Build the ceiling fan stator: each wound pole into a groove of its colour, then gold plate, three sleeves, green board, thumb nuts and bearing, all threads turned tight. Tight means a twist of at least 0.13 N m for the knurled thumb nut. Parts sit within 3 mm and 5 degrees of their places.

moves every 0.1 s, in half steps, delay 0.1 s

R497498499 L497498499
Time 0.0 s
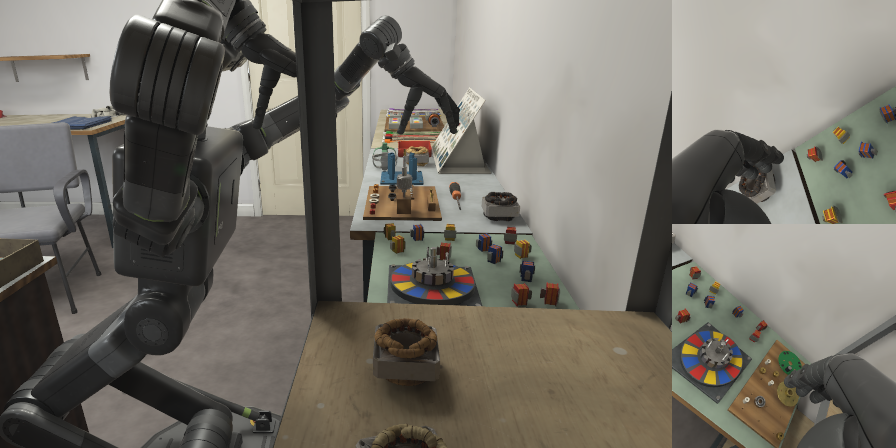C521 R483527447500600500600500497096t515488623i521606624m504606625r487607622l472604602e460503373 L552546522500600500400500504096t515512623i521394624m504394625r487393622l472396602e495534585

Lm500502500
Li498500500m500519499r500511501l500502501
L498498501i496500500m500544485r500542494l502524507
Li495500500m501555462r502563467l506554496
Lm502541456r503551448l507561468
Li498500500m502518469l504538454
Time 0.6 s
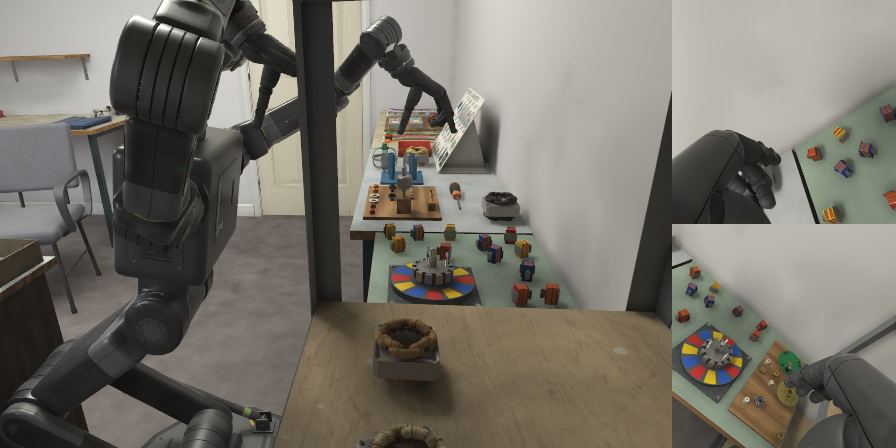C521 R483527447500600500600500497096t515488623i521606624m504606625r487607622l472604602e460503373 L552546522500600500400500504080t515512623i517394624m504439609r488437614l474423609e495535585

Lm501504487l502511463
Lm501501494l500500484
Li500501500m500500495r500500495l501500494
R493500488500498496500 L501502502t500494501i500506501l500500498
R483504468499496492500 L506510504t500489501i500511501
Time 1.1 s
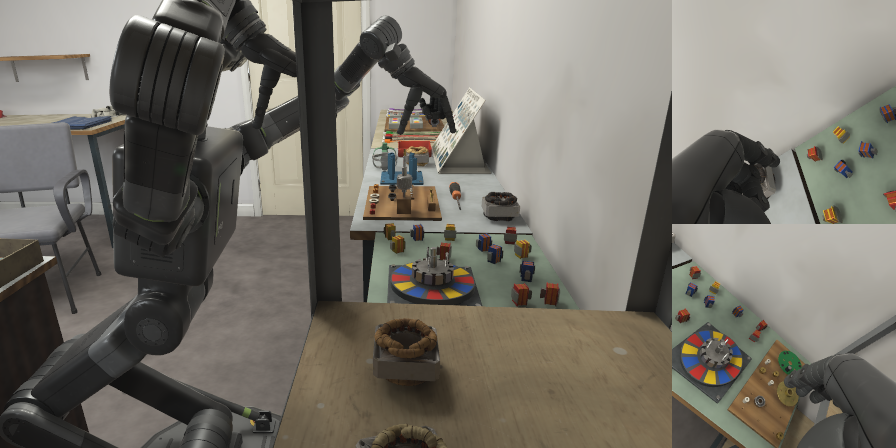C521 R483527447500600500600500497096t515488623i521606624m504606625r487607622l472604602e460503373 L552546522500600500400500504071t515512623i516396624m506456575r490460568l479461560e495535585

R478510435499492487500 L509514507500502500500t500488501i500515501
R483514408500488483500 L509516507t500487500i500514500
R484518390501486480500e436604405 L512518508t500487500i500513500
R480522385502486478500e420624407 L515524511500502500500t500487500i500512500
R473522388502486478500e417638421 L519528514500504500500t500488500i500506500
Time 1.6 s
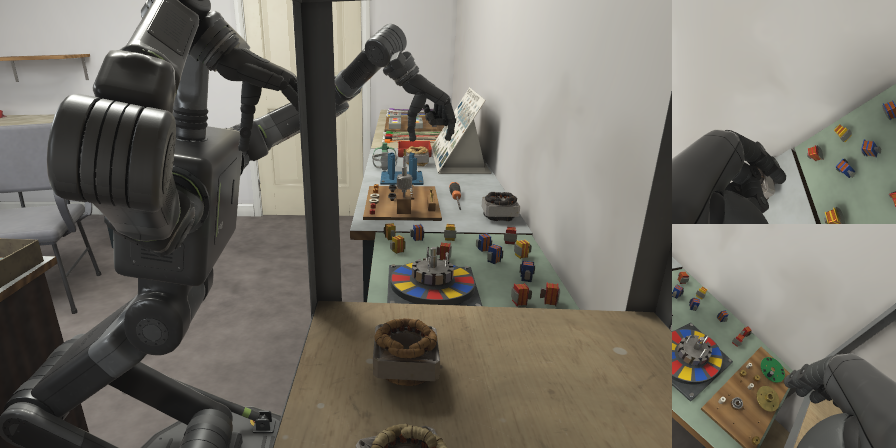C521 R480531427514599501599486506096t515488623i521606624m504606625r487607622l472604602e450518357 L555551524499600500400499505041t515492624i516417625m506456574r490460566l479461560e494537586

R464524389502486478500 L520530518t500496500i500505500
R456524395502486478500 L520530518499502498500t500497500
R444522397502486478500 L518528519499502498500t500502500i499500500
R432522405503486480500e367646508 L514524514500504500500t500497500i500504500r500499499l500500499
R424524412503486480500 L513520512t500498500i500501500l501500500
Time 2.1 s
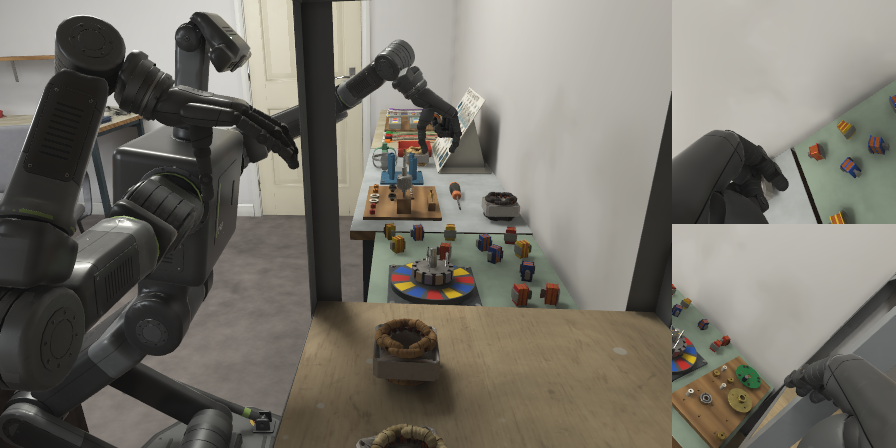C521 R472537402531595506593468516096t515488623i521606624m504606625r487607622l472604602e424557343 L560558528500600500400500507030t515485624i515423625m506456574r490460566l479461560e494542589

R427522430503490481500 L511518511t500496500i500504500
R441516450503492486500e431582538 L512518513t500499500i500499500
R463510472501494491500e454544529 L510512509
R485502489 L505506507500502500500
R497498499
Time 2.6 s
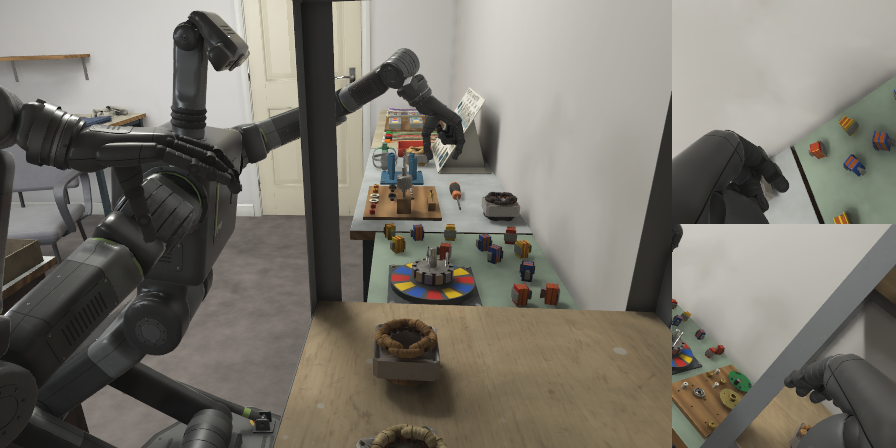C521 R456541385544589512586454523096t515488623i521606624m504606625r487607622l472604602e401582351 L563563530499600500400499508027t515482624i515425625m506456574r490459566l479461560e494545590

hold
hold
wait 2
R499496503
hold
hold
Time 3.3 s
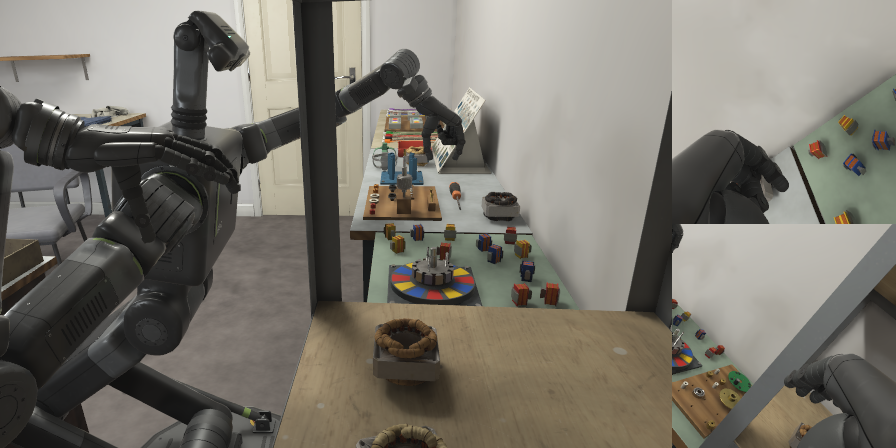C521 R456541385544589512586454524096t515488623i521606624m504606625r487607622l472604602e401582351 L563563530499600500400499509027t515483624i515424625m506456574r490459566l479461560e494545590

hold
R498494501e494492502 L498492501
R496484501e481484506 L498480501499500498500e502498495
R494470502e471472507 L496466501e503494490
R494460502e465458510 L496456501e499484487
R496450501499500498500e464448508 L496446501e497470486
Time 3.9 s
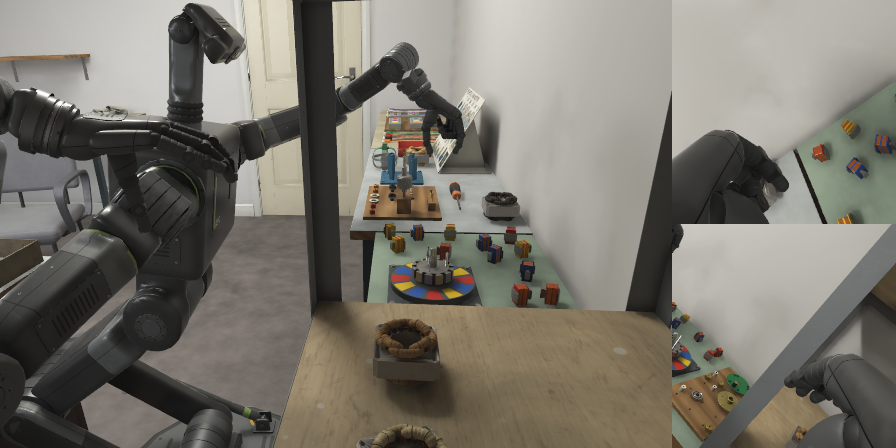C521 R455538385544589512586454524096t515488623i521606624m504606625r487607622l472604602e398579352 L563560530500600500400500509027t515483624i515424625m506456574r490459566l479461560e494545589

R499442503e473440502 L498442501e500468483
R501444502e478440500 L501446502e498468484
R503446501e477442501 L503450501e497464486
R503456501e477452503 L501458502e494466491
R501464502e482462503 L501466502e494472491
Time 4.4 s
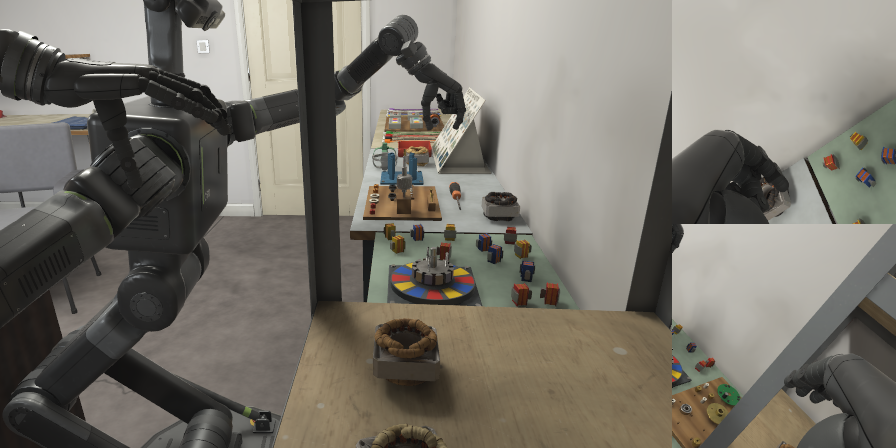C521 R455523385545589512585454524096t515488623i521606624m504606625r487607622l472604602e390564353 L562544530500600500400500509027t515483624i515424625m506456574r490459566l479461560e493536585

R501462502e483460505 L501464502e494470491
R501454502e482450503 L503458501e496464489
R501454502e482448503 L503456501e496464489
R503454503e482448503 L503458501e497466488
R503454503e480446504 L503456501e498464490
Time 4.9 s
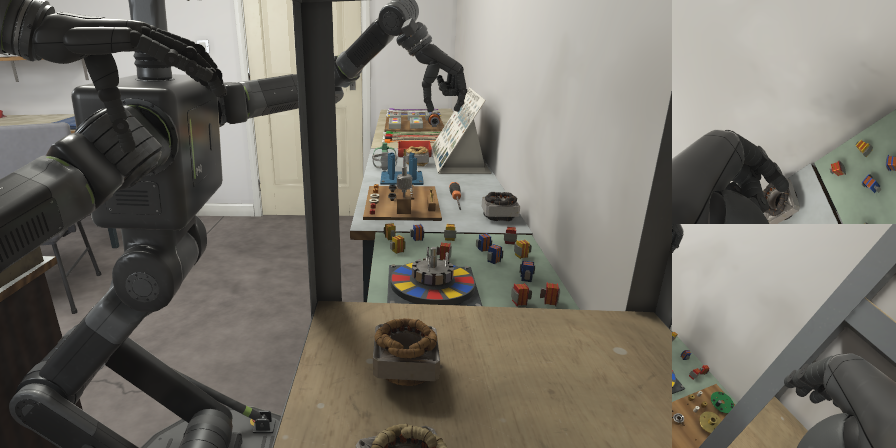C521 R455512385545588512585453524096t515488623i521606624m504606625r487607622l472604602e386552353 L563534530500600500400500509027t515483624i515424625m506456574r490459566l479461560e492527582

R503462501e484456502 L501464502e496470491
R503462501e492458501 L501464502e500474489
R503460501501500502500e494458500 L503464503e500474489
R503462503e490456502 L503466503e500472489
R503470503e487466505 L503474503e499478492
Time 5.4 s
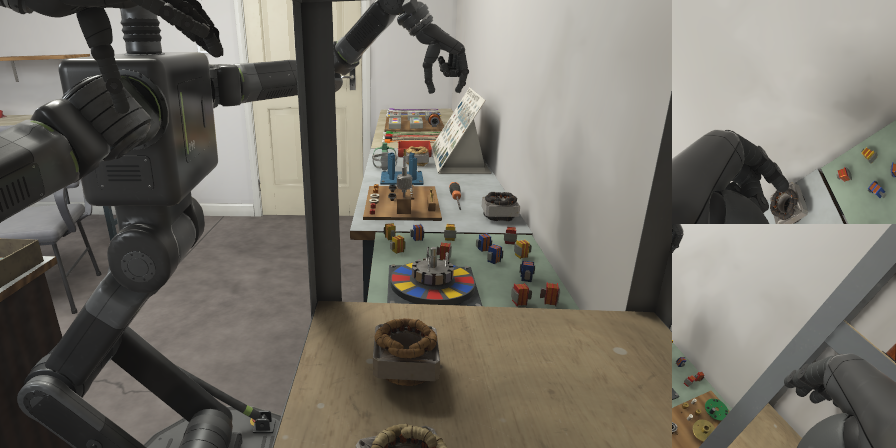C521 R455502385544589512586454524096t515488623i521606624m504606625r487607622l472604602e383540354 L563524530500600500400500509027t515483624i515424625m506456574r490459566l479461560e492519579

R503482503e491480506 L503484501e502492488
L503494501e504504490
hold
hold
hold
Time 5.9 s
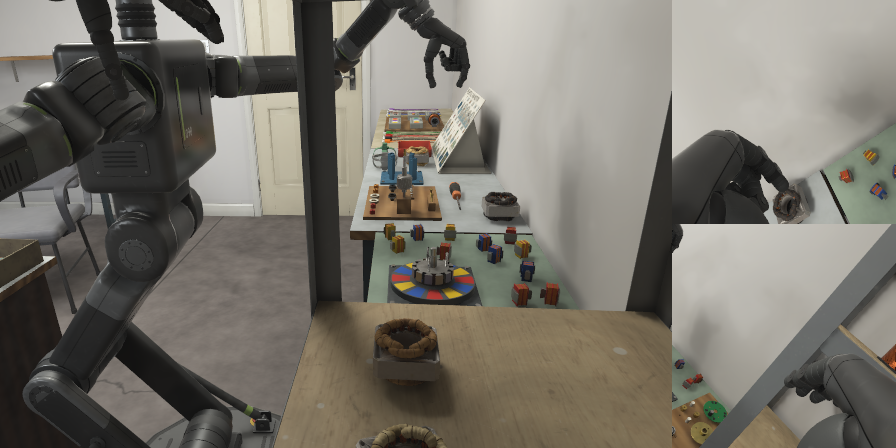C521 R456500385544589512586454524096t515488623i521606624m504606625r487607622l472604602e381535354 L563522530500600500400500509027t515483624i515424625m506456574r490459566l479461560e492518578

hold
hold
B504494495
B511483485
L505500496501500502500 B518470474
B524460466
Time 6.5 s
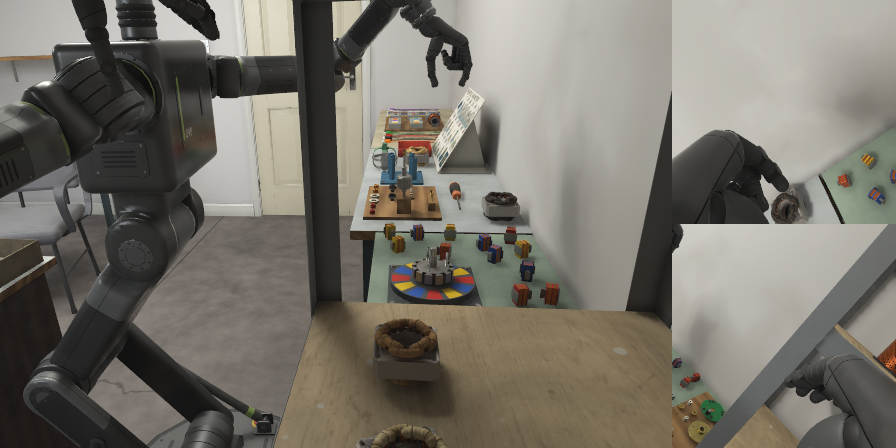C521 R455499383545589511586454522096t515488623i521606624m504606625r487607622l472604602e381535352 L565521526501600499401501511027t515483624i515424625m506456574r490459566l479461560e496517573

B528455462
B528454461
B524460466
B518470474
B511483485
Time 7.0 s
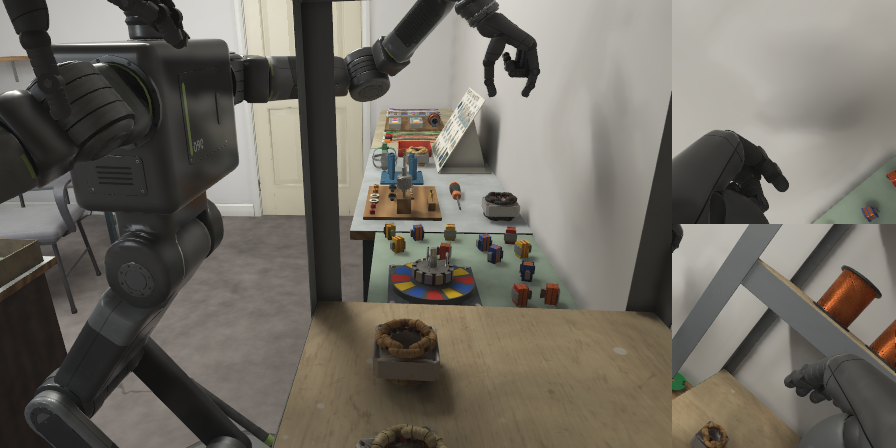C521 R455500354545589506588454511096t515488623i521606624m504606625r487607622l472604602e376535334 L582522482499600500403499524027t515483624i515424625m506456574r490459566l479461560e520517537

hold
hold
hold
hold
hold
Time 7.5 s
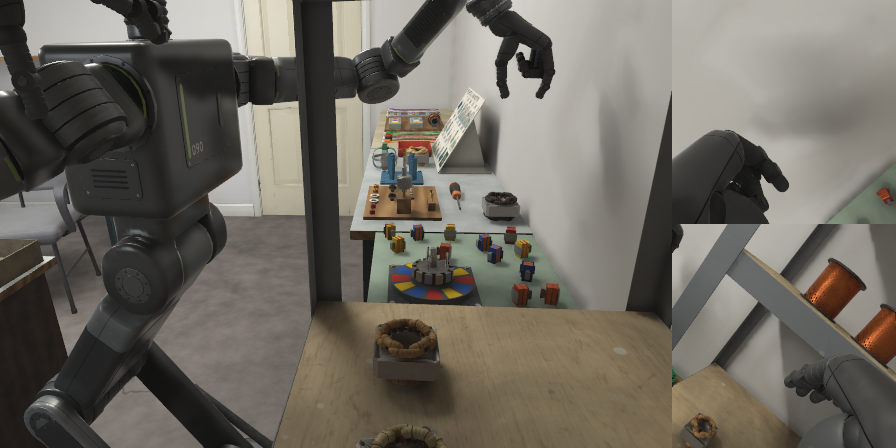C521 R453499349546589504588454508096t515488623i521606624m504606625r487607622l472604602e375535330 L585521473500600500404500527027t515483624i515424625m506456574r490459566l479461560e524517531

hold
hold
hold
hold
hold
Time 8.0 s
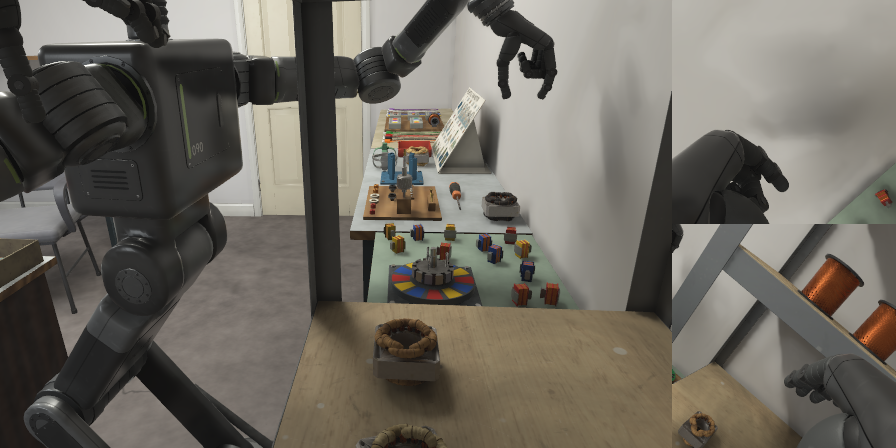C521 R453499347546589504588454508096t515488623i521606624m504606625r487607622l472604602e374535331 L585521471500600500404500527027t515483624i515424625m506456574r490459566l479461560e524517530

hold
Le496482512
Le491464525
Le487454531
Le487454527
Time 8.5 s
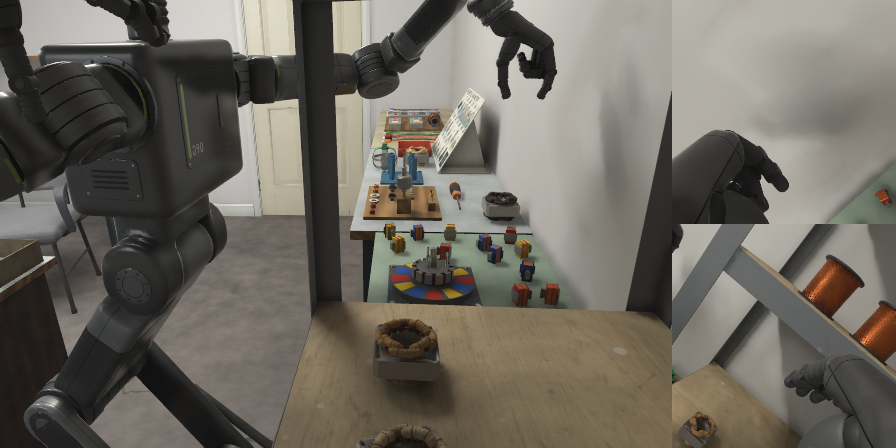C521 R453499347546589504588454508096t515488623i521606624m504606625r487607622l472604602e374535331 L585521471500600500404500527027t515483624i515424625m506456574r490459566l479461560e523514532

Re498500501 Le487452522
Le485452521
Le485450517
Le486450512
Le485454510
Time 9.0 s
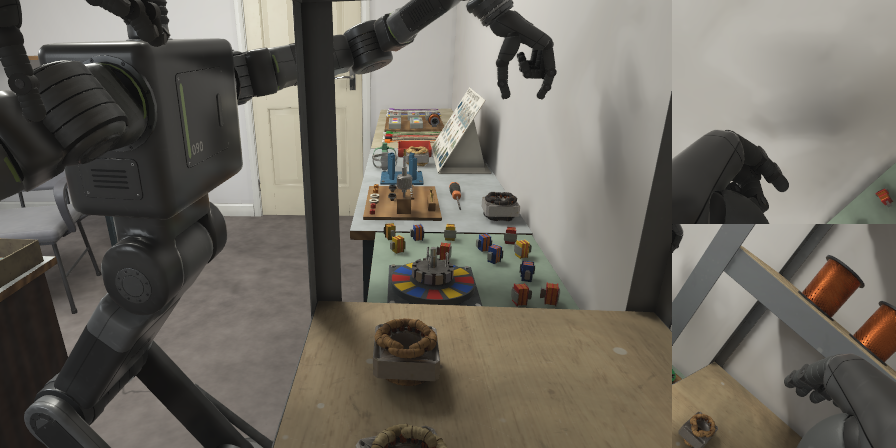C521 R453499347546589504588454508096t515488623i521606624m504606625r487607622l472604602e374535331 L585521471500600500404500527027t515483624i515424625m506456574r490459566l479461560e519501538

Le482452509
Le483450505
Le485452500
hold
Le494484500
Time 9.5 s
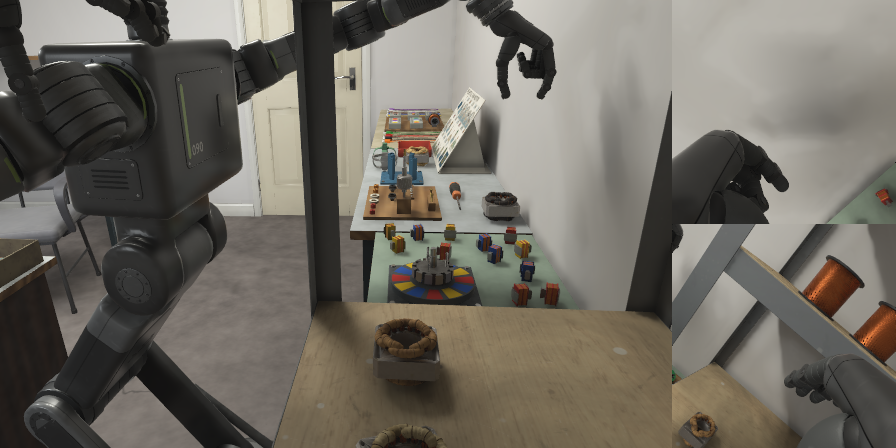C521 R453499347546589504588454508096t515488623i521606624m504606625r487607622l472604602e374535331 L585521471500600500404500527027t515483624i515424625m506456574r490459566l479461560e515489540

hold
hold
hold
L506520509502506499500
L511542517504514499500
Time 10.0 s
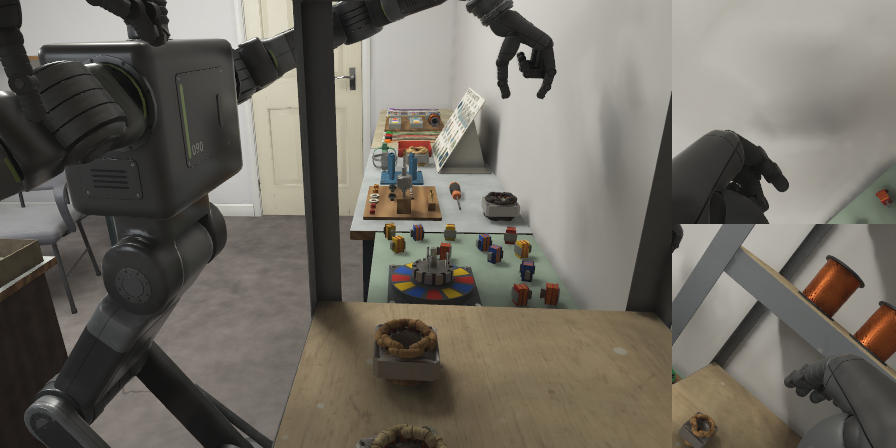C521 R453499347546589504588454508096t515488623i521606624m504606625r487607622l472604602e374535331 L585521471500600500404500527027t515483624i515424625m506456574r490459566l479461560e514487540

L520568529507524497500
L524584538509530496500
L526596543509536496500
L526598543510538494500e497548525
L526600543510542492500e494546524
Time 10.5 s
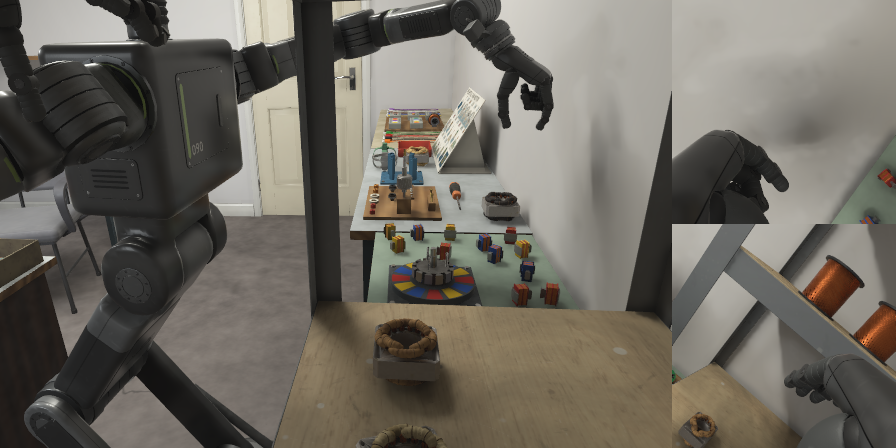C521 R453499347546589504588454508096t515488623i521606624m504606625r487607622l472604602e374535331 L589538478503600506412499547027t515483624i515424625m506456574r490459566l479461560e515497545

L524598540510544492500
L524598540511544489500
L524598540510544487500
L524600544508544488500
L524598544506544489500
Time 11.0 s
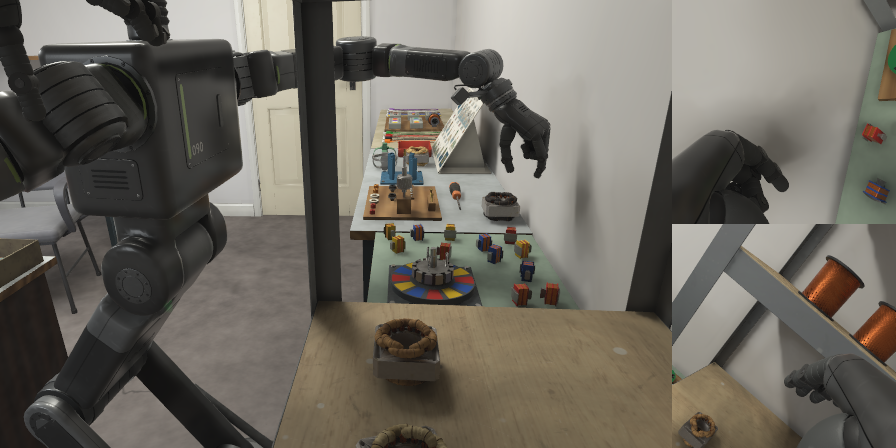C521 R453499347546589504588454508096t515488623i521606624m504606625r487607622l472604602e374535331 L596565489515598512436500577027t515483624i515424625m506456574r490459566l479461560e514510549

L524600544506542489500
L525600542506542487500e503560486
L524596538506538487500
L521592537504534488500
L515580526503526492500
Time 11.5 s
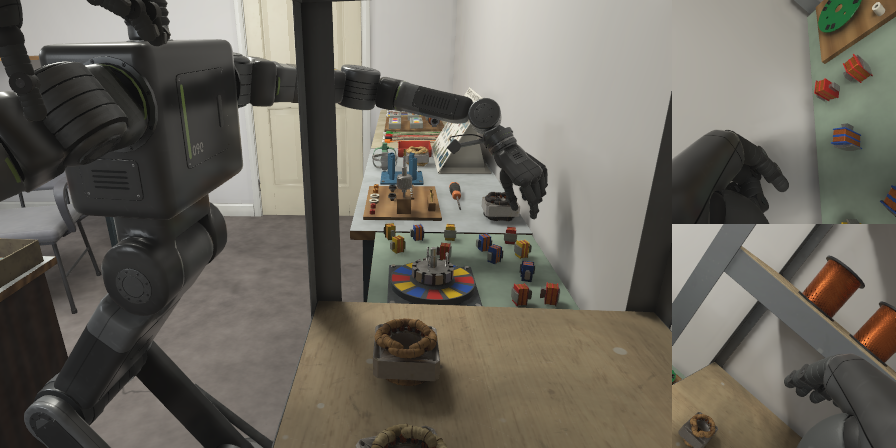C521 R453499348546589504588454508096t515488623i521606624m504606625r487607622l472604602e374535331 L603590500528595509468500595027t515483624i515424625m506456574r490459566l479461560e515526547

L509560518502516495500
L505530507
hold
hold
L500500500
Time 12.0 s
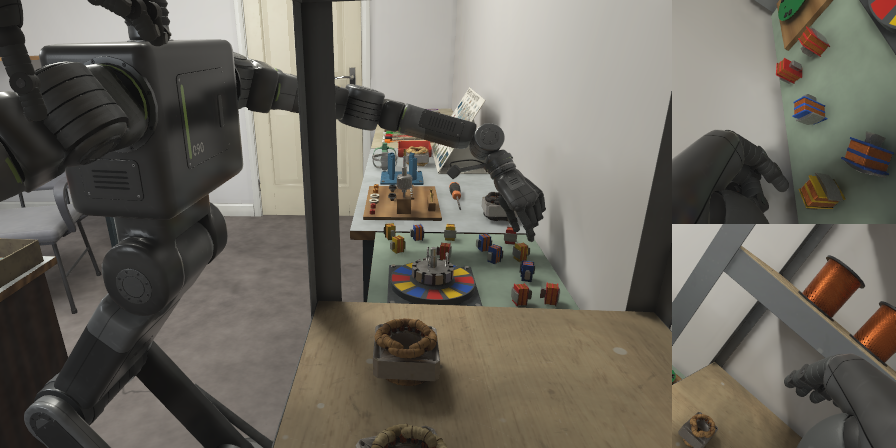C521 R453499348546589504588454508096t515488623i521606624m504606625r487607622l472604602e374535331 L605603504533594507480500598027t515483624i515424625m506456574r490459566l479461560e516535541

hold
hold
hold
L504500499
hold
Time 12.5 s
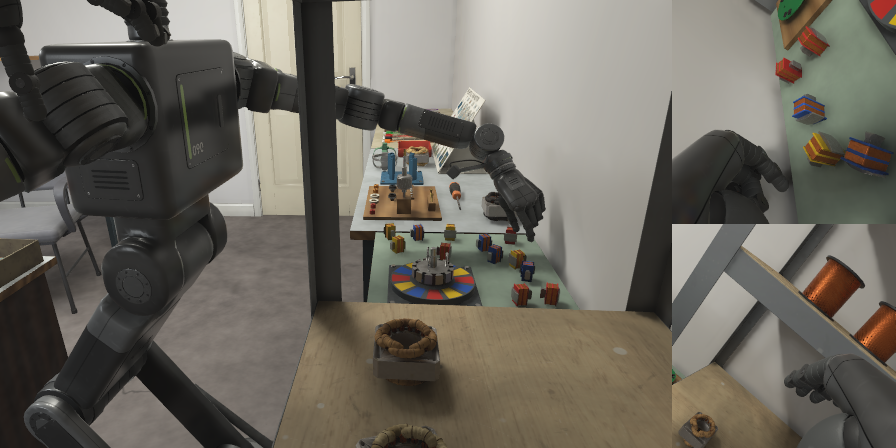C521 R453499348546589504588454508096t515488623i521606624m504606625r487607622l472604602e374535331 L605603504533594507480500598027t515483624i515424625m506456574r490459566l479461560e516535541

hold
hold
L492494486498500505500
L486490469497498510500
L476484451497496519500
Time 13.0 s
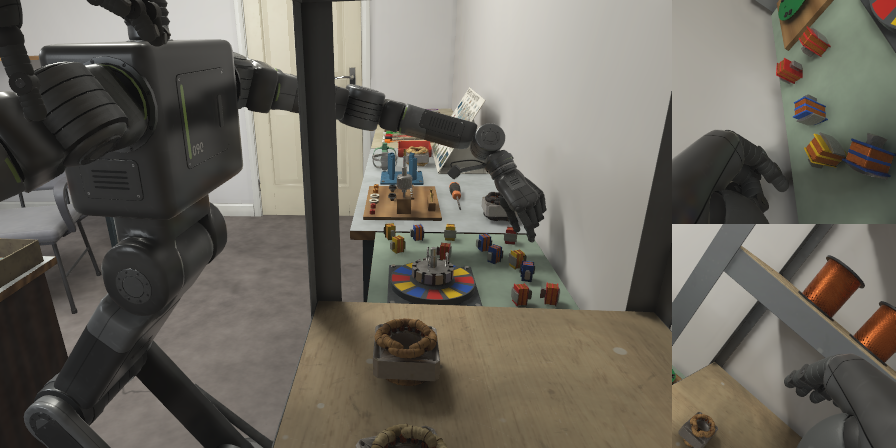C521 R453499348546589504588454508096t515488623i521606624m504606625r487607622l472604602e374535331 L605603502532595506480500598027t515483624i515424625m506456574r490459566l479461560e516535541

L473486442494494524500e513480484
L476498449495496519500
L485512467497498510500
L491514484500500504500
hold
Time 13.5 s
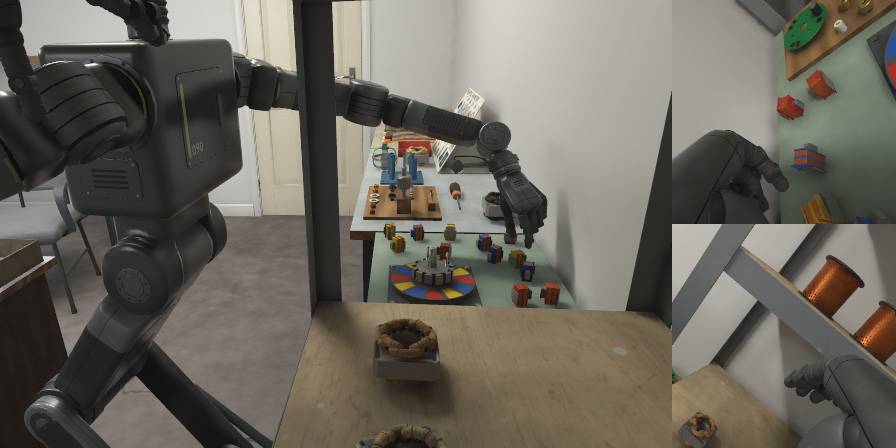C521 R453499347546589504589454508096t515488623i521606624m504606625r487607622l472604602e374535331 L599601491518598504477500597027t515483624i515424625m506456574r490459566l479461560e518533538

hold
hold
hold
L503516501t500494500i500505500
L503532501498502501500t500489500i500511500
L500534500t500488500i500511500
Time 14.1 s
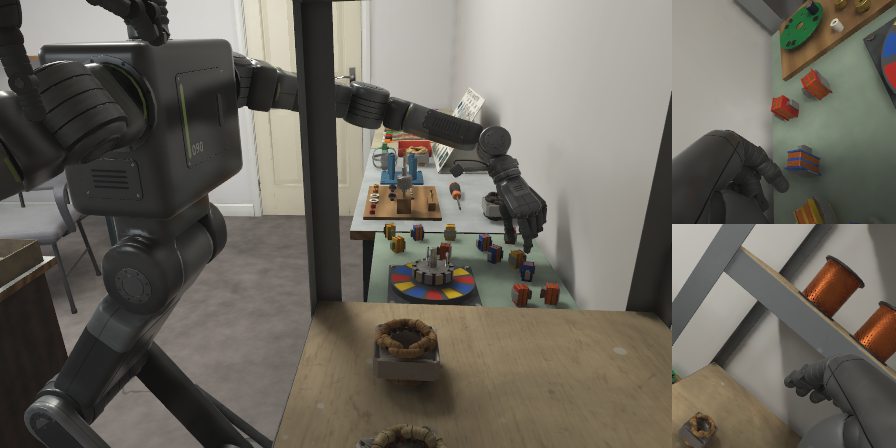C521 R453499347546589504588454508096t515488623i521606624m504606625r487607622l472604602e374535331 L598605490517598504477500597023t515480624i515427625m506456574r490459566l479461560e518534537

L500524500500502500500t500489500i500512500
L501512502t500498499i500503499
Lt500495498i500506498m500500498r500500499l500499498
Lt501491497i502509497m500500497r500500497l500500497
Lt501488497i502511497m500500497
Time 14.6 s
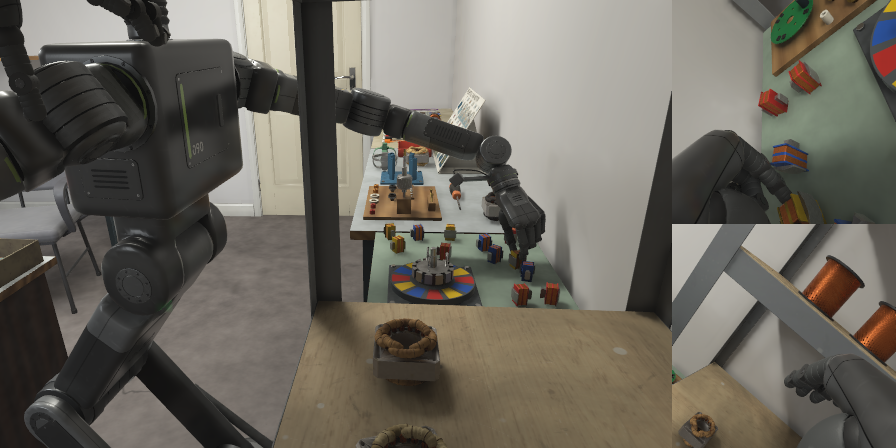C521 R453499347546589504588454508096t515488623i521606624m504606625r487607622l472604602e374535331 L598609490517598503479500598008t515470624i515438625m506456574r490459565l479461559e519537534

Lt501488497i502511497m500500497r500500497l500500497
L501496502t501487497m500500497r500500497
L501488502i501511496m500500497l501499498
L499478498500498500500i501512496m500500497r500500497l501499498
L486468486500486500500m500500497l500499498
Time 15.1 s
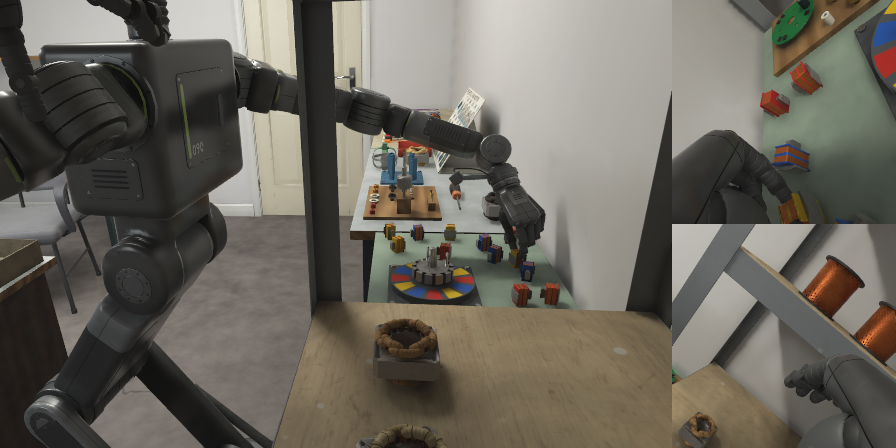C521 R453499347546589504588454508096t515488623i521606624m504606625r487607622l472604602e374535331 L598608490517598503478500598006t515468624i516439625m506456569r490460561l479460555e518537535

L471462477500472500500m500500497r499499497l500500498
L463468472500464500500e487442548
L461478472500462500500m500500497r500499498l500499498e496438532
L463486472498460501500e500440517
L465488473498460501500e506446504
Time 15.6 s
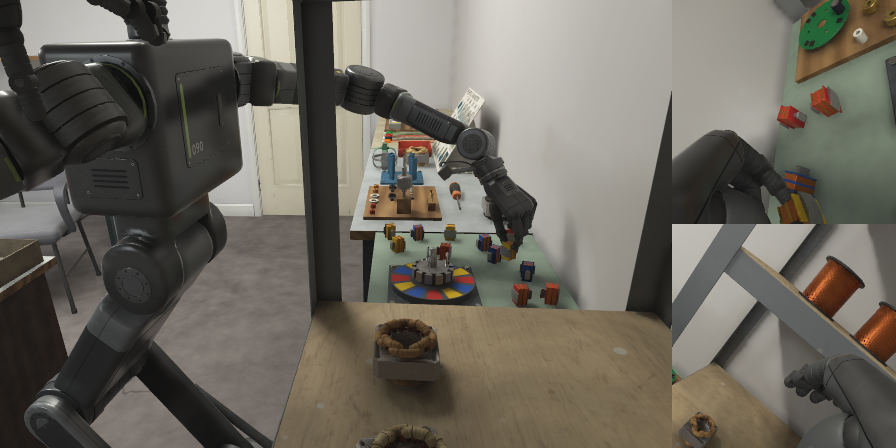C521 R453499348546589504588454508096t515488623i521606624m504606625r487607622l472604602e374535331 L591601485516598508457500590006t515468624i516439625m506456565r490459557l479460552e516526545

L468488474499462503500m500499499r499499499e507446495
L469490476499462503500
L471488477498462501500
L468490474500456500500
L461486466500442500500
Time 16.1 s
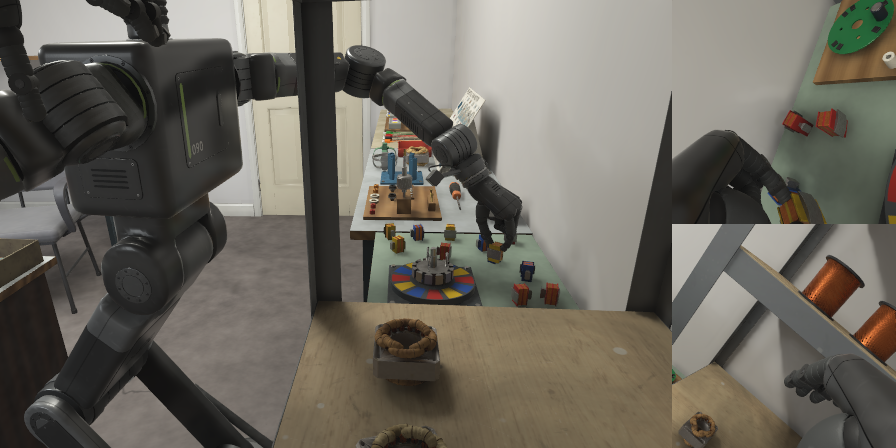C521 R453499347546589504589454508096t515488623i521606624m504606625r487607622l472604602e374535331 L582599478512599512429500571006t515468624i516439625m507455563r490458556l478459551e517516545

L451482459500432500500e515512473
L448478456500426500500e525506454
L448478456500426500500e529506439
L445482455500426500500e531510427
L443482454501428502500e530510419
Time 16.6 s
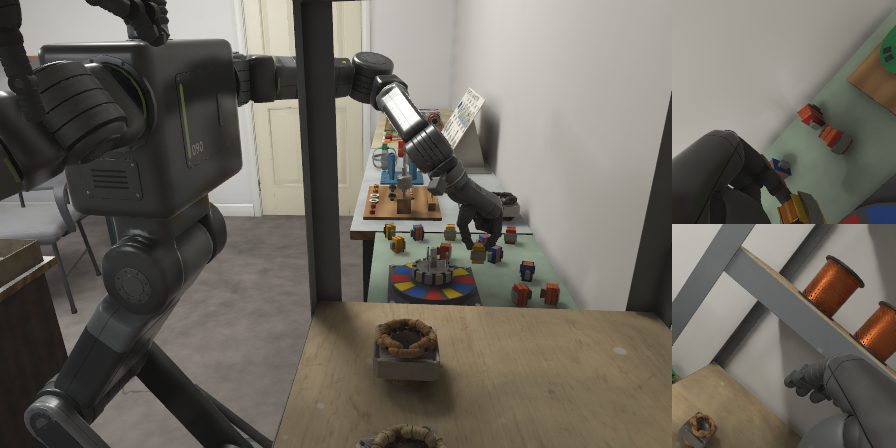C521 R453499347546589504588454508096t515488623i521606624m504606625r487607622l472604602e374535331 L568594467503599517401500514006t515468624i516439625m507455563r490458556l478459551e521519537

L438484454501428502500e527512412
L442490457501436502500e520516416
L454506465501454502500e513520430
L470514480501474502500
L486508493
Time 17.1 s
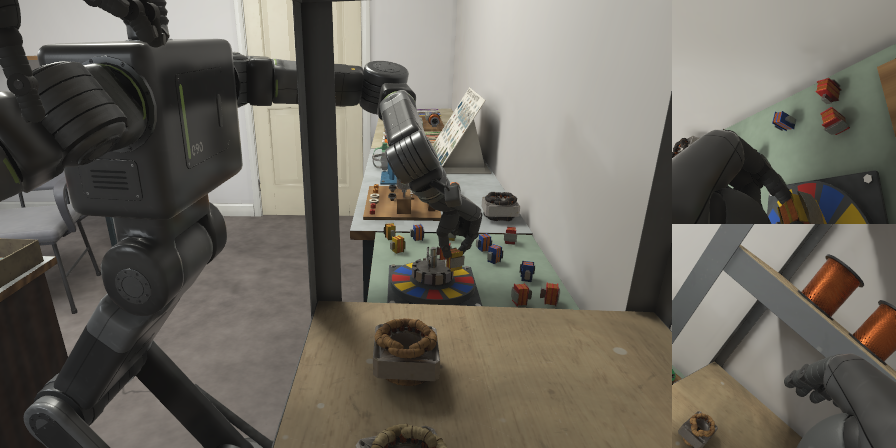C521 R453499347546589504588454508096t515488623i521606624m504606625r487607622l472604602e374535331 L554592456494599516407500463006t515468624i516439625m507455563r490458556l478459551e527522517

L497502499501498502500
hold
hold
L500516504
L497530508501500502500
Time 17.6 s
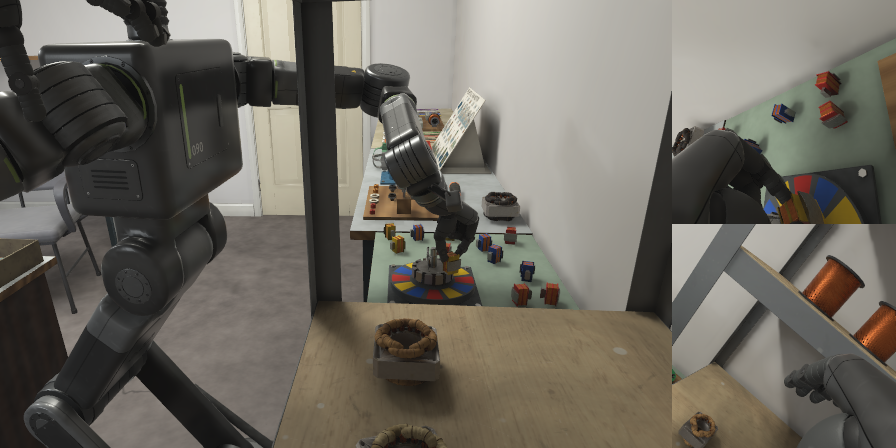C521 R453499347546589504588454508096t515488623i521606624m504606625r487607622l472604602e374535331 L553593456493599516408500461006t515468624i516439625m507455563r490458556l478459551e527524514

L497532510
L499522507
L500512504
L501504502
L503502503
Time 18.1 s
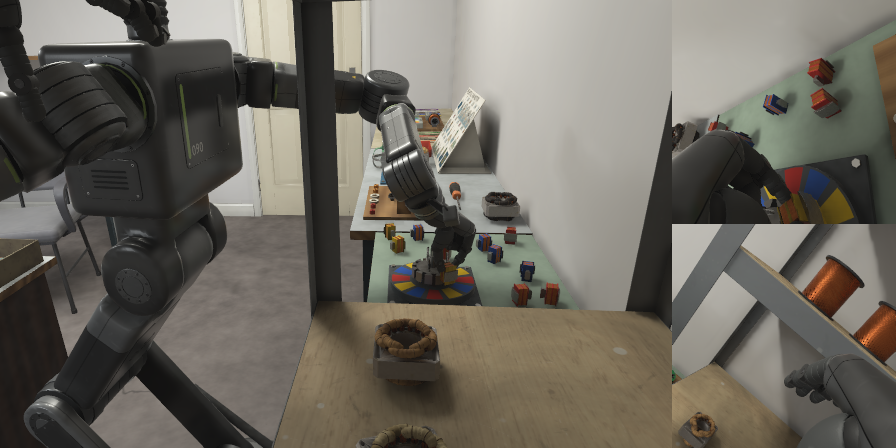C521 R453499347546589504588454508096t515488623i521606624m504606625r487607622l472604602e374535331 L552599457493598516408500461006t515468624i516439625m507455563r490458556l478459551e527527515

L504502505
L506502504
L506502504
L503502503
L501502502
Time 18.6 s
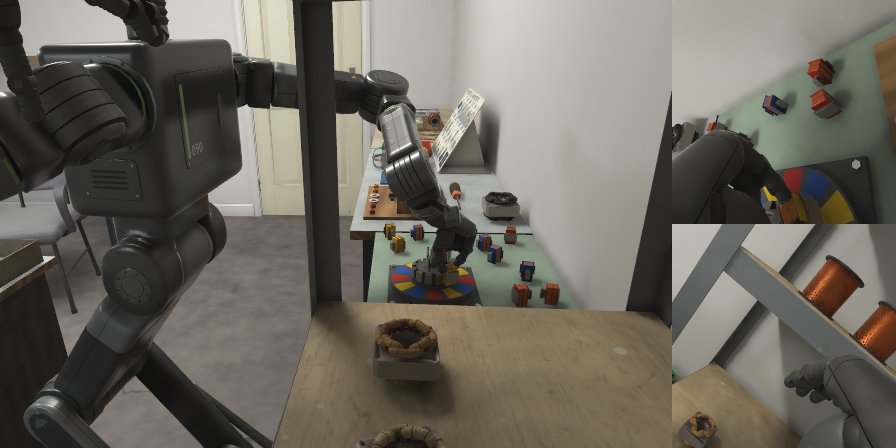C521 R453499347546589504588454508096t515488623i521606624m504606625r487607622l472604602e374535331 L553599457492598516408499461006t516469624i516439625m507455563r490458556l478459551e527527515

L500502500
L500504500
hold
hold
hold
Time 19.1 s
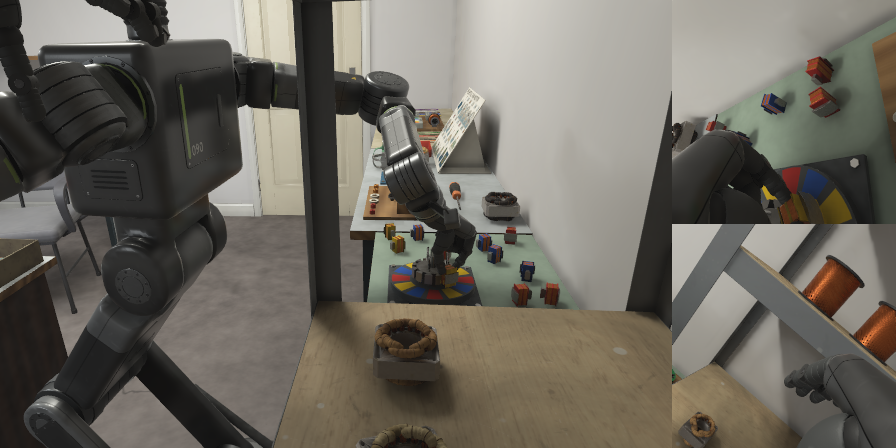C521 R453499347546589504588454508096t515488623i521606624m504606625r487607622l472604602e374535331 L553600457493598516408499461006t516469624i516439625m507455563r490458556l478459551e526528515

L500506500
L500512500
L503514501
L503512501
hold
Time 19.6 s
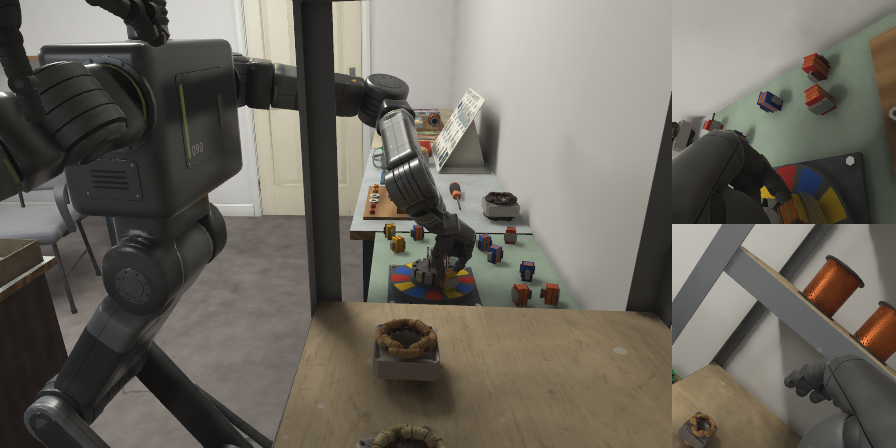C521 R453499347546589504588454508096t515488623i521606624m504606625r487607622l472604602e374535331 L553603457492598516408499461006t516469624i516439625m507455563r490458556l478459551e526529514

hold
hold
L502502499t500493498i501506498
L502504499t500501500i500501500
Li500499500
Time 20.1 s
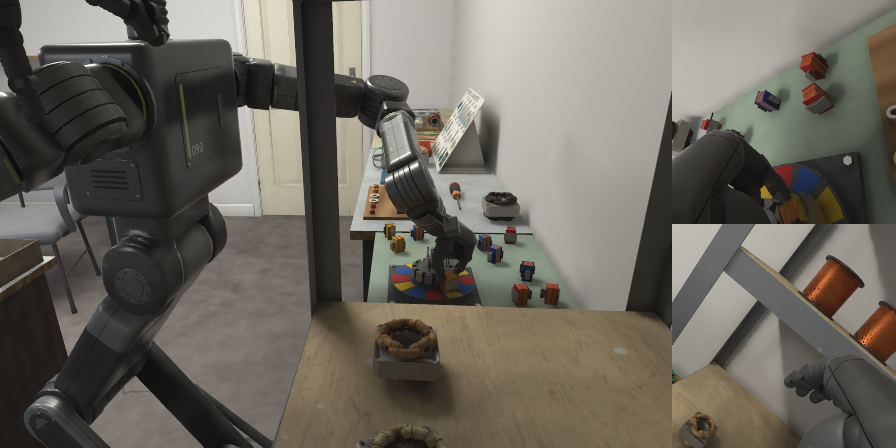C521 R453499347546589504588454508096t515488623i521606624m504606625r487607622l472604602e374535331 L553604457493598516408500461007t515469624i515439625m507455563r490458556l478459551e526530514

L501498502t500502500i500498500
L501486502t500502500i500498500
L506472504t500503500i500498500
L532470515497510499500t500508500i500491500m500501504r500500503l500500502e501468525
L563474529493524499500t500511500i500489500r500501504l500501503
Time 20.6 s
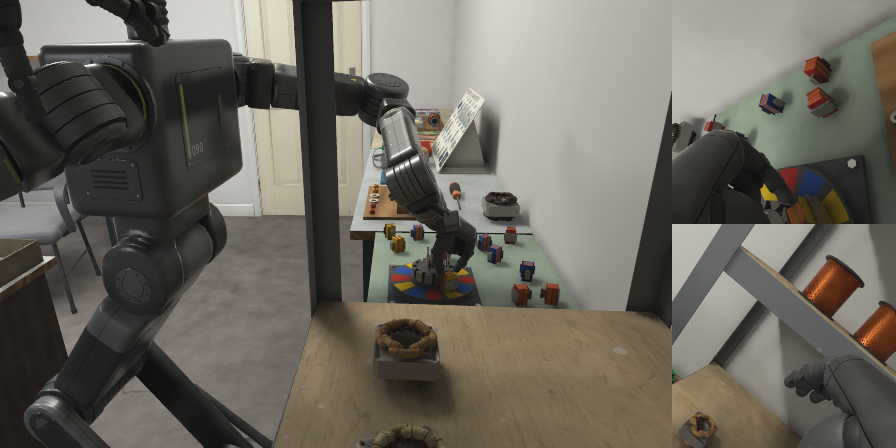C521 R453499347546589504588454508096t515488623i521606624m504606625r487607622l472604602e374535331 L554600457493598516408499462012t515472624i515435625m507455563r490458556l478459551e526529514

L590486542490538497500i500490500m500502507r501503505l501502506
L603498547488550498500m500501507r500501505l501502505
L608504549487556499500m500500506r500500504l500500503
L610504549485558500500m500499504r500499503l500500502e481488559
L609506547485556500500r500500502l500500502
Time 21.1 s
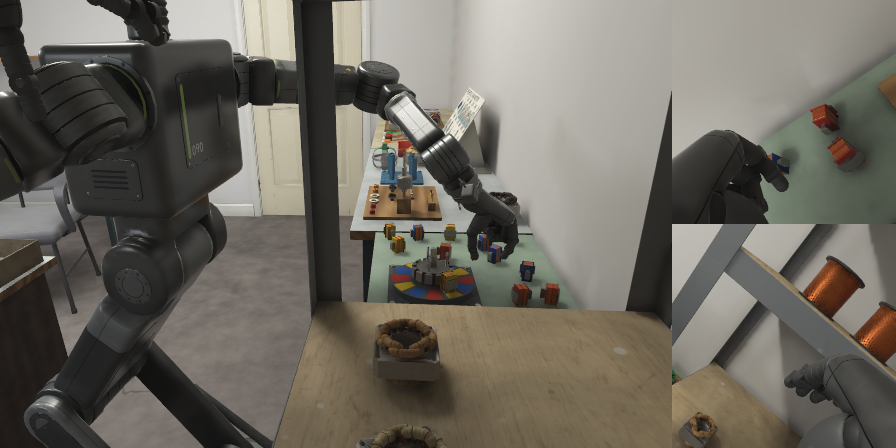C521 R453499348546589504588454508096t515488623i521606624m504606625r487607622l472604602e374535331 L575598466498600510400498495027t515482624i515424625m507457572r490460563l479461557e523523530

L601510544487550499500r500500502
L581518536489536500500
L557524525493520499500r500500501
L528518510
L510508503499504498500
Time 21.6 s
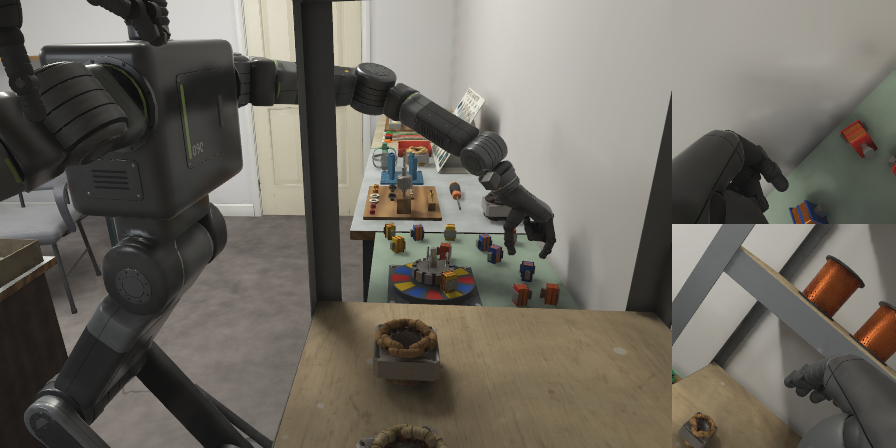C521 R453499347546589504588454508096t515488623i521606624m504606625r487607622l472604602e374535331 L598603476499600500405499532028t515483624i515424625m507456574r490460566l478461559e522524534

hold
hold
hold
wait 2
L499500503
hold
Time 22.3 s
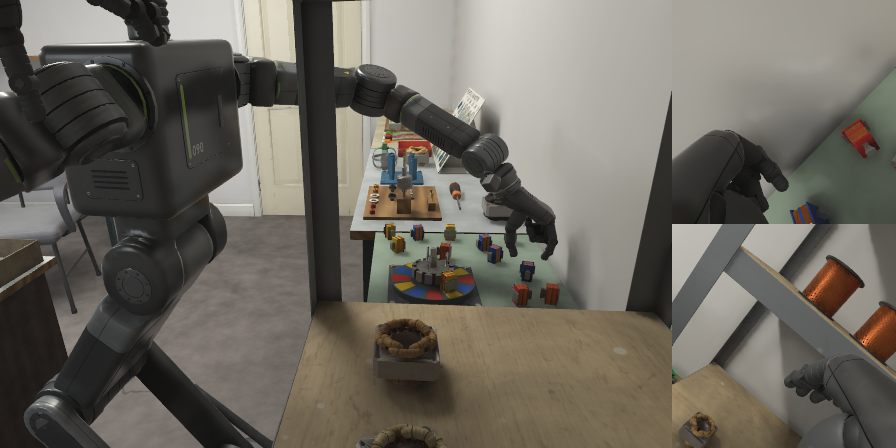C521 R453499347546589504588454508096t515488623i521606624m504606625r487607622l472604602e374535331 L598603476500600500406500533028t515483624i515424625m507456574r490460566l478461559e522525533

hold
hold
L503514501498500501500t500494500i500505500
L503528501498502501500t500489500i500510500
L502532499t500489500i500511500
L503524501t500490500i500511500
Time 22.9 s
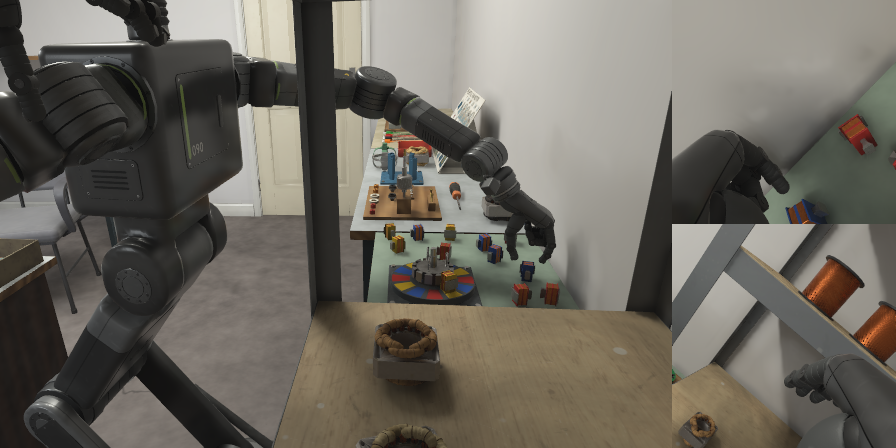C521 R453499347546589504588454508096t515488623i521606624m504606625r487607622l472604602e374535331 L598606476500600500406500534020t515478624i515428625m507456574r490460566l478461559e522527533

Lt500501500i500501500
L501502502t500495499i500505499m500500499r500500499l501500499
Lt500497500i500503500m500500501r500501500l501500500
Lr500500501
Lt500499500i500501500m500500501r500500501
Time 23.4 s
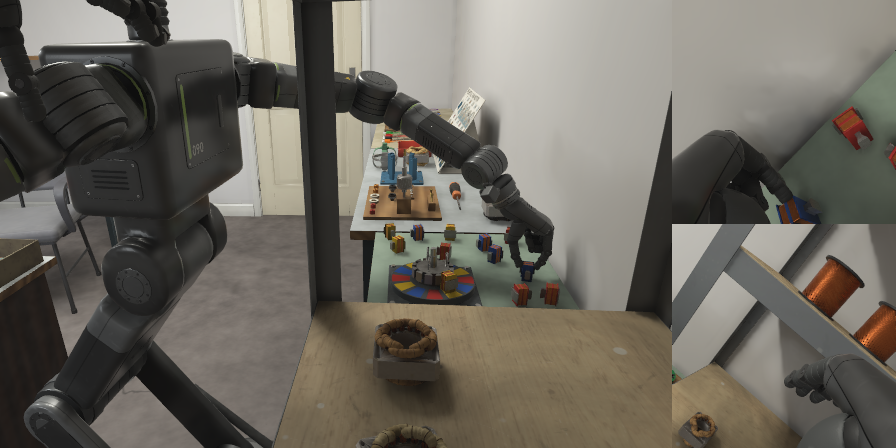C521 R453499347546589504588454508096t515488623i521606624m504606625r487607622l472604602e374535331 L598609476500600499406500534008t515470624i515437625m507456574r490460565l479461559e522529532

Lt501494498i501506498m500500498r500499498l500500499
L501490502t501489496i502511496m500500497r500500497l500500497
L496478501t501488496i502512496m500500497r500500497e502482506
L480464504500504500500t501487496i502513496m500500497r500500497l501500497
L457458504500508500500m500500497r500500497
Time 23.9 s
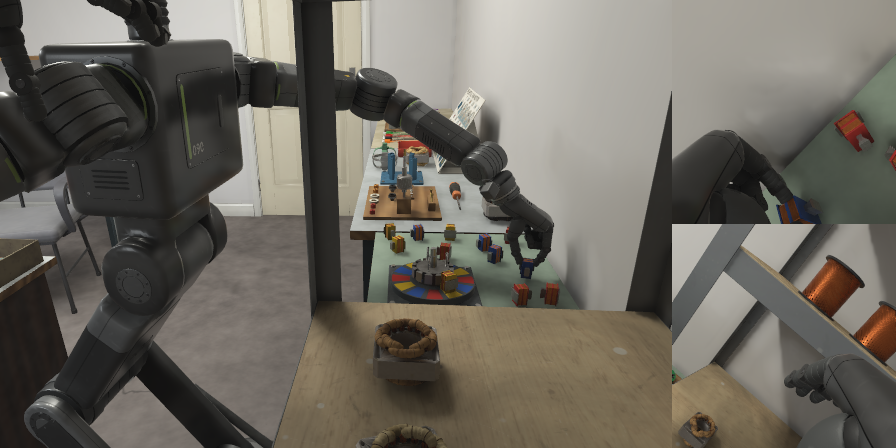C521 R453499347546589504589454508096t515488623i521606624m504606625r487607622l472604602e374535331 L598606476500600500406500534006t515468624i516439625m507456572r490460563l479461557e522527533

L426458510500514500500m500500497r500500497l501499498
L406458512500520500500m500500497r500500497l500500498
L396460514498522501500e457470575
L395462512498524501500m500500497r500499497l500500498
L395468512501524502500
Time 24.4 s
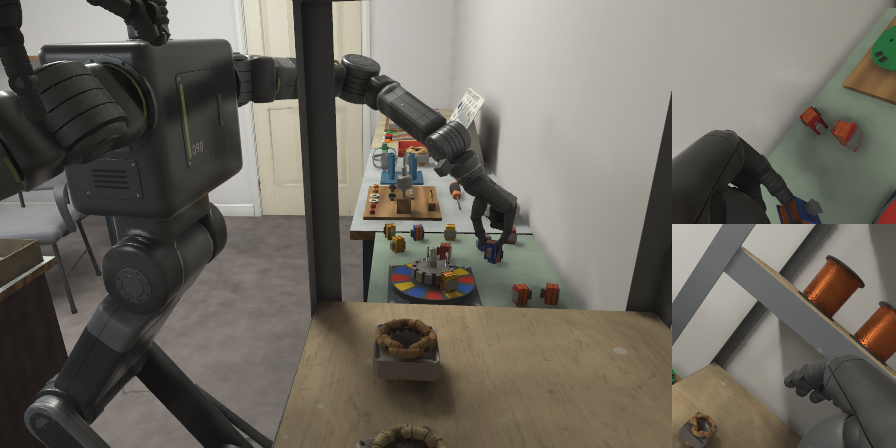C521 R453499347546589504588454508096t515488623i521606624m504606625r487607622l472604602e374535331 L579597478500600500411500546006t515469624i516439625m507456568r490460559l479460554e514520549

L399474510501522502500m500500497l500499498
L421488508499516503500m500500497r499499499
L448504506499510503500
L475510503
Lm500499499r500499499l500499499
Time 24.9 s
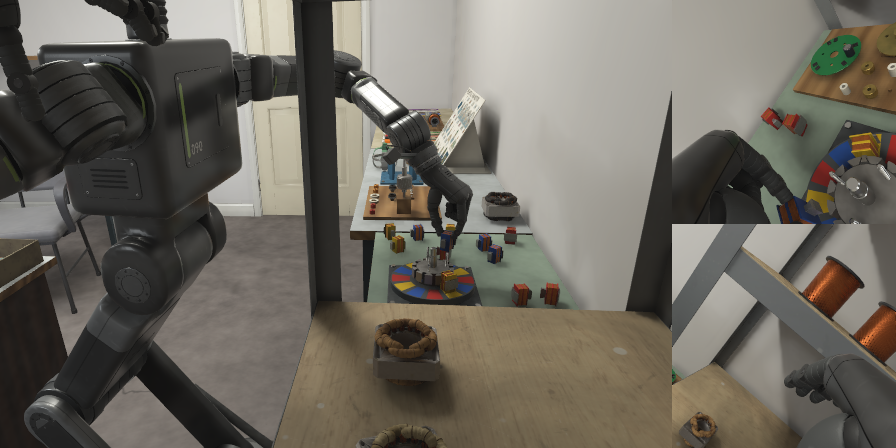C521 R453499348546589504588454508096t515488623i521606624m504606625r487607622l472604602e374535331 L556592480500600500420500560006t515469624i516439625m507456563r490458557l479459551e504518561

hold
L502500499
hold
L502508499
L503524497499500498500
L503530497
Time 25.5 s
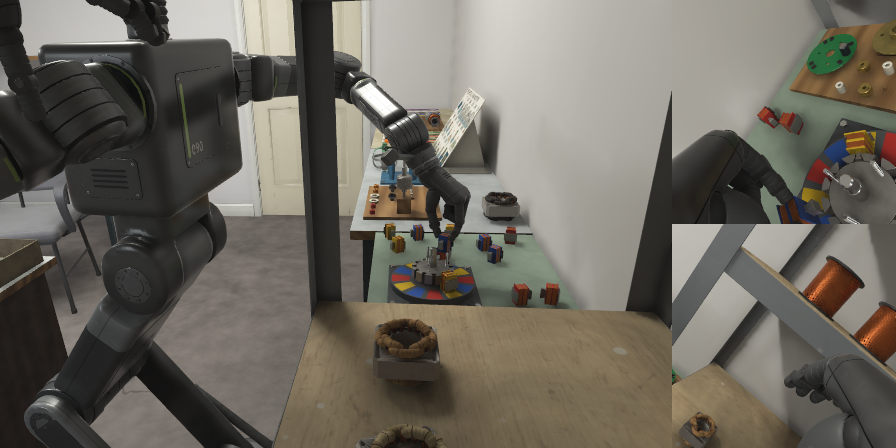C521 R453499348546589504588454508096t515488623i521606624m504606625r487607622l472604602e374535331 L556593480500600499420500560006t515469624i516439625m507455562r490458556l478458551e504518562

L500526496497502499500e506508493
L501516497
L502508499
L501502502
L499502503
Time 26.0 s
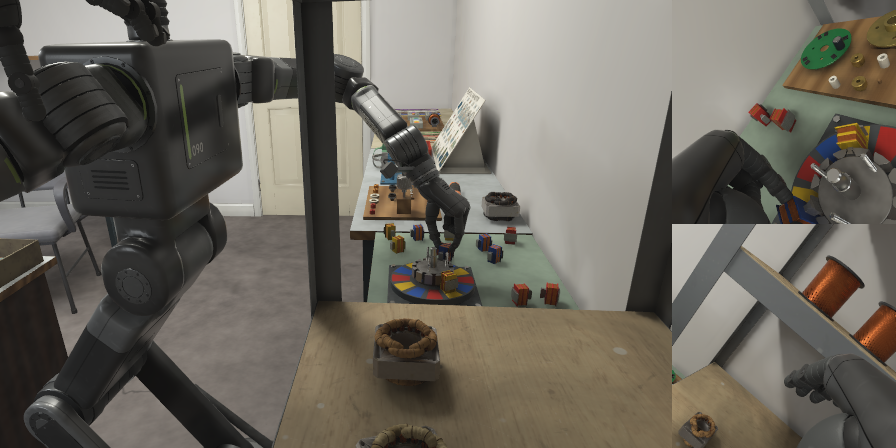C521 R453499348546589504588454508096t515488623i521606624m504606625r487607622l472604602e374535331 L556599479501600498421502561006t515469624i516439625m507455562r490458556l478458551e505520560

L497502503
L497502503
hold
L500502500
L502504499
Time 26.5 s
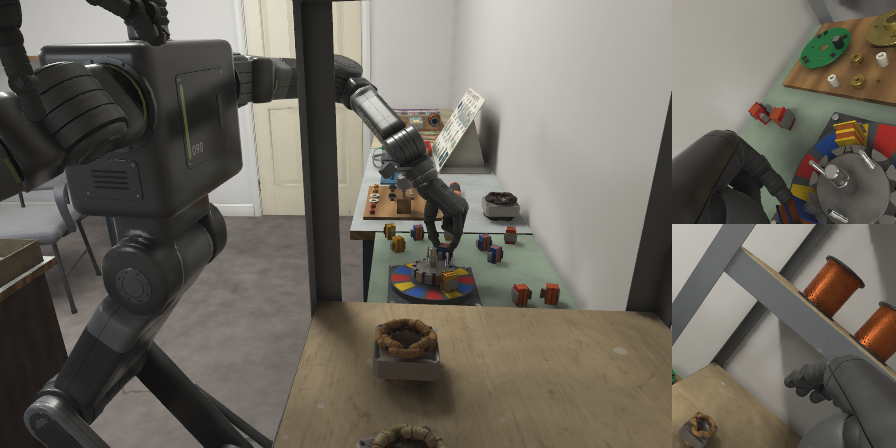C521 R453499348546589504588454508096t515488623i521606624m504606625r487607622l472604602e374535331 L555599480501600498421502561006t515468624i515439625m507455562r490458556l478458551e504521561

L504504499
L504504499
hold
hold
hold
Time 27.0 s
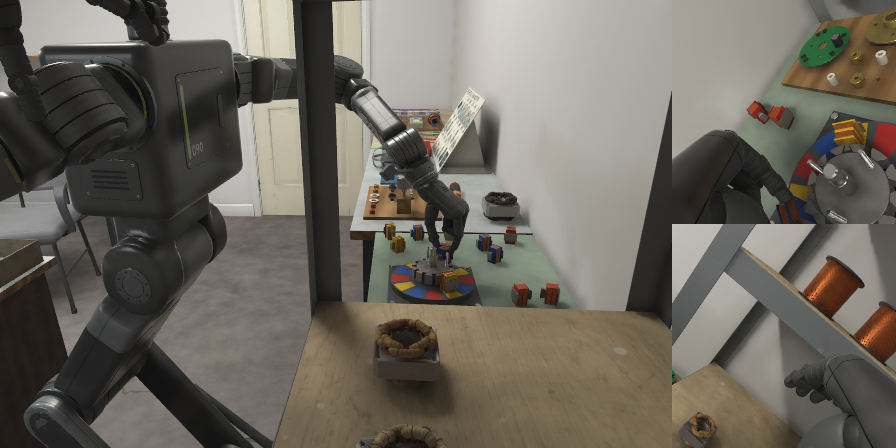C521 R453499348546589504588454508096t515488623i521606624m504606625r487607622l472604602e374535331 L555600479500600498421501561006t515468624i515439625m507455562r490458556l478458551e504521560

hold
hold
L504498500
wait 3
L502506499500498500500
L502512499500496500500
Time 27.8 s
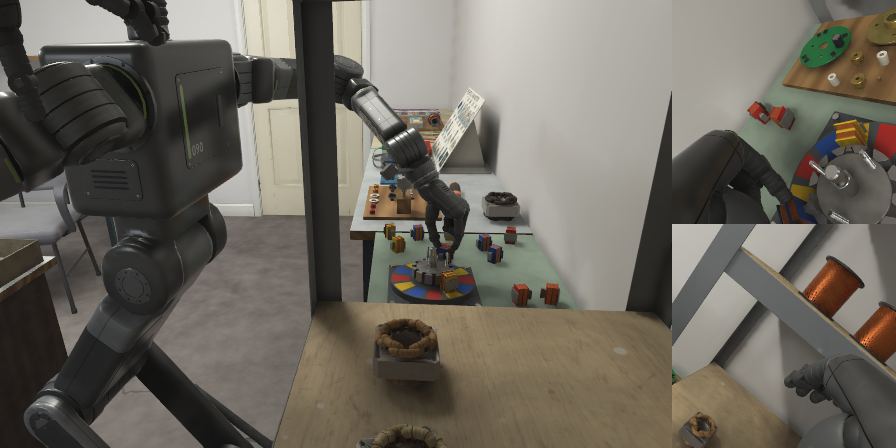C521 R453499348546589504588454508096t515488623i521606624m504606625r487607622l472604602e374535331 L556600479501600498421502561006t515468624i516439625m507455562r490458556l478458551e505521560

L503516501
L503512501
L503508501
hold
hold
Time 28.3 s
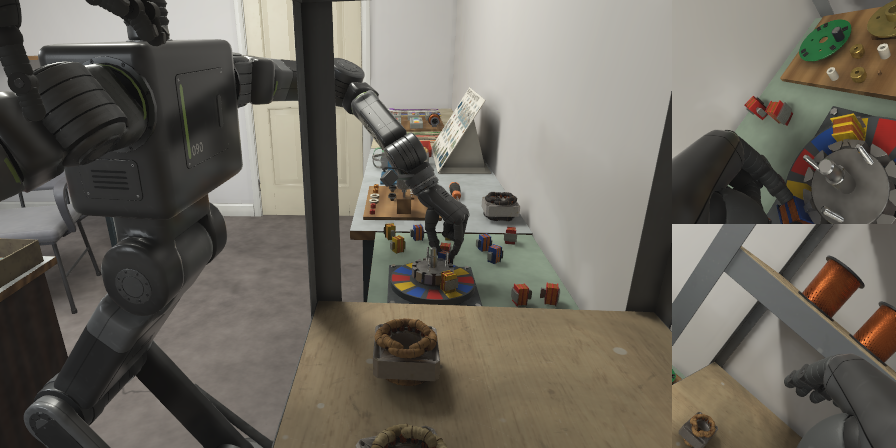C521 R453499348546589504588454508096t515488623i521606624m504606625r487607622l472604602e374535331 L556603480501600498420502559006t515469624i516439625m507455562r490458556l478458551e505523560

hold
L503504501t501494498i501506498
L503506501t500501500i500501500
Li500499500
L503498501t500501500i500498500
L503486501t500501500i500497500
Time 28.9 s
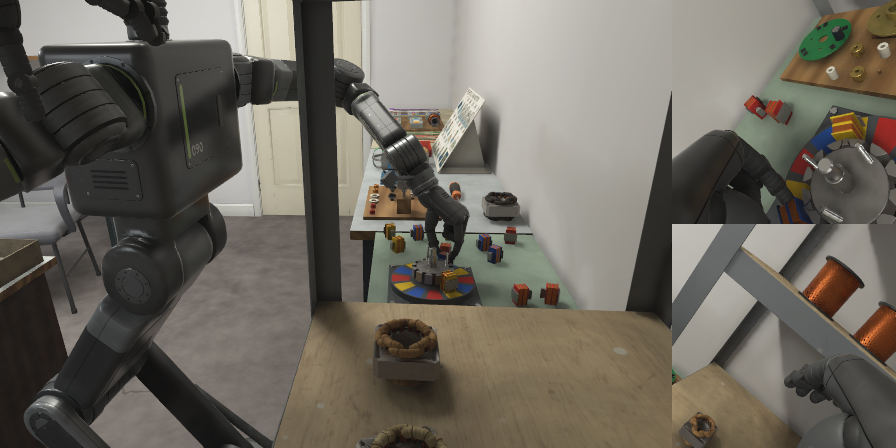C521 R453499348546589504588454508096t515488623i521606624m504606625r487607622l472604602e374535331 L556603480501600498420502559009t515471624i516438625m507455562r490458556l478458551e505523560

L506472504t500502500i500497500
L525470520500498500500t500508500i499491500m500501504r500500503l500501503
L549480541500494500500t500511500i499489500m500502507r500501504
L569490559500492500500m499501508r500503504l501502506
L578498566501490502500i500495500m499501507r500501505l500501504e502484499
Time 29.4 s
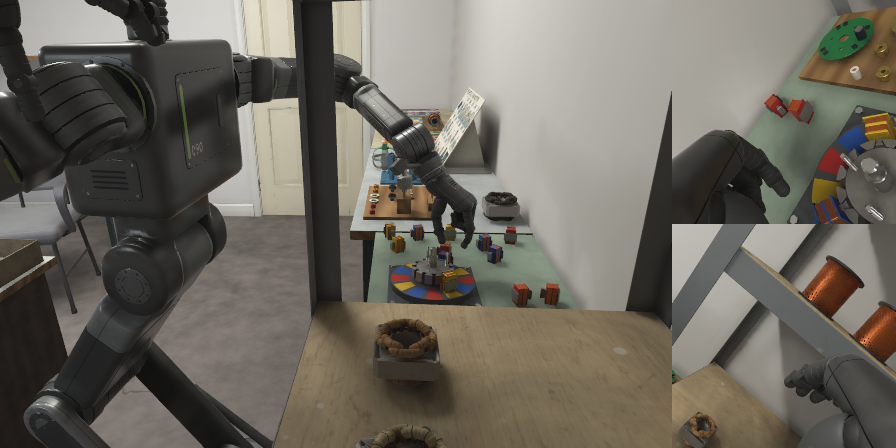C521 R453499347546589504588454508096t515488623i521606624m504606625r487607622l472604602e374535331 L562598485501600498418502557022t515479624i515427625m507456568r490458559l478459553e504520561

L581500569501488502500l500500503e510482492
L583500568502488499500m500500503r500500504l500500502
L584502570502486499500r500500502
L582500571500486500500r500500502l501500501
L581500569500488500500l501500501
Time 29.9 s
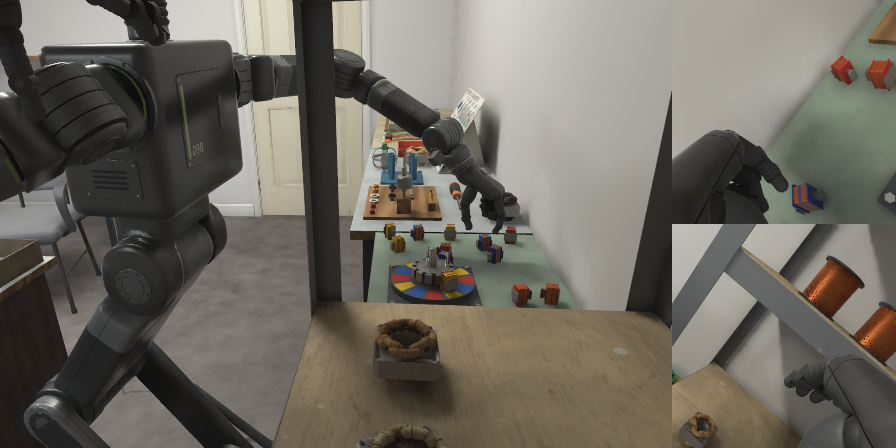C521 R453499348546589504588454508096t515488623i521606624m504606625r487607622l472604602e374535331 L583598503500600499412500548027t515482624i515424625m506457574r490460565l478460558e506517559

L581502569502488499500r500500501
L579506568502488499500
L575508565502490499500l500501501
L556516549502494499500
L536522531502496499500
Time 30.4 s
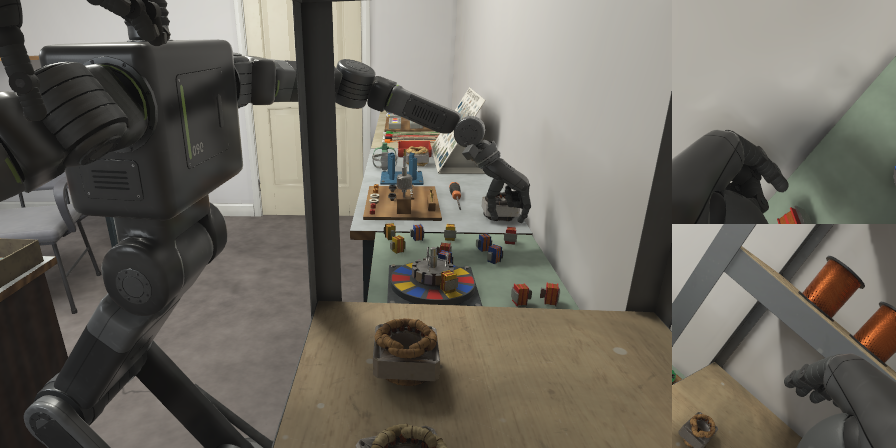C521 R453499348546589504588454508096t515488623i521606624m504606625r487607622l472604602e374535331 L603600520500600500408500539027t515483624i515424625m506457574r490460566l479461559e511523553

L517518517
hold
hold
hold
hold
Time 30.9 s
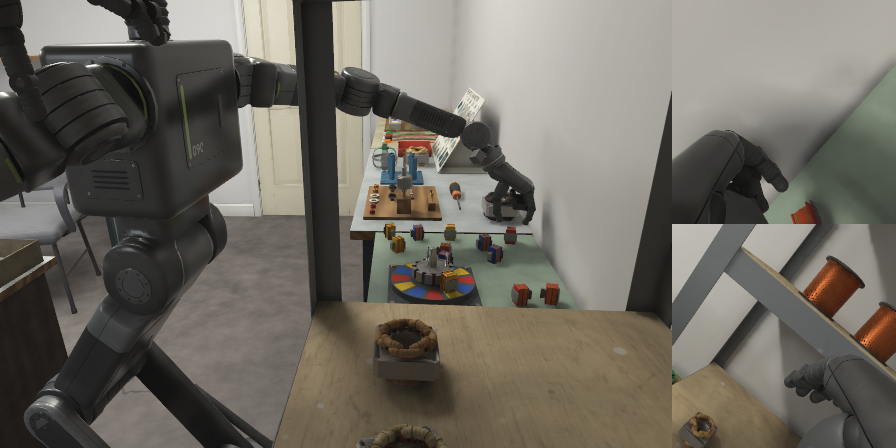C521 R453499348546589504588454508096t515488623i521606624m504606625r487607622l472604602e374535331 L606603523500600500408500538027t515483624i515424625m506457574r490460566l479461560e513527548

L501516502500498500500t500498500i500502500
L501530502t500492500i500508500
L500532500498498501500t500489500i500511500
L500524500t500490500i500511500
L500512500t501491500i501510500
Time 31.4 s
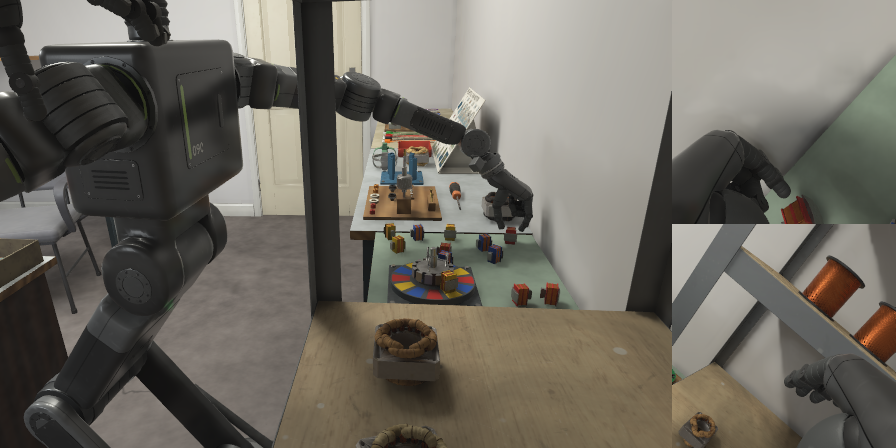C521 R453499348546589504588454508096t515488623i521606624m504606625r487607622l472604602e374535331 L606608524500600500407500537015t515474624i515432625m506457574r490460566l479461560e514530547

Lt500493500i500505500
Lt500498501i500501500
Lt500499500i500504499
Lt501494498i502510497m500500498r500500498l500499498
Lt501489496i502515495m500500497r500500497l501500497
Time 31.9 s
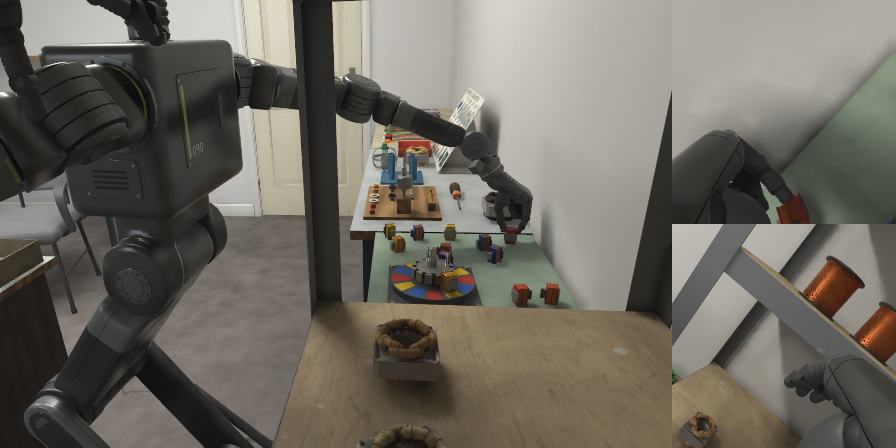C521 R453499348546589504588454508096t515488623i521606624m504606625r487607622l472604602e374535331 L606609523500600499407500537007t515470625i515438626m506456574r490460566l479461560e514531547

L502490499t501488496m500500497l501499497
L499476498t501486496i502514496m500500497r500500497l501499497e500476506
L494458491500494500500m500500497r500500497e496458517
L486450480500488500500m500500497l500500498
L477460468501478502500m500500497r500500497l500500498
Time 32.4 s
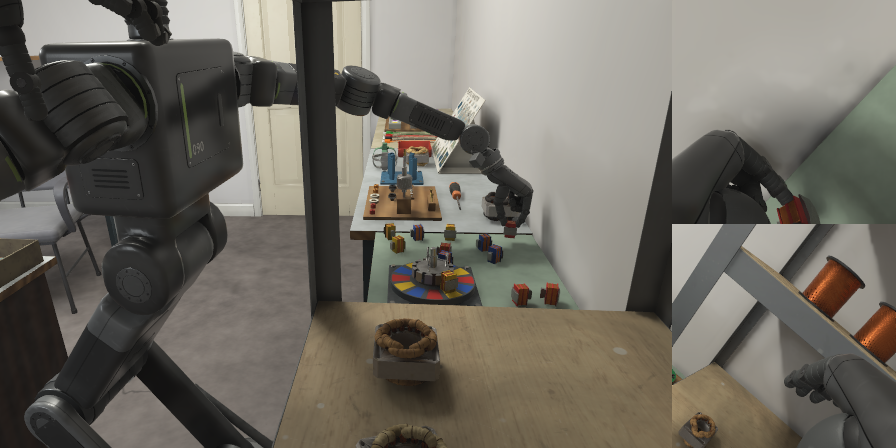C521 R453499348546589504589454508096t515488623i521606624m504606625r487607622l472604602e374535331 L605603522500600500406500534006t515469624i516440625m506456569r490460561l479460555e513527548

L469474461501470502500e491456516
L466482458500466500500t502485495m500500497r500499497l500499498e491472514
L463484455500458500500e492490512
L460484447500448500500m500500497l500499498e500498500
L454484439500438500500t502486496m500499498r499499499
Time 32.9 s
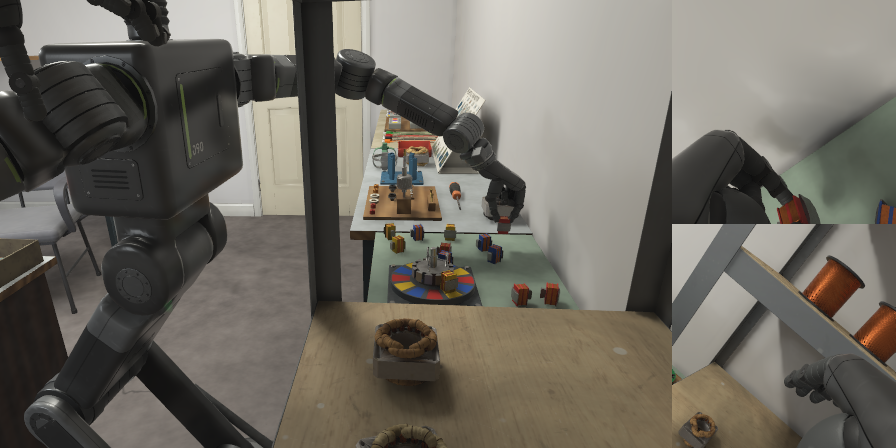C521 R453499348546589504588454508096t515488623i521606624m504606625r487607622l472604602e374535331 L596597512500600500400500505006t515469624i515440626m506456565r490459558l479459552e511518553

L452484433500432500500
L450486434500430500500
L450486434500430500500m500500499r500499499e538500439
L450488434501430502500e539500431
L449488432499428503500e540508422
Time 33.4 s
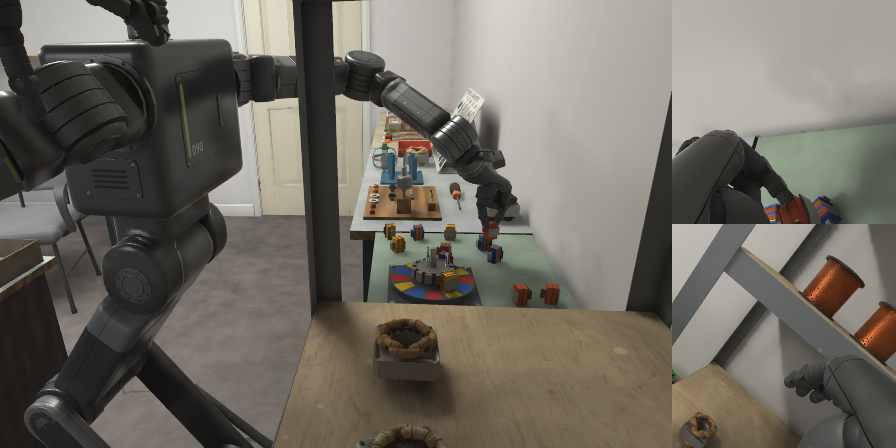C521 R453499347546589504588454508096t515488623i521606624m504606625r487607622l472604602e374535331 L583593495501600500414501448006t515469624i515440626m507455563r490458556l478459551e517518545

L447488431499428503500e536506417
L444488430501428502500e535502409
L443486428501430502500e529506406
L441492427500432504500e522518409
L444496430500438504500e515512414
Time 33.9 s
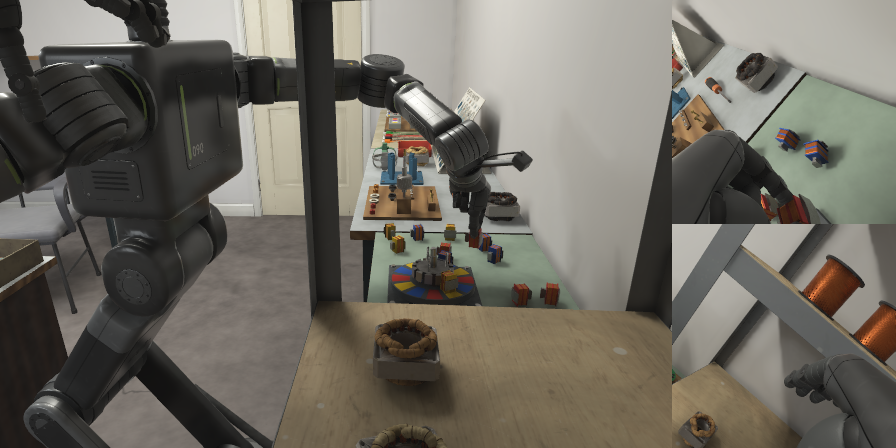C521 R453499347546589504588454508096t515488623i521606624m504606625r487607622l472604602e374535331 L571590479502600500456501410006t515469624i515440626m507455563r490458556l478459551e526519524

L457512446499456503500e509504432
L474522467501476502500e504506455
L488516487
hold
L501500502498500501500
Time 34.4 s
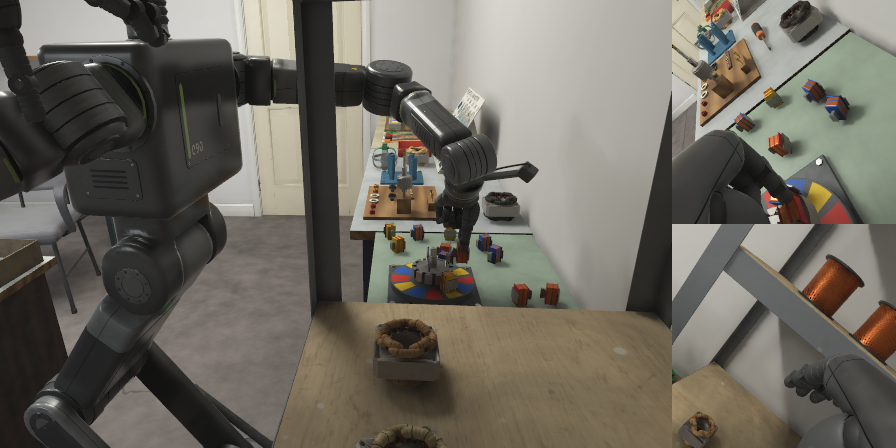C521 R453499347546589504589454508096t515488623i521606624m504606625r487607622l472604602e374535331 L561593467500600501488501401006t515469624i515440626m507455563r490458556l478459551e528522509

hold
hold
L501498502
hold
L500498504
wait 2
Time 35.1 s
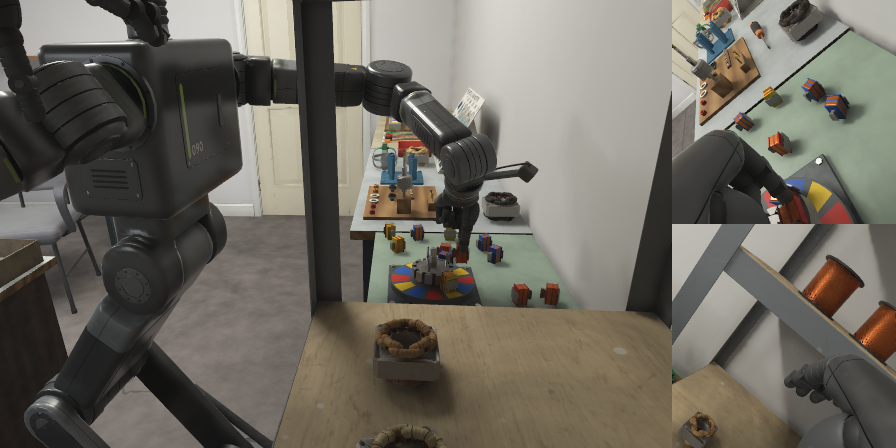C521 R453499347546589504588454508096t515488623i521606624m504606625r487607622l472604602e374535331 L561593467500600500488500401006t515469624i515440626m507455563r490458556l478459551e528522510

hold
L501514502500498500500
L501530504
L499532503
L498522501
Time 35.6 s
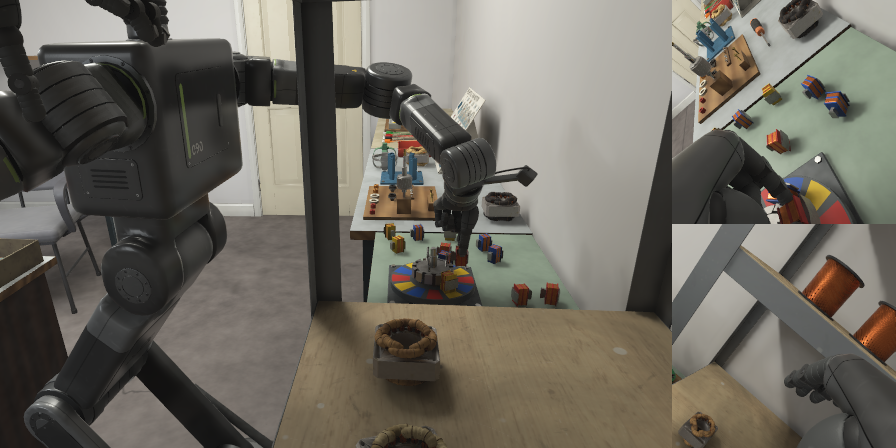C521 R453499347546589504588454508096t515488623i521606624m504606625r487607622l472604602e374535331 L561595467500600500488500401006t515469624i515440626m507455563r490458556l478459551e528523509

L498512501
hold
L500502504
L500502506
L500502506
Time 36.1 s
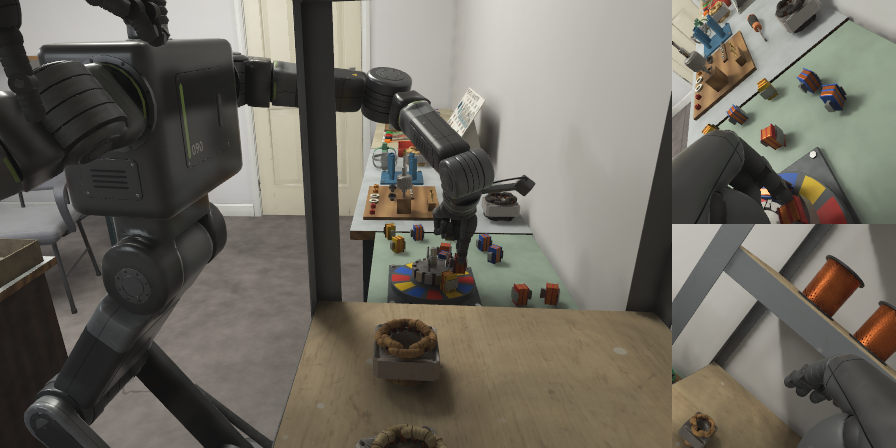C521 R453499347546589504588454508096t515488623i521606624m504606625r487607622l472604602e374535331 L561599468500600500488500401006t515469624i515440626m507455563r490458556l478459551e527525509

L500502506
hold
L503502501
L502502499
L501502497
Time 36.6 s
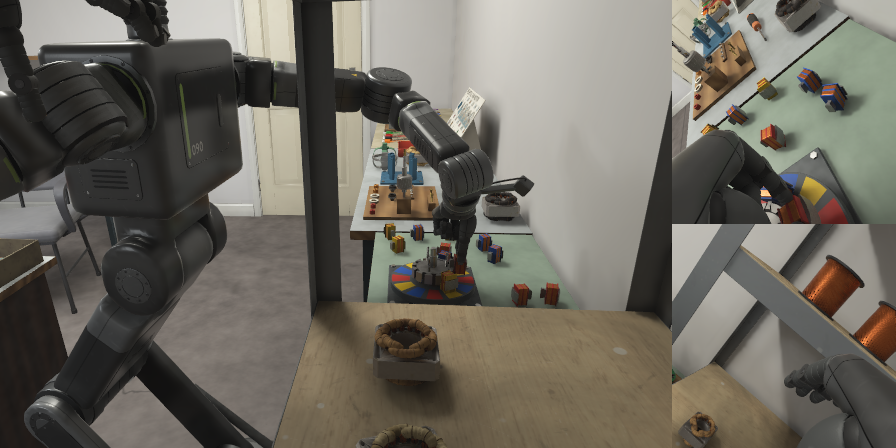C521 R453499347546589504588454508096t515488623i521606624m504606625r487607622l472604602e374535331 L561599468500600500488500401006t516469624i515440626m507455563r490458556l478459551e527526510

hold
hold
hold
L501506502
L503514501
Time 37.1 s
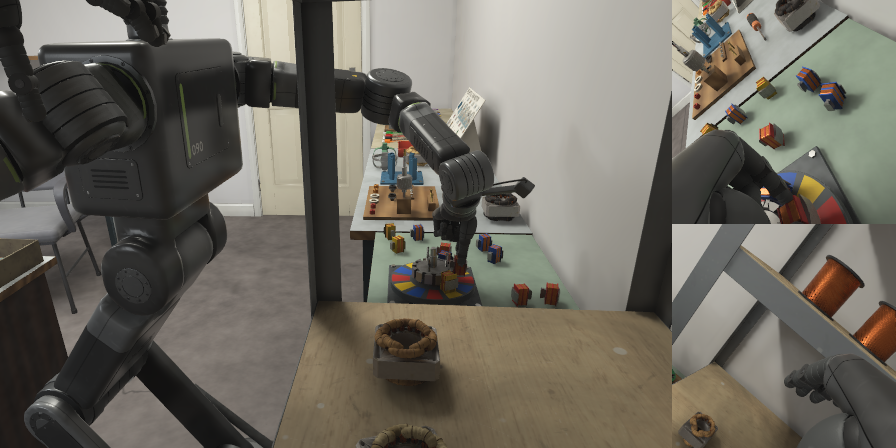C521 R453499347546589504588454508096t515488623i521606624m504606625r487607622l472604602e374535331 L561600468500600500488500401006t516469624i515440626m507455563r490458556l478459551e527526509

L503516501
L503512501
hold
hold
hold
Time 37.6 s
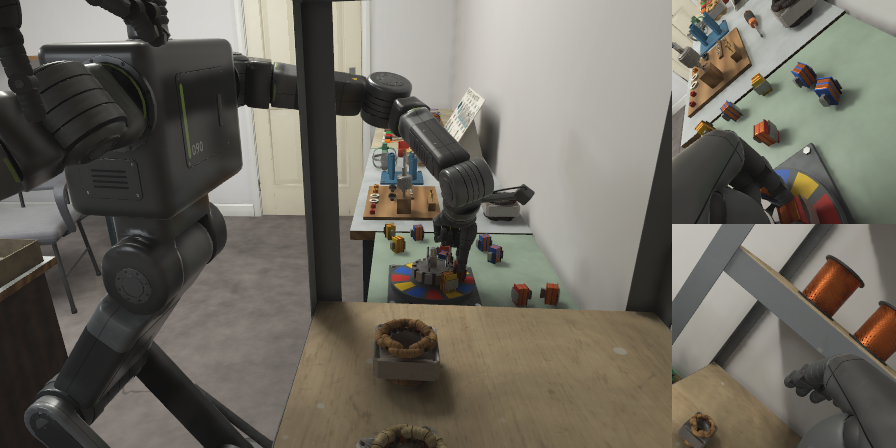C521 R453499347546589504588454508096t515488623i521606624m504606625r487607622l472604602e374535331 L561603468500600500488500401006t515469624i515440626m507455563r490458556l478459551e527528508

L501502502t500493498i501507498
L501506502t501500500i500501500
L501504502t500501500i500499500
L501498502t500501500i500498500
L503486501t500502500i500498500
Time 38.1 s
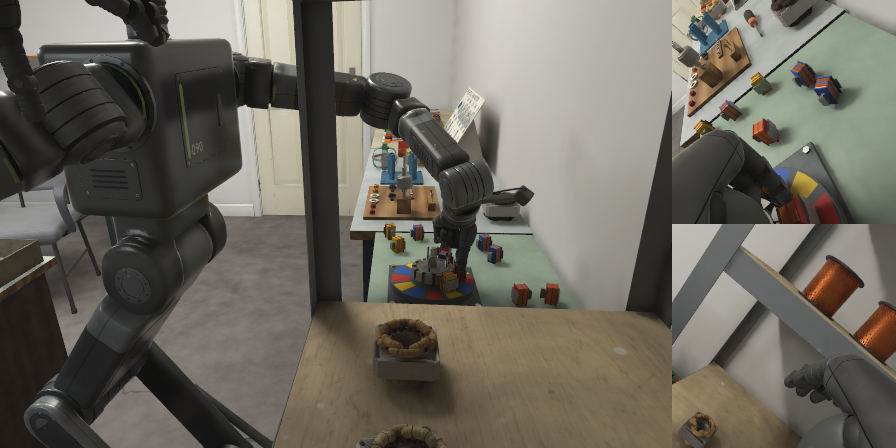C521 R453499347546589504588454508096t515488623i521606624m504606625r487607622l472604602e374535331 L561603468500600500488500401009t515471624i515439626m507455563r490458556l478459551e527528508

L501470504t500502500i499497500e504478505
L494452517500504500500t500508500i499491500m500501504r500500503l500500502
L486444536502510499500t500512500i500487499r500501504l500501503
L477458565500526500500t500509500m500501508r500503504l501502506
L467482591500540500500i500494500m500501507r500501505
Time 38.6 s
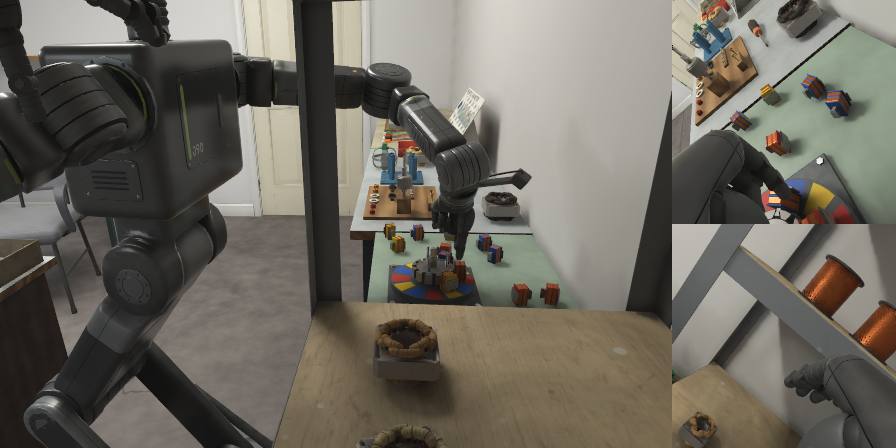C521 R453499347546589504588454508096t515488623i521606624m504606625r487607622l472604602e374535331 L560596470500600500486500401017t515476624i515432626m507456565r490458558l478459552e527522514

L462500604500550500500m500500506r500501505l500500503e465470624
L459506602500554500500r500500504l500500502
L458510601501556502500m500499502l500500502
L460512600501556502500r500500502
L462510599500558500500r500500501
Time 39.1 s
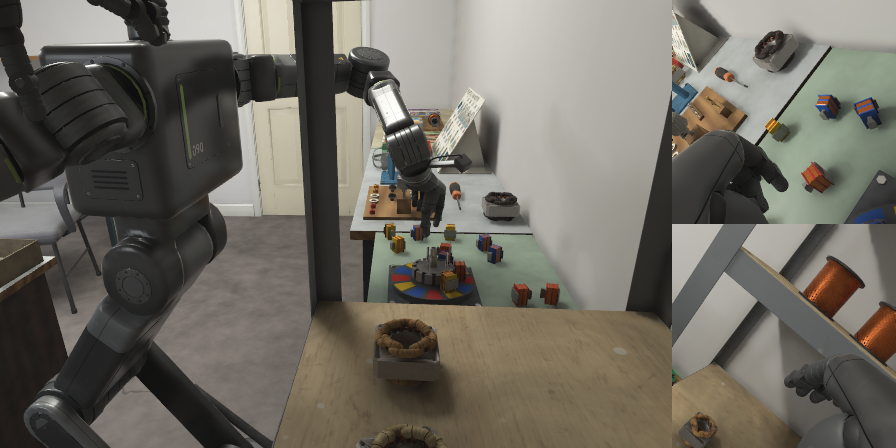C521 R453499348546589504588454508096t515488623i521606624m504606625r487607622l472604602e374535331 L550594496501600500445501417028t515483624i515424626m507456573r490460565l478460558e517516544

L460510600500558500500
L459510598500556500500
L459510598500554500500
L461514597500550500500
L465518591500546500500
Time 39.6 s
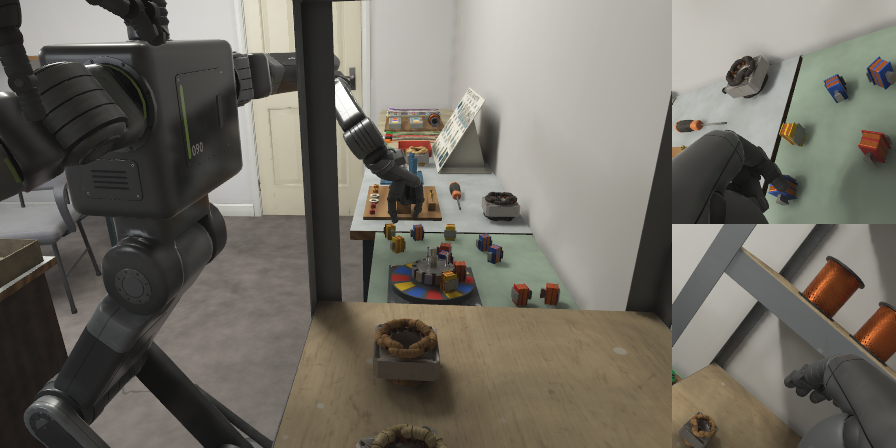C521 R453499348546589504588454508096t515488623i521606624m504606625r487607622l472604602e374535331 L539596521501600500411500454028t515483624i515424626m507456574r490460566l478461559e486516575

L475526568500532500500
L485530543501518502500
L495522519
hold
hold
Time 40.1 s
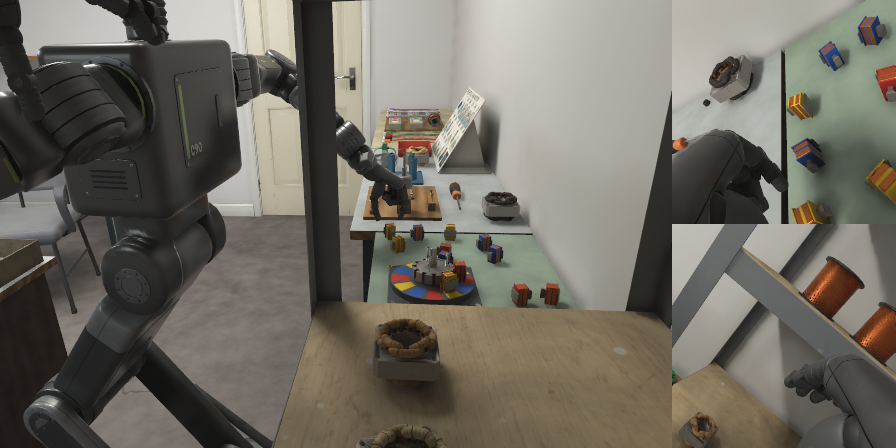C521 R453499348546589504588454508096t515488623i521606624m504606625r487607622l472604602e374535330 L533602536500600500403500477028t515483624i515424626m507456574r490460566l478461559e462517583

L502500499
hold
hold
hold
hold
L503500497
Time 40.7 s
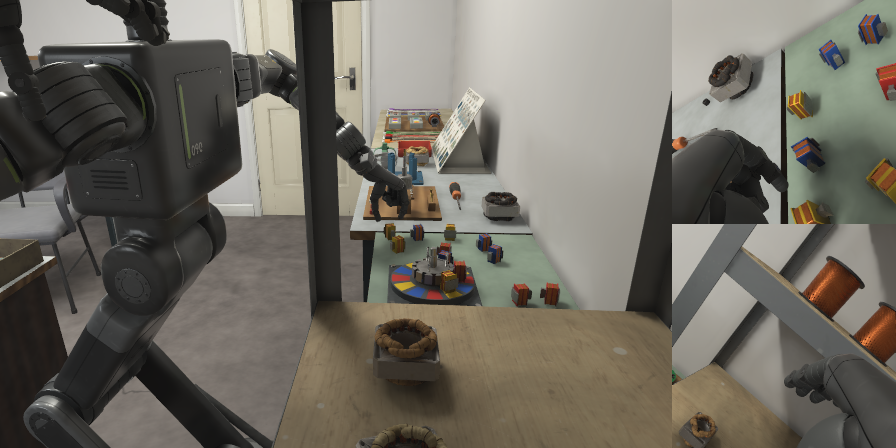C521 R453499348546589504588454508096t515488623i521606624m504606625r487607622l472604602e374535331 L533603536500600500403500477028t515483624i515424626m507456574r490460566l478461559e462517583

L505500496
hold
hold
hold
L501514502t500494500i500507500
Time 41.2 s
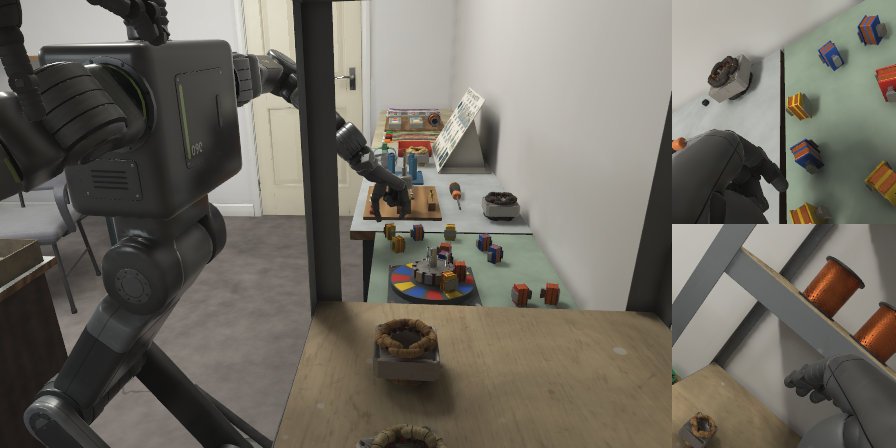C521 R453499348546589504588454508096t515488623i521606624m504606625r487607622l472604602e374535331 L533603536500600500403500477028t515483624i515424626m507456574r490460566l478461559e463517583

L501530502500502500500t500489500i500512500
L501532502t500488500i501513500
L502522499t500489500i500507500
L502510499t500492500i501507500
Lt500498499i500506498
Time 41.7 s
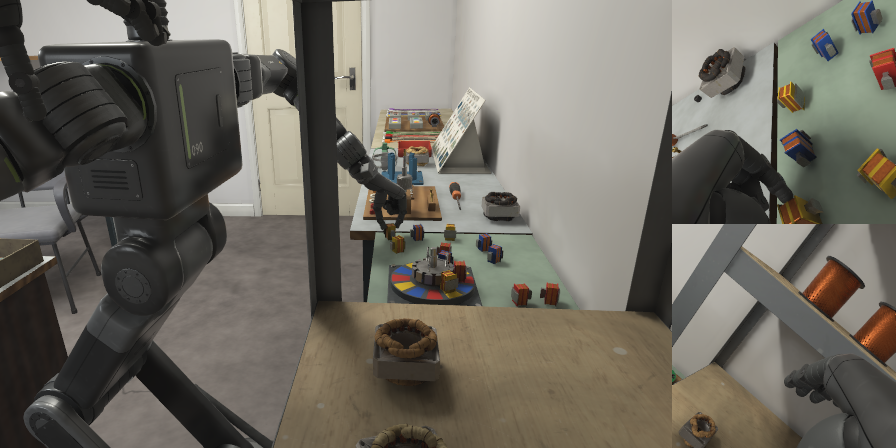C521 R453499348546589504588454508096t515488623i521606624m504606625r487607622l472604602e374535331 L533609536500600500402500478008t515470624i515436626m507456574r490460566l478461559e467518582

Lt501495498i502511497m500500498r500499498l500500498
Lt501489496i502515495m500500497r500500497
L502500499t501486496i502513496m500500497r500500497l501500497
L502498499t501486496i502513496m500500497r500500497
L502488499m500500497r500500497l501499498
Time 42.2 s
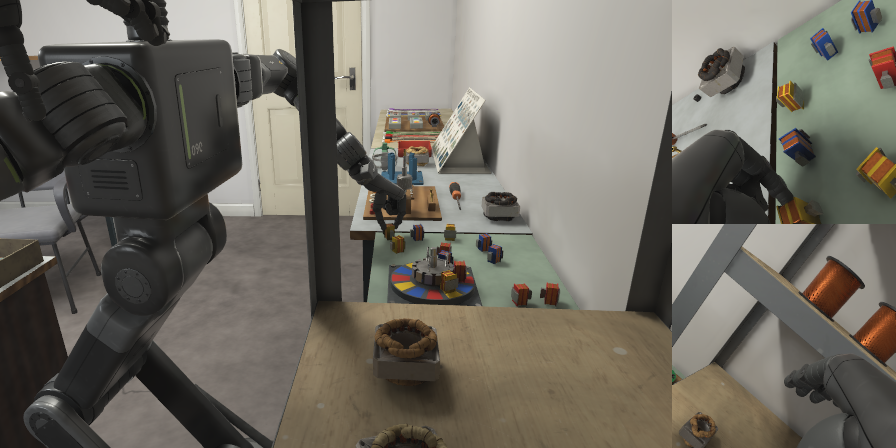C521 R453499348546589504588454508096t515488623i521606624m504606625r487607622l472604602e374535331 L533609536500600500402500478006t515470624i516440625m507456571r490460563l479460557e467518582

L503476497m500500497r500500497l501499498
L505456485t502486496m500500497r500500497l500500498
L506444467500498500500m500500497l500500498
L511448435500494500500m500500497r500499497l500500498
L518458405500492500500
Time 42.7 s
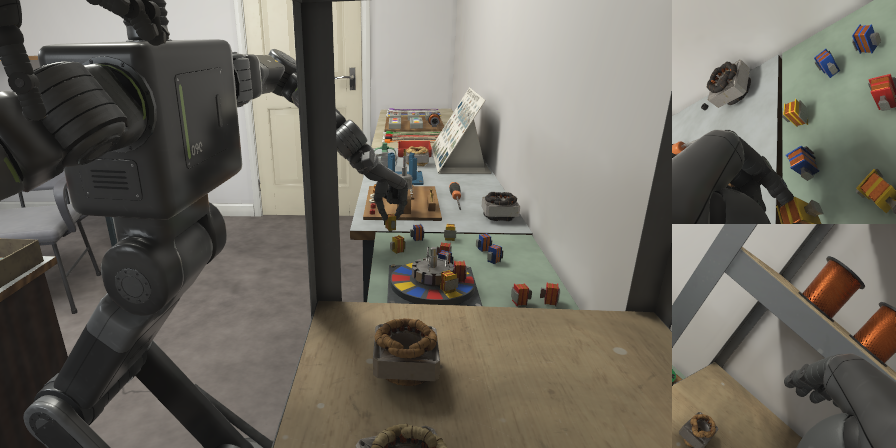C521 R453499348546589504588454508096t515488623i521606624m504606625r487607622l472604602e374535331 L534600532500600500403500477006t515470624i516440625m507456567r490460559l479460553e465517583

L520468389500490500500m500500497l500499498e615506454
L520474384500488500500
L518478383500488500500m500499498r499499499
L519476387500488500500
L519480387500488500500
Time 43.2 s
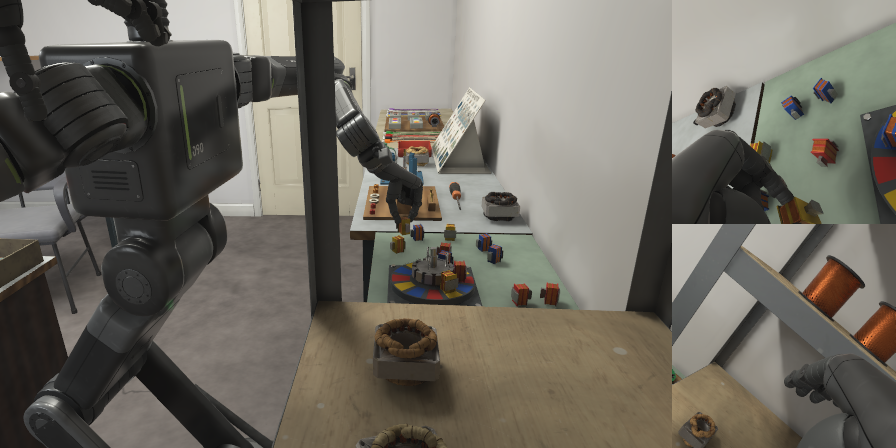C521 R453499348546589504589454508096t515488623i521606624m504606625r487607622l472604602e374535330 L538593506501600500405500469007t515469624i516440625m507455563r490459557l478459551e493518570

L520486393501490502500r500498499l500499500
L515502414501494502500e570508416
L509516447500496500500e541512441
L504516477e519508471
L502508495
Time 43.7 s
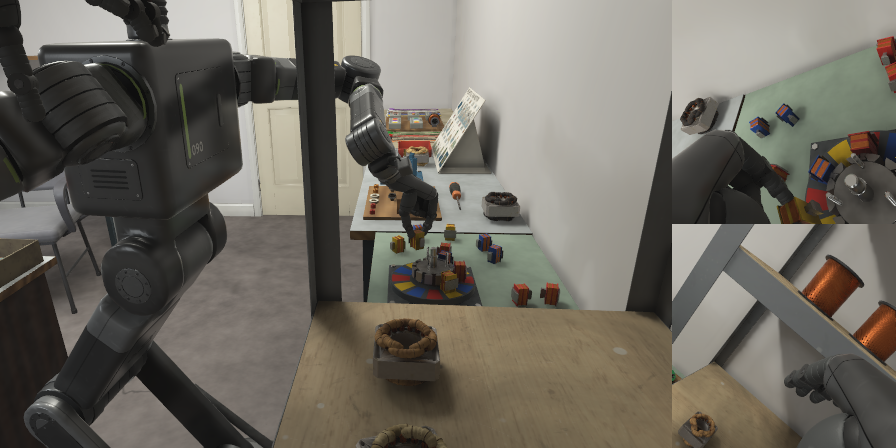C521 R453499347546589504588454508096t515488623i521606624m504606625r487607622l472604602e374535331 L542592482500600500408500461007t515469624i516440625m507455563r490457556l478458551e514521549

hold
hold
L503500501
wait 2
L501500504
hold
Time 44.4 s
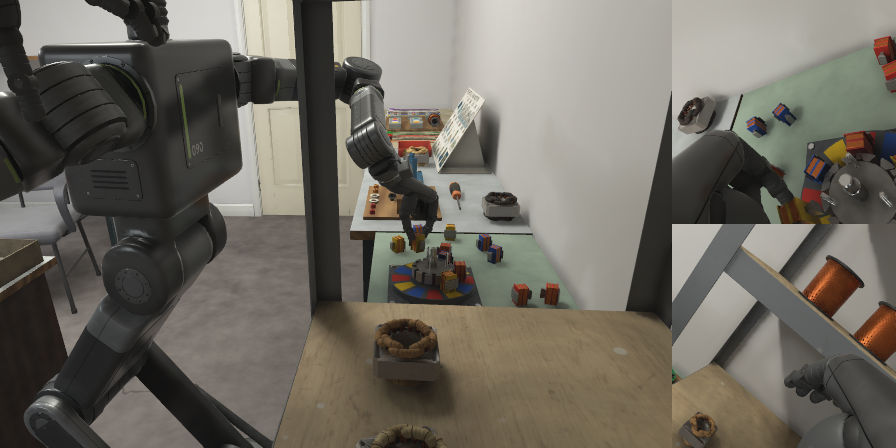C521 R453499347546589504588454508096t515488623i521606624m504606625r487607622l472604602e374535331 L542593482500600500408500461007t515469624i516440625m507455563r490457556l478458551e515522547

hold
hold
L504516500
L508530499498500501500
L508530499
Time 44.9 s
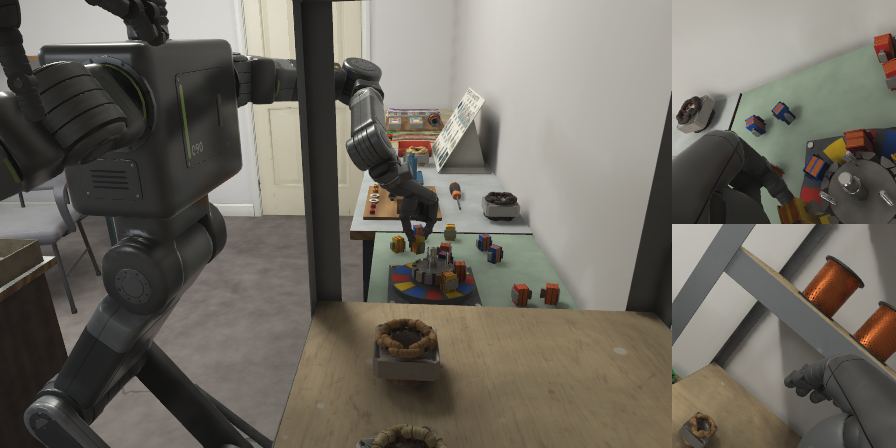C521 R453499347546589504588454508096t515488623i521606624m504606625r487607622l472604602e374535331 L542595482500600500408500461007t515469624i516440625m507455563r490457556l478458551e515522548

L506520500
L504512500
L502506499
L499502498
L497502499
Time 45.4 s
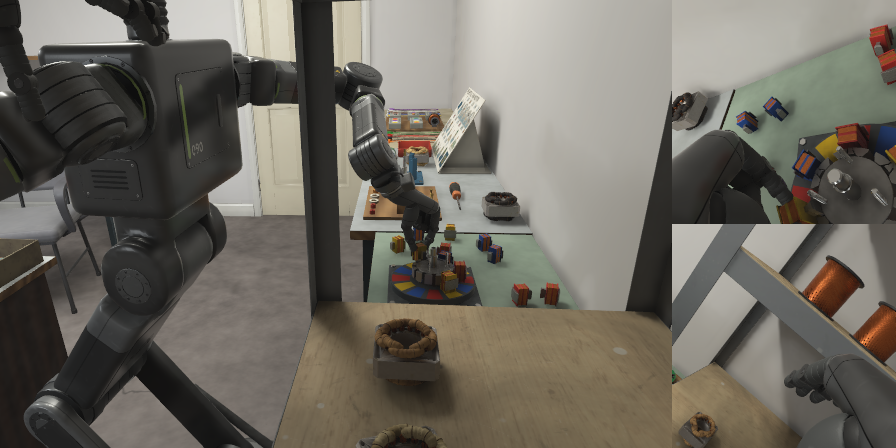C521 R453499347546589504588454508096t515488623i521606624m504606625r487607622l472604602e374535331 L543599482500600499408500461007t515469624i516440625m507455563r490457556l478458551e515525547

L497502499
L497502499
hold
L502502499
L503504501
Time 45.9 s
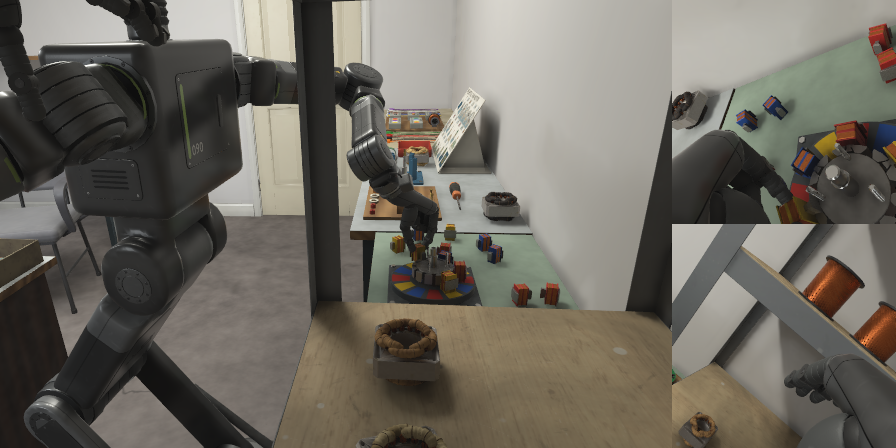C521 R453499348546589504588454508096t515488623i521606624m504606625r487607622l472604602e374535331 L542599481500600499408500461007t515469624i516440626m507455563r490457556l478458551e515525546

L503504503
L503502503
hold
L503500501
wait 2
L503506501
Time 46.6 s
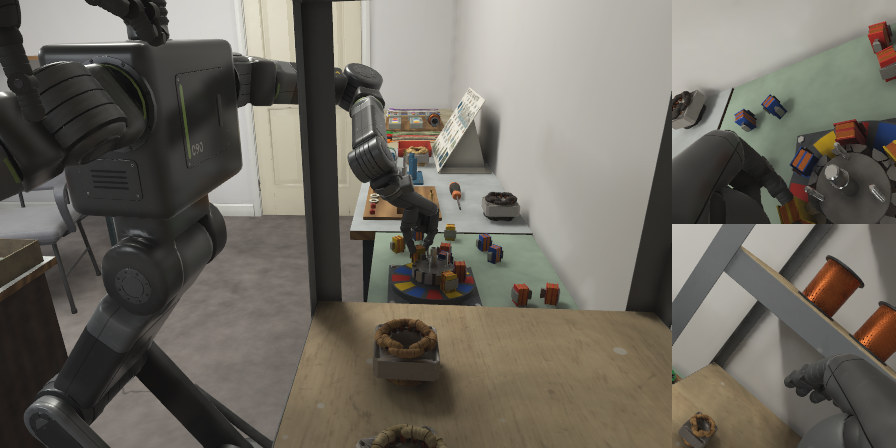C521 R453499347546589504588454508096t515488623i521606624m504606625r487607622l472604602e374535331 L542600481500600499408500461007t515469624i516440626m507455563r490457556l478458551e515526547

L501512502
L501516502
L501512502
hold
L501502502
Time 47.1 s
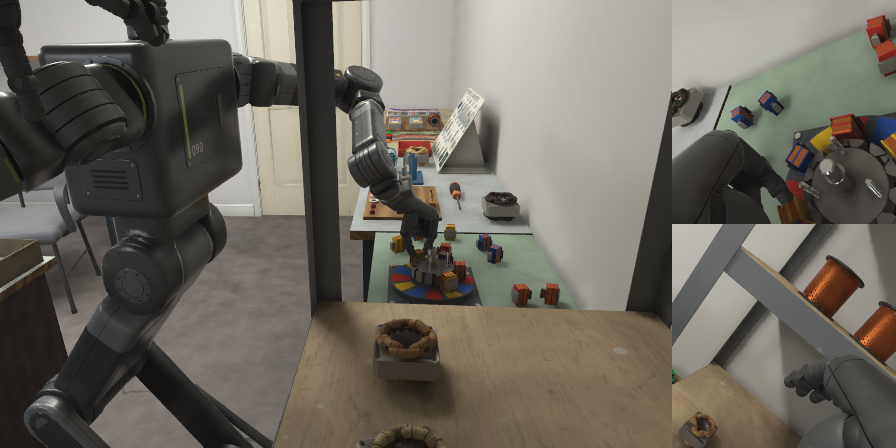C521 R453499347546589504588454508096t515488623i521606624m504606625r487607622l472604602e374535331 L542603482500600499408500461007t515469624i516440626m507455563r490457556l478458551e515527546

hold
hold
hold
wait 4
L501502502t501493498i501507498
L501504502t499500500i500501500
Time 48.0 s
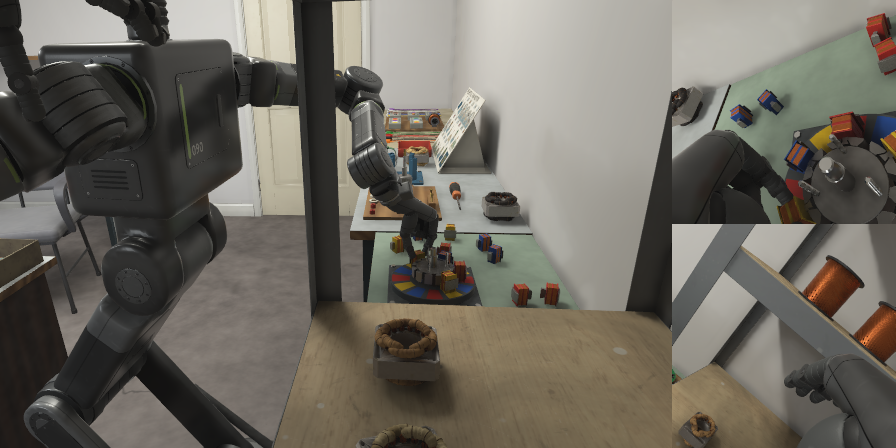C521 R453499347546589504588454508096t515488623i521606624m504606625r487607622l472604602e374535331 L542603482500600499408500461007t516469624i516440626m507455563r490457556l478458551e515527546

Lt500501500i500499500
L502498499t500502500i500498500
L503486501t500502500i500498500
L500472506t500503500i500498500e499480507
L496472534499498507500t500508500i500491500m500502503r500502503l501502502e481470538
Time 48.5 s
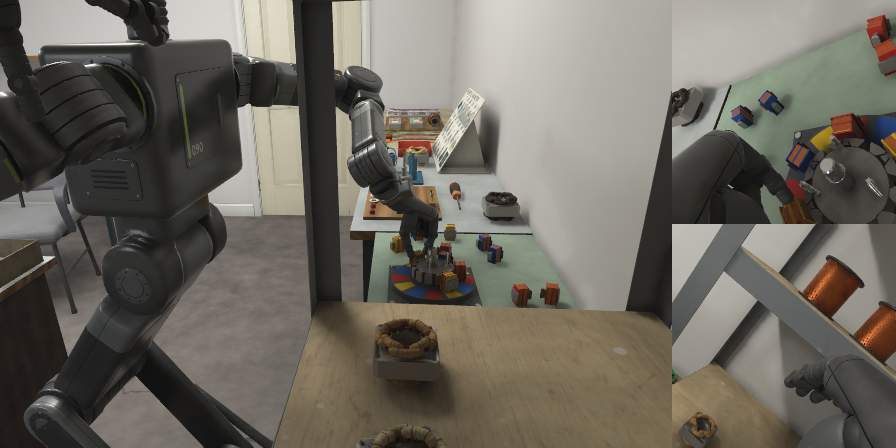C521 R453499347546589504588454508096t515488623i521606624m504606625r487607622l472604602e374535331 L542602482500600499408500461010t516472624i515437626m507455563r490457556l478458551e515527546

L492482566494496513500t500513500i500486499m500501503r500501503l500501503
L490494594491494521500t499514500i499485499m499501507r500502506l501502505
L487502608489494526500t499508500m499501507r500501504l500501503
L486508611487494527500i500495500m500500507
L487512602488494524500m500500504r500500502l500500502
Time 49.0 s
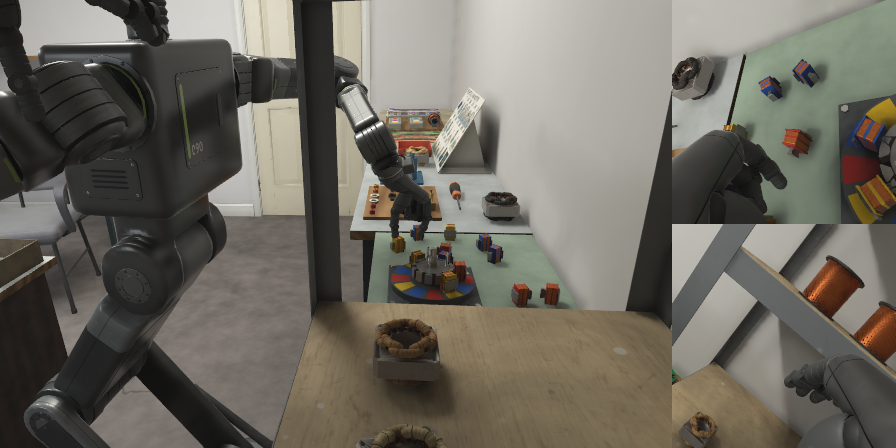C521 R453499347546589504588454508096t515488623i521606624m504606625r487607622l472604602e374535331 L539599499487599494410485458032t515486624i515421625m506457570r490459561l478460556e502521563

L490518577492496518500r500500502
L496524549496498510500m500500501r500500502
L499520524r500500502l500500502
L501508508
Lr500500502l501500501
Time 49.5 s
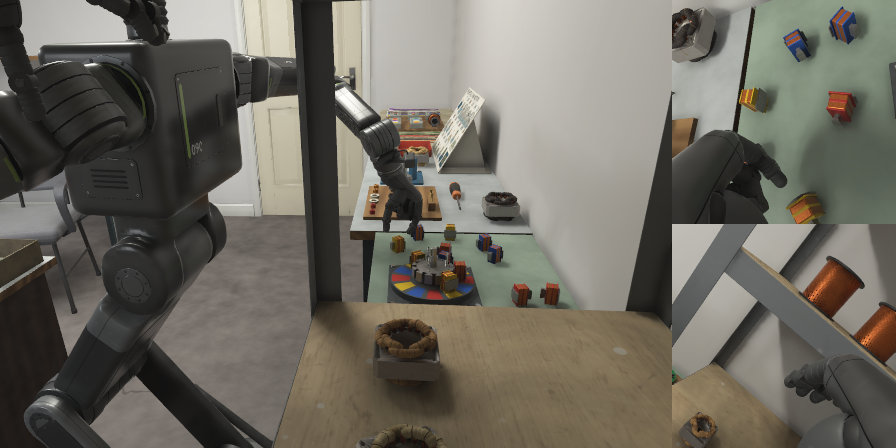C521 R453499348546589504588454508096t515488623i521606624m504606625r487607622l472604602e374535331 L536604516474596486415471457034t515487624i515419625m506457574r490459565l478460558e487519574

Lr500501501
Ll501501501
hold
hold
L503500497
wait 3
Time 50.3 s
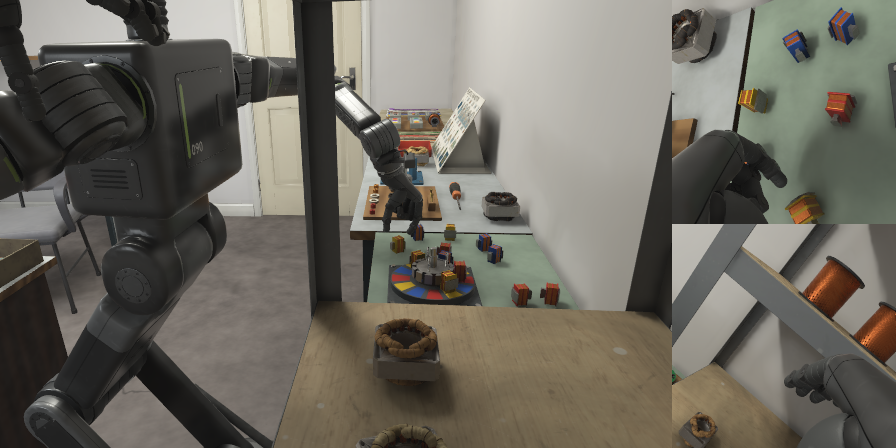C521 R453499348546589504588454508096t515488623i521606624m504606625r487607622l472604602e374535331 L536603516474596487414471457034t515487624i515419625m506457574r490460566l479461560e488520574

L503516501t500494500i500506500
L503532501501498502500t500489500i500511500e512504493
L503534501t500488500i500512500e515506490
L502524499t500489500i500511500e510502494
Lt500490500i500511500
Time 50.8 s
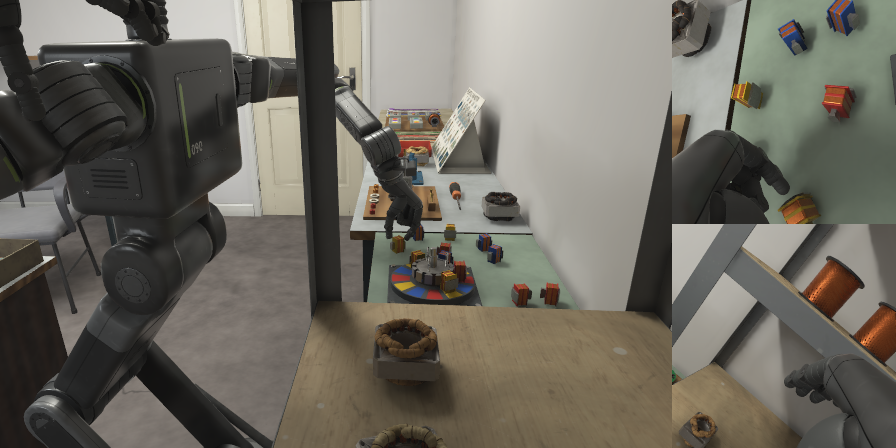C521 R453499348546589504588454508096t515488623i521606624m504606625r487607622l472604602e374535331 L536608516474596487415471456020t515478624i515429625m506457574r490460566l479461560e490520572

Li500505500
Lt501497499i501504499l500500499
Lt501489496i502511496m500500497r500500497l500500498
Lt502481493i503519493l501500497
Lt502482494m500500497r500500497
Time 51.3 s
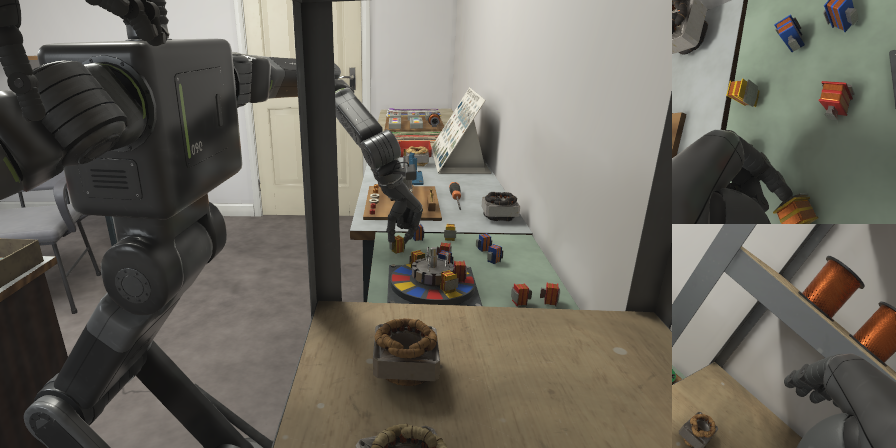C521 R453499348546589504588454508096t515488623i521606624m504606625r487607622l472604602e374535331 L536610516474596487415471456011t515472624i516435625m506456573r490460565l479461559e490521572

L502490499t502480494i503520493m500500497r500500497l501499497
L503478497m500500497r500500497
L512464487m500500497r500500497l500500498
L522454470500502500500m500500497r500500497l500500498
L534454445500504500500
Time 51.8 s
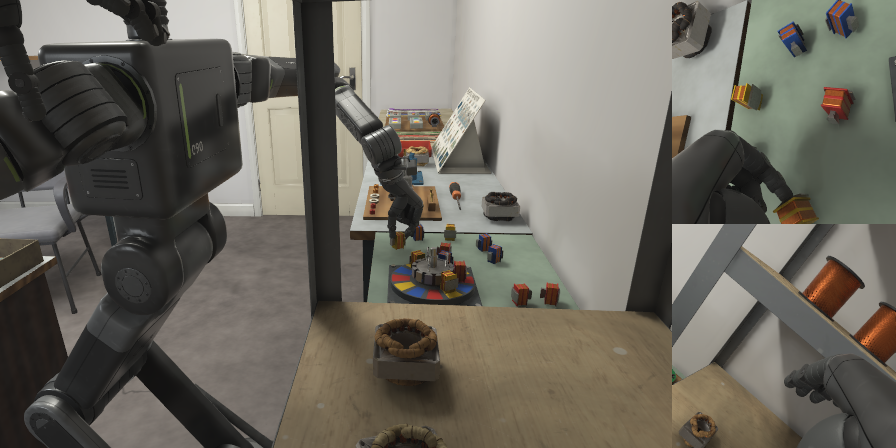C521 R453499348546589504588454508096t515488623i521606624m504606625r487607622l472604602e374535331 L537606515474596487415471456010t515471624i516436625m507456568r490460561l479460555e490520572

L545458424500504500500m500500497r500499497l500499498
L552464415500504500500
L553466412500506500500e572490432
L553466412m500499498r499499499l500499499
L552468415500504500500
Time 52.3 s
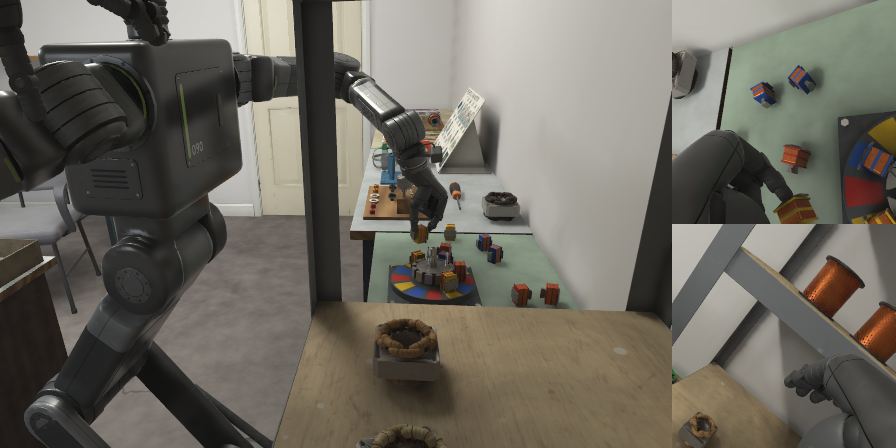C521 R453499348546589504588454508096t515488623i521606624m504606625r487607622l472604602e374535331 L547596499474596488414471459010t515471624i516436625m507456565r490459557l479460552e505518560

L552474415500504500500
L550484420500504500500r500498499l500499499
L537506442
L522522468
L508522488
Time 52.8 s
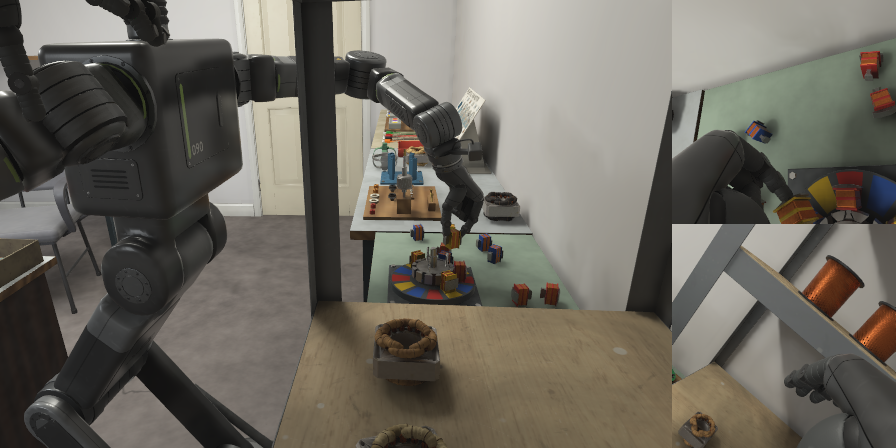C521 R453499347546589504588454508096t515488623i521606624m504606625r487607622l472604602e374535331 L560591476473596489412471462010t515471624i516436625m507455563r490457556l478458551e518518542

hold
hold
hold
hold
hold
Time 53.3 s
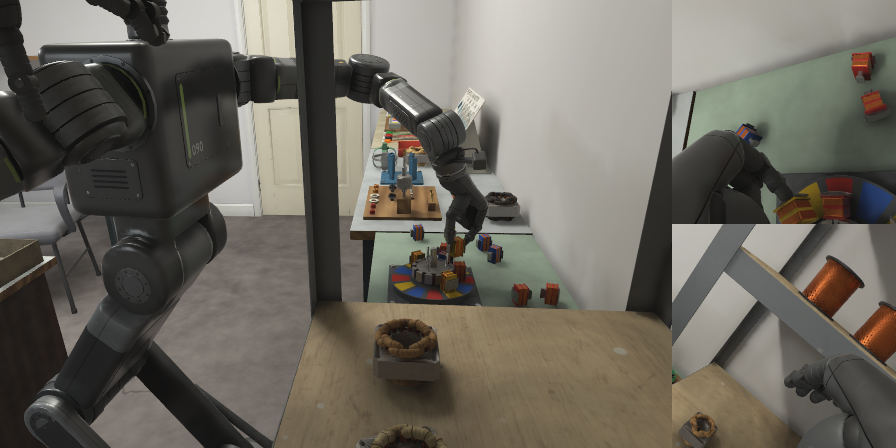C521 R453499347546589504588454508096t515488623i521606624m504606625r487607622l472604602e374535331 L561594475473596489412471462010t515471624i516436625m507455563r490457556l478458551e519519540

hold
L501498504
hold
hold
L501500502
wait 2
L500504500501502497500e501496497
L500510500502502495500e501500497
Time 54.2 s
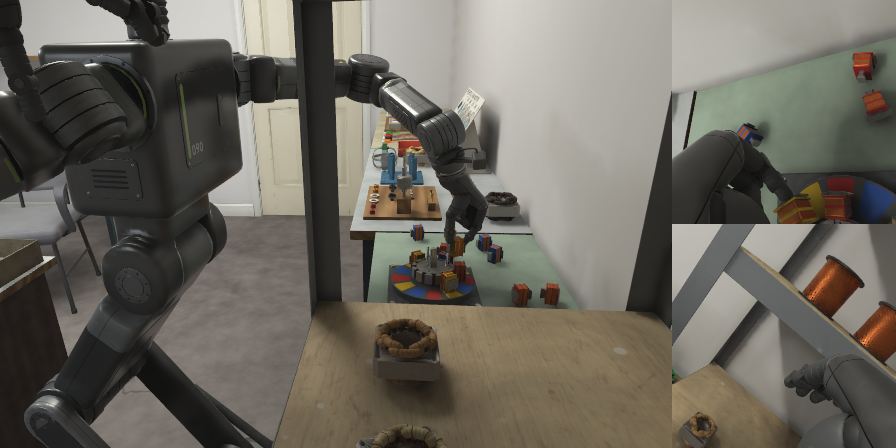C521 R453499347546589504588454508096t515488623i521606624m504606625r487607622l472604602e374535331 L561594475473596489412471462010t515471624i516436625m507455563r490457556l478458551e519519541

L499516498500500496500e501506497
L497522499e502510495
L499522498e502508495
L500518500
L499510503
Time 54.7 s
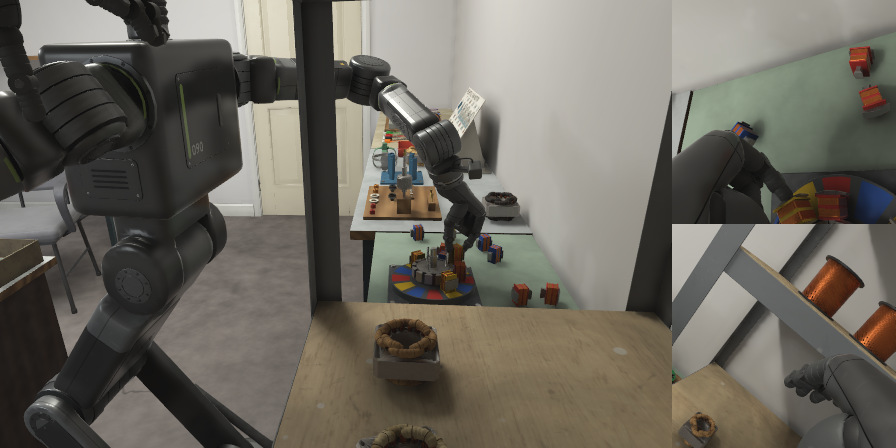C521 R453499347546589504588454508096t515488623i521606624m504606625r487607622l472604602e374535331 L560598474476596489411473462010t515471624i516436625m507455563r490457556l478458551e520520540

L500504504
L500500506
L500500506
L501500502
L503500497
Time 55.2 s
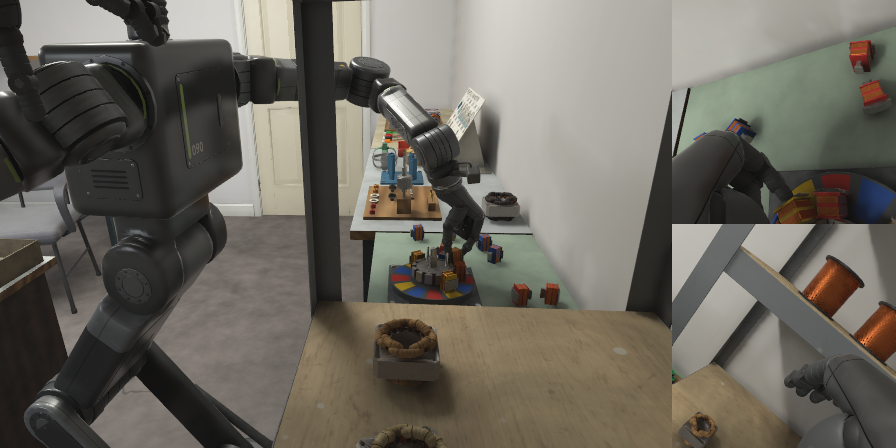C521 R453499347546589504588454508096t515488623i521606624m504606625r487607622l472604602e374535331 L560600475476596489411473462010t515471624i516436625m507455563r490457556l478458551e519521540

L504500494
L504500494
L502500499
L500502504
hold
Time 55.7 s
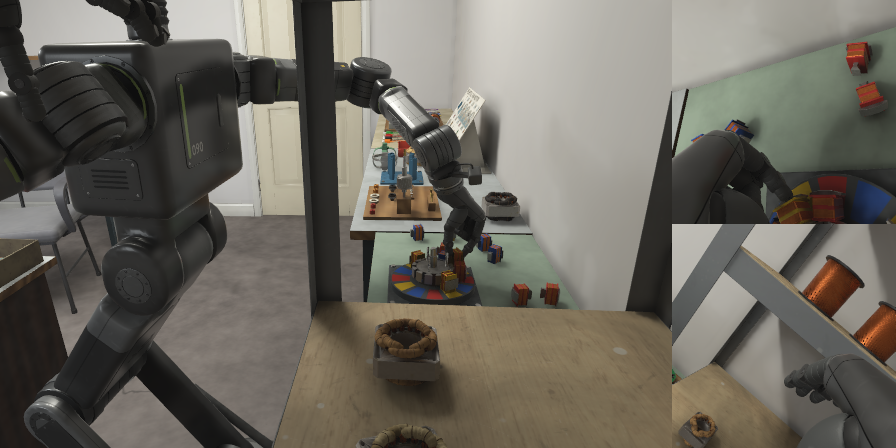C521 R453499347546589504588454508096t515488623i521606624m504606625r487607622l472604602e374535331 L560600474475596490411473462010t515471624i516436625m507455563r490457556l478458551e520521539

L501504504
hold
hold
hold
L501506502
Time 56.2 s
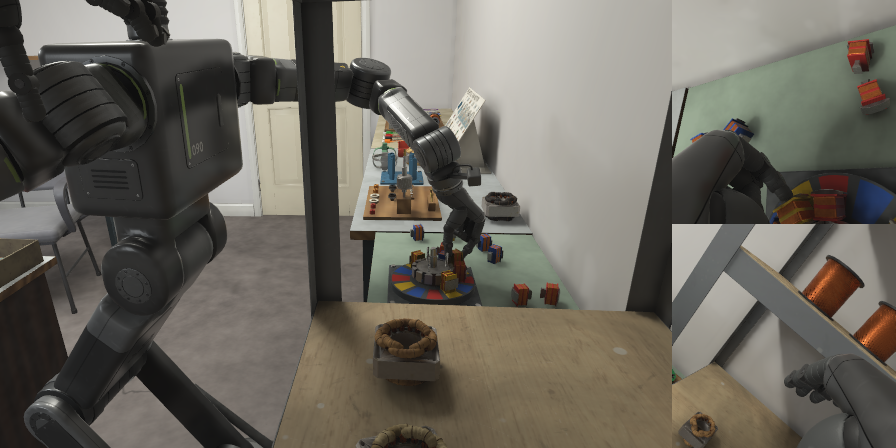C521 R453499347546589504588454508096t515488623i521606624m504606625r487607622l472604602e374535331 L560601475476596489411473462010t515471624i516436625m507455563r490457556l478458551e520522539

L501512502500498500500
L503516501
L503512501
L503506501
hold
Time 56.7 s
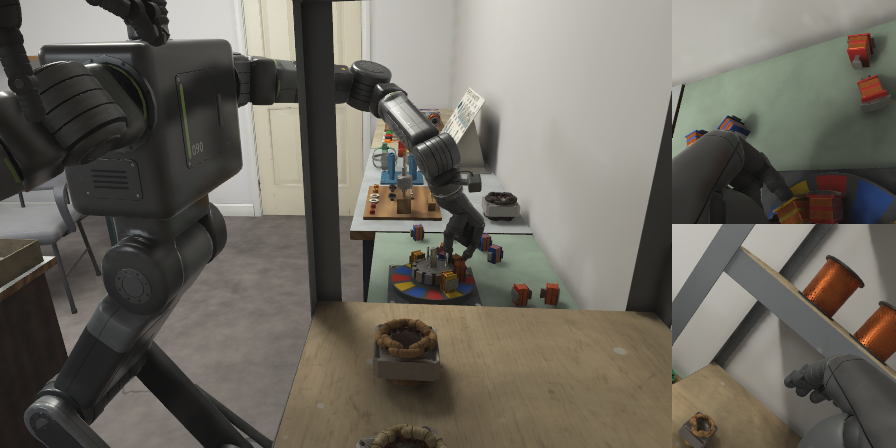C521 R453499347546589504588454508096t515488623i521606624m504606625r487607622l472604602e374535331 L561604475476596489412473461010t515471624i516436625m507455563r490457556l478458551e520523539

hold
L501502502t503485496i502515495
L501504502t501495499i501505499
Lt500501500i500499500
L501500502t500501500i500499500
L501488502t500502500i500498500
L500474506t500503500i500498500
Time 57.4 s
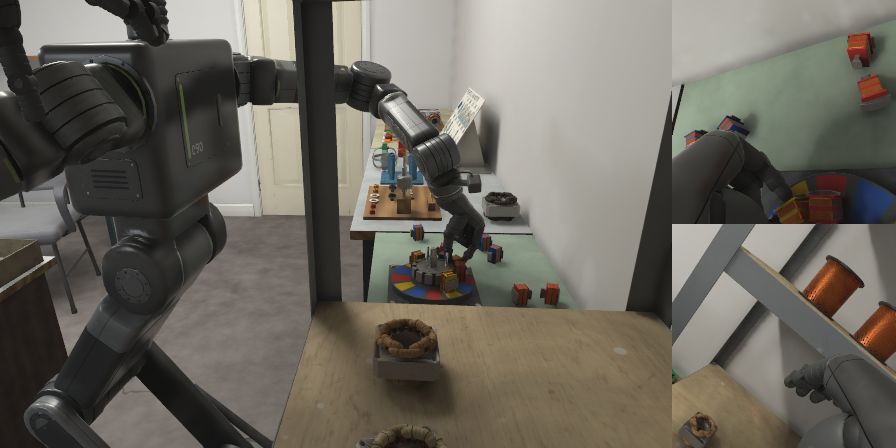C521 R453499347546589504588454508096t515488623i521606624m504606625r487607622l472604602e374535331 L561604475476596489412473462012t515472624i516434625m507455563r490457556l478458551e520524539

L496472534500504500500t500506500i500495500m500500502r500501501l500501501
L493478568500508500500t500511500i500489500m500501506r500501502l500500503e468478560
L488490593499512503500t500511500i500489500r500502506l500501504e453480577
L485498607499516503500m500500506r500501504l501502506e441486584
L484502612499518503500i499496500m500500506e432494583
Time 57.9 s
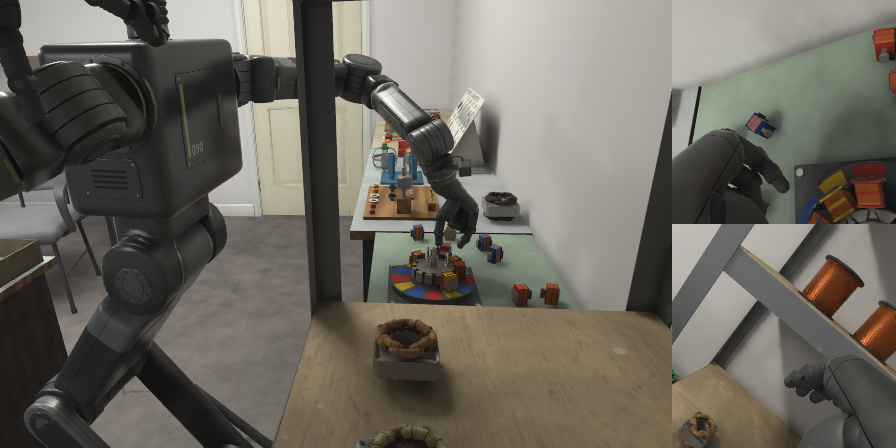C521 R453499347546589504588454508096t515488623i521606624m504606625r487607622l472604602e374535331 L559599487475596491410473466028t515483624i516423625m507456568r490458558l478458553e514519550

L484502612499518503500r500502503l500501502e426494579
L484502610501518502500r500502503l500500502e428492568
L484504610501518502500r500501503e424494563
L485504609501516502500r500500502e423494556
L488508604499514503500e432496545
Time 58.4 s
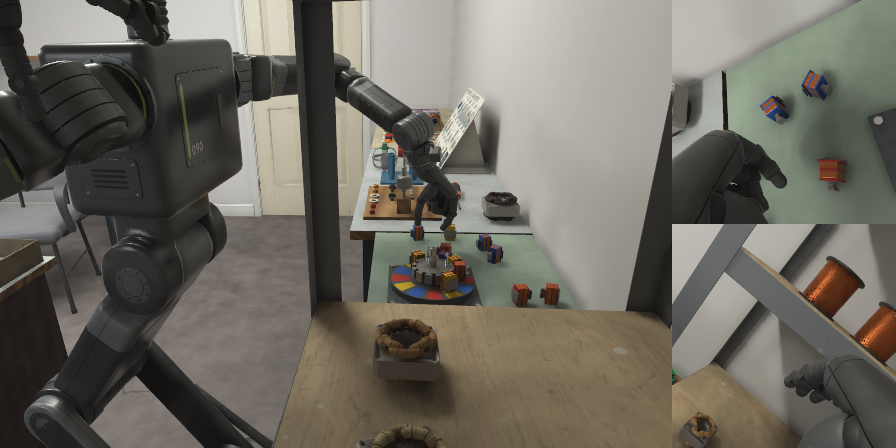C521 R453499348546589504588454508096t515488623i521606624m504606625r487607622l472604602e374535331 L554600515472596495406472481033t515486624i515420625m507456574r490461564l478460558e495518569

L491518581500510500500r500499501e455500527
L495524552500506500500r500499501l501501501
L498518522
hold
L502500499
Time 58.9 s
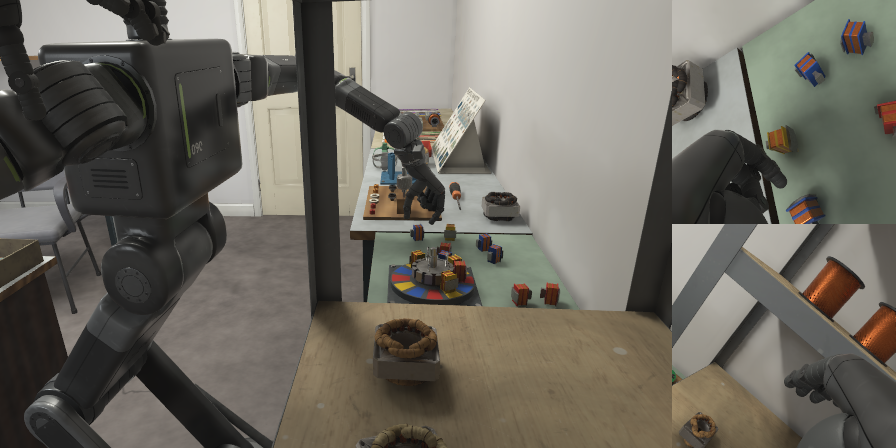C521 R453499348546589504588454508096t515488623i521606624m504606625r487607622l472604602e374535331 L551604534471596496405471489033t515486624i515420625m507456574r490460566l479461560e484517575

hold
hold
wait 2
L503498497
hold
hold
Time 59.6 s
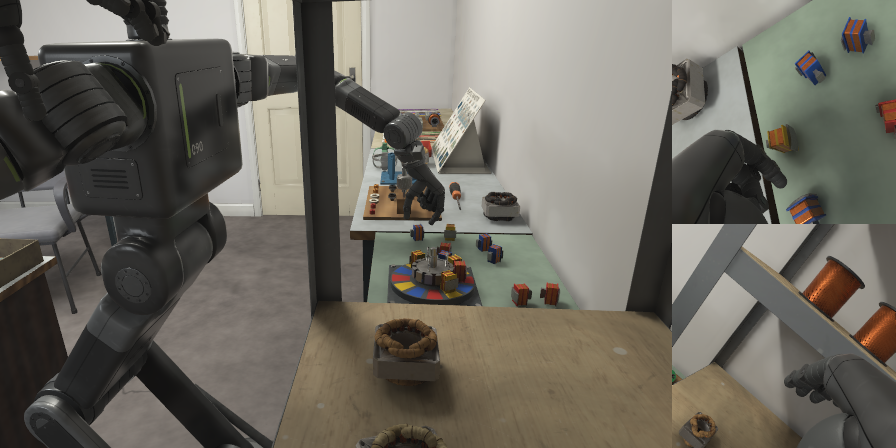C521 R453499348546589504588454508096t515488623i521606624m504606625r487607622l472604602e374535331 L551604534471596496405471489033t515486624i515420625m507456574r490460566l479461560e484518575

hold
L499518498t500495500i500506500
L499534498501502502500t500489500i500511500
L500534500t500488500i500512500
L501522502t500490500i501513500
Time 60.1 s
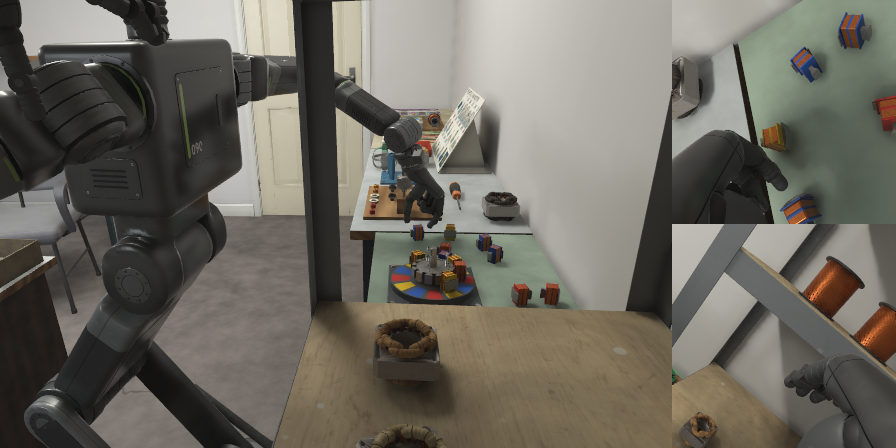C521 R453499348546589504588454508096t515488623i521606624m504606625r487607622l472604602e374535331 L551607533471596496405470489026t515482624i515425625m507456574r490460566l479461560e486518575

L500510500t500491500i501512500
Lt500491500i500506500
Lt500498499i500504498l500500499
L500502500t501490497i502512496m500500498r500500498l500500498
Lt502483494i503520492m500500497r500500497l501500497
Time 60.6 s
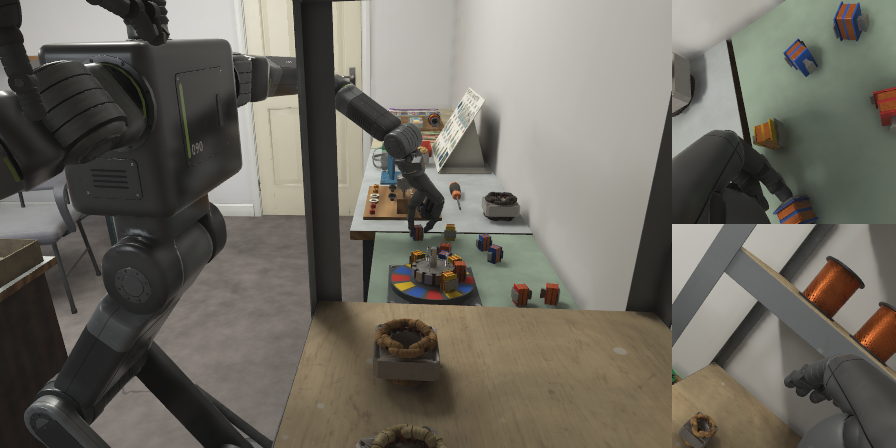C521 R453499348546589504588454508096t515488623i521606624m504606625r487607622l472604602e374535331 L551610533471596497405470490012t515473625i515435626m507456574r490460566l479461560e486519574

Lt502481494i503519493
L502490499t502479494i503521493m500500497r500500497l501499497
L503478497m500500497r500500497
L504462479500504500500m500500497l500500498
L506454457500510500500m500500497r500500497l500500498
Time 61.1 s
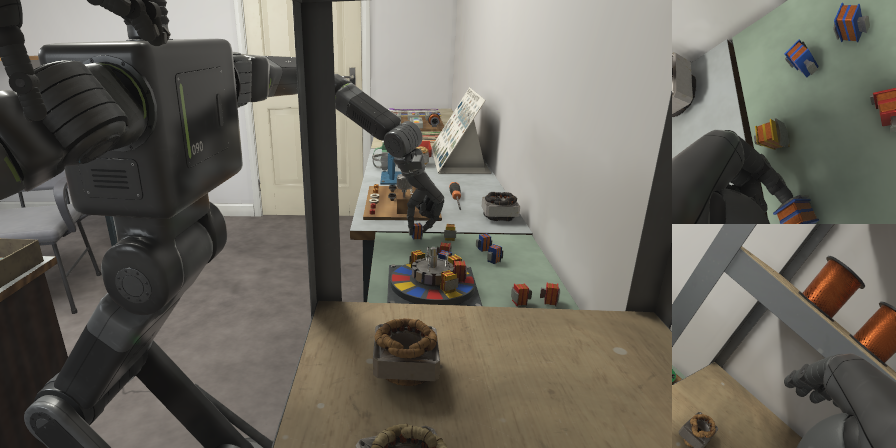C521 R453499348546589504588454508096t515488623i521606624m504606625r487607622l472604602e374535331 L551608533470595497405470489011t515473624i515437625m507456570r490460561l479460556e486519575

L512454426500518500500
L513462402500526500500i504521492m500500497r500499497l500499498e545488473
L514464389500532500500
L513468387500534500500m500500497l500499498
L512470390500534500500
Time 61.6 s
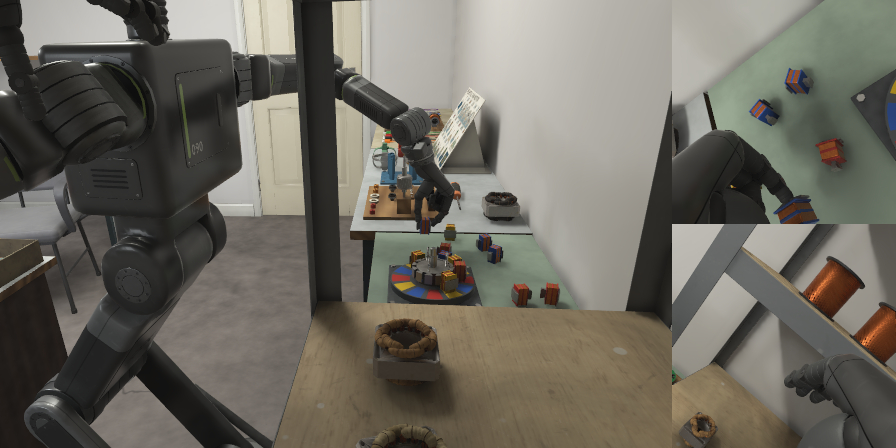C521 R453499348546589504588454508096t515488623i521606624m504606625r487607622l472604602e374535331 L553598514471596502405471507011t515472624i516437626m507456565r490459558l479460553e494516569

L511470388498536501500t503479493m500499498r499499499l500499499
L513468387498536501500e562488439
L514470389500536500500e562486430
L513470392500534500500r500498499e557488428
L512472390498534501500e551492428
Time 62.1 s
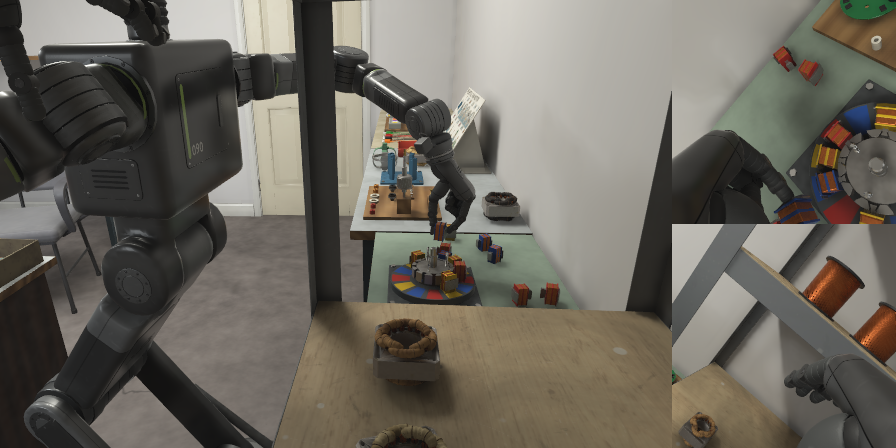C521 R453499348546589504588454508096t515488623i521606624m504606625r487607622l472604602e374535331 L556590486473596511412470536011t515472624i516437626m507455563r490458557l478459551e510514555

L512488394498530501500e550500420
L511510403500526500500e542508423
L507532437499518498500
L504540473
L501532497
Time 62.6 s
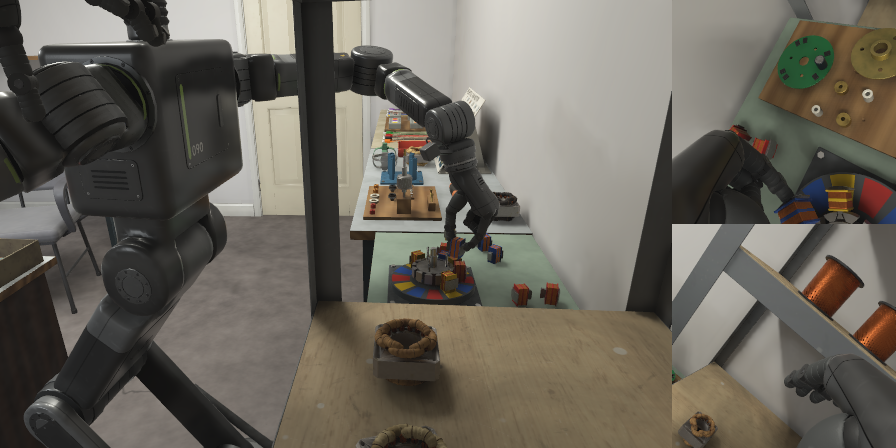C521 R453499347546589504588454508096t515488623i521606624m504606625r487607622l472604602e374535331 L559590460476595518424470557011t515472624i516437626m507455563r490457556l478458551e521515536

L501512504498500501500
L501500504
L501500502500500500500
hold
hold
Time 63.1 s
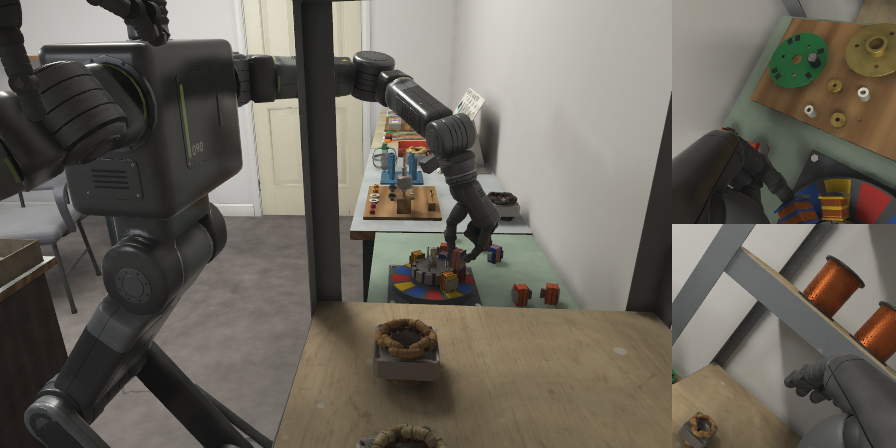C521 R453499347546589504588454508096t515488623i521606624m504606625r487607622l472604602e374535331 L559594460476596517424471558011t515472624i516437626m507455563r490457556l478458551e522518535

L501498502
Lt503480494
L501498504
L501498504
L501498504
hold
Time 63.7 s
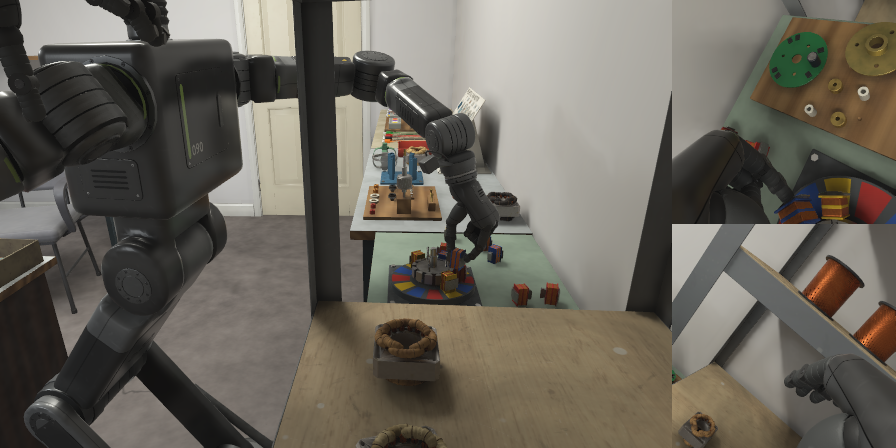C521 R453499347546589504588454508096t515488623i521606624m504606625r487607622l472604602e374535331 L559594460476596518424471558011t516472624i516437626m507455563r490457556l478458551e522518535

hold
hold
L503504503498498494500
L503508503496498491500
L500516504495498493500
L499520503
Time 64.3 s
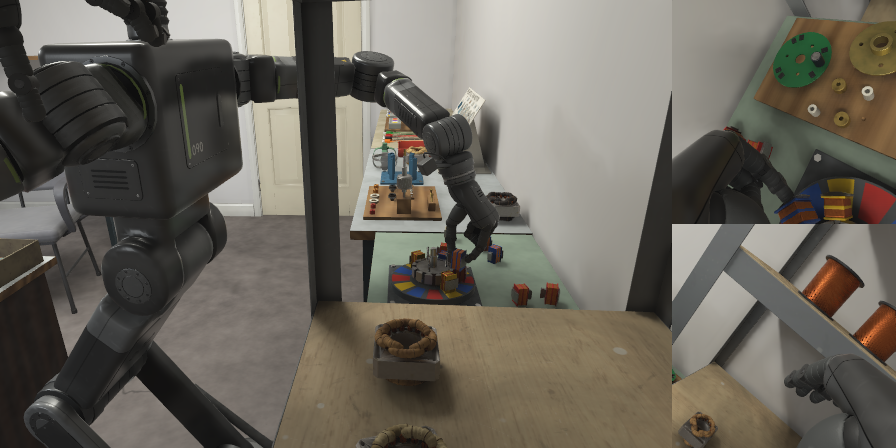C521 R453499347546589504588454508096t515488623i521606624m504606625r487607622l472604602e374535331 L559595460480597516422474558011t516472624i516437626m507455563r490457556l478458551e521518536

L499522503
L499516503
L499512503
L501506504
L504502505
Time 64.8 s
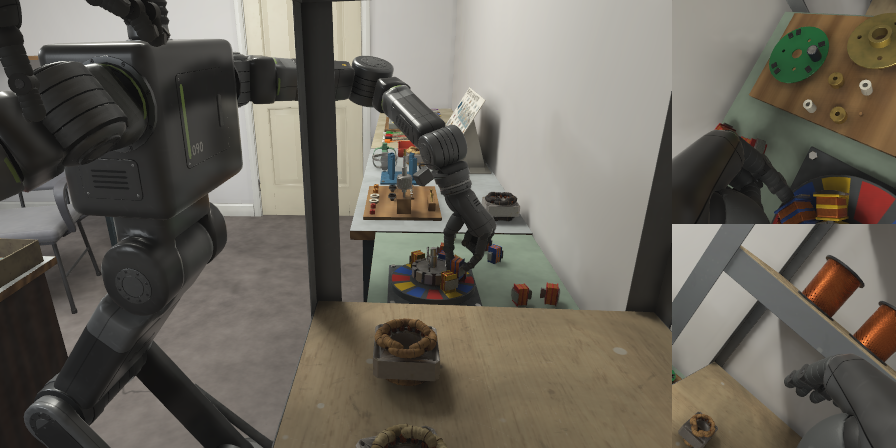C521 R453499347546589504588454508096t515488623i521606624m504606625r487607622l472604602e374535331 L559599461481597515422476558011t516472624i516437626m507455563r490457556l478458551e521521537

L504500505
L501500502
L499500498
L497500497
L496500495
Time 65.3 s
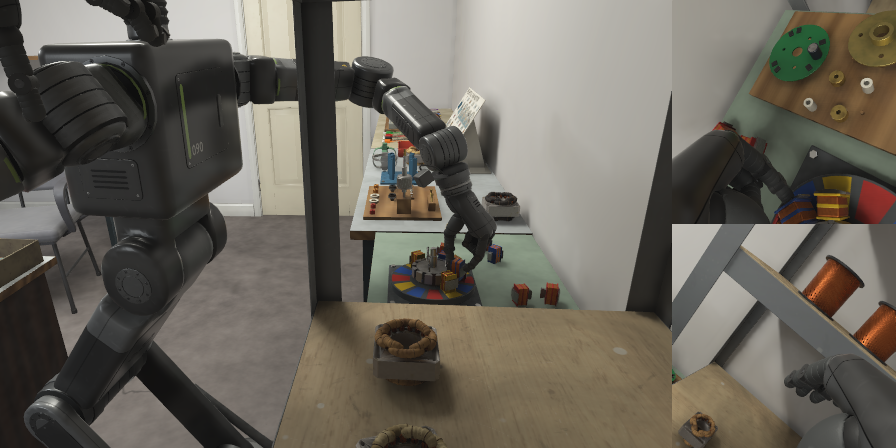C521 R453499347546589504588454508096t515488623i521606624m504606625r487607622l472604602e374535331 L559600461481597515422476558011t516472624i516437626m507455563r490457556l478458551e521521537

L499500498
L501500504
L504502505t504480493
hold
L501502502
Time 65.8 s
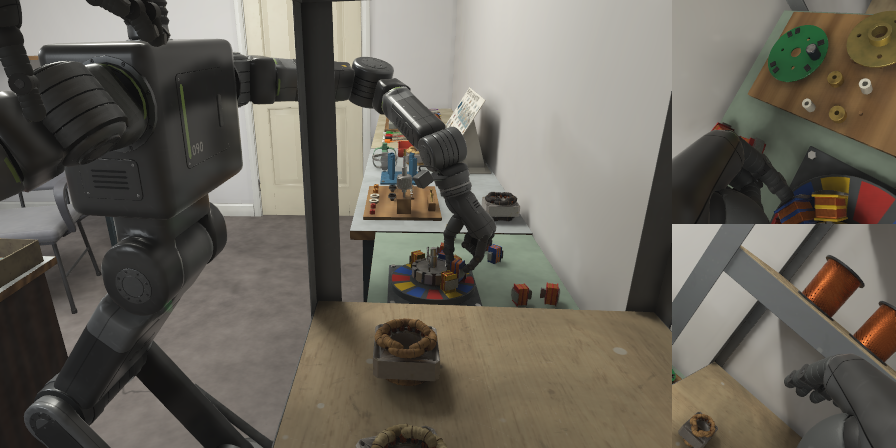C521 R453499347546589504588454508096t515488623i521606624m504606625r487607622l472604602e374535331 L559600461481597515422476558011t516472624i516437626m507455563r490457556l478458551e521521537

hold
hold
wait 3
L500500500
hold
hold
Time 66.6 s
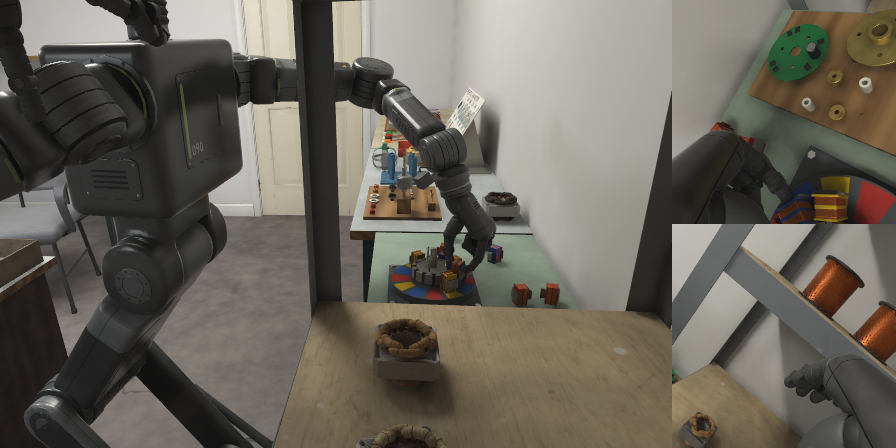C521 R453499347546589504588454508096t515488623i521606624m504606625r487607622l472604602e374535331 L559601461481597515422476558011t516472624i516437626m507455563r490457556l478458551e521521537

L501500502
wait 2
L501506502
L500514500e502500495
L500516500
L502512499
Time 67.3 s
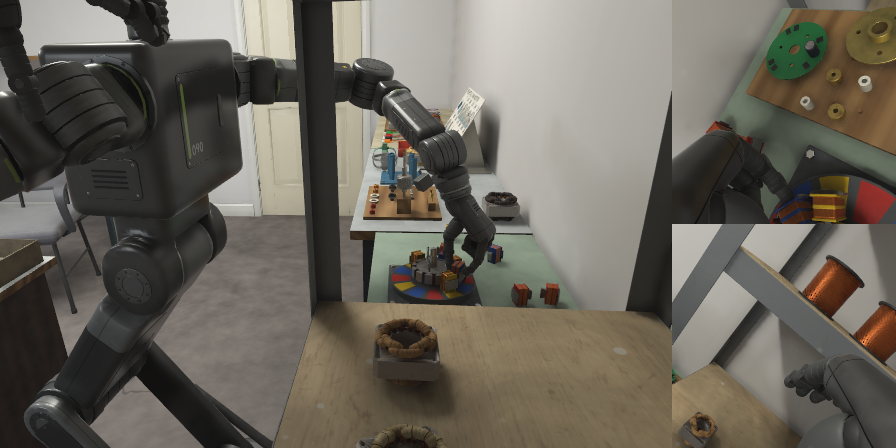C521 R453499347546589504588454508096t515488623i521606624m504606625r487607622l472604602e374535331 L559602461481597515422476558011t516472624i516437626m507455563r490457556l478458551e521522536

hold
hold
hold
L503502501t502490498i501511497
L503504501t501500500i500501500
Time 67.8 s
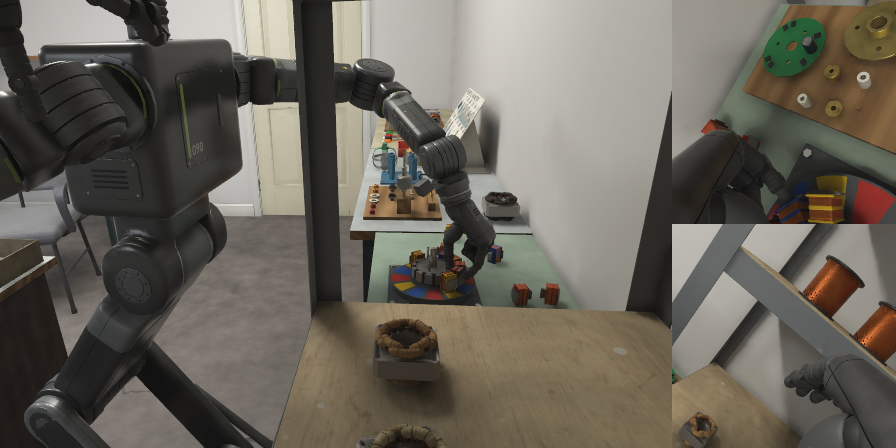C521 R453499347546589504588454508096t515488623i521606624m504606625r487607622l472604602e374535331 L559604460481597515422475558011t516472624i516437626m507455563r490457556l478458551e521522536

Lt500501500i500499500
L498498501t500502500i500499500
L499486503t500502500i500498500
L504474500499502498500t500504500i500498499
L524472495498516494500t500509500i500490499m500501504r500502503l500501501
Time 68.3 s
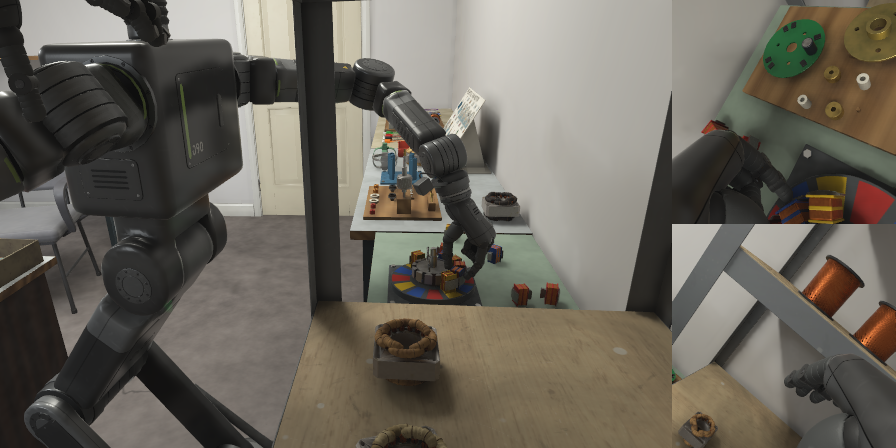C521 R453499347546589504588454508096t515488623i521606624m504606625r487607622l472604602e374535331 L559602460481597515422476558015t516475624i516434626m507455563r490457556l478458551e521522536

L544478487493534494500i500490500m499501506r500503504l501502505
L555488482490548491500t499505500i499492500m499500506r500502506l500501504
L558496483487556490500m499500506l500501503
L559500485486562491500m500500505l500500502
L559502485484562491500t500500501m500501504r500500502
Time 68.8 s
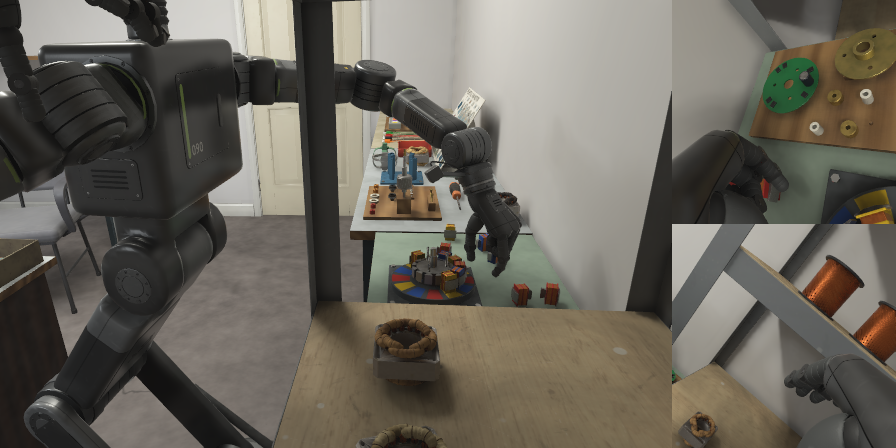C521 R453499347546589504588454508096t515488623i521606624m504606625r487607622l472604602e374535331 L571599456492599512447485583028t515483624i515424625m506456571r490460562l478460556e522523534

L561504486483562494500r500500502l501500502
L559508485483558496500r500500502
L547516488488544496500m500500501r500500502l500500502
L531522492492526497500r500500502
L516516498497512497500l500500501
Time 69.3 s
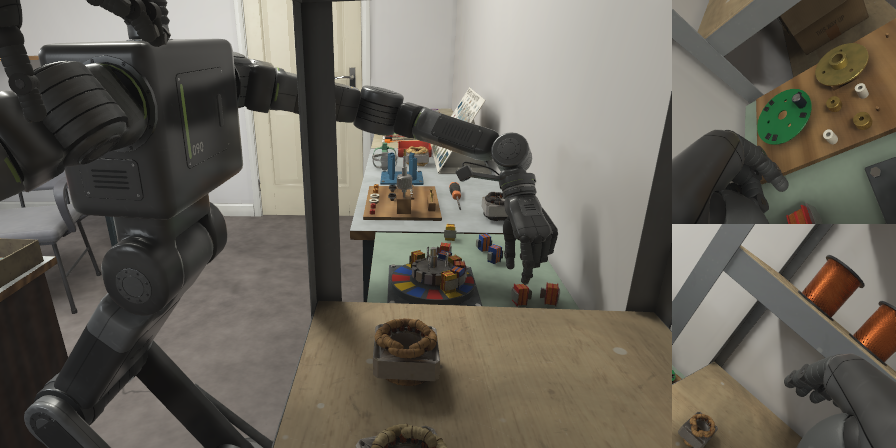C521 R453499347546589504589454508096t515488623i521606624m504606625r487607622l472604602e374535331 L585601452499600501490499599027t515483625i515424625m506457574r490460565l478460558e524535520

L507506501
hold
L501498504500500500500
hold
hold
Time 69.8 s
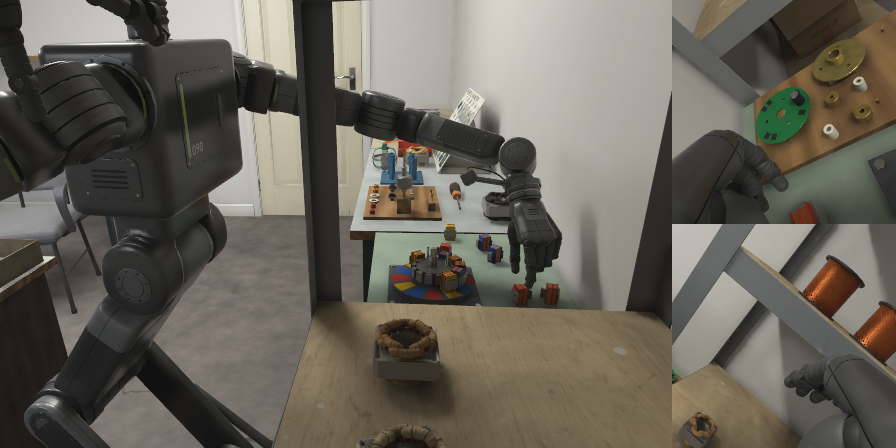C521 R453499347546589504588454508096t515488623i521606624m504606625r487607622l472604602e374535331 L586603452500600500493500600027t515483625i515423625m506457574r490460566l478460559e524537515

L503516501500502500500t500494500i500505500
L503530501500504500500t500488500i500511500
L501532502t500487500i500512500
L501522502500502500500t500488500i500512500
Lt500496499i500504499
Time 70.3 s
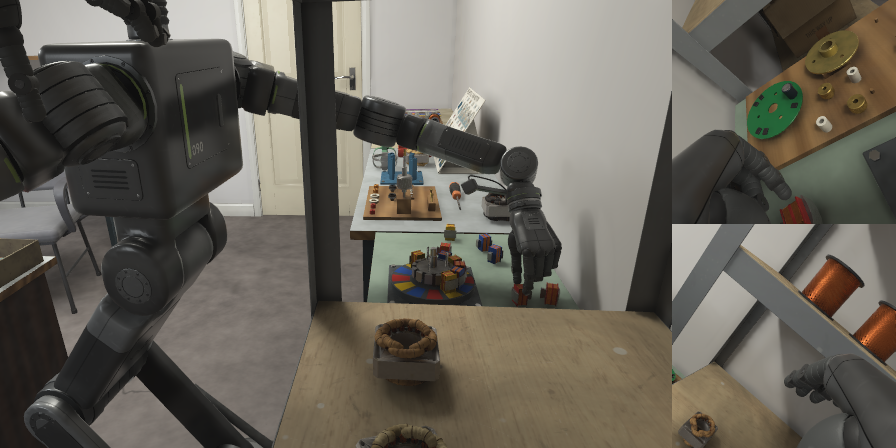C521 R453499347546589504588454508096t515488623i521606624m504606625r487607622l472604602e374535331 L586607452500600500495500600013t515473625i515432625m506457574r490460566l478460559e524539512

L501504502t501493498i501507498m500500498r500500498l501500499
Lt501488496i502511496m500500497r500500497l501500497
Lt501487496i502512496
Lt501487496i502512496m500500497r500500497
L501496502m500500497r500500497l500500498
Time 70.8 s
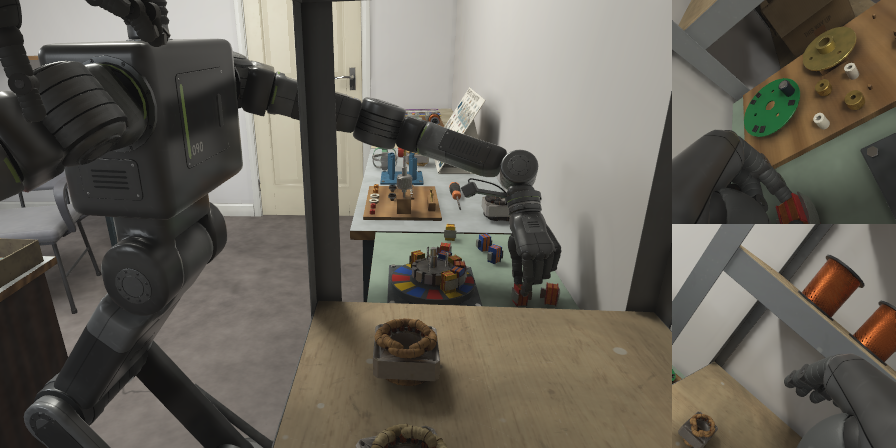C521 R453499347546589504588454508096t515488623i521606624m504606625r487607622l472604602e374535331 L586609452500600500496500600005t515467624i516438625m506456572r490460563l479460556e524540511

L501488502m500500497l500500498
L499476503m500500497r500500497l500499498
L495456504e505472528
L487440505m500500497r500499497l500499498e504462543
L464434517500502500500e497460572
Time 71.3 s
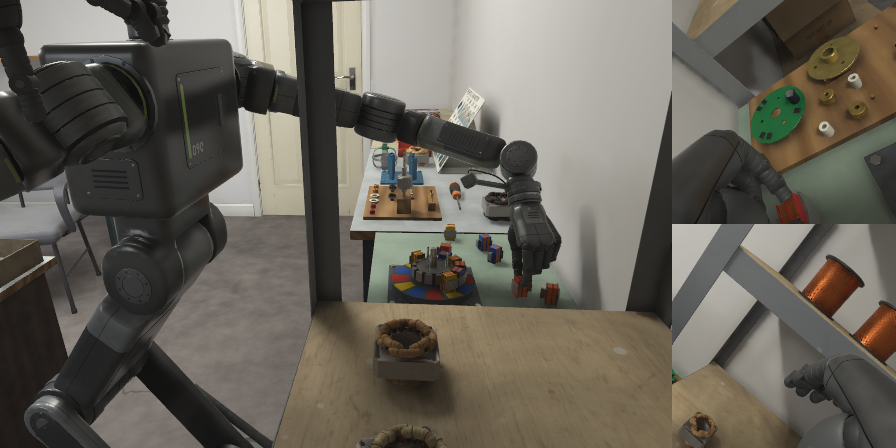C521 R453499347546589504589454508096t515488623i521606624m504606625r487607622l472604602e374535331 L586604452500600500496500600005t515467624i516438625m506456568r490460559l479460554e524537514

L435436526500506500500m500500497r500499498l500499498e486464594
L416444533498506501500e476464602
L408454534499508503500
L406464535501508502500m500499498r499499499l500500499
L406464535501510502500
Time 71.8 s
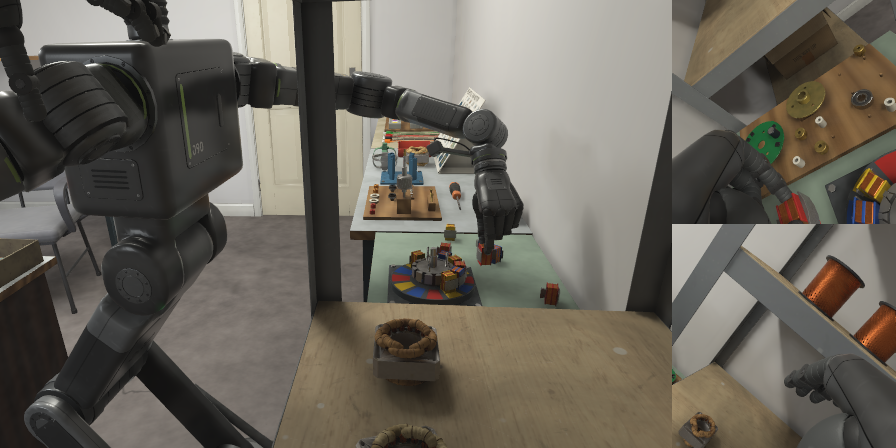C521 R453499347546589504588454508096t515488623i521606624m504606625r487607622l472604602e374535331 L570590458500600500500500600005t515467624i516438625m506456564r490459557l478458552e520528536

L406464535499510503500
L406464535498508501500e457476569
L406470535500508500500
L408482534501508502500
L428518529501508502500
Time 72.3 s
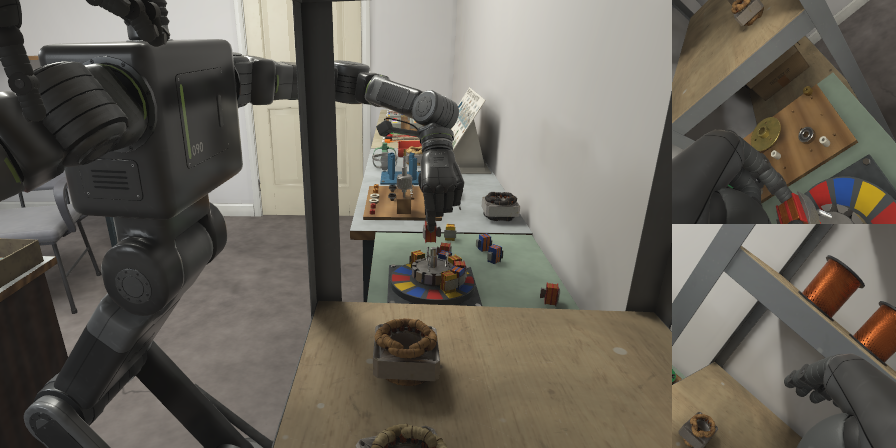C521 R453499348546589504588454508096t515488623i521606624m504606625r487607622l472604602e374535331 L542581467501600500508500600006t515467624i516438625m506455562r490458556l478458551e509522555

L452552519499508503500
L478566509
L495556504
L503532501
hold
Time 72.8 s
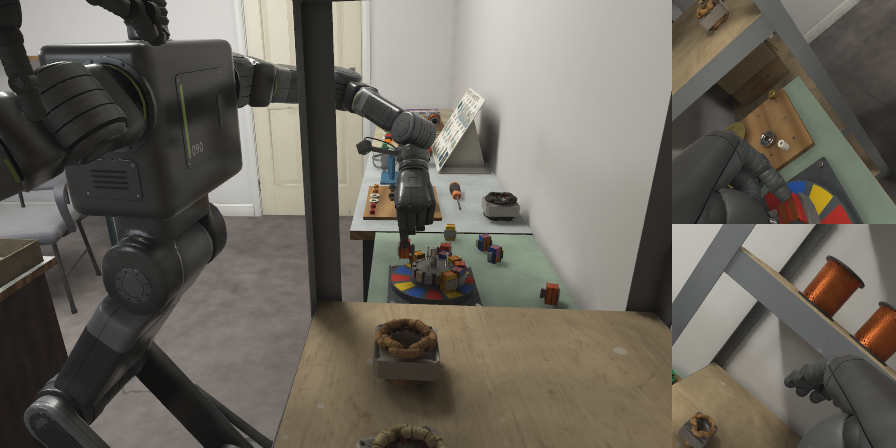C521 R453499348546589504588454508096t515488623i521606624m504606625r487607622l472604602e374535331 L533592471500600500512500599006t515467624i516438625m506455562r490458556l478458551e504526560

hold
hold
hold
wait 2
L506498498
hold
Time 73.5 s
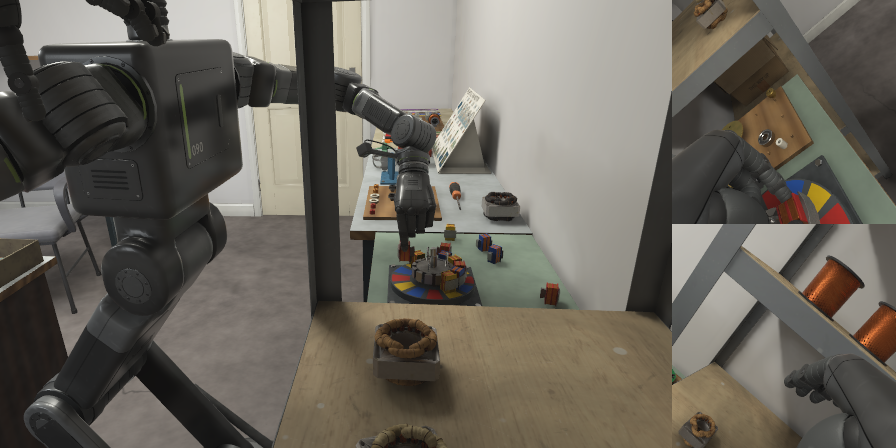C521 R453499348546589504588454508096t515488623i521606624m504606625r487607622l472604602e374535331 L533593471500600500512500599006t515467624i516438625m506455562r490458556l478458551e504527560

hold
Lt502487496r500499499
hold
hold
L503516503e503498497
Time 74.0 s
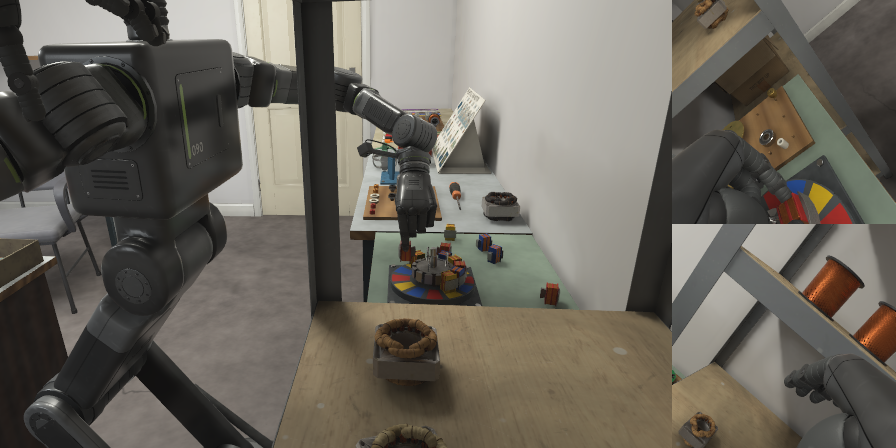C521 R453499348546589504588454508096t515488623i521606624m504606625r487607622l472604602e374535331 L534593471500600500512500599005t515467624i516438625m506455562r490457556l478458551e504527560

L506530504500498500500
L506532504
L505522502
L504512500
L502506499
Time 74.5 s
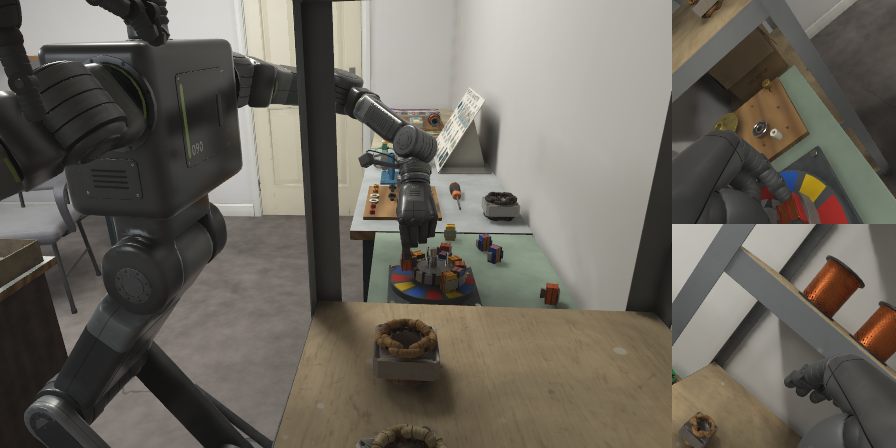C521 R453499348546589504588454508096t515488623i521606624m504606625r487607622l472604602e374535331 L535599471500600500512500599005t516467624i516438625m506455562r490457556l478458551e504528559

L501502497
hold
L503502497
L503500497
hold
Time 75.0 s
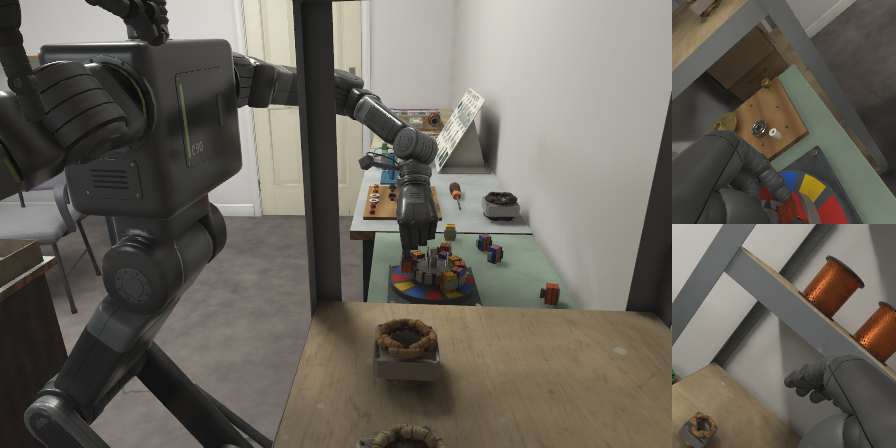C521 R453499348546589504588454508096t515488623i521606624m504606625r487607622l472604602e374535331 L535599471500600500512500599005t516467624i516438625m506455562r490457556l478458551e505528559

L500500500
L501502502
L501504504
hold
hold
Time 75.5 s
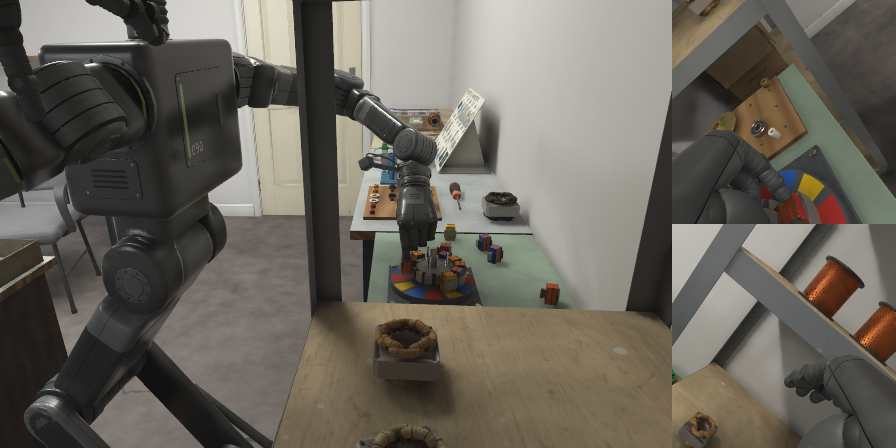C521 R453499348546589504588454508096t515488623i521606624m504606625r487607622l472604602e374535331 L534600471500600500512500599005t516467624i516438625m506455562r490457556l478458551e505529559

hold
L501506502500504500500
L501512502500506500500
L500514500
L500512500
L500508500
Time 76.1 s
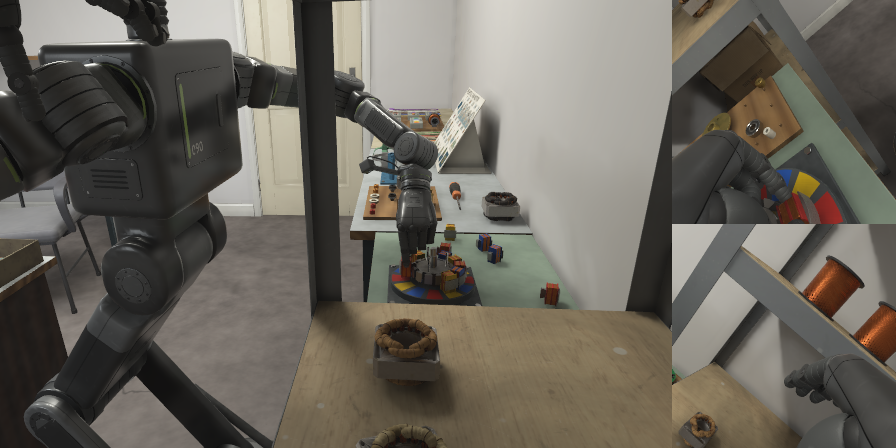C521 R453499347546589504588454508096t515488623i521606624m504606625r487607622l472604602e374535331 L534602471500600500514500599005t516467624i516438625m506455562r490457556l478458551e505530558

hold
hold
hold
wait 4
L500502500t501494498i501506498
L500506500t501500500i500501500
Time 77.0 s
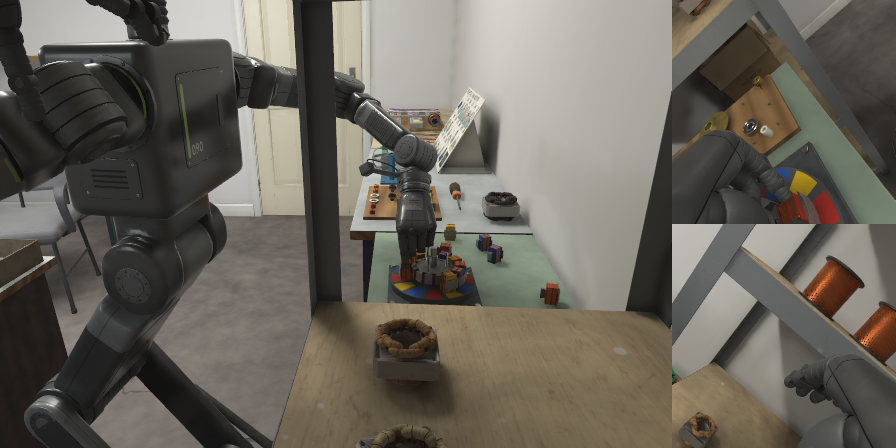C521 R453499348546589504588454508096t515488623i521606624m504606625r487607622l472604602e374535331 L534603471500600500514500599006t516467624i516438625m506455562r490457556l478458551e505530558

L500504500t500501500i500499500
L501498502t500501500i500498500
L501486502t500502500i500498500
L503468501t500502500i500497500
L509444505500496500500t500510500i500491500m500501504r500501504l500501503
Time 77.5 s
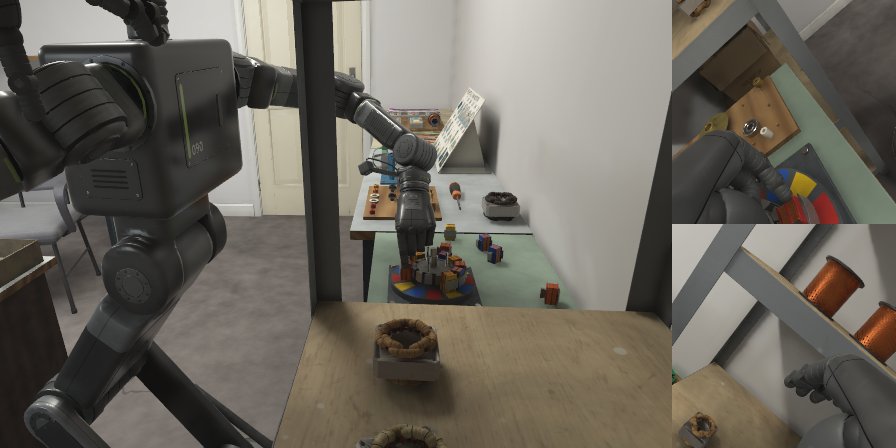C521 R453499347546589504588454508096t515488623i521606624m504606625r487607622l472604602e374535331 L534602471500600500514500599010t516470624i516435625m506455562r490457556l478458551e505530558

L517432515503490501500t500515500i500485500m500501506r500501503
L533446534509468501500t499514500m500499507r500502507l501502506
L546470551513444501500m500500506r500501504l501500504e477466529
L553492556515430500500m500500505e479472523
L554506554514428503500m500501504r500500502l500500502e486484514
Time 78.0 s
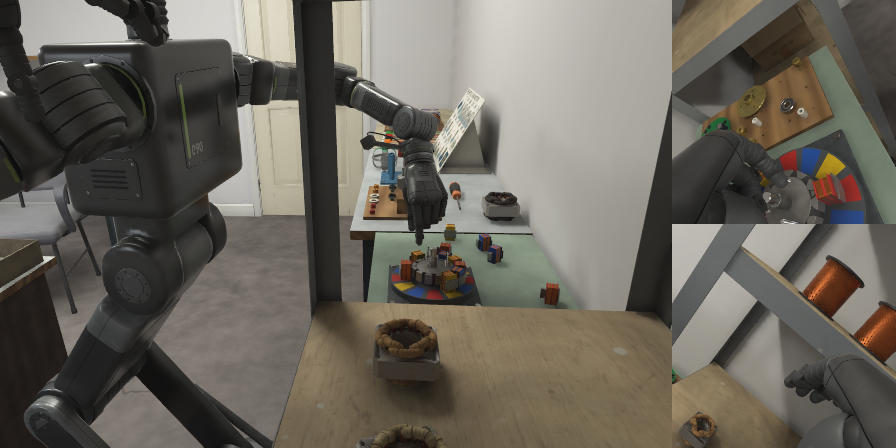C521 R453499347546589504588454508096t515488623i521606624m504606625r487607622l472604602e374535331 L541590479499600506486494599033t515486624i516420625m506456571r490459562l478460557e501523563

L551512553516430507500t500501500r500500502e494492507
L553514552514428507500r500500502e500496500
L553514552514428509500r500500502l501500501e505500496
L552516555513428510500e508502493
L552526555511430511500e513504488
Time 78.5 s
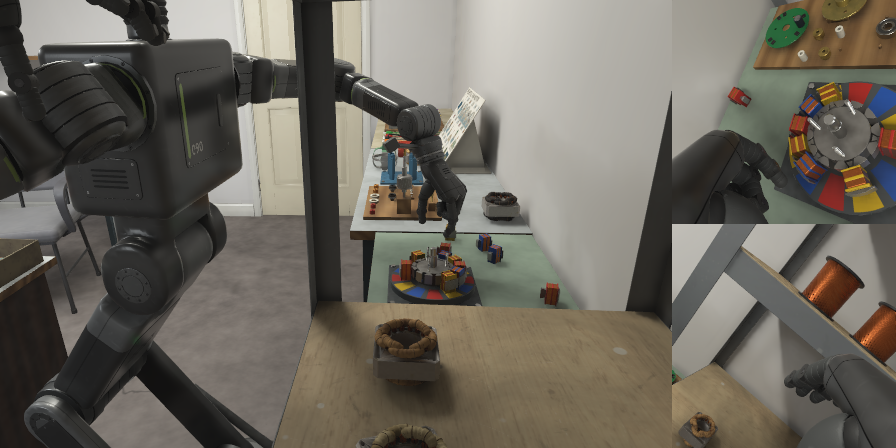C521 R453499348546589504588454508096t515488623i521606624m504606625r487607622l472604602e374535331 L552593492487598514435481574033t515487624i516420625m506457574r490459565l478460558e500521565

L551536553509434512500l500501501e516506485
L537546539506454509500
L519546520502478506500
L507532508
hold
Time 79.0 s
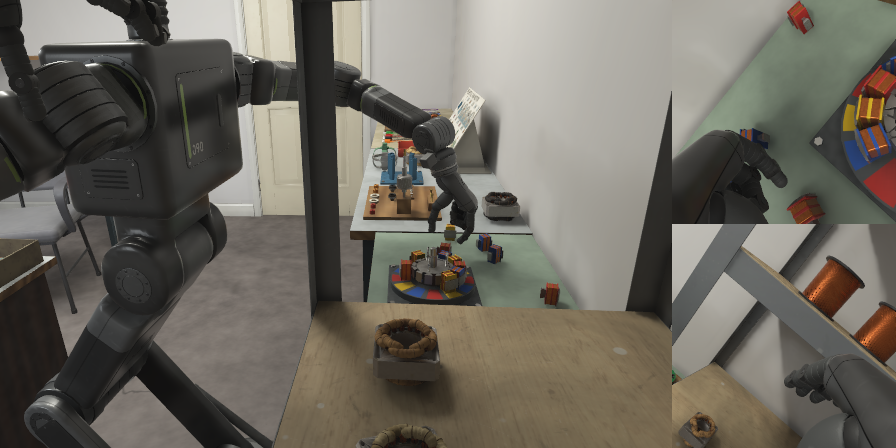C521 R453499348546589504588454508096t515488623i521606624m504606625r487607622l472604602e374535331 L562602503473596511411471536034t515487624i516420625m506457574r490459566l478461560e503523561

hold
hold
hold
L502516499t500497500i499503500
L501532497t500491500i499508500
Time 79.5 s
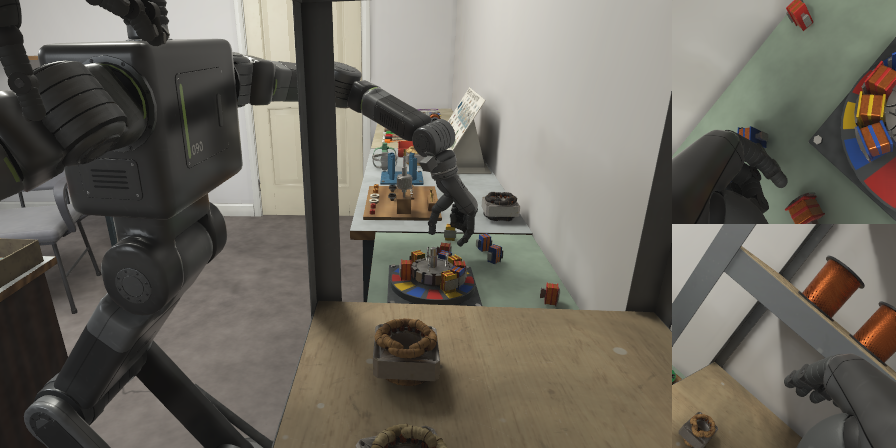C521 R453499348546589504588454508096t515488623i521606624m504606625r487607622l472604602e374535331 L562604503473596511411471536033t515487624i516420625m506457574r490459566l478461560e503524561

L499534498500500500500t500488500i499511500
L501524502t500489500i500511501
L503512501t500490500i500511501
Lt500490500i501511500
Lt500496500i500503499
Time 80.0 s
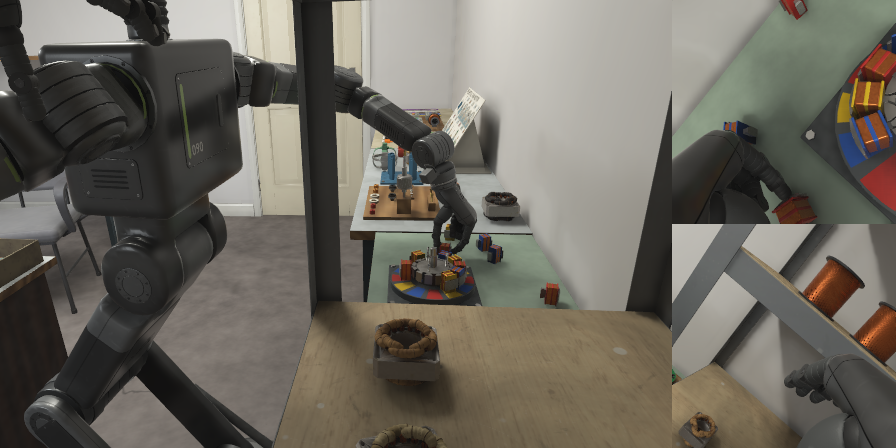C521 R453499348546589504588454508096t515488623i521606624m504606625r487607622l472604602e374535331 L562610503473596511411471536013t515473625i515434626m506457574r490459566l478461560e504527560

Lt501494498i502509497m500500499r500500499l501500499
Lt502486495i503517494m500500497r500500497l501500497
L500498500t503480493i504521492
L502488499t502480493i503520493m500500497r500500497l501500497
L502476499500498500500t502479493i503521493m500500497r500500497l501499497
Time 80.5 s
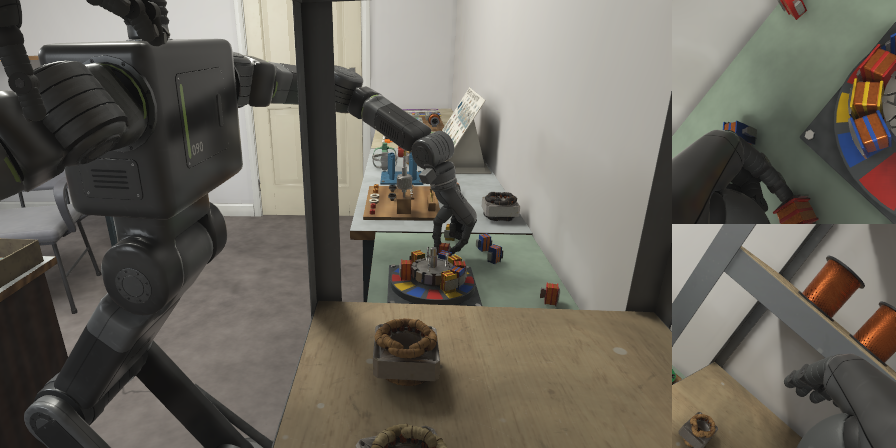C521 R453499348546589504588454508096t515488623i521606624m504606625r487607622l472604602e374535331 L562610503473596511411471536011t515472624i516436625m507456571r490459563l479461557e504527560

L498466494500484500500m500500497
L493458488500468500500m500500497r500500497l500500498
L489460483500448500500m500500497l500500498
L487468479500432500500m500500497r500499497l500500498e510490492
L487476479500426500500e516492485
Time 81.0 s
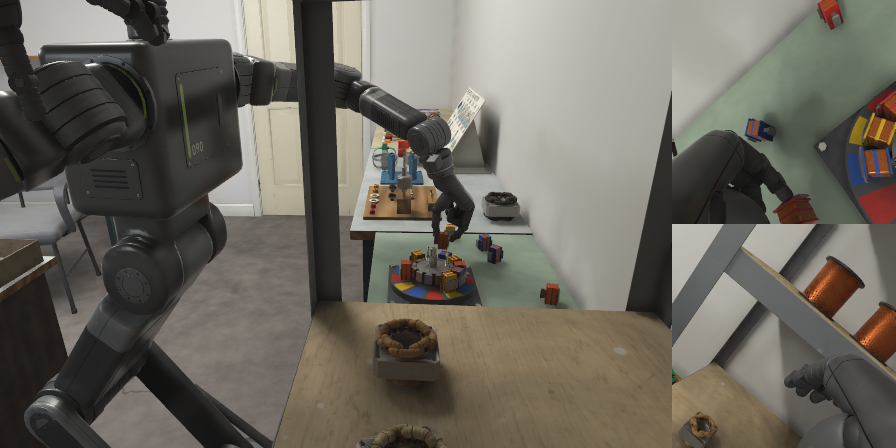C521 R453499348546589504588454508096t515488623i521606624m504606625r487607622l472604602e374535331 L560601500471596503405471510010t515471624i516436626m507456566r490460559l479460553e503524561

L488478481500426500500m500500497r500499498l500499499e519494482
L486478480500424500500
L486480480500422500500
L486480480500424500500m500499499r499499499l500499499
L484482481499424503500
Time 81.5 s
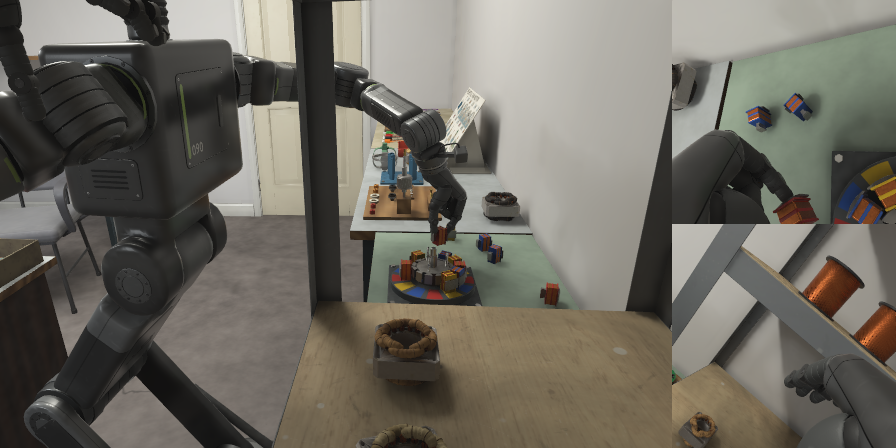C521 R453499348546589504588454508096t515488623i521606624m504606625r487607622l472604602e374535331 L556595494476596484419472448010t515471624i516436626m507456563r490459557l478459552e508524556

L482482477499424503500
L484482476500424500500e526502464
L481484475500424500500e526502462
L481488473500428500500
L481504475500448500500
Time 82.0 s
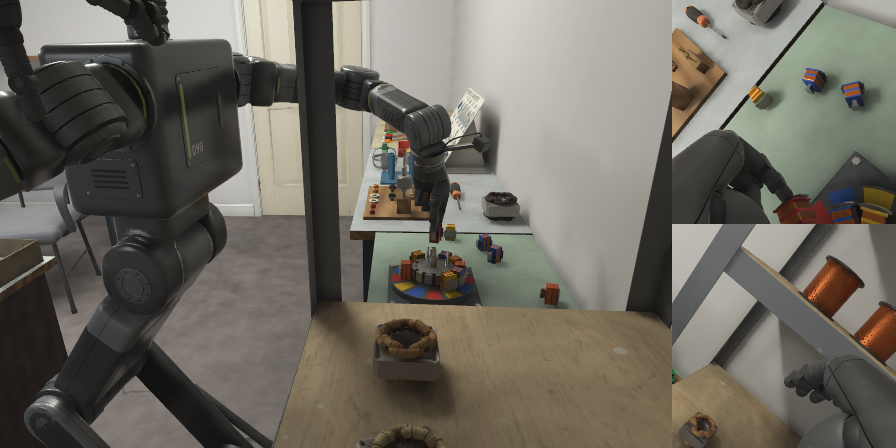C521 R453499347546589504588454508096t515488623i521606624m504606625r487607622l472604602e374535331 L551591487491596472470471409010t515471624i516436626m507455563r490458556l478459551e514525548

L486520480500470500500
L494518490
L499508498499496503500
hold
hold
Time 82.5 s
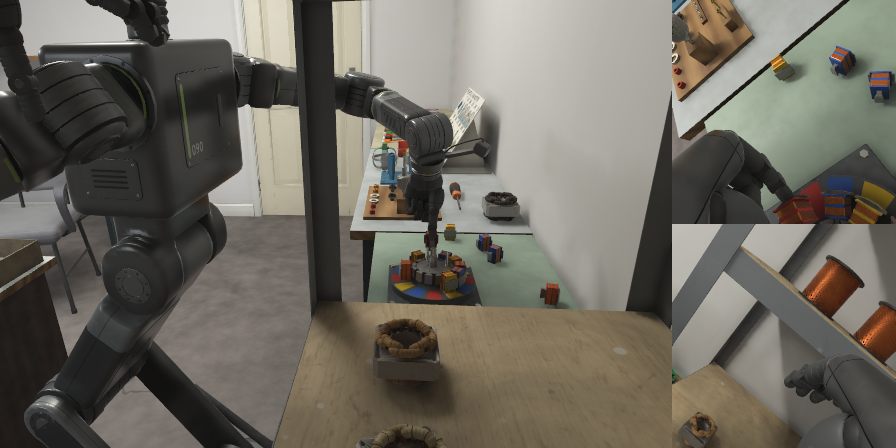C521 R453499347546589504588454508096t515488623i521606624m504606625r487607622l472604602e374535331 L549594484496596471489471405010t515471624i516436626m507455563r490458556l478459551e516529543

L502504499504500499500
L504510499508498499500
L504518499
L504520499t503480493r500499499
L502522499
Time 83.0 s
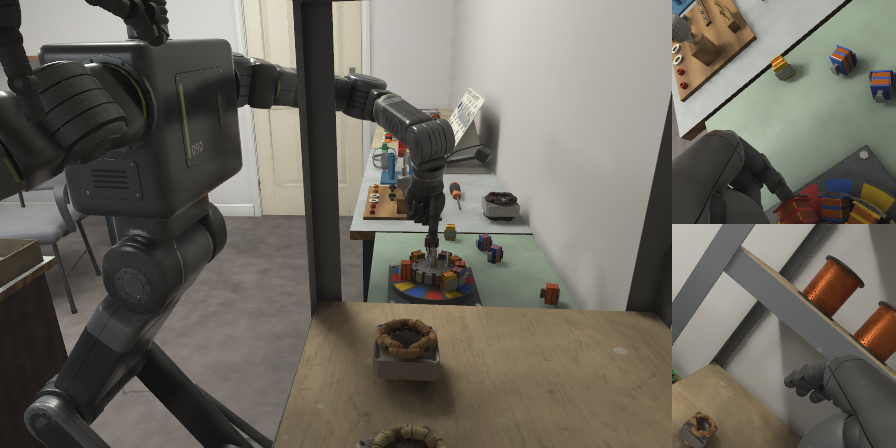C521 R453499347546589504588454508096t515488623i521606624m504606625r487607622l472604602e374535331 L549596483497597475489474404010t515471624i516436626m507455563r490458556l478459551e517530541

L502518499
L500512500
L497504499
L496502501
L496502501
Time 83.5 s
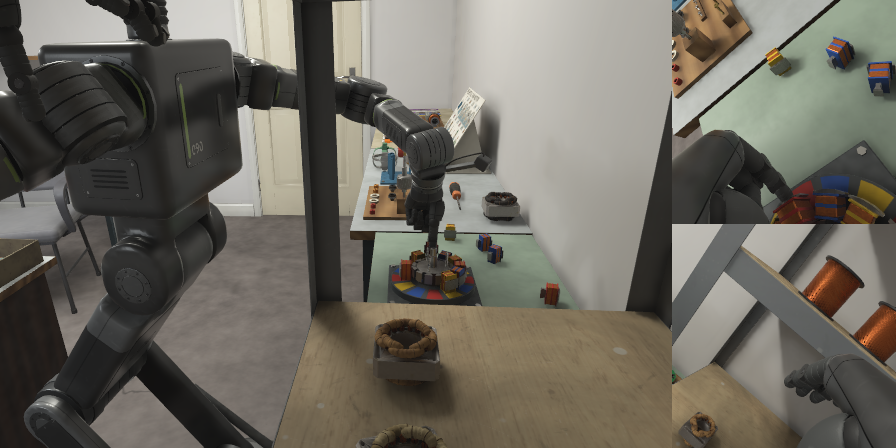C521 R453499347546589504588454508096t515488623i521606624m504606625r487607622l472604602e374535331 L549600483497597475489474404010t516471624i516436626m507455563r490457556l478459551e517531540

L501500502
L506500500
L508500499
L508500499
L504500500
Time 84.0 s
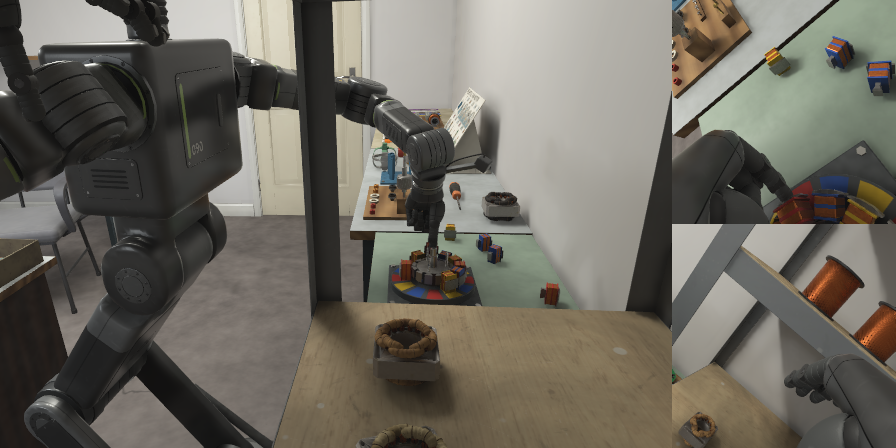C521 R453499347546589504588454508096t515488623i521606624m504606625r487607622l472604602e374535331 L549600483497597475489474404010t515471624i516436626m507455563r490457556l478459551e517532540

L500502500
L498502501
L500504500
hold
hold
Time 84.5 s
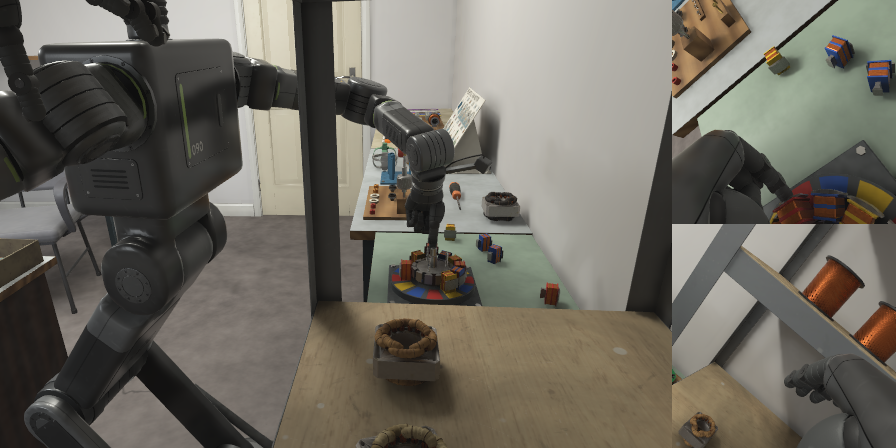C521 R453499347546589504588454508096t515488623i521606624m504606625r487607622l472604602e374535331 L549600483497597475489474404010t515471624i516436626m507455563r490457556l478459551e517532540

hold
L501506502
L501514502500502500500
L501516502
L501512502
L503506503
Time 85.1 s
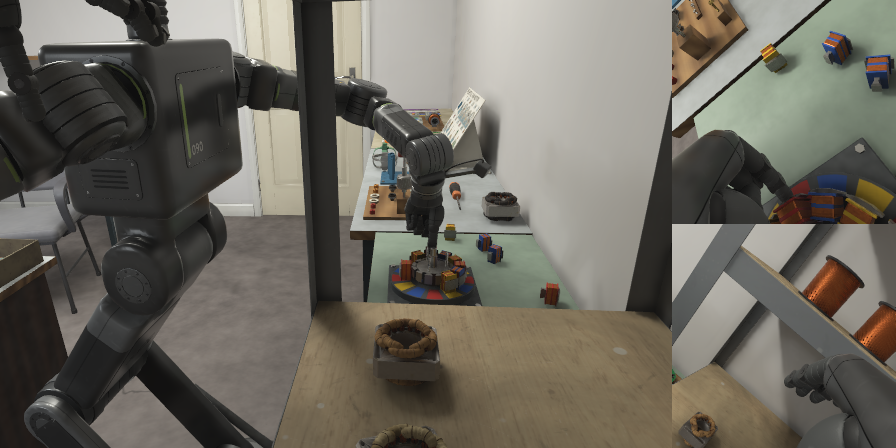C521 R453499347546589504588454508096t515488623i521606624m504606625r487607622l472604602e374535331 L549602483497597475488474404010t516471624i516436626m507455563r490457556l478459551e517533540

hold
hold
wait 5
L501502504t501490498i501511497
L501506504t501500500i500501500
L503504501t500501500i500499500
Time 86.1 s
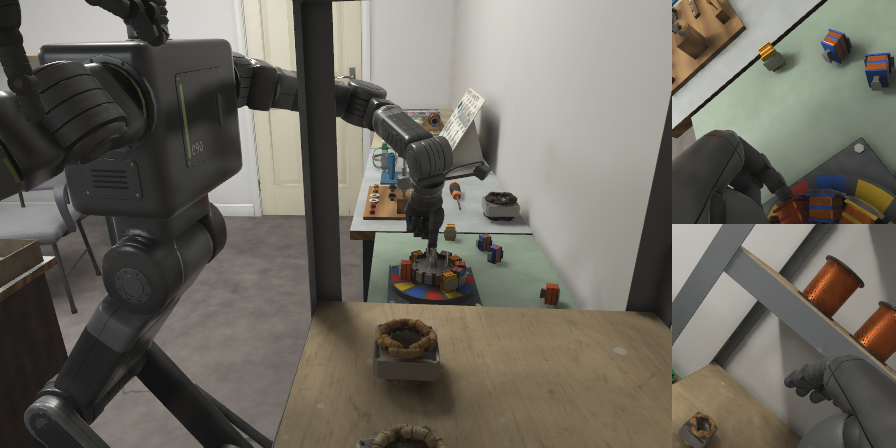C521 R453499347546589504588454508096t515488623i521606624m504606625r487607622l472604602e374535331 L549604483497597475488474404011t515471624i515436626m507455563r490457556l478459551e517533540

L503498501t500501500i500498500
L502486499t500502500i500498500e503488501
L503470503t500503500i500497500e503480503
L513452510502498499500t500508500i500492500m500501504r500501504l500500502e503472507
L523446521503496497500t500508500i500491499m500501506l500501503
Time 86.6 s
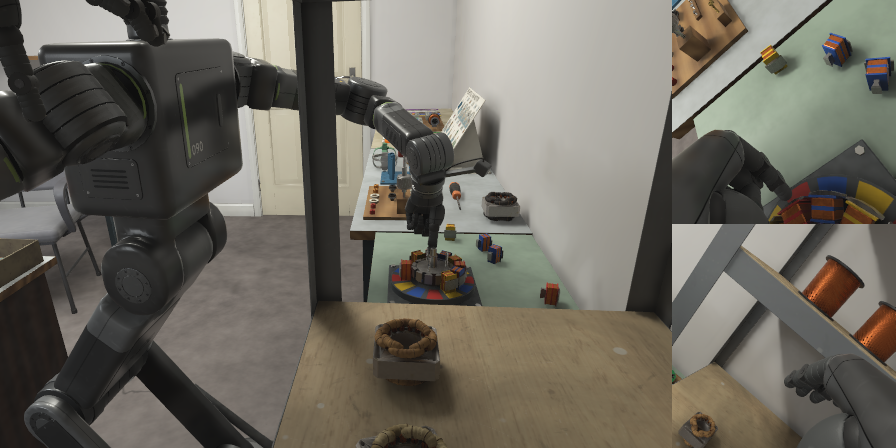C521 R453499347546589504588454508096t515488623i521606624m504606625r487607622l472604602e374535331 L549601484497597475488475404015t515474624i515433626m507455563r490457556l478459551e517531540

L547462537507490495500m500500507r500502507l501502506
L567486555512484491500i500497500m500500506
L577504564515478490500m500500505r500500504l500500503
L579512563517476489500m499500504r500500502l500500502
L581514562519476488500r500500502
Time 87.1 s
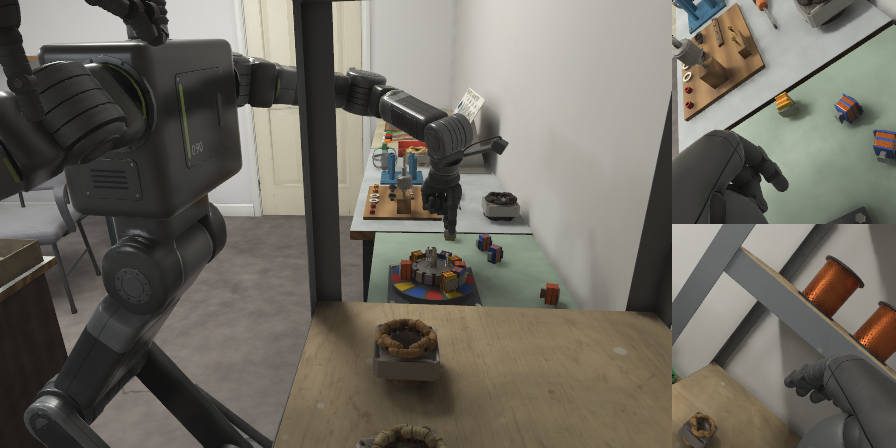C521 R453499347546589504588454508096t515488623i521606624m504606625r487607622l472604602e374535331 L560594493504598481496481402027t515482624i515424625m507456571r490459563l479461557e518527541

L578516561519478488500m500500501
L576518560517478489500r500500502l501500501e516504464
L570522556516480491500e517506457
L556526542512486493500
L534530525507494495500l500500501
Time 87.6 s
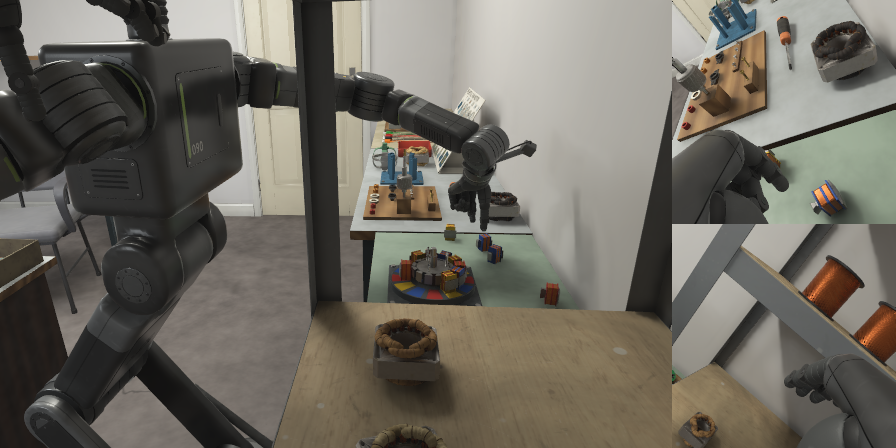C521 R453499347546589504588454508096t515488623i521606624m504606625r487607622l472604602e374535331 L580598509515599498515496401027t515482624i515424626m506456574r490459566l479461559e521529533

L516520513503498497500
L504508505
Lr500501500
hold
hold
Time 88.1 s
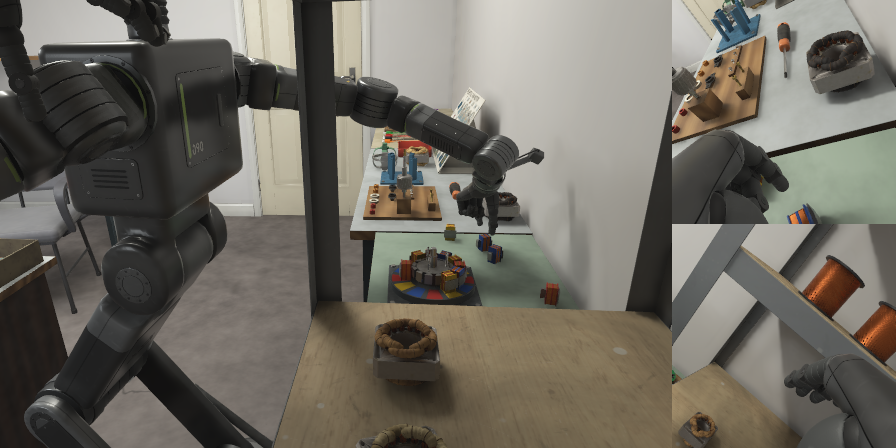C521 R453499347546589504588454508096t515488623i521606624m504606625r487607622l472604602e374535331 L587603514517598504520500402027t515482624i515424626m506456574r490459566l478461560e522531529

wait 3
L500500500
hold
hold
L500516500t500498501i500504500
L499532503t500492501i500509500
L499534503t500489501i500513500
L501524502t500488500i500513500
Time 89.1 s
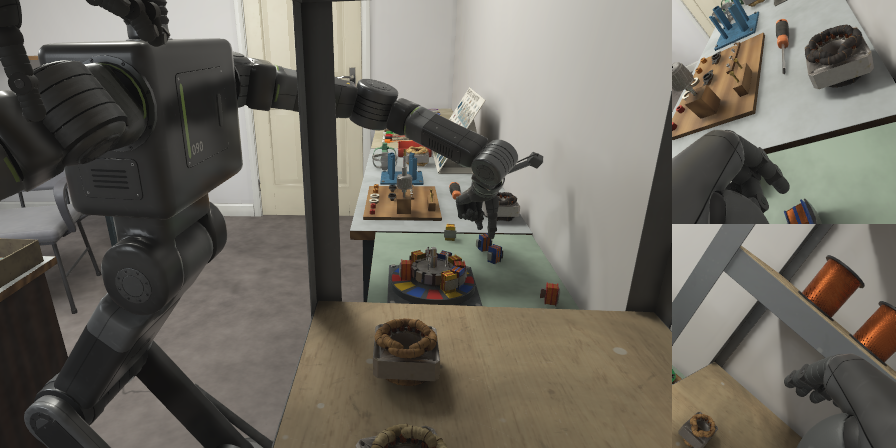C521 R453499347546589504588454508096t515488623i521606624m504606625r487607622l472604602e374535331 L587605514517598503520500402025t515482624i515426626m506456574r490460566l478461560e522533528

Li500507500
Lt500495499i500505499
L500500500i501504499
Lt501492497i502510497m500500499r500499498l501500499
Lt501487496i502514495m500500497r500500497l501500497
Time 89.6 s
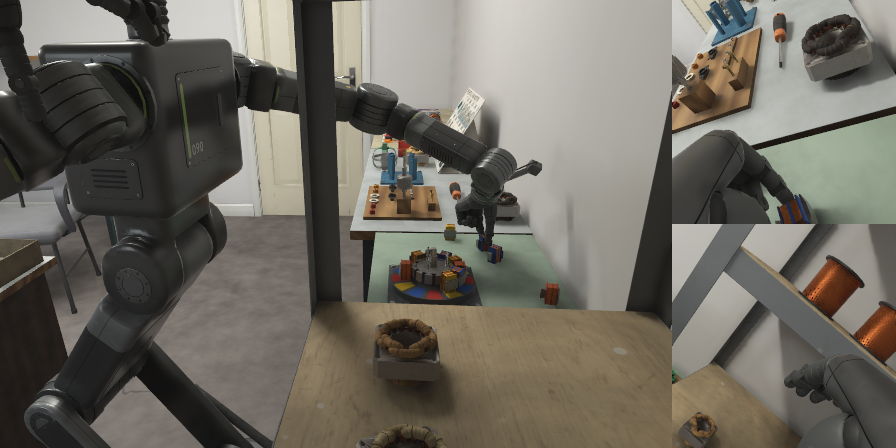C521 R453499347546589504588454508096t515488623i521606624m504606625r487607622l472604602e374535331 L587609514517598503520500402008t515470625i515438626m507456574r490460566l478461560e522535527

L501498502t501485496i502515495r500500497
L501488502m500500497r500500497l501500497
L500476500t502485496m500500497r500500497l501500498
L495456493500504500500m500500497r500500497l500500498
L484444483500514500500m500500497r500500497l500500498
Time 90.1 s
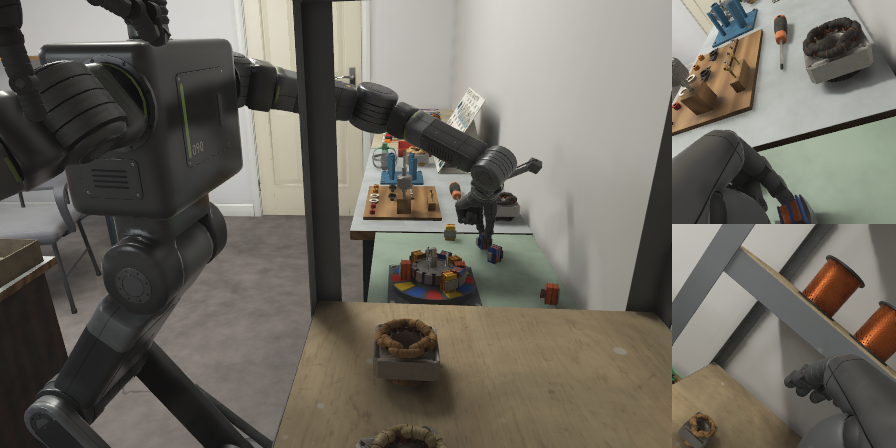C521 R453499347546589504588454508096t515488623i521606624m504606625r487607622l472604602e374535331 L586607514517598504520500402006t515469624i516440625m507456570r490460562l479461556e522534528

L468444463500536500500e492460544
L453452448501558502500m500500497r500499497l500499498
L446462440501570502500
L446472440500574500500
L448478441498574501500m500500497r500499498l500499498
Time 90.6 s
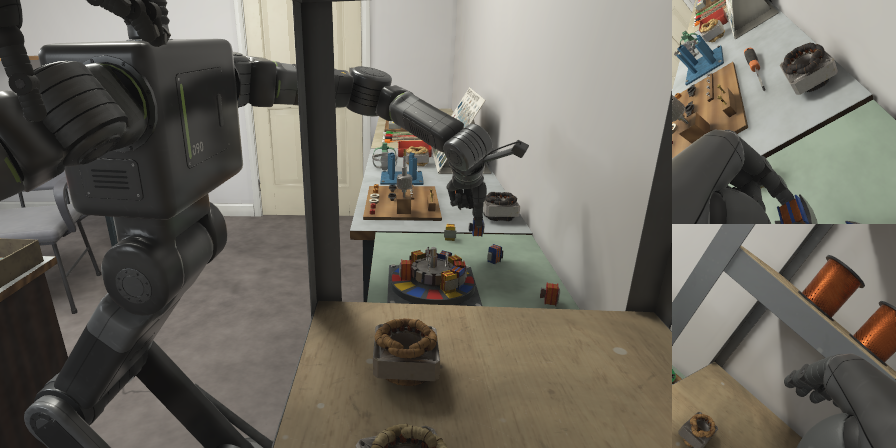C521 R453499347546589504588454508096t515488623i521606624m504606625r487607622l472604602e374535331 L579595505518598499490500401006t515469624i515440625m507456566r490460559l479460553e519525539

L451478442499572503500e483474537
L452478444499572503500
L454478445500574500500m500499499r499498499
L455478447500574500500
L457478446498572501500e481482527
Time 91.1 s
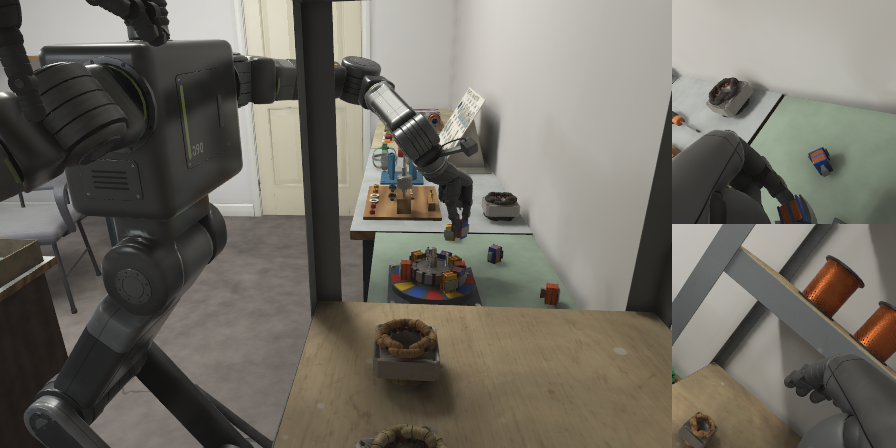C521 R453499347546589504588454508096t515488623i521606624m504606625r487607622l472604602e374535331 L564589488512599487426500433006t515469624i515440625m507456563r490458556l478459551e514521549

L457478446498572501500e481480527
L457478446500572500500e483486522
L454478445500572500500e485484521
L453478441498572501500
L452482439498572501500
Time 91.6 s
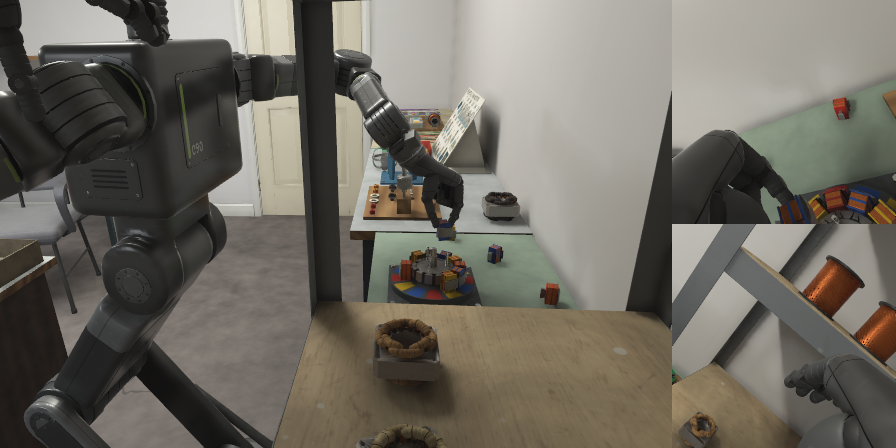C521 R453499348546589504588454508096t515488623i521606624m504606625r487607622l472604602e374535331 L552583473502599483400501492006t515469624i515440625m507455562r490457556l478459551e510516555

L451490438498574501500
L460518447500572500500
L470548458500566500500e511508485
L484562476501544502500e512512487
L495556493499522503500e507516491
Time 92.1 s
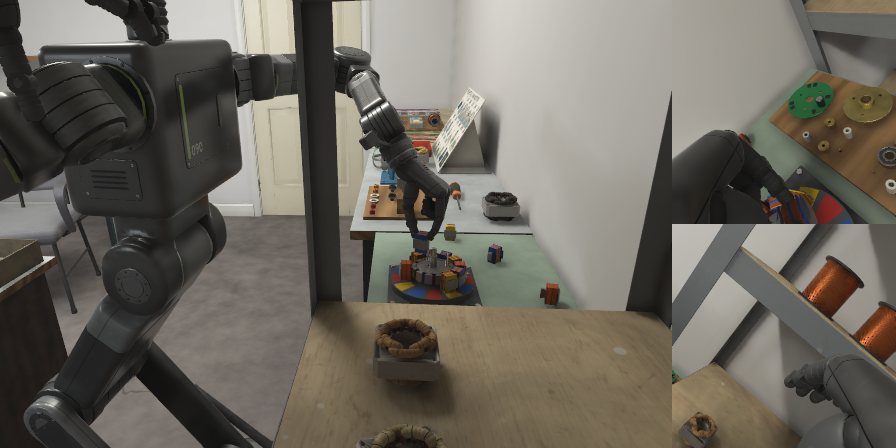C521 R453499347546589504588454508096t515488623i521606624m504606625r487607622l472604602e374535331 L540585459492599486415500552006t515469624i515440625m507455562r490457556l478459551e510516554

L501536502
hold
hold
hold
hold
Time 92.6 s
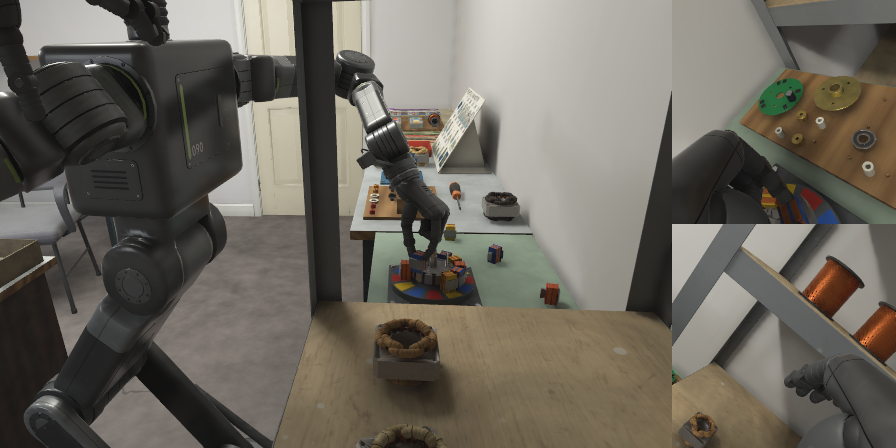C521 R453499347546589504588454508096t515488623i521606624m504606625r487607622l472604602e374535331 L539593458489598486420500561006t515469624i515440625m507455562r490457556l478459551e511518553

hold
hold
L504500500
hold
hold
L503498501
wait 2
L501514504499498498500
L504528505497498499500
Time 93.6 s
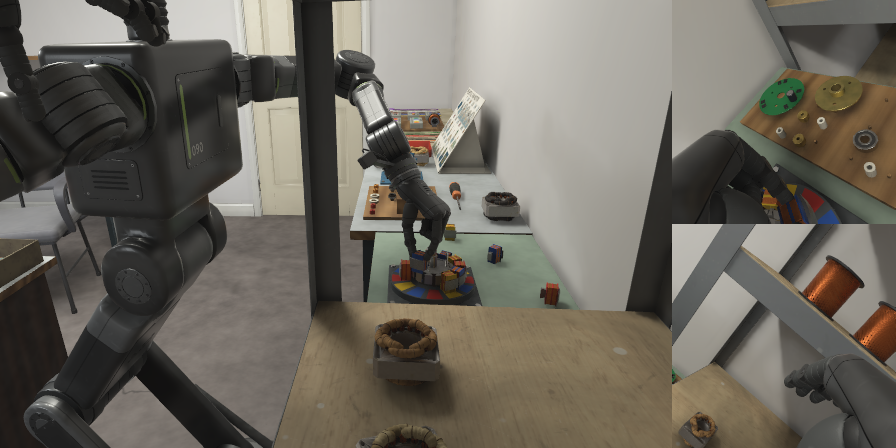C521 R453499347546589504588454508096t515488623i521606624m504606625r487607622l472604602e374535331 L539593458489598486420500560006t515469624i515440625m507455562r490457556l478459551e511518553

L502530506
L504522505
L503512503
hold
L504500499
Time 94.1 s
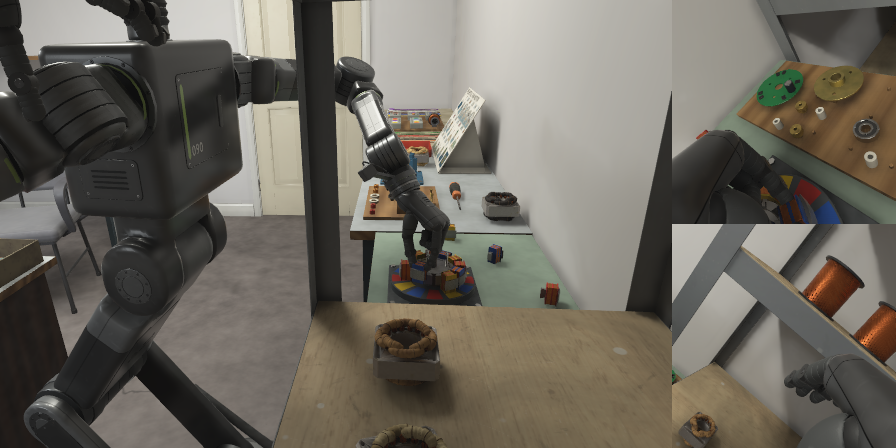C521 R453499347546589504588454508096t515488623i521606624m504606625r487607622l472604602e374535331 L540599459490598485420501560006t515469624i515440625m507455562r490457556l478459551e511522553

L506500498
L506500500
L504500500
hold
L502500499
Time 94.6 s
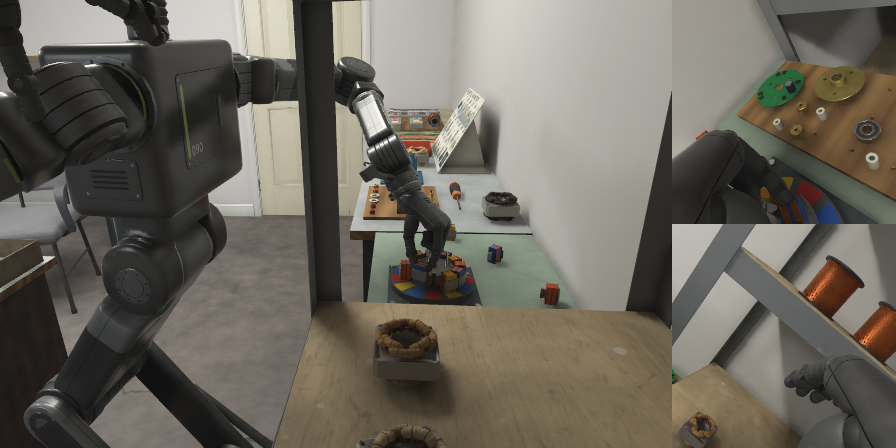C521 R453499347546589504588454508096t515488623i521606624m504606625r487607622l472604602e374535331 L540599459490598485420501560007t515469624i516440625m507455562r490457556l478459551e511522553

L500502500
L499504503
hold
hold
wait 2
L502506499
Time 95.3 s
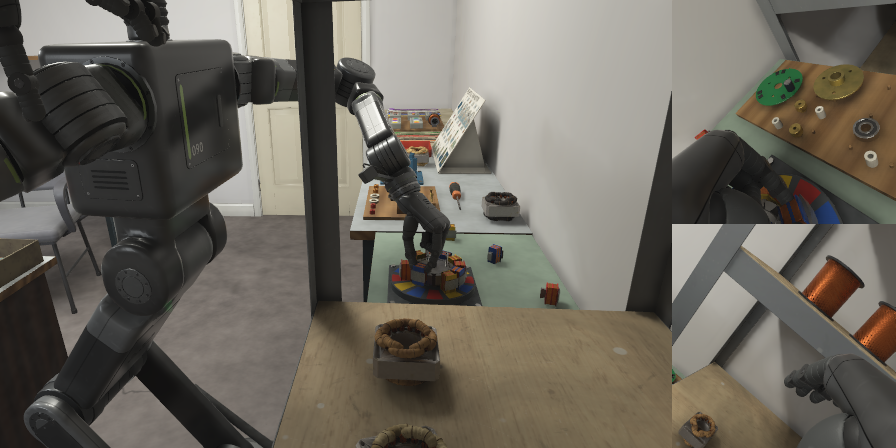C521 R453499347546589504588454508096t515488623i521606624m504606625r487607622l472604602e374535331 L540600459490598485420501560007t515469624i516440625m507455562r490457556l478459551e511523553

L502514499500502500500
L500516500
L500514500
hold
hold
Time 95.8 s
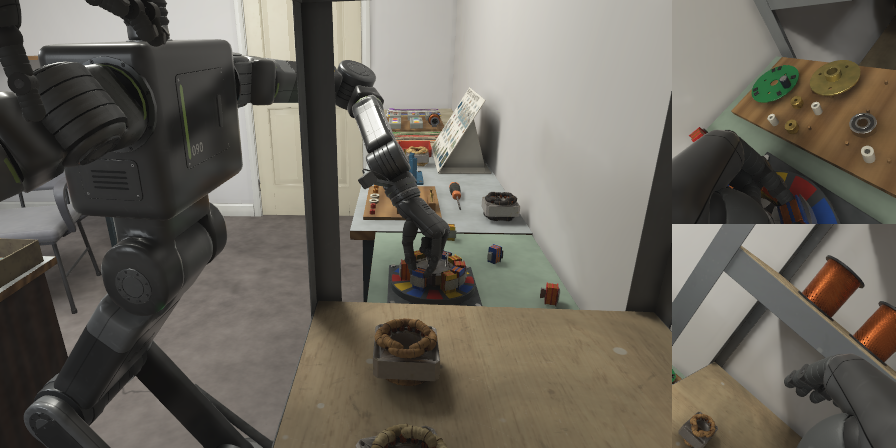C521 R453499347546589504588454508096t515488623i521606624m504606625r487607622l472604602e374535331 L540602459490598485420501560006t515469624i515440625m507455562r490457556l478459551e511524552

hold
hold
hold
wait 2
L501502502t501493498i501507498
L501506502t500501500i500501500
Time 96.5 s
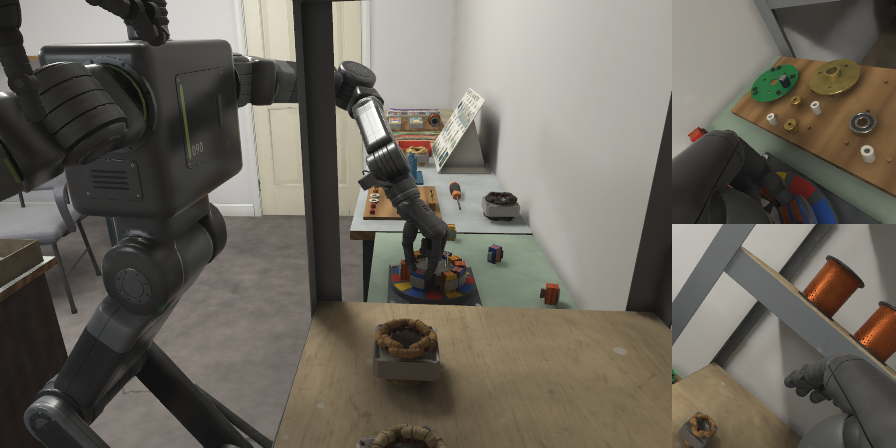C521 R453499347546589504588454508096t515488623i521606624m504606625r487607622l472604602e374535331 L540603459490598485420501560007t515469624i515440626m507455562r490457556l478459551e511525552

L501504502i500499500
L500498500t500501500i500498500
L500486500t500502500i500498500
L504470500500498500500t500503500i499498500
L523454499498488501500t500508500i499492500m500501504r500501504l500501503e504472499
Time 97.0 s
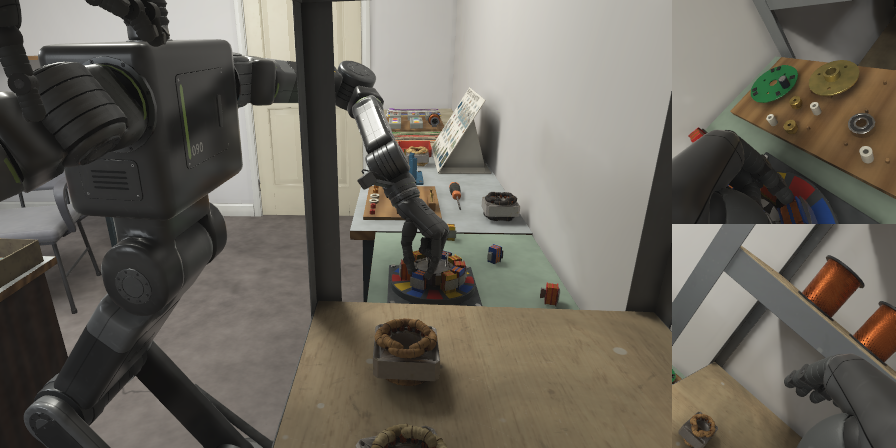C521 R453499347546589504588454508096t515488623i521606624m504606625r487607622l472604602e374535331 L539602458490598485420501560010t515471624i515437626m507455562r490457556l478459551e511524552

L546448497497474503500t501512500i500487500
L571464493497452503500t500509500m499501508r500502507l501502506
L583486493494434502500
L587502491494424500500t500501500m500500506r500499503l500500503
L583506493494422500500m500500504r500500502l500500502e531526442
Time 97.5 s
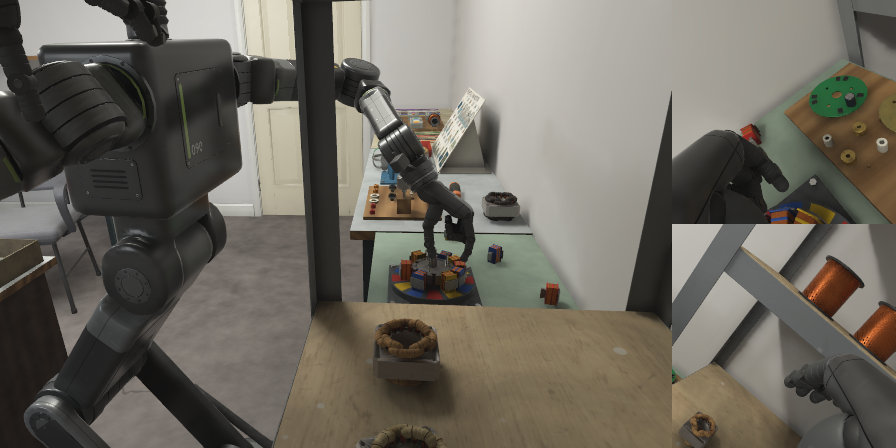C521 R453499347546589504588454508096t515488623i521606624m504606625r487607622l472604602e374535331 L552593457494598480406501533027t515483625i515424626m506456570r490459563l478461557e514522549

L579506492494422500500r500500502e533522433
L577506493493422499500r500501502e531524427
L574508492493422499500l501500501e529528422
L576506491494422496500r500501501e527526412
L576506491494422496500e523524402
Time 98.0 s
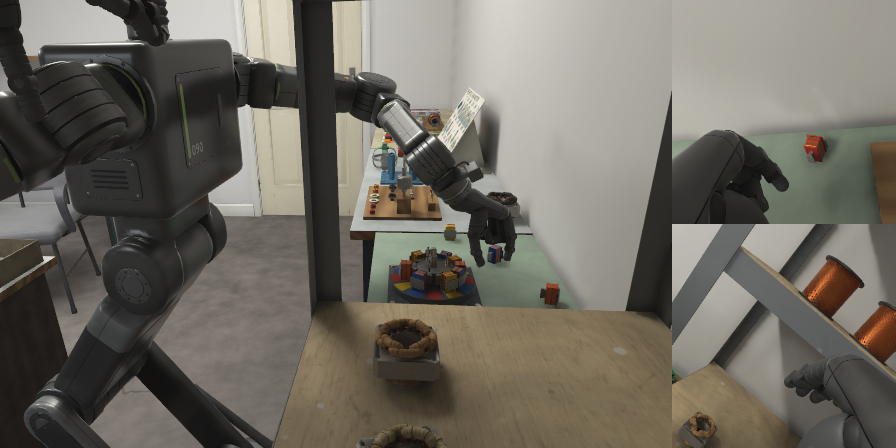C521 R453499347546589504588454508096t515488623i521606624m504606625r487607622l472604602e374535331 L573595455510596475407500464028t515483625i515423626m506456574r490459565l478461559e522529532

L578506490494424496500e518522394
L578510490496428495500e512522385
L576514491498434494500e505520377
L564520492498446494500e495518386
L547530494499462496500
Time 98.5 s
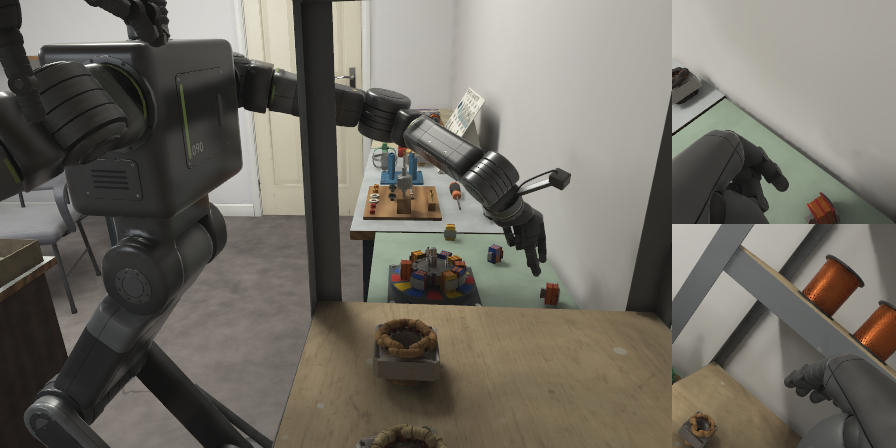C521 R453499347546589504588454508096t515488623i521606624m504606625r487607622l472604602e374535331 L595598452529594484452500412028t515483625i515423626m506456574r490460566l479461559e526535504

L530528499499480498500
hold
L503502503
hold
hold
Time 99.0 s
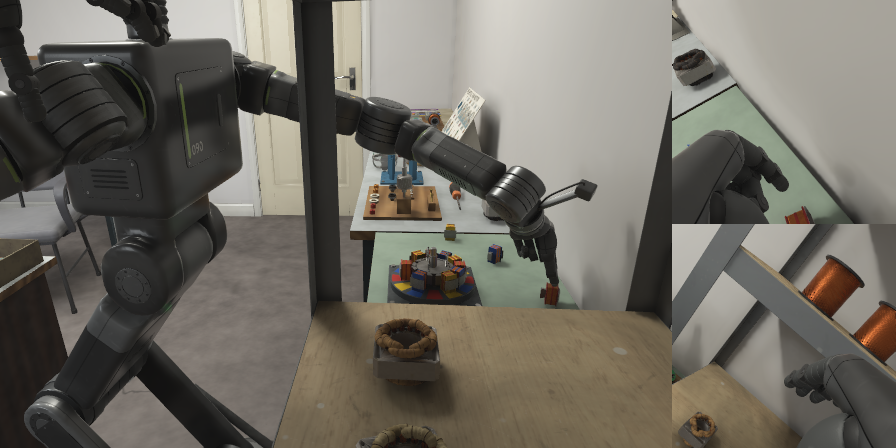C521 R453499347546589504588454508096t515488623i521606624m504606625r487607622l472604602e374535331 L600602452532594488464500407028t515483625i515423626m506456574r490460566l479461559e524538490

L501518502t500496500i500505500
L501534502500502500500t500491500i500511500
L501534502t500488500i500514500
L501522502t500488500i500513500
Lt500491500
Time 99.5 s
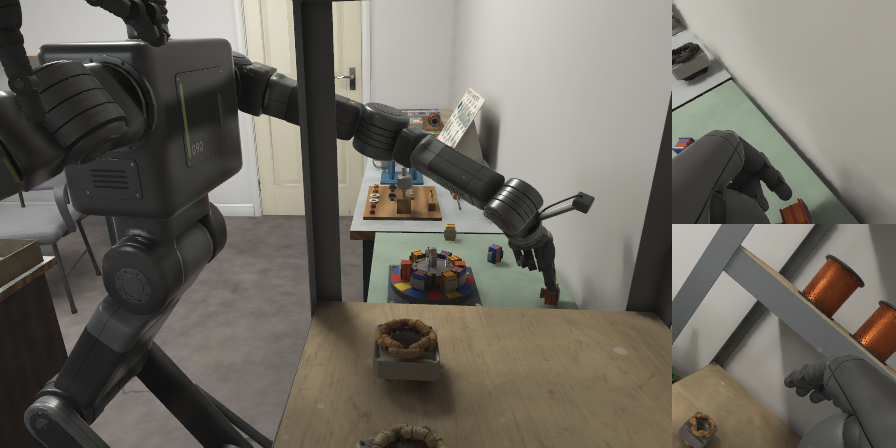C521 R453499347546589504589454508096t515488623i521606624m504606625r487607622l472604602e374535331 L600607452532594488463500407012t515473625i515435626m506456574r490460566l479461559e523540488

Lt500497499i501506498
Lt501493497i502510496m500500498r500499498l500500498
L501500502t501489496i503515495m500500497r500500497
Lt501486496i502513496r500500497l501500497
Lt501486496m500500497r500500497
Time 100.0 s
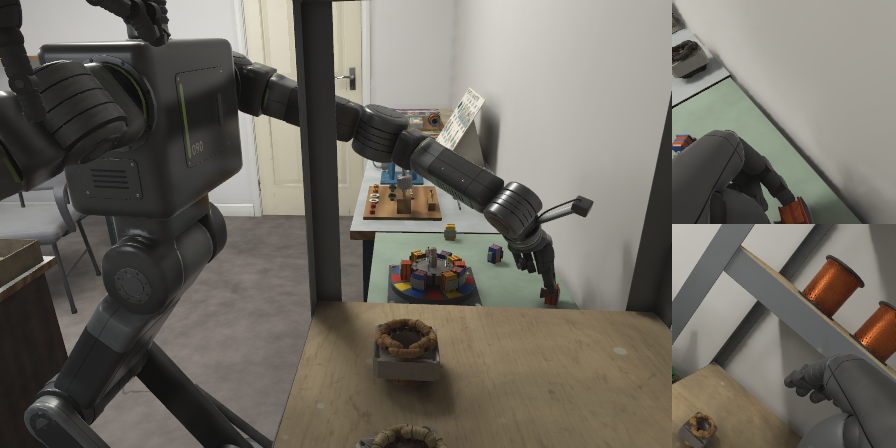C521 R453499347546589504588454508096t515488623i521606624m504606625r487607622l472604602e374535331 L600609452532594488463500407007t515470624i516441625m506456572r490460564l479461558e522541488

Lt501485496i501513496m500500497r500500497l501499498
L501496502t502486496i502513495m500500497r500500497l500500498
L501488502m500500497r500500497l500500498
L498476501500502500500
L484464502500510500500m500500497r500499497l500499498
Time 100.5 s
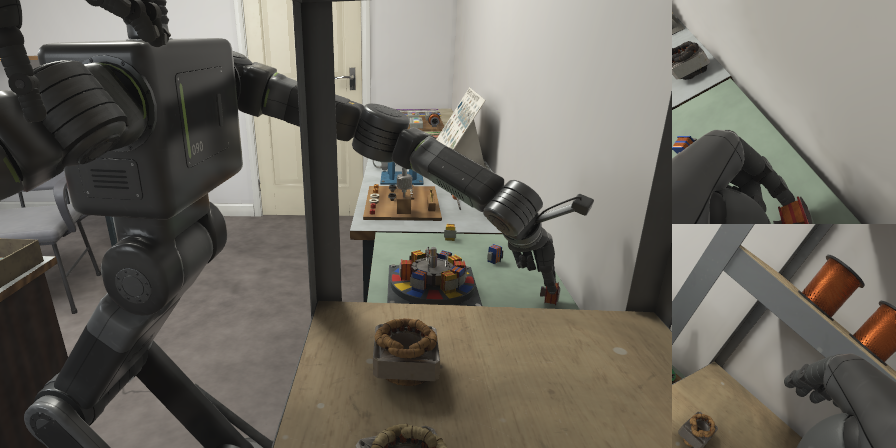C521 R453499347546589504589454508096t515488623i521606624m504606625r487607622l472604602e374535331 L600608452532594488463500407006t515470624i516441625m506456568r490460560l479460554e523541488

L467458504500520500500
L448462510500532500500m500500497l500499498e514474600
L434468511500546500500
L421472512500556500500m500499498r500499499l500499499
L416472510498564501500
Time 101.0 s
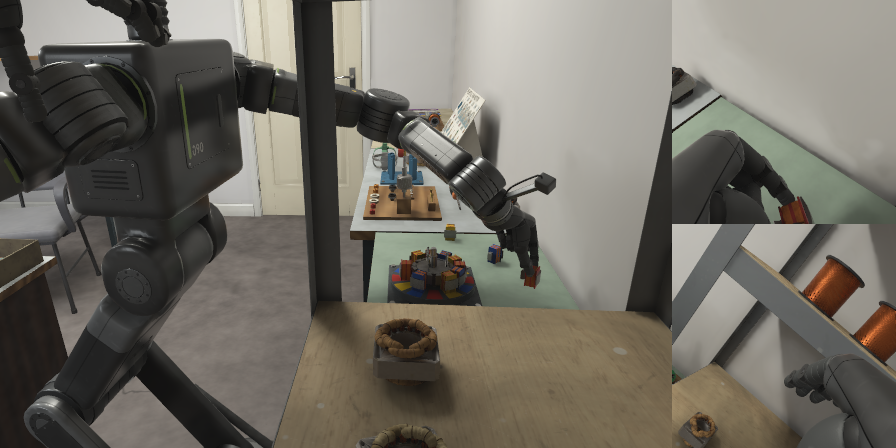C521 R453499347546589504588454508096t515488623i521606624m504606625r487607622l472604602e374535331 L588598453528594480439501420006t515470624i516440625m506456564r490459557l478459552e526536508

L413476509499568503500e481472609
L413476509501572502500r499499499e476468602
L415474508500570500500e471470594
L413474509500570500500e465472589
L411478510501568502500e462470584
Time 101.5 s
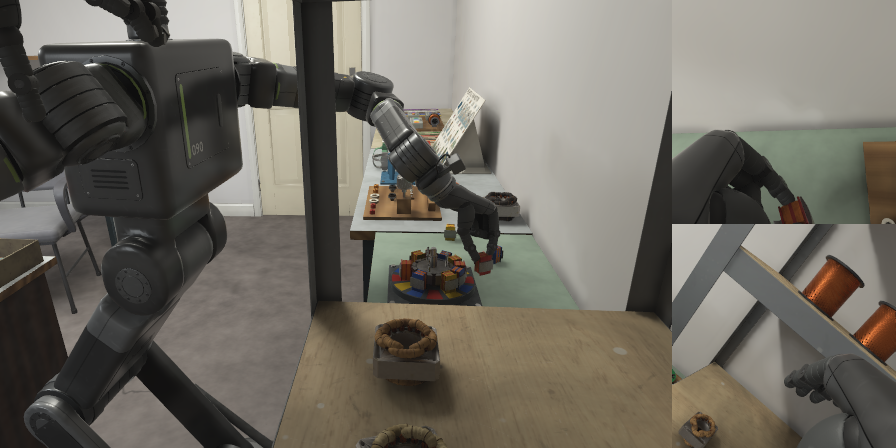C521 R453499347546589504588454508096t515488623i521606624m504606625r487607622l472604602e374535331 L567592454514594469407501463007t515470624i516440625m506455563r490458556l478458551e520529535

L411484510499566503500e462474571
L425498506499552503500
L450518505498532501500
L475526501
hold
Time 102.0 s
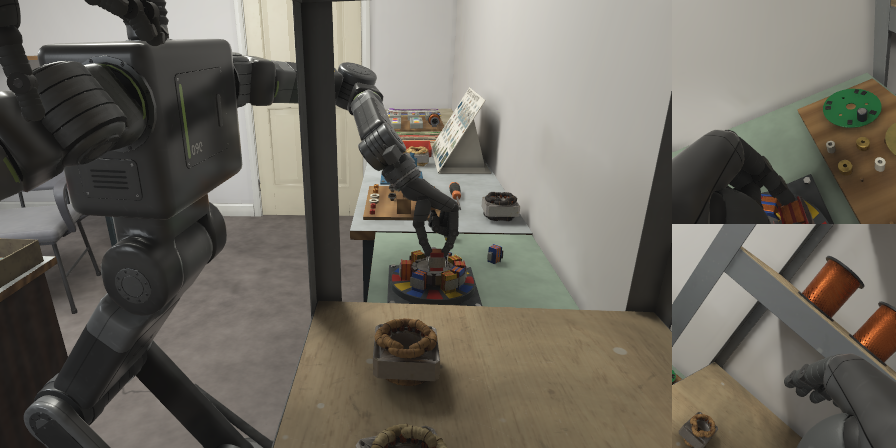C521 R453499348546589504588454508096t515488623i521606624m504606625r487607622l472604602e374535331 L547590456497594466401501511007t515470624i516441625m506455563r489458556l478458551e512525551

L502504499501500502500
hold
hold
L506504504
L509508505498498501500
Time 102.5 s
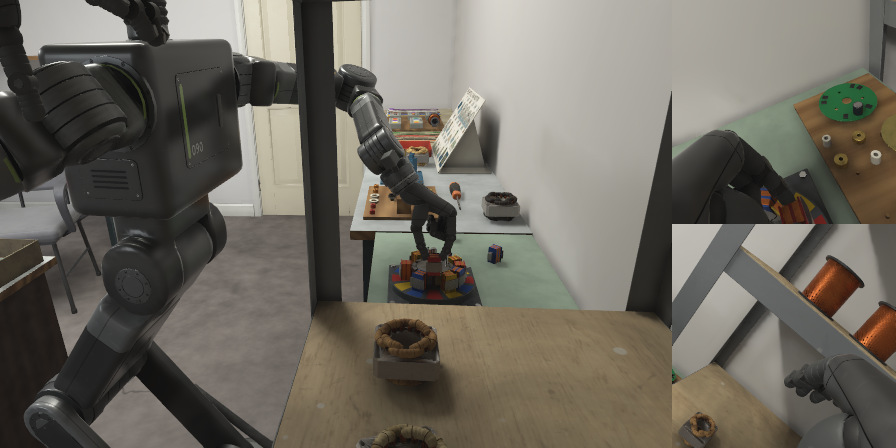C521 R453499347546589504588454508096t515488623i521606624m504606625r487607622l472604602e374535331 L545593456496594466401500512007t515470624i516441625m506455563r489458556l478458551e512526551

L506516504t503486496i502513496r500499500
L501522504
L500522504
L500518504
L503510503
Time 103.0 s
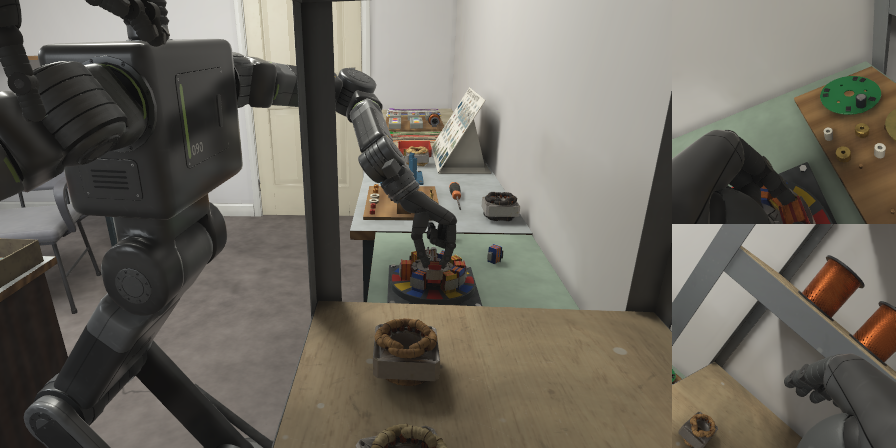C521 R453499347546589504588454508096t515488623i521606624m504606625r487607622l472604602e374535331 L546597457496594465401500511007t516470624i516440626m506455563r490457556l478458551e511528551

L503506503
L504502500
L504500500
L506500500
L507500501
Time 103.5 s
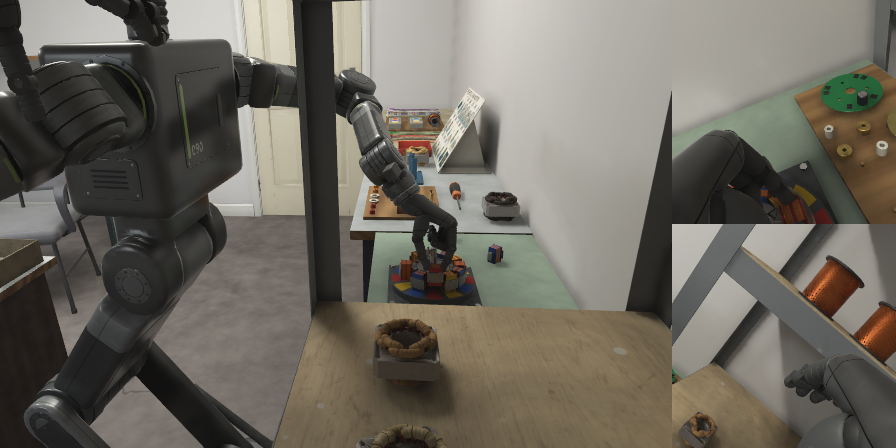C521 R453499347546589504588454508096t515488623i521606624m504606625r487607622l472604602e374535331 L546599457496594466401500511007t517470624i516440626m506455563r490457556l478458551e511529551

L504500500
L501500502
L498502501
L498504501
hold
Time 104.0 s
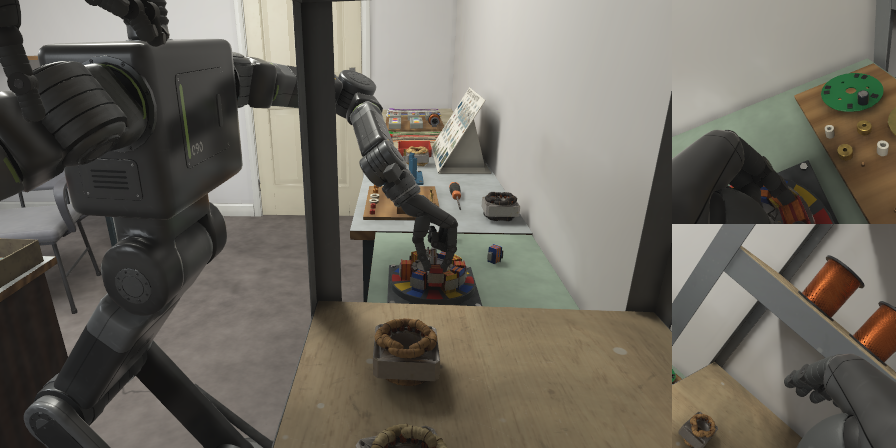C521 R453499347546589504588454508096t515488623i521606624m504606625r487607622l472604602e374535331 L546599457496594466401500511007t517470624i516440626m506455563r490457556l478458551e511530551

hold
hold
L503502501500502500500
L503504501500504500500
L501504502
hold
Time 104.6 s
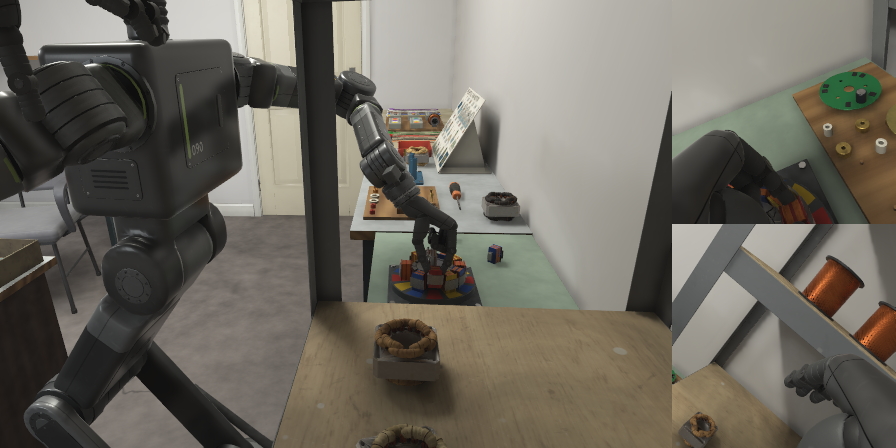C521 R453499347546589504588454508096t515488623i521606624m504606625r487607622l472604602e374535331 L546600457496594466401500513007t517470624i516440626m506455563r490457556l478458551e511530551

hold
hold
Lt500493498i501507498
Lt501500500i500501500
Lt500501500i500499500
L503500501t500502500i500499500
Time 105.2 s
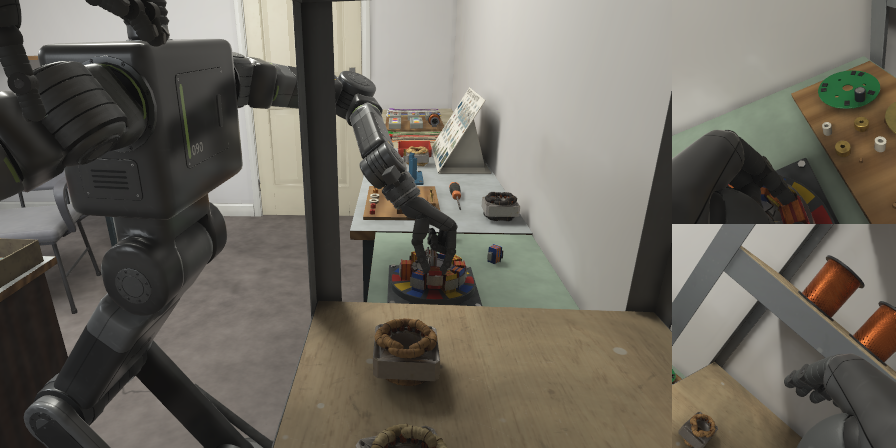C521 R453499347546589504588454508096t515488623i521606624m504606625r487607622l472604602e374535331 L546600457495594466401500513007t516470624i516440626m506455563r490457556l478458551e511530551

Lt500502500i500498500
Lt500503500i500497500
Lt499506500i499492500m500502503r500502503l501502502
Li499491499m500501504r500503504l501502503
Li499491499m500501508r500502507l501502506
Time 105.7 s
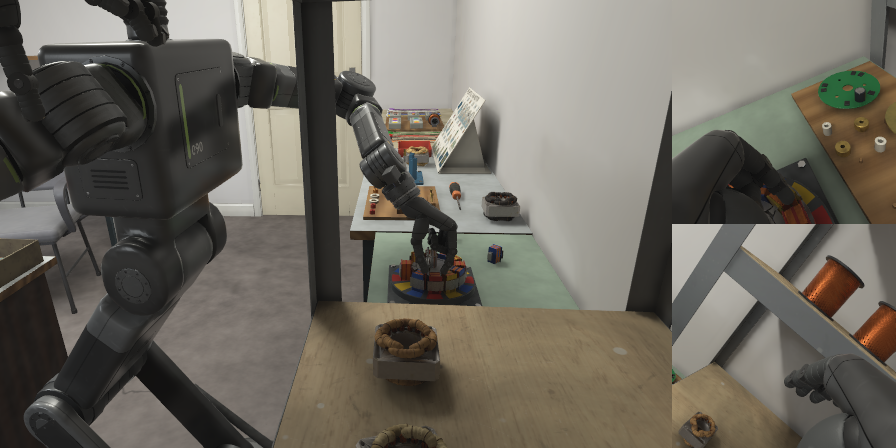C521 R453499347546589504588454508096t515488623i521606624m504606625r487607622l472604602e374535331 L546600457495594466401500513013t516474624i516436626m506455564r490458557l478459552e511530551

Li499495499
L502494499t499501500i499500500m500500506r500500504
L500482500l500500502
L503472501t499500500i500503500r500500502l500500502e503480501
L503470501t500498500m500500501r500500502
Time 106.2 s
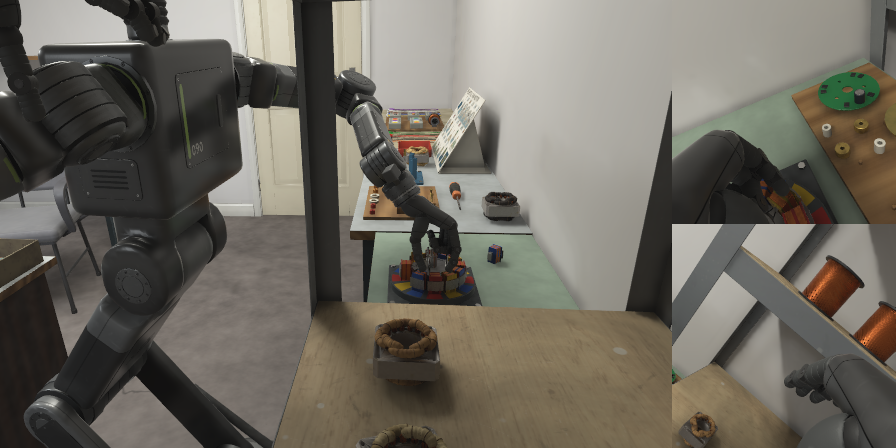C521 R453499347546589504588454508096t515488623i521606624m504606625r487607622l472604602e374535331 L546599457495594466401500513020t515478624i515428625m506457572r490460564l479461558e511529551

L503476501i500501500
hold
L503496501
hold
hold
L501502502t500496500i500504500
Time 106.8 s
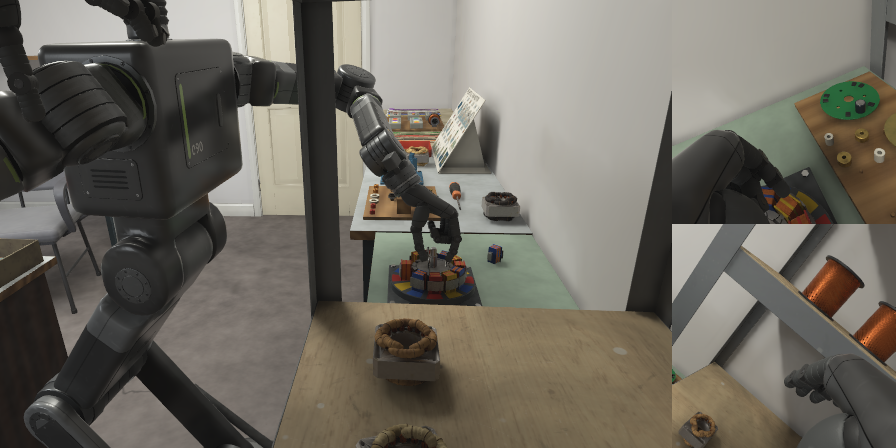C521 R453499347546589504588454508096t515488623i521606624m504606625r487607622l472604602e374535331 L546594457496594466401500513017t515476624i515430625m507457574r490460566l478461559e511526552

L500502504
L500502504t500496500i500504500
L501502502t499496500i500504500
L501508502i500504500
L503514501t500497500i501504500
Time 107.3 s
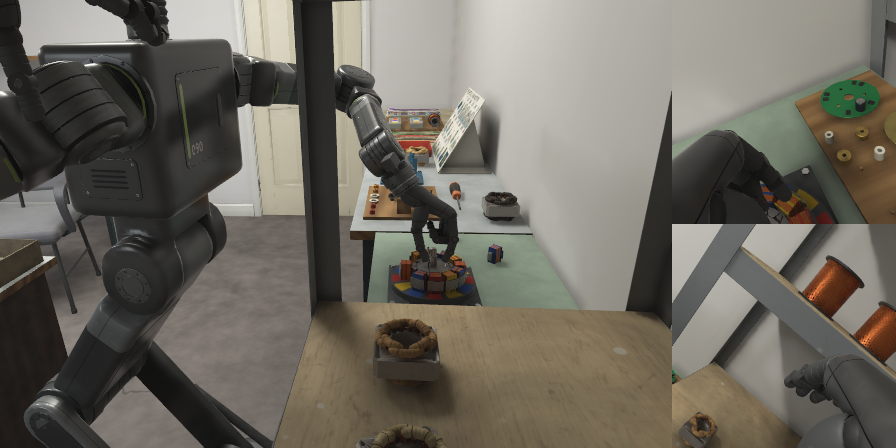C521 R453499347546589504588454508096t515488623i521606624m504606625r487607622l472604602e374535331 L546594457496594466401500513009t515470624i515435625m507457574r490460566l478461559e511526552

L503518501t500496500i500504500
L502520499i500504500
L500520500t500496500i500504500
L501514502t500496500i500505500
L503500501t500496500i500505500
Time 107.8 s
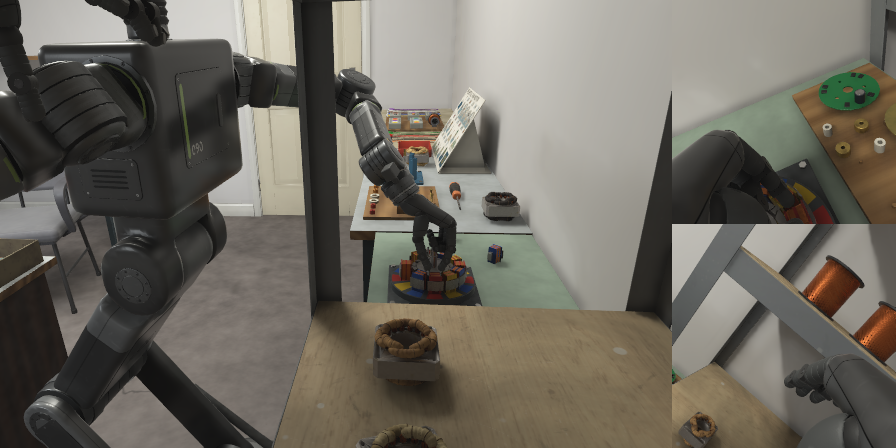C521 R453499347546589504588454508096t515488623i521606624m504606625r487607622l472604602e374535331 L546599457495594466401500513001t515465624i516441625m507457574r490460566l478461559e511529551

L503482501t500496500i501505500
L503470501t500496500i501505500
L501472502t500496500i501505500
L502482499t500496500
Lt500497499i500505499
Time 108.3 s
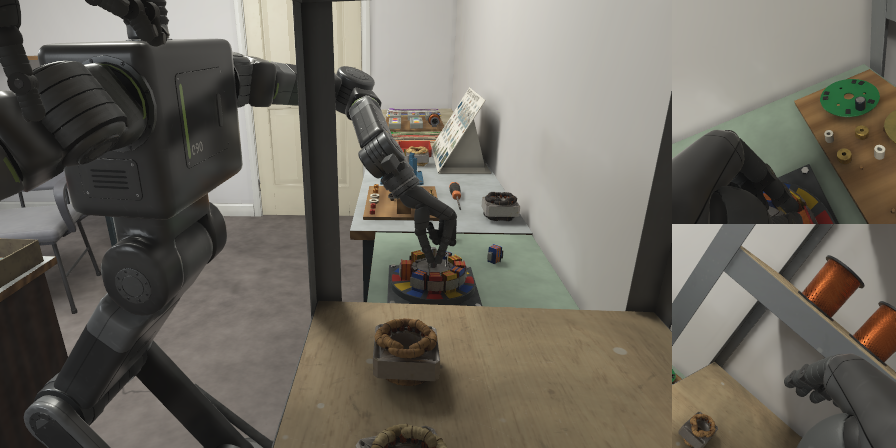C521 R453499347546589504588454508096t515488623i521606624m504606625r487607622l472604602e374535331 L546594457496594466401500513000t515460625i517447626m507457574r490460566l478461559e511527552

L503498501t501491497i501510497m500500498r500500498l501500498
Lt501494498i501506498m500500497r500500497l501500497
Lm500500497r500500497
L506490504t500497499i500502499e502486499
L513474510503498501500t500510501i499489502m500500501r500500501l500500501
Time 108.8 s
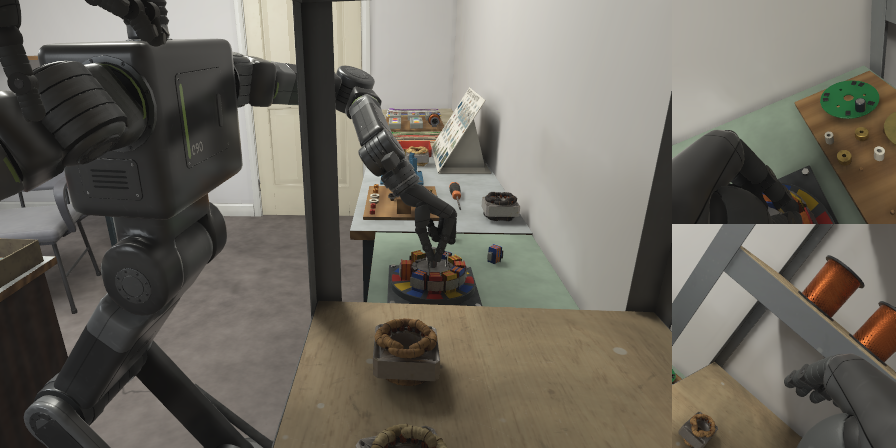C521 R453499347546589504588454508096t515488623i521606624m504606625r487607622l472604602e374535331 L546594457495594466401500513000t515460624i517449626m507457571r490460563l479461557e511527552

L530470527506490504500t500523500i498475501m500500503r500500502l500500502
L554484549510478509500t500527500i499472500m500500504
L572500568516466513500t500519499i499481498r500500502l500500502
L581510573517460517500
L583514572518456519500e519484477
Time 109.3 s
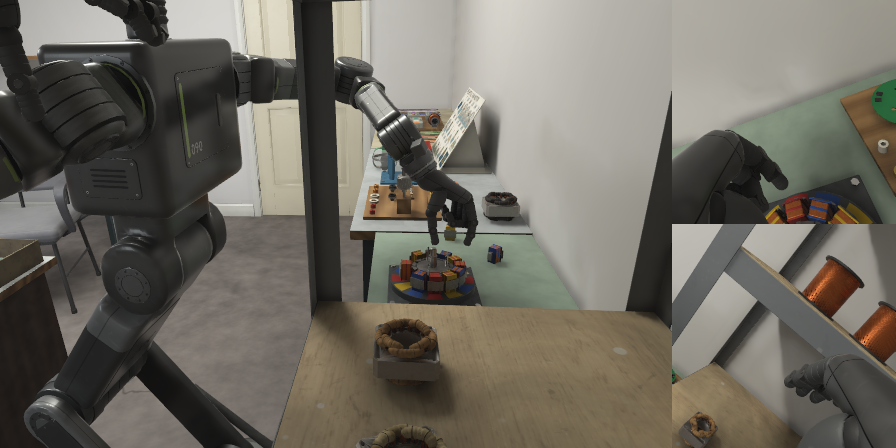C521 R453499347546589504588454508096t515488623i521606624m504606625r487607622l472604602e374535331 L555590467495596472400494499030t515484625i515422626m507457574r490460565l479461559e511521553

L584516574517454521500e521488472
L582516575515454522500e523492467
L582516575513456523500
L579520574512458523500
L576528571509460522500
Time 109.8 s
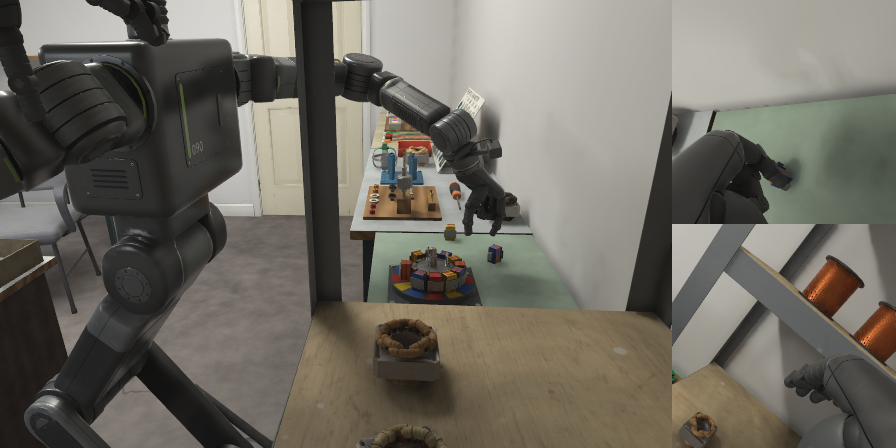C521 R453499347546589504588454508096t515488623i521606624m504606625r487607622l472604602e374535331 L578594488484597482414477455034t515487624i515420625m507457575r490460566l478461560e516519546

L562536559507470517500
L541542538504482509500
L518536519
L507518506
hold
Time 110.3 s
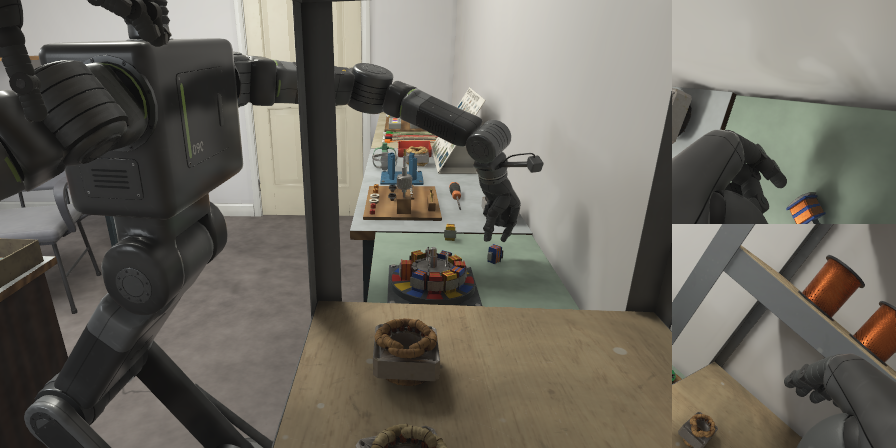C521 R453499347546589504589454508096t515488623i521606624m504606625r487607622l472604602e374535331 L589603499476595481427470439034t515487624i515420625m507457575r490460566l478461560e520524537

hold
hold
L501516502t500496500i500503500
L501532502t500491500i500509500
L500536500t500488500i500512500e503512490
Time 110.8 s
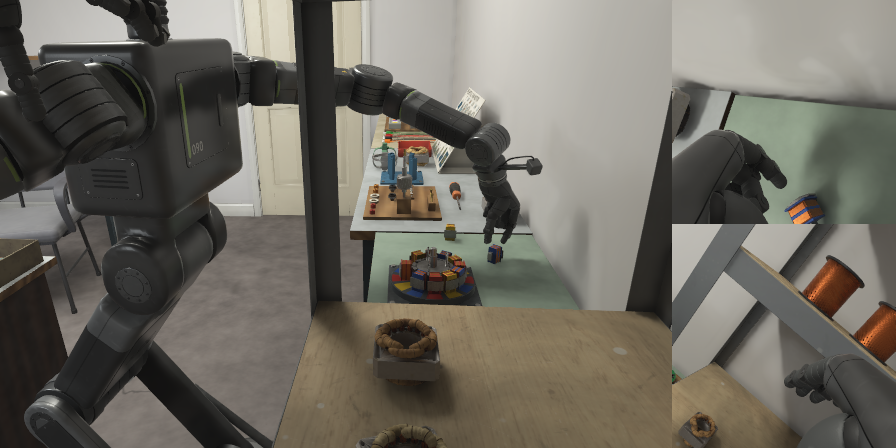C521 R453499347546589504588454508096t515488623i521606624m504606625r487607622l472604602e374535331 L589604499477596481426471439033t515487624i515420625m507457575r490460566l478461560e520525537

L500524500t500489500i500512500
L500510500t500490500i501512500
L501504502t500491500i501508500
Lt500499500i500501500
L501500502500498500500t501493498i501507498m500500498r500500499l500500499
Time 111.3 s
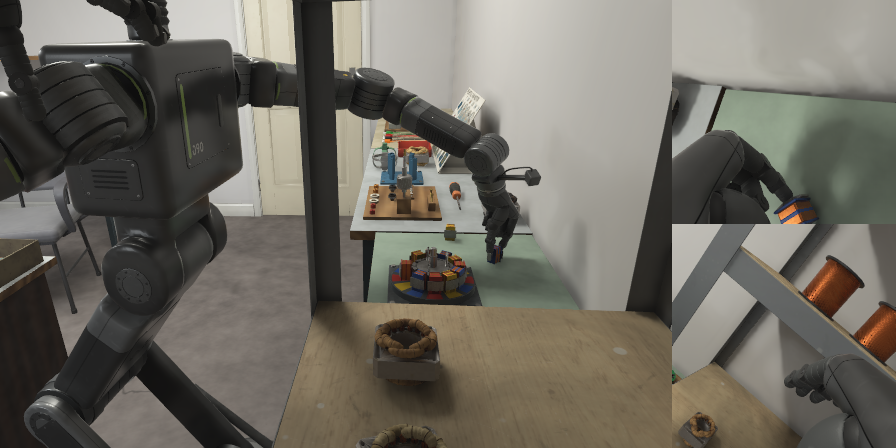C521 R453499347546589504588454508096t515488623i521606624m504606625r487607622l472604602e374535331 L589610499477596481426471439012t515473625i515435626m507457575r490460566l478461560e521527535

Lt502485495i502515495m500500497r500500497l501500497
Lt502480493i503520492m500500497
L501490502t502481494i503519493m500500497r500500497l501499497
L500478500500502500500t502479494i504521493m500500497r500500497l501499497
L491464495499514498500m500500497
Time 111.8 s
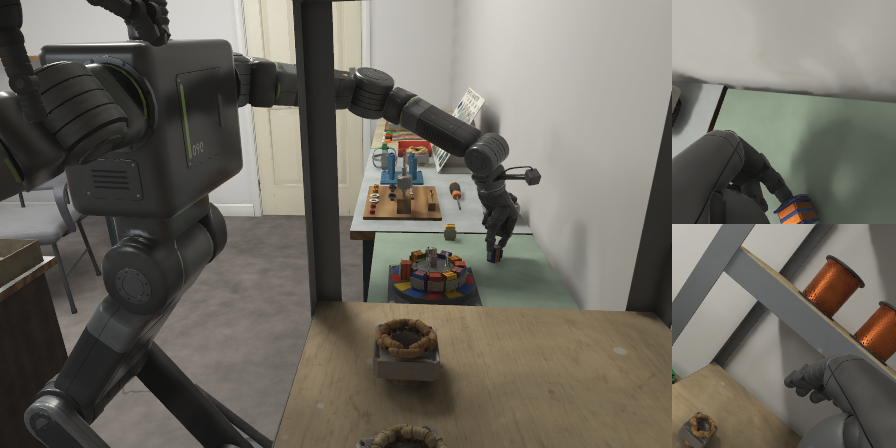C521 R453499347546589504588454508096t515488623i521606624m504606625r487607622l472604602e374535331 L588609499477596481427471439010t515472624i515437625m507456571r490460563l479461557e521527535

L481460490500530500500m500500497r500500497l500500498
L476464488500550500500m500500497l500500498
L473474485500566500500m500500497r500499497l500500498e484480535
L469482487500574500500e482484535
L468482485500576500500m500500497r500499498l500499498e481486533
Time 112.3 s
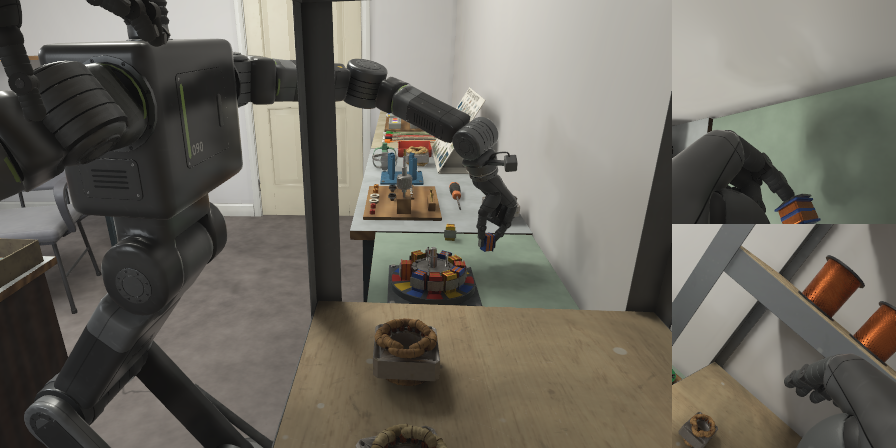C521 R453499347546589504588454508096t515488623i521606624m504606625r487607622l472604602e374535331 L584601496473596490411471466010t515471624i517436626m507456567r490460559l479460553e518522543

L469486487501574502500e486492525
L471486486501574502500e486494523
L471488486498576501500t503480494m500499499r499499499l500499499e487496520
L470488484498574501500
L471488486500574500500
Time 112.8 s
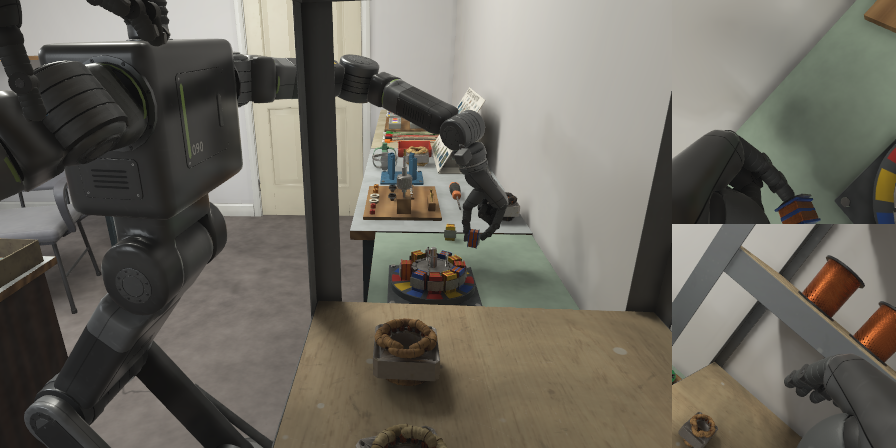C521 R453499347546589504588454508096t515488623i521606624m504606625r487607622l472604602e374535331 L575597493473596511411471535010t515471624i517436626m507456563r490458556l478459551e514520549

L471490486500576500500r500498499
L471490488500576500500
L470490488501576502500
L470490488501576502500e500498500
L471488488500574500500e503498497
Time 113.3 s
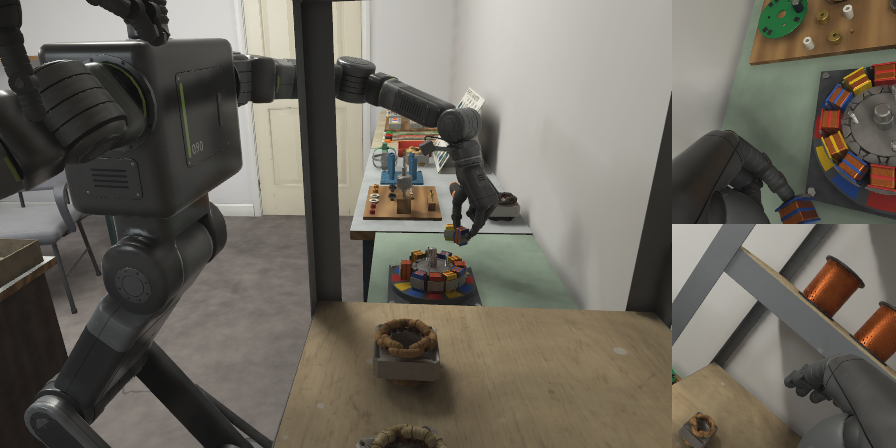C521 R453499348546589504588454508096t515488623i521606624m504606625r487607622l472604602e374535331 L568595490484596525447471580010t515471624i517436626m507455563r490457556l478458550e512521552

L471488488500574500500t504480494e504500494
L470490488501576502500e505502491
L470490490501576502500e508502488
L471490492500574500500e510500487
L473490491500574500500
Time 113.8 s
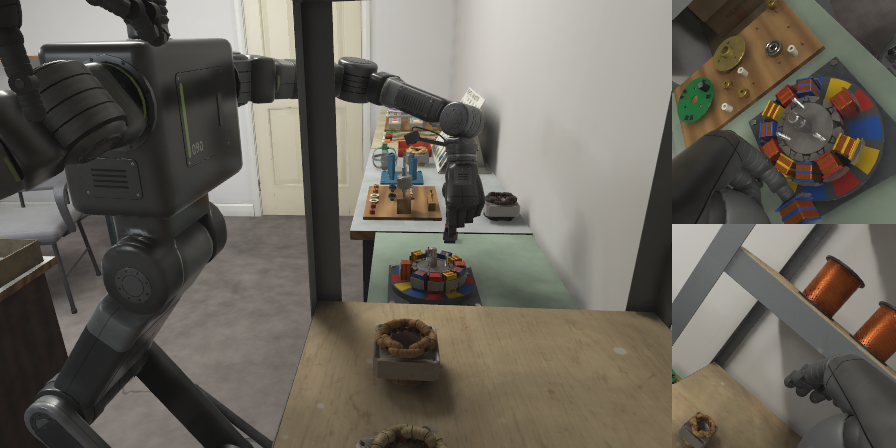C521 R453499347546589504588454508096t515488623i521606624m504606625r487607622l472604602e374535331 L560592487505595529515470594010t517472624i517436626m507455563r490457556l478458550e513521550

L471490492501576502500
L470488490501576502500
L471490492500574500500
L471488492500574500500e512494482
L471488492501576502500e509490486
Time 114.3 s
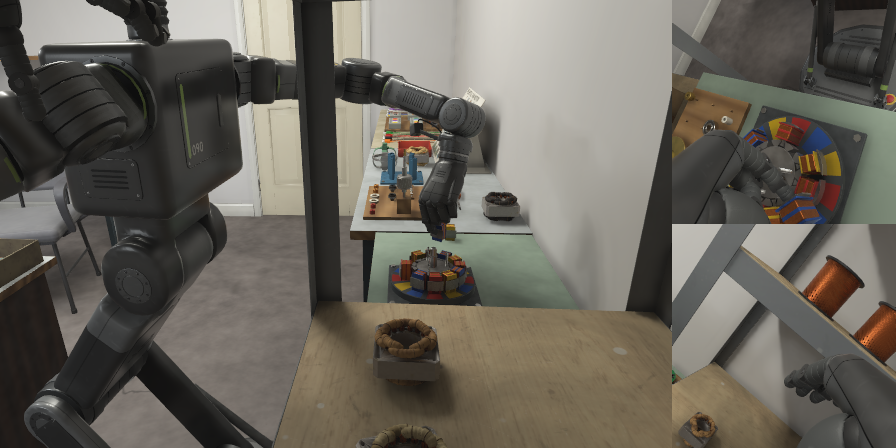C521 R453499347546589504588454508096t515488623i521606624m504606625r487607622l472604602e374535331 L553590485521595522566470569010t517472624i517436626m507455563r490457556l478458550e515521547

L471488492501574502500e509492486
L469490493501574502500e510494483
L469490493500574500500e510492483
L469490493500576500500
L468494491501576502500
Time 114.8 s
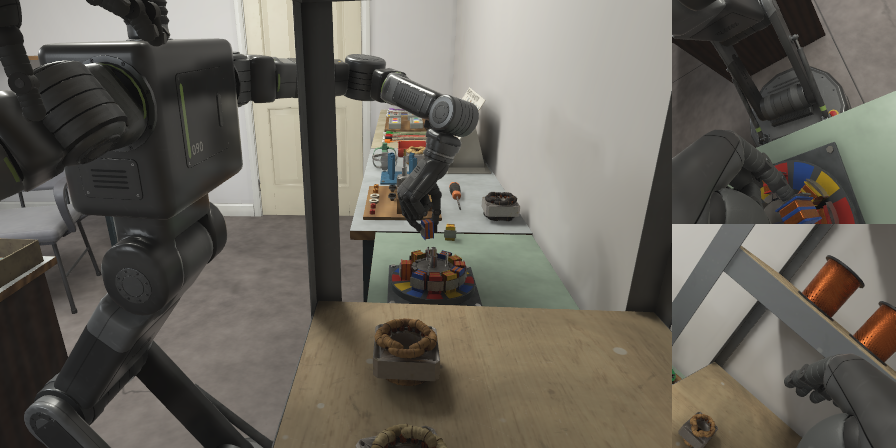C521 R453499347546589504588454508096t515488623i521606624m504606625r487607622l472604602e374535331 L545587481530595502595470507010t517471624i517436626m507455563r490457556l478458550e518519543

L468498489501574502500
L468508491500574500500
L473520491500570500500e507500486
L481534495501550502500
L492538497501524502500
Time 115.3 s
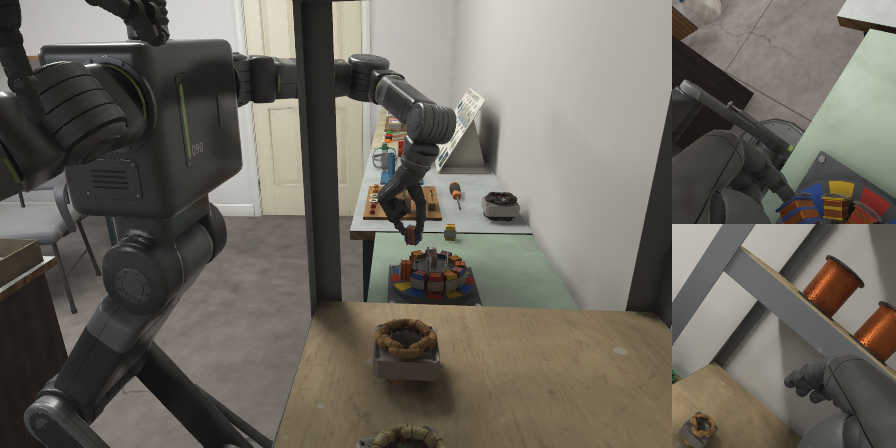C521 R453499347546589504588454508096t515488623i521606624m504606625r487607622l472604602e374535331 L536589478525596484580471447010t517471624i517436626m507455563r490457556l478458550e519519540

L498528501500508500500
hold
hold
hold
L502502499501500508500
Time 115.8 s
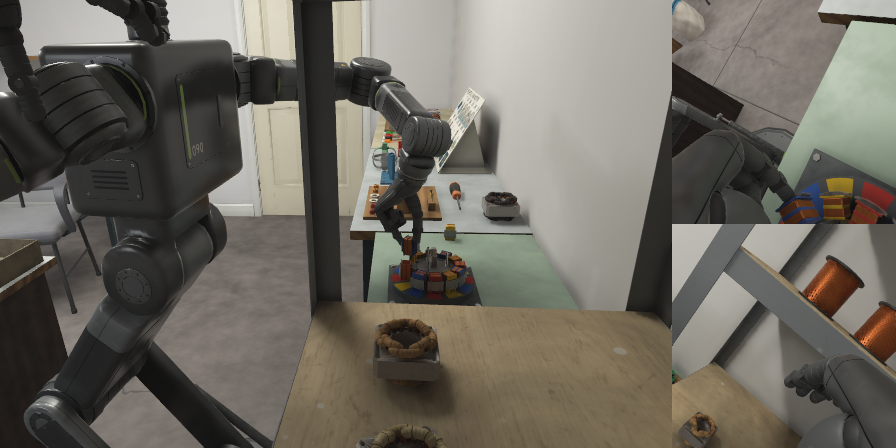C521 R453499347546589504588454508096t515488623i521606624m504606625r487607622l472604602e374535331 L535594478524596483576471442010t517471624i517436626m507455563r490457556l478458550e520521539

L503508497503502514500
L503516497
L504520500
L504520500
L504518500
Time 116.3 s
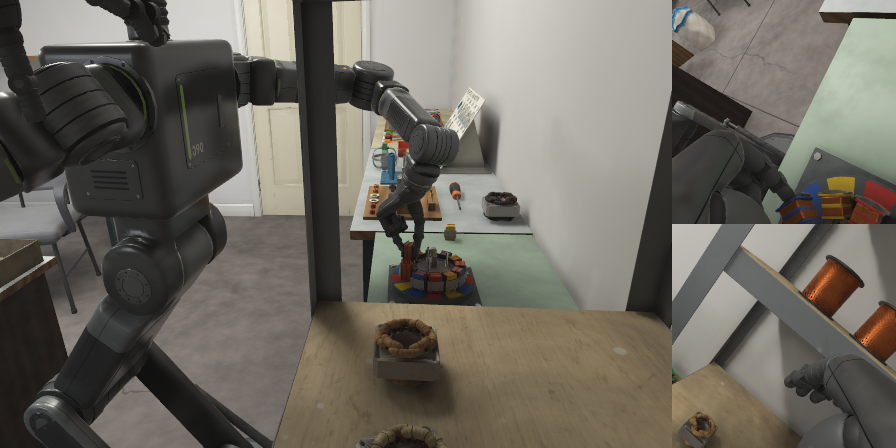C521 R453499347546589504588454508096t515488623i521606624m504606625r487607622l472604602e374535331 L536597477518597484577476441010t517471624i517436626m507455563r490457556l478458550e521523536

L502512499
L499504498
L499500498
L499500498
L501500502
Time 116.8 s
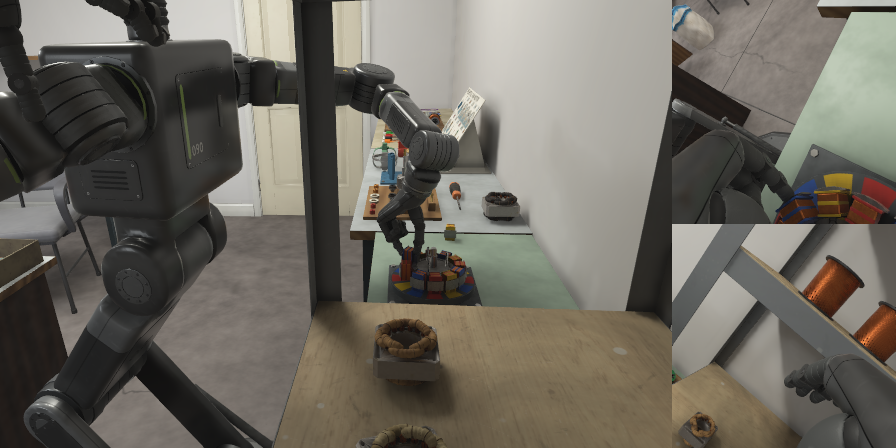C521 R453499347546589504588454508096t515488623i521606624m504606625r487607622l472604602e374535331 L536599477518597484577476441010t517471624i517436626m507455563r490457556l478458550e521524535

L504500505
L505500507
L505500507
L503502503
L500502500
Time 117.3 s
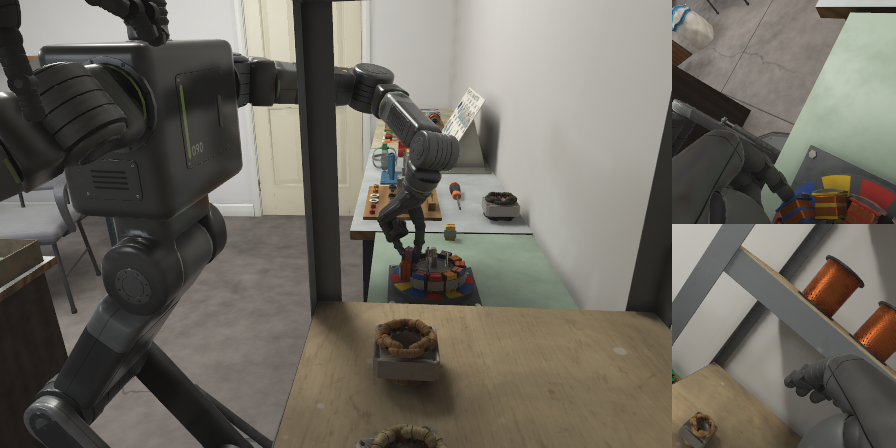C521 R453499347546589504588454508096t515488623i521606624m504606625r487607622l472604602e374535331 L536600477518597484577476441010t517471624i517436626m507455563r490457556l478458550e521524535

L499502498
L500502500
L503502501
hold
hold
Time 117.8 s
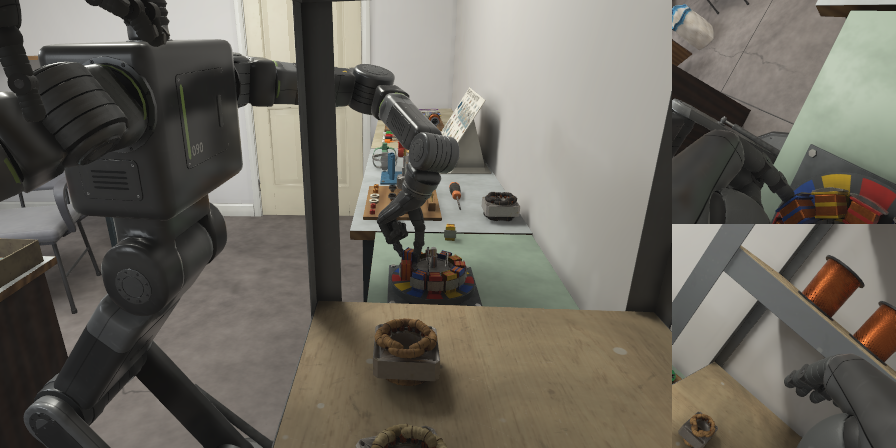C521 R453499347546589504588454508096t515488623i521606624m504606625r487607622l472604602e374535331 L536600477518597484577476441010t517471624i517436626m507455563r490457556l478458550e521525535

hold
L501506502500502500500
L501512502500504500500
L501516502
L501512502
hold
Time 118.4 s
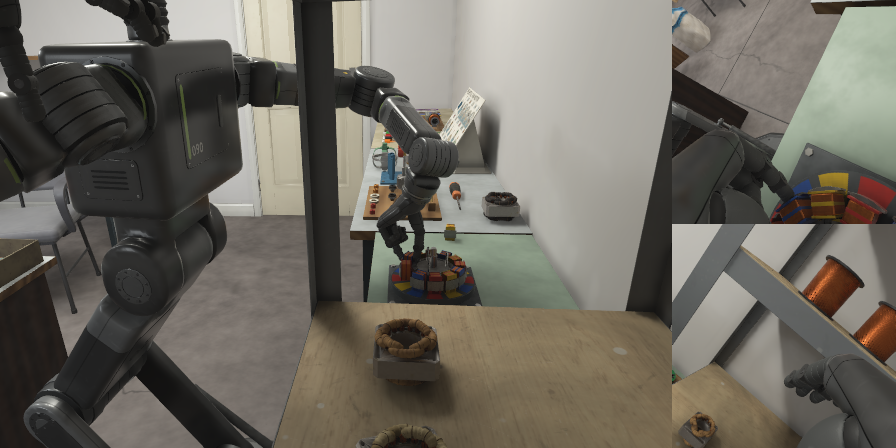C521 R453499347546589504588454508096t515488623i521606624m504606625r487607622l472604602e374535331 L536603477518597484576476440010t517471624i517436626m507455563r490457556l478458550e521526535

hold
L501500502
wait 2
L501502502t500490497i500512496
L501504502t501500500i500501500
Lt500501500i500499500
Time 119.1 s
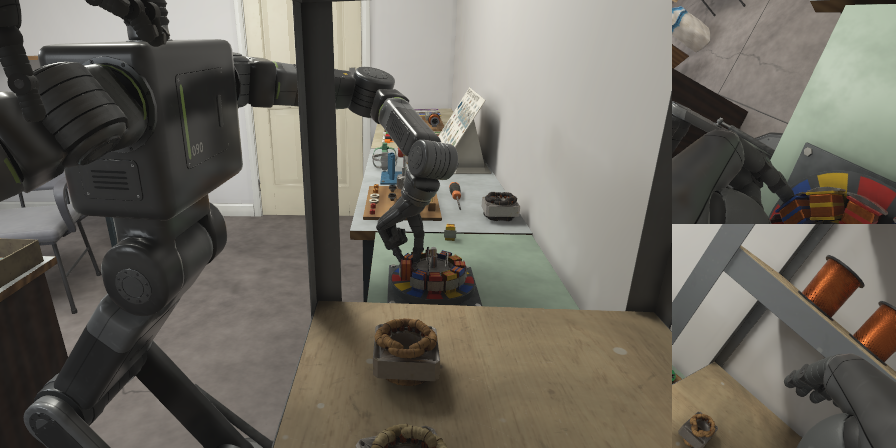C521 R453499347546589504588454508096t515488623i521606624m504606625r487607622l472604602e374535331 L536604477518597484576476440011t517472624i516436626m507455563r490457556l478458550e521527535

L502498499t500502500i501498500
L503486501t500502500i501498500
L503472503t500503500i501498500
L511454517500492500500t499508500i499492500m500501504r500502504l500501503e496472517
L522446532500478500500t499513500i499487499m500500506e490466530
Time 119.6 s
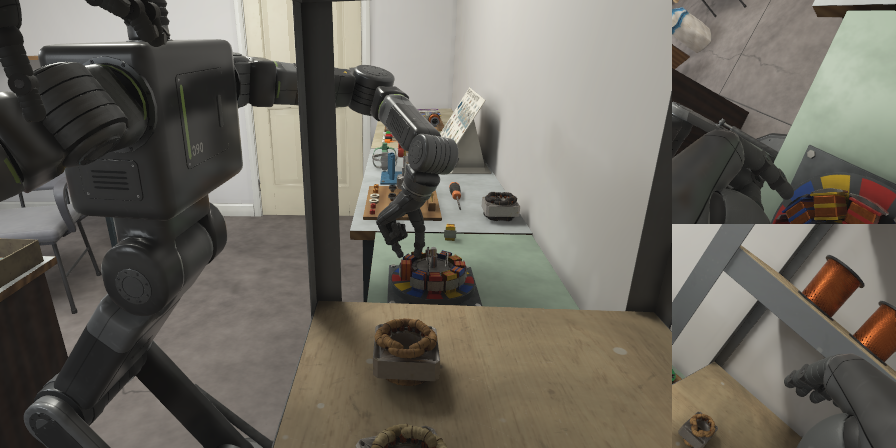C521 R453499347546589504588454508096t515488623i521606624m504606625r487607622l472604602e374535331 L536600478518597484577476440016t517475624i517432626m507455563r490457556l478458550e521525535

L533462551500456500500t498511500i498489499m500500506r500502507l501502506
L541486565499438498500t499506500m499500506r500500504l501501503
L545502568499428498500t499502500m499501505r500500504
L543508565499428498500r500500502l500500502
L542510561499426498500m500500502r500500502l500500503e477498535
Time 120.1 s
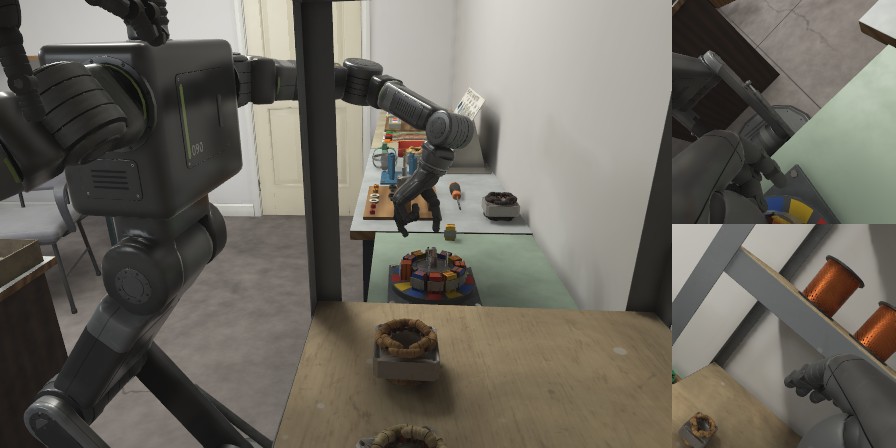C521 R453499347546589504588454508096t515488623i521606624m504606625r487607622l472604602e374535331 L545594492524597494595475482033t515487624i515420625m506457573r490459563l479460556e516521546

L540508557501428497500r500500502l500500502
L540506557501426497500l500500502
L540508557501426497500r500501501
L540508557502426499500r500501501
L540508557502428499500
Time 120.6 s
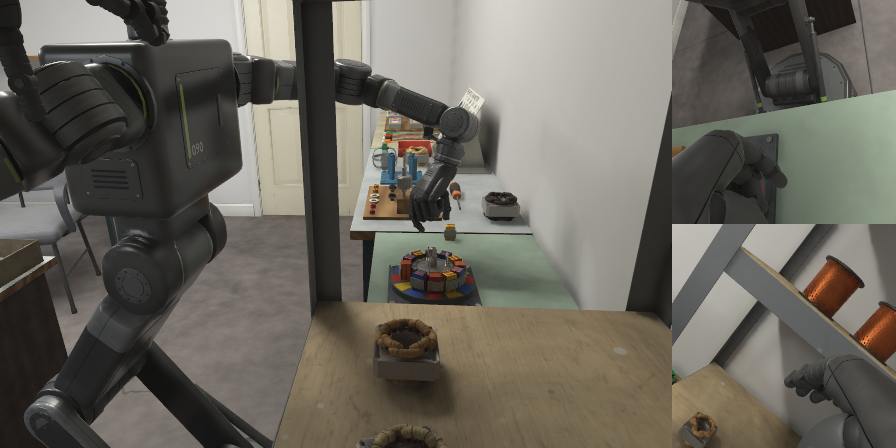C521 R453499348546589504588454508096t515488623i521606624m504606625r487607622l472604602e374535331 L555596508524596512585473545034t515487624i515420625m506456574r490459566l478460559e510522554

L543508558501428497500
L544510562501428497500e487498516
L548512565504428499500
L548514565504430499500
L538524552502448499500
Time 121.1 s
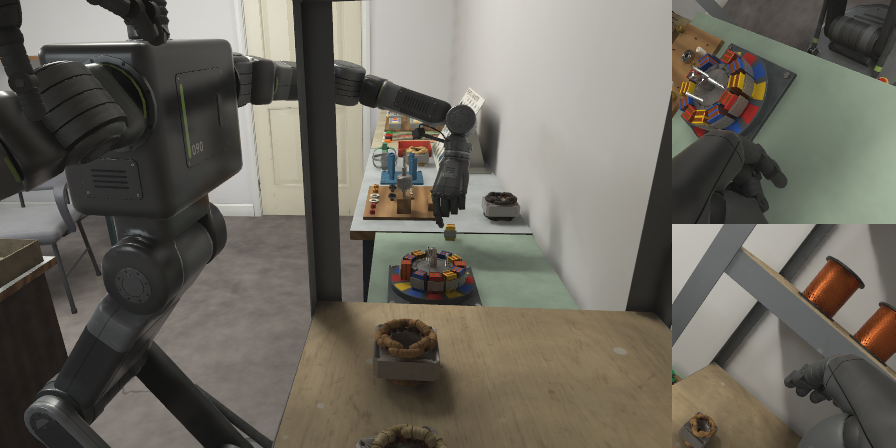C521 R453499348546589504588454508096t515488623i521606624m504606625r487607622l472604602e374535331 L566599525512596526540471587033t515487624i515420625m506456574r490460566l478460559e506523558

L525528535500468500500
L514520518500486500500
L507508506
L502500499502500499500
hold
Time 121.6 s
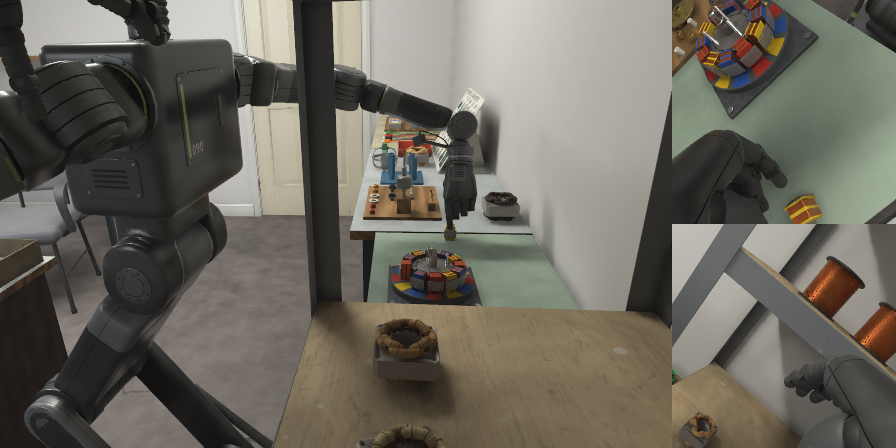C521 R453499348546589504588454508096t515488623i521606624m504606625r487607622l472604602e374535331 L570604531506596528521471593034t515487624i515420625m506456574r490460566l478460559e506526558

hold
L501516497t500494500i500505500
L501532497500502500500t500489500i500511500
L501534497t500488500i500512500
L504522499t500489500i500511500
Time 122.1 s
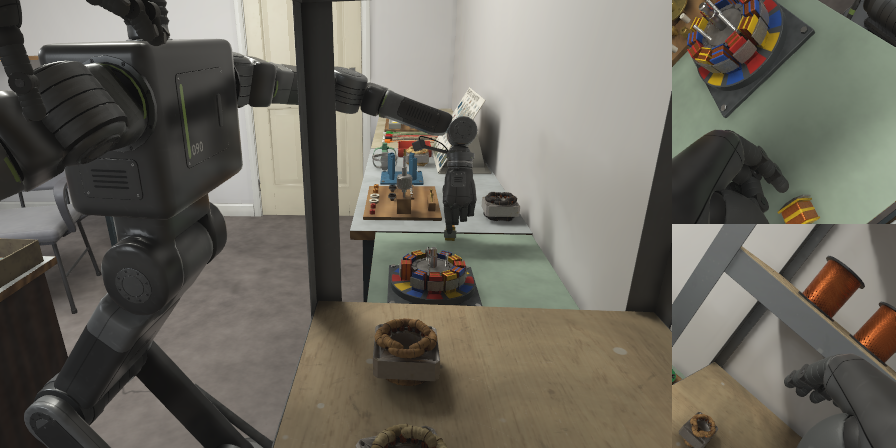C521 R453499348546589504588454508096t515488623i521606624m504606625r487607622l472604602e374535331 L570608531506596529522471593023t515480624i515427625m506456574r490460566l478460559e507527557

L502512499t500490500i500511500
Li500504500
Lt500496499i500504499r500500499
Lt501488496i502511496m500500497r500500497l501500498
Lt502481493i503519493
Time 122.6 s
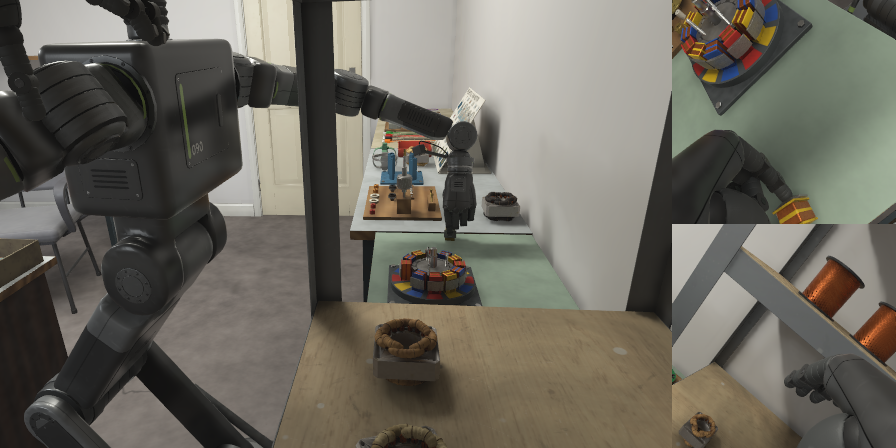C521 R453499348546589504588454508096t515488623i521606624m504606625r487607622l472604602e374535331 L570610531507596529522471593012t515473625i515435625m506456574r490460566l478460559e507528556

L502498499m500500497r500500497l501499497
L502490499t502479493i503520493m500500497r500500497
L499478498m500500497l501500498
L495460487500504500500m500500497r500500497l500500498
L487450473500508500500m500500497l500500498e493470514
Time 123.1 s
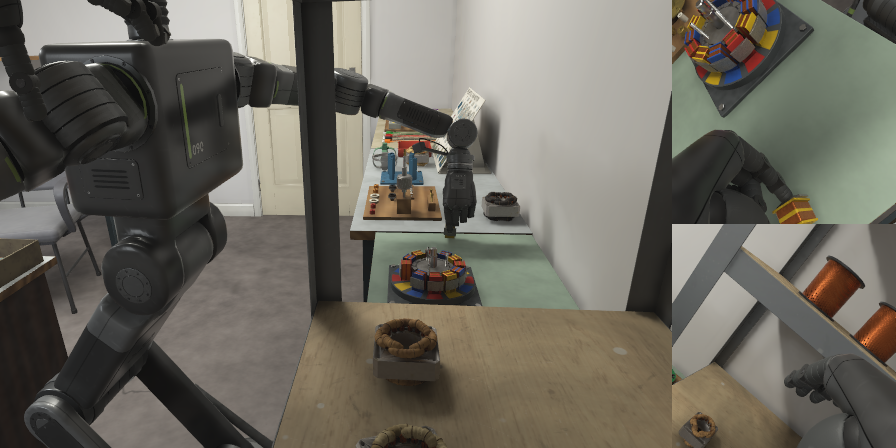C521 R453499348546589504588454508096t515488623i521606624m504606625r487607622l472604602e374535331 L570607531506596529522471593010t515471624i515436625m506456569r490460561l479460556e507528556

L472452447500516500500e491470514
L459460424500526500500t502480494m500500497r500499497l500499498e495478509
L450468412500534500500e499486503
L451470410500536500500m500500497l500499498e510486492
L451474410501538502500
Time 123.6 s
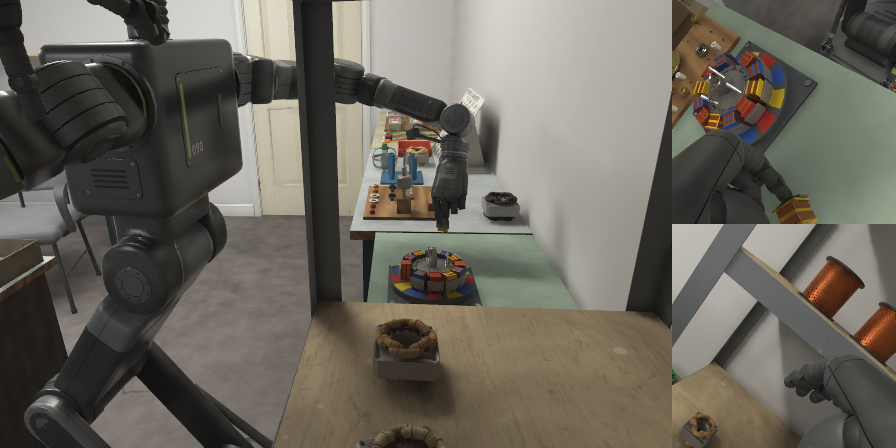C521 R453499348546589504588454508096t515488623i521606624m504606625r487607622l472604602e374535331 L561596514513595527541470586010t515471624i515436625m506456565r490459557l478459553e506522559

L451472410499538503500m500499498r500499499l500499498
L451472410498540501500
L451472410498540501500
L451474410500540500500r499499499e530490462
L452474412501538502500e533488454
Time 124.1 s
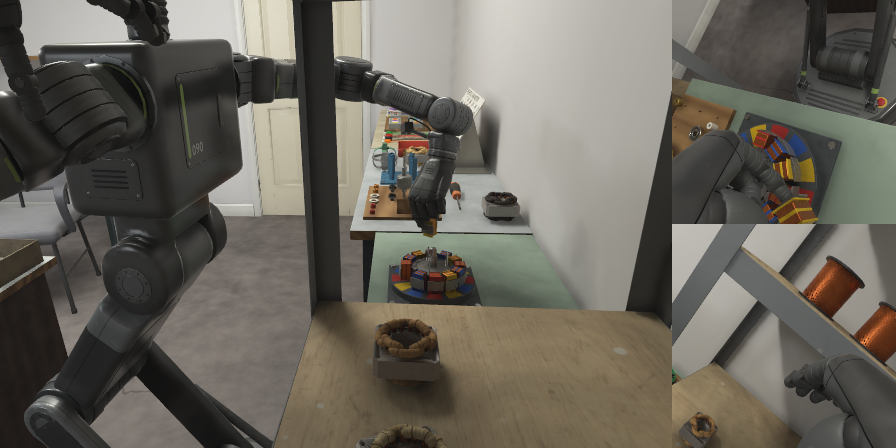C521 R453499348546589504588454508096t515488623i521606624m504606625r487607622l472604602e374535331 L548589490521596520568470567011t515471624i515436625m506455562r490458556l478458551e511520554

L451474410501536502500e534490450
L451480410499536503500e535494443
L455502419498532501500
L462524431500528500500
L476540456500518500500
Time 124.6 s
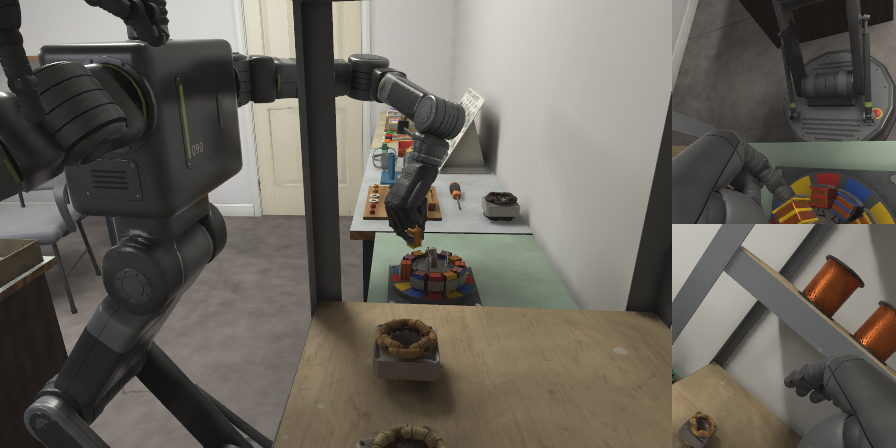C521 R453499347546589504588454508096t515488623i521606624m504606625r487607622l472604602e374535331 L536587467526596513586471542011t515471624i515436625m506455562r490458556l478458550e519518540

L491544484
L500530500498502501500
hold
hold
hold
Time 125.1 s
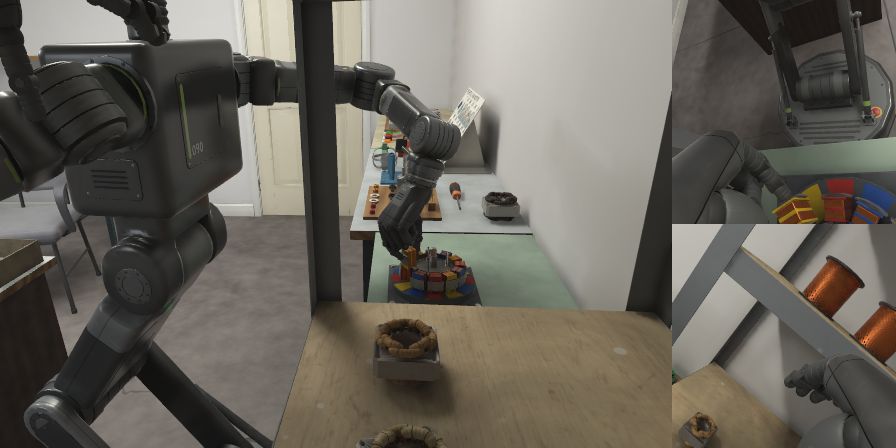C521 R453499348546589504588454508096t515488623i521606624m504606625r487607622l472604602e374535331 L533594463527596511588471537011t515471624i515436625m506455562r490458556l478458550e522523534

L505502502500498504500
L508508503499498507500
L506518504499500507500
L504522505
L503522503
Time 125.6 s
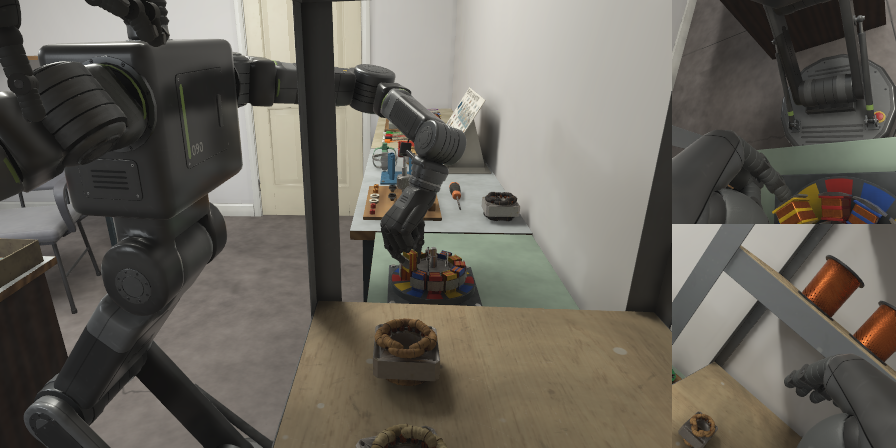C521 R453499347546589504588454508096t515488623i521606624m504606625r487607622l472604602e374535331 L534596463523597511589474538011t515471624i515436625m506455562r490458556l478458550e522525534

L503516503
L503510501
L504504499
L505502496
hold
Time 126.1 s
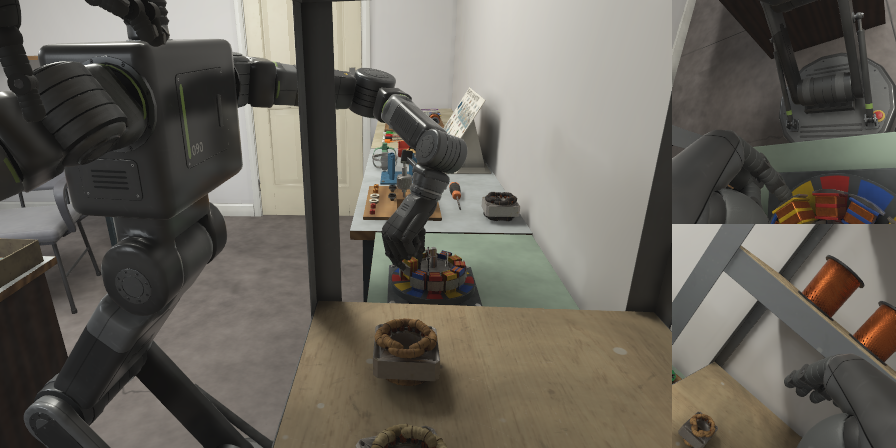C521 R453499347546589504588454508096t515488623i521606624m504606625r487607622l472604602e374535331 L535600463523597511589474538011t515471624i515436625m506455562r490458556l478458550e522527533

L501500502
L500500506
L499502509e499492507
L499502509
L500502504
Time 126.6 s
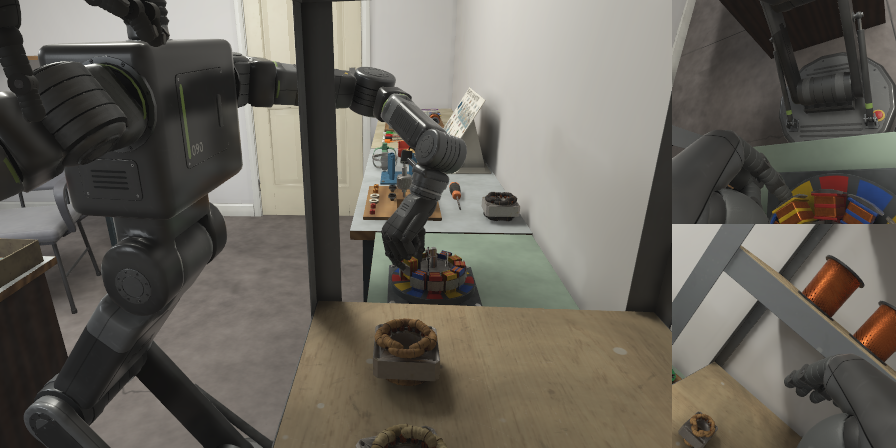C521 R453499347546589504588454508096t515488623i521606624m504606625r487607622l472604602e374535331 L534600464523597511589474538011t515471624i515436625m506455562r490458556l478458550e522526533

L503502497
L503502497
L502502499
hold
hold
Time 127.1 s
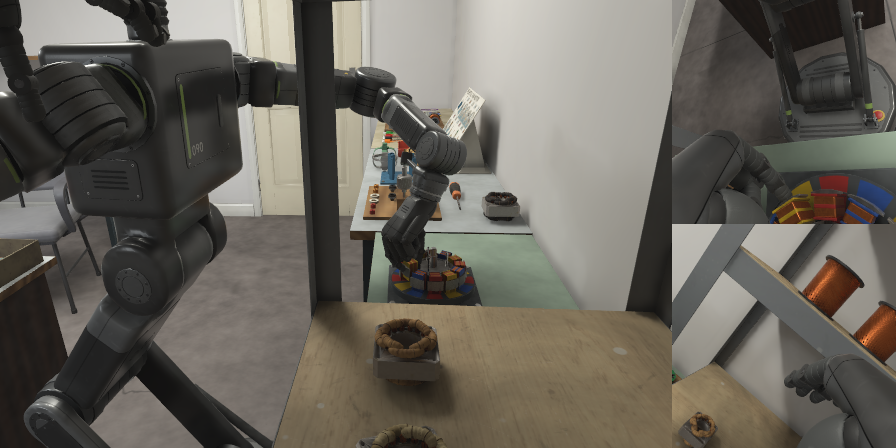C521 R453499347546589504588454508096t515488623i521606624m504606625r487607622l472604602e374535331 L534600464523597511589474537011t515471624i515436625m506455562r490458556l478458550e522526533

hold
L503506501
L501514502
L500516500
L500512500
hold
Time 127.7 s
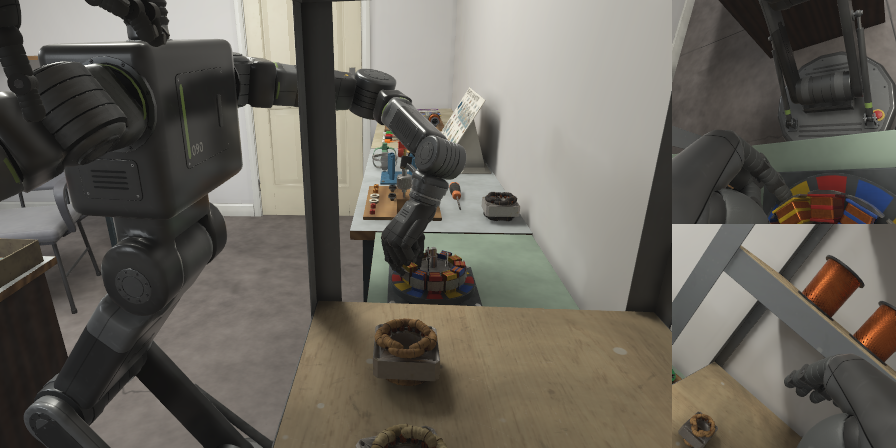C521 R453499347546589504588454508096t515488623i521606624m504606625r487607622l472604602e374535331 L534603463523597511589474537011t515471624i515436625m506455562r490458556l478458550e522527533

hold
hold
L501502502t501490497i502511497
L501504502t499500500i500501500
Lt500501500i500499500
L503498501t500502500i500499500
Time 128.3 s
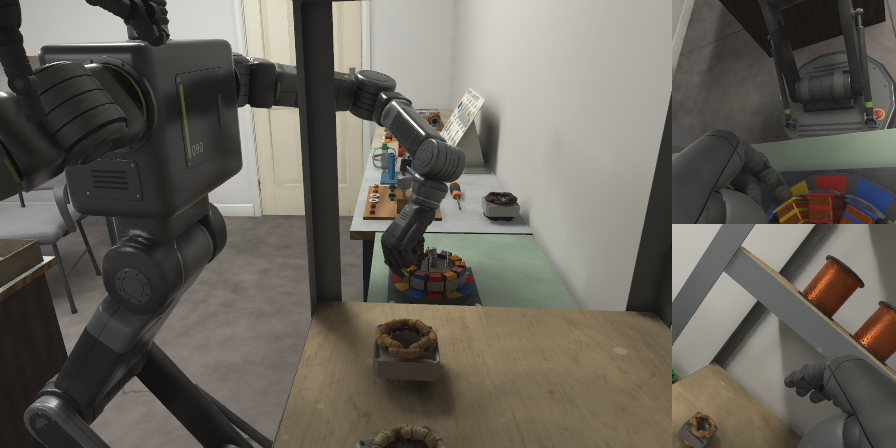C521 R453499347546589504588454508096t515488623i521606624m504606625r487607622l472604602e374535331 L534604463523597511589474538011t516472624i515435625m506455562r490458556l478458550e522528532

L503486501t500502500i500498500
L504470499t500503500i500497500
L507452486499492503500t500508500i500491500m500501504r500500503l500502503
L515442468499480503500t500511500i500488500m500501506r500501503l500501503
L522458448500460506500m500500507r500502507l500501504e515484466
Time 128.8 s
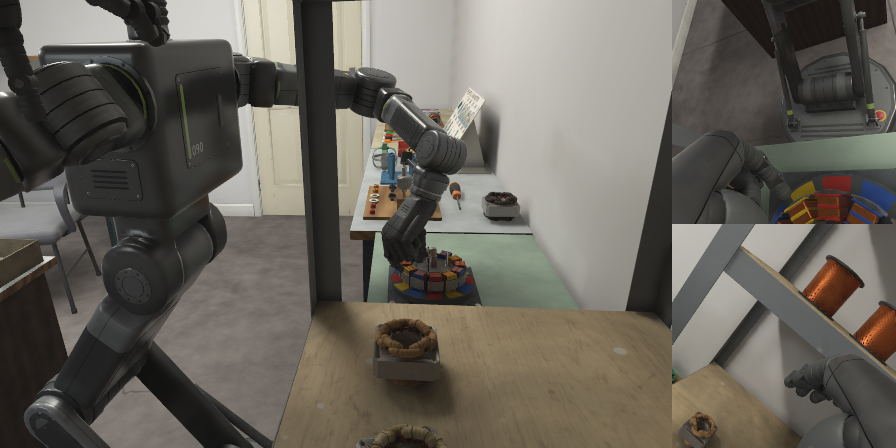C521 R453499347546589504588454508096t515488623i521606624m504606625r487607622l472604602e374535331 L535598462523597511588475539018t515476624i515430625m506455563r490458556l478458551e522526532

L530482430499440509500m500500506r500500504l501503504e515498455
L533500426498428512500m500500505r500501503l501502504e513508456
L532506429498426512500m500501504r500500502l501501503e507510465
L529510437496426510500r500500502l500499503e505510474
L528508439493426509500r500500502l501500502
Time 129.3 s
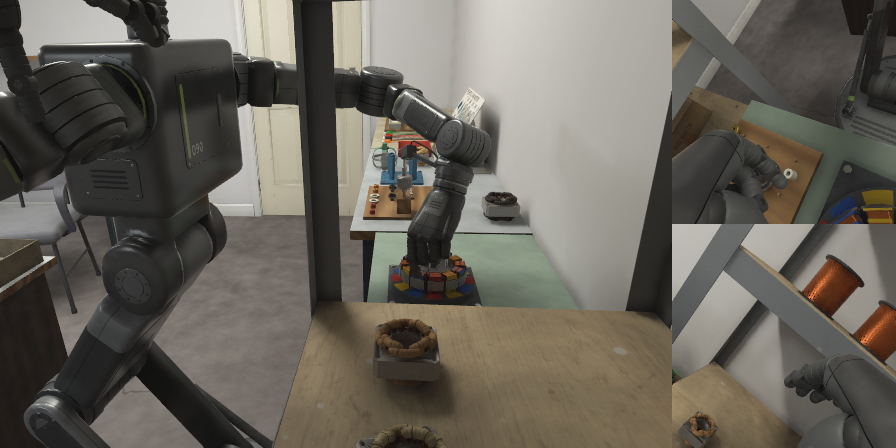C521 R453499347546589504589454508096t515488623i521606624m504606625r487607622l472604602e374535331 L541594446507598519559481578031t515485624i515421625m506456573r490459563l478461557e525525523

L528508441492426507500r500500502
L526508440491426506500
L526510442490426506500r500501501e504500483
L526510440489426504500e505490481
L528508439488426503500e507484474
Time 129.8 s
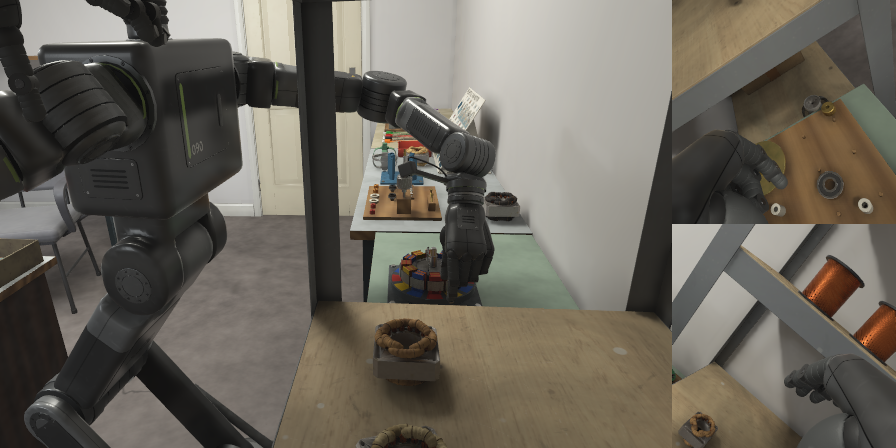C521 R453499347546589504588454508096t515488623i521606624m504606625r487607622l472604602e374535331 L547596429489599511499489599031t515485624i515421625m506457574r490459565l479461559e526527518

L527508438488426503500e506488467
L526510436489426500500e503510460
L524516437488430498500e500530452
L521522444490444497500e497534454
L517528461493462499500e495532461
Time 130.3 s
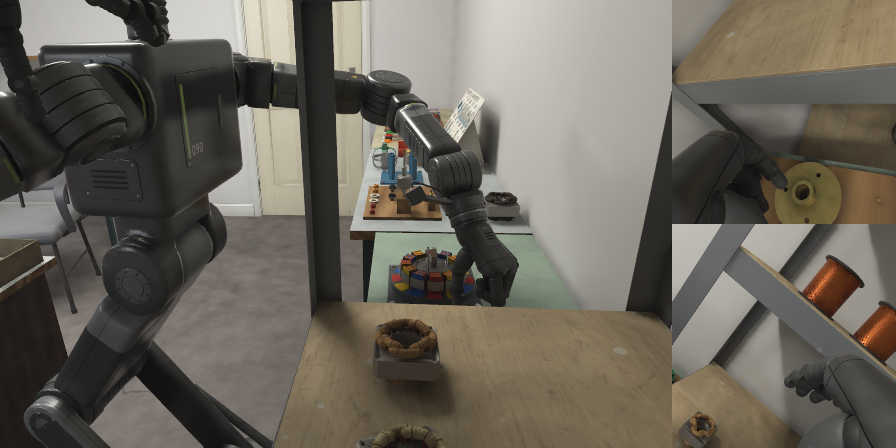C521 R453499347546589504588454508096t515488623i521606624m504606625r487607622l472604602e374535331 L553599412486599493439497579031t515485624i515421625m506457574r490460566l479461559e527528509

L509522479497480497500
L504510494
hold
hold
hold
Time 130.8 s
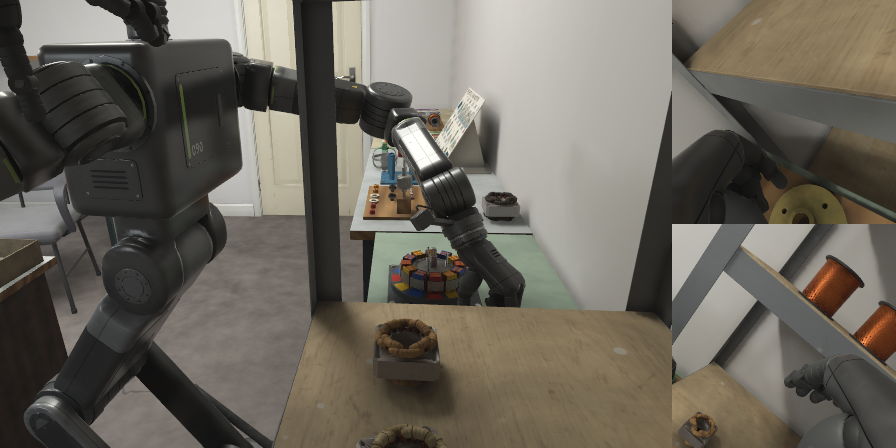C521 R453499347546589504588454508096t515488623i521606624m504606625r487607622l472604602e374535331 L556603406489599487426500567031t515485624i515421625m506457574r490460566l479461559e526532503

hold
L501516504501500502500t500498500i500502500
L500532504t500492500i500508500
L499534503t500488500i500512500
L501522502t500489500i500512500
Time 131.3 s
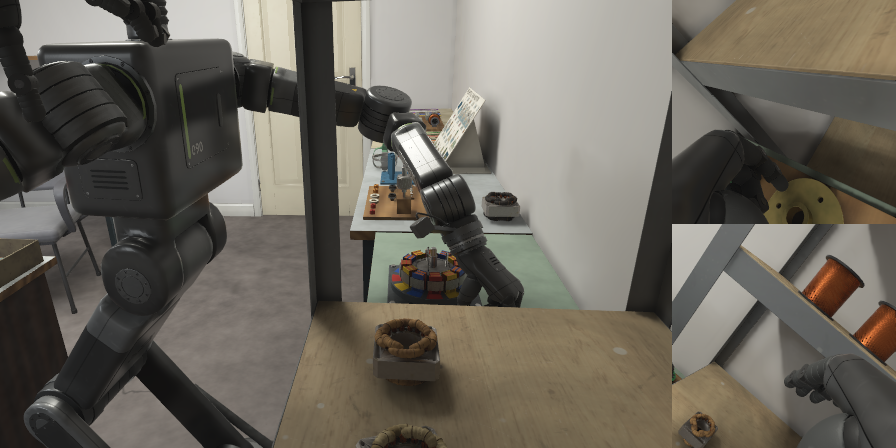C521 R453499347546589504588454508096t515488623i521606624m504606625r487607622l472604602e374535331 L556606407488599488426500567028t515483624i515423625m506457574r490460566l479461559e526534503

L501512502t499490500i500511500
L501504502t500493500i500505500
Lt500502500i500501500
Lt501496499i501507498
Lt501490497i502514496m500500497r500500497l500500498
Lt502484495i503517494
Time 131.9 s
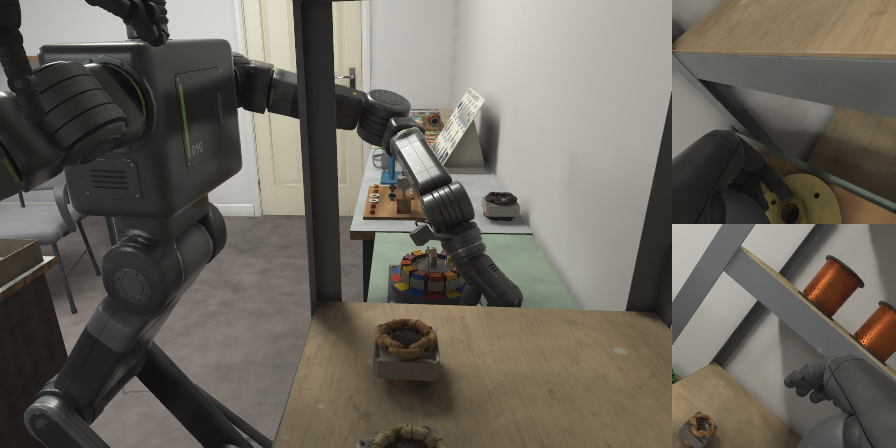C521 R453499347546589504588454508096t515488623i521606624m504606625r487607622l472604602e374535331 L556609407488599488426500567012t515473624i515434626m506457574r490460566l479461559e526536502

Lt501484495m500500497r500500497l501500497
L501498502t501483495i502516495m500500497r500500497
L501488502m500500497l501499497
L500476504m500500497r500500497
L500464522m500500497r500499497l500500498
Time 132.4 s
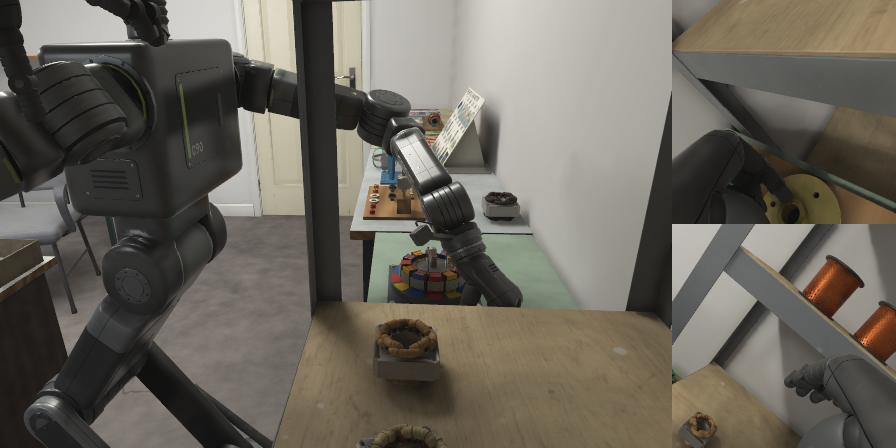C521 R453499347546589504588454508096t515488623i521606624m504606625r487607622l472604602e374535331 L556609407488599488426499567010t515472624i515437625m507457569r490460561l479461555e526536502

L496458545m500500497l500500498e506470547
L493458574e502466575
L488462593m500500497r500499498l500499498e494468593
L488466604e486472600
L488468606e479472599
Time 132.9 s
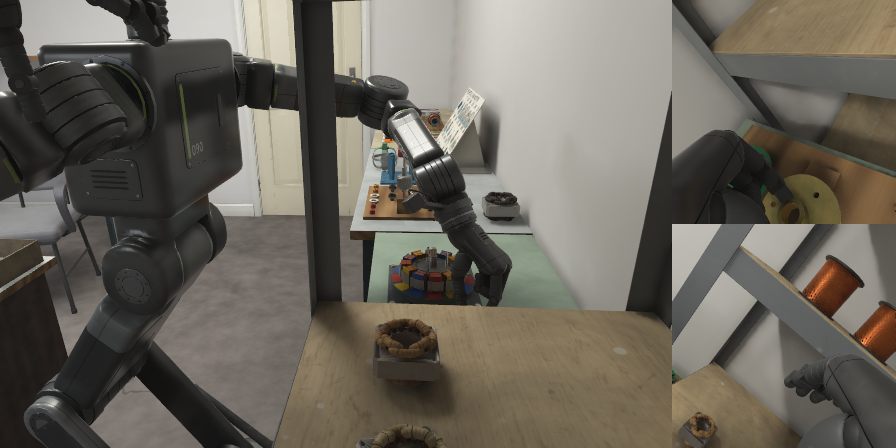C521 R453499347546589504588454508096t515488623i521606624m504606625r487607622l472604602e374535331 L554599420489599487426500567010t515472624i515437625m507457565r490459558l479460552e526529517

L488470606m500499499r500499499l500499499e472470597
L488470604e465470596
L488468604e457468597
L488468604m500499500r499499499l500499500e450470591
L488472606e444472587
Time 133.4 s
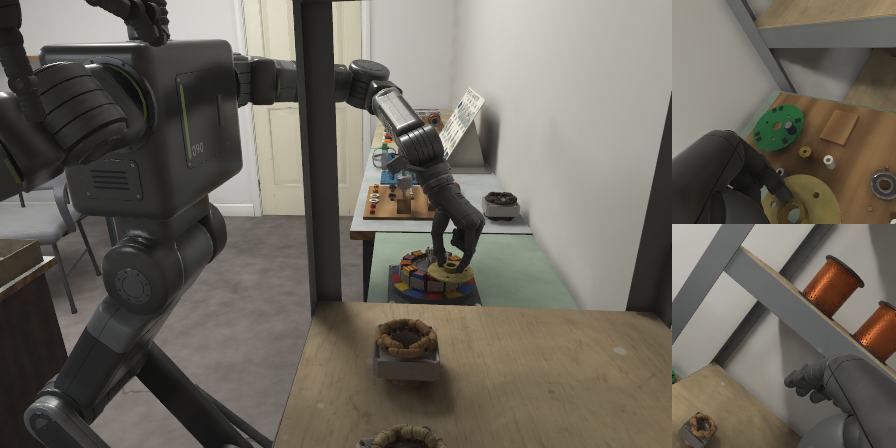C521 R453499347546589504588454508096t515488623i521606624m504606625r487607622l472604602e374535331 L550592447489599487426500567010t515472624i515437625m507456563r490458556l478459551e518522543

L488480600e441478579
L491498575
L498512548
L500516522
L502506506
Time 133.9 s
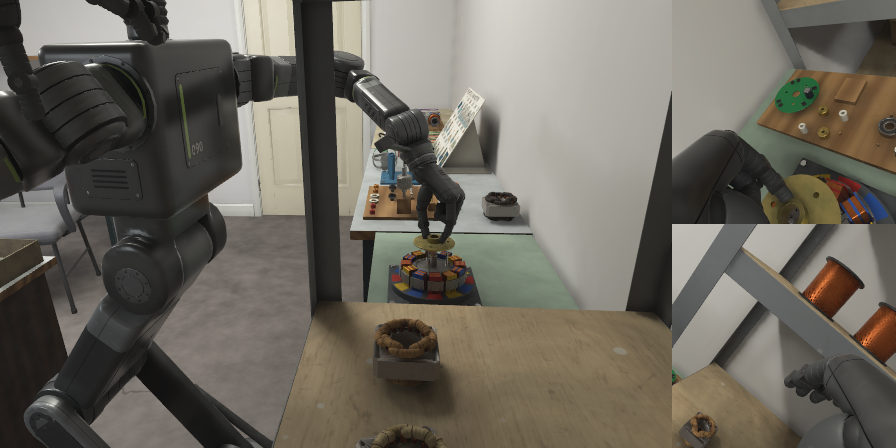C521 R453499348546589504588454508096t515488623i521606624m504606625r487607622l472604602e374535331 L547589469488599487426500567011t515472624i515437625m507455563r490457556l478458551e505518560

hold
hold
hold
L502512499499506498500
L504522499500510496500
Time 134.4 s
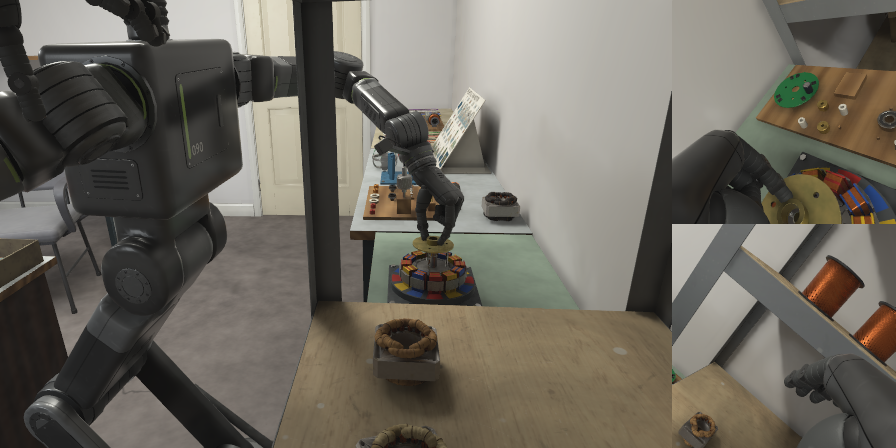C521 R453499347546589504588454508096t515488623i521606624m504606625r487607622l472604602e374535331 L547590469488599488426500567011t515472624i515437625m507455563r490457556l478458551e505518560

L504522499501508497500
L504512499
L502506499
L500502500
L500502500
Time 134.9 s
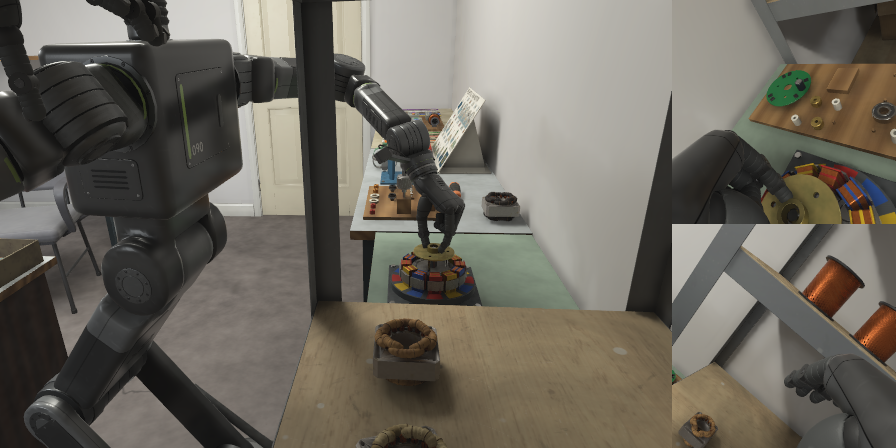C521 R453499347546589504588454508096t515488623i521606624m504606625r487607622l472604602e374535331 L548594469489599488430501571011t515472624i515437625m507455563r490457556l478458551e506520559

L501504502
L503512501
L503520501
L502524499
L503524501
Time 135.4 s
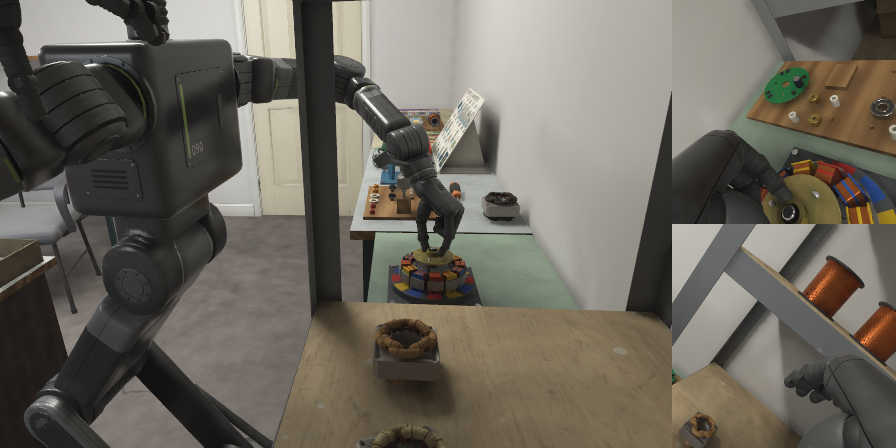C521 R453499348546589504588454508096t515488623i521606624m504606625r487607622l472604602e374535331 L548597469489599488430501571011t515472624i515437625m507455563r490457556l478458551e506521559

L501520502
L501514502
L502508499
hold
hold
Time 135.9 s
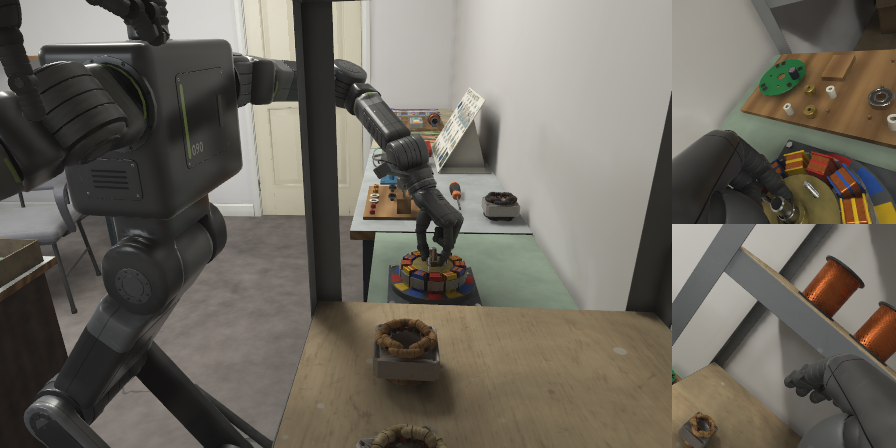C521 R453499348546589504588454508096t515488623i521606624m504606625r487607622l472604602e374535331 L548601469489599488430501571011t515472624i515437625m507455563r490457556l478458551e506524558

hold
L503502501t500492498i501508498
L503504501t500501500i500501500
Li500499500
L501500502t500501500i500498500
L501488502t500502500i500498500
L502470499t500503500i500498500
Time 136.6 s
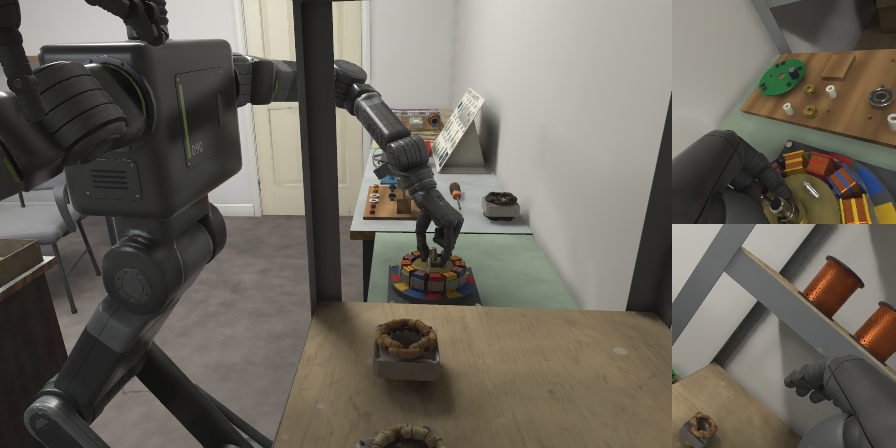C521 R453499347546589504588454508096t515488623i521606624m504606625r487607622l472604602e374535331 L548601469489599488430501571014t515474624i515434626m507455563r490457556l478458551e506524558

L506448493t500506500i500493499m500502503r500500503l501502502e500472504
L511436485500506500500t500504501i500493500m500502507r500501504l500501503e509464494
L529452458503522497500t500503500i500495500m500501508r500502507l501502506
L545484430504540494500t500501500m500500506l500501503
L556510413506552493500m499500505r500499503
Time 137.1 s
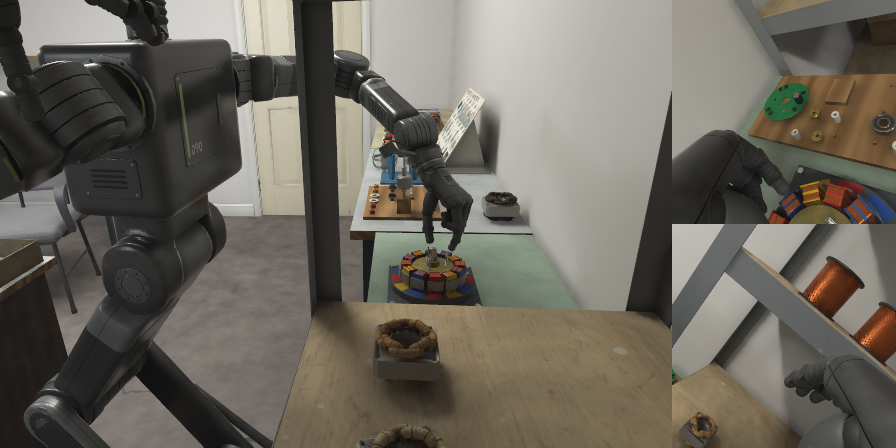C521 R453499348546589504588454508096t515488623i521606624m504606625r487607622l472604602e374535331 L551590463490599491437501578022t515479624i515427625m507457570r490459561l478460555e509518556

L558524412507558491500r500500502l500500502
L553530416504560490500r500500502
L551530417502560488500m500499501r500501503
L549536422502554488500r500500501l501500502
L545540428502548488500r500501501
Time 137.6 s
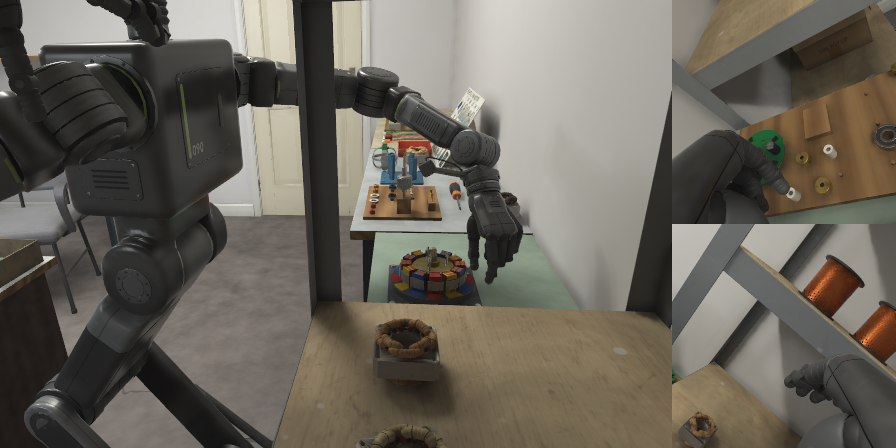C521 R453499347546589504589454508096t515488623i521606624m504606625r487607622l472604602e374535331 L565596441495600499484500599022t515479624i515427625m506457574r490459565l478460558e523526530

L532544451499532492500
L520540475498516494500
L509526496
L504508500499502498500
L501500504
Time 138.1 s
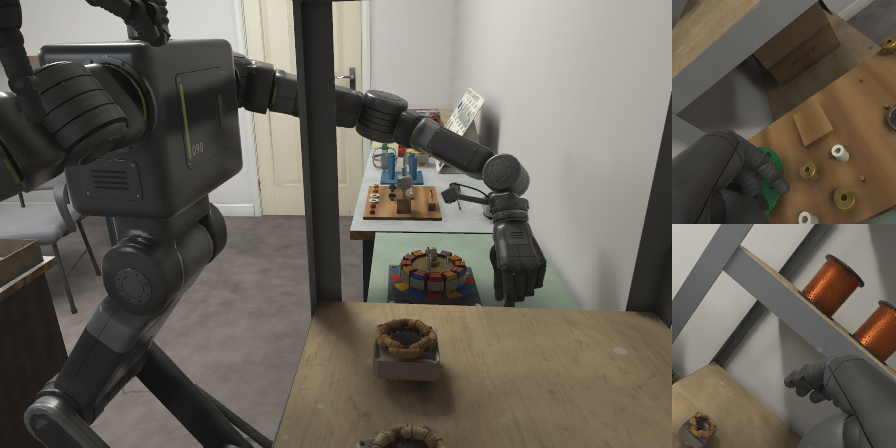C521 R453499347546589504588454508096t515488623i521606624m504606625r487607622l472604602e374535331 L571605432499600499504501600022t515479624i515427625m506456574r490460566l479460559e525536511

hold
hold
hold
hold
L501498504
hold
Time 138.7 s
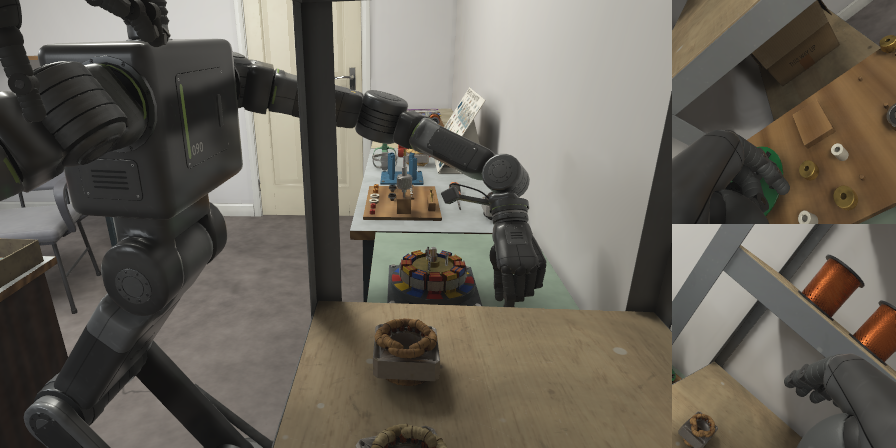C521 R453499347546589504588454508096t515488623i521606624m504606625r487607622l472604602e374535331 L571606432500600499504501600022t515479624i515427625m506456574r490460566l479460559e525537510

hold
hold
L500516500502500499500t500496500i500505500
L500530500
L500532500t500496500i500505500
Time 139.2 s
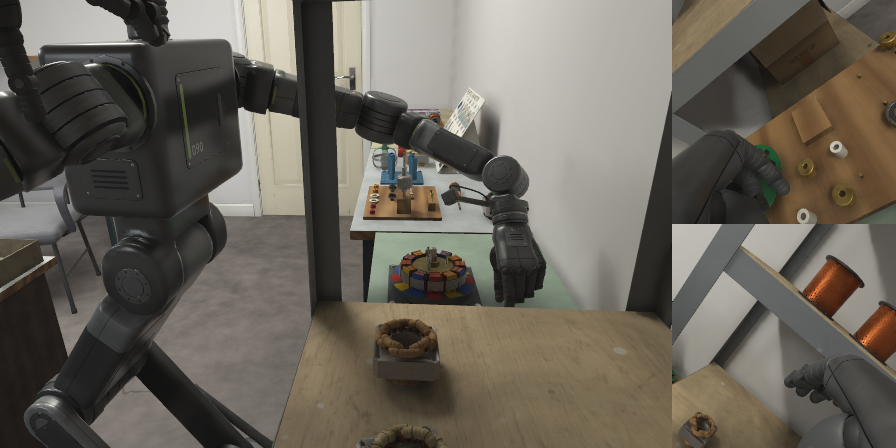C521 R453499347546589504588454508096t515488623i521606624m504606625r487607622l472604602e374535331 L571608432500600500504500600020t515477624i515429626m506456574r490460566l479460559e525537510

L501520502t500497500i500505500
L501512502t500497500i500505500
L501504502t500497500i500505500
Lt500496500i500506500
Li500506500
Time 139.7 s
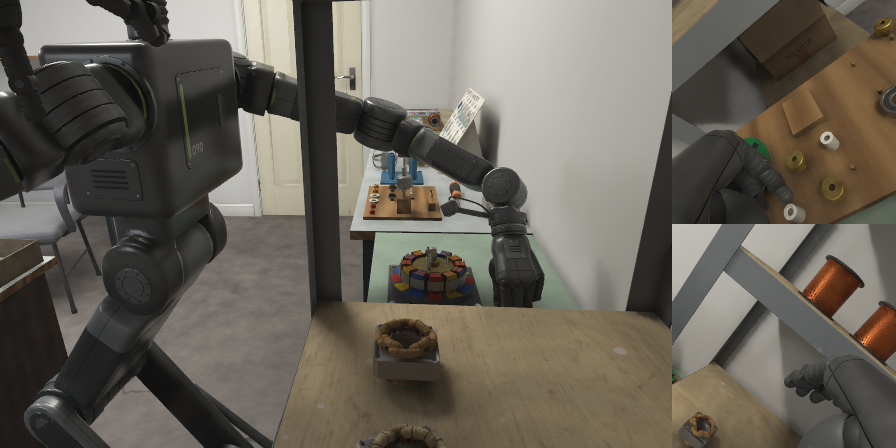C521 R453499347546589504588454508096t515488623i521606624m504606625r487607622l472604602e374535331 L571612432500600500504500600012t515473624i515436626m506456574r490460566l479460559e524540508

Lt500496500i501506500
Lt500496500i501505500
hold
L501498502t500496500
L501488502t500497499i501505498e505486502
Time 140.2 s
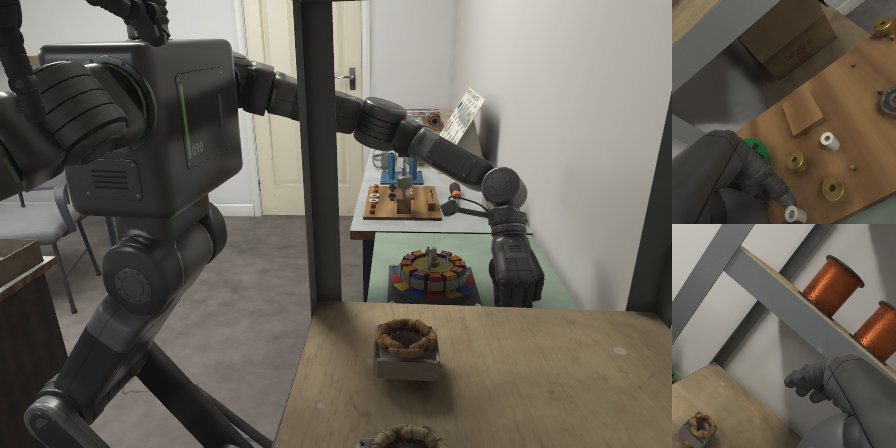C521 R453499347546589504588454508096t515488623i521606624m504606625r487607622l472604602e374535331 L571612432500600500504500600004t515468624i516443626m506456574r490460566l479460559e524540508

L500478504t500495498i501508497m500500497r500500497l500500498
L493464520
L483458539500502500500t501493498m500500497r500500497l501500497
L472452565500504500500m500500497r500500497
L464452581501506502500m500500497r500500497l501499498
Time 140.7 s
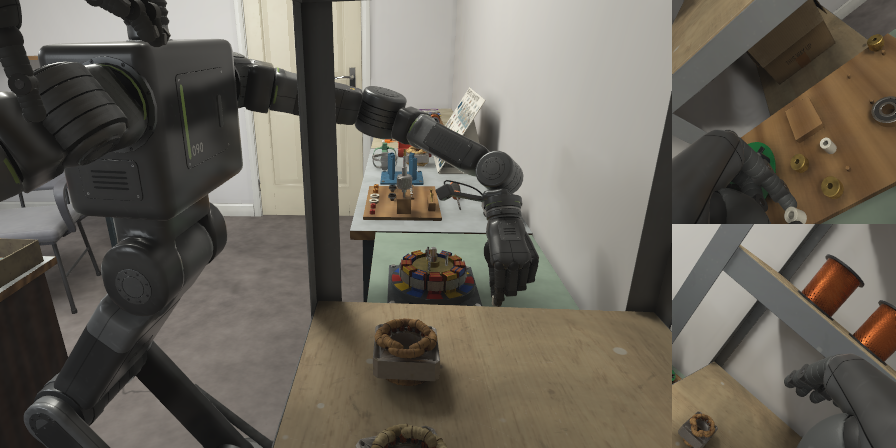C521 R453499347546589504588454508096t515488623i521606624m504606625r487607622l472604602e374535331 L570605435500600500504500600002t515468624i516445625m506456571r490460563l479460557e525535515

L459454592501506502500m500500497l500500498e477466600
L459456592498508501500i501507498m500500497r500499498l500500498e471466595
L458458590498508501500t502492498m500500497r500499498l500500498
L461462587501506502500t502491498i501508498m500500497r500499498l500499498
L469482568501504502500m500500497r500499498l500499498
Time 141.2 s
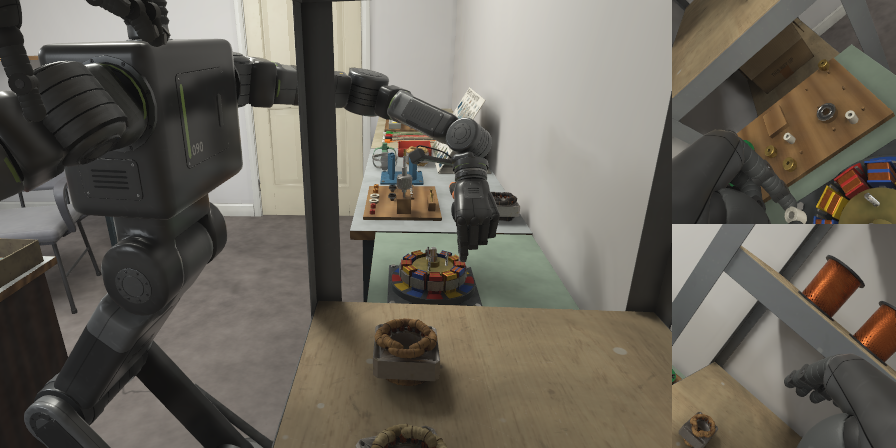C521 R453499347546589504588454508096t515488623i521606624m504606625r487607622l472604602e374535331 L558592460501600500511500599002t515468624i516445625m506456566r490459559l478460554e518527540

L482500546r500499498l500499498
L490508523t501493498m500499498r500499498
Lt501495499i501505498m500499500r500499499
Lt501496499m500500502r500499501l501500502
Li501504499m500501503r500500502l501501502
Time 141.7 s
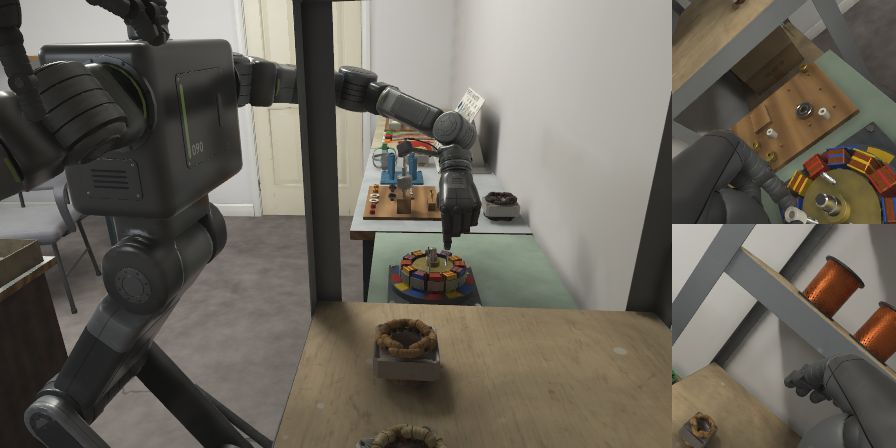C521 R453499347546589504588454508096t515488623i521606624m504606625r487607622l472604602e374535331 L554592468500600500512500599003t515468624i516445626m506455564r490458557l478459551e513526550

Lm500501503r500500503l501501502
hold
L503500501
L504504499
L505510496
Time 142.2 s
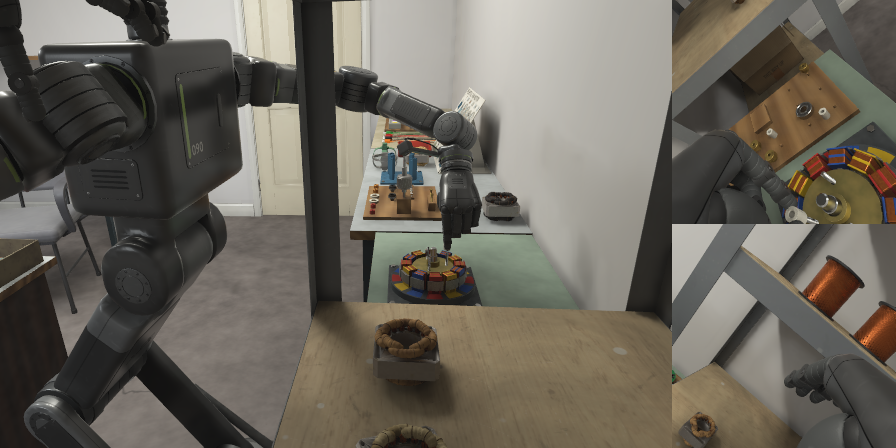C521 R453499347546589504588454508096t515488623i521606624m504606625r487607622l472604602e374535331 L554592468500600500512500599002t515468624i517444626m506456567r490458560l479460554e513526549

L503514497
L503516501
L501522502
L501530502
L503528501
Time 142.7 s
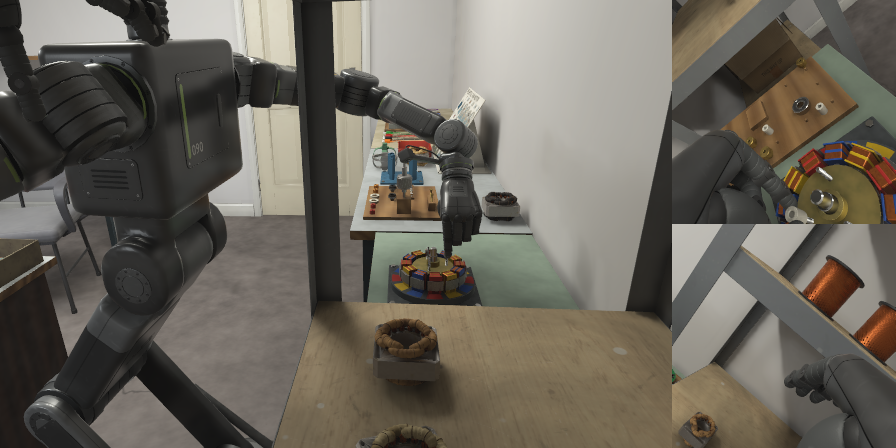C521 R453499347546589504588454508096t515488623i521606624m504606625r487607622l472604602e374535331 L554597467500600500512500599002t515468624i517444626m506456567r490458560l479460554e513528548

L503522501
hold
hold
hold
L503500501t501497500i500504499l500500501
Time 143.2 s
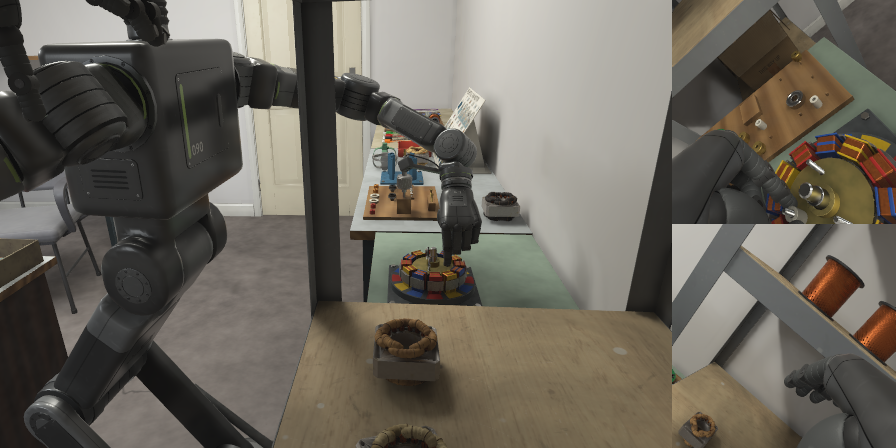C521 R453499347546589504588454508096t515488623i521606624m504606625r487607622l472604602e374535331 L555600467500600500512500599002t516468624i517444626m506456567r490458560l479460554e513530547

Lt500499500i500501500l500500501
L500496500t500501500i500499500l500500499
L500490500l500500499
L503482501t500502500i500498500e503484501
L501474497t500503500i500497500
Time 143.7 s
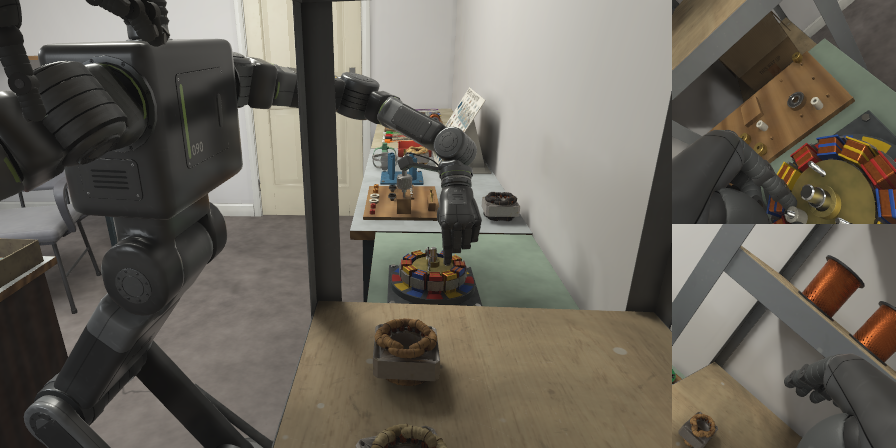C521 R453499347546589504588454508096t515488623i521606624m504606625r487607622l472604602e374535331 L554600467500600500512500599004t516469624i516443626m506456567r490458560l479460554e513530548

L502466478500490500500t500506500i499493500m500500501r500500501l500500501
L502464456500478500500t500510500i499487499m500500502r500500502l500500502
L504480434500460500500t500510500i499487499m500500502
L504502423501446502500t500506500m500500502r500500502l500500502
L503512421500440500500t500501500m500500502r500500502
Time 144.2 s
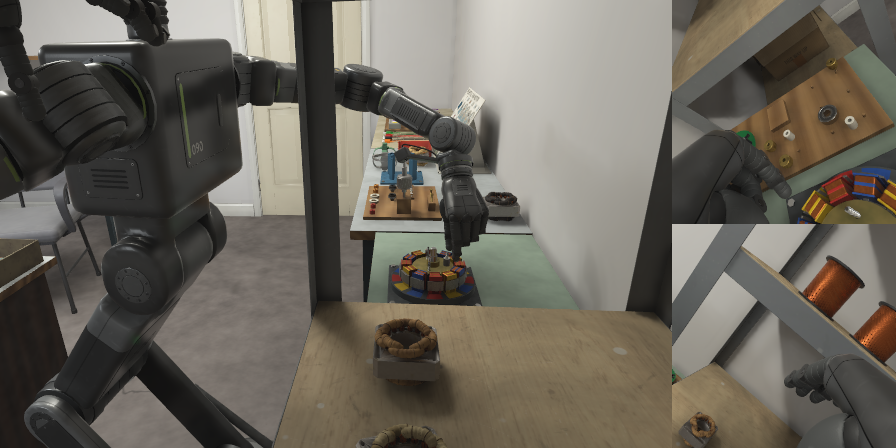C521 R453499348546589504588454508096t515488623i521606624m504606625r487607622l472604602e374535331 L555593457500600501491499600022t515480625i516430625m506456569r490458562l478460555e516525545

L502514428500442500500m500501504l500500502
L500516429498442501500r500500502e520520453
L502518424498436501500m500500502r500501501l500500502e515558445
L505522421499432498500m500500501r500501501e514568428
L505524416499430498500r500501501e515560408
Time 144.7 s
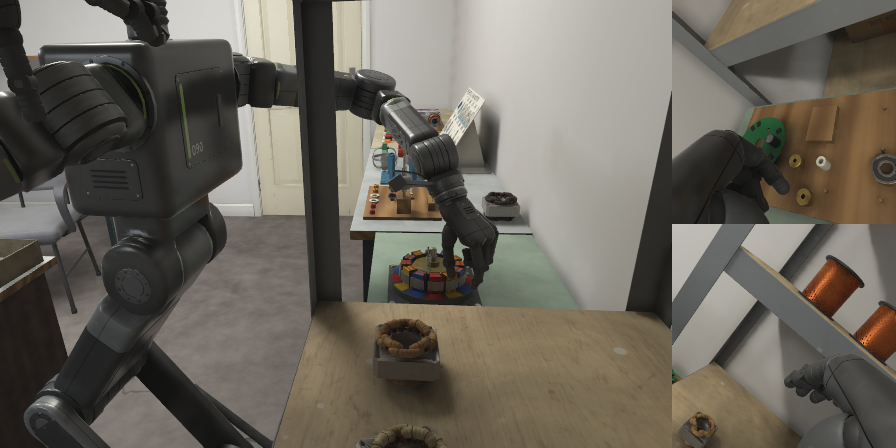C521 R453499347546589504588454508096t515488623i521606624m504606625r487607622l472604602e374535331 L555597437499600501442499581023t515480625i515427625m506457573r490459565l478460558e522528533

L504530423499438498500m500500501l501501501e512552405
L504536447499458498500r500501501
L504534473500478500500
L503520492
hold
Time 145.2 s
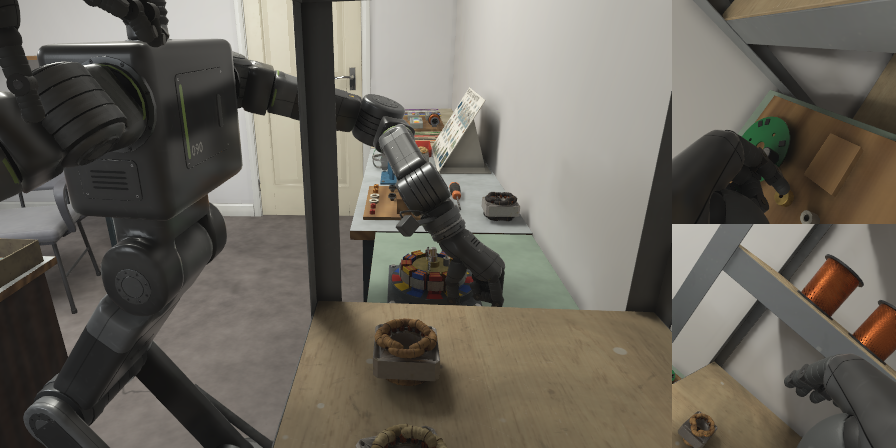C521 R453499347546589504588454508096t515488623i521606624m504606625r487607622l472604602e374535331 L556605423500600500416500554023t515480625i515427625m506457574r490460566l479461559e524540514

hold
hold
L498516501t500498500i500501500
L498532501499500498500t500495500i500504500
L499532503t500495500
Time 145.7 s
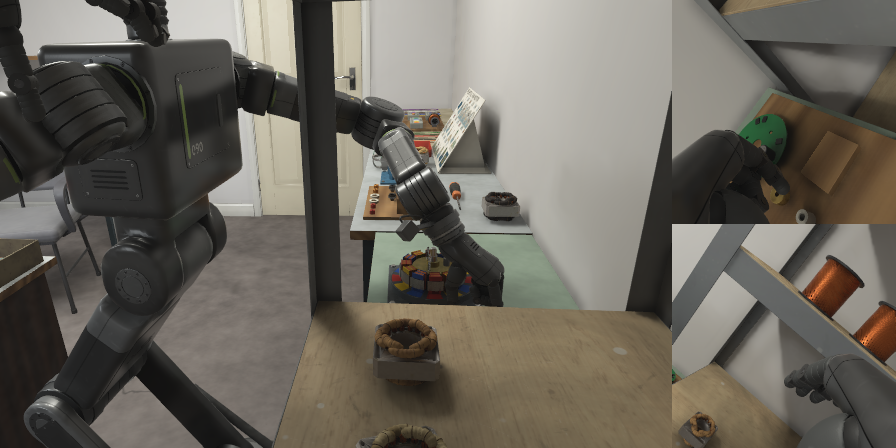C521 R453499347546589504588454508096t515488623i521606624m504606625r487607622l472604602e374535331 L555608423500600500416500554021t515479625i515427625m506457574r490460566l479461559e523541513

L501522502t500495500i500504500
Lt500495500i500504500
L501504502t499496500i499504500
Lt499496500i499504500
Lt500496500i500505500
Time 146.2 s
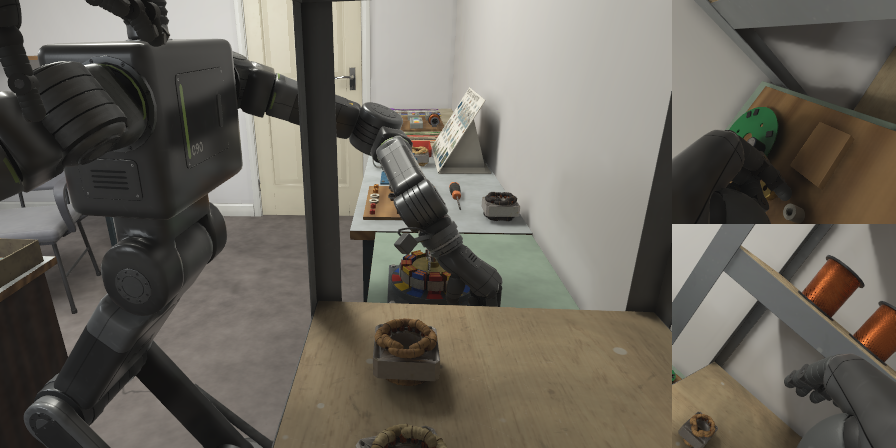C521 R453499347546589504588454508096t515488623i521606624m504606625r487607622l472604602e374535331 L555612423500600500416500554012t515472625i515433625m506457574r490460566l479461559e522544513

Lt500496500i501505500
Lt500495500i501505500
Lt500495500i501505500
Lt500495500i500505500
L503490501t500498499i500503499
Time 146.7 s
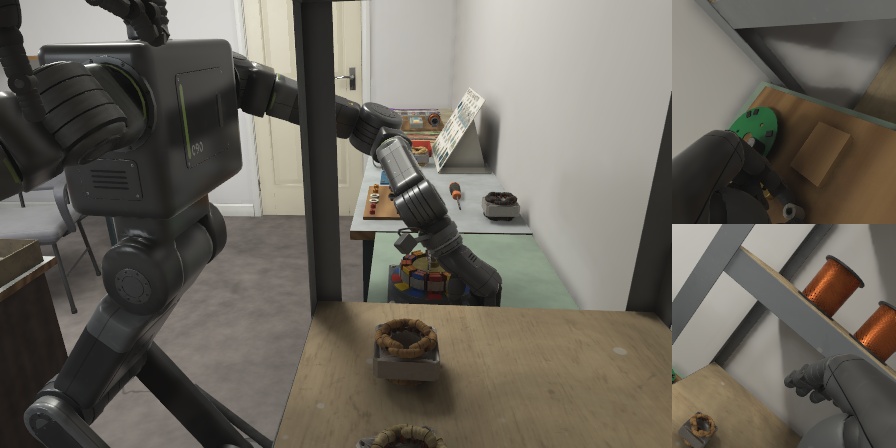C521 R453499347546589504588454508096t515488623i521606624m504606625r487607622l472604602e374535331 L555612423500600500416500554002t515465625i516440626m506457574r490460566l479461559e522544513

L500478504t501494498i501506498m500500498r500500498l500500499
L496464521500498500500t501492497i502508497m500500497r500500497l500500497
L490456545i501507497m500500497l501500497e503470544
L485452571500496500500t501491497i501508497m500500497r500500497
L478452591501494502500m500500497r500500497l501499498
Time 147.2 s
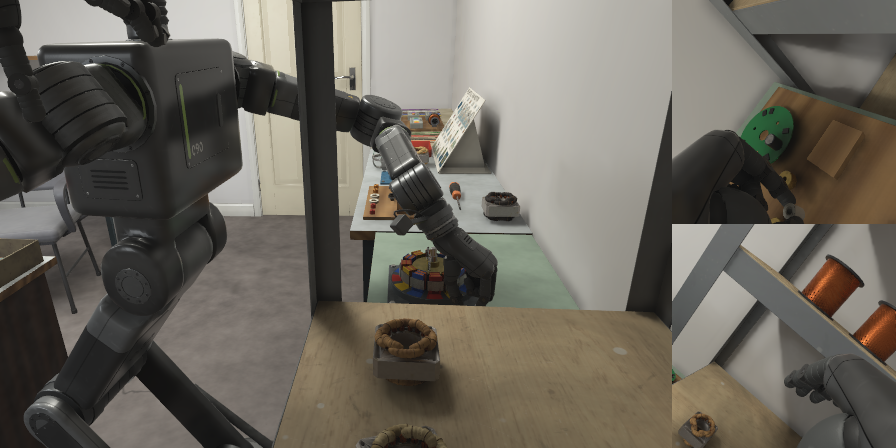C521 R453499347546589504588454508096t515488623i521606624m504606625r487607622l472604602e374535331 L554604429501600500415501553000t515464624i516442625m506457571r490460563l479461557e523540518

L474454601501492502500i501508498m500500497l500500498
L474456601500492500500t500492498m500500497r500500497l500500498
L474460601500494500500m500500497l500500498e464466594
L476464596501494502500m500500497r500500497l500499498e460464589
L481482576
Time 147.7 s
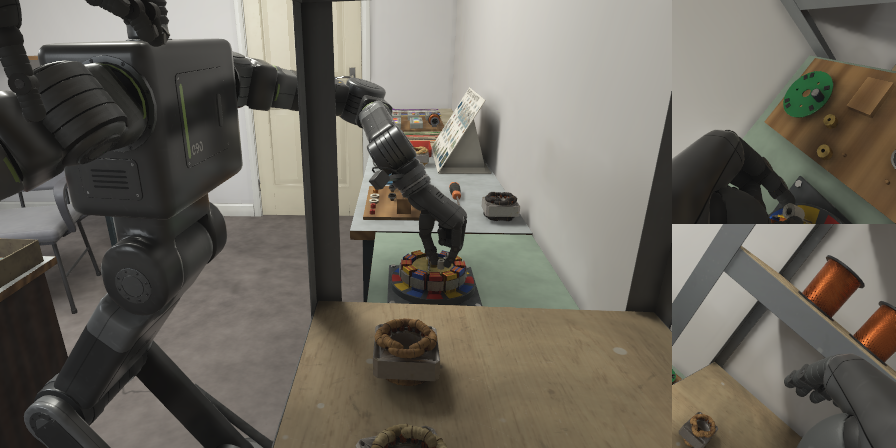C521 R453499347546589504588454508096t515488623i521606624m504606625r487607622l472604602e374535331 L547594451501600500412501548000t515464624i516442625m507456567r491460559l479460554e516533542

L487502553501498502500m500500497r499499498l500499498
L496508527
hold
Lm500499499r500498499l500499499
L502500499
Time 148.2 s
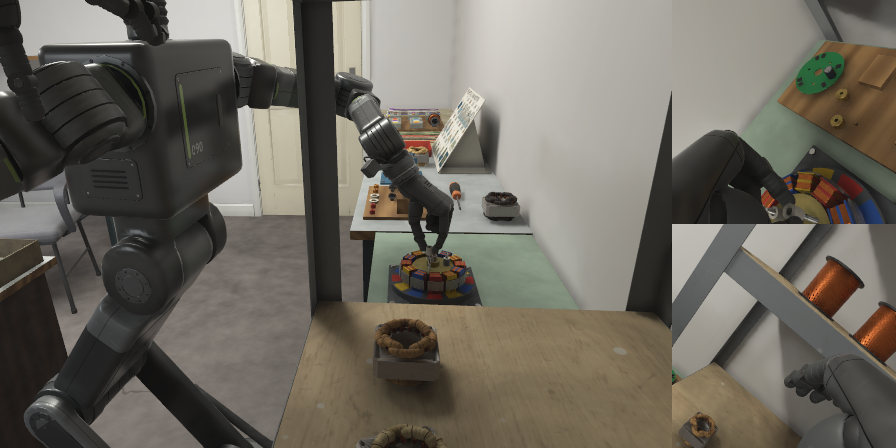C521 R453499348546589504588454508096t515488623i521606624m504606625r487607622l472604602e374535331 L544592464500600500411500546000t515464624i516442625m507456564r490459557l478459551e510530552

hold
L502504499
L502508499
L502512499
L503514501
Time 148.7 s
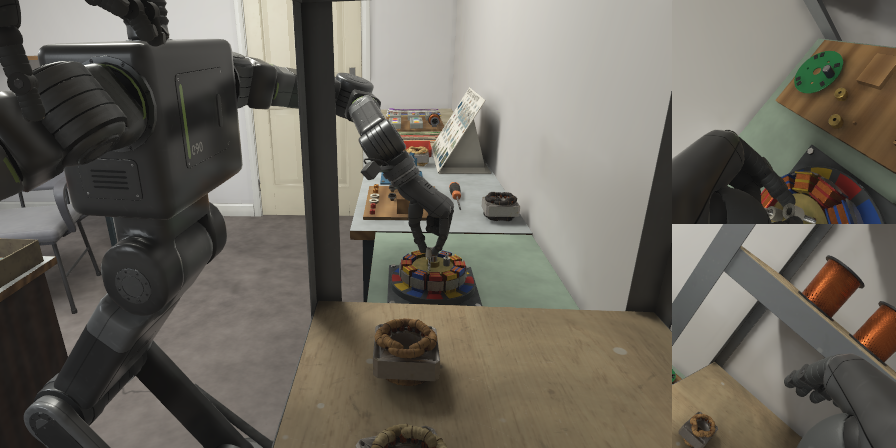C521 R453499347546589504588454508096t515488623i521606624m504606625r487607622l472604602e374535331 L544593463500600500411500546001t515464624i516442625m507455563r490458556l478458551e510530552

L503520501
L503528501
L503530501
L503524501
L503516501
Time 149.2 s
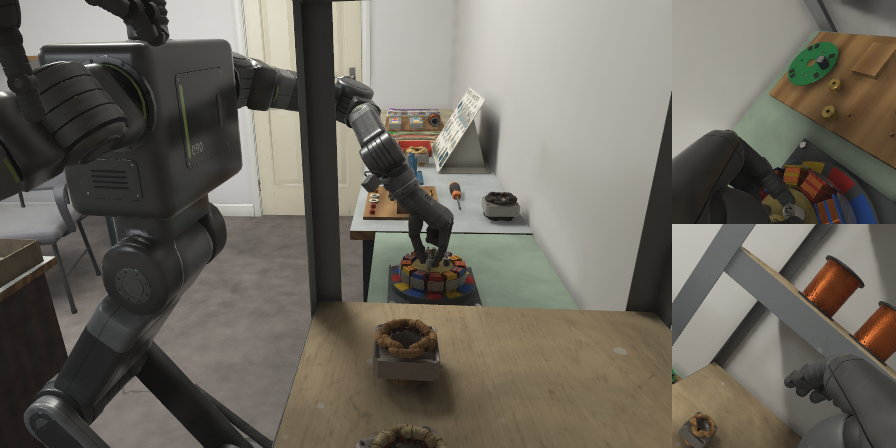C521 R453499347546589504588454508096t515488623i521606624m504606625r487607622l472604602e374535331 L544599463500600500411500546001t515464624i516442625m507455563r490458556l478458551e510533551

hold
hold
hold
Lt501496499i501504499
Lt501500500i500501500
L501496502t500501500i500499500
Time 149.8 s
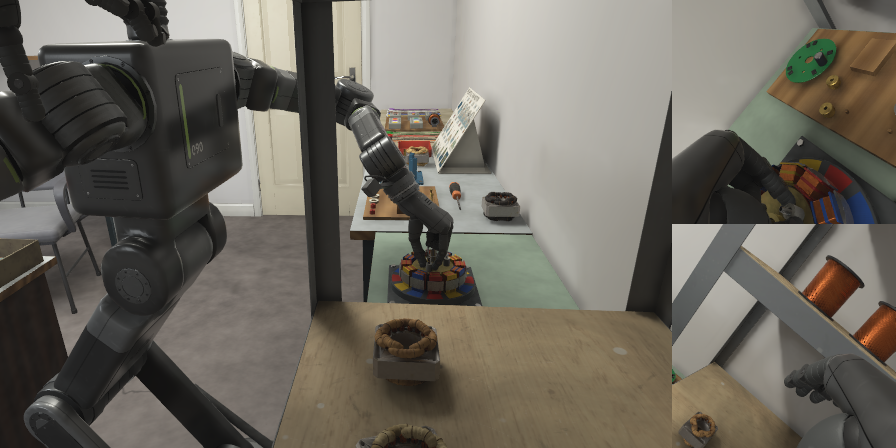C521 R453499347546589504588454508096t515488623i521606624m504606625r487607622l472604602e374535331 L544601463500600500411500546001t515464624i516441626m507455563r490458556l478458551e510535551

L500492500t500502500i500498500
L502482499t500502500i500498500
L500476496t500503500i500497500
L491482473500502500500t500508500i499492500m500502503r500500503l500501503e516492481
L478494446500504500500t500512500i499489500m500503505r500501504e528506457
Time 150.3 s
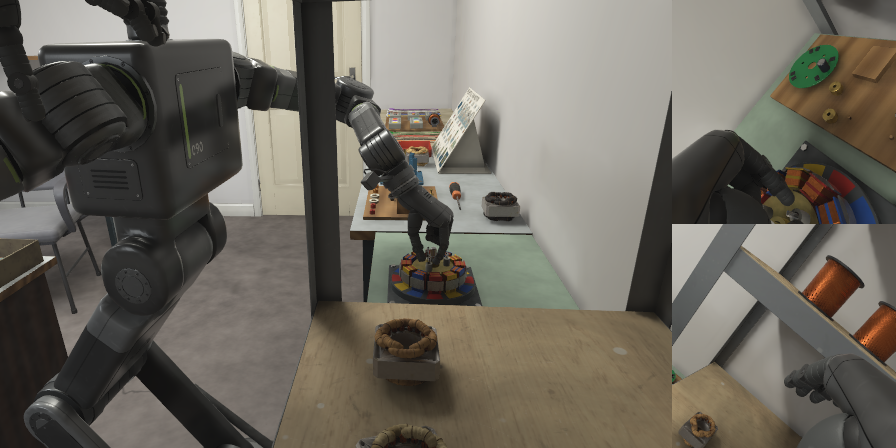C521 R453499347546589504588454508096t515488623i521606624m504606625r487607622l472604602e374535331 L544597462500600500411500546006t515468625i516438626m507455563r490458556l478458551e510533551

L471508423500506500500m500501507r500503505l501502506e535520437
L468518414500508500500m500500506r500501505l500501503e535530426
L464526411500508500500m500499506r500500504l500500503e530534419
L466530419500508500500r500499503l500500502
L476532439498506501500r500500502
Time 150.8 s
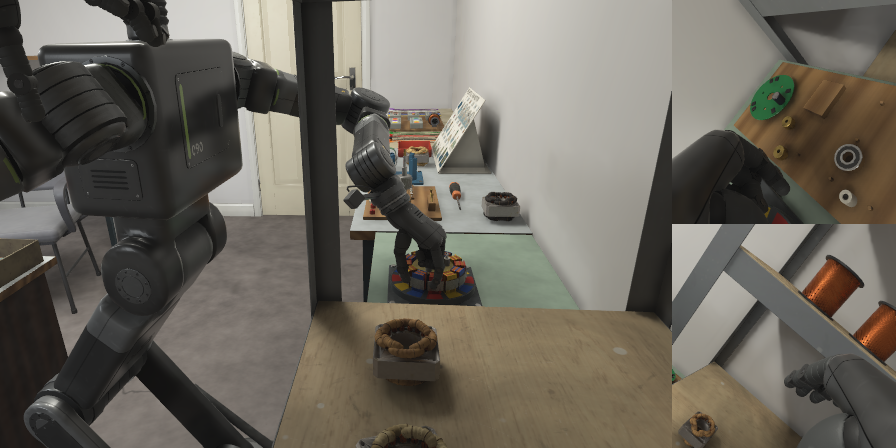C521 R453499347546589504588454508096t515488623i521606624m504606625r487607622l472604602e374535331 L535600442500600500414500551021t515479624i515428626m507457573r490459563l478460557e518538535

L486530465r500500502
L495520487l500500501
L499506498500500500500r500500501
L503500501
hold
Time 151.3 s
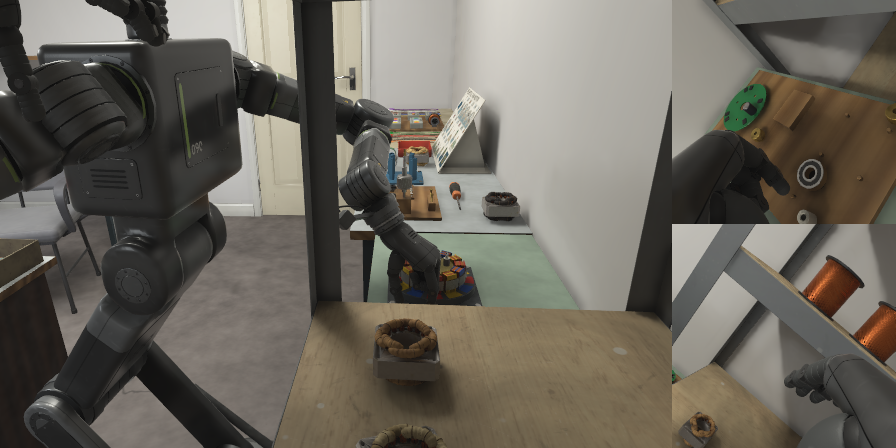C521 R453499347546589504588454508096t515488623i521606624m504606625r487607622l472604602e374535331 L533606435500600500415500553022t515479625i515427626m507457574r490459566l478460559e519544527

Ll501501501
hold
L501502502t500497500i500504500
L501516504t500494500i500506500
L503530503501502502500i500506500
L503530503t500495500i500506500
L503522501t500495500i500506500
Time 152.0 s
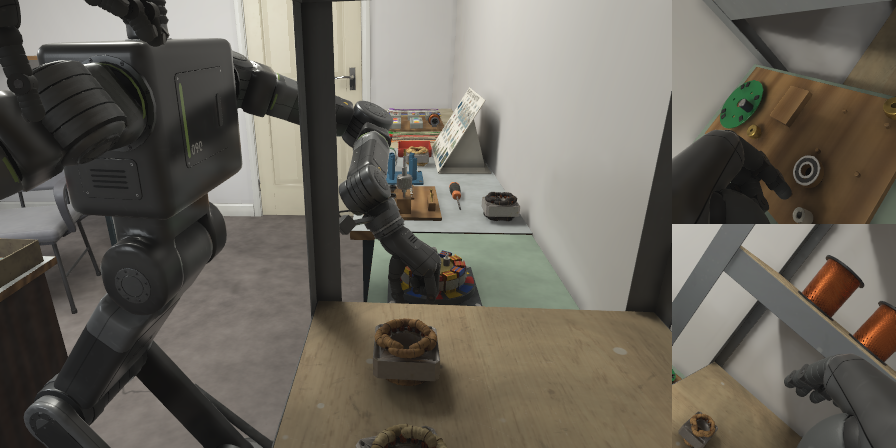C521 R453499347546589504588454508096t515488623i521606624m504606625r487607622l472604602e374535331 L533609435500600500415500553015t515475625i515432626m507457574r490460566l479461560e518545526

L501512502t500495500i500506500
Lt500495500i501507500
Lt500495500i501506500
Lt500495500
Lt500495500
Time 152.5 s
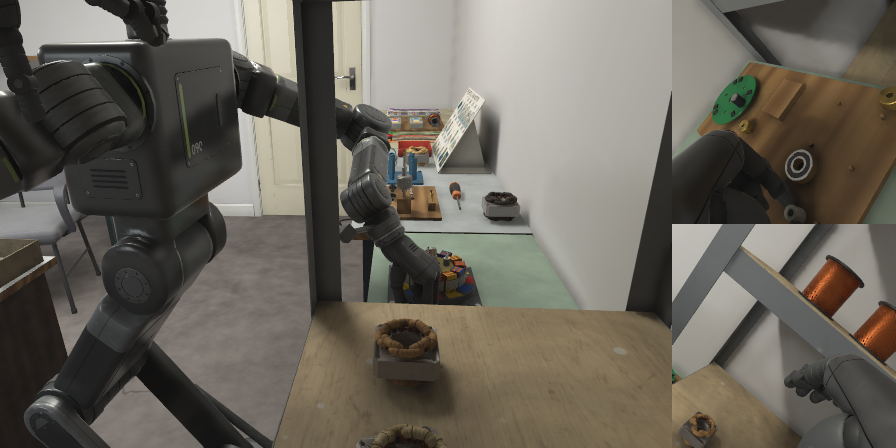C521 R453499347546589504588454508096t515488623i521606624m504606625r487607622l472604602e374535331 L533612435500600500416499554003t515468625i516442626m507457574r490460566l479461560e518547526

Lt501496499i501506498
Lt501493497i502511496m500500497r500500497l500500498
Lt501493497l501500497
L503490501t500490497i501510497m500500497r500500497
L501476504m500500497r500500497l501499497e507484501
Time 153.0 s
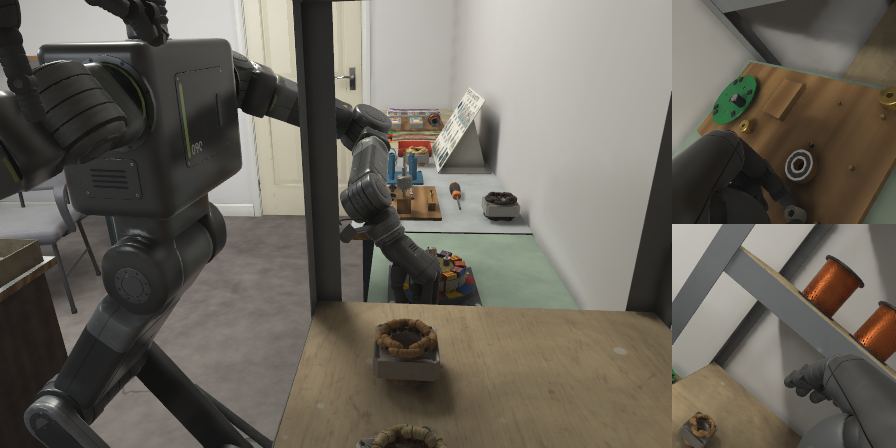C521 R453499347546589504588454508096t515488623i521606624m504606625r487607622l472604602e374535331 L533612435500600500416500554001t515467624i517444625m507457572r490460564l479461558e518547526

L504460511500496500500m500500497r500500497e508476510
L509452527500488500500m500500497r500500497l500500498e506472519
L518446551500474500500i502510497m500500497r500500497l500500498
L525448574500460500500
L530452587500448500500m500500497r500499497l500499498
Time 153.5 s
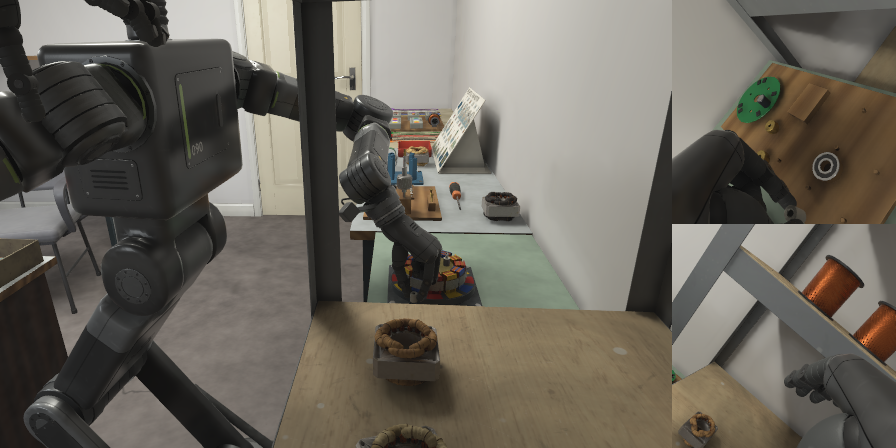C521 R453499347546589504588454508096t515488623i521606624m504606625r487607622l472604602e374535331 L534602440500600500411500546001t515466624i516444626m507457567r490460560l479461554e519541531

L529456590500444500500e487478544
L532458591501444502500
L533460592501444502500t502491497m500499498r499499499l500499499
L532470591500448500500
L530484585502456499500
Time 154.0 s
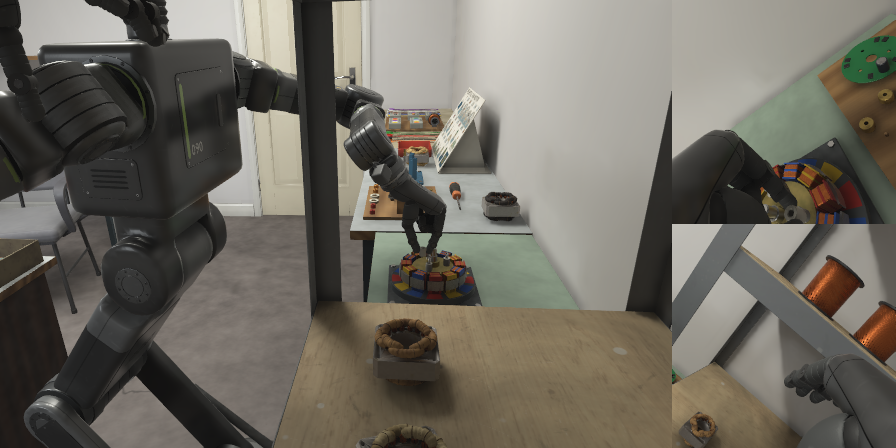C521 R453499347546589504588454508096t515488623i521606624m504606625r487607622l472604602e374535331 L542590463500600500400500499001t515466624i517444626m507456564r490459557l479459552e515536543

L519508559503474501500m500499499r500499499l500499499e485494527
L510528530501490502500e490502513
L506526510500498500500
hold
hold
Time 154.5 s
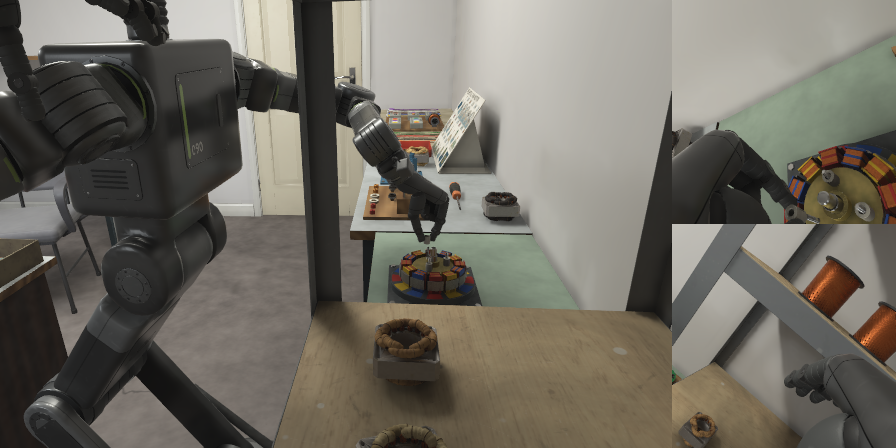C521 R453499348546589504588454508096t515488623i521606624m504606625r487607622l472604602e374535331 L546592476500600500402500478002t515466624i517444626m507455562r490458556l478458551e511535549

hold
hold
hold
L502500499
hold
L502500499
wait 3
L505506502
L506510504
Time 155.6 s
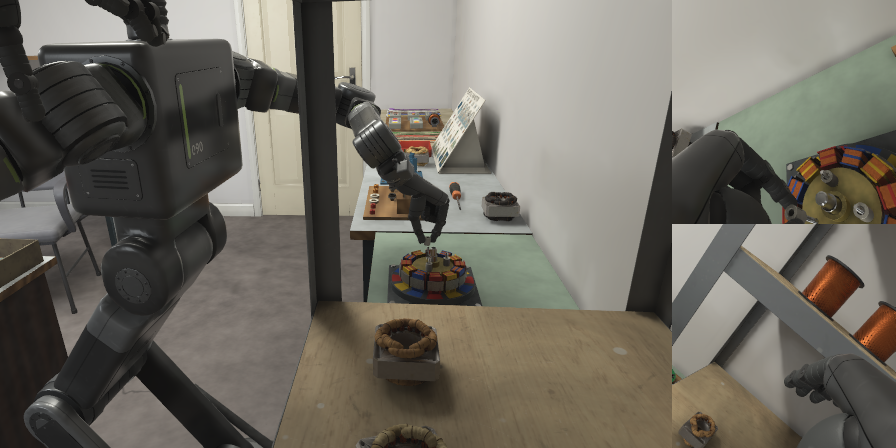C521 R453499347546589504588454508096t515488623i521606624m504606625r487607622l472604602e374535331 L546592476500600500402500478002t515466624i517444626m507455562r490458556l478458551e511536549

L503512503
L503514503
L503524501
L503532501
L500530500
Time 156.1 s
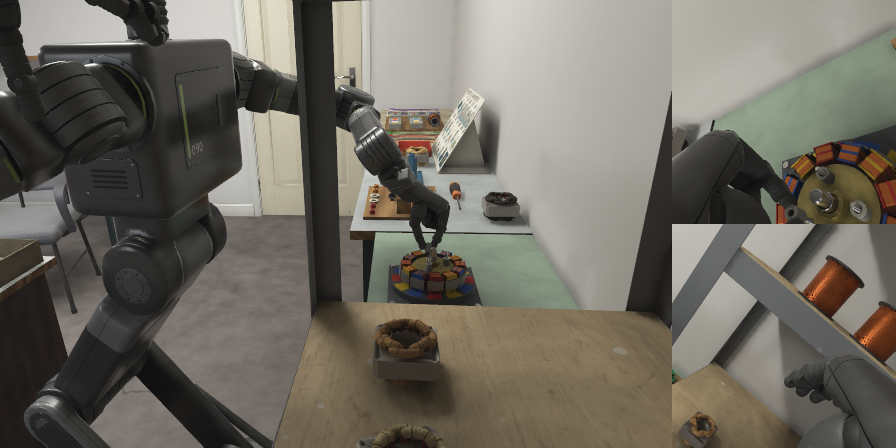C521 R453499347546589504588454508096t515488623i521606624m504606625r487607622l472604602e374535331 L546597476500600500402500478002t515466624i517444626m507455562r490458556l478458551e510537549

L502520499
L503510501
hold
hold
hold
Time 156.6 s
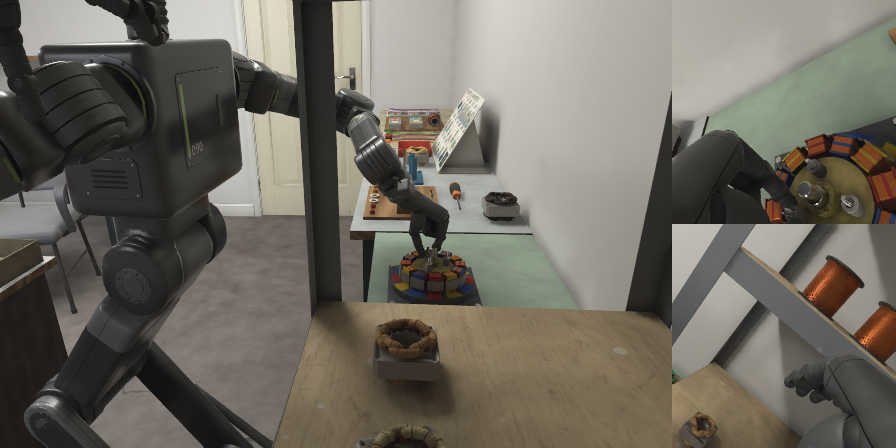C521 R453499347546589504588454508096t515488623i521606624m504606625r487607622l472604602e374535331 L546601476500600500402500478002t515466624i517444626m507455562r490458556l478458551e510540548

L503502501t501495499i501505498
Lt500501500i500501500
L503496501i500499500
L502490499t500501500i500498500
L502480499t500502500i500498500
L504472499t500503500i499497500
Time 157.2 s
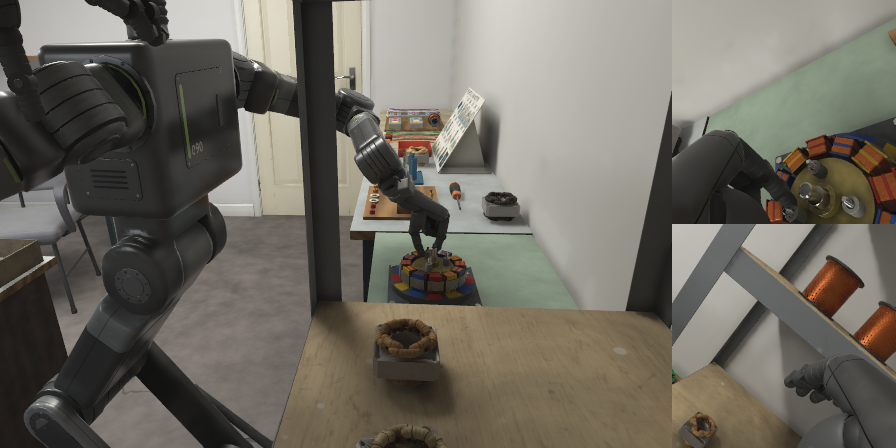C521 R453499347546589504588454508096t515488623i521606624m504606625r487607622l472604602e374535331 L546600476500600500402500478004t515468624i517442626m507455562r490458556l478458551e510539548

L512460482500502500500t500508500i499490500m500501504r500500503l501502502e516480487
L520454460498504501500t500513500i499486499r500501504l500501503
L534468428496510500500t500510500i499488499m499501508r500502507l501502506
L545494409493514499500t500504500l500501504
L550510398491518499500m500500506r500500504
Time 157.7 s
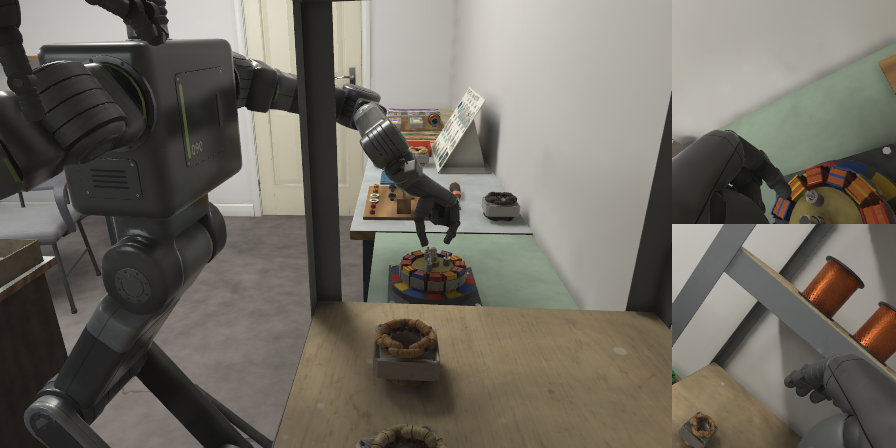C521 R453499348546589504588454508096t515488623i521606624m504606625r487607622l472604602e374535331 L550591468500600499402500481022t515480624i515429625m507456567r490459560l478459554e515536543

L550514398491518499500m500500502r500500502l500500502e529510426
L551516400488520498500m500500502r500500502e525506428
L551514400488520498500m500500502
L549516401489520500500r500500502l500500501
L550516398489520500500
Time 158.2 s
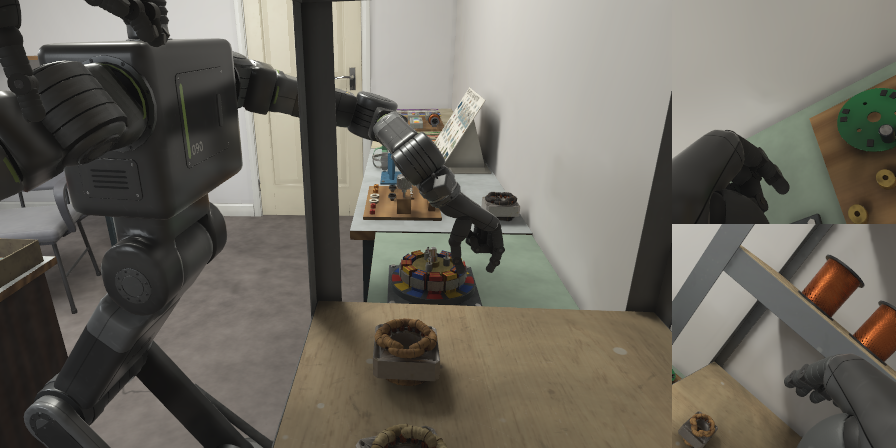C521 R453499347546589504588454508096t515488623i521606624m504606625r487607622l472604602e374535331 L563594441500600491400499498023t515480624i515427625m506456573r490459565l478460558e522539523

L549520401491518499500
L545524409491516499500l501500501e504508419
L533530433493510499500
L523532461495506498500l501501501
L511524485
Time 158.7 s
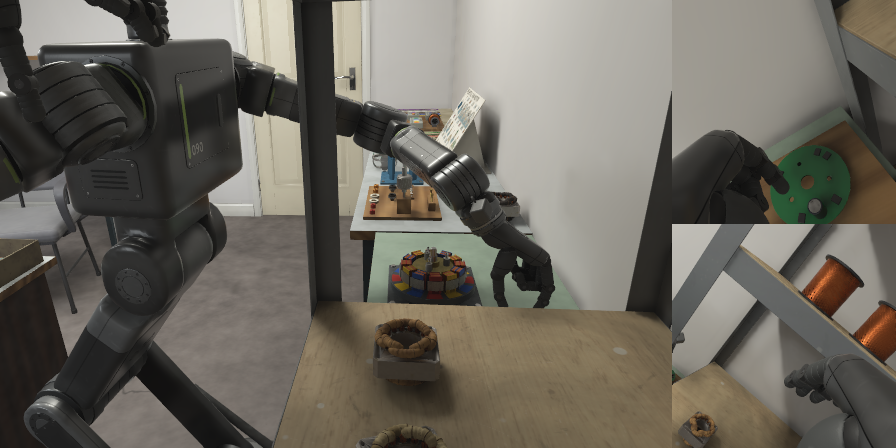C521 R453499347546589504588454508096t515488623i521606624m504606625r487607622l472604602e374535331 L574600417497599484401499513023t515480624i515426625m506456574r490459566l479460559e524542503

L503510497
L501502502
hold
hold
L501514502500498500500t500495500i500505500
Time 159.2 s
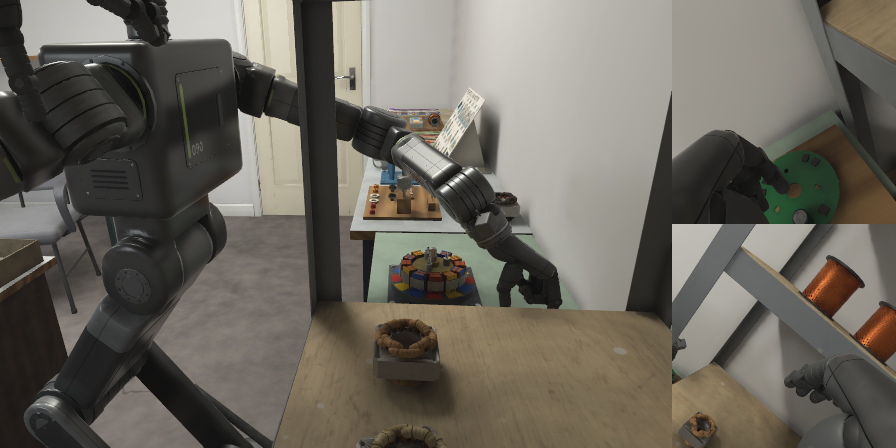C521 R453499347546589504588454508096t515488623i521606624m504606625r487607622l472604602e374535331 L575603415498598483401500514023t515480624i515426625m506456574r490459566l479461560e523543500

L502530499500496500500
L502532499t500495500
L500522500t500495500i500505500
L501510504t500496500
Lt500496500i500505500
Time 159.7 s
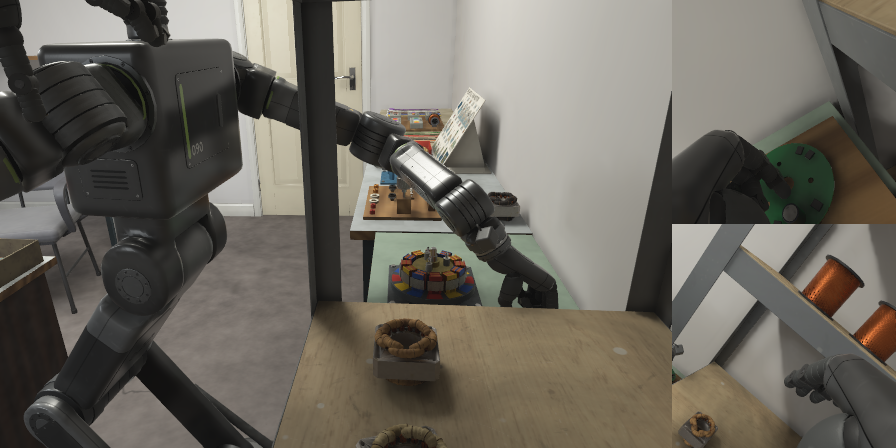C521 R453499347546589504588454508096t515488623i521606624m504606625r487607622l472604602e374535331 L575608414498599483401500512015t515474624i515432625m506456574r490459566l479461560e522546498

L501500502t499496500i500505500
Lt499496500i500505500
Lt500495500i501505500
Lt500495500i500505500
Lt500499499i500502499
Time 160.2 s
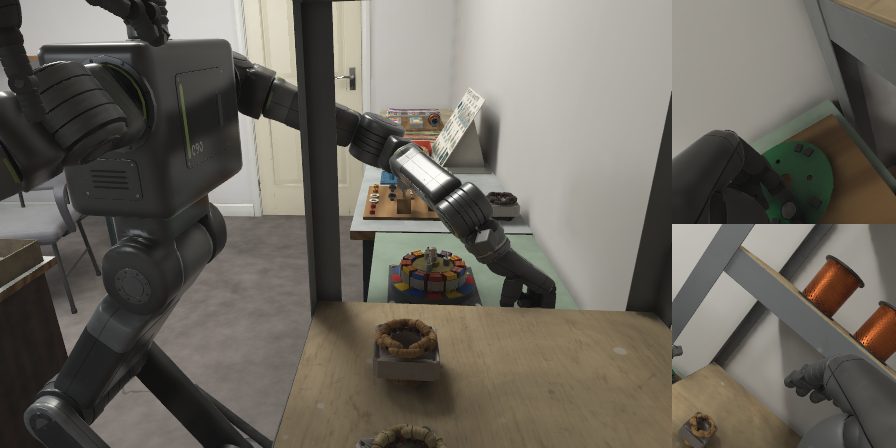C521 R453499347546589504588454508096t515488623i521606624m504606625r487607622l472604602e374535331 L575609414498599483401500512005t515468625i516439626m506456574r490459566l479461560e522547498

L501498502t501494498i501507498m500500499r500500499l500500499
L501488502t501488496i502511496m500500497r500500497l500500497
L500476504t501485495i502514495
L489464522i502513495m500500497r500500497l501500497
L476458542i502514495m500500497r500500497l501499497e509480555
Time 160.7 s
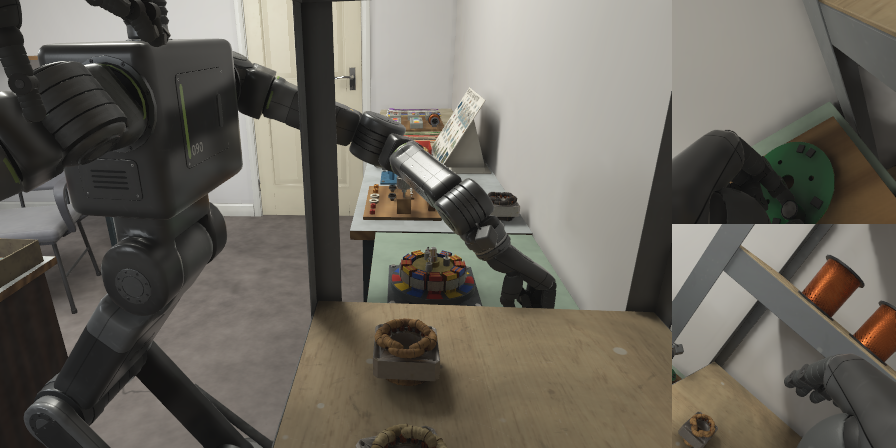C521 R453499347546589504588454508096t515488623i521606624m504606625r487607622l472604602e374535331 L575607415498599483401500512003t515466624i516441625m506456572r490460564l479461557e522546499

L459458566m500500497r500500497e505478582
L447464584m500500497r500500497l500500498
L441468595m500500497r500500497l500500498
L439468595
L439470595t502487496m500500497r500499497l500499498
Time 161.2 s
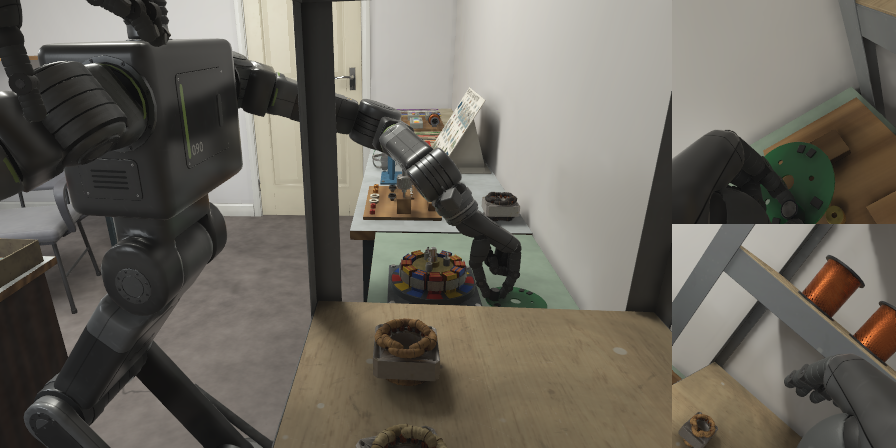C521 R453499347546589504588454508096t515488623i521606624m504606625r487607622l472604602e374535331 L564597431499598483401501512002t515466624i516441625m507456568r490460560l479461554e522542520

L441470595e469476601
L441470595m500500497e465468596
L441470595m500499498r499499499l500499499e456470595
L441474595
L445480589
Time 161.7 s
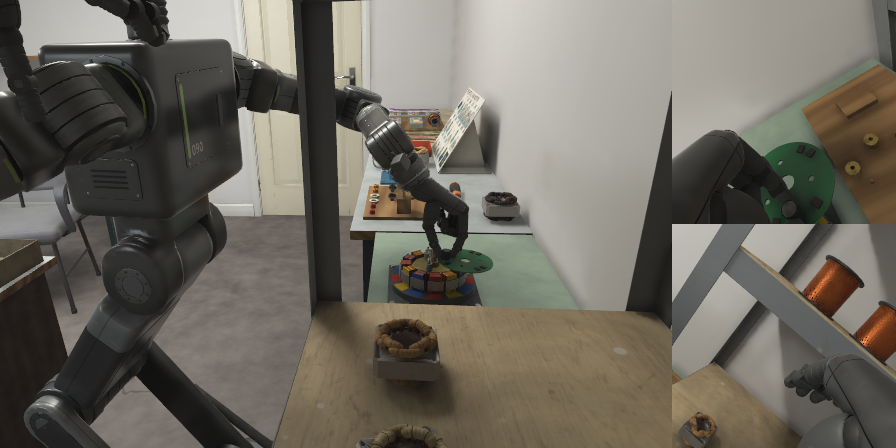C521 R453499347546589504588454508096t515488623i521606624m504606625r487607622l472604602e374535331 L548589456499598483401501512003t515466624i516441625m507455564r490459557l479459552e513536546

L457498569m500500499r500499499l500499500
L473516545
L489518522
hold
hold
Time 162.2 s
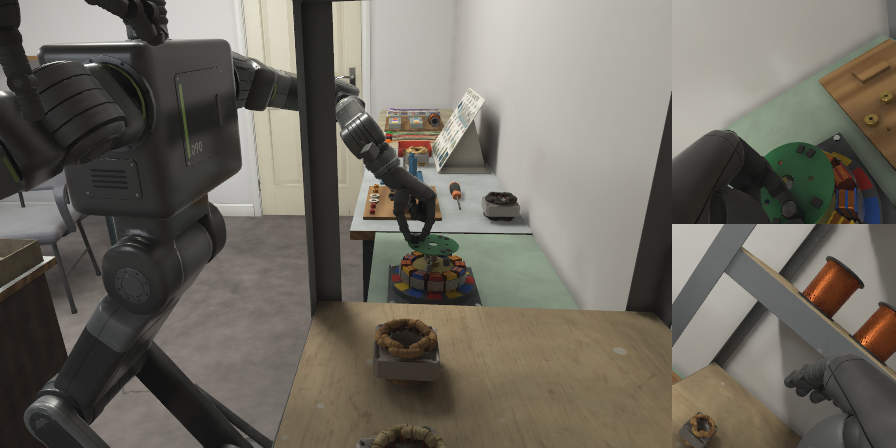C521 R453499348546589504588454508096t515488623i521606624m504606625r487607622l472604602e374535331 L538589471498598483401500512003t515466624i516441625m507455562r490458556l478458551e502533560

hold
hold
L501506502499500496500
L501514502499500492500
L501518502
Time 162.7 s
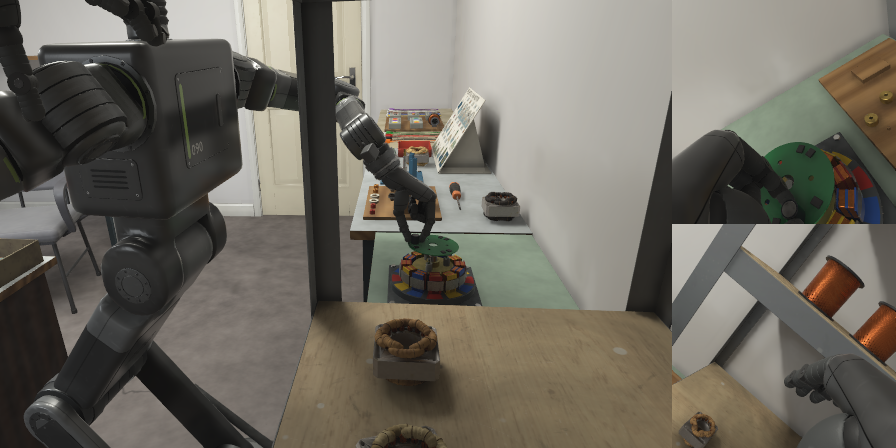C521 R453499347546589504588454508096t515488623i521606624m504606625r487607622l472604602e374535331 L538589471498598483401500512003t515466624i516441625m507455562r490457556l478458551e502534560

L503516501499498496500
L503512501
L503508501500500500500
L502504499
L500502500
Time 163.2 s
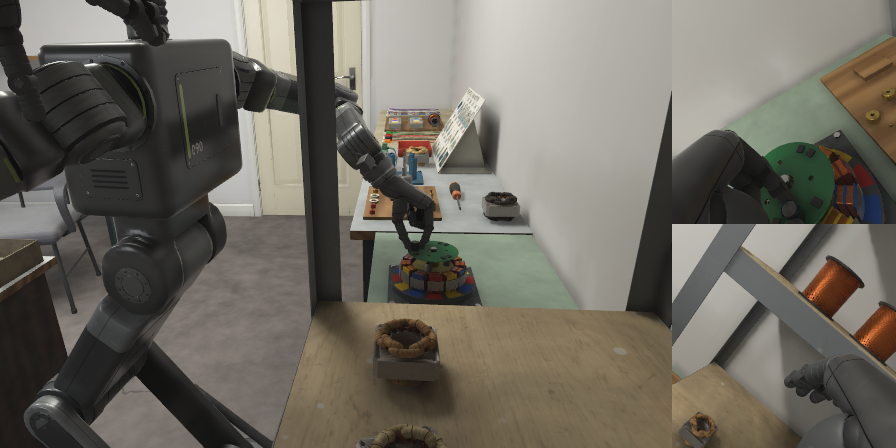C521 R453499347546589504588454508096t515488623i521606624m504606625r487607622l472604602e374535331 L538593471502598482401505511003t515466624i516441625m507455562r490457556l478458551e501536560

L500502500
L503506501
L503512501
L503514501
L502510499
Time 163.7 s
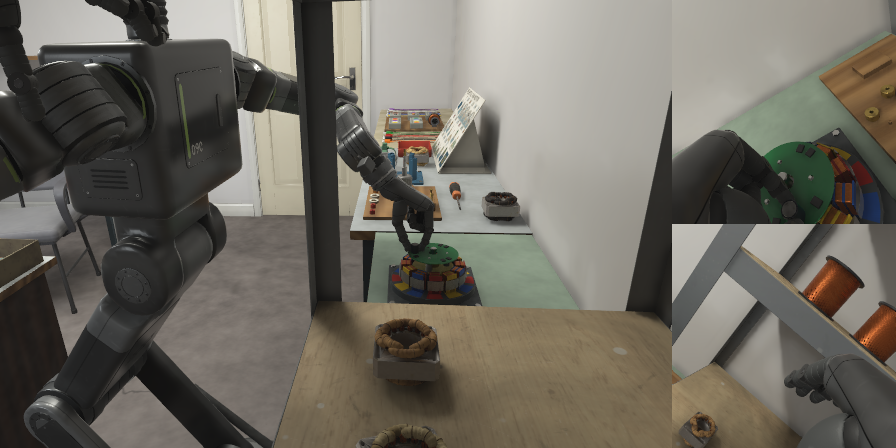C521 R453499347546589504588454508096t515488623i521606624m504606625r487607622l472604602e374535331 L538595471502598482401504512003t515466624i516441625m507455562r490457556l478458551e501536560

hold
hold
hold
L503502501t500493498i501507498
L503504501t500501500i500501500
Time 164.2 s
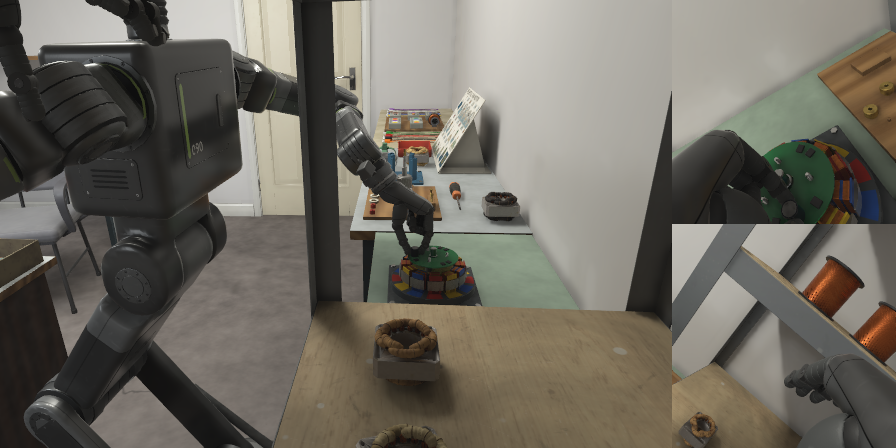C521 R453499347546589504588454508096t515488623i521606624m504606625r487607622l472604602e374535331 L538596471502598482401504512003t515466624i516441625m507455562r490457556l478458551e501537560

Li500499500
L501498502t500502500i500499500
L501484502t500502500i500498500
L503470501t500503500i499498500
L502462499i499498499e505480502
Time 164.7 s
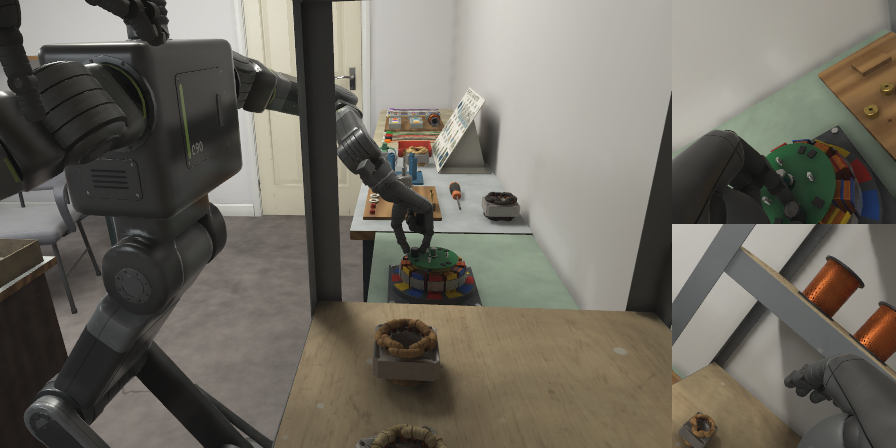C521 R453499347546589504588454508096t515488623i521606624m504606625r487607622l472604602e374535331 L538595471502598482401504512007t515469624i515438626m507455562r490457556l478458551e500537560

L502464499i500498500m500500502r500501502l500501501e505480502
L503476501i500498500m500503504r500503503l501502505e503486503
Lt500501500m500500506r500502506l500501503
Lm500502505r500501504l501501505
L503500501m499500506l500501504
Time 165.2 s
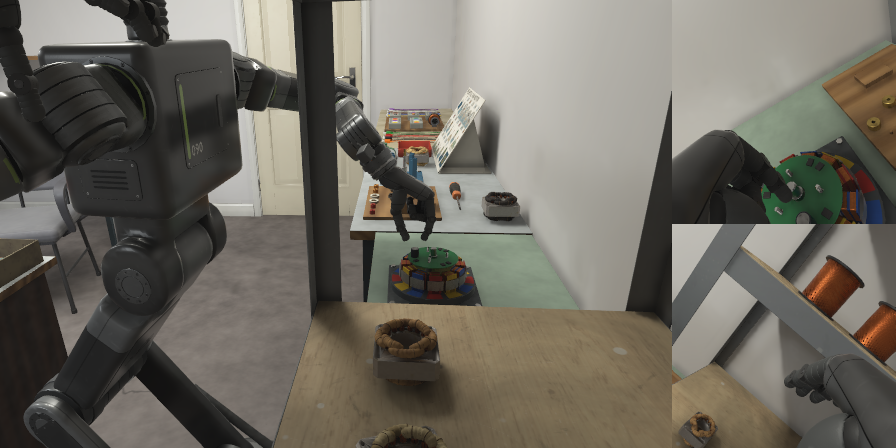C521 R453499347546589504588454508096t515488623i521606624m504606625r487607622l472604602e374535331 L538589471502598482401504512010t515471624i515435625m507457566r490460560l478460555e501533561

Lm499500505r500500502
L500502489498502501500t501506500i500495500m500499504r500500502l500501502
L496504467496504501500t501511500i500490500m500500502r500500502
L488508438494508502500t500510500m500500502r500500502l501500501
L484514412493512503500r500500502
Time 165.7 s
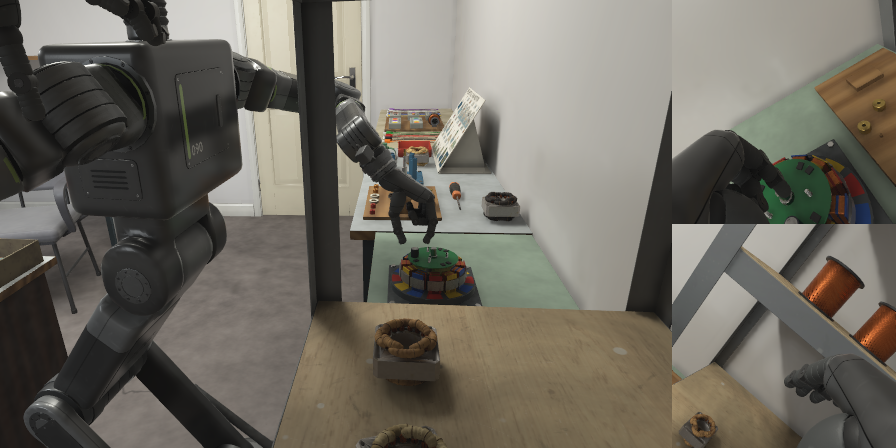C521 R453499348546589504588454508096t515488623i521606624m504606625r487607622l472604602e374535331 L537589466501598480401504514021t515478624i515428626m506457573r490460564l478461559e503535559

L480520396489516504500e543536429
L479522392487518505500e538534427
L478522390487518505500e534534424
L478522390487520505500e527536422
L480522390487520505500e524536419
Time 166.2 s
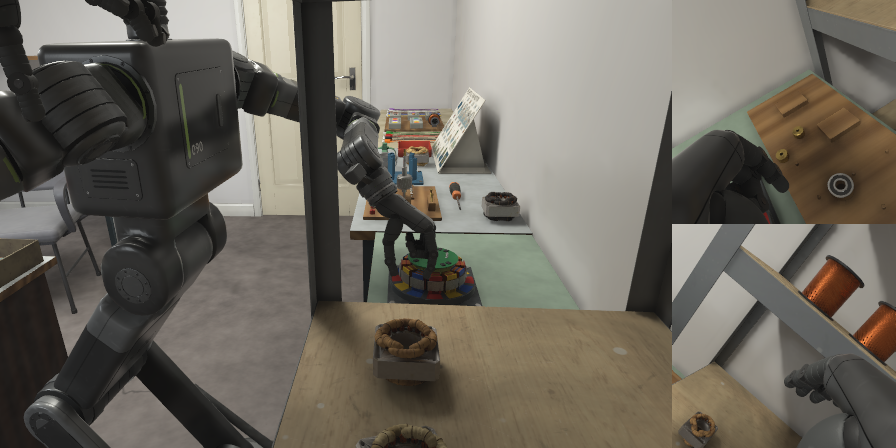C521 R453499347546589504588454508096t515488623i521606624m504606625r487607622l472604602e374535331 L531594439494596472404502528026t515482624i515425626m506457574r490460566l479461559e513543541

L480522390488520507500e519532419
L479524392488518507500e514530417
L479524394488516507500e508528417
L483530410490514506500e502528428
L488532438493508503500e496526448
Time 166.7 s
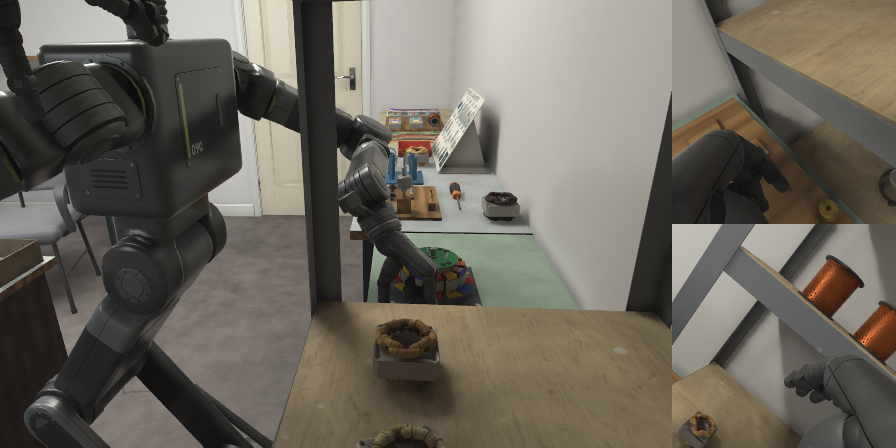C521 R453499347546589504588454508096t515488623i521606624m504606625r487607622l472604602e374535331 L525600412484592464409500542026t515482624i515425626m506457574r490460566l479461559e517552520

L496528467496504501500
L500514489
hold
hold
hold
hold
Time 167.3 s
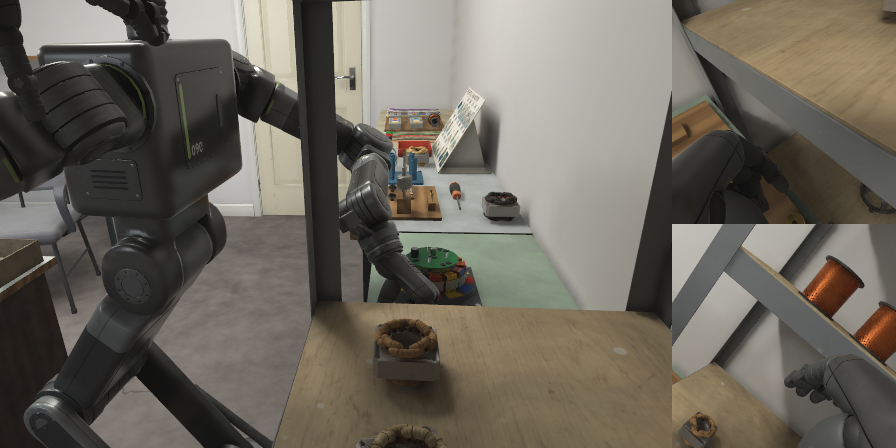C521 R453499347546589504588454508096t515488623i521606624m504606625r487607622l472604602e374535331 L524605403481591462411500546026t515482624i515425626m506457574r490460566l479461559e517555512

hold
L501516502t500494500i500506500
L501532504t500489500i500511500
L501534504t500488500i500512500
L503522501t500489500
L503510501t500497500i500506500
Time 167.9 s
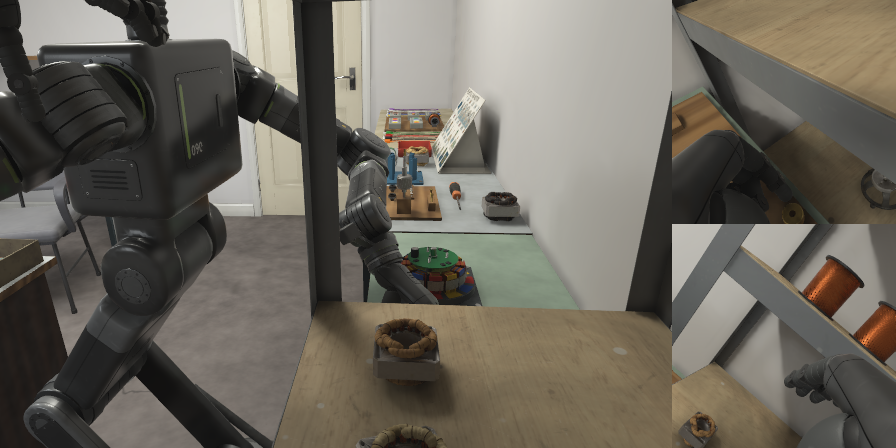C521 R453499347546589504588454508096t515488623i521606624m504606625r487607622l472604602e374535331 L524611404480591462411500546010t515472624i515435626m506457574r490460566l479461559e515558512

Lt500498500
L501500502t500499499i500504499
Lt501493498i501508497m500500498r500499498l500500498
Lt501487496i502512495m500500497r500500497
Lt501486496i502512496m500500497l501500497
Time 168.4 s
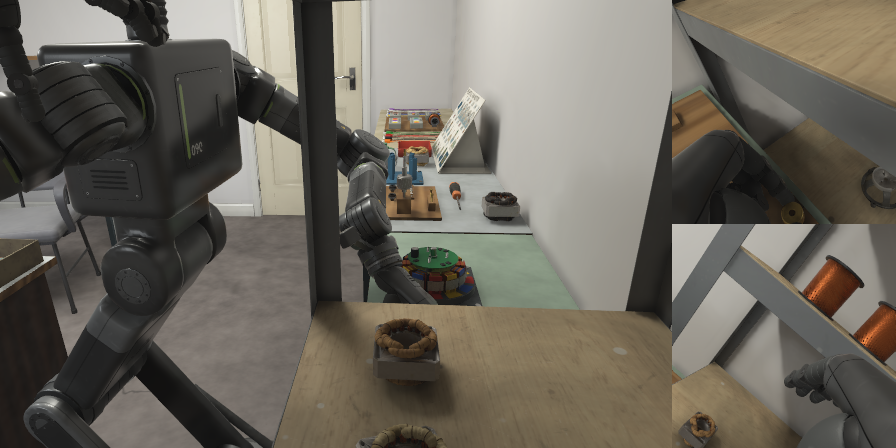C521 R453499347546589504588454508096t515488623i521606624m504606625r487607622l472604602e374535331 L524612404481591462411500546006t515469624i515440625m506457574r490460565l479461559e515559512

Lm500500497r500500497
Lm500500497r500500497l501499498
L503488501i502512496m500500497l500500498
L503476503500498500500m500500497r500500497l500500498
L508466520500492500500
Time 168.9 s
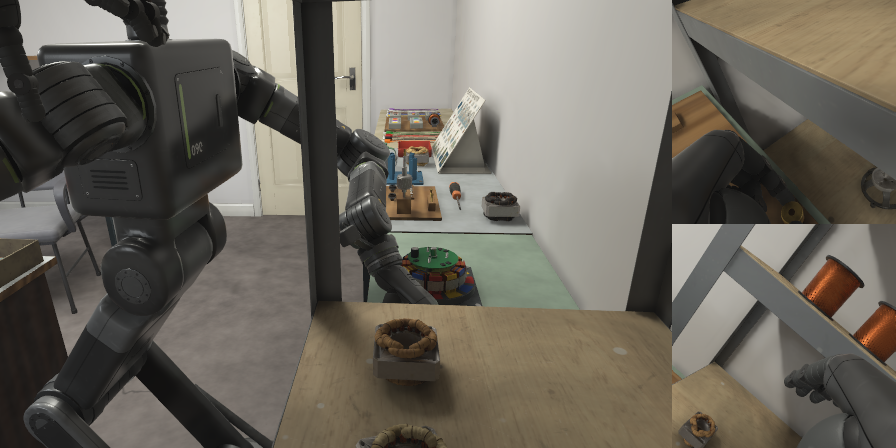C521 R453499347546589504588454508096t515488623i521606624m504606625r487607622l472604602e374535331 L524610404481591462411500546005t515468624i516440625m506456569r490460560l479460555e515558512

L515462543500486500500m500500497r500499497l500499498e505482535
L524460572500476500500e499482556
L530462591500464500500m500500497l500499498e491488568
L532466601500458500500e483492571
L532468601500454500500t502487496m500499498r499499499l500499499e481492566
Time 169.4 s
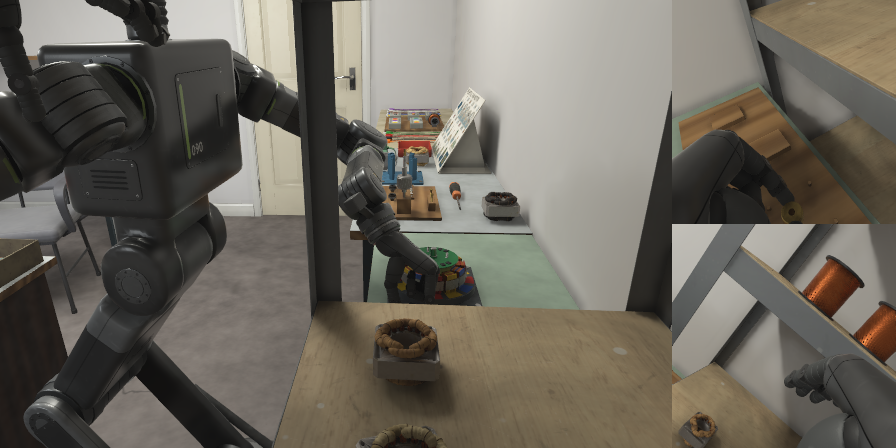C521 R453499347546589504588454508096t515488623i521606624m504606625r487607622l472604602e374535331 L529601419489591459403500526005t515468624i516440625m506456565r490459557l479459552e515555523

L532468601501452502500e480490562
L532470601501452502500e480488558
L534470601500454500500m500500499r500498499l500499499e479484556
L534470601500454500500e480482553
L534472601500458500500e478478552
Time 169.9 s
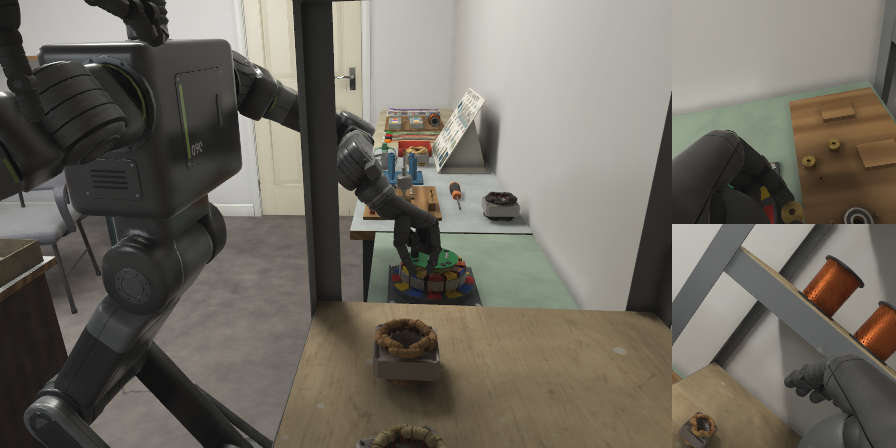C521 R453499347546589504588454508096t515488623i521606624m504606625r487607622l472604602e374535331 L537592445507590458401500485005t515468624i516440625m507455563r490457556l478458551e509552540

L532480595501462502500e477478550
L525500574501474502500
L518518545501486502500
L511518522502494499500
hold
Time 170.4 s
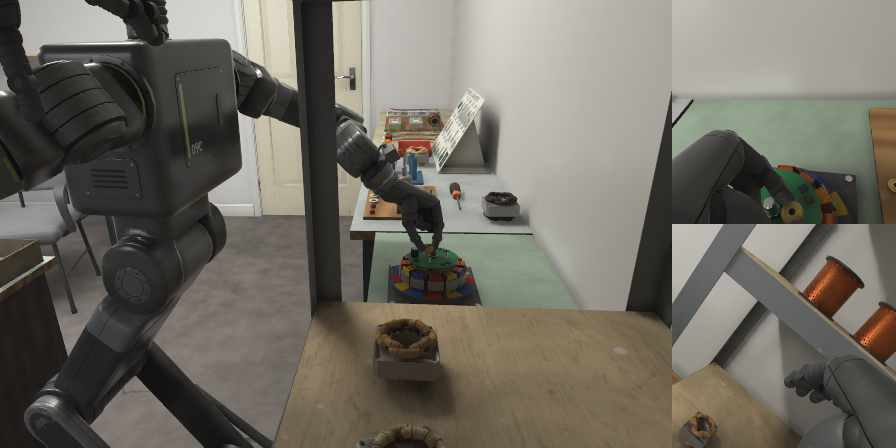C521 R453499348546589504588454508096t515488623i521606624m504606625r487607622l472604602e374535331 L544591464516591461408500461005t515468624i516440625m507455563r490457556l478458551e503548551

hold
hold
hold
L502506499
L504512499
L504514499
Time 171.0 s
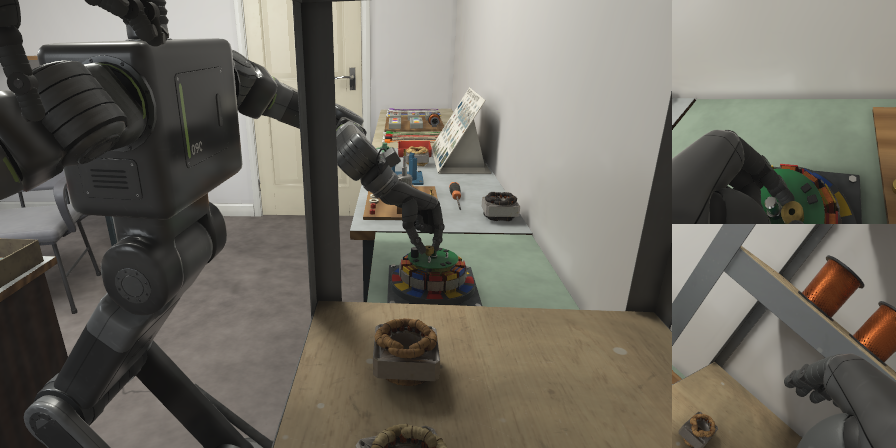C521 R453499347546589504588454508096t515488623i521606624m504606625r487607622l472604602e374535331 L544593464517591461408500461005t515468624i516440625m507455563r490457556l478458551e503548551

L503510501
L503510501
L503510503500504500500
L505506502498530501500
L507502501498560501500
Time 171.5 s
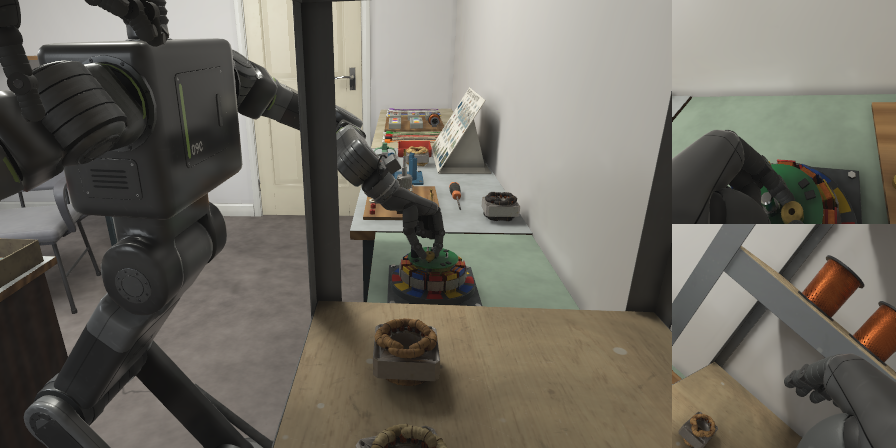C521 R453499347546589504588454508096t515488623i521606624m504606625r487607622l472604602e374535331 L544595464516591461408501462005t515468624i516440625m507455563r490457556l478458551e502550551

L507500501500578500500e479438556
L508500499500582500500
L507500497499576503500
L506500498498570501500e510448509
L506498498497552499500t500489497i502514496
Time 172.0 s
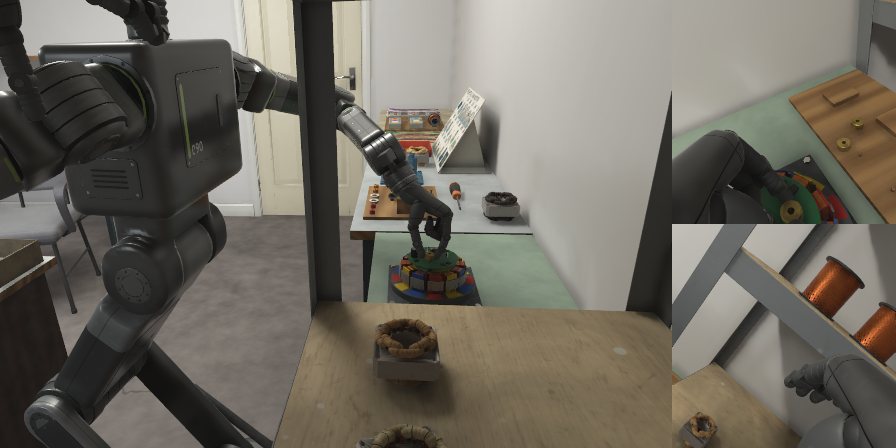C521 R453499348546589504588454508096t515488623i521606624m504606625r487607622l472604602e374535331 L545596464487591460404499529005t516467624i516439625m507455563r490457556l478458551e499536562

L504498499497526499500
L502500499500508500500
hold
hold
L496502495521484494500t501491497i502510496e507522486
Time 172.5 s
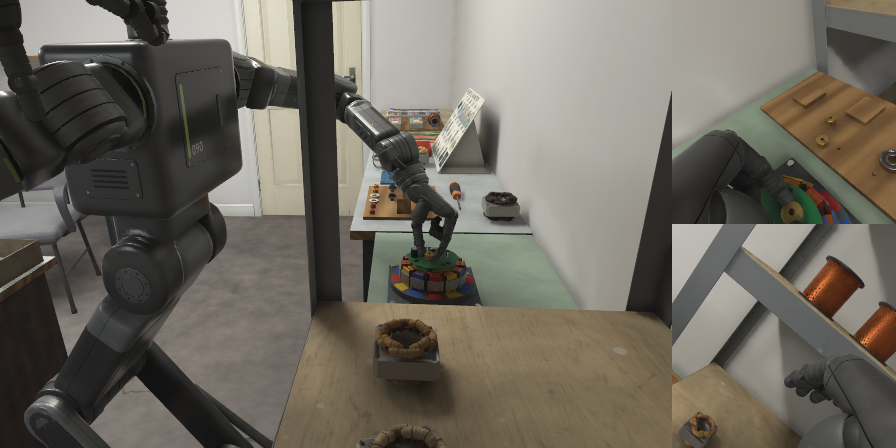C521 R453499348546589504588454508096t515488623i521606624m504606625r487607622l472604602e374535331 L545595464481591462411500545005t515468624i515440626m507455563r490457556l478458551e500531562

L493502492542466486500t500497499i500503499
L494500490553454483500t500501500i500500499
L497500486556452484500t501502500i500499500
L488500475541466490500t501503500
L477500464519484494500
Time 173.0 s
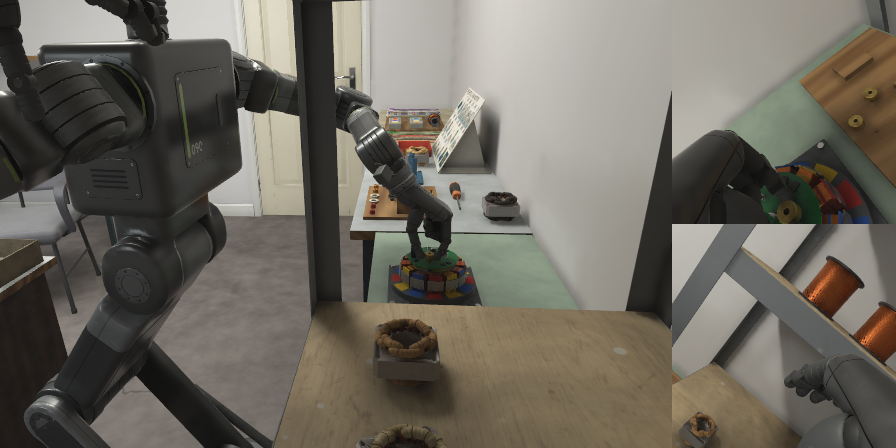C521 R453499347546589504588454508096t515488623i521606624m504606625r487607622l472604602e374535331 L544596462498600495401499516008t515469624i515437625m507455563r490457556l478458551e509538550

L498498468t500501500i500501500
L532498487i500499500m500501503r500502502l500502502
L542498524t500500501m500501504r500501504l500501503
L526500561m500502506r500502507l500501504
L494500561m500500507l501502504e472482554
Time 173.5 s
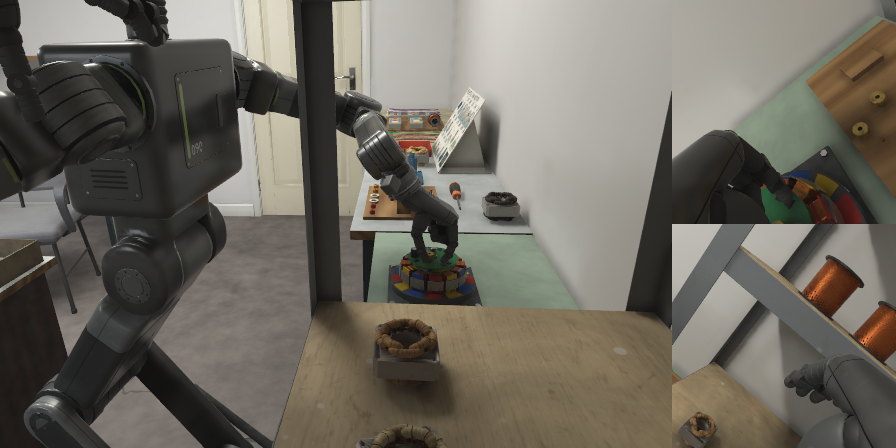C521 R453499347546589504588454508096t515488623i521606624m504606625r487607622l472604602e374535331 L546596459500600500401500512009t515470624i515436626m507456565r490458558l478459552e514540541

L466502539t493497500r500500503l501502503
L464500486t495496499m500499504r500500502l501501503
L479502442r500500502
L509500436
L532500461t500501500i501508499r500501501l500500501
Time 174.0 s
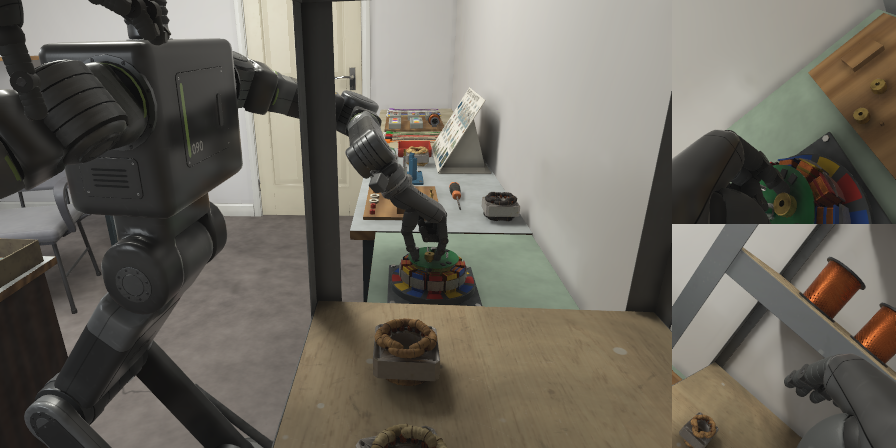C521 R453499348546589504588454508096t515488623i521606624m504606625r487607622l472604602e374535331 L542596463500600500401501512012t514470624i514429627m507456573r490459564l479461557e512540544

L539498517m500500501r500501501l500500501e499484513
L524500561i500501500l500500501
L494500565r500500501
L469500540i500499500
L464500484t497496499
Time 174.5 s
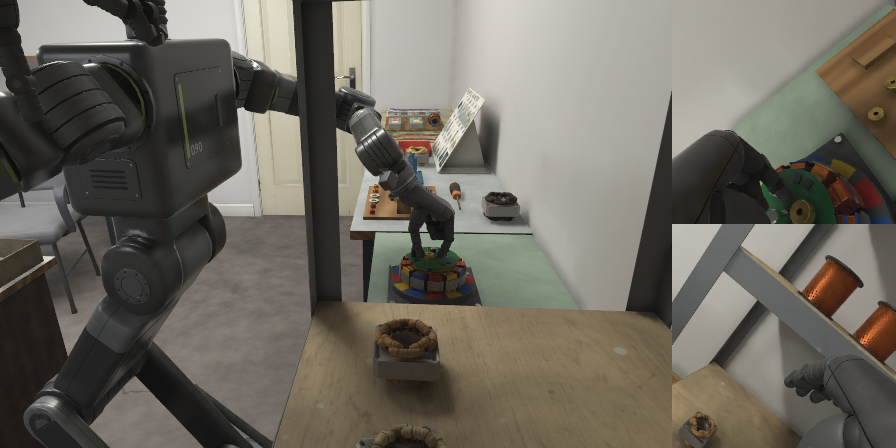C521 R453499348546589504588454508096t515488623i521606624m504606625r487607622l472604602e374535331 L545596466500600500401500512011t516473625i515436626m507456573r490460566l478461559e511538547

L478500440
L509500436
L533500463i501508498e521498466
L540498519i500503499m499500501e499482513
L524500561i500501500l500500501
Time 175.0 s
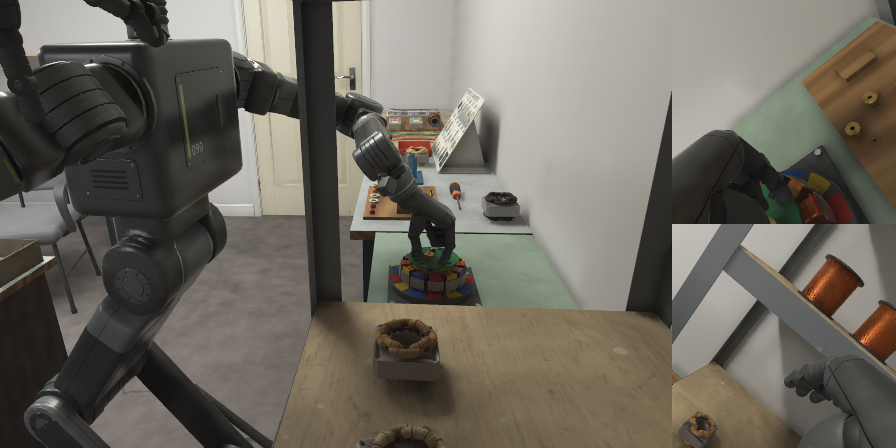C521 R453499347546589504588454508096t515488623i521606624m504606625r487607622l472604602e374535331 L544596457500600500401500512009t515470624i515435625m507456574r490460566l478461559e514541540

L493500563
L468500539
L465500484t496496500
L479502442
L507500437t499500500e532510444
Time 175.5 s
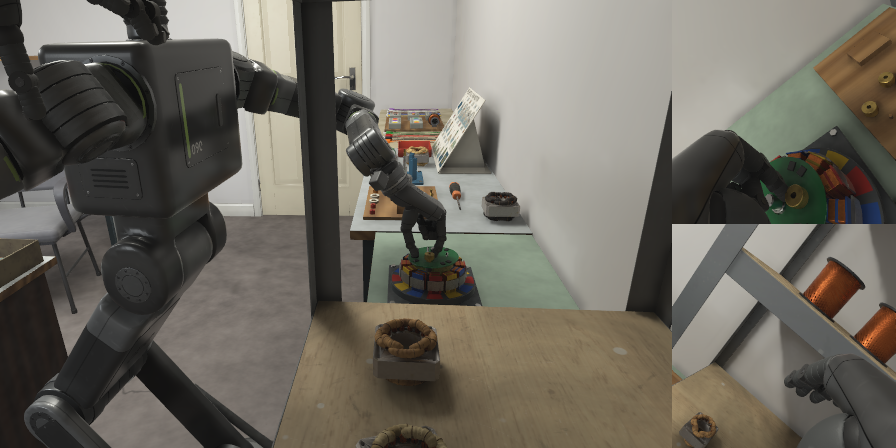C521 R453499348546589504588454508096t515488623i521606624m504606625r487607622l472604602e374535331 L542596464501600500401501511012t515470624i514430626m506456575r490460566l478461560e510540547

L533500463i501508499l501500500
L541498516t501501500i500502500
L526500561
L494500565
L467500541t493498499
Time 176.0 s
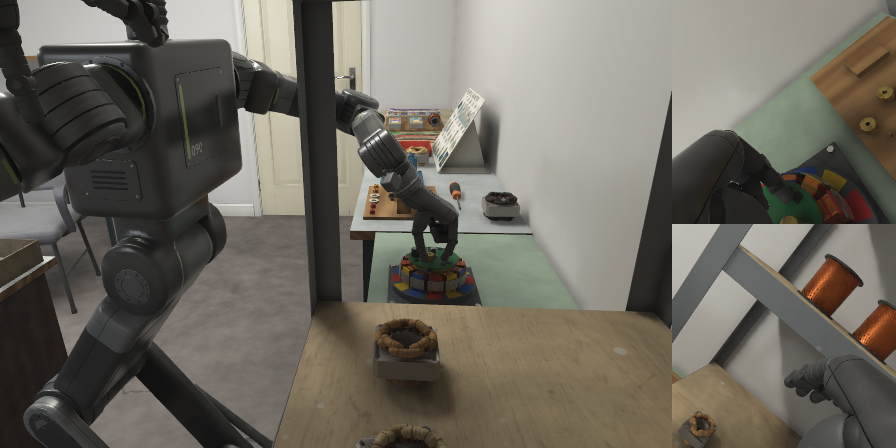C521 R453499347546589504588454508096t515488623i521606624m504606625r487607622l472604602e374535331 L547596462500600499401500513011t521473625i515436626m506456574r490460566l479461560e512539545

L464500484t495496499e506506487
L478502440e530514445
L509500436t499500500
L532502461i501508498
L539498517i500502499
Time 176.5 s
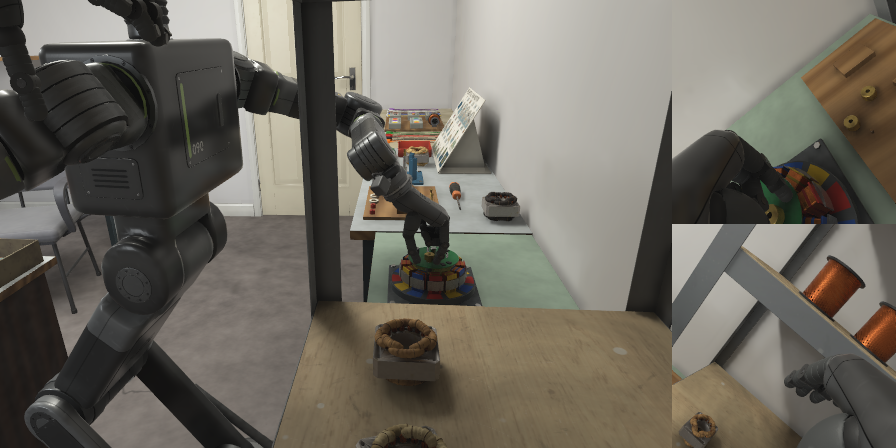C521 R453499347546589504589454508096t515488623i521606624m504606625r487607622l472604602e374535331 L543596458500600500401500512010t514471624i515435626m506456574r490460566l479461560e514541541

L526498561t501500500
L493500563
L469500540t494498499
L464500486t495496499e506506489
L479502442e530514445
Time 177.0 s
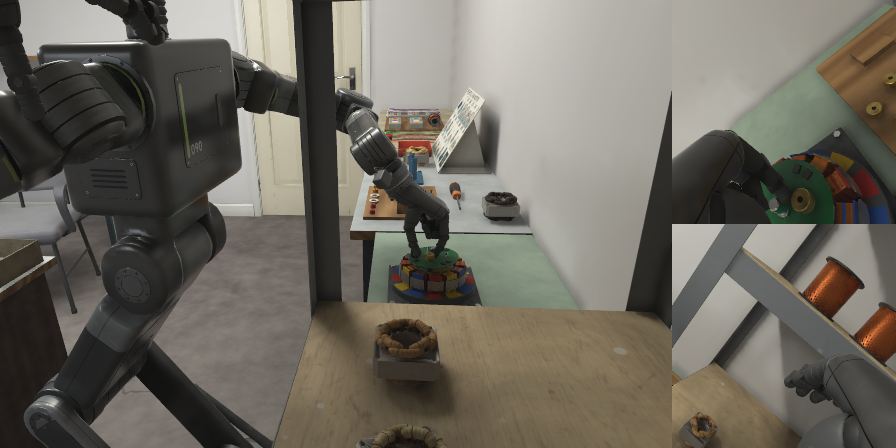C521 R453499348546589504588454508096t515488623i521606624m504606625r487607622l472604602e374535331 L543596467500600499401500512009t517470624i515436625m506456574r490460566l479461560e510539549

L509500436t499500500
L532500461i501508499
L539498517i500502500
L524500561t501500500
L493500563
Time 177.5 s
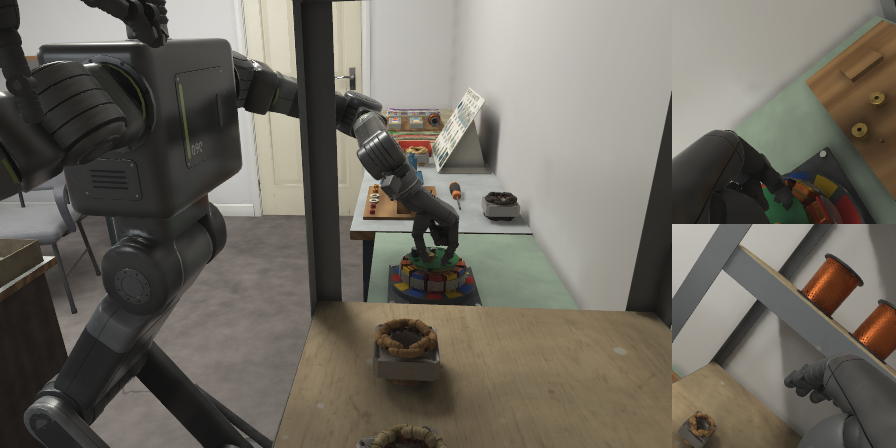C521 R453500347546589504588454508096t515488623i521606624m504606625r487607622l472604602e374535331 L547596460500600500401500512010t517471624i515436626m506456574r490460566l479461560e514540541

L469500540t493497500
L477500501
L501502476e516502476
L513502473t498501500
Lt500501500
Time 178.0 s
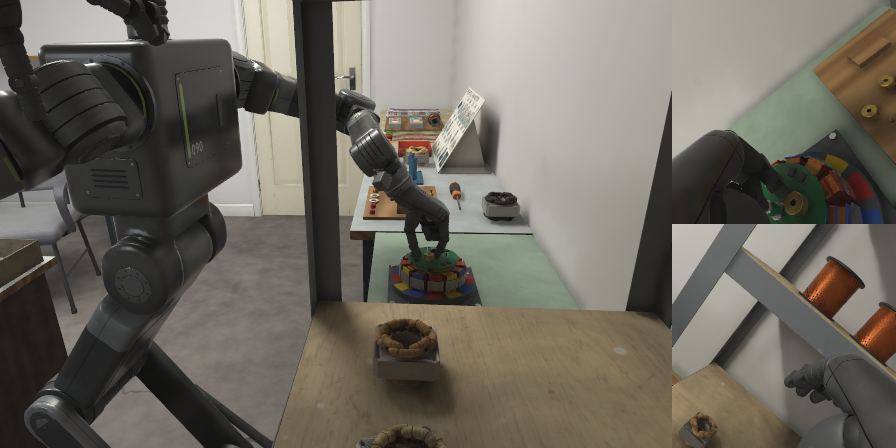C521 R453499348546589504588454508096t515488623i521606624m504606625r487607622l472604602e374535331 L544596464500600500401500512009t514470625i515435626m506456574r490460566l479461560e511540547

L503498497
hold
hold
hold
L489500483
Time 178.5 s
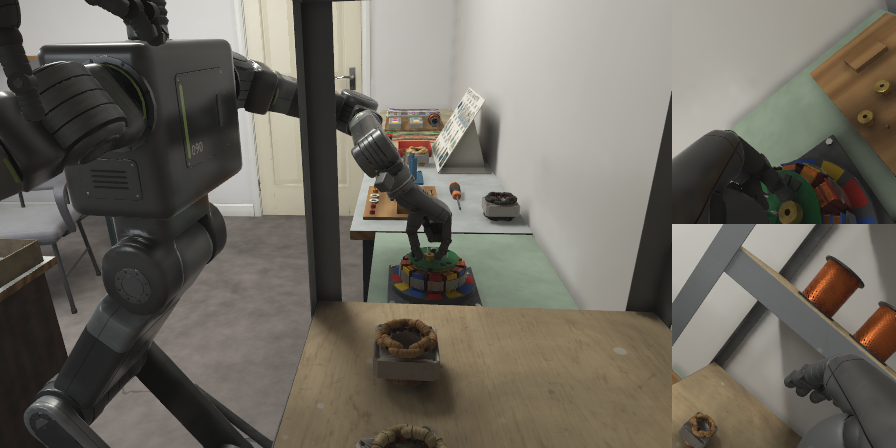C521 R453499347546589504588454508096t515488623i521606624m504606625r487607622l472604602e374535331 L544596463500600500401500512010t514471625i515436626m506456574r490460566l479461560e512540545

L480500465
L503500469
L535500490
L539500532
L519500564
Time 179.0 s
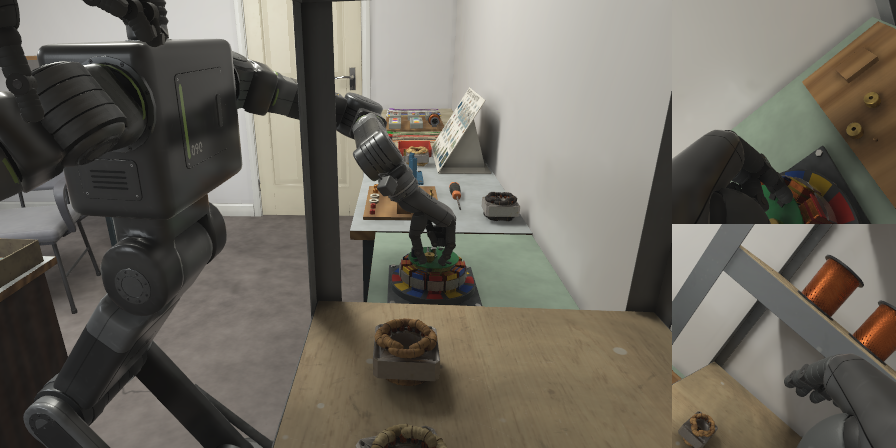C521 R453499347546589504588454508096t515488623i521606624m504606625r487607622l472604602e374535331 L546596458500600500401500512010t515471625i515436626m506456574r490460566l479461560e514541540

L487500559e473482552
L465500531t493496499
L464500475
L484502438
L514502438
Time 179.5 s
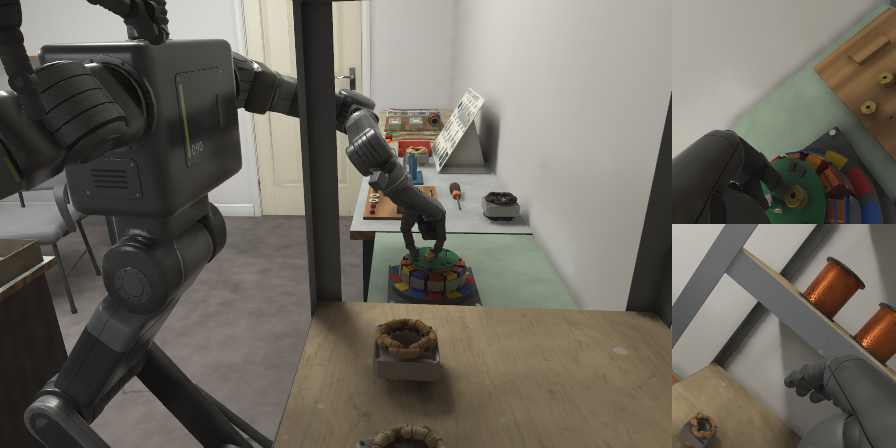C521 R453499348546589504588454508096t515488623i521606624m504606625r487607622l472604602e374535331 L542596466500600500401500512011t515470624i514432626m506456574r490460566l479461560e511539547

L536502473i501508498
L539498528i500502499
L519498564e475478555
L487500559e473482552
L467500530
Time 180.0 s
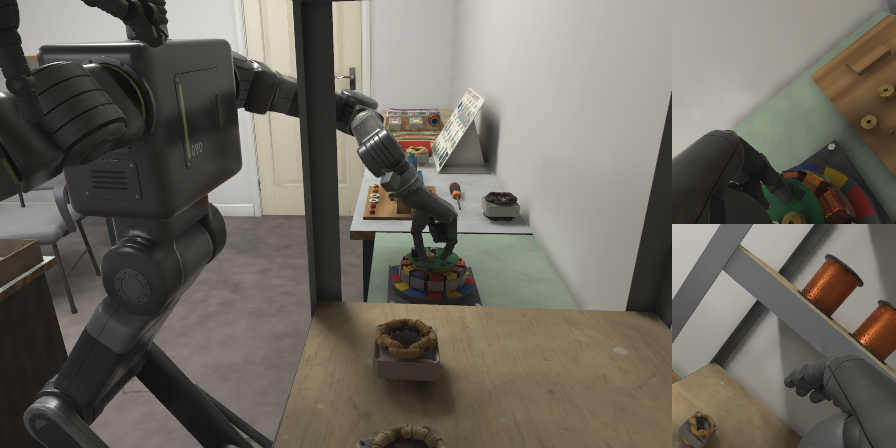C521 R453499347546589504588454508096t515488623i521606624m504606625r487607622l472604602e374535331 L546596462499600499401500513012t521474625i515436625m506456574r490460566l479461560e512540545

L464502475
L484500438
L512500439
L536500473i501508499
L539498528i500502500e494482522
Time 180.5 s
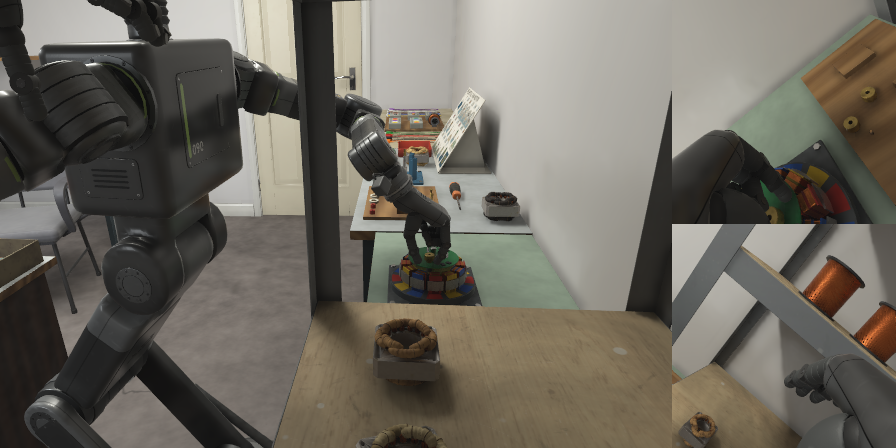C521 R453499347546589504589454508096t515488623i521606624m504606625r487607622l472604602e374535331 L543596458500600500401500512009t515470624i515435625m506456574r490460566l479461560e514542541

L519498564e477476555
L485500560i500499500
L465502531
L466500475
L484500438
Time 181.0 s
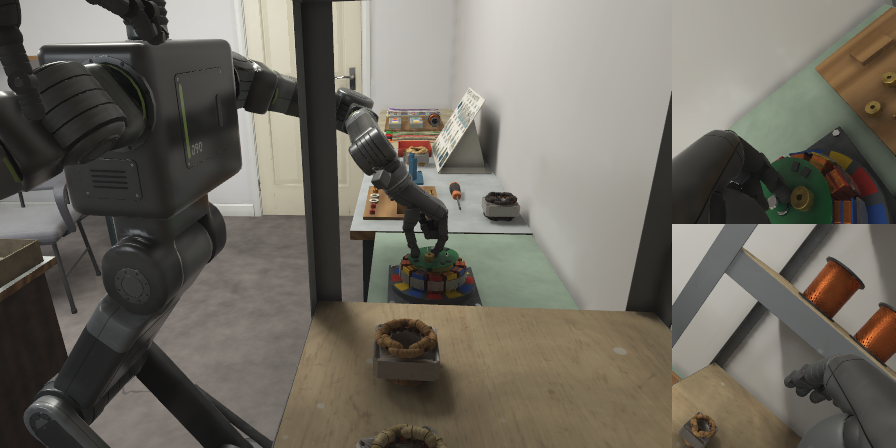C521 R453499348546589504588454508096t515488623i521606624m504606625r487607622l472604602e374535331 L543596467500600499401500512010t516471624i515435625m506456574r490460566l479461560e510539549

L514500438i501504500
L536500473i501508499
L539498528i500502500e494482522
L519500564e475476555
L487500559
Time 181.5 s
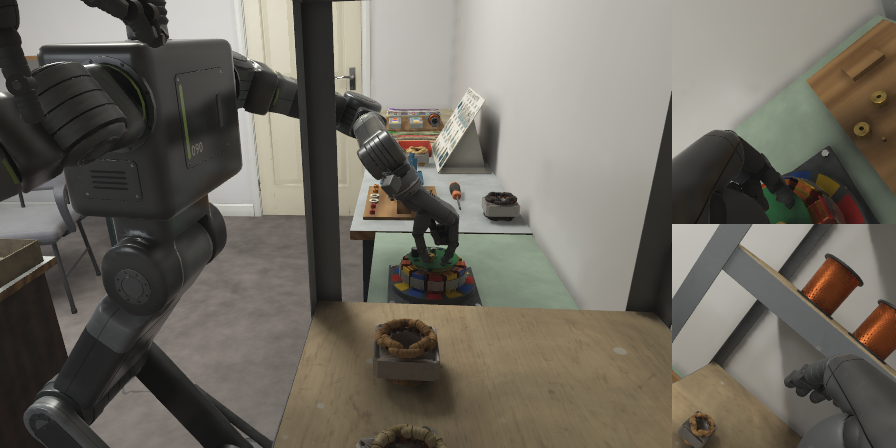C521 R453499347546589504588454508096t515488623i521606624m504606625r487607622l472604602e374535331 L547596461500600500401500513010t519472625i515436626m506456574r490460566l479461560e514541542

L465500531
L464502475
L484502439
L514500438
L536500471i501508498
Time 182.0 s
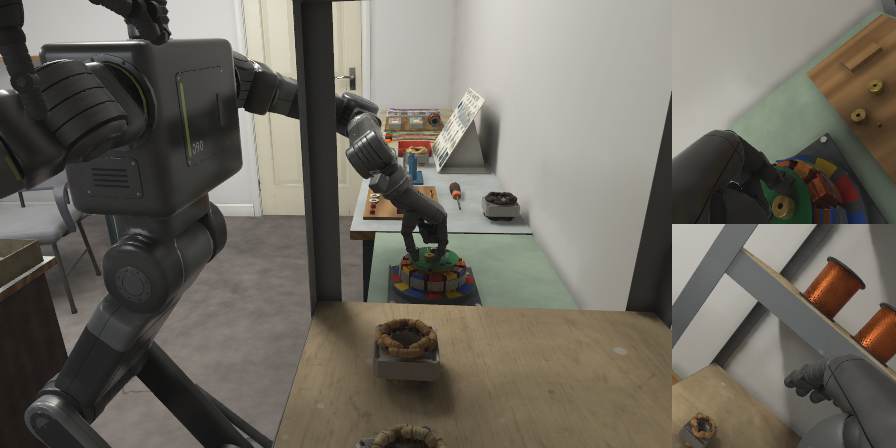C521 R453499348546589504588454508096t515488623i521606624m504606625r487607622l472604602e374535331 L542596462500600500401500512012t515470624i514429627m506456575r490460566l479461560e512541544

L538498526i500502499e496482521
L522498565e477476555
L487500559e472486554
L465500531e483498526
L464502475
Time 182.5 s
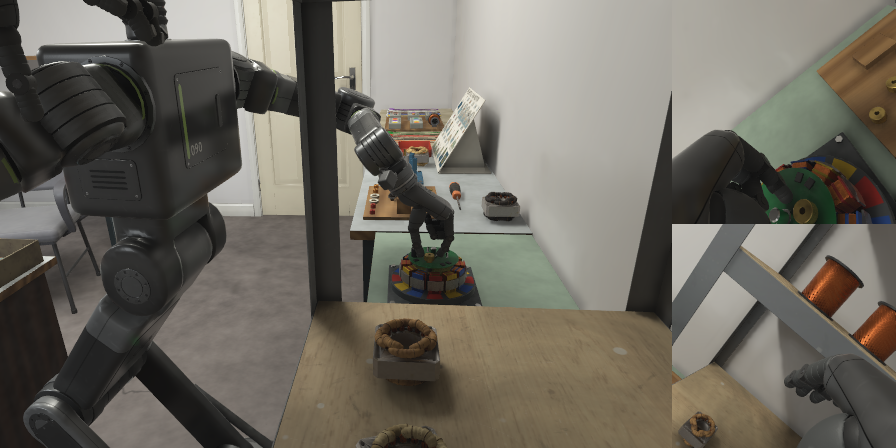C521 R453499348546589504588454508096t515488623i521606624m504606625r487607622l472604602e374535331 L544596467500600500401500512010t516472625i515436625m506456574r490460566l479461560e510539548

L484502439
L512500439
L536500471i501508499
L538498526i500502500
L519500564e475478555
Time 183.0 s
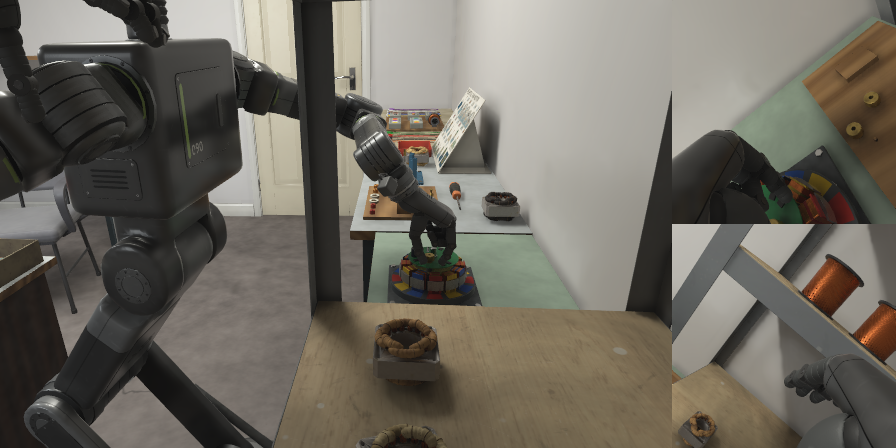C521 R453499347546589504588454508096t515488623i521606624m504606625r487607622l472604602e374535331 L546596458500600500401500512009t515470624i515436625m506456574r490460566l479461560e514542540

L488500561i500499500
L468500532
L464502475
L482500438
L512500439
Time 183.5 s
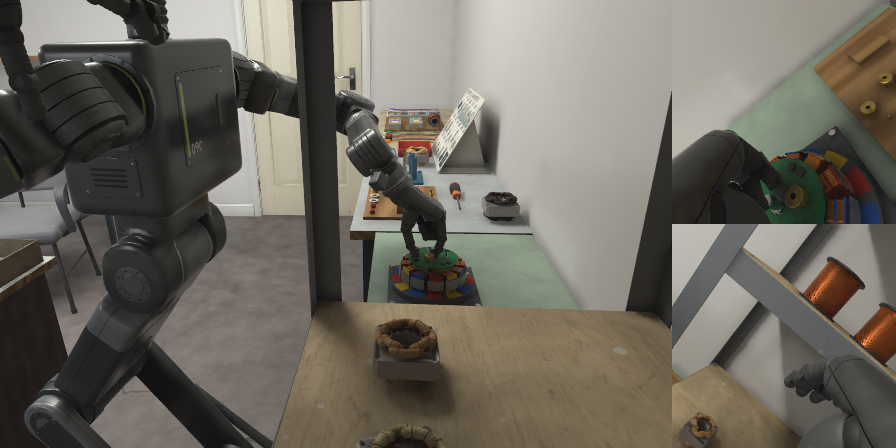C521 R453499348546589504588454508096t515488623i521606624m504606625r487607622l472604602e374535331 L542596464501600500401501512012t515470624i514429626m506456575r490460566l479461560e510540547

L536500471i501508499
L541498527i500503500e496482521
L522498565i500501500e477476555
L488500561e472484554
L468500534
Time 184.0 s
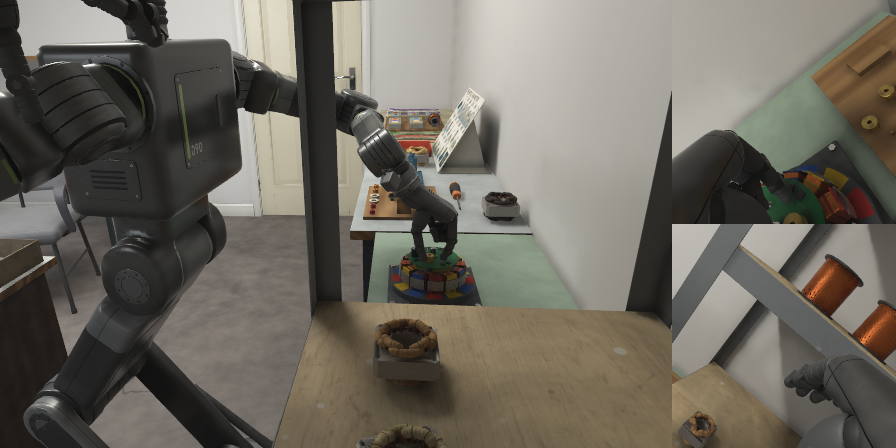C521 R453499347546589504588454508096t515488623i521606624m504606625r487607622l472604602e374535331 L547596462500600499401500513013t522474625i516436625m506456574r490460566l479461560e512540545

L478502494
L505502474
L512500476
L506498487i500501500
hold
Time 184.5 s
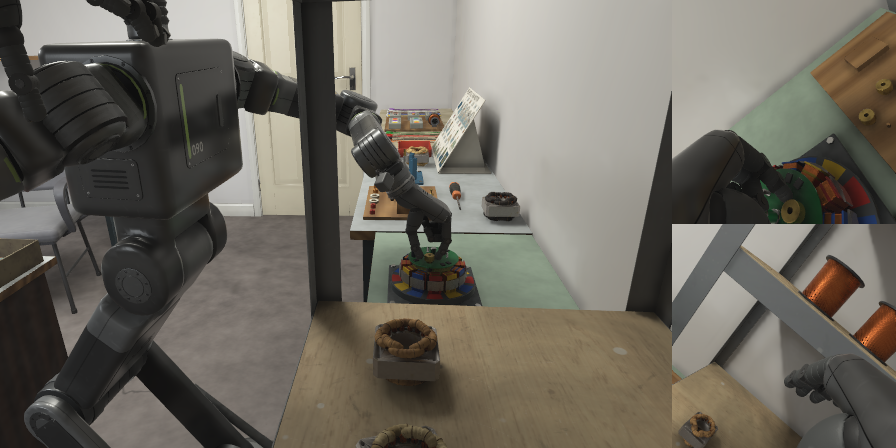C521 R453499347546589504588454508096t515488623i521606624m504606625r487607622l472604602e374535331 L544596463500600500401500512009t515470624i515435625m506456574r490460566l479461560e511540546

hold
L503500503
L494500491
L481500473
L490500465
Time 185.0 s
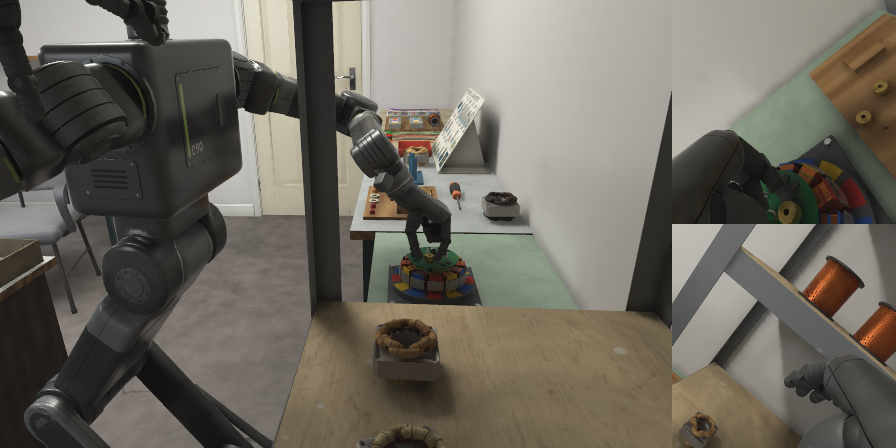C521 R453499348546589504588454508096t515488623i521606624m504606625r487607622l472604602e374535331 L543596462500600500401500512009t515470624i515435626m506456574r490460566l479461560e512540545

L522500474
L540500510
L532500552e482478546
L504500565
L474500549
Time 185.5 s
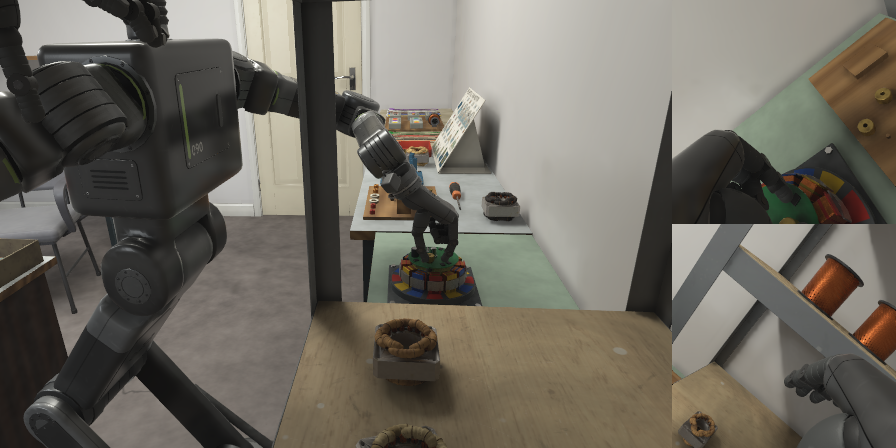C521 R453499347546589504588454508096t515488623i521606624m504606625r487607622l472604602e374535331 L547596462500600499401500513013t522474625i515435626m506456574r490460566l479461560e513540544

L464502506t492495499
L472502451t498498500
L500500435t499501500
L528500450i501508498
L541498501i500504499
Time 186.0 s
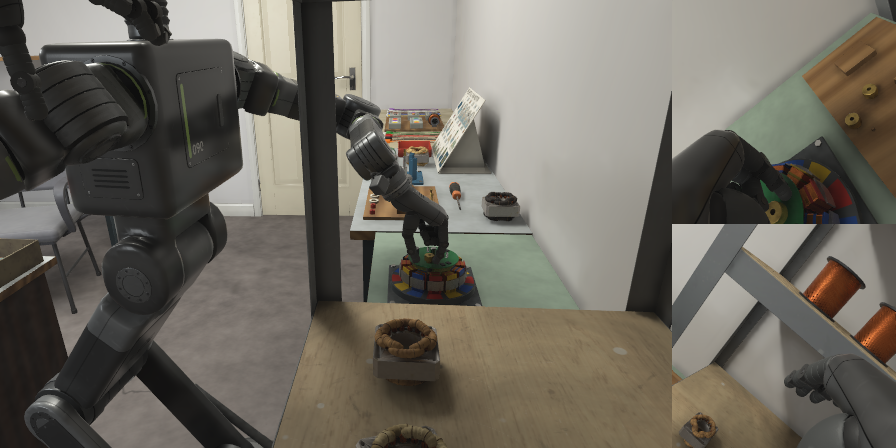C521 R453499348546589504589454508096t515488623i521606624m504606625r487607622l472604602e374535331 L542596458500600500401500512010t514470624i515434626m506456574r490460566l479461560e513542542

L531498550i500501500e483478543
L503500566e474478558
L472500550
L473502517t491496499
L493500481t498498500
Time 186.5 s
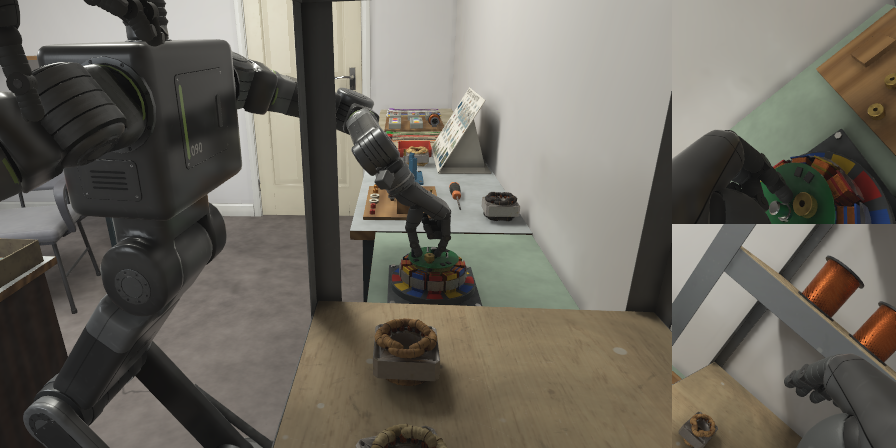C521 R453499348546589504588454508096t515488623i521606624m504606625r487607622l472604602e374535331 L543595467500600499401500512009t517470624i515436626m506456574r490460566l479461560e510539549

L510502472
Lt500501500
L504500494
hold
hold
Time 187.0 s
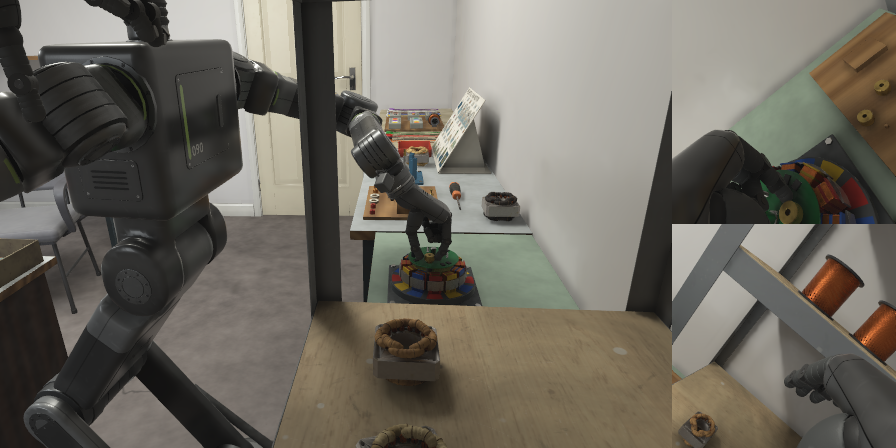C521 R453499347546589504588454508096t515488623i521606624m504606625r487607622l472604602e374535331 L544596463500600500401500512009t515470624i515435626m506456574r490460566l479461560e512541545

hold
hold
L503500501500462500500t501501500i500499500
L503502501500422500500e523532435
L502502499500404500500t500501500
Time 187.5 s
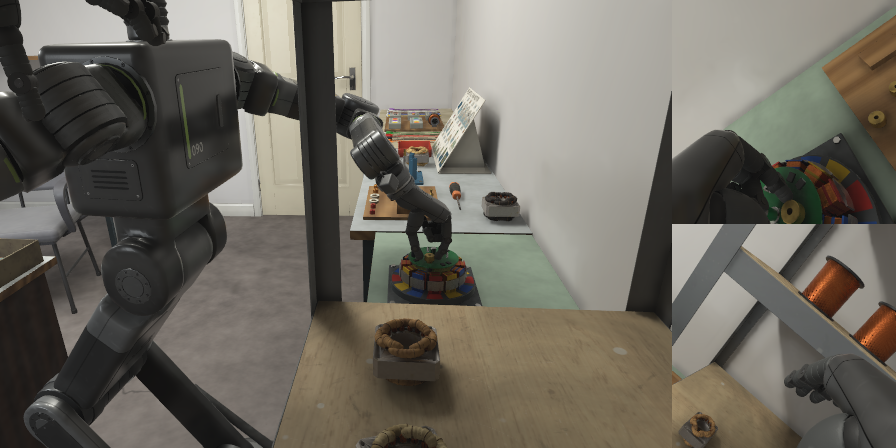C521 R453499348546589504588454508096t515488623i521606624m504606625r487607622l472604602e374535331 L544596463500600500400500503010t515471624i515435626m506456574r490460566l479461560e512542543

L502502499501408502500
L500502500501440502500
hold
hold
hold
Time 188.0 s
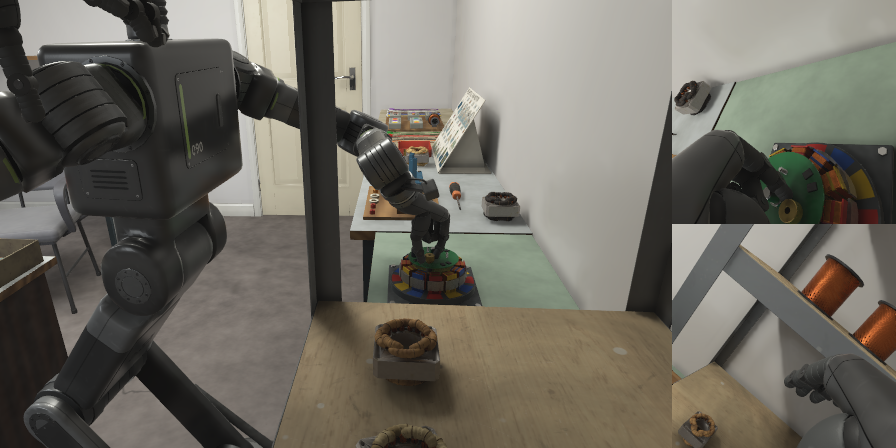C521 R453499347546589504588454508096t515488623i521606624m504606625r487607622l472604602e374535331 L544596463500600499416499446011t515472624i516435626m506456574r490460566l479461560e516550528

hold
Lt500495500i500506500
hold
Li500504500
L501500502500500500500t500496500i500501499
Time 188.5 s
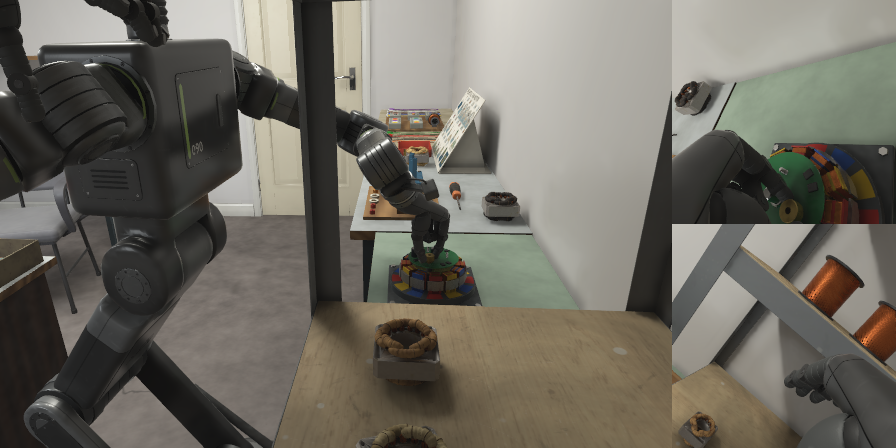C521 R453499347546589504588454508096t515488623i521606624m504606625r487607622l472604602e374535331 L544596463500600500416499446006t515468624i515437626m506456574r490460566l479461560e516550528

L501500502t501493498i502512497m500500499
Lt503477491i505528489m500500497r500500497l500500498
Lt504464481i508540478
Lt505460478i509543474m500500497r500500497l501500497
Lm500500497r500500497
Lm500500497r500500497l501500497
L503500501500508500500i509543474m500500497r500500497
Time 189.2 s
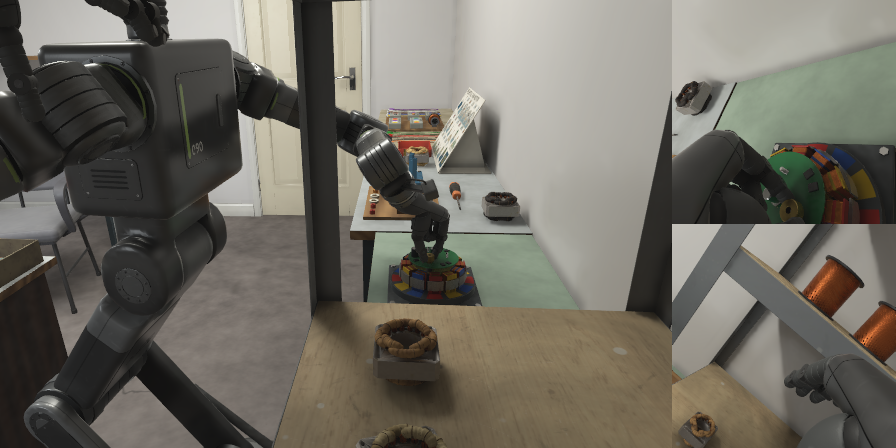C521 R453499347546589504588454508096t515488623i521606624m504606625r487607622l472604602e374535331 L544596463500600500416500446002t516465624i516439626m506456570r490460562l479461556e516550528

L503500501500522500500m500500497r500500497l500500498
L501498504498532501500m500500497r500499497l500500498e497480531
L501498504498536501500
L503500501500536500500m500500497r500499498l500499498
L503500501500536500500
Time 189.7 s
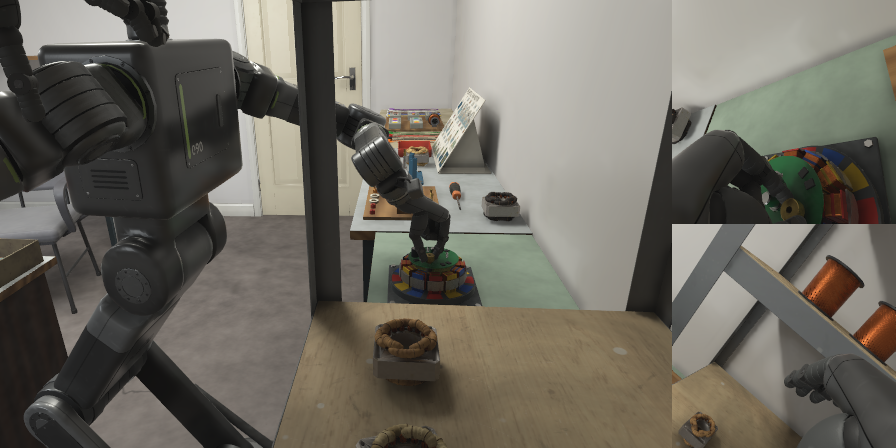C521 R453499347546589504588454508096t515488623i521606624m504606625r487607622l472604602e374535331 L544596463500600500406500466002t518465624i515439626m506456566r491459558l479461553e515547533

L503498501498536501500
L503500501498538501500t502462478m500499498r499499499l500499499
L504500500500530500500
L502498499500516500500
Lt500462479i509544473r500498499l500499499
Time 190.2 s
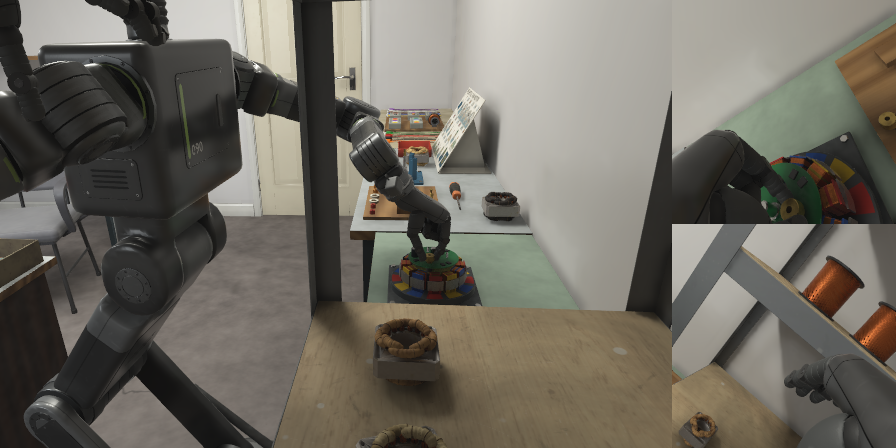C521 R453499348546589504588454508096t515488623i521606624m504606625r487607622l472604602e374535331 L544596463500600500400500493003t519465624i515439626m506455563r490458557l478459552e513543541

hold
hold
L504500500498514501500e498486512
L504500500498528501500
L504498500500536500500
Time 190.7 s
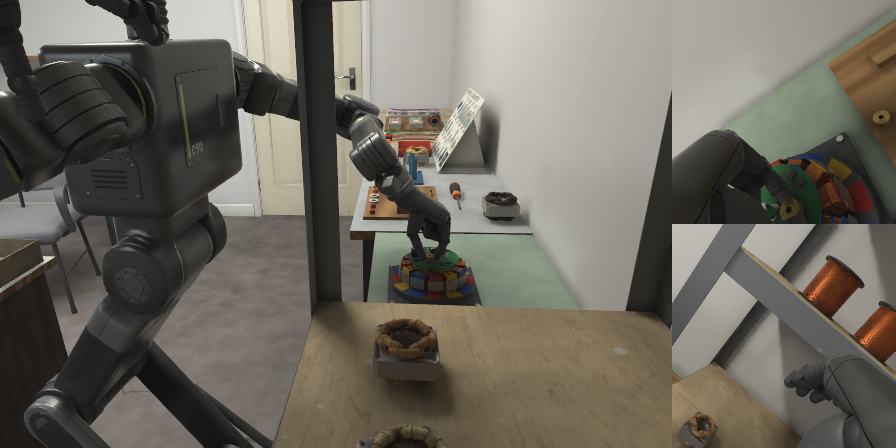C521 R453499347546589504588454508096t515488623i521606624m504606625r487607622l472604602e374535331 L544596463500600500400500501003t518465624i515439626m506455563r490457556l478458551e513542542

L504498499500534500500
L504498499498524501500
L504498499498510501500t499462479
hold
hold
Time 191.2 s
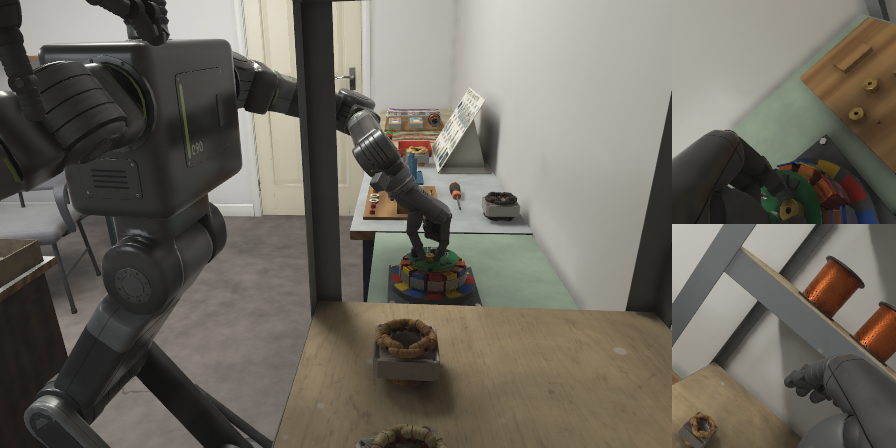C521 R453499348546589504588454508096t515488623i521606624m504606625r487607622l472604602e374535331 L544596463500600499402500521003t517465624i516439626m506455563r490457556l478458551e510539547

hold
L503500503500514500500
L504500500500526500500
L504498500500520500500
hold
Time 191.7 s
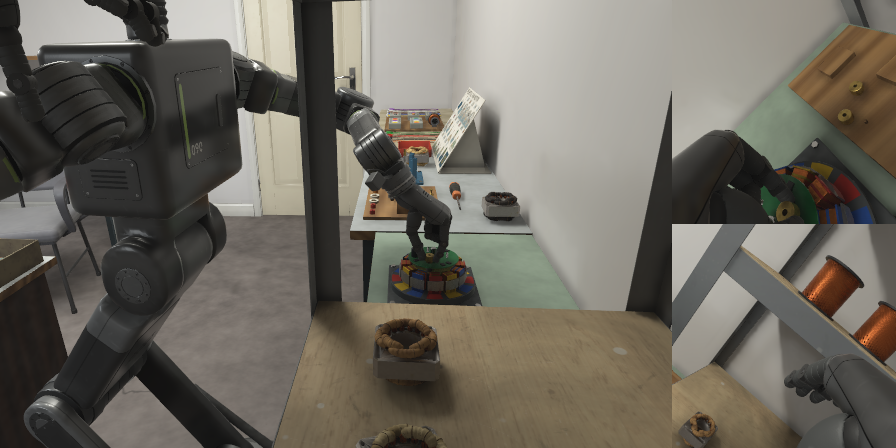C521 R453499347546589504588454508096t515488623i521606624m504606625r487607622l472604602e374535331 L544596462500600499405501532002t516464623i516439626m506455563r490457556l478458551e510539549

L505500502501502502500
L507500508
Lt504468481i506530480
Lt506467481i506526482
Lt502506503i498491505m500502512r500503510l501503509
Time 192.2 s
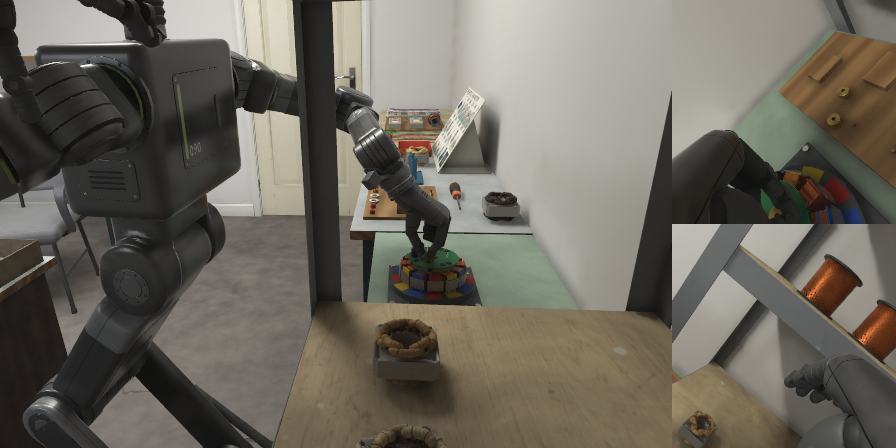C521 R453499347546589504588454508096t515488623i521606624m504606625r487607622l472604602e374535331 L542596460499600499406500535000t514459622i519456620m506455563r490457556l478458551e510538549

L513502516i498492505
L508502510502498499500i498493505
L503502501500500500500t502487497i500498501m500499502r500500502l500500502
L501502497t504473491i502510494m500500497r500500497l500500498
Lt504473491i502511494l501500497
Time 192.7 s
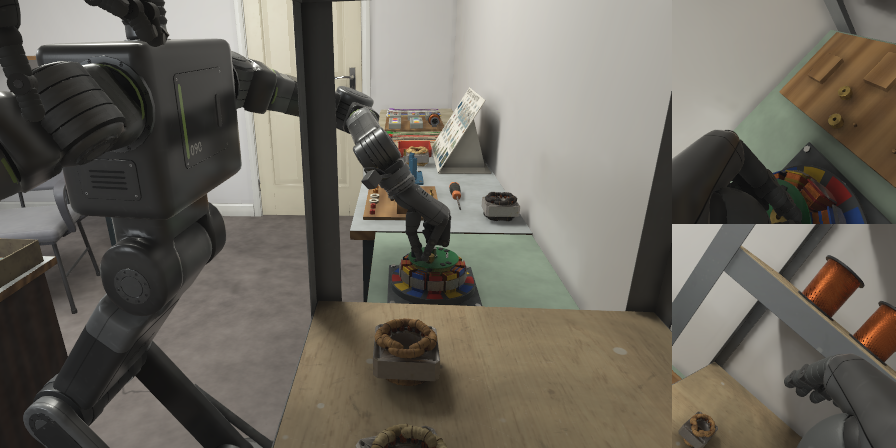C521 R453499348546589504588454508096t515488623i521606624m504606625r487607622l472604602e374534331 L543596461500600499406500535000t513465625i518456623m506457574r490460565l479461559e510538549

Lt503481495i501507497m500500497
Lt504486497i500503499m500500497r500500497l501499497
Lt504488497i500502499m500500497
Lt505490497i500501499m500500497r500500497l500500498
Lt505491498i500499500m500500497r500499498l500499498
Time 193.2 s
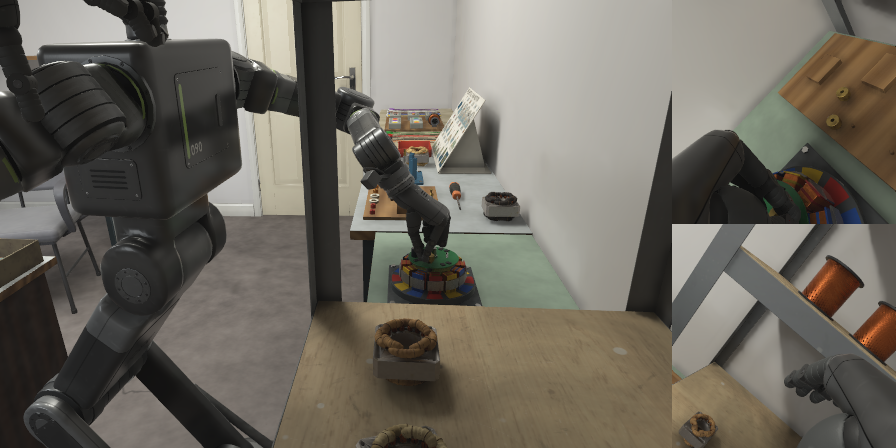C521 R453499347546589504588454508096t515488623i521606624m504606625r487607622l472604602e374535331 L542596460500600499406500535000t510462625i518455624m506457569r490460561l479460555e510539548

L503500501500500500500i500499500m500499498
Ll500499500
Lt504489498i500501500m500500501r500499501
Li501500500m500500501
hold
Lt504491497i501501499m500500501l500501501
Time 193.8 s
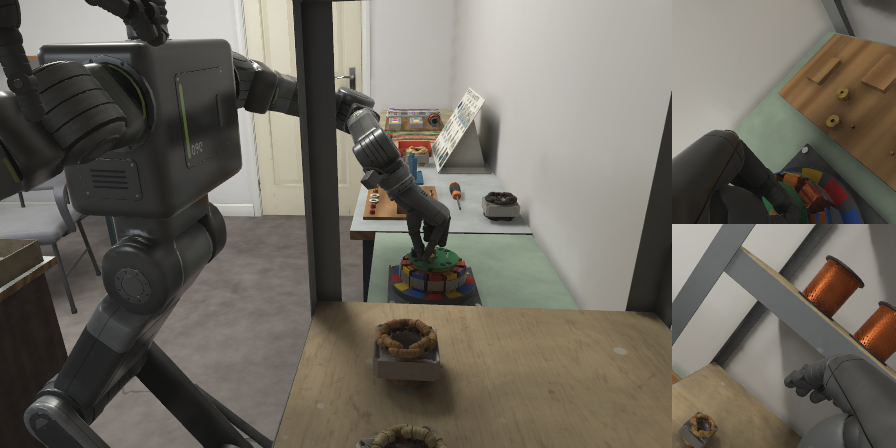C521 R453499347546589504588454508096t515488623i521606624m504606625r487607622l472604602e374535331 L542596460500600499406500535000t511462626i518454624m506456567r490458559l479459554e510539548

Lt503492498i500501500r500501501
L506496504500486500500t503495498i500499500m500500502
L507488508500464500500t503503499i499492501m500500503r500501503l500500502
L509480512502448499500t502511499i498483501m500500505r500502503l501502503
L509480512503440501500t501513499i498482501m500500505r500502503
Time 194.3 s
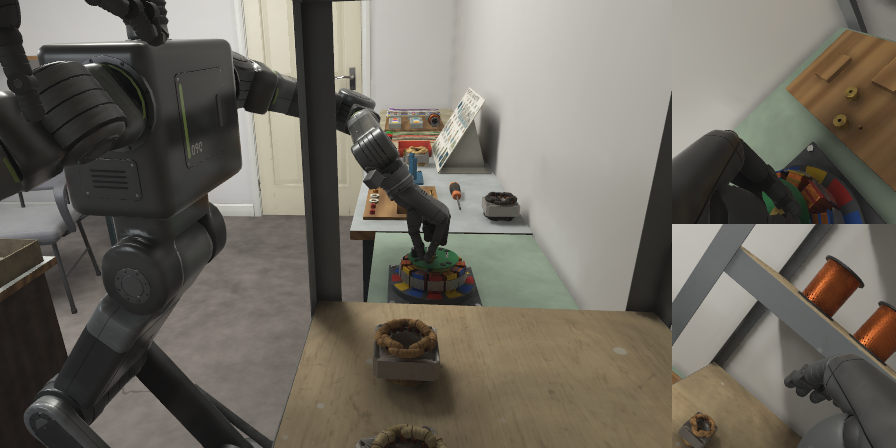C521 R453499347546589504588454508096t515488623i521606624m504606625r487607622l472604602e374535331 L543595460500600499403500525000t512462625i519450625m506456569r491459561l478460555e511540547

L510480513503440501500t501510500i498484500r500500502l501501502e522508457
L507480512501442502500i499494500r500500502e521506455
L506484509503458501500t501501500i499499500
Lr499499501l500499501
L503498501500496500500i499501500
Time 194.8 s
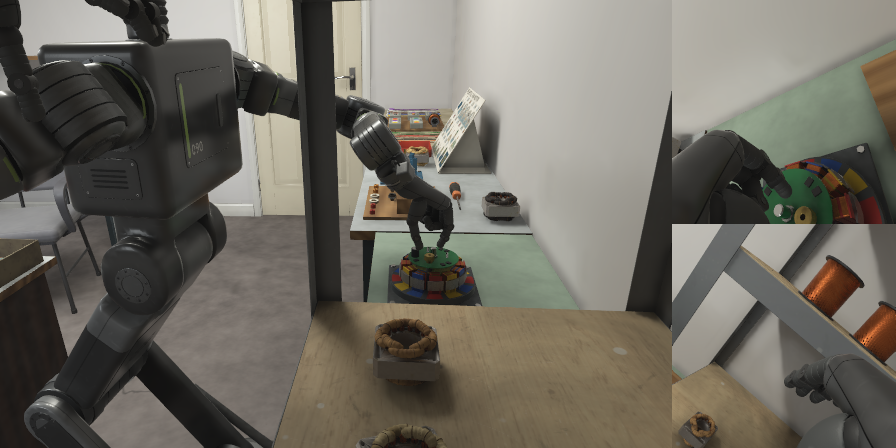C521 R453499347546589504588454508096t515488623i521606624m504606625r487607622l472604602e374535331 L544590463500600500403500476014t514473624i516432625m506456574r491461565l479462558e516542537

Lt500499500r500499501
hold
hold
hold
L501502502
L501502504
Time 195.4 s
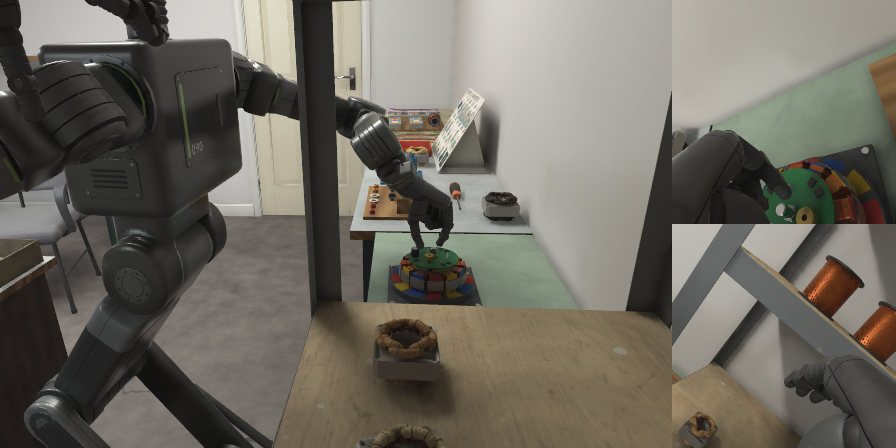C521 R453499347546589504588454508096t515488623i521606624m504606625r487607622l472604602e374535331 L544589463500600500403500474013t515472624i515432626m506456574r490460566l479461559e516543536

hold
hold
L503502501
L503512501
L503524501
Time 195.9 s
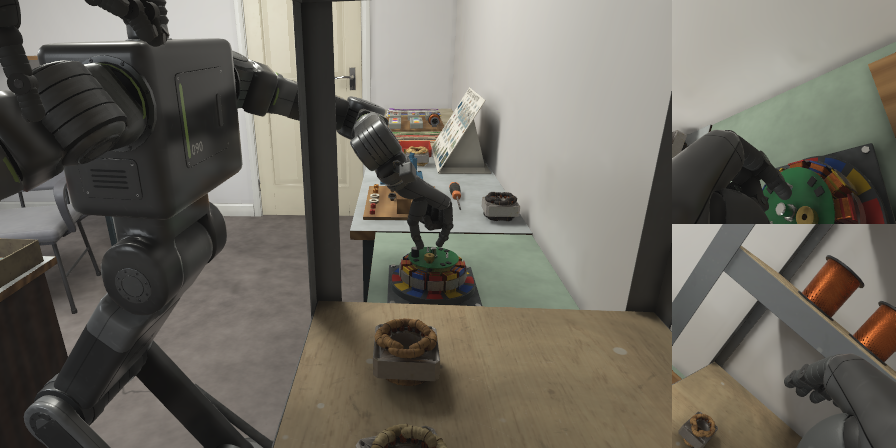C521 R453499347546589504588454508096t515488623i521606624m504606625r487607622l472604602e374535331 L544590463500600500403500474013t515472624i515432626m506456574r490460566l479461559e516543536

L503532501
L502530499
L500520500
hold
hold
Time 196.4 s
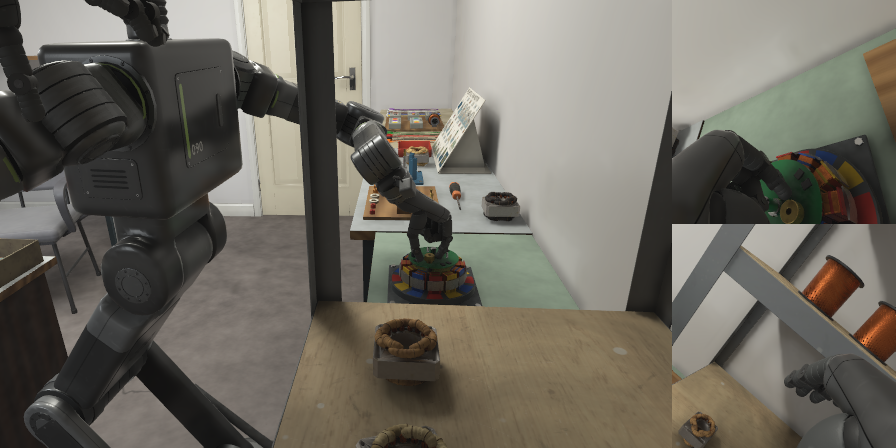C521 R453499347546589504588454508096t515488623i521606624m504606625r487607622l472604602e374535331 L544596463500600500403500474013t515472624i515432626m506456574r490460566l479461559e514546536

hold
Lt500496500i500504500
hold
Lt500496500i500504500
Lt500496500i500504500
Lt500496500i500504500
Lt500499500i500501500
Lt502484495i503517494m500500498r500500498l500500499
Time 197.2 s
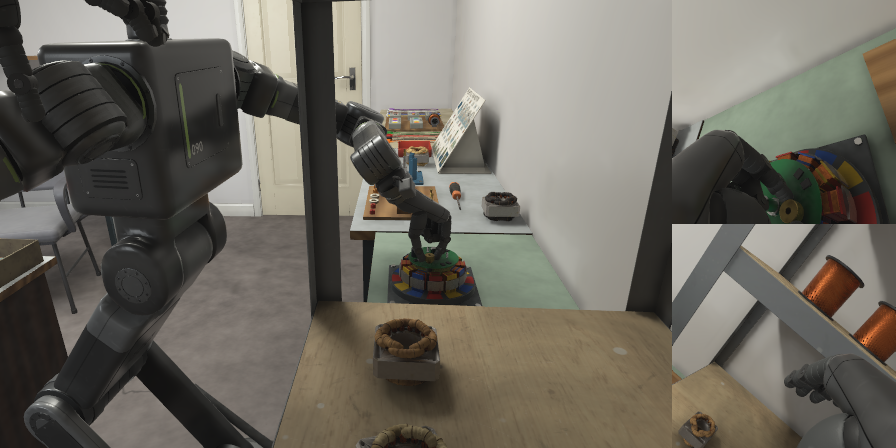C521 R453499347546589504588454508096t515488623i521606624m504606625r487607622l472604602e374535331 L544596463500600500403500474006t515468625i515437626m506456574r490460566l479461559e514546536

Lt504469486i506531485m500500497r500500497l500500497
Lt506459477i508540476m500500497
Lm500500497r500500497l501500497
Lt507460477i509540476m500500497r500500497l501499498
Lm500500497l501499498
L503498503500506500500m500500497r499500497l500500498
L503498503500518500500
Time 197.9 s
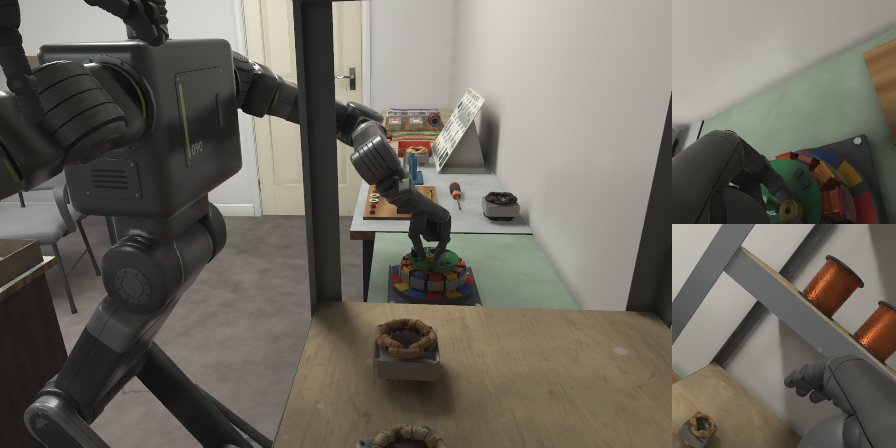C521 R453499347546589504588454508096t515488623i521606624m504606625r487607622l472604602e374535331 L544596463500600500403500475002t514465624i516439625m506456569r491460561l479460555e514546536

L504498505500528500500m500500497r500500497l500500498
L503498503500532500500
L503498503500534500500m500500497r500499498l500499498e492480529
L504498500500534500500
L504498500498526501500
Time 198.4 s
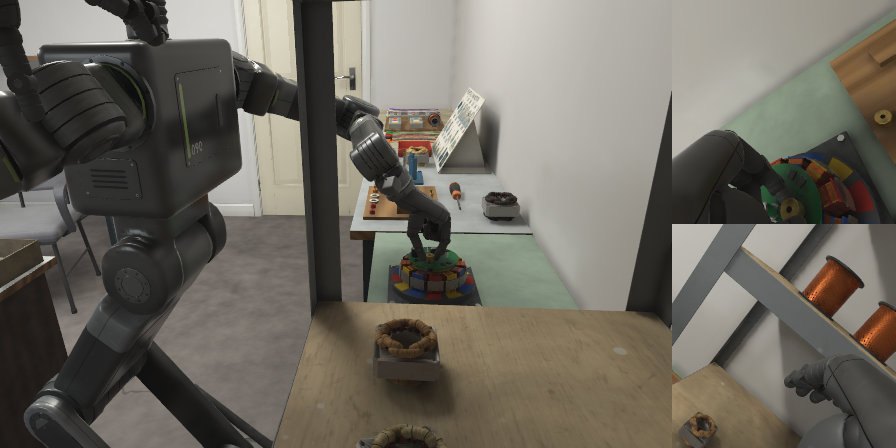C521 R453499347546589504588454508096t515488623i521606624m504606625r487607622l472604602e374535331 L544596464500600501400500500002t519465624i515439625m506456565r490459557l479460552e513543542

Lt501461478m500499498r500499499l500499499
hold
hold
L504498500500514500500t499461478r499499499
L504498500500526500500
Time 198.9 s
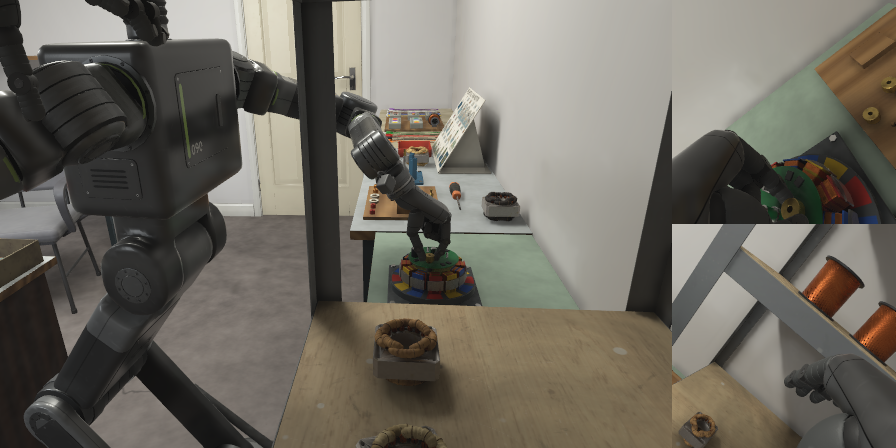C521 R453499347546589504588454508096t515488623i521606624m504606625r487607622l472604602e374535331 L544596464500600500400500510003t520465624i515439625m507455562r490458556l478458551e511541545

L504498500500522500500
hold
hold
hold
L504498500498516501500t497461478r500499500
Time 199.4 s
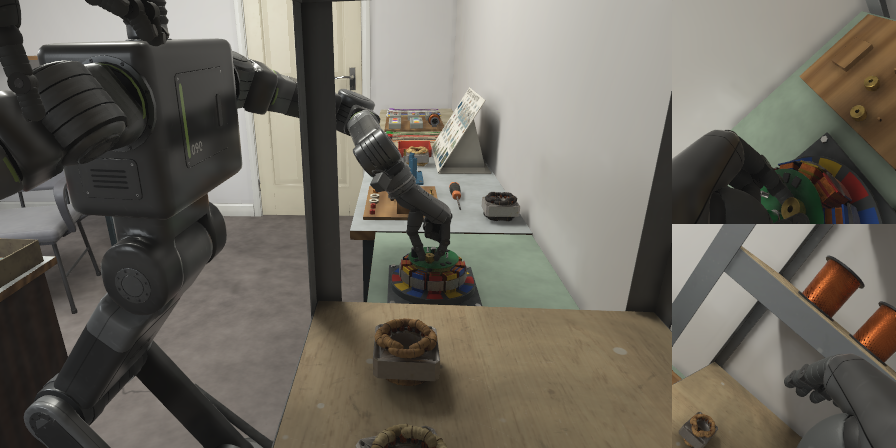C521 R453499348546589504588454508096t515488623i521606624m504606625r487607622l472604602e374535331 L544596464500600501402500521003t521465624i515439625m507455562r490458556l478458551e510540548

L504498500498528501500
L504498500500522500500
Lt496461478i509541475
hold
hold
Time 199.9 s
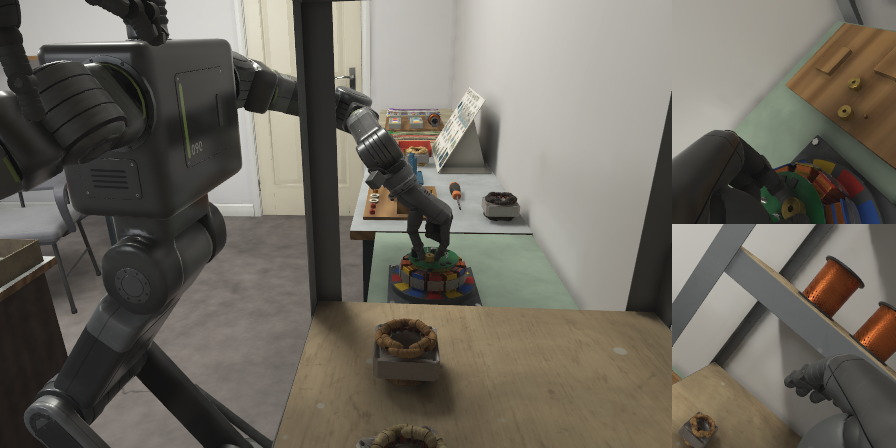C521 R453499348546589504588454508096t515488623i521606624m504606625r487607622l472604602e374535331 L544596464500600501406500534003t521465624i515439625m507455562r490457556l478458551e509538550

L504498500498516501500
L504498500498528501500t494461478i508541475e494482517
L504498500499522498500
L504498500499510498500
hold
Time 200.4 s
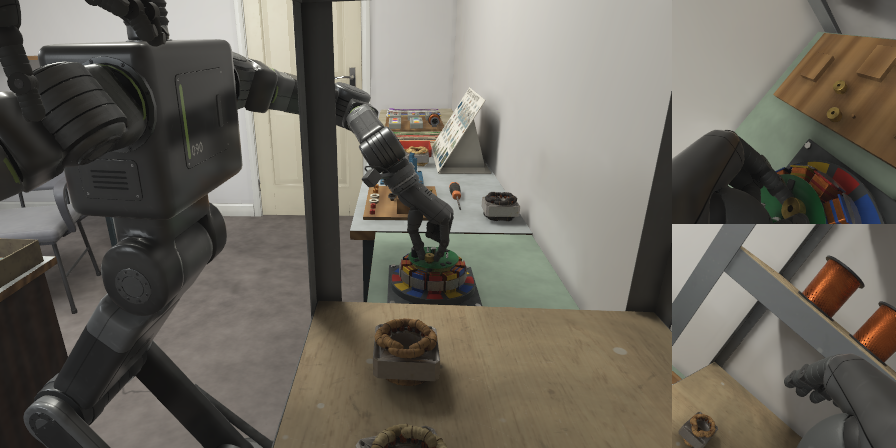C521 R453499348546589504588454508096t515488623i521606624m504606625r487607622l472604602e374535331 L544596464500600500411500545003t520465624i515439625m507455562r490457556l478458551e508536552

hold
L504498499501516502500
L504498499501528502500t493461478
L504498499498522501500
hold
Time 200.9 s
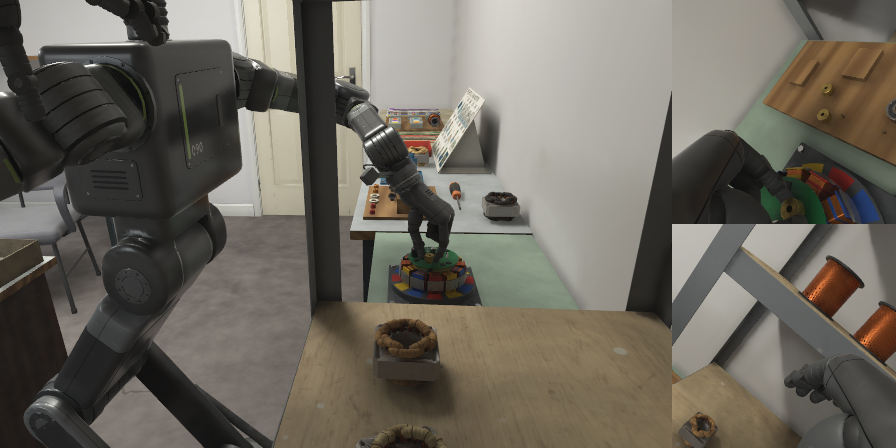C521 R453499347546589504588454508096t515488623i521606624m504606625r487607622l472604602e374535331 L544596464500600501416499554003t519465624i515439625m507455562r490457556l478458551e508535553

hold
L503498497500502500500t498471486i506534483
Lt497489496i502512496
L501498497t500501500i500499500
Li500498500
L501500497t499501500i500498500
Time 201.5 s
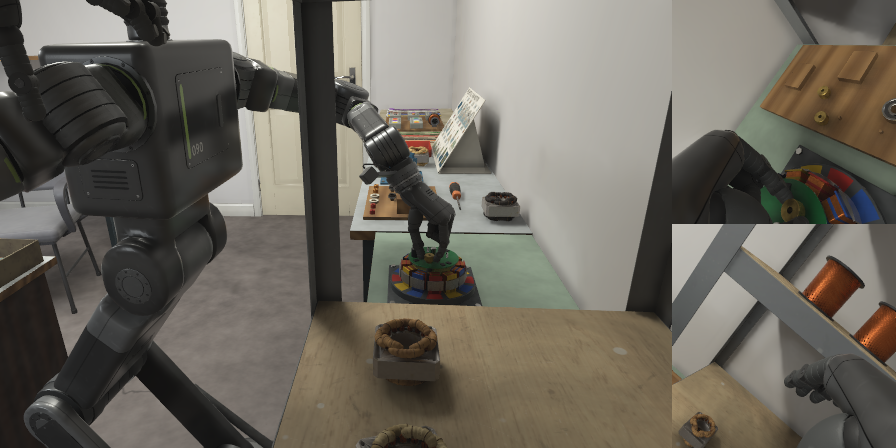C521 R453499348546589504588454508096t515488623i521606624m504606625r487607622l472604602e374535331 L544596463500600500418500557006t520467624i515437625m507455562r490457556l478458551e507535554

Lt499501500i500498500
Lt500502500i500497500
Lt500502499i500498500
Li500501500
Lt499503500i500501500m500501503r500501502l500501501
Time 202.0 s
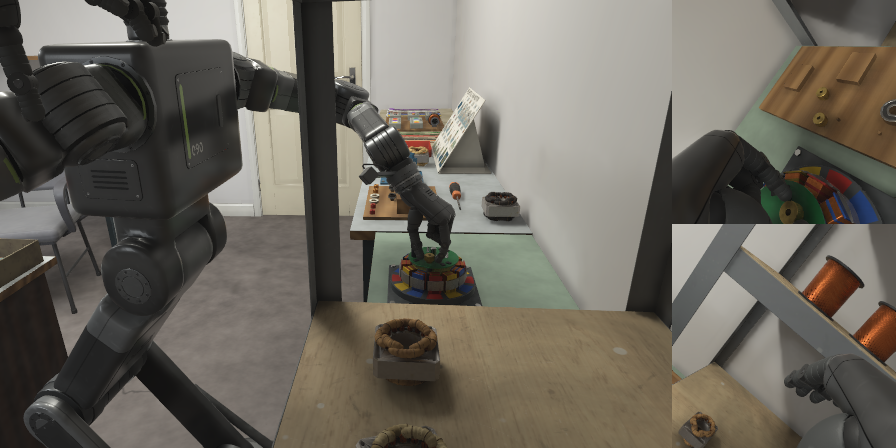C521 R453499347546589504588454508096t515488623i521606624m504606625r487607622l472604602e374535331 L544596463500600500418500557010t519470624i515434625m507455562r490457556l478458551e507535554

L501498502t498502501m500501506r500500504l501502505
L501494502t497502501m500503506r500501504l500501504
L503490501m500501506r500502506l501502504
L503484501t498500500m500499504r500502505l501501504
L503480501m500499504r500500503l501501504
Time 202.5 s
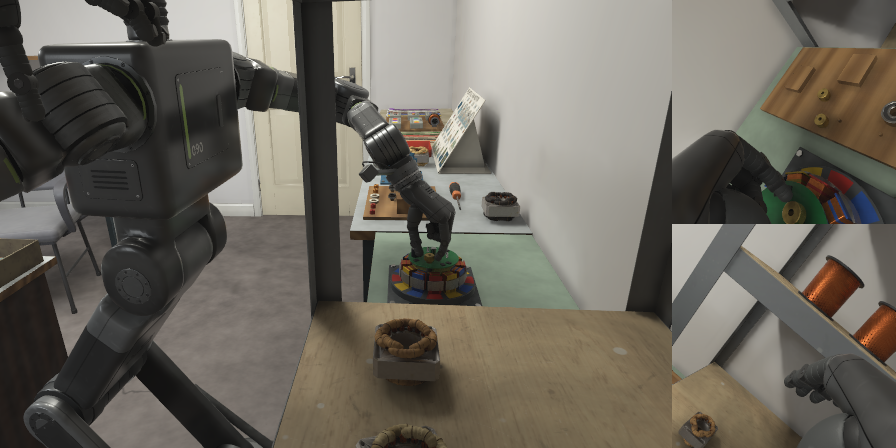C521 R453499347546589504588454508096t515488623i521606624m504606625r487607622l472604602e374535331 L544595463500600500418500557011t516473624i515435625m507457570r490459562l478461556e507534554

L503476501m500499503r500500502
L503476501r500500502
L501480502m500500502l500500501
hold
hold
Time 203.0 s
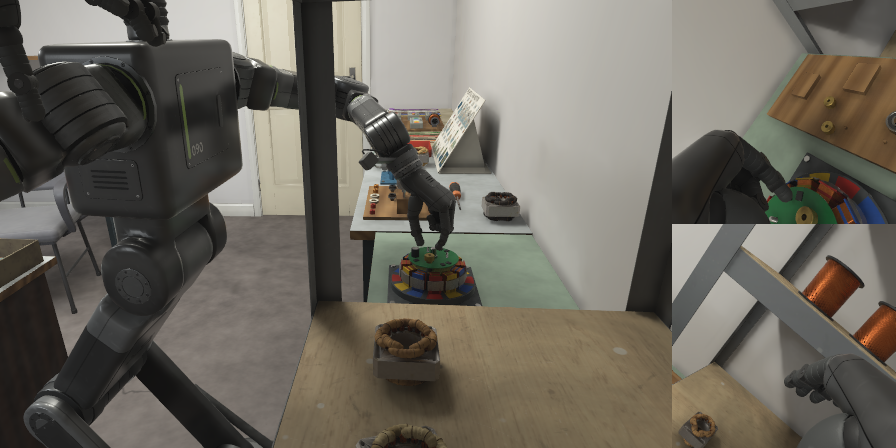C521 R453499347546589504588454508096t515488623i521606624m504606625r487607622l472604602e374535331 L544590463500600500418500557012t516472624i515435625m507456573r490459566l479461559e508532555

L503500501
hold
L504500499t500503500i500497500
L511498485500504500500t500508500i500491500
L519496467500512500500t500509500i500490500
L530504445500524500500e533498454
L539518426500536500500e541498441
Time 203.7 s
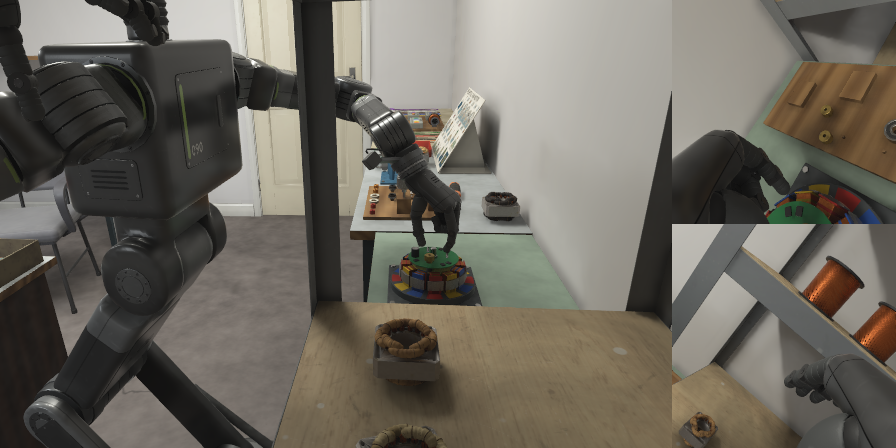C521 R453499348546589504588454508096t515488623i521606624m504606625r487607622l472604602e374535331 L546589459500600500422500562023t515480624i515426625m507456574r490459566l478461560e510532552

L544526416500544500500
L545528413500548500500
L545528413500550500500
L547528412497550499500
L545532418497546499500
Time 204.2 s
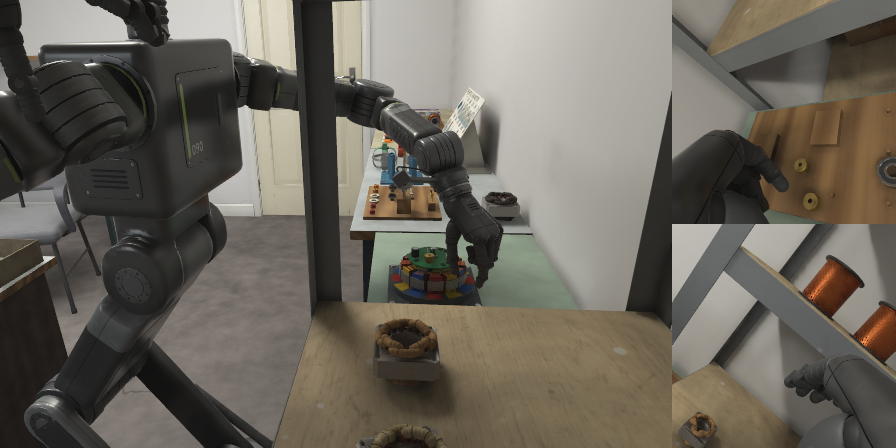C521 R453499347546589504588454508096t515488623i521606624m504606625r487607622l472604602e374535331 L558596437499600501453499588026t515482624i515424625m507456574r490459566l478461560e521532533

L541536425499542498500
L530538445499530498500
L517536467499516498500
L507522491
hold
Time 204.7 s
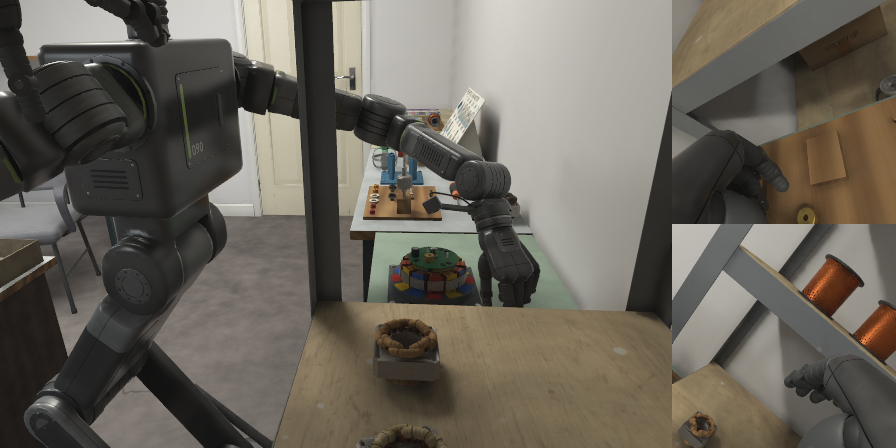C521 R453499347546589504589454508096t515488623i521606624m504606625r487607622l472604602e374535331 L565605422500600500478500597026t515482624i515424625m507456574r490459566l478461560e524539512

L501498504500500500500
hold
hold
L502516499t500494500i500505500
L500530500t500488500i500511500
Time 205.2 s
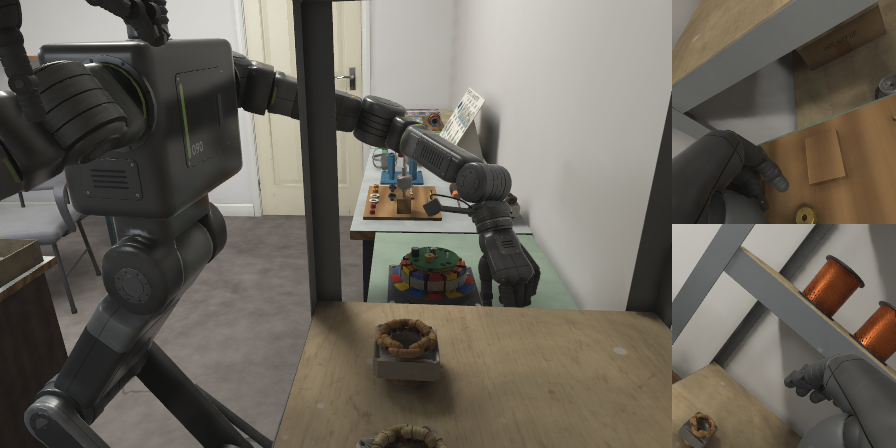C521 R453499347546589504588454508096t515488623i521606624m504606625r487607622l472604602e374535331 L565605422500600500478500598026t515481624i515424625m507456574r490459566l478461560e524539511

L499532503t500488500i500512500
L501522502i500509500
L501512502t500496499i500505499m500500499
Lt500491497i501509497m500500497r500500497l501499498
Lt501486496i502513496
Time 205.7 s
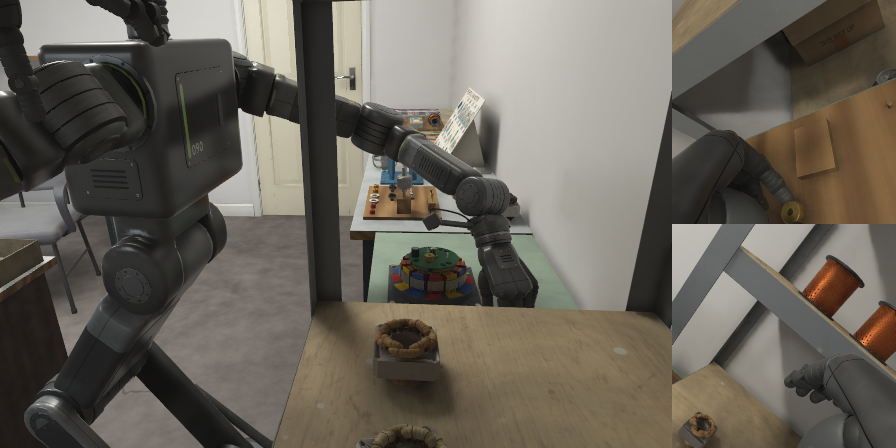C521 R453499347546589504588454508096t515488623i521606624m504606625r487607622l472604602e374535331 L565611422500600500478500598007t515469624i515438625m507456574r490459566l479461559e523543509

Lm500500497r500500497l501499497
Lm500500497r500500497l501500497
Li502512496m500500497
Lm500500497r500500497l500500498
L501498502m500500497r500500497l500500498
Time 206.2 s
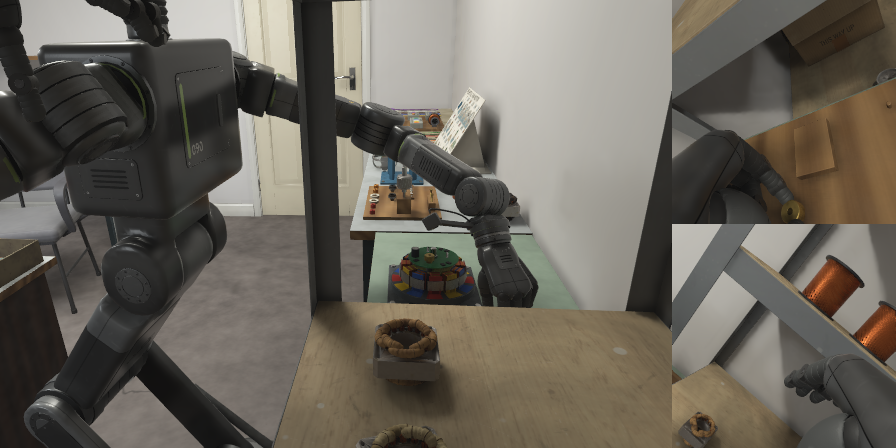C521 R453499347546589504588454508096t515488623i521606624m504606625r487607622l472604602e374535331 L565611422500600500478500598004t516467624i516439625m507456569r490459561l479461555e523543509

L501488502
L501476504497502499500m500500497r500499497l500499498
L496462517497504499500e506478526
L488456535500510500500m500500497l500499498e506472541
L481454561501520502500e498474561
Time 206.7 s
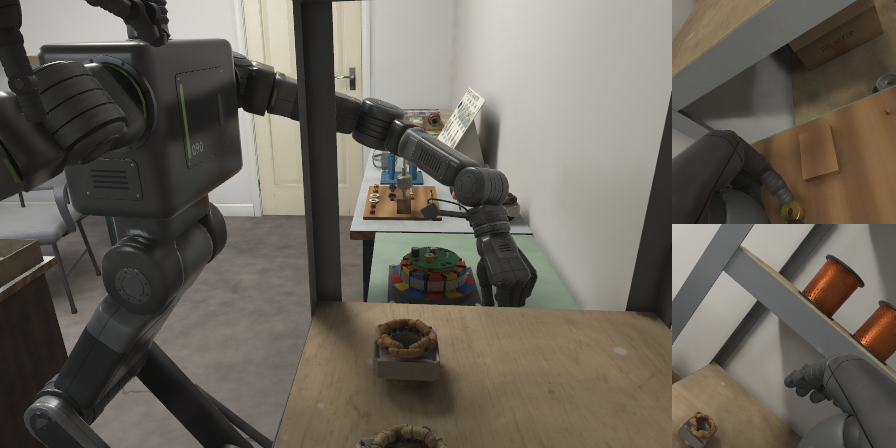C521 R453499347546589504588454508096t515488623i521606624m504606625r487607622l472604602e374535331 L564606424500600500480501598005t516467624i516439625m507456565r490459557l479460552e523541512

L474458581501530502500m500499498r500499499l500499499
L470462592500534500500
L467464595500538500500
L465464596501540502500
L467464595501542502500
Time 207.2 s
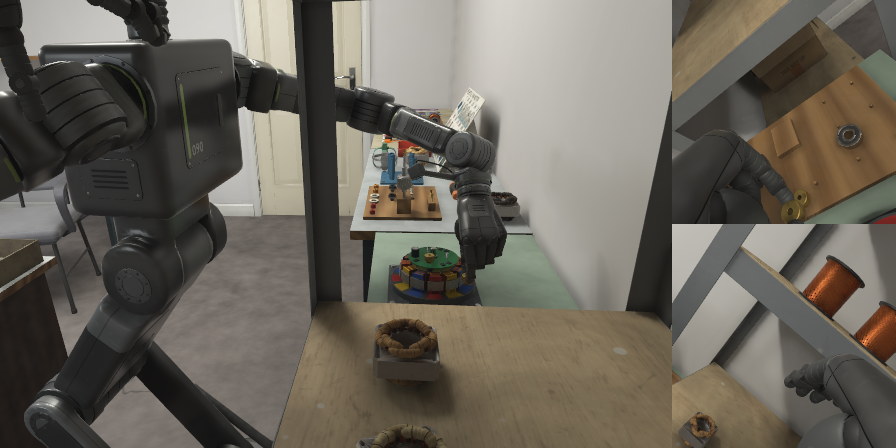C521 R453499347546589504588454508096t515488623i521606624m504606625r487607622l472604602e374535331 L557596445501600500508500600005t516467624i516439625m507455562r490458556l478458551e521536531

L469466594501540502500e475480562
L468466597499538503500e472478561
L469474596501536502500
L471488589501530502500
L478512563501520502500
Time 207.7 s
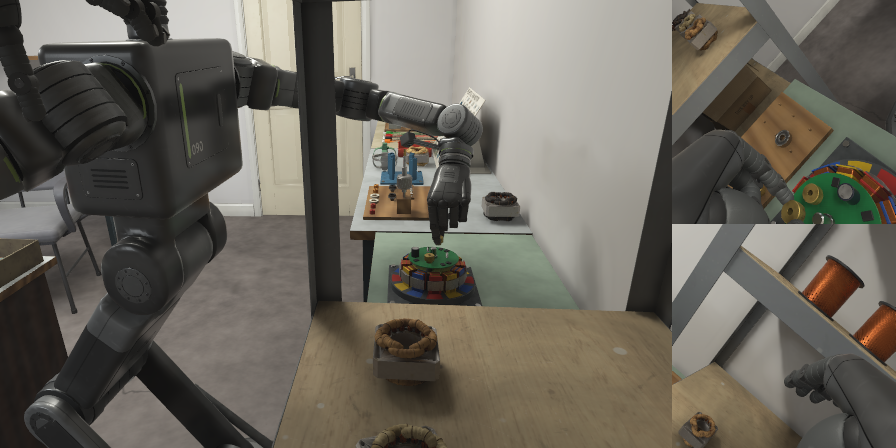C521 R453499347546589504588454508096t515488623i521606624m504606625r487607622l472604602e374535331 L548588469501600500540500592005t516467624i516439625m507455562r490458556l478458551e513531547

L490528534
L498524512
L501510504
hold
hold
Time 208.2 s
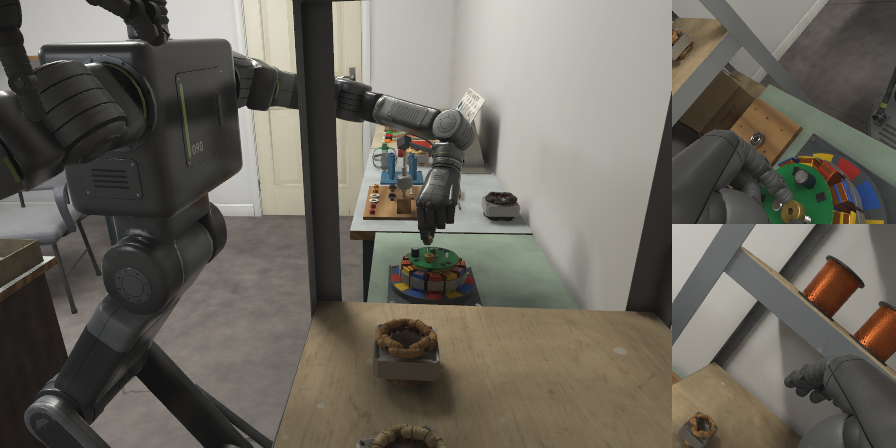C521 R453499347546589504588454508096t515488623i521606624m504606625r487607622l472604602e374535331 L546592475500600500545500589005t516467624i516439625m507455562r490458556l478458551e510533552

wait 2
L503506501
L505510502
L503512503
L503512501
L500510500
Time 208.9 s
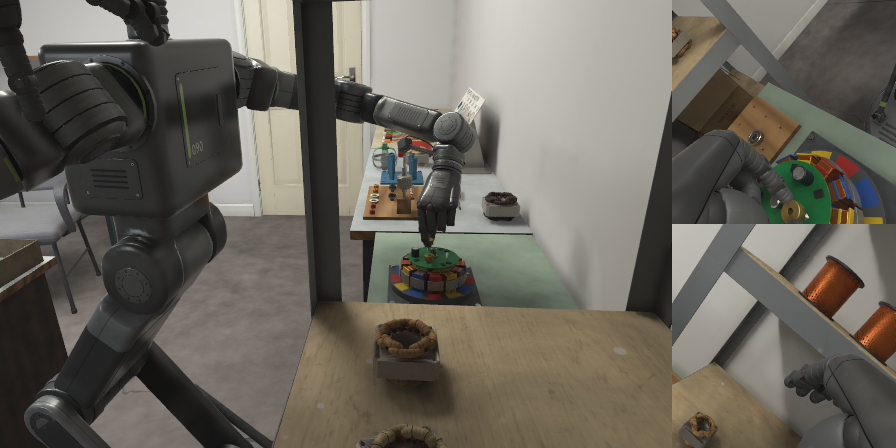C521 R453499347546589504588454508096t515488623i521606624m504606625r487607622l472604602e374535331 L546593476500600500545500589005t516467624i516439625m507455562r490458556l478458551e510533551

L500508500500506500500
L500504500500532500500
L502502499500560500500e533500452
L502500499500576500500
L502500499500582500500
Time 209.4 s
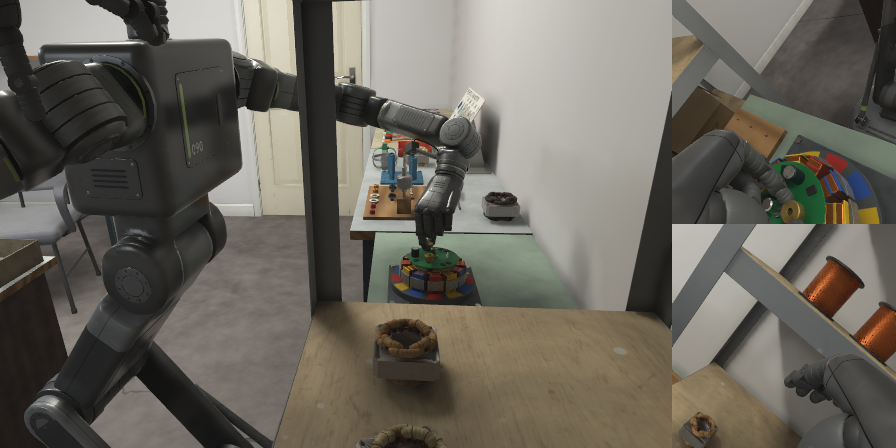C521 R453499348546589504588454508096t515488623i521606624m504606625r487607622l472604602e374535331 L546595475500600500563500577005t516467624i516439625m507455562r490458556l478458551e513534546

L502500499500582500500
L502500499501576502500e529492439
L502500499503548501500
L502500499502520499500
hold
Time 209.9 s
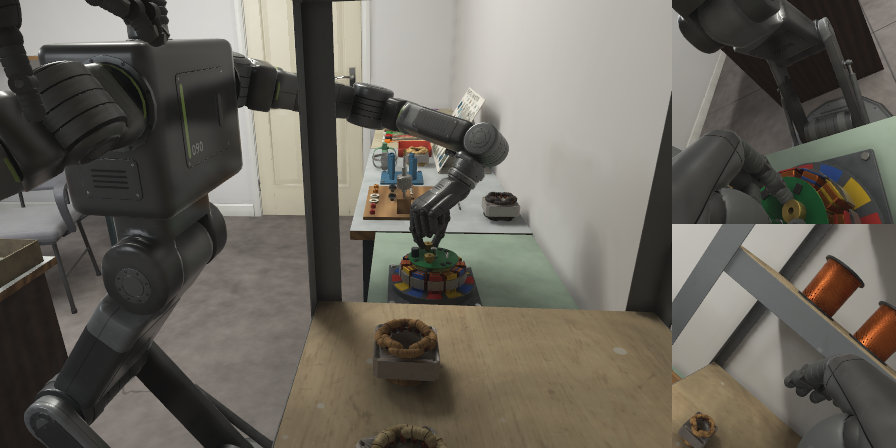C521 R453499347546589504588454508096t515488623i521606624m504606625r487607622l472604602e374535331 L546595475499600499597501526005t517467624i516439625m507455562r490458556l478458551e521534532

L501500502
hold
L501500502500510500500t500494498i501506498
L501502502500528500500t501500500i500501500
L501502502500544500500t500501500i500499500
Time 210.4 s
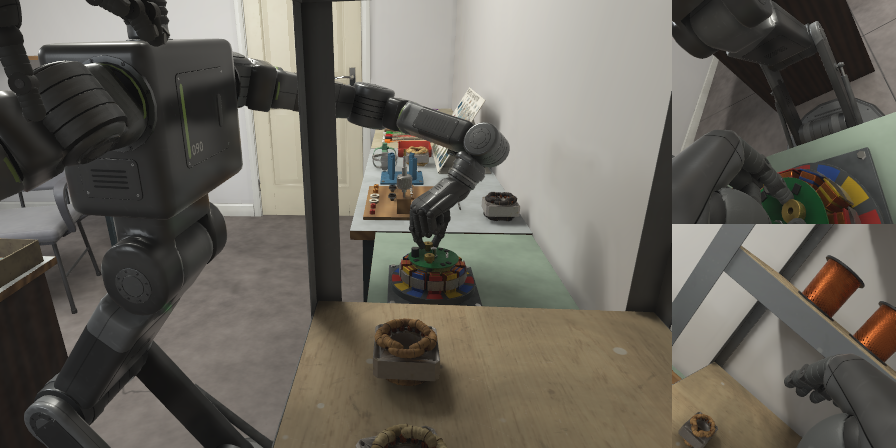C521 R453499347546589504588454508096t515488623i521606624m504606625r487607622l472604602e374535331 L546595475500600500598500520005t517467624i516439625m507455562r490458556l478458551e521533531

L499502503500548500500
L508504514500538500500
L523502532500520500500
L513500538
L481498527
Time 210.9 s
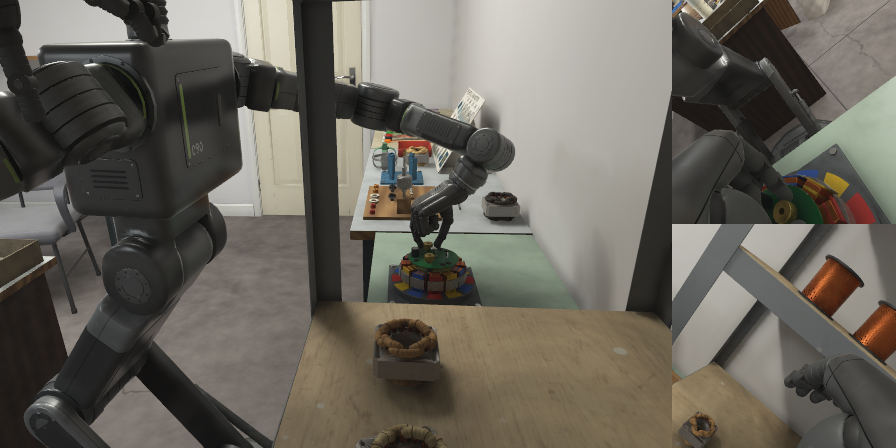C521 R453499347546589504588454508096t515488623i521606624m504606625r487607622l472604602e374535331 L547596477500600500599500488008t517469624i515436625m507455562r490458556l478458551e523533526

L463500493t499501500m500500502r500501502l500501502e496498517
L472500451i500499500m500501507r500501504l501503503
L499498438t498502500m499501505l501502505
L529498454r500503504
L538500493t490496499m500500502r500502503l500500503
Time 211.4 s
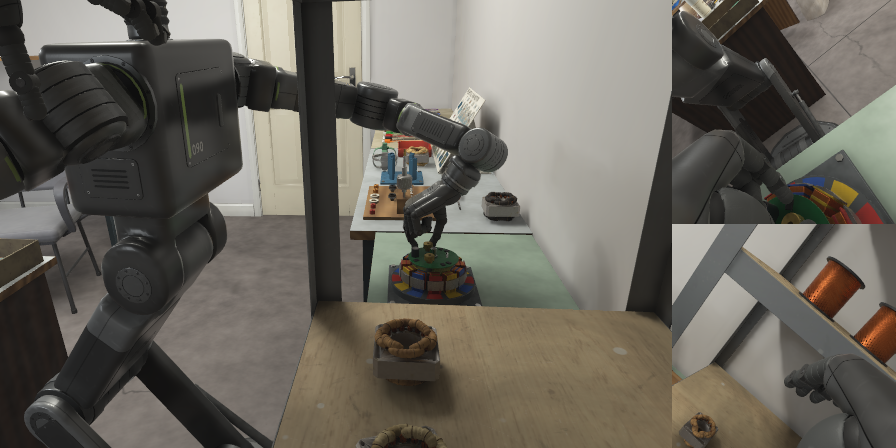C521 R453499348546589504588454508096t515488623i521606624m504606625r487607622l472604602e374535331 L543596476501600500599499488011t525472625i516437625m507456567r490459559l479461553e523533526

L529500546t497498500m500500502r500501503
L503500566t500499500m500499503l500500502
L475500555m500500502
L463500504i500505500m500500502r500499501e493496525
L472500451i499501500m500500502r500500502l500500501
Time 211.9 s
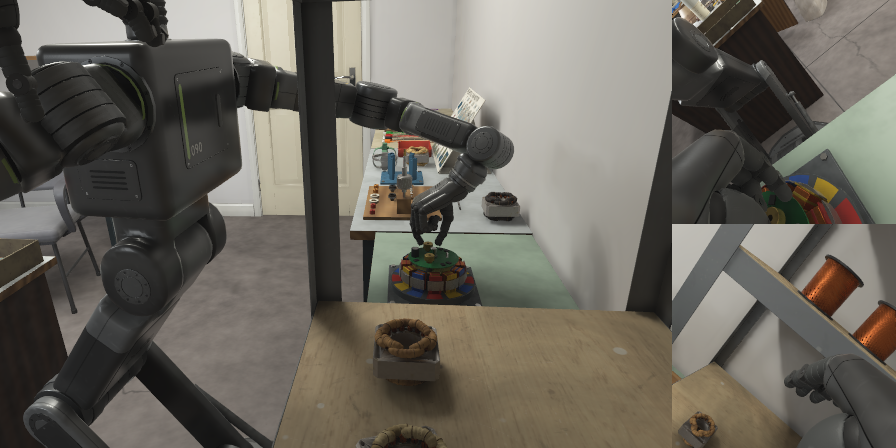C521 R453499347546589504588454508096t515488623i521606624m504606625r487607622l472604602e374535331 L546596481500600500599500487010t515470624i516435625m506456570r490460564l478461558e522533529

L500498435m500500502r500500502
L530498451t495499500m500500502
L538498493t491495499
L529500546
L503500566t499500500m500500501
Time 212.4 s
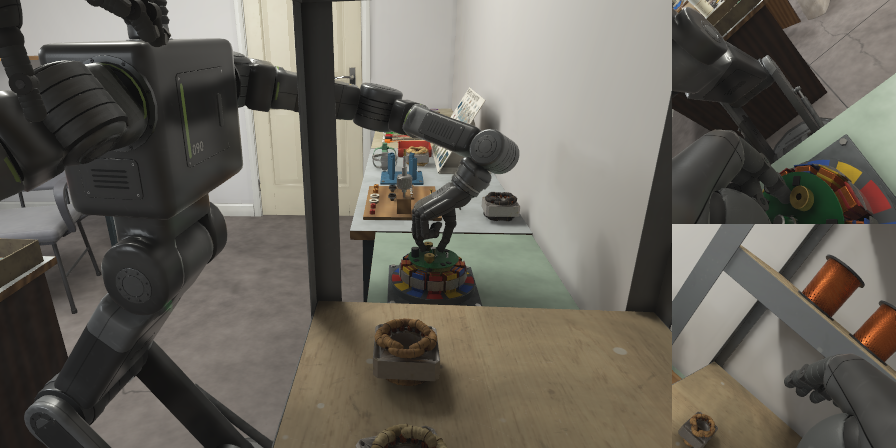C521 R453499347546589504589454508096t515488623i521606624m504606625r487607622l472604602e374535331 L548596472500600500599500487010t515471624i515436625m507456573r490460566l478461559e524533522

L475502555t501500500i501507499
L463500504i501505499e493498525
L472500451i500501500e508500477
L500498435l501500501
L528500452t495499500
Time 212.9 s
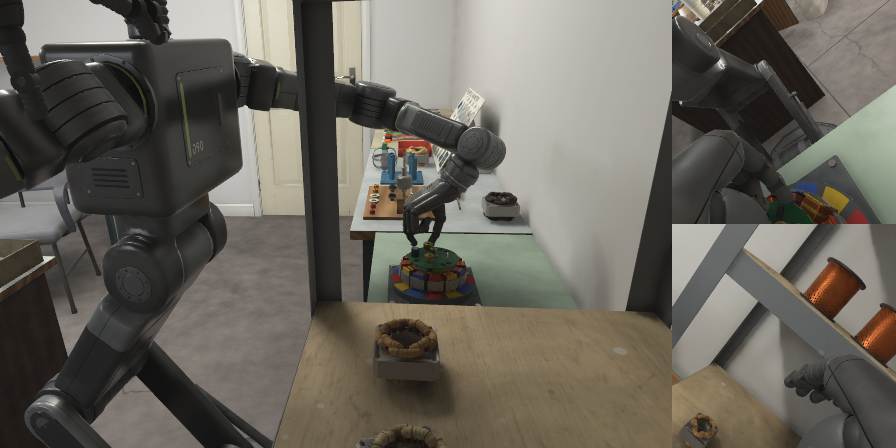C521 R453499348546589504588454508096t515488623i521606624m504606625r487607622l472604602e374535331 L543596478501600500599499488010t520472625i515436625m507456574r490460566l478461559e522533529

L539500495t492494499
L529498546t498498500
L503500566
L474502553
L463500504i501505499
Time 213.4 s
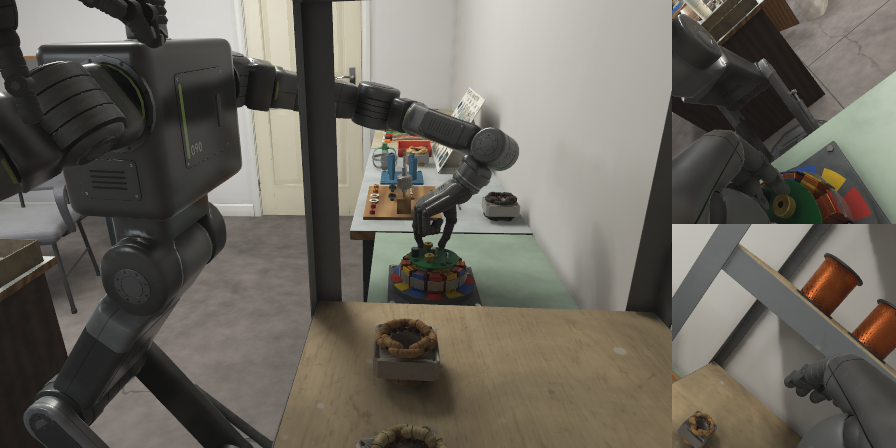C521 R453500346546589504588454508096t515488623i521606624m504606625r487607622l472604602e374535331 L548596477500600500599500487012t514470624i514429627m507456574r490460566l479461560e523533526

L472498451i500501500e507500480
L500498435
L528498452
L539500495t492494498
L532500548t498498499
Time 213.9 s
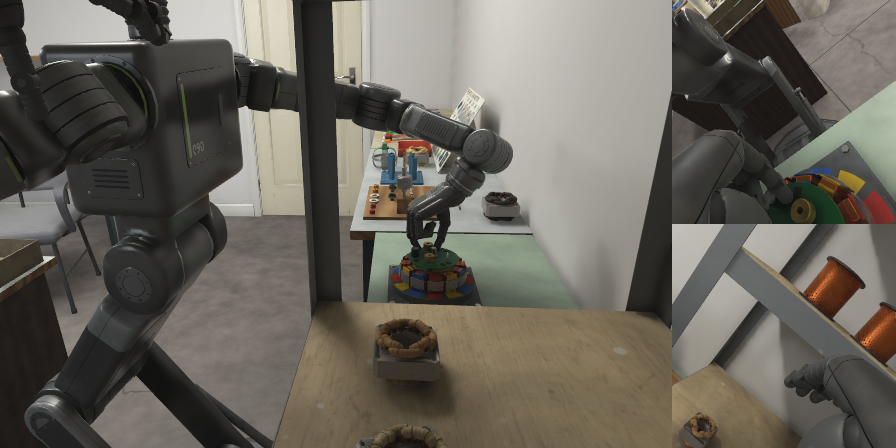C521 R453499348546589504589454508096t515488623i521606624m504606625r487607622l472604602e374535331 L544596473500600500599500487012t518474625i515436626m507456574r490460566l479461560e524533523

L503500568t500500499
L475502555t501501500
L462502502i501505499
L472500451i500501500e508502477
L500498435
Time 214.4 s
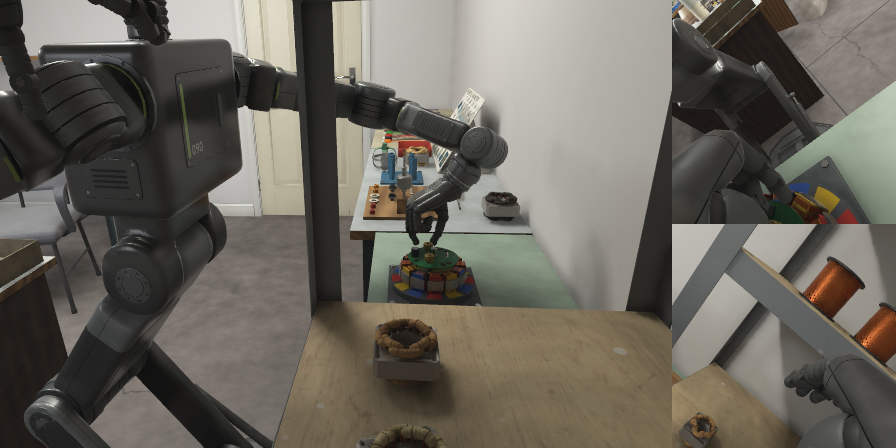C521 R453499348546589504588454508096t515488623i521606624m504606625r487607622l472604602e374535331 L544596481500600499599500487010t515471624i515436626m507456574r490460566l479461560e521533530

L530498451t495498500
L539498495t492494499
L530498548t498498500
L503500568
L475502555t501500500i501507498
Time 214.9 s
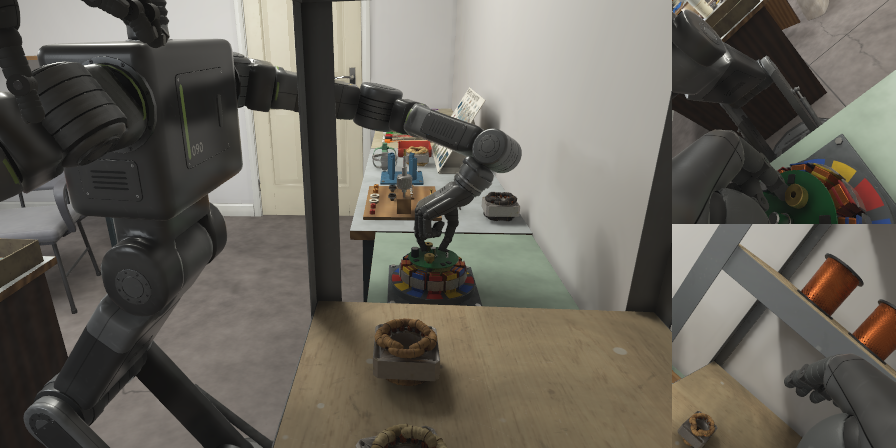C521 R453500347546589504588454508096t515488623i521606624m504606625r487607622l472604602e374535331 L548596473500600499599500487011t514471624i514433626m507456574r490460566l479461560e524533523

L462500502e493496525
L472500451
L500498435
L528498452
L531498486t492494499
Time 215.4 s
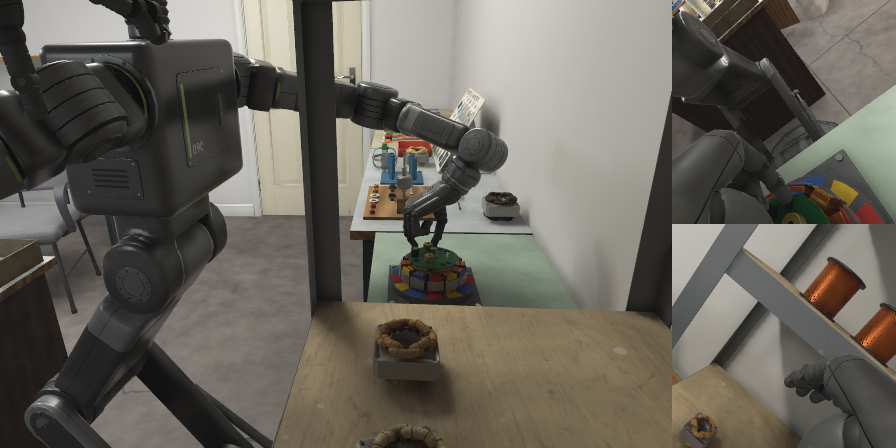C521 R453499348546589504589454508096t515488623i521606624m504606625r487607622l472604602e374535331 L544596475501600500599499488014t521475625i515436625m507456574r490460566l479461560e523533526

L507500519t498498500i500499501
L490500530
L492500523t501501500
hold
hold
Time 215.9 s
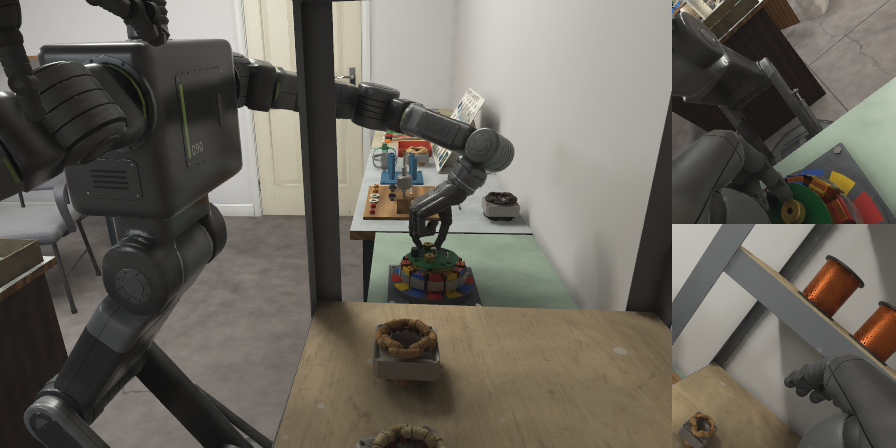C521 R453499347546589504588454508096t515488623i521606624m504606625r487607622l472604602e374535331 L546596475500600500599500487009t514470625i515435626m507456574r490460566l479461560e523533526

hold
L516500519
L524500538
L500500537
L469500514
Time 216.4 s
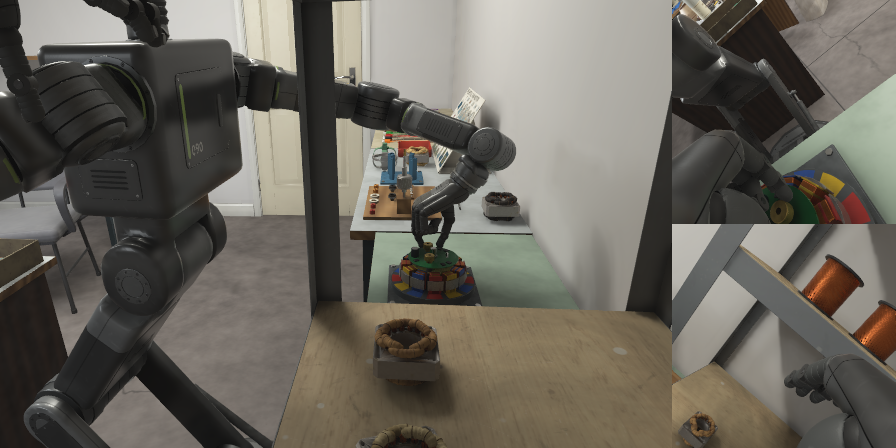C521 R453499347546589504588454508096t515488623i521606624m504606625r487607622l472604602e374535331 L548596479500600500599500487010t515471624i515435626m507456574r490460566l479461560e523533527

L465500471e500500500
L482498438e514500460
L515498445t499499500
L538500472t492495499
L538500526t497496499
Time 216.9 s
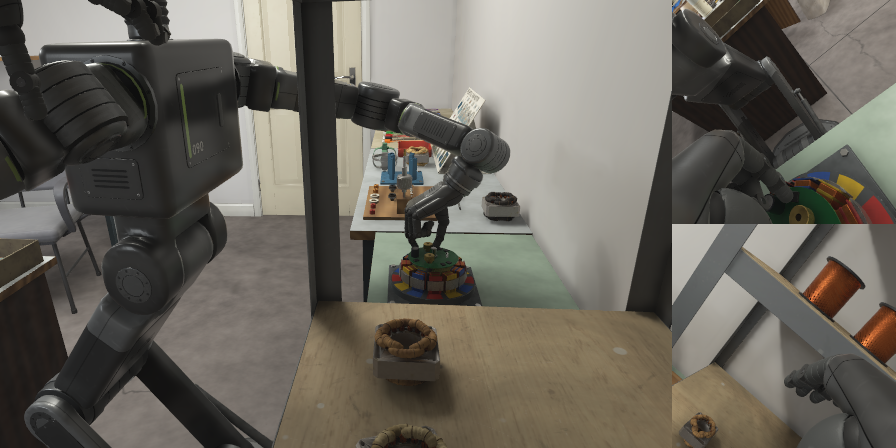C521 R453499348546589504588454508096t515488623i521606624m504606625r487607622l472604602e374535331 L544596473500600500599500487013t517474625i515435626m507456574r490460566l479461560e523533524

L518498562
L487500564t501500500i501504499
L466500533i501509498
L464502475i500502499e500500500
L483500436
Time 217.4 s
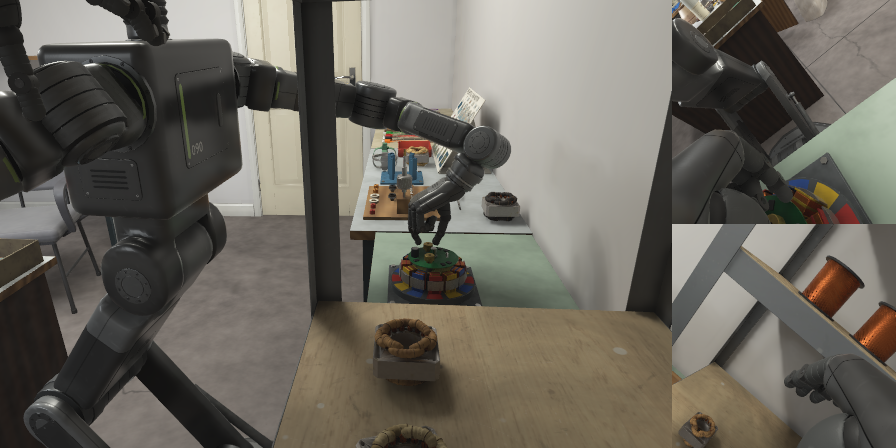C521 R453499348546589504588454508096t515488623i521606624m504606625r487607622l472604602e374535331 L546596481500600500599500487010t515470624i515435626m507456574r490460566l479461560e521533530

L516498442t499500500
L538498470t491496499
L538498526
L521500563t499499500
L489502565
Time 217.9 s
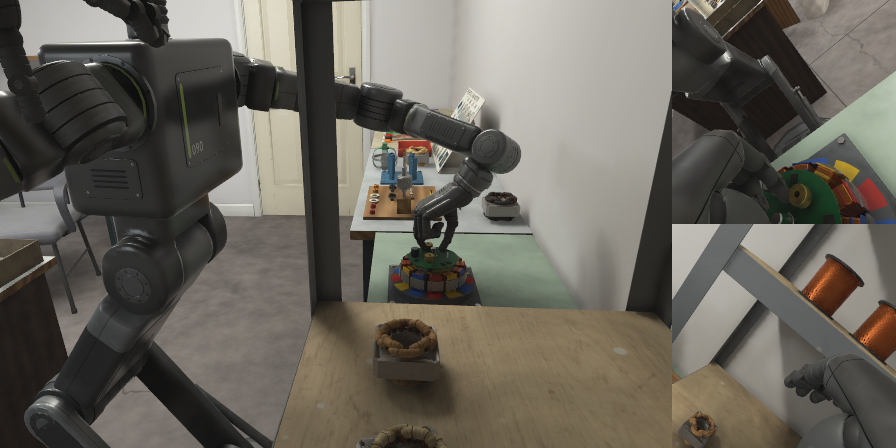C521 R453500347546589504589454508096t515488623i521606624m504606625r487607622l472604602e374535331 L548596473500600499599500487011t514471624i515433626m507456574r490460566l479461560e524533522

L466500533t501500500i501508499
L464500475e501500502
L483498436i500501500e514500460
L516498442
L536498471t492495499
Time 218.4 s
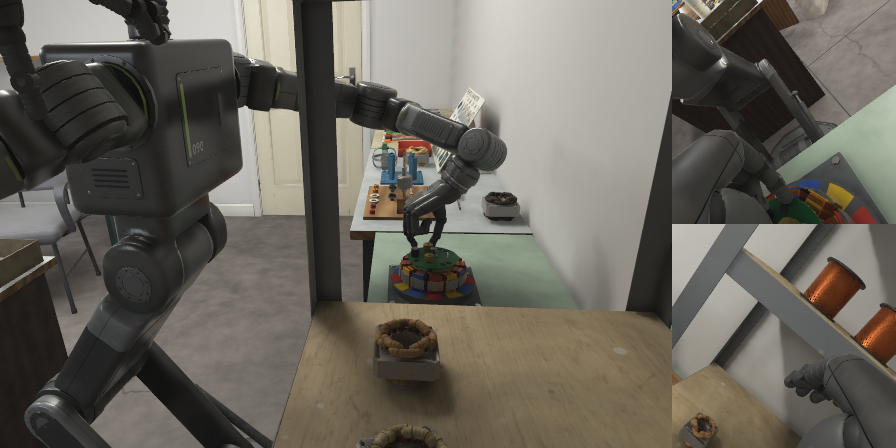C521 R453499348546589504588454508096t515488623i521606624m504606625r487607622l472604602e374535331 L543596476501600500599499488013t522475625i515436625m507456574r490460566l479461560e523533527

L536500526i500499500
L519500564t499499500
L489502565
L466500533t501500500i501508499
L464500475e502500499
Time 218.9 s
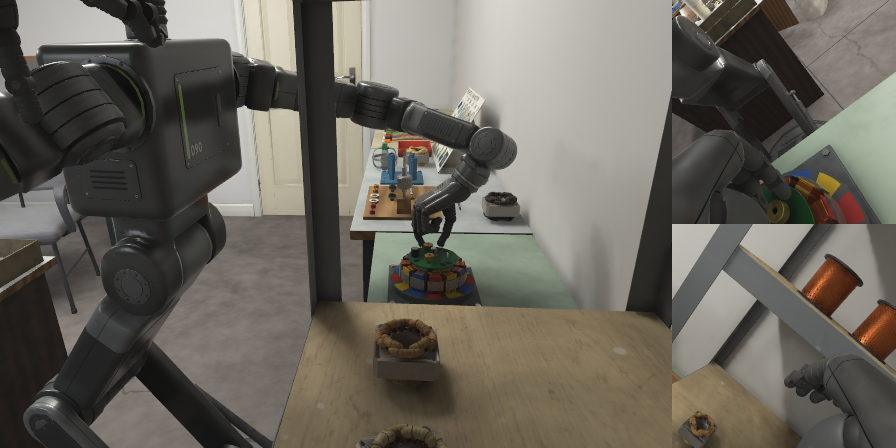C521 R453499347546589504588454508096t515488623i521606624m504606625r487607622l472604602e374535331 L548596479500600500599500487011t514470624i515432626m507456574r490460566l479461560e522533528

L484498438i500501500
L516498442t499500500
L538500470t491496499
L538500526
L519500564t499499500
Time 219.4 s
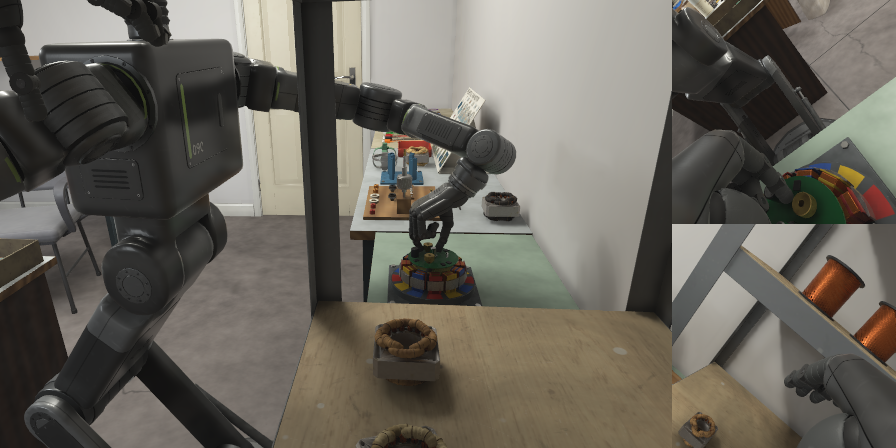C521 R453499347546589504589454508096t515488623i521606624m504606625r487607622l472604602e374535331 L546596472500600500599500487011t516472625i516436625m507456574r490460566l479461560e524533522

L487500564
L466500533t501500500i501509498e487494544
L464500475i500502500
L484498438
L516500442
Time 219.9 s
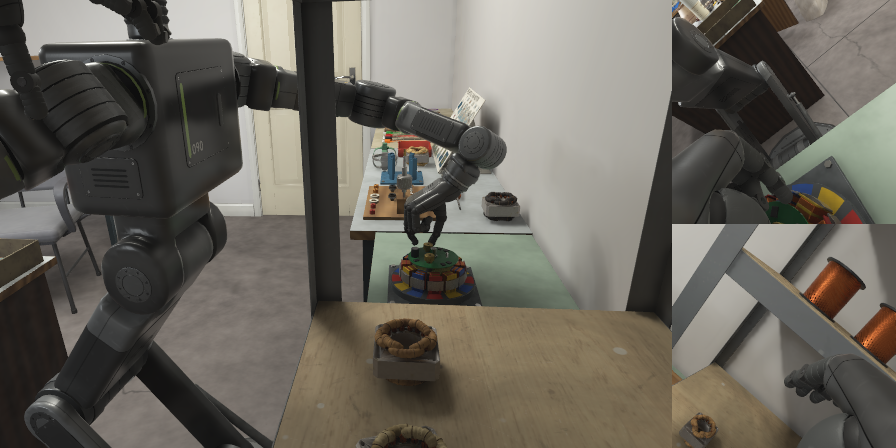C521 R453499348546589504588454508096t515488623i521606624m504606625r487607622l472604602e374535331 L544596481500600499599500487009t515470624i515436625m507456574r490460566l479461560e522532530

L538500470t491496499
L536500526
L519498564t499499500
L488500563t501500500
L466500533i501508498e488494546
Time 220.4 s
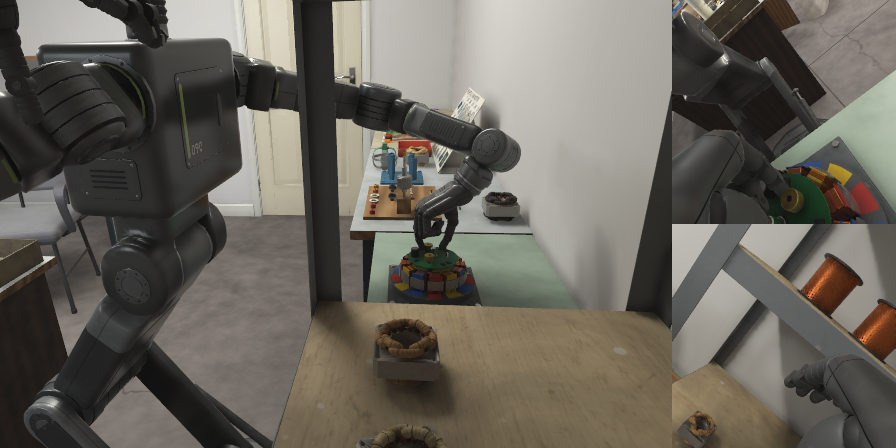C521 R453500346546589504588454508096t515488623i521606624m504606625r487607622l472604602e374535331 L548596474500600499599500487013t514471624i514429627m507456574r490460566l479461560e523533525

L464500475i500502499
L484498438
L516498442
L536500471t492495499
L538500526
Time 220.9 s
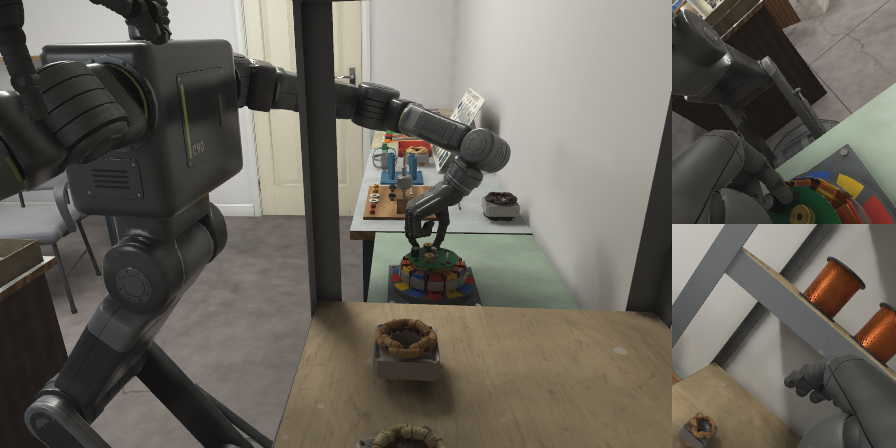C521 R453499348546589504588454508096t515488623i521606624m504606625r487607622l472604602e374535331 L544596474501600500599499488014t520476625i515436625m507456574r490460566l479461560e523533524

L519500564t499499500
L487502565e485492555
L466502533i501508499
L464500475
L484498438t501500500
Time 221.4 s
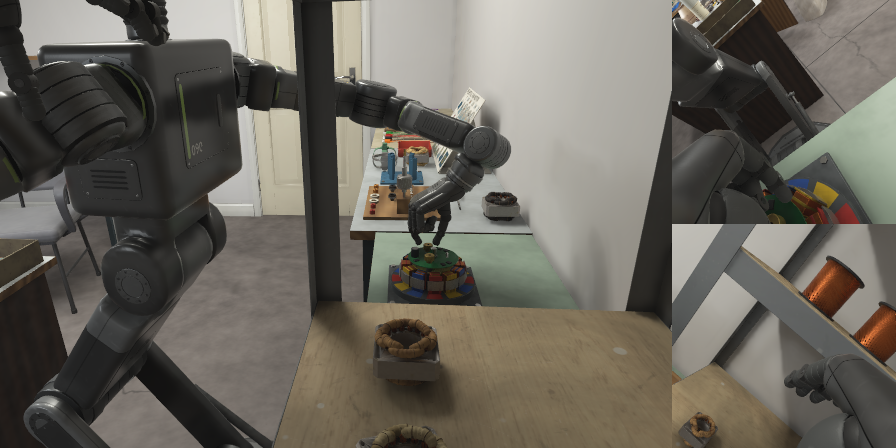C521 R453499348546589504588454508096t515488623i521606624m504606625r487607622l472604602e374535331 L546596481500600500599500487010t514471624i515435625m507456574r490460566l479461560e522532530

L516498442i500499500
L534500467t492496499i500499500
L522500506
L499498529t499499500
L490500528
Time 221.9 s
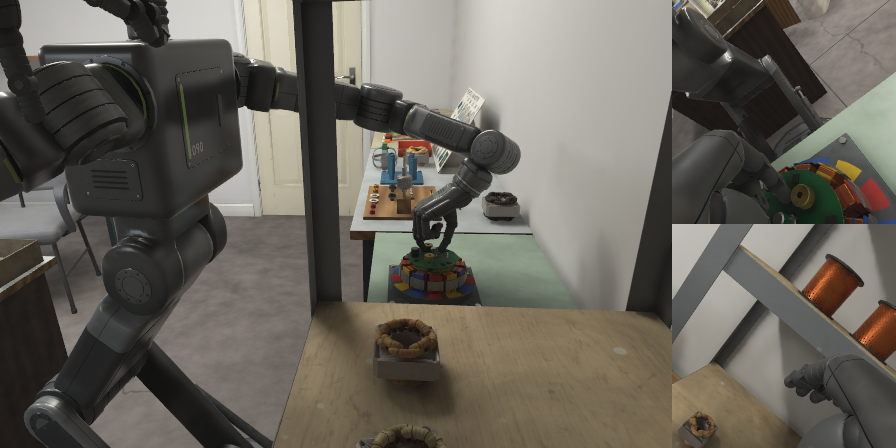C521 R453499347546589504589454508096t515488623i521606624m504606625r487607622l472604602e374535331 L547596472500600500599500487010t515471624i515436625m507456574r490460566l479461560e524533522

Li500501500
hold
hold
hold
hold
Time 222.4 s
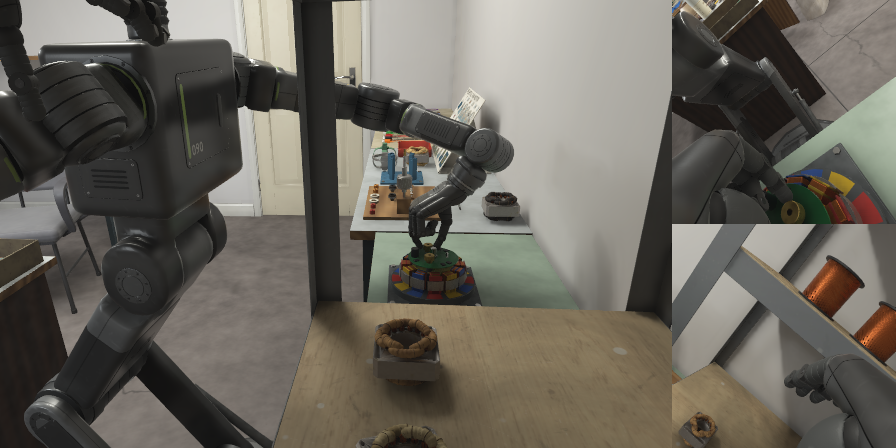C521 R453499348546589504588454508096t515488623i521606624m504606625r487607622l472604602e374535331 L546596475500600500599500487009t515471624i515436625m507456574r490460566l479461560e523533525

hold
L501498504
hold
hold
hold
L515500522
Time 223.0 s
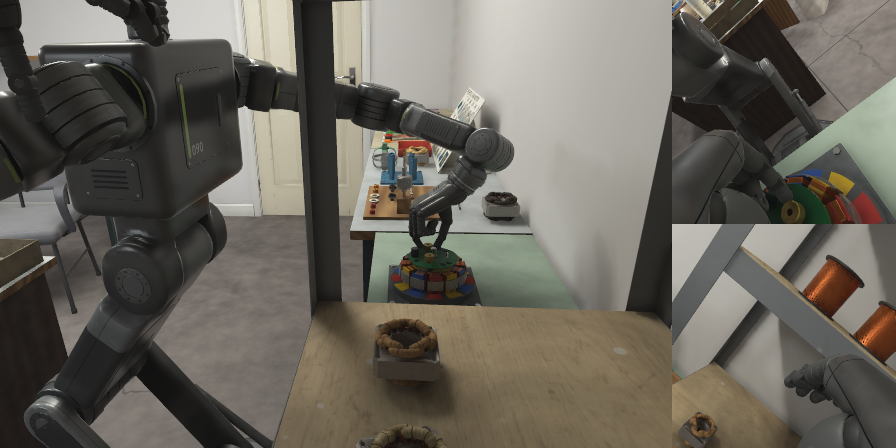C521 R453499347546589504588454508096t515488623i521606624m504606625r487607622l472604602e374535331 L546596476500600500599500487009t515471624i515436625m507456574r490460566l479461560e523533525

L522500539
L500498537e495490526
L468498513
L465500471
L480500439
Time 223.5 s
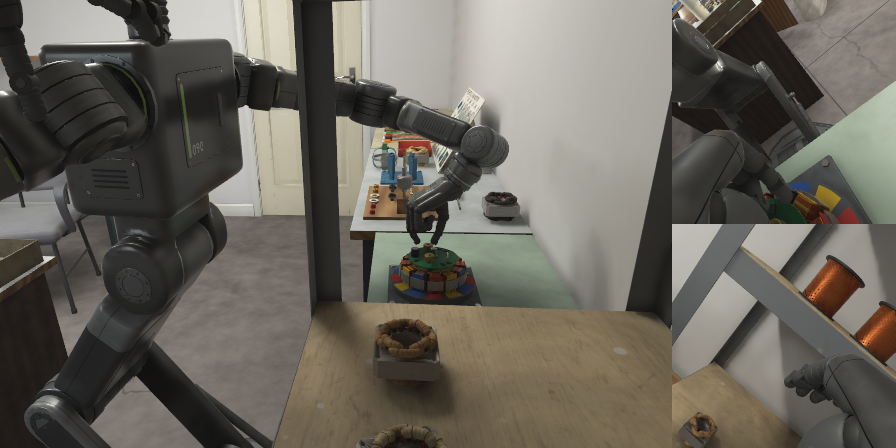C521 R453499347546589504589454508096t515488623i521606624m504606625r487607622l472604602e374535331 L545595481500600500599500487009t515471624i515436625m507456574r490460566l479461560e522532530

L515500445
L538500470t491496499
L537500524t496495499
L519498564t500499500
L488500563e488490552
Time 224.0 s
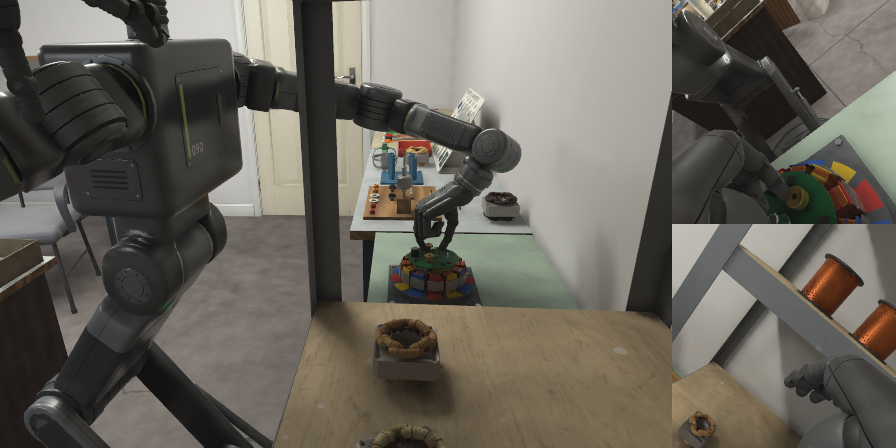C521 R453500346546589504588454508096t515488623i521606624m504606625r487607622l472604602e374535331 L548596475500600499599500487012t514471624i514429626m507456574r490460566l479461560e524533522

L466500533i501508499
L464500475i500502500
L482500438
L516500442i500499500
L539500467
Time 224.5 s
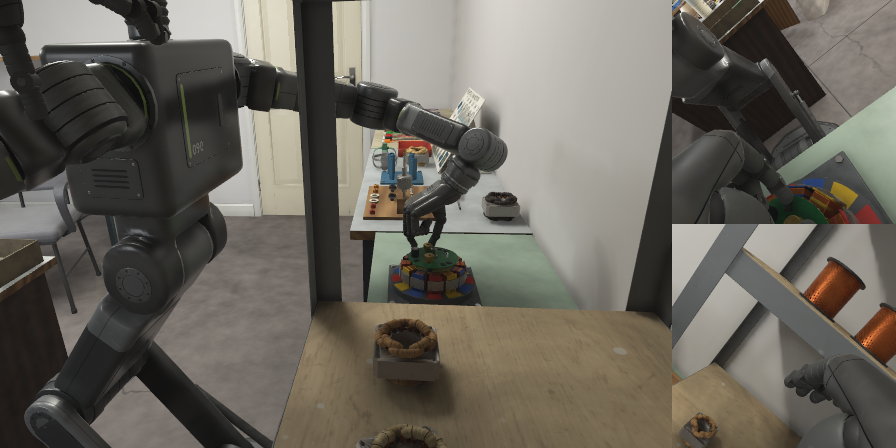C521 R453499348546589504588454508096t515488623i521606624m504606625r487607622l472604602e374535331 L543596477501600500599500488010t524472625i515436626m507456574r490460566l479461560e522533528

L536498520t490496499
L519498564t498499500
L488500563e487492553
L466500533t501500500i501508499e487494544
L464500475i500502500e499500503
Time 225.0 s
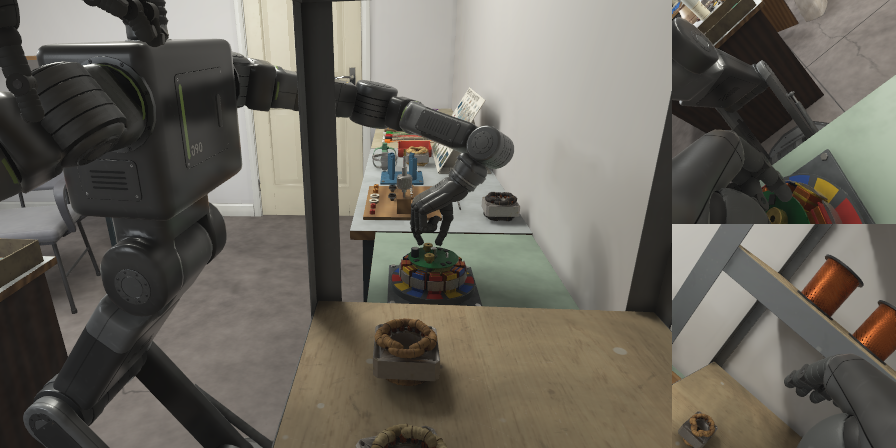C521 R453499347546589504588454508096t515488623i521606624m504606625r487607622l472604602e374535331 L546596481500600500599500487010t514471625i515435626m507456574r490460566l479461560e522532528

L482500438
L516500442
L536498466t491496499
L523498504
L498500527t499499500
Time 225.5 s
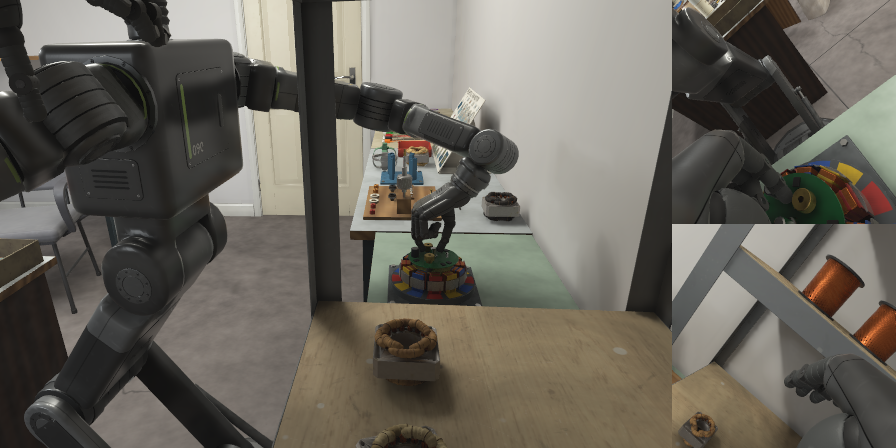C521 R453499347546589504589454508096t515488623i521606624m504606625r487607622l472604602e374535331 L547596472500600500599500487010t515472625i515436626m507456574r490460566l479461560e524533522

L488502529
Lt501500500i500500499
hold
hold
hold
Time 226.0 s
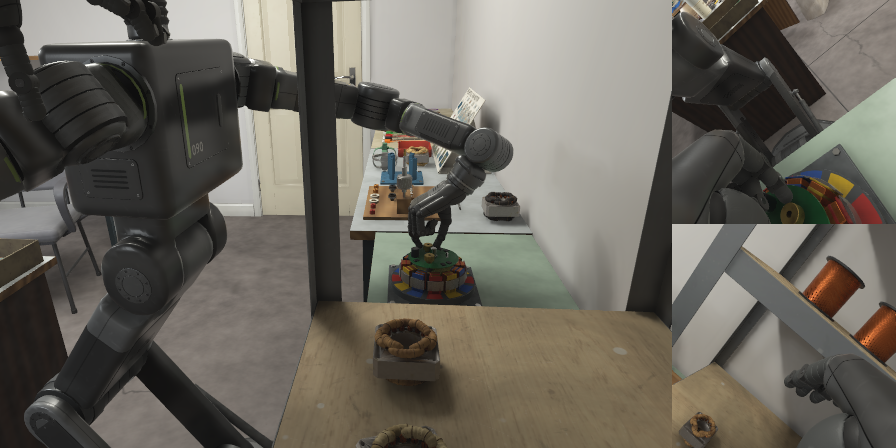C521 R453499348546589504588454508096t515488623i521606624m504606625r487607622l472604602e374535331 L546596476500600500599500487009t515471625i515436625m507456574r490460566l479461560e523533526

hold
L515498522
L524498540
L501500534
L468500513
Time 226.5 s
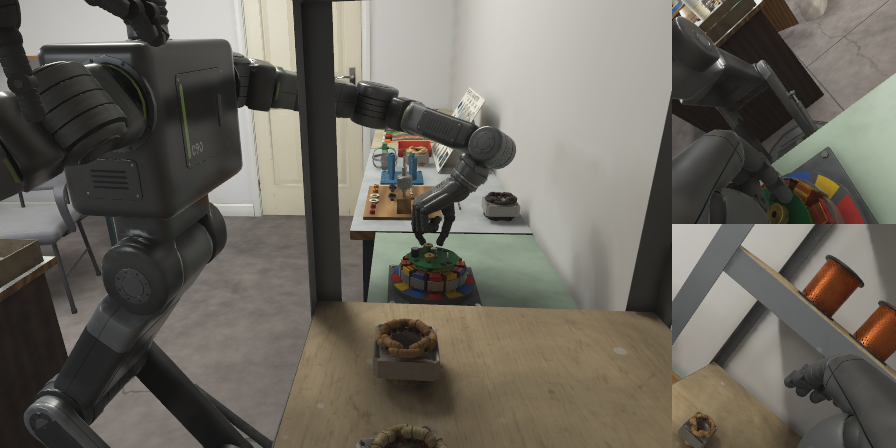C521 R453499347546589504588454508096t515488623i521606624m504606625r487607622l472604602e374535331 L548595479500600500599500487009t515471624i515435625m507456574r490460566l479461560e523533527

L463500472e500500500
L483498440e513500462
L515498445e517500446
L538500470t491496499
L537500522t494495499
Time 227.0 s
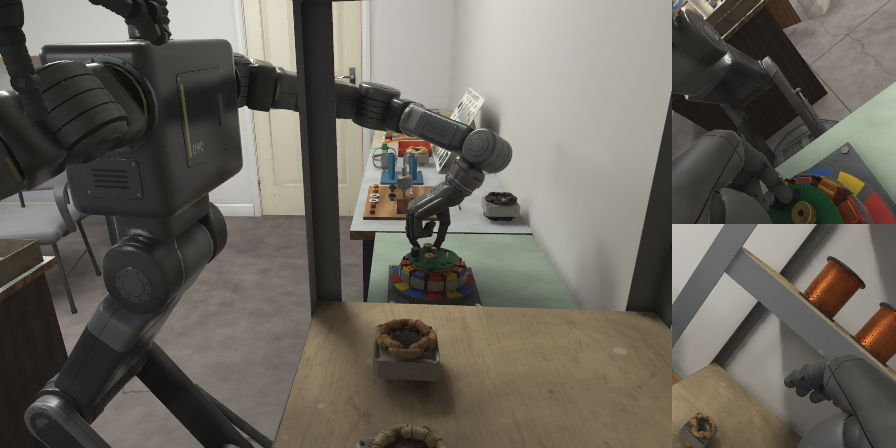C521 R453499348546589504588454508096t515488623i521606624m504606625r487607622l472604602e374535331 L545596473500600500599500487011t517473625i515436625m507456574r490460566l479461560e523533525

L518500562t499499500
L488500563
L465500531i501508499
L464500475i500502500
L484498438e514502460
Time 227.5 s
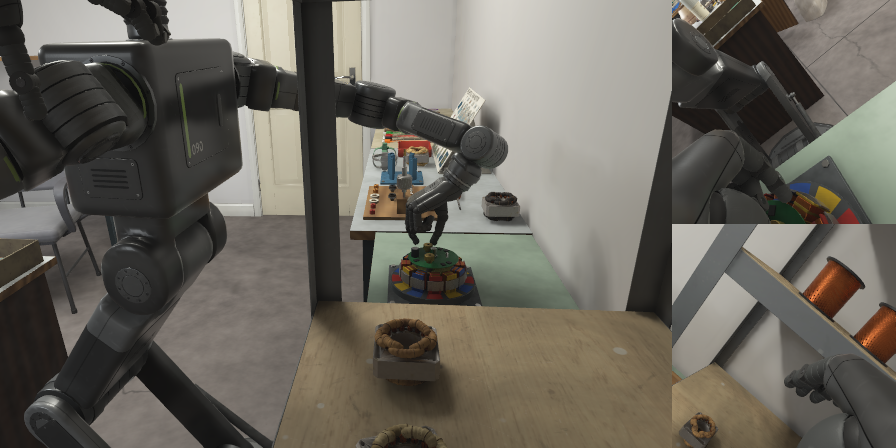C521 R453499348546589504588454508096t515488623i521606624m504606625r487607622l472604602e374535331 L545596481500600499599500487010t515471625i515435625m507456574r490460566l479461560e521533530

L516498442e519498445
L534498467t491496499e517496450
L521500504
L497500529t499499499
L490500528
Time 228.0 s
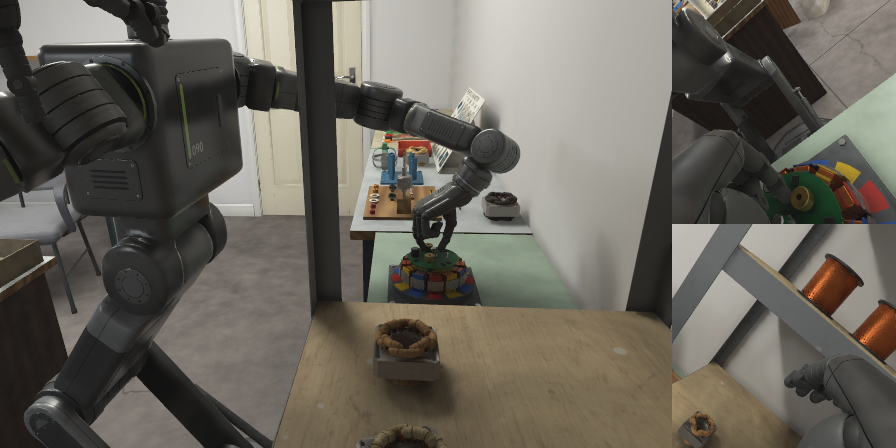C521 R453499347546589504589454508096t515488623i521606624m504606625r487607622l472604602e374535331 L547596473500600500599500487009t514470624i515436625m507456574r490460566l479461560e524532522

L495500515t501500500
hold
L502500499
hold
L501500502500480500500t500502500i500499500
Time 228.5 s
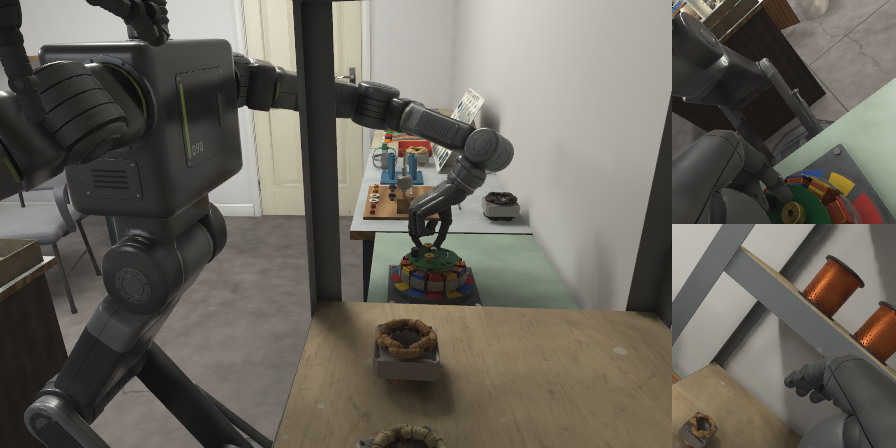C521 R453499347546589504588454508096t515488623i521606624m504606625r487607622l472604602e374535331 L546596475500600500599500487009t515470624i515436625m507456574r490460566l479461560e523533526

L501500504500442500500t500502500
L501502504500414500500
L503500503498404501500e473504567
L501500502498402501500
L500500500498402501500
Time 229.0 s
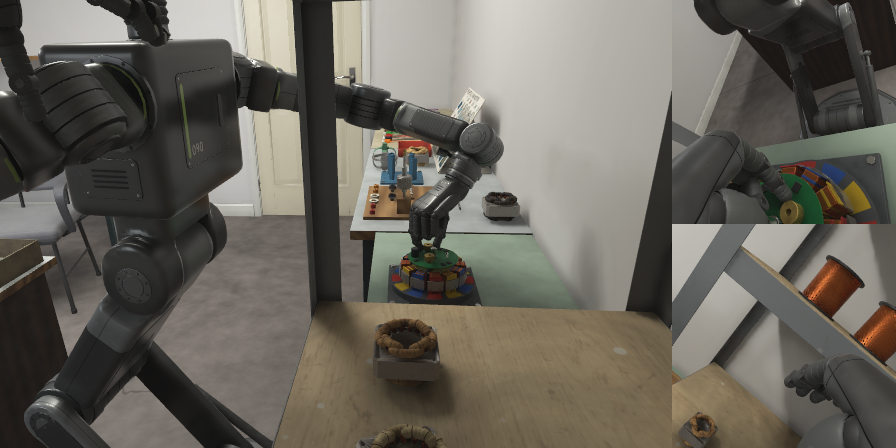C521 R453499347546589504588454508096t515488623i521606624m504606625r487607622l472604602e374535331 L546596476500600500592500538012t515472624i515435625m507456574r490460566l479461560e519534535

L500500500500402500500
L503500501500402500500e454490572
L503498501498424501500
L500500500498460501500
hold
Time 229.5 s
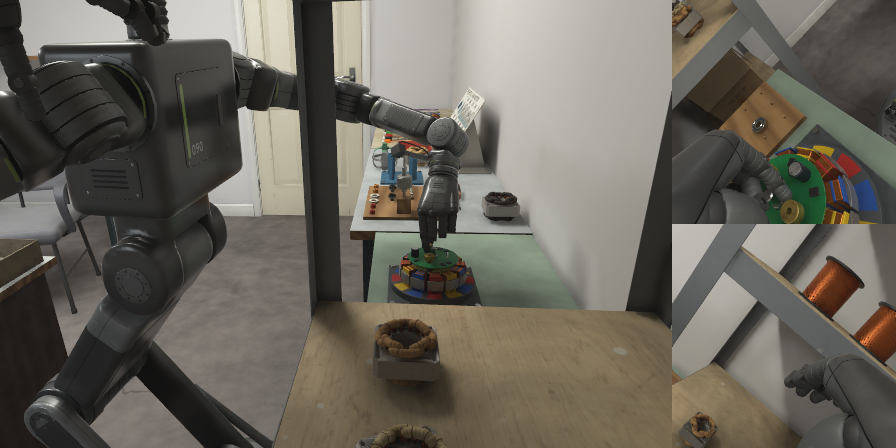C521 R453499348546589504588454508096t515488623i521606624m504606625r487607622l472604602e374535331 L546596476500600500534500594012t515472624i515435625m507456574r490460566l479461560e508533553

hold
L503500501
Lt500497500i500502500
Lt500495500i500504500
Lt500495500i500504500
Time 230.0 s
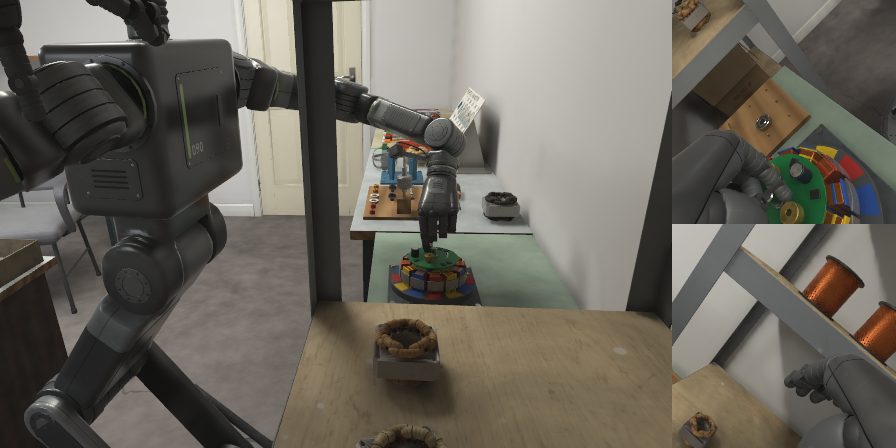C521 R453499347546589504588454508096t515488623i521606624m504606625r487607622l472604602e374535331 L546596476500600500530500595011t515472624i515435625m507456574r490460566l479461560e507533554

Lt500496500i500504500
Lt501493498i501507498
Lt502477491i504523491m500500497r500499498l500500498
Lt505463482i508535481r500500497l500500497
Lt505460478i508539477m500500497
Lt506460478i509539476m500500497r500500497l501500497
Lm500500497r500500497
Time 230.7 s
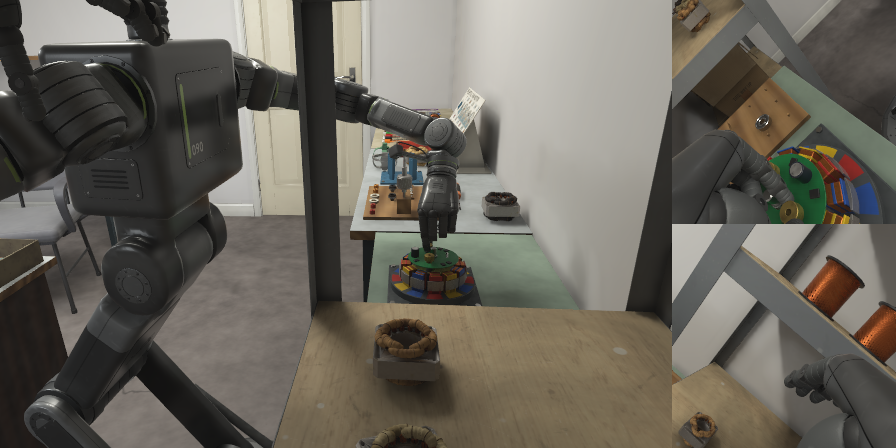C521 R453499348546589504588454508096t515488623i521606624m504606625r487607622l472604602e374535331 L546596476500600500530500595003t515466624i516440625m507456571r491460563l479461557e507533554

L502500499500502500500m500500497l501499498
L502500499500514500500m500500497r500500497l500500498
L502500499500528500500
L504500499500536500500m500500497r499500497l500500498
L502500499500536500500
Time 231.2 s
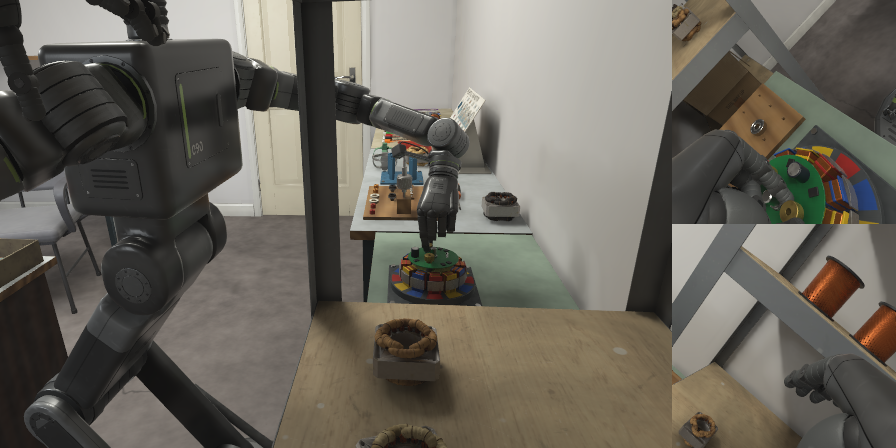C521 R453499348546589504588454508096t515488623i521606624m504606625r487607622l472604602e374535331 L546596476500600500536500593003t516466624i516440625m507456567r491460560l479460554e509534553

L500500500500536500500t503461478m500500497r499499498l500499498
L500500500500536500500
L500500500500538500500
L498500501500534500500t500461479m500499499r500498499l500499499
L498500501501522502500
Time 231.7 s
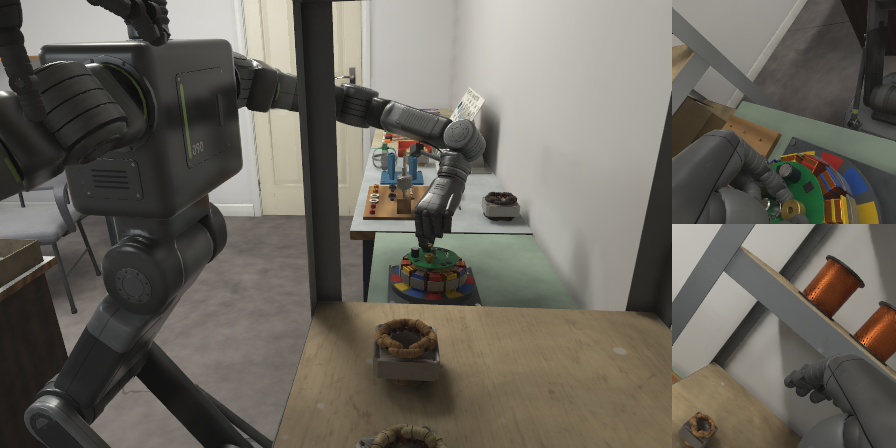C521 R453499347546589504588454508096t515488623i521606624m504606625r487607622l472604602e374535331 L546596475500600499566500575002t520465624i516439625m507456563r490460557l479460552e513535545

hold
Lt498461479i509540476r500498500
hold
hold
L500500500502514499500e508492488
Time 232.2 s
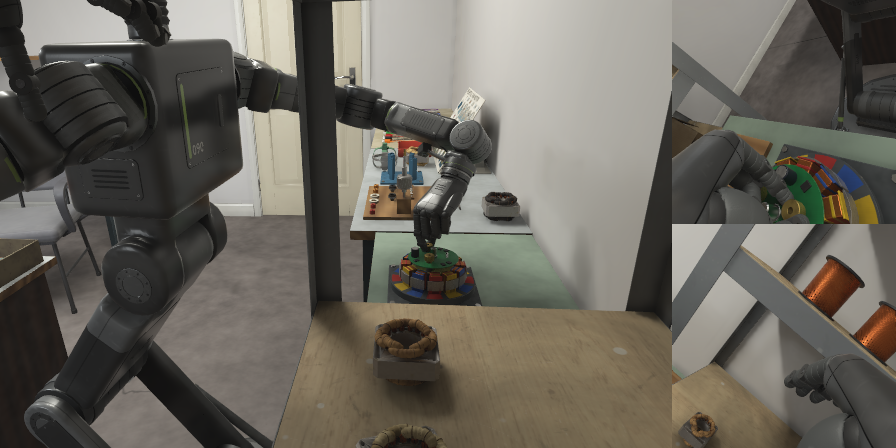C521 R453499347546589504589454508096t515488623i521606624m504606625r487607622l472604602e374535331 L546596475499600499573501568003t520465624i516440625m507455563r490457556l478459551e515535543

L500500500502528499500
L500500500500522500500t497461479
hold
hold
L500500500500514500500
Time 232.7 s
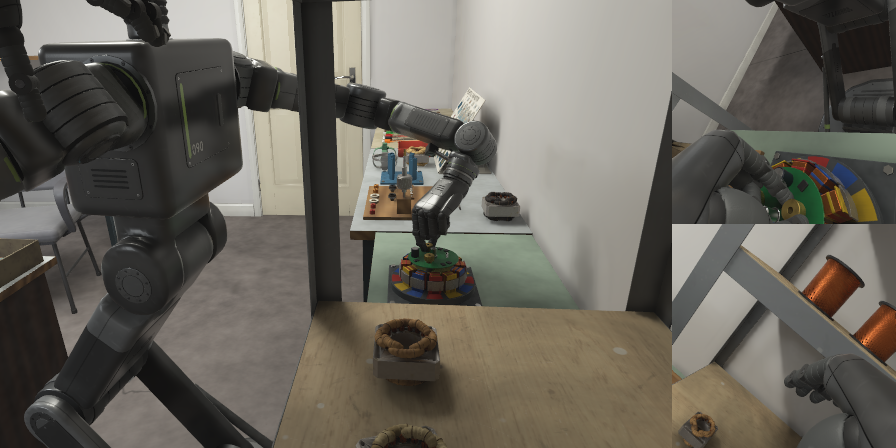C521 R453499347546589504589454508096t515488623i521606624m504606625r487607622l472604602e374535331 L546596475500600500582501558003t520465624i516439625m507455563r490457556l478459551e517535540

L500500500500528500500
L500500500502522499500
L500498500502510499500
Lt496462479i508541475
hold
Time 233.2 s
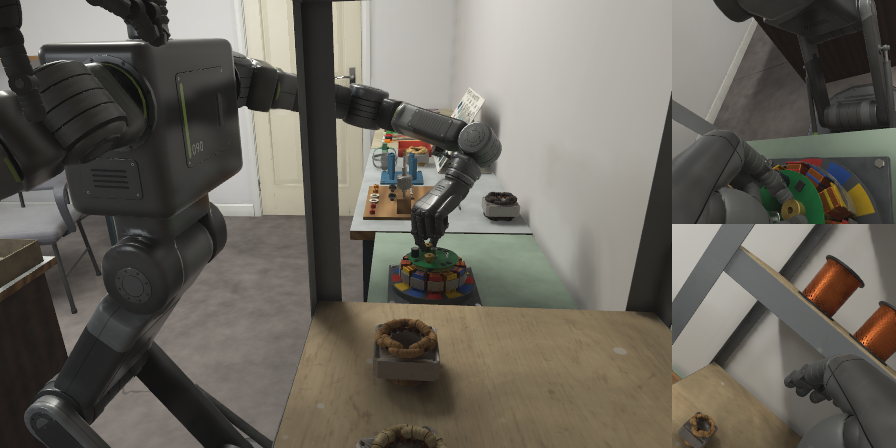C521 R453499347546589504588454508096t515488623i521606624m504606625r487607622l472604602e374535331 L546596475500600500588500547003t519465624i516439625m507455563r490457556l478459551e518535537

hold
L498500501500514500500
L499500503500526500500
L500500500500522500500
L500500500500510500500
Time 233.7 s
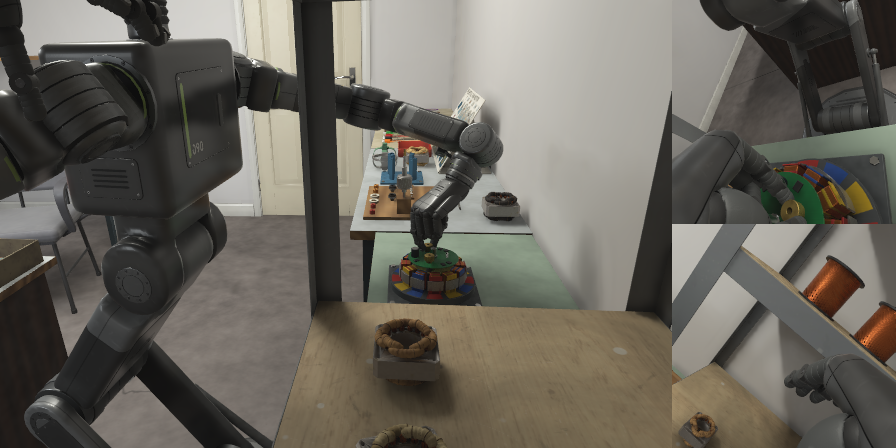C521 R453499348546589504588454508096t515488623i521606624m504606625r487607622l472604602e374535331 L546596475500600500592500539003t518466624i516439625m507455563r490456556l478459551e519535535

hold
hold
L499500503500516500500
L499500503500528500500t496462479i508541474
L499500503500524500500
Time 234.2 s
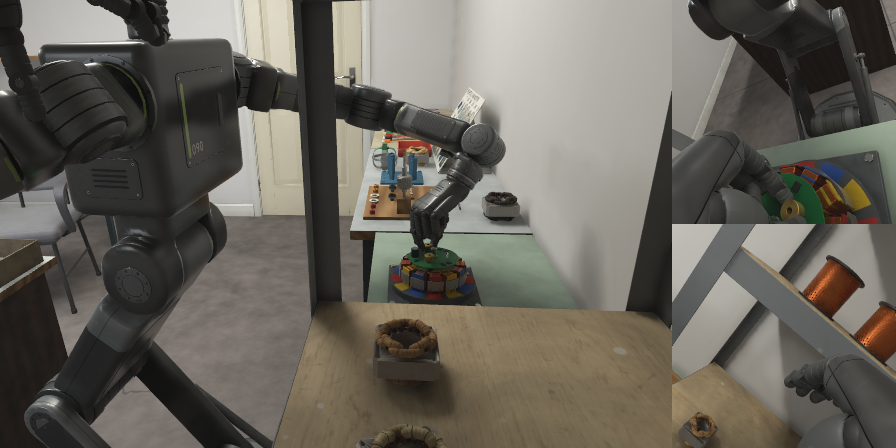C521 R453499347546589504588454508096t515488623i521606624m504606625r487607622l472604602e374535331 L546596476500600500595500532003t518466624i516439625m507455563r490456556l478459551e520535534

L501498497
hold
hold
Lt509462479i506533479
L493496488t510470485i501504499r500500499l500499500
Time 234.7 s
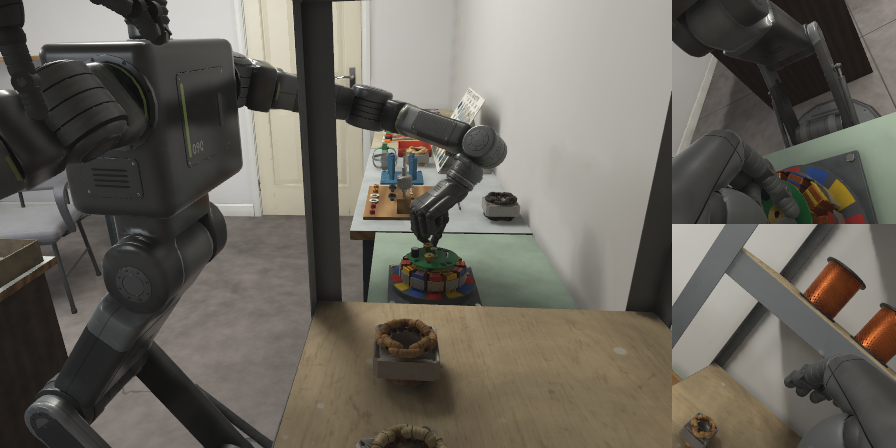C521 R454499348546589504588454508096t515488623i521606624m504606625r487607622l472604602e374535331 L547596478501600500597499523000t509460621i520466612m507455563r490456556l478459551e520534533

L488496496501502502500t508480492i498491508m499500499l500499499
L486494501t506489497i497485511r500500498e500492506
Lt505496500i496481512r500500499
L488492496t505499500i496481511
L490488496t505500500i496480510r500500501l500500501
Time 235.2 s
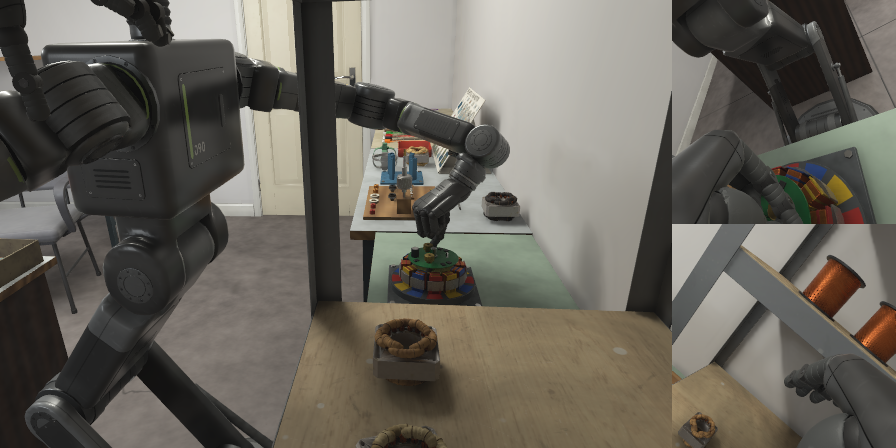C521 R454499348546589504589454508096t515488623i521606624m504606625r487607622l472604602e374535331 L547597478500600501597500522000t510458622i520467613m506455562r490457555l478458550e520533533

L492482497t506500500i496481508m500500502l501501502
L495474498t507499500i497483507m500501503r500501503
L497472499m500501504r500502503l501501503
L502472499t502499500m500501504r500502504l501501503
L503478501t500501501i499497502m500501509r500502508l500502507
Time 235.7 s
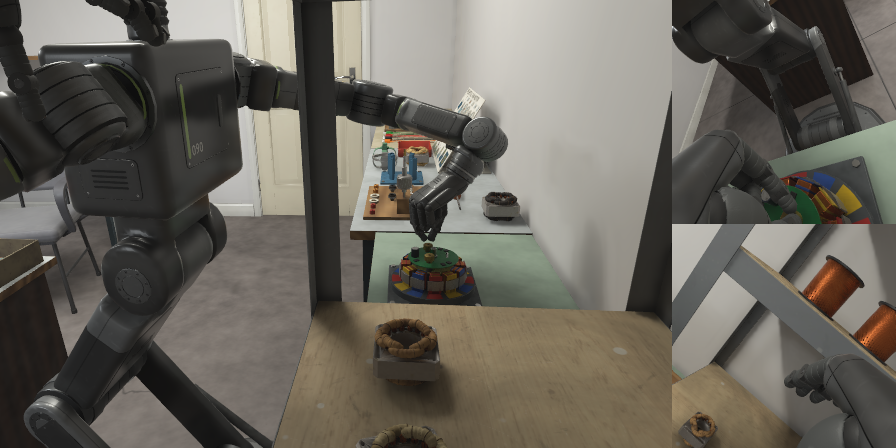C521 R453499347546589504588454508096t515488623i521606624m504606625r487607622l472604602e374535331 L546593478500600501598500522000t514462623i517447623m506455564r490457557l478459552e520532534

L503490503t500498501i500500501l500502506
Li500502501m500500506
Lt500496500i500505500
Lt500496500i500505500
Lt500497499i500503499m500500499
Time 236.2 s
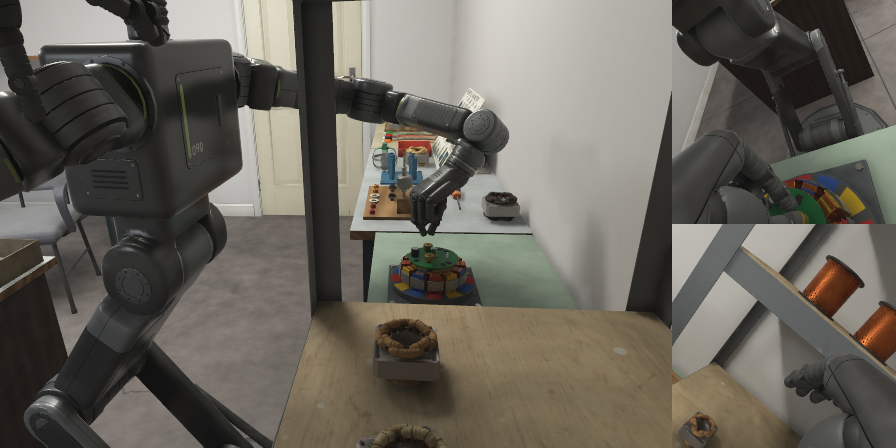C521 R453499347546589504588454508096t515488623i521606624m504606625r487607622l472604602e374535331 L546589478500600501598500522000t515460624i516446626m506457574r490460565l478461559e520531534

Lt500496499i500504499m500500498r500500499l501499499
Li500503499
hold
L501500502500494500500i500502499
L501500497500470500500t500501500i500498500
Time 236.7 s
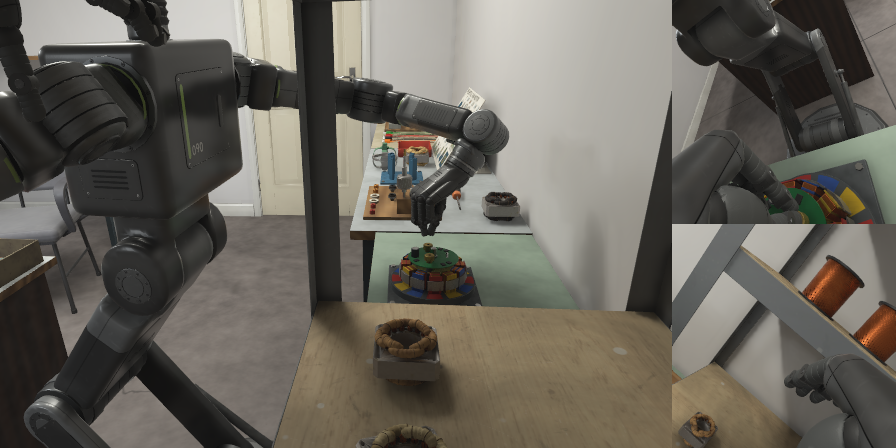C521 R453499347546589504588454508096t515488623i521606624m504606625r487607622l472604602e374535331 L546589478500600501598500522000t515459625i516448626m506457573r490460565l479460558e520531534

L500498496500446500500t500509500i499492500m500500501r500500501l500501501
L500498496498434501500t500513500i499488500m500500502
L500498496497432499500
L500500496499430498500e470496553
L502498495499438498500
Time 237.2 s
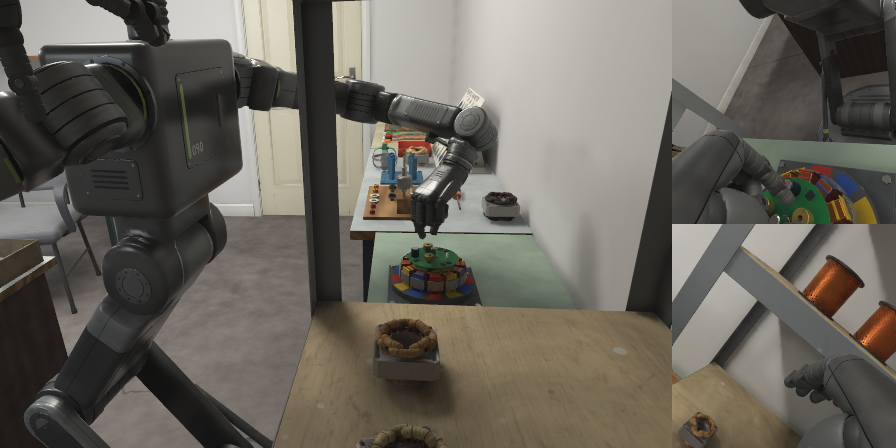C521 R453499347546589504588454508096t515488623i521606624m504606625r487607622l472604602e374535331 L546589477500600500579500562008t515470625i516437626m506457574r490460566l479461559e516532543

L501498497498462501500
hold
L502500499
hold
hold
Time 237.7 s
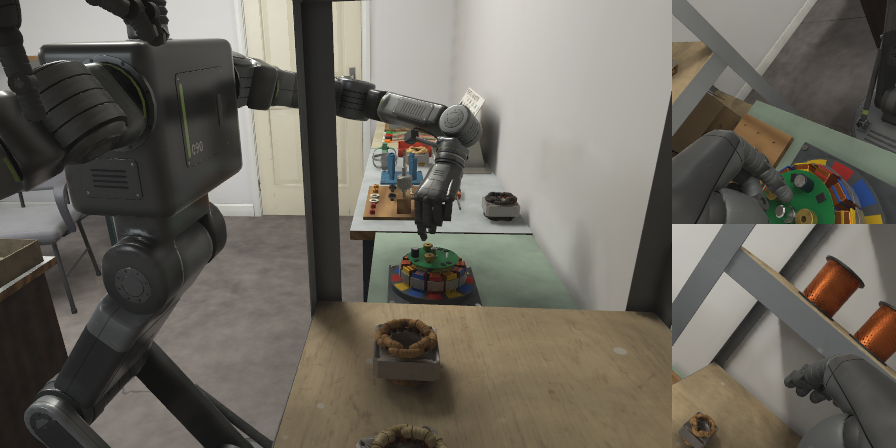C521 R453499348546589504588454508096t515488623i521606624m504606625r487607622l472604602e374535331 L546589476500600500557500582011t515472624i515435626m506456575r490460566l479461559e512532549

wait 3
L502500499
hold
hold
L501502502
L501514502
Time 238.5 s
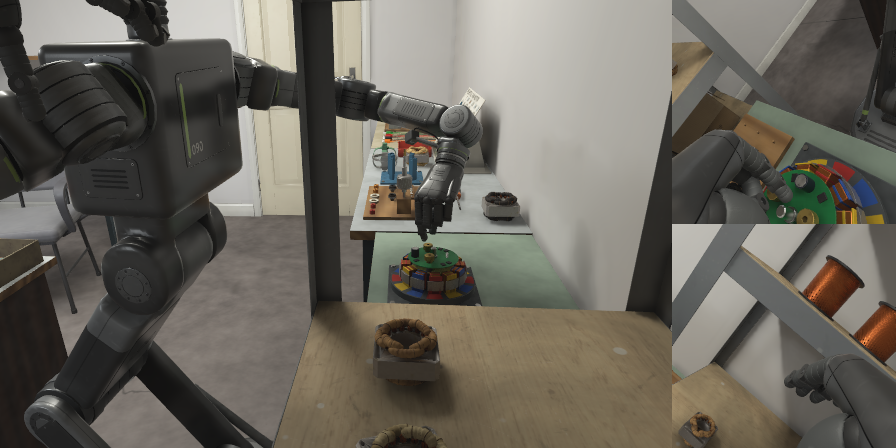C521 R453499347546589504588454508096t515488623i521606624m504606625r487607622l472604602e374535331 L546589475500600500558500582011t515472624i515435626m506456575r490460566l479461559e512532549

L501526502
L503534501
L503532501
L503520501
hold
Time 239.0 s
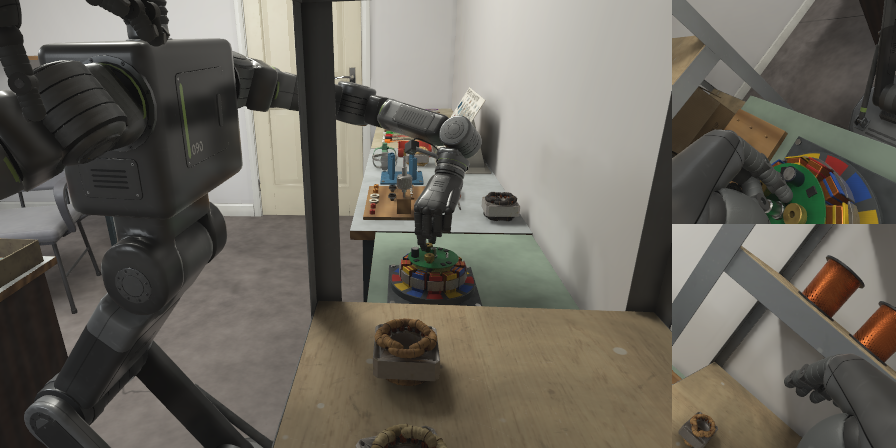C521 R453499347546589504588454508096t515488623i521606624m504606625r487607622l472604602e374535331 L546595476500600500558500582011t515472624i515435626m506456575r490460566l479461559e512534548

hold
hold
Lt500494500i500507500
hold
Lt500494500i500507500
Lt501492498i502510497m500500499
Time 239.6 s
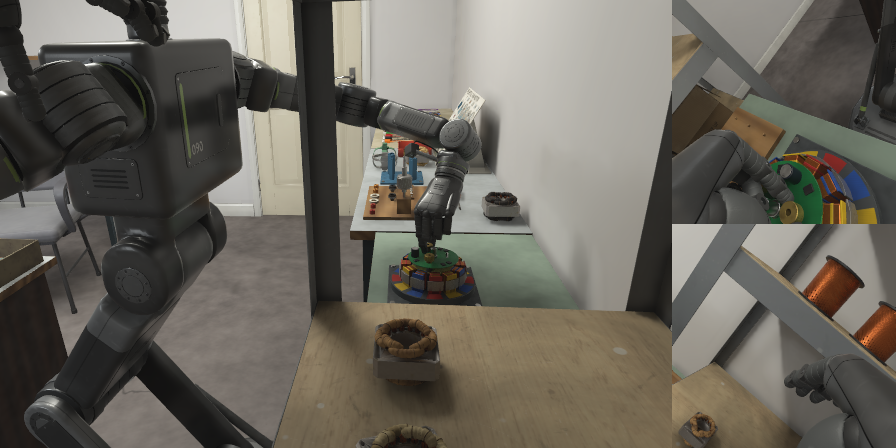C521 R453499347546589504588454508096t515488623i521606624m504606625r487607622l472604602e374535331 L546596476500600500558500582006t515469625i515438627m506457574r490460566l479461559e512535548

Lt503475490i505526488m500500497r500500498l500499498
Lt505461480i508539477r500500497
Lt505458477i509541474m500500497l501500497
Lt505458477i509542474m500500497r500500497l501500498
L501498502500506500500m500500497r500500497l501500498
L502498499500518500500m500500497l500500498
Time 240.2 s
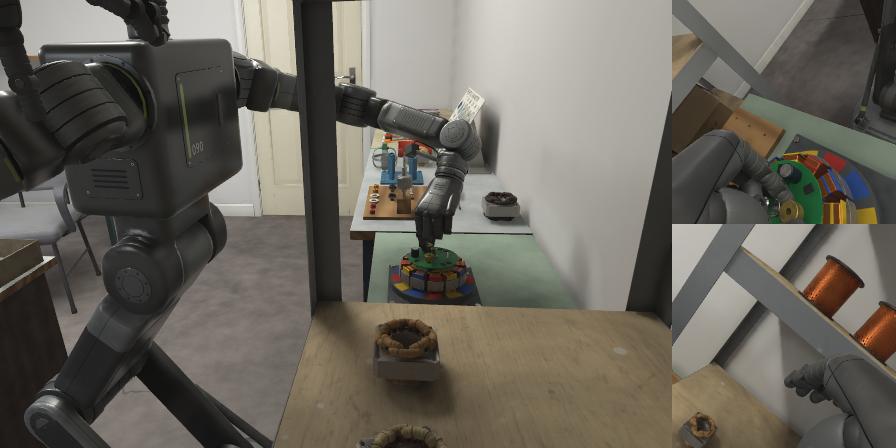C521 R453499347546589504588454508096t515488623i521606624m504606625r487607622l472604602e374535331 L546596476500600500558500582003t516466624i515440626m506456570r491460562l479461556e512535548

L502500499500528500500m500500497r500500497l500500498
L500500500500534500500
L500498500502534499500t502460477m500500497r500499497l500499498e517494474
L500498500502532499500
L501498497500524500500t501460478i509543473m500500497r499499498l500499498
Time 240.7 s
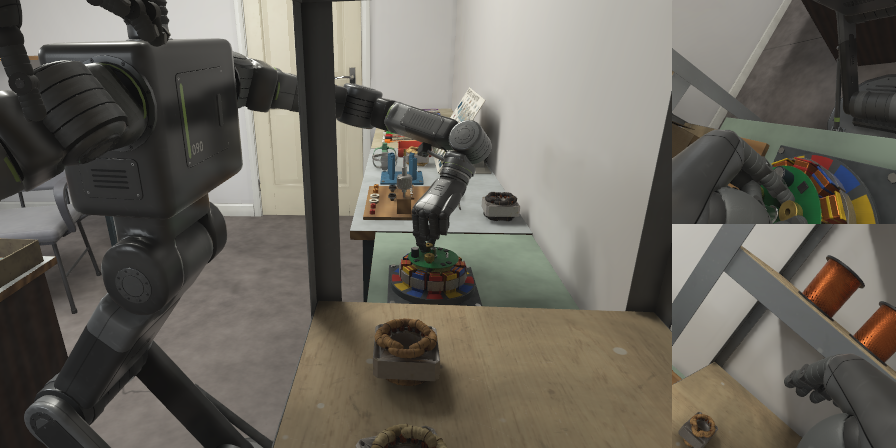C521 R453499348546589504588454508096t515488623i521606624m504606625r487607622l472604602e374535331 L546596476500600500577500564002t519465624i516440626m506456566r491459558l479460553e515535543

L501498497500514500500
hold
Lt499460478m500499498r500498499l500499499
hold
Lt498469485i507534482m500499499r500499500
L500498500t499489496i502513496m500501501r500501500
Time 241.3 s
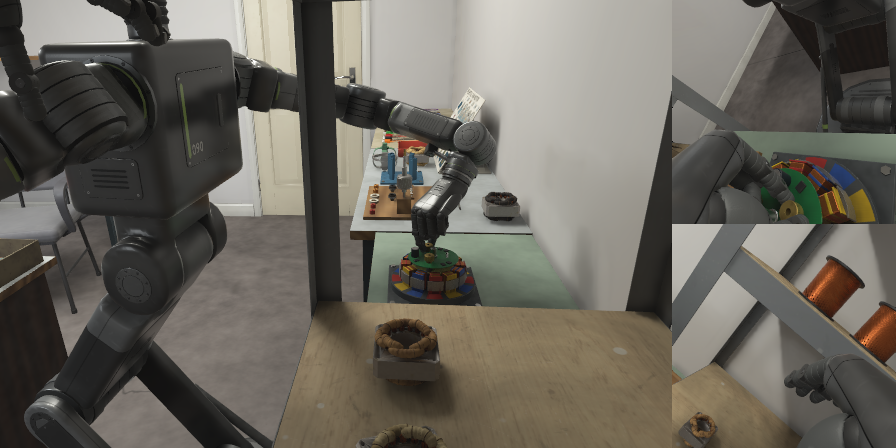C521 R453499348546589504588454508096t515488623i521606624m504606625r487607622l472604602e374535331 L546596476500600500582500557003t520466624i515440626m507455562r490458556l478458551e517535540

Lt500501500i500499500m500501501l500501501
L501500502i500498500m500501501r500501500
L501500502t500501500i500498500
Li500498500
Lt499504500i499495500m500500502r500500502l501500501
Lt497504500i500496500m500502504r500500504l501502503
Lt496504500m500501506r500501503l501501505
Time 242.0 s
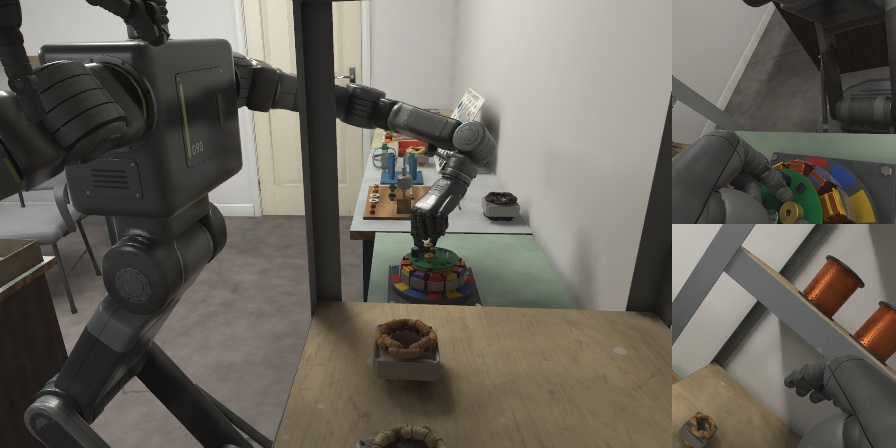C521 R453499347546589504588454508096t515488623i521606624m504606625r487607622l472604602e374535331 L546596476500600500582500557009t520471624i515436626m507456565r490459557l478459552e516535540

L500500500500498500500t496501500r500501506
L500500500500468500500i499497500m500500503l500500502
L500500500500434500500m500500502r500500504l500500502
L501500502498440501500i499496500m500500502r500500502e472496548
L501498502498472501500m500500502r500500502l500500502
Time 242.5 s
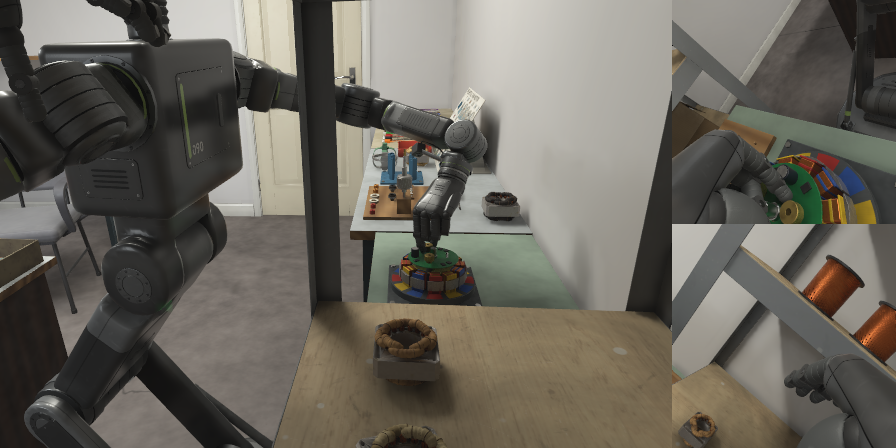C521 R453499347546589504588454508096t515488623i521606624m504606625r487607622l472604602e374535331 L546596476500600501562500578011t515473624i515435625m507457571r490460564l478461557e513535545

Lm500500502
Lm500500502
L502500499l501500501
Li500501500m499499501
Lt500498500
Lt500495500i500505500m500499501
Lt500495500
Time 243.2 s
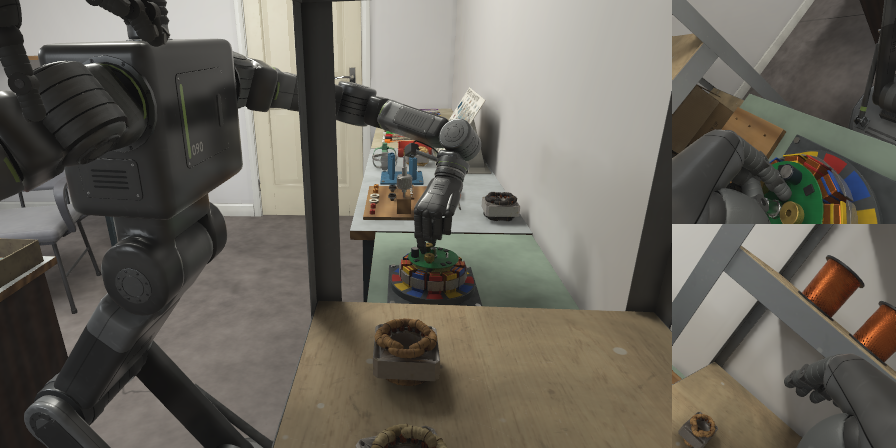C521 R453499347546589504588454508096t515488623i521606624m504606625r487607622l472604602e374535331 L546596476500600500558500582012t515472624i515433625m506457573r490460566l479461559e512534548

Lt500495500i501505500
Lt499500500i501505500
Lt500501500i501505500
Lt501486496i502512496m500500499r500500499l500500499
Lt503469488i504526488m500500497r500500497l500500497
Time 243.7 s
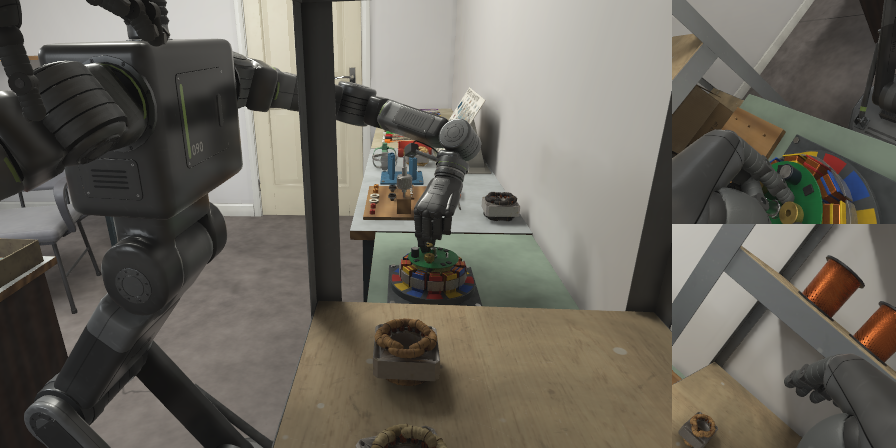C521 R453499347546589504588454508096t515488623i521606624m504606625r487607622l472604602e374535331 L546596476500600500558500582007t515470625i516439626m507456574r490460566l479461559e512534548

Lt506457477i508538477
Li506536478m500500497r500500497l501500497
Lt505460478i505536478m500500497r500500497l501499498
L503498497499510498500t506459477i507538477m500500497l501499498
L505500496499522498500m500500497r500500497l500500498
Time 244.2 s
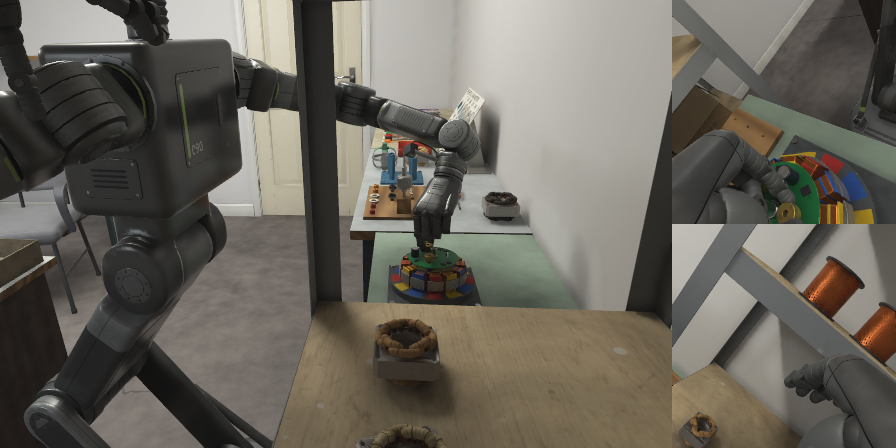C521 R453499348546589504588454508096t515488623i521606624m504606625r487607622l472604602e374535331 L545596476500600500558500581002t515466624i517441625m507456570r491460562l479460555e512534548

L505500496500530500500t507459477m500500497r500500497l500500498
L505498496500532500500
L505498496500532500500m500500497r499499498l500499498
L503500497500532500500
L503500497500524500500
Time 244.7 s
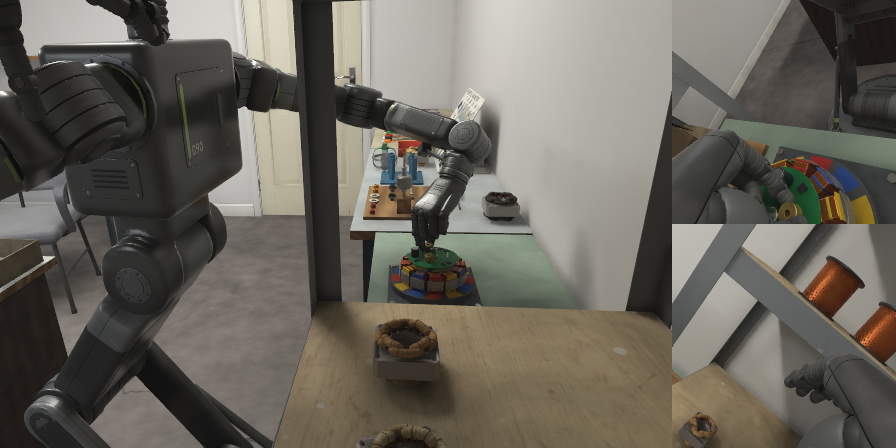C521 R453499348546589504588454508096t515488623i521606624m504606625r487607622l472604602e374535331 L546596476500600500575500566002t519466624i516441625m507456566r490460558l479460553e515535543

Lt500460477m500499498r500499499l500499499
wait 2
L502498499t499474489i505525488
Lt500496499i501505499m500500501
Lt500501500i500499500
Lt500501500i500499500
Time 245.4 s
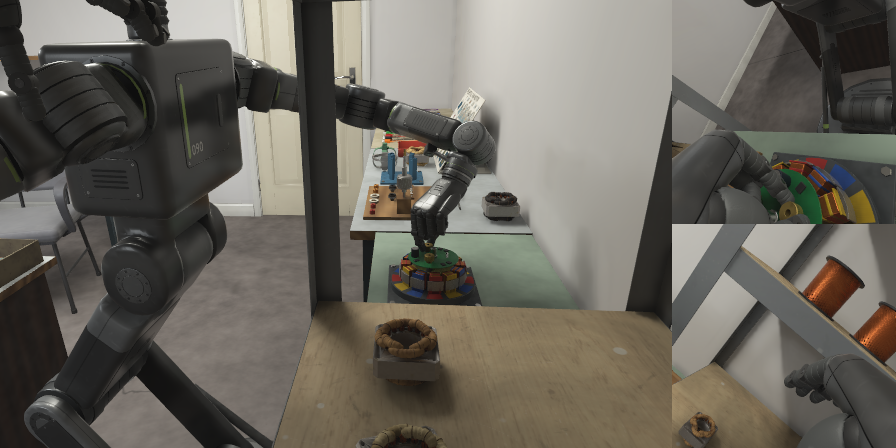C521 R453499348546589504588454508096t515488623i521606624m504606625r487607622l472604602e374535331 L546596476500600500582500557003t521466624i516440625m507455563r490459557l478458551e516535540

L501500502t500501499i500499499
Lt500501499i500498499
Lt498505500i500495500m500501503r500500502l500501501
Lt495505500m500501505r500501504l501503503
Lt495503501i499495501m499499504r500501503l500501503
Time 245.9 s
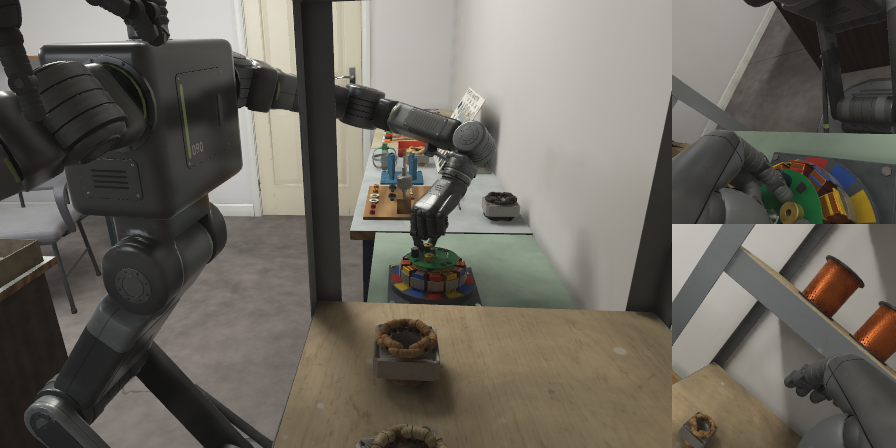C521 R453499347546589504588454508096t515488623i521606624m504606625r487607622l472604602e374535331 L546596476500600500582500557008t521470624i516437624m507455565r490459557l478458552e516535540

L500500500i499495501m499500505r500501506l500501505
L500498500t498499500i499495501m500501505
L499496498i499495501r500500504l501501504
L499490498i499494501m500500502
L500484500m500500502r500500501
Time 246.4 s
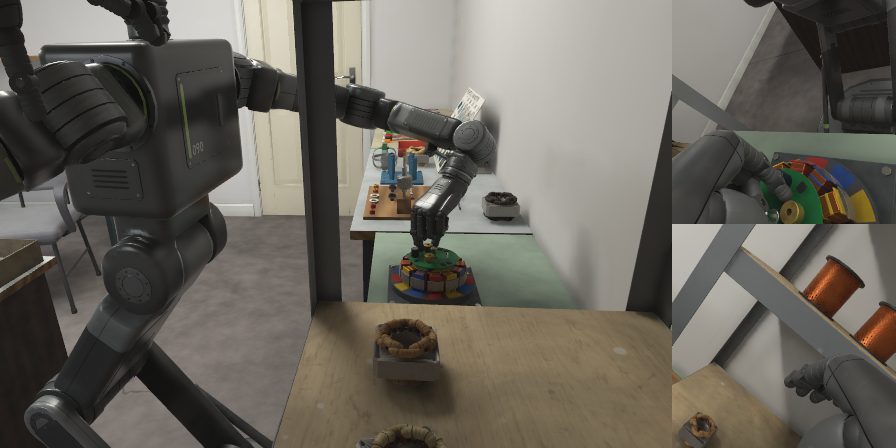C521 R453499348546589504588454508096t515488623i521606624m504606625r487607622l472604602e374535331 L546596476500600500582500558011t515472624i515435625m507457573r490460565l479461558e516535540

L500478500r500500501l500500501
L500476500
L500474500i500501500
L503478501i500504499e501484504
hold
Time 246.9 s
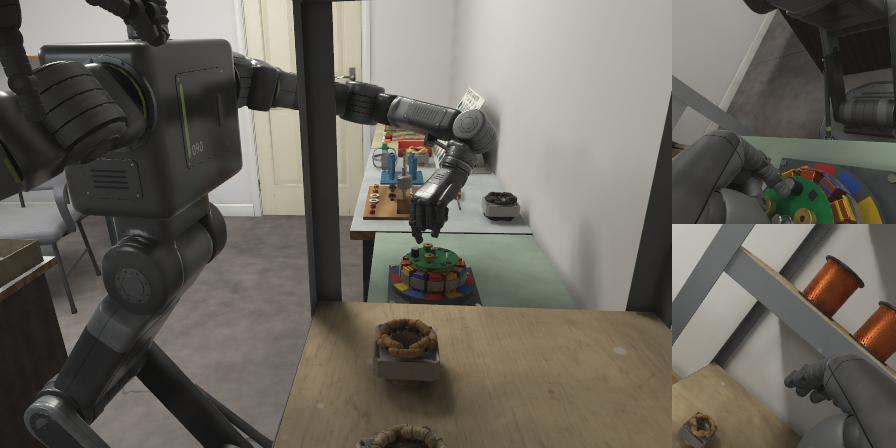C521 R453499347546589504588454508096t515488623i521606624m504606625r487607622l472604602e374535331 L546591475500600500582500557013t515472624i515430626m507457574r490460566l479461559e516533541

Li500503500
hold
hold
L501500502500480500500
L501500502500462500500
L499500503500452500500
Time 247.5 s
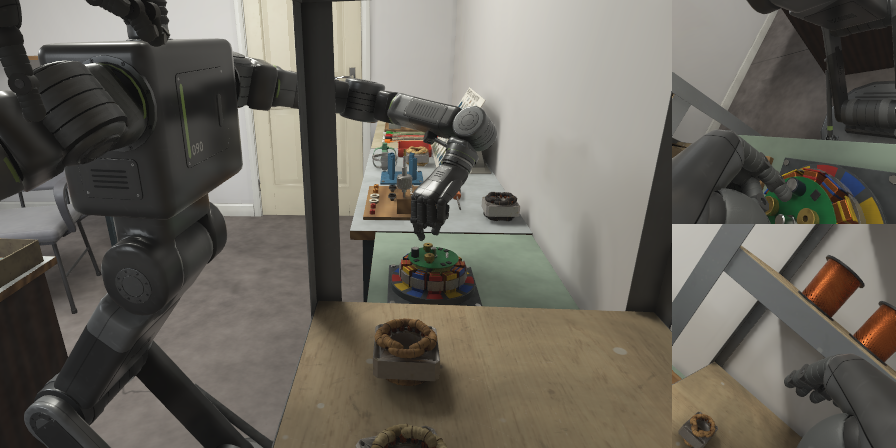C521 R453499347546589504588454508096t515488623i521606624m504606625r487607622l472604602e374535331 L546589475500600500581500558011t515472624i515434626m507457574r490460566l479461559e516532542

L501500502500454500500
L501500502498472501500
hold
L502498499500498500500
hold
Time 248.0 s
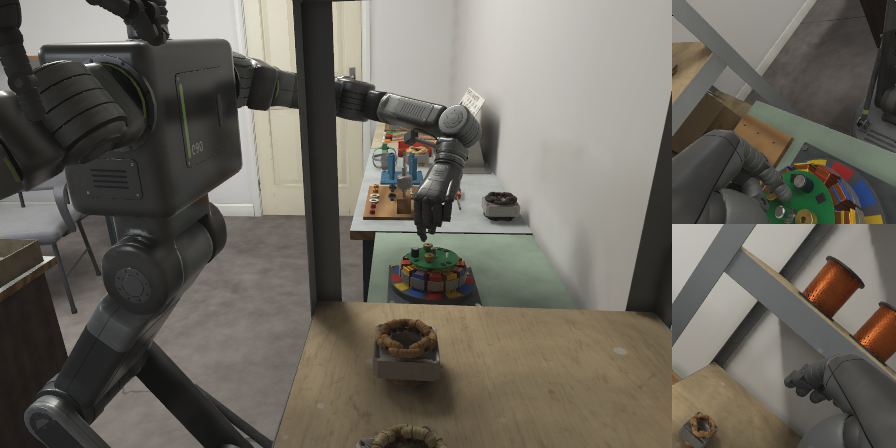C521 R453499348546589504588454508096t515488623i521606624m504606625r487607622l472604602e374535331 L545589476500600500558500582011t515472624i515434626m507457574r490460566l479461559e512532549

L503500501
L503508501
L503520501
L503530501
L503534501
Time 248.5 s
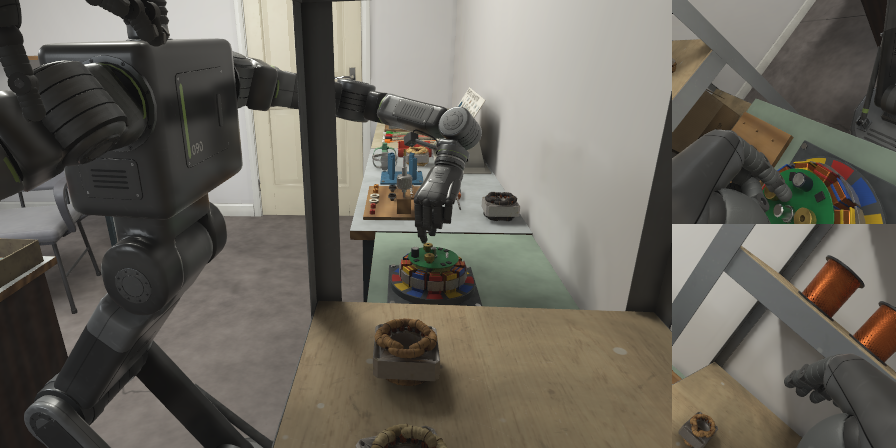C521 R453499347546589504588454508096t515488623i521606624m504606625r487607622l472604602e374535331 L546591476500600500557500582011t515472624i515434626m507457574r490460566l479461559e512533549

L503526501
L503512501
hold
hold
Lt499499500i500504500
Lt500496500i501506500
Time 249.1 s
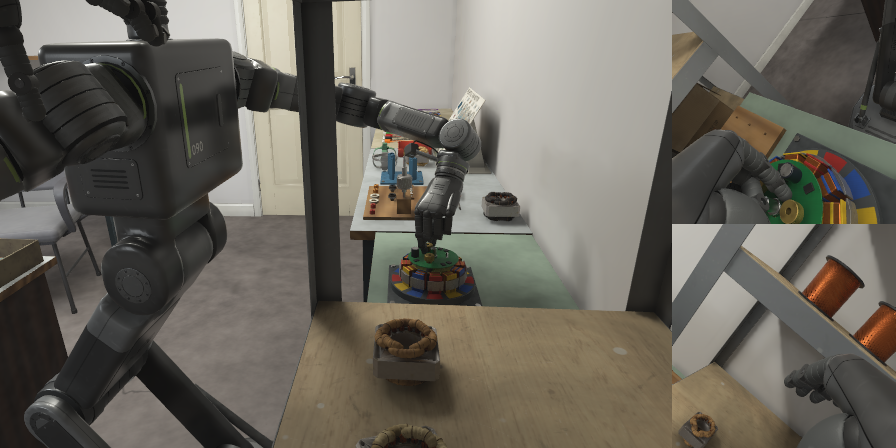C521 R453499347546589504588454508096t515488623i521606624m504606625r487607622l472604602e374535331 L546596476500600500557500582011t515472624i515434626m507457574r490460566l479461559e512535548

Li501506500
Lt500496500
Lt500499500i500501499
Lt501486496i502518494m500500498r500500499l500500499
Lt503470487i506533484m500500497r500500497l501500497
Lt505460478i509542475m500500497
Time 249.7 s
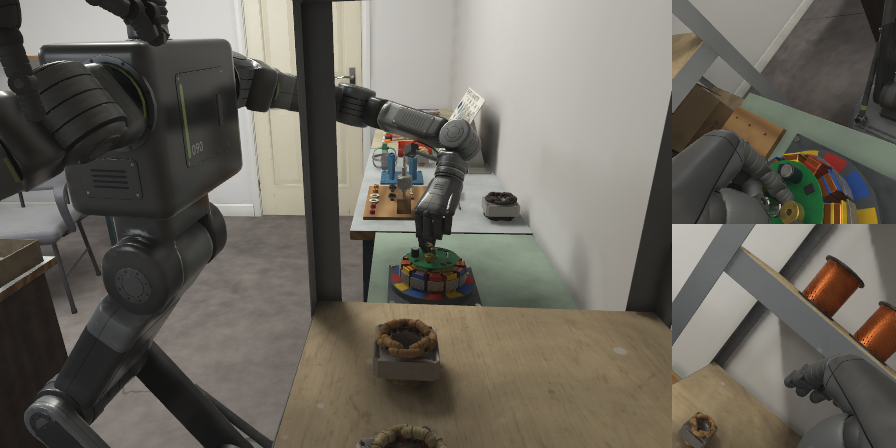C521 R453499347546589504588454508096t515488623i521606624m504606625r487607622l472604602e374535331 L546596476500600500557500582005t515468624i515439626m507457574r490460566l479461559e512535548

L501500502m500500497r500500497l501499497
Lt505461479i509541475m500500497r500500497l501499497
L500500500500504500500m500500497r500500497
L500500500500514500500t504462479i509542474m500500497r500500497l500500498e511494489
L502500499500526500500
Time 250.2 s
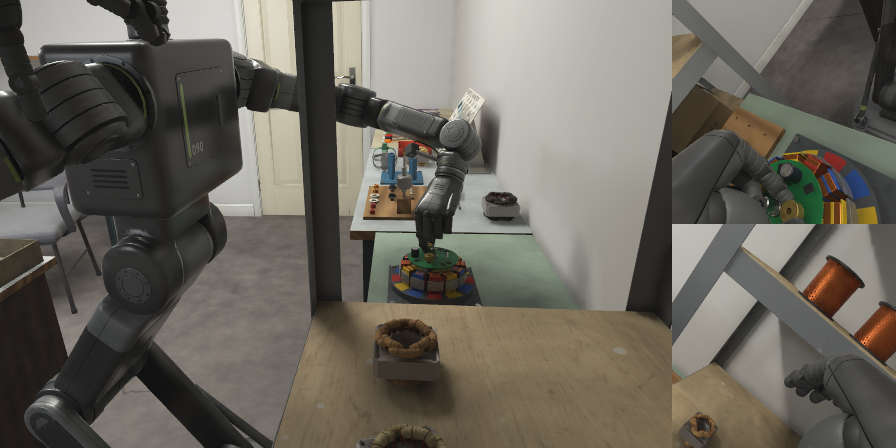C521 R453499347546589504588454508096t515488623i521606624m504606625r487607622l472604602e374535331 L546596476500600500559500581003t516466624i516440625m507457569r490460561l479460554e512535548

L502500499500532500500m500500497r500499497l500500498
L500500500500532500500
L501500502503532501500m500500497l500499498
L499500503503530501500t500462479m500500497r499499499
L500498500500520500500
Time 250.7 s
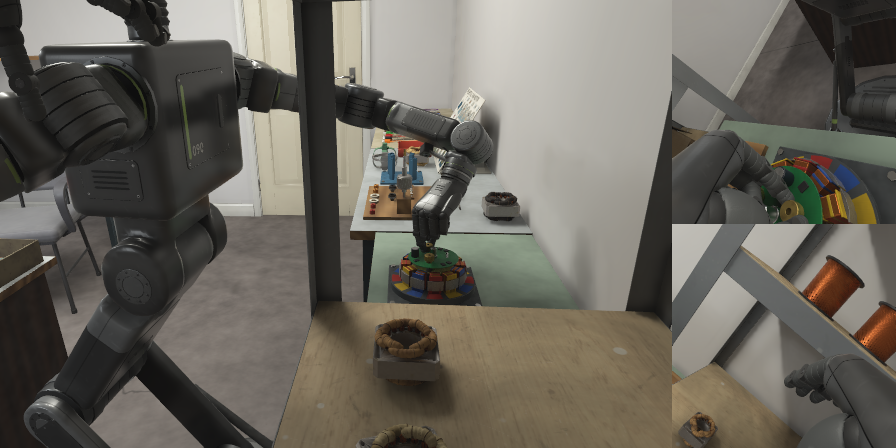C521 R453499347546589504588454508096t515488623i521606624m504606625r487607622l472604602e374535331 L546596476500600500578500562002t520466623i516440625m507456565r491459557l479460552e516535542

Lt499462479m500499498r499499499l500499499
hold
hold
Lt498480492i504524490
L501500502t501500500i500501500m500501501l500501500
Lt500501500i499499500
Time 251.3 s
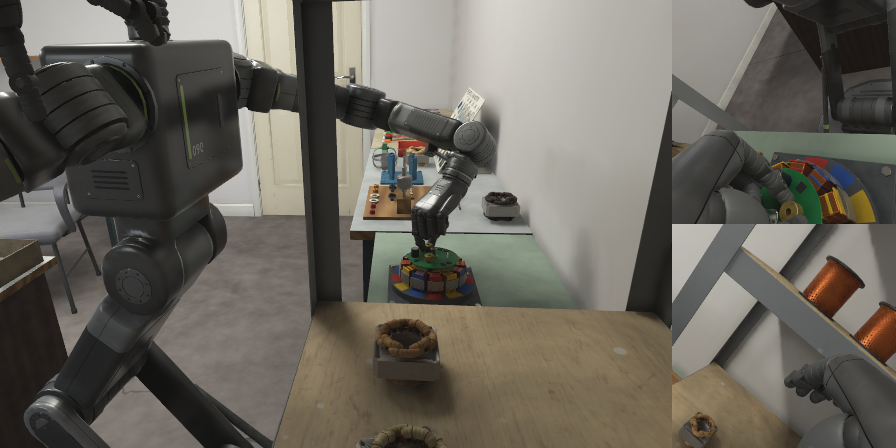C521 R453499348546589504588454508096t515488623i521606624m504606625r487607622l472604602e374535331 L546596476500600500582500558003t520466623i516440625m507455562r490458556l478458551e517535540

Lt500501500i496498500
Lt500501499i499498499
Lt500501499i499498499
Lt500503499i499496499
L502500499500480500500i499497500
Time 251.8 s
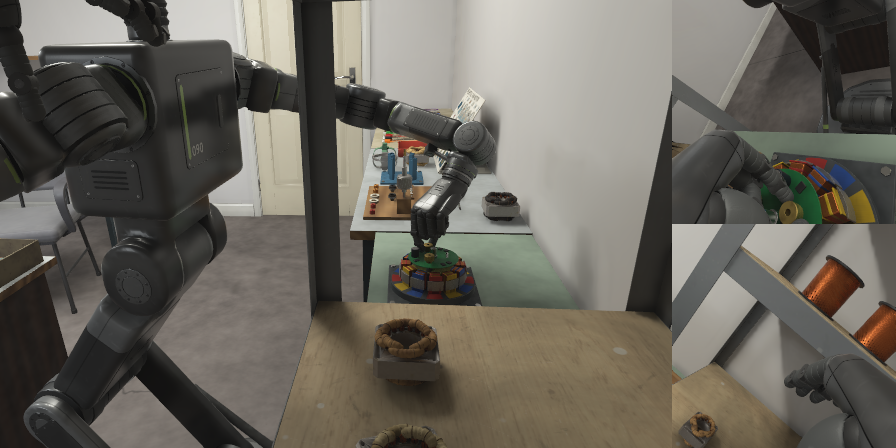C521 R453499347546589504588454508096t515488623i521606624m504606625r487607622l472604602e374535331 L546596476500600500582500557007t520469623i516437625m507456563r490458556l478459551e517535540

L502500499500442500500t500502500e475494545
L501500502500434500500i499497501
L499498503500460500500
Lt498500501m500500505r500500503l501500503
Lt497500501i500501500m500500506r500501504l501501503
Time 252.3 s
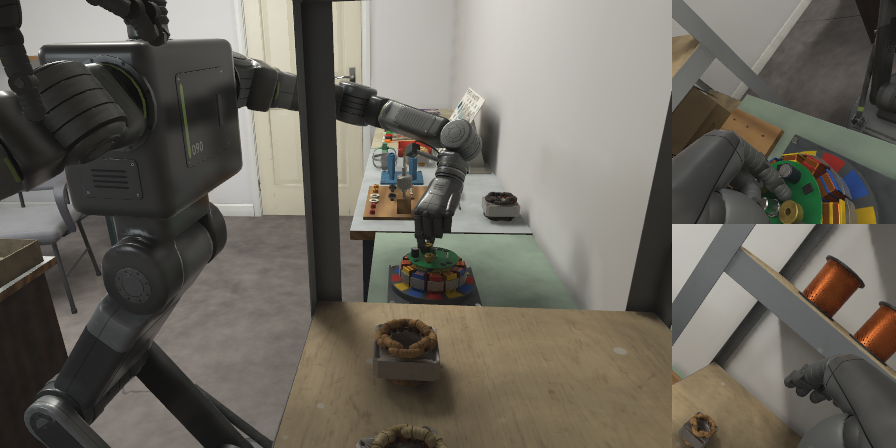C521 R453499348546589504588454508096t515488623i521606624m504606625r487607622l472604602e374535331 L546596476500600501558500582012t519472623i515433626m507456563r490458556l478459551e512534548

Lt497500501r500501508l501501506
Lm499500502l500500504
Lt498500501m499500502l500500502
Lt499496500i501506500m499500505r500500502l501501503
Lt499495500l501501503
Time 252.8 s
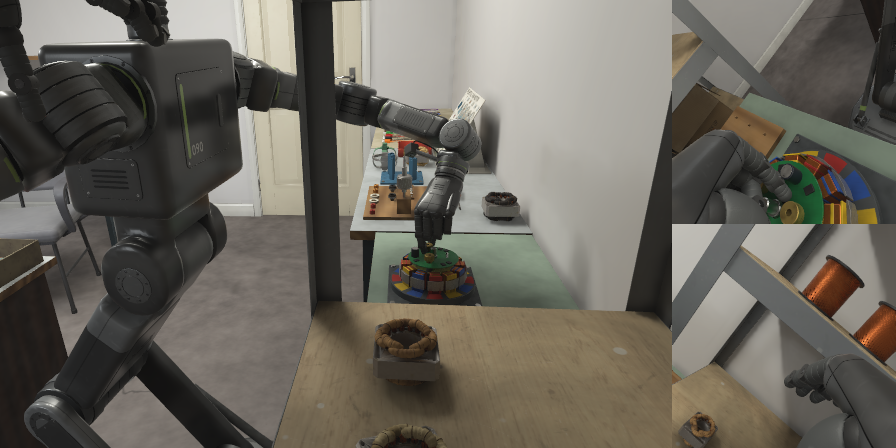C521 R453499347546589504588454508096t515488623i521606624m504606625r487607622l472604602e374535331 L546596476500600500557500582011t516472624i515434626m506457569r490459565l478460557e512534548

L503500501t500495500i501506500
Lt499500500i500502500
Lt501485495i502517494m500500499r500500499l500500499
Lt503469486i506532484m500500497r500500497l500500497
Lt505459478i509541475l501500497
Lm500500497r500500497l501499497
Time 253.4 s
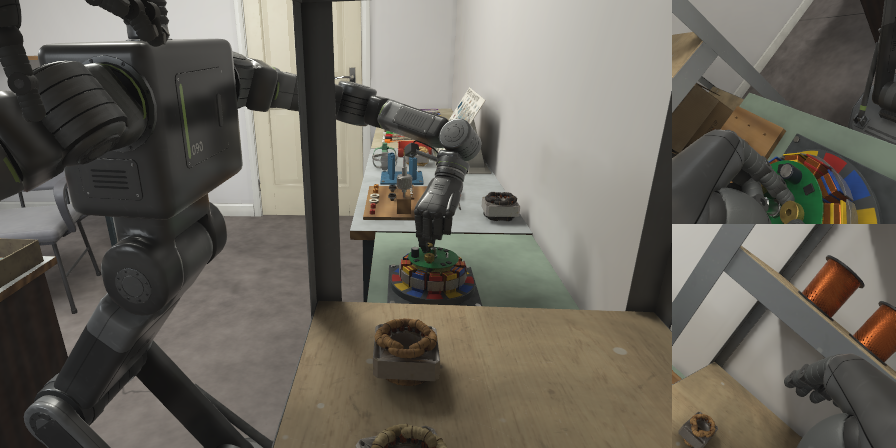C521 R453499347546589504588454508096t515488623i521606624m504606625r487607622l472604602e374535331 L546596476500600500557500582003t516467624i516440625m506456572r490460564l478461558e512534548

Lt505460478i509541475m500500497r500500497l501499497
Lm500500497
L500500500500508500500m500500497r500500497l500500498
L502500499500520500500m500500497r500499497l500500498
L502500499500530500500
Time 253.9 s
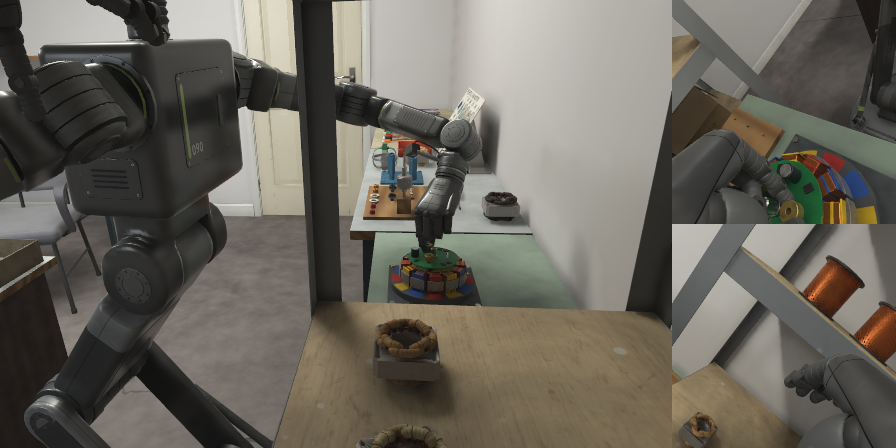C521 R453499348546589504588454508096t515488623i521606624m504606625r487607622l472604602e374535331 L546596476500600500560500580003t517466624i515440625m506456568r490460560l479460554e512534548

L500500500500532500500m500500497r500499498l500499498
L500500500500532500500
L500500500500532500500t500461479m500500497r500499498
L502498499500526500500
hold
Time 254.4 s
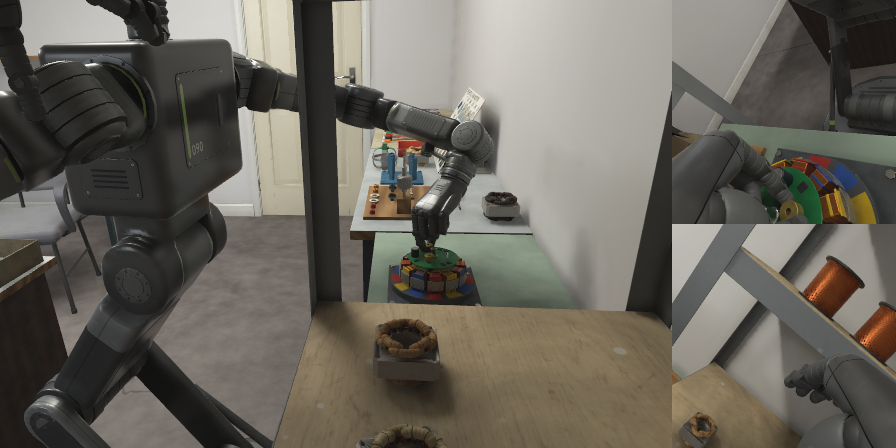C521 R453499348546589504588454508096t515488623i521606624m504606625r487607622l472604602e374535331 L546596476500600500578500562002t520465624i516440625m506456564r490458557l478459552e516535542

Lt499462479i509541474m500499499r500499499l500499499
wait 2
Lt498479492i504523491
L501500502t500499500i500500501m500501500l500501501
Lt500501500i500499500r500501500
L501500502500502500500i499499499
Lt500501499i500499499
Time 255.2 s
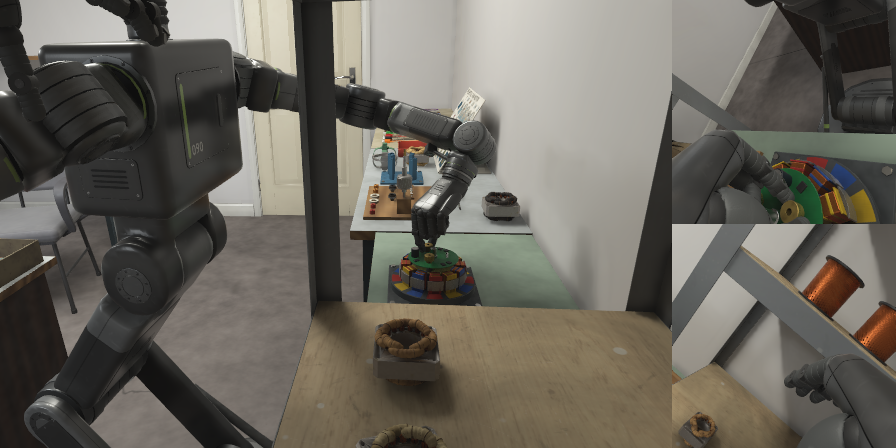C521 R453499347546589504588454508096t515488623i521606624m504606625r487607622l472604602e374535331 L546596476500600500582500558005t520468624i516438626m506456562r490457556l478459551e516535540

Lt500502499i500498499
Lt497505500i499496500m500499504r500501502l501501502
L500500500500478500500t496504500m500501504r500501506l501501505
L502500499500442500500t496502501m500501508r500501505l501501505e475494546
L501500502500434500500m500500505
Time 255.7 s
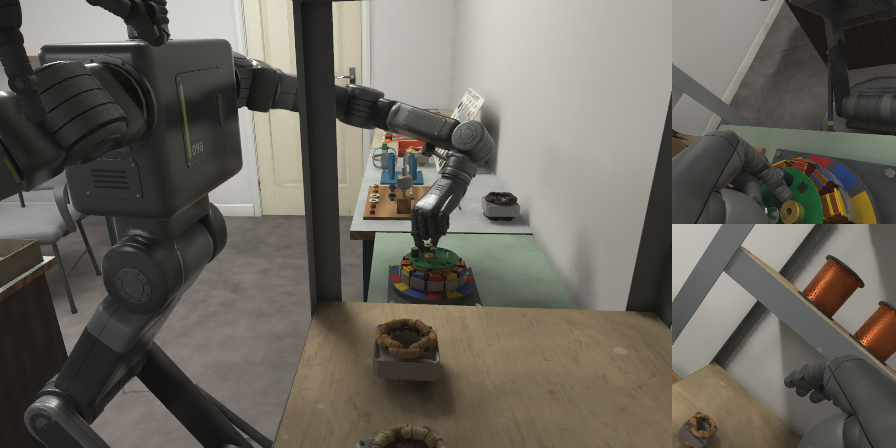C521 R453499347546589504588454508096t515488623i521606624m504606625r487607622l472604602e374535331 L546596476500600500575500566011t517472624i515436625m506457566r490459560l478460555e516535541

L501500502500462500500m500500504r500499504l500500502
Lt499500500i500501500m500500502l500500502
Lm500500502r500500502
Lm500500502r500501502l500500502
Lm500500502
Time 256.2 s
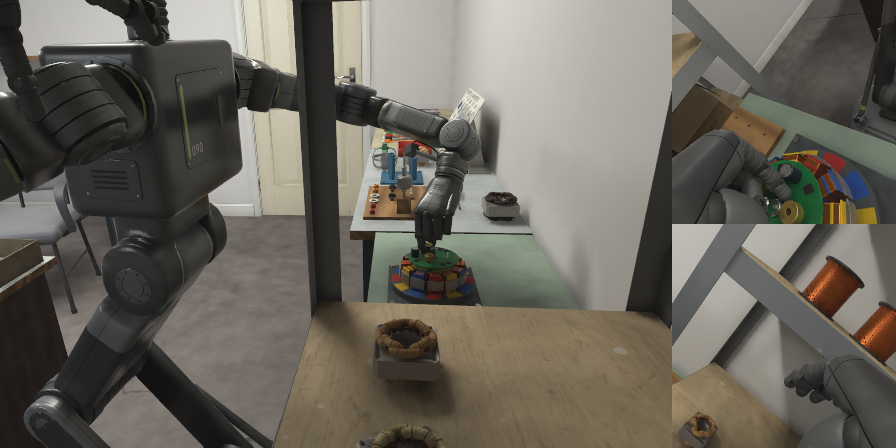C521 R453499347546589504588454508096t515488623i521606624m504606625r487607622l472604602e374535331 L546596476500600500558500582012t515472624i515434625m506457571r490459564l478461558e512534548

L501498502m500500502l501500501
Lt500495500i501505500m500499502
hold
Li501505500
Li500503500
Lt501485495i502516494m500500499r500500499l500500499
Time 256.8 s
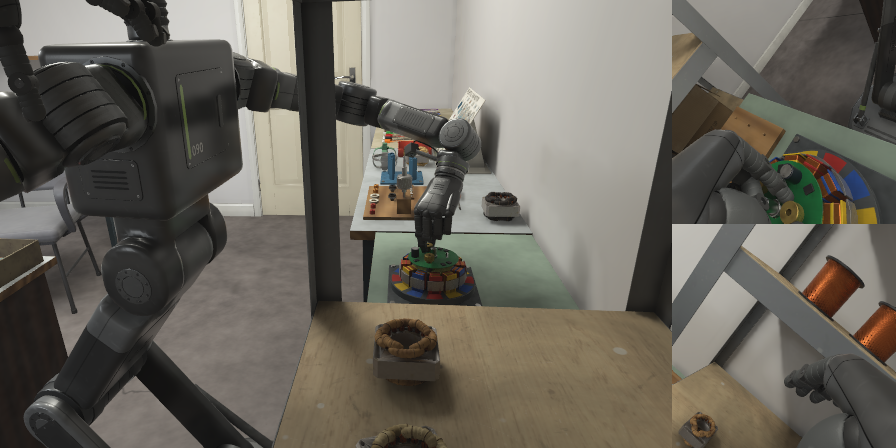C521 R453499347546589504588454508096t515488623i521606624m504606625r487607622l472604602e374535331 L546596476500600500558500582006t515469625i516438626m507456574r490460566l479461559e512534548

Lt503469487i505530486m500500497r500500497l500500497
Lt505459478i508540476
Lm500500497r500500497
Li508540476m500500497r500500497l501499498
Lm500500497l501499498
L500500500500506500500m500500497r500500497l500499498
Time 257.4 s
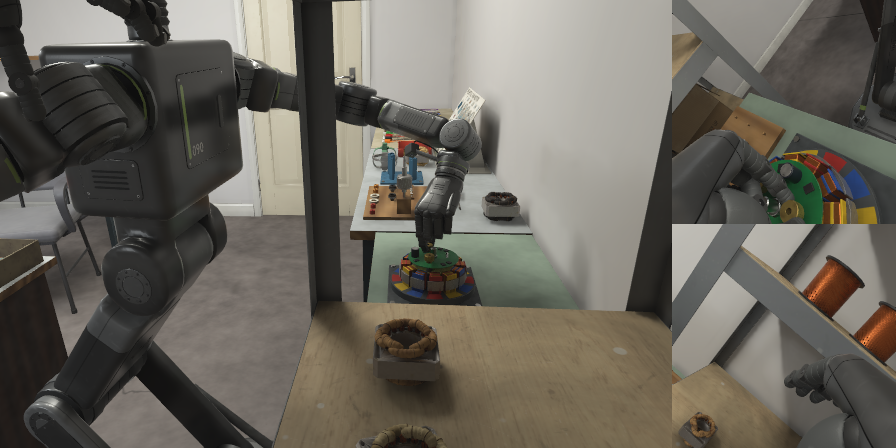C521 R453499347546589504588454508096t515488623i521606624m504606625r487607622l472604602e374535331 L546596476500600500558500582003t516466624i516439625m507456570r491460561l479460556e512534548

L502500499500520500500
L502500499500530500500m500500497r499500497l500500498
L502500499500532500500
L500500500500532500500t502461479m500500497r500499498l500499498
L500500500500532500500
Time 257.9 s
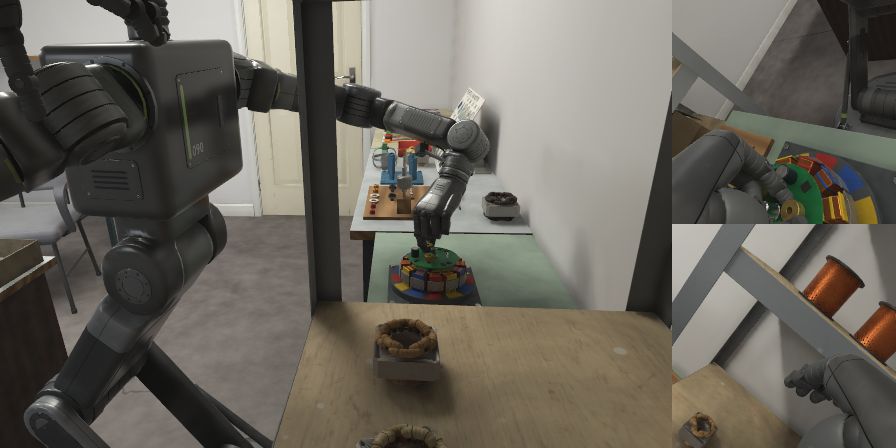C521 R453499347546589504588454508096t515488623i521606624m504606625r487607622l472604602e374535331 L546596476500600500573500569003t519466624i516439625m507456566r490460558l479459553e514535544

L502500499500526500500t500461479m500499498l500499498
Lm500499498r499499499
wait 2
Lt498470486i506532484r500499500
L500500500t499489496i502512496
Lt500501500i500499500r500501500
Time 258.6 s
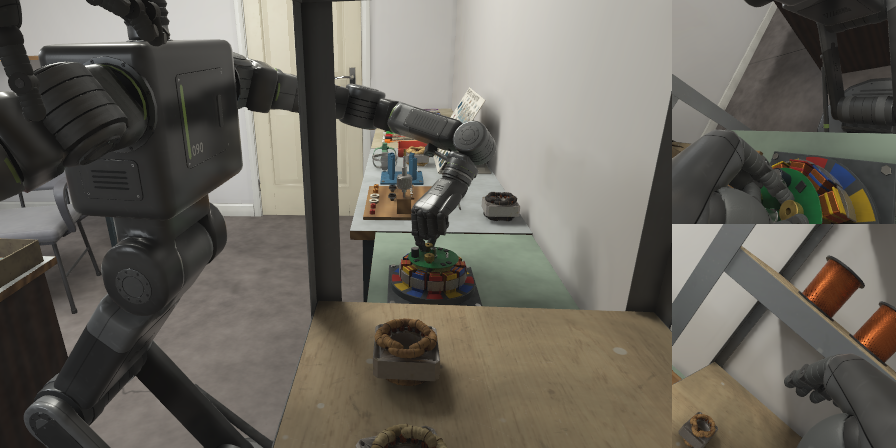C521 R453499348546589504588454508096t515488623i521606624m504606625r487607622l472604602e374535331 L546596476500600500582500558003t520465624i516440625m507455563r490458556l478458551e516535540

Lt500501500i500498500r500501500
L501500502t500501500i500498500
Lt500501500i500498500
Lt500502500i500497500
L501500502500480500500t500502499
L503500501500444500500e475494545
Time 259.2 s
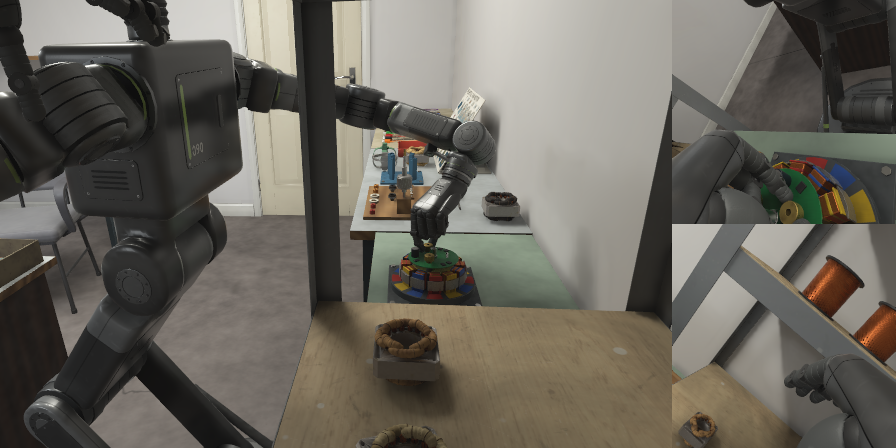C521 R453499347546589504588454508096t515488623i521606624m504606625r487607622l472604602e374535331 L546596476500600500581500558008t520469624i516436625m507455563r490459556l478458551e516535540

L500500500500434500500i499498500
L501498502500462500500i499498500
Lt498502501m500501505r500501504l500500503
Lt497502501m500501507l500501503
L502500499500500500500t496501501l501503504
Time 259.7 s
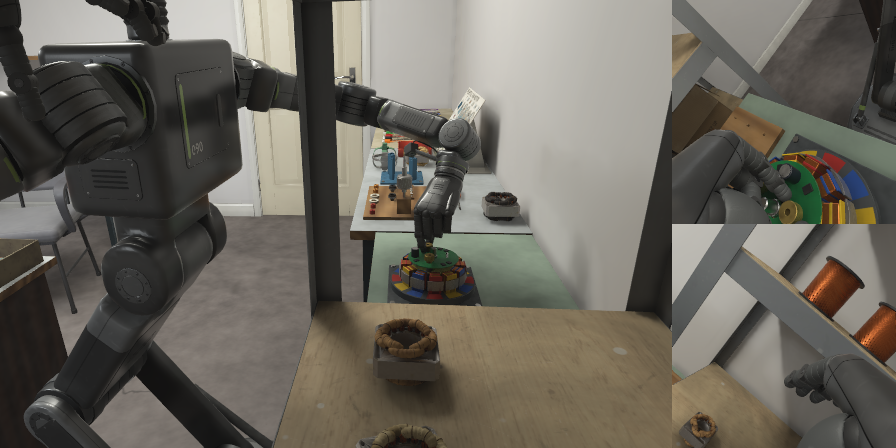C521 R453499348546589504588454508096t515488623i521606624m504606625r487607622l472604602e374535331 L546596476500600500558500582011t519472624i515434625m507456565r490460558l478458552e512534548

Li500501500m499500502r500500505l500501503
Lt498500500m499500502l500500503
Lt498498500i500502500m499500505r500500505l501500505
Lt499496500i500504500m500500505l501501504
hold
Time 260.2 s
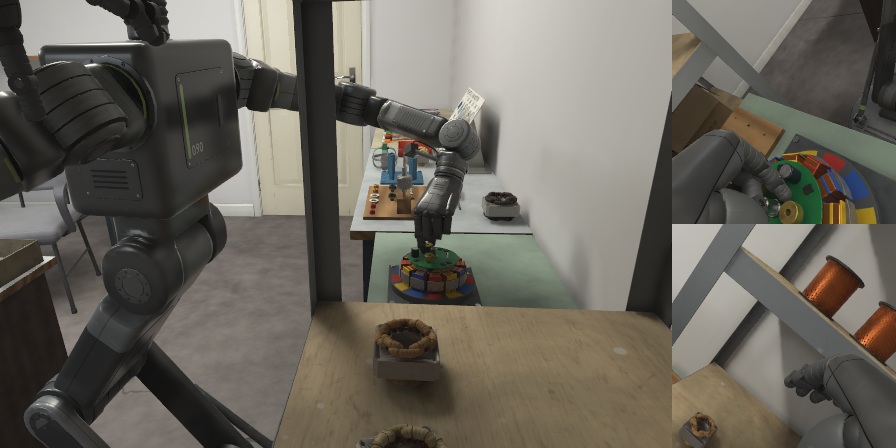C521 R453499347546589504588454508096t515488623i521606624m504606625r487607622l472604602e374535331 L546596476500600500558499582011t515472624i515434625m506457571r490460564l478460557e512534548

Lt500496500i500504500
Lt500496500i501505500
Lt500493498i501508498l500500499
Lt502477491i504523490m500500498r500500497l500500498
Lt505463481i508536480m500500497l501500497
Lt505460478i508538477m500500497r500500497
Lt505460478i509539477m500500497r500500497l501499497
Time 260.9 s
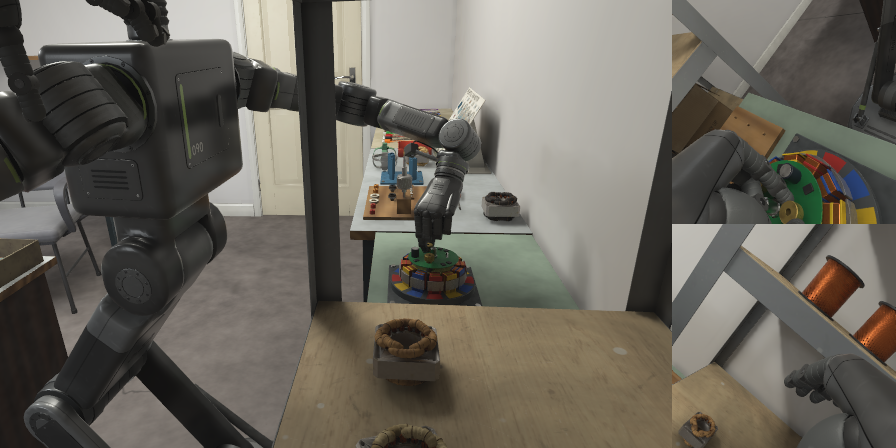C521 R453499347546589504588454508096t515488623i521606624m504606625r487607622l472604602e374535331 L546596476500600500558499582003t516466624i516439625m506456572r490460564l479461557e512534548

L500498500498502501500m500500497r500500497
L502500499500512500500m500500497r500500497l500500498
L502500499500524500500m500500497r500500497l500500498
L502500499500532500500
L500500500500534500500m500500497r500499497l500499498
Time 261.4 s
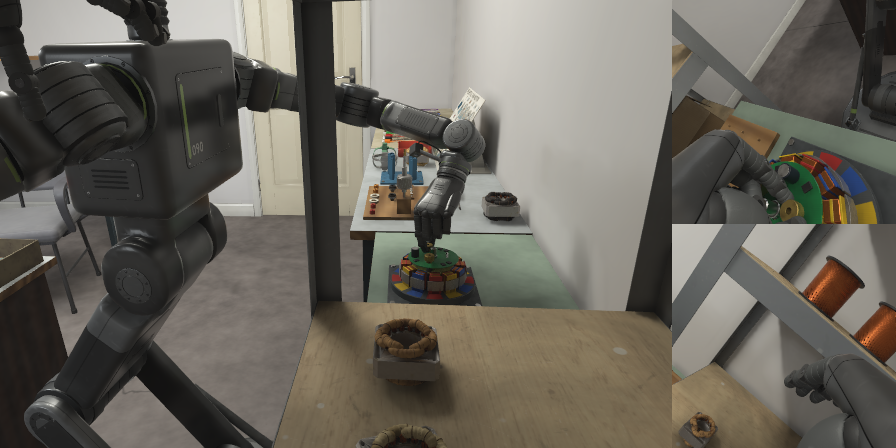C521 R453499348546589504588454508096t515488623i521606624m504606625r487607622l472604602e374535331 L546596476500600500566500575003t518466624i515439625m506456567r490460559l479460554e513535546

L502498499500534500500
L501498497500530500500t502461478i509539476m500500497l500499498
L502500499500520500500
Lt499462479m500499498r500499499l500499499
hold
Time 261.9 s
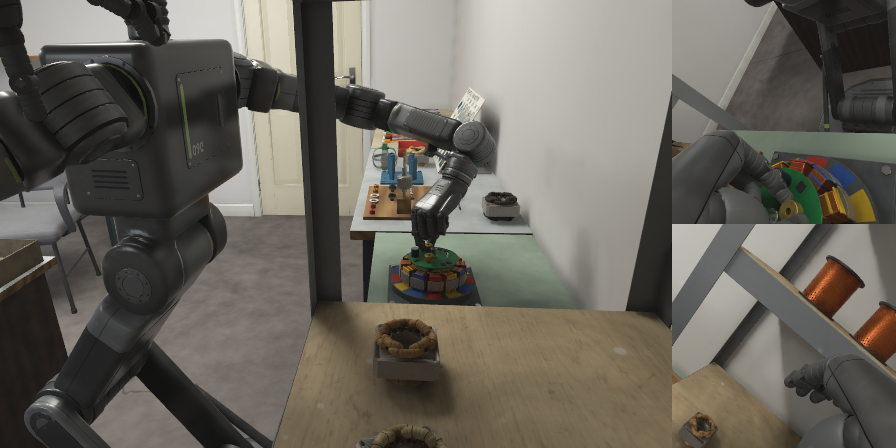C521 R453499347546589504588454508096t515488623i521606624m504606625r487607622l472604602e374535331 L546596476500600500582500557002t521465623i516440625m507456564r490459557l478459551e516535540

hold
Lt498462479r499498499
Lt498479492i504522491r500499500
L500498500t501500500i500501500r500501500
Lt500501500i500499500
L501500502t500501500i500498500r500501500
Lt500500499i500498499
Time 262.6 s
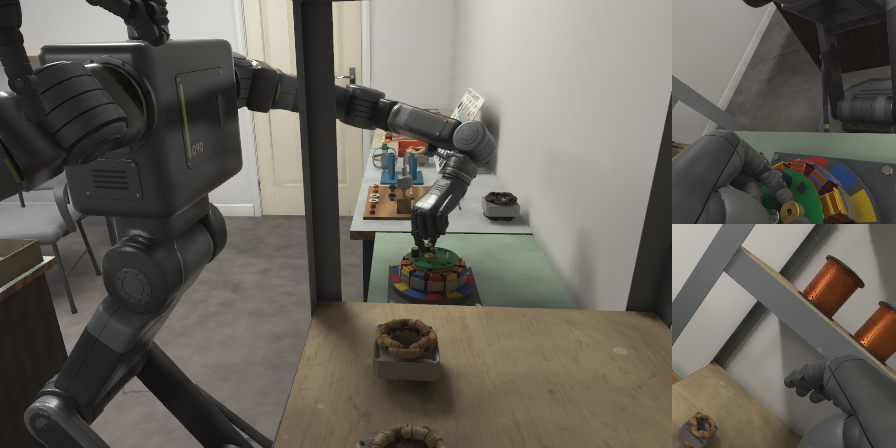C521 R453499347546589504588454508096t515488623i521606624m504606625r487607622l472604602e374535331 L546596475500600500582500557006t521468624i515438625m507455563r490459556l478458551e516535540

Lt500501499i500498499
Lt500502499i500497500
hold
L500500500501486502500
L500500500500450500500e481492538
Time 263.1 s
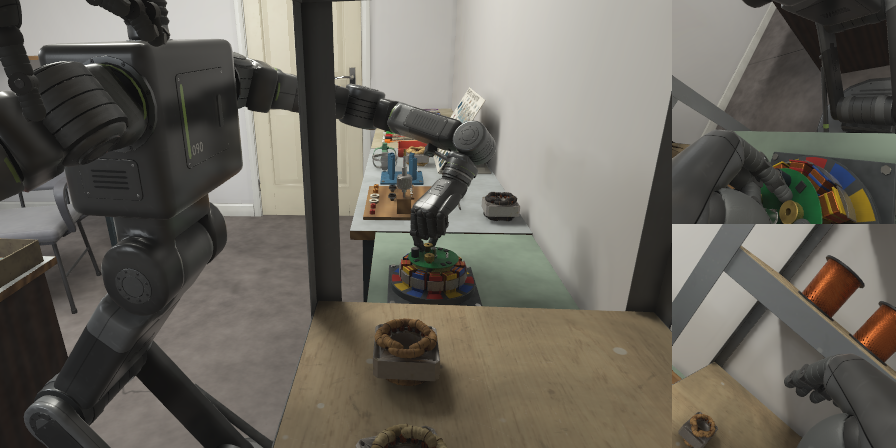C521 R453499347546589504588454508096t515488623i521606624m504606625r487607622l472604602e374535331 L546596476500600500582500557009t521470623i516436624m507455563r490459556l478458551e516535540

L502500499500432500500
L501498502500454500500i499497501
Lt498502501m500501503r500501502l500501501
Lt497502501i500501500m500501505r500501504
Lt496502501m500500505l501502505
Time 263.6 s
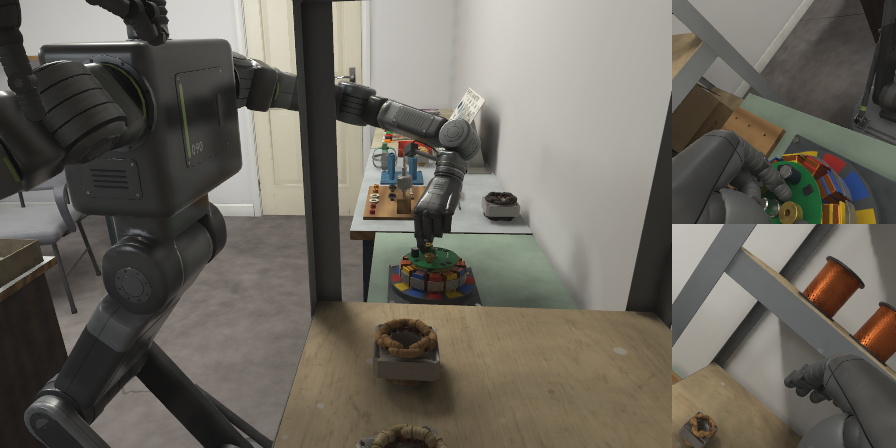C521 R453499348546589504588454508096t515488623i521606624m504606625r487607622l472604602e374535331 L546596476500600500557500582011t520471624i515433625m507456564r490460557l478459552e512534548

Li500501500m500500504r500500506
Lt498500500l500501503
Lt498497500i500504500m499501506r500500505l500500505
Lt498496500i500505500
Lt499496500i500505500m500500504
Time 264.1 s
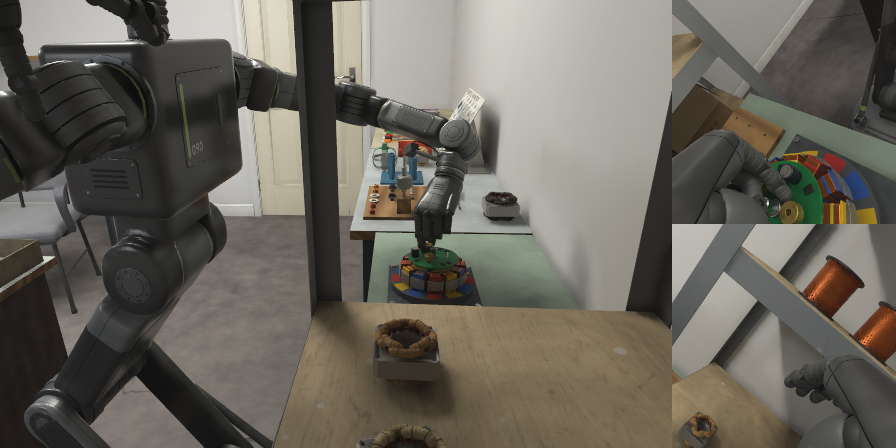C521 R453499347546589504588454508096t515488623i521606624m504606625r487607622l472604602e374535331 L546596476500600500557500582009t516471624i515436625m506457572r491460565l479461558e512534548

Lt500496500i501505500
Li501505499
Lt502481493i504520492m500500498r500499498l500500498
Lt504466484i507534482m500500497r500500497
Lt505459478i508540476m500500497l501500497
L503500501t505462480i507538478m500500497r500500497
Lt504465483i507535481m500500497r500500497l501499498
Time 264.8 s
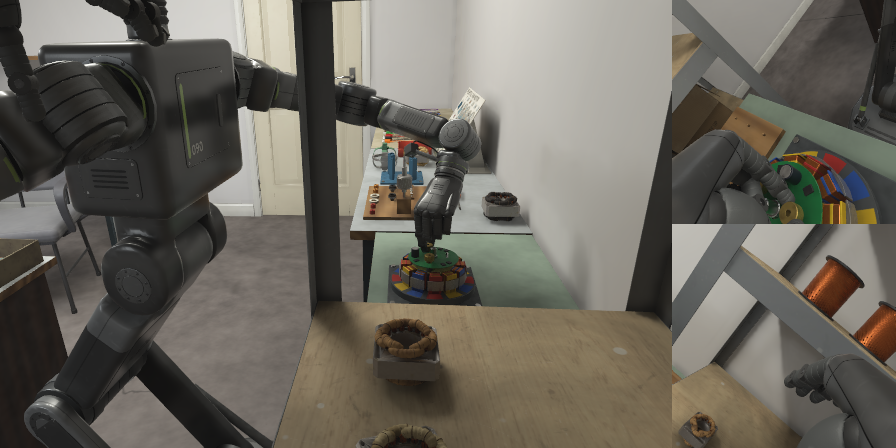C521 R453499347546589504588454508096t515488623i521606624m504606625r487607622l472604602e374535331 L546596476500600500558500582003t515467624i516440625m506456572r491460564l478460558e512534548

L503500501500504500500t503470486i506532484m500500497l501500498
L503500501500516500500t503466483i507535481m500500497r499500497l500500498
L502500499500528500500t504462480i508539477m500500497l500500498
L504500499500532500500t505460478i509540475m500500497r500499497l500500498
L504500499500532500500m500500497l500499498
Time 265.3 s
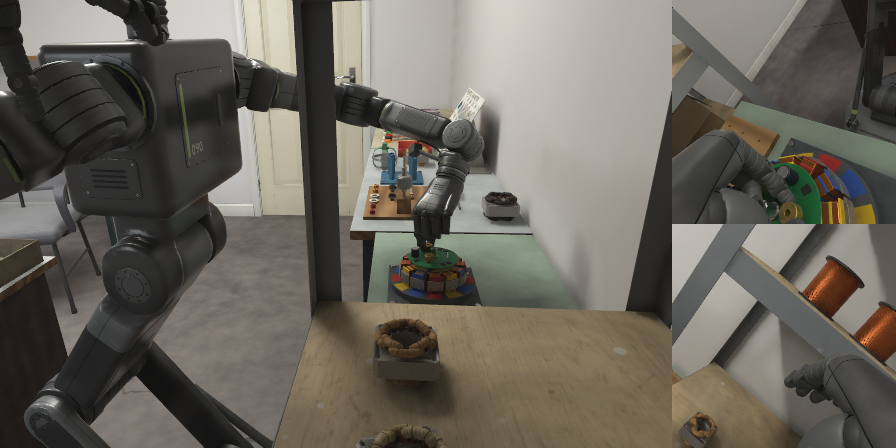C521 R453499348546589504588454508096t515488623i521606624m504606625r487607622l472604602e374535331 L546596476500600500566500575003t516466624i516440625m507456567r490460559l479460554e513535546

L504500499500532500500m500500497r500499498l500499498
L504500499500528500500
L502500499500518500500t501462479m500499498r499499499l500499498
hold
hold
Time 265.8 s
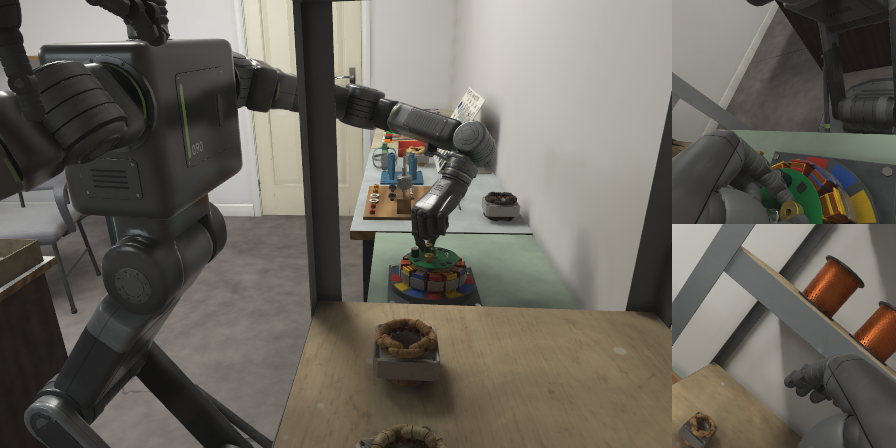C521 R453499347546589504588454508096t515488623i521606624m504606625r487607622l472604602e374535331 L546596476500600500582500558002t520466623i516440625m507456563r490459557l478459552e516535540

Lt499467484i508535481r500499499
L501500502t499485495i503516494
Lt500501500i500499500r500501500
Lr500501501
Lt500501500i500498500
Lt500501500i500499500
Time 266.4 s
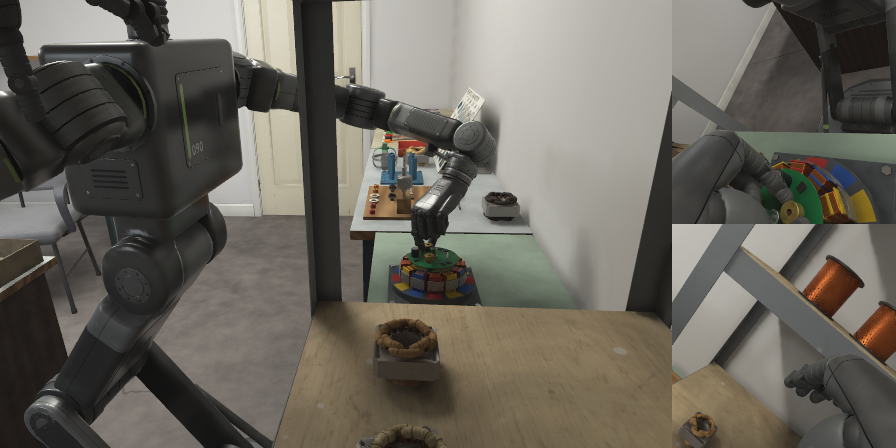C521 R453499347546589504588454508096t515488623i521606624m504606625r487607622l472604602e374535331 L546596476500600500582500557006t521468624i515438625m507455562r490459556l478458551e516535540

Lt500503500i500497500
Lt500503499
Lt499503500m500501501r500500501l500501501
hold
L503498501
Lm500500501
L502494499t500499500i499499500
L500490500
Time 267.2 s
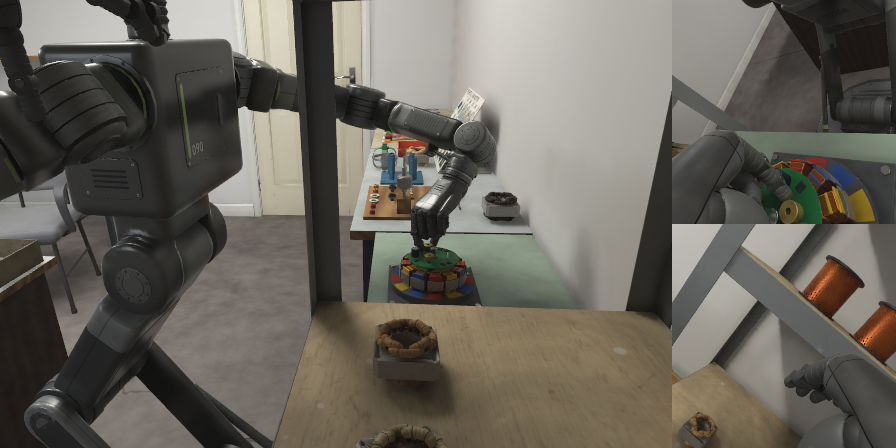C521 R453499347546589504588454508096t515488623i521606624m504606625r487607622l472604602e374535331 L546596476500600500582500557011t520472624i515435625m507456563r490459558l478459552e516535540

L500484500t499500500m500500502r500500501l501500501
L503478501t497500500r500500502
L503474501t496501500m500501507r500501506l501501505
L503474501m499500505l500501504
L501480502e501486504
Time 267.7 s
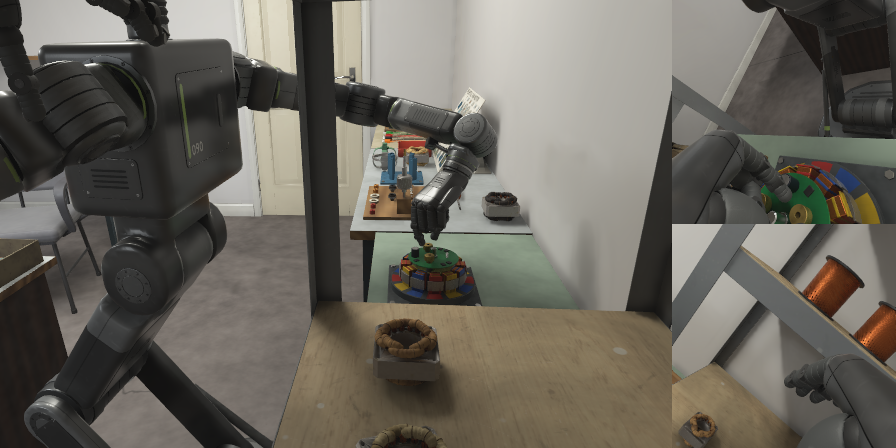C521 R453499347546589504588454508096t515488623i521606624m504606625r487607622l472604602e374535331 L546592476500600500582500557011t517472624i515434625m507457567r490459560l479460554e517533541

Lm500500502r500500502l500500502
Lt499500501m500500502r500500502
Lm500500502r500500502l500500502
Lt499500500m500500502
L502500499500496500500m500500502
L500500500500478500500m500500502l501500501
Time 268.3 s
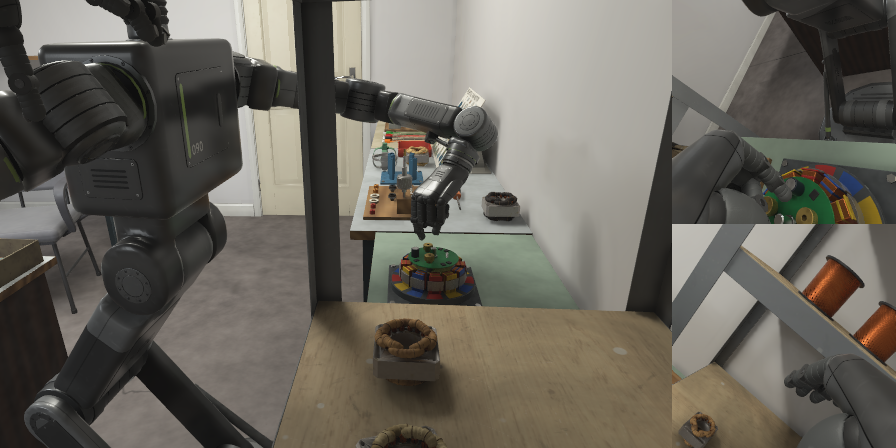C521 R453499347546589504588454508096t515488623i521606624m504606625r487607622l472604602e374535331 L546589476500600500582500557012t515472625i515434625m506457572r490460565l478460558e517532541

L501500502500462500500
L501500504500452500500
L501500502500456500500l500501500
L500500500498472501500
hold
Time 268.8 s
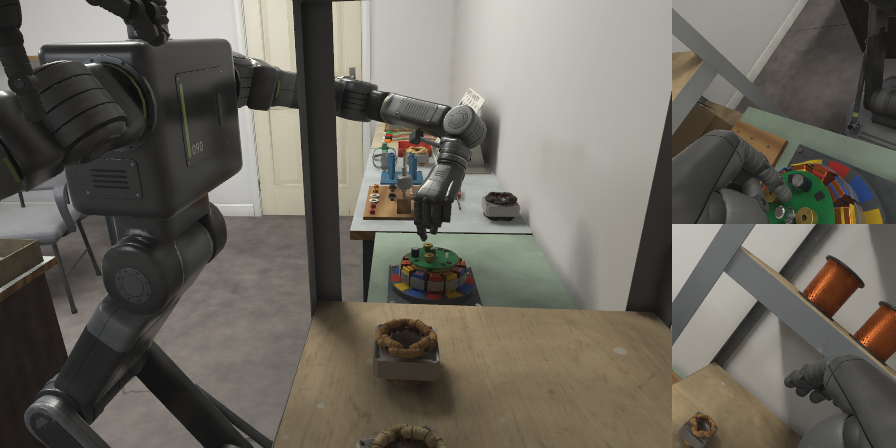C521 R453499348546589504588454508096t515488623i521606624m504606625r487607622l472604602e374535331 L546589476500600500561500579012t515472624i515434625m506457574r490460566l479461559e512532548

hold
L503502501
L501514502
L501526502
L501532502502502499500e502506495
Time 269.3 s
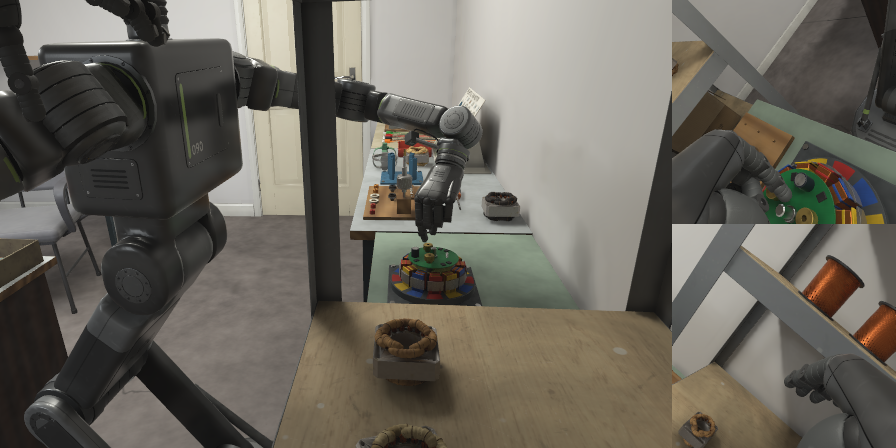C521 R453499347546589504588454508096t515488623i521606624m504606625r487607622l472604602e374535331 L546590476500600500557500582012t515472624i515434625m506457574r490460566l479461559e512533549

L503530501e504504494
L504518500
hold
L500500500
L500500500
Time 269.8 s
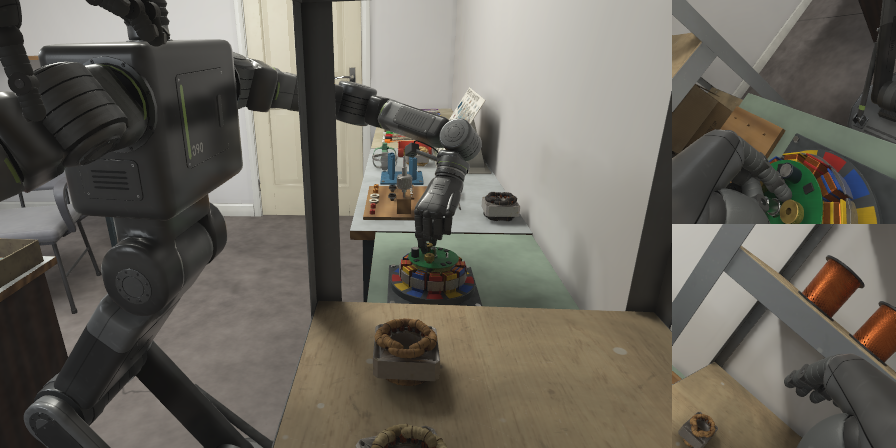C521 R453499347546589504588454508096t515488623i521606624m504606625r487607622l472604602e374535331 L546596476500600500558500582012t515472624i515434625m506457574r490460566l479461559e512534548

hold
Lt500496500i501505500
hold
Lt500496500i501505500
Lt500496500i500501500
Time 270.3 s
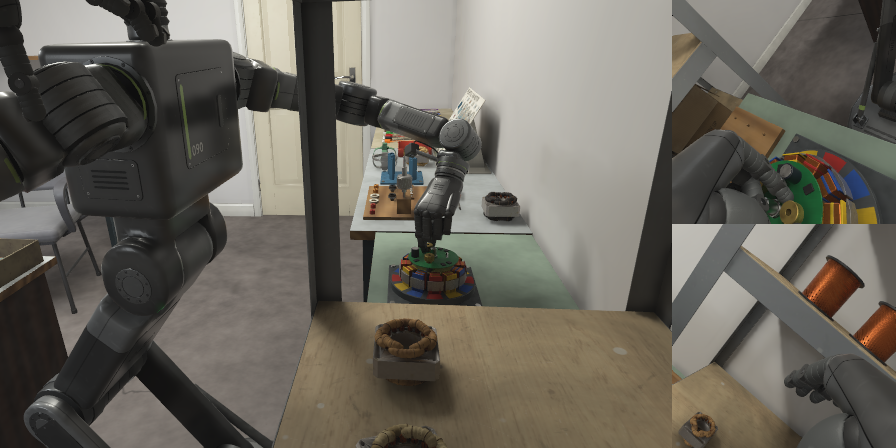C521 R453499347546589504588454508096t515488623i521606624m504606625r487607622l472604602e374535331 L546596476500600500558500581007t515469624i516438626m506457574r490460566l479461559e512534548

Lt501493498i501508497
Lt502477492i504524490m500500498r500500498l500499498
Lt504464482i507537480m500500497r500500497l501500497
Lt505461478i508540476m500500497l501499497
Lt505460478m500500497r500500497l501499498
Lt505461479m500500497r500500497l501499498
L500498500500506500500m500500497l500500498
L502498499500518500500m500500497r500500497l500500498
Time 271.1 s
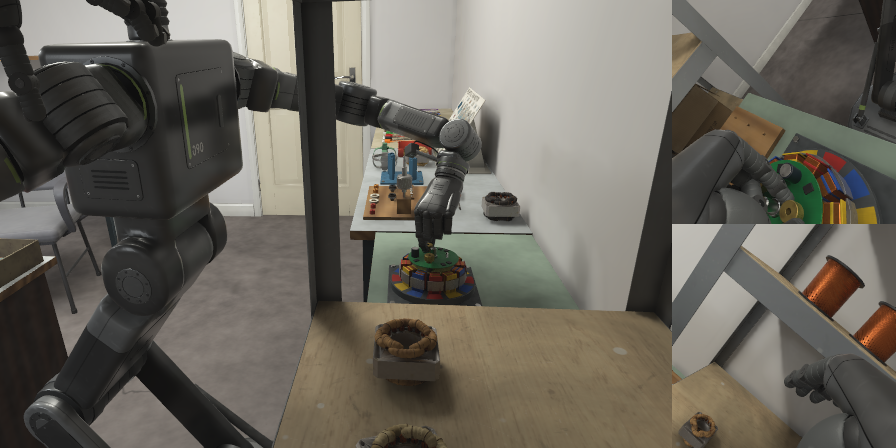C521 R453499347546589504588454508096t515488623i521606624m504606625r487607622l472604602e374535331 L546596476500600500558500582003t516466624i516440625m507457570r490460562l479460556e512534548

L502498499500530500500
L502498499500534500500m500500497r500499497l500499498
L500498500501532502500
L500498500500532500500
L502498499500526500500t501462479m500499498r500499499l500499499
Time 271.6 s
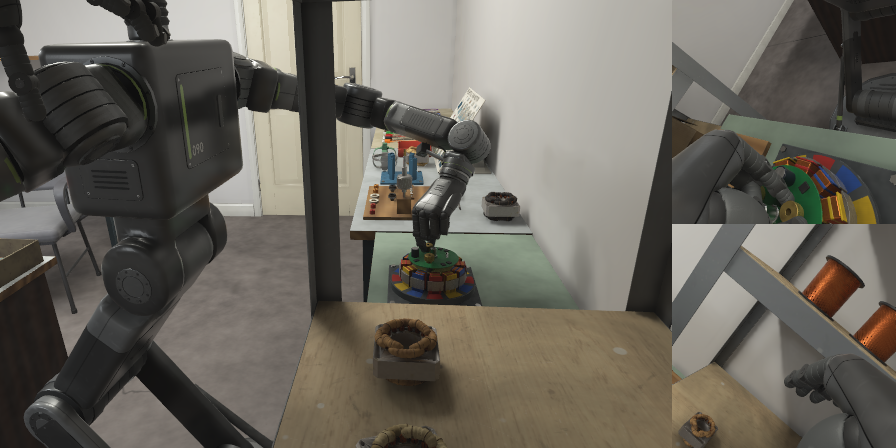C521 R453499347546589504588454508096t515488623i521606624m504606625r487607622l472604602e374535331 L546596476500600500573500568003t518466624i516440625m507457566r490460558l479459553e515535543

hold
hold
Lt499462480i509540476m500499499r499499499l500500499
hold
L502498499500504500500
L502498499500516500500t498463479r500499499
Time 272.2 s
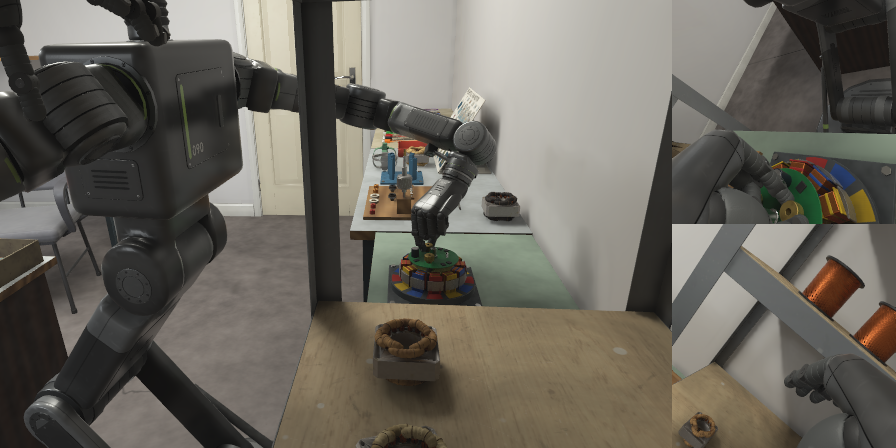C521 R453499348546589504588454508096t515488623i521606624m504606625r487607622l472604602e374535331 L546596476500600500582500557003t520466623i516440625m507455563r490458556l478458551e517535540

L502498499500526500500
L502498499500520500500
L502498499500510500500
Lt495464480i508541475
hold
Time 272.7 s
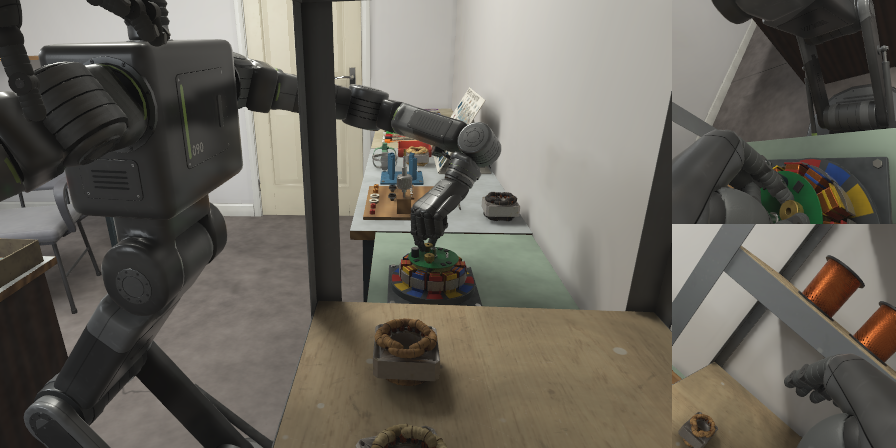C521 R453499347546589504588454508096t515488623i521606624m504606625r487607622l472604602e374535331 L546596476500600500589500546002t521465623i516440625m507455563r490457556l478458551e518535537

hold
L501498497500514500500
L501498497500528500500e512492476
L501498497500524500500t493464480i508541474
hold
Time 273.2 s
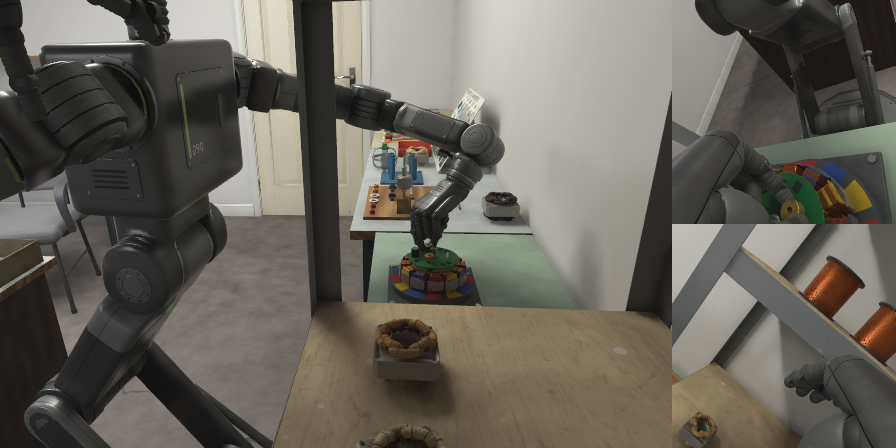C521 R453499348546589504588454508096t515488623i521606624m504606625r487607622l472604602e374535331 L546596475500600500593500538003t520465623i516440625m507455563r490457556l478458551e519535535

hold
hold
L500498500502516499500
L498498501502528499500
L500498500500522500500
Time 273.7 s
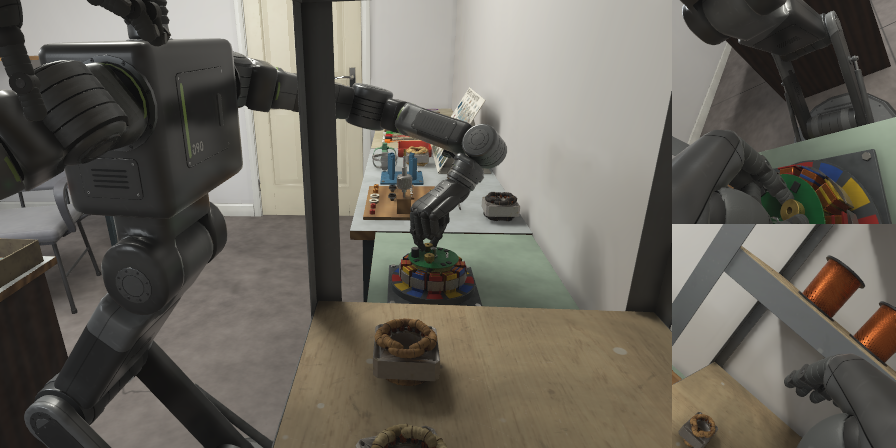C521 R453499348546589504588454508096t515488623i521606624m504606625r487607622l472604602e374535331 L546596475500600500595500531003t520465623i516440625m507455563r490457556l478458551e520534533

Lt492463480i508542474
hold
hold
L500498500500516500500
L500498500500528500500
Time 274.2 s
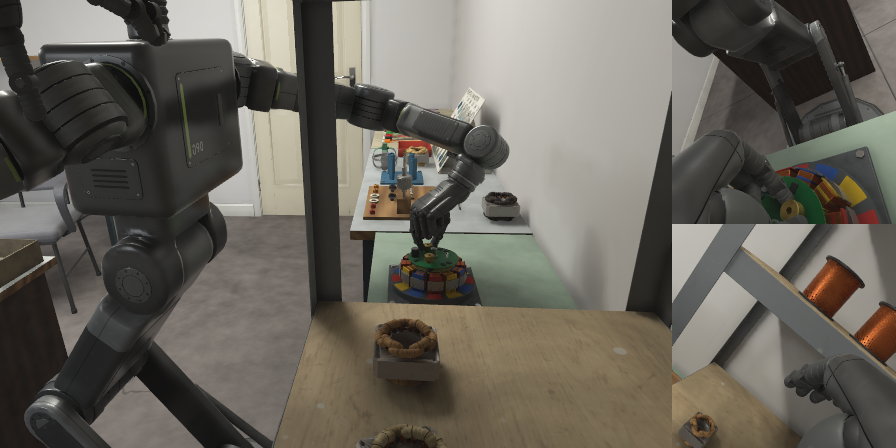C521 R453499348546589504588454508096t515488623i521606624m504606625r487607622l472604602e374535331 L546596475500600500598500521003t519466623i516440625m507455563r490457556l478458551e521534531

L500498500500524500500
hold
hold
hold
Lt495480492i504524490
L499500503t501500500i500501500
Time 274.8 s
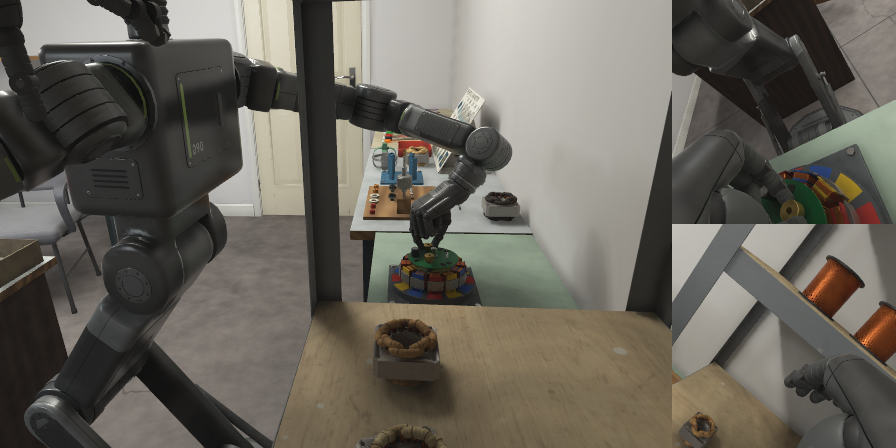C521 R453499347546589504588454508096t515488623i521606624m504606625r487607622l472604602e374535331 L546596475500600500600500509003t518466623i516440625m507455563r490457556l478458551e522534529

Lt500501500i499499500
Lt500501500i497498500
Lt500501499i499498499
Lt500501499i500497499
Lt500502500
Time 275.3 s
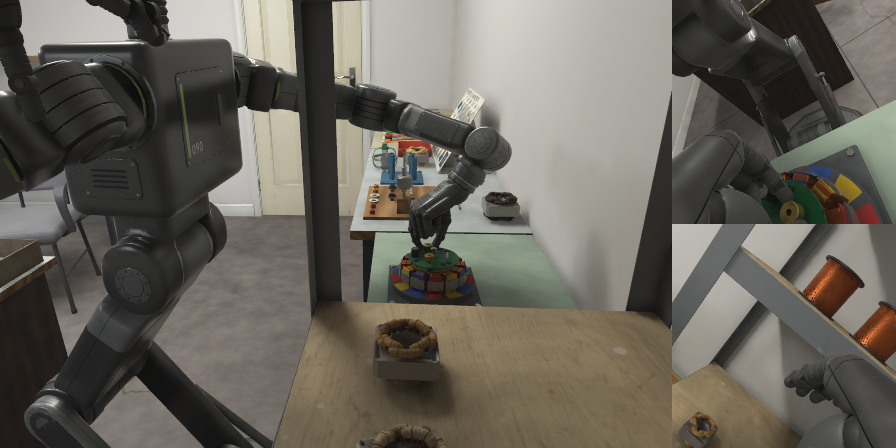C521 R453499347546589504588454508096t515488623i521606624m504606625r487607622l472604602e374535331 L546596476500600500600500508008t519469624i516437625m507455563r490457556l478458551e522534529

Lt500502500
Lt500501500i500500501
Lt498501500m500501505r500501502l500501501
L503498501i499500501m500501506r500502506l501502505
L503494501m500500506r500500504l501502505
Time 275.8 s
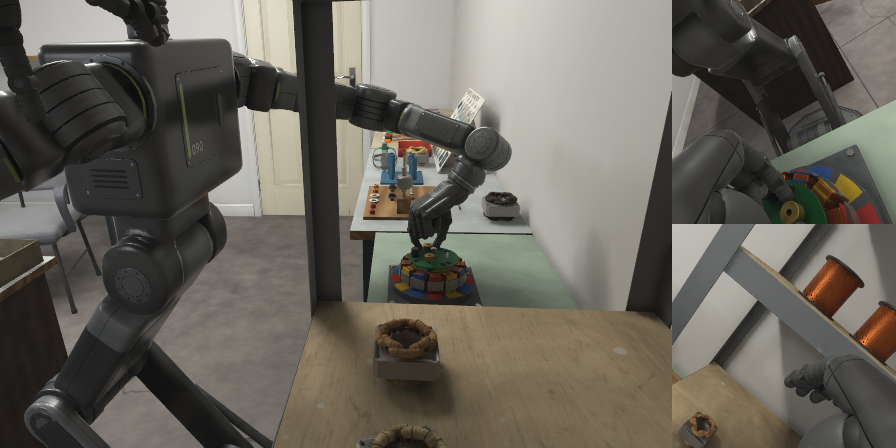C521 R453499347546589504588454508096t515488623i521606624m504606625r487607622l472604602e374535331 L546596475500600500600500508011t518471623i516435625m507455564r490457556l478459551e522534529

L501490502t498501501r500501503
L501484502m500500502r500500502l500500502
L501480502m499500502l500500502
L501476502m499500502r500500502
L501474502m500500502r500500502l500500502
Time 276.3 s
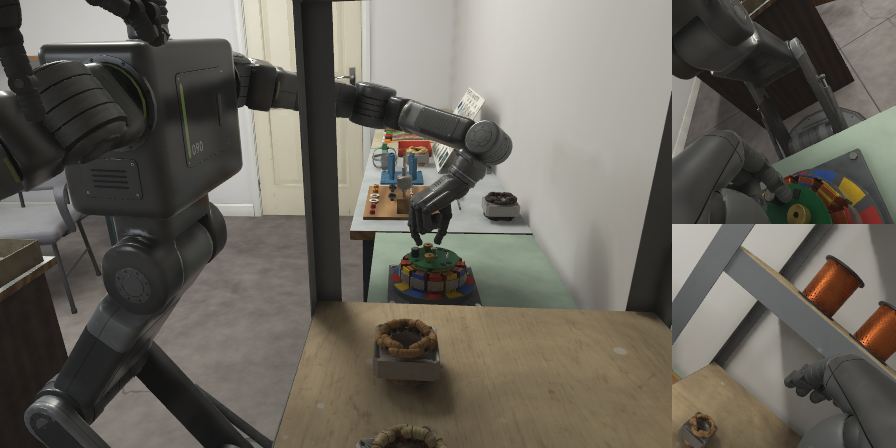C521 R453499347546589504588454508096t515488623i521606624m504606625r487607622l472604602e374535331 L546593476500600500600500508012t515472624i515434626m507456570r490459562l478460556e522533529

L503478501m500500502r500500502
Lm500500502r500500502l501500502
hold
L501500502m500500501r500501501
Lm500501501r500501501
L502498499t500502500i500498500
L507492484500494500500t500507500i500492500e506490489
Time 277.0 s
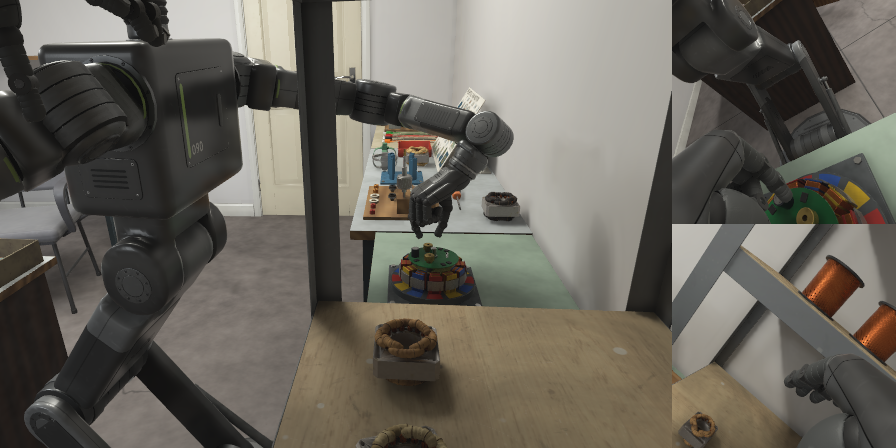C521 R453499347546589504588454508096t515488623i521606624m504606625r487607622l472604602e374535331 L546589476500600500600500508012t515472624i515434626m506456573r490460565l479461559e522531530

L512488465500482500500t500510500i500490500
L521498440500460500500
L529514422500440500500t500504500
L530526415500428500500
L530528415499424498500e502518478
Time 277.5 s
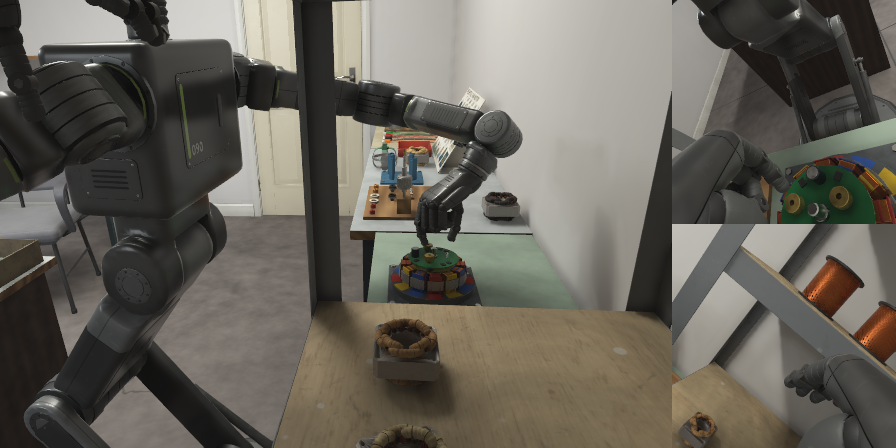C521 R453499347546589504588454508096t515488623i521606624m504606625r487607622l472604602e374535331 L550589464500600500594500533026t515482624i515424626m506457574r490460566l479461559e524532524

L530528419499424498500e500518483
L528528420499424498500e499518486
L529532417497424499500e499520481
L528538418497428499500e499520477
L523544439499448498500
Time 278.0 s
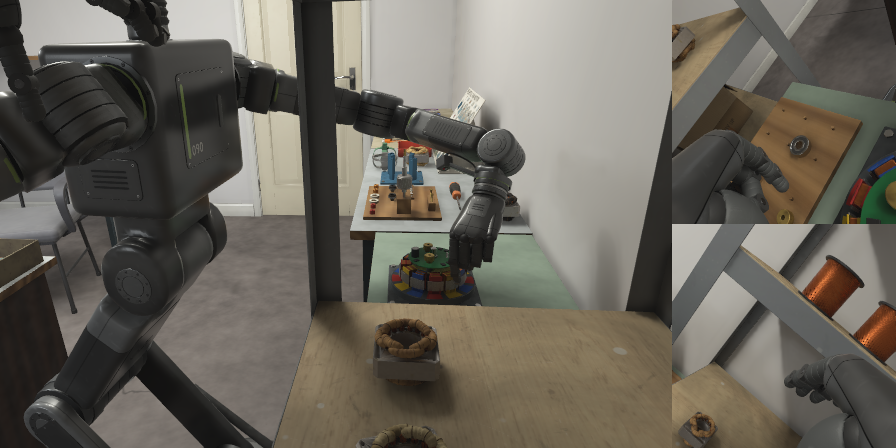C521 R453499347546589504588454508096t515488623i521606624m504606625r487607622l472604602e374535331 L557597442500600501553500585027t515482625i515424626m506457574r490460566l479461559e524537518

L513544462499472498500
L507530486497488499500
hold
hold
hold
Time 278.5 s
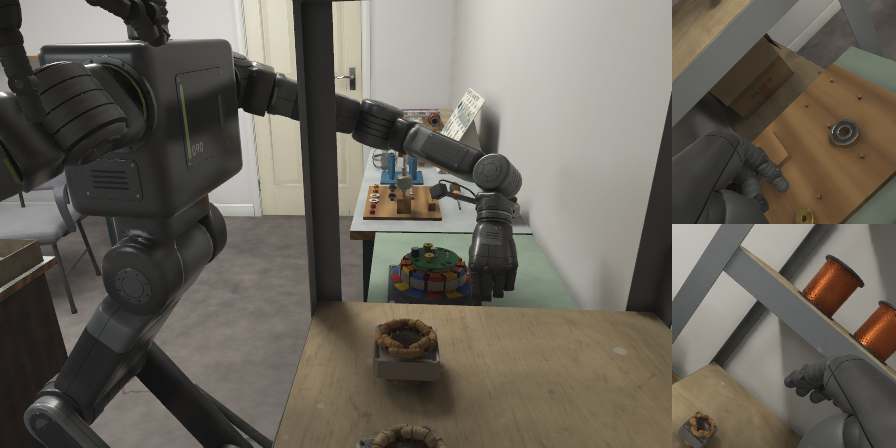C521 R453499347546589504588454508096t515488623i521606624m504606625r487607622l472604602e374535331 L560605433500600500529500596027t515482625i515424626m506457574r490460566l479461559e523541513

hold
L500516500t500493500i500507500
L500530500t500487500i500513500
L498532501t500487500i501514500
L501520502t500490500i500508500
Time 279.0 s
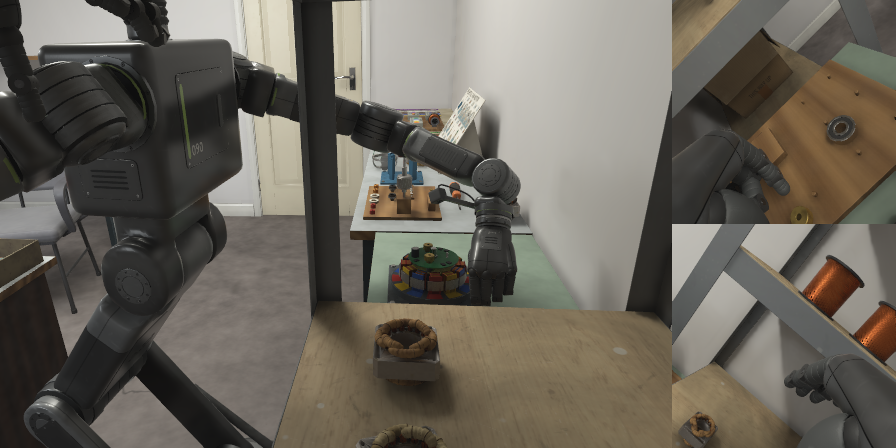C521 R453499347546589504588454508096t515488623i521606624m504606625r487607622l472604602e374535331 L560607433500600500530500596022t515479625i515428626m506457574r490460566l479461559e523543512

L501512502t500496500i500505500
Lt500500499i500504499
Lt500496498i501509497m500500499r500500499l500500499
Lt501493497i502510496m500500497r500500497l500500497
Lt501490497i502509497
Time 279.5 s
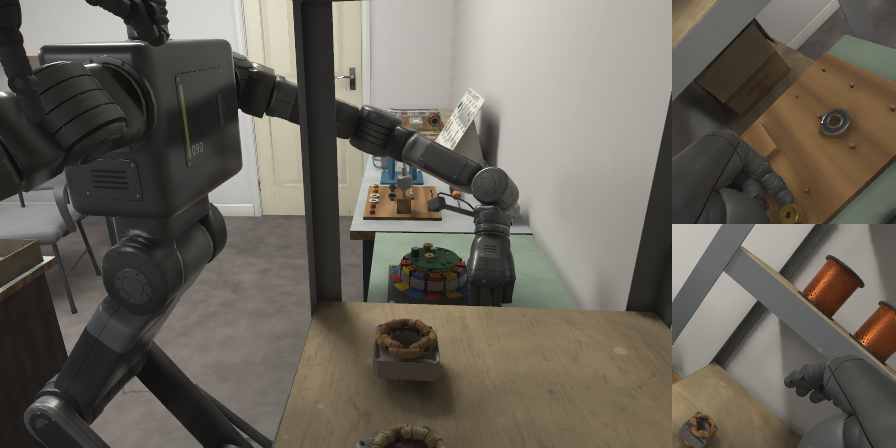C521 R453499347546589504588454508096t515488623i521606624m504606625r487607622l472604602e374535331 L560611433500600500530500596007t515470625i515439626m506457574r490460566l479461559e522544512

Lt501489497m500500497r500500497
Li501509497m500500497r500500497l501499498
L501496502m500500497l501499498
L501488502i501510497m500500497r500500497l501499498
L501476504t501489497m500500497l500500498
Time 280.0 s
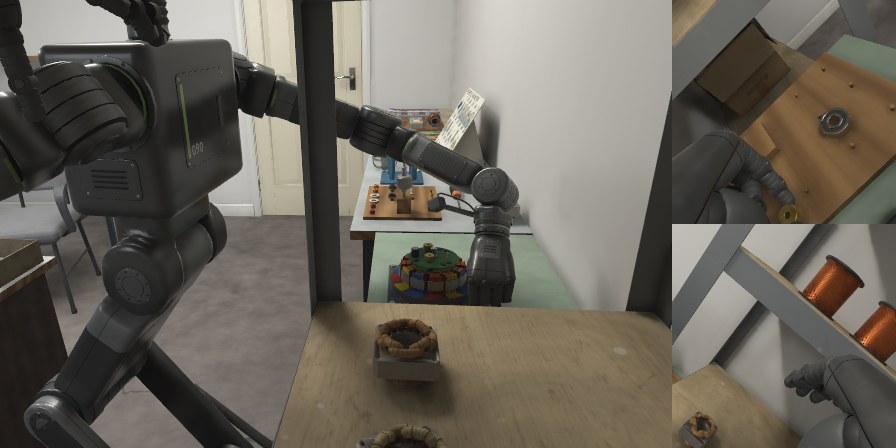C521 R453499347546589504588454508096t515488623i521606624m504606625r487607622l472604602e374535331 L560611433500600500530500596005t515469624i516441625m506456569r490460561l479460556e522544512

L500462515500490500500m500500497r500499497l500500498
L496454532502478499500i502511497m500500497l500500498e500468560
L493452552502458499500t501488497i502511496m500500497l500499498e493460591
L490454566500444500500m500499498r499499499e482456606
L488458572498436501500t501487496i502513495r499499499
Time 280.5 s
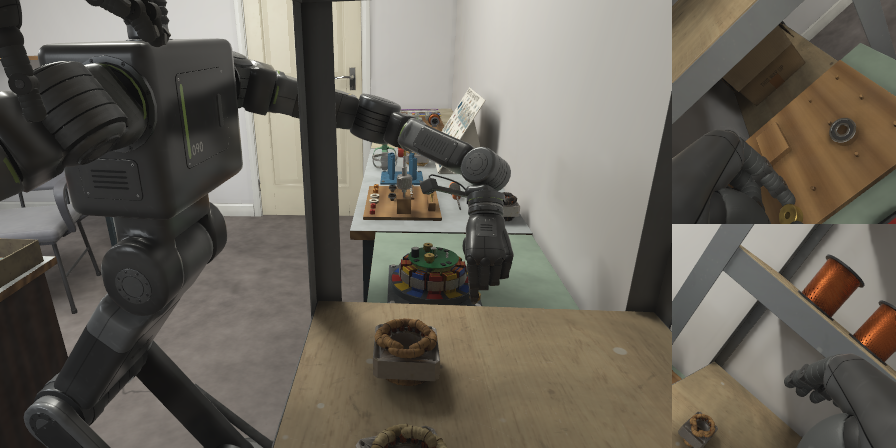C521 R453499347546589504588454508096t515488623i521606624m504606625r487607622l472604602e374535331 L559602439501600501514499599005t515469624i516441625m507456564r490459557l479459552e522538523

L488458567498434501500m500499499l500499499
L487460565499434503500r500499499
L488462567499434503500
L488466572498434501500
L488474574500438500500
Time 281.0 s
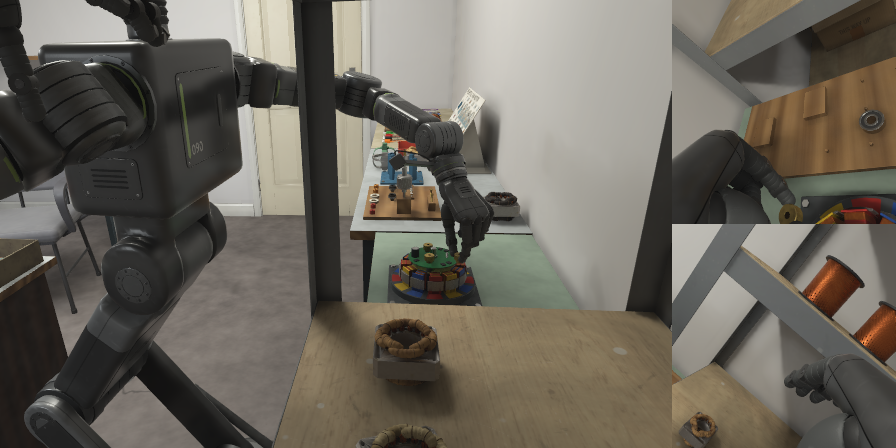C521 R453499347546589504588454508096t515488623i521606624m504606625r487607622l472604602e374535331 L556592456500600500458500591005t515468624i516441625m507455563r490458556l478458551e514528547

L494496556501460502500
L498518533501482502500
L501522513
L501510504
hold
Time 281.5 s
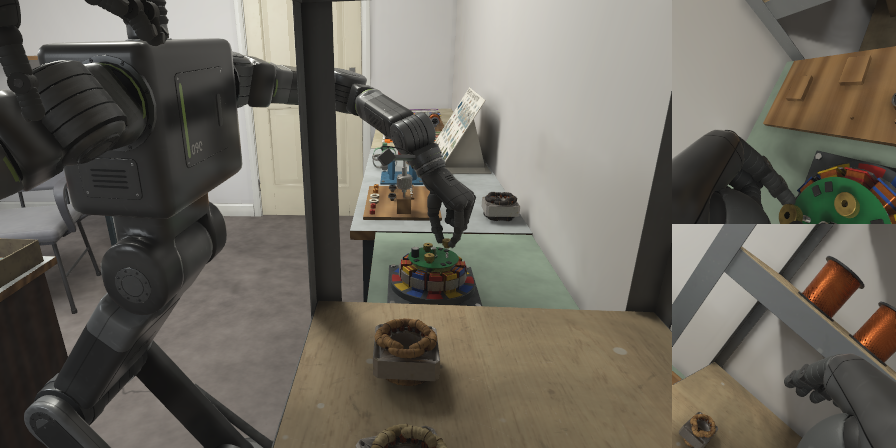C521 R453499348546589504588454508096t515488623i521606624m504606625r487607622l472604602e374535331 L554591468500600500432500574005t515468624i516441625m507455563r490458556l478458551e507528557

hold
hold
L501506497
L500512496
L500514496500498500500
L501512497
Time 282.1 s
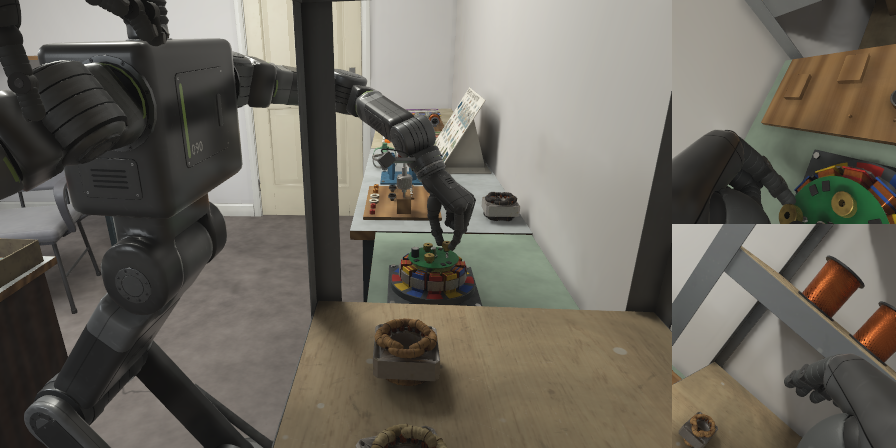C521 R453499348546589504588454508096t515488623i521606624m504606625r487607622l472604602e374535331 L554593468500600500432500574005t515468624i516441625m507455563r490458556l478458551e507528556

L502510499t502487496i501512496r500499500
L503508501500506500500
L501504502500528500500e504484500
L501502502500552500500
L501500502500564500500
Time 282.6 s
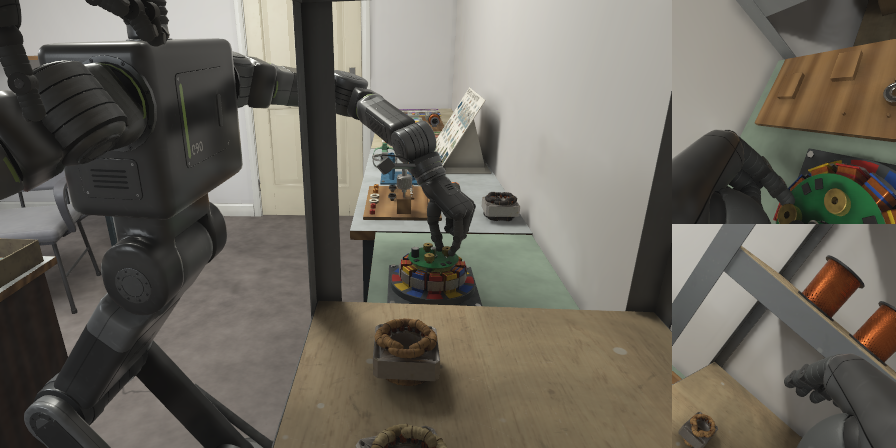C521 R453499347546589504588454508096t515488623i521606624m504606625r487607622l472604602e374535331 L554595468500600500435500576005t516468624i516440625m507455563r490457556l478458551e507528556

L501498502500568500500
L501498502500572500500
L501500502500578500500
L498500501498570501500e522514468
L500498500498542501500
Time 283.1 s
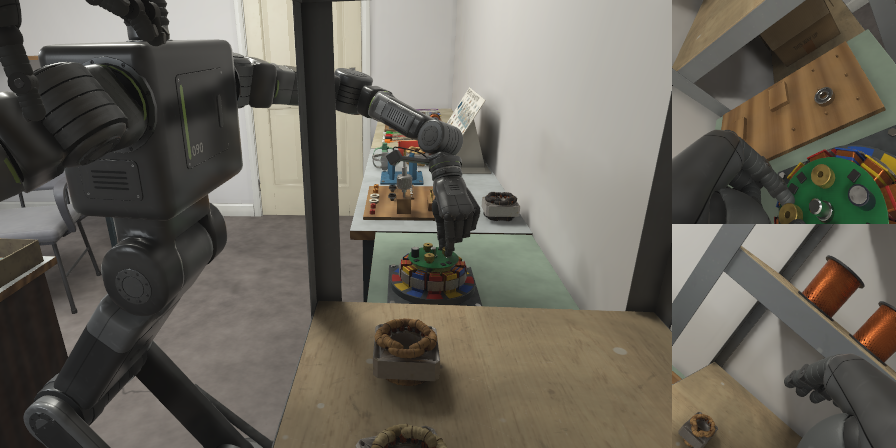C521 R453499347546589504588454508096t515488623i521606624m504606625r487607622l472604602e374535331 L554595468501600501494499600005t517468624i516440625m507455563r490457556l478458551e511528552

L500498500
hold
hold
L503502501t499490497i502511496
L502504506t500496499i501505499
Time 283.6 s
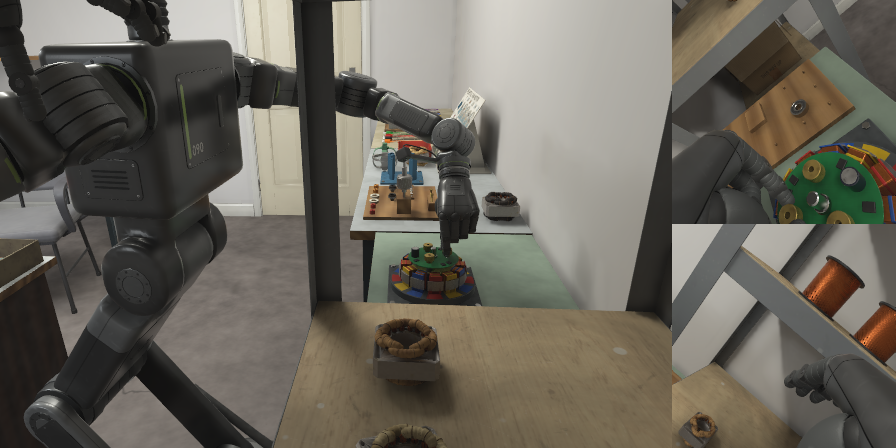C521 R453499348546589504588454508096t515488623i521606624m504606625r487607622l472604602e374535331 L553595468501600500513500599005t517468624i516441625m507455563r490457556l478458551e512529550

L491502516t500501500i500499500
L481502523
L481502501t500503500i500500499
L495500472t500501500
L531500464i500497500m500500502r500501502l500501501
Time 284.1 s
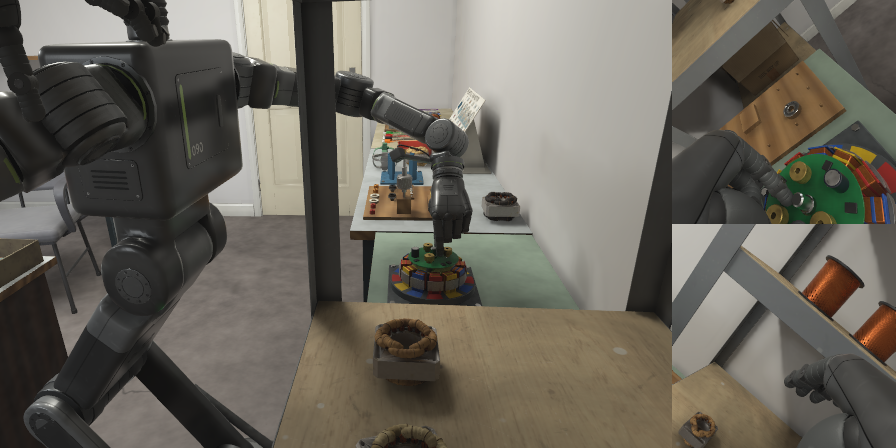C521 R453499348546589504588454508096t515488623i521606624m504606625r487607622l472604602e374535331 L550596469500600500513500599007t517469624i516439625m507455563r490457556l478458551e510529552

L564500481t499501500m500501505r500503503l500502504
L559498513500498500500m500501504r500503504l500501503
L531498535t490494499m500500502e495494509
L477502539m500500502r500500502l501500502e478488537
L440498522t499499500i499500500r500500502l500500502
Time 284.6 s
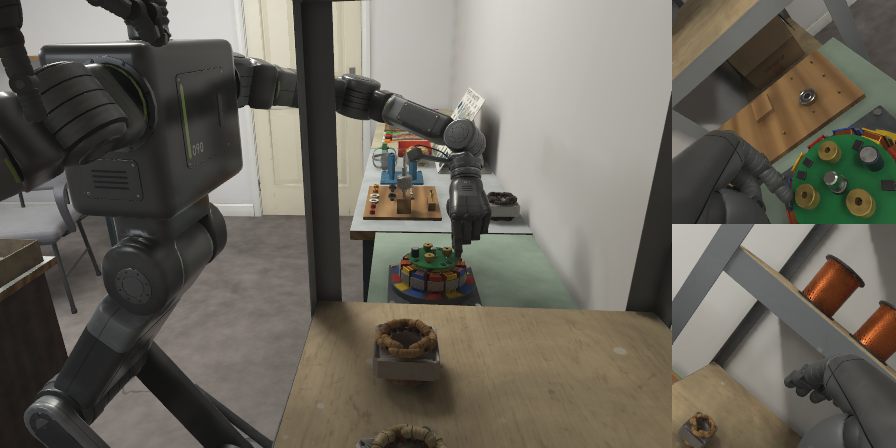C521 R454499347546589504589454508096t515488623i521606624m504606625r487607622l472604602e374535331 L559596469500600500512500599010t516471624i516436625m507456567r490460560l478459554e514530547

L444500488m500500502r500500502
L473502465i501508499m500500502r500500502l500500502
L528498461i501503499r500500502
L565500480i500501500m500500502r500500502
L562498514m499500502r500500502l500500501
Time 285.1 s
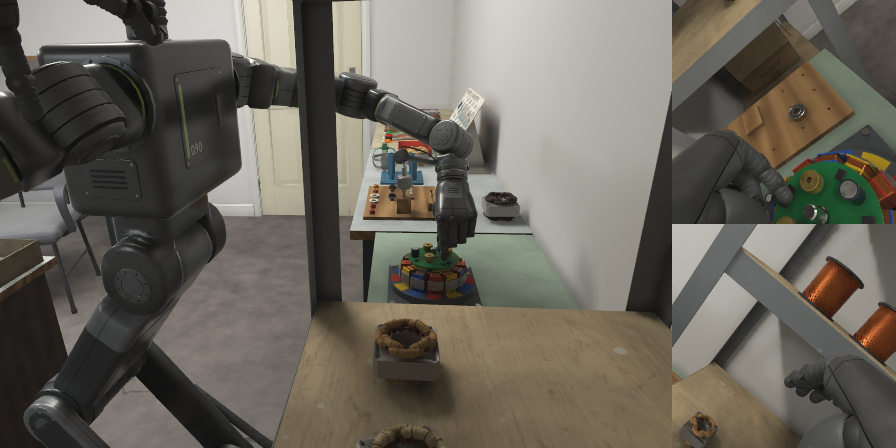C521 R453499348546589504588454508096t515488623i521606624m504606625r487607622l472604602e374535331 L552596466500600500512500599010t518472624i515436625m507456569r490460563l478459557e513530548

L529498536t492493499m499500502r500500502e494494511
L475500540t498498500m500500502
L439498520m500500502l501501502
L444500488t501500500m500500502r500500501
L473502465i501507498m500500502l501501501
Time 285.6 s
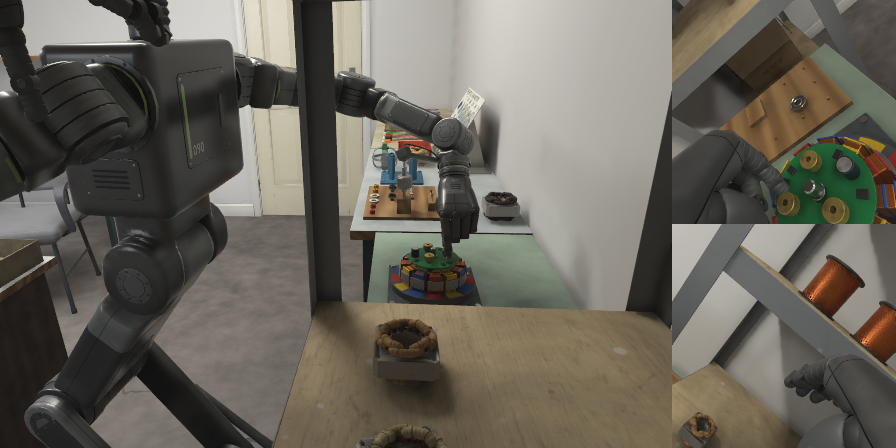C521 R454499347546589504589454508096t515488623i521606624m504606625r487607622l472604602e374535331 L554595471501600500512500599012t514470624i514429627m506456572r490460565l478460558e511529551

L528498461
L565500480i500501500
L562500514e513500480
L529500536t492493499
L475500540t498498500
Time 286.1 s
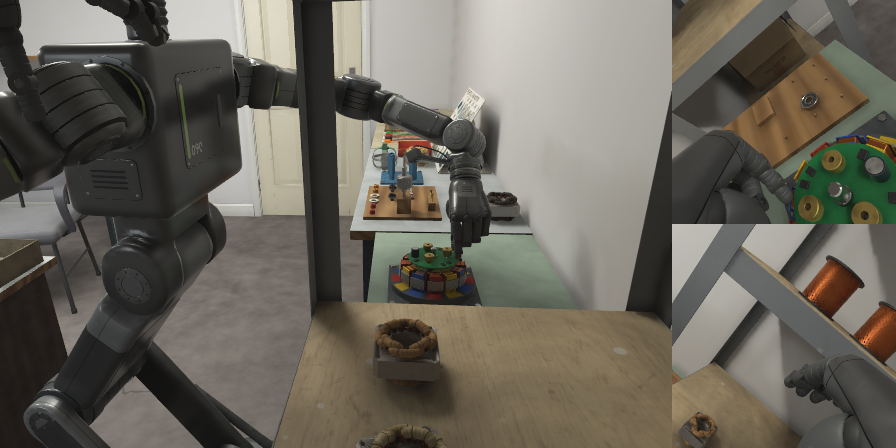C521 R453499347546589504589454508096t515488623i521606624m504606625r487607622l472604602e374535331 L559596467500600500512500599010t516472624i515436626m506456574r490460566l479461559e515530545

L437498521
L445498487
L473502465
L528500461
L565500480e528502457
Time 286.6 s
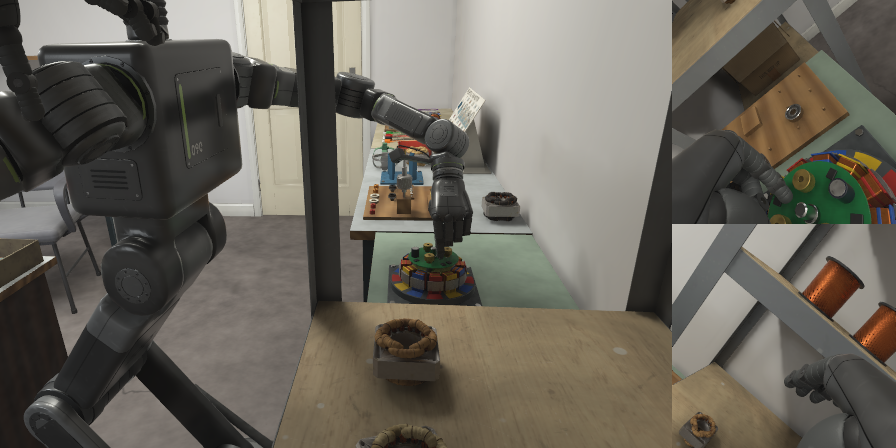C521 R453499348546589504588454508096t515488623i521606624m504606625r487607622l472604602e374535331 L551596466500600500512500599009t515471625i515436626m506456574r490460566l479461559e511529551

L562500514e513498480
L529500536t493493498
L474502538t499498499
L437498521
L444498488
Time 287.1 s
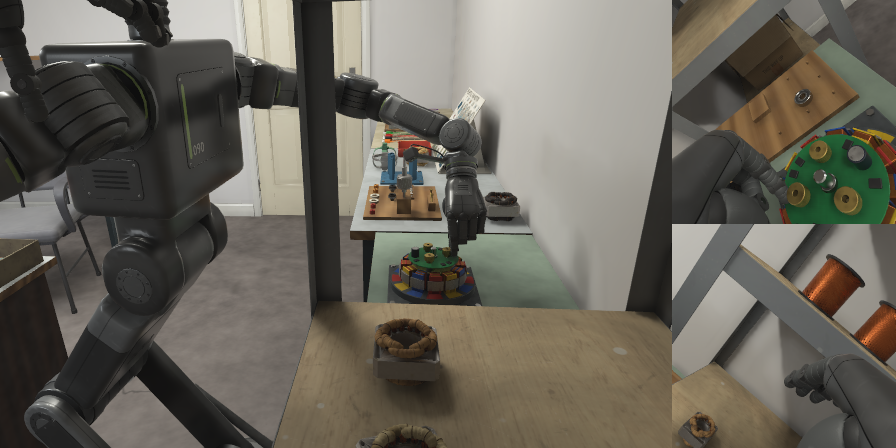C521 R454499347546589504589454508096t515488623i521606624m504606625r487607622l472604602e374535331 L556596471501600500511500599011t514470624i514432626m506456574r490460566l479461559e513530549

L473502465
L528498463
L565500480e530502456
L562500514
L529498536t493493499
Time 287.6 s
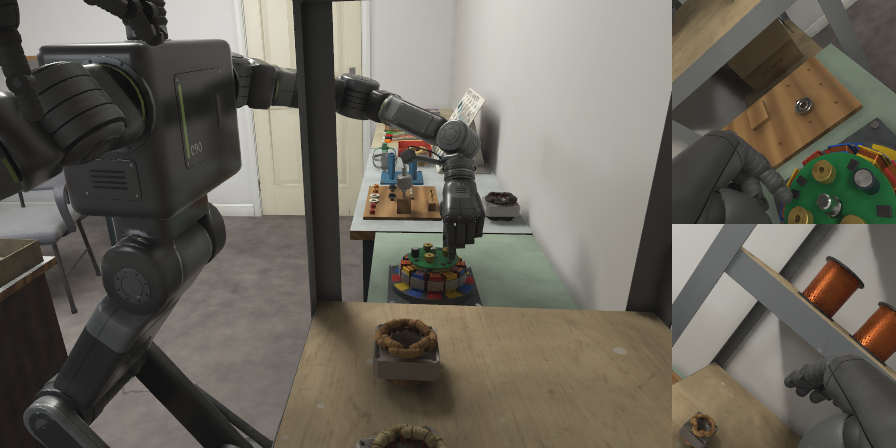C521 R453499348546589504588454508096t515488623i521606624m504606625r487607622l472604602e374535331 L557596466500600500512500599013t518475625i515436626m506456574r490460566l479461559e514530546

L475500540t498498500
L439498520t500499500
L445500487
L473502465
L528500463e528498461
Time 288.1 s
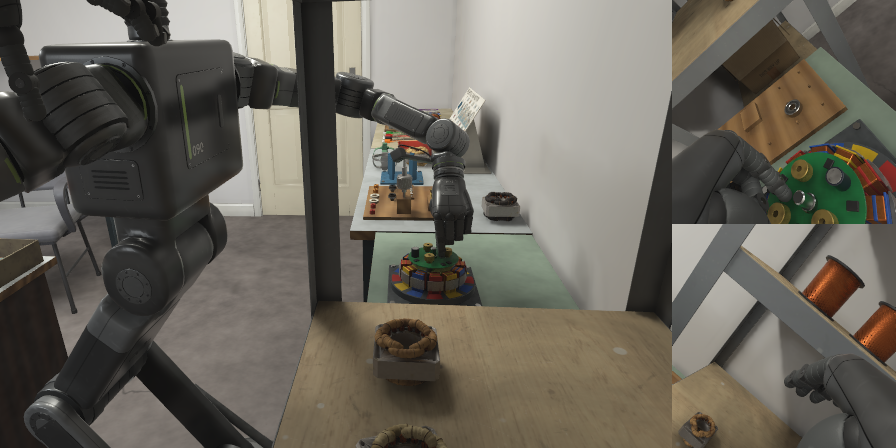C521 R453499348546589504588454508096t515488623i521606624m504606625r487607622l472604602e374535331 L550596469500600500512500599009t515470624i515435626m506456574r490460566l479461559e510529552

L565500480
L561498512
L527498535t492494499
L475500540t498498500
L439498520
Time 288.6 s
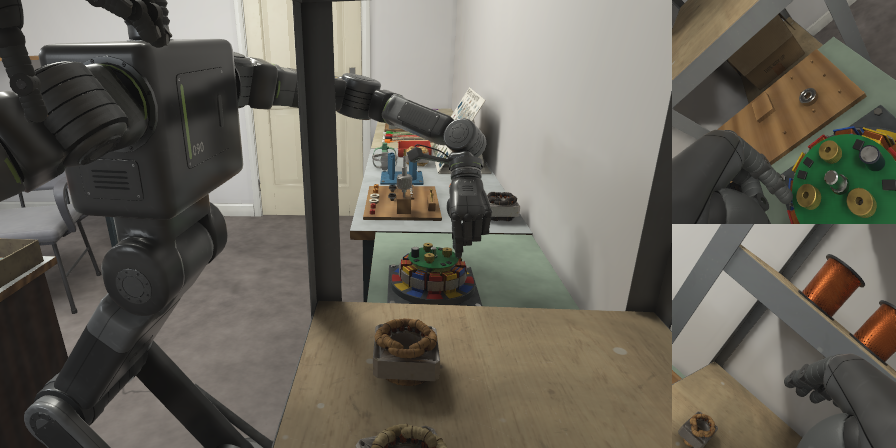C521 R454499347546589504589454508096t515488623i521606624m504606625r487607622l472604602e374535331 L559596469500600500512500599010t515471624i515436626m506456574r490460566l479461559e514530547

L445500487t501500500
L473502465
L526500464e528502461
L565500480e528504457
L562498514e513502480
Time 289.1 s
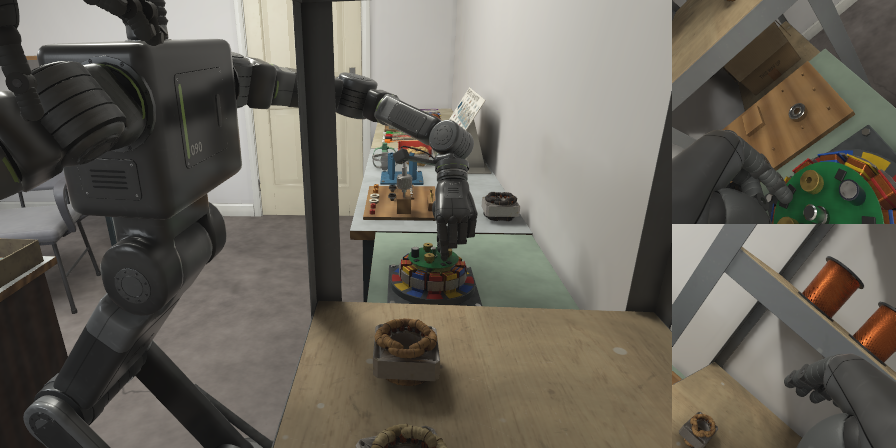C521 R453499348546589504588454508096t515488623i521606624m504606625r487607622l472604602e374535331 L553596466500600501512499599013t521474625i515436626m506456574r490460566l479461559e513530548

L532498532t493493499e496502506
L489500526t498498500e486496523
L461498500e488494520
L467498492
hold
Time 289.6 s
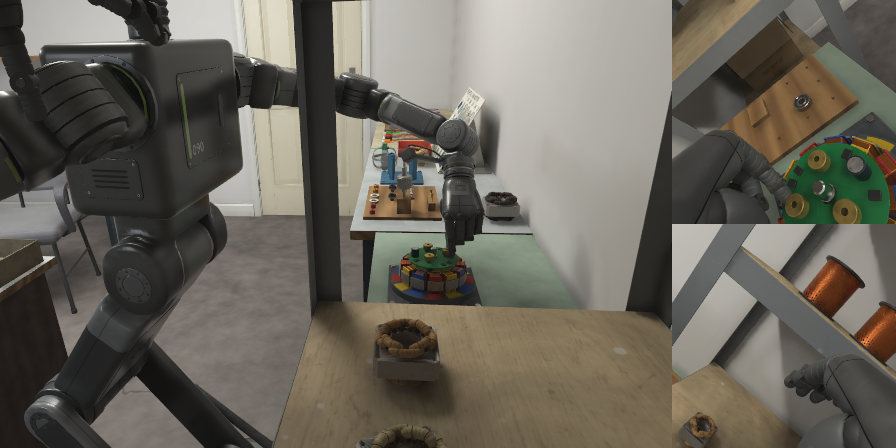C521 R453499348546589504589454508096t515488623i521606624m504606625r487607622l472604602e374535331 L556596469500600500512500599009t514471625i515436626m506456574r490460566l479461559e513529549

hold
Lt501500500
L502500499
L494500507
L482500520
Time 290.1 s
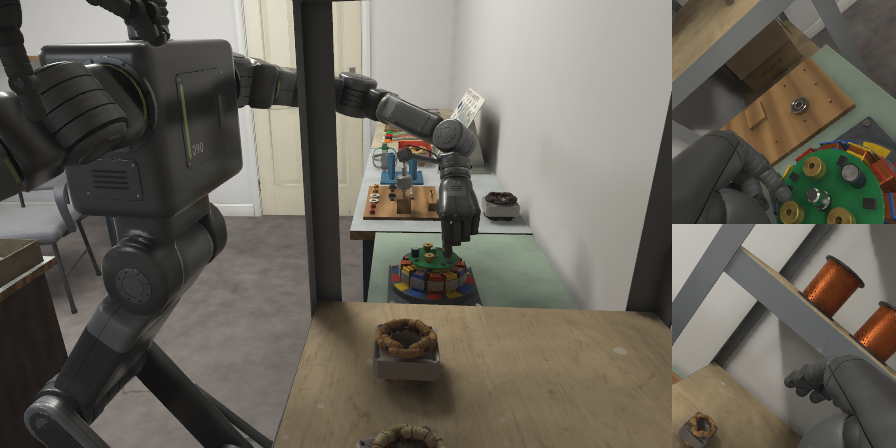C521 R453499347546589504588454508096t515488623i521606624m504606625r487607622l472604602e374535331 L554596468500600500512500599009t515471625i515436626m506456574r490460566l479461559e512529549

L479500513
L484500481
L511500463
L552500468
L566500497
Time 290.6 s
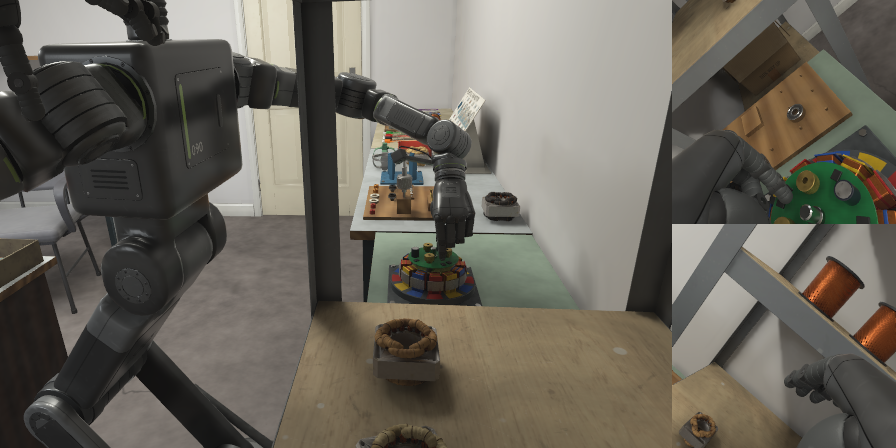C521 R453499348546589504588454508096t515488623i521606624m504606625r487607622l472604602e374535331 L551596467500600500512500599009t516471625i515436626m506456574r490460566l479461559e512530550

L547498526t492495499
L499500541e486492525
L451500535t499499499e471486546
L439498505
L453502474i501505499
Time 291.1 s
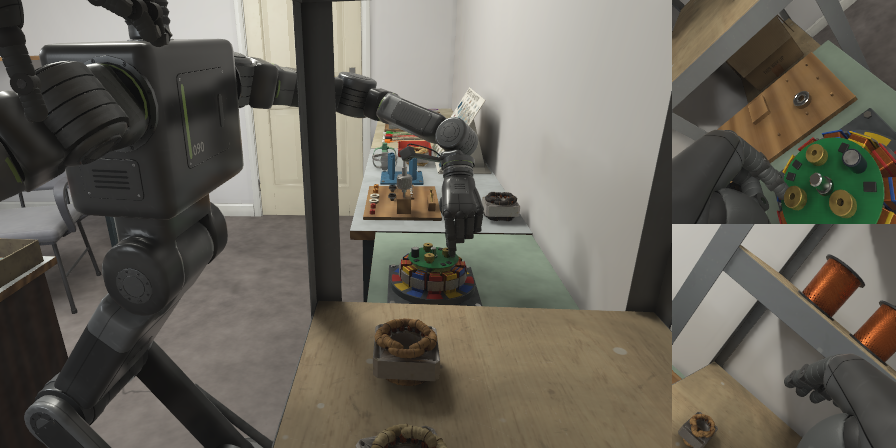C521 R454499347546589504589454508096t515488623i521606624m504606625r487607622l472604602e374535331 L554595471501600500512500599013t514471624i514429627m506456574r490460566l479461559e512529550

L502500461i501506498
L549500467i500501499
L566500497
L550500528
L501500540t497495500i500499501
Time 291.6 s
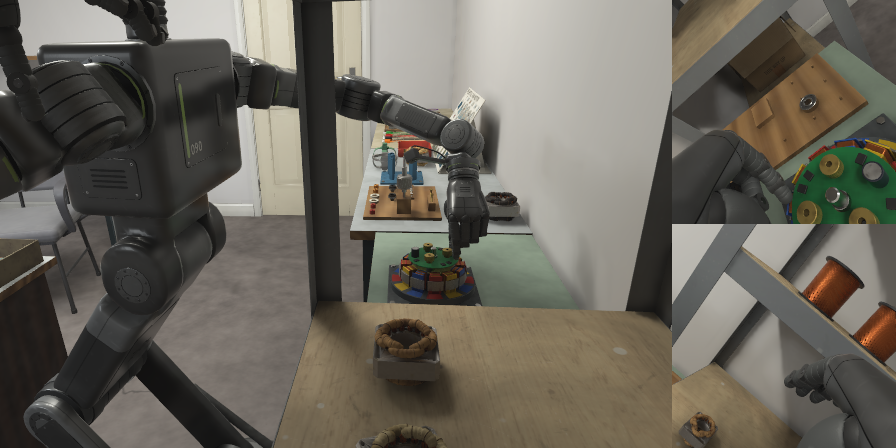C521 R453499347546589504588454508096t515488623i521606624m504606625r487607622l472604602e374535331 L559596466500600500512500599011t516473624i515436625m506456574r490460566l479461559e514530546

L451500533t500498500e470488549
L437498504e479488534
L453502474i501505499e499496503
L504498462t500501500e519502473
L552500468e531506453
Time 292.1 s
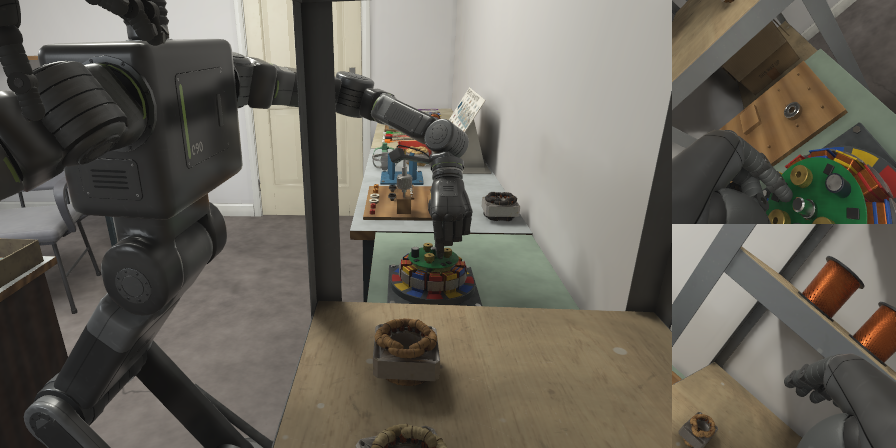C521 R453499348546589504588454508096t515488623i521606624m504606625r487607622l472604602e374535331 L550596468500600500512500599009t515470624i515435626m506456574r490460566l479461559e511529551

L566500497
L550498528t493495499
L498502539
L451500533
L437498504
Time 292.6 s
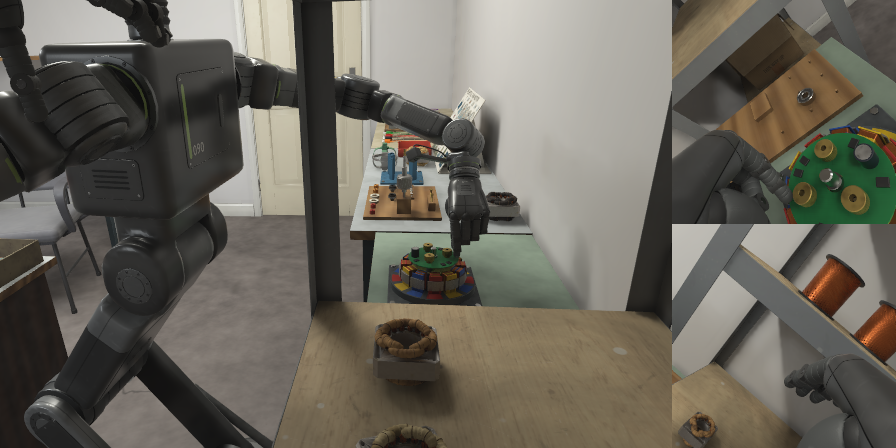C521 R454499347546589504589454508096t515488623i521606624m504606625r487607622l472604602e374535331 L557596470500600500512500599010t515471624i515435626m506456574r490460566l479461559e513530548

L453500474
L502500462i501506499
L552500468i500501500e533502452
L566500497
L550498528
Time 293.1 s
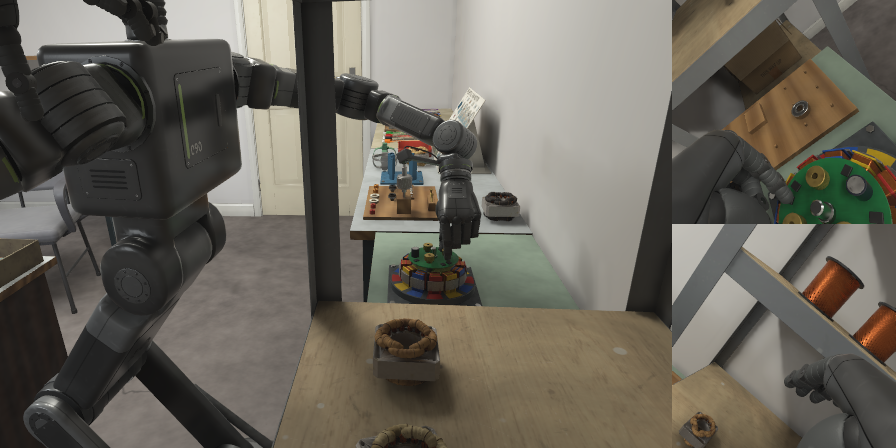C521 R453499348546589504588454508096t515488623i521606624m504606625r487607622l472604602e374535331 L556596466500600501512499599015t520477625i515436625m506456574r490460566l479461559e513530547

L501500540
L452500532
L439498503
L453502474
L502500462i501506499e519498473
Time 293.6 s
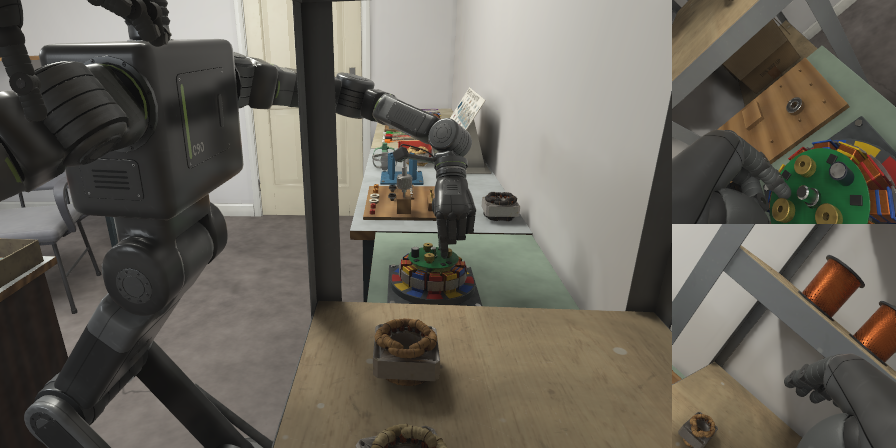C521 R453499347546589504588454508096t515488623i521606624m504606625r487607622l472604602e374535331 L551596470500600500512500599011t515471624i515434626m506456574r490460566l479461559e511530552

L550500469i500501499e533502452
L566500497
L550498528i500499500
L500500539t497496499
L451500533t500499500
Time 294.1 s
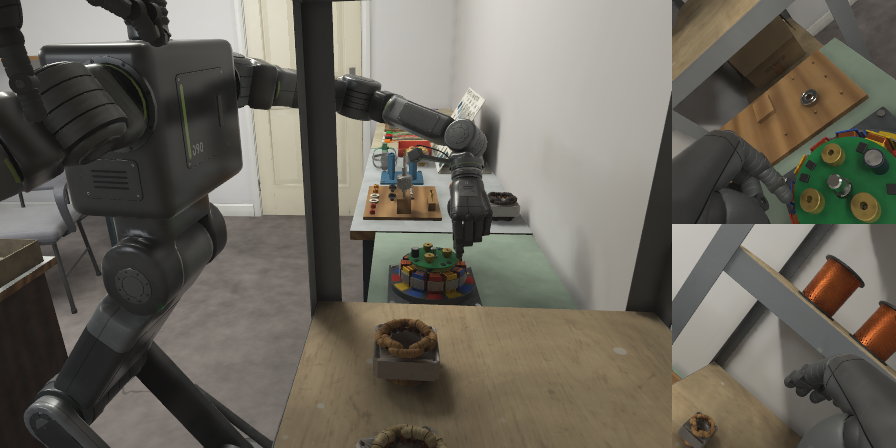C521 R454499347546589504589454508096t515488623i521606624m504606625r487607622l472604602e374535331 L560596469500600500512500599010t515471624i515436625m506456574r490460566l479461559e514530546

L437498504
L453502474i501505499
L504500462e519498473
L552500468e533502452
L566500497e523502465
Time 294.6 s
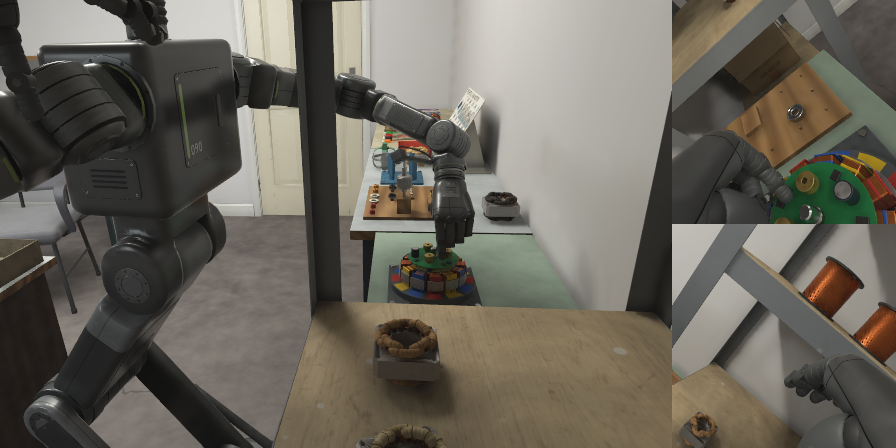C521 R453499348546589504588454508096t515488623i521606624m504606625r487607622l472604602e374535331 L551596467500600500512500599010t515471624i515436625m506456574r490460566l479461559e512530550

L547498526t493495499
L500500539
L451500533
L438498506
L453500474
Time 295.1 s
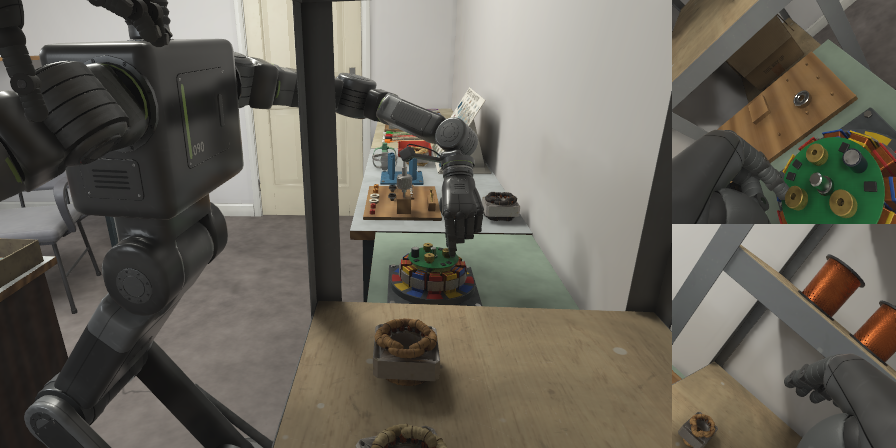C521 R454499347546589504589454508096t515488623i521606624m504606625r487607622l472604602e374535331 L554595471501600500511500599013t514471624i514429626m506456574r490460566l479461559e512530550

L502500462i501506499
L549500467i500501500
L566500497e523502465
L549498526e506496493
L508500531t498496499
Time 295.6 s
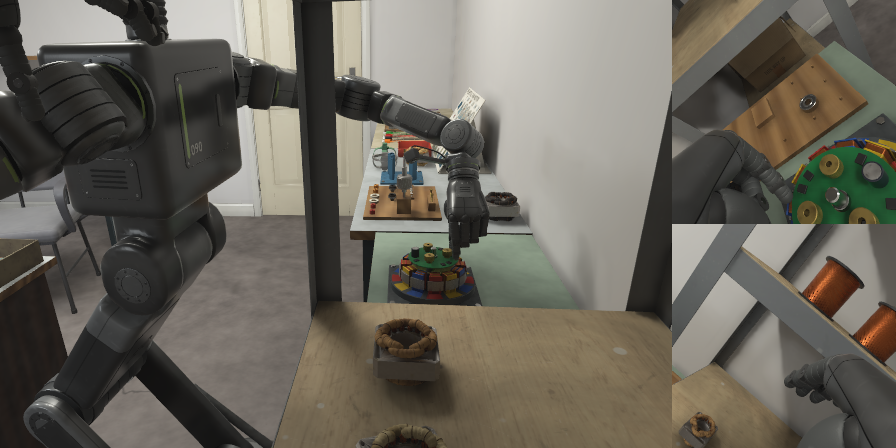C521 R453499347546589504588454508096t515488623i521606624m504606625r487607622l472604602e374535331 L559596466500600500512500599011t515473625i515436625m506456574r490460566l479461559e514531546

L470500512
L461498494
hold
hold
L502500499
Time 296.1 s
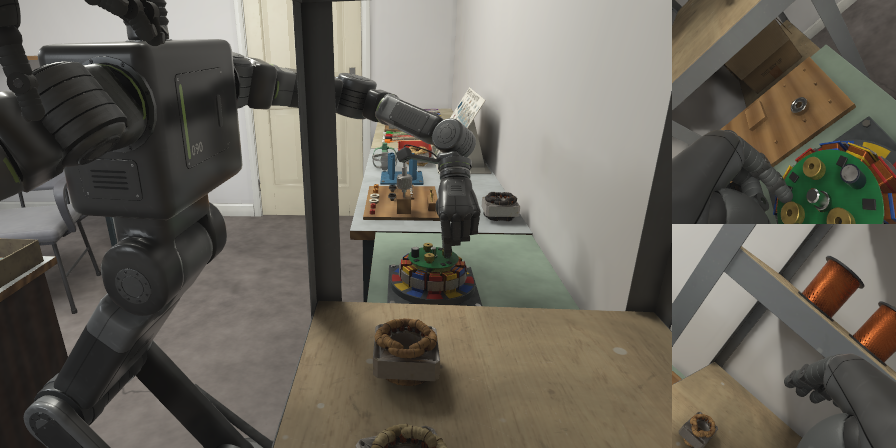C521 R453499347546589504588454508096t515488623i521606624m504606625r487607622l472604602e374535331 L554595468500600500512500599009t515470624i515436625m506456574r490460566l479461559e512530549

hold
L502500499500496500500t500502500i499499500
L503502501500470500500
L501502504500442500500i500499500
L501500504500428500500i500499500e482474531
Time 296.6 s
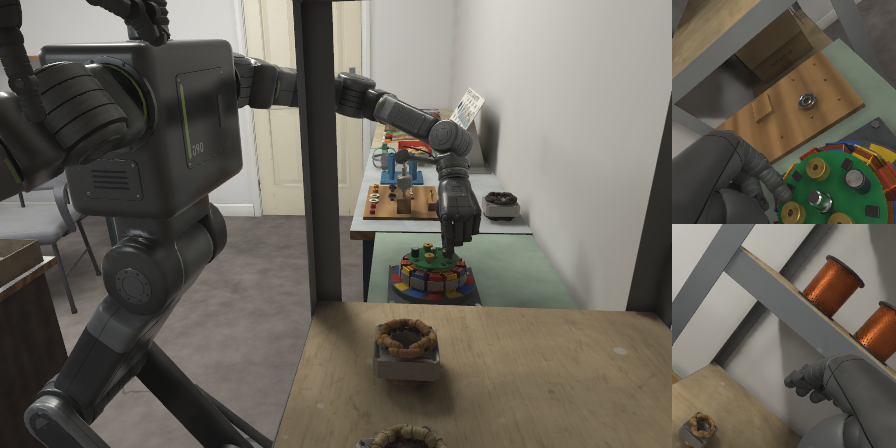C521 R453499347546589504588454508096t515488623i521606624m504606625r487607622l472604602e374535331 L554596468500600500504500600011t515472624i515435625m506456574r490460566l479461559e512530550

L501500502500430500500
L499500498498432501500e487498516
L499502498498430501500e482528514
L502500499498442501500
L505500502499468498500e491522504
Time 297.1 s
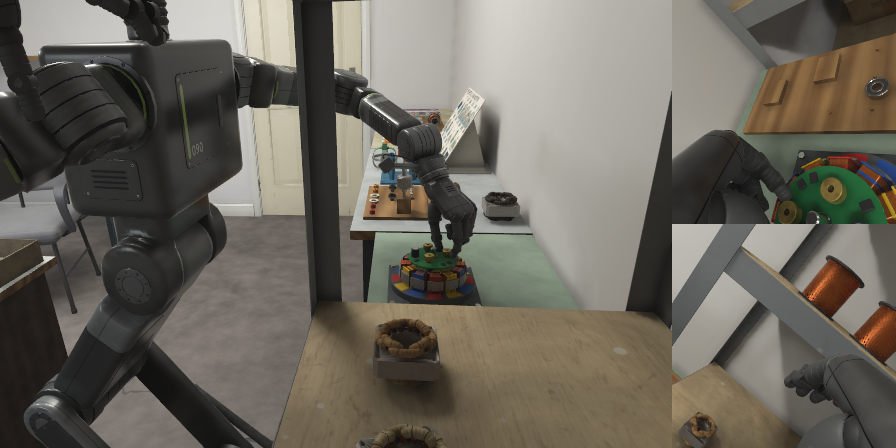C521 R453499347546589504588454508096t515488623i521606624m504606625r487607622l472604602e374535331 L554596468500600500445500584012t515472624i515434625m506456574r490460566l479461559e507528556

hold
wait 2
Lt500498500i500503500
Lt500495500i500505500
hold
Lt500496500i500501500
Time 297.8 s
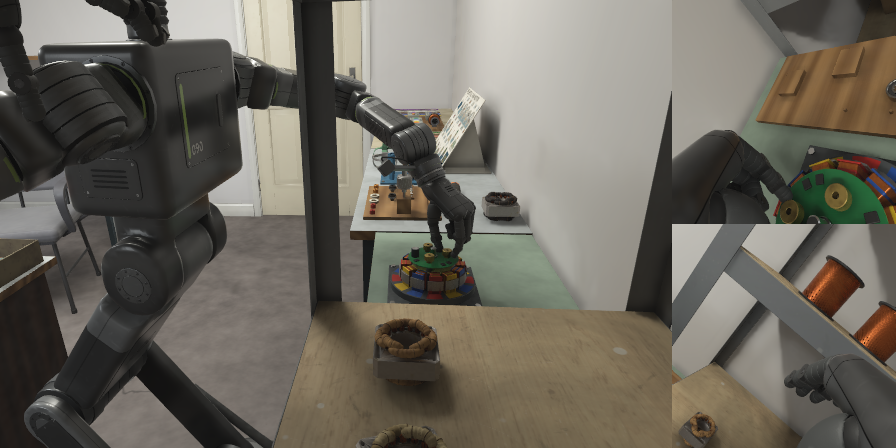C521 R453499347546589504588454508096t515488623i521606624m504606625r487607622l472604602e374535331 L554596468501600500434500575009t515470624i515436626m506456574r490460566l479461559e506531557

Lt501494499i501508498
Lt502478492i504524491m500500497r500499498l500500498
Lt505464482i508537480r500500497
Lt506460478i509540476m500500497r500500497l501500497
Lt506460478i509540476m500500497r500500497
Li509540476m500500497r500500497l501499498
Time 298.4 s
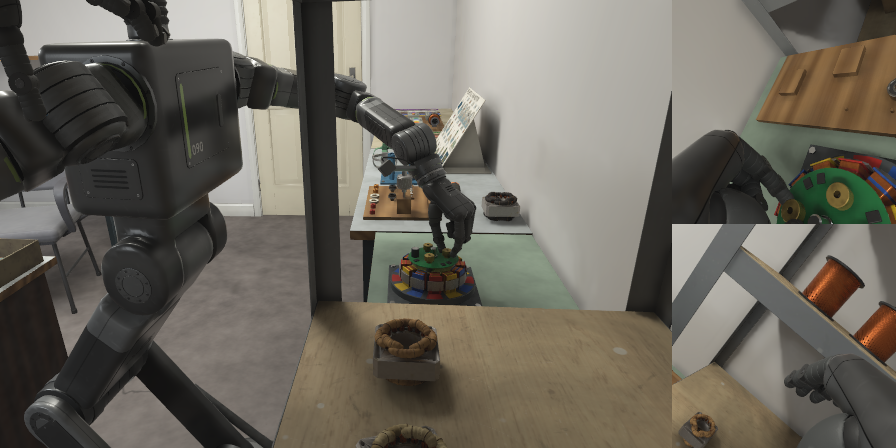C521 R453499348546589504588454508096t515488623i521606624m504606625r487607622l472604602e374535331 L554596469501600500434500575003t515466624i516440625m507456572r490460564l479461557e506531557

L499498496501504502500m500500497r500500497l500500498
L499500498501516502500m500500497r500500497l500500498
L499500498500528500500
L499498498498534501500m500500497r500499497l500499498
L499498498499538503500
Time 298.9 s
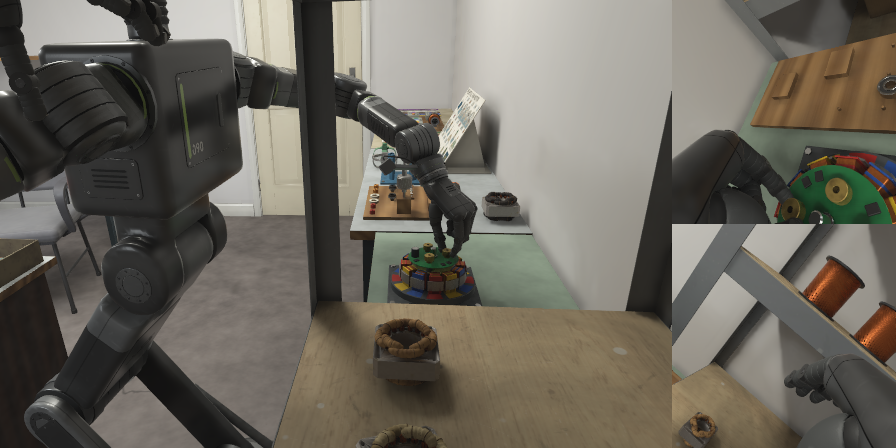C521 R453499348546589504588454508096t515488623i521606624m504606625r487607622l472604602e374535331 L554596469501600500442500581002t515465624i515439625m507456567r490460560l479460554e506530557

L499500498501538502500m500500497l500499498
L499500496500538500500t505462479i509541475r499499498
L499498496500538500500
L497498497500536500500m500499499r499499499l500499499
L497500497500524500500
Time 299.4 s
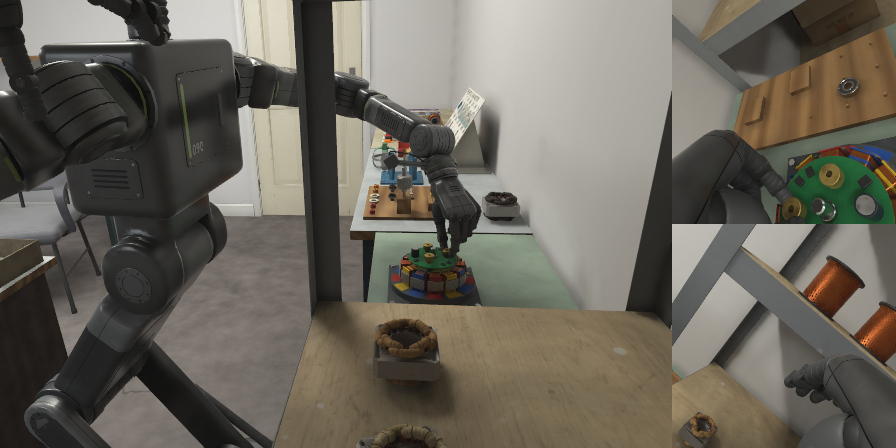C521 R453499348546589504588454508096t515488623i521606624m504606625r487607622l472604602e374535331 L555596469500600500470500596002t517465624i515439625m507456564r490459556l479459552e508530555

hold
Lt502461478r500498499
hold
hold
L499498498499516503500
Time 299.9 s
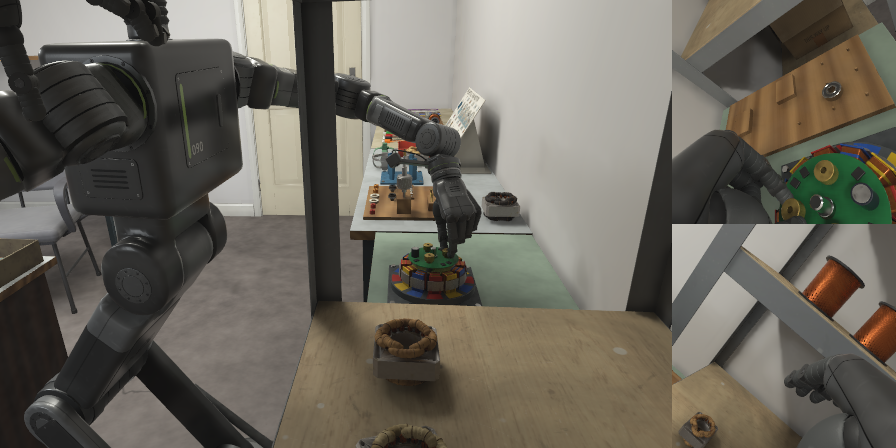C521 R453499348546589504588454508096t515488623i521606624m504606625r487607622l472604602e374535331 L555596469501600500480500598003t518465624i515439625m507455563r490457556l478458551e509530554

L497498497499528503500t501462479
L497498497498522501500
L497498497500510500500
hold
hold
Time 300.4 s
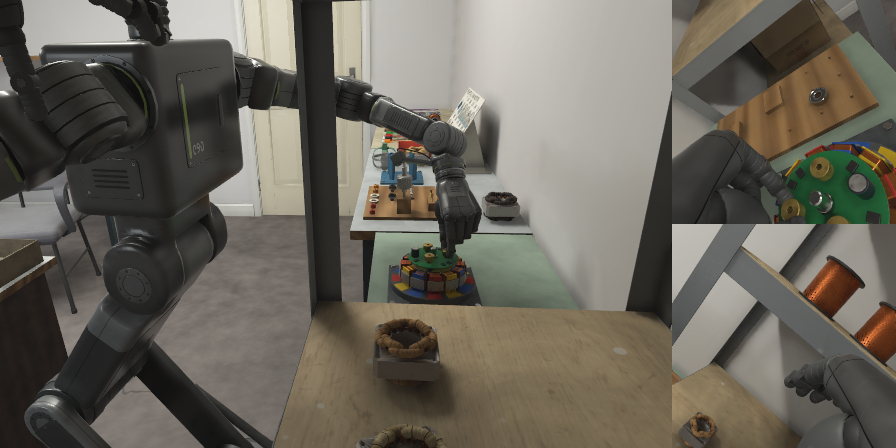C521 R454499348546589504589454508096t515488623i521606624m504606625r487607622l472604602e374535331 L555596469500600499493501600003t518465624i515439625m507455563r490457555l478458551e509532552

L497498499500516500500
L497498499500528500500
L497498497501522502500
L497498499501510502500
hold
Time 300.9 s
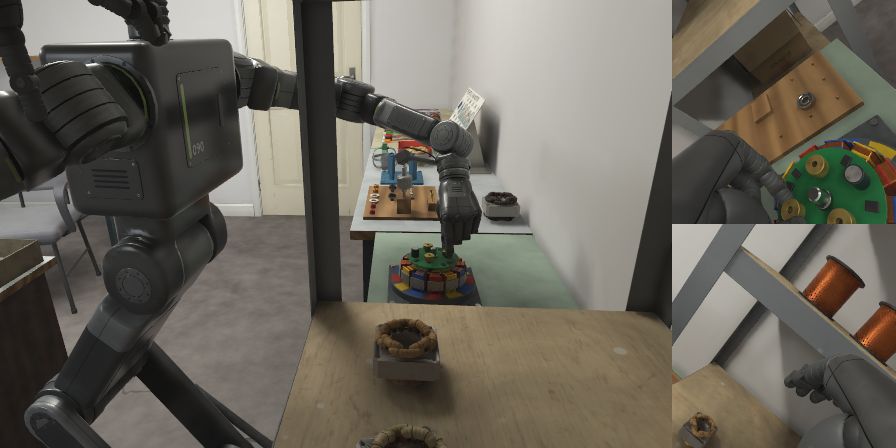C521 R453499348546589504589454508096t515488623i521606624m504606625r487607622l472604602e374535331 L555596468500600500506500600003t518465624i515439625m507455563r490457555l478458551e511532550

hold
L497498499500516500500t499462479i509542475e509496490
L497498499500528500500
L497498499500522500500
hold
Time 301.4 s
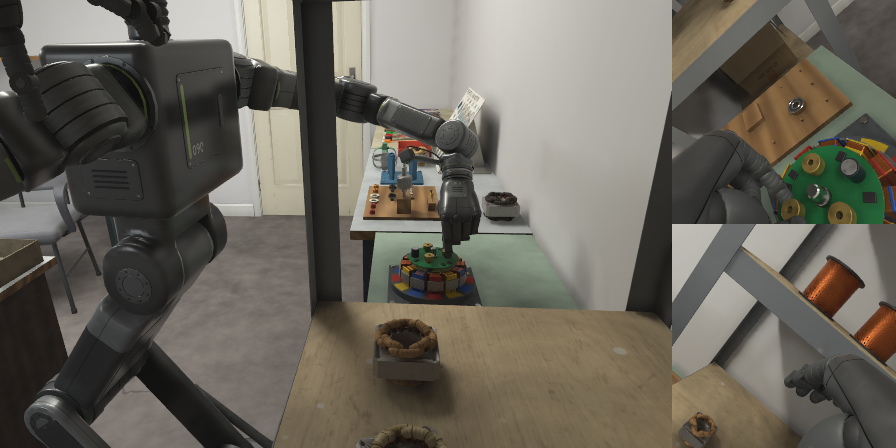C521 R453499348546589504588454508096t515488623i521606624m504606625r487607622l472604602e374535331 L555596468501600500518500598003t518465624i515439625m507455563r490457555l478458551e512532549

hold
L497498499501516502500
L497498499501530502500
L497498499500524500500
hold
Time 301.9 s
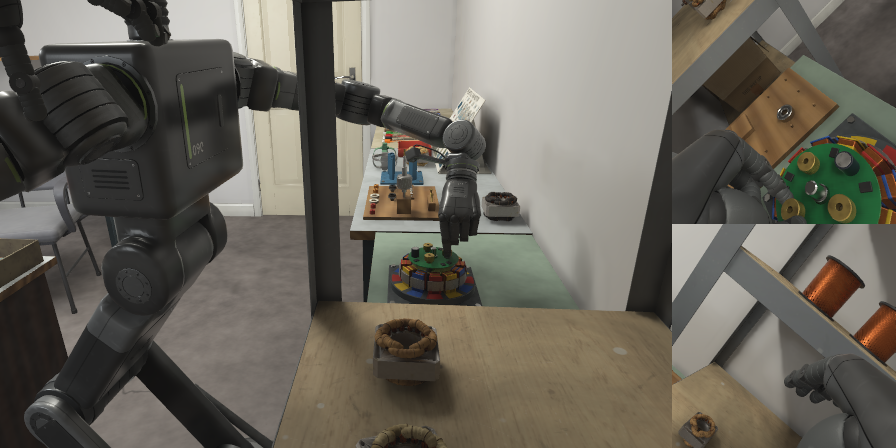C521 R453499348546589504589454508096t515488623i521606624m504606625r487607622l472604602e374535331 L555596468500600500530500595003t518465624i515439625m507455563r490457555l478458551e514533546

hold
L496498500501516502500
L496500500501528502500t498462479i509542474
L497498499501524502500
hold
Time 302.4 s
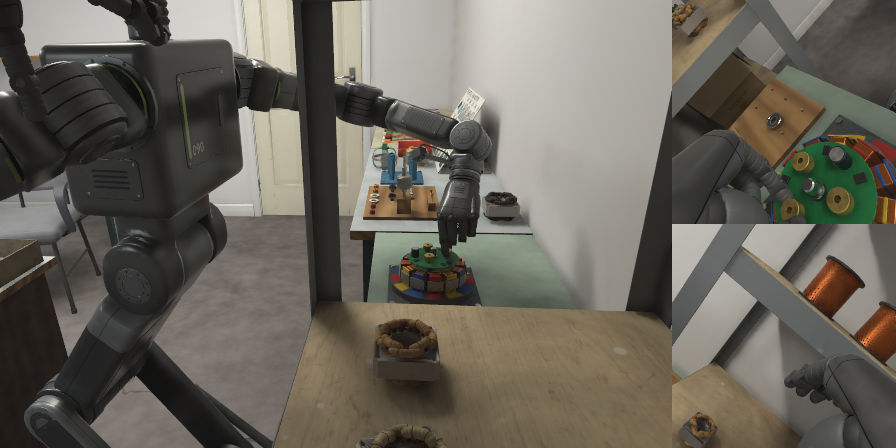C521 R453499348546589504589454508096t515488623i521606624m504606625r487607622l472604602e374535331 L554596468500600500540500592003t518465624i515439625m507455563r490457555l478458551e515534543

L497498499500504500500
hold
hold
L496498501500516500500
L496498501500528500500t497462479
L497498499501524502500
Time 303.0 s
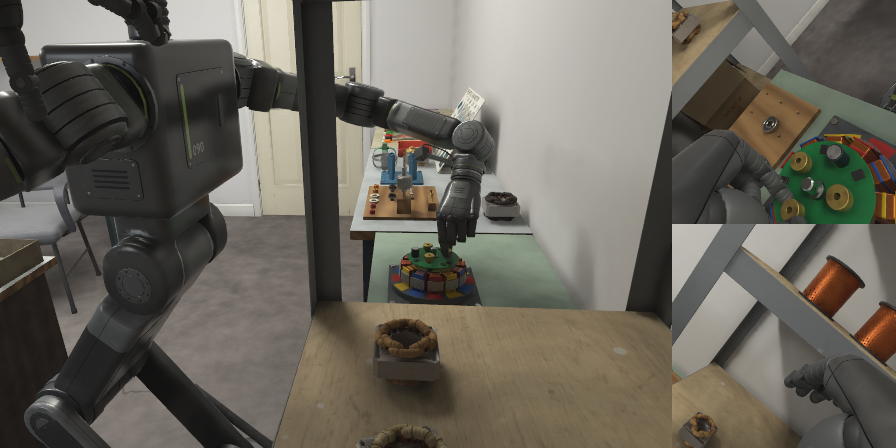C521 R453499348546589504589454508096t515488623i521606624m504606625r487607622l472604602e374535331 L554596468500600499547500588003t518465624i515439625m507455563r490457555l478458551e516534542

hold
L496498501500504500500
hold
hold
Lt496479492i504524490
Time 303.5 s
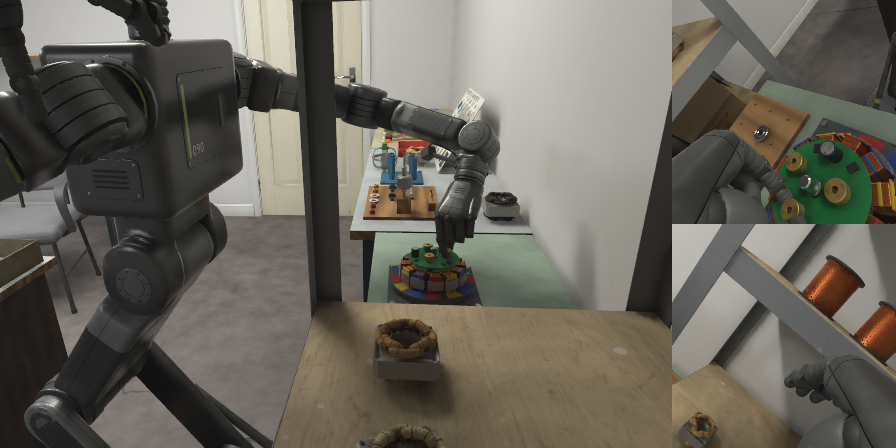C521 R453499347546589504589454508096t515488623i521606624m504606625r487607622l472604602e374535331 L554596468500600499555500583003t518465624i515439625m507455563r490457555l478458551e517534539

Lt500499500i500501500
L498500501t500501500i497499500
Lt503502500i492494501
Lt502502500i497497500
Lt501501499i499497499
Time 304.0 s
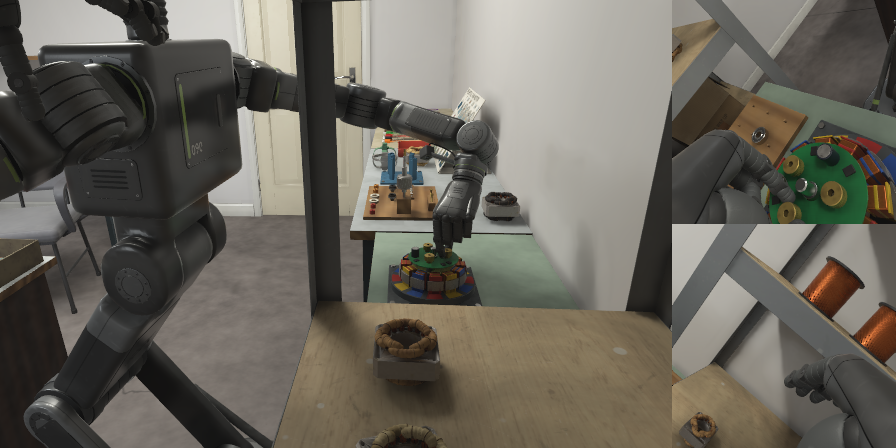C521 R453499348546589504588454508096t515488623i521606624m504606625r487607622l472604602e374535331 L554596469500600500556500583006t516468624i517438626m507455563r490457555l478458551e517534539

Lt500503499i499496499
Li499498500
hold
Lt499501500m500500502r500501502l500501501
Lt498501501m500503505r500502506l501502505
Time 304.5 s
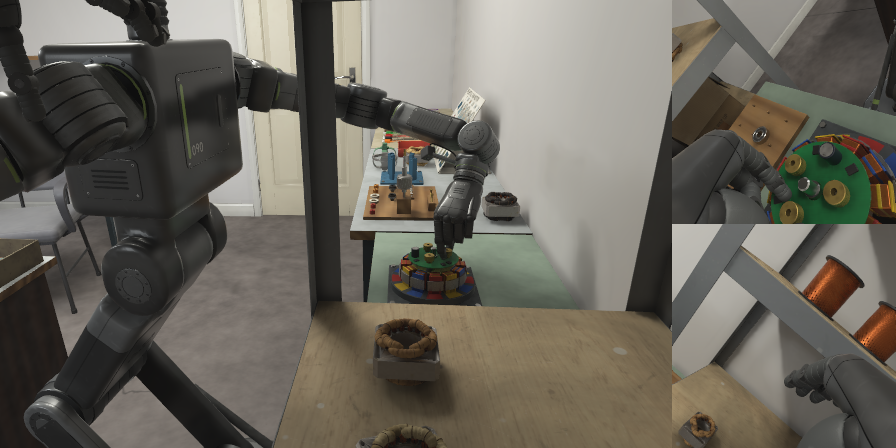C521 R453499347546589504588454508096t515488623i521606624m504606625r487607622l472604602e374535331 L554596468500600500556500583012t518472623i515434625m507455563r490457555l478458551e517534539

Lm500500506r500502504l500502504
Lm500500504r500501507l501502506
L501496502t499501501i500499500m499500502r500501505
L501486502t499501500m499500502r500501505l501500504
L501474502r500500502l500500502e502480506
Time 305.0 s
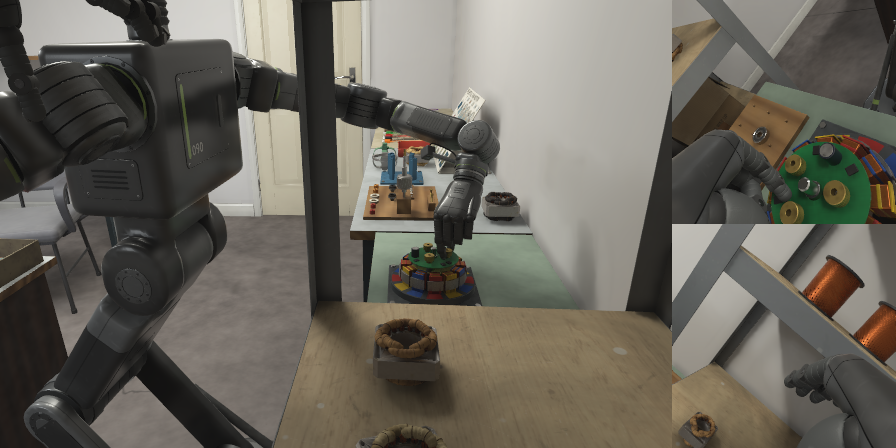C521 R453499347546589504588454508096t515488623i521606624m504606625r487607622l472604602e374535331 L554596468500600500556500583013t516473624i515434626m507456569r490459564l479461558e517534539

L500470500m500500502r500500501e502480506
L503472501m500500502
L501484502m500500502
Lm500500502
Lm500500502
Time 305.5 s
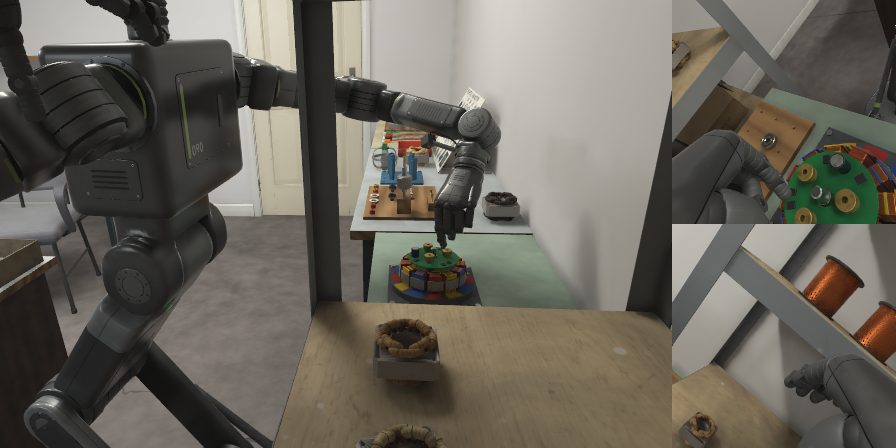C521 R453499347546589504588454508096t515488623i521606624m504606625r487607622l472604602e374535331 L554590468500600500556500583014t515474624i515432626m506456572r490460566l478461559e518531540

Lm500500502
hold
L500496494t500506500i500495500
L494488481500504500500t500511500i500489500
L485490457500510500500t500514500i500486500
L475506432500520500500
L467524416500528500500
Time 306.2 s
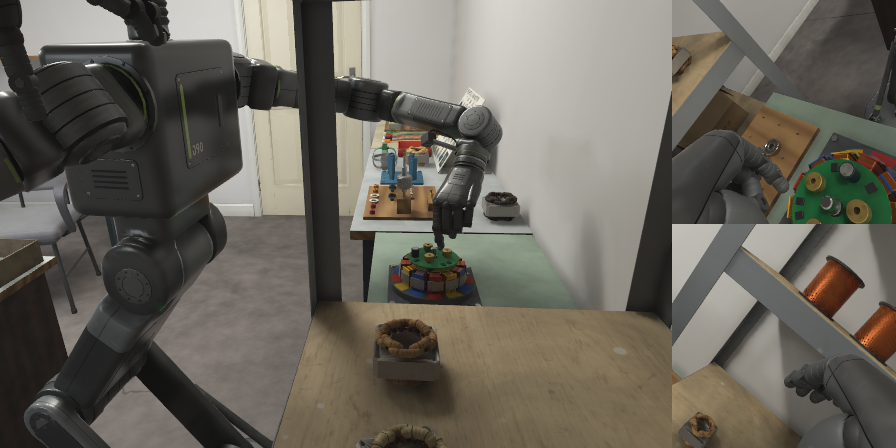C521 R453499348546589504588454508096t515488623i521606624m504606625r487607622l472604602e374535331 L553589466500600500557500582025t515481624i515425626m506457574r490460566l478461559e519531538

L464530411500532500500e526516419
L466532408500532500500e524514409
L466532408500534500500e517516403
L464536411500534500500e509520399
L466538415500530500500e503522400
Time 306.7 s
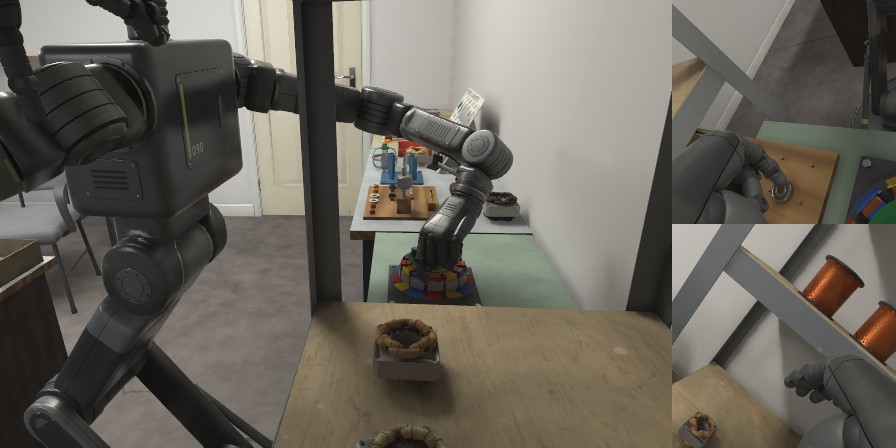C521 R453499347546589504589454508096t515488623i521606624m504606625r487607622l472604602e374535331 L543596441500600500579500562036t515488624i515418626m506457574r490460566l478461559e525535516

L473540431500524500500e496522415
L483540457500514500500
L493532481500506500500
hold
hold
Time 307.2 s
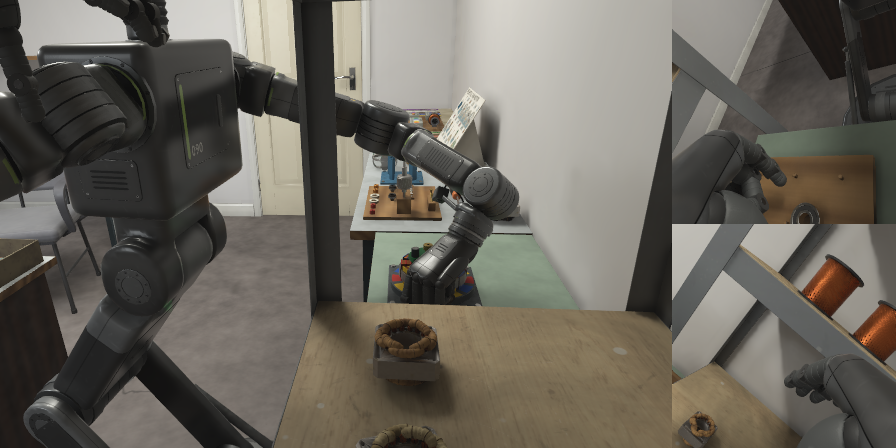C521 R453499347546589504588454508096t515488623i521606624m504606625r487607622l472604602e374535331 L537606425499600501588500547036t515488624i515418626m506457574r490460566l478461559e524541498

hold
hold
hold
L501500502
L501508502t500493500i500505500
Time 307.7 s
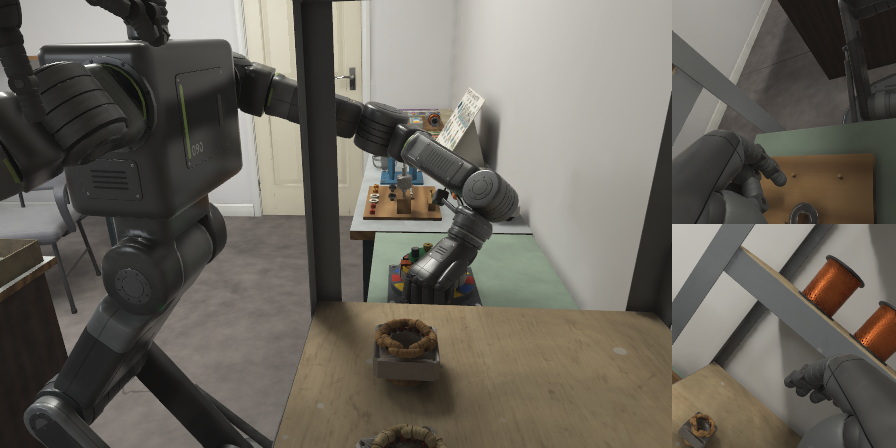C521 R453499347546589504588454508096t515488623i521606624m504606625r487607622l472604602e374535331 L537606425500600501588500547036t515488624i515418626m506457574r490460566l478461559e524541497

L501524502497500499500t500487500i500511500
L501532502t500487500i500512500
L499528503t500489500i500513500
L500516500t500496500i500507500
L500506500t500502500
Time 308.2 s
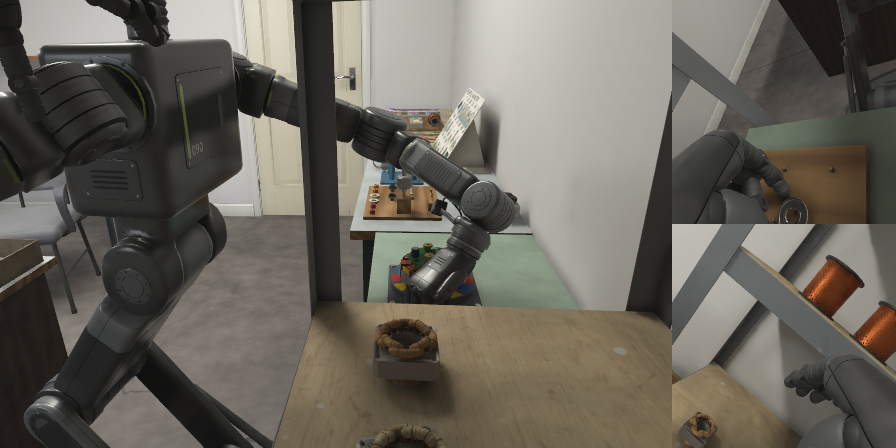C521 R453499347546589504588454508096t515488623i521606624m504606625r487607622l472604602e374535331 L537612425500600500588500547017t515475624i515430626m506457574r490460566l478461559e523544497

Lt501497499i501505498
Lt501491498i501509497m500500497r500500497l501499498
Lt501487497i501512497
Li501511497m500500497r500500497l501499497
Lt501487497i502512497m500500497r500500497
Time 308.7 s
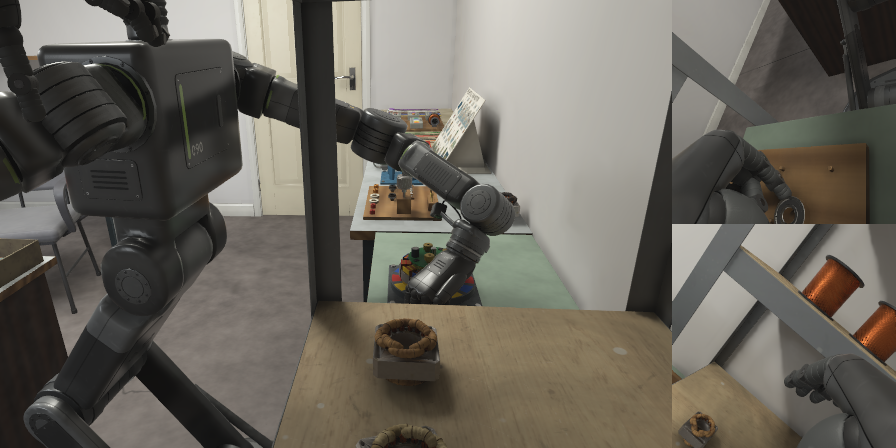C521 R453499347546589504588454508096t515488623i521606624m504606625r487607622l472604602e374535331 L537612425500600499588500547015t515475624i515434625m506456571r490460563l479460558e523544497

Lm500500497l500500498
L501494502m500500497r500500497l500500498
L501484502
L504470509m500500497r500499497l500499498
L507456523
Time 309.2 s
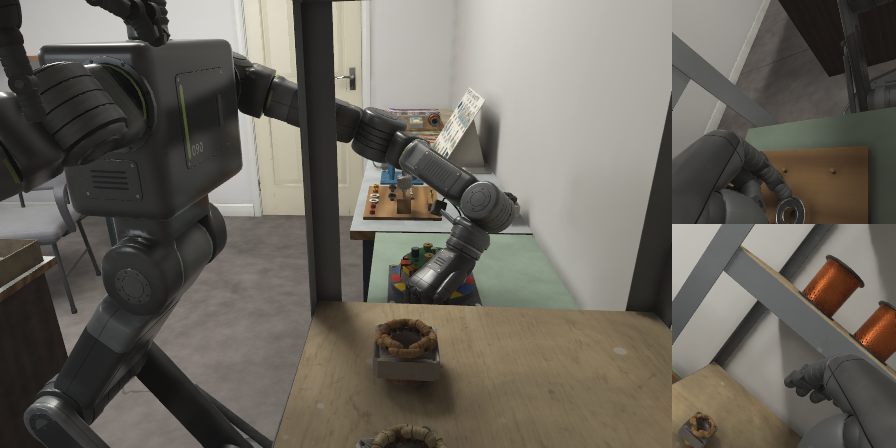C521 R453499347546589504588454508096t515488623i521606624m504606625r487607622l472604602e374535331 L537611425500600500588500547014t515475624i516434625m506456568r490460560l479460555e523544497

L511448545m500500497r500499497l500499498e512468547
L515444569e511464566
L520448587m500499498r500499498l500499498e505468578
L523450594e501472577
L523452594e496472575
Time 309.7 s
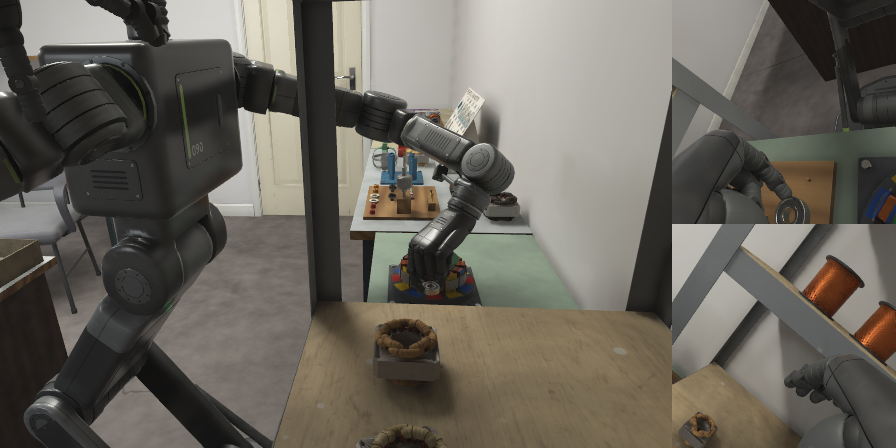C521 R453499347546589504588454508096t515488623i521606624m504606625r487607622l472604602e374535331 L540598441501600499588500547015t515475624i516434625m506456564r490458556l478458552e525537511

L522454592e491474570
L522456592e486478568
L523464594e486478562
L519486579
L511514549
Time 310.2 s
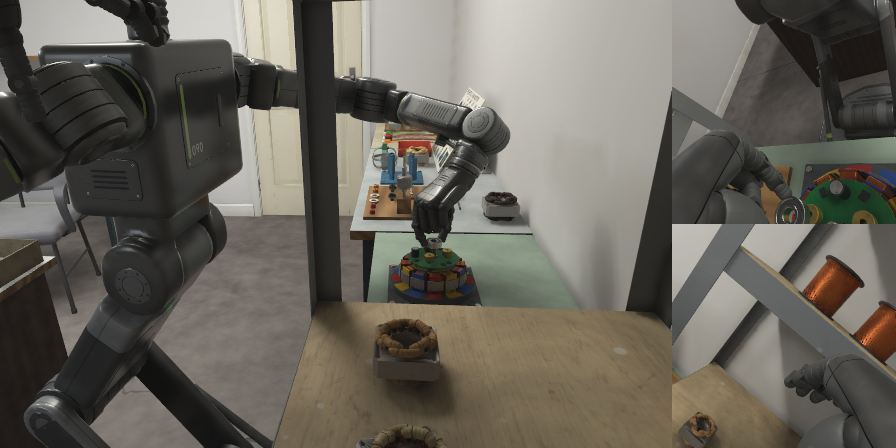C521 R453499347546589504588454508096t515488623i521606624m504606625r487607622l472604602e374535331 L546587465501600499588500547015t515475624i516434625m506455563r490458556l478458551e522530530

L505526524
hold
hold
hold
hold
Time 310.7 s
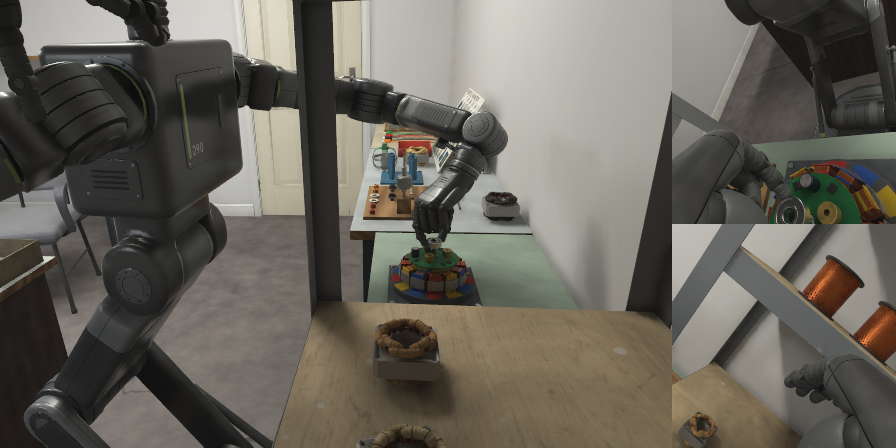C521 R453499347546589504588454508096t515488623i521606624m504606625r487607622l472604602e374535331 L547590469500600499588500547015t515475624i516434625m506455563r490458556l478458551e521531534

L503506501
L502510499
L502512499
L503512501
L503516501
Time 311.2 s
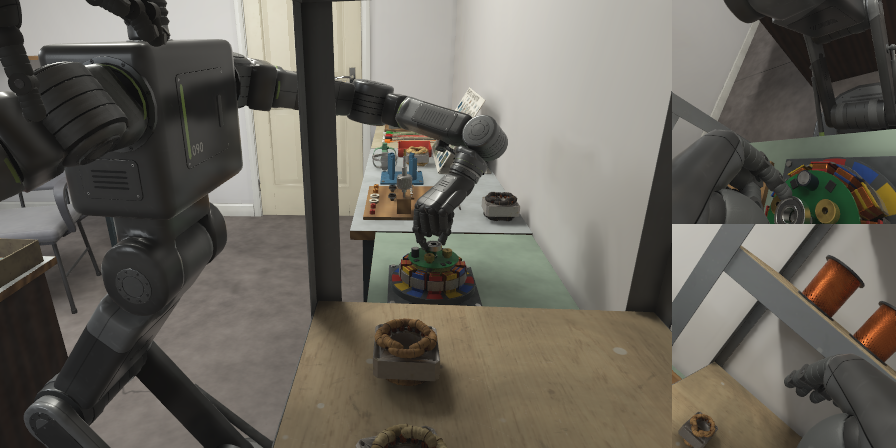C521 R453499347546589504588454508096t515488623i521606624m504606625r487607622l472604602e374535331 L547592469500600500589500547015t515475624i516434625m506455563r490458556l478458551e521532533

L501516502
L501514502
L501510502
hold
hold
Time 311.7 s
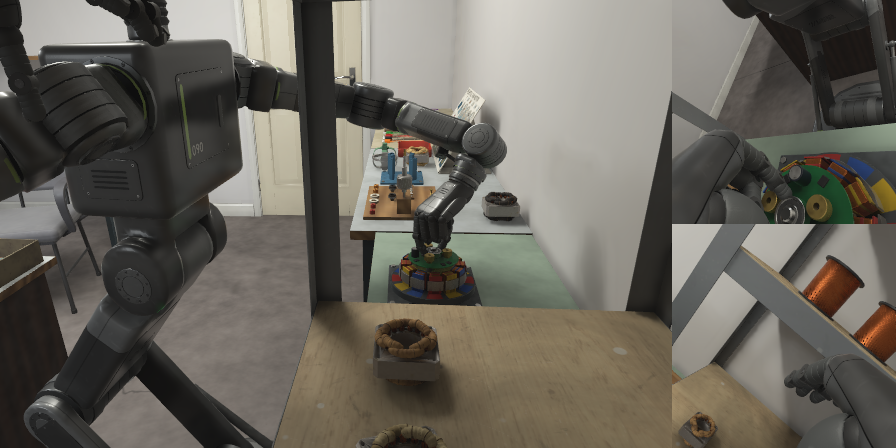C521 R453499347546589504588454508096t515488623i521606624m504606625r487607622l472604602e374535331 L547596469500600499588500547015t515475624i516434625m506455563r490458556l478458551e520534533

hold
L503504501t501493499i501506499
L503506501t500499500i500500501
L501504502t500501500i500499500
L501500502t500502500i500499500
L501486502t500502500i500498499
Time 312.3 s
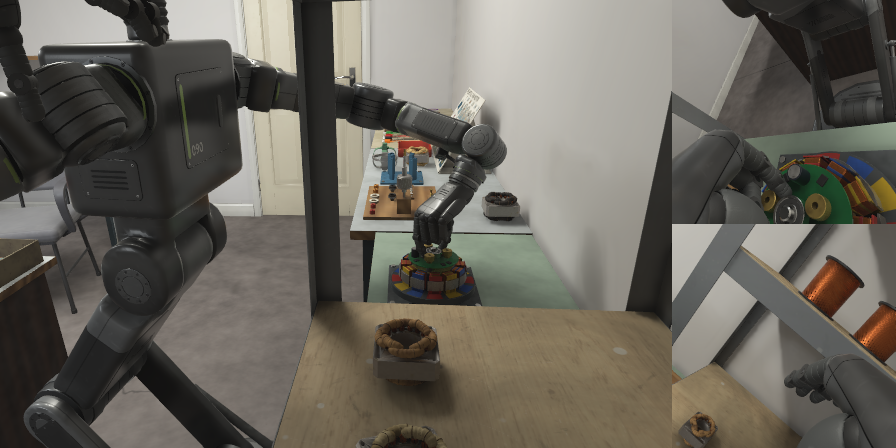C521 R453499347546589504588454508096t515488623i521606624m504606625r487607622l472604602e374535331 L547596469500600499588500547017t515476624i515432626m506455563r490458556l478458551e520534532

L503468501t500503500i500497500
L502444499t500503500e505470507
L500424500t500502500i500497500m500501504r500502503l500500502e506460509
L501410502m500501507r500501506l501502505
L501408502m500501507r500501505l500501503
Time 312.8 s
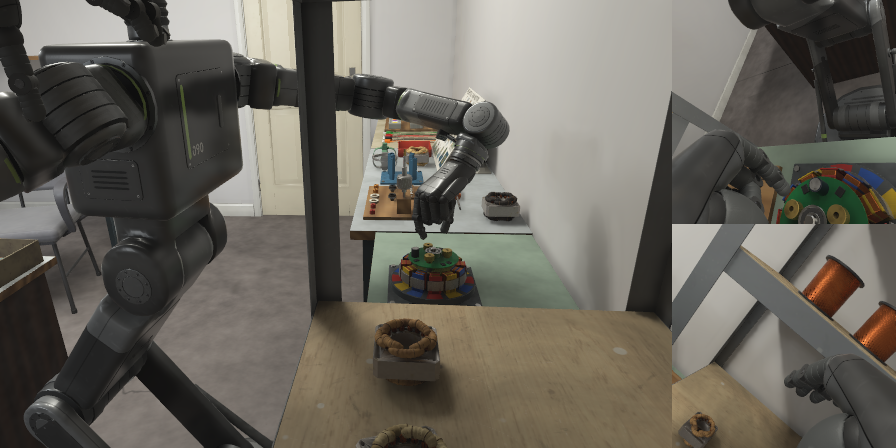C521 R453499347546589504588454508096t515488623i521606624m504606625r487607622l472604602e374535331 L547586469501600499588500547022t515479624i515429625m506456564r490459557l478458551e521529534

L503422501m500500506l501502505
L503442501i500499500m500500504r500500502
L501468502
Lm500500502r500500502l500500502
Lr500500502
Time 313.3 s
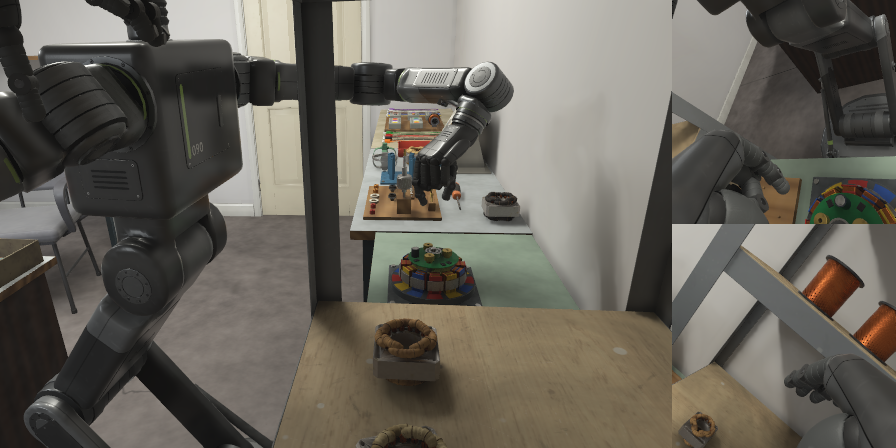C521 R453499347546589504588454508096t515488623i521606624m504606625r487607622l472604602e374535331 L547569469501600499588500547022t515479624i515427625m506457573r490460563l479461558e521522535

L503500501
Lr500500502
hold
hold
hold
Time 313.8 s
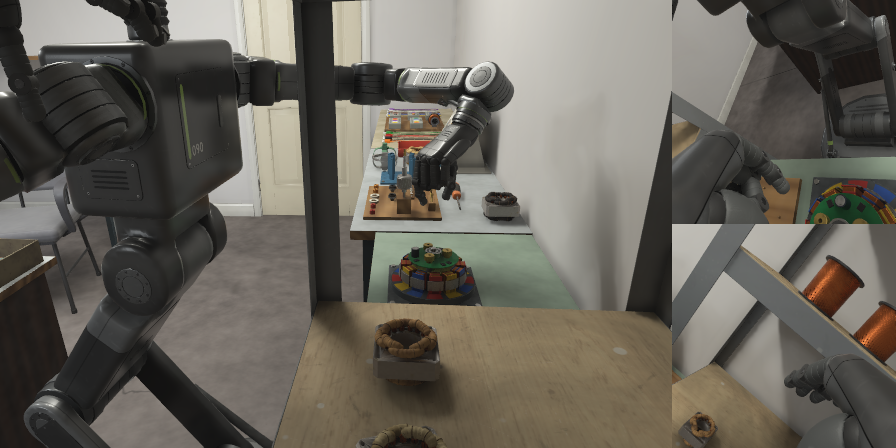C521 R453499347546589504588454508096t515488623i521606624m504606625r487607622l472604602e374535331 L547568469500600500588500547023t515479624i515427625m506457574r490460565l479461559e522522535

hold
hold
hold
hold
hold
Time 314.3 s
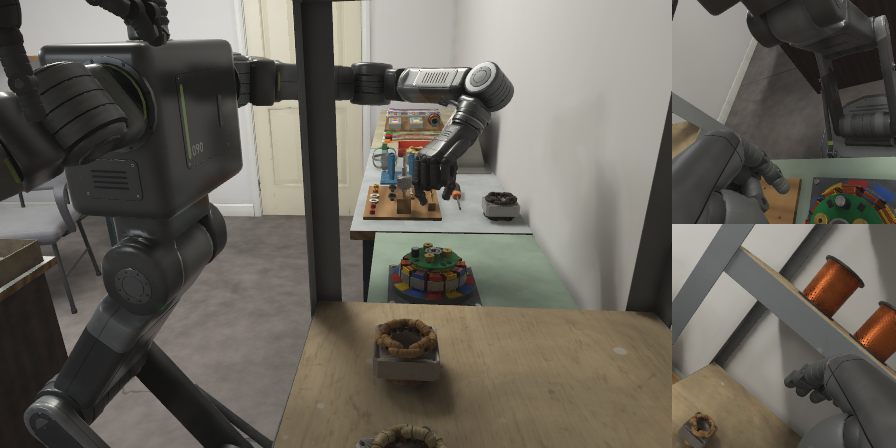C521 R453499347546589504588454508096t515488623i521606624m504606625r487607622l472604602e374535331 L547568469500600500588500547023t515479624i515427625m506457574r490460566l479461559e522522535

done
